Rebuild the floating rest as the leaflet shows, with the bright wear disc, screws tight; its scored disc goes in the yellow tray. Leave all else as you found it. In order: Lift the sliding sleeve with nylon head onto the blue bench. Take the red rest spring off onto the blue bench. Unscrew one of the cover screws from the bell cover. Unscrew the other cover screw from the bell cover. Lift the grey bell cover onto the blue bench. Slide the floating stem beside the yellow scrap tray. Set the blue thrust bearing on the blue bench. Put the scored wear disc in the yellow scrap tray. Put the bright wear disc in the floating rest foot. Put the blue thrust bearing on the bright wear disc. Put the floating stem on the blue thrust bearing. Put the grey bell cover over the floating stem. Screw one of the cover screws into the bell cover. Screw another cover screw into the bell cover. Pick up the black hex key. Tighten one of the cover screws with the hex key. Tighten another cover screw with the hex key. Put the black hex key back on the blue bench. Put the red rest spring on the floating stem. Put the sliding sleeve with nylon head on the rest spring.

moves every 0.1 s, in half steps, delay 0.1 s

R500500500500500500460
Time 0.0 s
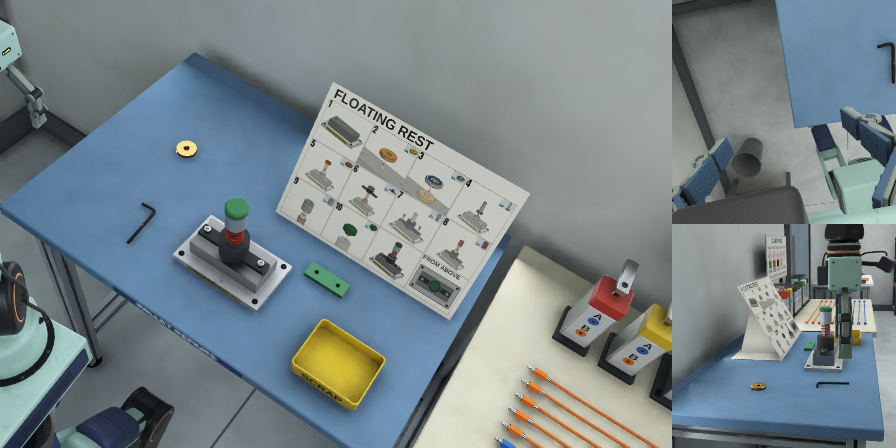C554 R390730461500600501590500456138e407635378

R504488499500500500460
R510468499498500501460
R533450498498500501460
R559442495500500500460
R584444492500500500461
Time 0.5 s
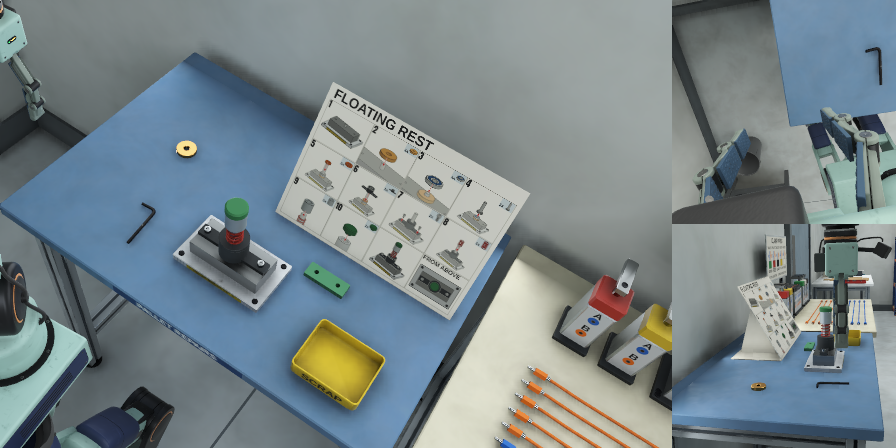C554 R395722460500600500590500456092e408635376

R597454489
R602466490
R606474489
R608480490
R610484489
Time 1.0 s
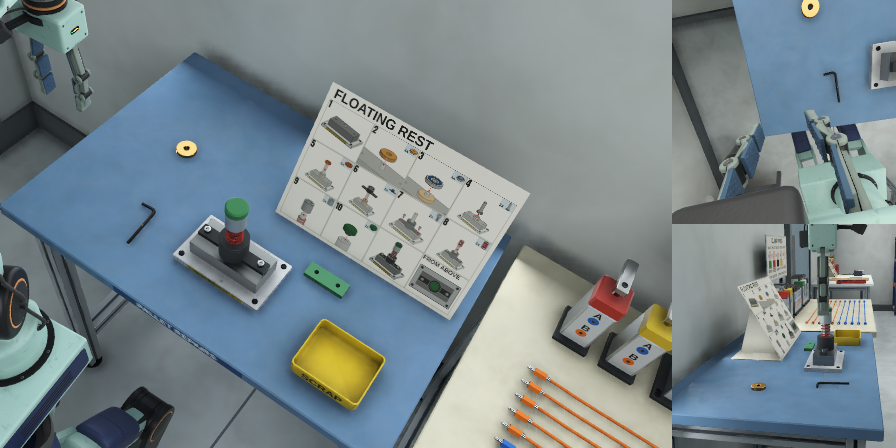C554 R423711457500600500590501456060e411634370

R610488489
R608490490
R608492490
R608496490
R608500490
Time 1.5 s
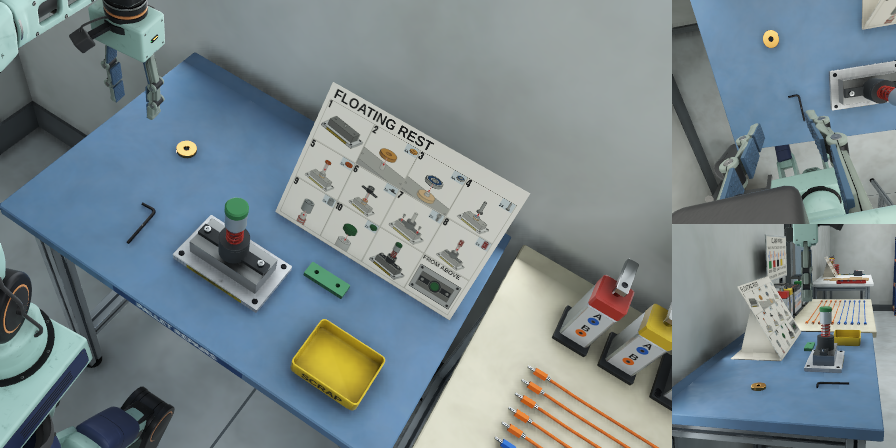C554 R453708454500600500590500456060e415635374

R606504489
R587508490
R563510494
R533508498
hold
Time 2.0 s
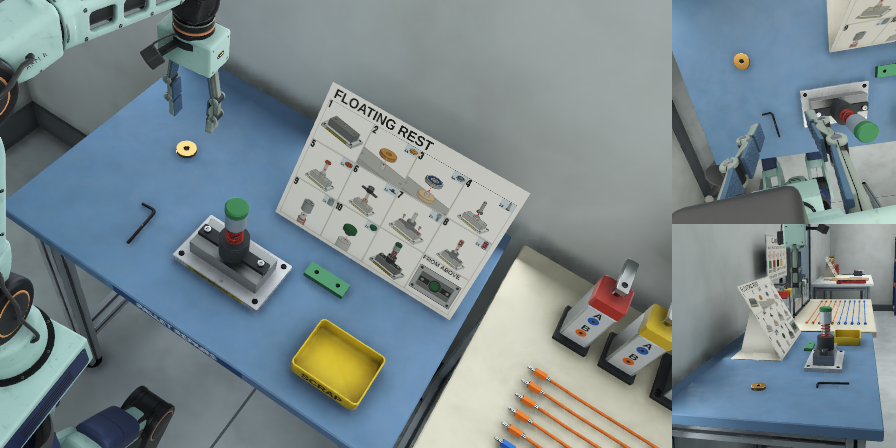C554 R475710451500600500590500456060e421637383

hold
hold
R500500500500500500500
hold
B497495497
B491488493
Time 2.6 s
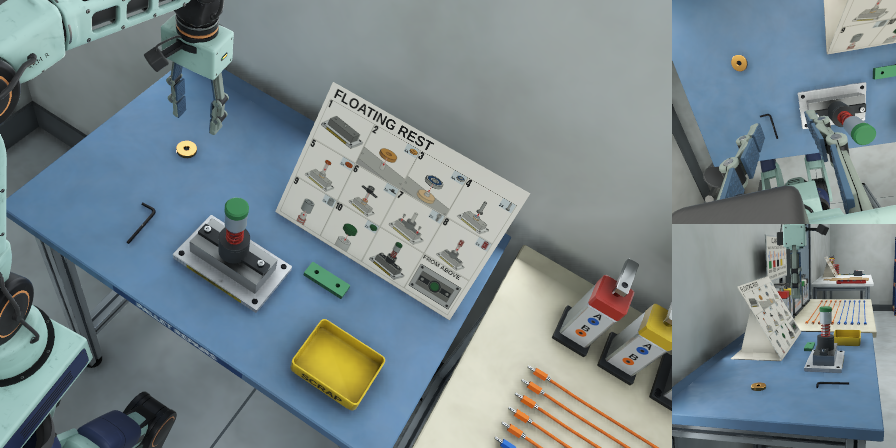C554 R477710451500600500590500456060e421637383

B485480488
B480474484
B478471482
B477470482
B478470482
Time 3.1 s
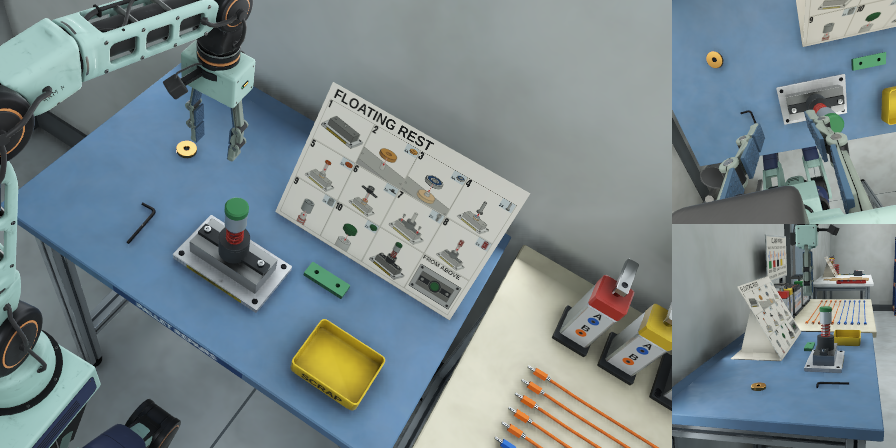C554 R488710435500600500588500452060e429637370

B479472483
B483478486
R499500503 B488484490
B494492495
hold
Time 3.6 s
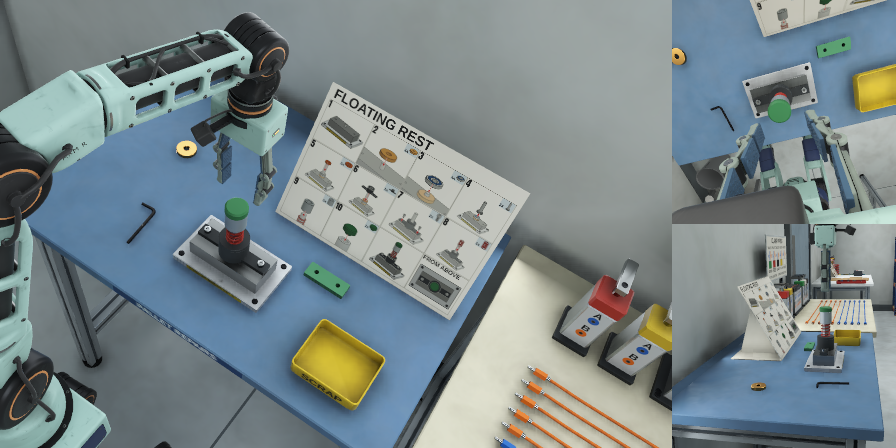C554 R500710415500600500585500447060e437637353

hold
hold
hold
hold
R495518504
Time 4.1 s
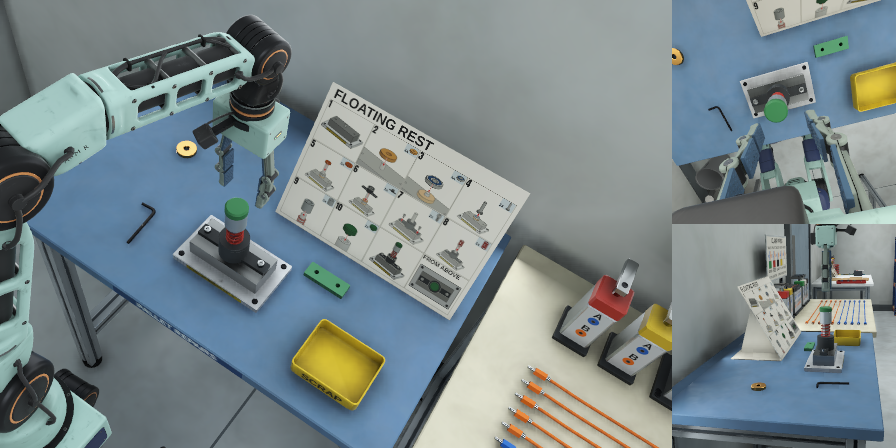C554 R500710414500600500585500447060e438637353

R492534507
R489546510
R489548510
R492554507
R497556503
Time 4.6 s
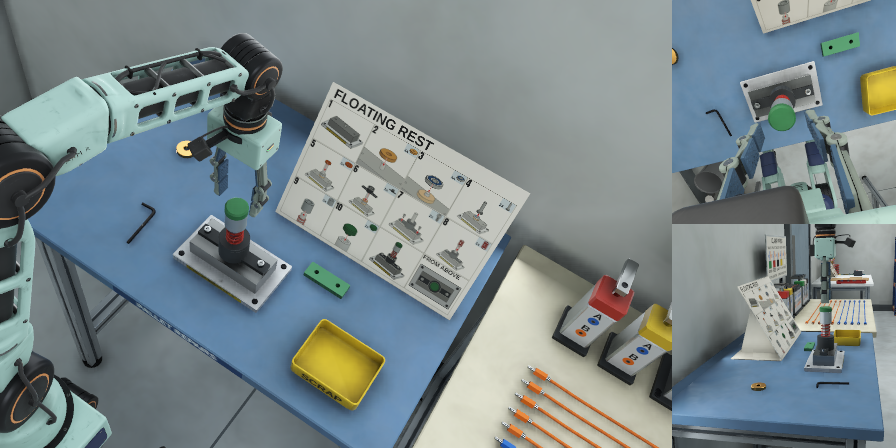C554 R498721417500600500585500447060e438637354

R500556500
R502552499
R500540500
R499528498
R499514498
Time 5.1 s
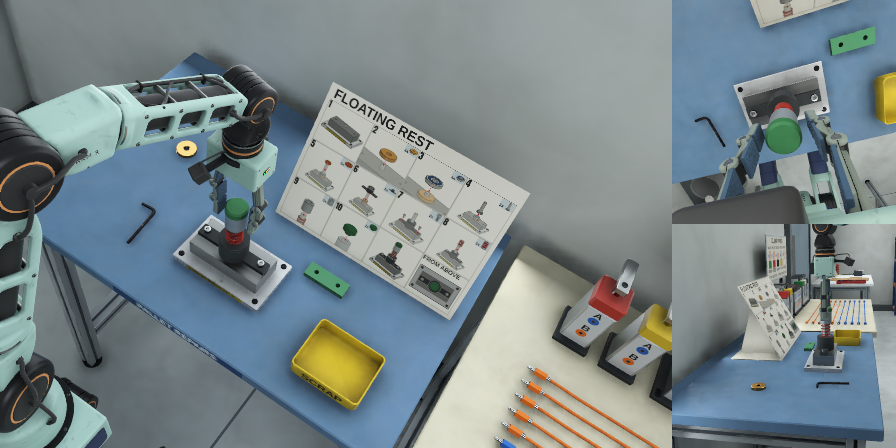C554 R498734417500600500585500447060e439638357

hold
hold
R500498500500502500475
hold
hold
hold
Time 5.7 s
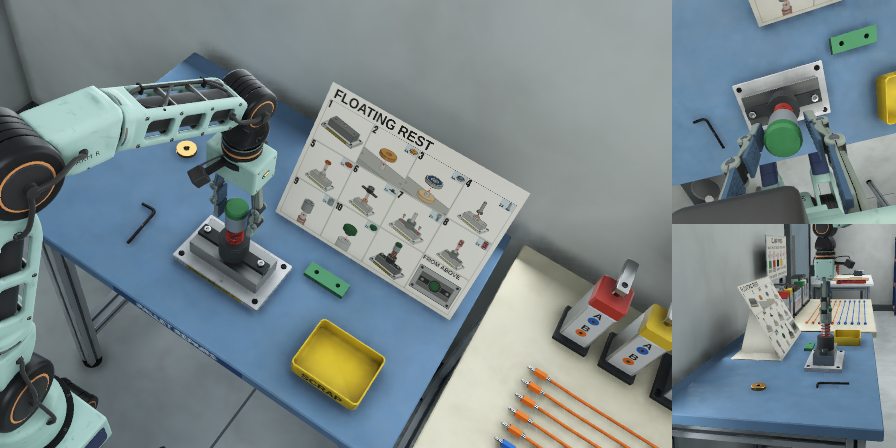C554 R498735417500600500584500446057e439638357

hold
hold
R500500500500498500493
R500500500500498500504
hold
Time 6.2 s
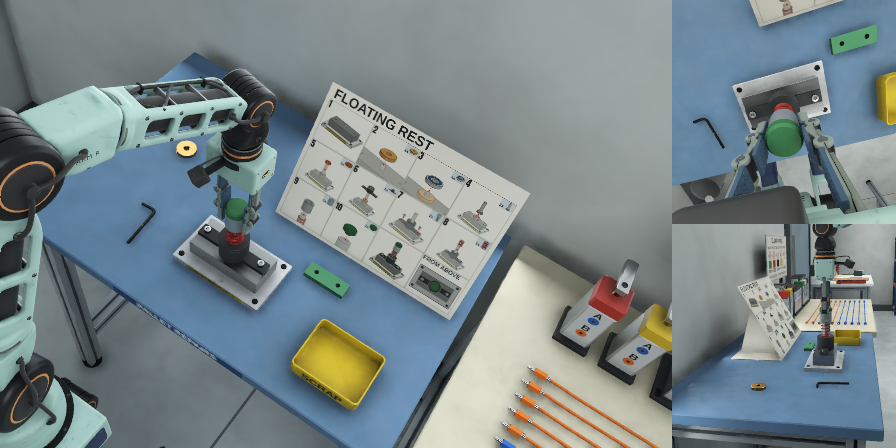C554 R497735417500600500585500447040e439638357

hold
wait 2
R500478500502500499500
R500458506
R495462542
R489486583
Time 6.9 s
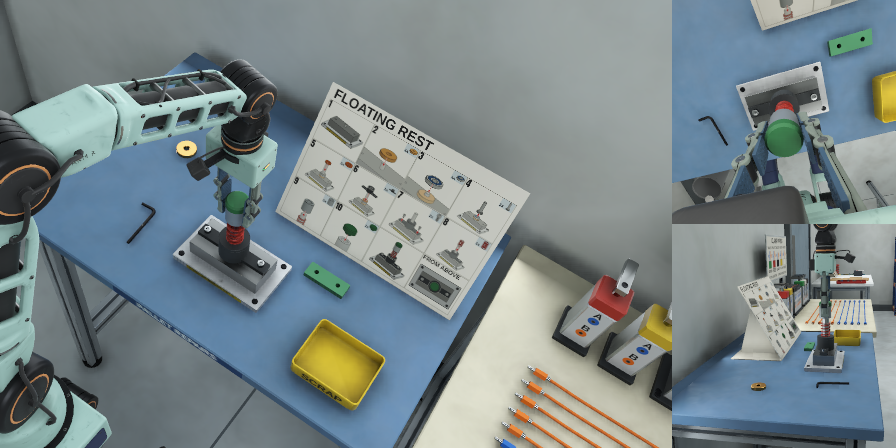C554 R497729418501600501584500446039e438638356

R487514601
R485534604
R488554592
R489570582
R491584568
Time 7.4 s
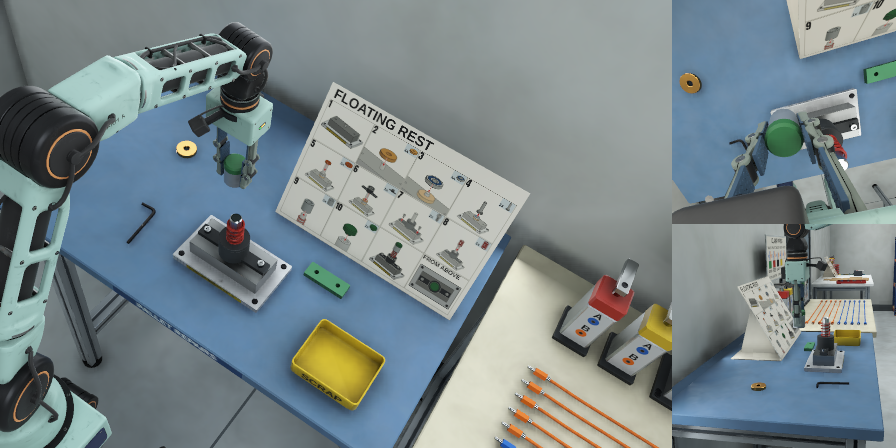C554 R494737444500600500584500446039e443646374

R493594555502500499500
R495600537
R497596522
R499578511
R501554502
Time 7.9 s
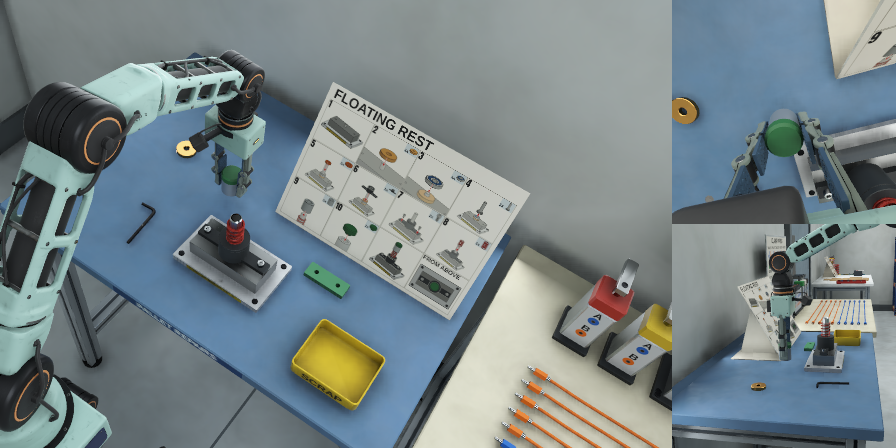C554 R493761456500600500585500447039e447658388

R502524499
hold
hold
R499510498
R499518498
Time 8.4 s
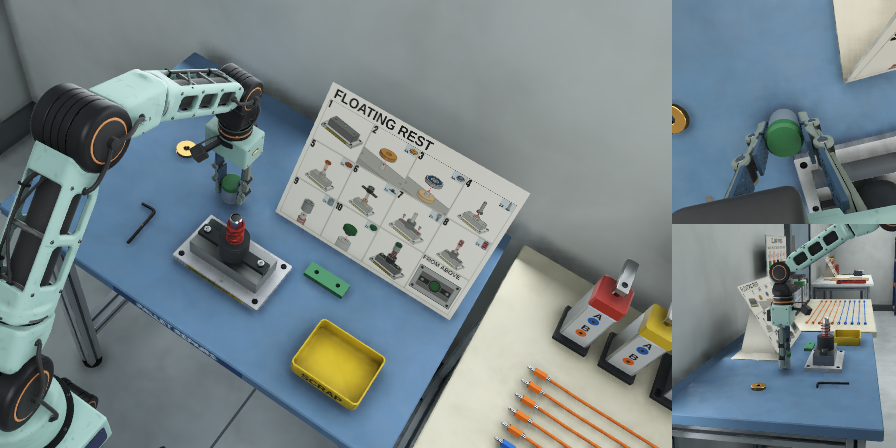C554 R493768456500600501585500447039e448660390

R500514500
R500504500500500500520
hold
hold
hold
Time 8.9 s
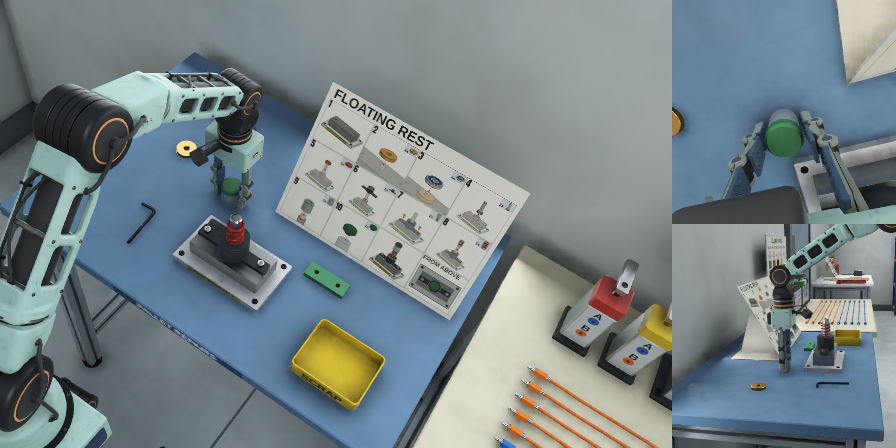C554 R493770456500600500585500447052e449661391

hold
hold
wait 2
R500486500
R500468500
R500444500
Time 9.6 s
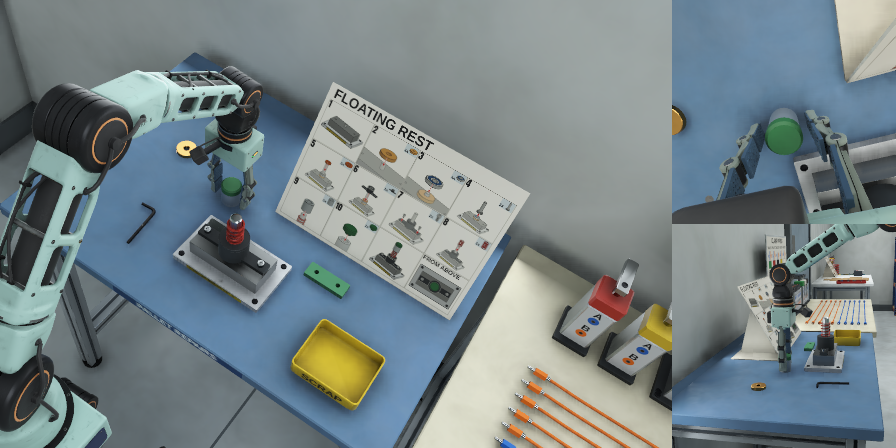C554 R493768456500600500585500447060e449660391

R500426500500500500492
R500412494
R502408487
R505410471
R509418455
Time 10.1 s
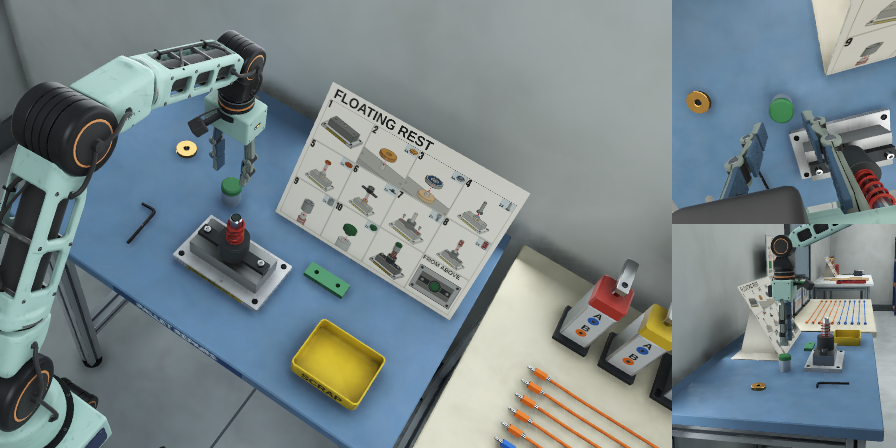C554 R493749455500600501585500447052e446654384

R509428438
R509438425
R511454417
R513468412
R511482412
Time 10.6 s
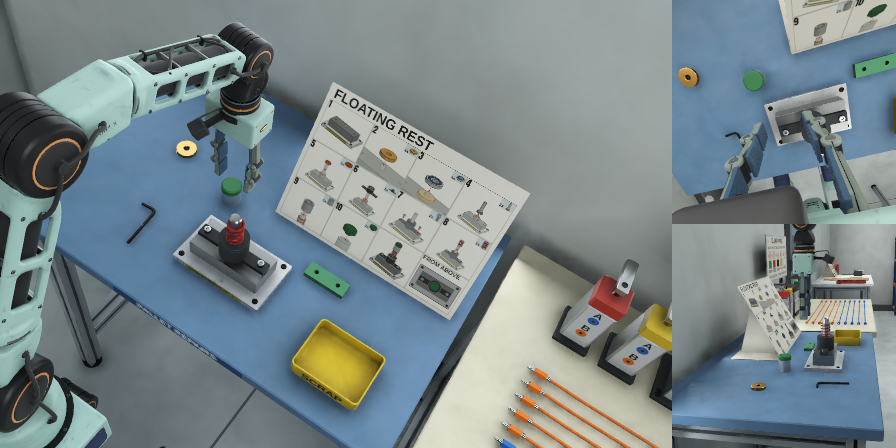C554 R496730434501600501585500447052e442643368

R511492417
R509502436
R506510460
R503510482
hold
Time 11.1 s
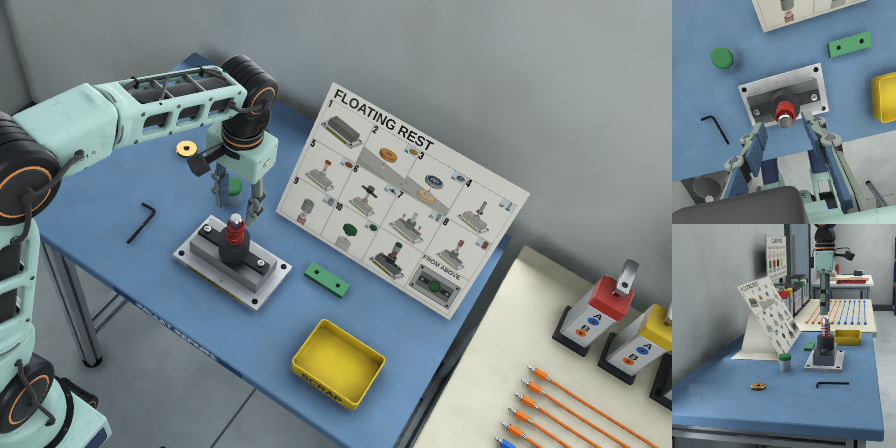C554 R498729417500600501585500447052e439638355

hold
hold
hold
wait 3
R500516500
R500534500
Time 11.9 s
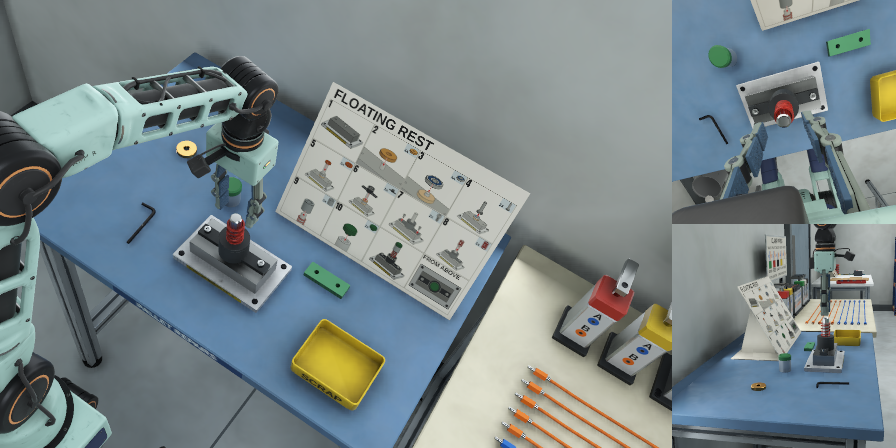C554 R498729417500600500585500447052e439638355

R500548500
R499556498
R500548500
R500532500
R497514499
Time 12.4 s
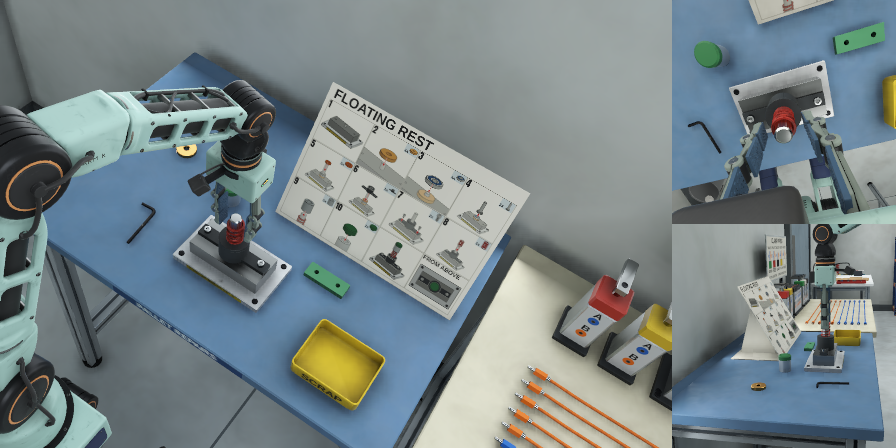C554 R498740417500600500585500447052e441639358

R500504500
hold
R500500500500500500475
hold
hold
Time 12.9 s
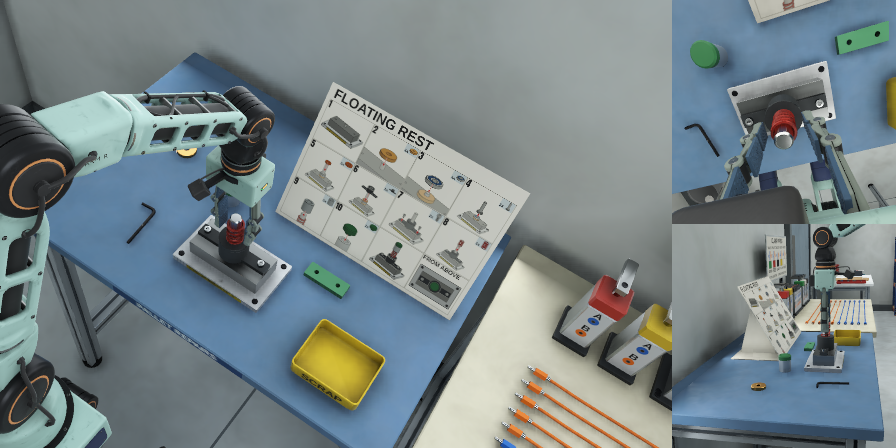C554 R498743417500600500585500447051e441639359

hold
hold
hold
R500500500500500500492
hold
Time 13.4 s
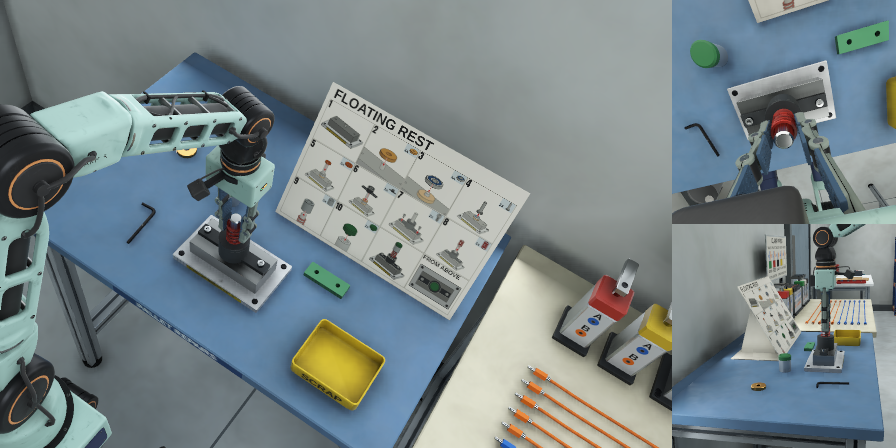C554 R497743417500600500585500447032e441639359

hold
hold
hold
R500488500
R500474500
R501456502
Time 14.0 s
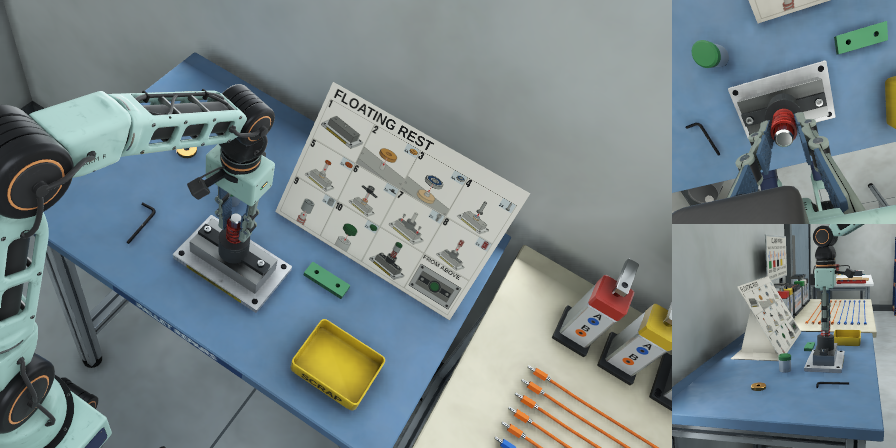C554 R497742417500600500585500447032e441639359

R500444500
R500436500
R496438506
R476458535
R453482568
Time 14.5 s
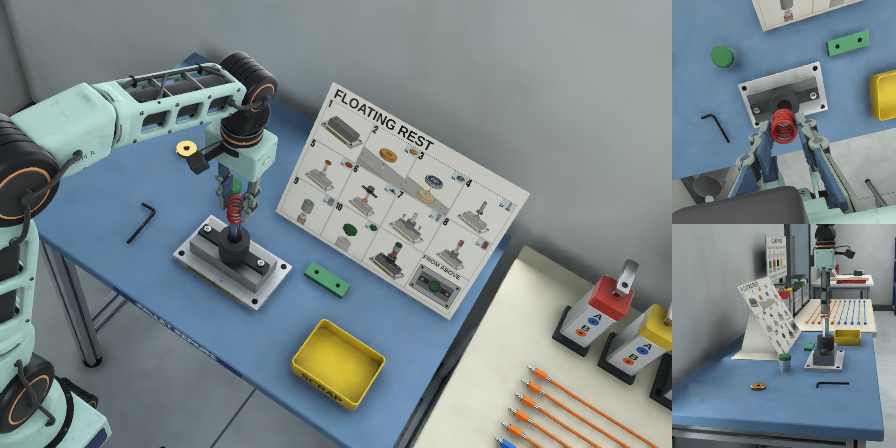C554 R497726418501600501584500446032e439638355

R441504582e491512543
R439518585
R443532582
R447542576
R450554571
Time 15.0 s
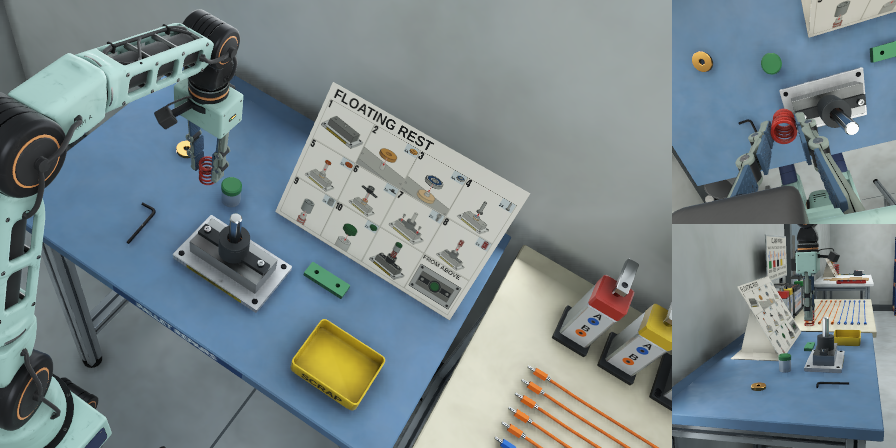C554 R483729438500600500585499447032e437641366

R452566566
R460578557
R469586546
R476592531
R485592520
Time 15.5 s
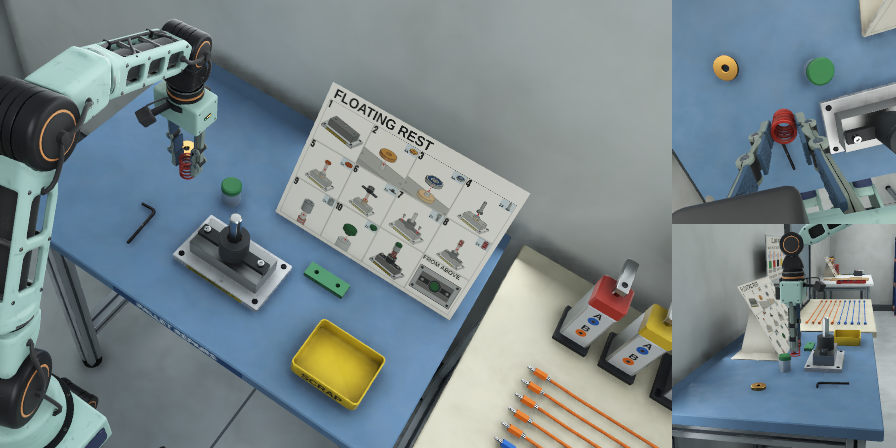C554 R471748455500600500584500447032e437649380

R495572510
R499548503
R500522500
R499506498
hold
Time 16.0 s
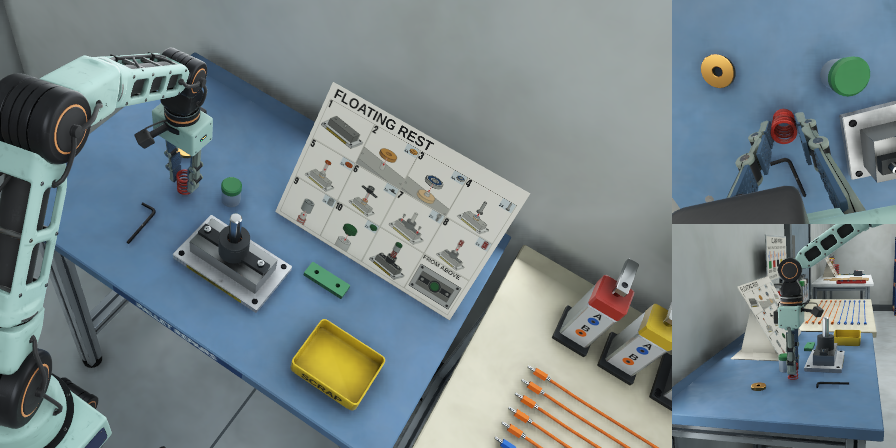C554 R469765458500600500585500447032e438654387

hold
R500510500
R500518500
R500514500
R500504500500500500520
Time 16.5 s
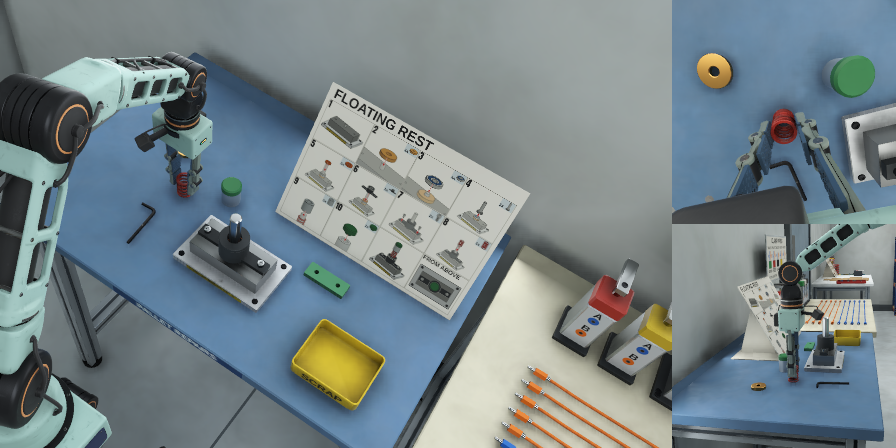C554 R469767458500600500585500447032e438655388

hold
hold
hold
hold
hold
R500490500
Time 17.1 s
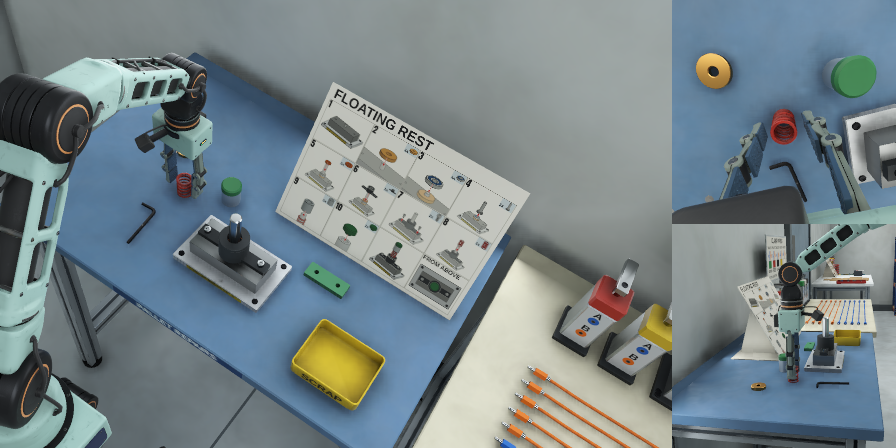C554 R469768458500600500585500447052e438655388

R500478500
R500464500
R500456500500508500469
R503460495500542500500
R505470490499578498500
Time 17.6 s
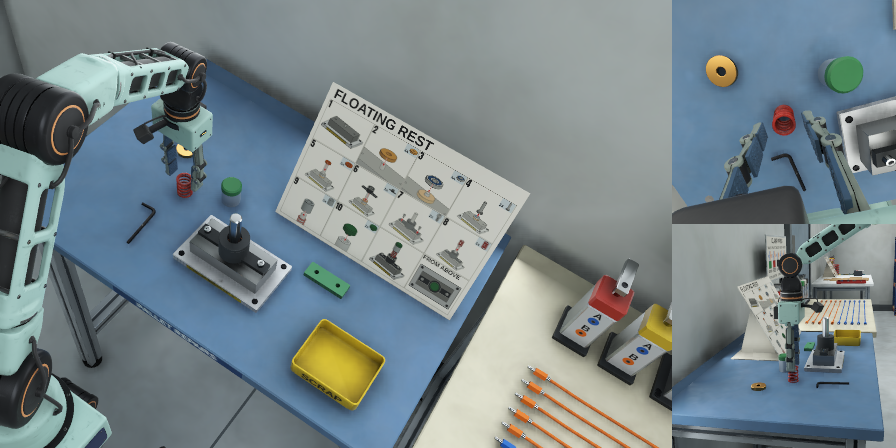C554 R469762458500600501584500446052e437652385

R508476480500596500500
R514480472500596500500
R519482462500598500500
R520486458500598500500
R522488453500600500500e479486482
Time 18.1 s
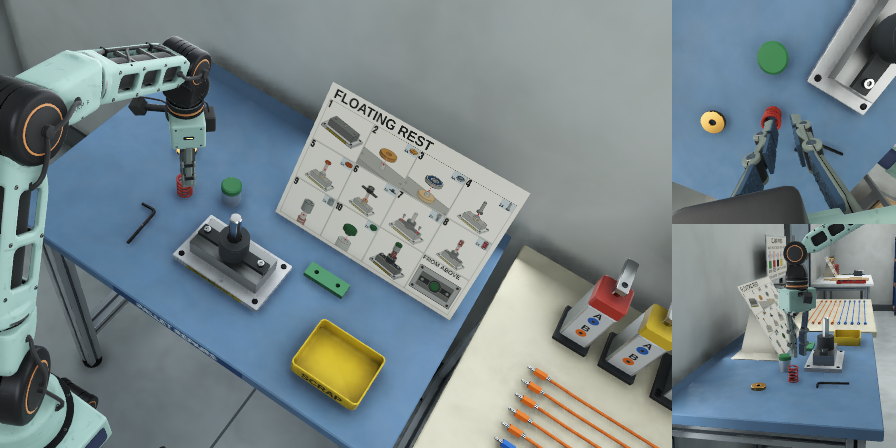C554 R472754452500600501514501401021e432649381

R524490450500598500500
R525494448498598501500
R527496447498598501500
R524500450500598500500
R522500453499598498500
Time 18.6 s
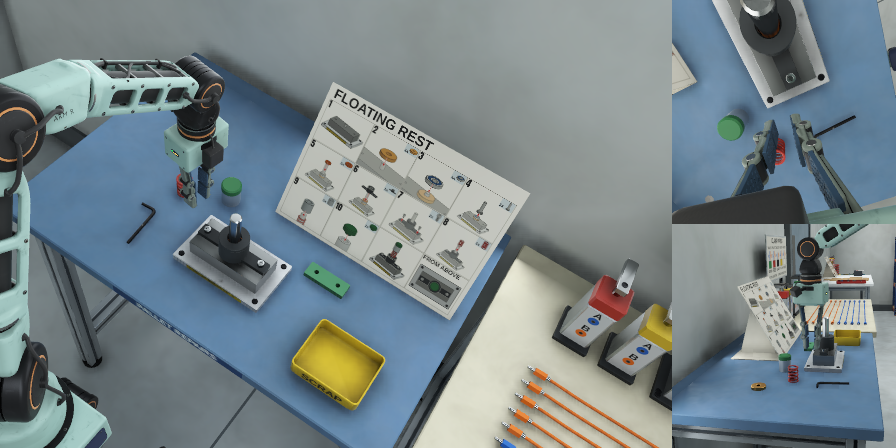C554 R478751438500600501427501431021e428645375

R522502457497598499500
R518504465500596500500
R513508470500596500500
R510508480500588500500
R507510489498570501500
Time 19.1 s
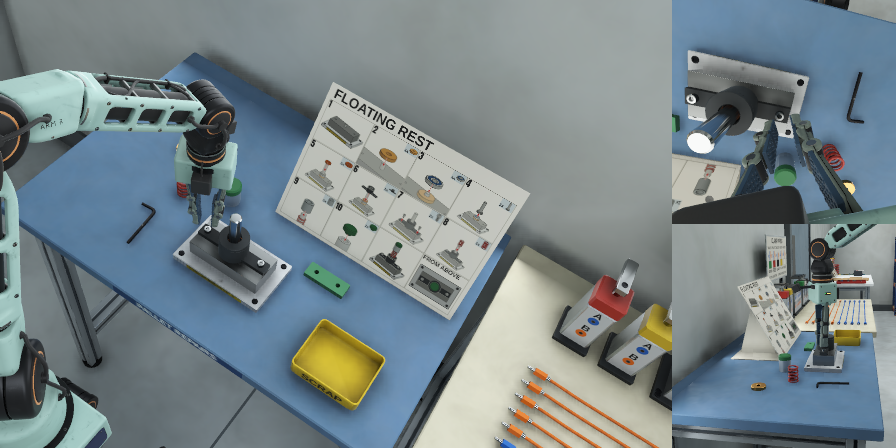C554 R483752427501600501401500517021e425644373

R503512495498550501500
R499518498499524498500
R499522498499508498500
R500516500
hold
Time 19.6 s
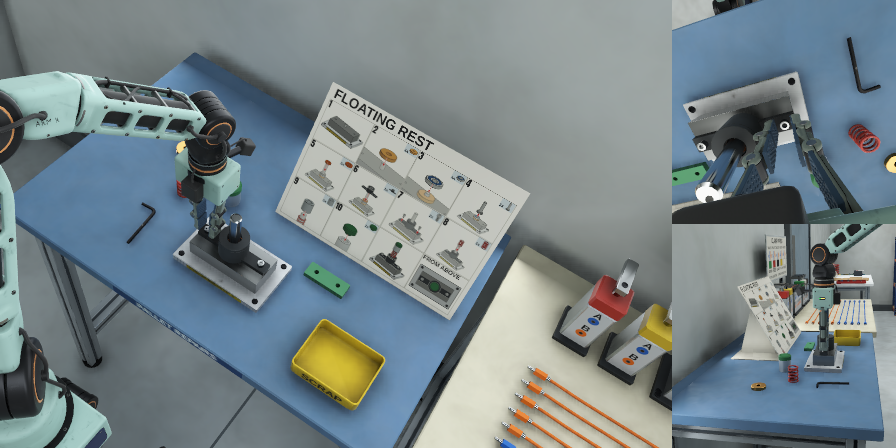C554 R484757425501600500416501554021e423646377

hold
R500498500
R500498500500500500486
hold
hold
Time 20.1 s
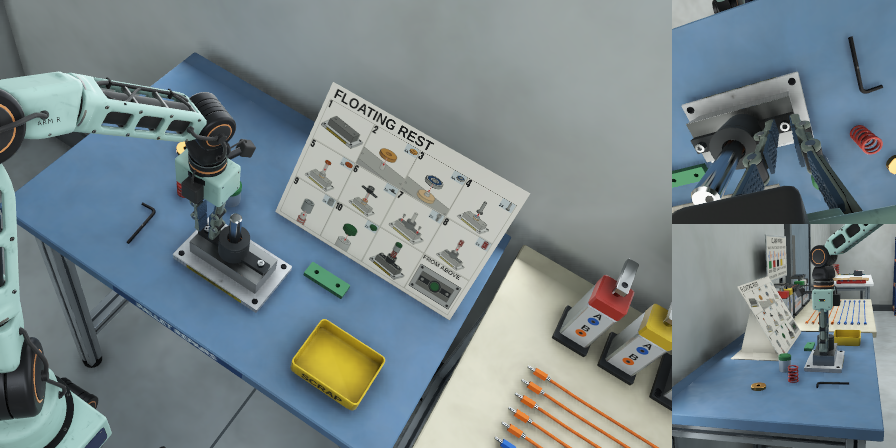C554 R484757425501600500416501554015e423646377

hold
hold
hold
R502500499500492500500
R502500499500450500500
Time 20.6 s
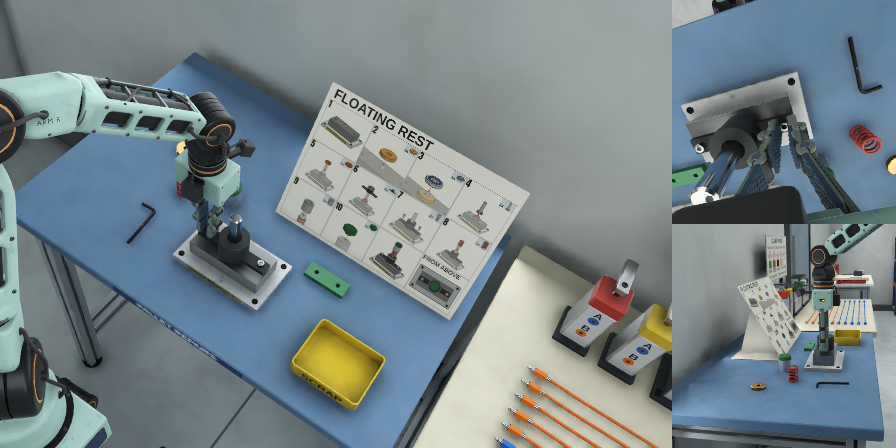C554 R484757425501600500416501554011e423646377

R502500499500406500500
R502500499500388500500
R502500499500386500500
R502500499498382501500
R500500500498382501500
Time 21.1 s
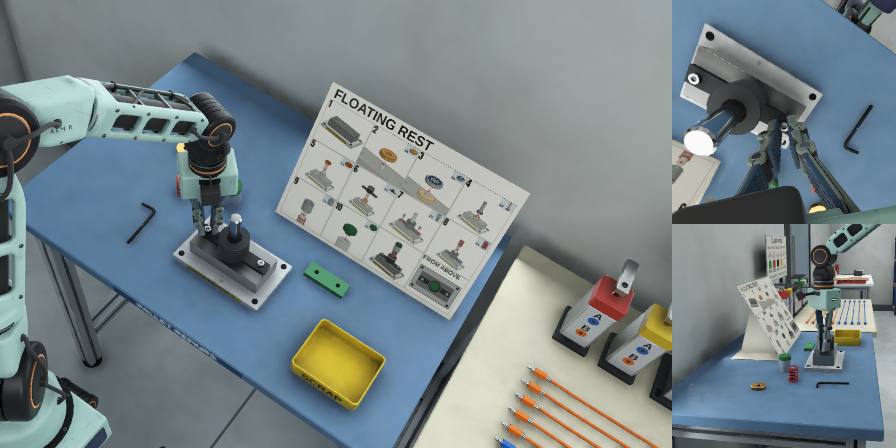C554 R484757425501600500406501465011e428643373

R500500500501386502500
R500500500501386502500
R500500500498384501500
R500500500498386501500
R500500500498384501500
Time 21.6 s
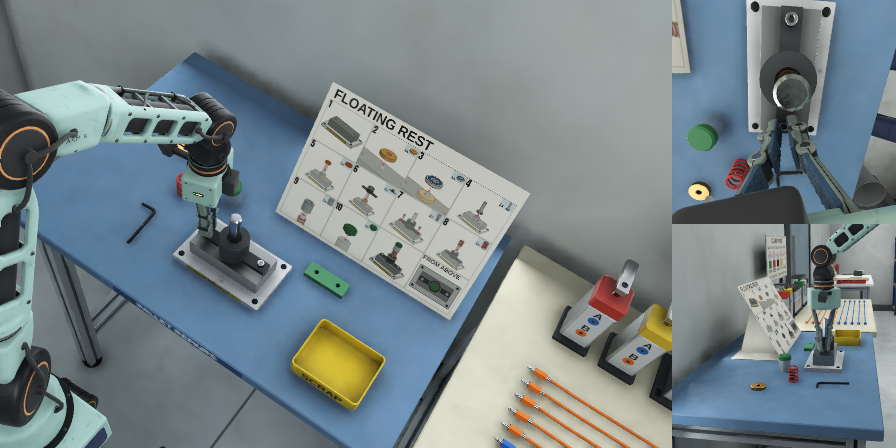C554 R484757425501600500489500401011e434642369

R500500500500384500500e510498492
R500500500500384500500
R500500500498384501500
R500500500498384501500
R499500498498384501500
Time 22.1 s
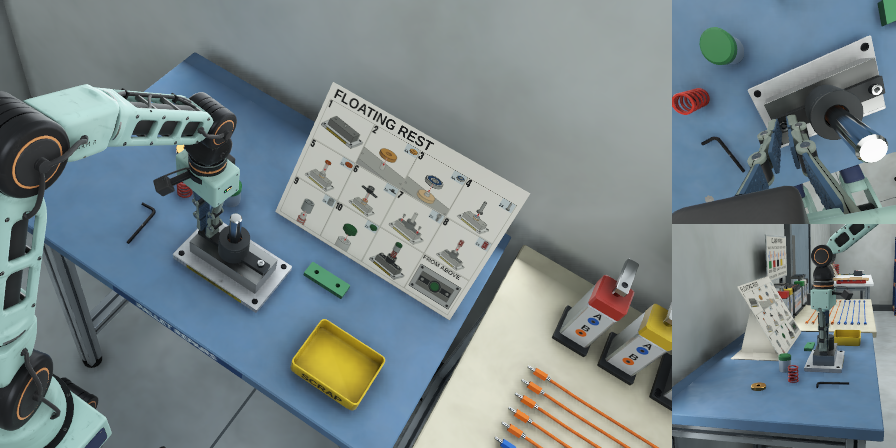C554 R484757426501600500584499445011e438641366

R501500497500386500500
R502500499499384503500
R502500499498384501500
R502500499500384500500
R502500499500384500500
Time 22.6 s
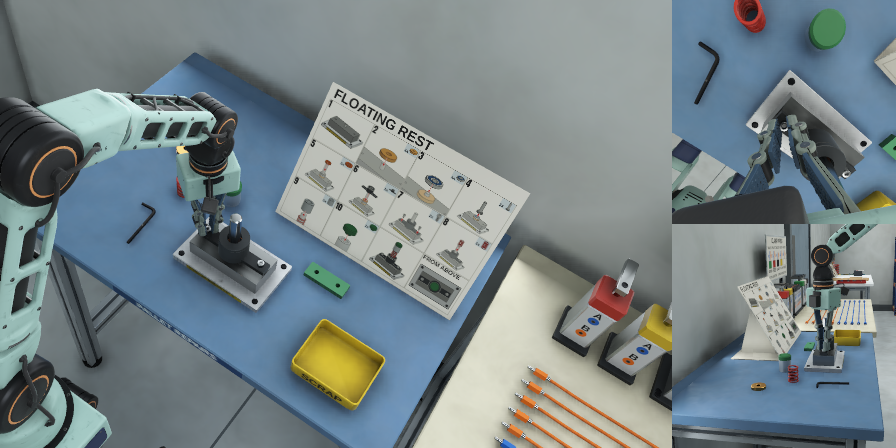C554 R484757426501600500587499550011e442641364

R502500499500386500500
R502500499500384500500
R502500499500384500500
R502500499500384500500
R502500499500386500500
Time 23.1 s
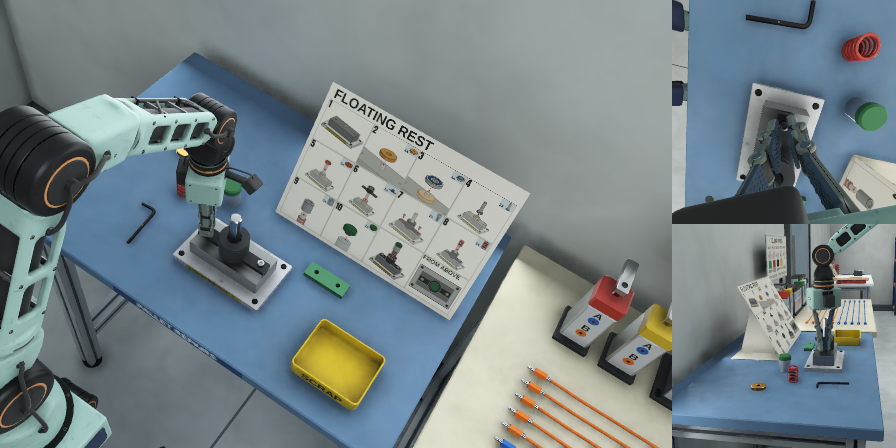C554 R484757425501600500495500600011e446641361

R502500499500386500500e507502496
R502500499500390500500
R502502499500420500500
R500502500498450501500e535504484
R500502500498464501500e558510471
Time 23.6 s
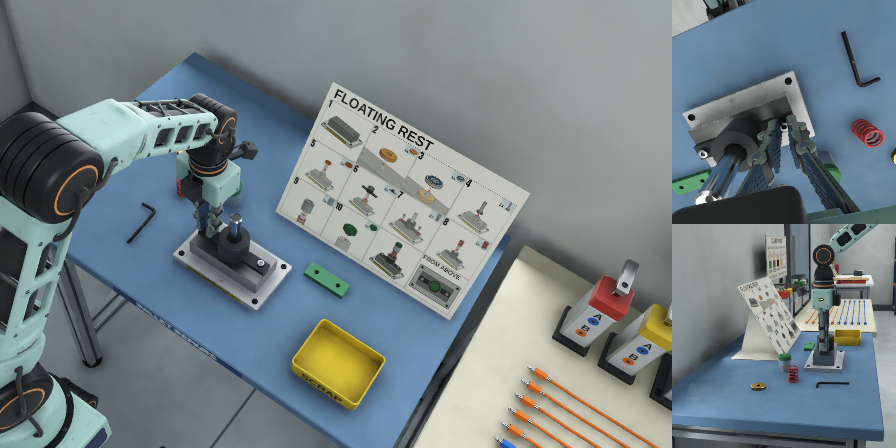C554 R484757425501600500420500560011e448641359

R500502500501468502500e569514465
R500502500501468502500e572520464
R500502500501468502500e574526463
R500502500501470502500e571530466
R500500500501480502500e549522478
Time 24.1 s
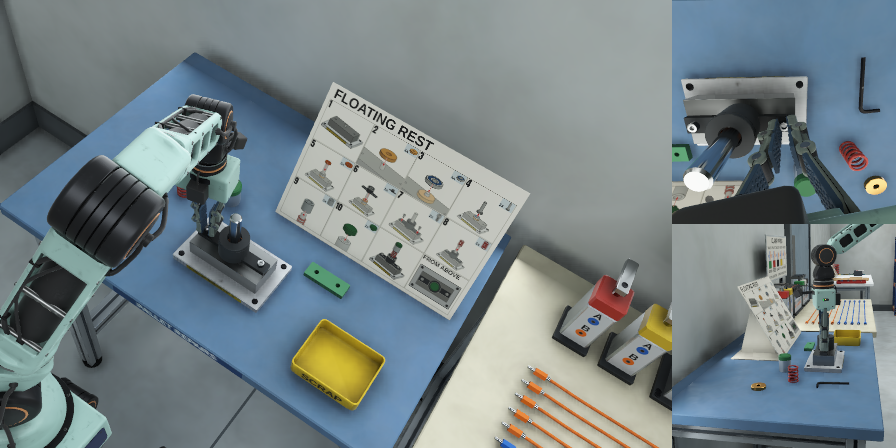C554 R484757425501600500404502529011e465646350

hold
hold
R500500500500502500510
R500500500500500500507
hold
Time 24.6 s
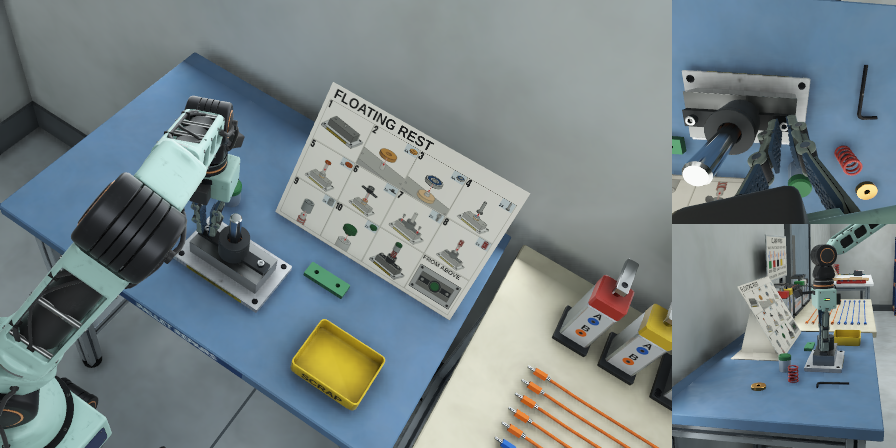C554 R484757425501600500403501523013e471648348

hold
R500500500500506500500
R500502500500546500500
R500502500500592500500
R498500501500614500500
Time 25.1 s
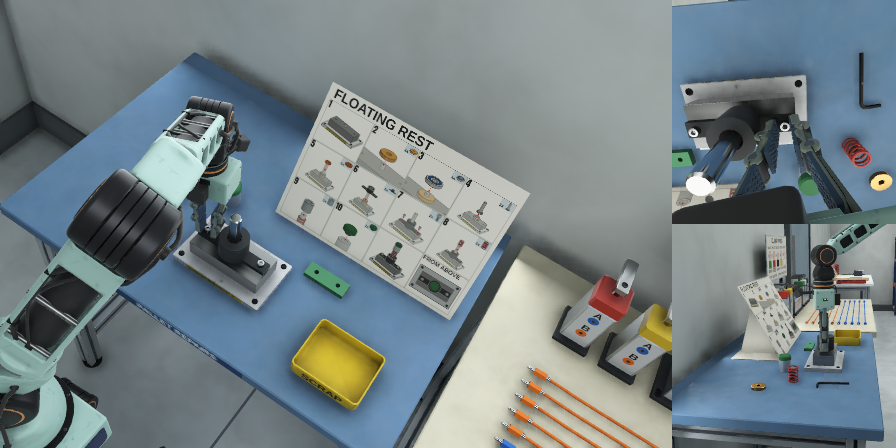C554 R485757425501600500411501545018e470648348

R500498500502618499500
R500500500500618500500
R500500500500618500500
R501500502499618498500
R500500500499616498500
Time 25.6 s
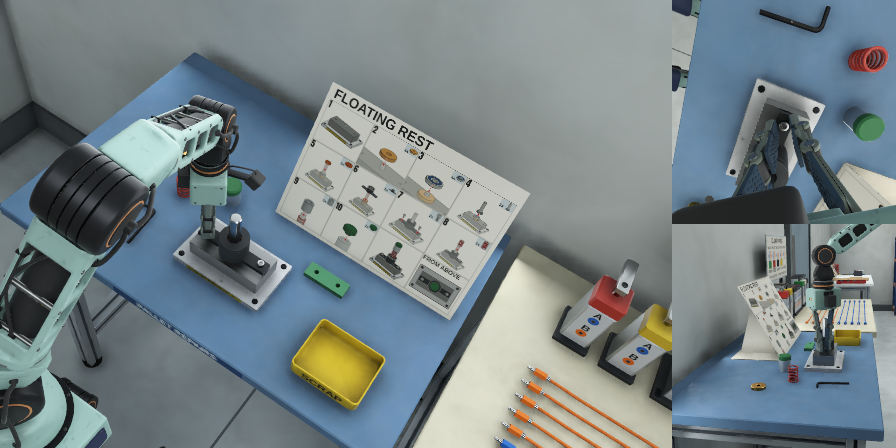C554 R485757425501600500502500600018e461644352

R500500500500620500500
R500500500500618500500
R500500500500618500500
R500500500500618500500
R500500500500616500500
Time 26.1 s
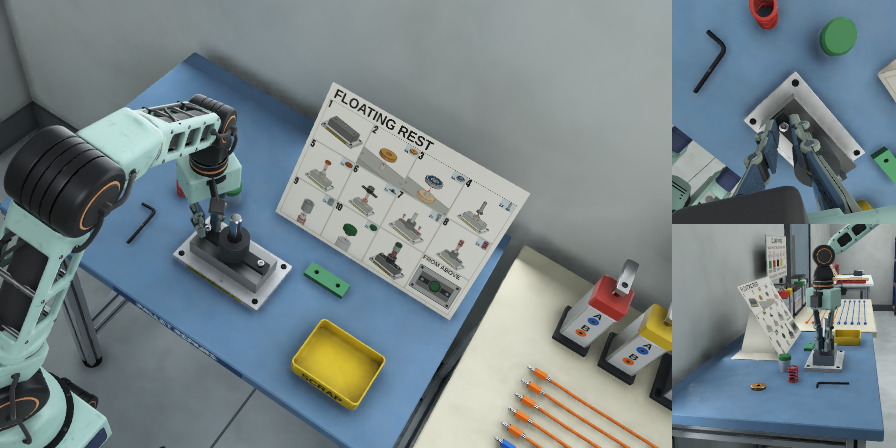C554 R484757426500600500591499540018e454642356

R500500500499616498500
R500500500499618498500e489498506
R500500500500620500500
R500500500500616500500
R500500500500618500500
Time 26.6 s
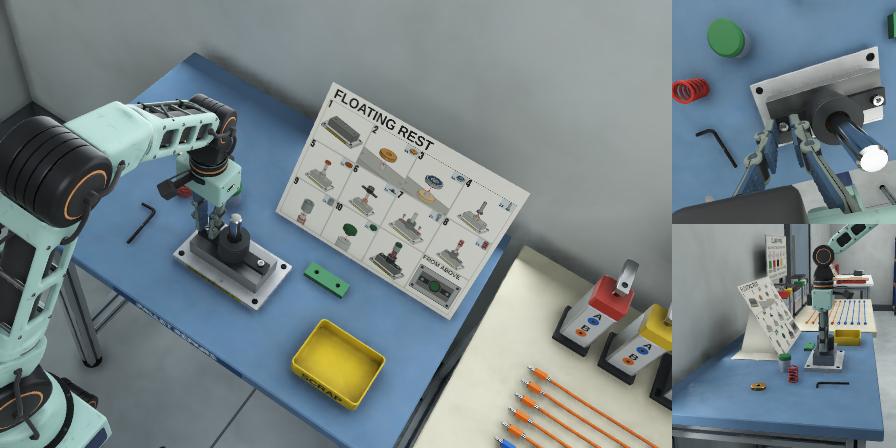C554 R485757425501600500576499436018e450642358

R500500500502618499500
R500500500502618499500
R500500500500616500500
R500500500500618500500
R500500500500618500500
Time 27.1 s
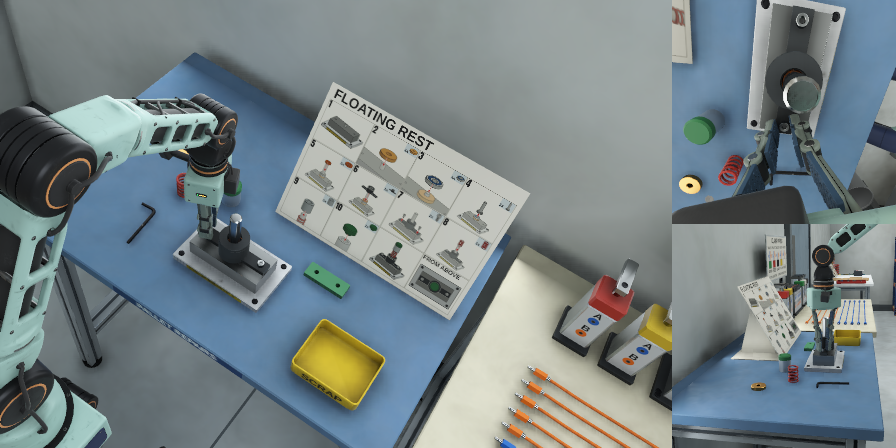C554 R485757425501600500475501403018e446641361

R500500500500616500500
R500500500499616498500
R500500500499618498500
R500500500500618500500
R500500500500614500491
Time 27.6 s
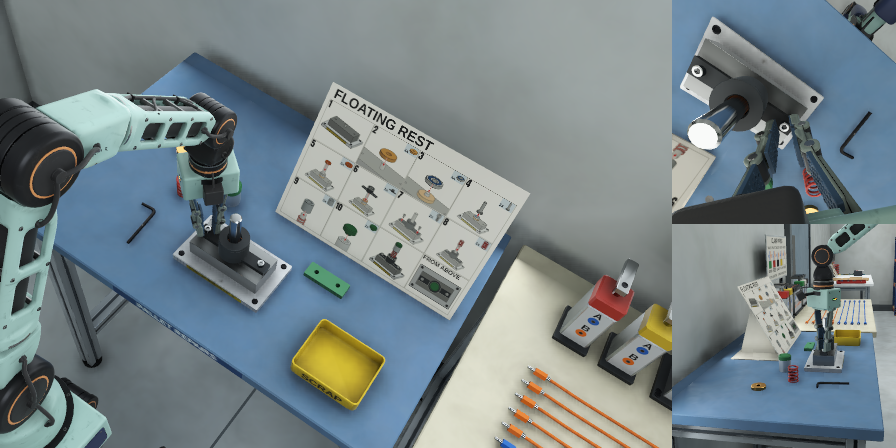C554 R484757425501600500405501469018e442641363

R500500500500572500500
hold
hold
R502500499499494498500
R502500499499454498497
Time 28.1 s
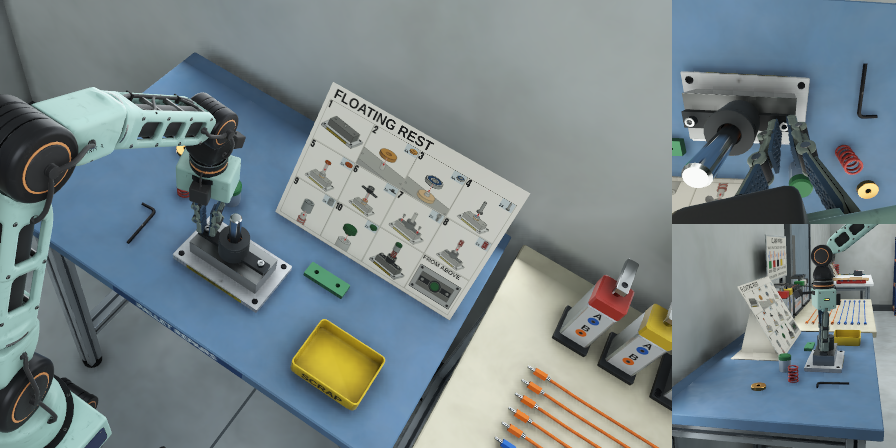C554 R484757425500600500403500524011e440641365

R502500499500408500500e517500488
R502500499501386502500
R502500499500382500500
R500500500500382500500
R502500499500380500500
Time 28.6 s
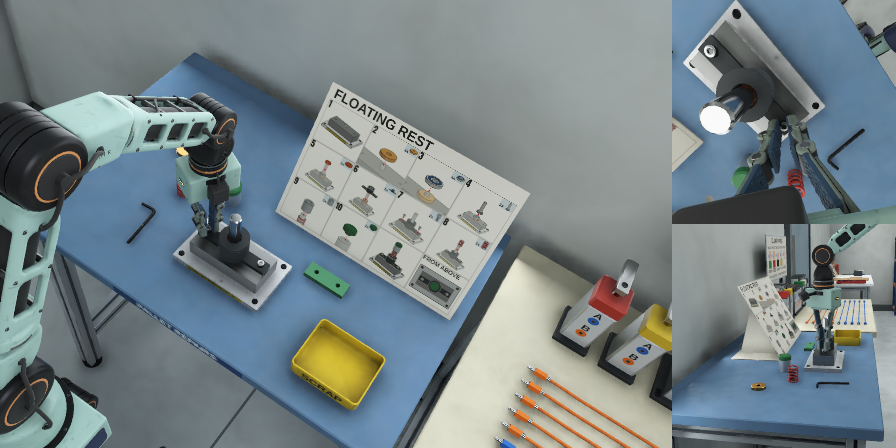C554 R484757425501600500421501438011e443641362

R502500499500382500500
R502500499500380500500
R502500499498382501500
R502500499498382501500
R502500499500382500500
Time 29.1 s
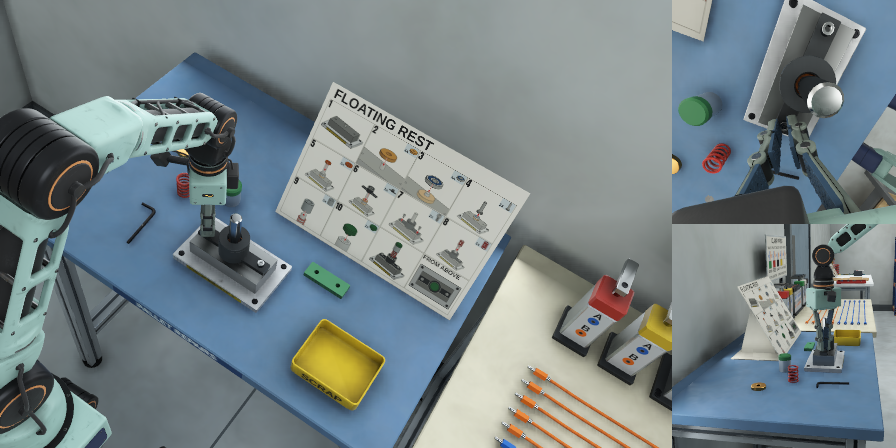C554 R484757425501600500521500402011e447641360

R502500499500380500500
R502500499500382500500
R502500499500382500500
R502500499500382500500e522504491
R502500499498382501500
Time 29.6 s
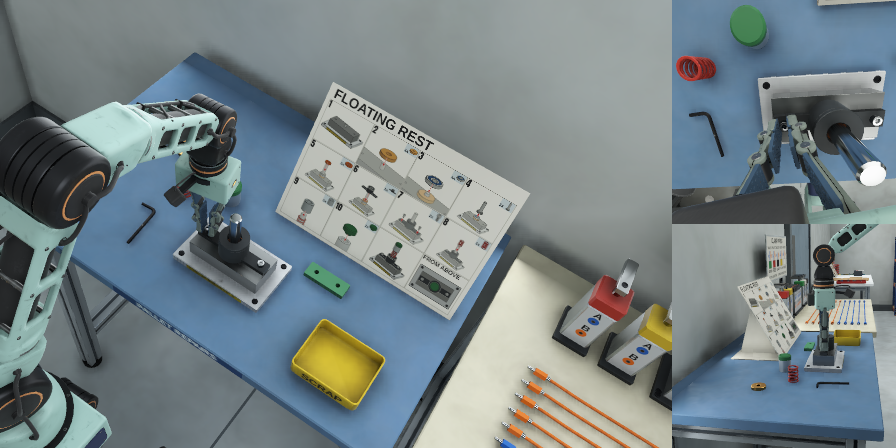C554 R484757425501600501597499477011e450641358

R502500499500384500500
R502500499500382500500
R502500499500382500500
R502500499500382500500
R502500499500382500500
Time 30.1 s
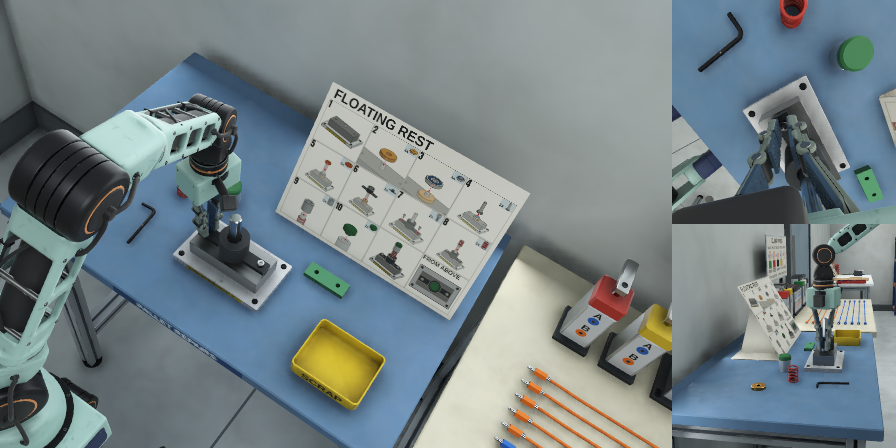C554 R484756425500600500563499577011e456642355

R502500499500382500500
R502500499500380500500e530508484
R502500499500382500500
R502500499500384500500
R502500499500384500500
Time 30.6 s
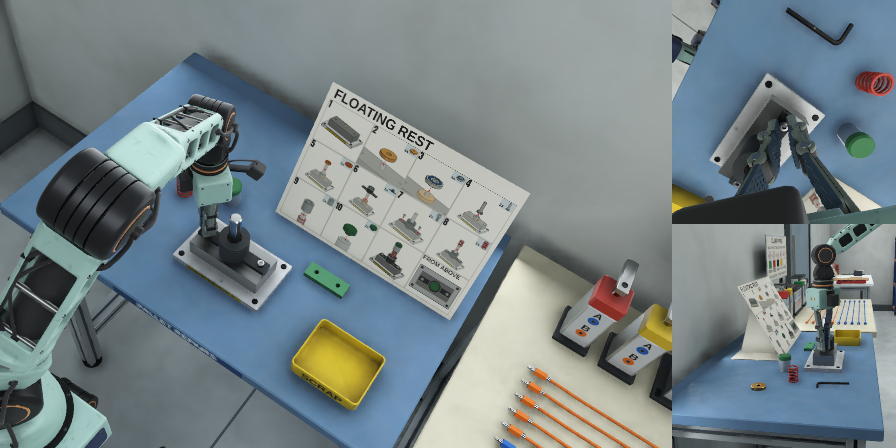C554 R484756425501600500457500590011e463644351

R502500499500382500500
R502500499500386500500e551526477
R502500499500428500500
hold
R502500499500496500500
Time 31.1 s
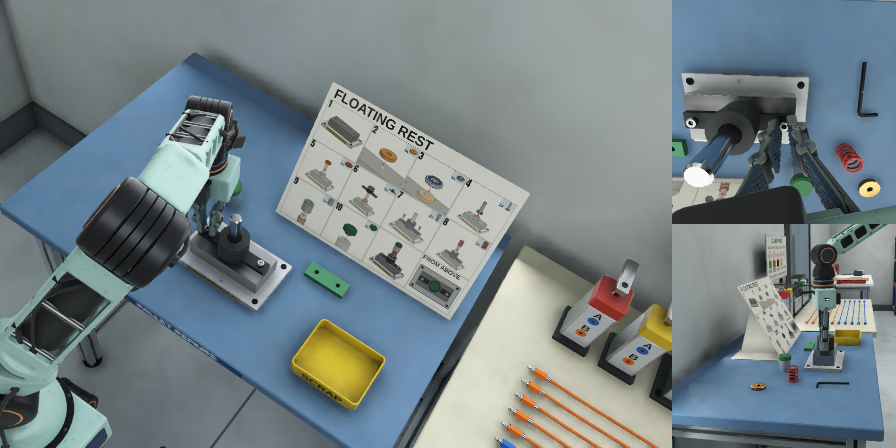C554 R484756425501600500403501524011e472649347

hold
hold
R500500500500500500500
hold
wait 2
R500500500500500500507
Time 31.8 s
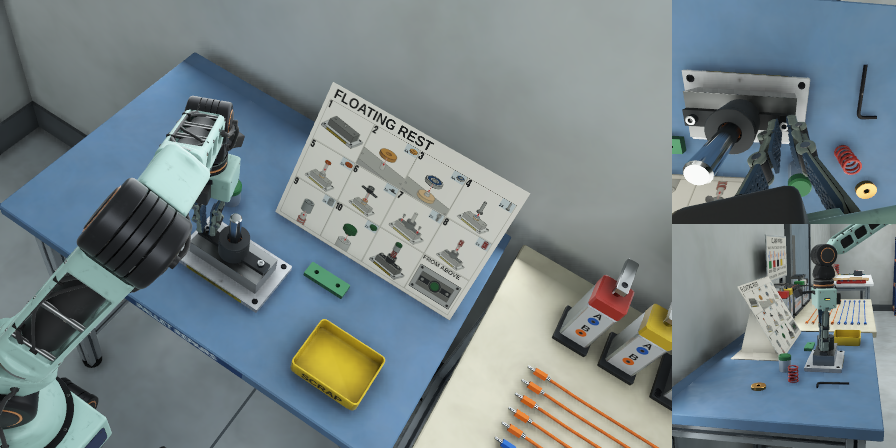C554 R484756425501600500403501523011e473649347

hold
hold
hold
R500500500500502500500
R500500500500538500500
R500500500500586500500
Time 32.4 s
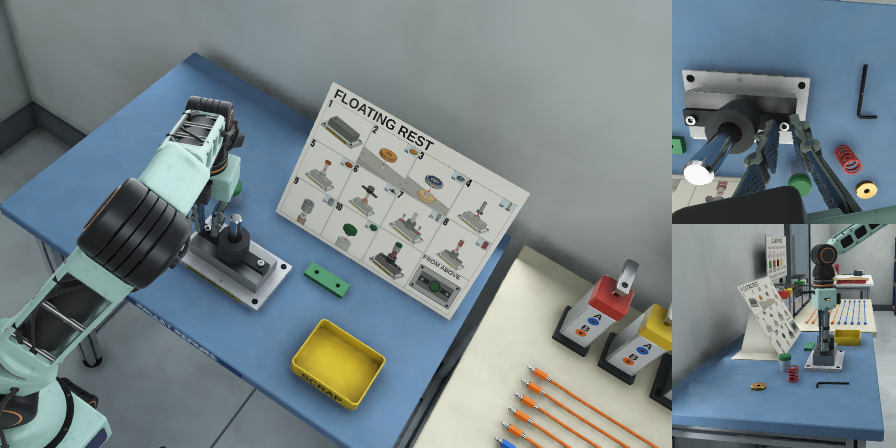C554 R485756425501600500403501523018e473649347

R500500500500610500500
R500500500500616500500
R501500502500620500500
R500500500499618498500
R500500500499616498500
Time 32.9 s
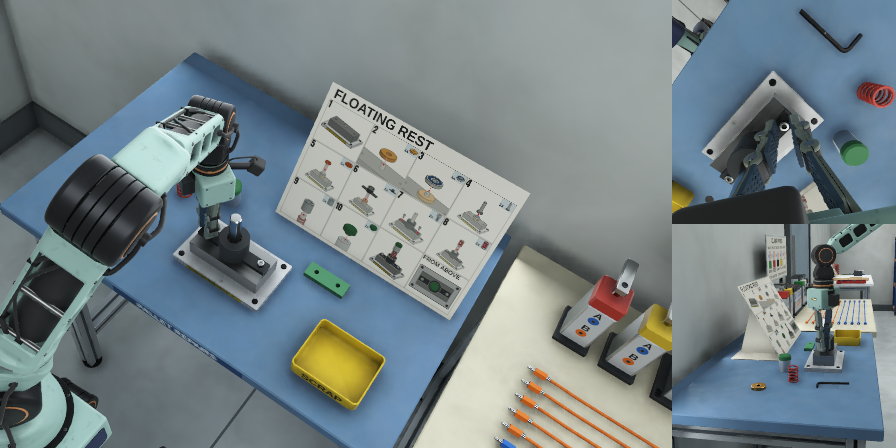C554 R485757426500600500466500594018e464645351

R498500501500618500500
R500500500500618500500
R500500500500618500500
R500500500500618500500
R500500500499616498500
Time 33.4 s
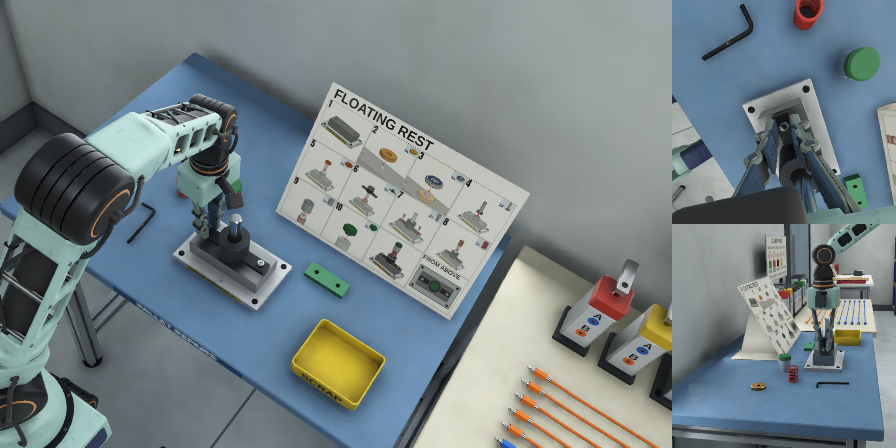C554 R485757426500600500570499571018e456643355

R500500500499618498500
R500500500500618500500
R500500500500618500500e489498506
R500500500500616500500
R500500500500616500500
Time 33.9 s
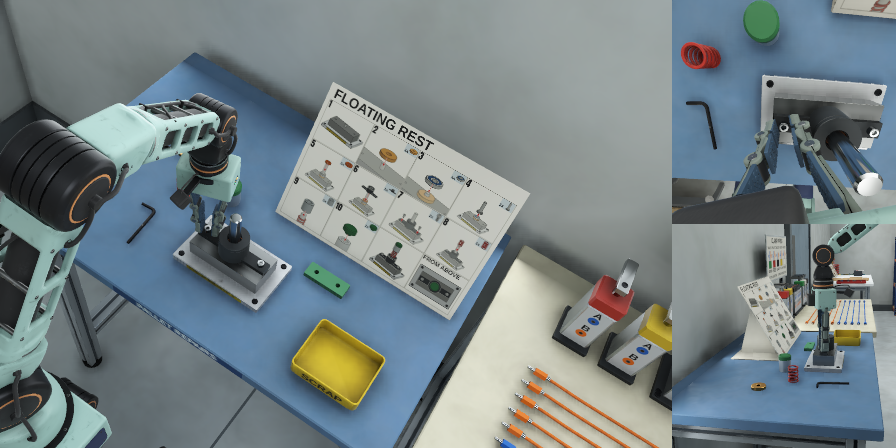C554 R484757426501600500595499468018e451642358

R500500500500616500500
R500500500499620498500
R500500500499618498500
R500500500502620499500
R500500500502618499500
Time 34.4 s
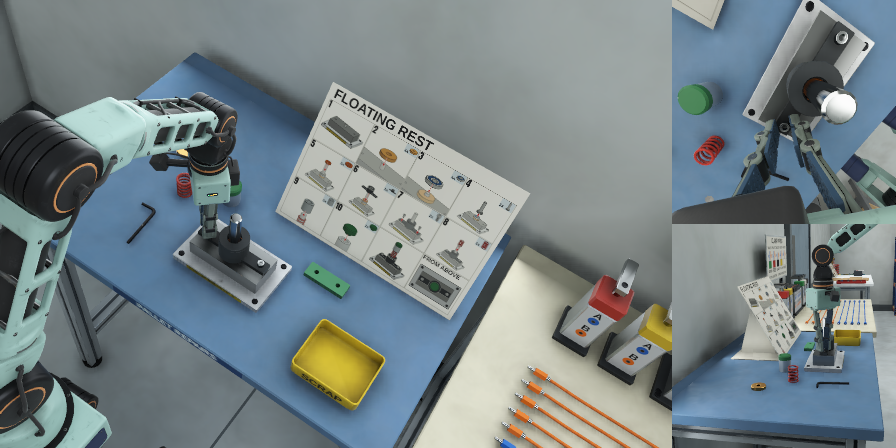C554 R484757426501600500513500401018e447641360

R500500500500618500500
R500500500500618500500
R500500500500620500500
R500500500499618498500e491500505
R500500500499618498500
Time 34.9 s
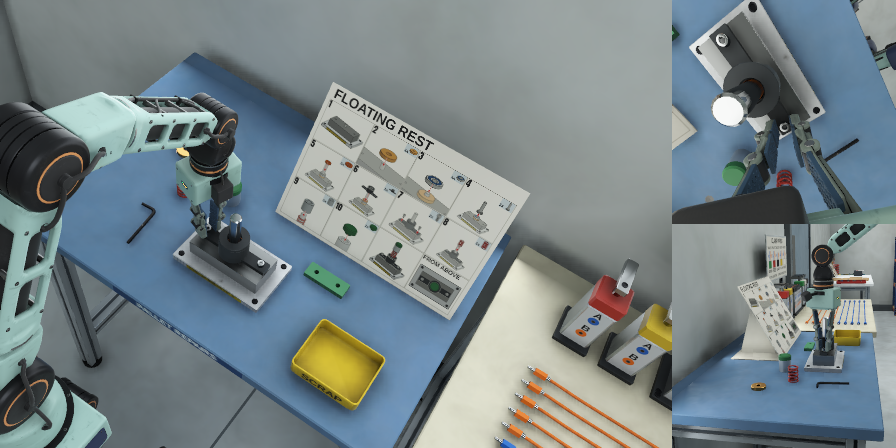C554 R485757425500600500416501445018e443641362

R500500500500614500491
R498500501500584500500
R500500500500534500500
hold
R500500500500498500500
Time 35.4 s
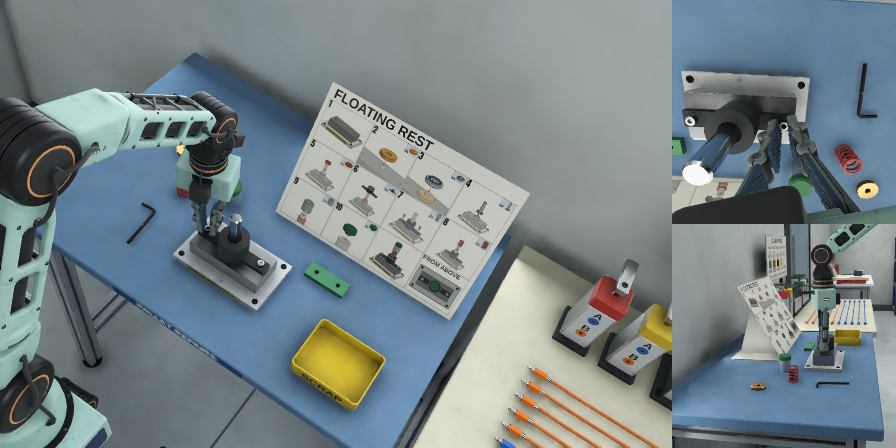C554 R484756426501600500403500524011e441641364

R500500500500464500497
R500500500500416500500
R500500500500388500500
R502500499500380500500
R502500499500382500500
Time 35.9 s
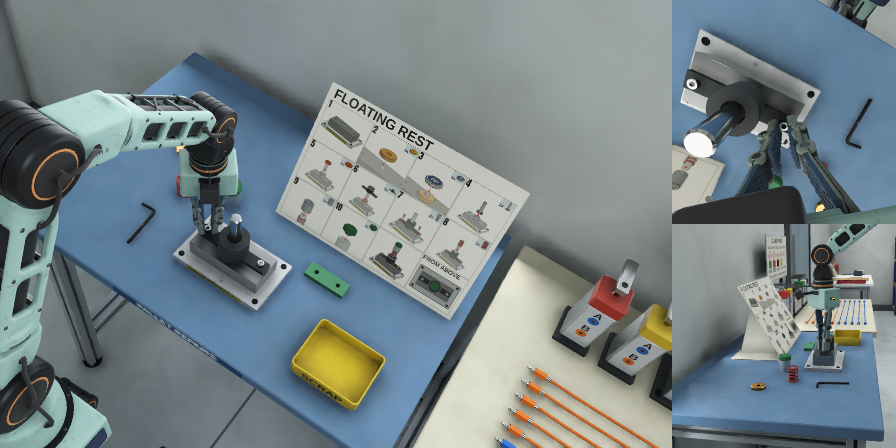C554 R484756426501600500404501472011e443641363

R502500499500384500500
R502500499500382500500
R502500499500384500500
R502500499500380500500
R503500501498380501500
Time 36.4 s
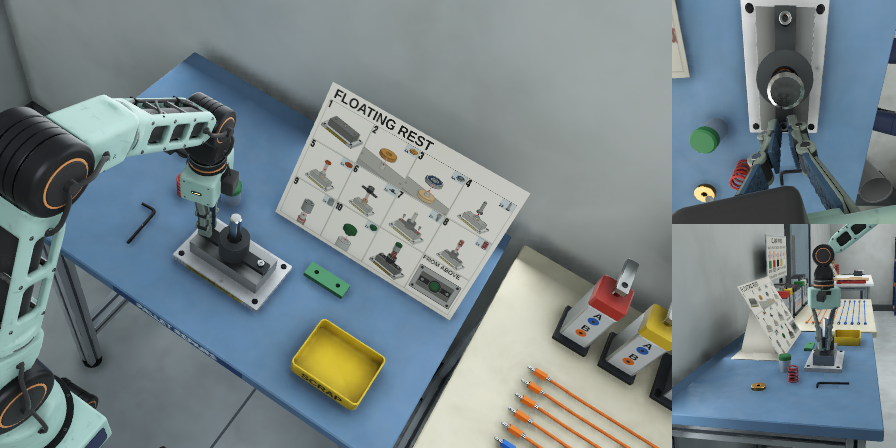C554 R484756426501600500472501404011e446641360

R503500501498382501500e522502491
R503500501500384500500
R503500501500382500500
R503500501500382500500
R503500501500382500500
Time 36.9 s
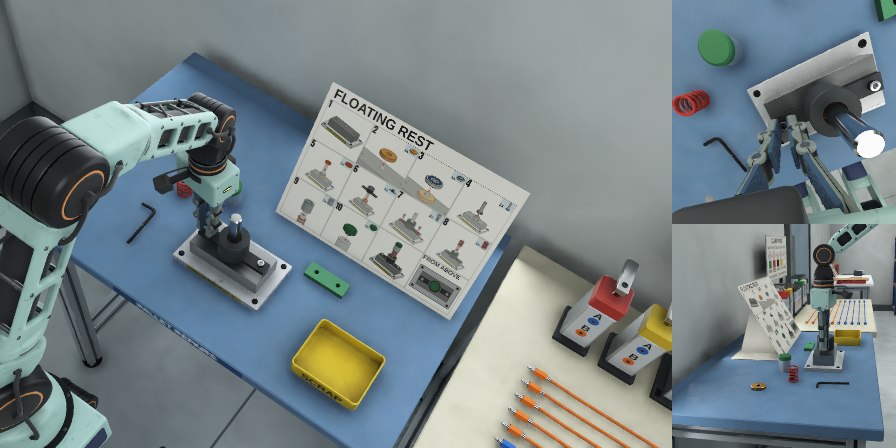C554 R484756425501600500581499442011e450641358

R501500502500382500500
R501500502500384500500
R501500502500384500500
R501500502500380500500
R501500502500382500500
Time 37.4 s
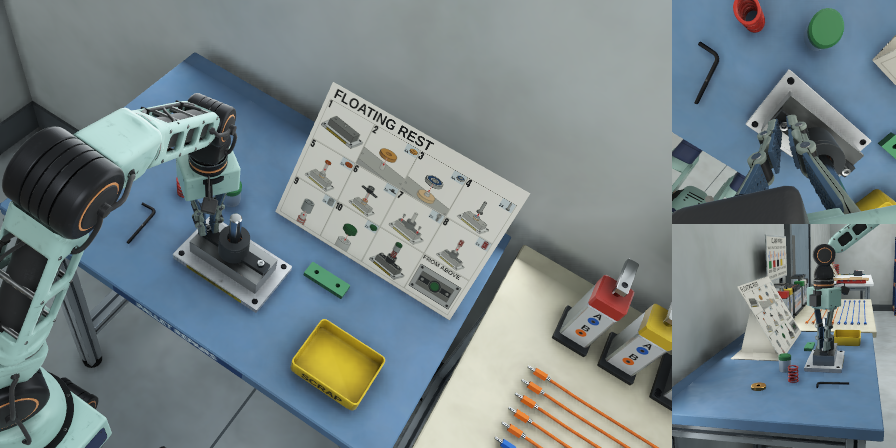C554 R484756425501600500587499549011e455642355

R501500502500382500500e529508486
R501500502500382500500
R500500500501382502500
R500500500501382502500
R500500500500384500500
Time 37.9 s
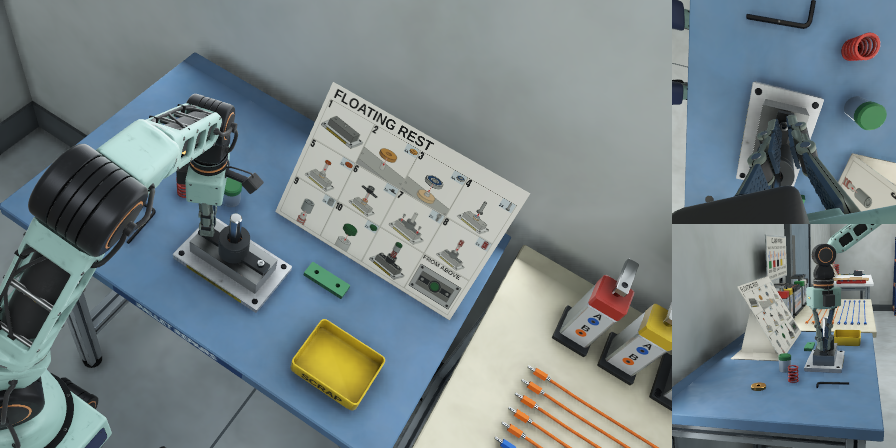C554 R485756425501600500494500600011e462644352

R500500500500384500500
R500500500500382500500
R500500500498384501500e552526479
R500500500500416500500e554528478
R502500499501468502500
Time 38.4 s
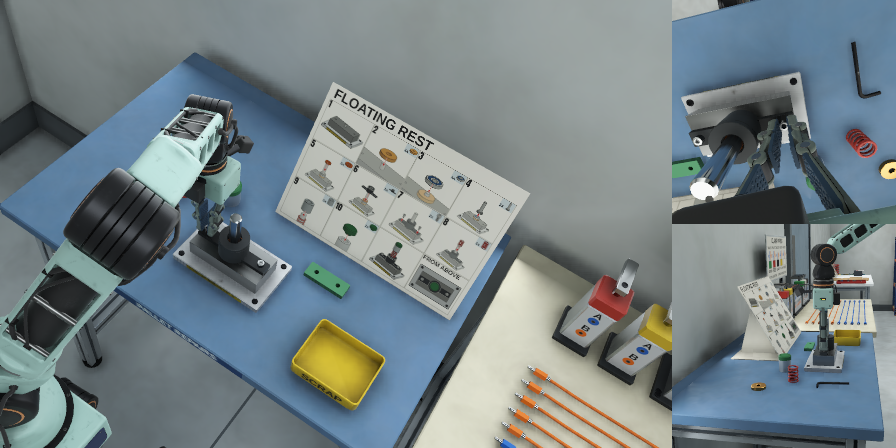C554 R485756426502600500407502538011e472649347

hold
hold
R502500499500500500507
hold
hold
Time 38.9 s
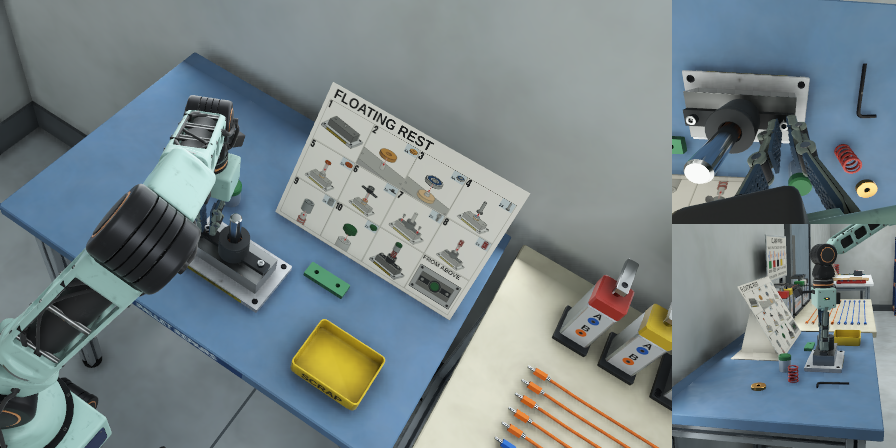C554 R485756426501600500403501523012e475651346

hold
R498500501500516500500
R498500501500560500500
R497500499500600500500
R500500500500616500500
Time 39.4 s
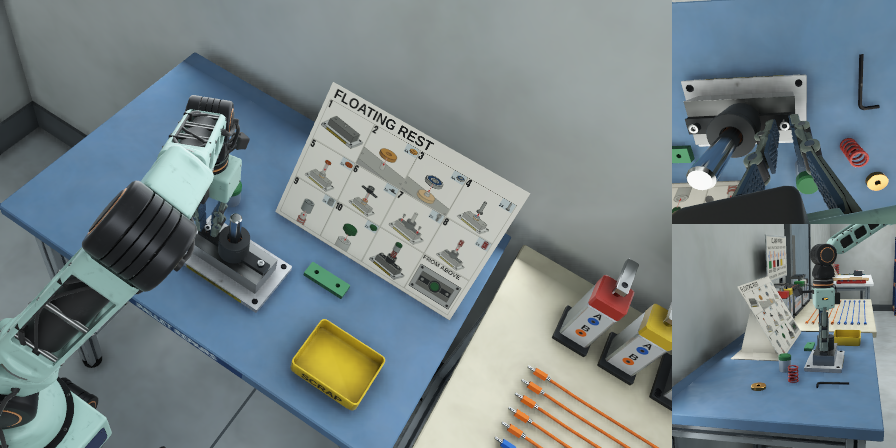C554 R485756426501600500406501534018e473649347

R500500500500618500500
R500500500500618500500
R500500500499618498500
R500500500499618498500
R500498500500618500500
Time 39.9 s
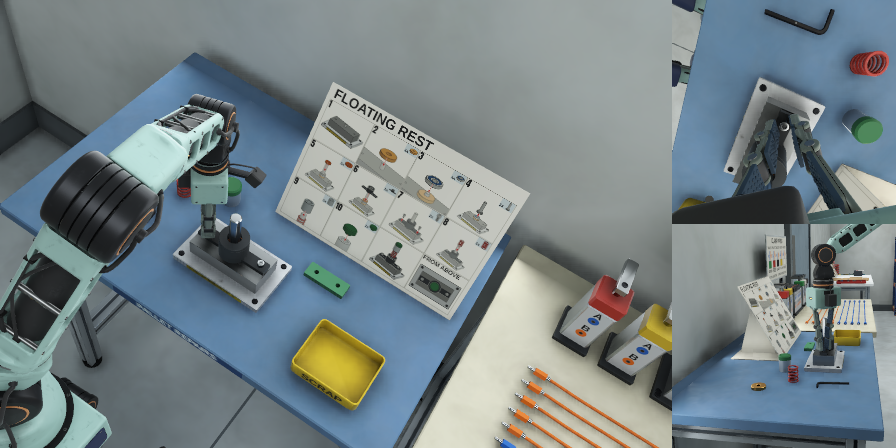C554 R485756425501600500499500600018e463645351

R501500497500618500500
R502500499499618498500
R500500500499618498500
R500500500500618500500e484498507
R500500500500616500500
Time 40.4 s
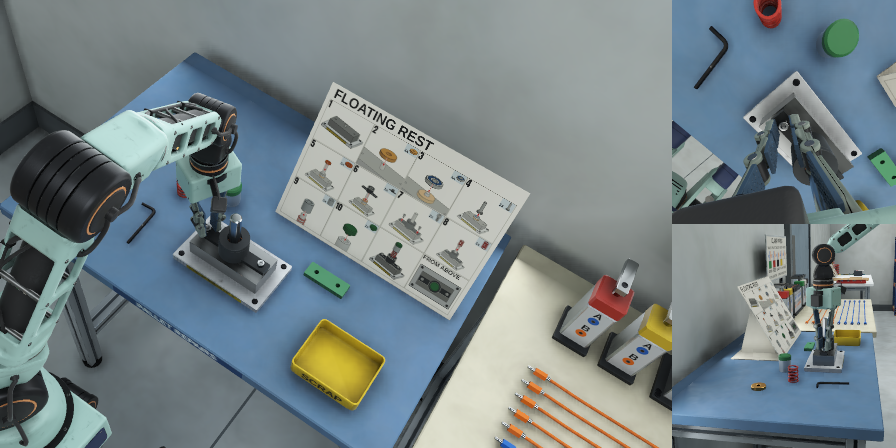C554 R485756425501600500590499544018e455642355

R500500500500618500500
R498500501502614499500
R500500500499616498500
R500500500500620500500
R500500500500616500500
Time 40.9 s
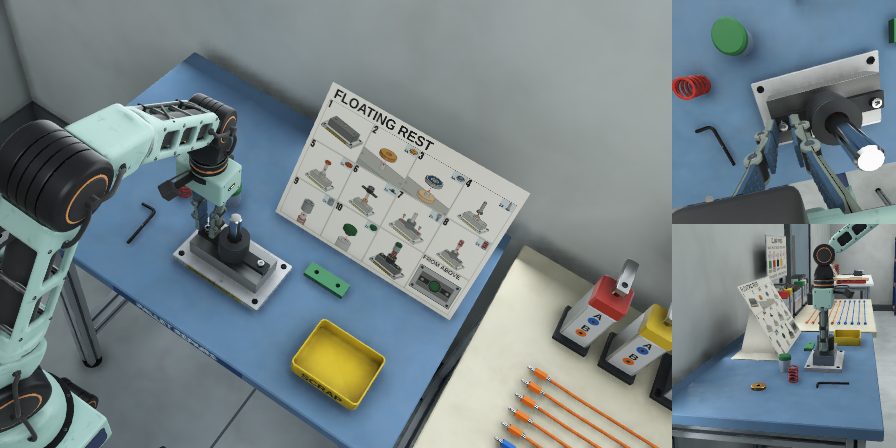C554 R485756425501600500579499438018e451642358

R499500498500616500500
R500500500500618500500
R500500500500618500500e491498505
R500500500499618498500
R500500500499618498500
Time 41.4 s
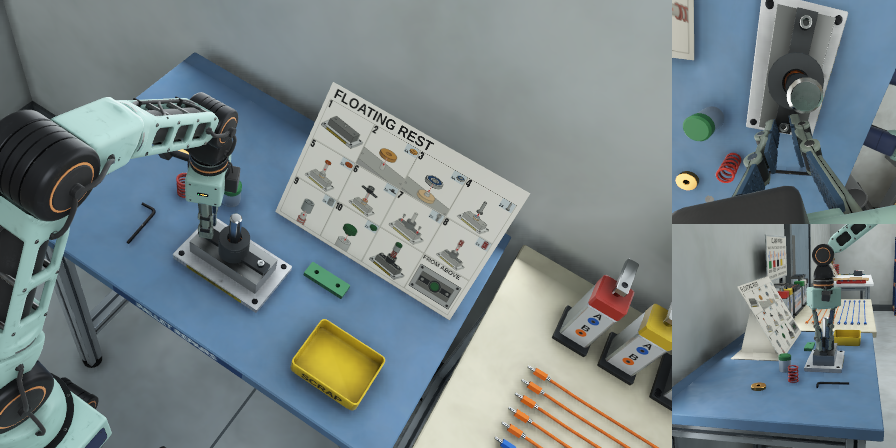C554 R485756425500600500479500402018e447641360

R500500500500618500500
R500500500502616499500
R500500500502616499500
R500500500500620500500
R500500500500602500491
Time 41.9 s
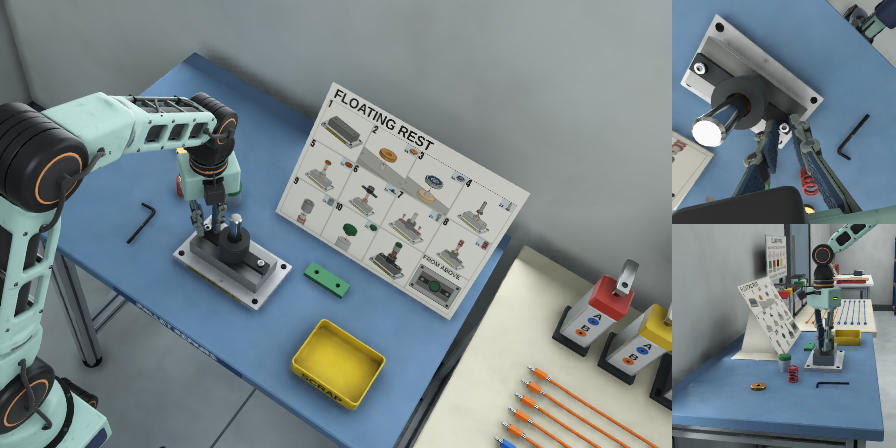C554 R484756425501600500406501466018e443641362

R500500500499560498500
hold
R502500499500502500500
R502500499500484500500
R502500499500440500497
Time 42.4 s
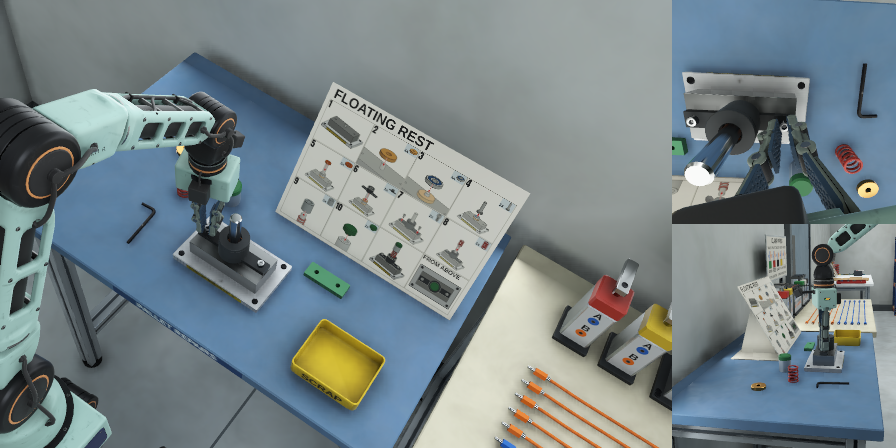C554 R484756425501600500403501525011e441641363

R502500499500400500500
R502500499500386500500e520500489
R500500500500380500500
R500500500500382500500
R500500500498380501500
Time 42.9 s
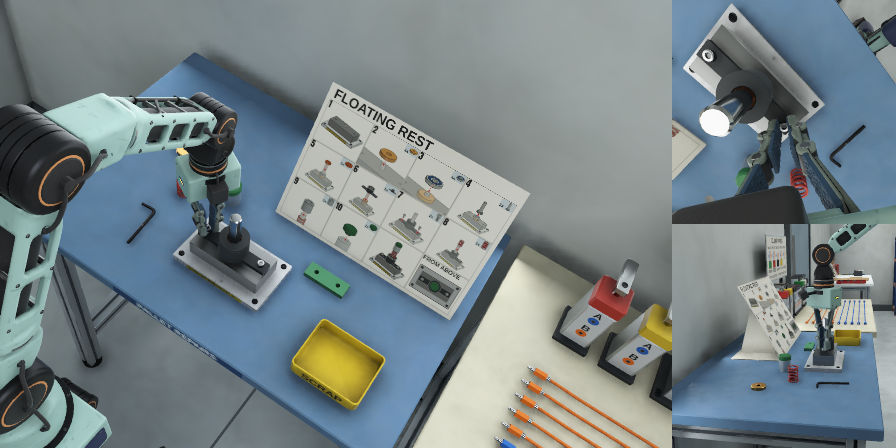C554 R484756425501600501412501452011e445641361

R500500500498384501500
R500498500500382500500
R499498498500384500500
R499498498500382500500
R499498498498382501500
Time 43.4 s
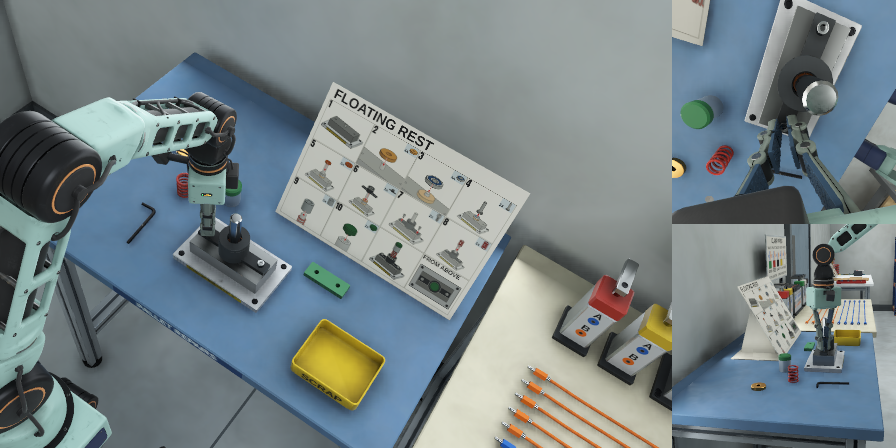C554 R485756425501600501517500401011e448641359

R499498498498380501500
R501498497499384503500
R501498497498384501500e522504489
R501498497500382500500
R501498497500384500500
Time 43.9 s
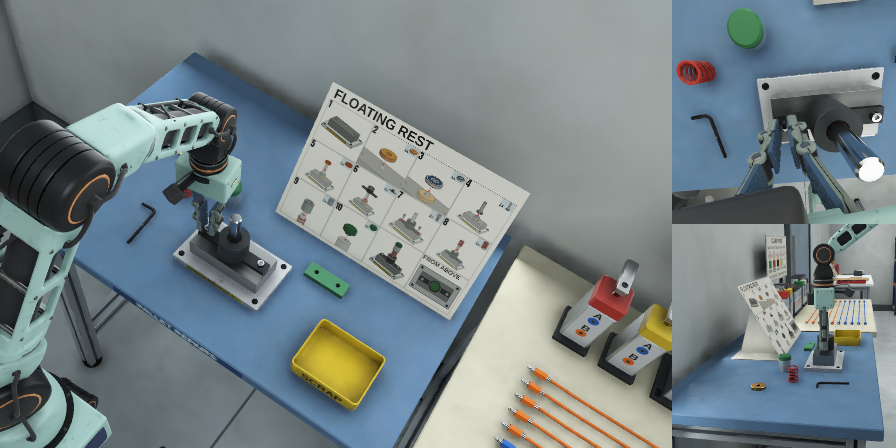C554 R484756426501600500596499473011e452642356

R501498497498384501500
R501498497498384501500
R501498497500380500500
R501498497500380500500
R501496497500384500500
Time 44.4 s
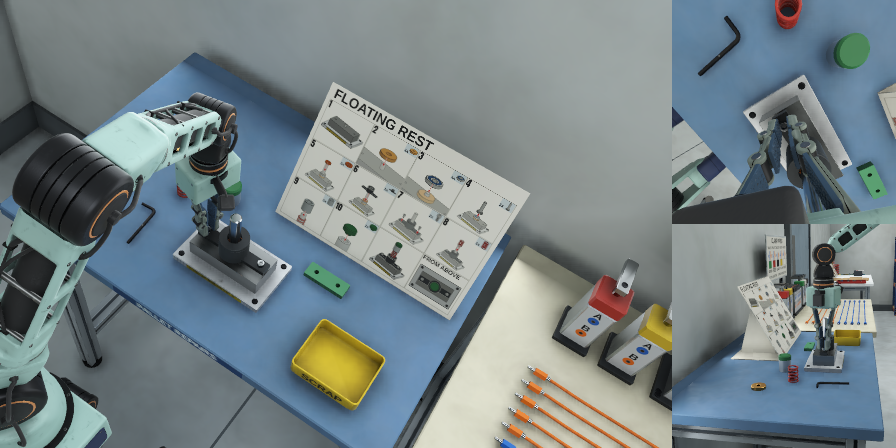C554 R484756426501600501566499575011e457643354

R503496497500384500500e530510484
R503496497500384500500
R504496499500382500500
R502496499499382498500
R502496499500382500500
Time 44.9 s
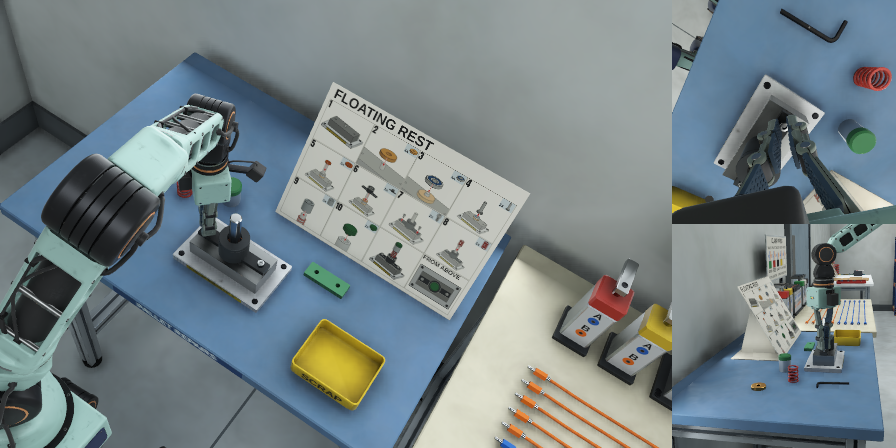C554 R484756425500600500462500592011e465645350

R502496499500382500500
R502496499500396500500e557532475
R502496499500442500500
hold
R500500500500498500500
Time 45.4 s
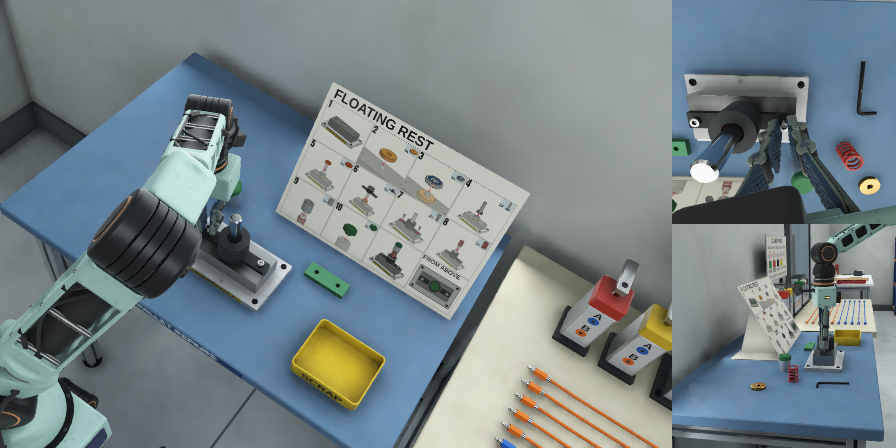C554 R485755425501600500403501525011e476651345

hold
hold
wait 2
R499500498
hold
hold
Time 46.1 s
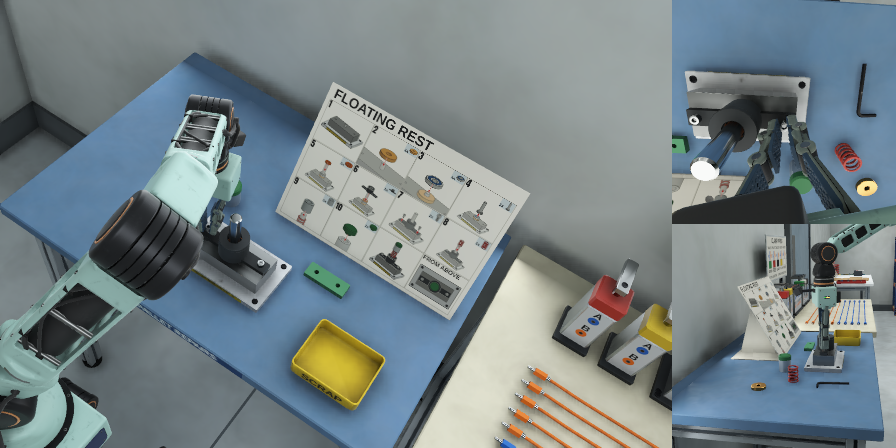C554 R485755425501600500403501524011e476651344

hold
R500500500500500500507
hold
hold
hold
R500496500500502500503e506502498
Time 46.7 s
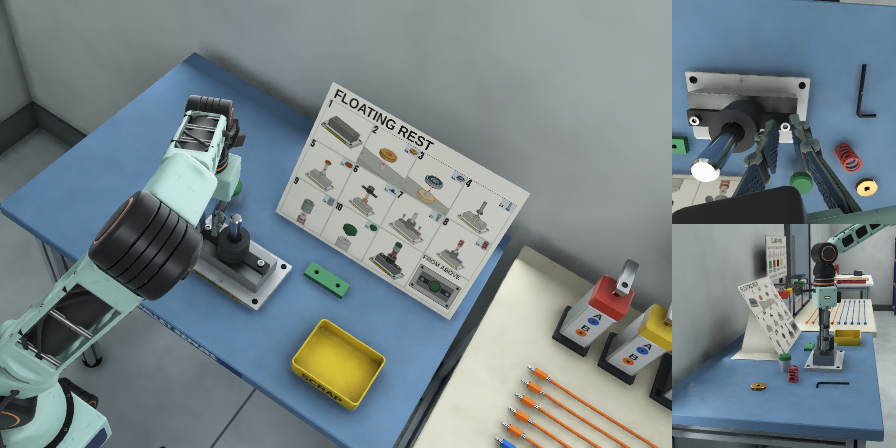C554 R485755425501600500403501524018e476651344

R500482500500510500500e508504493
R503468501500528500500e501498491
R506458504500560500500e479486499
R509456508500588500500
R509458508500600500500
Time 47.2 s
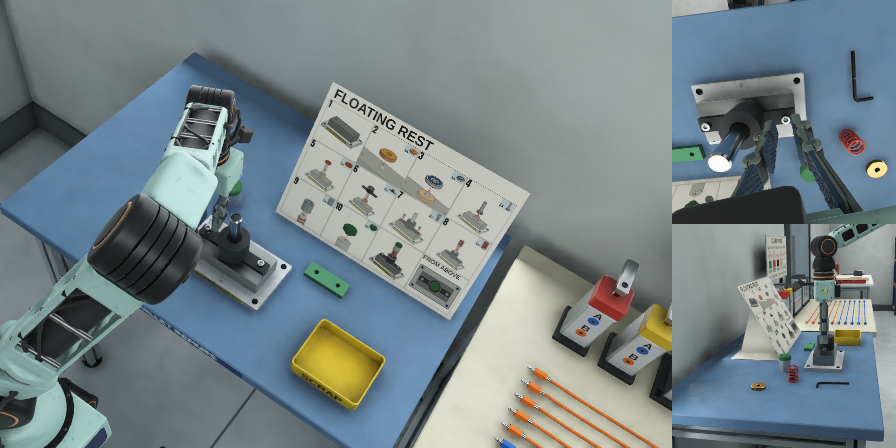C554 R485750425501600500408501540021e475650343

R512458505500604500500e447472513
R515462501500602500500
R515466499500602500500
R516468499500604500500
R518470496500602500500
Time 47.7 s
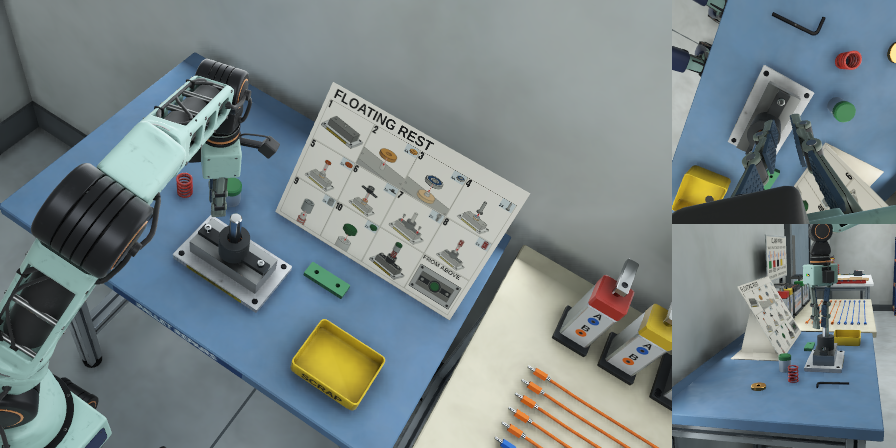C554 R489738426501600501490499599021e462643346

R520474496500604500500
R522480495500602500500
R521482493498606501500
R520484491498604501500
R522488491499606498500
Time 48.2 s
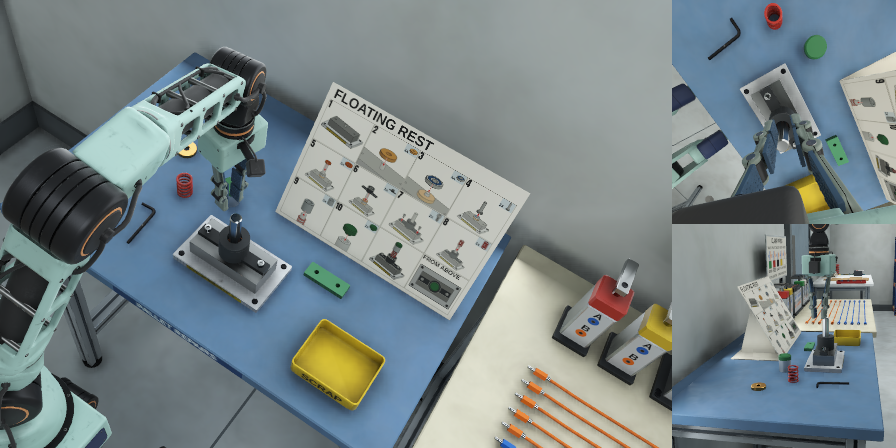C554 R494731425500600500577499563021e456641348

R522490489499604498500
R522492489500604500500
R522496489500602500500e500500500
R521502487500602500500
R523504486500604500500
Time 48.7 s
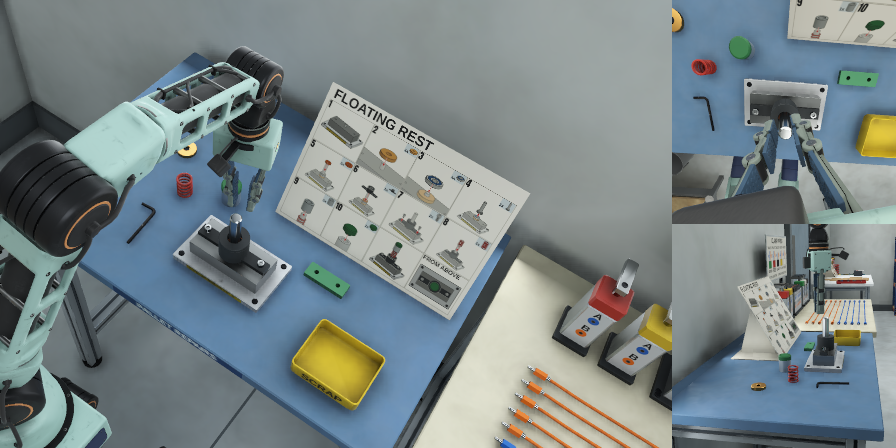C554 R500729422501600500595499469021e454640349

R521506487500604500500
R520510485500606500500
R518512484499604498500
R518516486499604498500
R517520486500606500500
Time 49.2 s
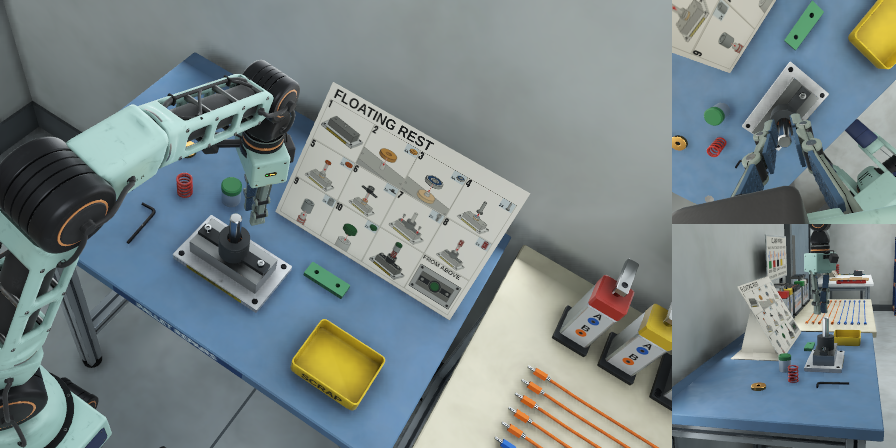C554 R505730418501600500536500407021e453640350

R516524484500604500500
R514524485500606500500
R512528486500606500500e503500501
R510532484500606500500e503500501
R510536484499606498500e499502504
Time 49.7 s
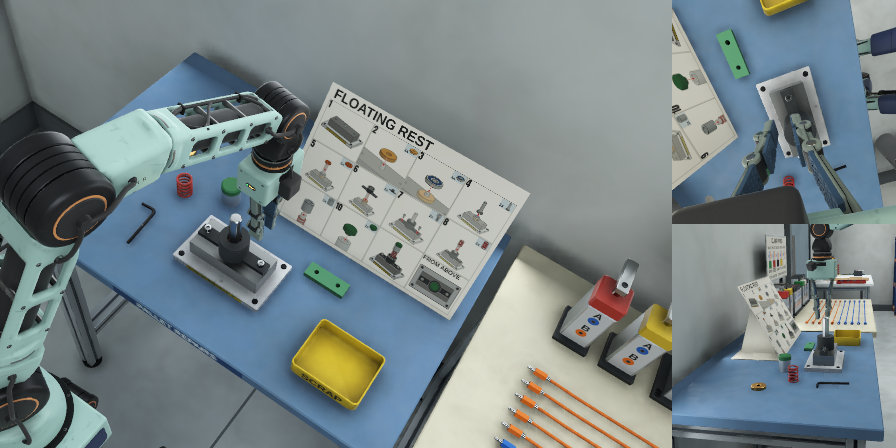C554 R510737414500600500433500425021e453641352

R505538488499604498500
R505540488500602500500
R502544487500604500500
R501542489499594498500
R497538490499576498500
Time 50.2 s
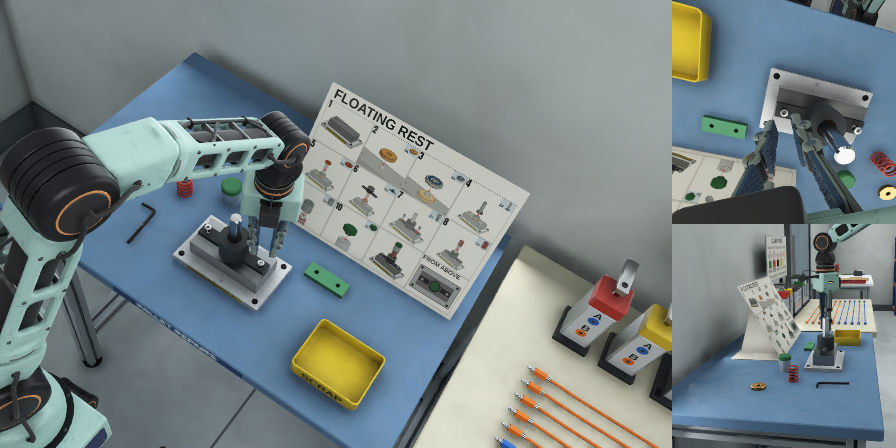C554 R511748410500600500401500515021e453642355

R498530494502550499500
R499526496502524499500
R497522499
R499514503
hold
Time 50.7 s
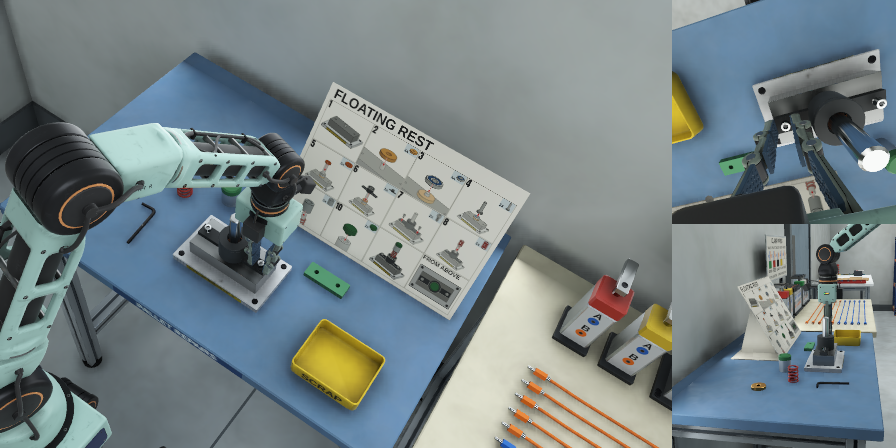C554 R511757408501600501416500554021e454643357

R500500500
hold
R500500500500500500486
hold
hold
hold
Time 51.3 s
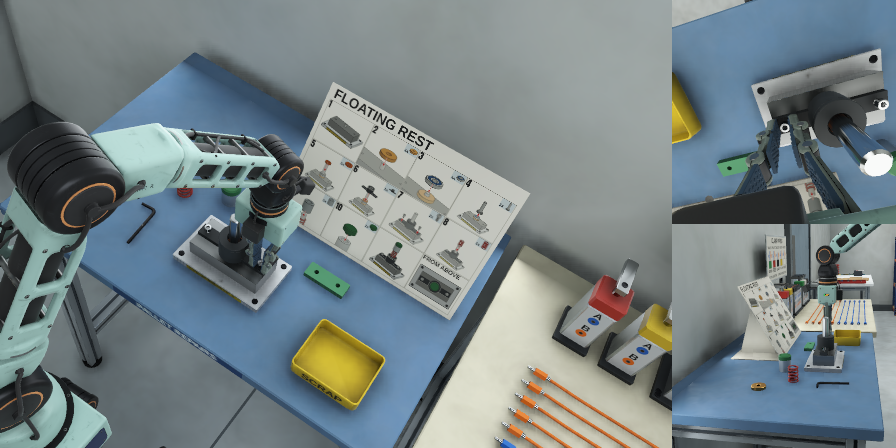C554 R511757409501600501415500553013e454643358

hold
hold
R502498499500486500500
R502498499500444500500
R502498499500406500500e515500487
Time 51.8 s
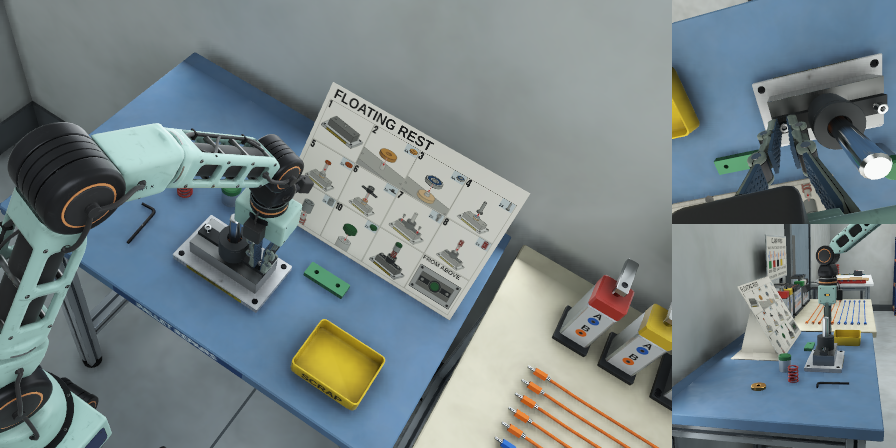C554 R511757409501600501413500550011e454643358

R502498499499390498500
R502498499500388500500
R502498499500386500500
R500498500500388500500
R500498500500388500500
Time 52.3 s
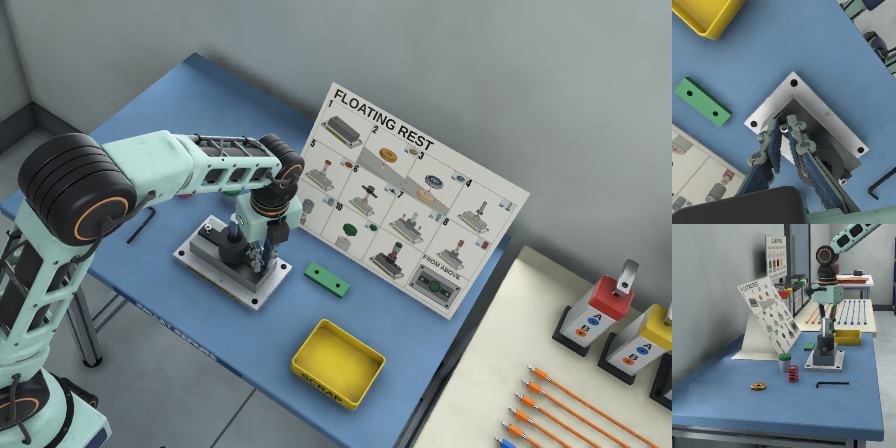C554 R511757409501600500417501445011e457643354

R499498498500388500500e517502482
R499498498500386500500
R499498498500388500500
R499498498498388501500
R499498498498388501500
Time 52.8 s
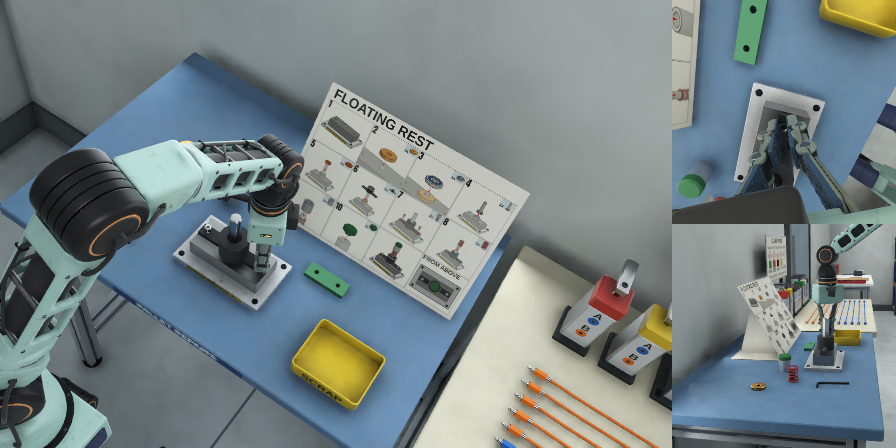C554 R511757409501600501508501400011e461644350

R499498498500388500500e519506481
R499498496500386500500
R499498496500388500500
R501498496498388501500
R501498496498386501500
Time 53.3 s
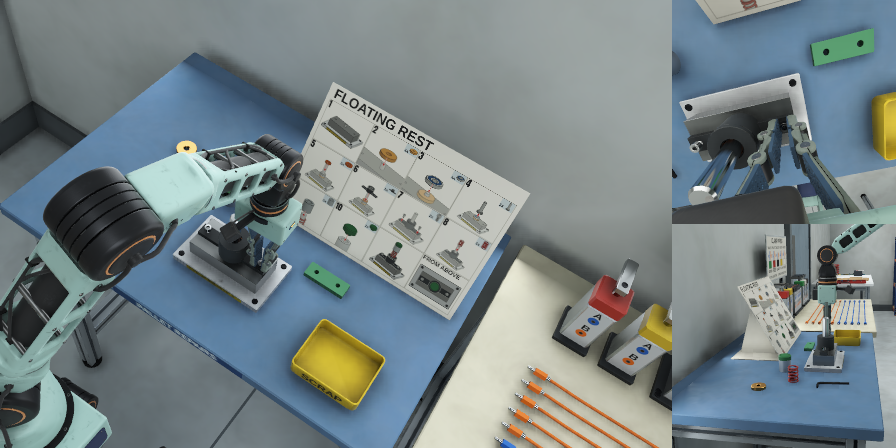C554 R511757409501600501591499459011e466645346

R501498496498386501500e526510477
R501496496498388501500
R501496496500390500500
R503496495500390500500
R503496497500386500500e531518473
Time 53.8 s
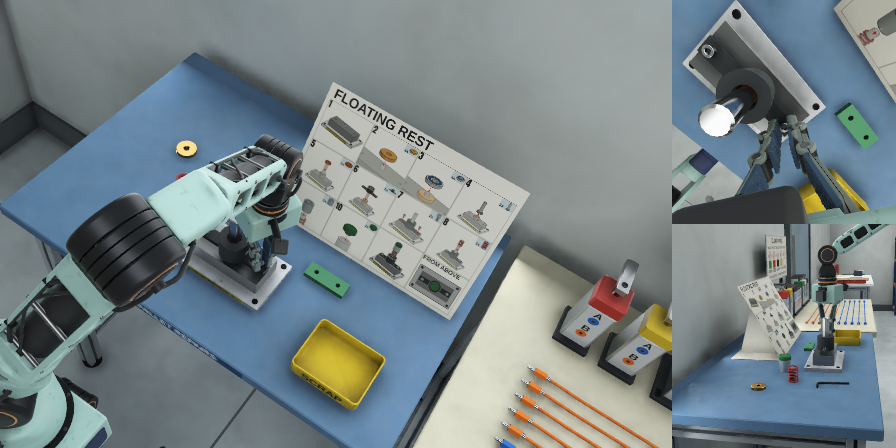C554 R511757409501600501586499552011e472648340

R503496497500388500500
R503496497499386498500
R503496497499388498500
R503498497500386500500e537530473
R503498497500386500500
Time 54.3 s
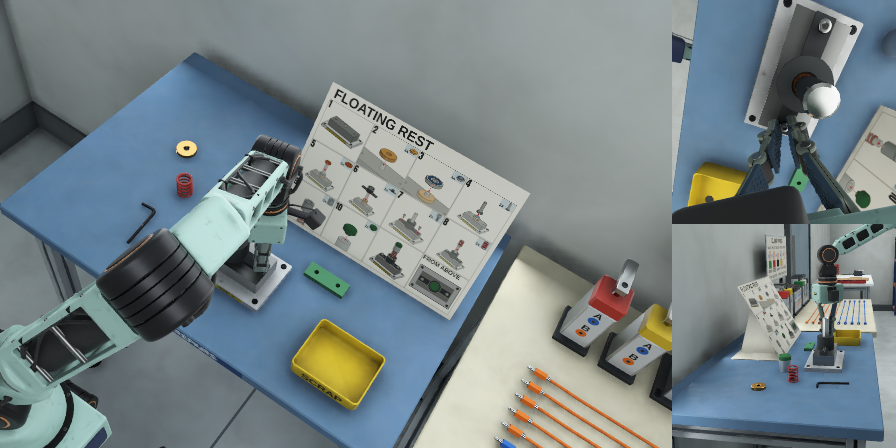C554 R511757409501600500484500599011e480653334

R504498499500402500500
R504498499500446500500
hold
hold
R500500500500500500500
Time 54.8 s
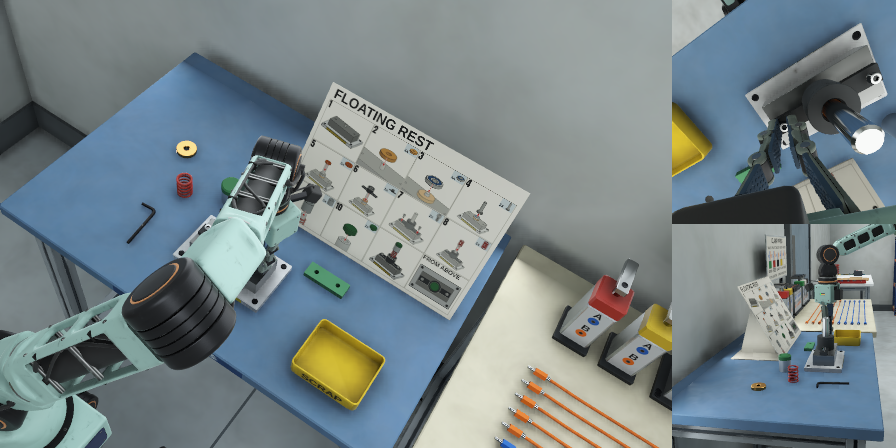C554 R511757409500600501433500574011e487659329

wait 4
R500500500500500500510
R500500500500500500507
hold
hold
R500500500500528500500
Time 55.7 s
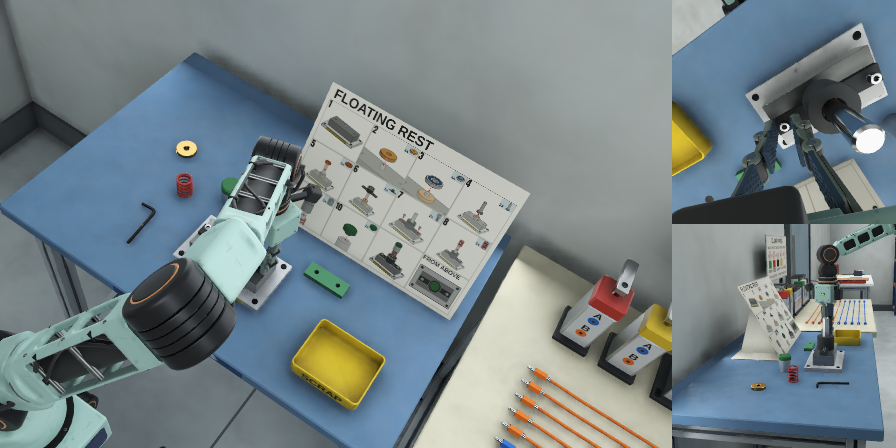C554 R511757409500600501433500574021e487659329

R502500499499576498500
R502498499499608498500
R500498500500618500500
R500498500500618500500
R500500500500618500500e470480524
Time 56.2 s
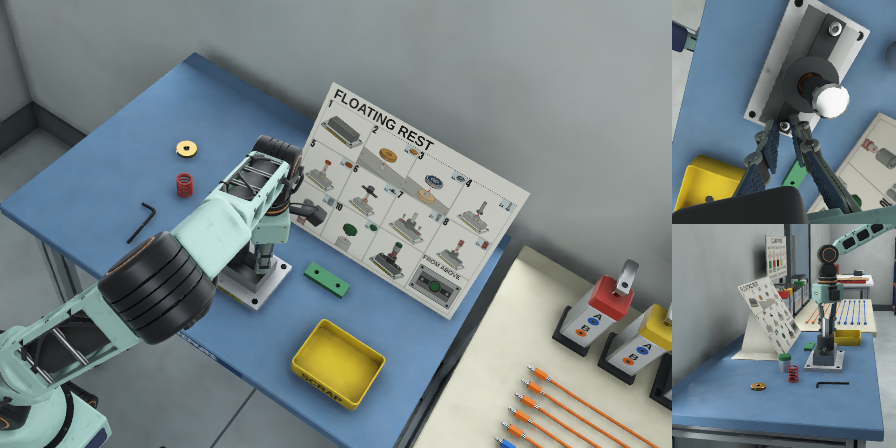C554 R511757409501600500497500600018e479652334

R500500500500618500500
R502500499500618500500
R500500500500618500500
R498500501500616500500
R500500500500618500500e477490520
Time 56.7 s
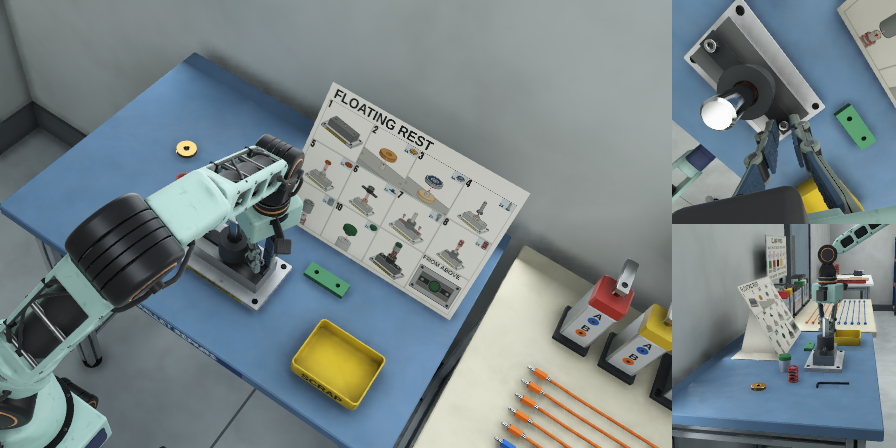C554 R511757409501600500584499555018e471647341

R500500500500618500500
R500500500500618500500
R500500500500620500500
R500500500500618500500
R500500500500618500500e486496515
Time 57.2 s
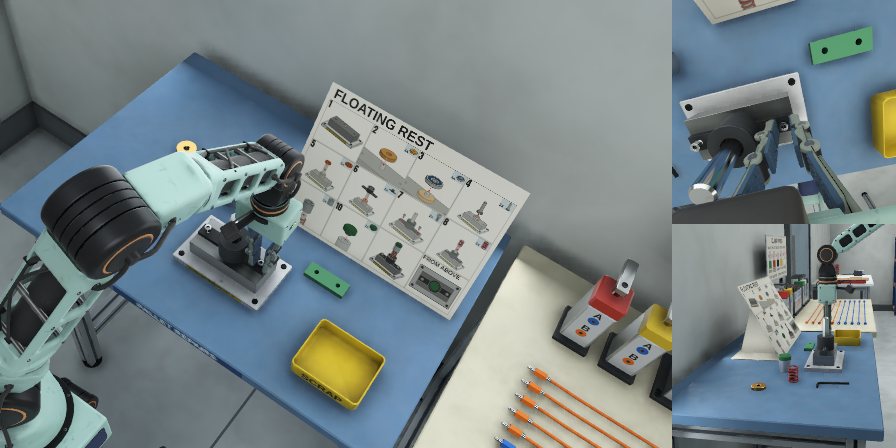C554 R511757409501600501586500449018e464645347

R498498501500620500500
R500500500500620500500
R501500502500616500500
R501500502500618500500
R500500500500618500500
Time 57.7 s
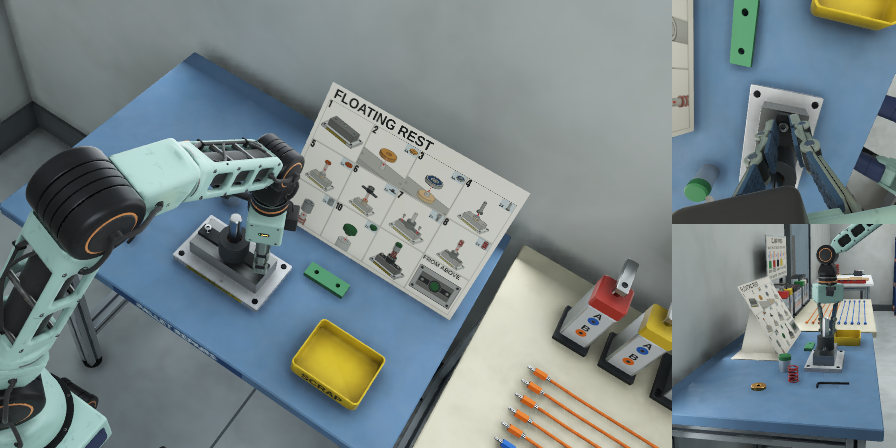C554 R511757409501600500479501402018e460643351

R499500498500616500500e490498509
R500500500500616500500
R500500500500618500500
R500500500500616500500
R500500500500618500500
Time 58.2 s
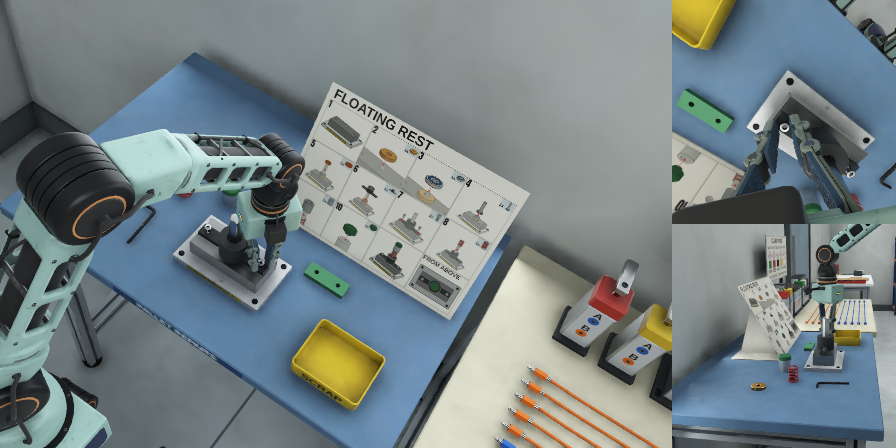C554 R511757409501600501403501477018e456643355

R500500500500600500500
R500500500500564500500
R499500498500542500500
R498500501500534500500
R500500500497532499500
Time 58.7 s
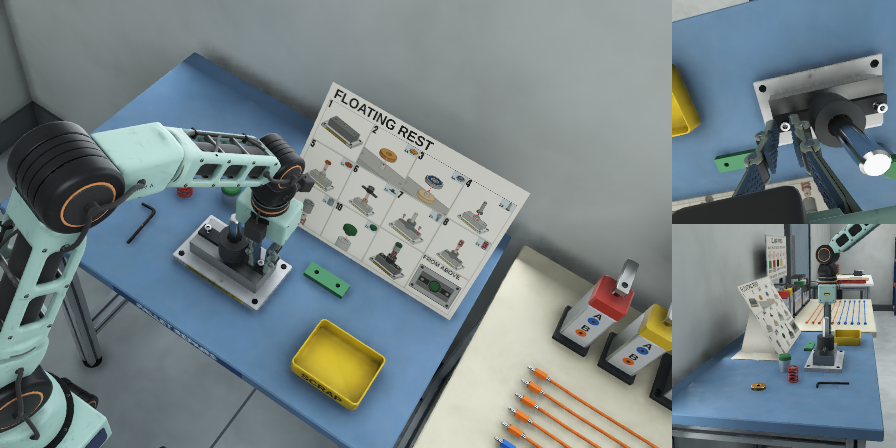C554 R511757409501600501415500552018e454643358

R500502500498532501500e485502520
R500502500500534500491e465504541
R501500502500524500500e464504539
R501498502499510498500
hold
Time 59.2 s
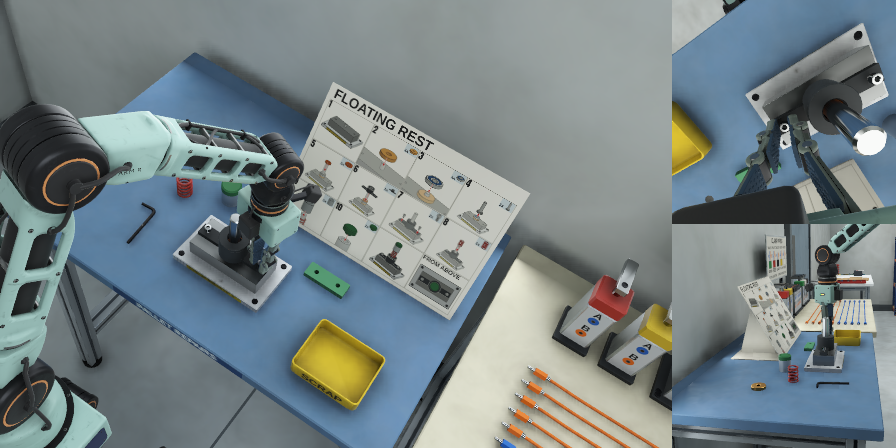C554 R511757409500600500433500574011e448644365

hold
R502498499500470500497
R502500499500422500500
R502500499500392500500
R502500499500382500500
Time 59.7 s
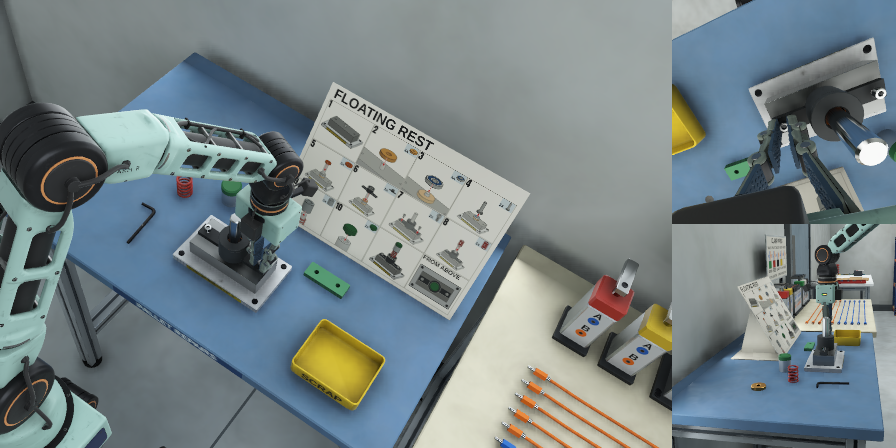C554 R511757409501600500416501554011e448643364

R502500499500380500500
R502500499500380500500
R502500499500382500500
R502500499500382500500
R502500499500382500500
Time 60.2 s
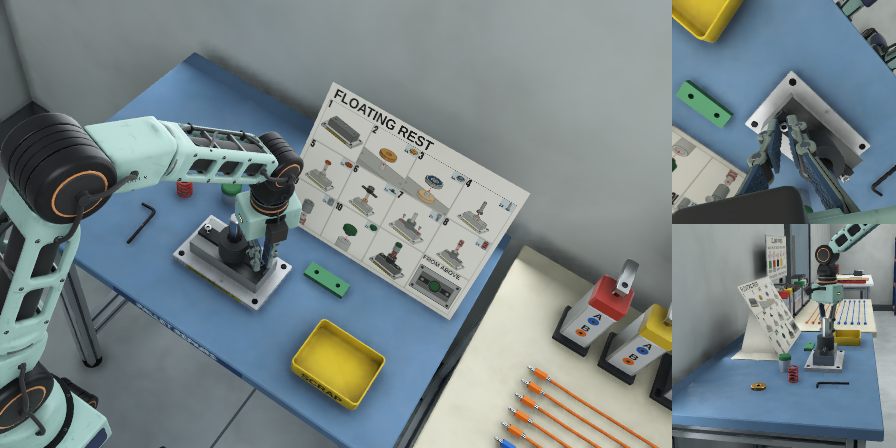C554 R511757409501600500415501448011e452643360

R502500499500382500500
R502500499500380500500
R502500499500384500500
R502500499498382501500
R501500497498384501500
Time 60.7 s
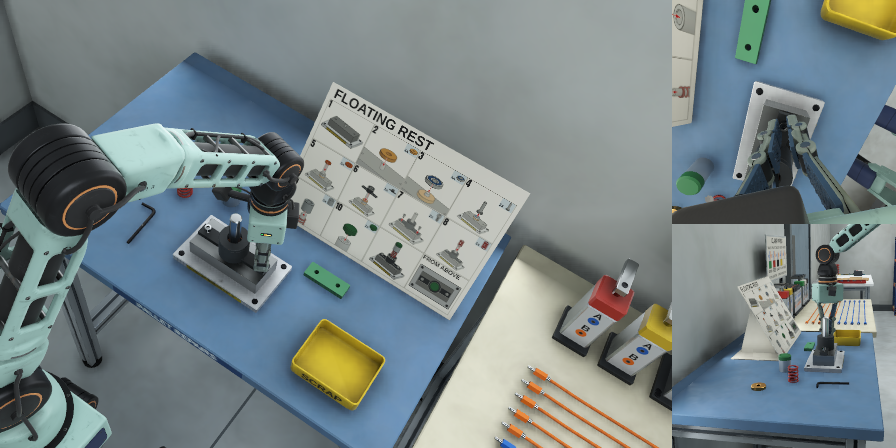C554 R511757409501600501511501401011e455643357

R501500497500384500500
R501500497500382500500
R501500497500380500500
R501500497500382500500
R501500497500382500500e519504481
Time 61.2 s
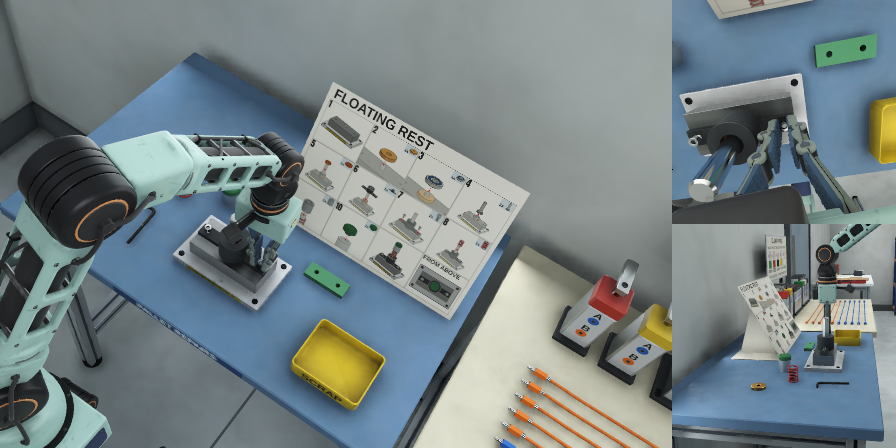C554 R511757409501600500589499455011e458643353

R501500497500382500500
R501500497500382500500
R501500497499384498500
R501500497499380498500
R503498497498382501500
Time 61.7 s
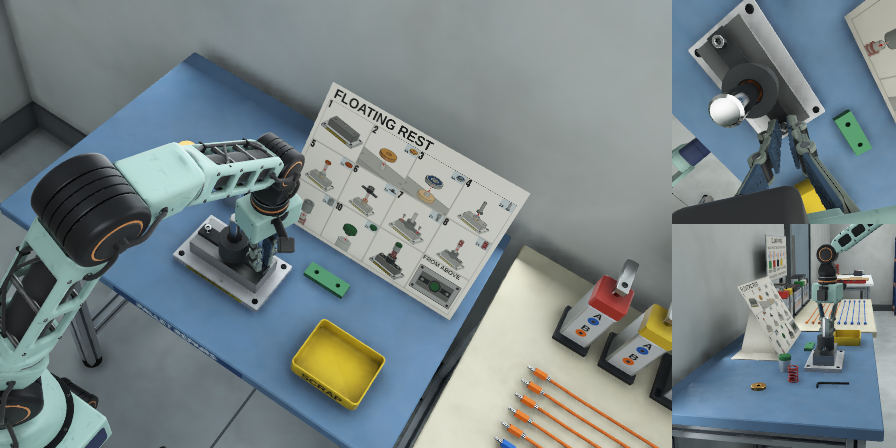C554 R511756409501600501579499562011e462644349

R503498497498384501500
R503498497500384500500
R503498497500384500500
R503498497500382500500e527510474
R503498497500414500500
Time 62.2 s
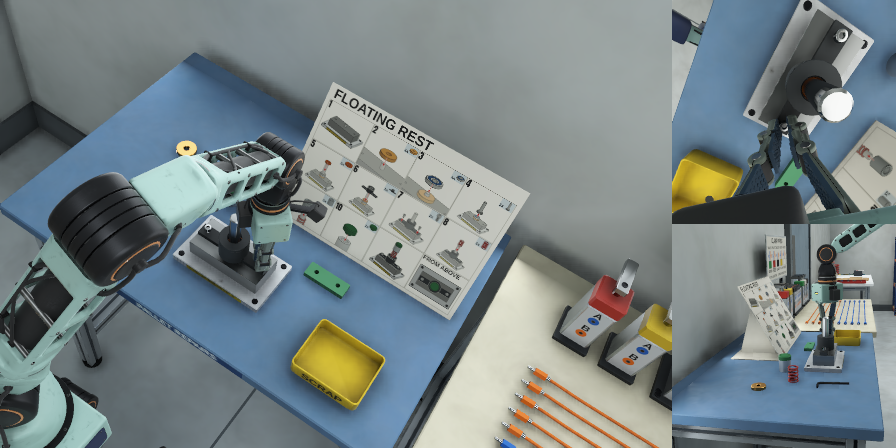C554 R511756409500600500478500598011e468646344

R503498497500464500500
hold
hold
R500500500500500500500
hold
hold
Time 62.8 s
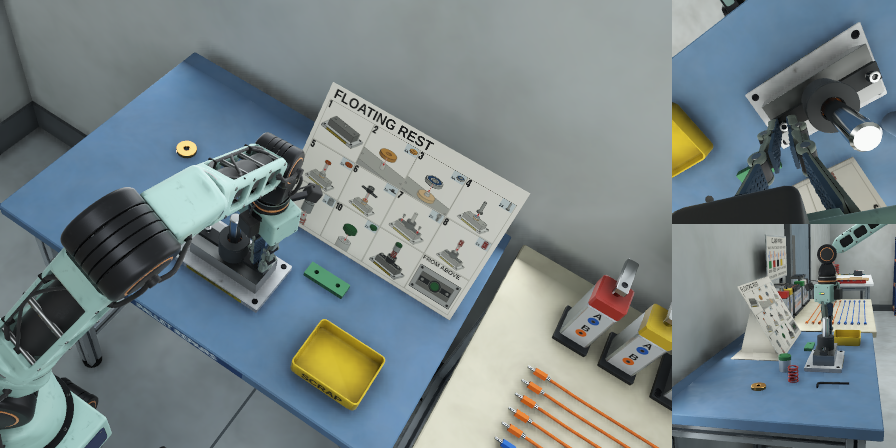C554 R511756409500600500434500575011e471647341

hold
R500500500500500500507
hold
hold
hold
R500500500500506500500
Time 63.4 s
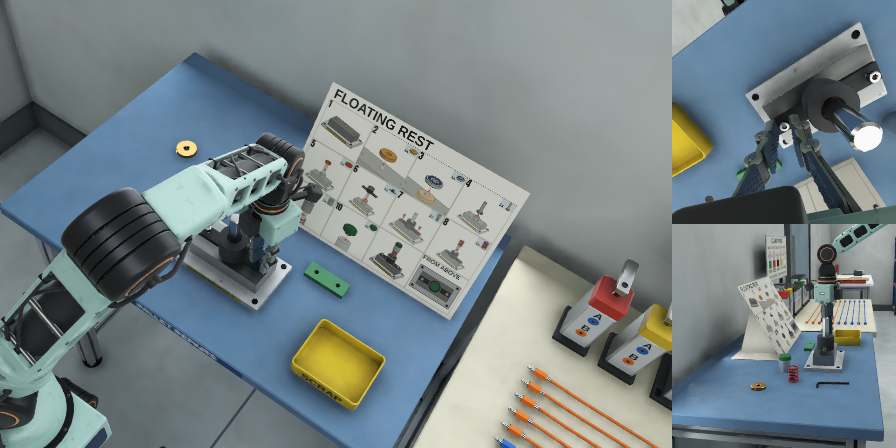C554 R511756409500600500434500575018e471647341

R501500497500546500500
R501500497499592498500
R500500500499614498500
R500500500500620500500
R500500500500620500500
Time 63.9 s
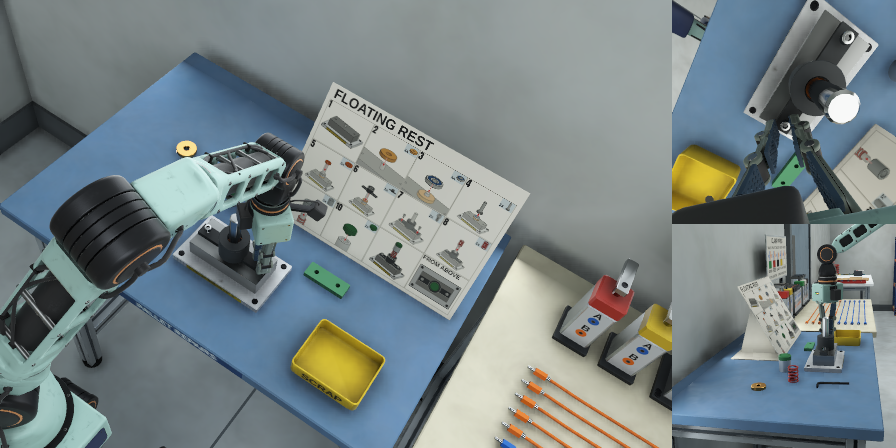C554 R511756409501600500484500599018e467645345

R500498500500618500500
R500500500500616500500
R500500500500616500500
R500500500500618500500
R500500500499618498500
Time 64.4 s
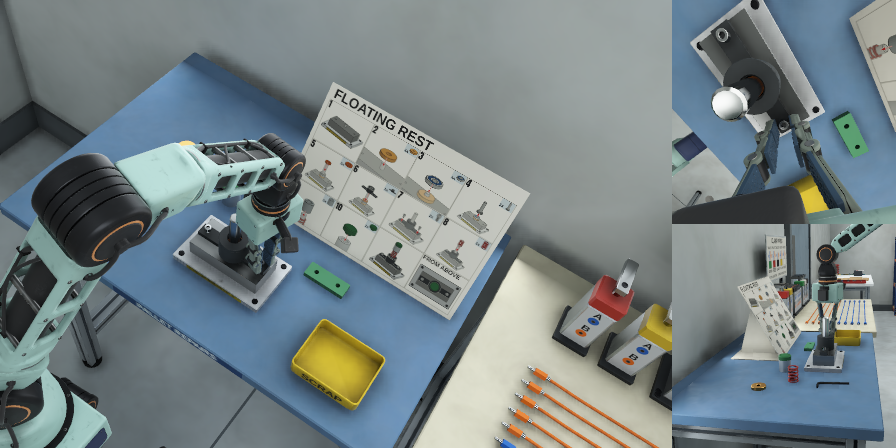C554 R511756408501600500575499566018e462644350

R500500500500620500500
R501500502500618500500
R500500500500616500500
R498500501500618500500
R500500500500616500500
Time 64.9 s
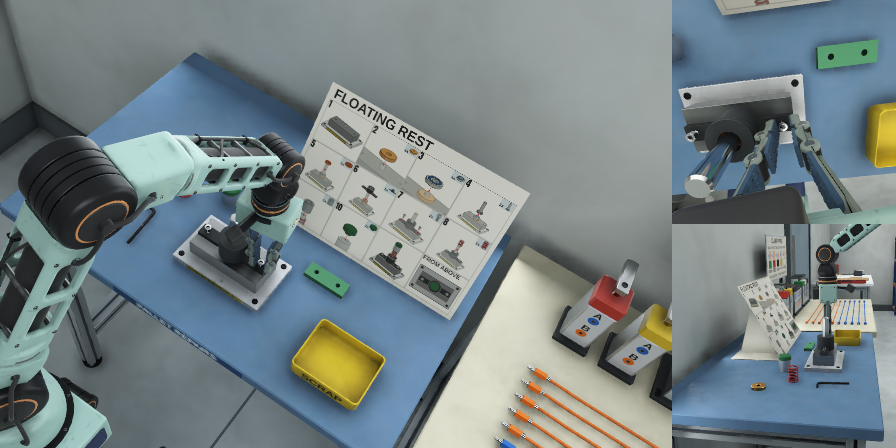C554 R511756409501600500586499450018e457643354

R502500499500616500500e494500508
R500500500500618500500
R500500500500616500500
R498500501500618500500
R500500500500616500500
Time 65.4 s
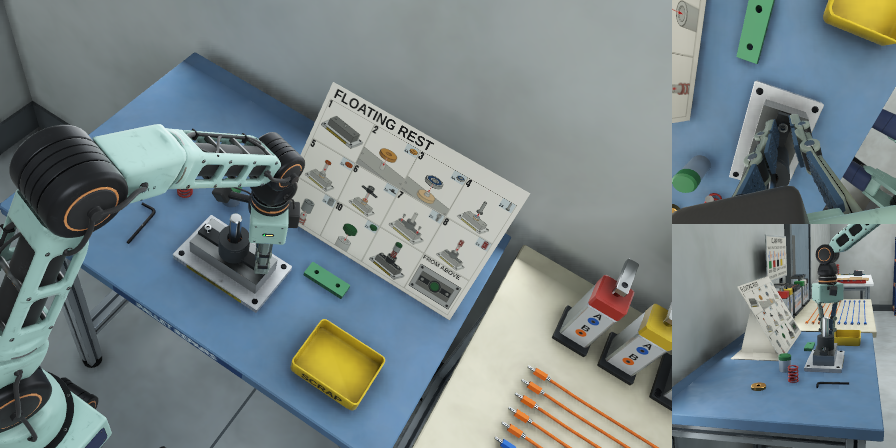C554 R511756409501600500492500400018e454643357

R500500500500620500500
R500500500500618500500
R500502500500616500500
R500502500500616500500
R500500500499618498500
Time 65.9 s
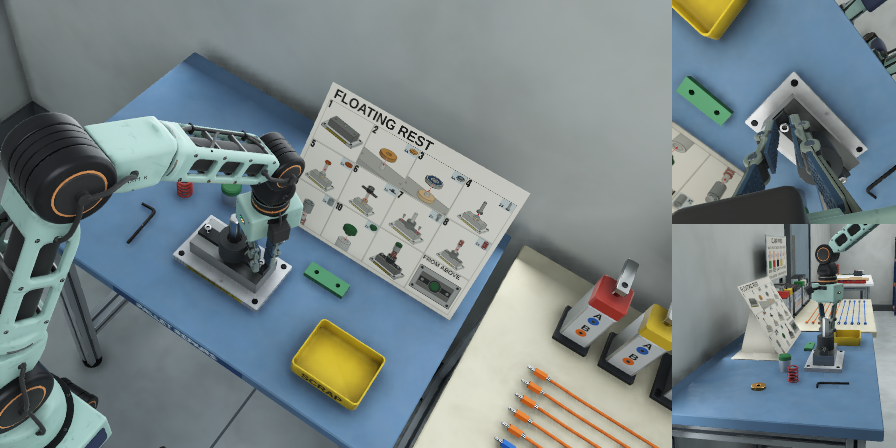C554 R511756409501600500411501454018e451643361

R498498501499618498500
R500500500500616500500
R500500500500612500491e492502509
R500500500500572500500
R500500500500528500500
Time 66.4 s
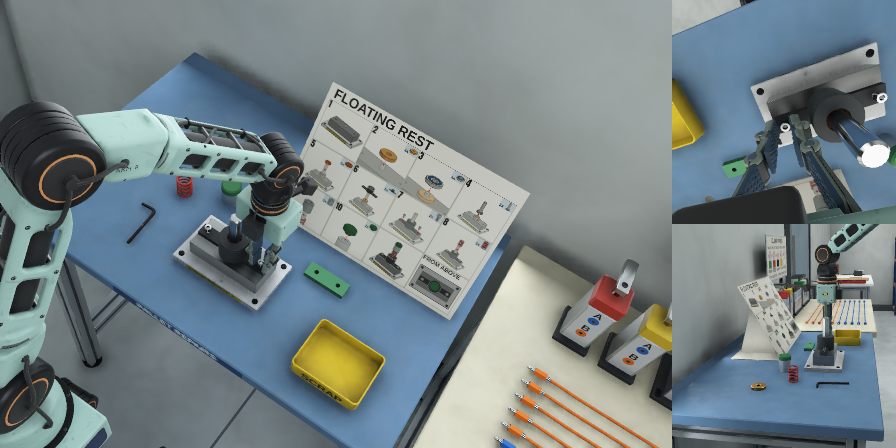C554 R511757409501600500425500566016e448643365

hold
R502500499500494500500
R502500499500454500497
R502500499500408500500
R502500499500386500500
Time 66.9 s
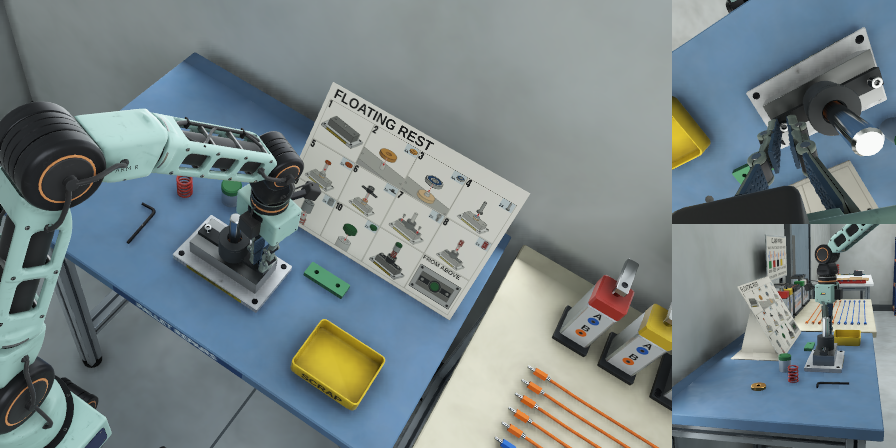C554 R511757409500600500424500565011e448643365

R502500499500380500500
R502500499500380500500
R502500499500382500500
R502500499500384500500
R502500499500384500500
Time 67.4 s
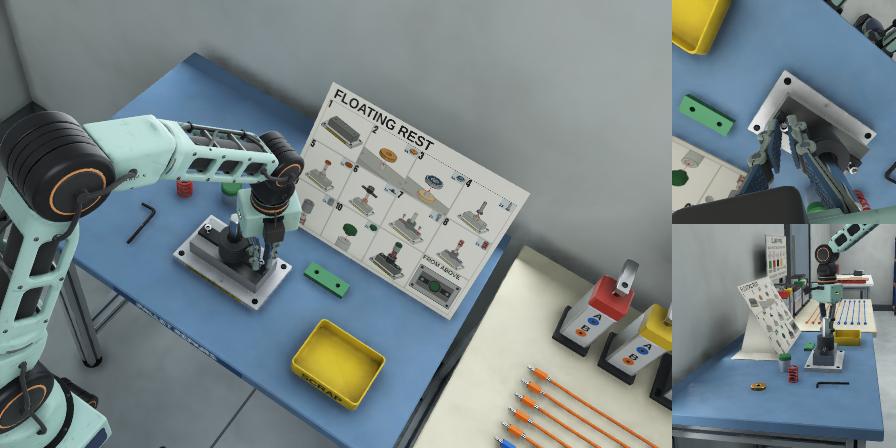C554 R511756409501600500408501461011e451643361

R502500499500382500500
R502500499500384500500
R499500498500380500500
R499500498500382500500
R501500497500382500500
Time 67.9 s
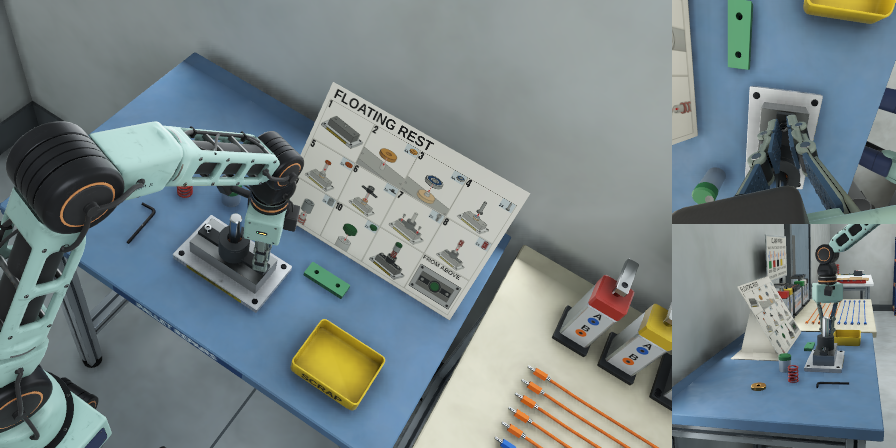C554 R511756409501600500495501400011e454643357

R501500497498380501500
R501500497498380501500
R501500497498384501500
R501500497500384500500e519502481
R501500497500384500500
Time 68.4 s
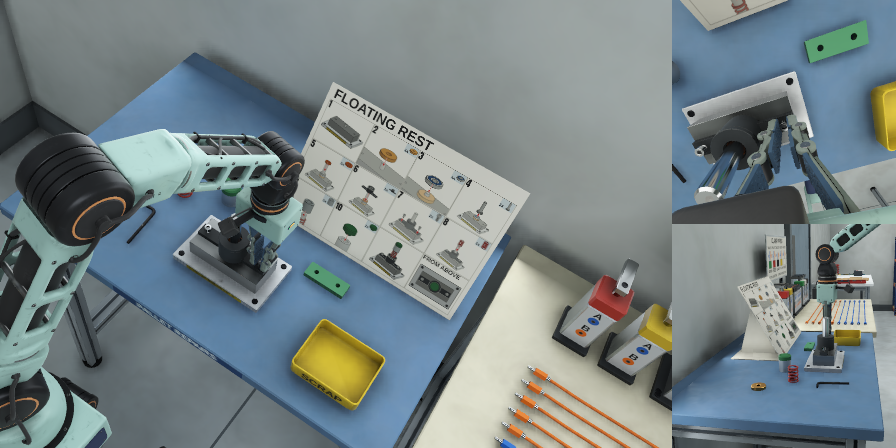C554 R511756409501600500588499452011e457643354

R501500497500380500500
R501500497498382501500
R501500497500384500500
R501500497500384500500
R501500497500382500500
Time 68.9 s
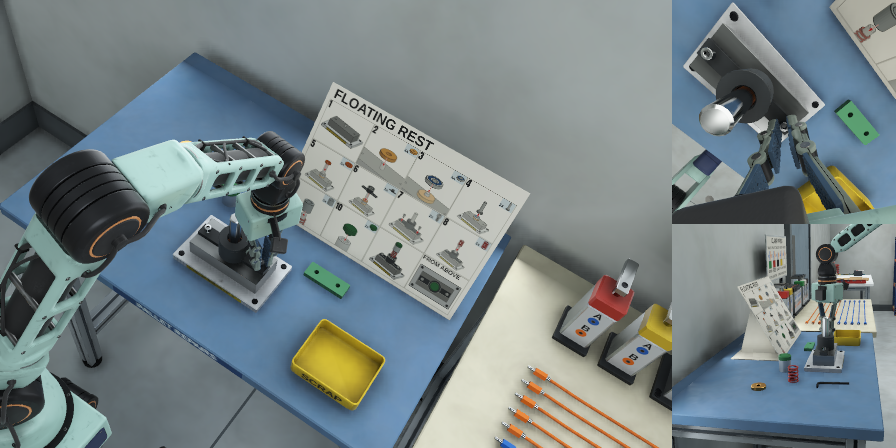C554 R511756409501600501581499558011e462644349

R501500497500382500500
R501500497499384498500
R501500497499382498500
R501500497500384500500
R504500499500388500500e530512476
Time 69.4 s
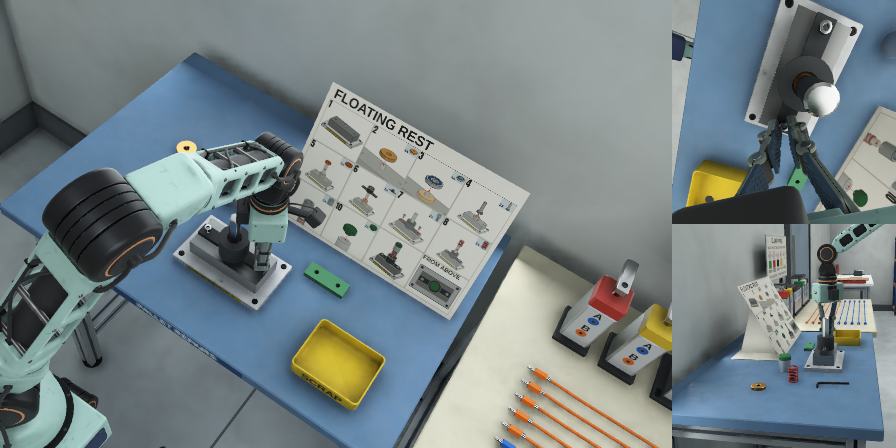C554 R511756409501600500483500599011e466645345

R502500499500428500500
hold
hold
R502500499500500500500
hold
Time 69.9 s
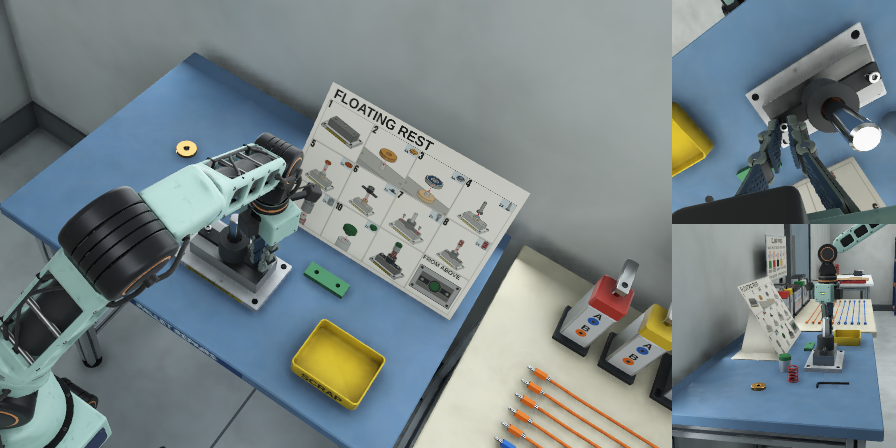C554 R511756409501600501434500575011e470647341

hold
R502500499500502500507
hold
R502500499
hold
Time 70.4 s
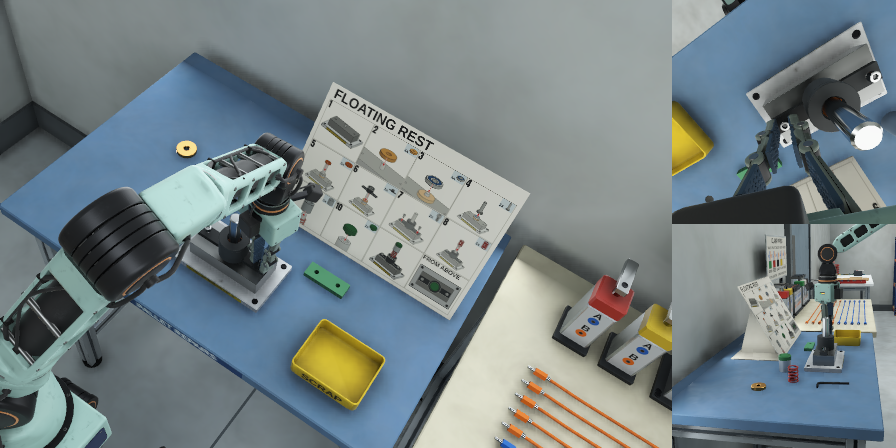C554 R511756409501600501433500575018e470647341

R498500501500506500500
R498500501500546500500
R500500500500592500500
R500500500500612500500
R500500500500618500500
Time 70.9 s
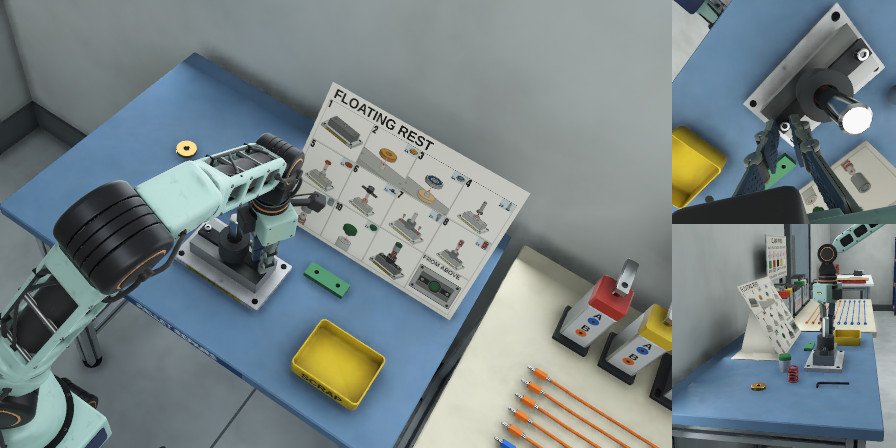C554 R511756409501600501463500593018e468646343

R500500500500616500500
R500500500500616500500
R500500500498618501500
R500500500500618500500
R500500500500618500500
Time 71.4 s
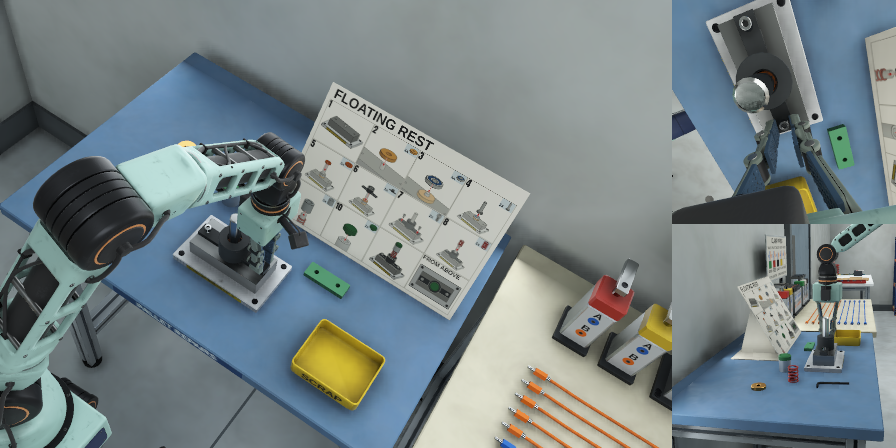C554 R511756409501600500568499574018e462644349

R500500500500616500500
R501500502500616500500
R500500500500618500500
R500500500500618500500
R500500500500618500500
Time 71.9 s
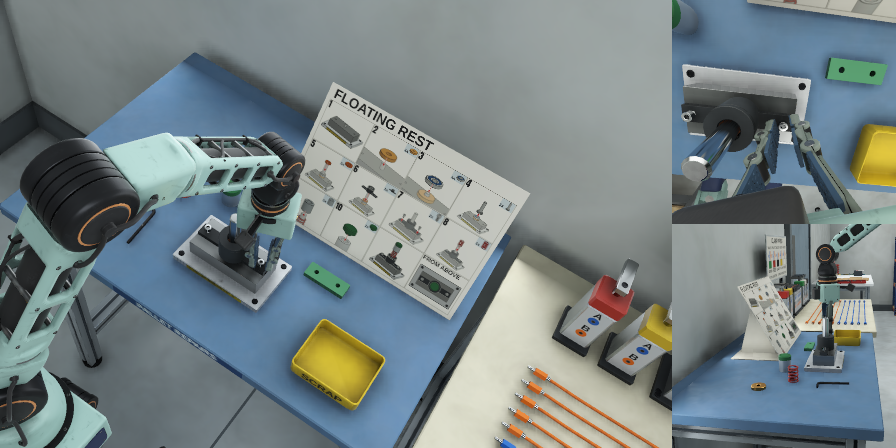C554 R511756409501600501596499471018e458643353

R500500500500616500500
R500500500500618500500e492500509
R498500501500618500500
R499500498500620500500
R500500500500618500500
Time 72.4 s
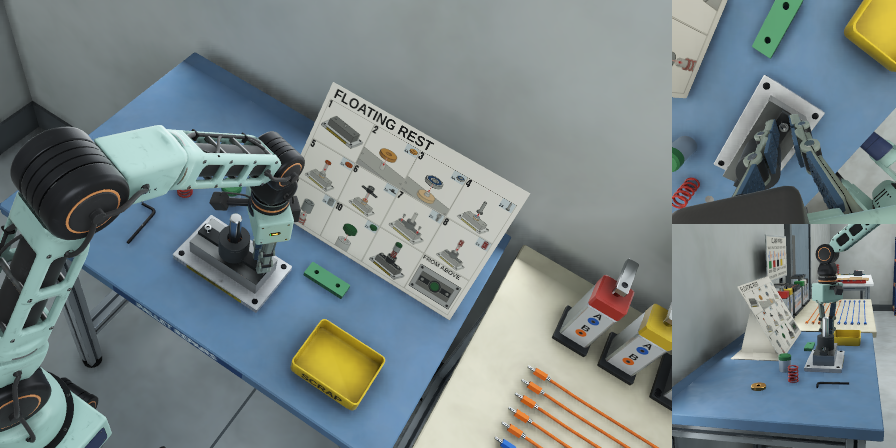C554 R511756409501600500515500401018e455643356

R500500500500616500500
R500502500500616500500
R500500500500618500500
R500500500500618500500
R500500500500618500500
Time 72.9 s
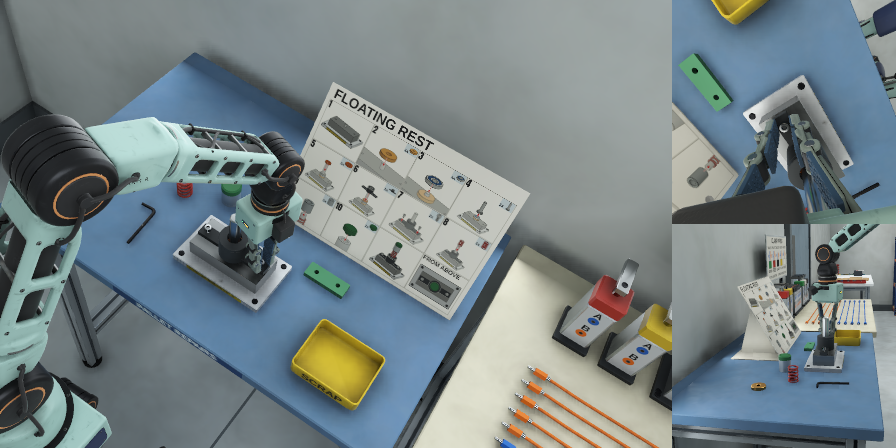C554 R511756409501600500425501434018e451643360

R500500500500616500500
R500500500500618500500
R500500500499620498500
R500500500499610498491e490502509
R500500500500574500500
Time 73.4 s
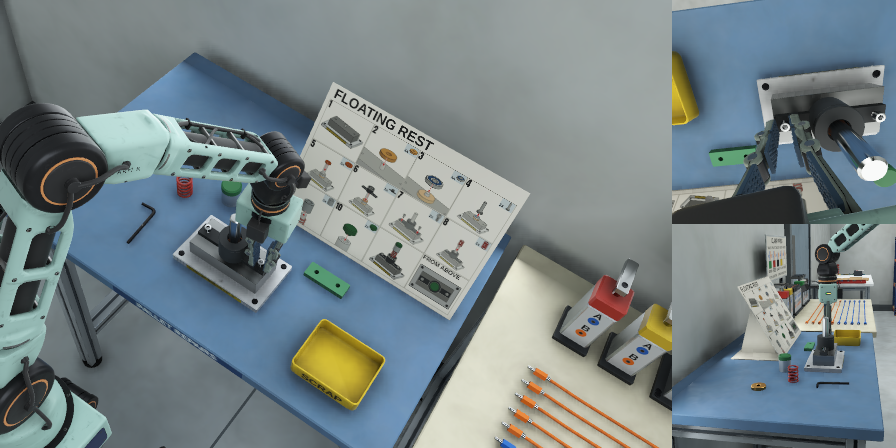C554 R511756409501600500413501549018e448643365

R500500500500526500500
hold
R502500499500494500500
R502500499500454500497
R502500499500408500500
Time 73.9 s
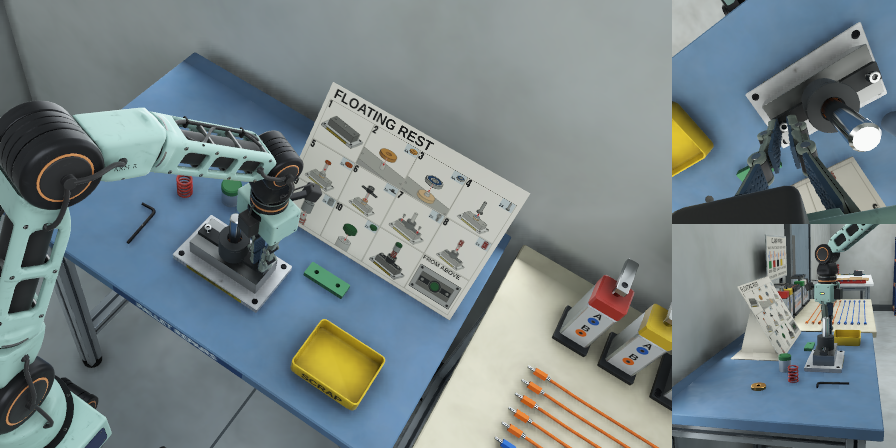C554 R511756409501600500433500574011e447643365

R502500499500388500500
R502500499500384500500
R502500499500382500500
R502500499500382500500
R502500499500384500500
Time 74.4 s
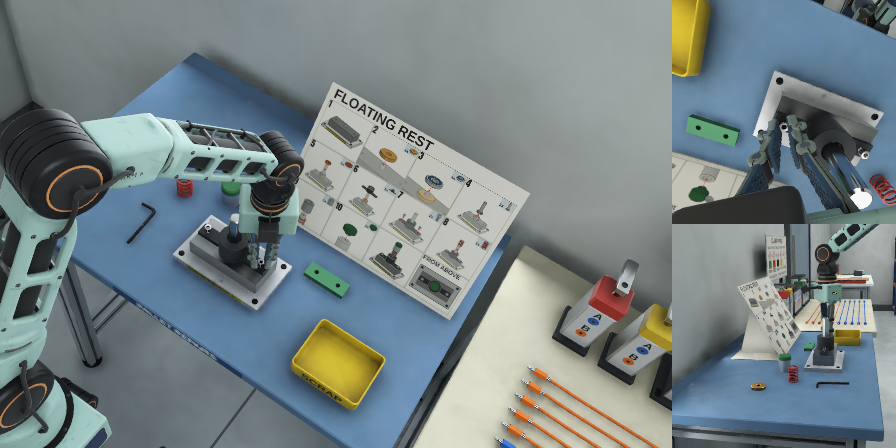C554 R511756409501600500402501482011e450643362

R502500499500382500500
R502500499500384500500
R502500499500382500500
R502500499500380500500
R501500497500382500500
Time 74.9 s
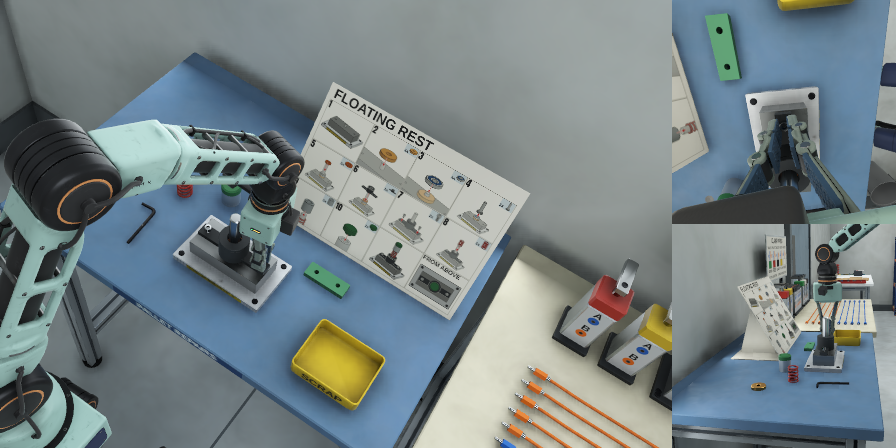C554 R511756409501600500462501408011e453643358

R501500497500384500500
R501500497500382500500
R501500497500382500500e518502484
R501500497498384501500
R501500497498384501500
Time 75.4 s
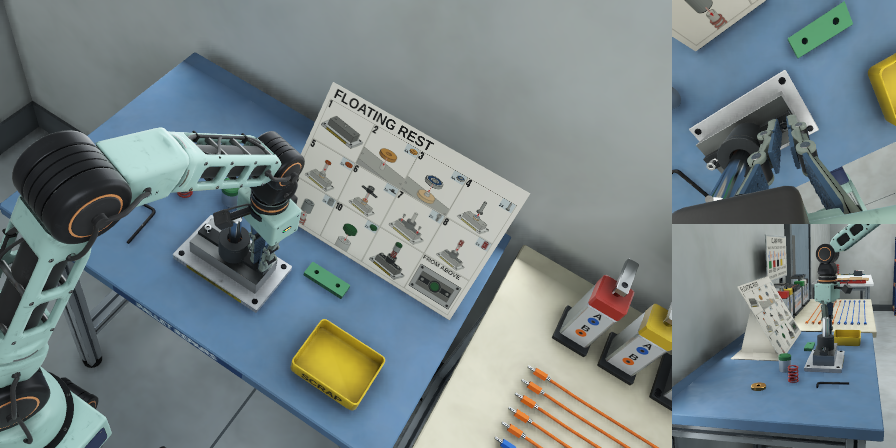C554 R511756409501600501575500434011e457643354

R501500497500382500500
R501500497500382500500
R501500497500382500500
R501500497500384500500
R501500497499384498500
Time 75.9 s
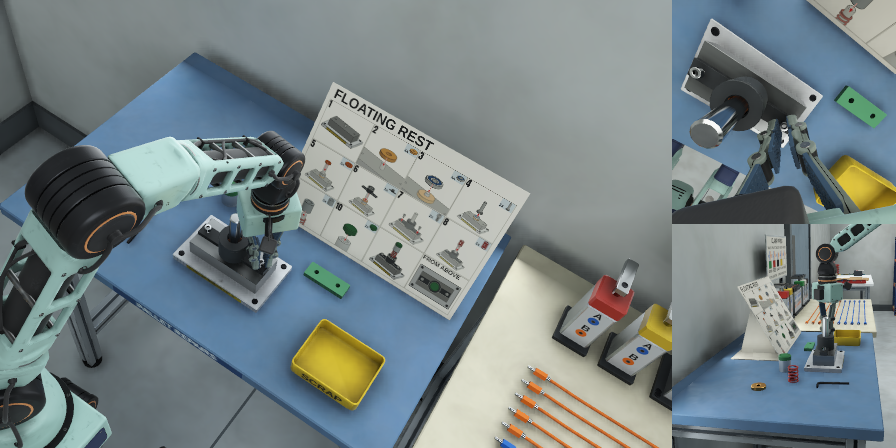C554 R511756409501600500596499529011e461643350

R501500497499380498500
R501500497500380500500e522508478
R501500497500382500500
R501500497500384500500
R502500499500384500500
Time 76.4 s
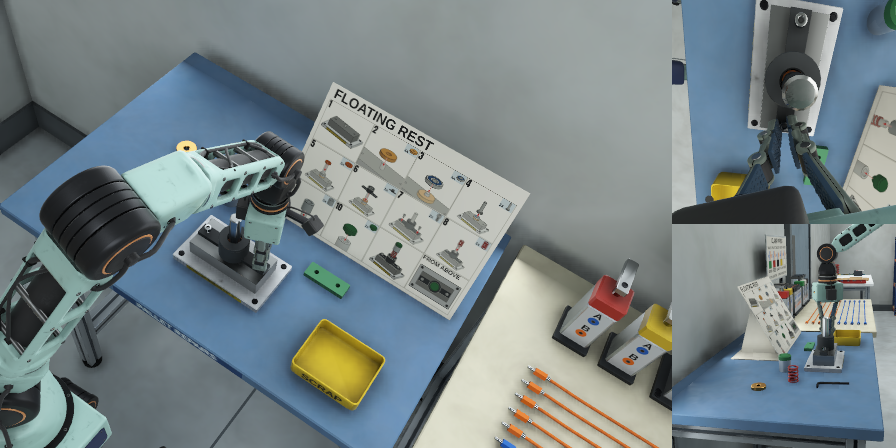C554 R511756409501600501505499600011e465645345

R502500499500390500500
R502500499500428500500
R502500499500474500500
hold
hold
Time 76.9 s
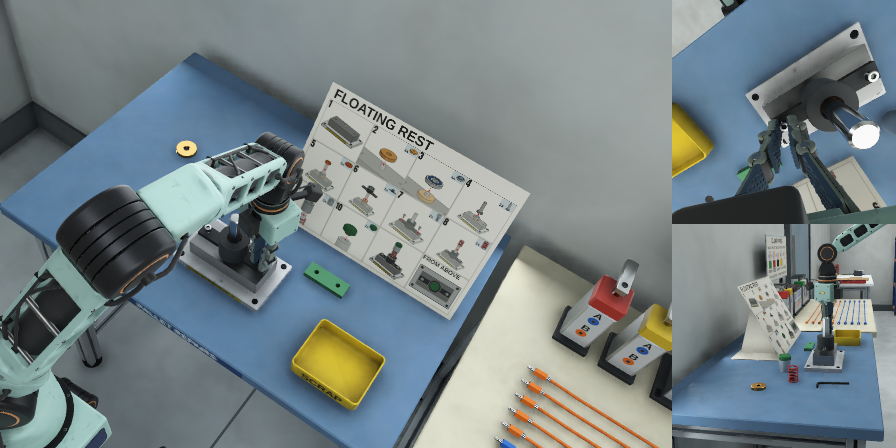C554 R511756409501600501433500575011e469647342

R502500499500502500507
hold
hold
hold
R499500498500504500500
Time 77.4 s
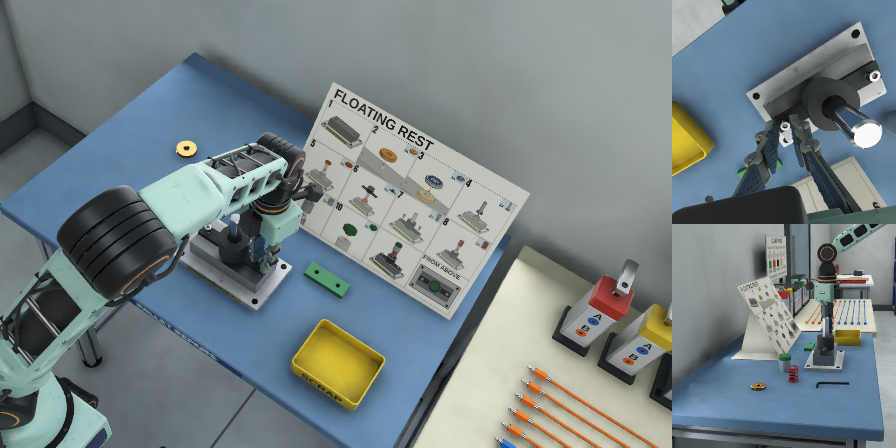C554 R511756409501600501434500575018e470647342

R499500498500536500500
R500500500500572500500
R499500503500588500500
R500500500498590501500
R500500500498592501500
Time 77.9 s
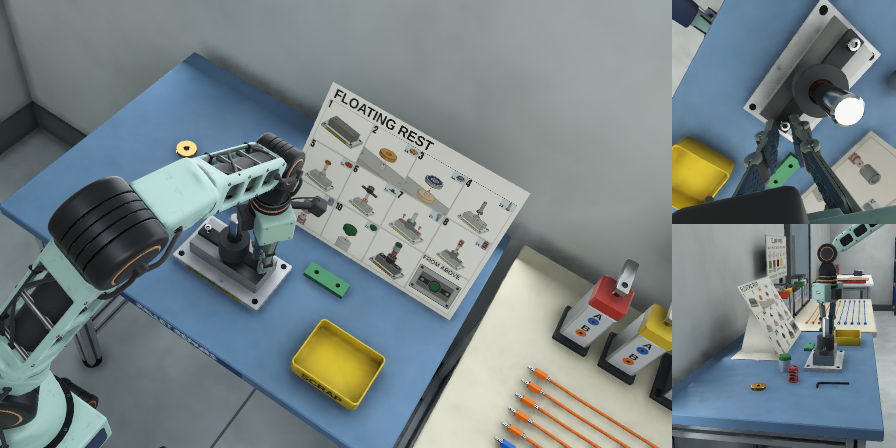C554 R511756409501600501473500596018e467645344

R500500500500588500491
R500500500500556500500
R500500500500518500500
hold
R499500498500496500497
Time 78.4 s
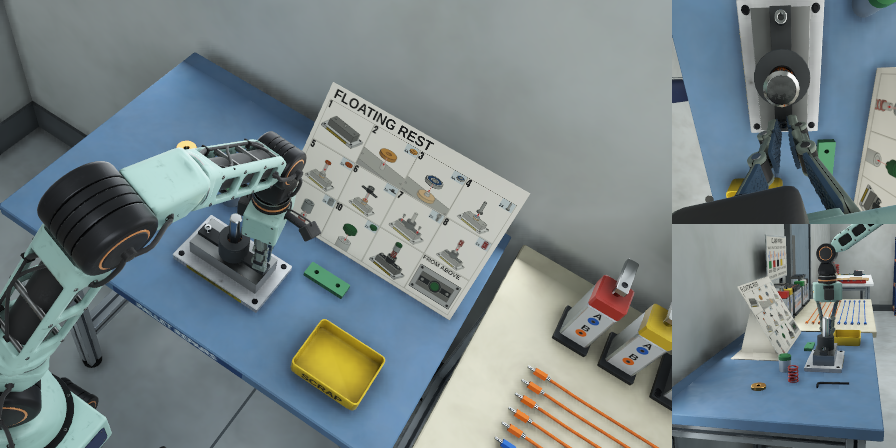C554 R511756409500600500532499595011e464644347

R499500498500460500500
R499498498500420500500
R499498498500400500500
R499496498500396500500e522506478
R499498498500396500500
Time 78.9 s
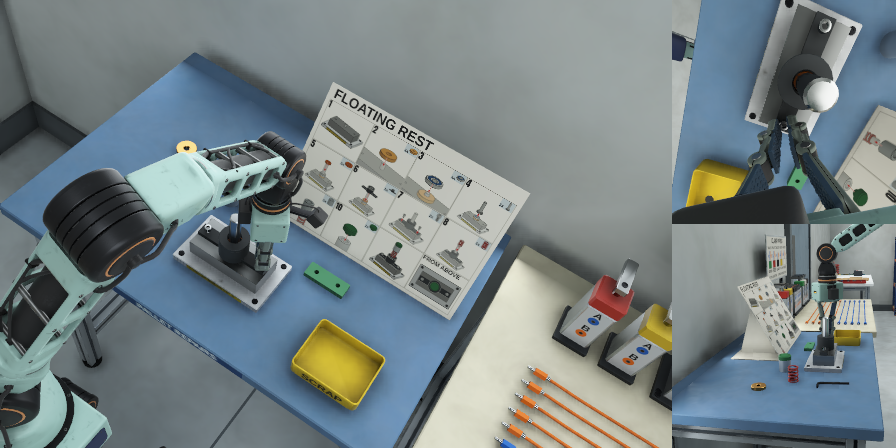C554 R511756409500600501484499599011e466645345

R499498498500404500500
R500500500500436500500
hold
R500500500
hold
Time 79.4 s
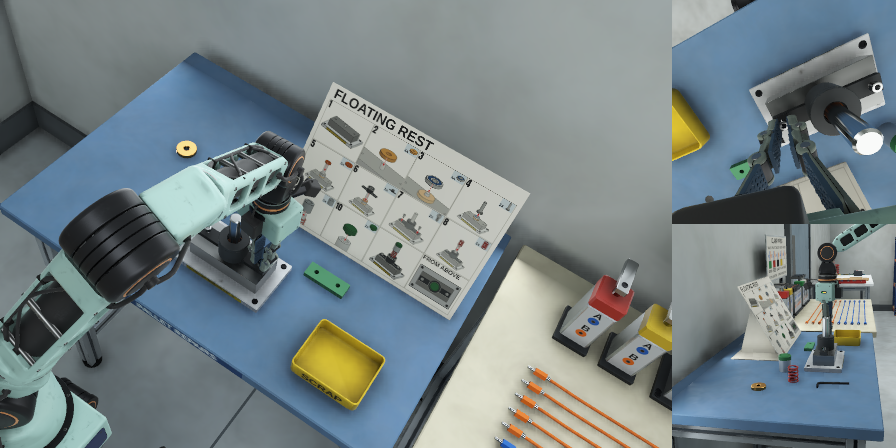C554 R511755408501600500425500566011e470647341

R500500500500500500507
hold
hold
hold
R500498500
R500484500
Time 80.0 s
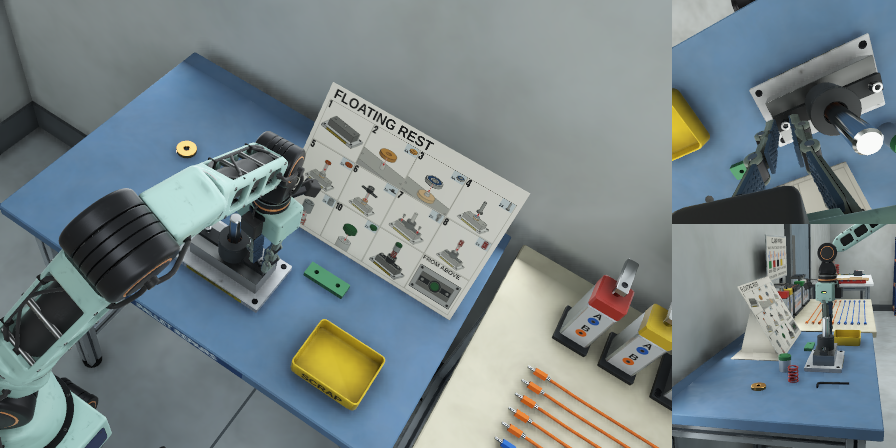C554 R511755408501600500425500566018e470647341

R500466500
R500442500
R500422500
R500410500
R500410500501504502540
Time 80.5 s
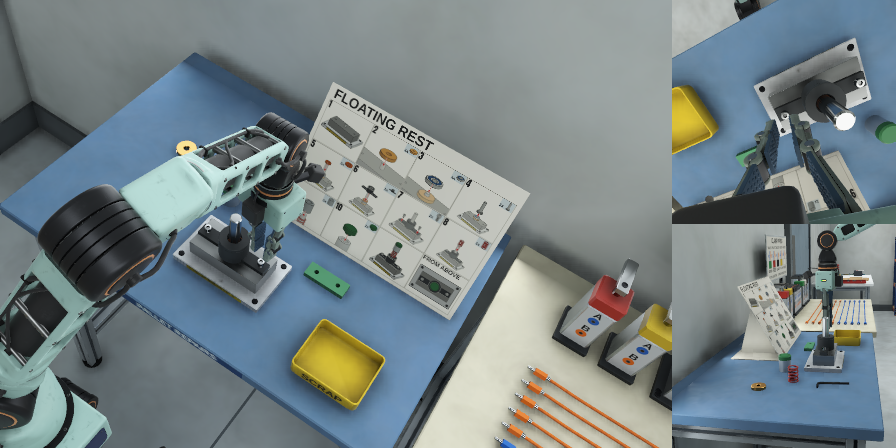C554 R511743408501600500425500566018e465644339

R499438503501540502540
R495472504498584501540
R490492508498604501540
R486494509500606500530
R482494510500604500500
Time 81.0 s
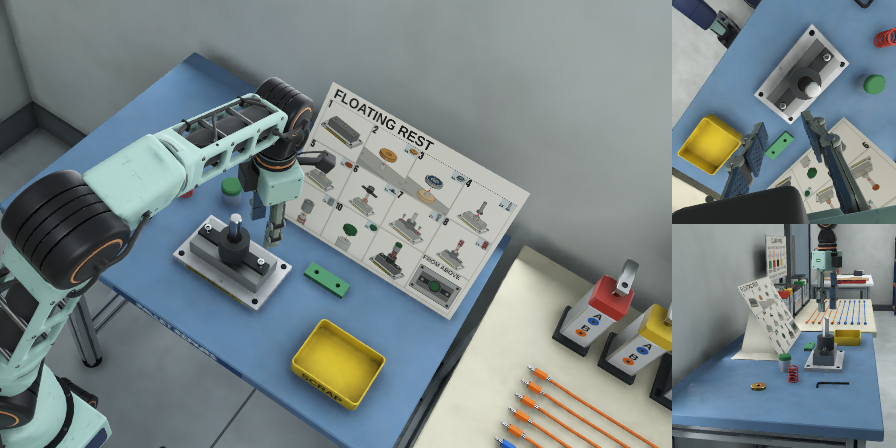C554 R510729409500600501469500595058e458640341

R479496513498608501500
R477498514498606501500
R475498514500608500500
R475500514500606500500
R478502516501604502500
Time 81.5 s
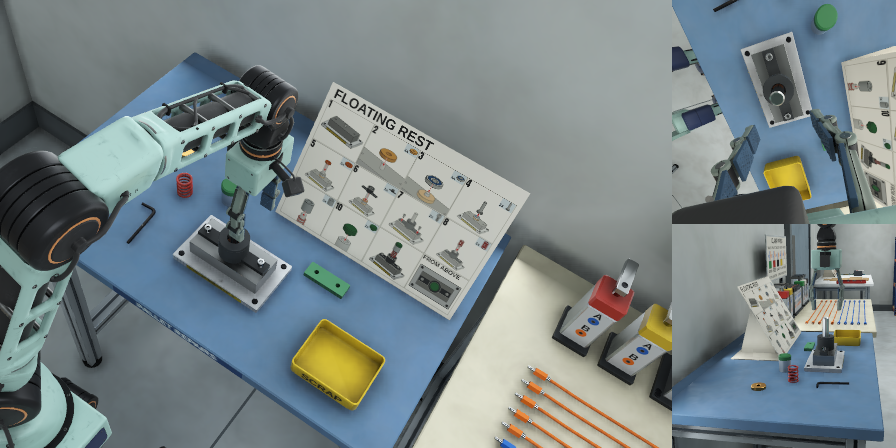C554 R504728413501600500564499577074e452639344

R480502515500606500500
R482502510498604501500
R484506509500602500500e497500503
R490508508500598500500
R495504504501578502500
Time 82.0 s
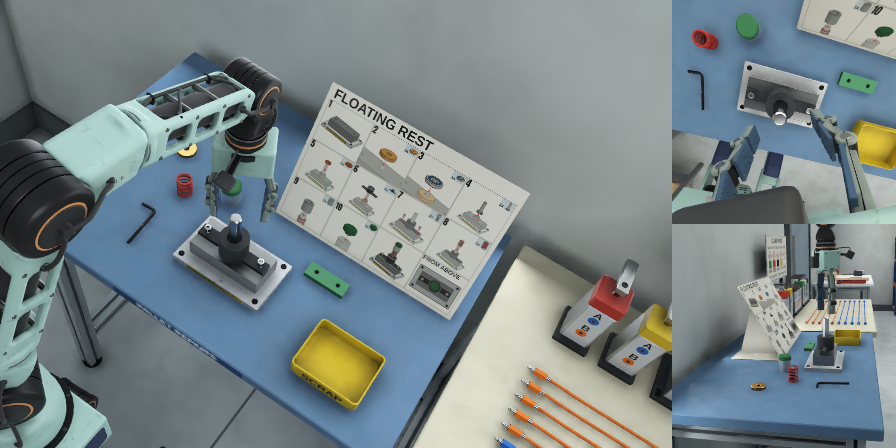C554 R499729416501600500599499487074e449638347

R497502503501554502500
R500502500500528500500
hold
hold
R499518498
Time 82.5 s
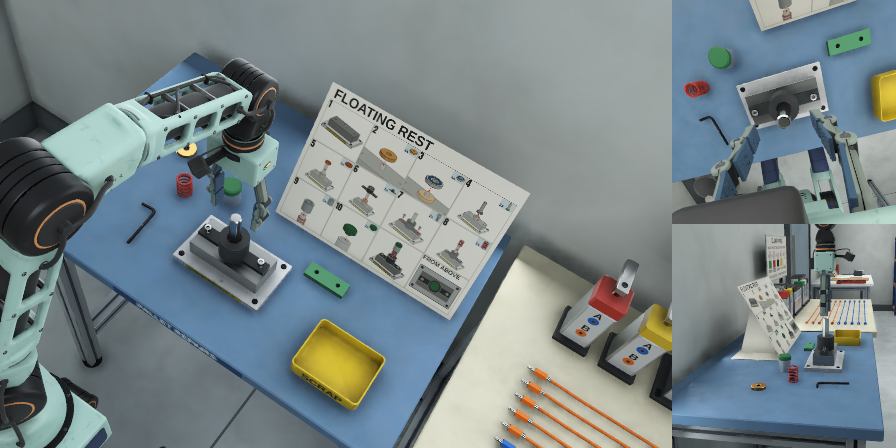C554 R498730417500600501584500446074e448638347

R497538499
R498558501
R500572500
R500576500
R500572500
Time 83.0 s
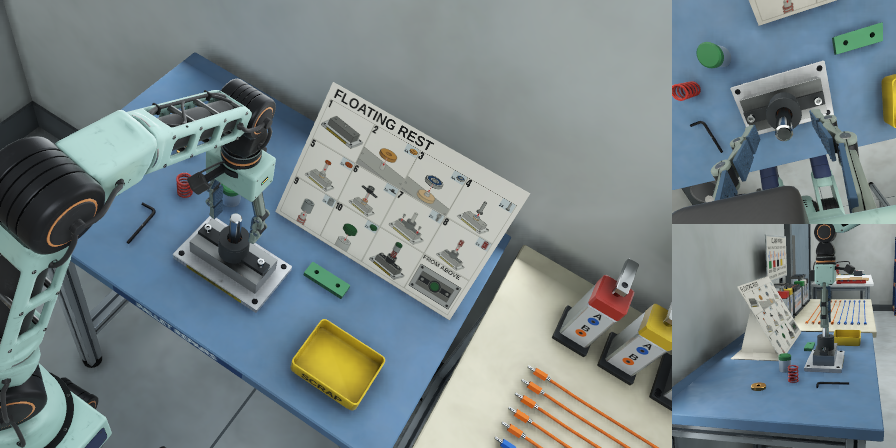C554 R498741417500600500584500446074e451640349

R500552500
R500534500
R499516498
hold
R500498500
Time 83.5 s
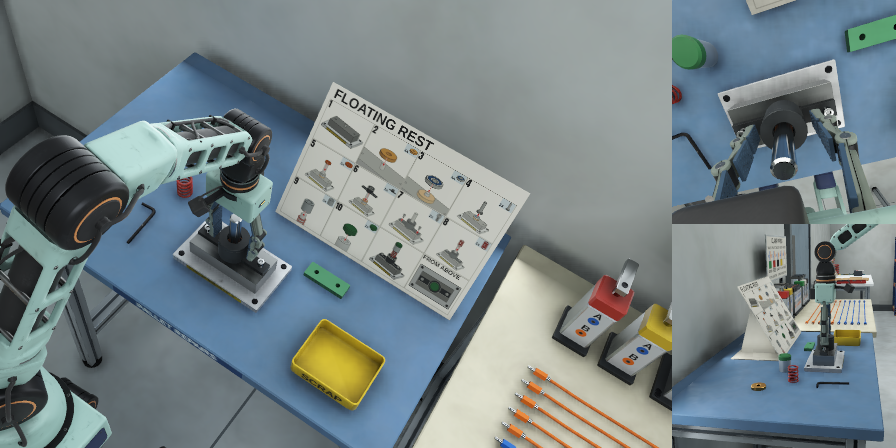C554 R498754417500600501584500446074e456642352

R501498502500500500478
hold
R500500500
hold
hold
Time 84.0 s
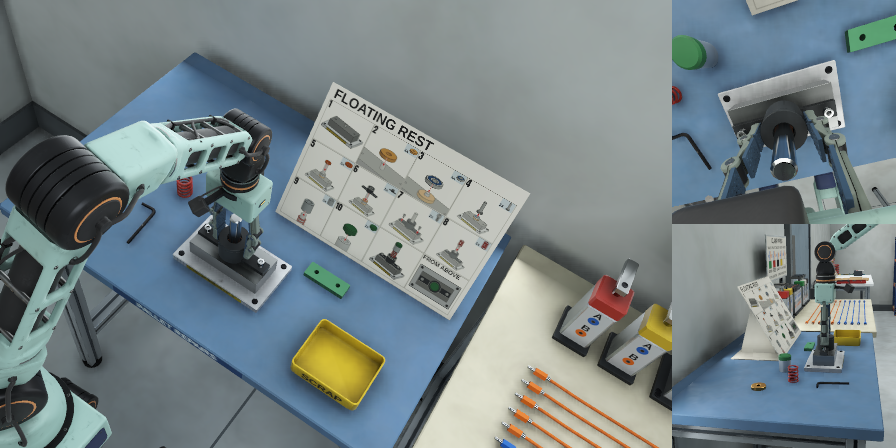C554 R498754417500600501584500446058e456642352

hold
hold
R500500500500500500490
hold
hold
hold
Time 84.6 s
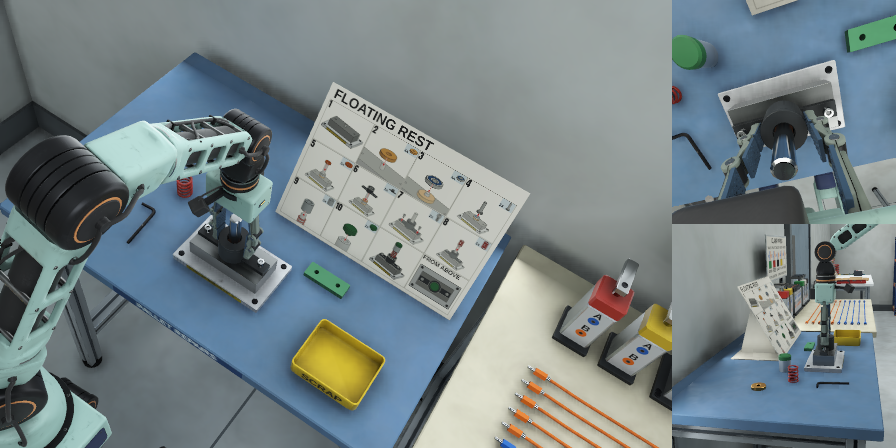C554 R498754417500600501584500446057e456642352

hold
R500478500
R500456500
R500434500
R500424500
R500418500
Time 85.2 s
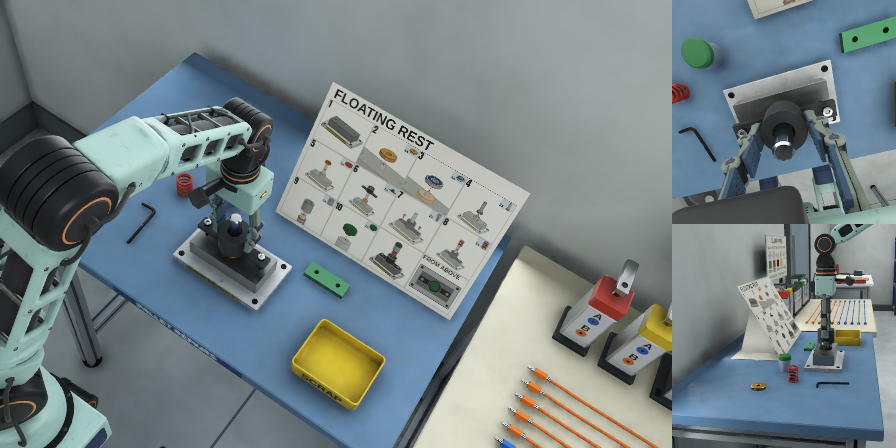C554 R498747417500600501584500446057e453640350

R500422500
R500426500
R498430507
R483448537
R463474569
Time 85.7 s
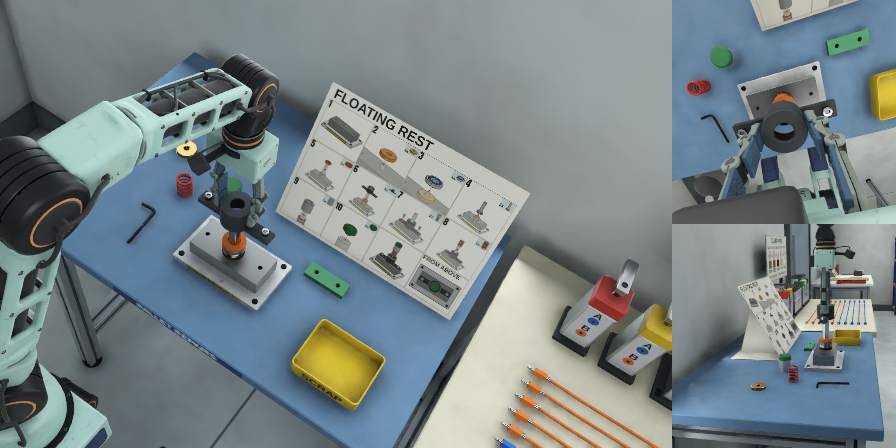C554 R497726417500600501584500446057e447638347

R447494583
R435502584
R425506581e513516540
R423510580
R426516575
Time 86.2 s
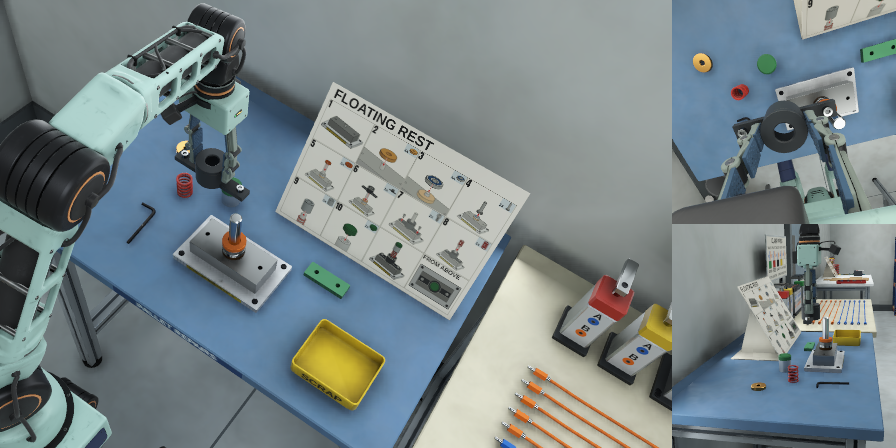C554 R483724439500600500584500446057e451642358

R421522574
R426528568
R423534567
R426542562
R428552555
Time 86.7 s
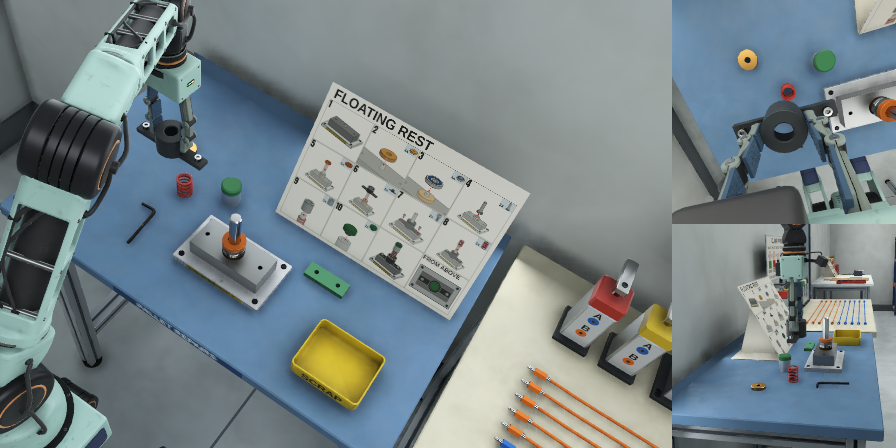C554 R462732459500600500584500446057e451648373

R432564550
R438572541
R448582527
R463582514500498500500
R478568503e506522523
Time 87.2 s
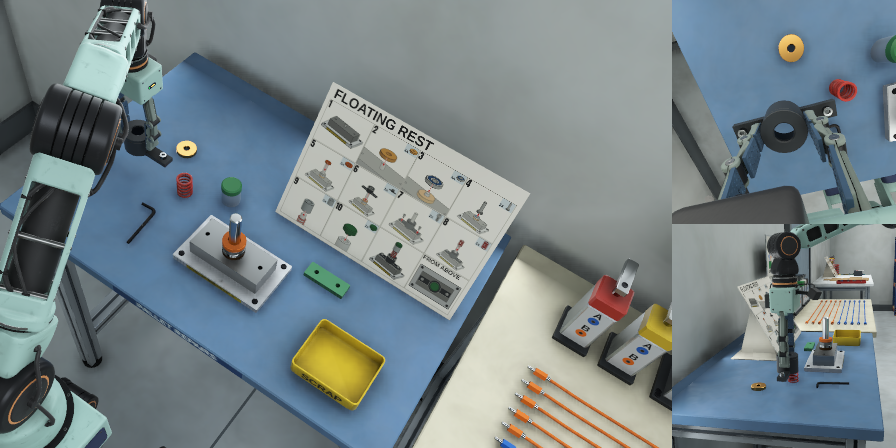C554 R444751472500600501584500446057e448657387

R489546497
R497518497
hold
hold
hold
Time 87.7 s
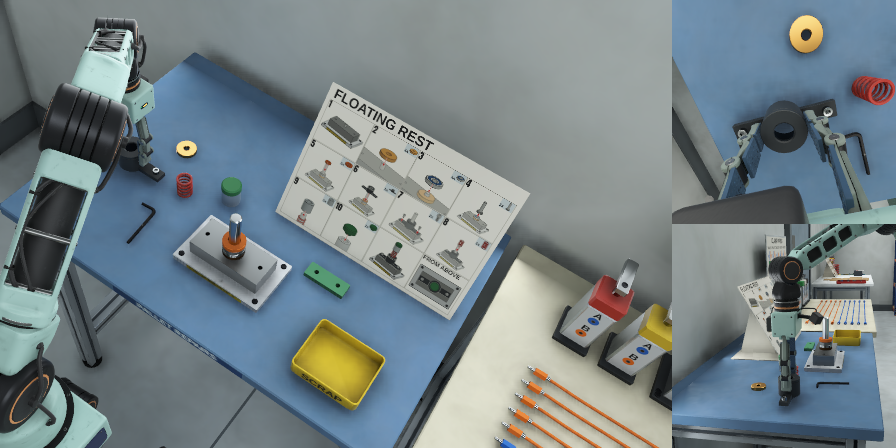C554 R441763473500600501585500447057e449660391

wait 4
R501504497
R501512497
R500516500
R498514501
R500508500
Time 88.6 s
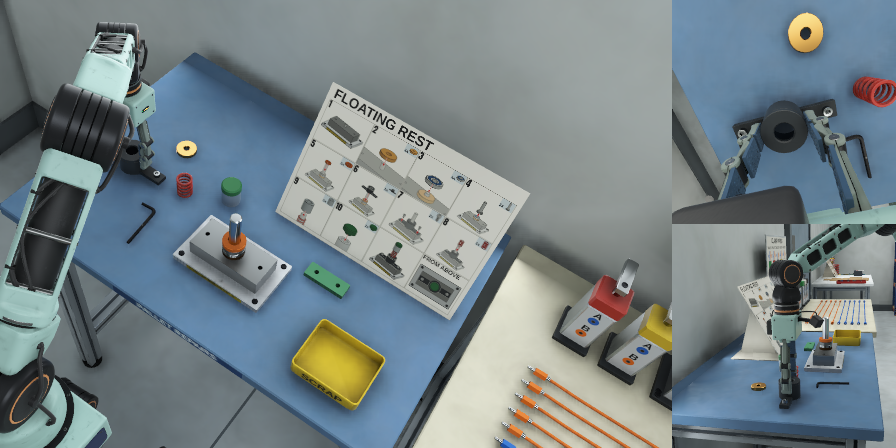C554 R441766472500600500585500447057e449661392

R499504498500500500517
hold
hold
hold
R500500500
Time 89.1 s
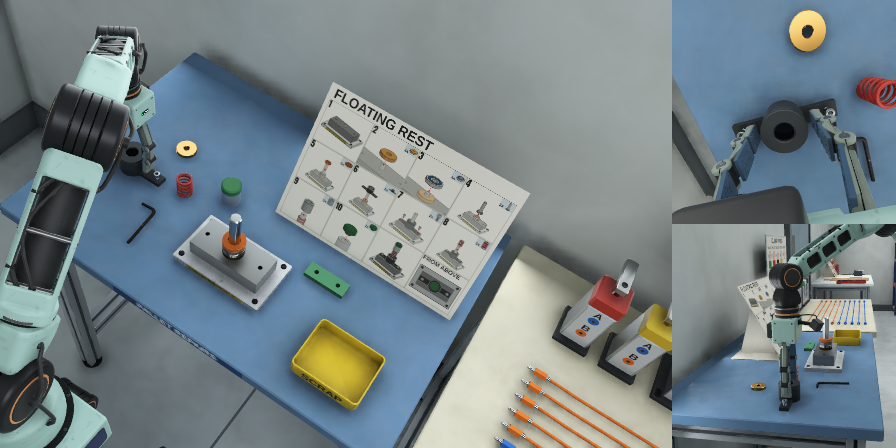C554 R441767472500600500585500447075e449662392

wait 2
R500490500
R500478500
R500464500
R502450499502500499470
R510430491
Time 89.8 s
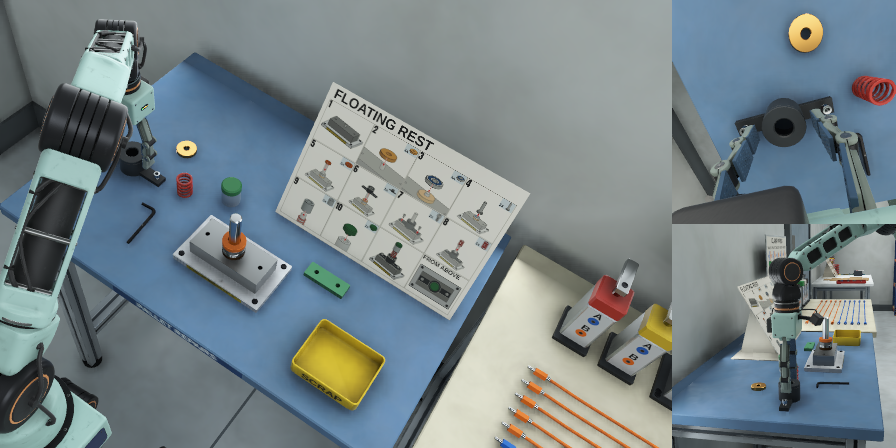C554 R441762472500600501585500447075e448660391

R521412481
R534418468
R547426457
R556440446
R564450439
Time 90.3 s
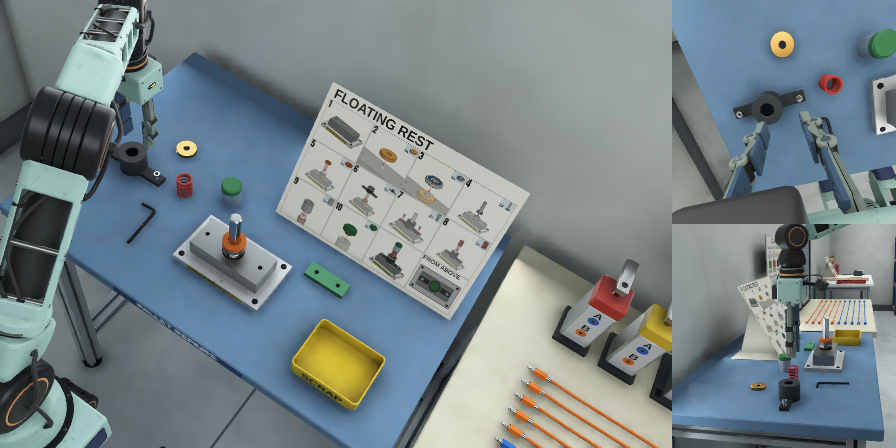C554 R448742465500600502585501447044e448651379

R569460435
R567468436
R569474433
R573478432
R573484432e504486454
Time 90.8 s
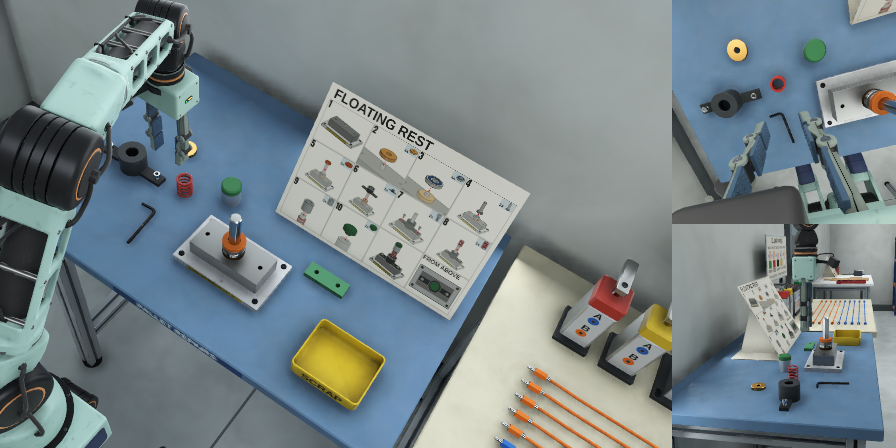C554 R466731447500600502585501447044e448642362

R573488432
R574490430
R572494430
R571500435
R564504439498502501500
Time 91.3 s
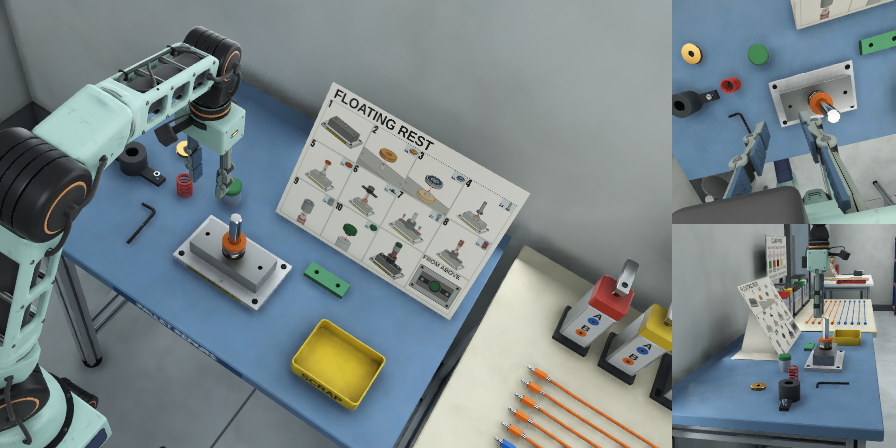C554 R486728428500600501585500447044e447639351

R550506452
R532508470
R515506487
R505504496
hold
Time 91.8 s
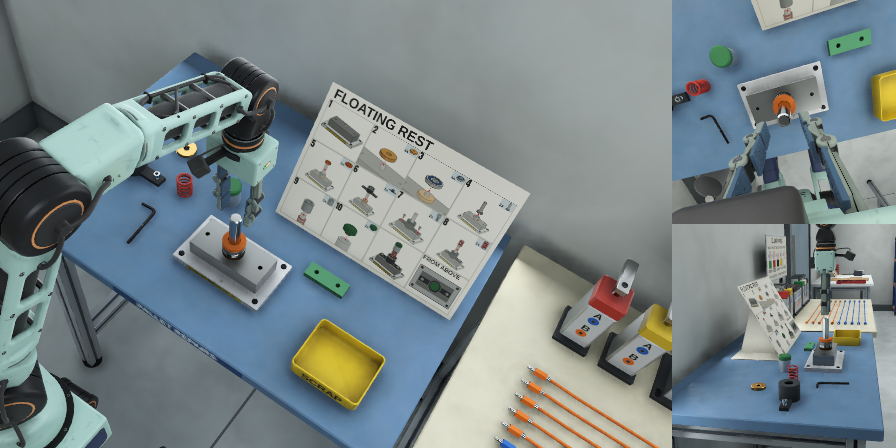C554 R498729417500600501584501446044e448638347

R500500500
R500502500
R498512501
R498526501
R500538500
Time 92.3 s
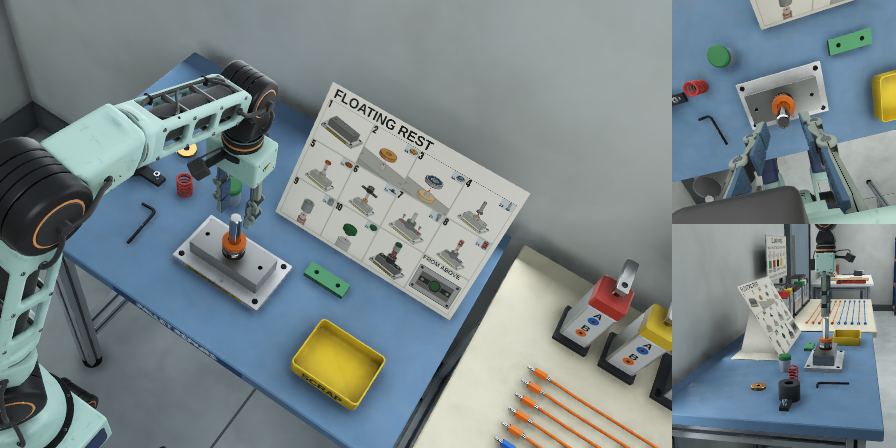C554 R498730417500600501584500446044e448638348

R500542500
R501536502
R498524501
R500512500
R500504500
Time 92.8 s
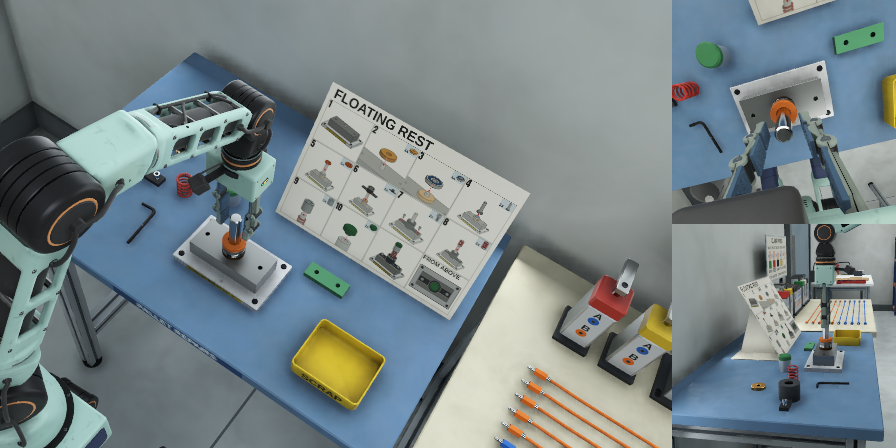C554 R498740417500600500584500446044e450639349

hold
R500500500500500500471
hold
hold
hold
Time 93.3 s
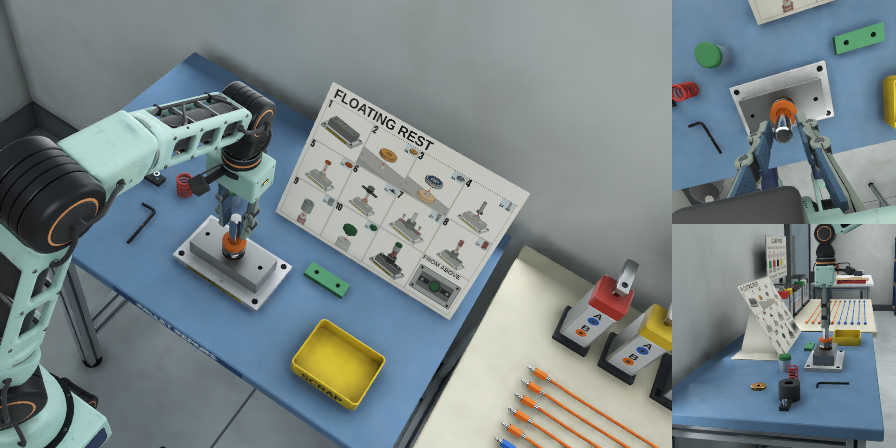C554 R498740417500600500584500446028e451639349

hold
hold
hold
R500500500500500500490
hold
hold
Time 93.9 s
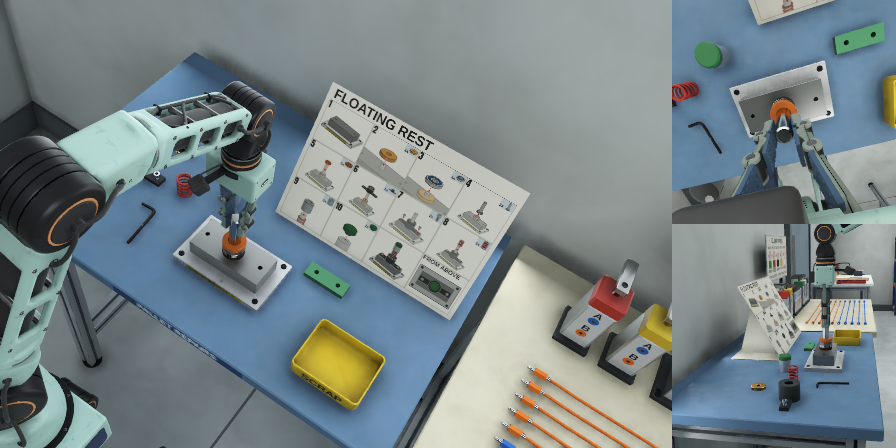C554 R498740417500600500584500446021e451639349

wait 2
R500494500
R503490497
R524484484
R551482469
R574488455502500499500
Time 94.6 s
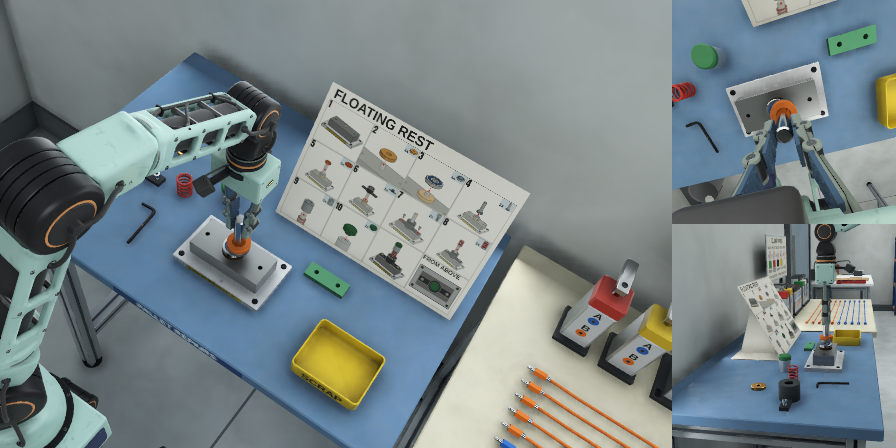C554 R501738414500600500584500446021e451639349

R586502447
R587518444
R585534445
R574550455e551520494
R559560462e551522496
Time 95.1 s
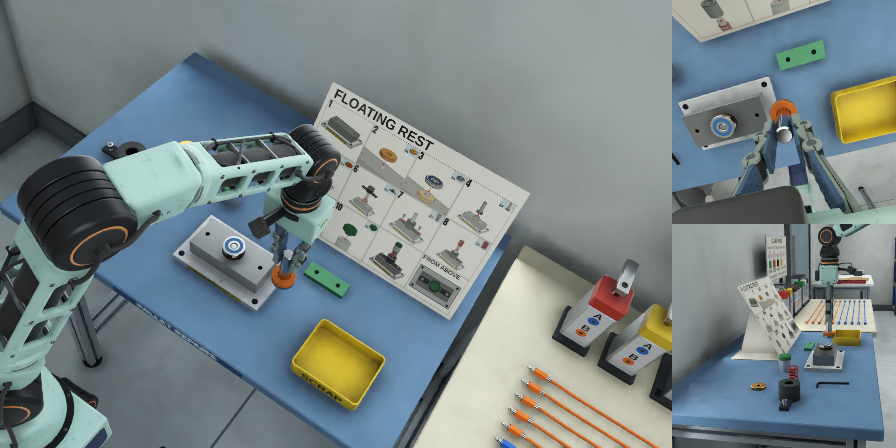C554 R524743400500600501584500446021e459642346

R535558478
R512540492
R501520497
hold
hold
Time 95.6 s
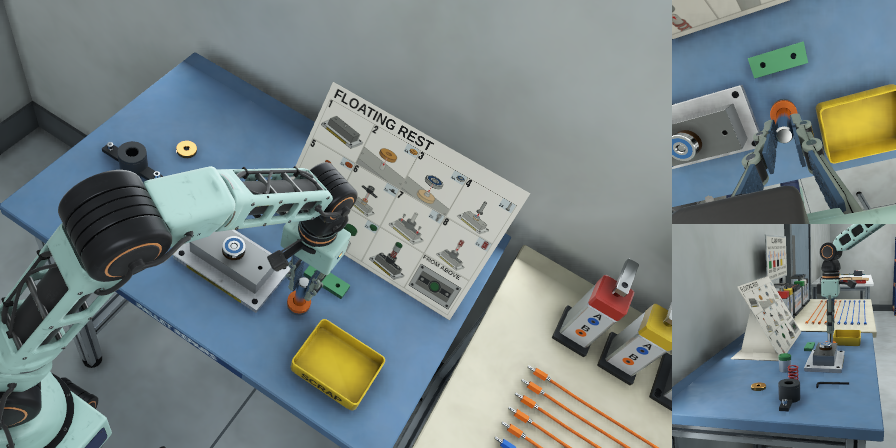C554 R530755395501600501584500446021e468646346

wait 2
R500504500
R500510500
R500512500
R500510500
R500506500
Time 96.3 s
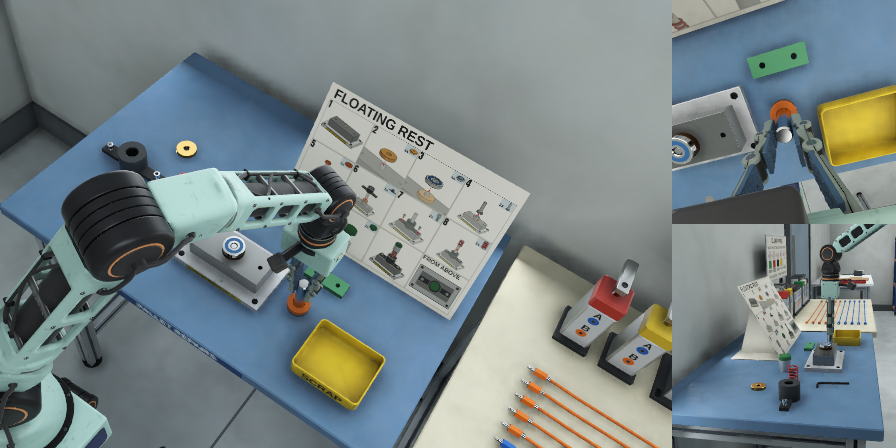C554 R530757396501600501584500446021e469647347

R498504501498500501523
hold
R500504500
hold
hold
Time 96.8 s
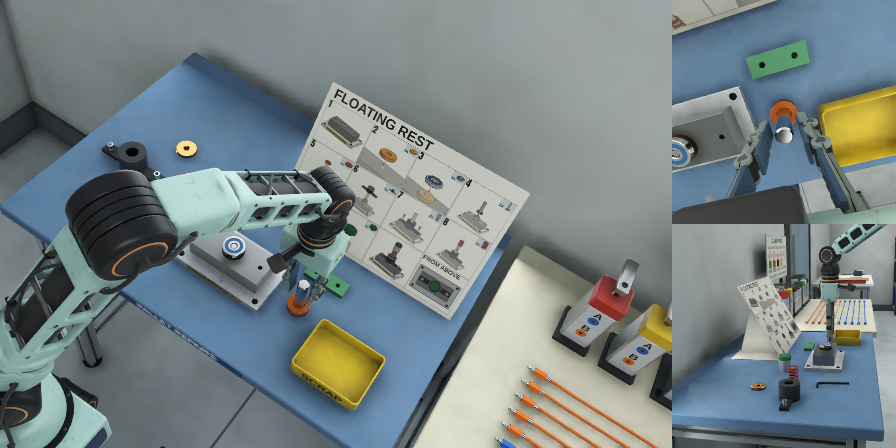C554 R530758396501600500584499446036e469647347

hold
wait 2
R500488500
R500474500
R500456500
R492446502500500500516
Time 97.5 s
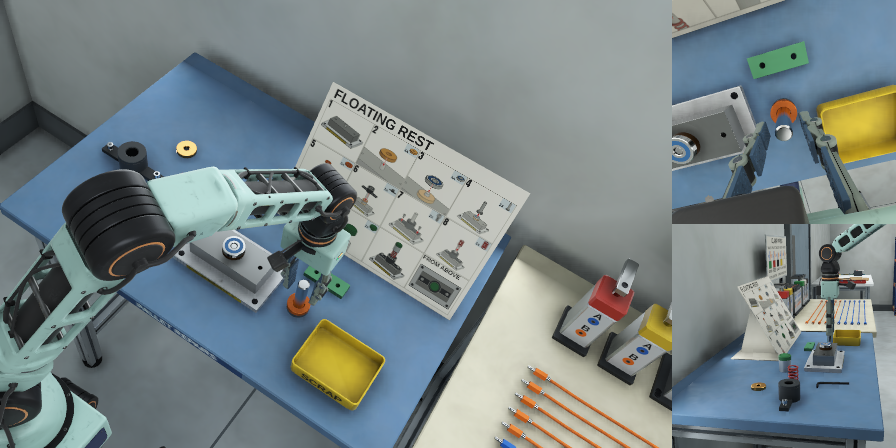C554 R531756396501600500584500446044e468647347

R459456524
R425474548
R408492559500498500500
R407502558
R409512555
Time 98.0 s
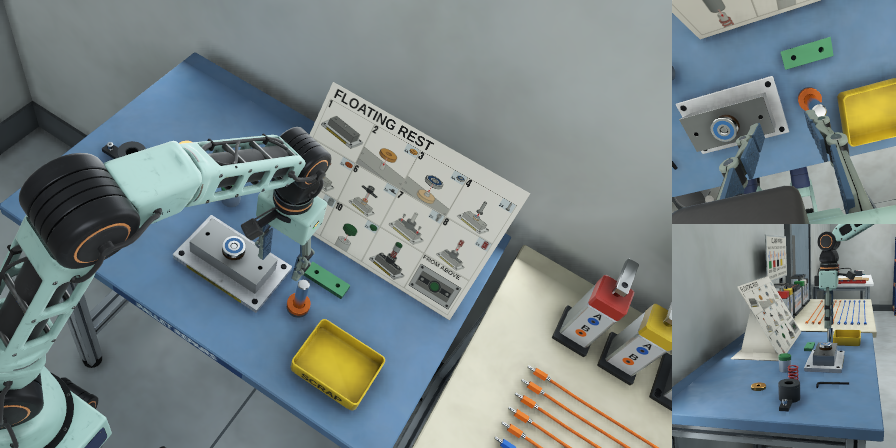C554 R517746405501600501585499447060e459642348

R418520552
R439526539
R463528523
R486518509
R497506503
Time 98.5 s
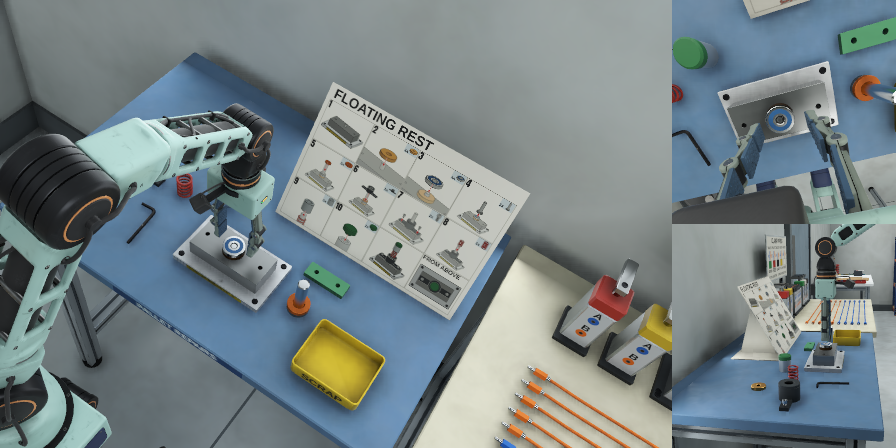C554 R498752416501600500585499447060e454641352

hold
R500500500
hold
hold
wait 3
R500510500
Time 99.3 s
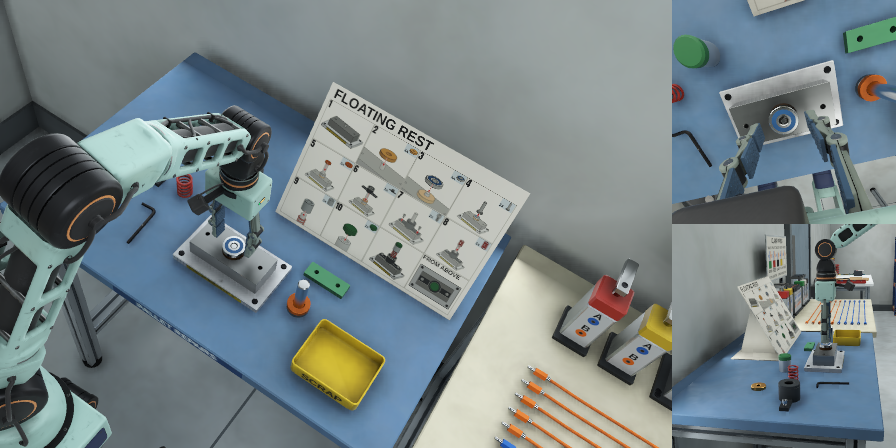C554 R498752417501600501585500447060e454641352

R500520500
R500522500
R501518502
R500510500
hold
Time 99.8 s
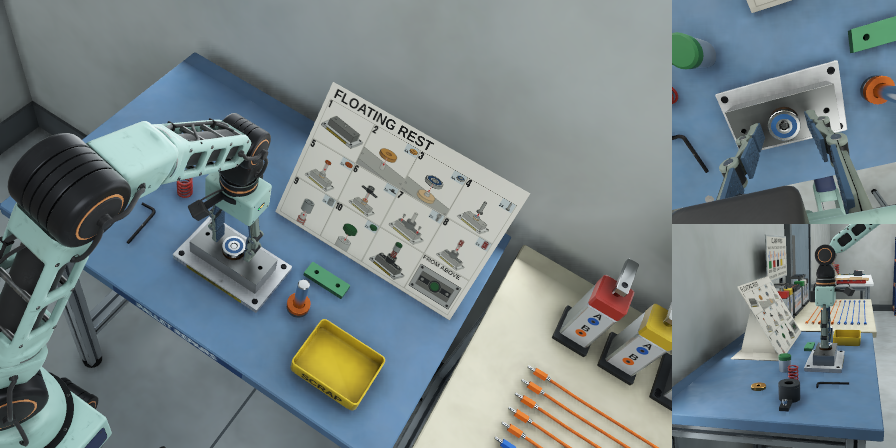C554 R498757417500600501585500447060e456642353

hold
R500500500500500500479
hold
hold
hold
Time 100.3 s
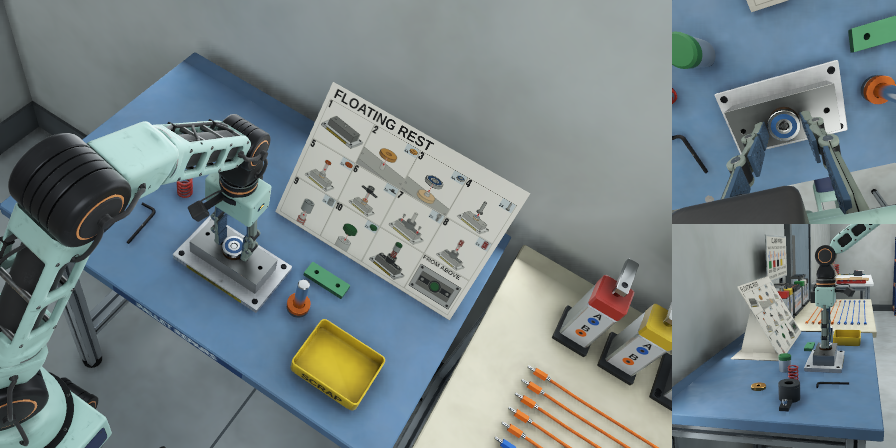C554 R498757417501600501585500447044e456642354

hold
hold
R500500500500500500494
hold
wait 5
R500488500
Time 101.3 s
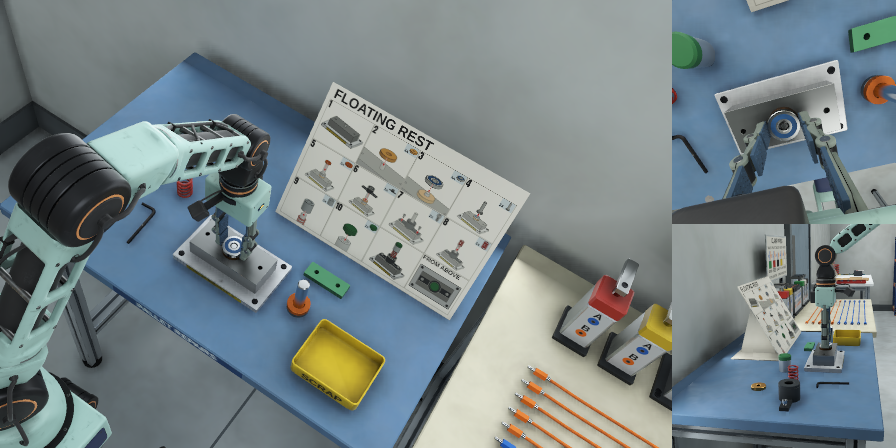C554 R498757417501600501585500447043e456642354

R503478495
R514476464
R526482433
R534494411
R539506401
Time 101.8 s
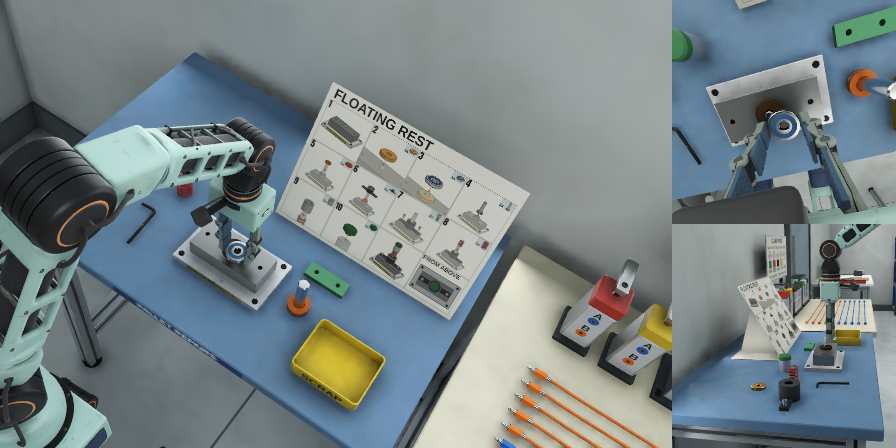C554 R500753410501600501585500447043e452640349

R540520403
R538532403
R533548414e520504479
R528560432e533510485
R518556458
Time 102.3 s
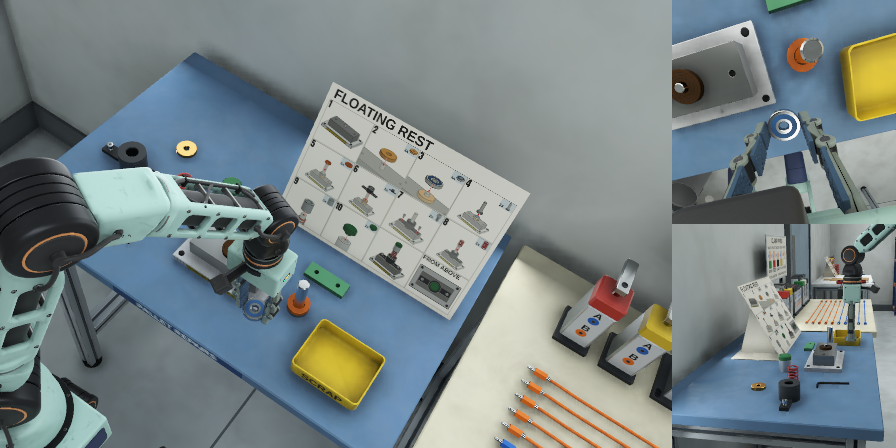C554 R510760383500600501585500447043e453639341

R506546479
R502524493499502498500
hold
hold
hold
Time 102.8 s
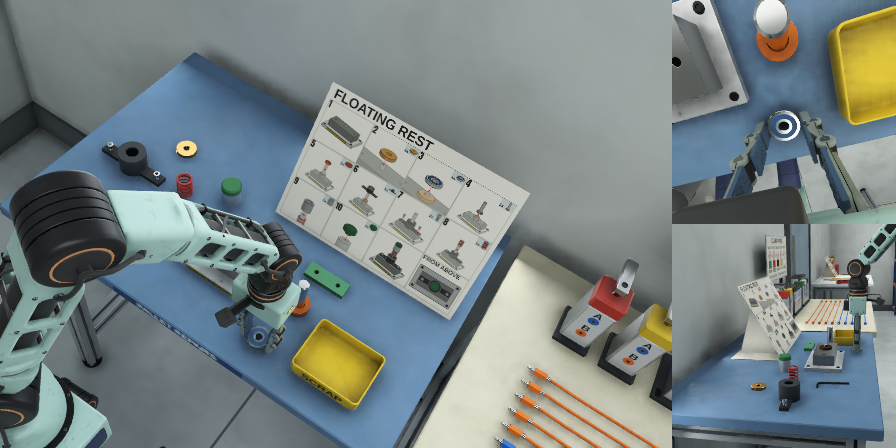C554 R513770377501600501584500446043e458641341

R501508502
R501516502
R500514500
R498504501500500500517
R498500501
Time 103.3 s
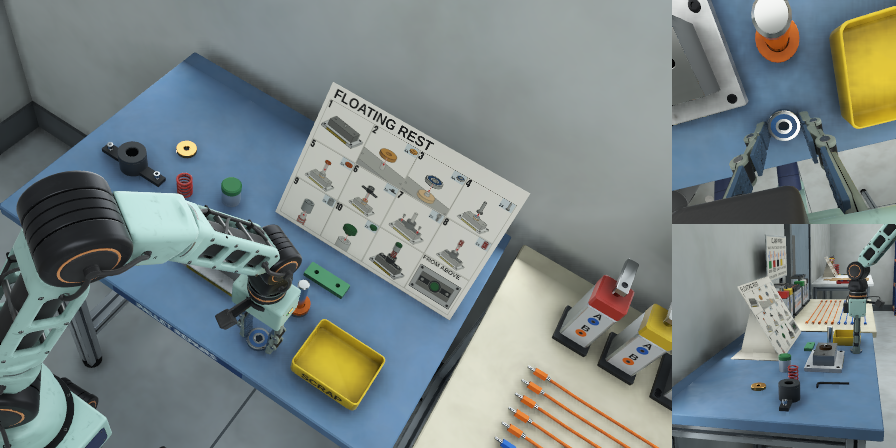C554 R513772377501600501584500446043e460641341

hold
hold
hold
hold
R499482503
R498462507
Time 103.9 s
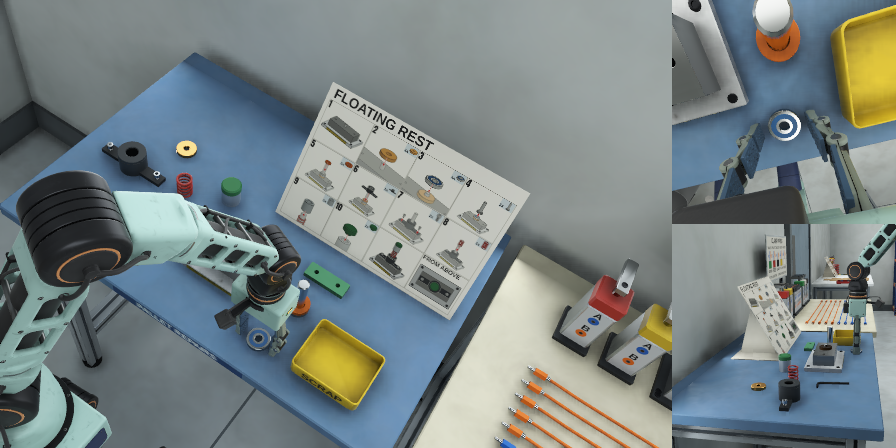C554 R513772377501600501584500446060e460641341

R492440526
R481432546
R473438566498500501500
R469452579
R468468588
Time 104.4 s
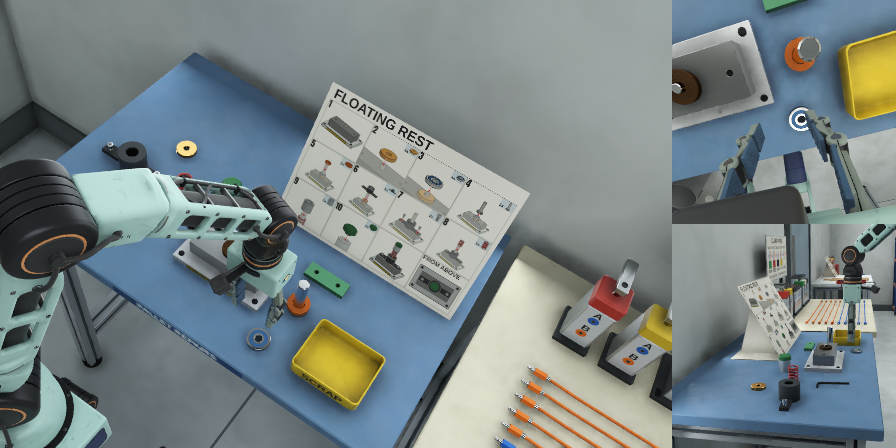C554 R509757387501600500584499446060e451638342

R465478591
R464490590
R467498585
R474506567
R486512540
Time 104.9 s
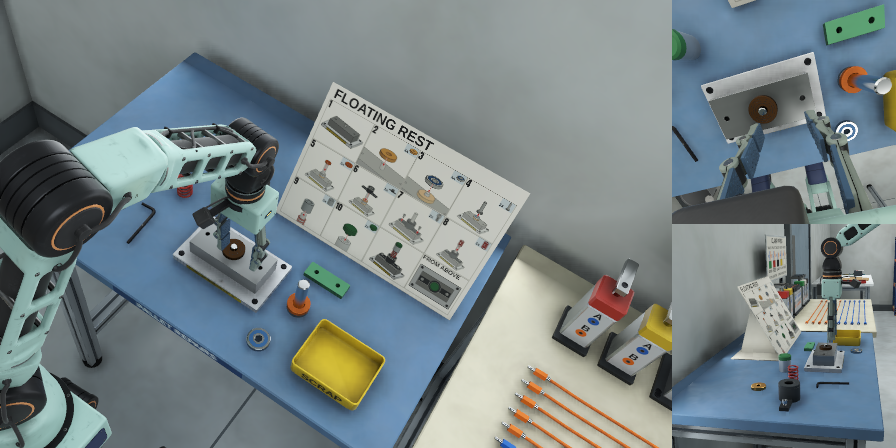C554 R500751412501600500584499446060e453640350

R493508517
hold
R500500500
hold
R500502500
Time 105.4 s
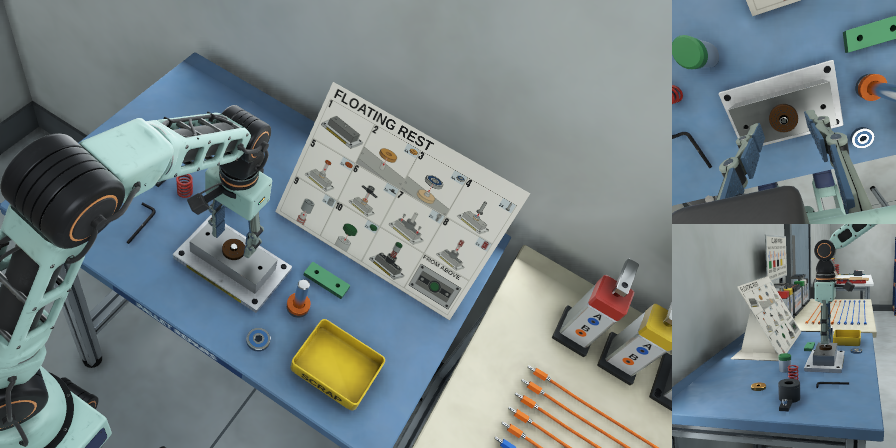C554 R498753417501600500584499446060e455642353

R500514500
R500526500
R500530500
R500524500
R499514498
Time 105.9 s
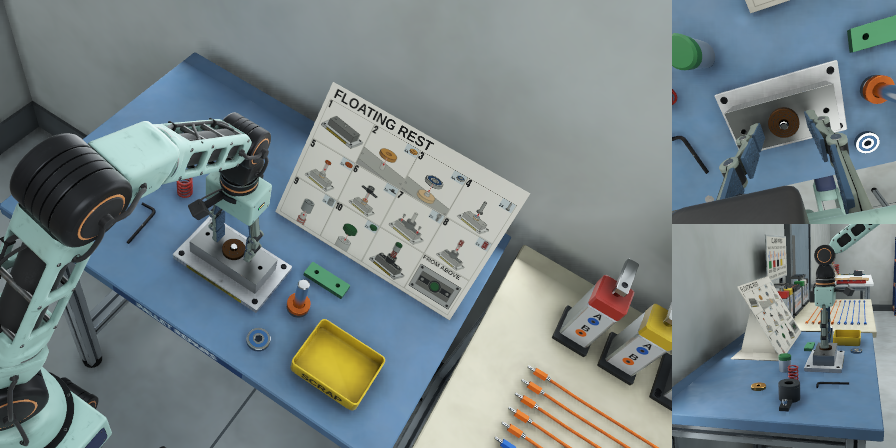C554 R498757417501600500584500446060e456643354

hold
hold
R500500500502500499479
hold
hold
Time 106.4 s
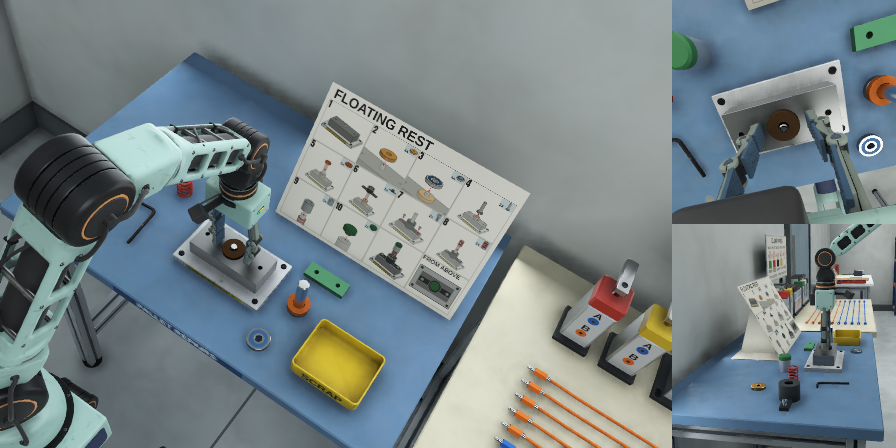C554 R498759417501600501584500446059e457643354

hold
hold
hold
R500500500500500500493
R500500500500500500504
hold
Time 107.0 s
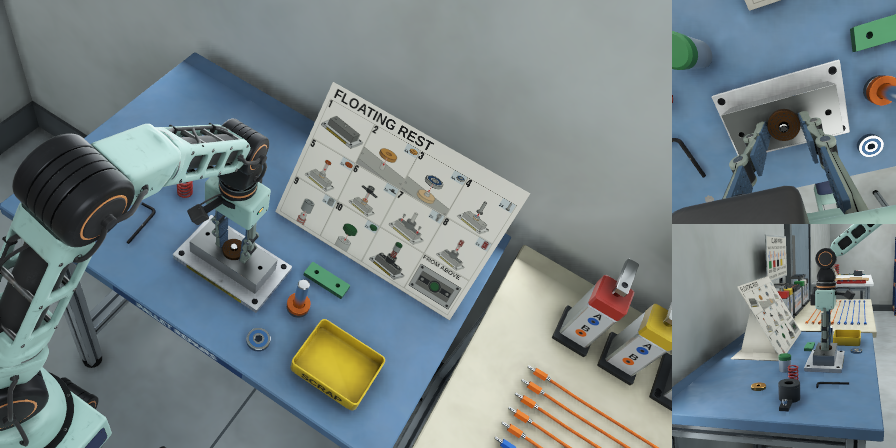C554 R498759417501600501584500446043e457643354

hold
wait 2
R500480500
R504462494
R517462461
R534476424498500501500
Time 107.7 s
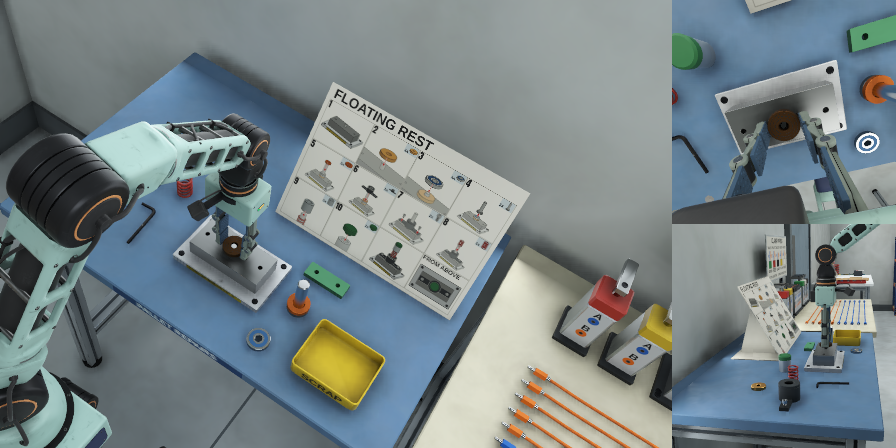C554 R498757417501600501584500446043e455642353

R551486410
R565494409e507496464
R573500413
R576502416
R576502418
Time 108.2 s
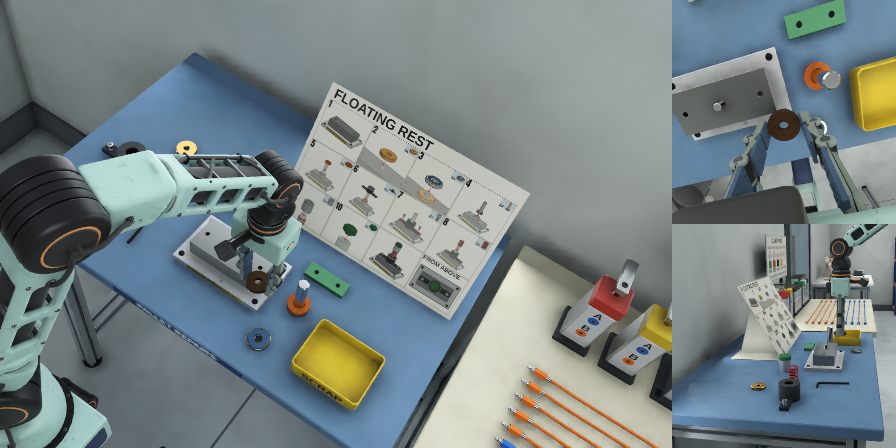C554 R510752396501600501584500446043e454639343

R578504418
R578508424
R581514427
R583520431
R578524443
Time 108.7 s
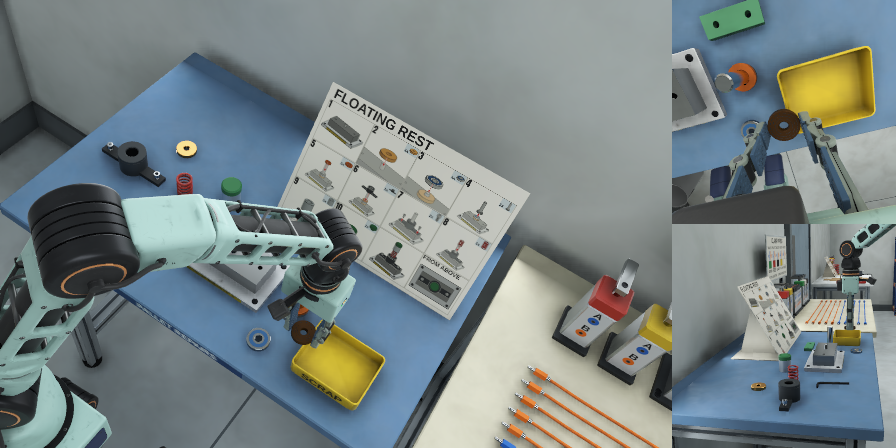C554 R534754371500600500585500447043e464643338

R562526463499498498500
R540524487
R518514498499500498500
hold
hold
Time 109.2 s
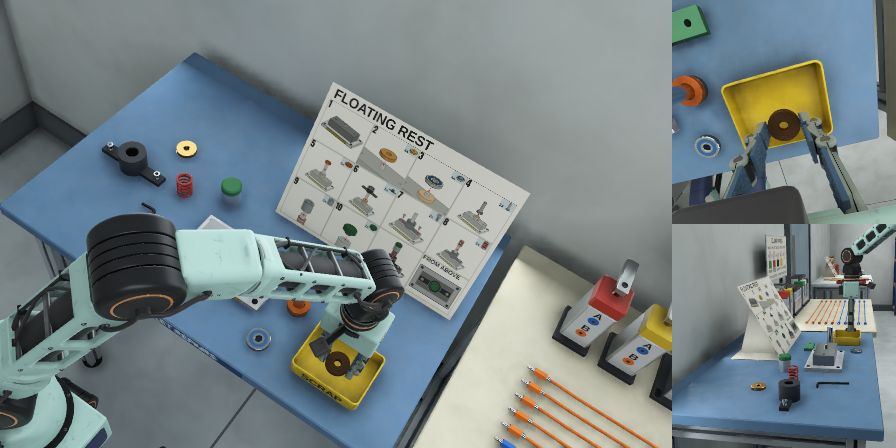C554 R548760363500600500585500447043e475649336

hold
hold
hold
R498512501
R497526503
R497538503
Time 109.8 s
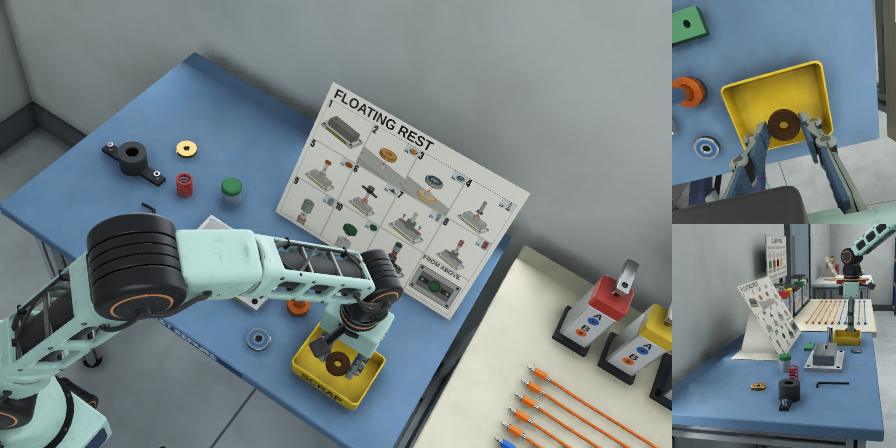C554 R548761363501600500585500447043e475649336

R498540501
R500534500
R500522500
R500510500
R500504500500500500513
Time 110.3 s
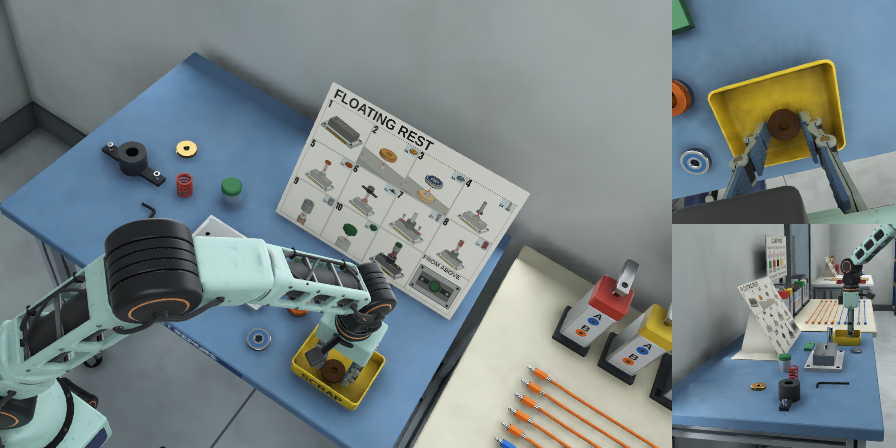C554 R547770363500600500585500447043e479652337

hold
R500500500
hold
hold
hold
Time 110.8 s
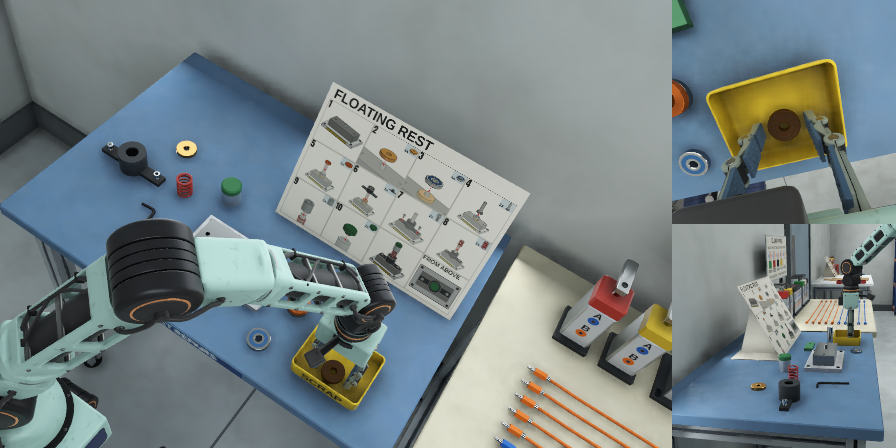C554 R547771363500600500585500447056e479652337

R491482499502500499504
R479460500
R461440515
R443434533
R433436551498500501500
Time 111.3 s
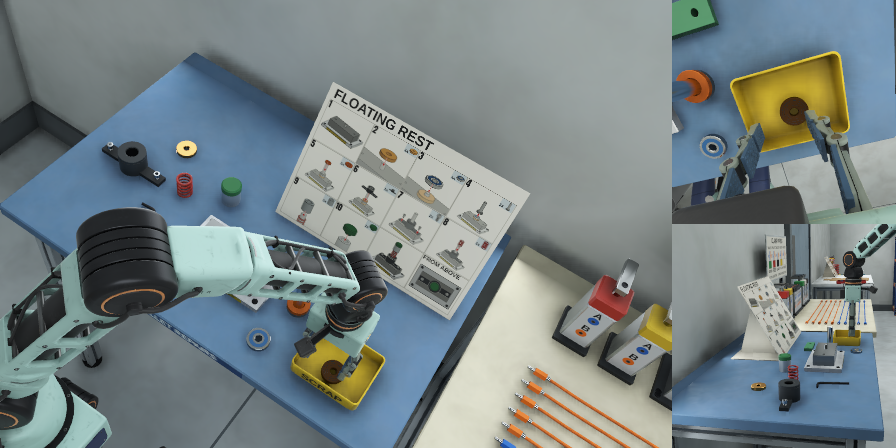C554 R541761365501600501585500447061e472648337

R430446563
R429458574
R429466578
R431472584
R432478583
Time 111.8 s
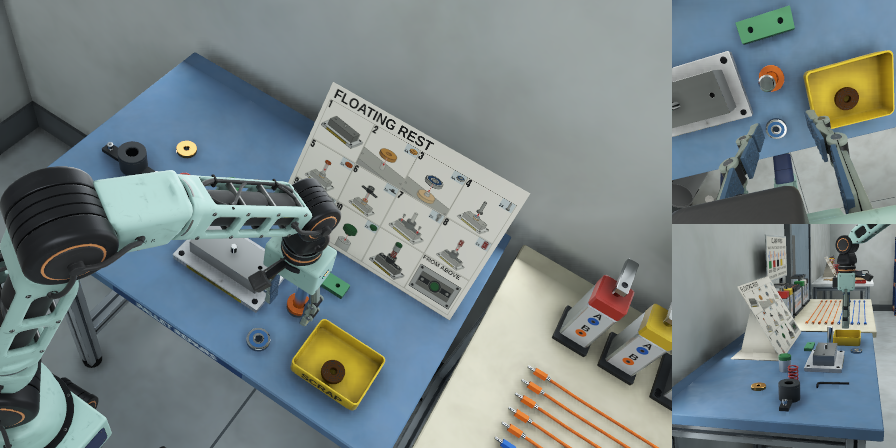C554 R522748385501600500585499447061e456640341

R434482587e485496513
R436486586
R436490588
R437494590
R437496592
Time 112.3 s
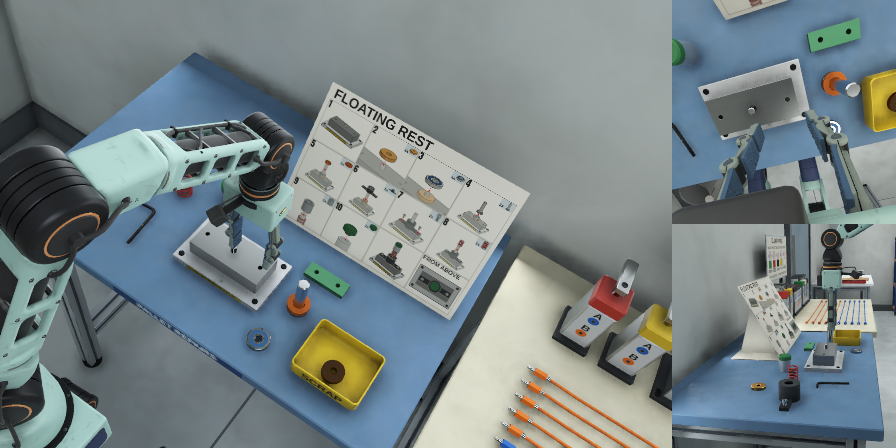C554 R504744409501600500585499447061e452639346

R437498592
R440500593
R442502593
R441508595
R441510595
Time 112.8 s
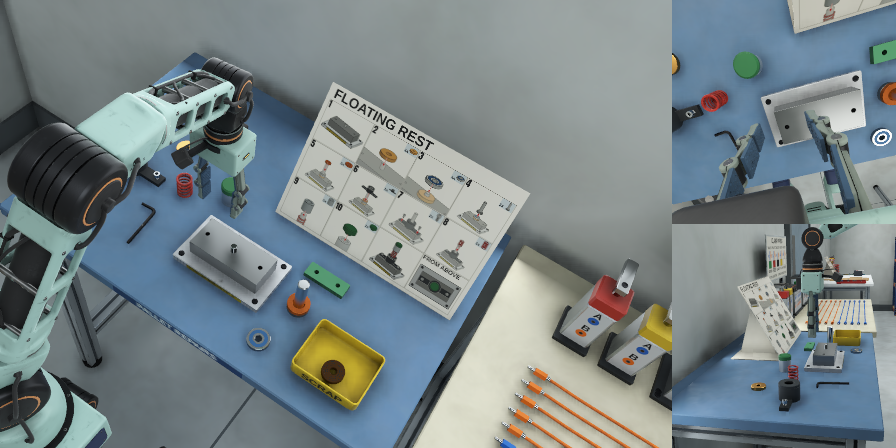C554 R488744435501600500585500447061e454643358

R444514594
R448516593
R449522596e510544570
R453528593
R457536594
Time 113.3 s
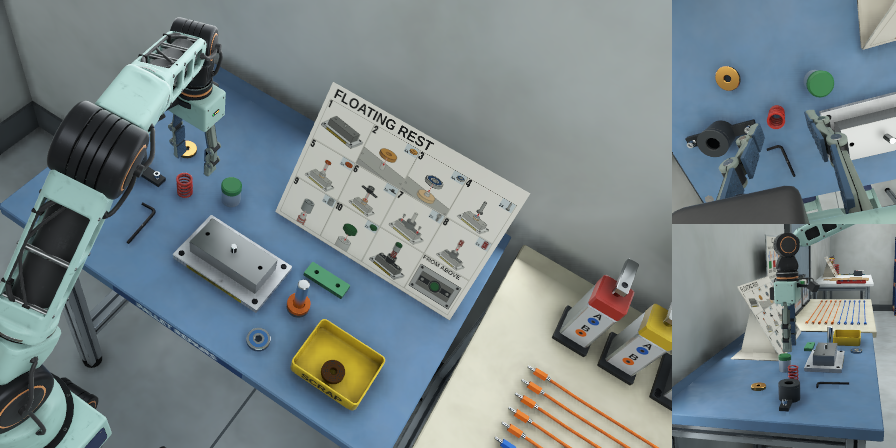C554 R474748459500600500585500447061e457653377

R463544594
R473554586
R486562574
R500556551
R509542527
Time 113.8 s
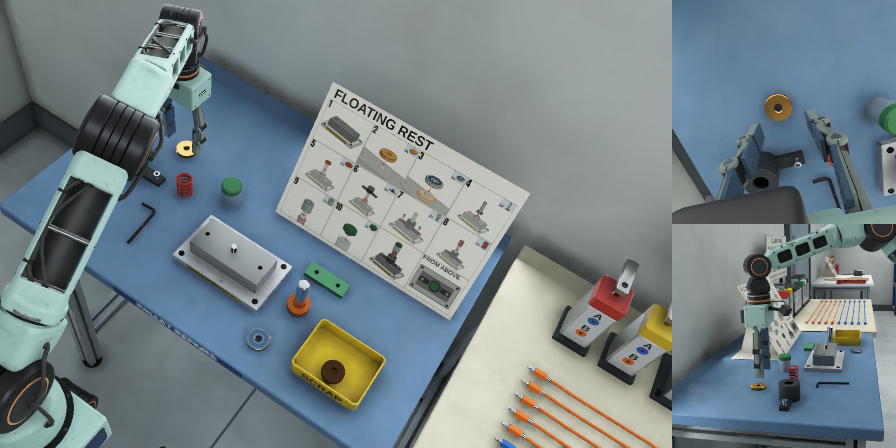C554 R466761483500600500585500447061e456672398

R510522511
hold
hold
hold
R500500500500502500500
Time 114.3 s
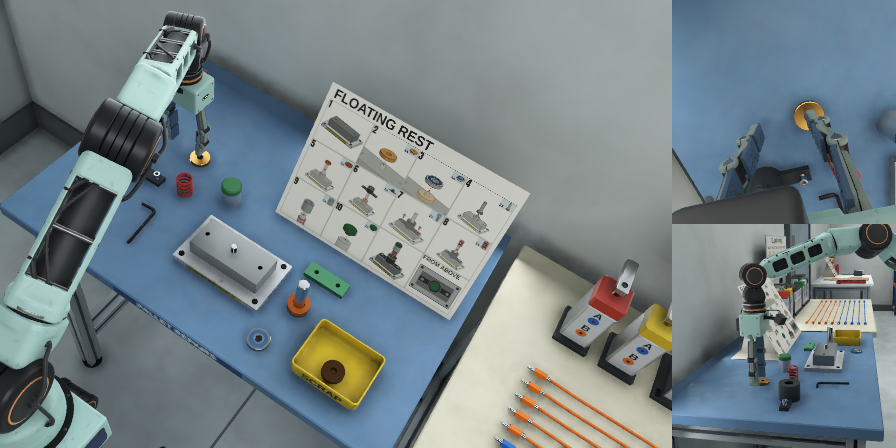C554 R467767487500600501585500447061e456677401

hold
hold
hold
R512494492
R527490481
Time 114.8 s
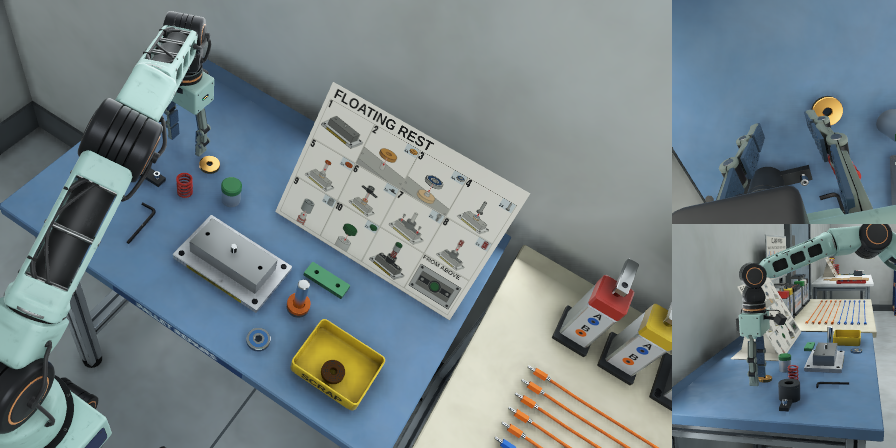C554 R467767487500600501584500446061e456677401

R544492469
R555498461
R546504468
R531510479
R513508489
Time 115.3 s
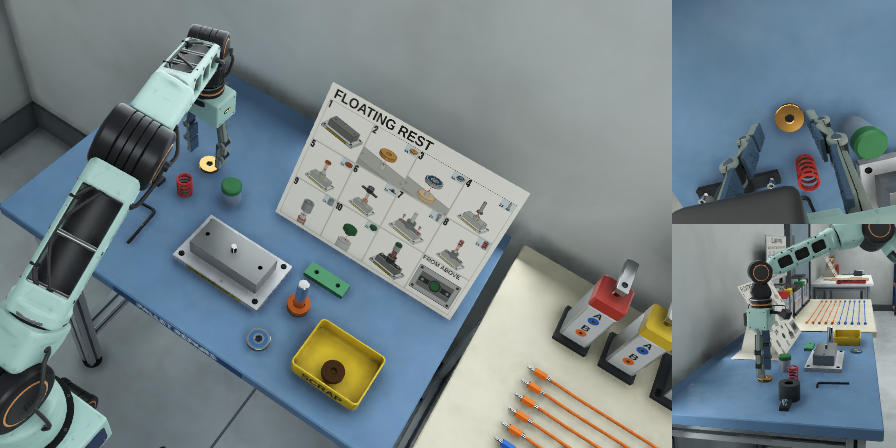C554 R479766478500600501584501446061e462672395

hold
hold
hold
R501512502
R501520502
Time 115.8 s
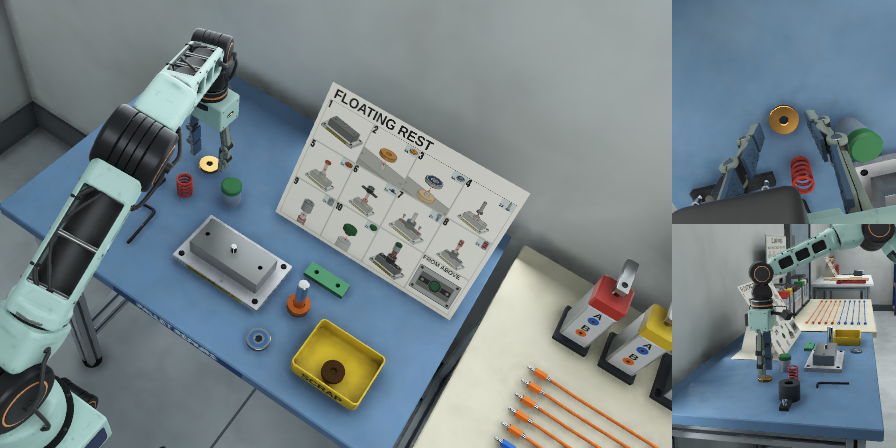C554 R480767477500600501584500446061e463672394

R501522502
R500518500
R499512498
hold
hold
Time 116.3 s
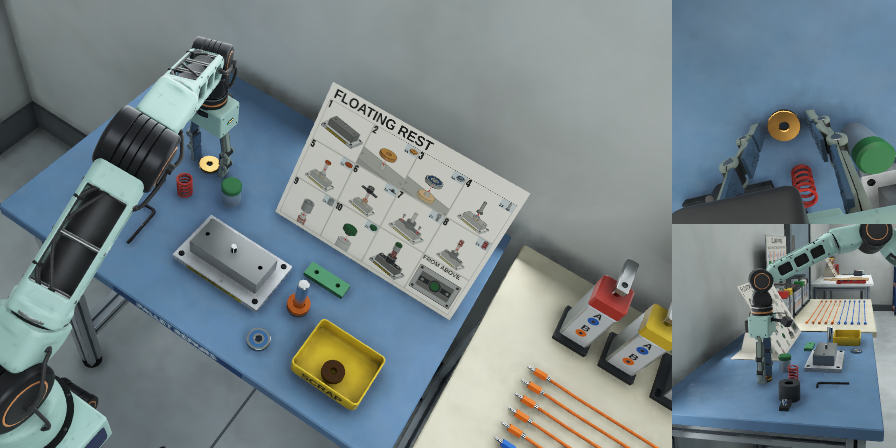C554 R480772477500600501584500446061e463673396

R501500502500500500479
hold
R498500501
hold
hold
R500500500500500500493
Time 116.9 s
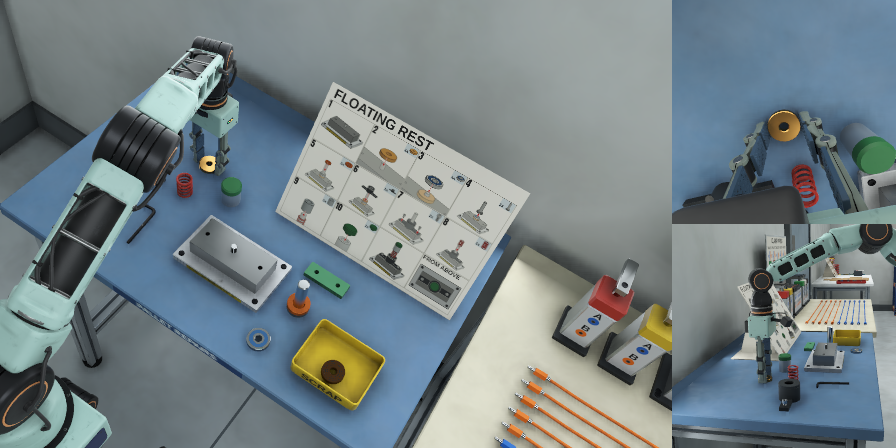C554 R480772478500600501584500446043e463674396

hold
R500500500500500500504
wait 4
R500494500
R499486498
R495464491e501480483
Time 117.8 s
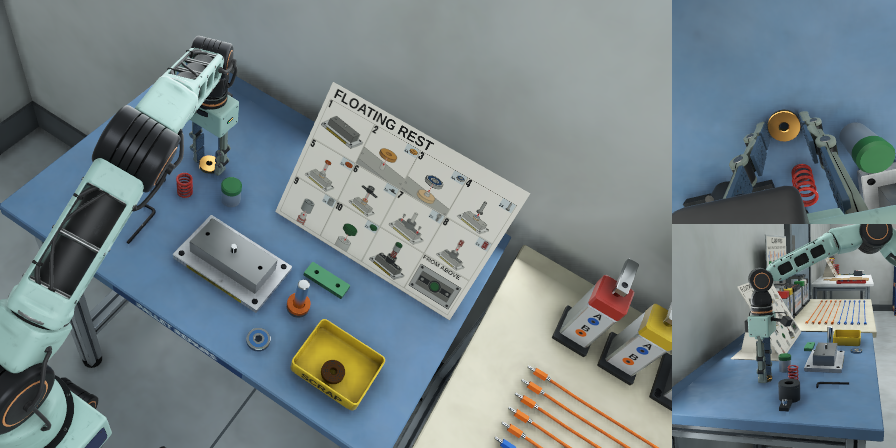C554 R480771478500600501584500446043e463673396

R492444482e497466472
R496428461e492448456
R499426439e491436440
R506436422e492434429
R514452415e493440427
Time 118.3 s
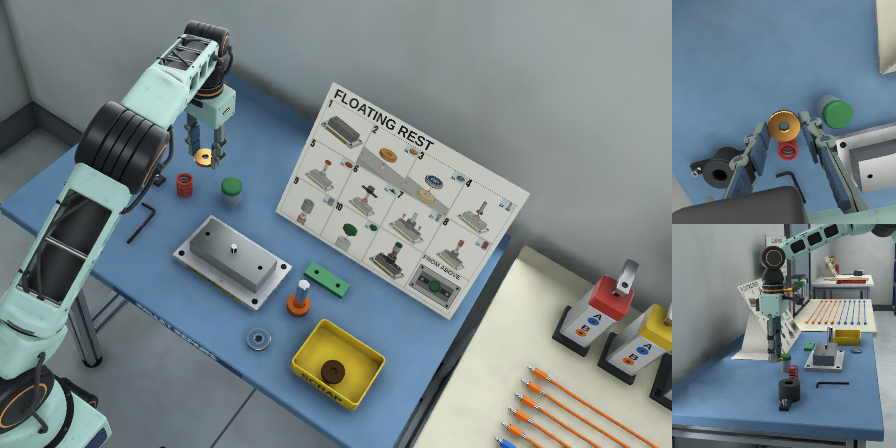C554 R479755467501600502584500446043e461662386

R519464410e490448425
R525472403498500501500
R528482405
R532490405
R536498404
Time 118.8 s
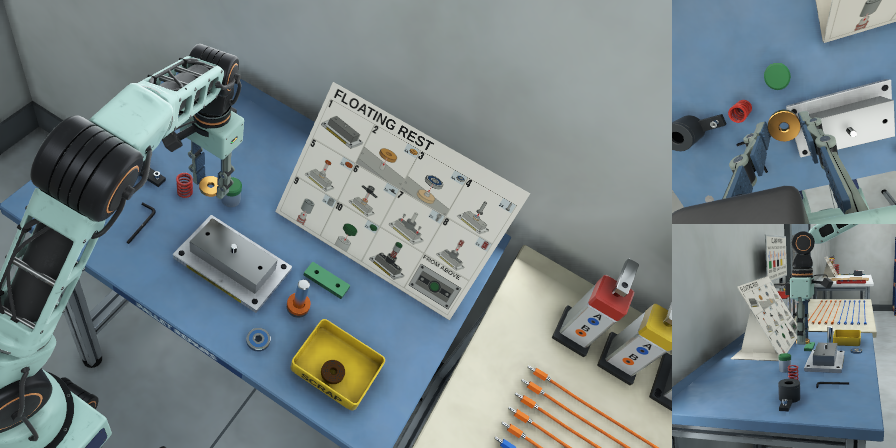C554 R484747444501600502584500446043e457647365

R537504406
R540516416
R542526429
R538530454
R527526479
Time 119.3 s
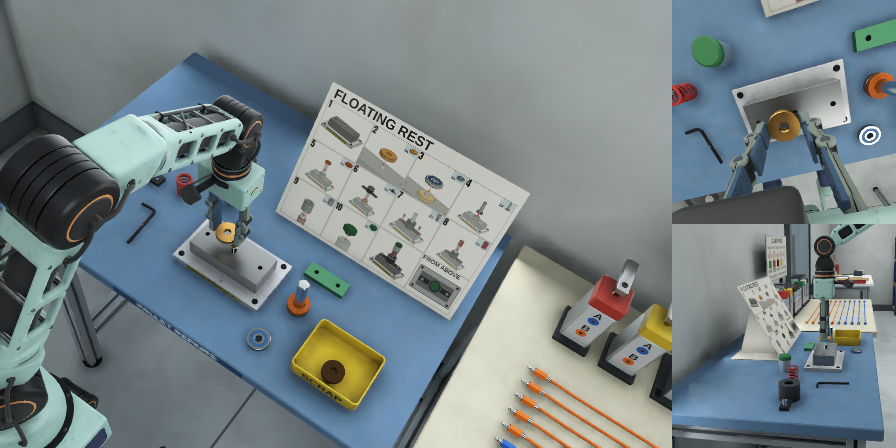C554 R495751419500600501584500446043e454641352

R513516494
R504504499
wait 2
R500500500
R500504500
R500508500
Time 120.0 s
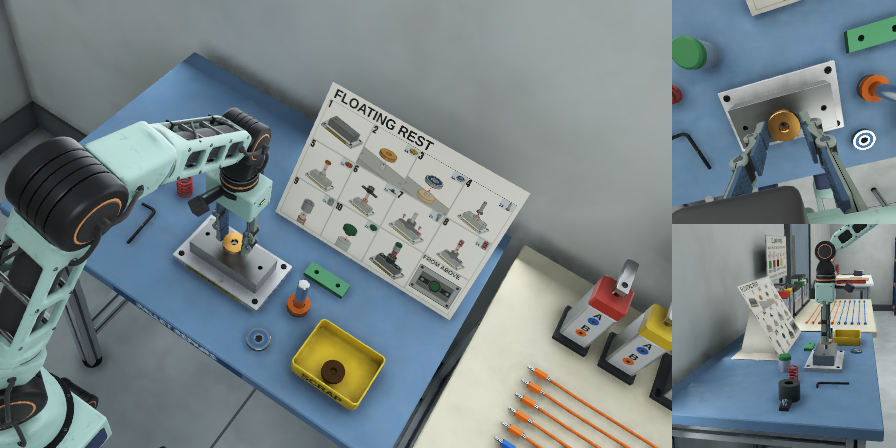C554 R498754417501600501584500446043e456642352

R500510500
R500510500
R500510500
R500510500
R500510500
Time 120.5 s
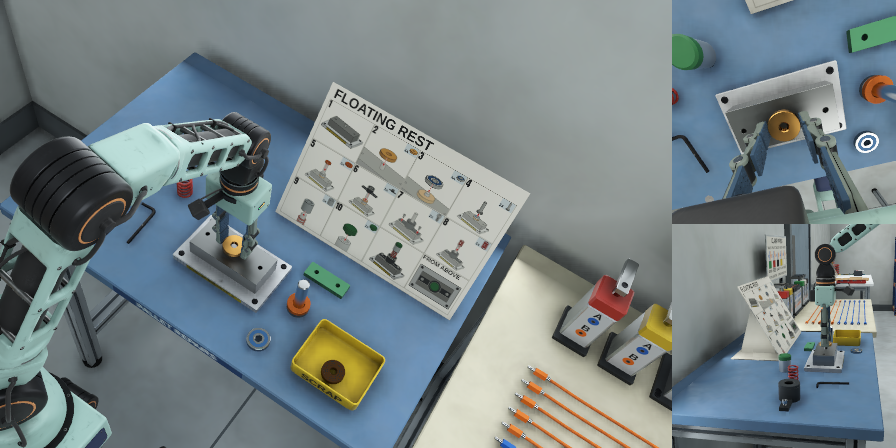C554 R498756417501600501584500446043e457642353

R500510500
R500510500
R500508500
R500504500
hold
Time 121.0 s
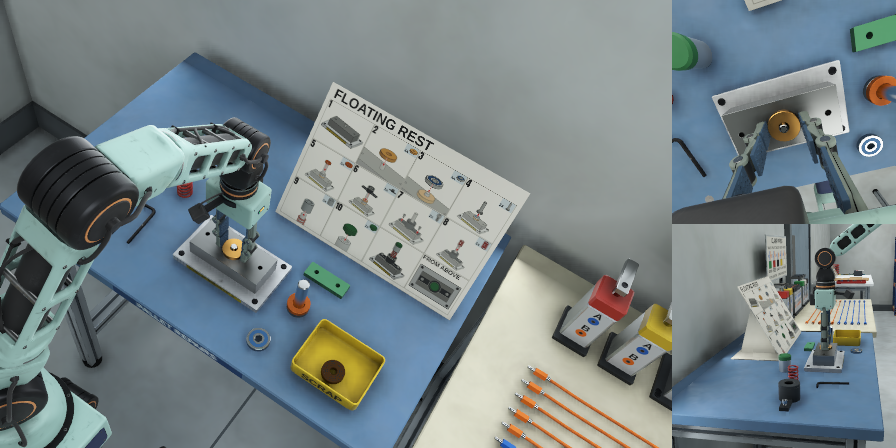C554 R498759417501600501584500446043e458643354

hold
R500500500500500500517
hold
hold
hold
hold
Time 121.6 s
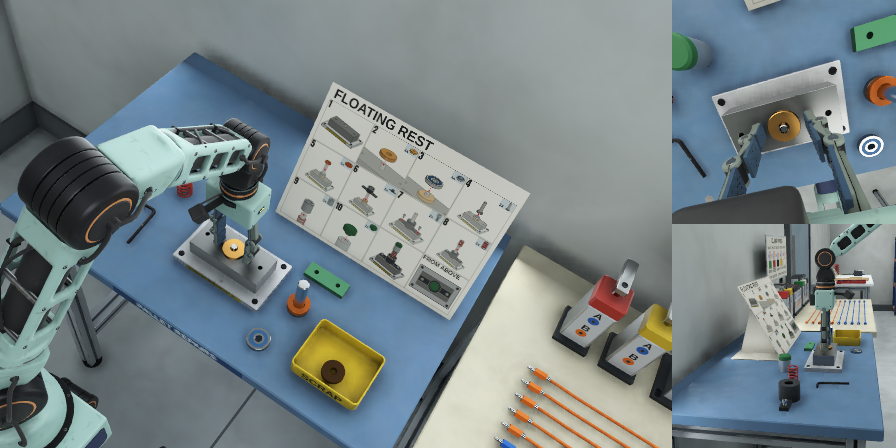C554 R498759417501600501584500446056e458643354

hold
R501492496
R505478490
R513470468
R523474440
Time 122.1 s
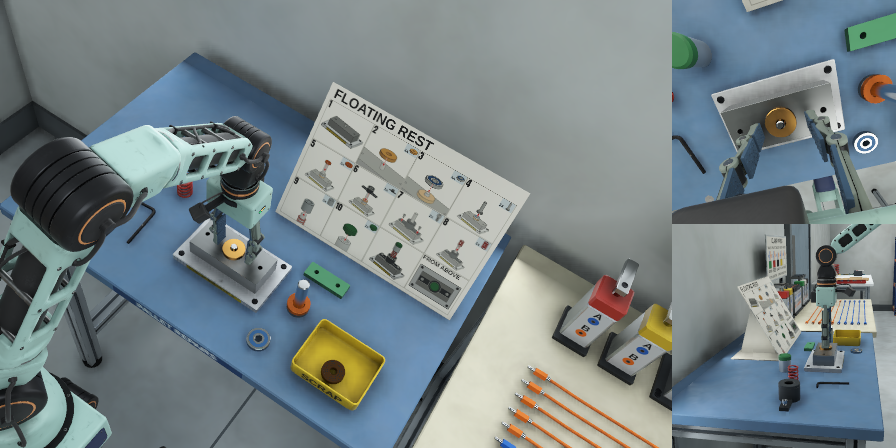C554 R498757416501600501584500446060e457642352

R532482416
R535494409
R537508406
R537520406
R533534415
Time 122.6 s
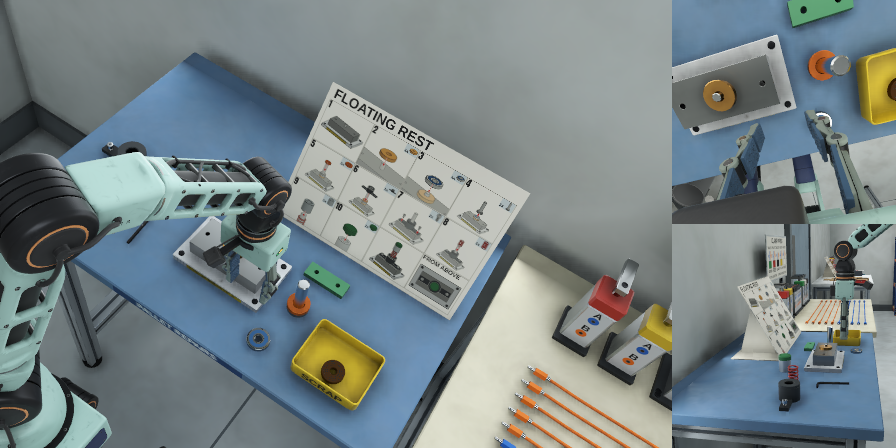C554 R507755392501600501584500446060e451638343

R530548425
R519550450
R512546471
R503530489e522506495
R501512497e509502495
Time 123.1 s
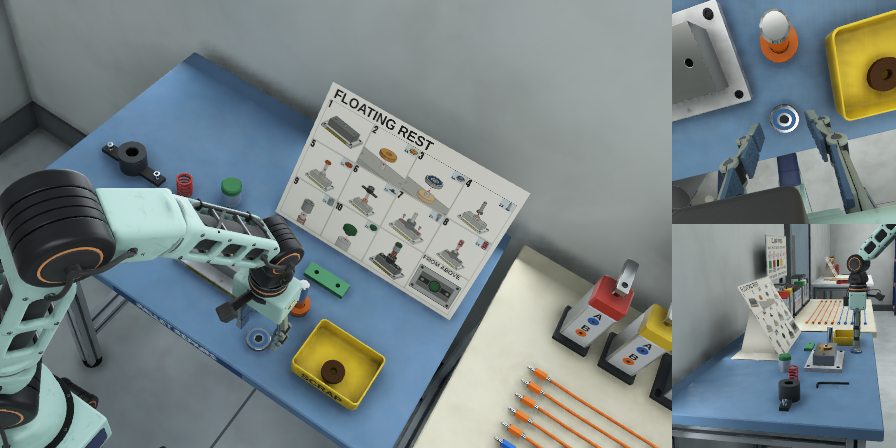C554 R513767377500600501584500447060e456640340

R500502500
hold
hold
R500510500
R501518502
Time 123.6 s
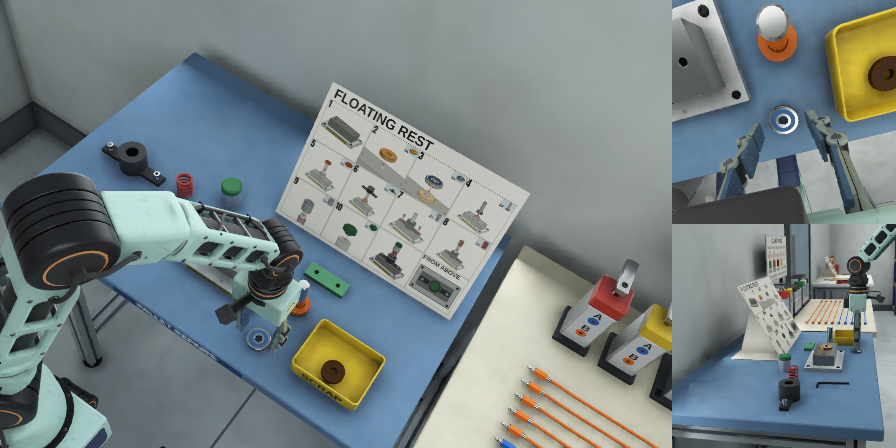C554 R513767377501600500584500446060e457640339

R501520502
R500516500
R500510500
hold
hold
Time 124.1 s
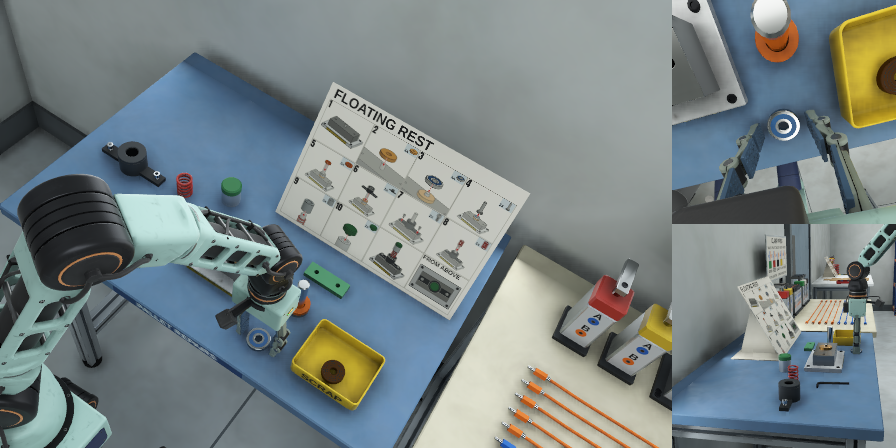C554 R513772377501600500584500446060e460642340

R500500500500498500479
hold
hold
hold
hold
R500500500500502500493
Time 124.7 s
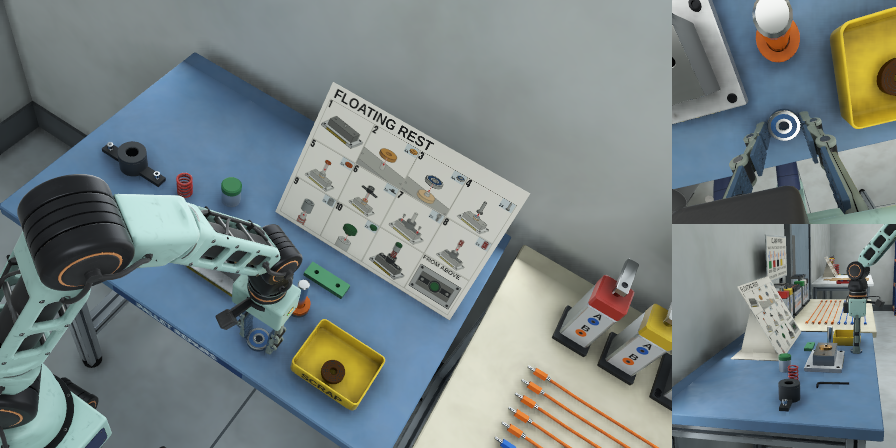C554 R513772377501600500585500447043e460642340

hold
R500500500500500500504
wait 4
R500496500
R498488501
R496466508
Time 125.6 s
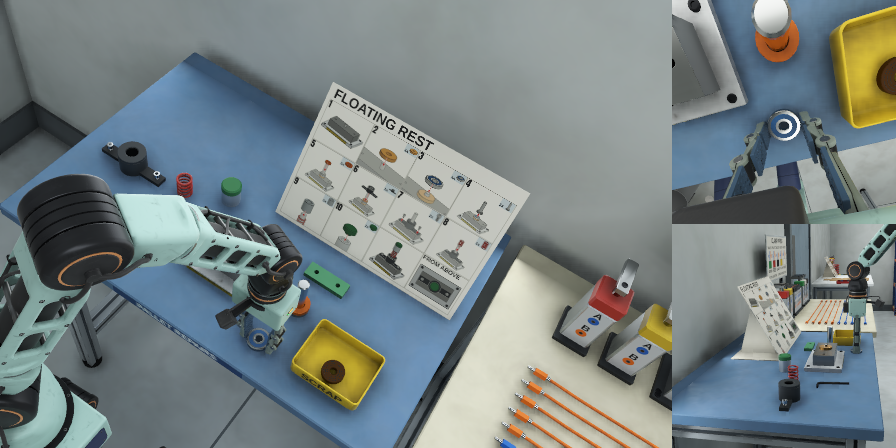C554 R513771377501600500584500447043e460642340

R495448516
R486438536
R477440558
R469452573
R469464579
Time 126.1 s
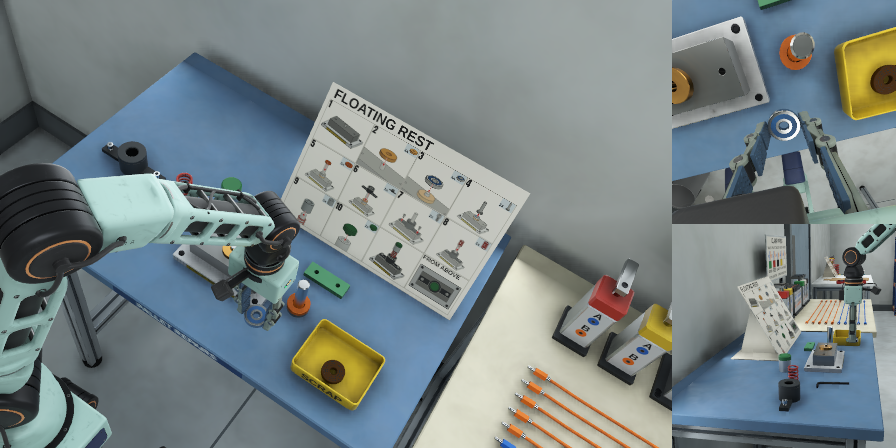C554 R510758385501600500584499446043e452639341

R467476585
R465486587
R467494585
R470500577
R478508556
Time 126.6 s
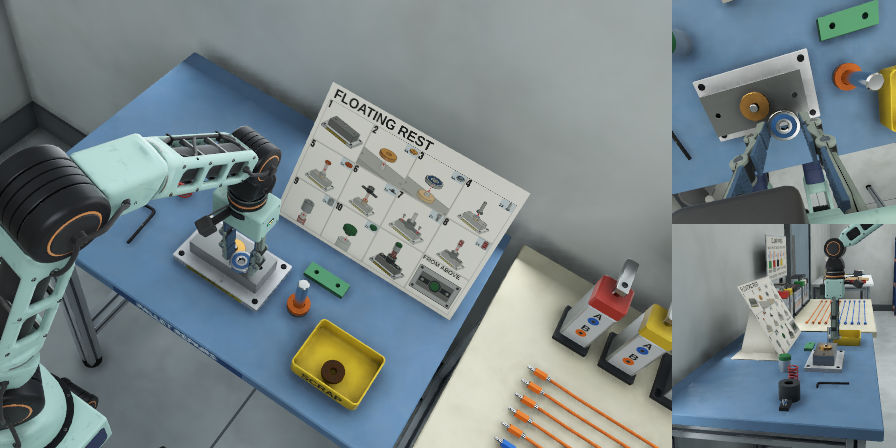C554 R502752406501600500584499446043e453640348

R486510534
R494508515
R499502504
hold
hold
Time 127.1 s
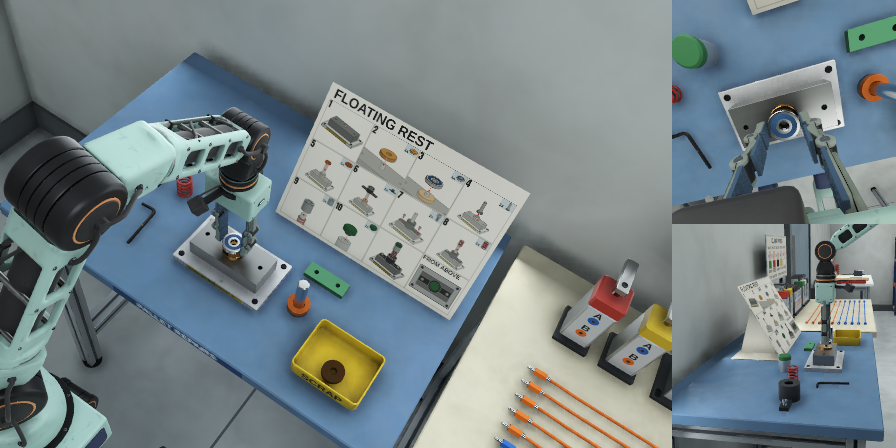C554 R497754417501600500584500446043e455642352

hold
R500504500
R502508499
R502510499
R500510500
R500510500
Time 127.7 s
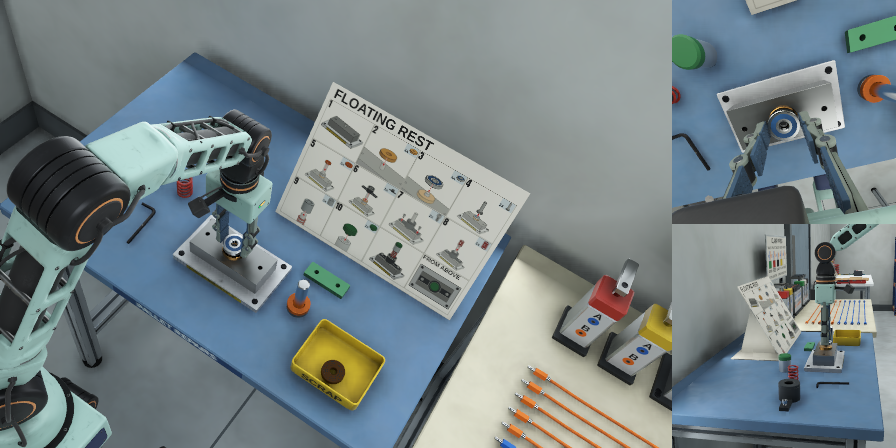C554 R498755417501600501584500446043e456642352

R500510500
hold
R500502500
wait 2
R500502500500500500517
hold
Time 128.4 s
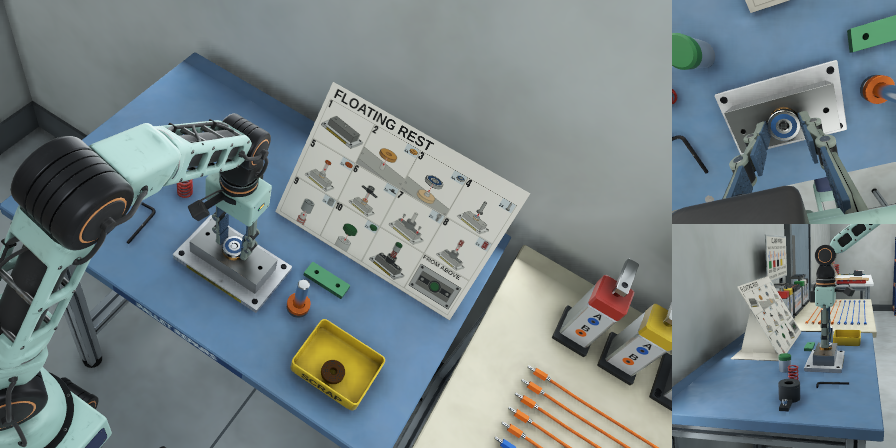C554 R498757417501600501584500446043e457643353

hold
hold
hold
hold
R500488500500500500484
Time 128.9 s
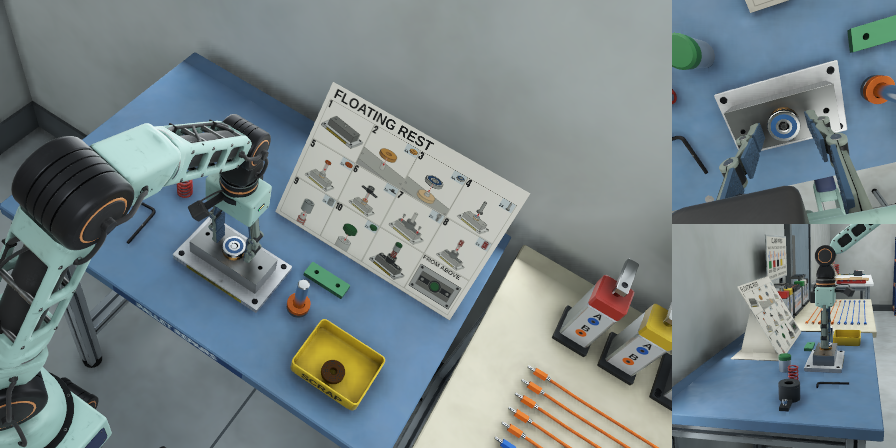C554 R498757417501600501584500446060e457643353

R501468497
R521452487
R551448469
R577456452
R587472444e524504475
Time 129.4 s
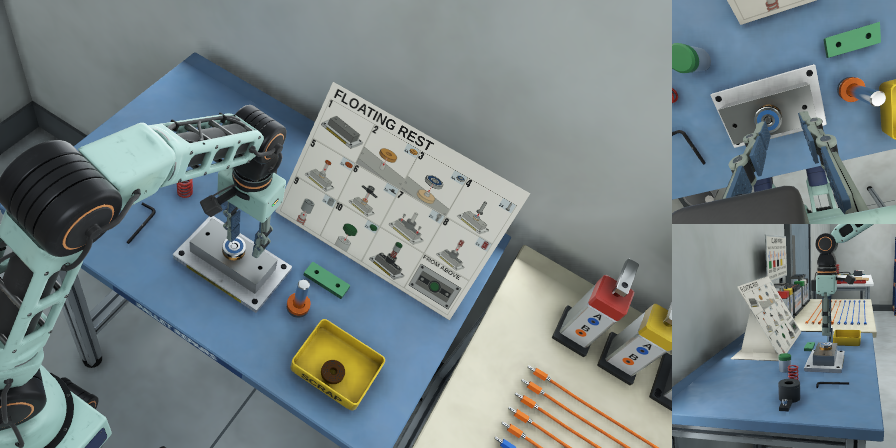C554 R505747412501600501584500446044e455641350

R591488443
R591498443
R577506452
R554512466
R530512482
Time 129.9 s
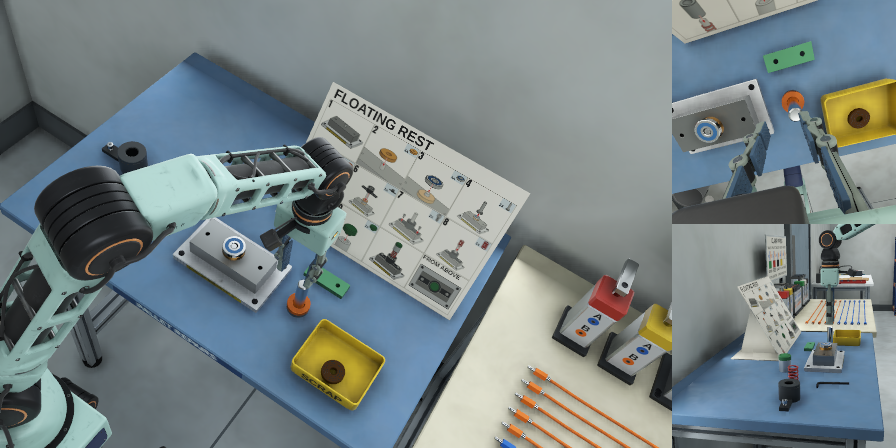C554 R528745397500600501584500446044e463644345

R512506492
hold
R500500500
hold
R501508502
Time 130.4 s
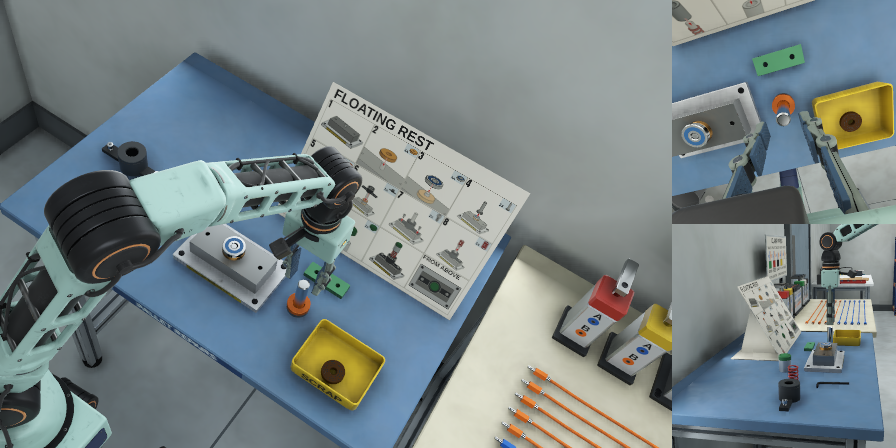C554 R530746395501600500584500446044e465645345

R501518502
R501532502
R501542502
R499542503
R499532503
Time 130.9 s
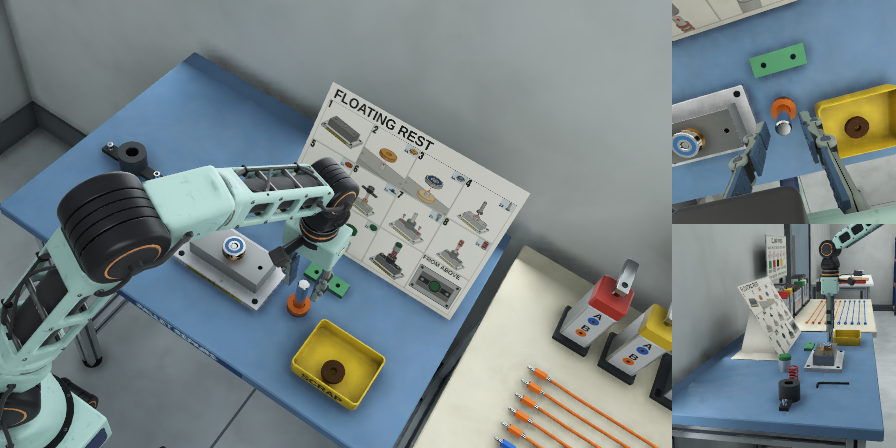C554 R531754396501600500584500446044e468646346

R498520501
hold
hold
R502498499502500499471
hold
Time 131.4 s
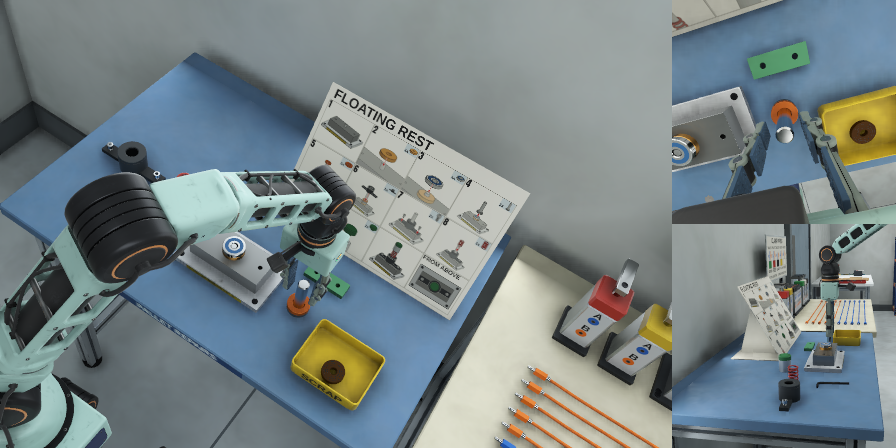C554 R530757396501600500584500446044e469647347

R500500500
hold
hold
hold
hold
R500500500500500500490
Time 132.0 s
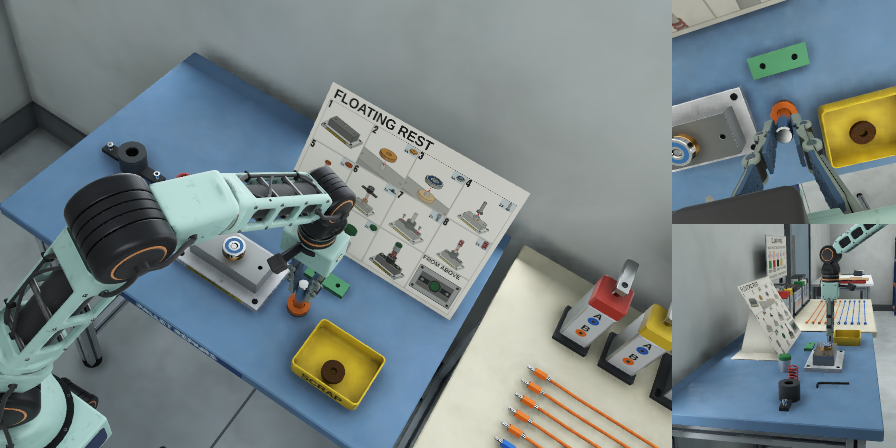C554 R531757396501600501584500446021e469647346

hold
hold
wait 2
R500496500
R498486501
R493460504
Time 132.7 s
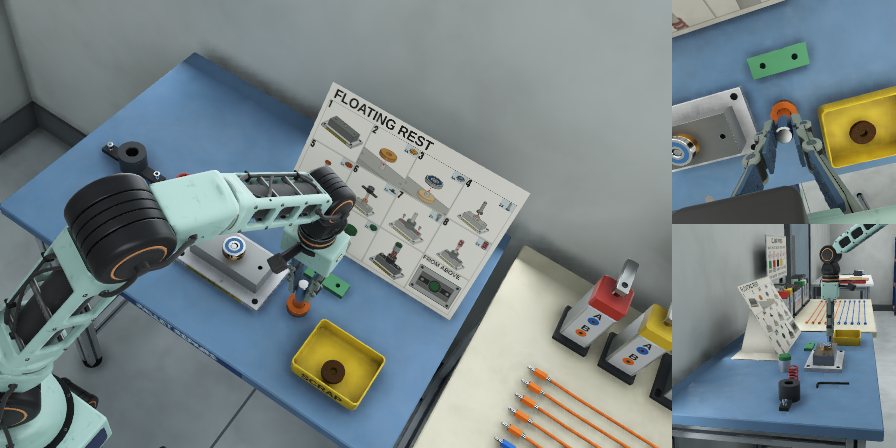C554 R530757396501600501584500446021e469647346

R481434513
R458424526
R437430539
R421444549
R414462553498498501500
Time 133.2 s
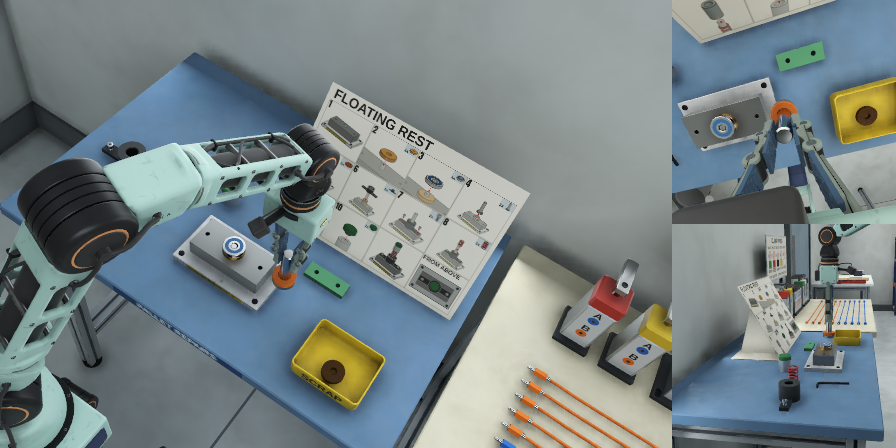C554 R520740403501600501584500446021e460642346

R410480554
R416492553
R437502539
R460508526
R482508510
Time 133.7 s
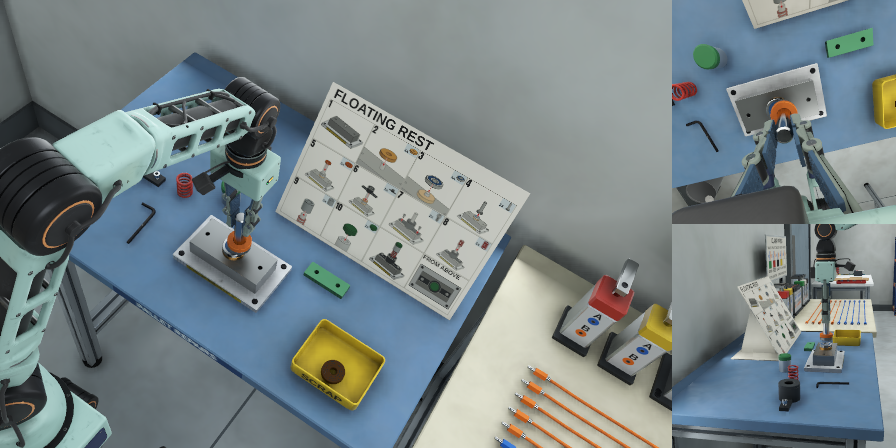C554 R499738416501600500585499447021e450639348

R494502502
R500498500
hold
hold
R502502499
R503506501
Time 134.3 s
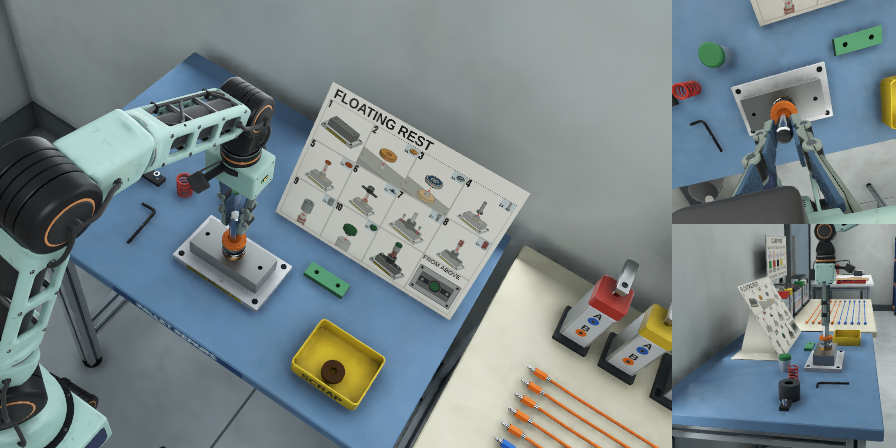C554 R498739417501600501585500447021e450639349

R500508500
R500508500e510502497
hold
hold
hold
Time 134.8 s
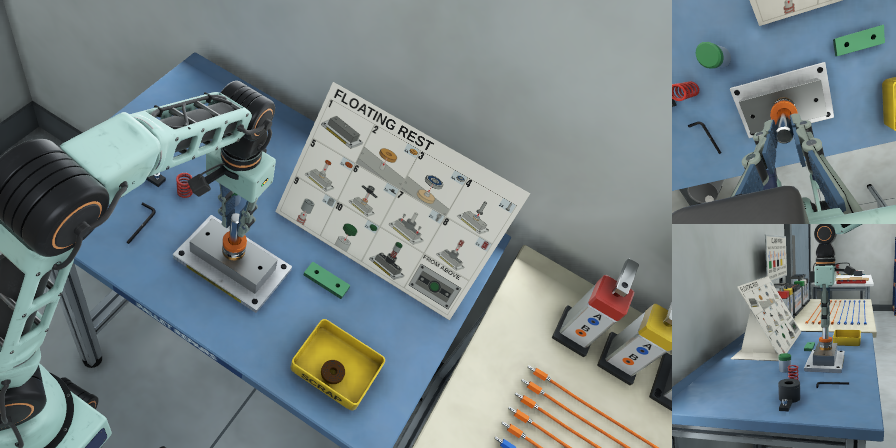C554 R498740417501600501585500447021e452640349

R500504500500500500523
hold
R500502500
hold
hold
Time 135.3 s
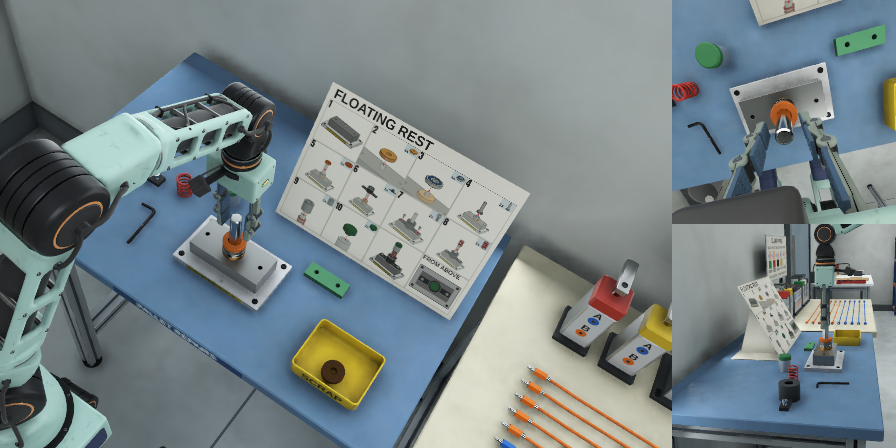C554 R498741417501600501585500447044e452640349

hold
R501500502500500500530
R509498516
R516494535
R512492563
R498492585
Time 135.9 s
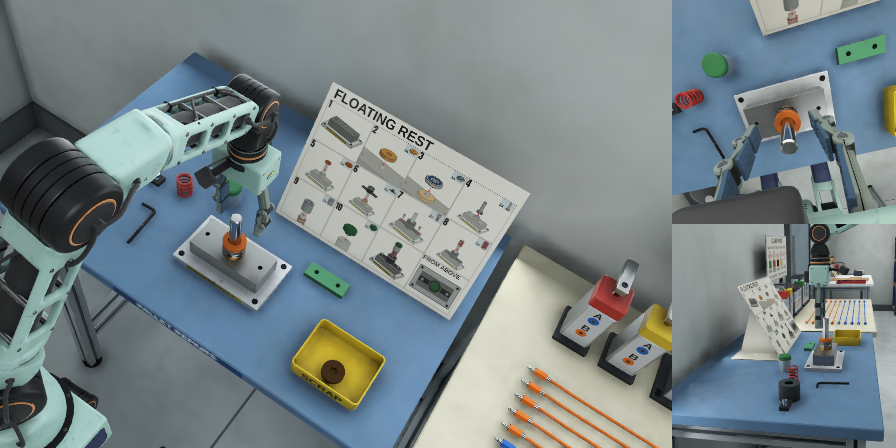C554 R500740422500600501585500447074e455641351

R479496597
R461500595
R446500587
R437504584
R432508581
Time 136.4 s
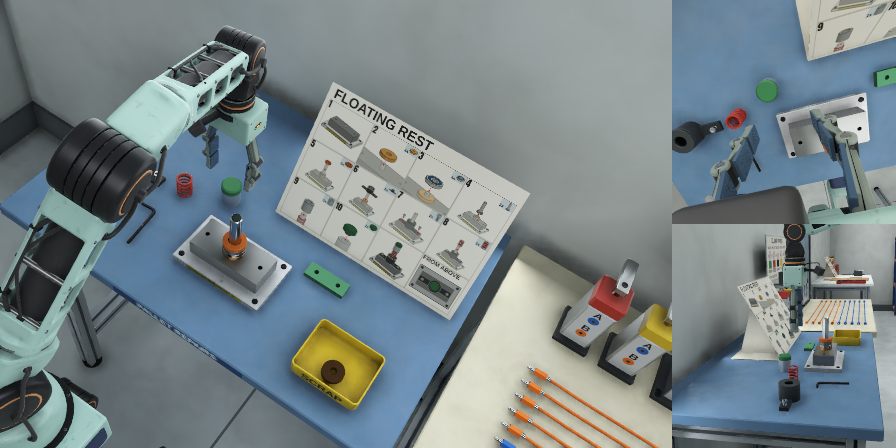C554 R491739448500600500585500447074e461649366

R430510575
R426512568
R420516564
R416520557
R413526549e479520538
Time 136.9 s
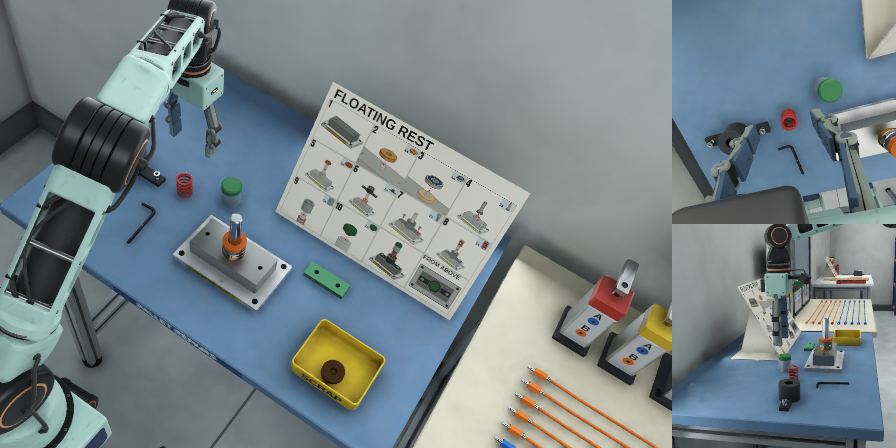C554 R471742467500600500585500447074e457656381

R410532540e480518534
R412538527
R415546509
R424550493
R446540484
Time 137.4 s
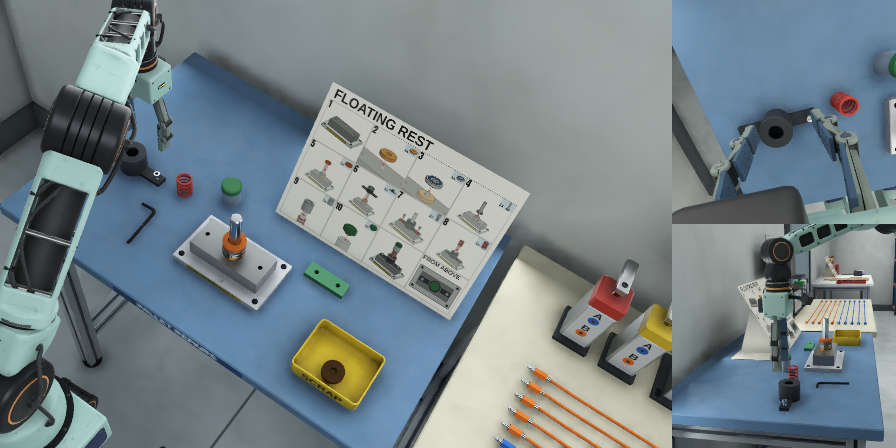C554 R447753475501600501585500447074e450660390

R467528481
R488514489
R497504497
R500500500
hold
R500504500
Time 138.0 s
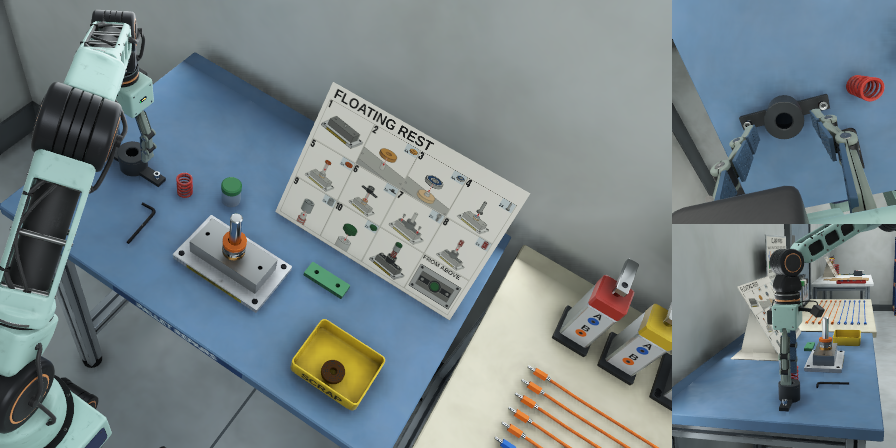C554 R441758472500600501585500447074e447658389

R500520500
R501534502
R501538502
R502532499
R501520497
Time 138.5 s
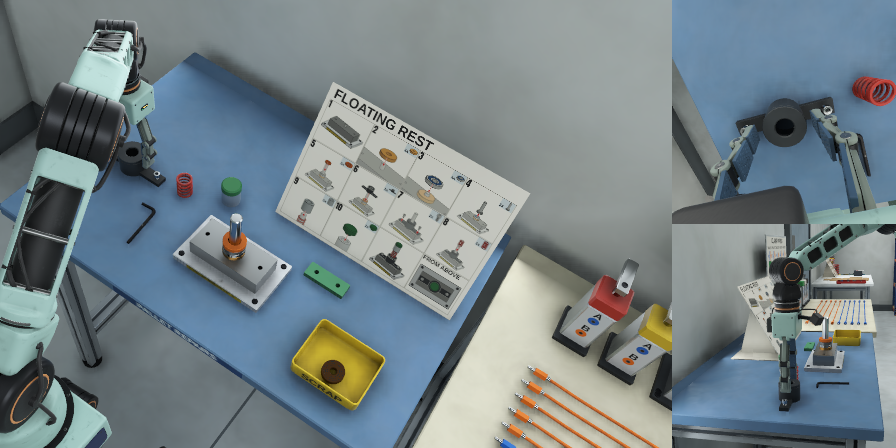C554 R441764473500600501585501447074e448660391

hold
hold
R501498502500502500477
hold
hold
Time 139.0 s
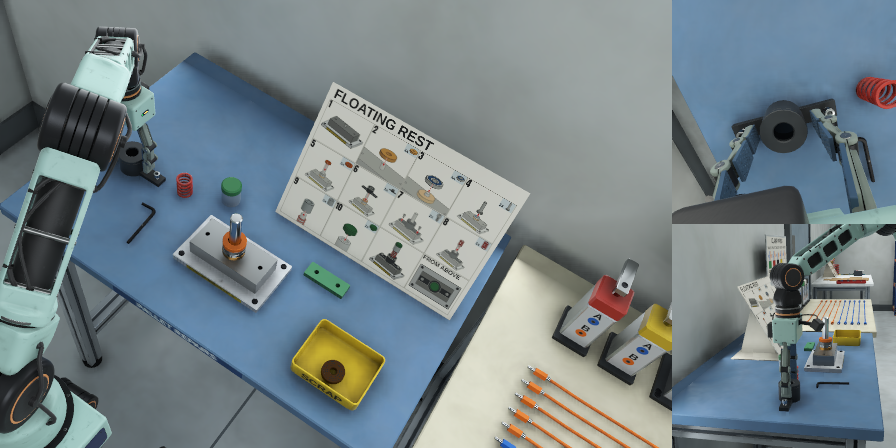C554 R441767472500600501584501447073e448661392

hold
hold
hold
hold
R500500500500498500490
hold
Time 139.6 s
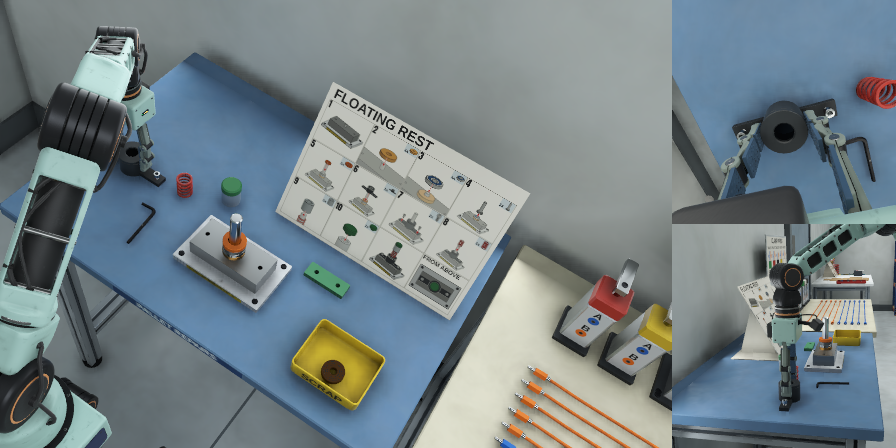C554 R441767472500600501584501446057e448661392

R500500500500500500500
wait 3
R500492500
R500478500
R507448502
R519420500
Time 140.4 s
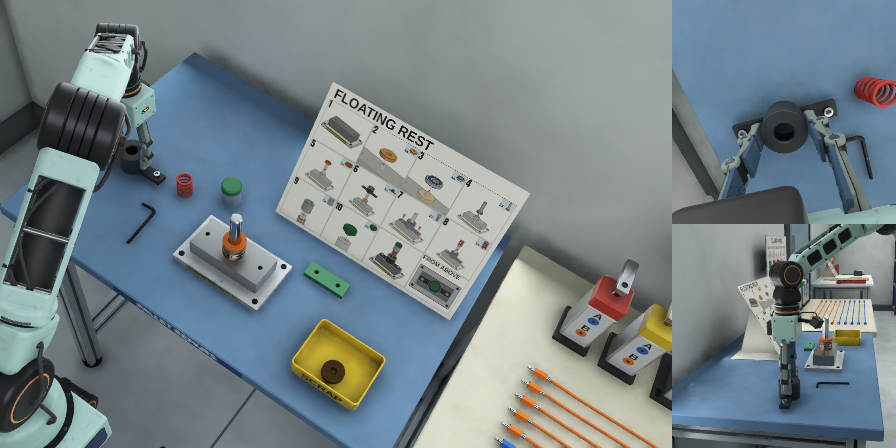C554 R441764472500600501585501447057e448661391

R534400489
R547400476
R558410464
R567422453
R572434443e517470444
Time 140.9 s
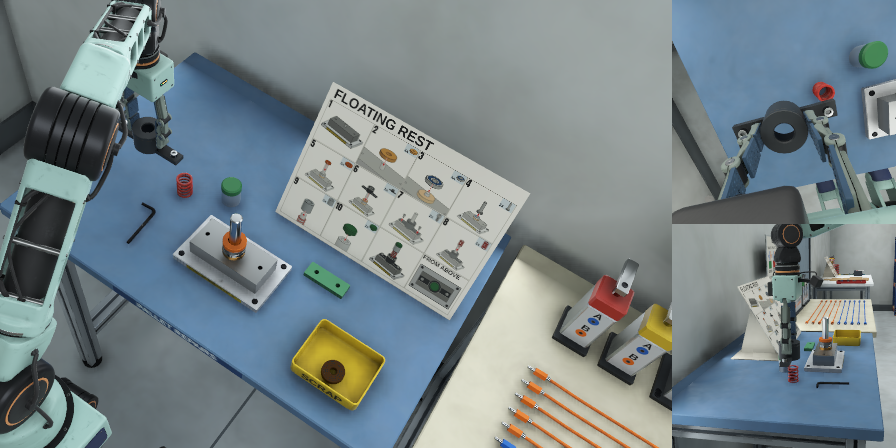C554 R453740466500600501585501447057e449653381

R574444438
R579454432
R578462430
R577470427
R576474425
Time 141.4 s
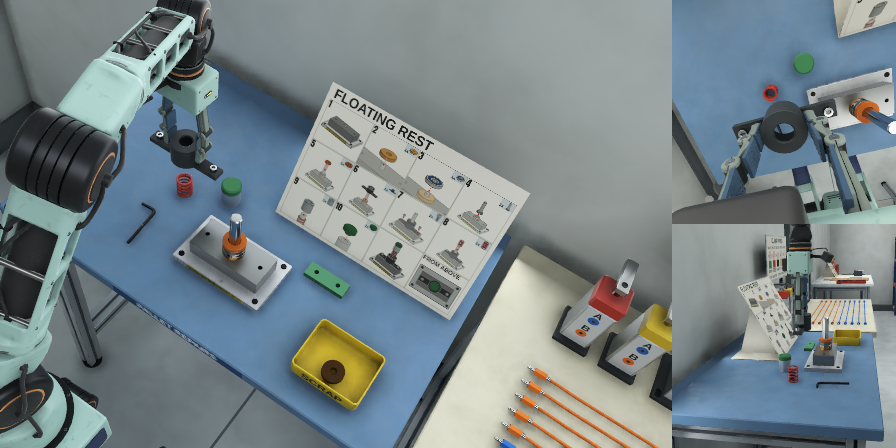C554 R474728448500600501585501447057e451644365

R576480423
R575486419
R569492416
R562494419
R542500434
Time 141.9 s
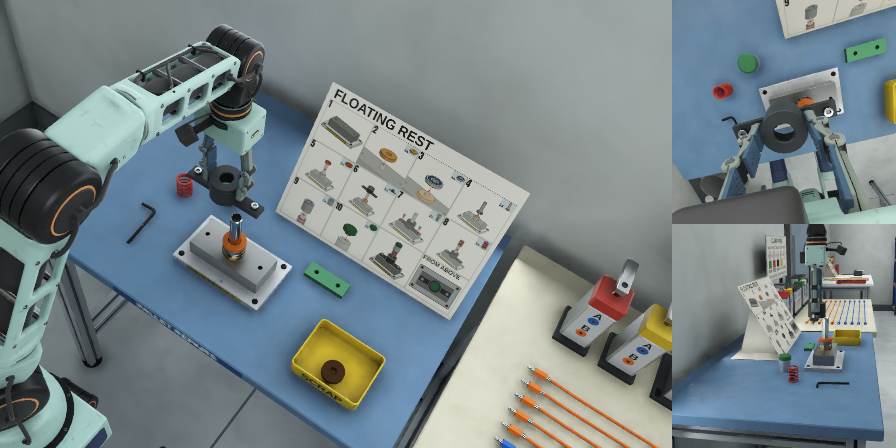C554 R494724425500600501585501447057e449640352

R518504452
R503504476
hold
R500496500
hold
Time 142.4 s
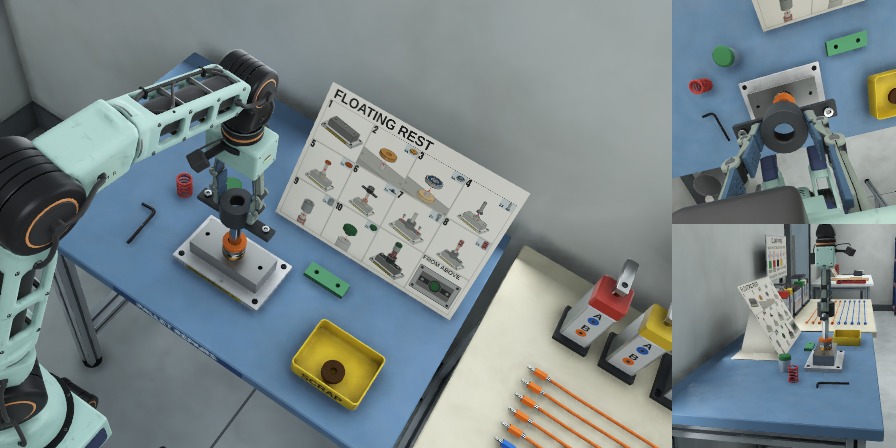C554 R497726417500600500585500447057e446638347

R500496500
hold
R500498500
R500500500500502500500
R500508500
R500518500
R500530500
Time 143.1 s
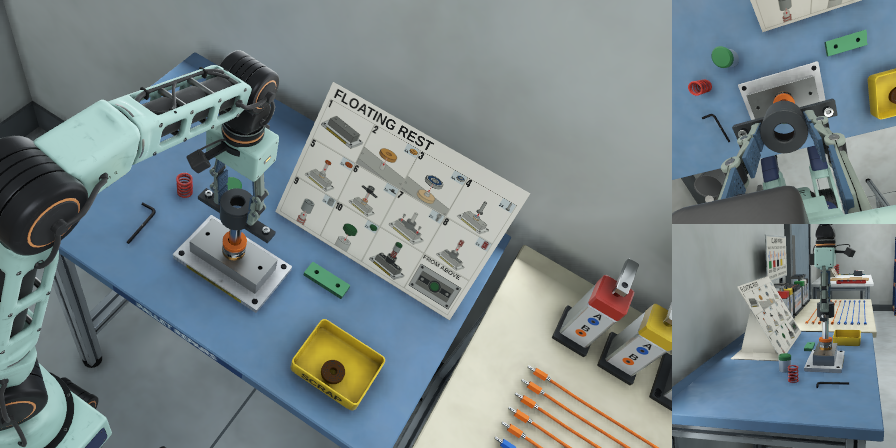C554 R498727417500600501584500446057e447638347

R500542500
R500552500
R499554498
R499556498
R500556500
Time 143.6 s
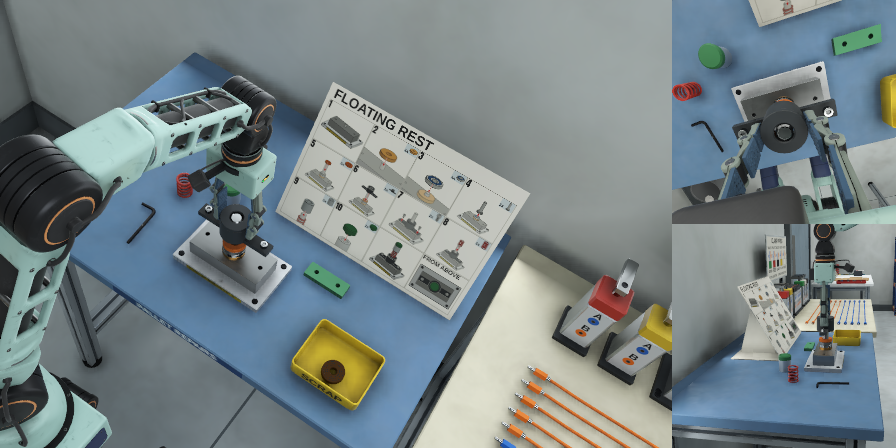C554 R498740417500600500584500446057e450639350

R500550500
R499536498
R499524498e513504502
R498520501e513504502
R500514500e507504502
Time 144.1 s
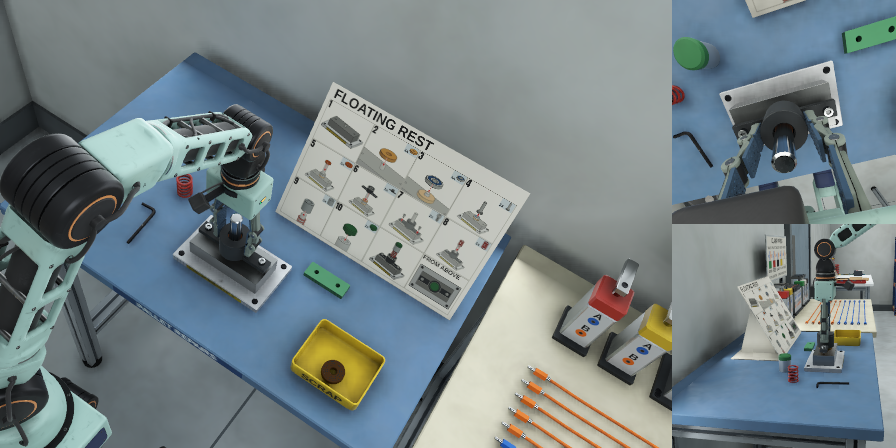C554 R498753417500600500584500446057e455642352

Re502502499
hold
hold
R500496500
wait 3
R500500500500500500517
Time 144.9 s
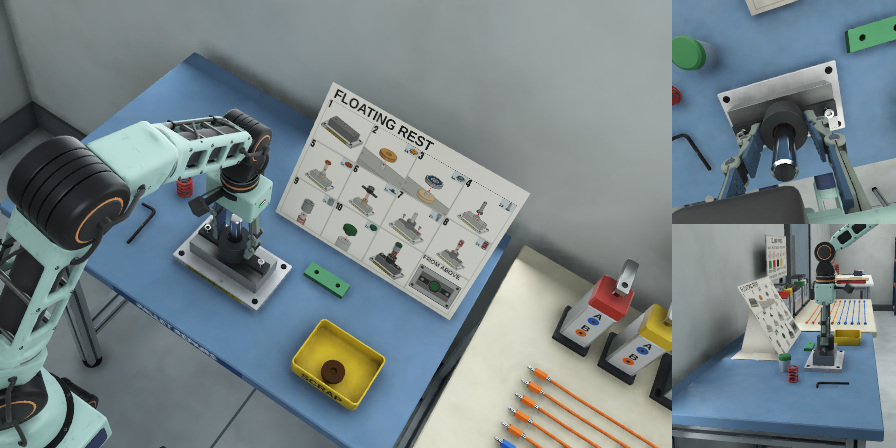C554 R498755417500600501584500446057e456642352

hold
hold
hold
hold
hold
R500496500
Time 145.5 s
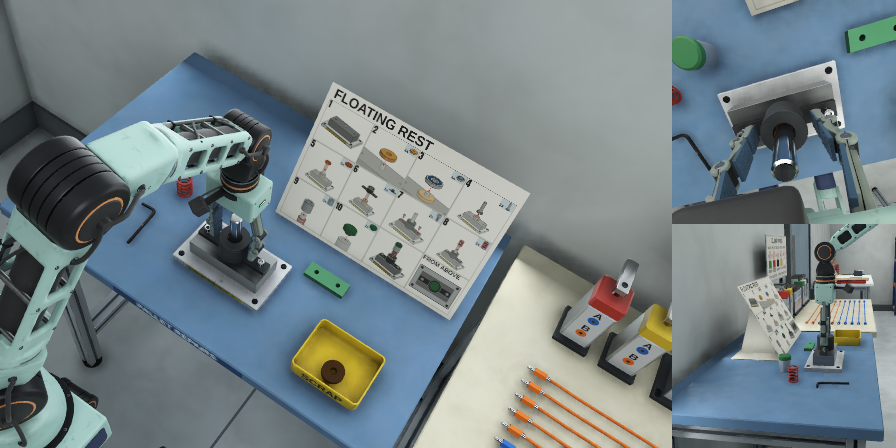C554 R498755417500600501584500446074e456642352

R500482500
R500462500
R500438500
R497420499
R497408499
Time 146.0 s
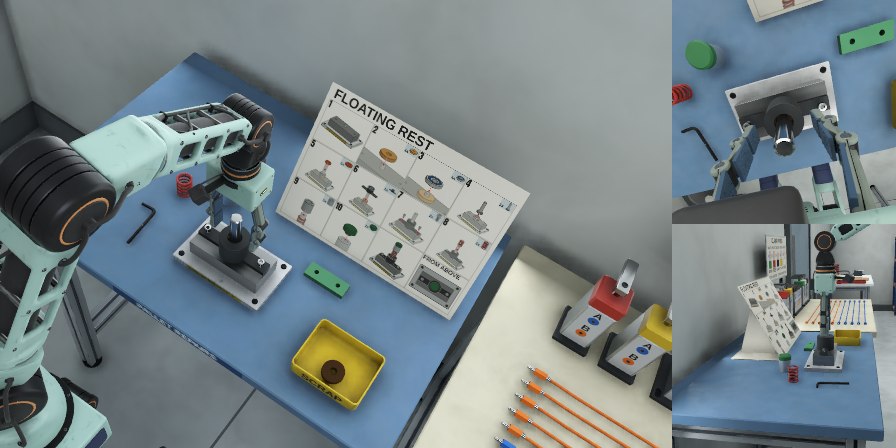C554 R498747417500600501584500446075e453640351

R502420499500484500460
R504452499500444500460
R507480496500408500460
R513492494500394500460
R516496491499394498468
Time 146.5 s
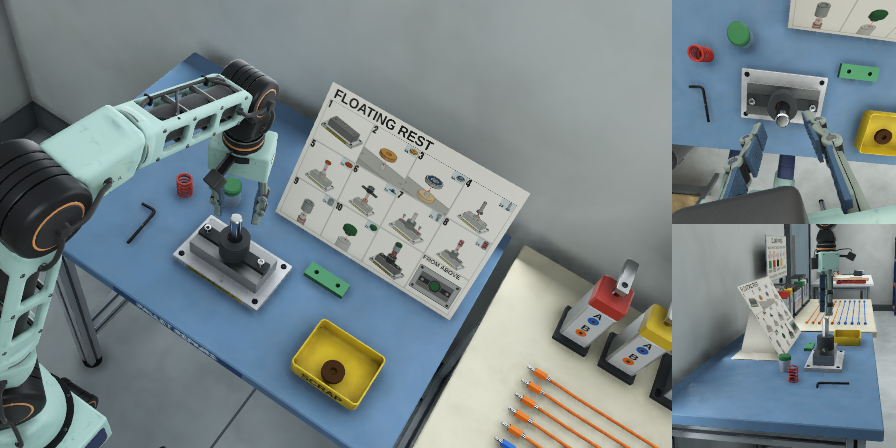C554 R499729416501600501600499492046e448638347

R517500488499396498500
R521506487500394500500
R525512486500394500500
R524518484499396498500e525506488
R522524484499396498500
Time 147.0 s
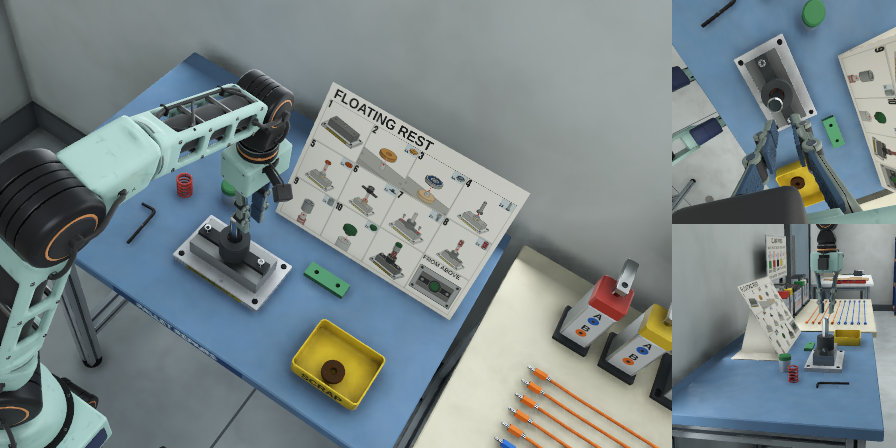C554 R504731413501600501561499579021e451639345

R523534486500394500500
R520542489500394500500
R517552488499396498500
R513562489499396498500
R511562494500406500500
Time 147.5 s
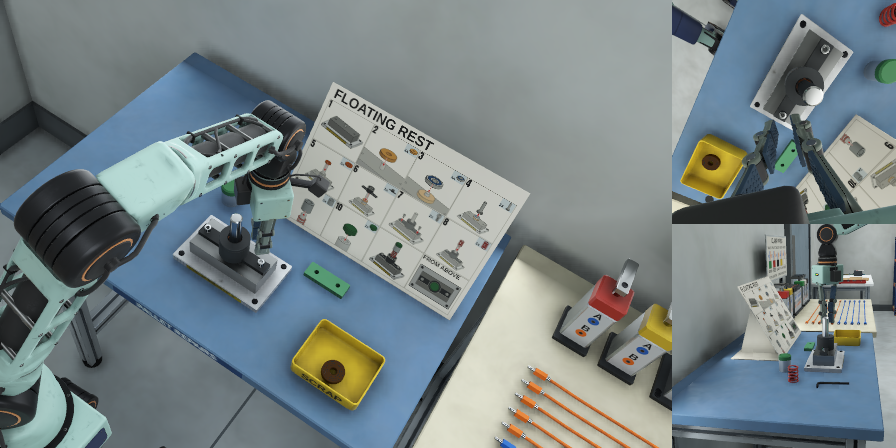C554 R510742409501600500466500594021e460642342

R508558498500424500500
R502544499502452499500
R497534499502478499500
R499524498
R500512500500500500500
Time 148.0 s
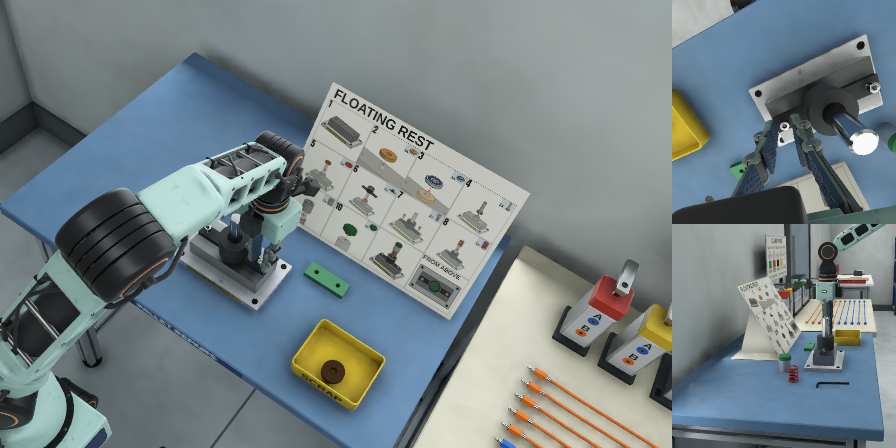C554 R511755408501600501425500566021e469646341

hold
hold
R500500500500500500488
R500500500
hold
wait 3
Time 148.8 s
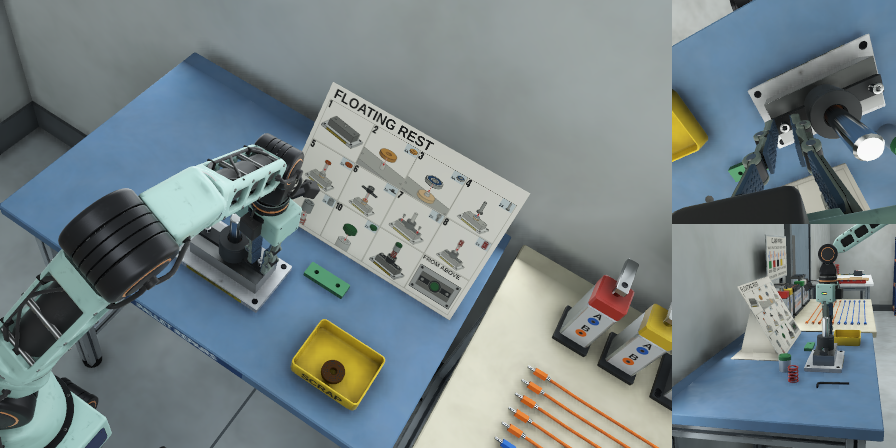C554 R511756409501600501425500566020e470647341

hold
hold
R500500500499504498496
R502500499500540500500
R502500499500586500500
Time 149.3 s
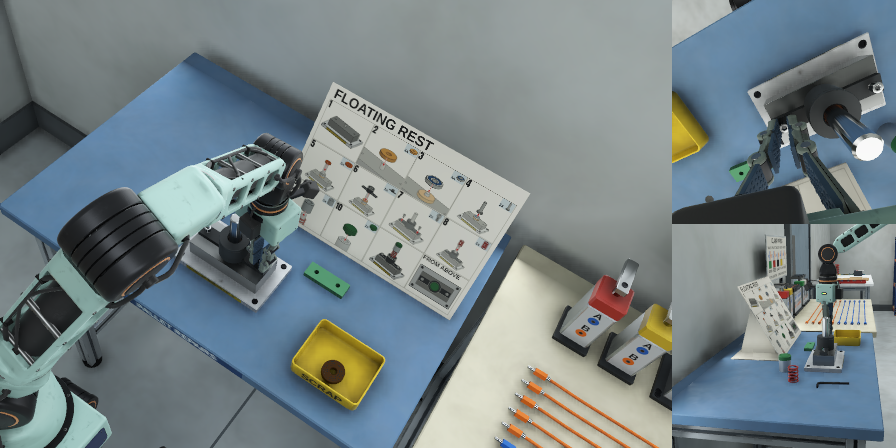C554 R511756409501600501428500570012e470647341

R502500499500610500500
R502500499500616500500
R502500499500616500500
R502500499498616501500
R501500497498616501500
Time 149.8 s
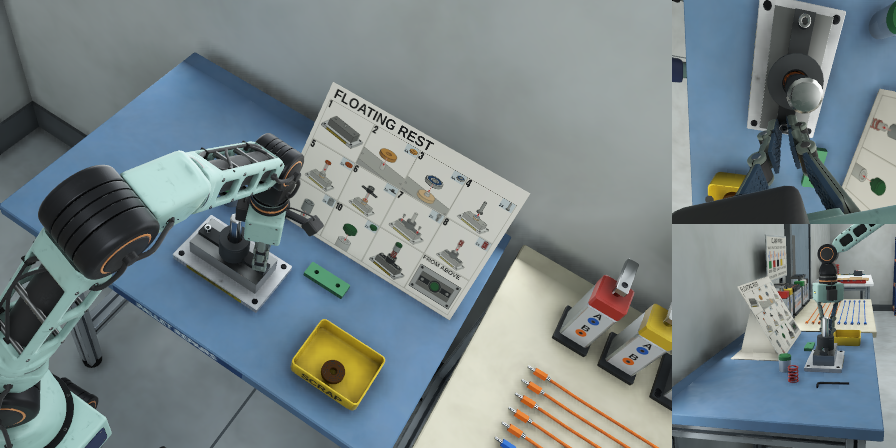C554 R511756409501600501523499597011e465644346

R503500497499618498500
R503500497499614498500
R501500497498614501500
R501500496498614501500e492498509
R501500496500614500500
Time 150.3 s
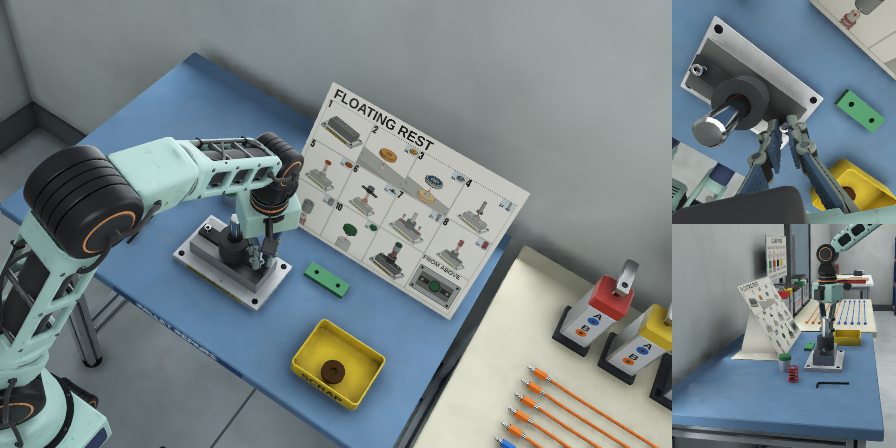C554 R511756409501600501597499523011e460643351

R501500496500616500500
R501500496499614503500
R501500496499616503500
R499500496498616501500
R499500496498614501500
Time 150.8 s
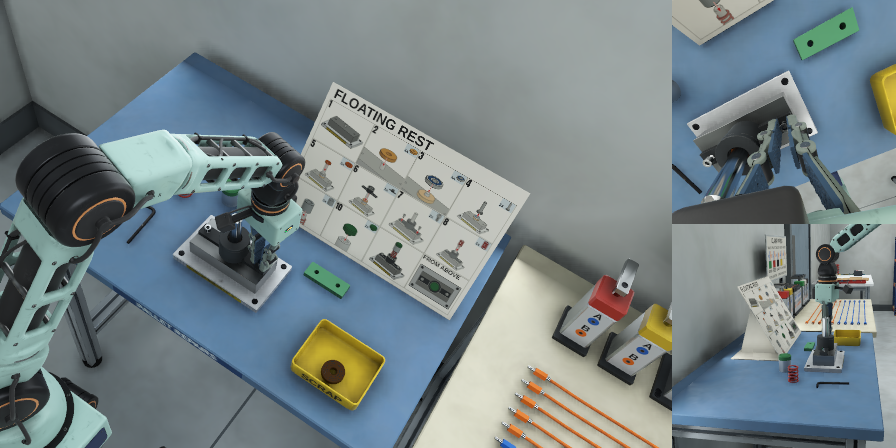C554 R511756409501600501565500424011e457643354

R499500496500616500500
R499500496500614500500
R499500498500614500500
R497500499499616503500
R497500499501616502500
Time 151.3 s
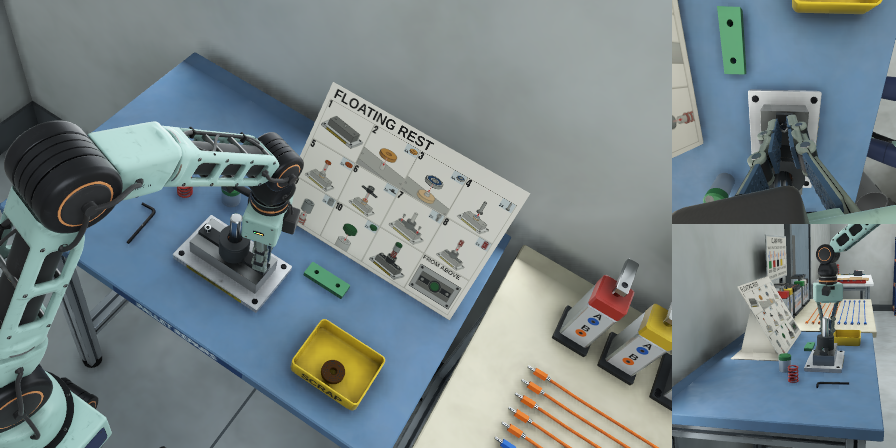C554 R511756409501600501462501407011e453642358

R497500499500614500500
R500500500500616500500
R500500500500614500500
R500500500500614500500
R500500500500614500500e492502509
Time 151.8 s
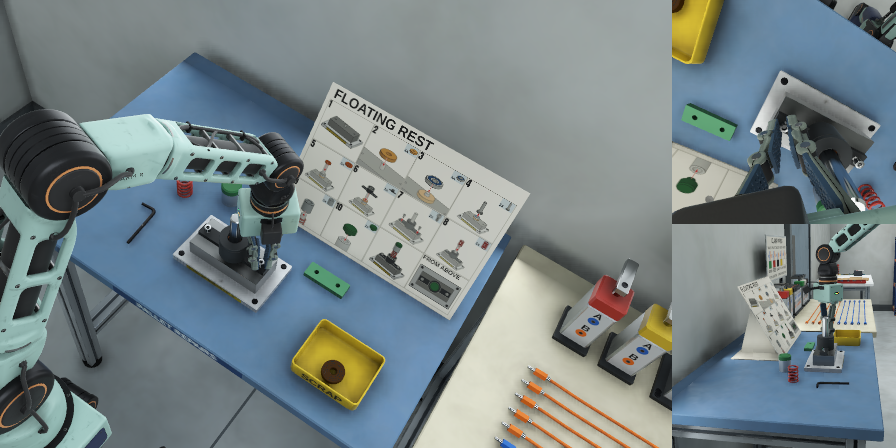C554 R511756409501600501402501481011e450643362

R500500500500610500500
R503500501500590500500
R503502501500560500500
R503502501500544500500
R502502499500540500500e487502513
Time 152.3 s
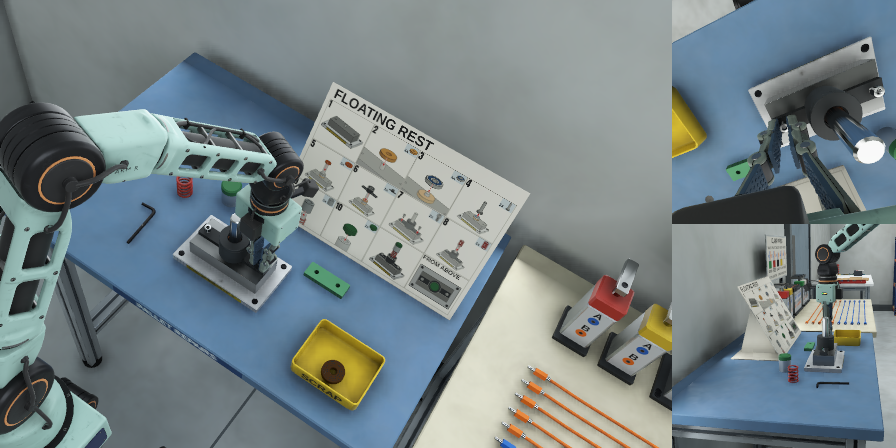C554 R511756409500600501426500567011e448643365

R502502499500538500500e468508538
R502502499499536498500e453516557
R503502501499522496500e466514543
hold
hold
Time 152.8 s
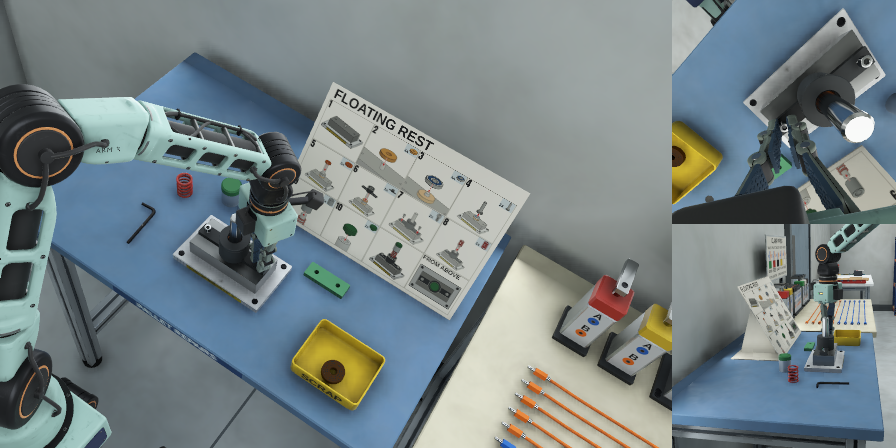C554 R510756409501600501448500585011e441646373

hold
R500500500500500500500
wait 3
R500500500500500500510
R500500500500500500507
hold
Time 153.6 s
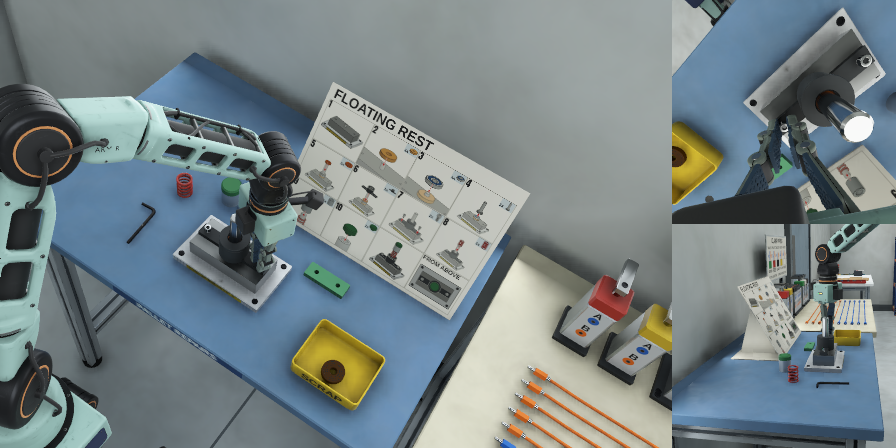C554 R510756409501600501448500586012e440646374

R500502500
R500502500500480500500
R502500499500434500500
R504500499500398500500
R503500501500386500500
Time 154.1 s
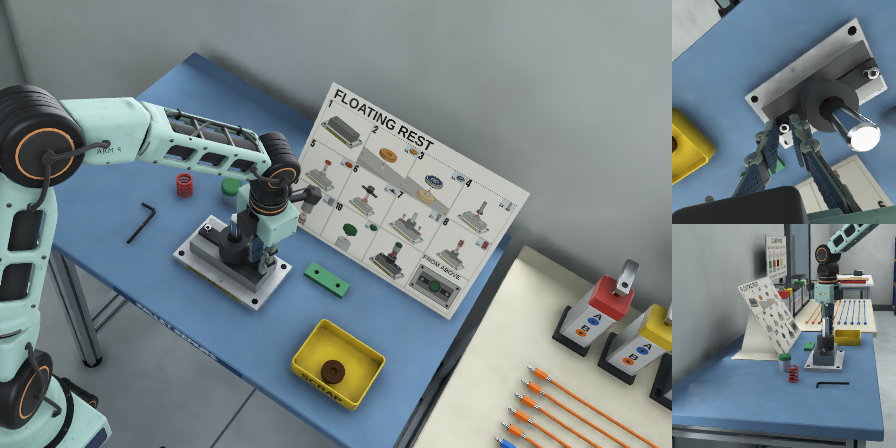C554 R510757409501600501430500571018e441645372

R500500500500382500500
R500500500500382500500
R500500500500380500500
R500500500500382500500
R500500500500384500500
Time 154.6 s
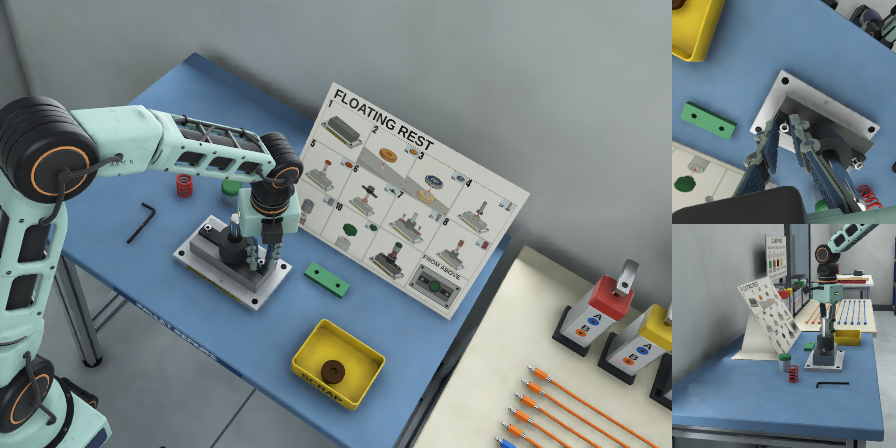C554 R511757409501600501405501468018e446644367

R500500500500384500500
R500498500500382500500
R500498500500382500500
R500500500500384500500
R500500500500380500500
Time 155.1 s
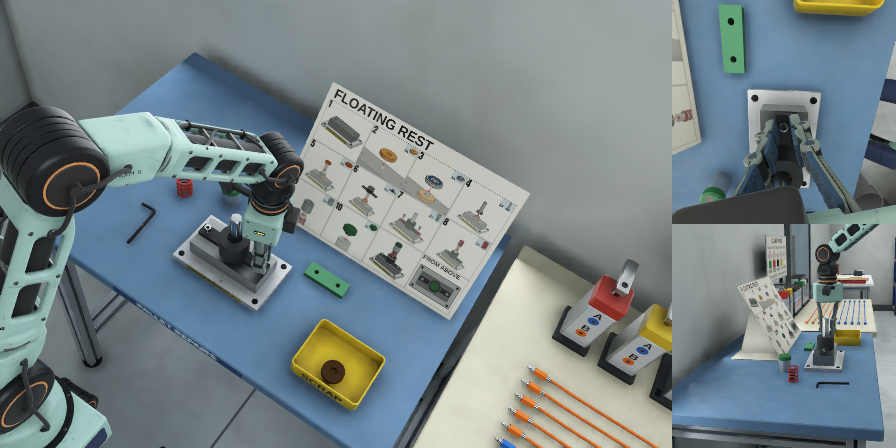C554 R511756409501600501486501401018e449643363

R500500500500382500500
R500500500500384500500
R500500500500384500500
R500500500500380500500
R500500500500380500500
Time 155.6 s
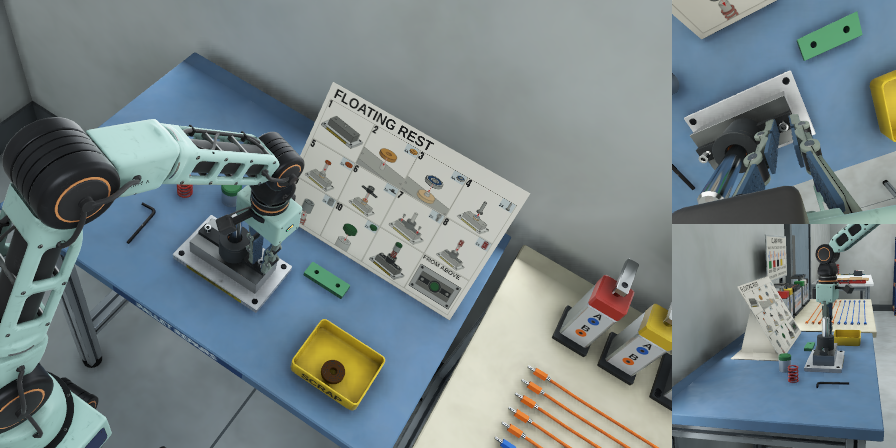C554 R511756409501600501583500444018e453643359

R500500500500382500500
R500500500500382500500
R500500500499382498500
R500500500499380498500
R500500500500382500500
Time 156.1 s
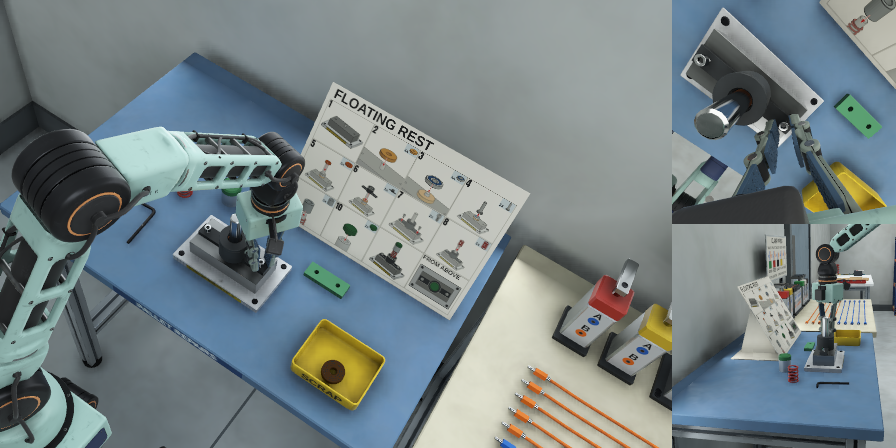C554 R511756409501600501586499552018e456643355

R499500498500380500500
R500500500500382500500
R500500500500384500500
R500502500500384500500
R500500500500400500491
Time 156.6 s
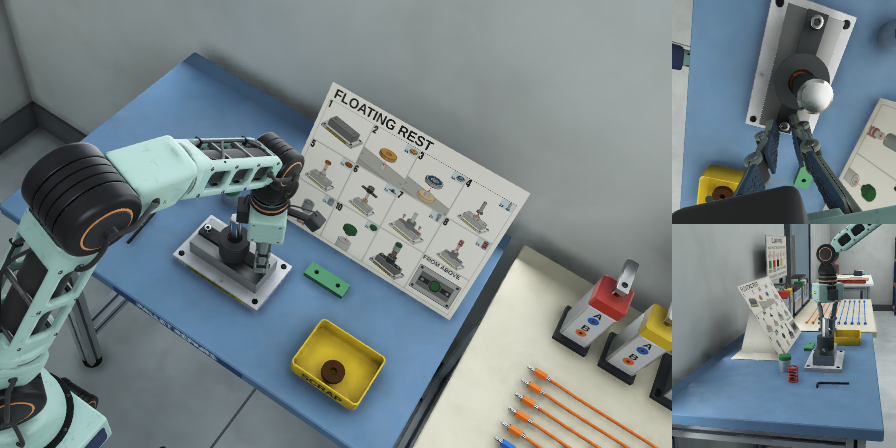C554 R511756409501600501491499600018e460643351

R500500500500448500500
R500500500500486500500
hold
R499500498500520500500
R499500498500564500497
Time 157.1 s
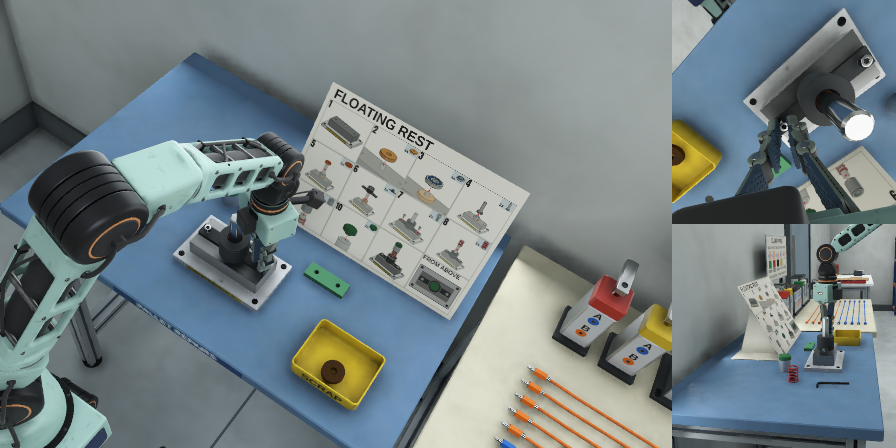C554 R511756409501600501447500585011e461644350

R499500498500604500500
R501500497500616500500
R501500497500618500500
R499502498500620500500
R499502498500620500500
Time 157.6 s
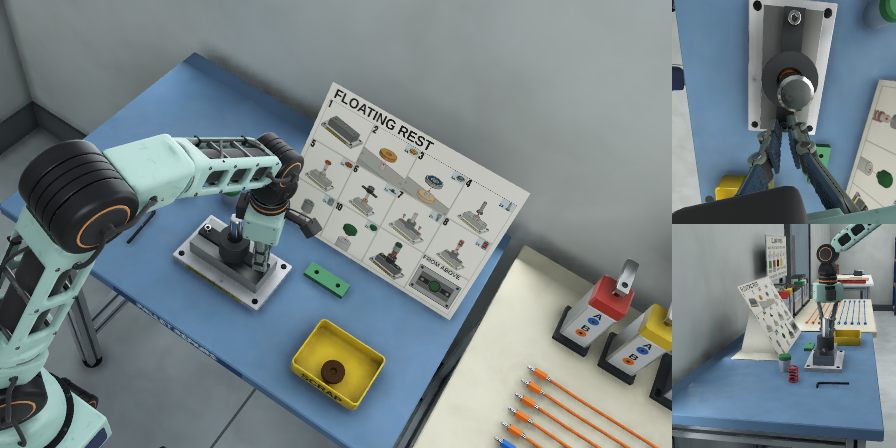C554 R511756409501600501531499595011e458643352

R501502497499618503500
R502502499499618503500
R501502497500616500500
R499502498500616500500
R502502499500618500500
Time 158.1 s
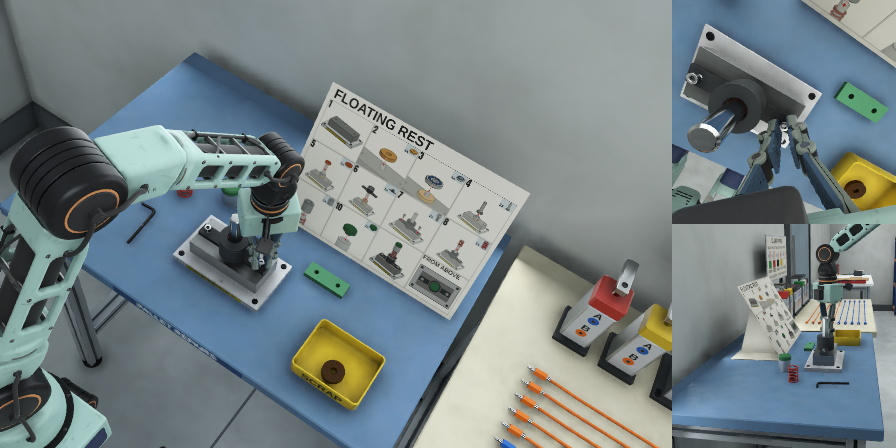C554 R511756409501600501597499523011e455643356

R502502499498618501500
R502502499500616500500
R501502497500618500500
R502502499500620500500
R502502499500618500500
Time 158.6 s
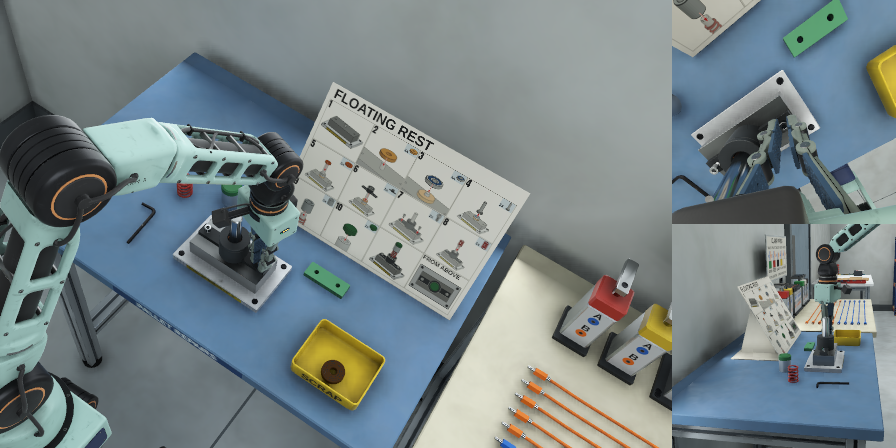C554 R511756409501600501554500416011e451643360

R502502499500616500500
R502502499500616500500
R501502497500618500500
R501502497500618500500
R501502497500620500500
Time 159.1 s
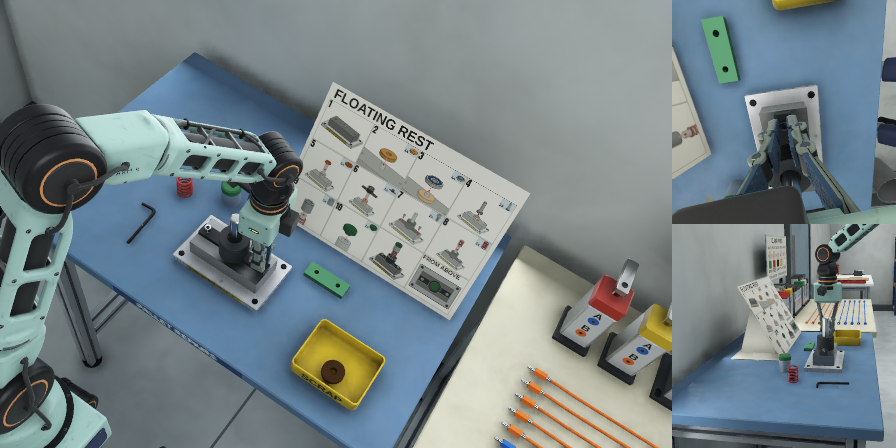C554 R511756409501600501448501415011e448643364

R501502497500618500500
R501502497500616500500
R501502497500618500500
R501502497500618500500
R501502497500616500500
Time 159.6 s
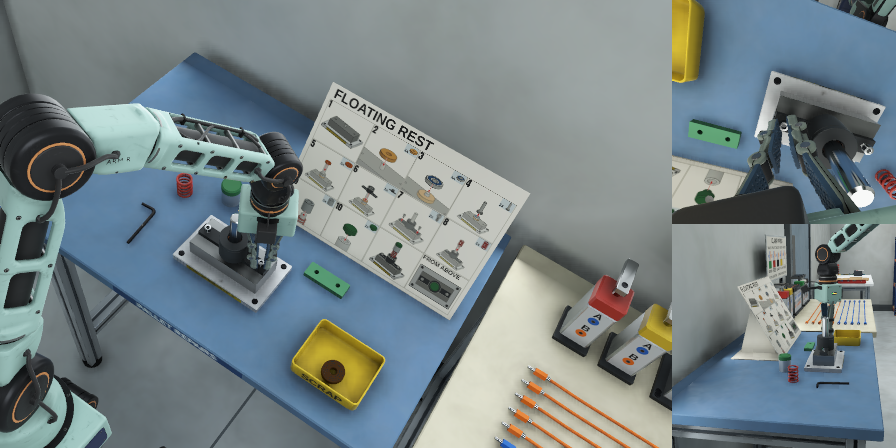C554 R511756409501600501401501511011e444644369

R501502497500618500500
R501502497498598501500
R502502499498554501500e486508521
hold
hold
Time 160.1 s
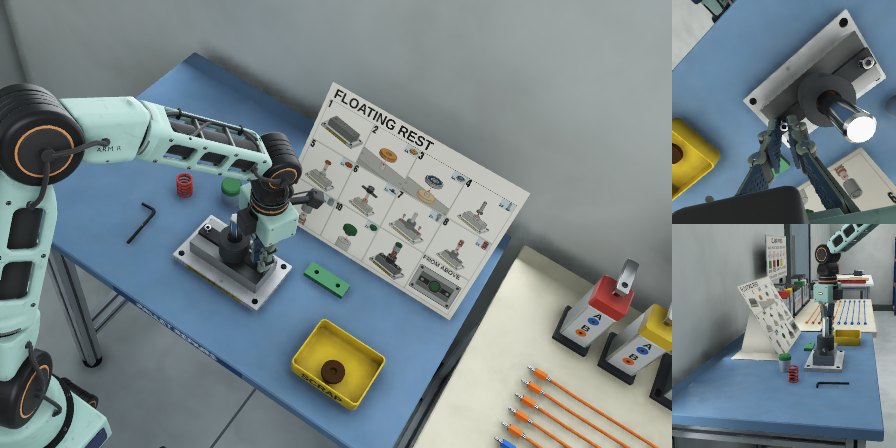C554 R511757409501600501447499585011e440646374

R501502497500498500507
hold
hold
R499502503
R499500503499496498500
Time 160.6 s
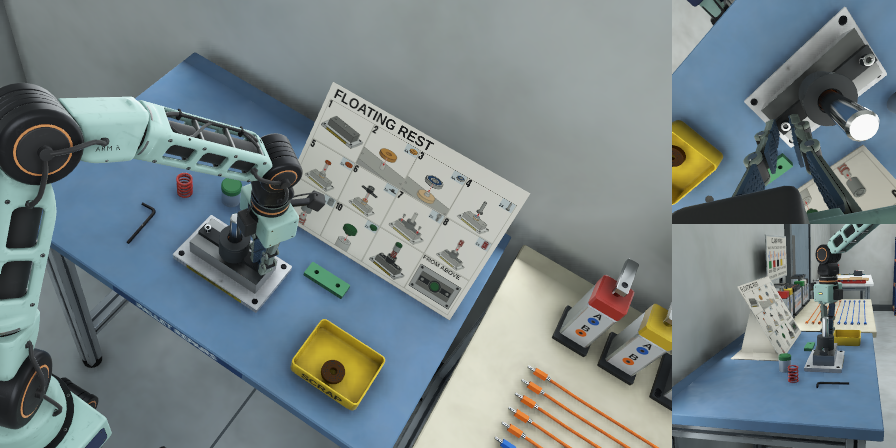C554 R511757408501600501448499585018e440646375

R500500500499460498500
R500500500500412500500
R500500500500388500500
R500498500500382500500
R500498500498380501500
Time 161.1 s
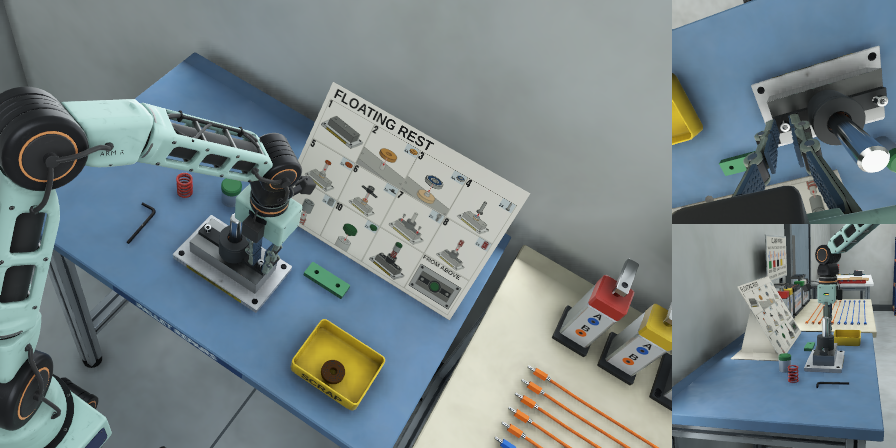C554 R511757409501600501411501546018e442645371

R500500500500382500500
R500500500500384500500
R500500500500384500500
R501500502500382500500
R500500500500380500500
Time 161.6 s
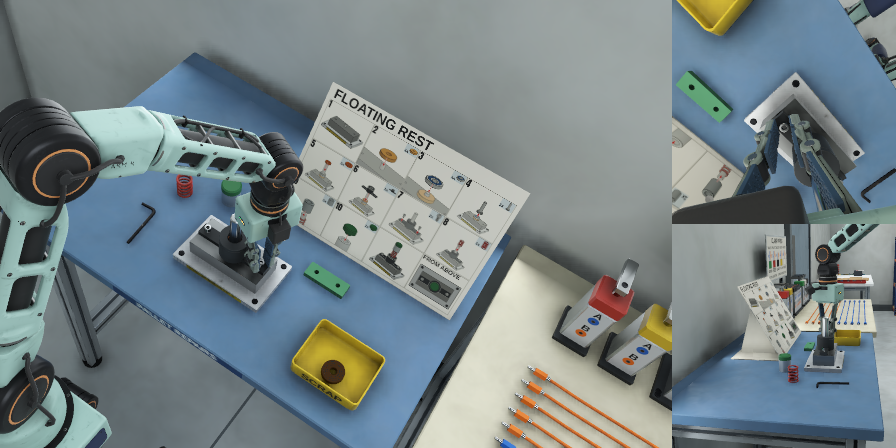C554 R511757409501600501420501440018e446644366

R500500500500384500500
R500500500500384500500
R500500500500382500500
R500500500500382500500
R500500500500382500500
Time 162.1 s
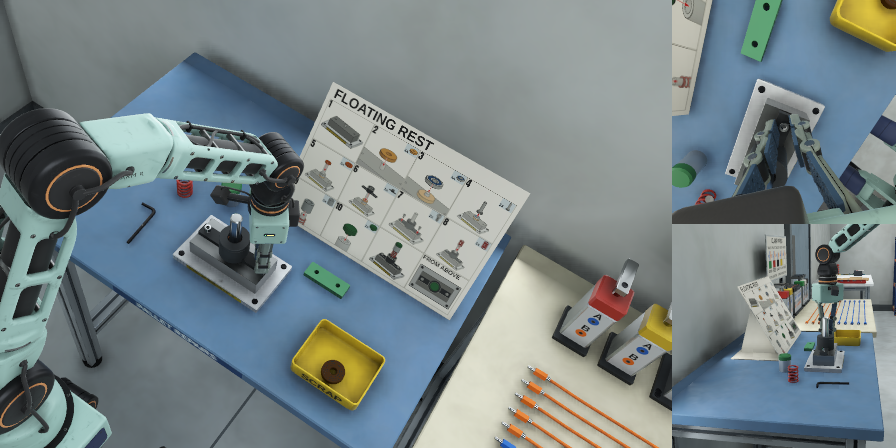C554 R511757409501600501521500402018e450643362

R499500498500382500500
R500500500500382500500
R500500500500380500500
R500500500500382500500
R500500500499382498500
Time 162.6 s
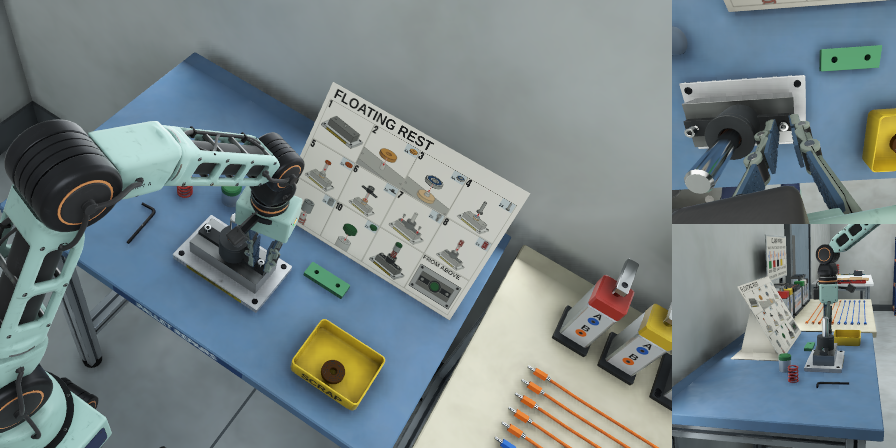C554 R511757409501600501597500476018e453643358

R500500500499380498500
R500500500500384500500
R500500500500382500500
R500500500500380500500
R499500498500382500500
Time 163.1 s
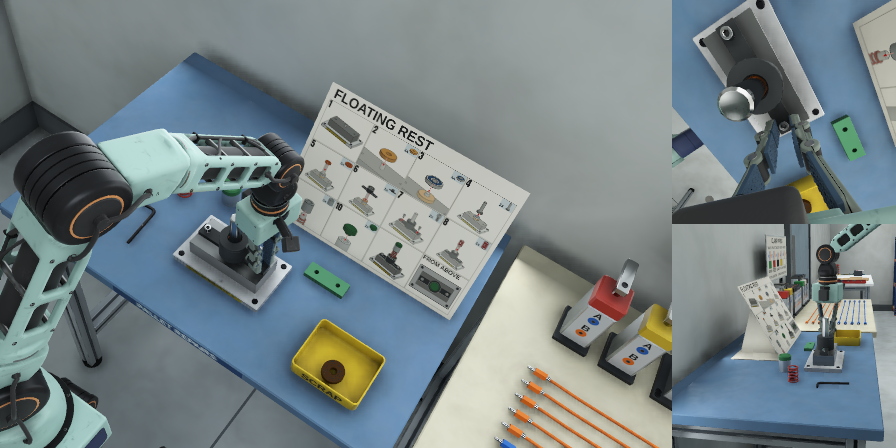C554 R511756409501600501564499577018e457643354

R500500500500380500500
R500500500500384500500
R500500500499384498491
R500500500500420500500
R500500500500470500500
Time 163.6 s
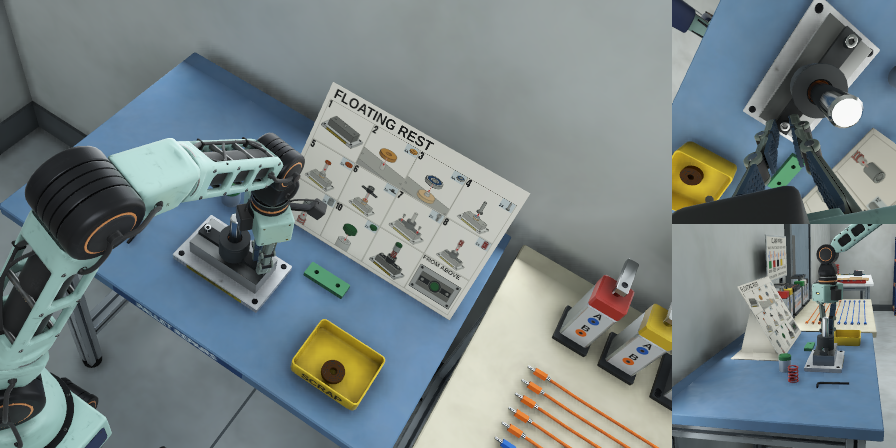C554 R511756409501600501469500595018e460643350

hold
R501500497500504500500
R501502497500542500497
R501502497500590500500
R501502497500614500500
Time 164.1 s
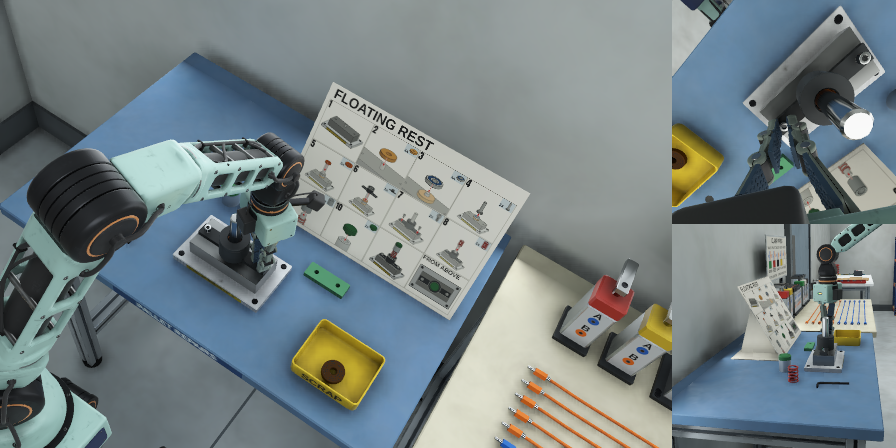C554 R511756409501600501450500587011e460643350

R501502497500618500500
R501502497500622500500
R501502497498620501500
R501502497498622501500
R501502497500620500500
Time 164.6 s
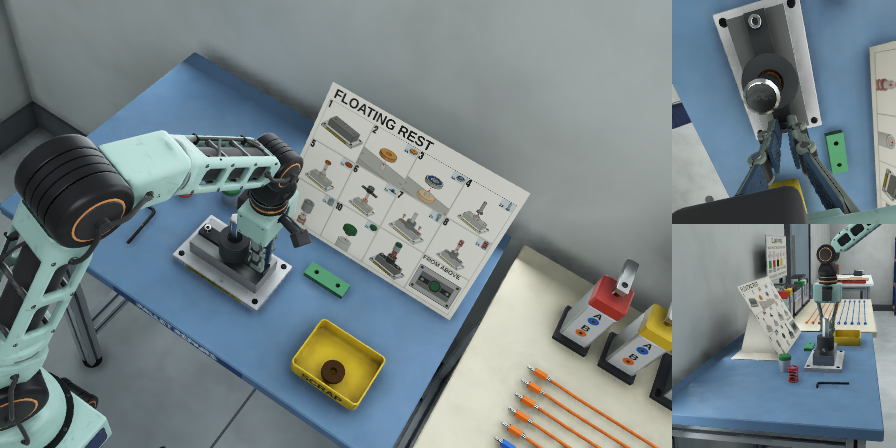C554 R511756409501600501561499579011e457643354

R501502497500620500500
R501502497500618500500
R501502497500620500500
R501502497501620502500
R501502497501620502500
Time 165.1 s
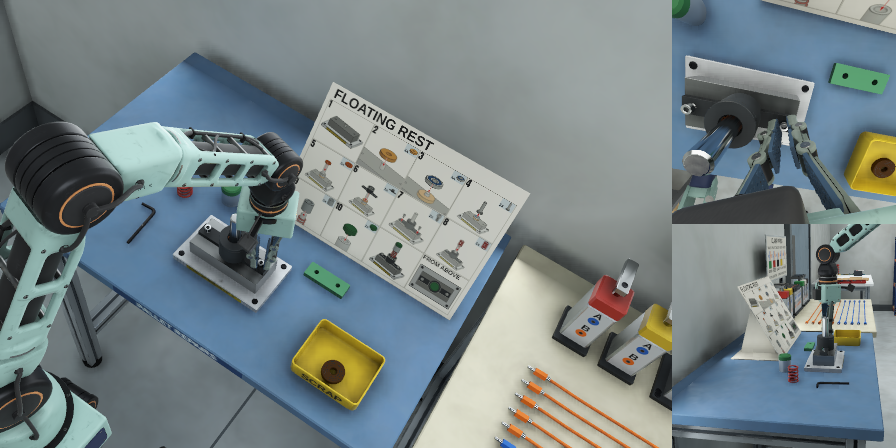C554 R511756409501600501598499480011e453642358

R501502497498618501500
R501502497498618501500
R501502497500618500500
R501502497500620500500
R501502497500618500500
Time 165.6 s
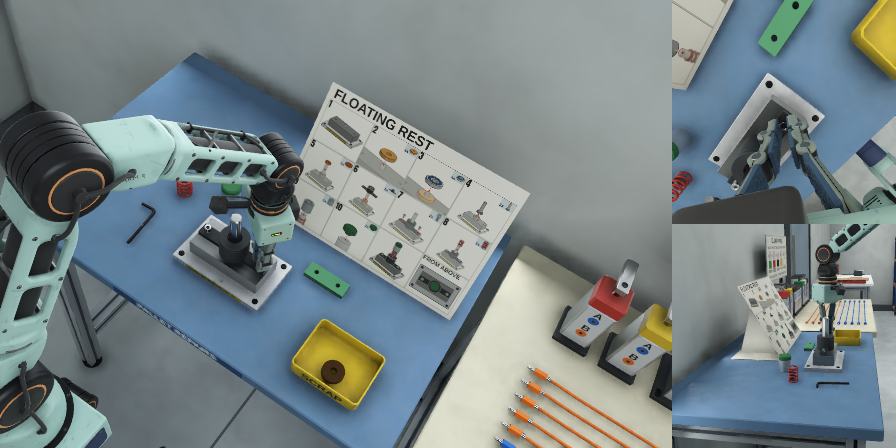C554 R511757409501600501523501403011e450643362

R501502497500620500500
R501502497500618500500
R501502497500618500500
R501502497500616500500
R501502497500620500500
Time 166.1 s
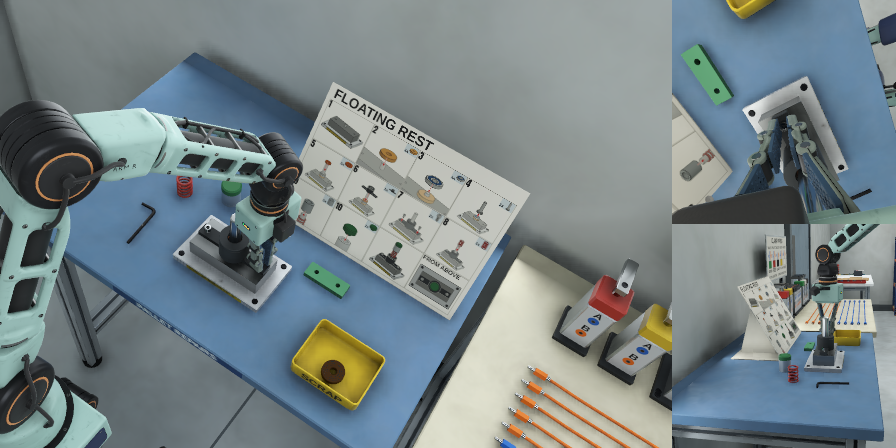C554 R511757409501600501423501436011e447643366

R501502497500620500500
R502502499500616500500
R502502499500618500500
R502502499500620500500
R502502499500616500500
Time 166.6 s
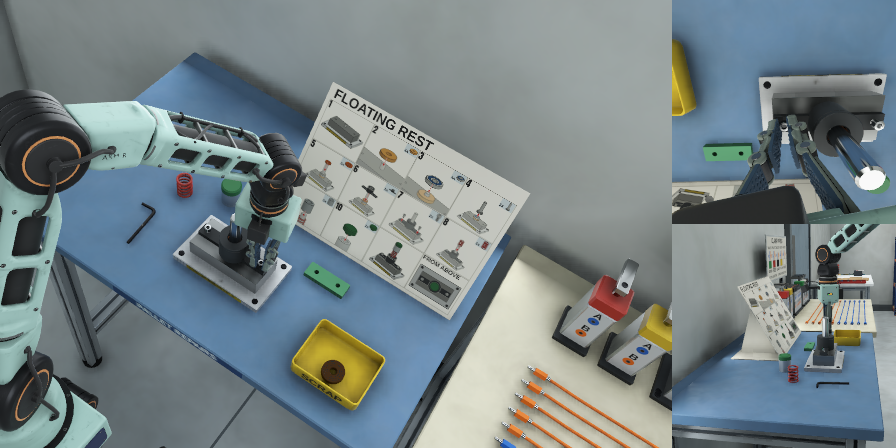C554 R511757409501600501409500542011e442645371

R502502499500578500500e481512527
R502502499500532500500
hold
hold
R502502499499500498507
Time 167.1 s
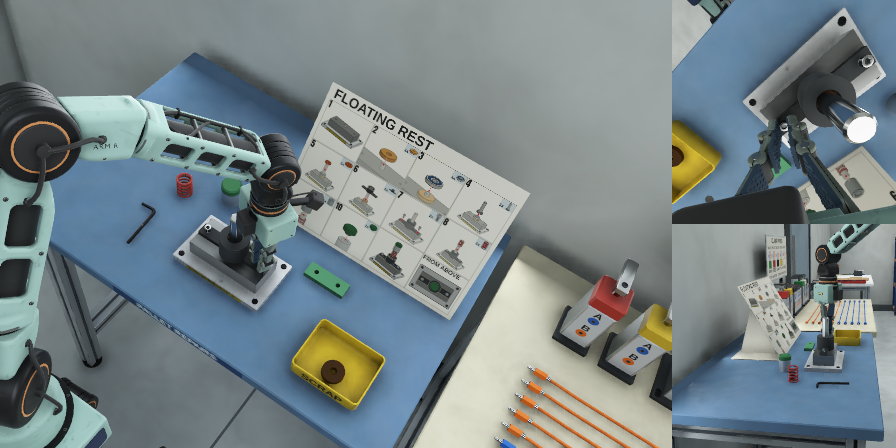C554 R511757409501600501447499585011e439647376

hold
hold
R500500500
R500498500500480500500
R500500500498436501500
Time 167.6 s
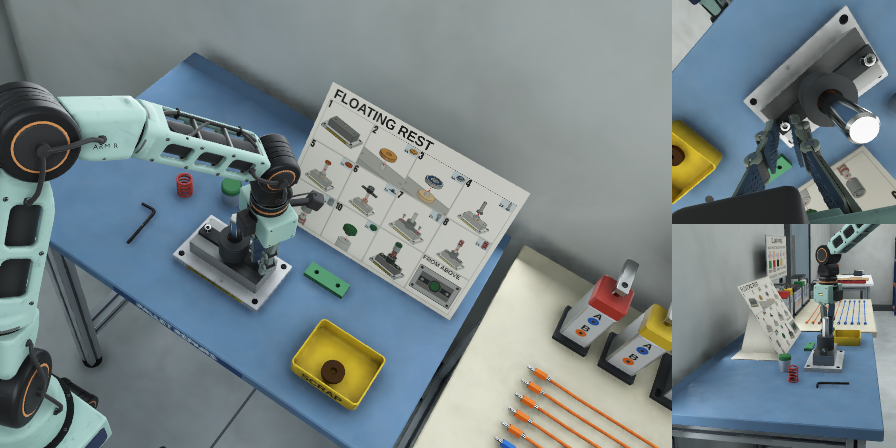C554 R511757409501600501447500585018e439647376

R500500500498398501500
R500500500500382500500
R500500500500382500500
R500500500500382500500
R500500500500382500500
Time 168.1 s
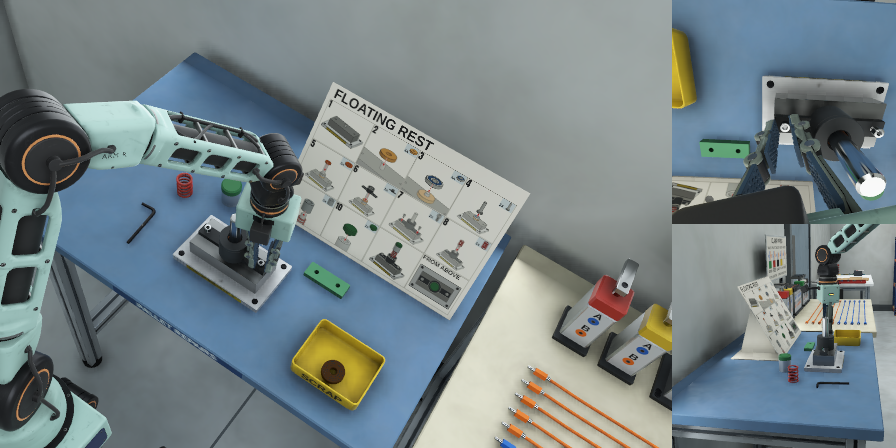C554 R511757409501600501401501513018e443645371

R500498500500382500500
R500498500500384500500
R500500500500382500500
R500502500500384500500
R500500500500382500500
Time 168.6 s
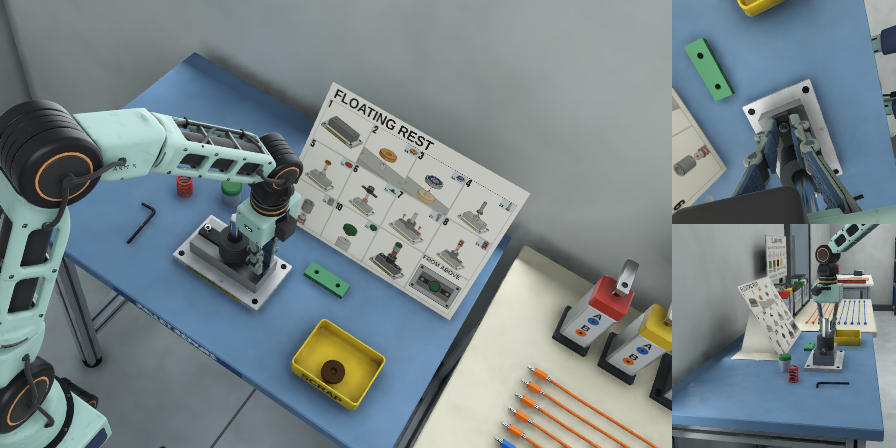C554 R511757409501600501445501416018e447643365

R500500500500384500500
R500500500500382500500
R500500500500382500500
R500500500500382500500
R500500500500382500500
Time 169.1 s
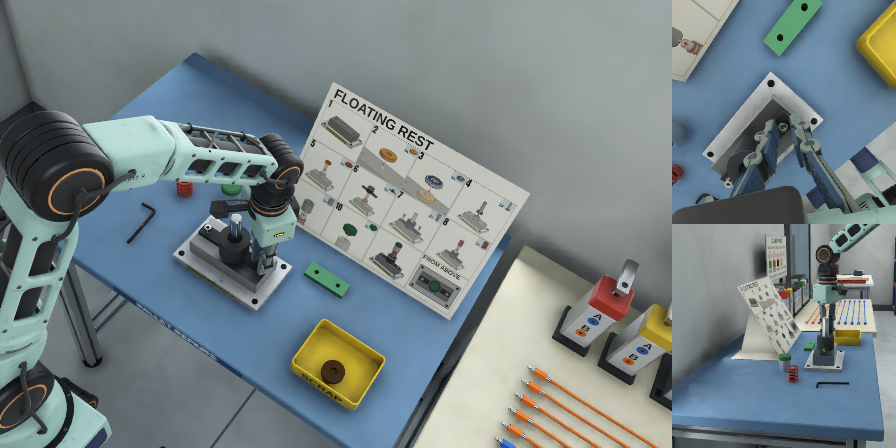C554 R511757409501600501552500415018e451643361

R500500500500382500500
R500500500499382498500
R500500500499382498500
R500500500500380500500
R500500500500382500500
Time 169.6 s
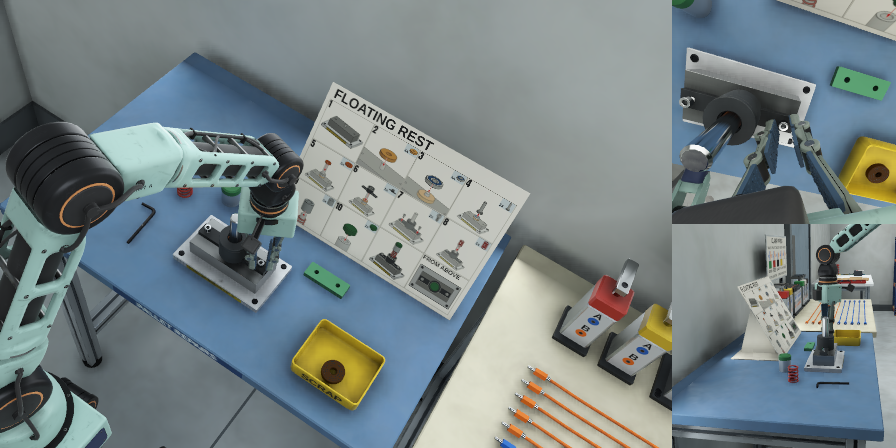C554 R511757409501600501600499509018e454643357

R500500500500384500500
R500500500500380500500
R500500500500382500500
R500500500499382498500
R500500500499382498500
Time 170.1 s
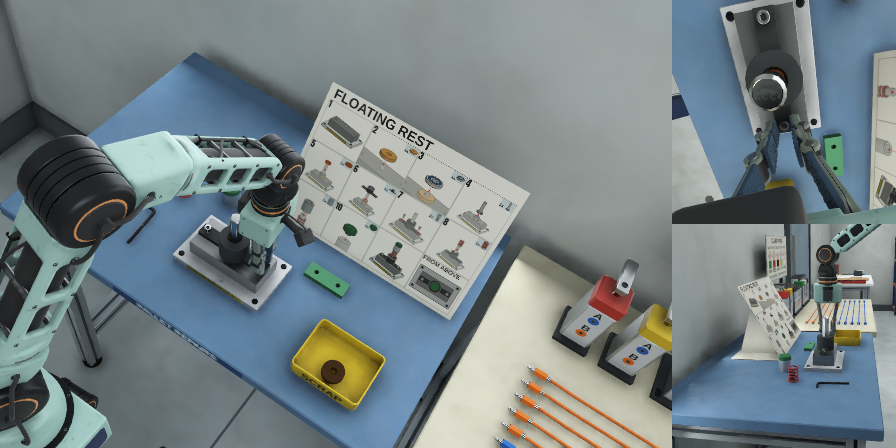C554 R511757409501600501545499589018e458643353

R500500500500384500500
R500500500500400500491
R500500500500448500500
hold
hold
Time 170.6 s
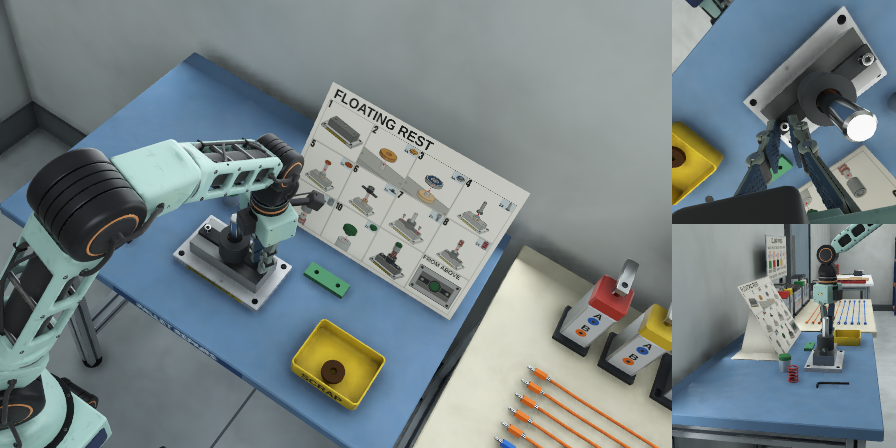C554 R511757409501600501449500586014e461644350

R501500497500520500494
R501500497500564500494
R501500497500602500494
R501500497500616500500
R501500497500616500500
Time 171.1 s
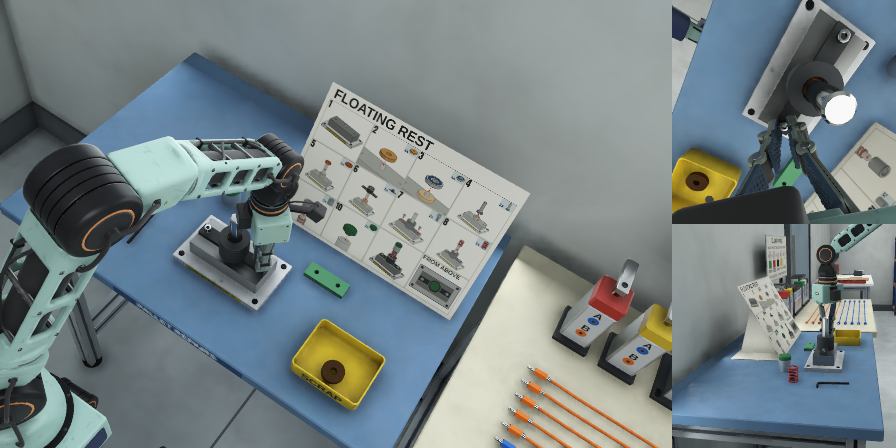C554 R511757409501600501487499599011e459643352

R501500497500618500500
R501500497500618500500
R501500497500620500500
R501500497501618502500
R501500497501618502500
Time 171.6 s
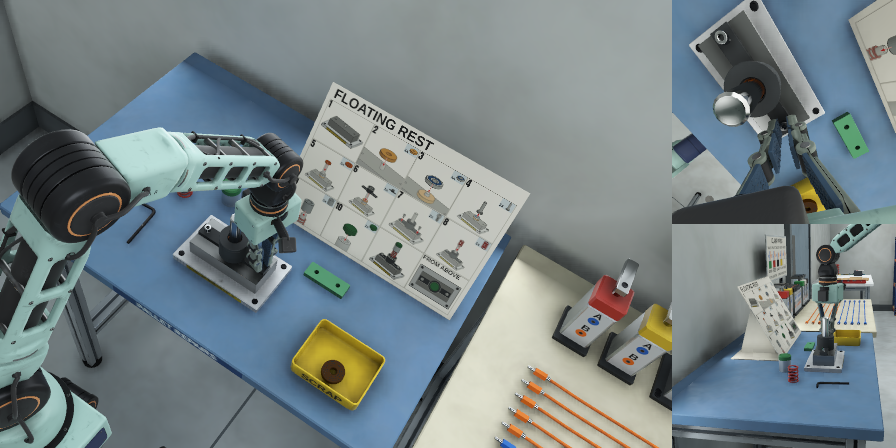C554 R511757409501600501582498557011e455643355

R501500497500616500500
R501500497498620501500
R501500497498620501500
R501500497500618500500
R501500497500618500500
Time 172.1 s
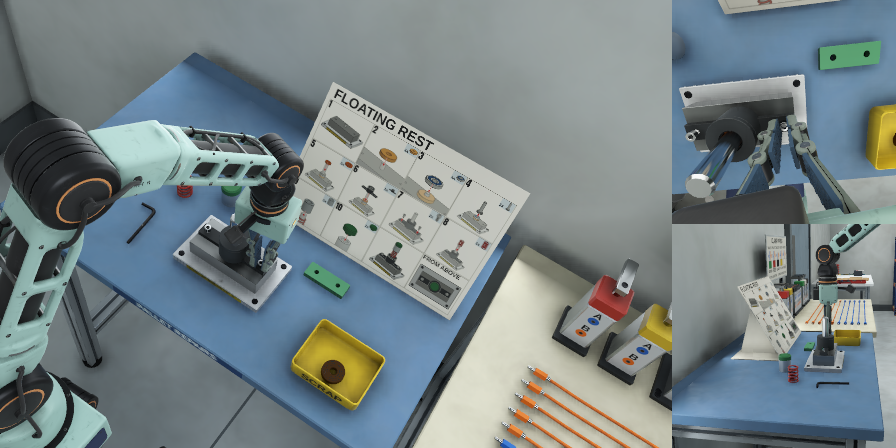C554 R511757409501600501587500451011e452643359

R501500497500618500500
R501500497500620500500
R501500497500618500500
R501500497500618500500
R501500497501616502500
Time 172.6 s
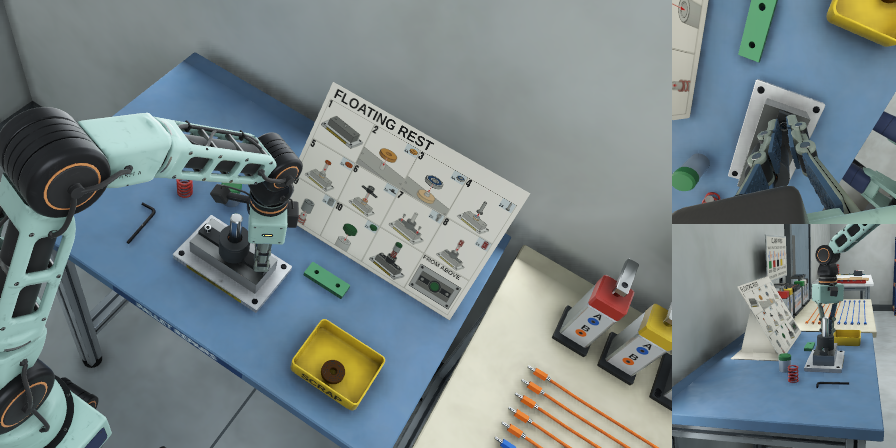C554 R511757409501600501495501400011e449643363

R501500497500618500500
R501500497500620500500
R501500497500618500500
R501500497500616500500
R501500497500618500500
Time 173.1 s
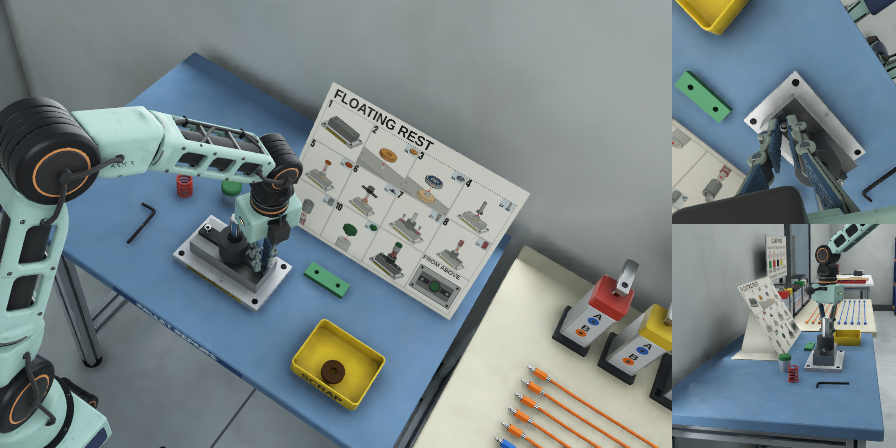C554 R511757409501600501409501459011e446644367

R501502497500618500500
R501502497500616500500
R501502497500616500500
R501500497500598500500
R501500497500554500500
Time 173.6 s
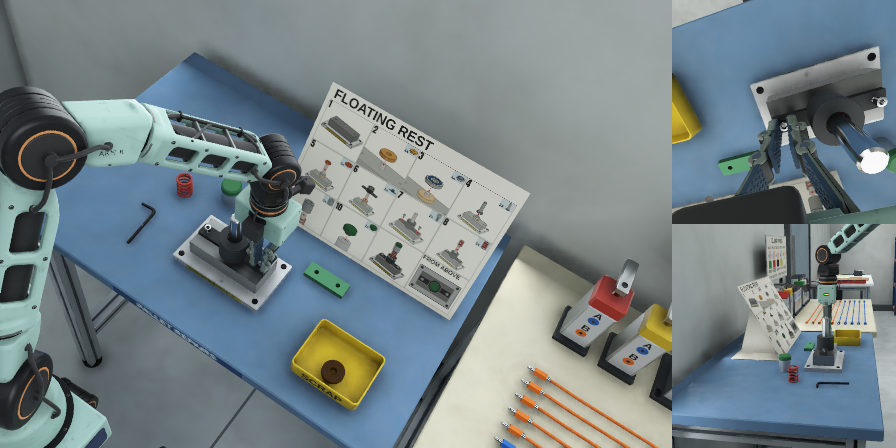C554 R511757409501600501423500563011e441645373

R501500497498518501500
hold
hold
R501500497500500500510
R501500497500500500507
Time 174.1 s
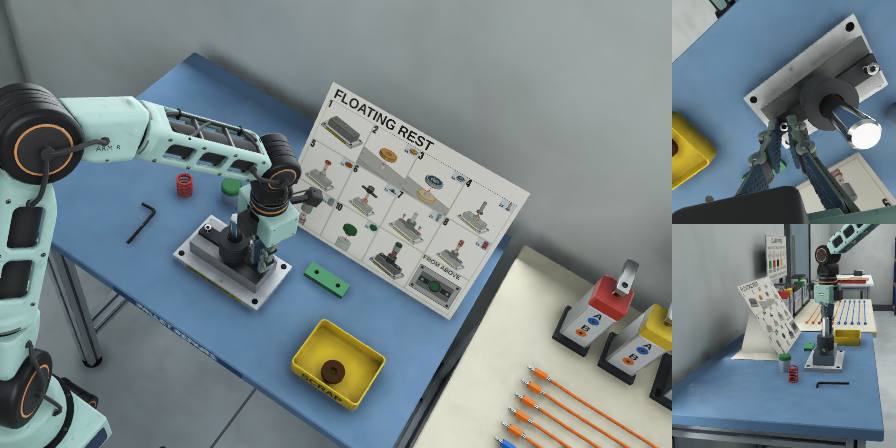C554 R511757409501600501440500580011e440646375

hold
hold
R501494502
R501474502
R499458503498484501503
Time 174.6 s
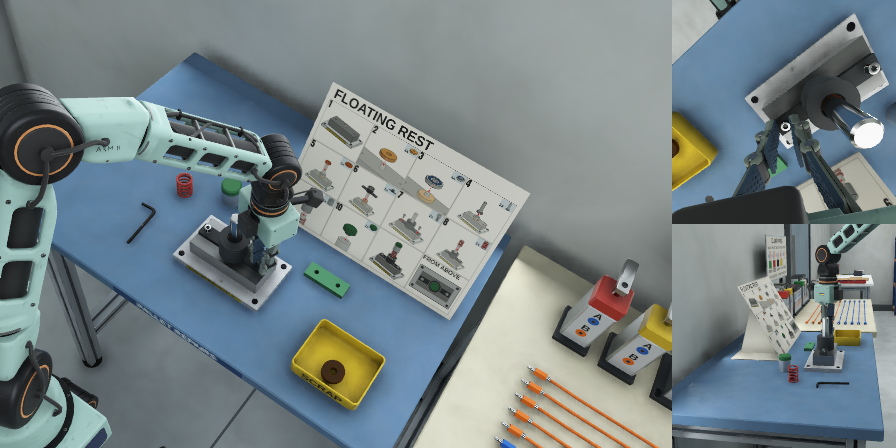C554 R511757408501600501440500580018e440646374

R500454506498446501500
R503456510500412500500
R501458510500398500500
R497460511500396500500
R496462514500394500500
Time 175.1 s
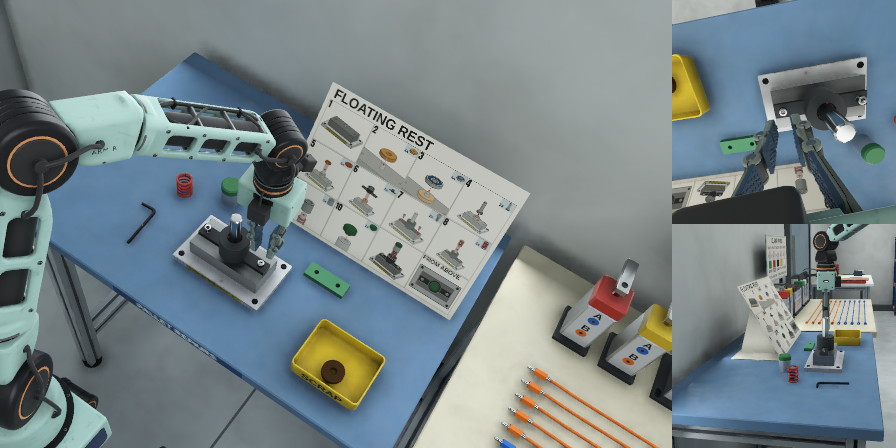C554 R511745410501600500406501535021e440643368

R496464514500394500500
R492468513498394501500
R490472514498396501500
R488474514500396500500
R486476515501394502500
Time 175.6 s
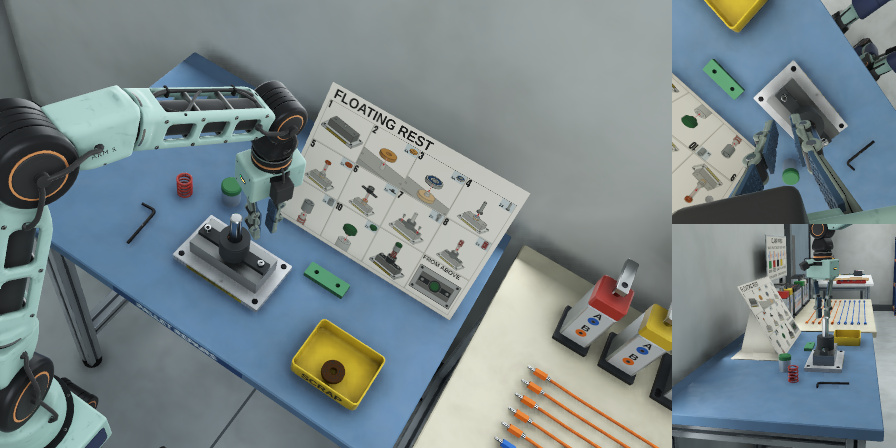C554 R509735414501600500420501440021e442641363

R486480515501394502500
R486484515500398500500
R483486514500396500500
R483488514500396500500
R482490514500394500500
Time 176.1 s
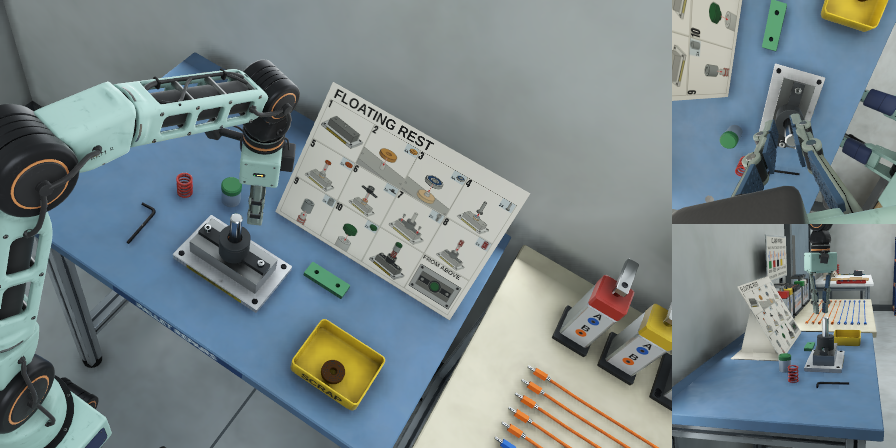C554 R505730418501600500507500400021e442640360

R483492512498414501500
R489496506498452501500
hold
hold
R492500507500456500500
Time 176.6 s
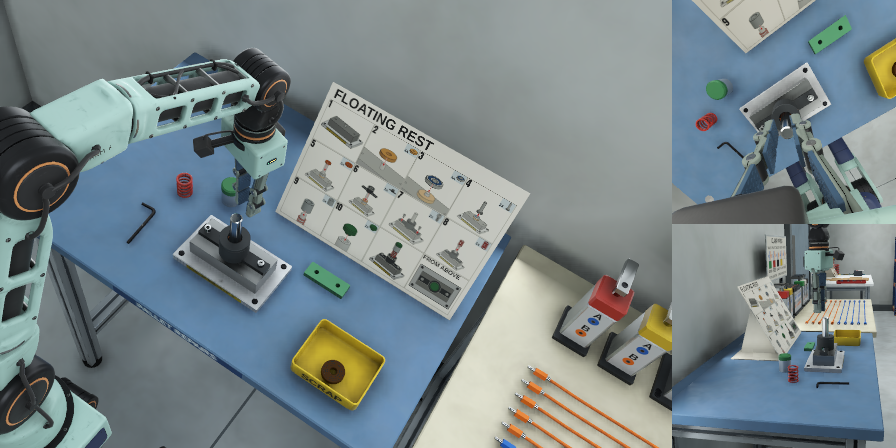C554 R502728420501600500564499423021e442640359

R483500512500412500500
R479502513500396500500
R480504511500396500500
R480508511500394500500
R480510509500396500500
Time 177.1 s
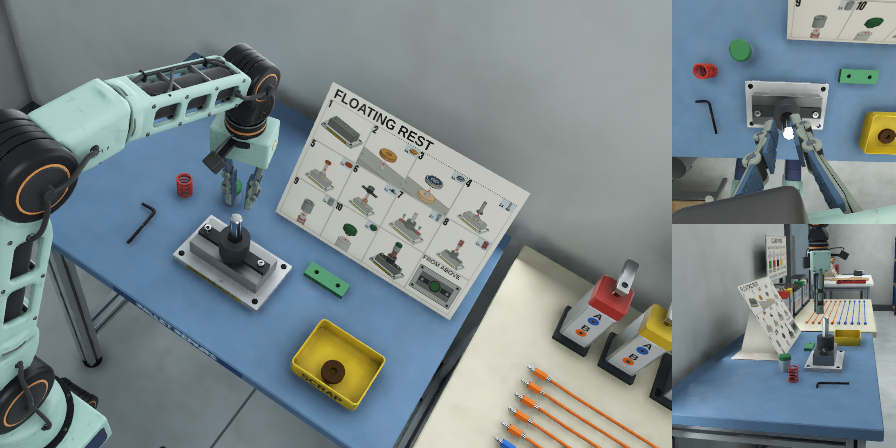C554 R498729423501600500599499485021e442639357

R480512509500394500500
R480514509500396500500
R479518507498396501500
R481520506498396501500
R483524506500396500500
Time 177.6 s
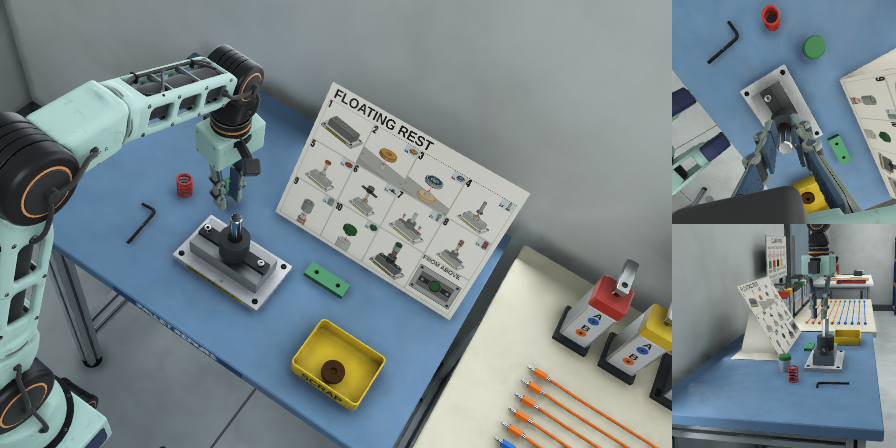C554 R492732426501600500566499575021e443639356

R482528504501394502500
R484530501500396500500e499500503
R484532501500396500500
R483536499500394500500
R489536497500400500500
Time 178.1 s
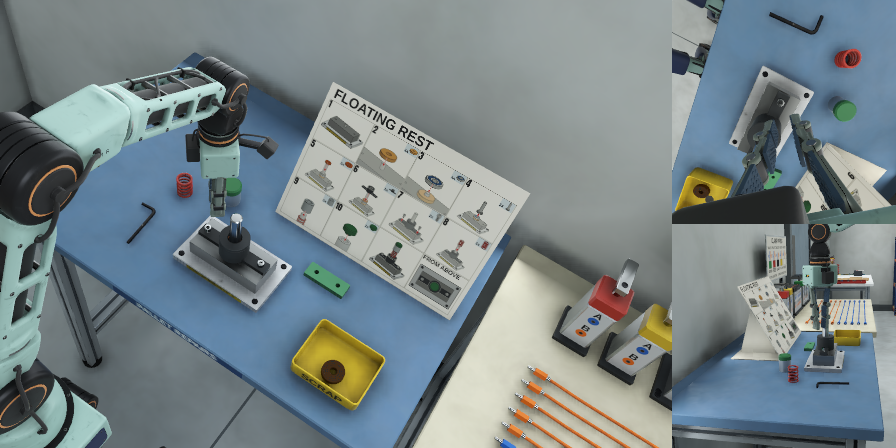C554 R487740427501600500473500596021e444639357

R493526498500428500500
R495516497500458500500
R497512497500470500500
R497512497501474502500e518502492
R497512499501474502500e542506480
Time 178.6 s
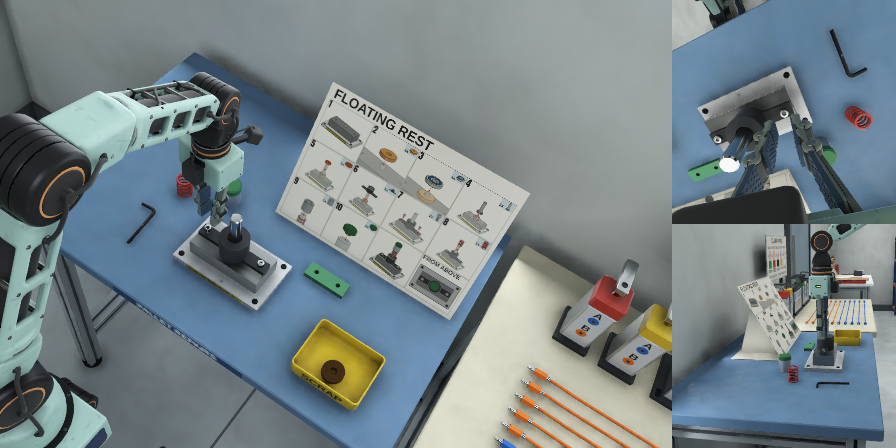C554 R485747426501600500422501562021e445640357

R499512498500472500500e556510473
R497512499500472500500e562514471
R497516497500466500500e575522467
R497522497500458500500e597538462
R497524499501466502500e587540470
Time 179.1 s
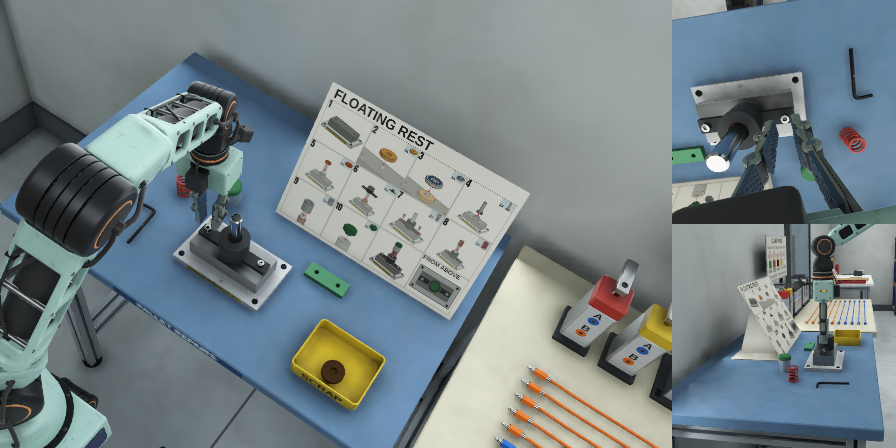C554 R485751425501600500408501538021e461643350

R498524501503484501500e554530486
R496518501e523514499
R496508501500500500500
hold
R500500500
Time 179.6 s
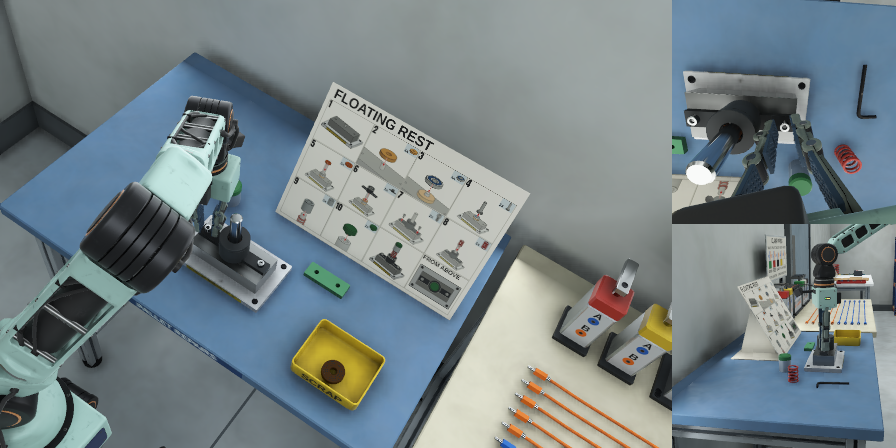C554 R485756425501600501403501523021e474650346

R500500500500500500488
hold
hold
hold
hold
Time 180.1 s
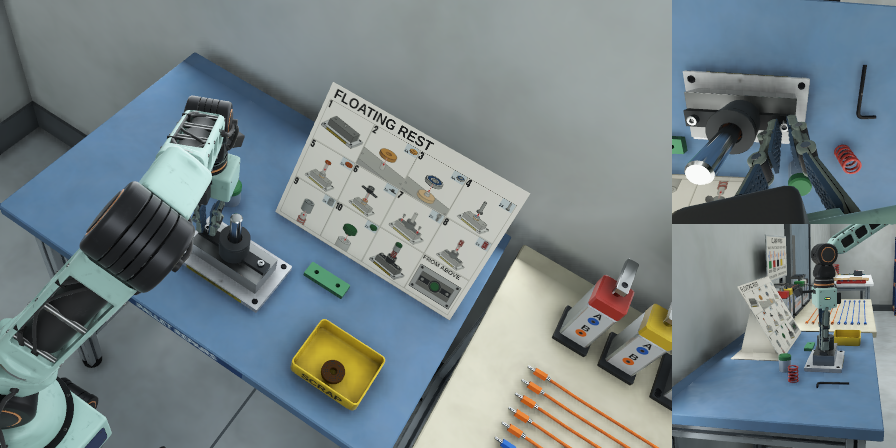C554 R484756425501600500403501523011e474650346

R502500499500530500497e506504498
R502500499500576500500
R502500499500604500500
R500502500500612500500
R502502499500610500500
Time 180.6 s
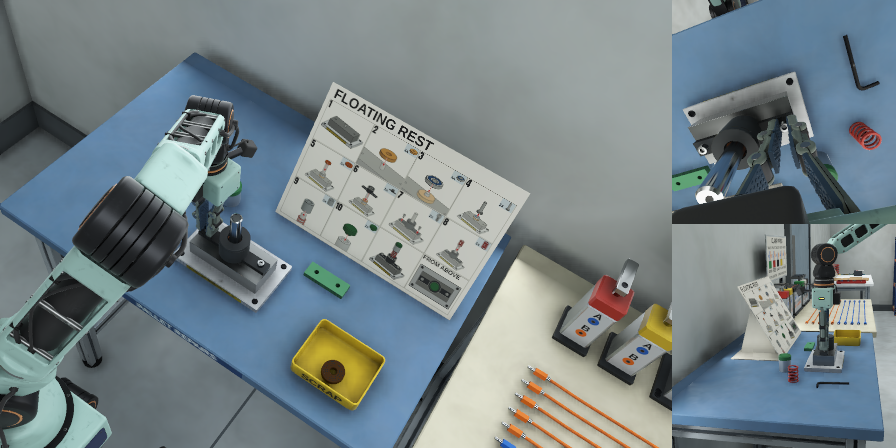C554 R484756425501600501418500557011e471648347

R502502499499610498500
R502502499499610498500
R502502499500610500500
R502502499498610501500
R502502499497612499500
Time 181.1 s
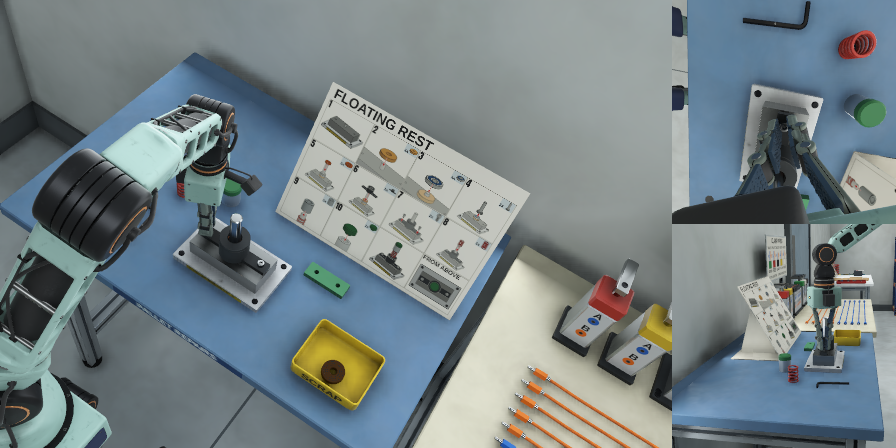C554 R484756425500600501520499598011e461644351

R502502499499612498500
R501502497499610498500
R501502497500612500500
R501502497500612500500
R501502497500612500500
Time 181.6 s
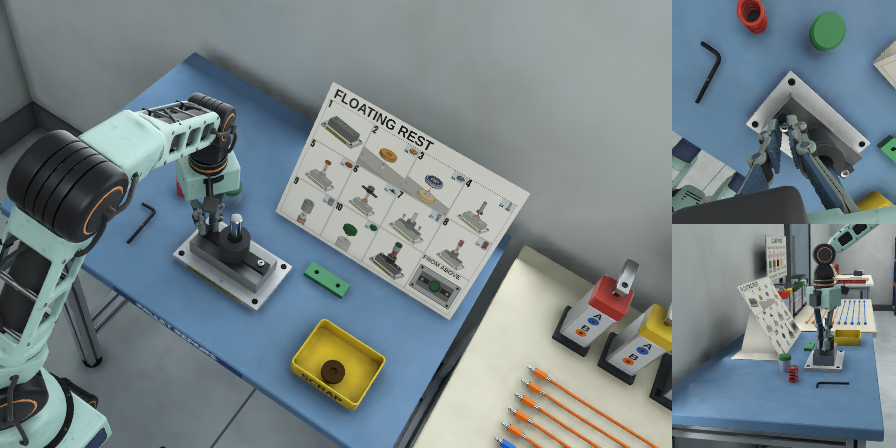C554 R484756426501600501592499540011e455642355

R501502497498612501500
R501502497498610501500
R501502497498612501500
R499502498500610500500
R499502498499610498500e491500505
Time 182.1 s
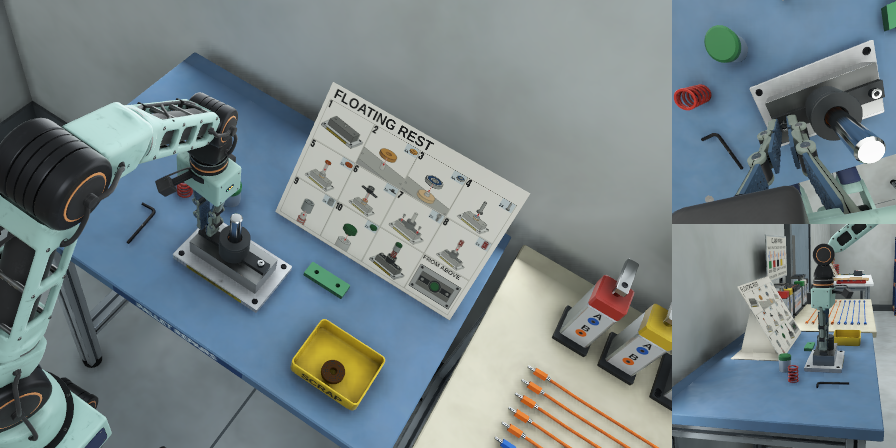C554 R485756426500600501572500431011e450641358

R499502498500610500500
R499502498500610500500
R499502498500612500500
R500502500500614500500
R500502500500610500500
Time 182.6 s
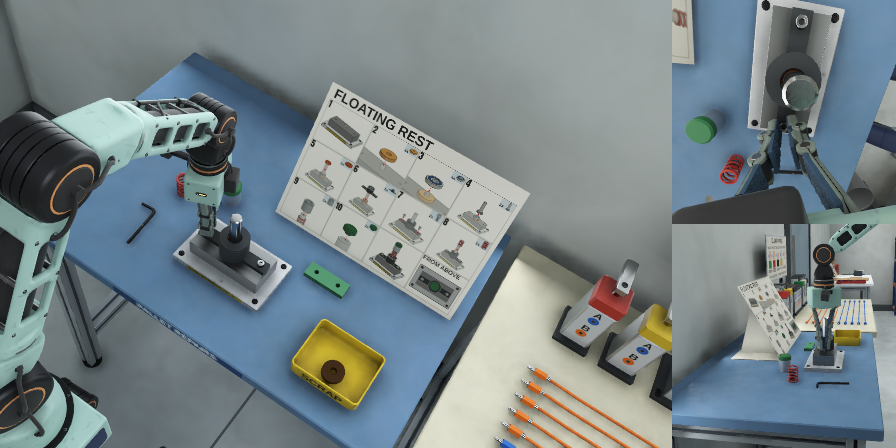C554 R485756425501600501486501401011e447641359

R500502500500610500500
R500502500500610500500
R500502500500614500500
R501502502500612500500
R501502502500610500500
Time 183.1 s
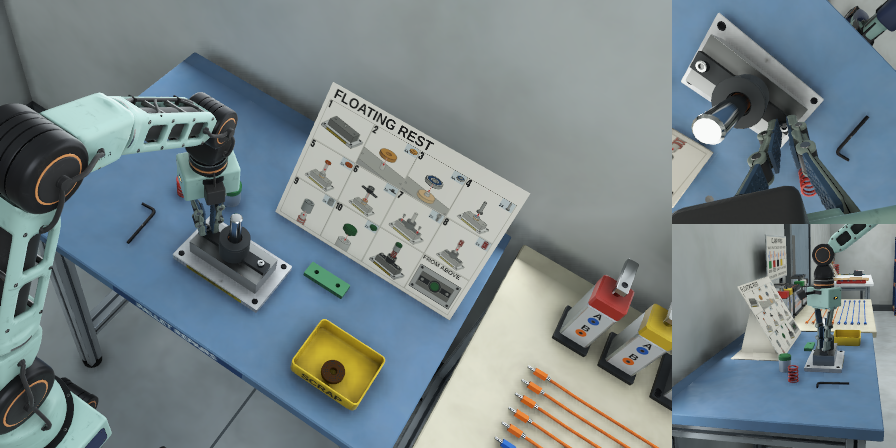C554 R484756425501600500403501474011e443641362

R501502502500590500500
R503502501500556500500
R503502501499538498500
R503504501499532498500e476502516
R503504501500530500500e452506534
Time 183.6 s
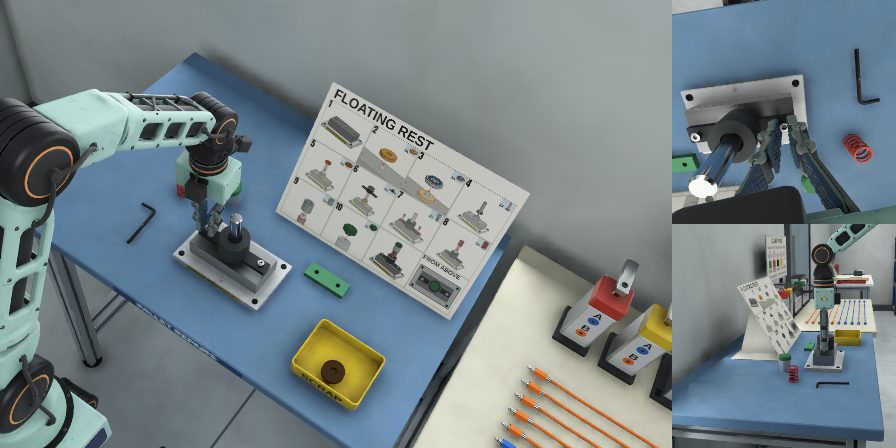C554 R484756425501600500410500545011e441641364

R503504501500530500500e440510543
R503504501499530498500e438516543
R503502501499524498500e450514535
hold
hold
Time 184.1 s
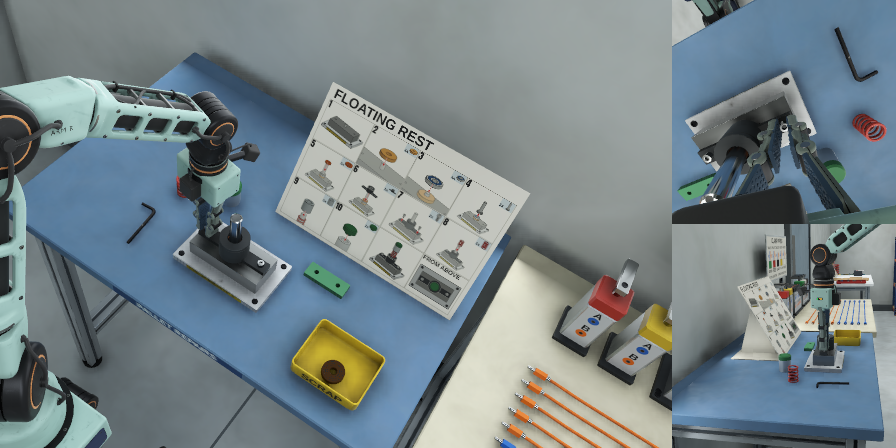C554 R484756425500600500426500567011e428644373

hold
R503502501499500498507
hold
hold
hold
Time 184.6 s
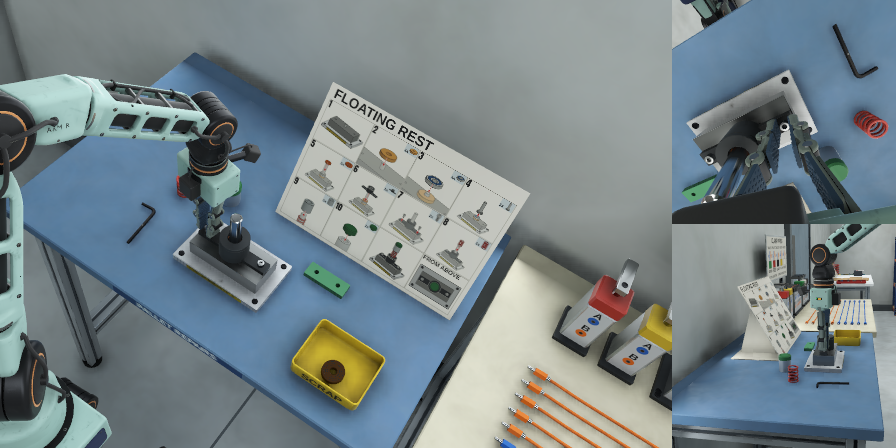C554 R484756425501600500427500569018e427644374

R500500500500472500500
R500500500500424500500
R502500499500392500500
R500498500500382500500
R500500500500384500500
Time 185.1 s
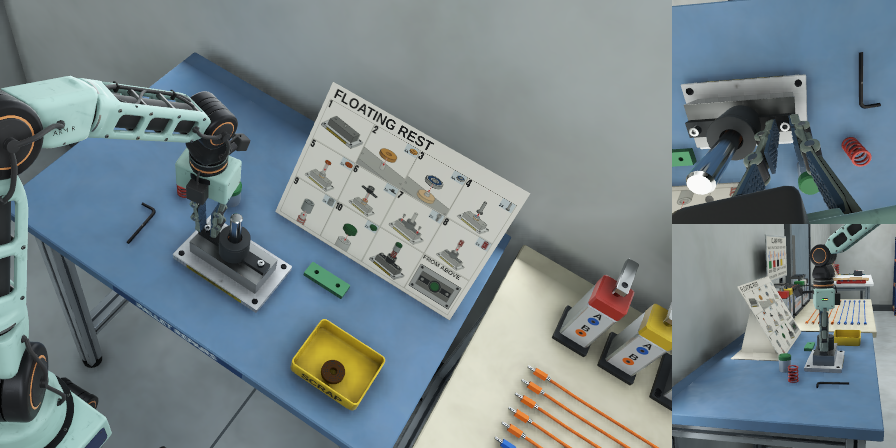C554 R485757425501600500407501536018e430643372

R500500500500380500500
R500500500500380500500
R500500500500384500500
R500500500498384501500
R500498500498382501500
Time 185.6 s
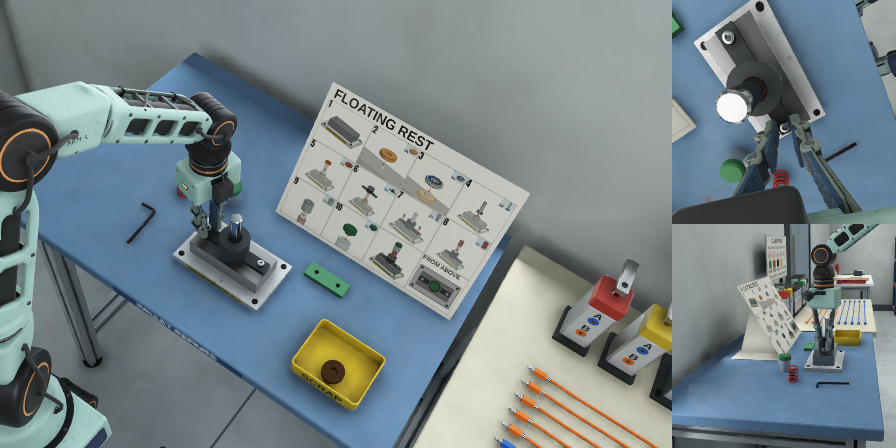C554 R485756425501600501435501424018e435642368

R501500502500380500500
R500500500500382500500
R500500500498382501500
R500500500498380501500
R500500500501382502500
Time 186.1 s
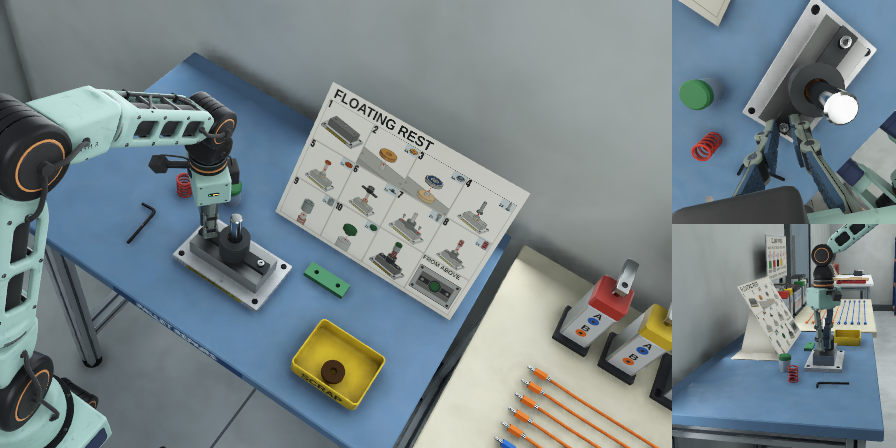C554 R485756425501600500540500408018e439641365

R500500500501384502500
R500500500500382500500
R500500500500382500500
R500500500500384500500
R500500500500382500500
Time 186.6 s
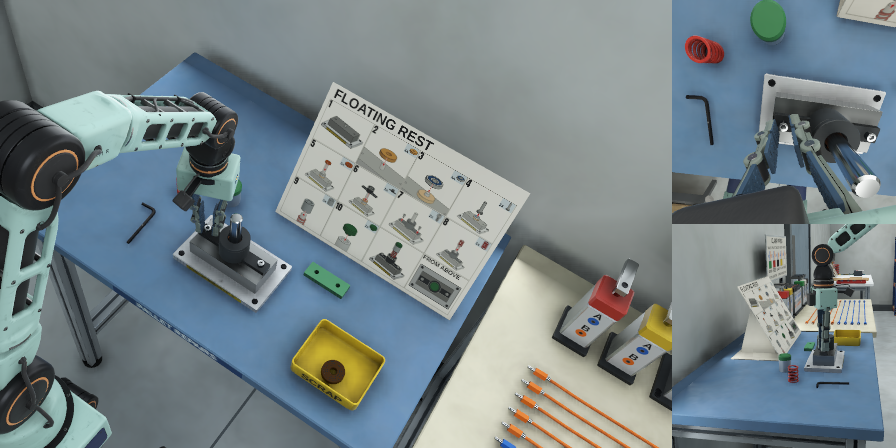C554 R485756425501600501600499496018e443641362

R500500500500382500500
R500500500500382500500
R500500500500382500500e508500498
R500500500500382500500
R500500500500382500500
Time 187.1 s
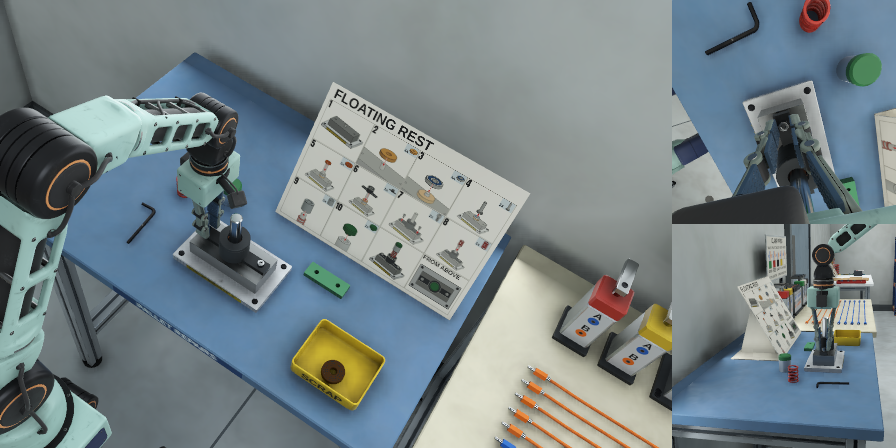C554 R485756425501600501547499588018e446641360

R502500499500382500500
R500500500500382500500
R500500500500384500500
R500500500500408500491
R500500500500454500500
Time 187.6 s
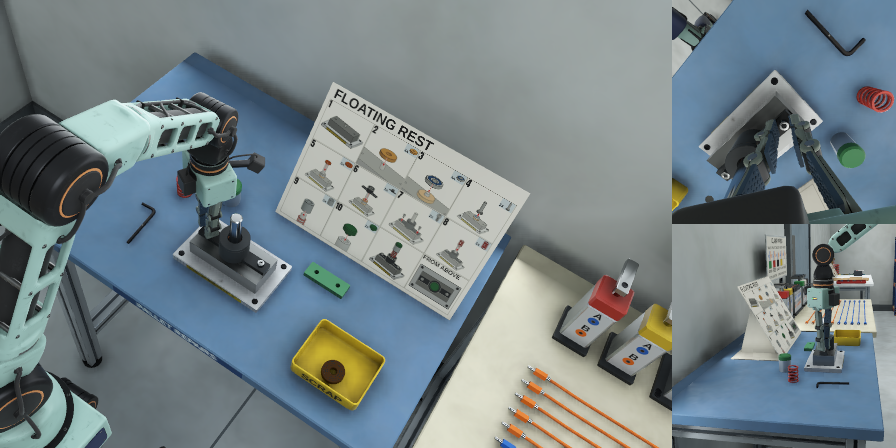C554 R485756425501600500441500581018e450641358

hold
hold
R501500497500528500500
R501500497500576500497
R500500500500608500500
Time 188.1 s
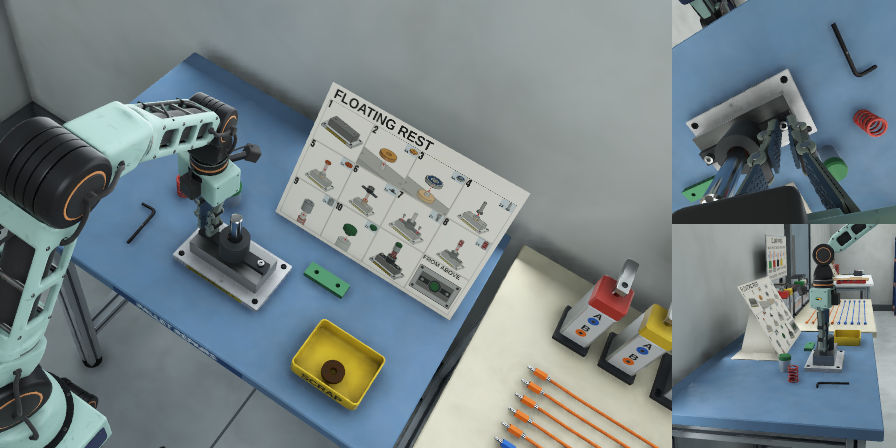C554 R485756426501600501432500573011e450641358

R500500500500620500500
R500500500500618500500
R500500500500618500500
R500500500500618500500
R501500502500618500500
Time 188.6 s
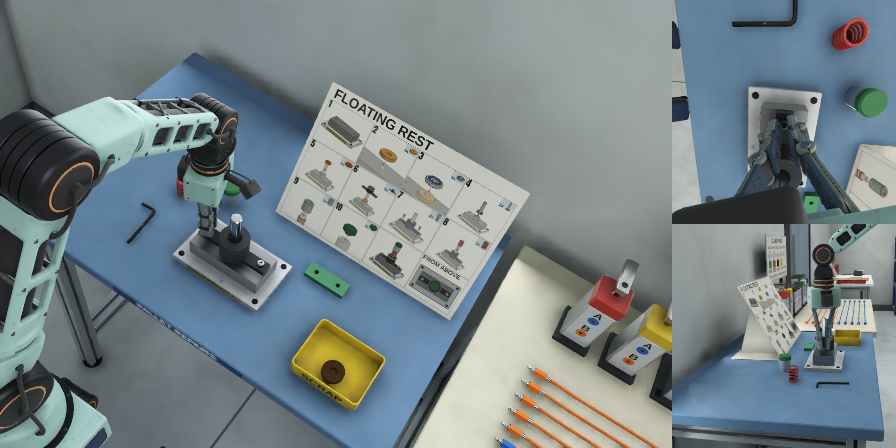C554 R485756425501600501531499595011e447641360

R501500502500618500500
R501502502500618500500
R501502502500618500500
R501502504500616500500
R501502504500620500500
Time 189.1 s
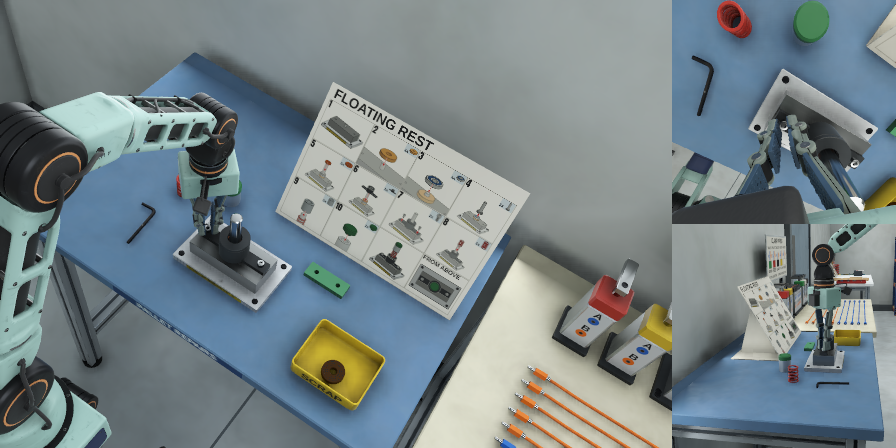C554 R484756425501600500599499514011e443641362

R503502503499620498500
R503502503501618497500
R503502503502616499500
R505502503502616499500
R505502503500620500500
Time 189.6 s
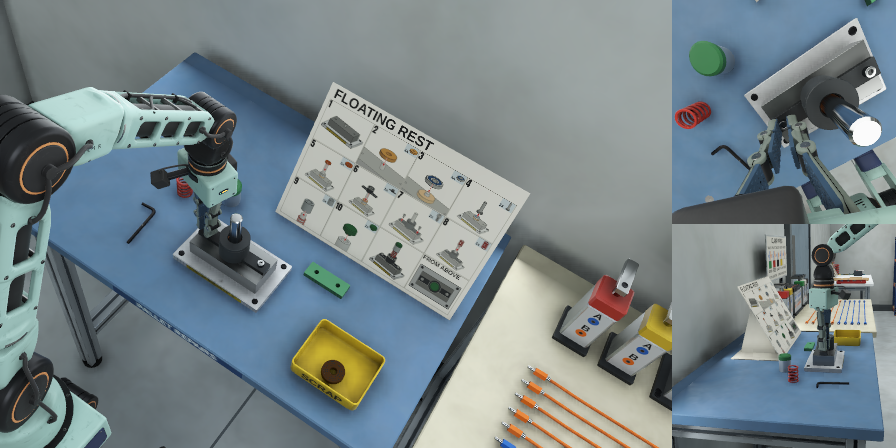C554 R484756425500600500555500416011e439641365

R504502501501620497500
R504502501501618497500
R504502501499620498500
R504502501500616500500
R504502499502616499500e477506514
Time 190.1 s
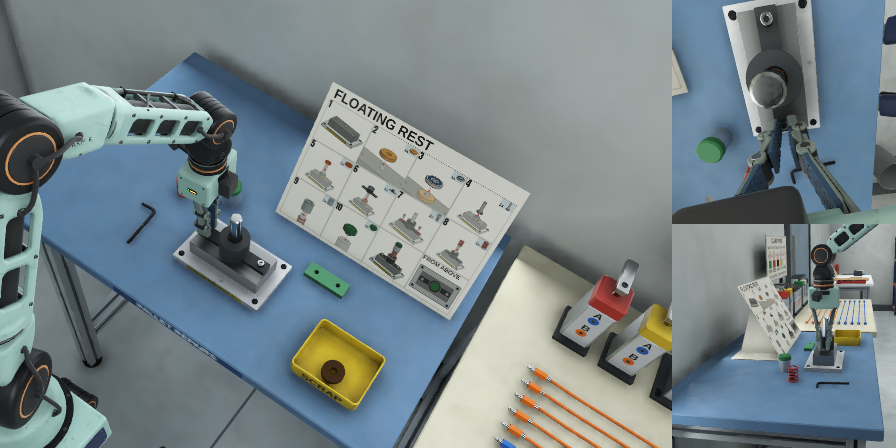C554 R484756426500600500447500415011e436642368

R504502499501618497500
R504502499499616498500
R504502499500618500500
R504502499500618500500
R502502499499618498500
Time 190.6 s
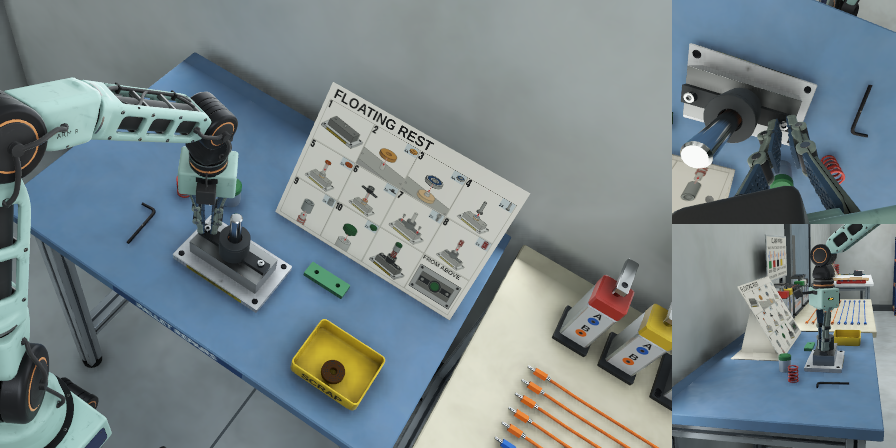C554 R484756426500600501400500510011e430643371

R502502499499590498500
R502502499500544500500e483506514
hold
hold
hold
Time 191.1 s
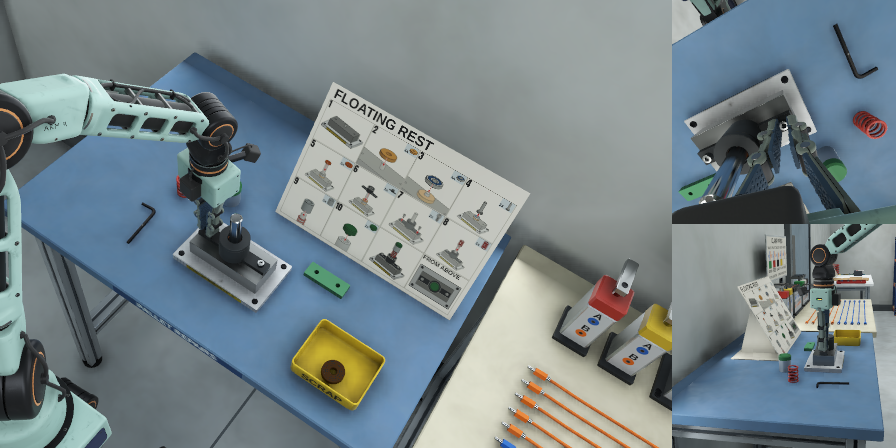C554 R484757426500600501426500567011e426645375

R502500499497500499507
hold
R500502500500500500500
hold
R500500500500472500500
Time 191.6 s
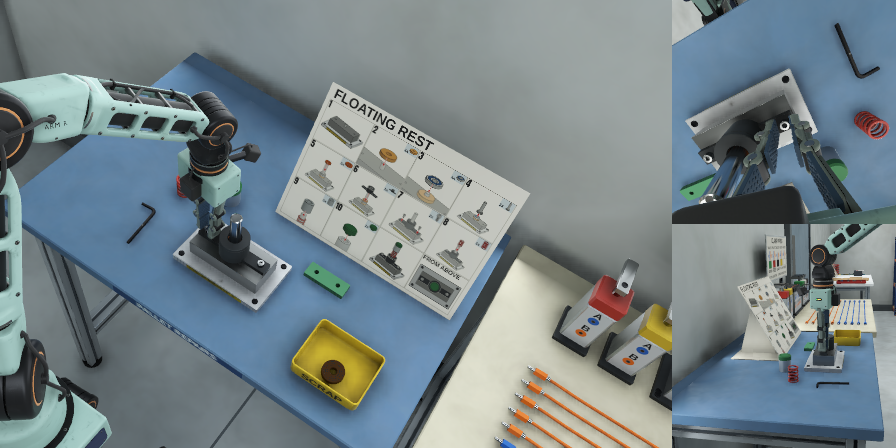C554 R485757426501600500426500567018e425645375

R500500500500426500500
R500500500500394500500
R499500498500384500500
R500498500500382500500
R500498500500382500500
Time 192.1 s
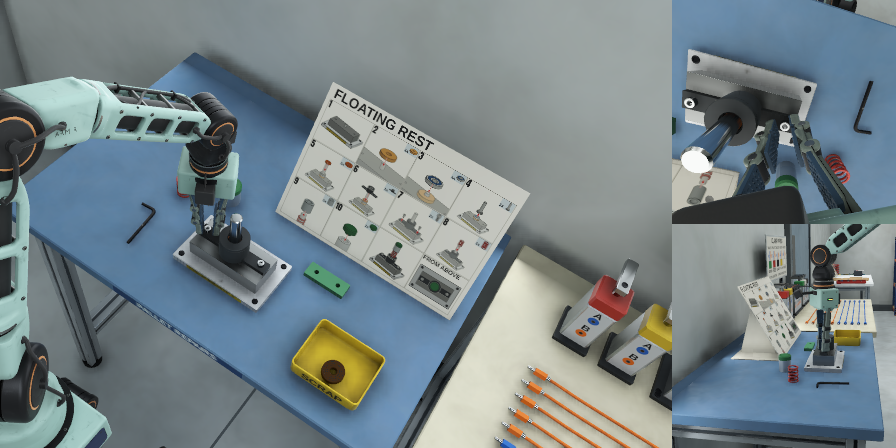C554 R485757425501600500400501492018e430643372

R500500500500384500500
R500500500498384501500
R500500500498380501500
R500500500500382500500
R499500498500380500500
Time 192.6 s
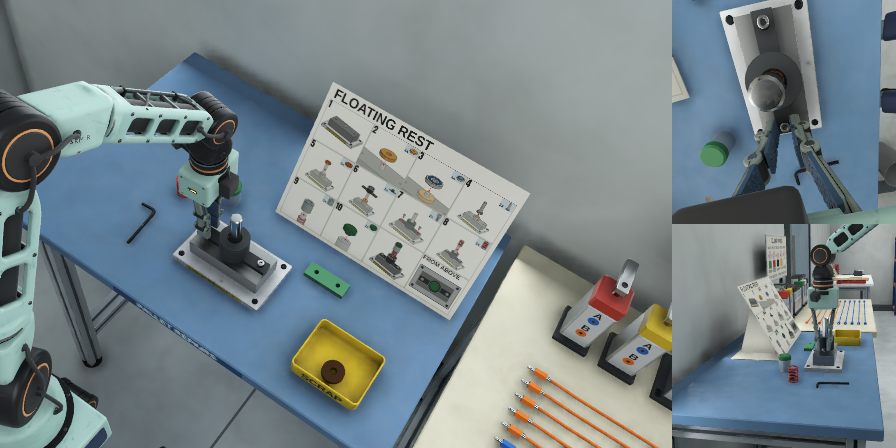C554 R485757426501600500453500412018e435642368

R500500500500384500500
R500500500498382501500
R500500500498382501500
R500500500500384500500
R500500500501382502500
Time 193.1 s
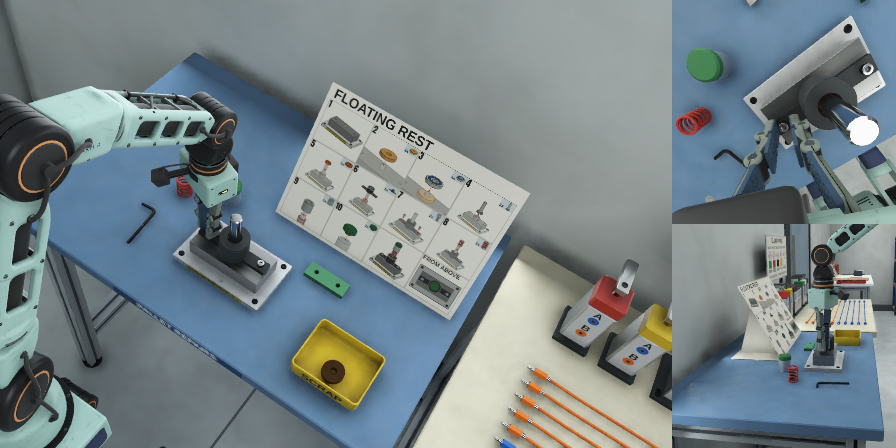C554 R485756425501600500560499420018e439641365

R500500500498384501500
R500500500500384500500
R500500500500384500500
R500500500500382500500
R500500500500384500500
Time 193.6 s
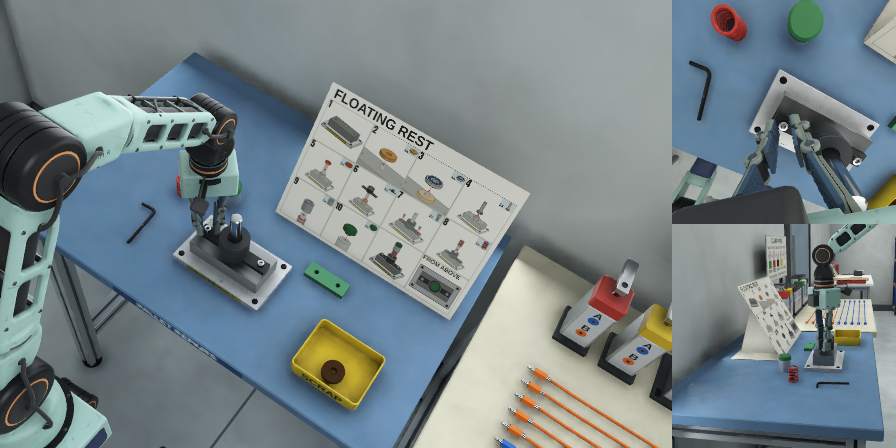C554 R485756425501600501595499530018e443641362

R500500500500382500500
R500500500498382501500
R500500500498380501500
R500500500500382500500
R499500498500384500500
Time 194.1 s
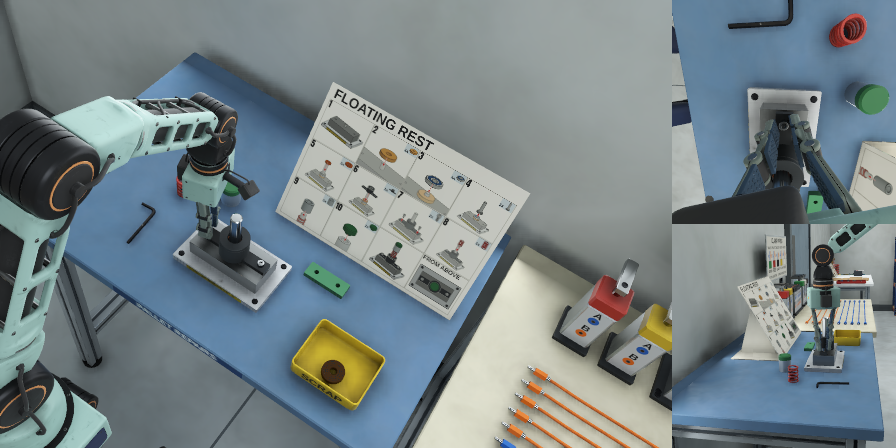C554 R485756425501600500525500597018e447641360

R500500500500382500500e507500496
R500500500500384500500
R498500501500408500491
R500500500500456500500
hold
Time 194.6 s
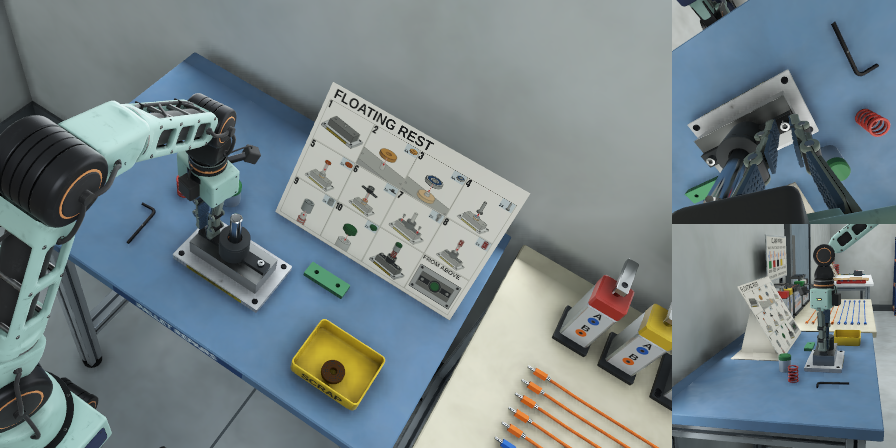C554 R484756425501600500427501568015e449641358

hold
R502500499500528500500
R502500499500576500497
R502500499500606500500
R502500499500618500500
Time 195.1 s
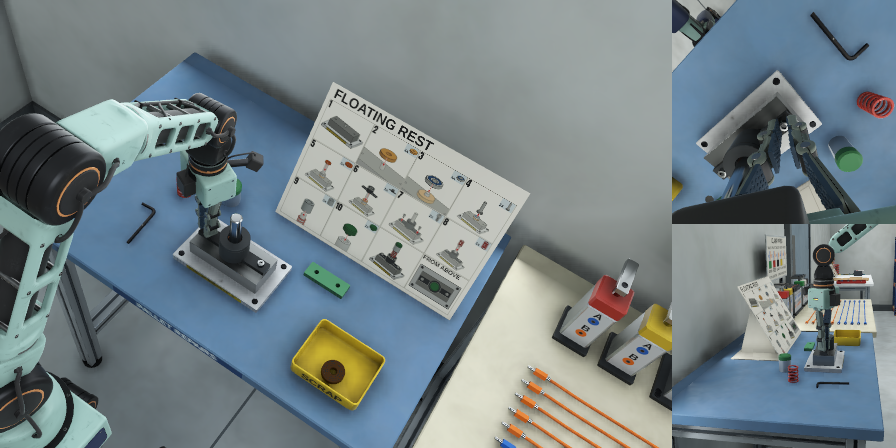C554 R484756425501600500455500589011e449641359

R502500499500620500500
R502500499500616500500
R502502499500618500500
R502502499499618498500
R502502499499618498500
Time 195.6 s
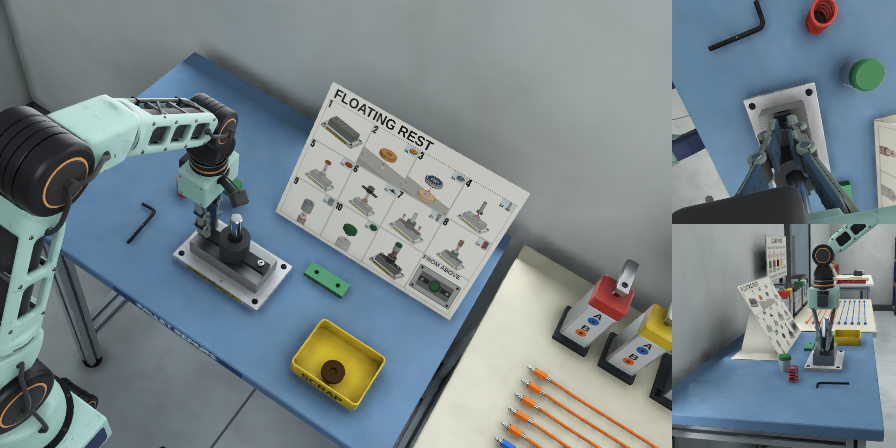C554 R484756425500600501552499586011e445641361

R502502499500618500500
R502502499500618500500
R502502499500618500500
R502502499500616500500
R502502499500618500500
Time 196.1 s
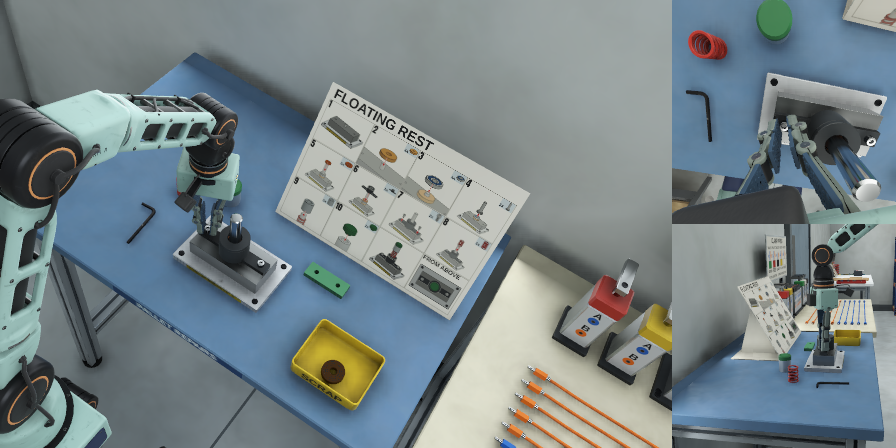C554 R484757425500600501598500478011e442641363

R502502499499616498500
R502502499499616498500
R502502499500616500500
R502502499500618500500
R502502499500618500500
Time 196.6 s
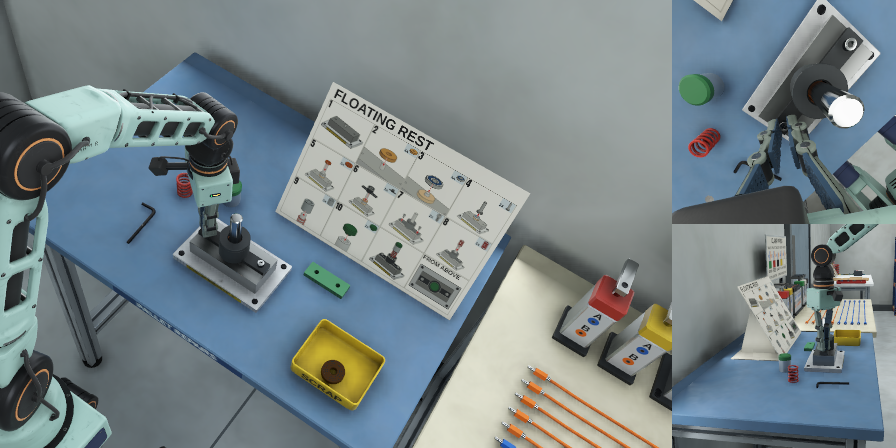C554 R484757425501600501534500406011e438641366

R502502499500618500500
R502502499499620498500
R502502499499620498500
R502502499500616500500
R502502499502616499500e476506516
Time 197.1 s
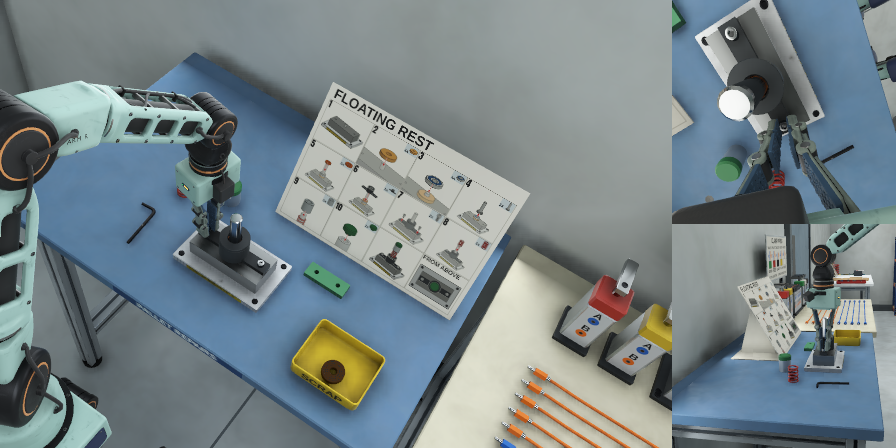C554 R484757425500600500422501437011e434642368

R502502499499616498500
R502502499499618498500
R502502499499618498500
R502502499500616500500
R502502499500592500500e475510519
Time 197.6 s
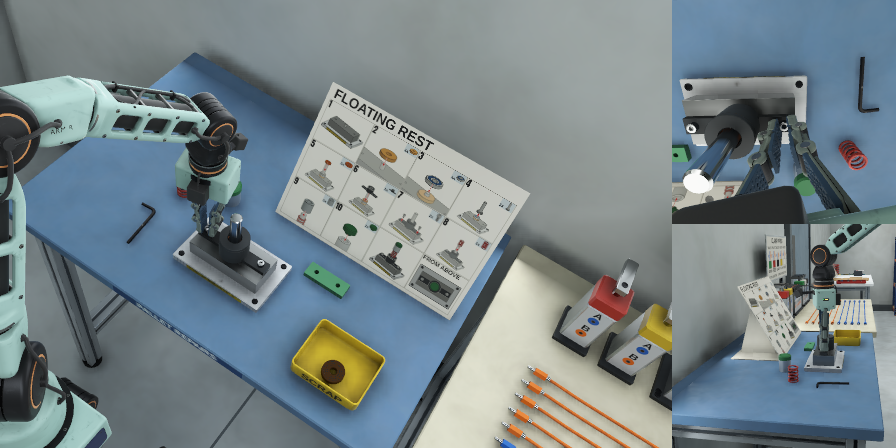C554 R484757425501600501405500531011e428644373

R502502499499544498500
hold
hold
R502502499500500500507
hold
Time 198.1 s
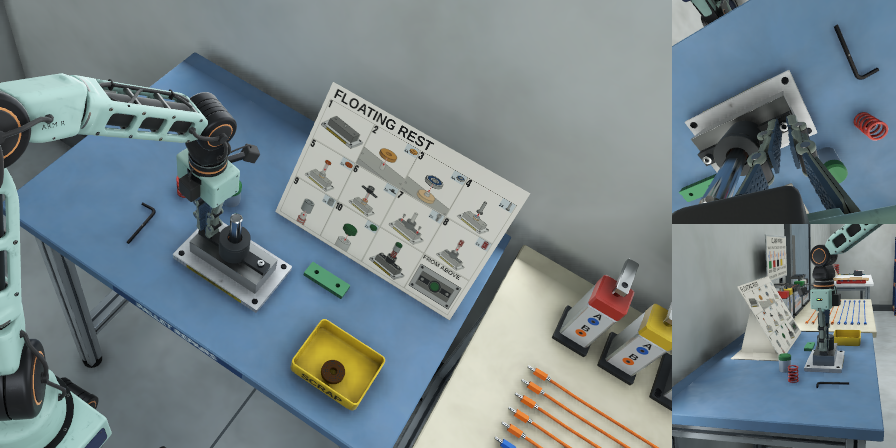C554 R484757425501600501426500568011e425645375

hold
hold
R498500501500490500500
R498500501500448500500
R500500500500406500500
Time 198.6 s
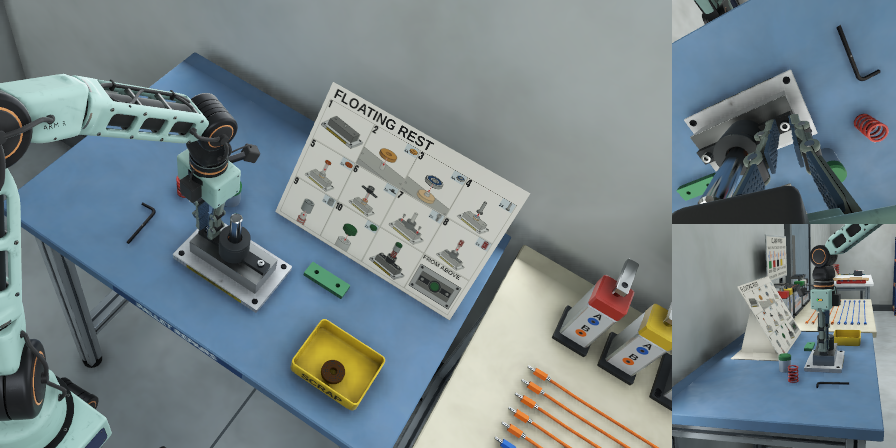C554 R484757425501600501421500561018e425645375

R500500500500388500500
R500498500499382498500
R500498500499380498500
R500500500498384501500
R500500500498382501500
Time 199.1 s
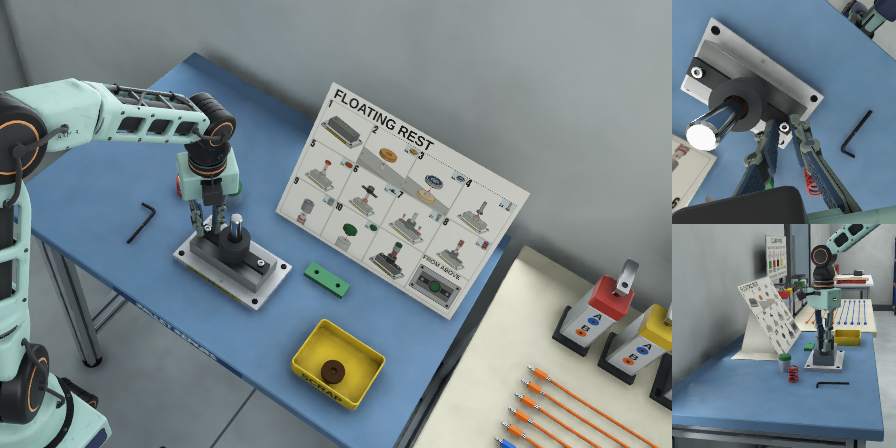C554 R484757425501600500409501459018e431643371

R500500500500382500500
R499500498501380502500
R500500500498382501500
R500500500500382500500
R500500500500382500500
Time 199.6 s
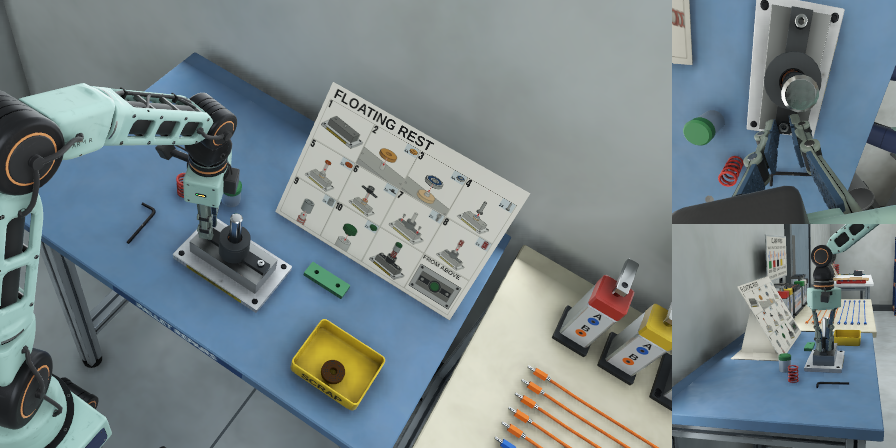C554 R484757425501600500497500400018e436642367

R502500499498382501500
R501500502498382501500
R500500500500382500500
R500500500500384500500
R500500500498382501500
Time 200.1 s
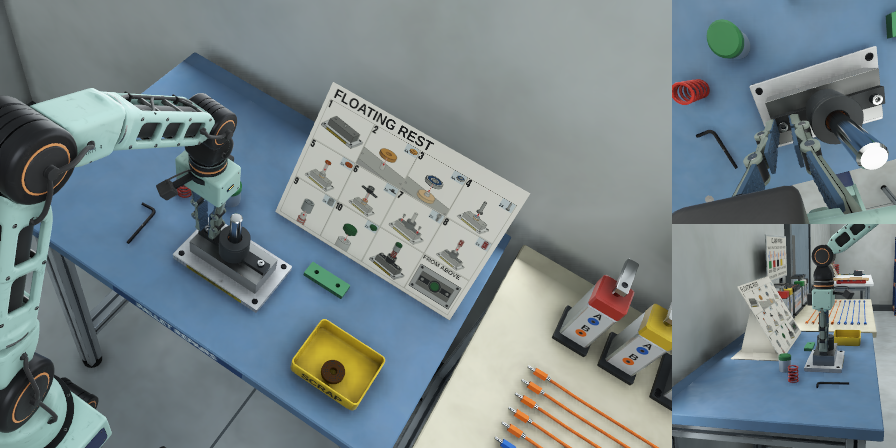C554 R485757425501600501589499454018e440641364

R500500500498384501500
R500500500501382502500
R500500500501384502500
R500500500500384500500
R500500500500384500500
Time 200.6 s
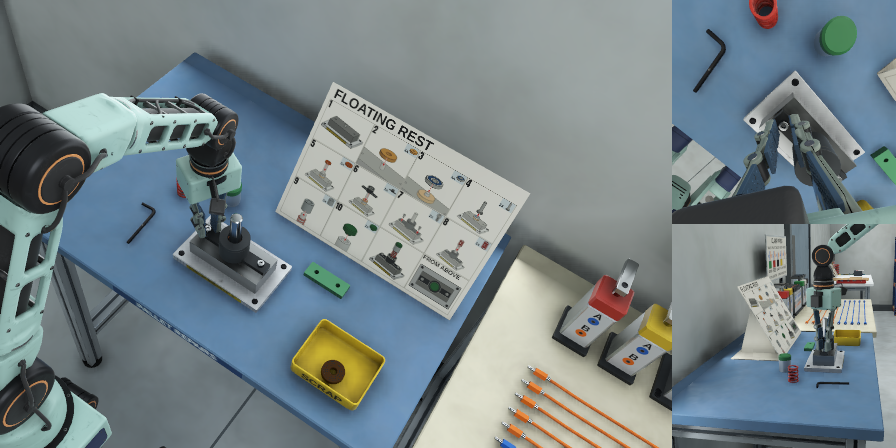C554 R485757425501600500580499560018e444641362

R500500500500384500500e507500496
R500500500500382500500
R498500501500382500500
R502500499500384500500
R500500500500380500500
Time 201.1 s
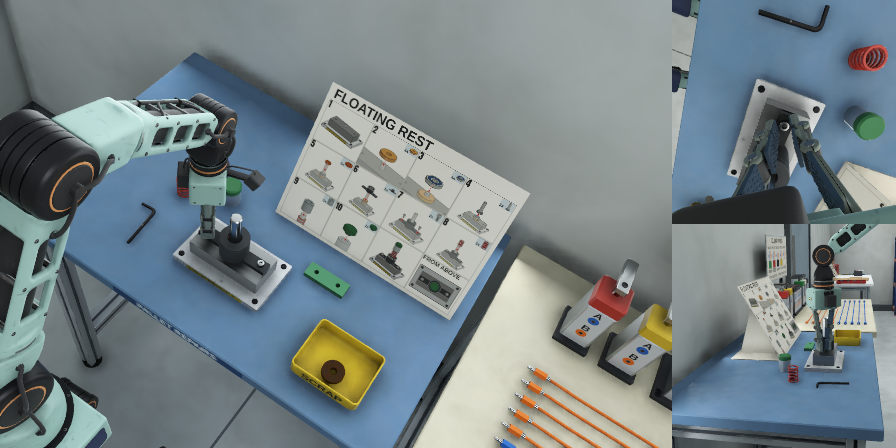C554 R484757425501600500481500598018e447641360

R500500500500392500491
R500500500500434500500
hold
R499500498500498500500
R501500497500508500494
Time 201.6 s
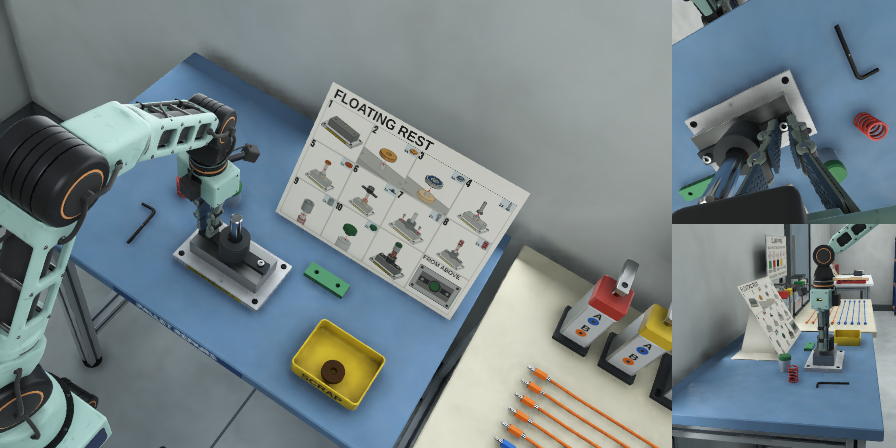C554 R484757426501600501426500567011e450642358

R501500497500548500494
R499500498500590500494
R499500498500608500500
R499500498500616500500
R500500500500614500500
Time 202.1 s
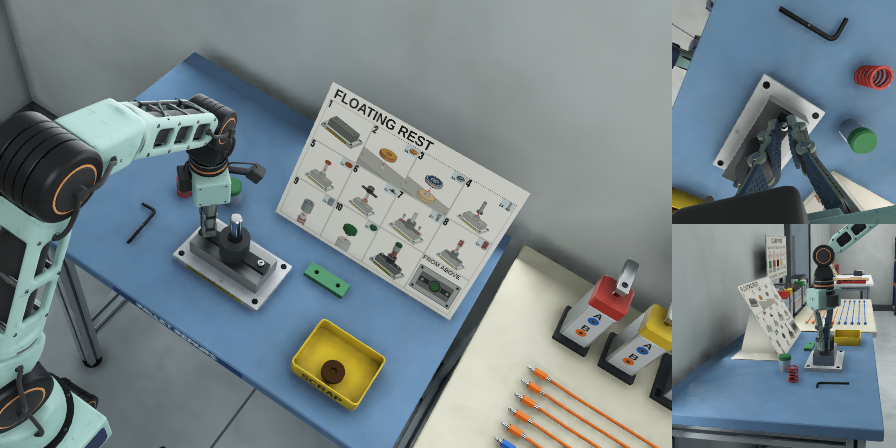C554 R485757425501600501473500596011e448641359

R500500500500610500500
R500500500500612500500
R500500500500614500500
R500500500500612500500
R500500500500610500500
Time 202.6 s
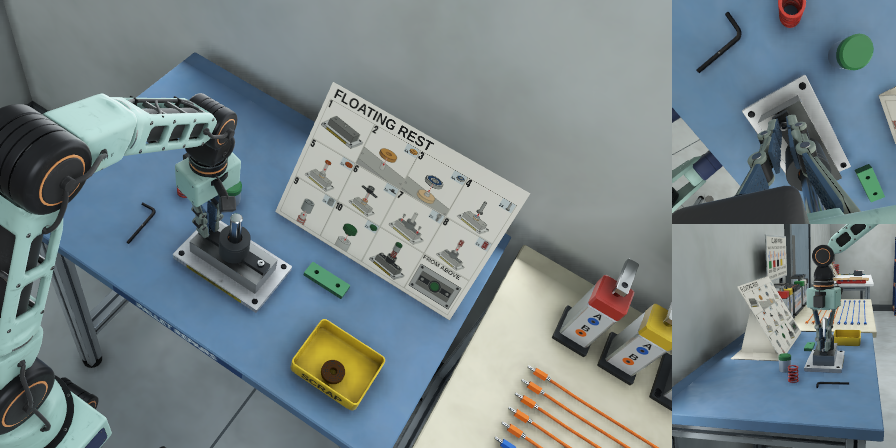C554 R484757425501600500579499561011e444641362

R500500500500612500500
R500500500500612500500
R502500499500610500500
R502500499500612500500
R502500499500612500500
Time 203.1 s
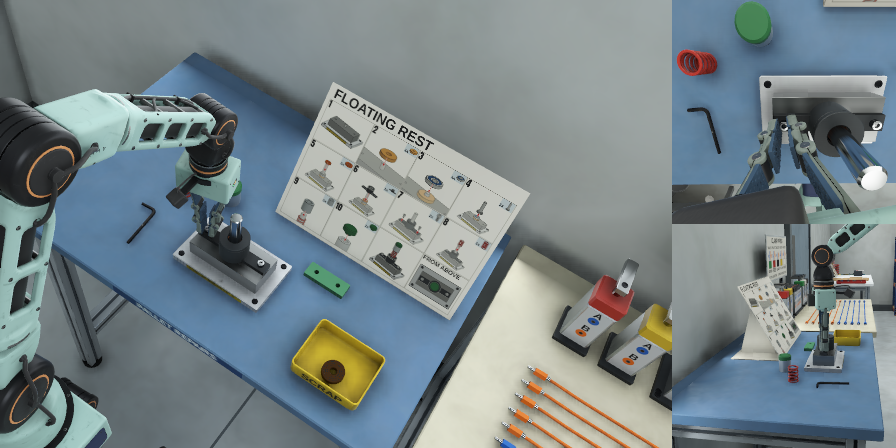C554 R484757425500600500592500460011e441641364

R502500499499612498500
R502502499499612498500e479502513
R502502499502614499500
R502502499502612499500
R502502499499612498500
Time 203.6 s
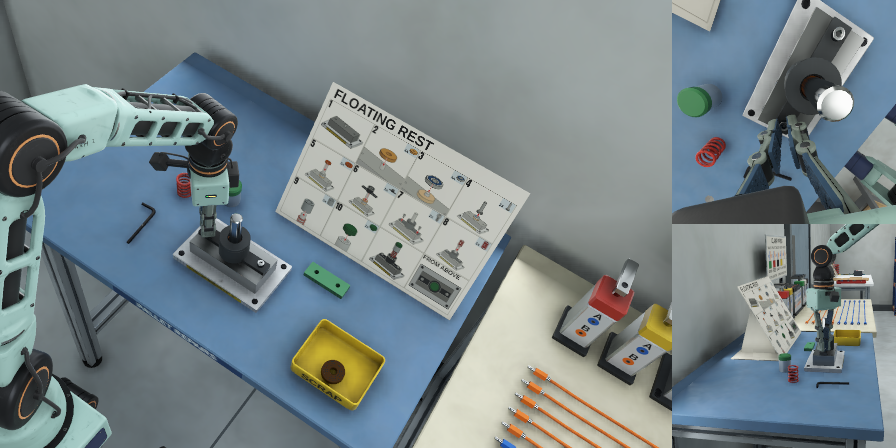C554 R484757425500600501509501400011e437642367

R502502499499610498500
R502502499500612500500
R502502499500614500500
R502502499500612500500
R502502499499614498500
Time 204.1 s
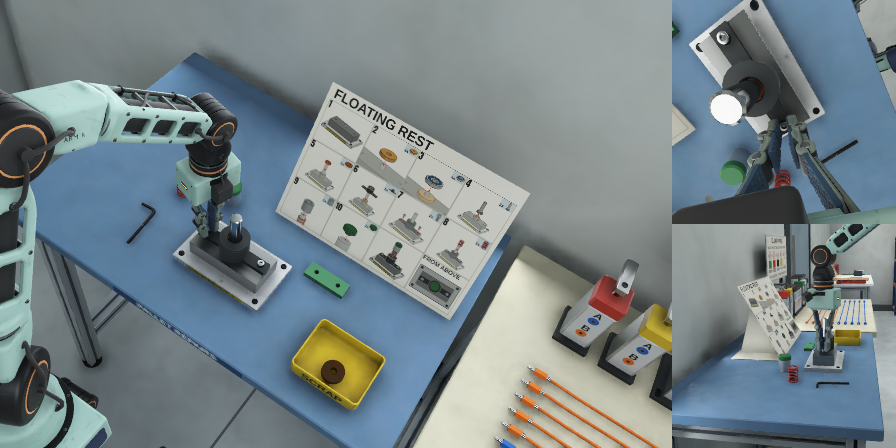C554 R484757426500600501417501444011e433643369

R501502497499612498500
R501502497500612500500
R501502497500606500500
R501502497499566498500
hold
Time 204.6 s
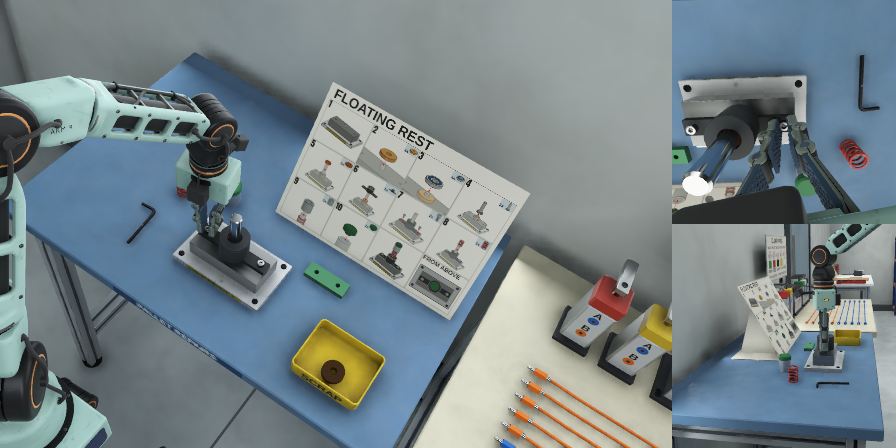C554 R484757425500600501406500533011e428644373

hold
hold
R500500500500500500500
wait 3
R500500500500500500510
R500500500500500500507
hold
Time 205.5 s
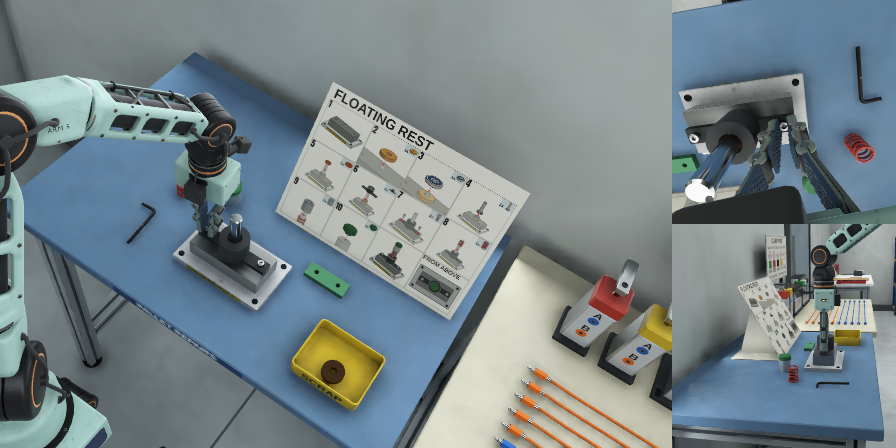C554 R484757425501600501409501542011e427644373

hold
R500494500
R502478499
R502456499
R499432498
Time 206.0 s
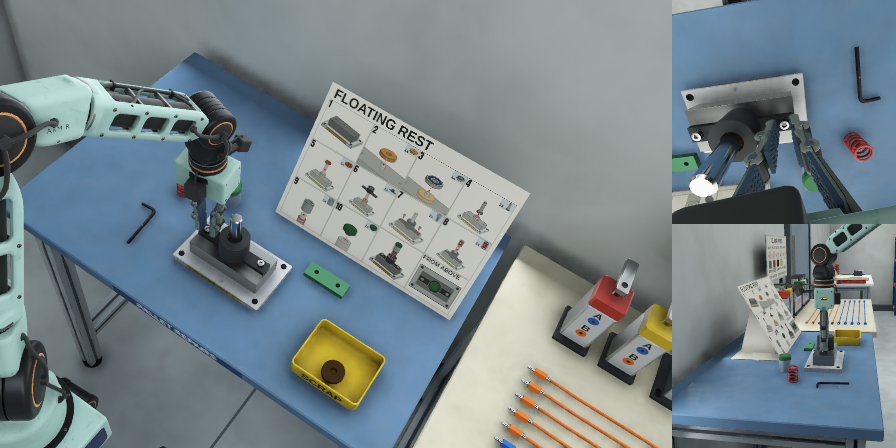C554 R484755425501600501409501542018e427644372

R497414499
R498404501
R492416502498486501540
R475450508498448501540
R454484515498420501540
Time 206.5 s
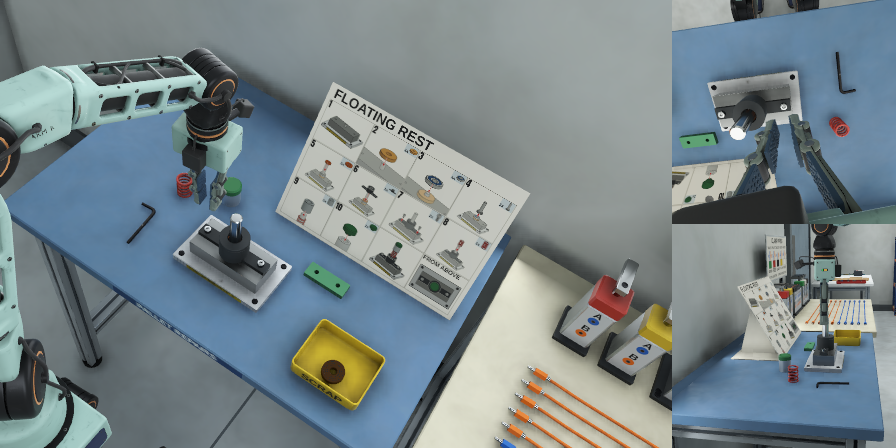C554 R484733425501600501408501539018e426639362

R433506520498412501540
R419522522498416501540
R414538522500422500540
R423552521501430502540
R434564517501438502528
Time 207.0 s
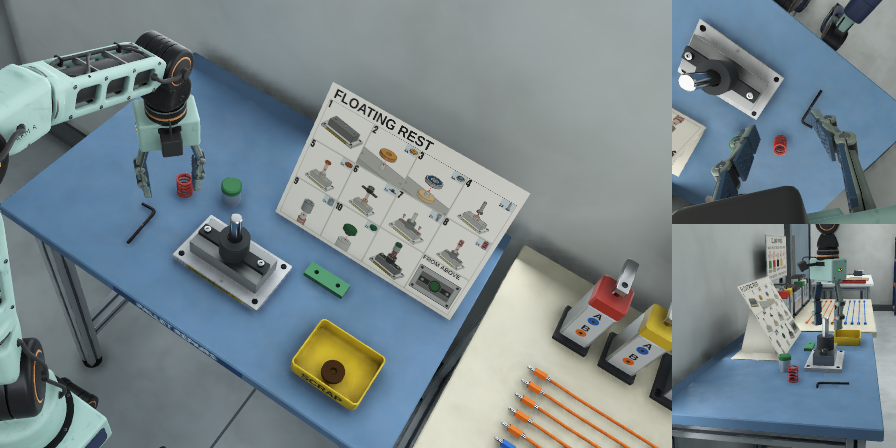C554 R465735431502600500407502463080e424638358

R444576516500444500500
R458582512500450500500
R467588509501452502500
R481586506501460502500
R488578502500466500500
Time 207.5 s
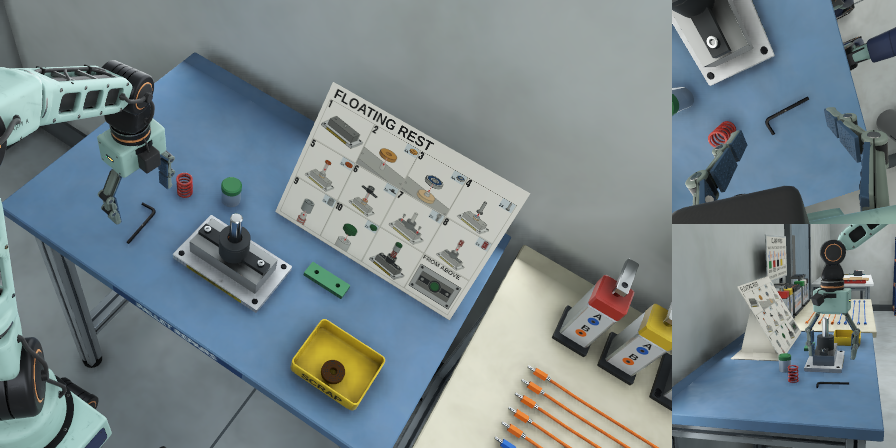C554 R452754435501600500436501424108e422641366

R494556502500478500500
R497534499501488502500
R500514500503494501500
R500504500
hold
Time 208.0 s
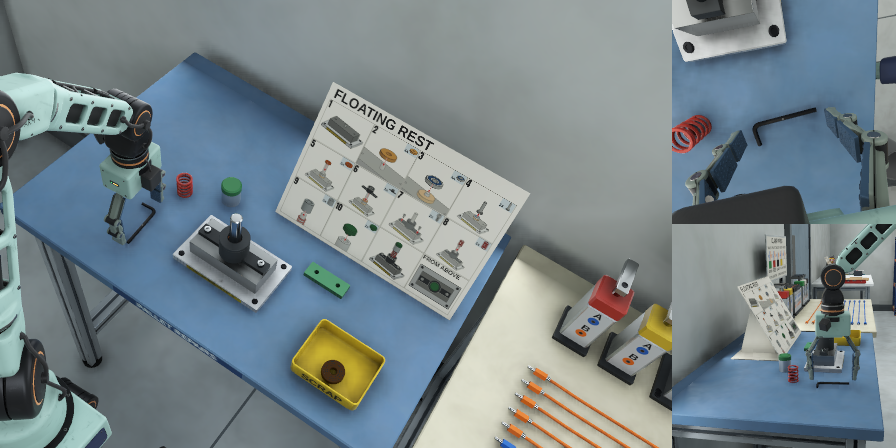C554 R450770436501600500456501410108e422644373

hold
R500510500
R498520501500502500500
R498522501
R500516500
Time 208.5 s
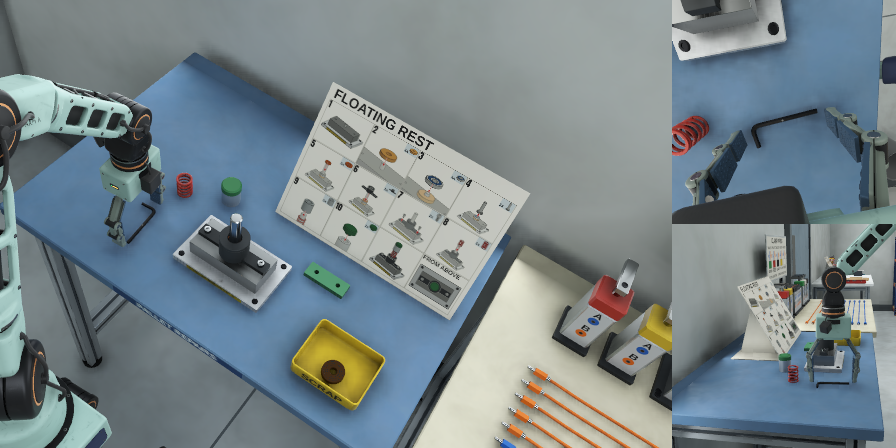C554 R449772436500600501455501411108e422645375

R500510500
hold
R500500500
R500498500500500500472
hold
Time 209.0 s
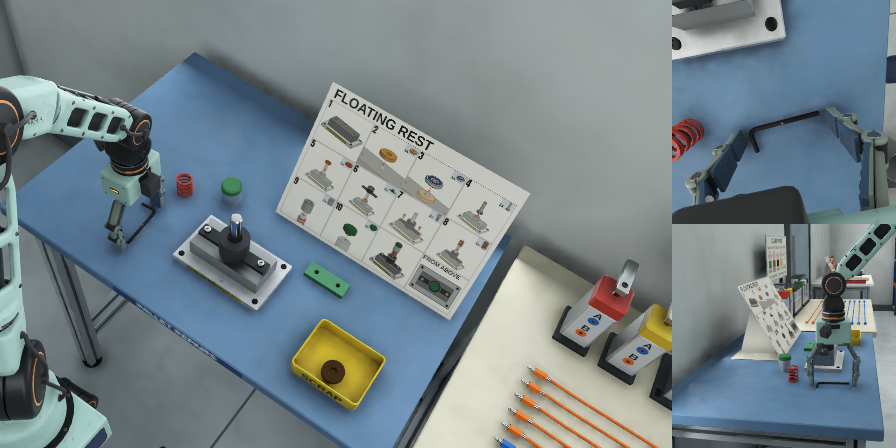C554 R449775436500600501455501411108e422645376

R500500500
hold
hold
hold
hold
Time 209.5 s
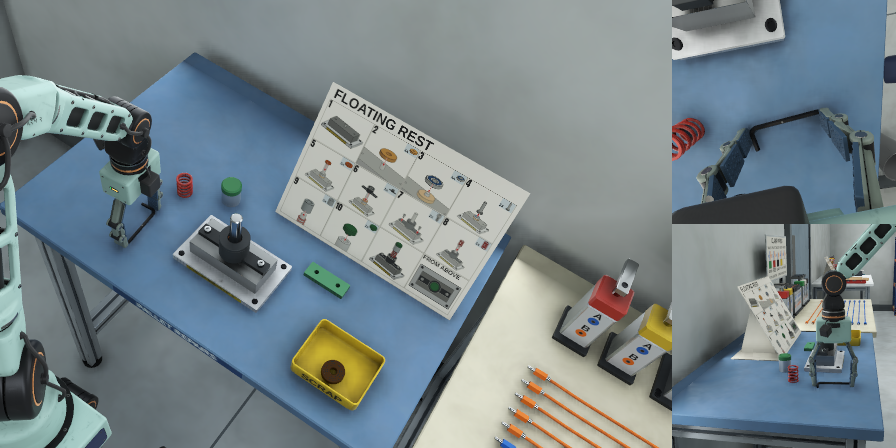C554 R449774435500600501455501411094e422645376

hold
R502494499
R502478499
R503450495499500498500
R505426490497502497500
R516410484494502494500
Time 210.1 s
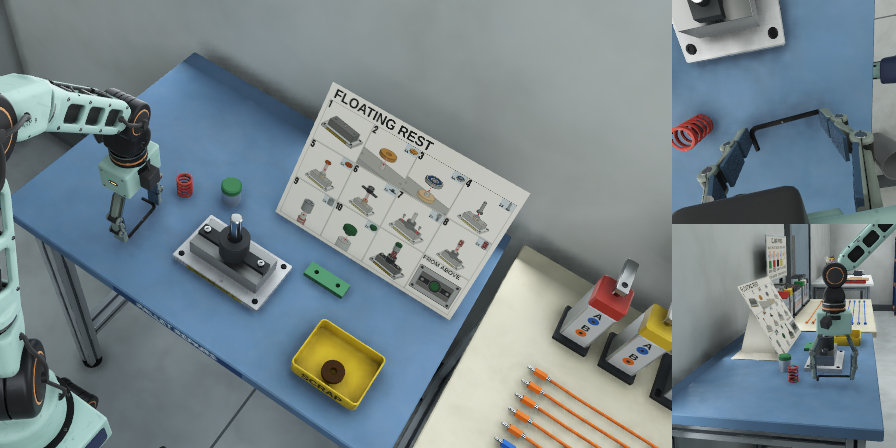C554 R450766435501600501455501411094e422643372

R527402479493502492500
R543404476493502492500
R556412473493502492500
R572424470493502492500
R583432471495502491500
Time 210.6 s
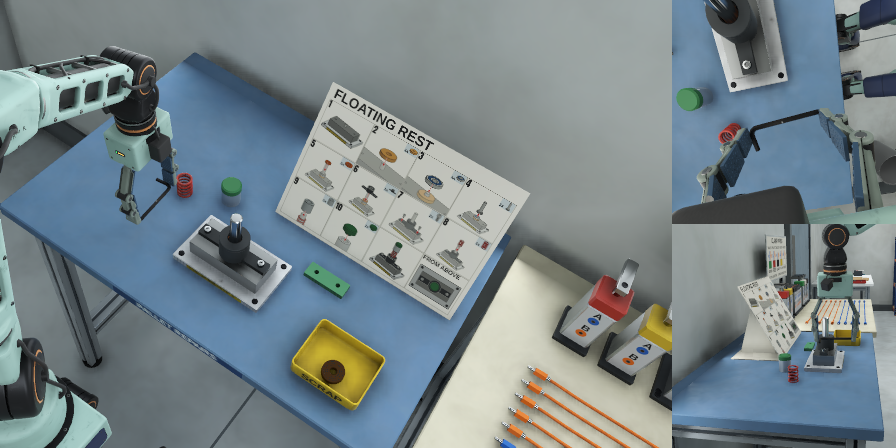C554 R459743429508600496453500412094e424638357

R593446470495504491500
R598462470492504490500
R604476470492502490500
R605488472494502489500
R607500474494502489500e511510534
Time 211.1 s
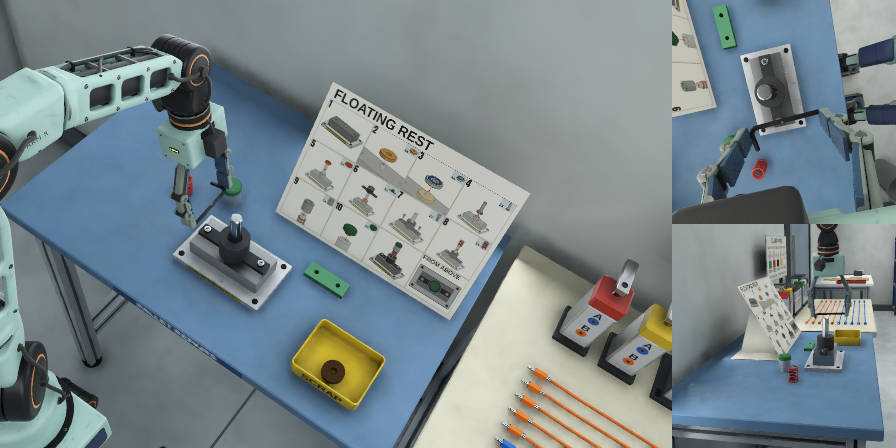C554 R484730420515598490451499413094e428637356

R606512476494502489500e512516544
R602528477496502489500
R599540480496502489500
R596552484496502489500
R587566489496502489500
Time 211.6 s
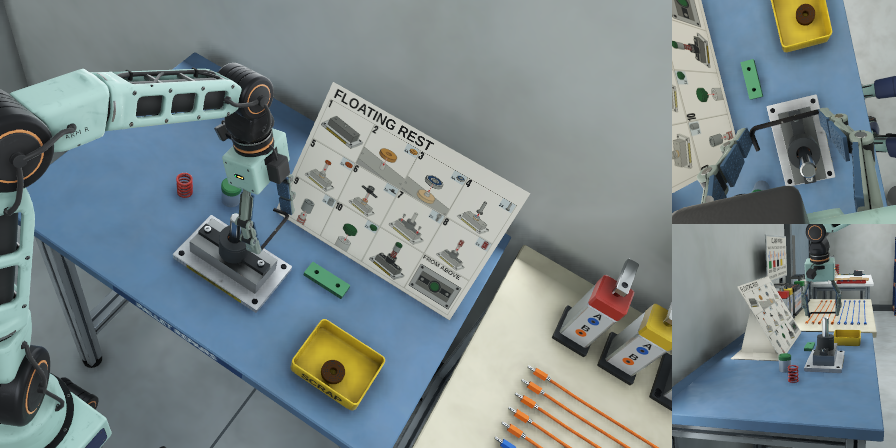C554 R515736413524596484449499414094e433642368

R572578494496502489500
R559588500497502490500
R544596505497502490500
R532596507497502490500
R515576508
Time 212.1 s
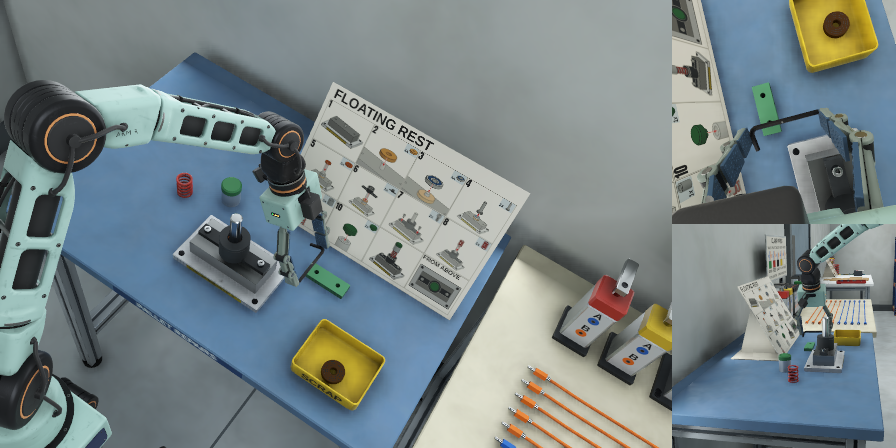C554 R532757411531593480447499415094e443653385

R504552507501500496500
R499526504
hold
hold
hold
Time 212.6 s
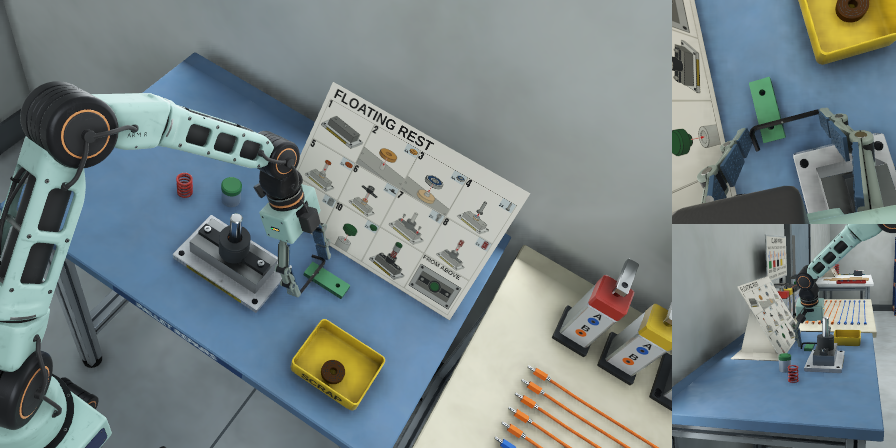C554 R534769412534592479446500416094e445659391

R501506502499500498500
R501514504499500496500
R501516502499500496500
R500512500
R500506500
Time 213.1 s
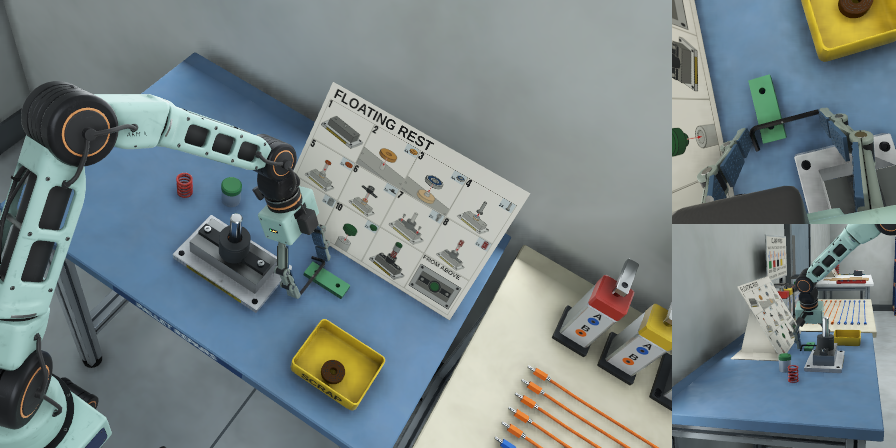C554 R534772413536591478446501416094e444661393

R501502502500500500511
hold
hold
hold
R499500498501500504500
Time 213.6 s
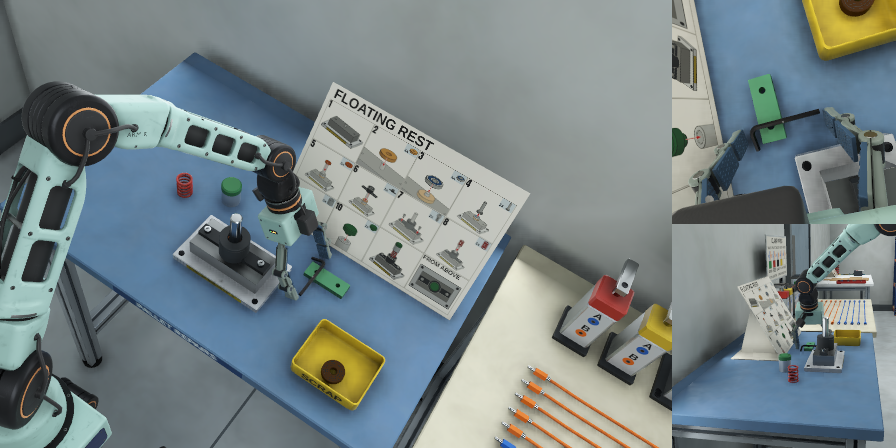C554 R534772413536591478446501416105e444661393

R501502497510500518500
R503500497520500536500
R507500496528500546500
R506498498533500550500
R504500499534500554500
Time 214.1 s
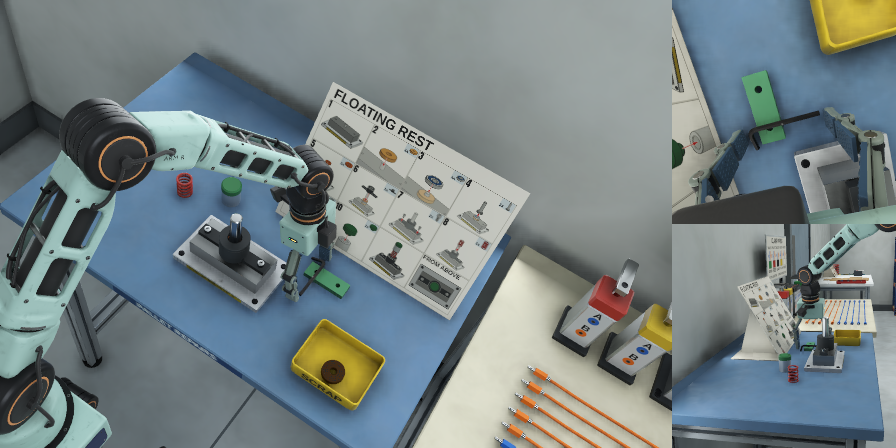C554 R535772412511599493446500416105e457659384

R504500499536500558500
R504502499538500559500
R502502499540500558500
R502502499537500555500
R500502500534500552500
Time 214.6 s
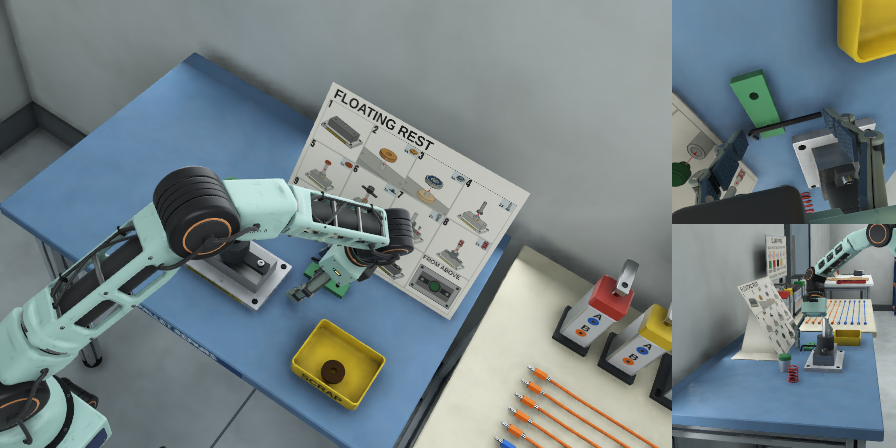C554 R536772412465591522446500416105e486670370

R500502500530500547500
R500502500525500538500
R499502498516500524500
hold
R498498501
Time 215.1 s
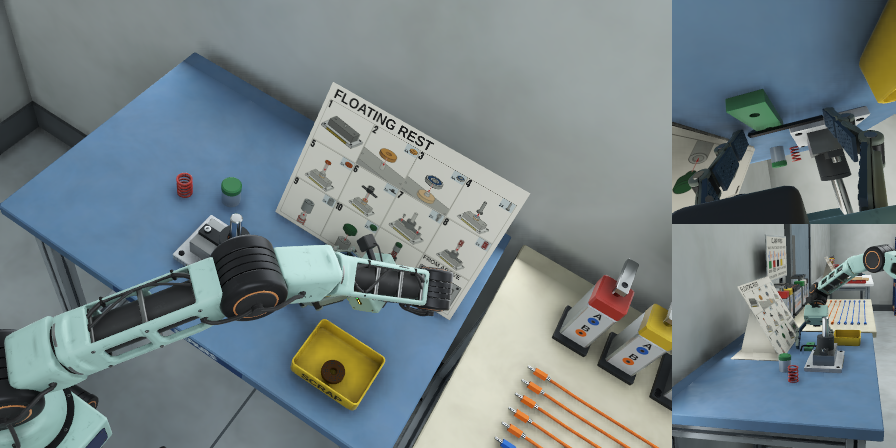C554 R536773411435564541447501415105e504692361

hold
hold
R500502500500502500500
R500500500500502500475
R499500498
hold
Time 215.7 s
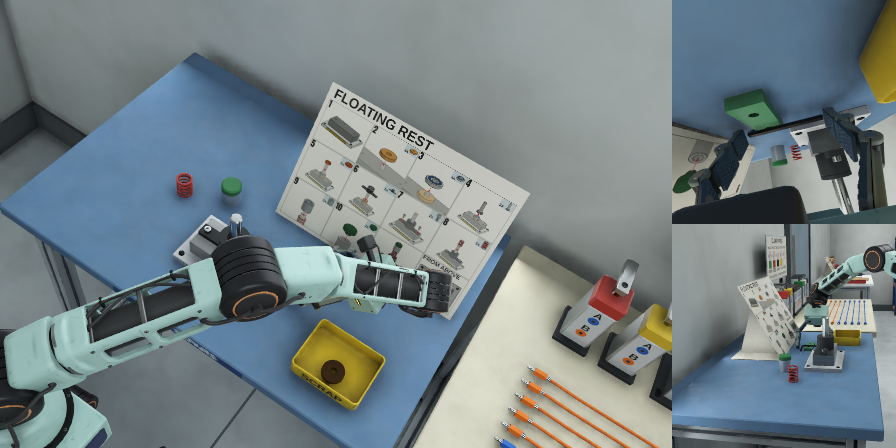C554 R536773412436564542446501416102e504692360

hold
hold
hold
hold
hold
R500488500
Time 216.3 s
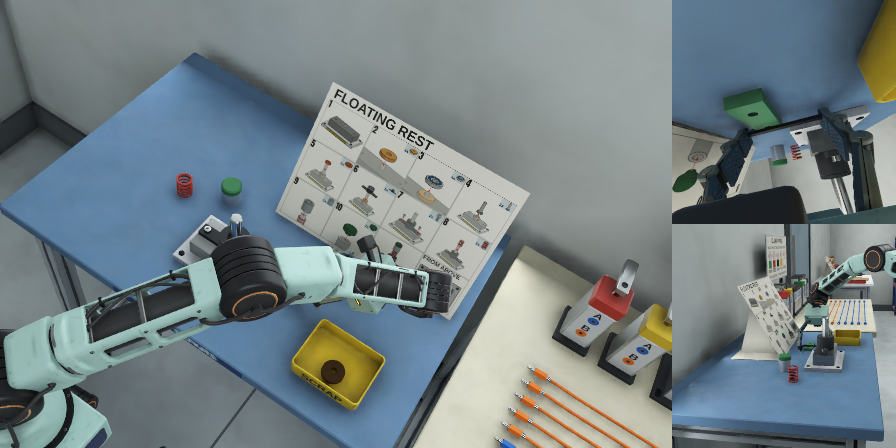C554 R536773411436564542446501416093e504692360

R501476502501496497500
R502464512515478482500
R499460523532458469500
R493456532541442459500
R488454533546430454500
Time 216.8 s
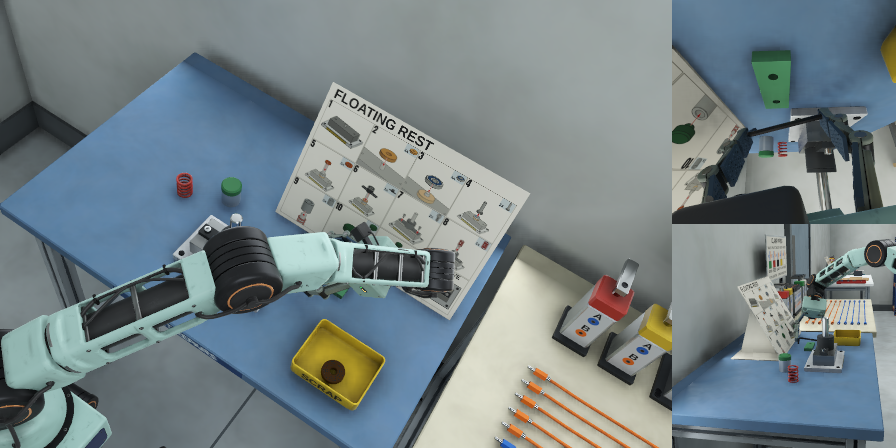C554 R536765415438568538468522408093e502688361

R476456537548424453500
R466462538545424458500
R457466537543420459500
R449470538544416460500
R445474537541416464500
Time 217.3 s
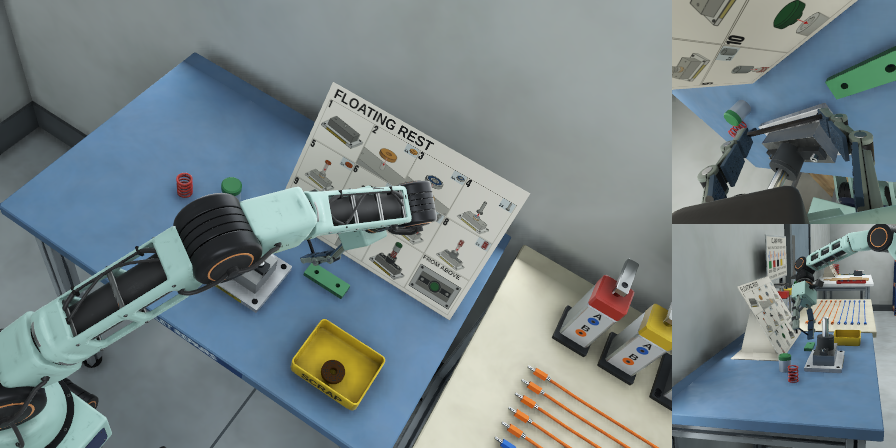C554 R527754425446580527550556434093e493676364

R442478534538414467500
R435480534538410469500
R430484531537408471500
R431488527532410475500
R430490525531408477500
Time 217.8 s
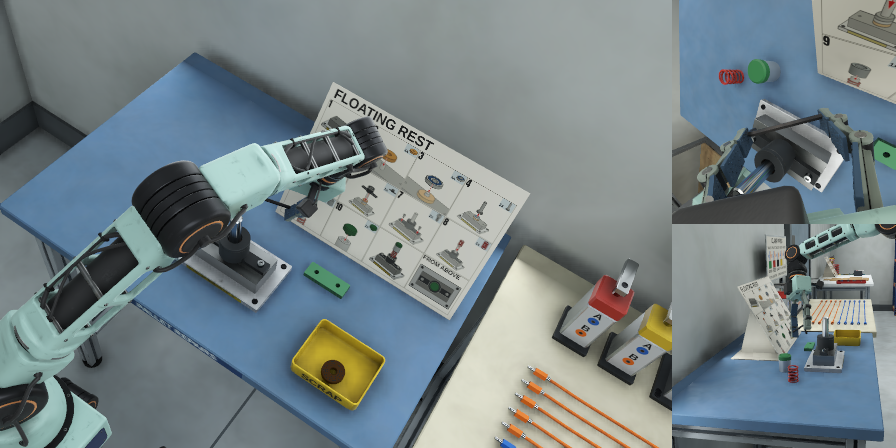C554 R510749434455588514589543516093e482664366

R431492520529404480500
R433496515528404482500
R436498510525402486500
R441500507522402489500
R446502501520402491500
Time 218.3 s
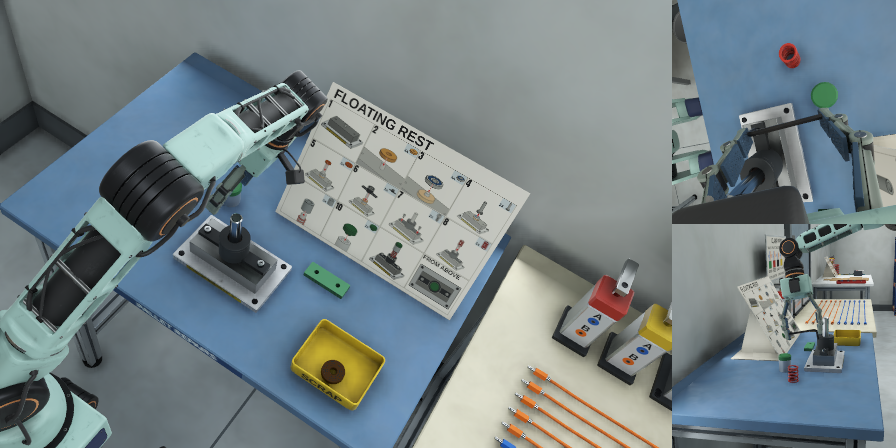C554 R492747439466594500541515590093e474657367

R451504493517404494500
R460504486516402497500
R469506483513410500500e488492502
R480506483507428502500e492496501
R489504487504452501500
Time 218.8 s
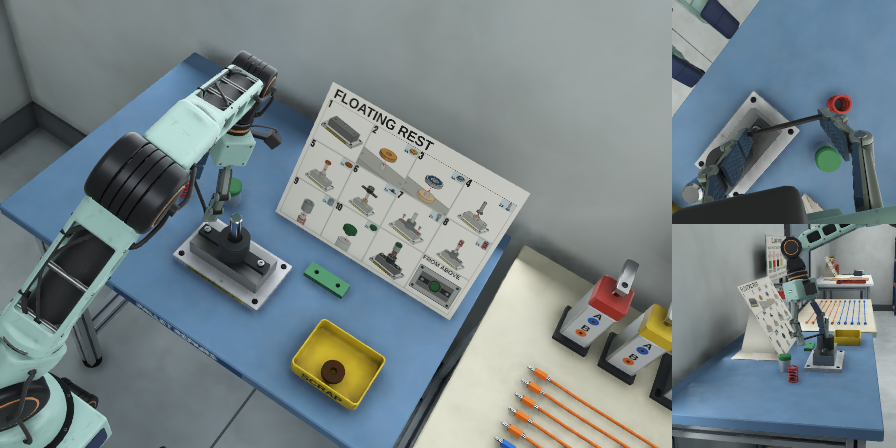C554 R480749437476596487455501589093e470655367

R498502492503474501500
hold
hold
R500510500
R500520500
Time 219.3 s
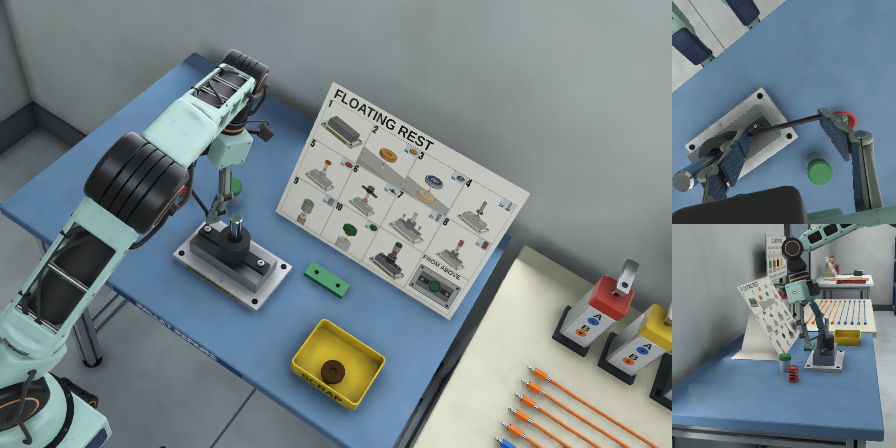C554 R479749435478596484441500581093e469654367

R500522500
R500516500
R500510500
R500506500
R500506500
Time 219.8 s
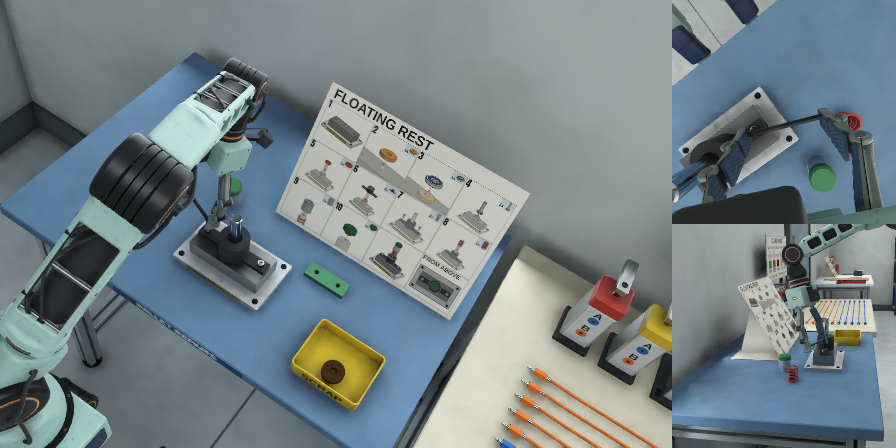C554 R479754435478596484441500581093e471656368

R500508500
hold
hold
R500502500
R500498500
R502498499
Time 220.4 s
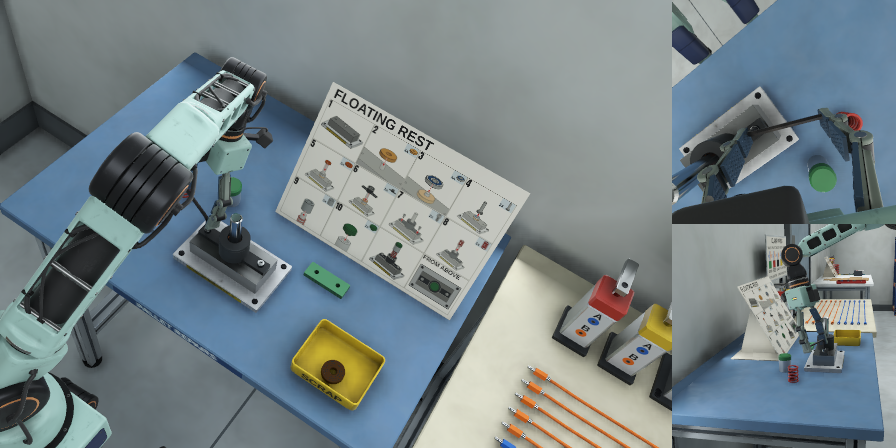C554 R479754435478596484441501581093e470656368

hold
R503502501
R501504502
R500506500
R500506500
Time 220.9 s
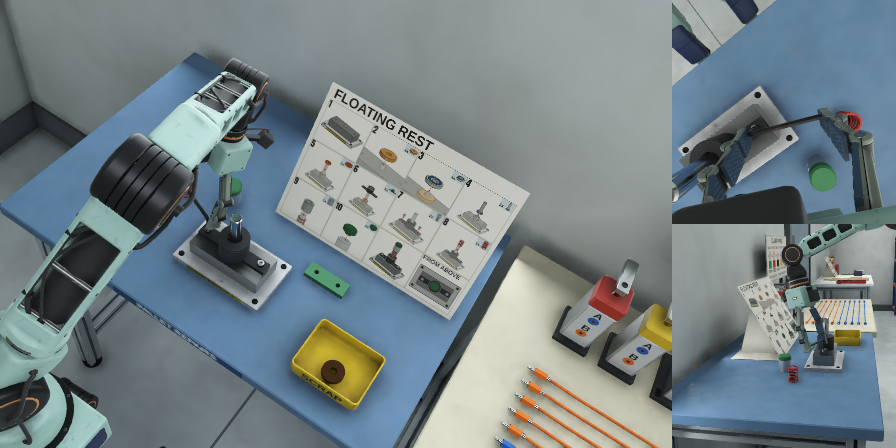C554 R480754435478596484441500581093e471656368

hold
hold
R500502500499500498515
hold
R500500500500500500500
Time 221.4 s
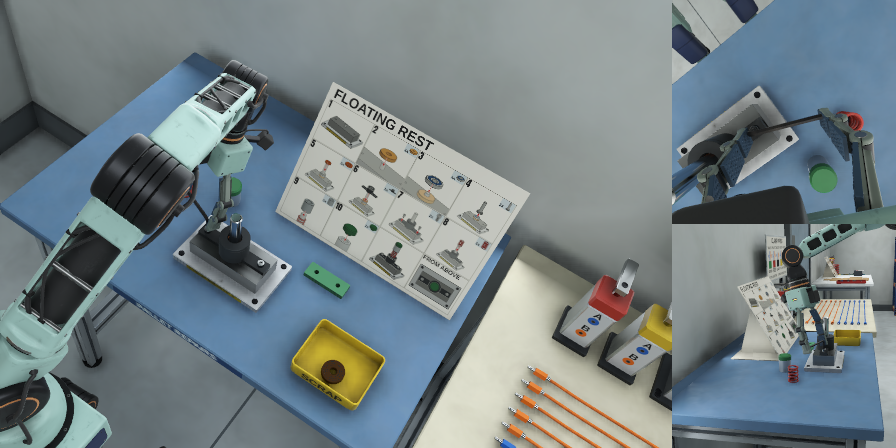C554 R480755435478596484441500581096e471656368

hold
R500498500
R500490500
R500478500
R500462500
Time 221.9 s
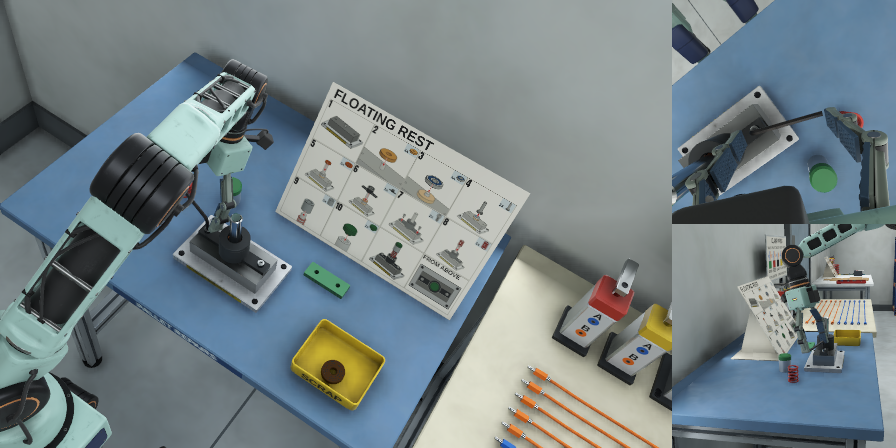C554 R480754435478596484441500581108e471656368

R496452499501502497460
R474464492511514482460
R455486483520524466460
R456500483520522466460
R476508491514516479460
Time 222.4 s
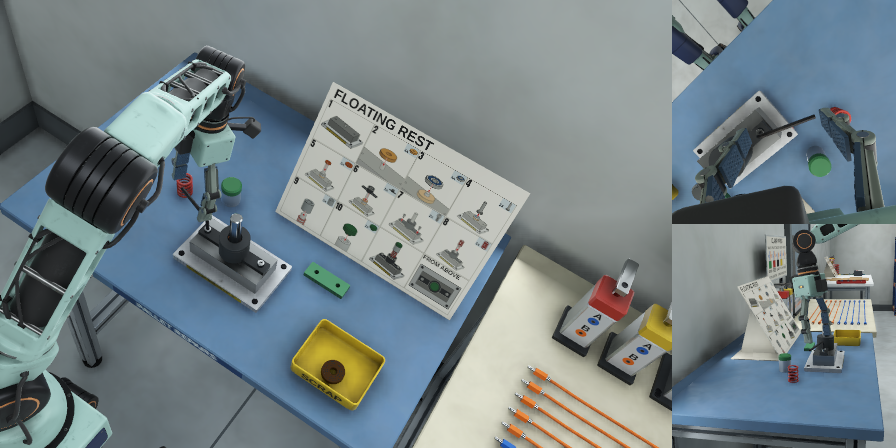C554 R476745434487599491447501585096e458645360

R493506498508508491460
hold
R500500500
R500504500
R500514500
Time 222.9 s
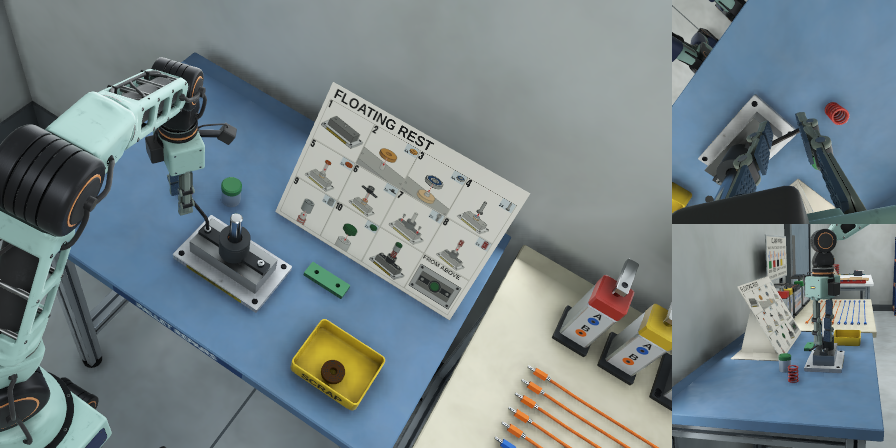C554 R471746433501600501456499590036e450641355

R500526500
R500532500
R500530500
R500518500499500498500
hold
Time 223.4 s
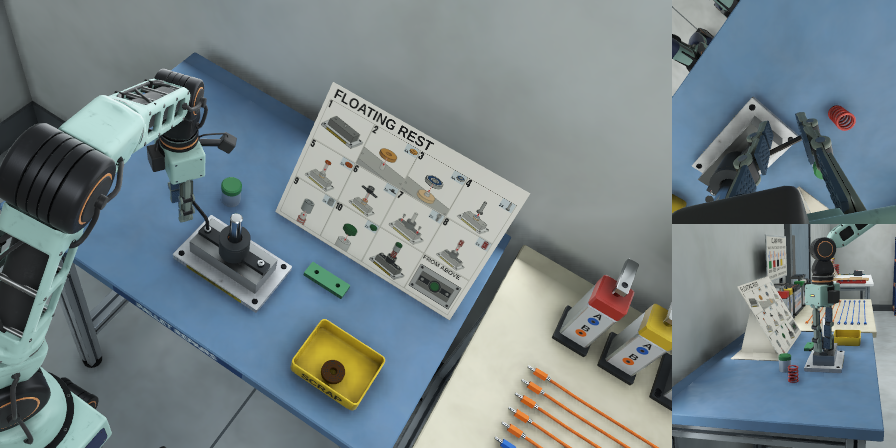C554 R471753433500600501456499590036e452642357

hold
hold
R505500509500518500500
R512500517501540502500
R520500523501556502500
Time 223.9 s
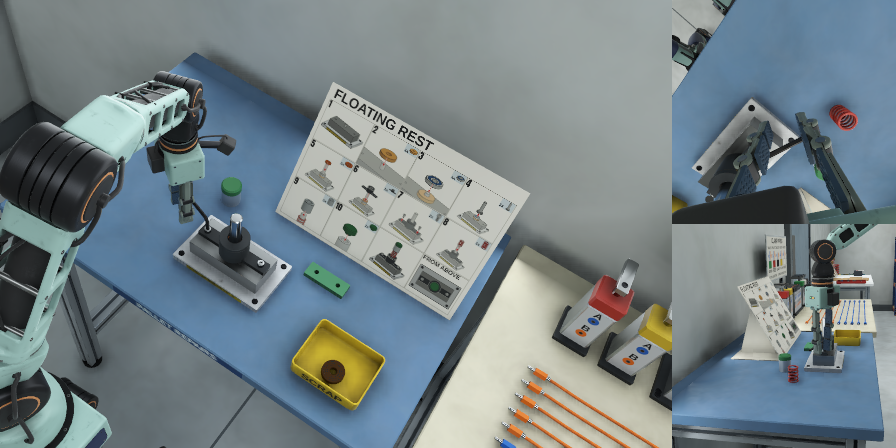C554 R472753433501600501460500592036e452642358

R530500526500566500500
R533502523499564498500
R533502519499560498500
R533502512499554498500
R534504508499552498500
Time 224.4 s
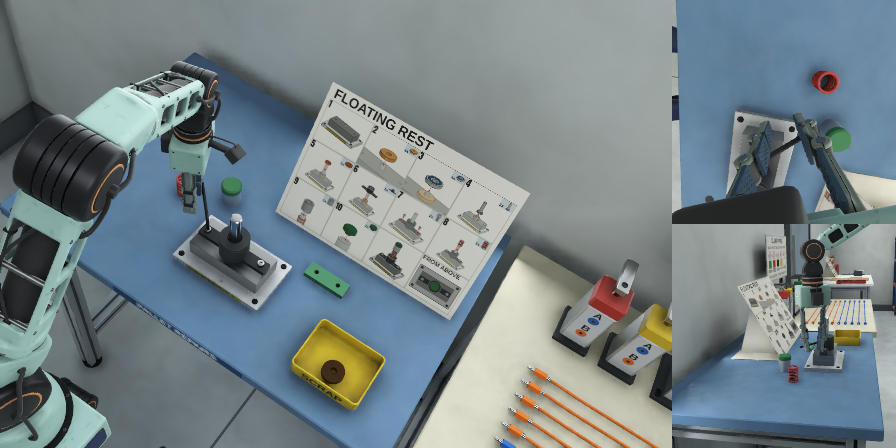C554 R476753439500600501514500599035e454645363

R531504505499540498500
R527504498499526498500
R524504496499520498500
R523506494499520498500
R525506494497520499500
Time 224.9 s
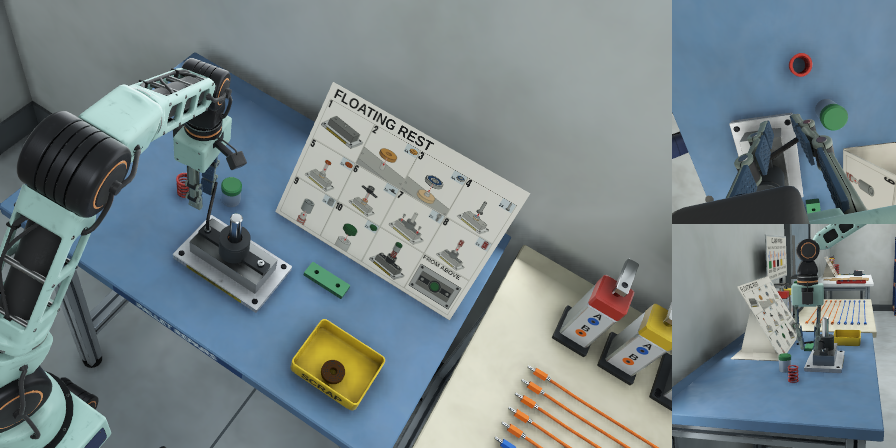C554 R480752441500600502543499590034e454646365

R525506492497520499500
R525506492497520499500
R524506490497520499500
R526506489497520499500
R525506488497520499500
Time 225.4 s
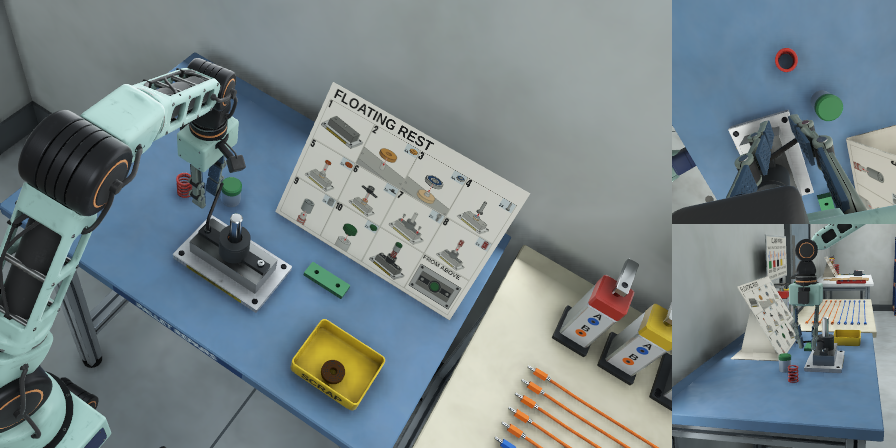C554 R483752442500600502557498582034e455646366

R525506488496520499500
R527506487496520499500
R527506485497520499500
R527506485497520499500
R526506483496520499500
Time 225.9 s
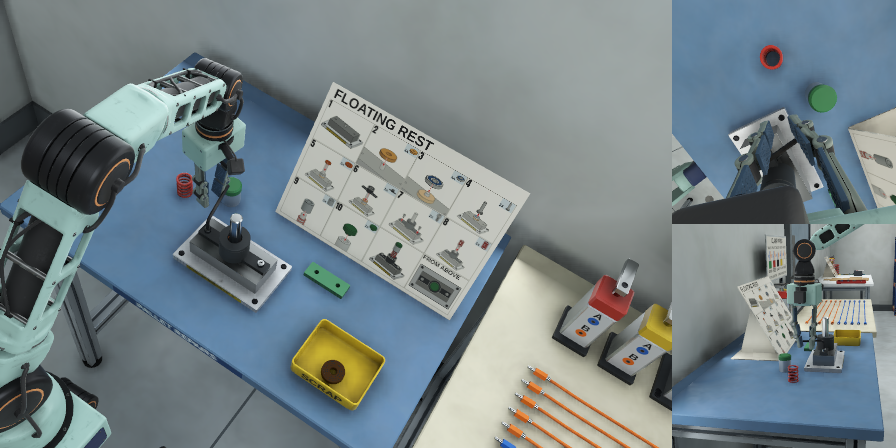C554 R485752442500600502569498573034e455647366

R526506483496522499500
R525506481497522499500
R525506481497520499500
R525504479496520499500
R526506477496520499500
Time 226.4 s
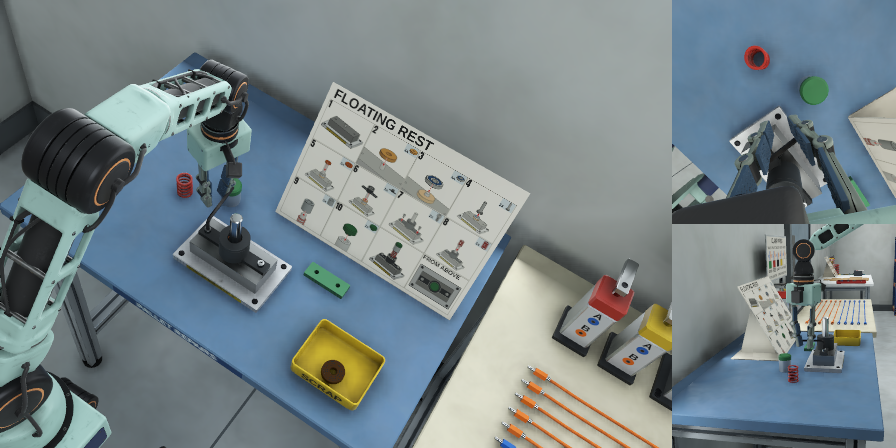C554 R487752442500600503579498561034e455647367

R526506477495522497500
R526506477495522497500
R525506475496522499500
R525506475496520499500
R525506473496520499500
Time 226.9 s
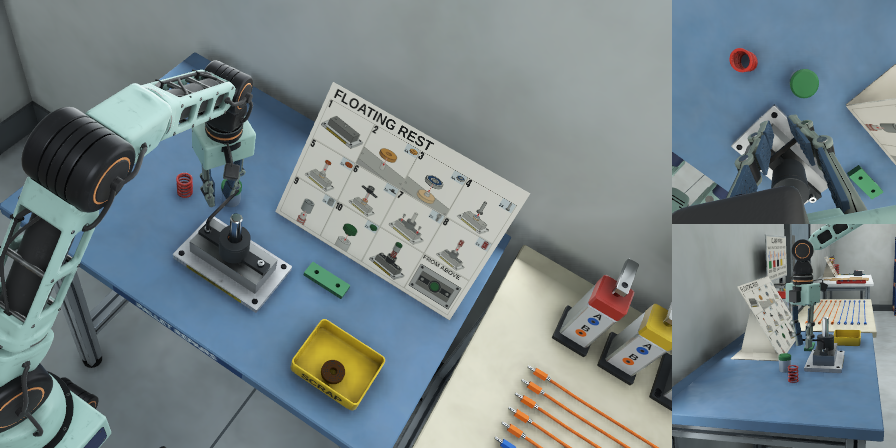C554 R489752442500600502587498549034e455647367

R523506474496518499500
R522506472496516499500
R520506472496516499500
R520506472494518500500
R501498497500500500500
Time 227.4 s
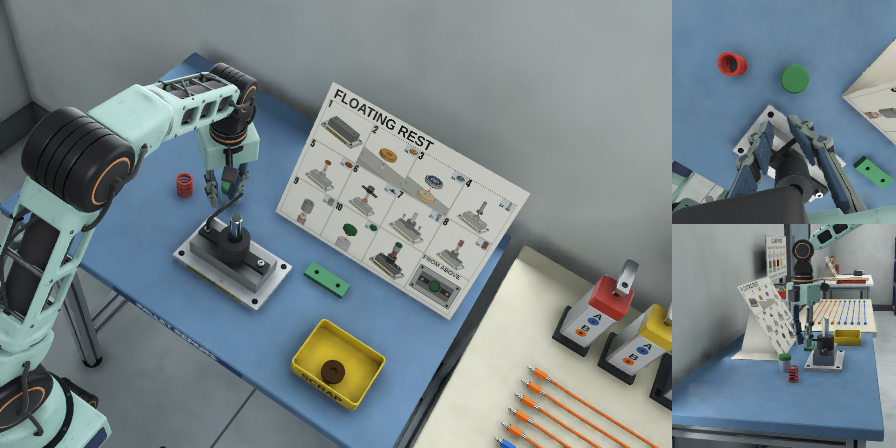C554 R491752441501600503593498538034e455647367

hold
hold
hold
hold
R504502494
R497502490496500499500
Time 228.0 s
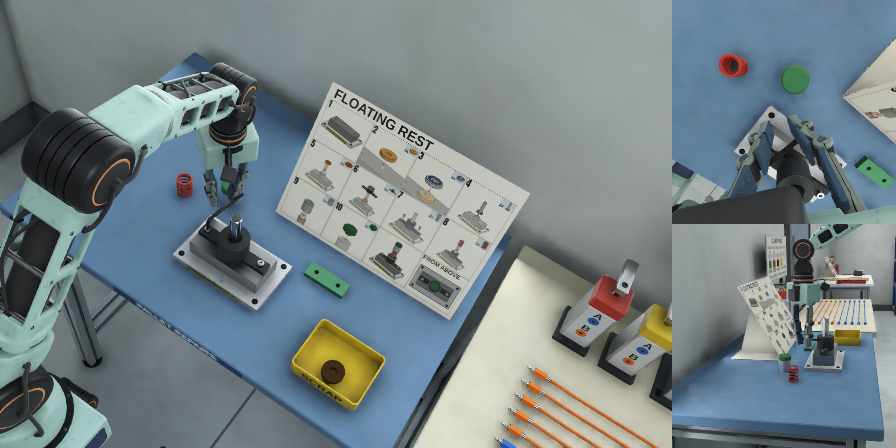C554 R491752441500600504593498537034e455647367

R489498485494500500500
R491478486
R500458487496496501540
R517458475493464504540
R528476464490430508540
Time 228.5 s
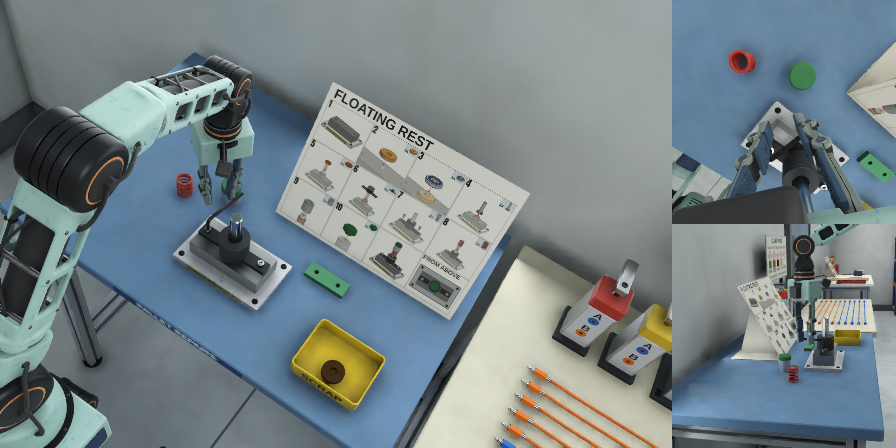C554 R488748440500600501592500539036e453646366

R522504472492432509540
R511520484494452508540
R504516492497476505537
hold
hold
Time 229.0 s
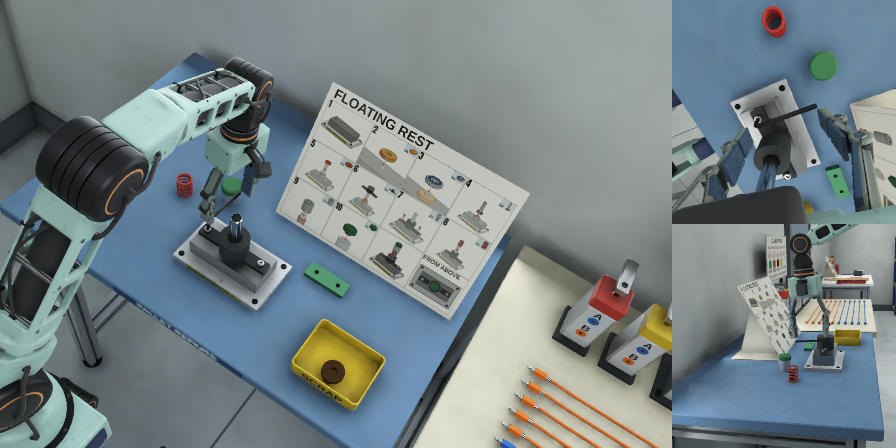C554 R493748434495600494564508577100e459648365

hold
hold
hold
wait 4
R500502500500498500500
R495514504500490500500
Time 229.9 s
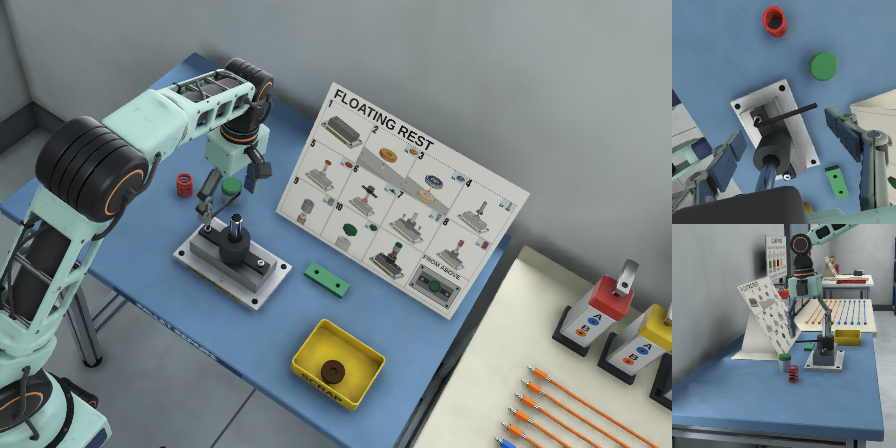C554 R493748433495600494564508577108e458648365

R492528507500482500500
R493534504
R498530501500496500500
R500516500
hold
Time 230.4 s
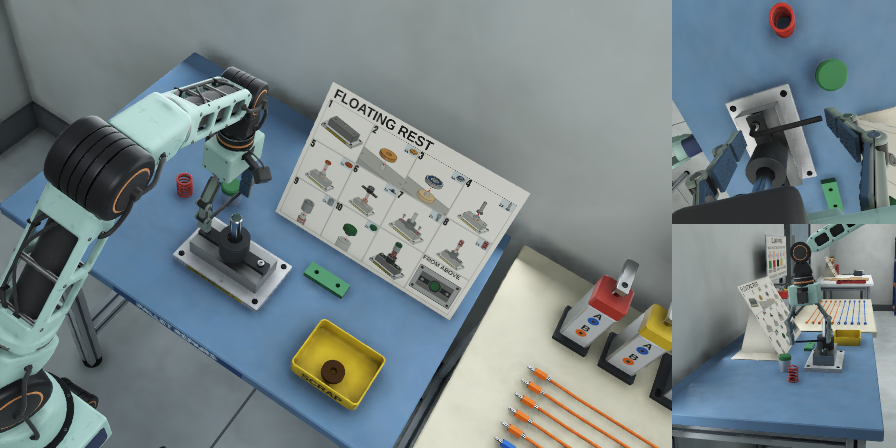C554 R492754434495600493557508582108e460649367

hold
R500500500500500500472
hold
hold
hold
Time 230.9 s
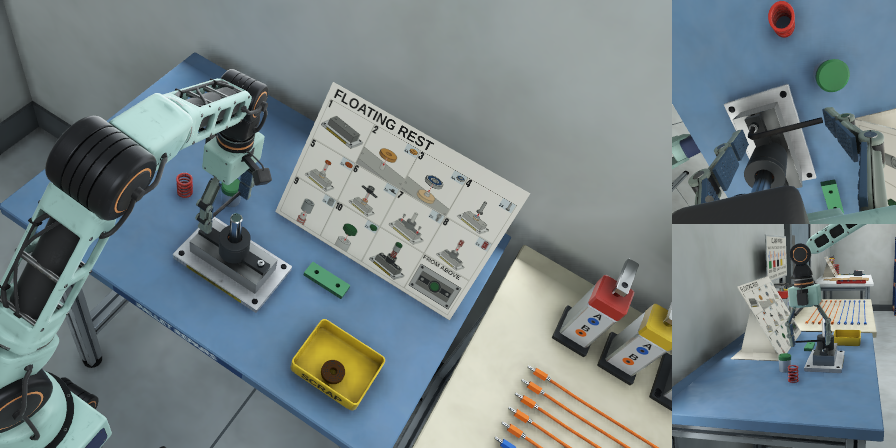C554 R492755434495600493557508582100e460649367

hold
hold
hold
hold
R500494500
R500484500
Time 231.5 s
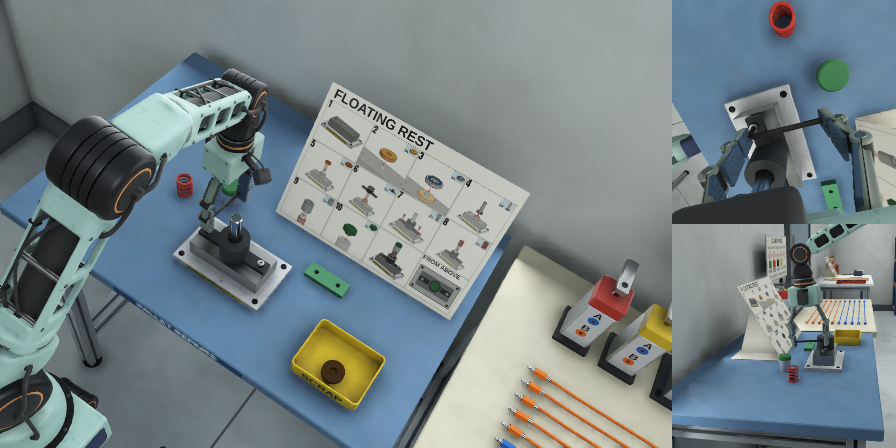C554 R492755434495600493557509582093e460649367

R500472500
R503468501
R506458504500502500500
R513440506500506500500
R527424504501510497500
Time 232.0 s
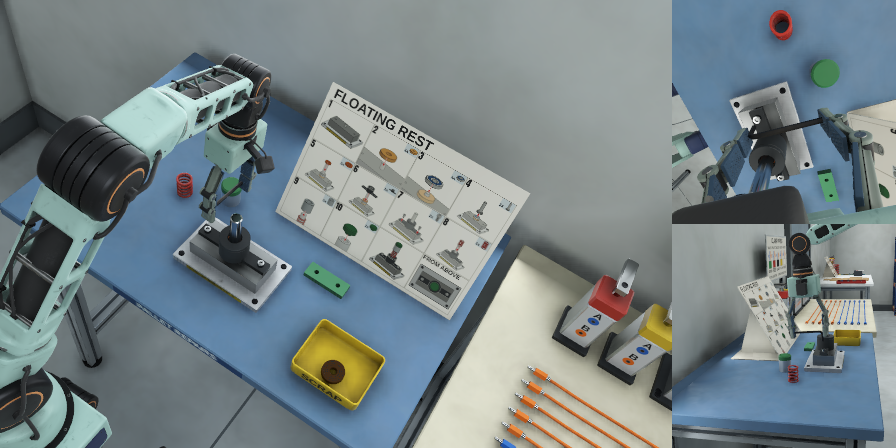C554 R492747435495600493557508582093e459648366

R541420497503512497500
R553428483503512497500
R566446470501514497500
R574474457503516497500
R576504448503516497500
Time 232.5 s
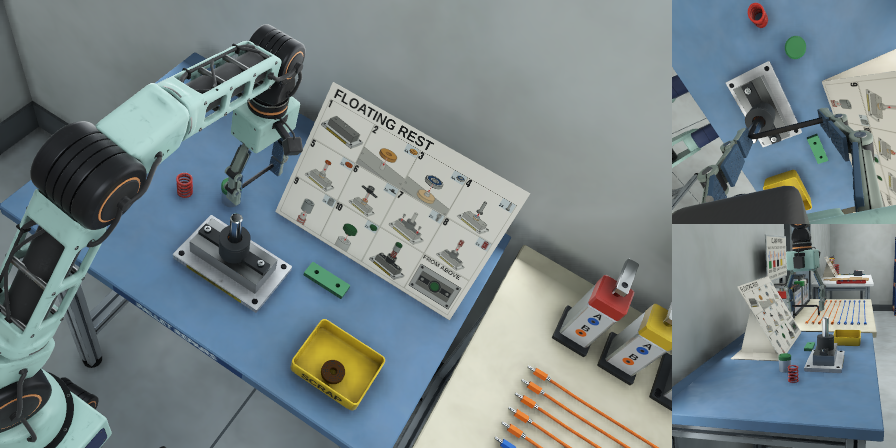C554 R507727430498600496567504574093e458646362

R564534445503516497500
R549560450503514497500
R529572459503512495500
R513574468503510495500
R504560480501508497500
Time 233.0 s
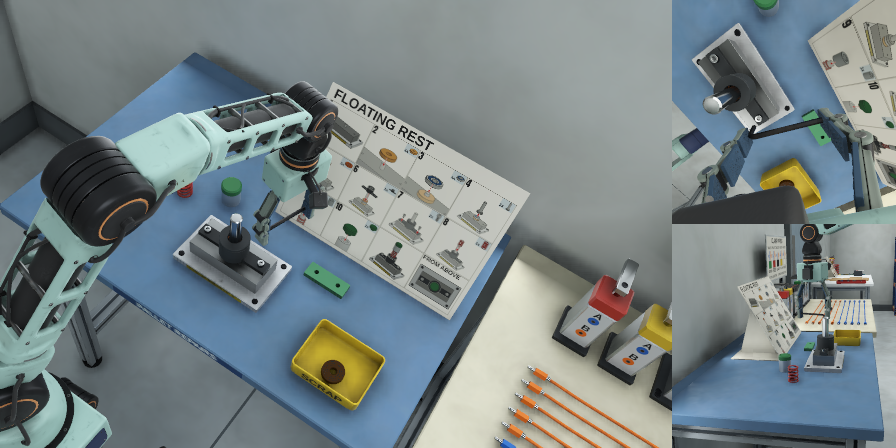C554 R520741417500600500577500564093e462646357

R498540488
R498520494
hold
hold
hold
R498508501502502499500
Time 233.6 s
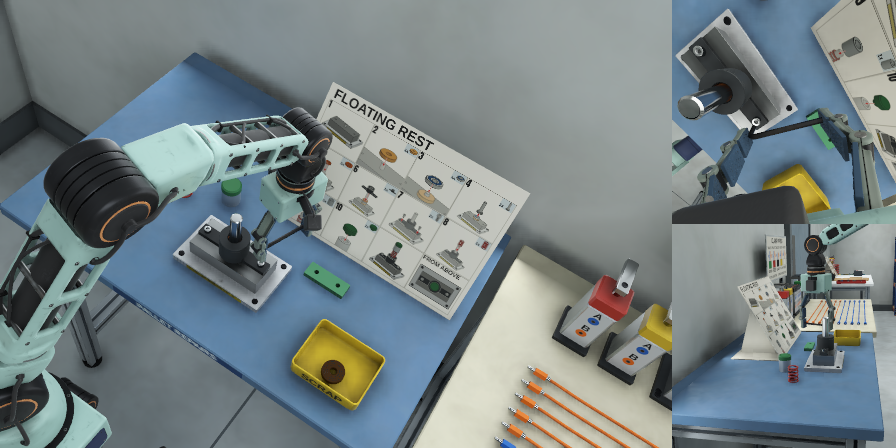C554 R520748415501600500578499562093e463646357

R498518501
R500520500
R502516499
R500512500
R500508500
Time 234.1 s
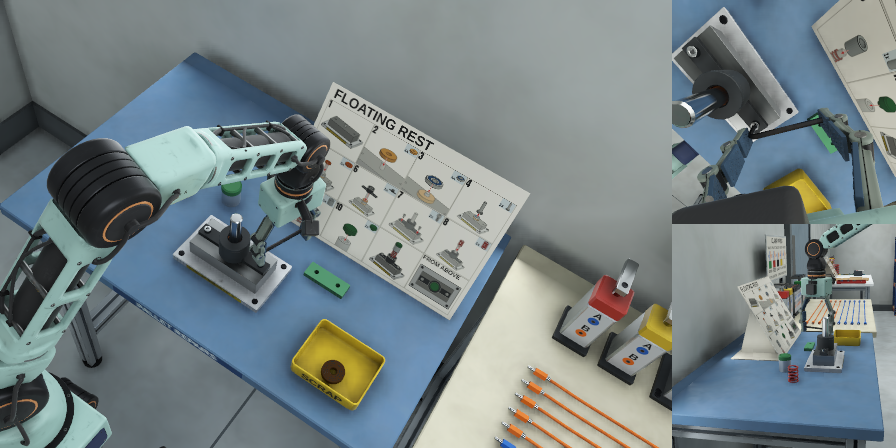C554 R520752415501600501579499562093e463647357

R500506500
R500504500
R500502500
hold
hold
R500500500500500500515
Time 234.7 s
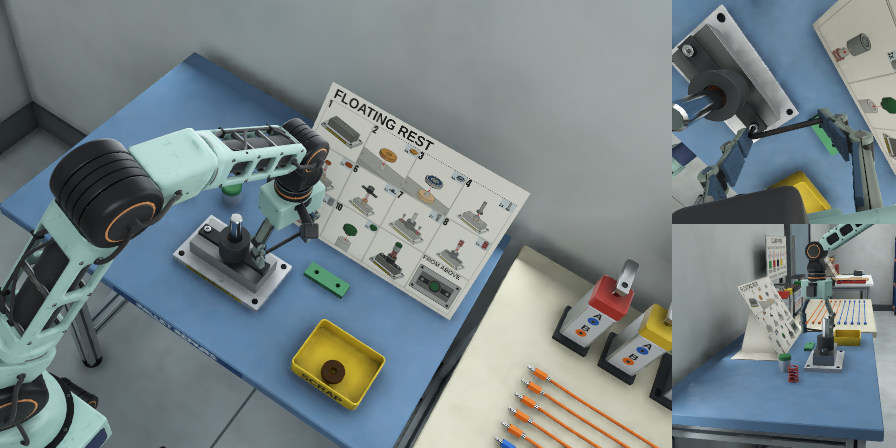C554 R520754415501600501579499562093e464647357

hold
hold
hold
hold
hold
R500496500
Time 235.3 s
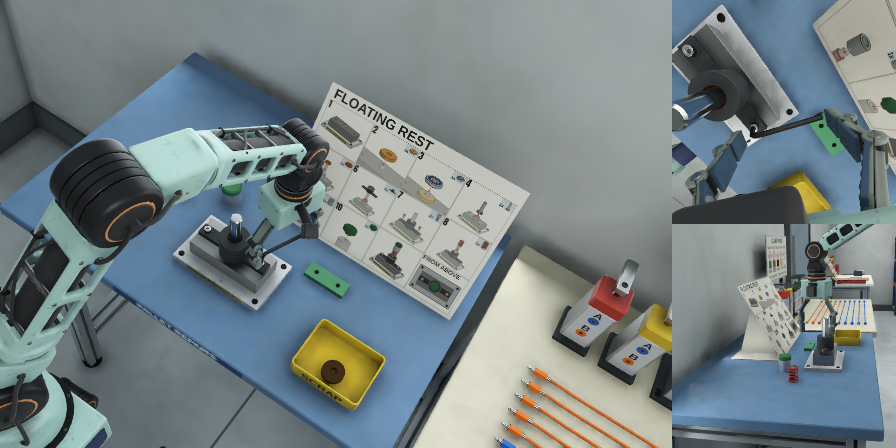C554 R520754415501600501579499562108e464647357

R500486500
R500472500
R500458500
R495460512500506500460
R489478531500518500460
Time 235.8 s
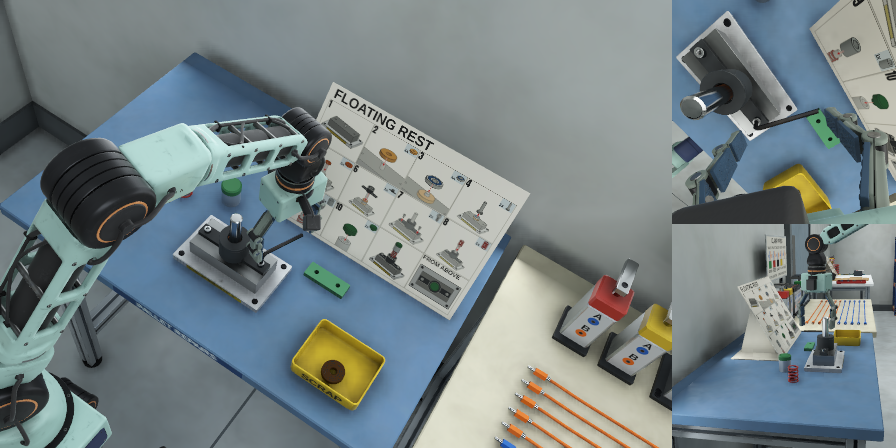C554 R520747415501600501579498561108e462646356

R487496538498524501460
R492508528498520501460
R495508516500514500460
R497504505502506499469
hold
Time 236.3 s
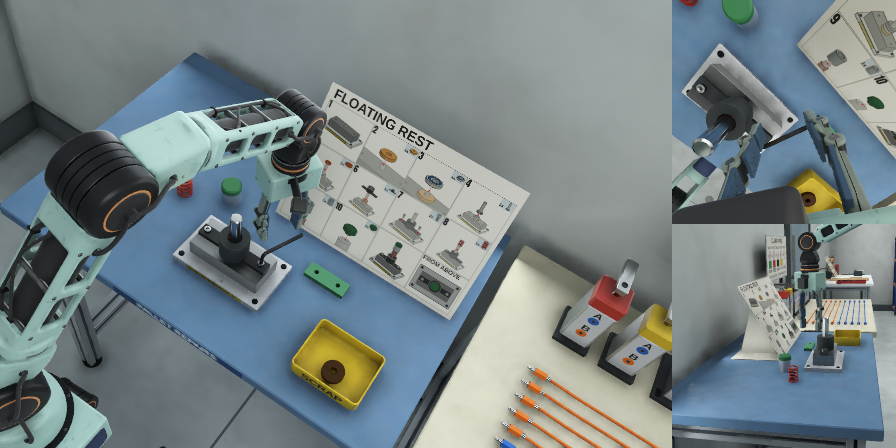C554 R518746422501600500588499548057e462647360

hold
R500500500500500500495
hold
hold
hold
R500508500
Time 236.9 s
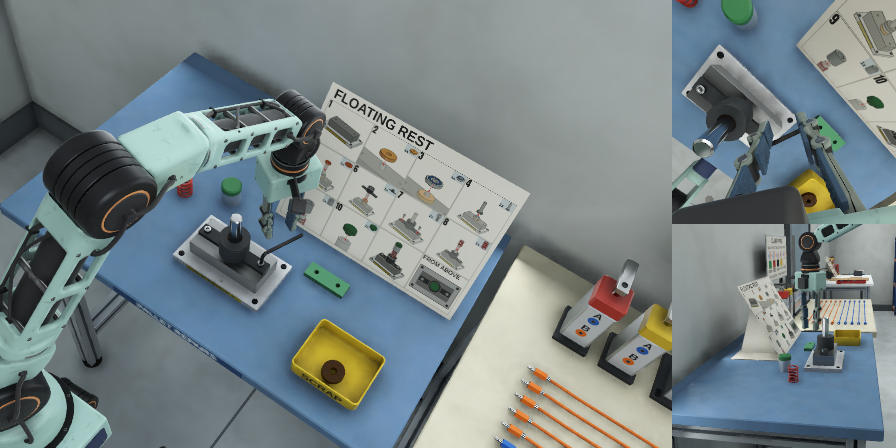C554 R518746422501600501588499547036e462647360

R500520500
R500530500
R500532500
R500524500
hold
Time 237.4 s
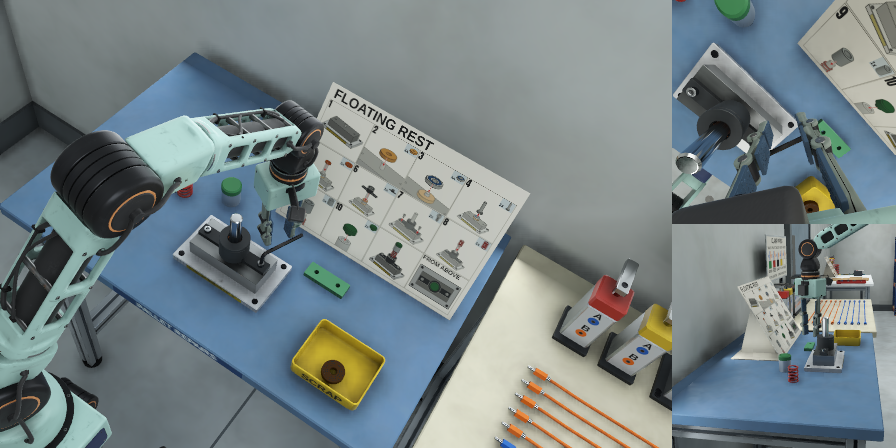C554 R517752422501600501588499547036e463648361

hold
hold
R509500495501518502500
R520500489501540502500
R525500481498558501500
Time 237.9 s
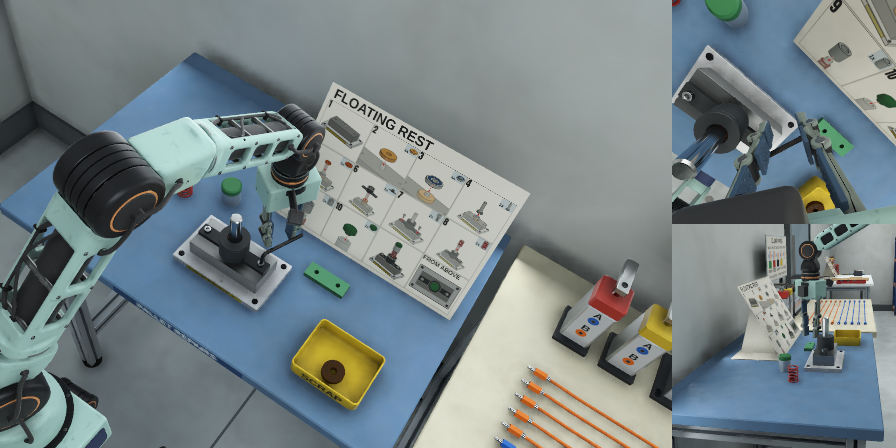C554 R519753421500600501592499538035e464648361

R527500474498566501500
R526502469500566500500
R521502468500560500500
R516504465498556501500
R512506467496550501500
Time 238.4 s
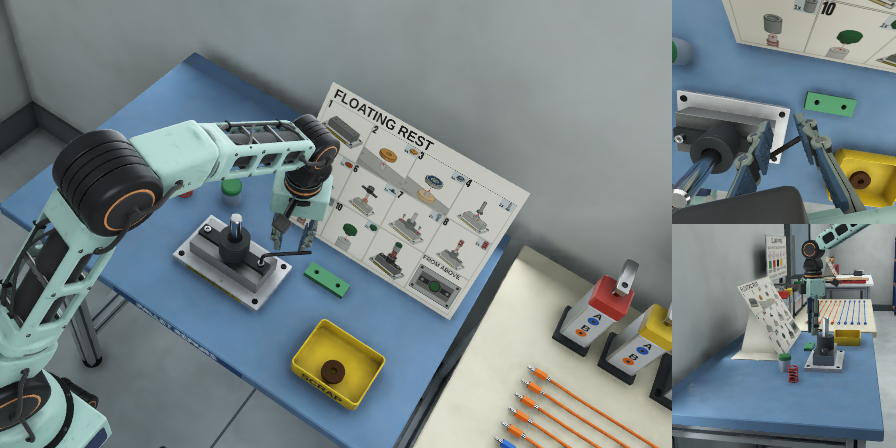C554 R524752417501600502599499488035e463648362

R507506470496538501500
R503506476499526503500
R499506477499520503500
R499506477497518503500
R498506480497518503500
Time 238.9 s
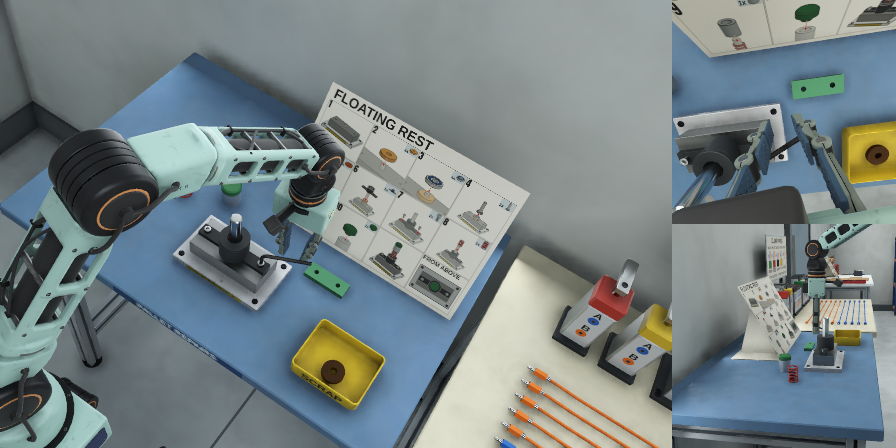C554 R526752412502600502590499457035e462648361

R497506478497518503500
R496506476497520503500
R494506477497520503500
R494508477497520503500
R494508477497520503500
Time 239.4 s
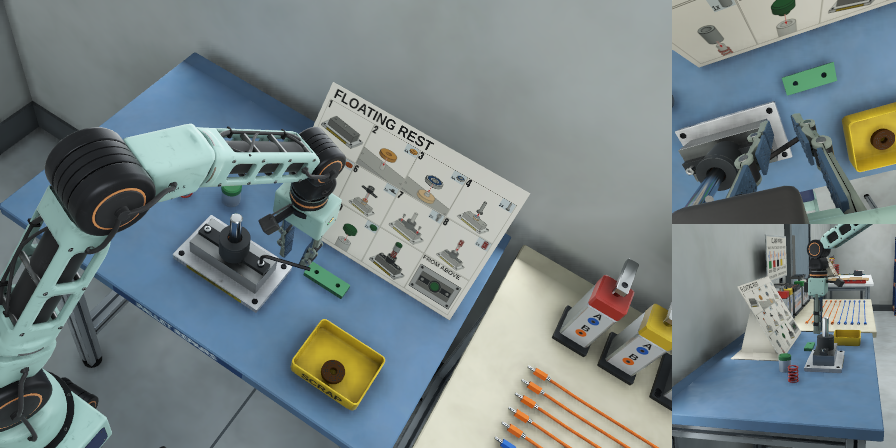C554 R527752410502600502582500443034e461647361

R493508477497520503500
R491508478497518503500
R490508476497518505500
R488508477497520505500
R488508477497520505500
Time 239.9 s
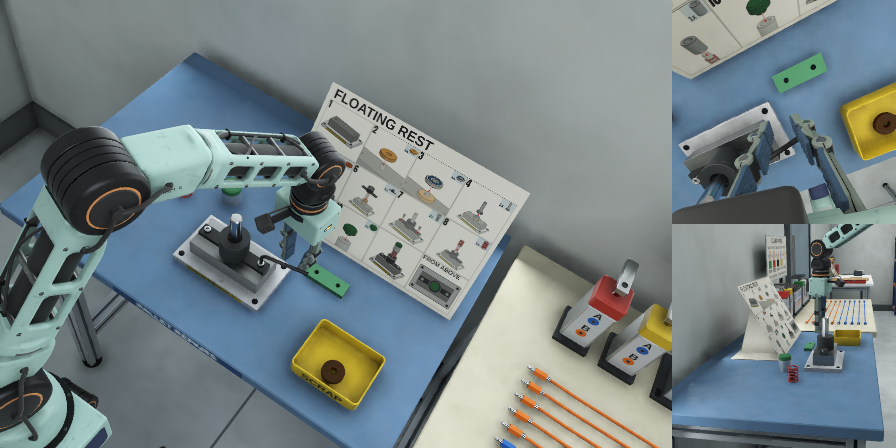C554 R527752408502600502573500431034e460646360

R486508477497520505500
R486508477497520505500
R484508478497520505500
R484508478497520505500
R482508478497520505500
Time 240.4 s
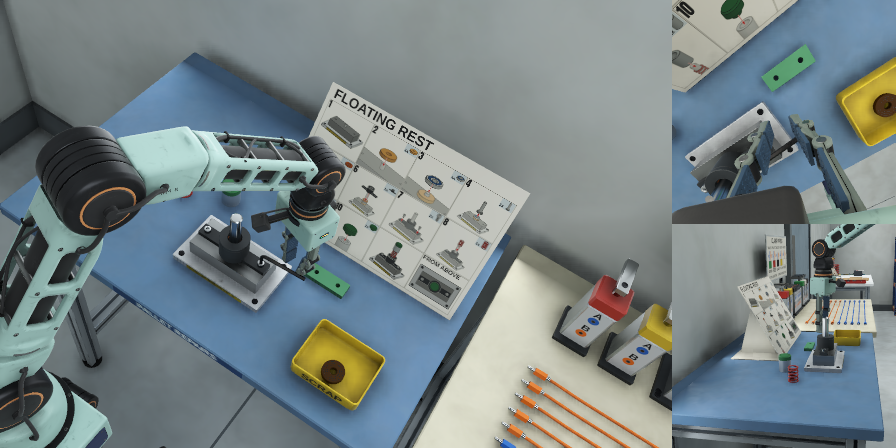C554 R527752406502600502561500420034e459646359

R482508478497520505500
R481508479497518505500
R481508479497518505500
R478508478497522505500
R475508476497528505500
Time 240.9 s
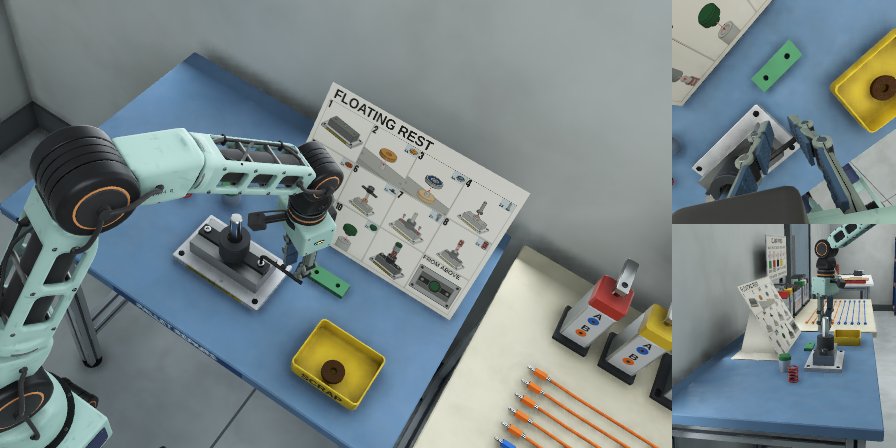C554 R527752403503600502547500412033e458645359

R471508476497532505500
R472508480498524507500
hold
hold
hold
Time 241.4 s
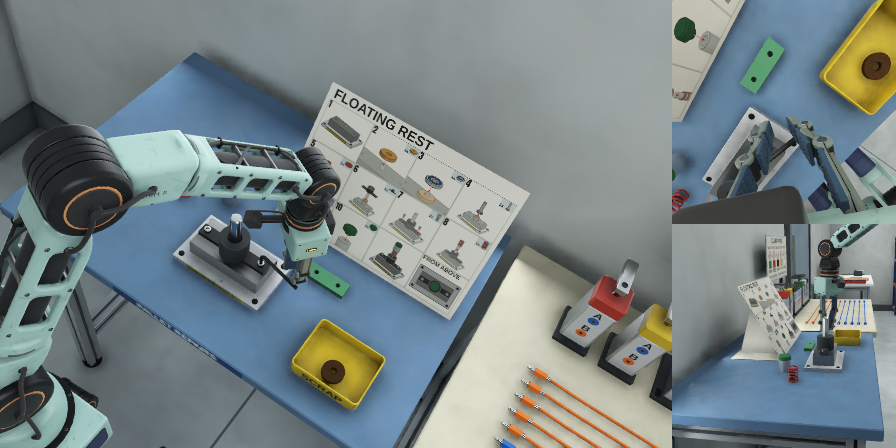C554 R526752401503600502532501405033e456644358

R482506502
R485504511
R492504520497502505500
R496498520
R498476513
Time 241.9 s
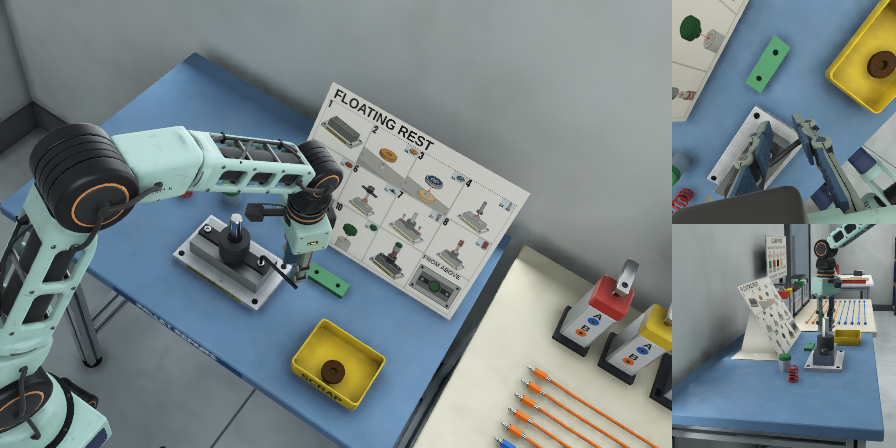C554 R525752404501600501532500405035e457645360

R497454503502496499540
R489458493513472494540
R480476485525448488540
R474496477528440482540
R474512477525442479540
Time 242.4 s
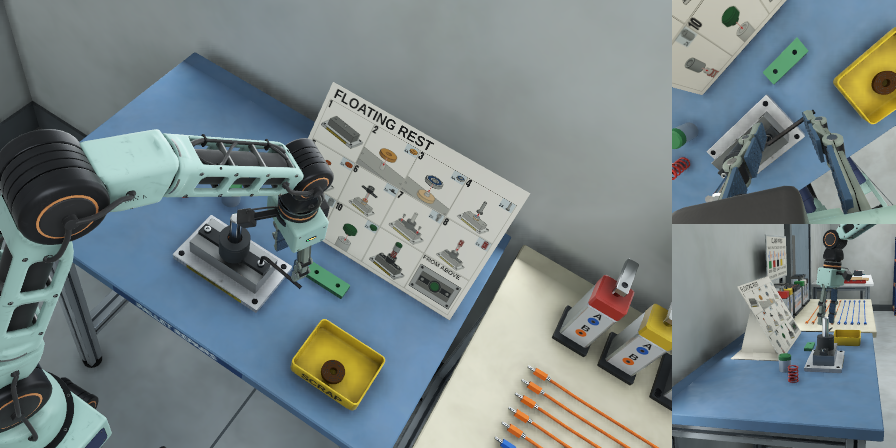C554 R522744403506599513555508417061e452641353

R483520487518456484540
R492518494511472488500
R497512499504486494500
hold
hold
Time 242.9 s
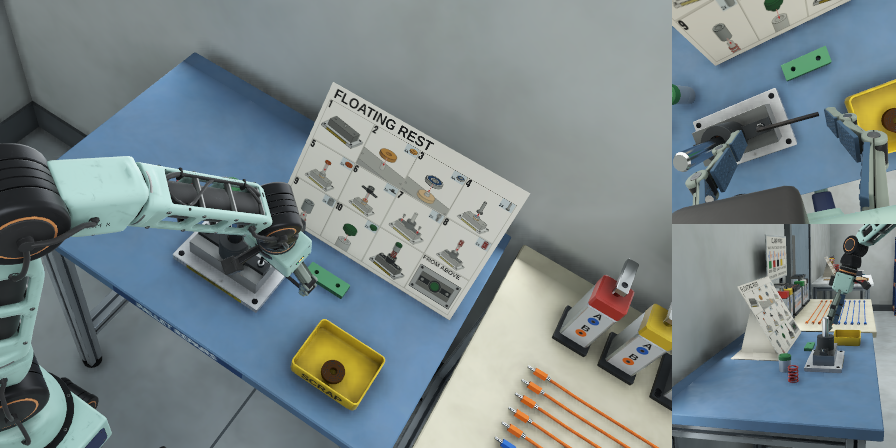C554 R519748400511595527578508438108e445637344

hold
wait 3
R500516500500498500500
R499532503501496502500
R499538503
R500530500
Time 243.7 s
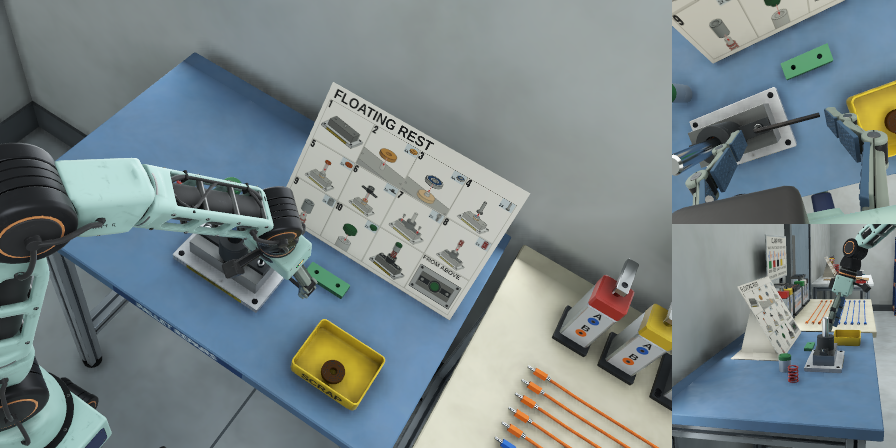C554 R519752400510596527579509439108e447638345

R500514500
R500504500
hold
R500500500500500500472
R500500500
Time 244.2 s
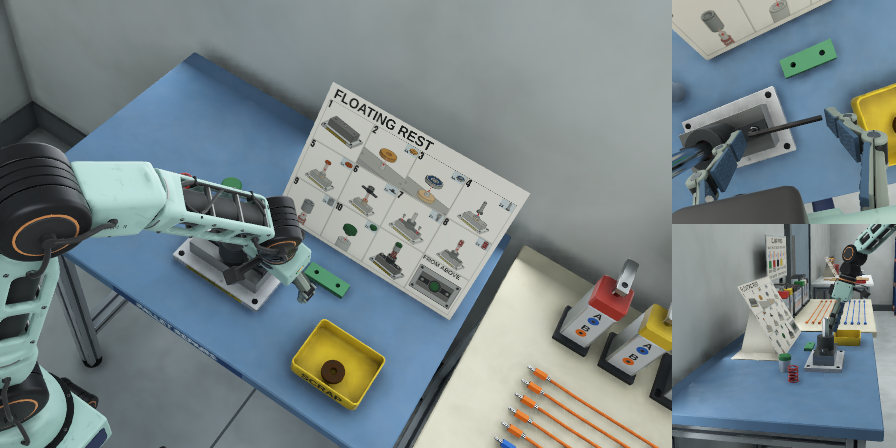C554 R519756400510596528579509439108e449639346

hold
hold
hold
hold
hold
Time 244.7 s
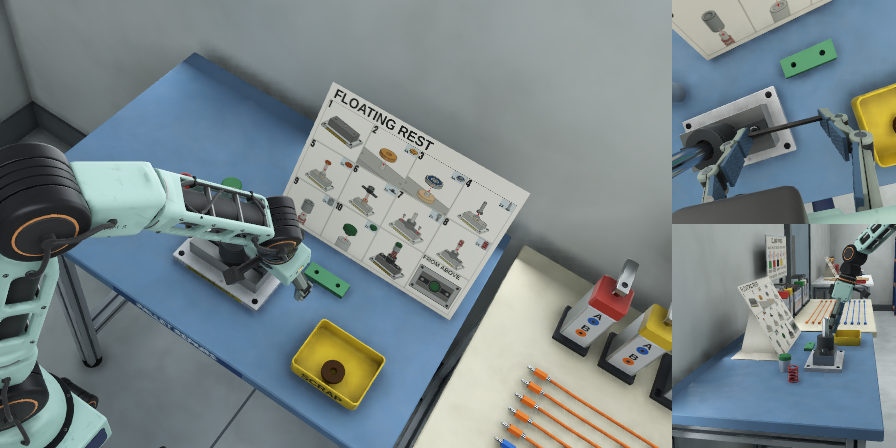C554 R519755400510596528579509439093e449639346

hold
R500494500
R500486500
R500474500
R500470500503502503500
R503478501503516516500
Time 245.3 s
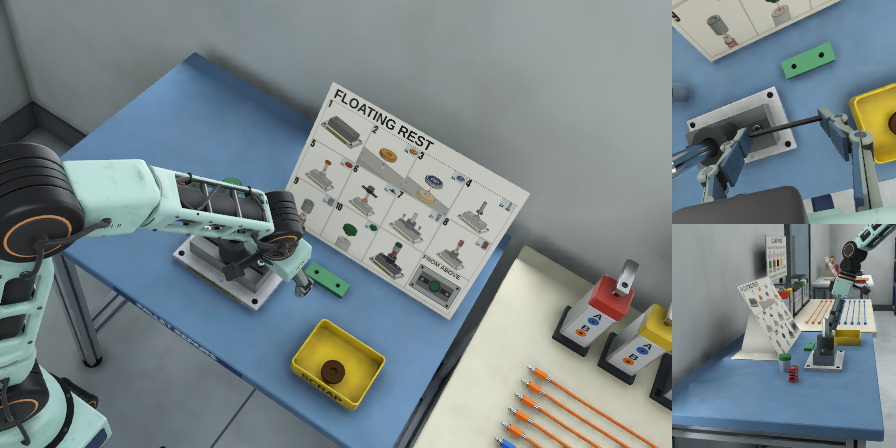C554 R519753400510596528579509439093e448638345

R506488504504532532500
R514494510504544545500
R520496517504552551500
R528502520502554556500
R535508522498554558500
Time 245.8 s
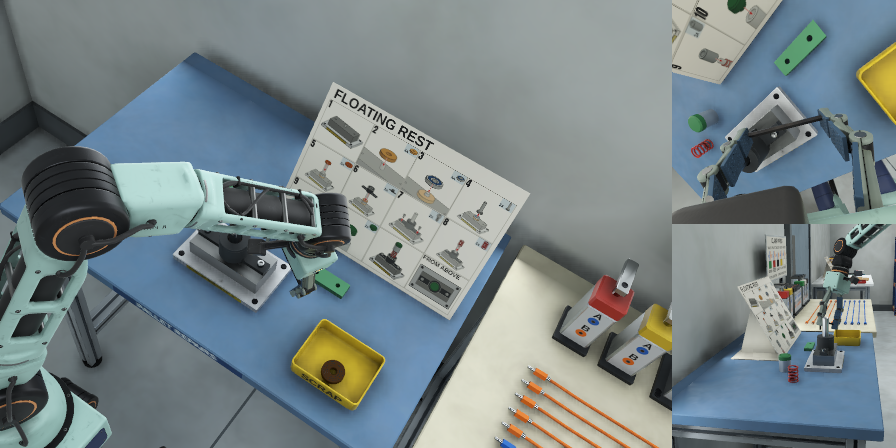C554 R522749403486594532542535416093e458642349

R538518526493552557500
R536526526489550558500
R536538526484550560500
R535550522481548559500
R525560517479544557500
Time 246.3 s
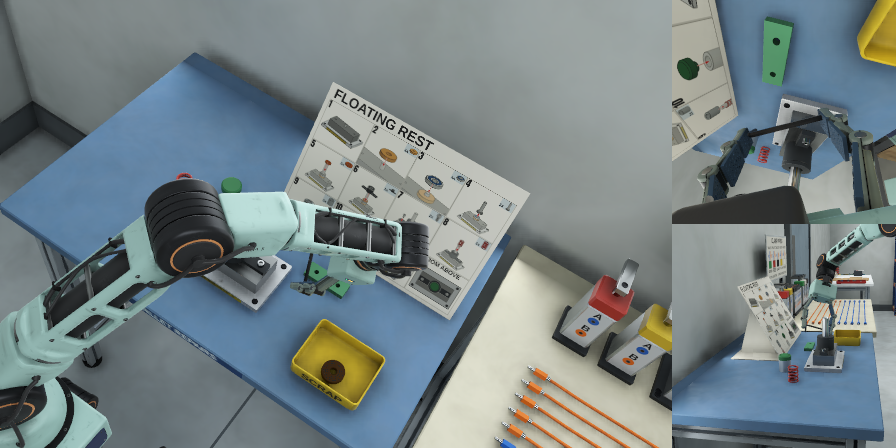C554 R531754409456582537483533407093e485663359

R517566513478538554500
R509556508482528542500
R503540503488518527500
R500520500495508510500
hold
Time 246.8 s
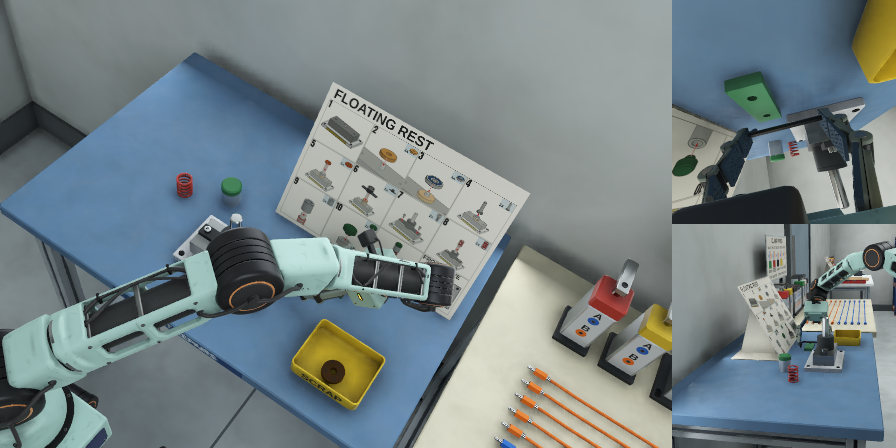C554 R536769411435564541447501415093e502690362

hold
R500498500500500500500
hold
R500502500
R501508502
R503512501500502500500
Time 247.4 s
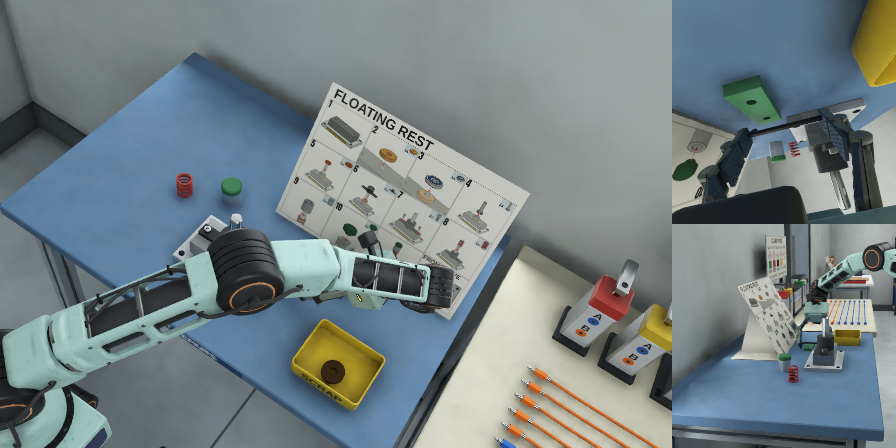C554 R536770412435564541447501415093e503691362

R502514499
R499512498
hold
R501502502500500500512
hold
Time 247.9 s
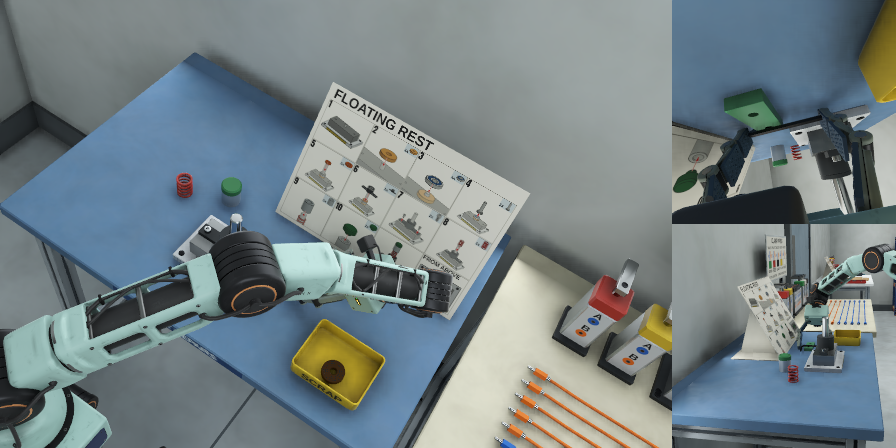C554 R536773412436564542446501416093e503692362

hold
hold
R500500500497500499500
R498500501491498484500
R498500501481498468500
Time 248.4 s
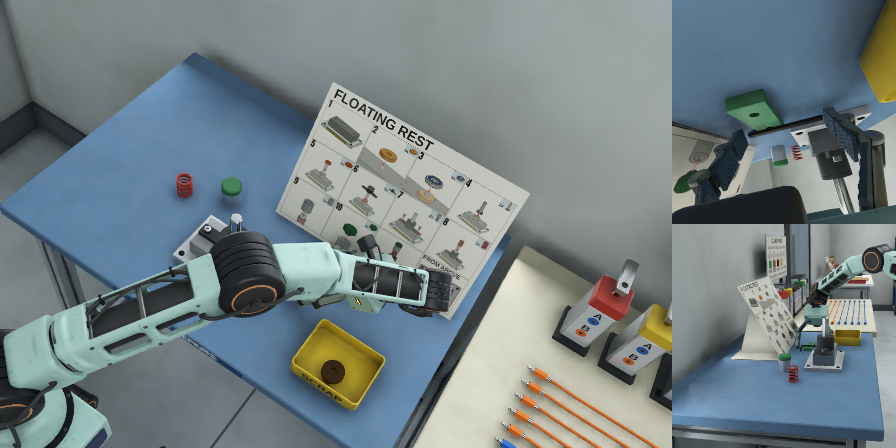C554 R536773412436564542446500416105e503692362

R497496499474500458500
R499498498469500451500
R500498500466500448500
R498498501462500443500
R498498501462498443500
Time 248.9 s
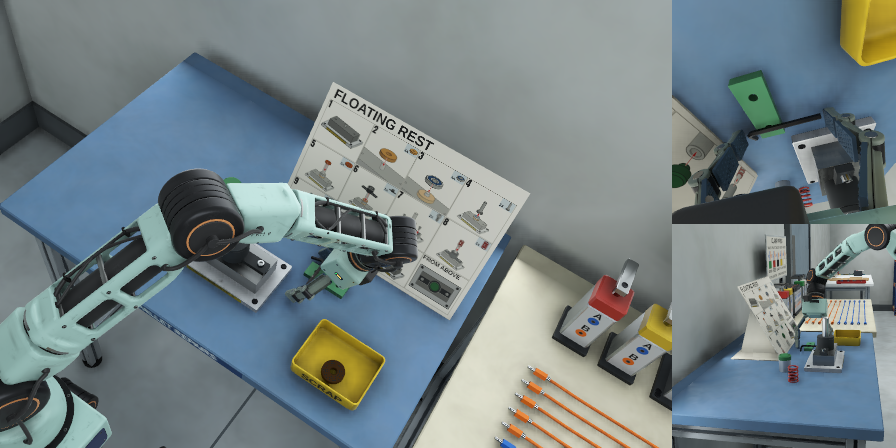C554 R535773412466591522446501416105e484670372

R498498501464498442500
R499498503466500446500
R495498504466500448500
R497500503471500455500
R497502503477500461500
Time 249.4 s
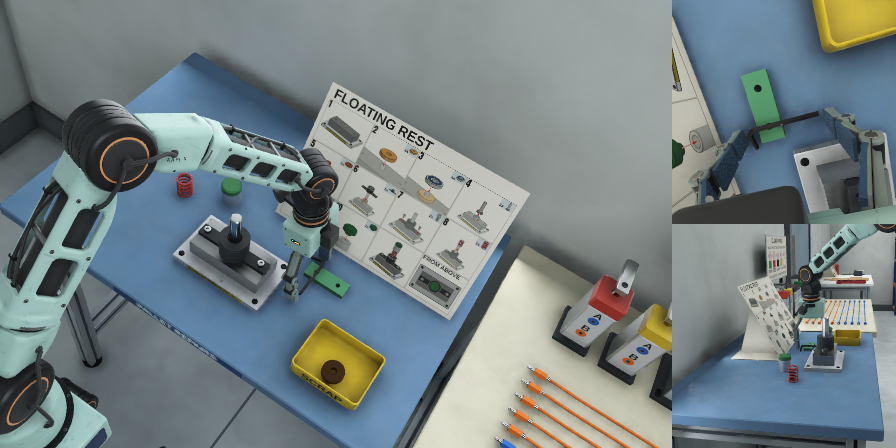C554 R535772412516598490447500415105e455659386

R499500503486500477500
hold
R502500499497500499500
hold
hold
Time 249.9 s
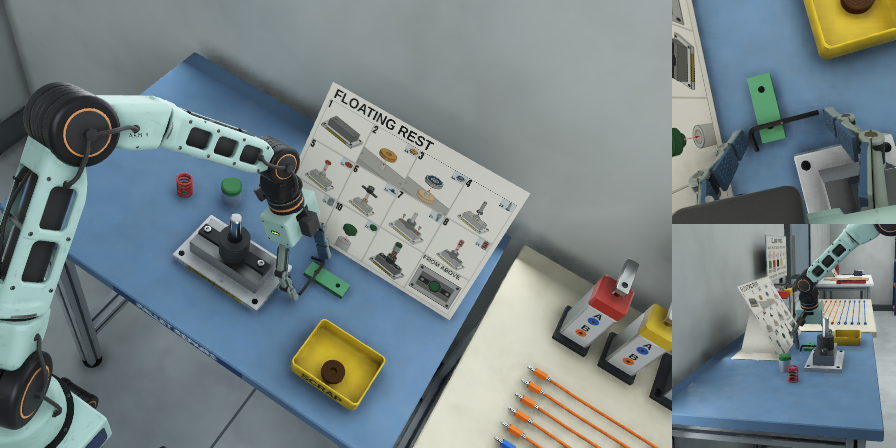C554 R534772413534592480447501415105e444661393

R502502499
R502502499500500500475
R502500499
hold
hold
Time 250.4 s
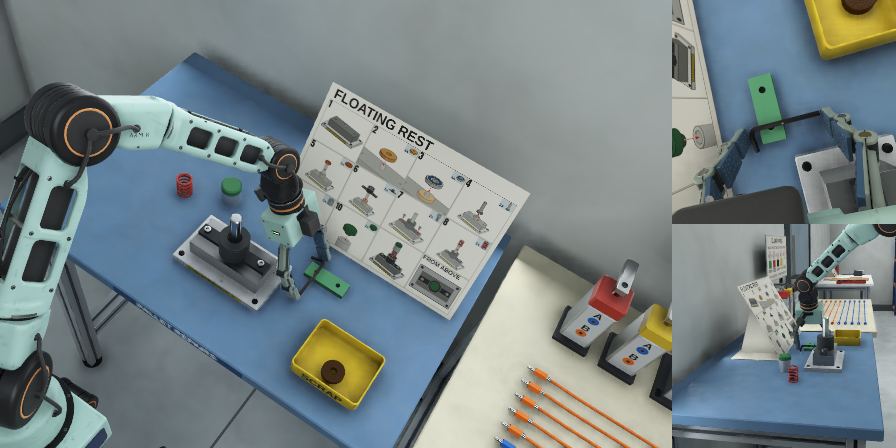C554 R534772413534592479447500415095e445662393

hold
hold
hold
hold
R500488500
R501472502
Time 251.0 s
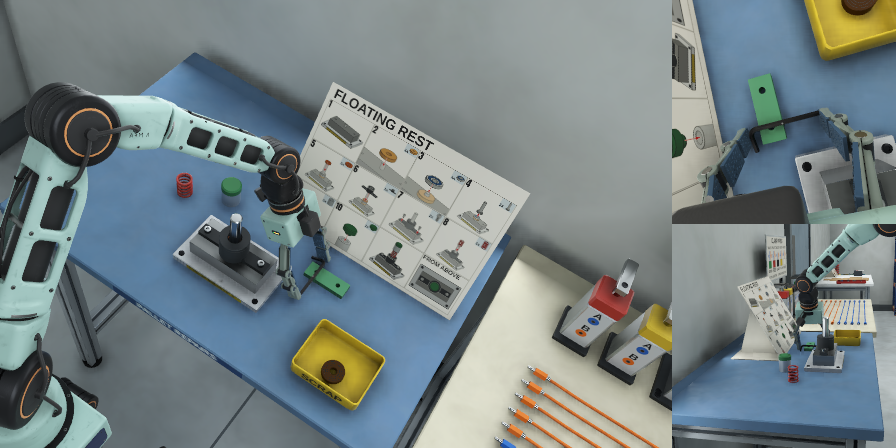C554 R534772413534592479447500415093e445662393

R499452517501500502500
R499436534502500506500
R490426545502500508500
R478418554504498507500
R459422555505498509500
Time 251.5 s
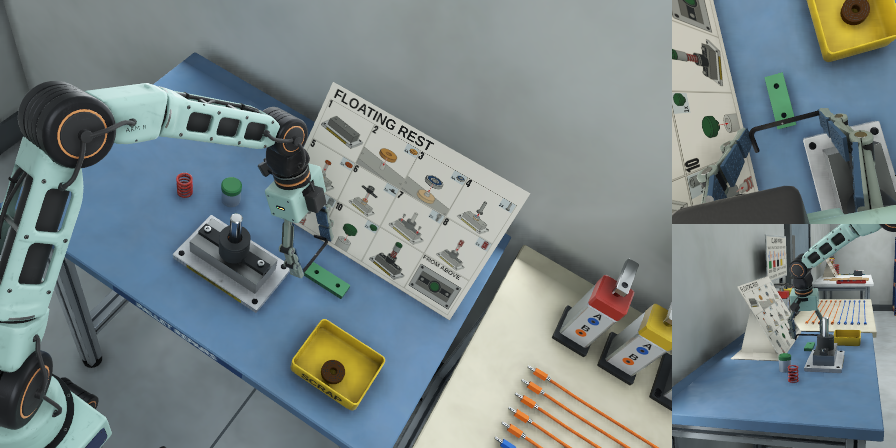C554 R534760418531593480447500415093e444658390

R445428556505498509500
R431440554503498510500
R418448552503496510500
R410462546505496509500
R406472539505498509500
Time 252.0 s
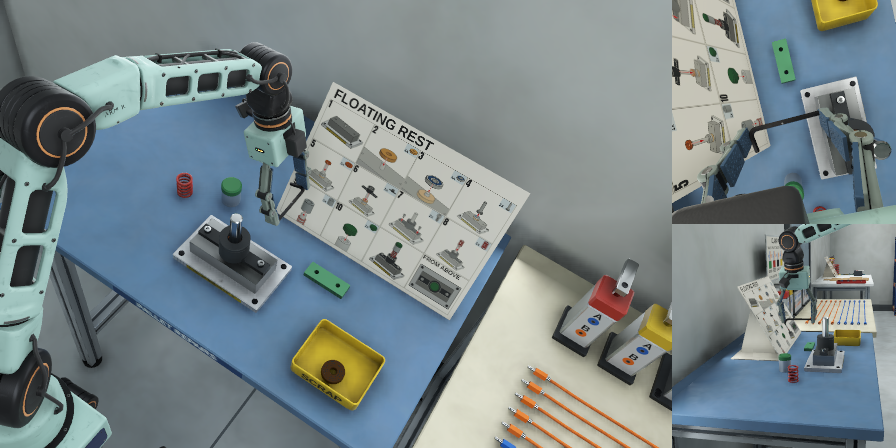C554 R518740434524596486449500414093e438653386

R400484535504498511500
R398496529504498511500
R393506526505498509500
R392514518505498509500
R399526512505498509500
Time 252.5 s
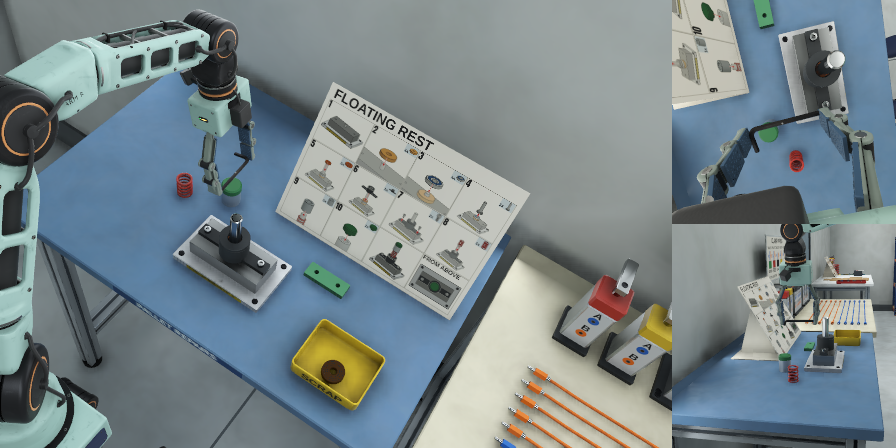C554 R490736444516598491451500413093e429648381

R401538505506498511500
R405548497504498511500
R413558491503498510500
R423570483505498509500
R433578474505498509500
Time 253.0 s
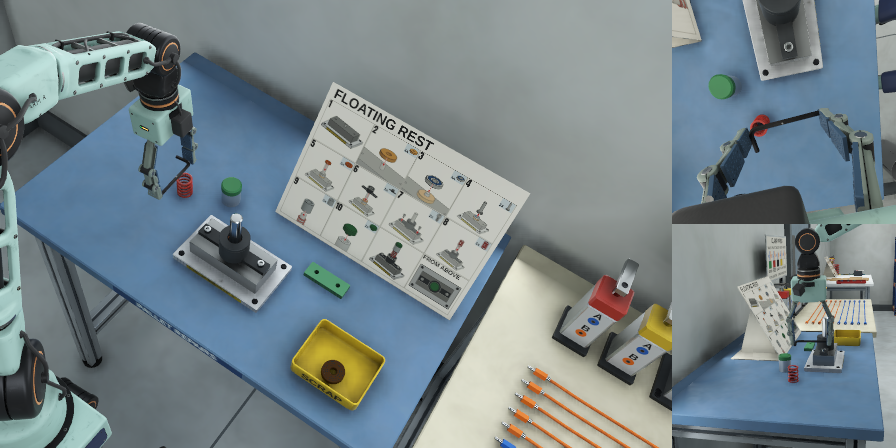C554 R463748445508600495453499412093e422645375

R447584467505498509500
R462582466505498509500
R476564470504498507500
R489542478
R496520489
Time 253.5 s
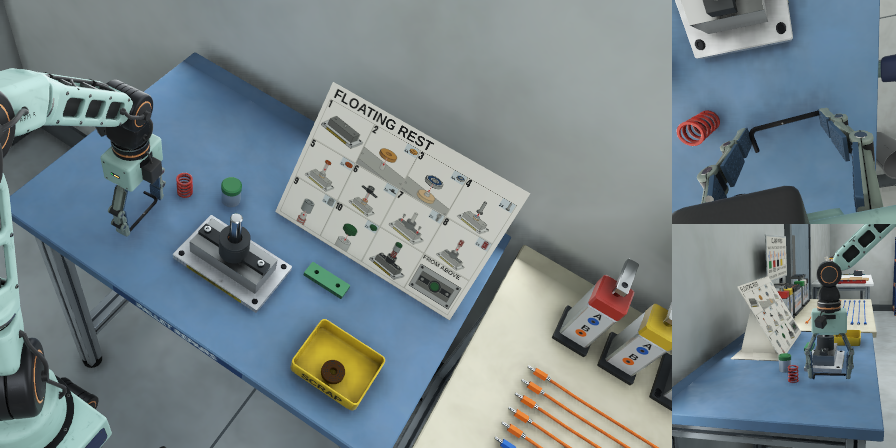C554 R450769437501600500455500411093e421645374

hold
hold
hold
R499506498501500502500
R499512498
R501514497
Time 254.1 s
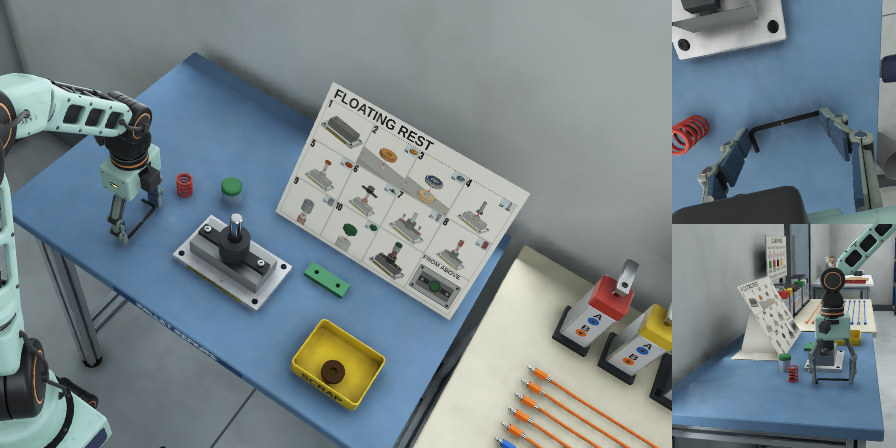C554 R449772436500600500455500411093e421645375

R500510500
hold
R498504501500498500515
hold
R500502500
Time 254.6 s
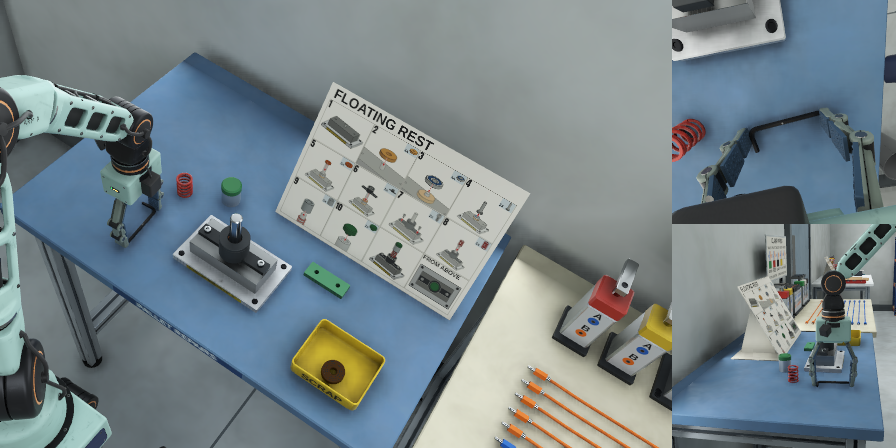C554 R449774435500600501455501411097e421646376

hold
hold
hold
R500480500
R501458502500494500460
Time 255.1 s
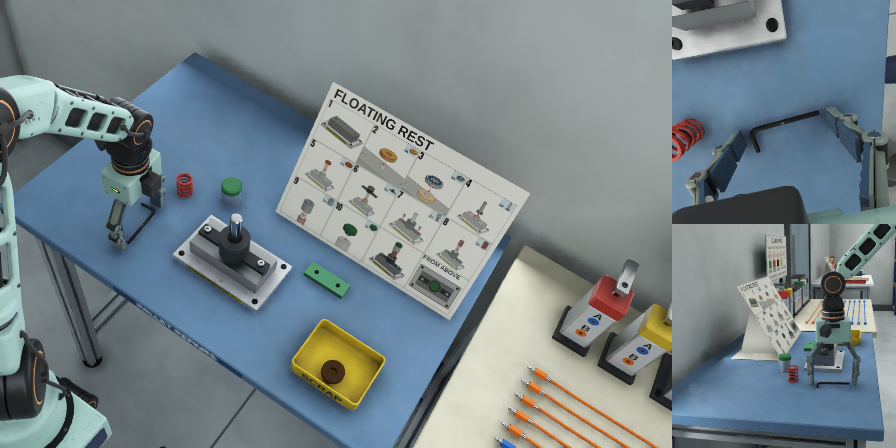C554 R449774435500600500455500410109e421646376

R510442511500464500460
R521436527500430500460
R538444545500412500460
R551458559500410500463
R556476568500410500500e528528548
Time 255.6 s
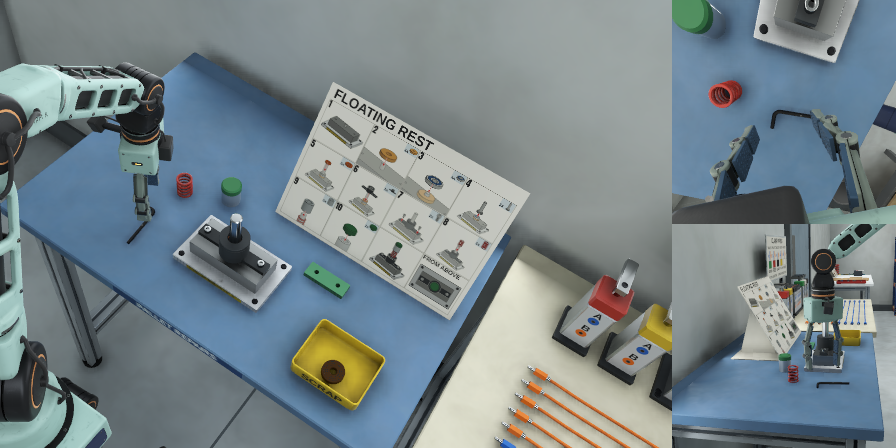C554 R454759441500600501499501400075e425643372

R556490568500412500500
R548502558500414500500
R540508544502418499500
R521510525502440499500
R508508510502460499500
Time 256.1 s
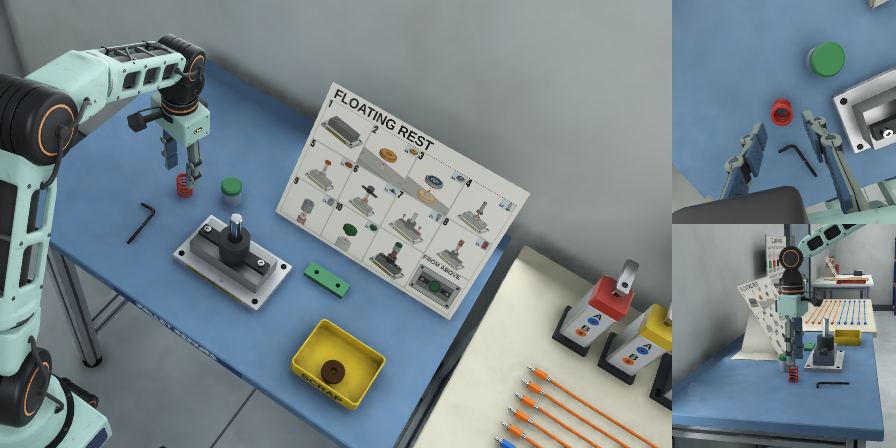C554 R469757458500600500577500436052e435652384

R501506504502480499500
R500502500502494499500
hold
hold
R500520500
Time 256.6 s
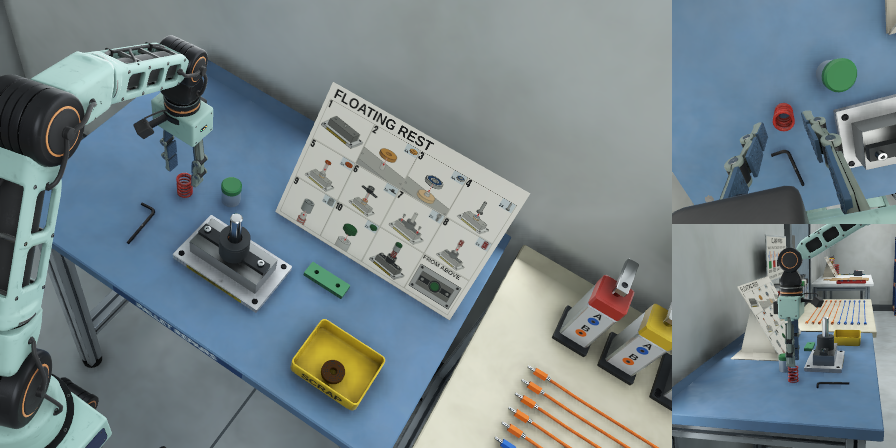C554 R469758458500600501585500447052e436652385

R500540500
R498546501
R500536500
R499522498
hold
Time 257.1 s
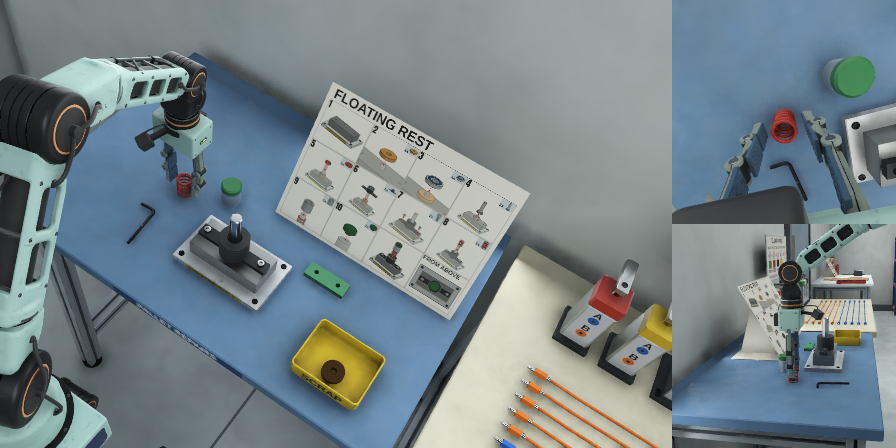C554 R469767458500600501584500447052e437655388

hold
R501498502500500500475
hold
hold
hold
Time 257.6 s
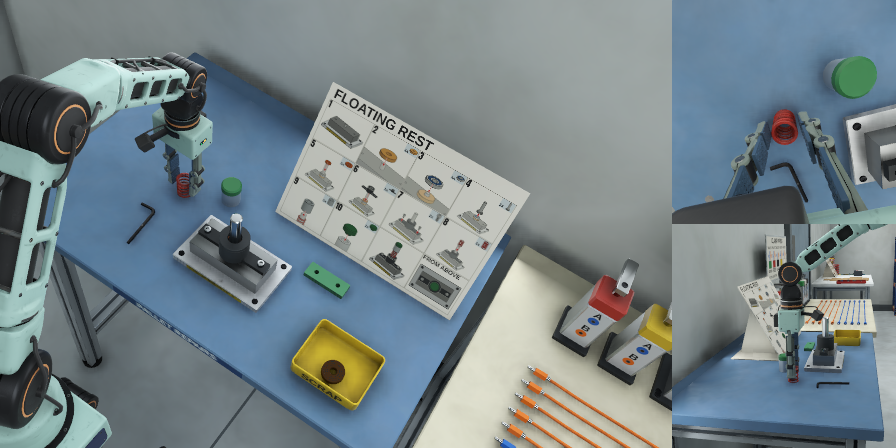C554 R469767459500600501584501447034e437655388

hold
hold
R500500500500500500492
hold
hold
hold
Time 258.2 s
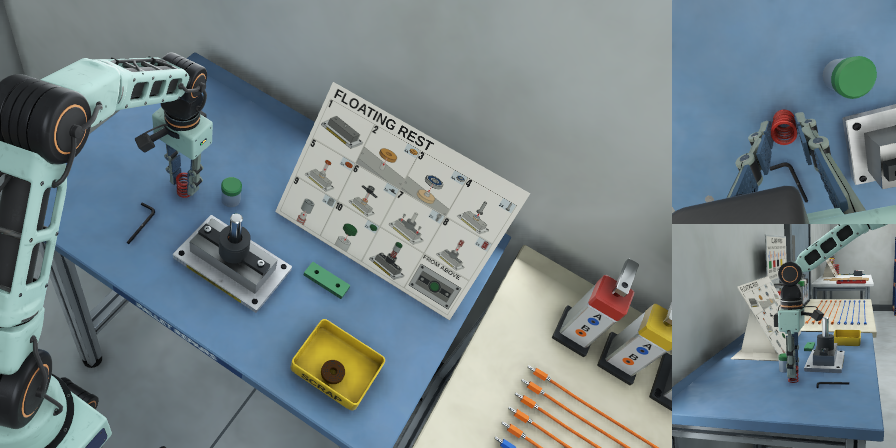C554 R469767459500600501584500446032e437655388

hold
R500496500
R501486497
R503458497
R504430494
R510410484
R519402473
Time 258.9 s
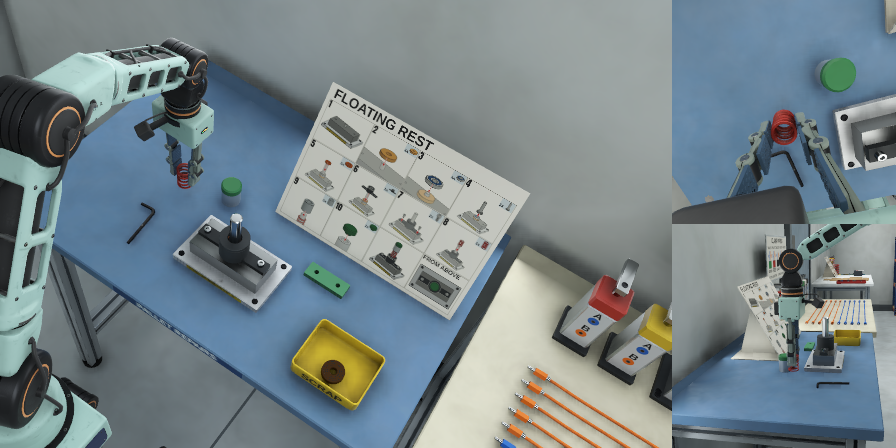C554 R470756457500600501584500447032e437652384

R529404461
R538410450
R544422435
R552436426
R556450421
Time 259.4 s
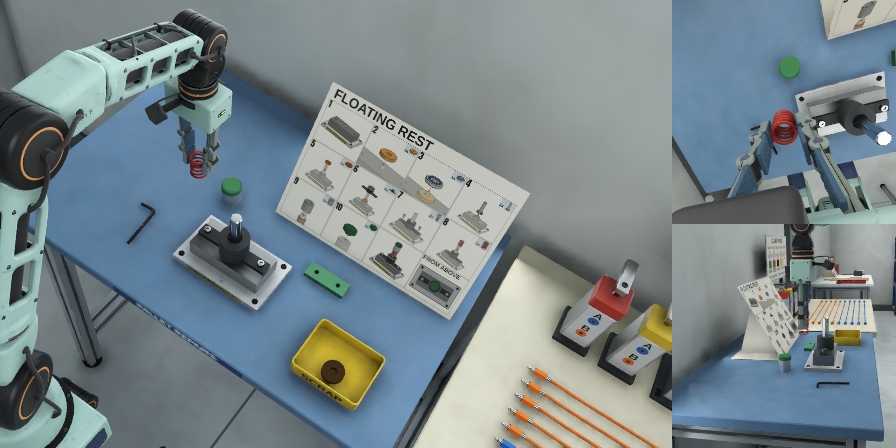C554 R479732443500600501584501446032e437643370

R559462418
R559478418
R559488418
R547500436
R529508459
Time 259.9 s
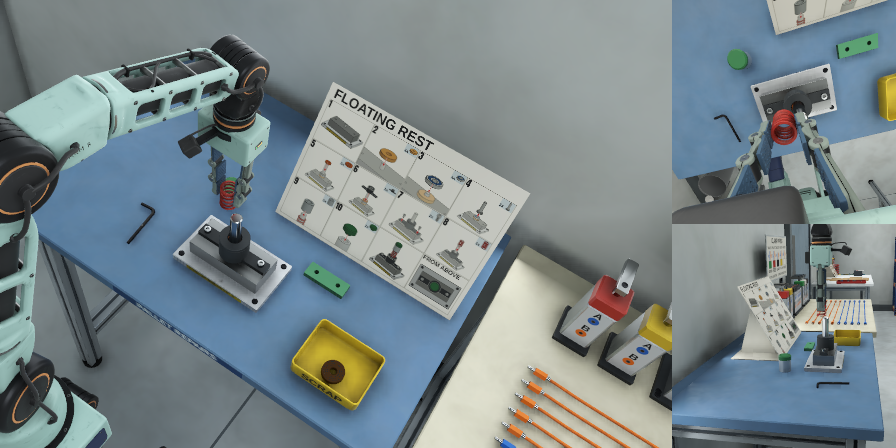C554 R495725421500600501584501446032e438638356

R513508481
R504504494
hold
hold
R499502503
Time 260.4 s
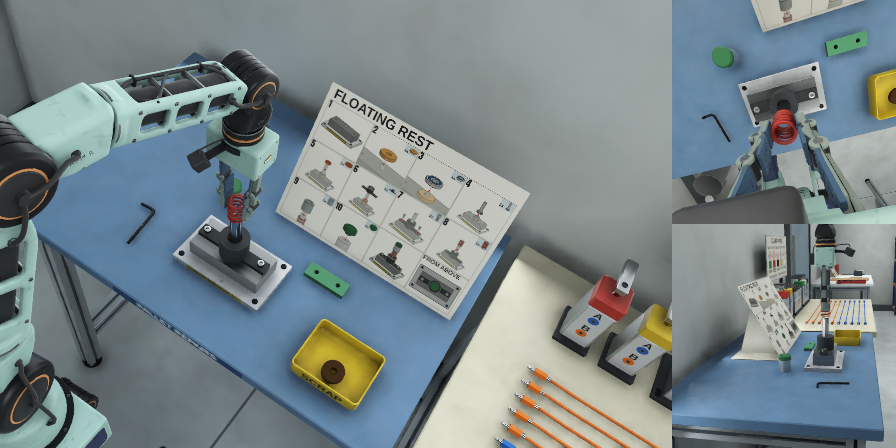C554 R498726417500600501584500446032e438638355

R499506503
R501516502
R500528500
R500544500
R500554500
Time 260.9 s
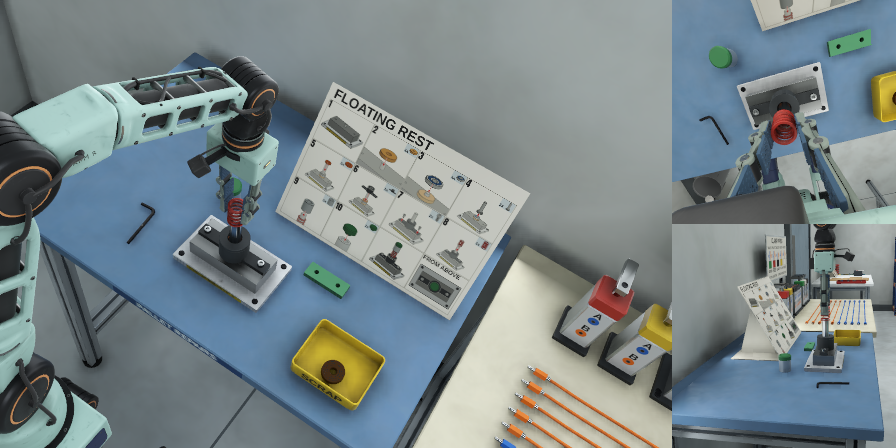C554 R498731417500600500584500446032e439638356

R500552500
R500542500
R500532500
R501522502
R498512501
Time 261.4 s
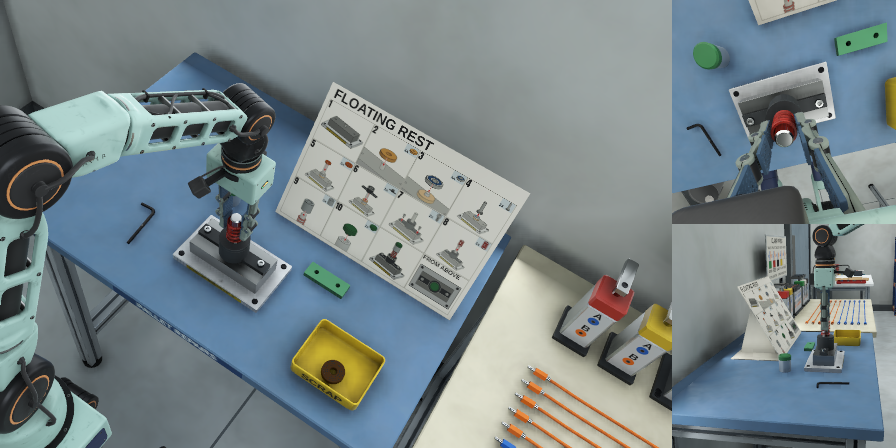C554 R498743417500600501585500447032e440640359

hold
hold
R500502500500500500520
hold
hold
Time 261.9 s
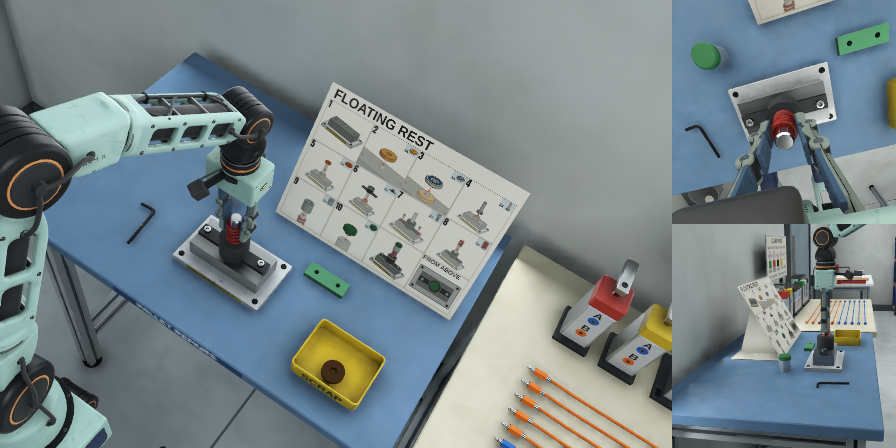C554 R498743417501600501584500446033e440640359

hold
hold
hold
R500492500
R500482500
R500466500
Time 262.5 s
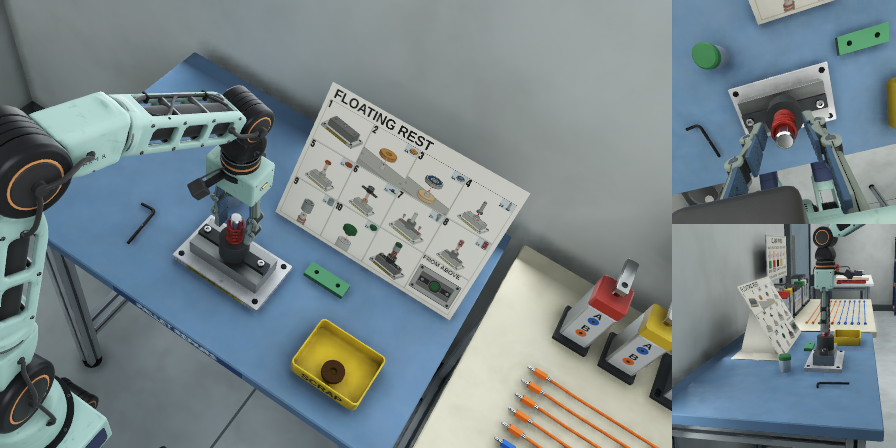C554 R498743417501600501584500446052e440640359

R500450500
R507460523500500500508
R522488560
R520518588
R508530601e523540583
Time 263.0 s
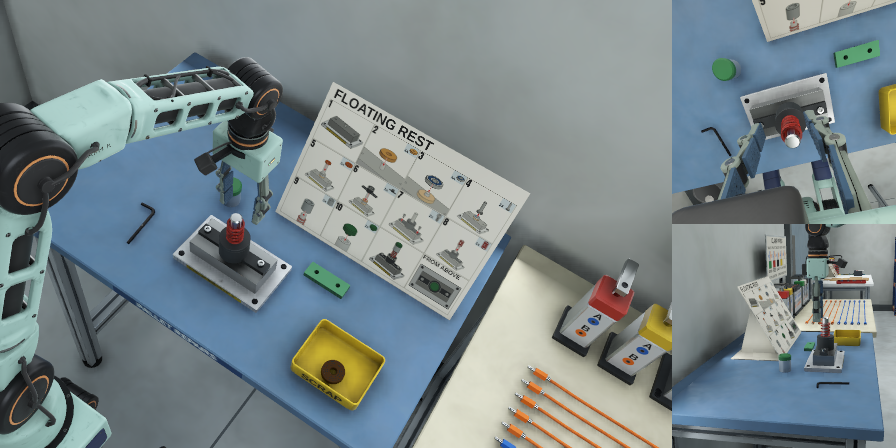C554 R501735426501600501584500446060e441641361

R492536599
R482544599
R476552588
R471560573
R471560552
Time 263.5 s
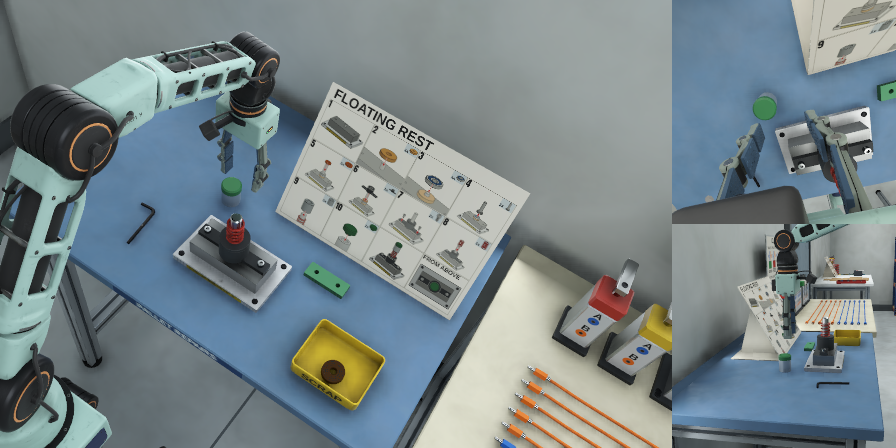C554 R497747451500600500584500446060e446653382

R475550527
R484530507
R494512500
R500502500
hold
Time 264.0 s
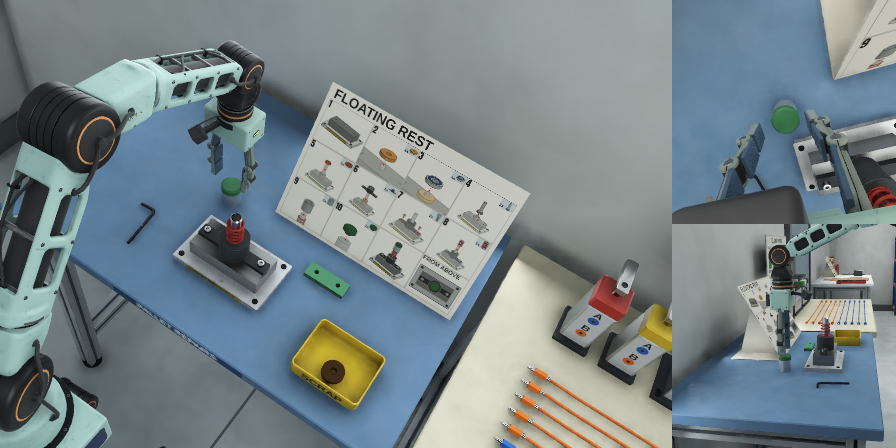C554 R493756457500600501584500446060e446657388

hold
R501516497
R501534496
R501552497
R499560498
R500550500
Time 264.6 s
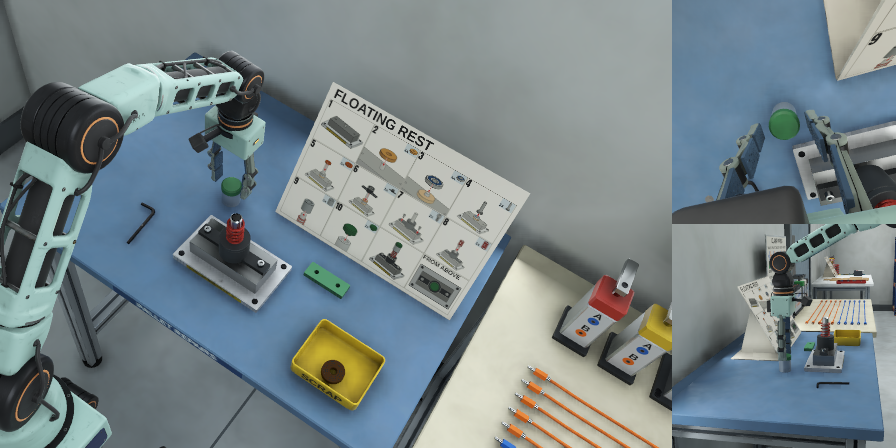C554 R493762456500600501584500446060e447658389

R500534500
R500514500500500500500
hold
hold
R498500501500500500475
hold
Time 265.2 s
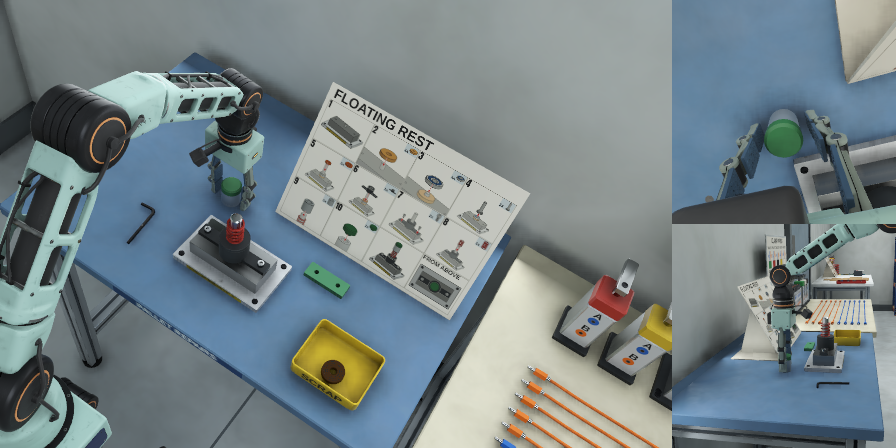C554 R493770456500600501584500446060e448661391

R500500500
hold
hold
hold
R500500500500500500493
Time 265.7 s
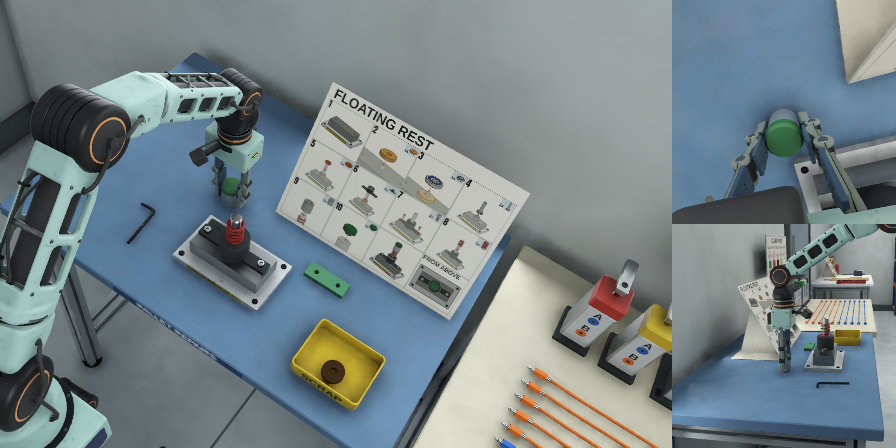C554 R493770456500600501584500446040e448661391

R500500500500500500504
hold
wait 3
R500496500
R500486500
R500462500
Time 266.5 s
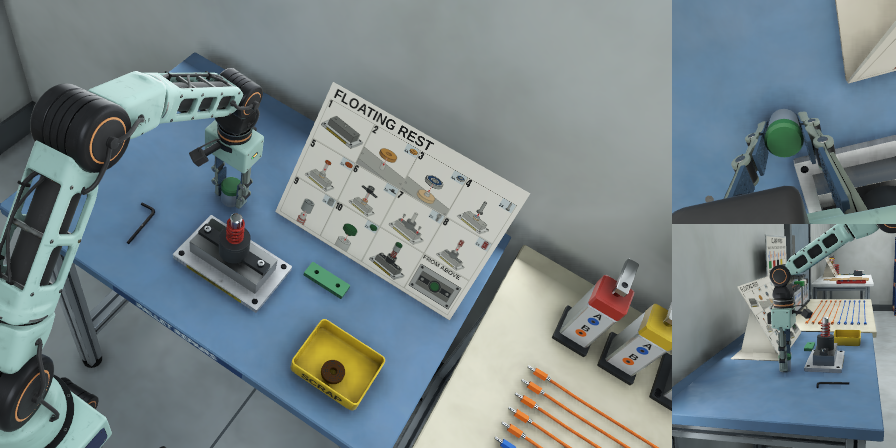C554 R493770456500600501584500446039e448661391

R501438497
R503418489
R504408480
R504408467
R505410456
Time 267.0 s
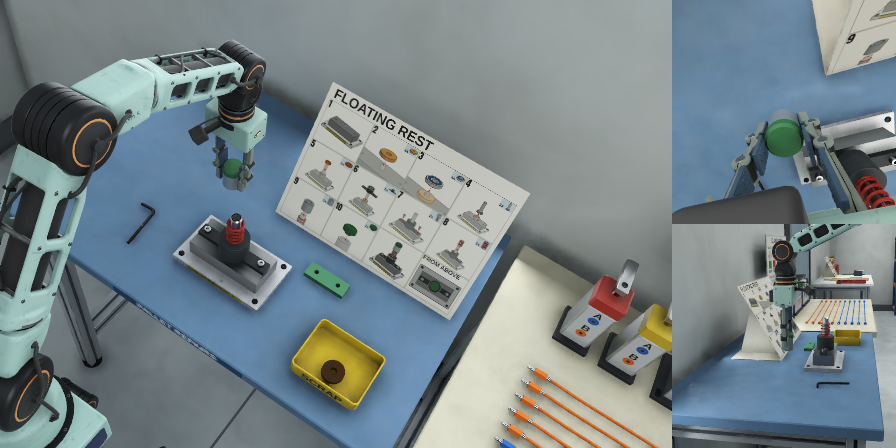C554 R493750453501600501584500446039e446654385

R507418443
R509428432
R511444423
R512454414
R511470412
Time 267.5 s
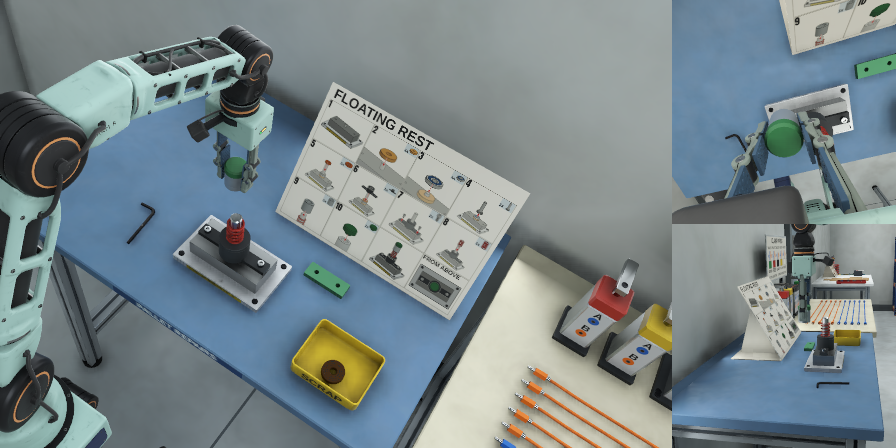C554 R495732437501600501584500446039e442644369

R512484414
R508498434
R505508458
R503508484
R501502496
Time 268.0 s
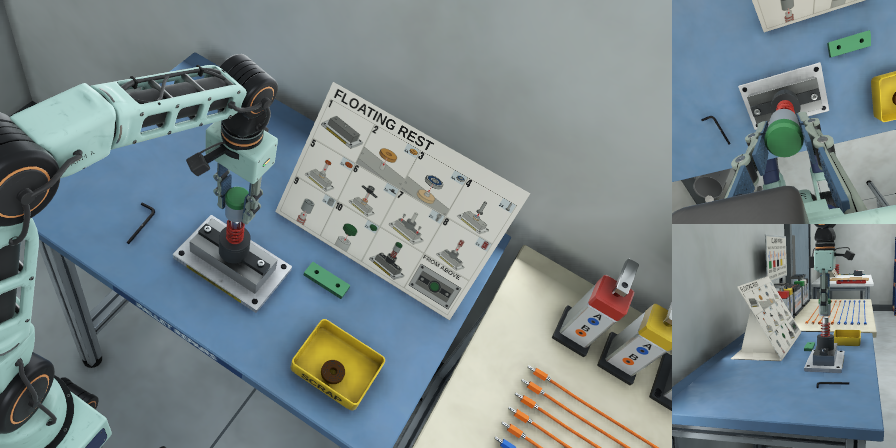C554 R497729417500600501584500446039e438638355

hold
R500500500
hold
R500504500
R500508500
R500510500
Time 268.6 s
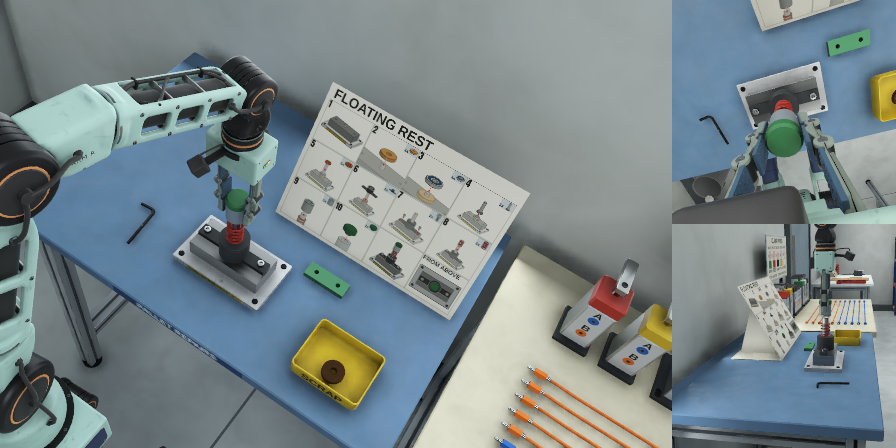C554 R498729417500600501584500446039e438638355

R500508500
R500508500
R500508500
R500510500
R500510500
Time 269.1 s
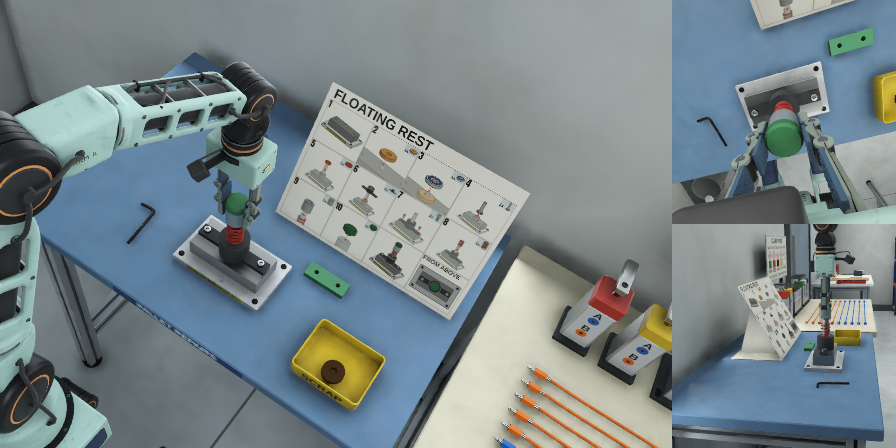C554 R498732417500600500584500446039e439638356

R500510500
R500508500
R500508500
R500508500
hold
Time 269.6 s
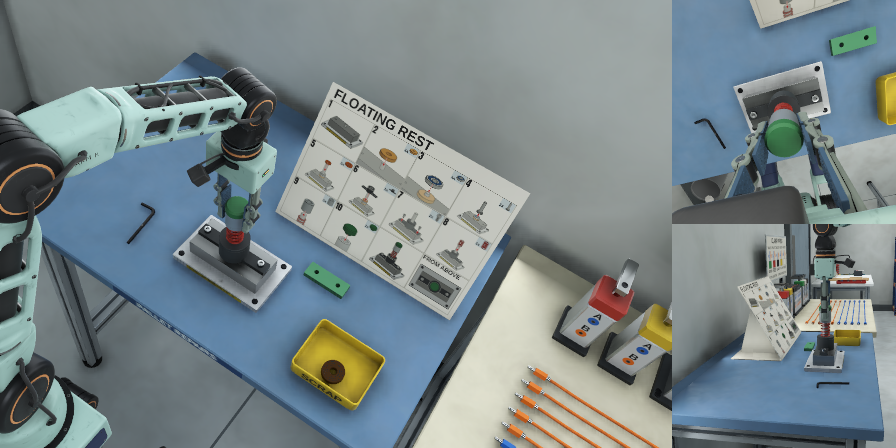C554 R498735417500600501584500446039e439639357

hold
R500502500500500500520
hold
hold
hold
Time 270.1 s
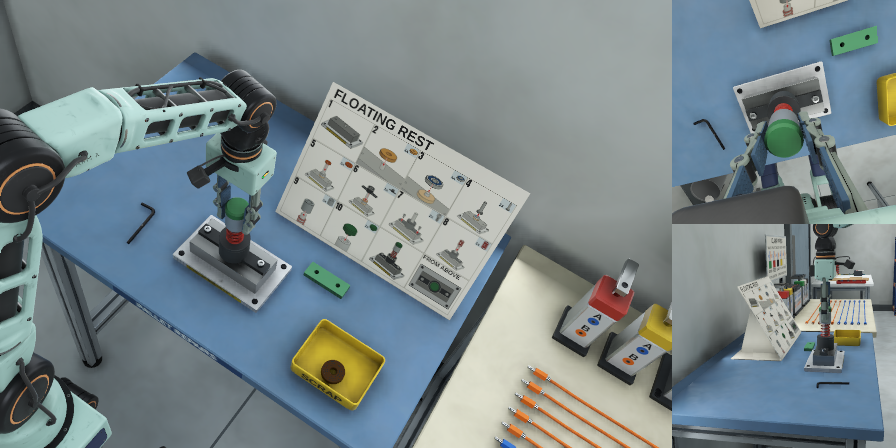C554 R498736417500600501584500446046e439639357

hold
hold
R500496500
R500480500
R497462499500500500520
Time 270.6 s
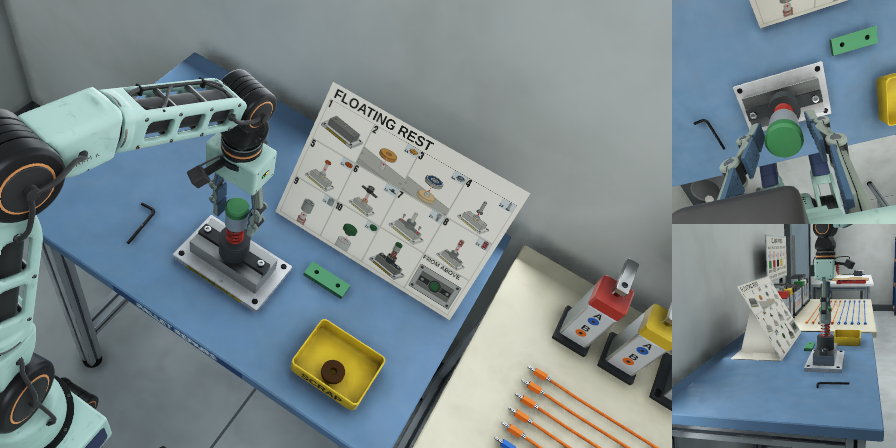C554 R498735417500600500584500446060e439639357

R492442488
R483424474
R477416463
R474416458
R473420456
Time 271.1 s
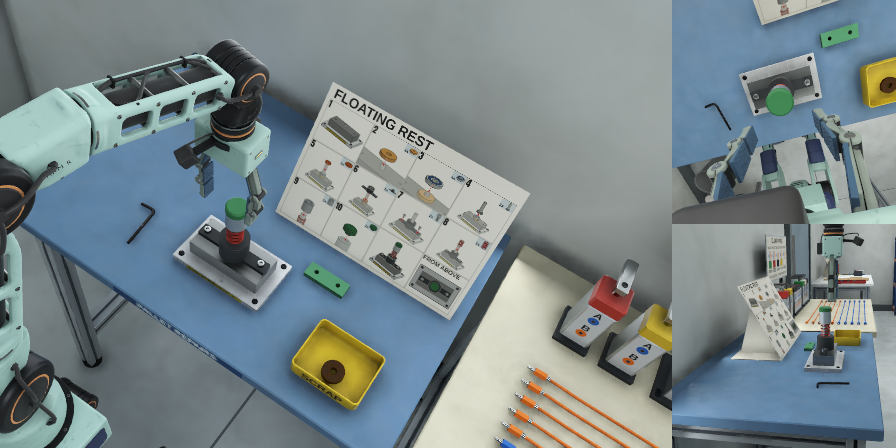C554 R493716411501600501584500446080e435636348

R476422457
R481440466
R487462479
R493484492
R499496498
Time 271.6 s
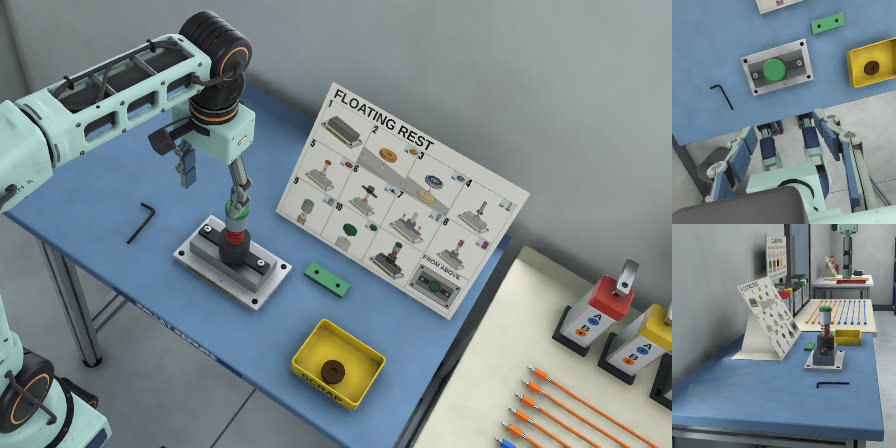C554 R488700402501600501584500446080e429634336

hold
hold
hold
hold
hold
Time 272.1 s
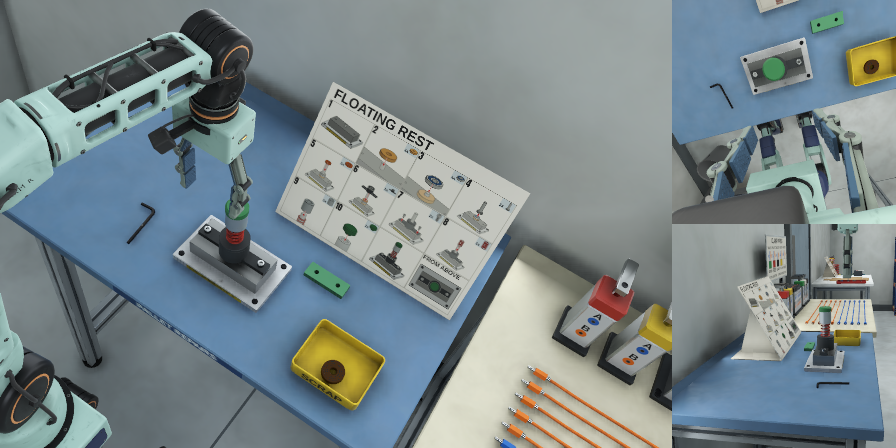C554 R488700402500600500584500446080e429634336

hold
hold
hold
hold
hold
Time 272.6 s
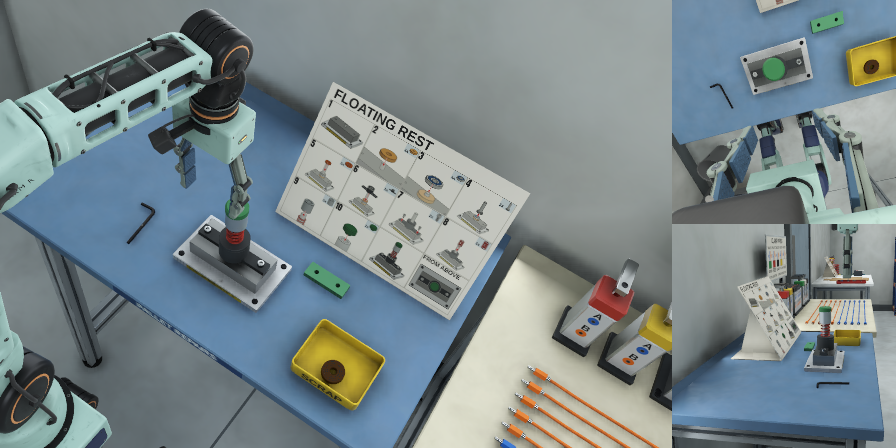C554 R488700402500600500584500446080e429634336

done
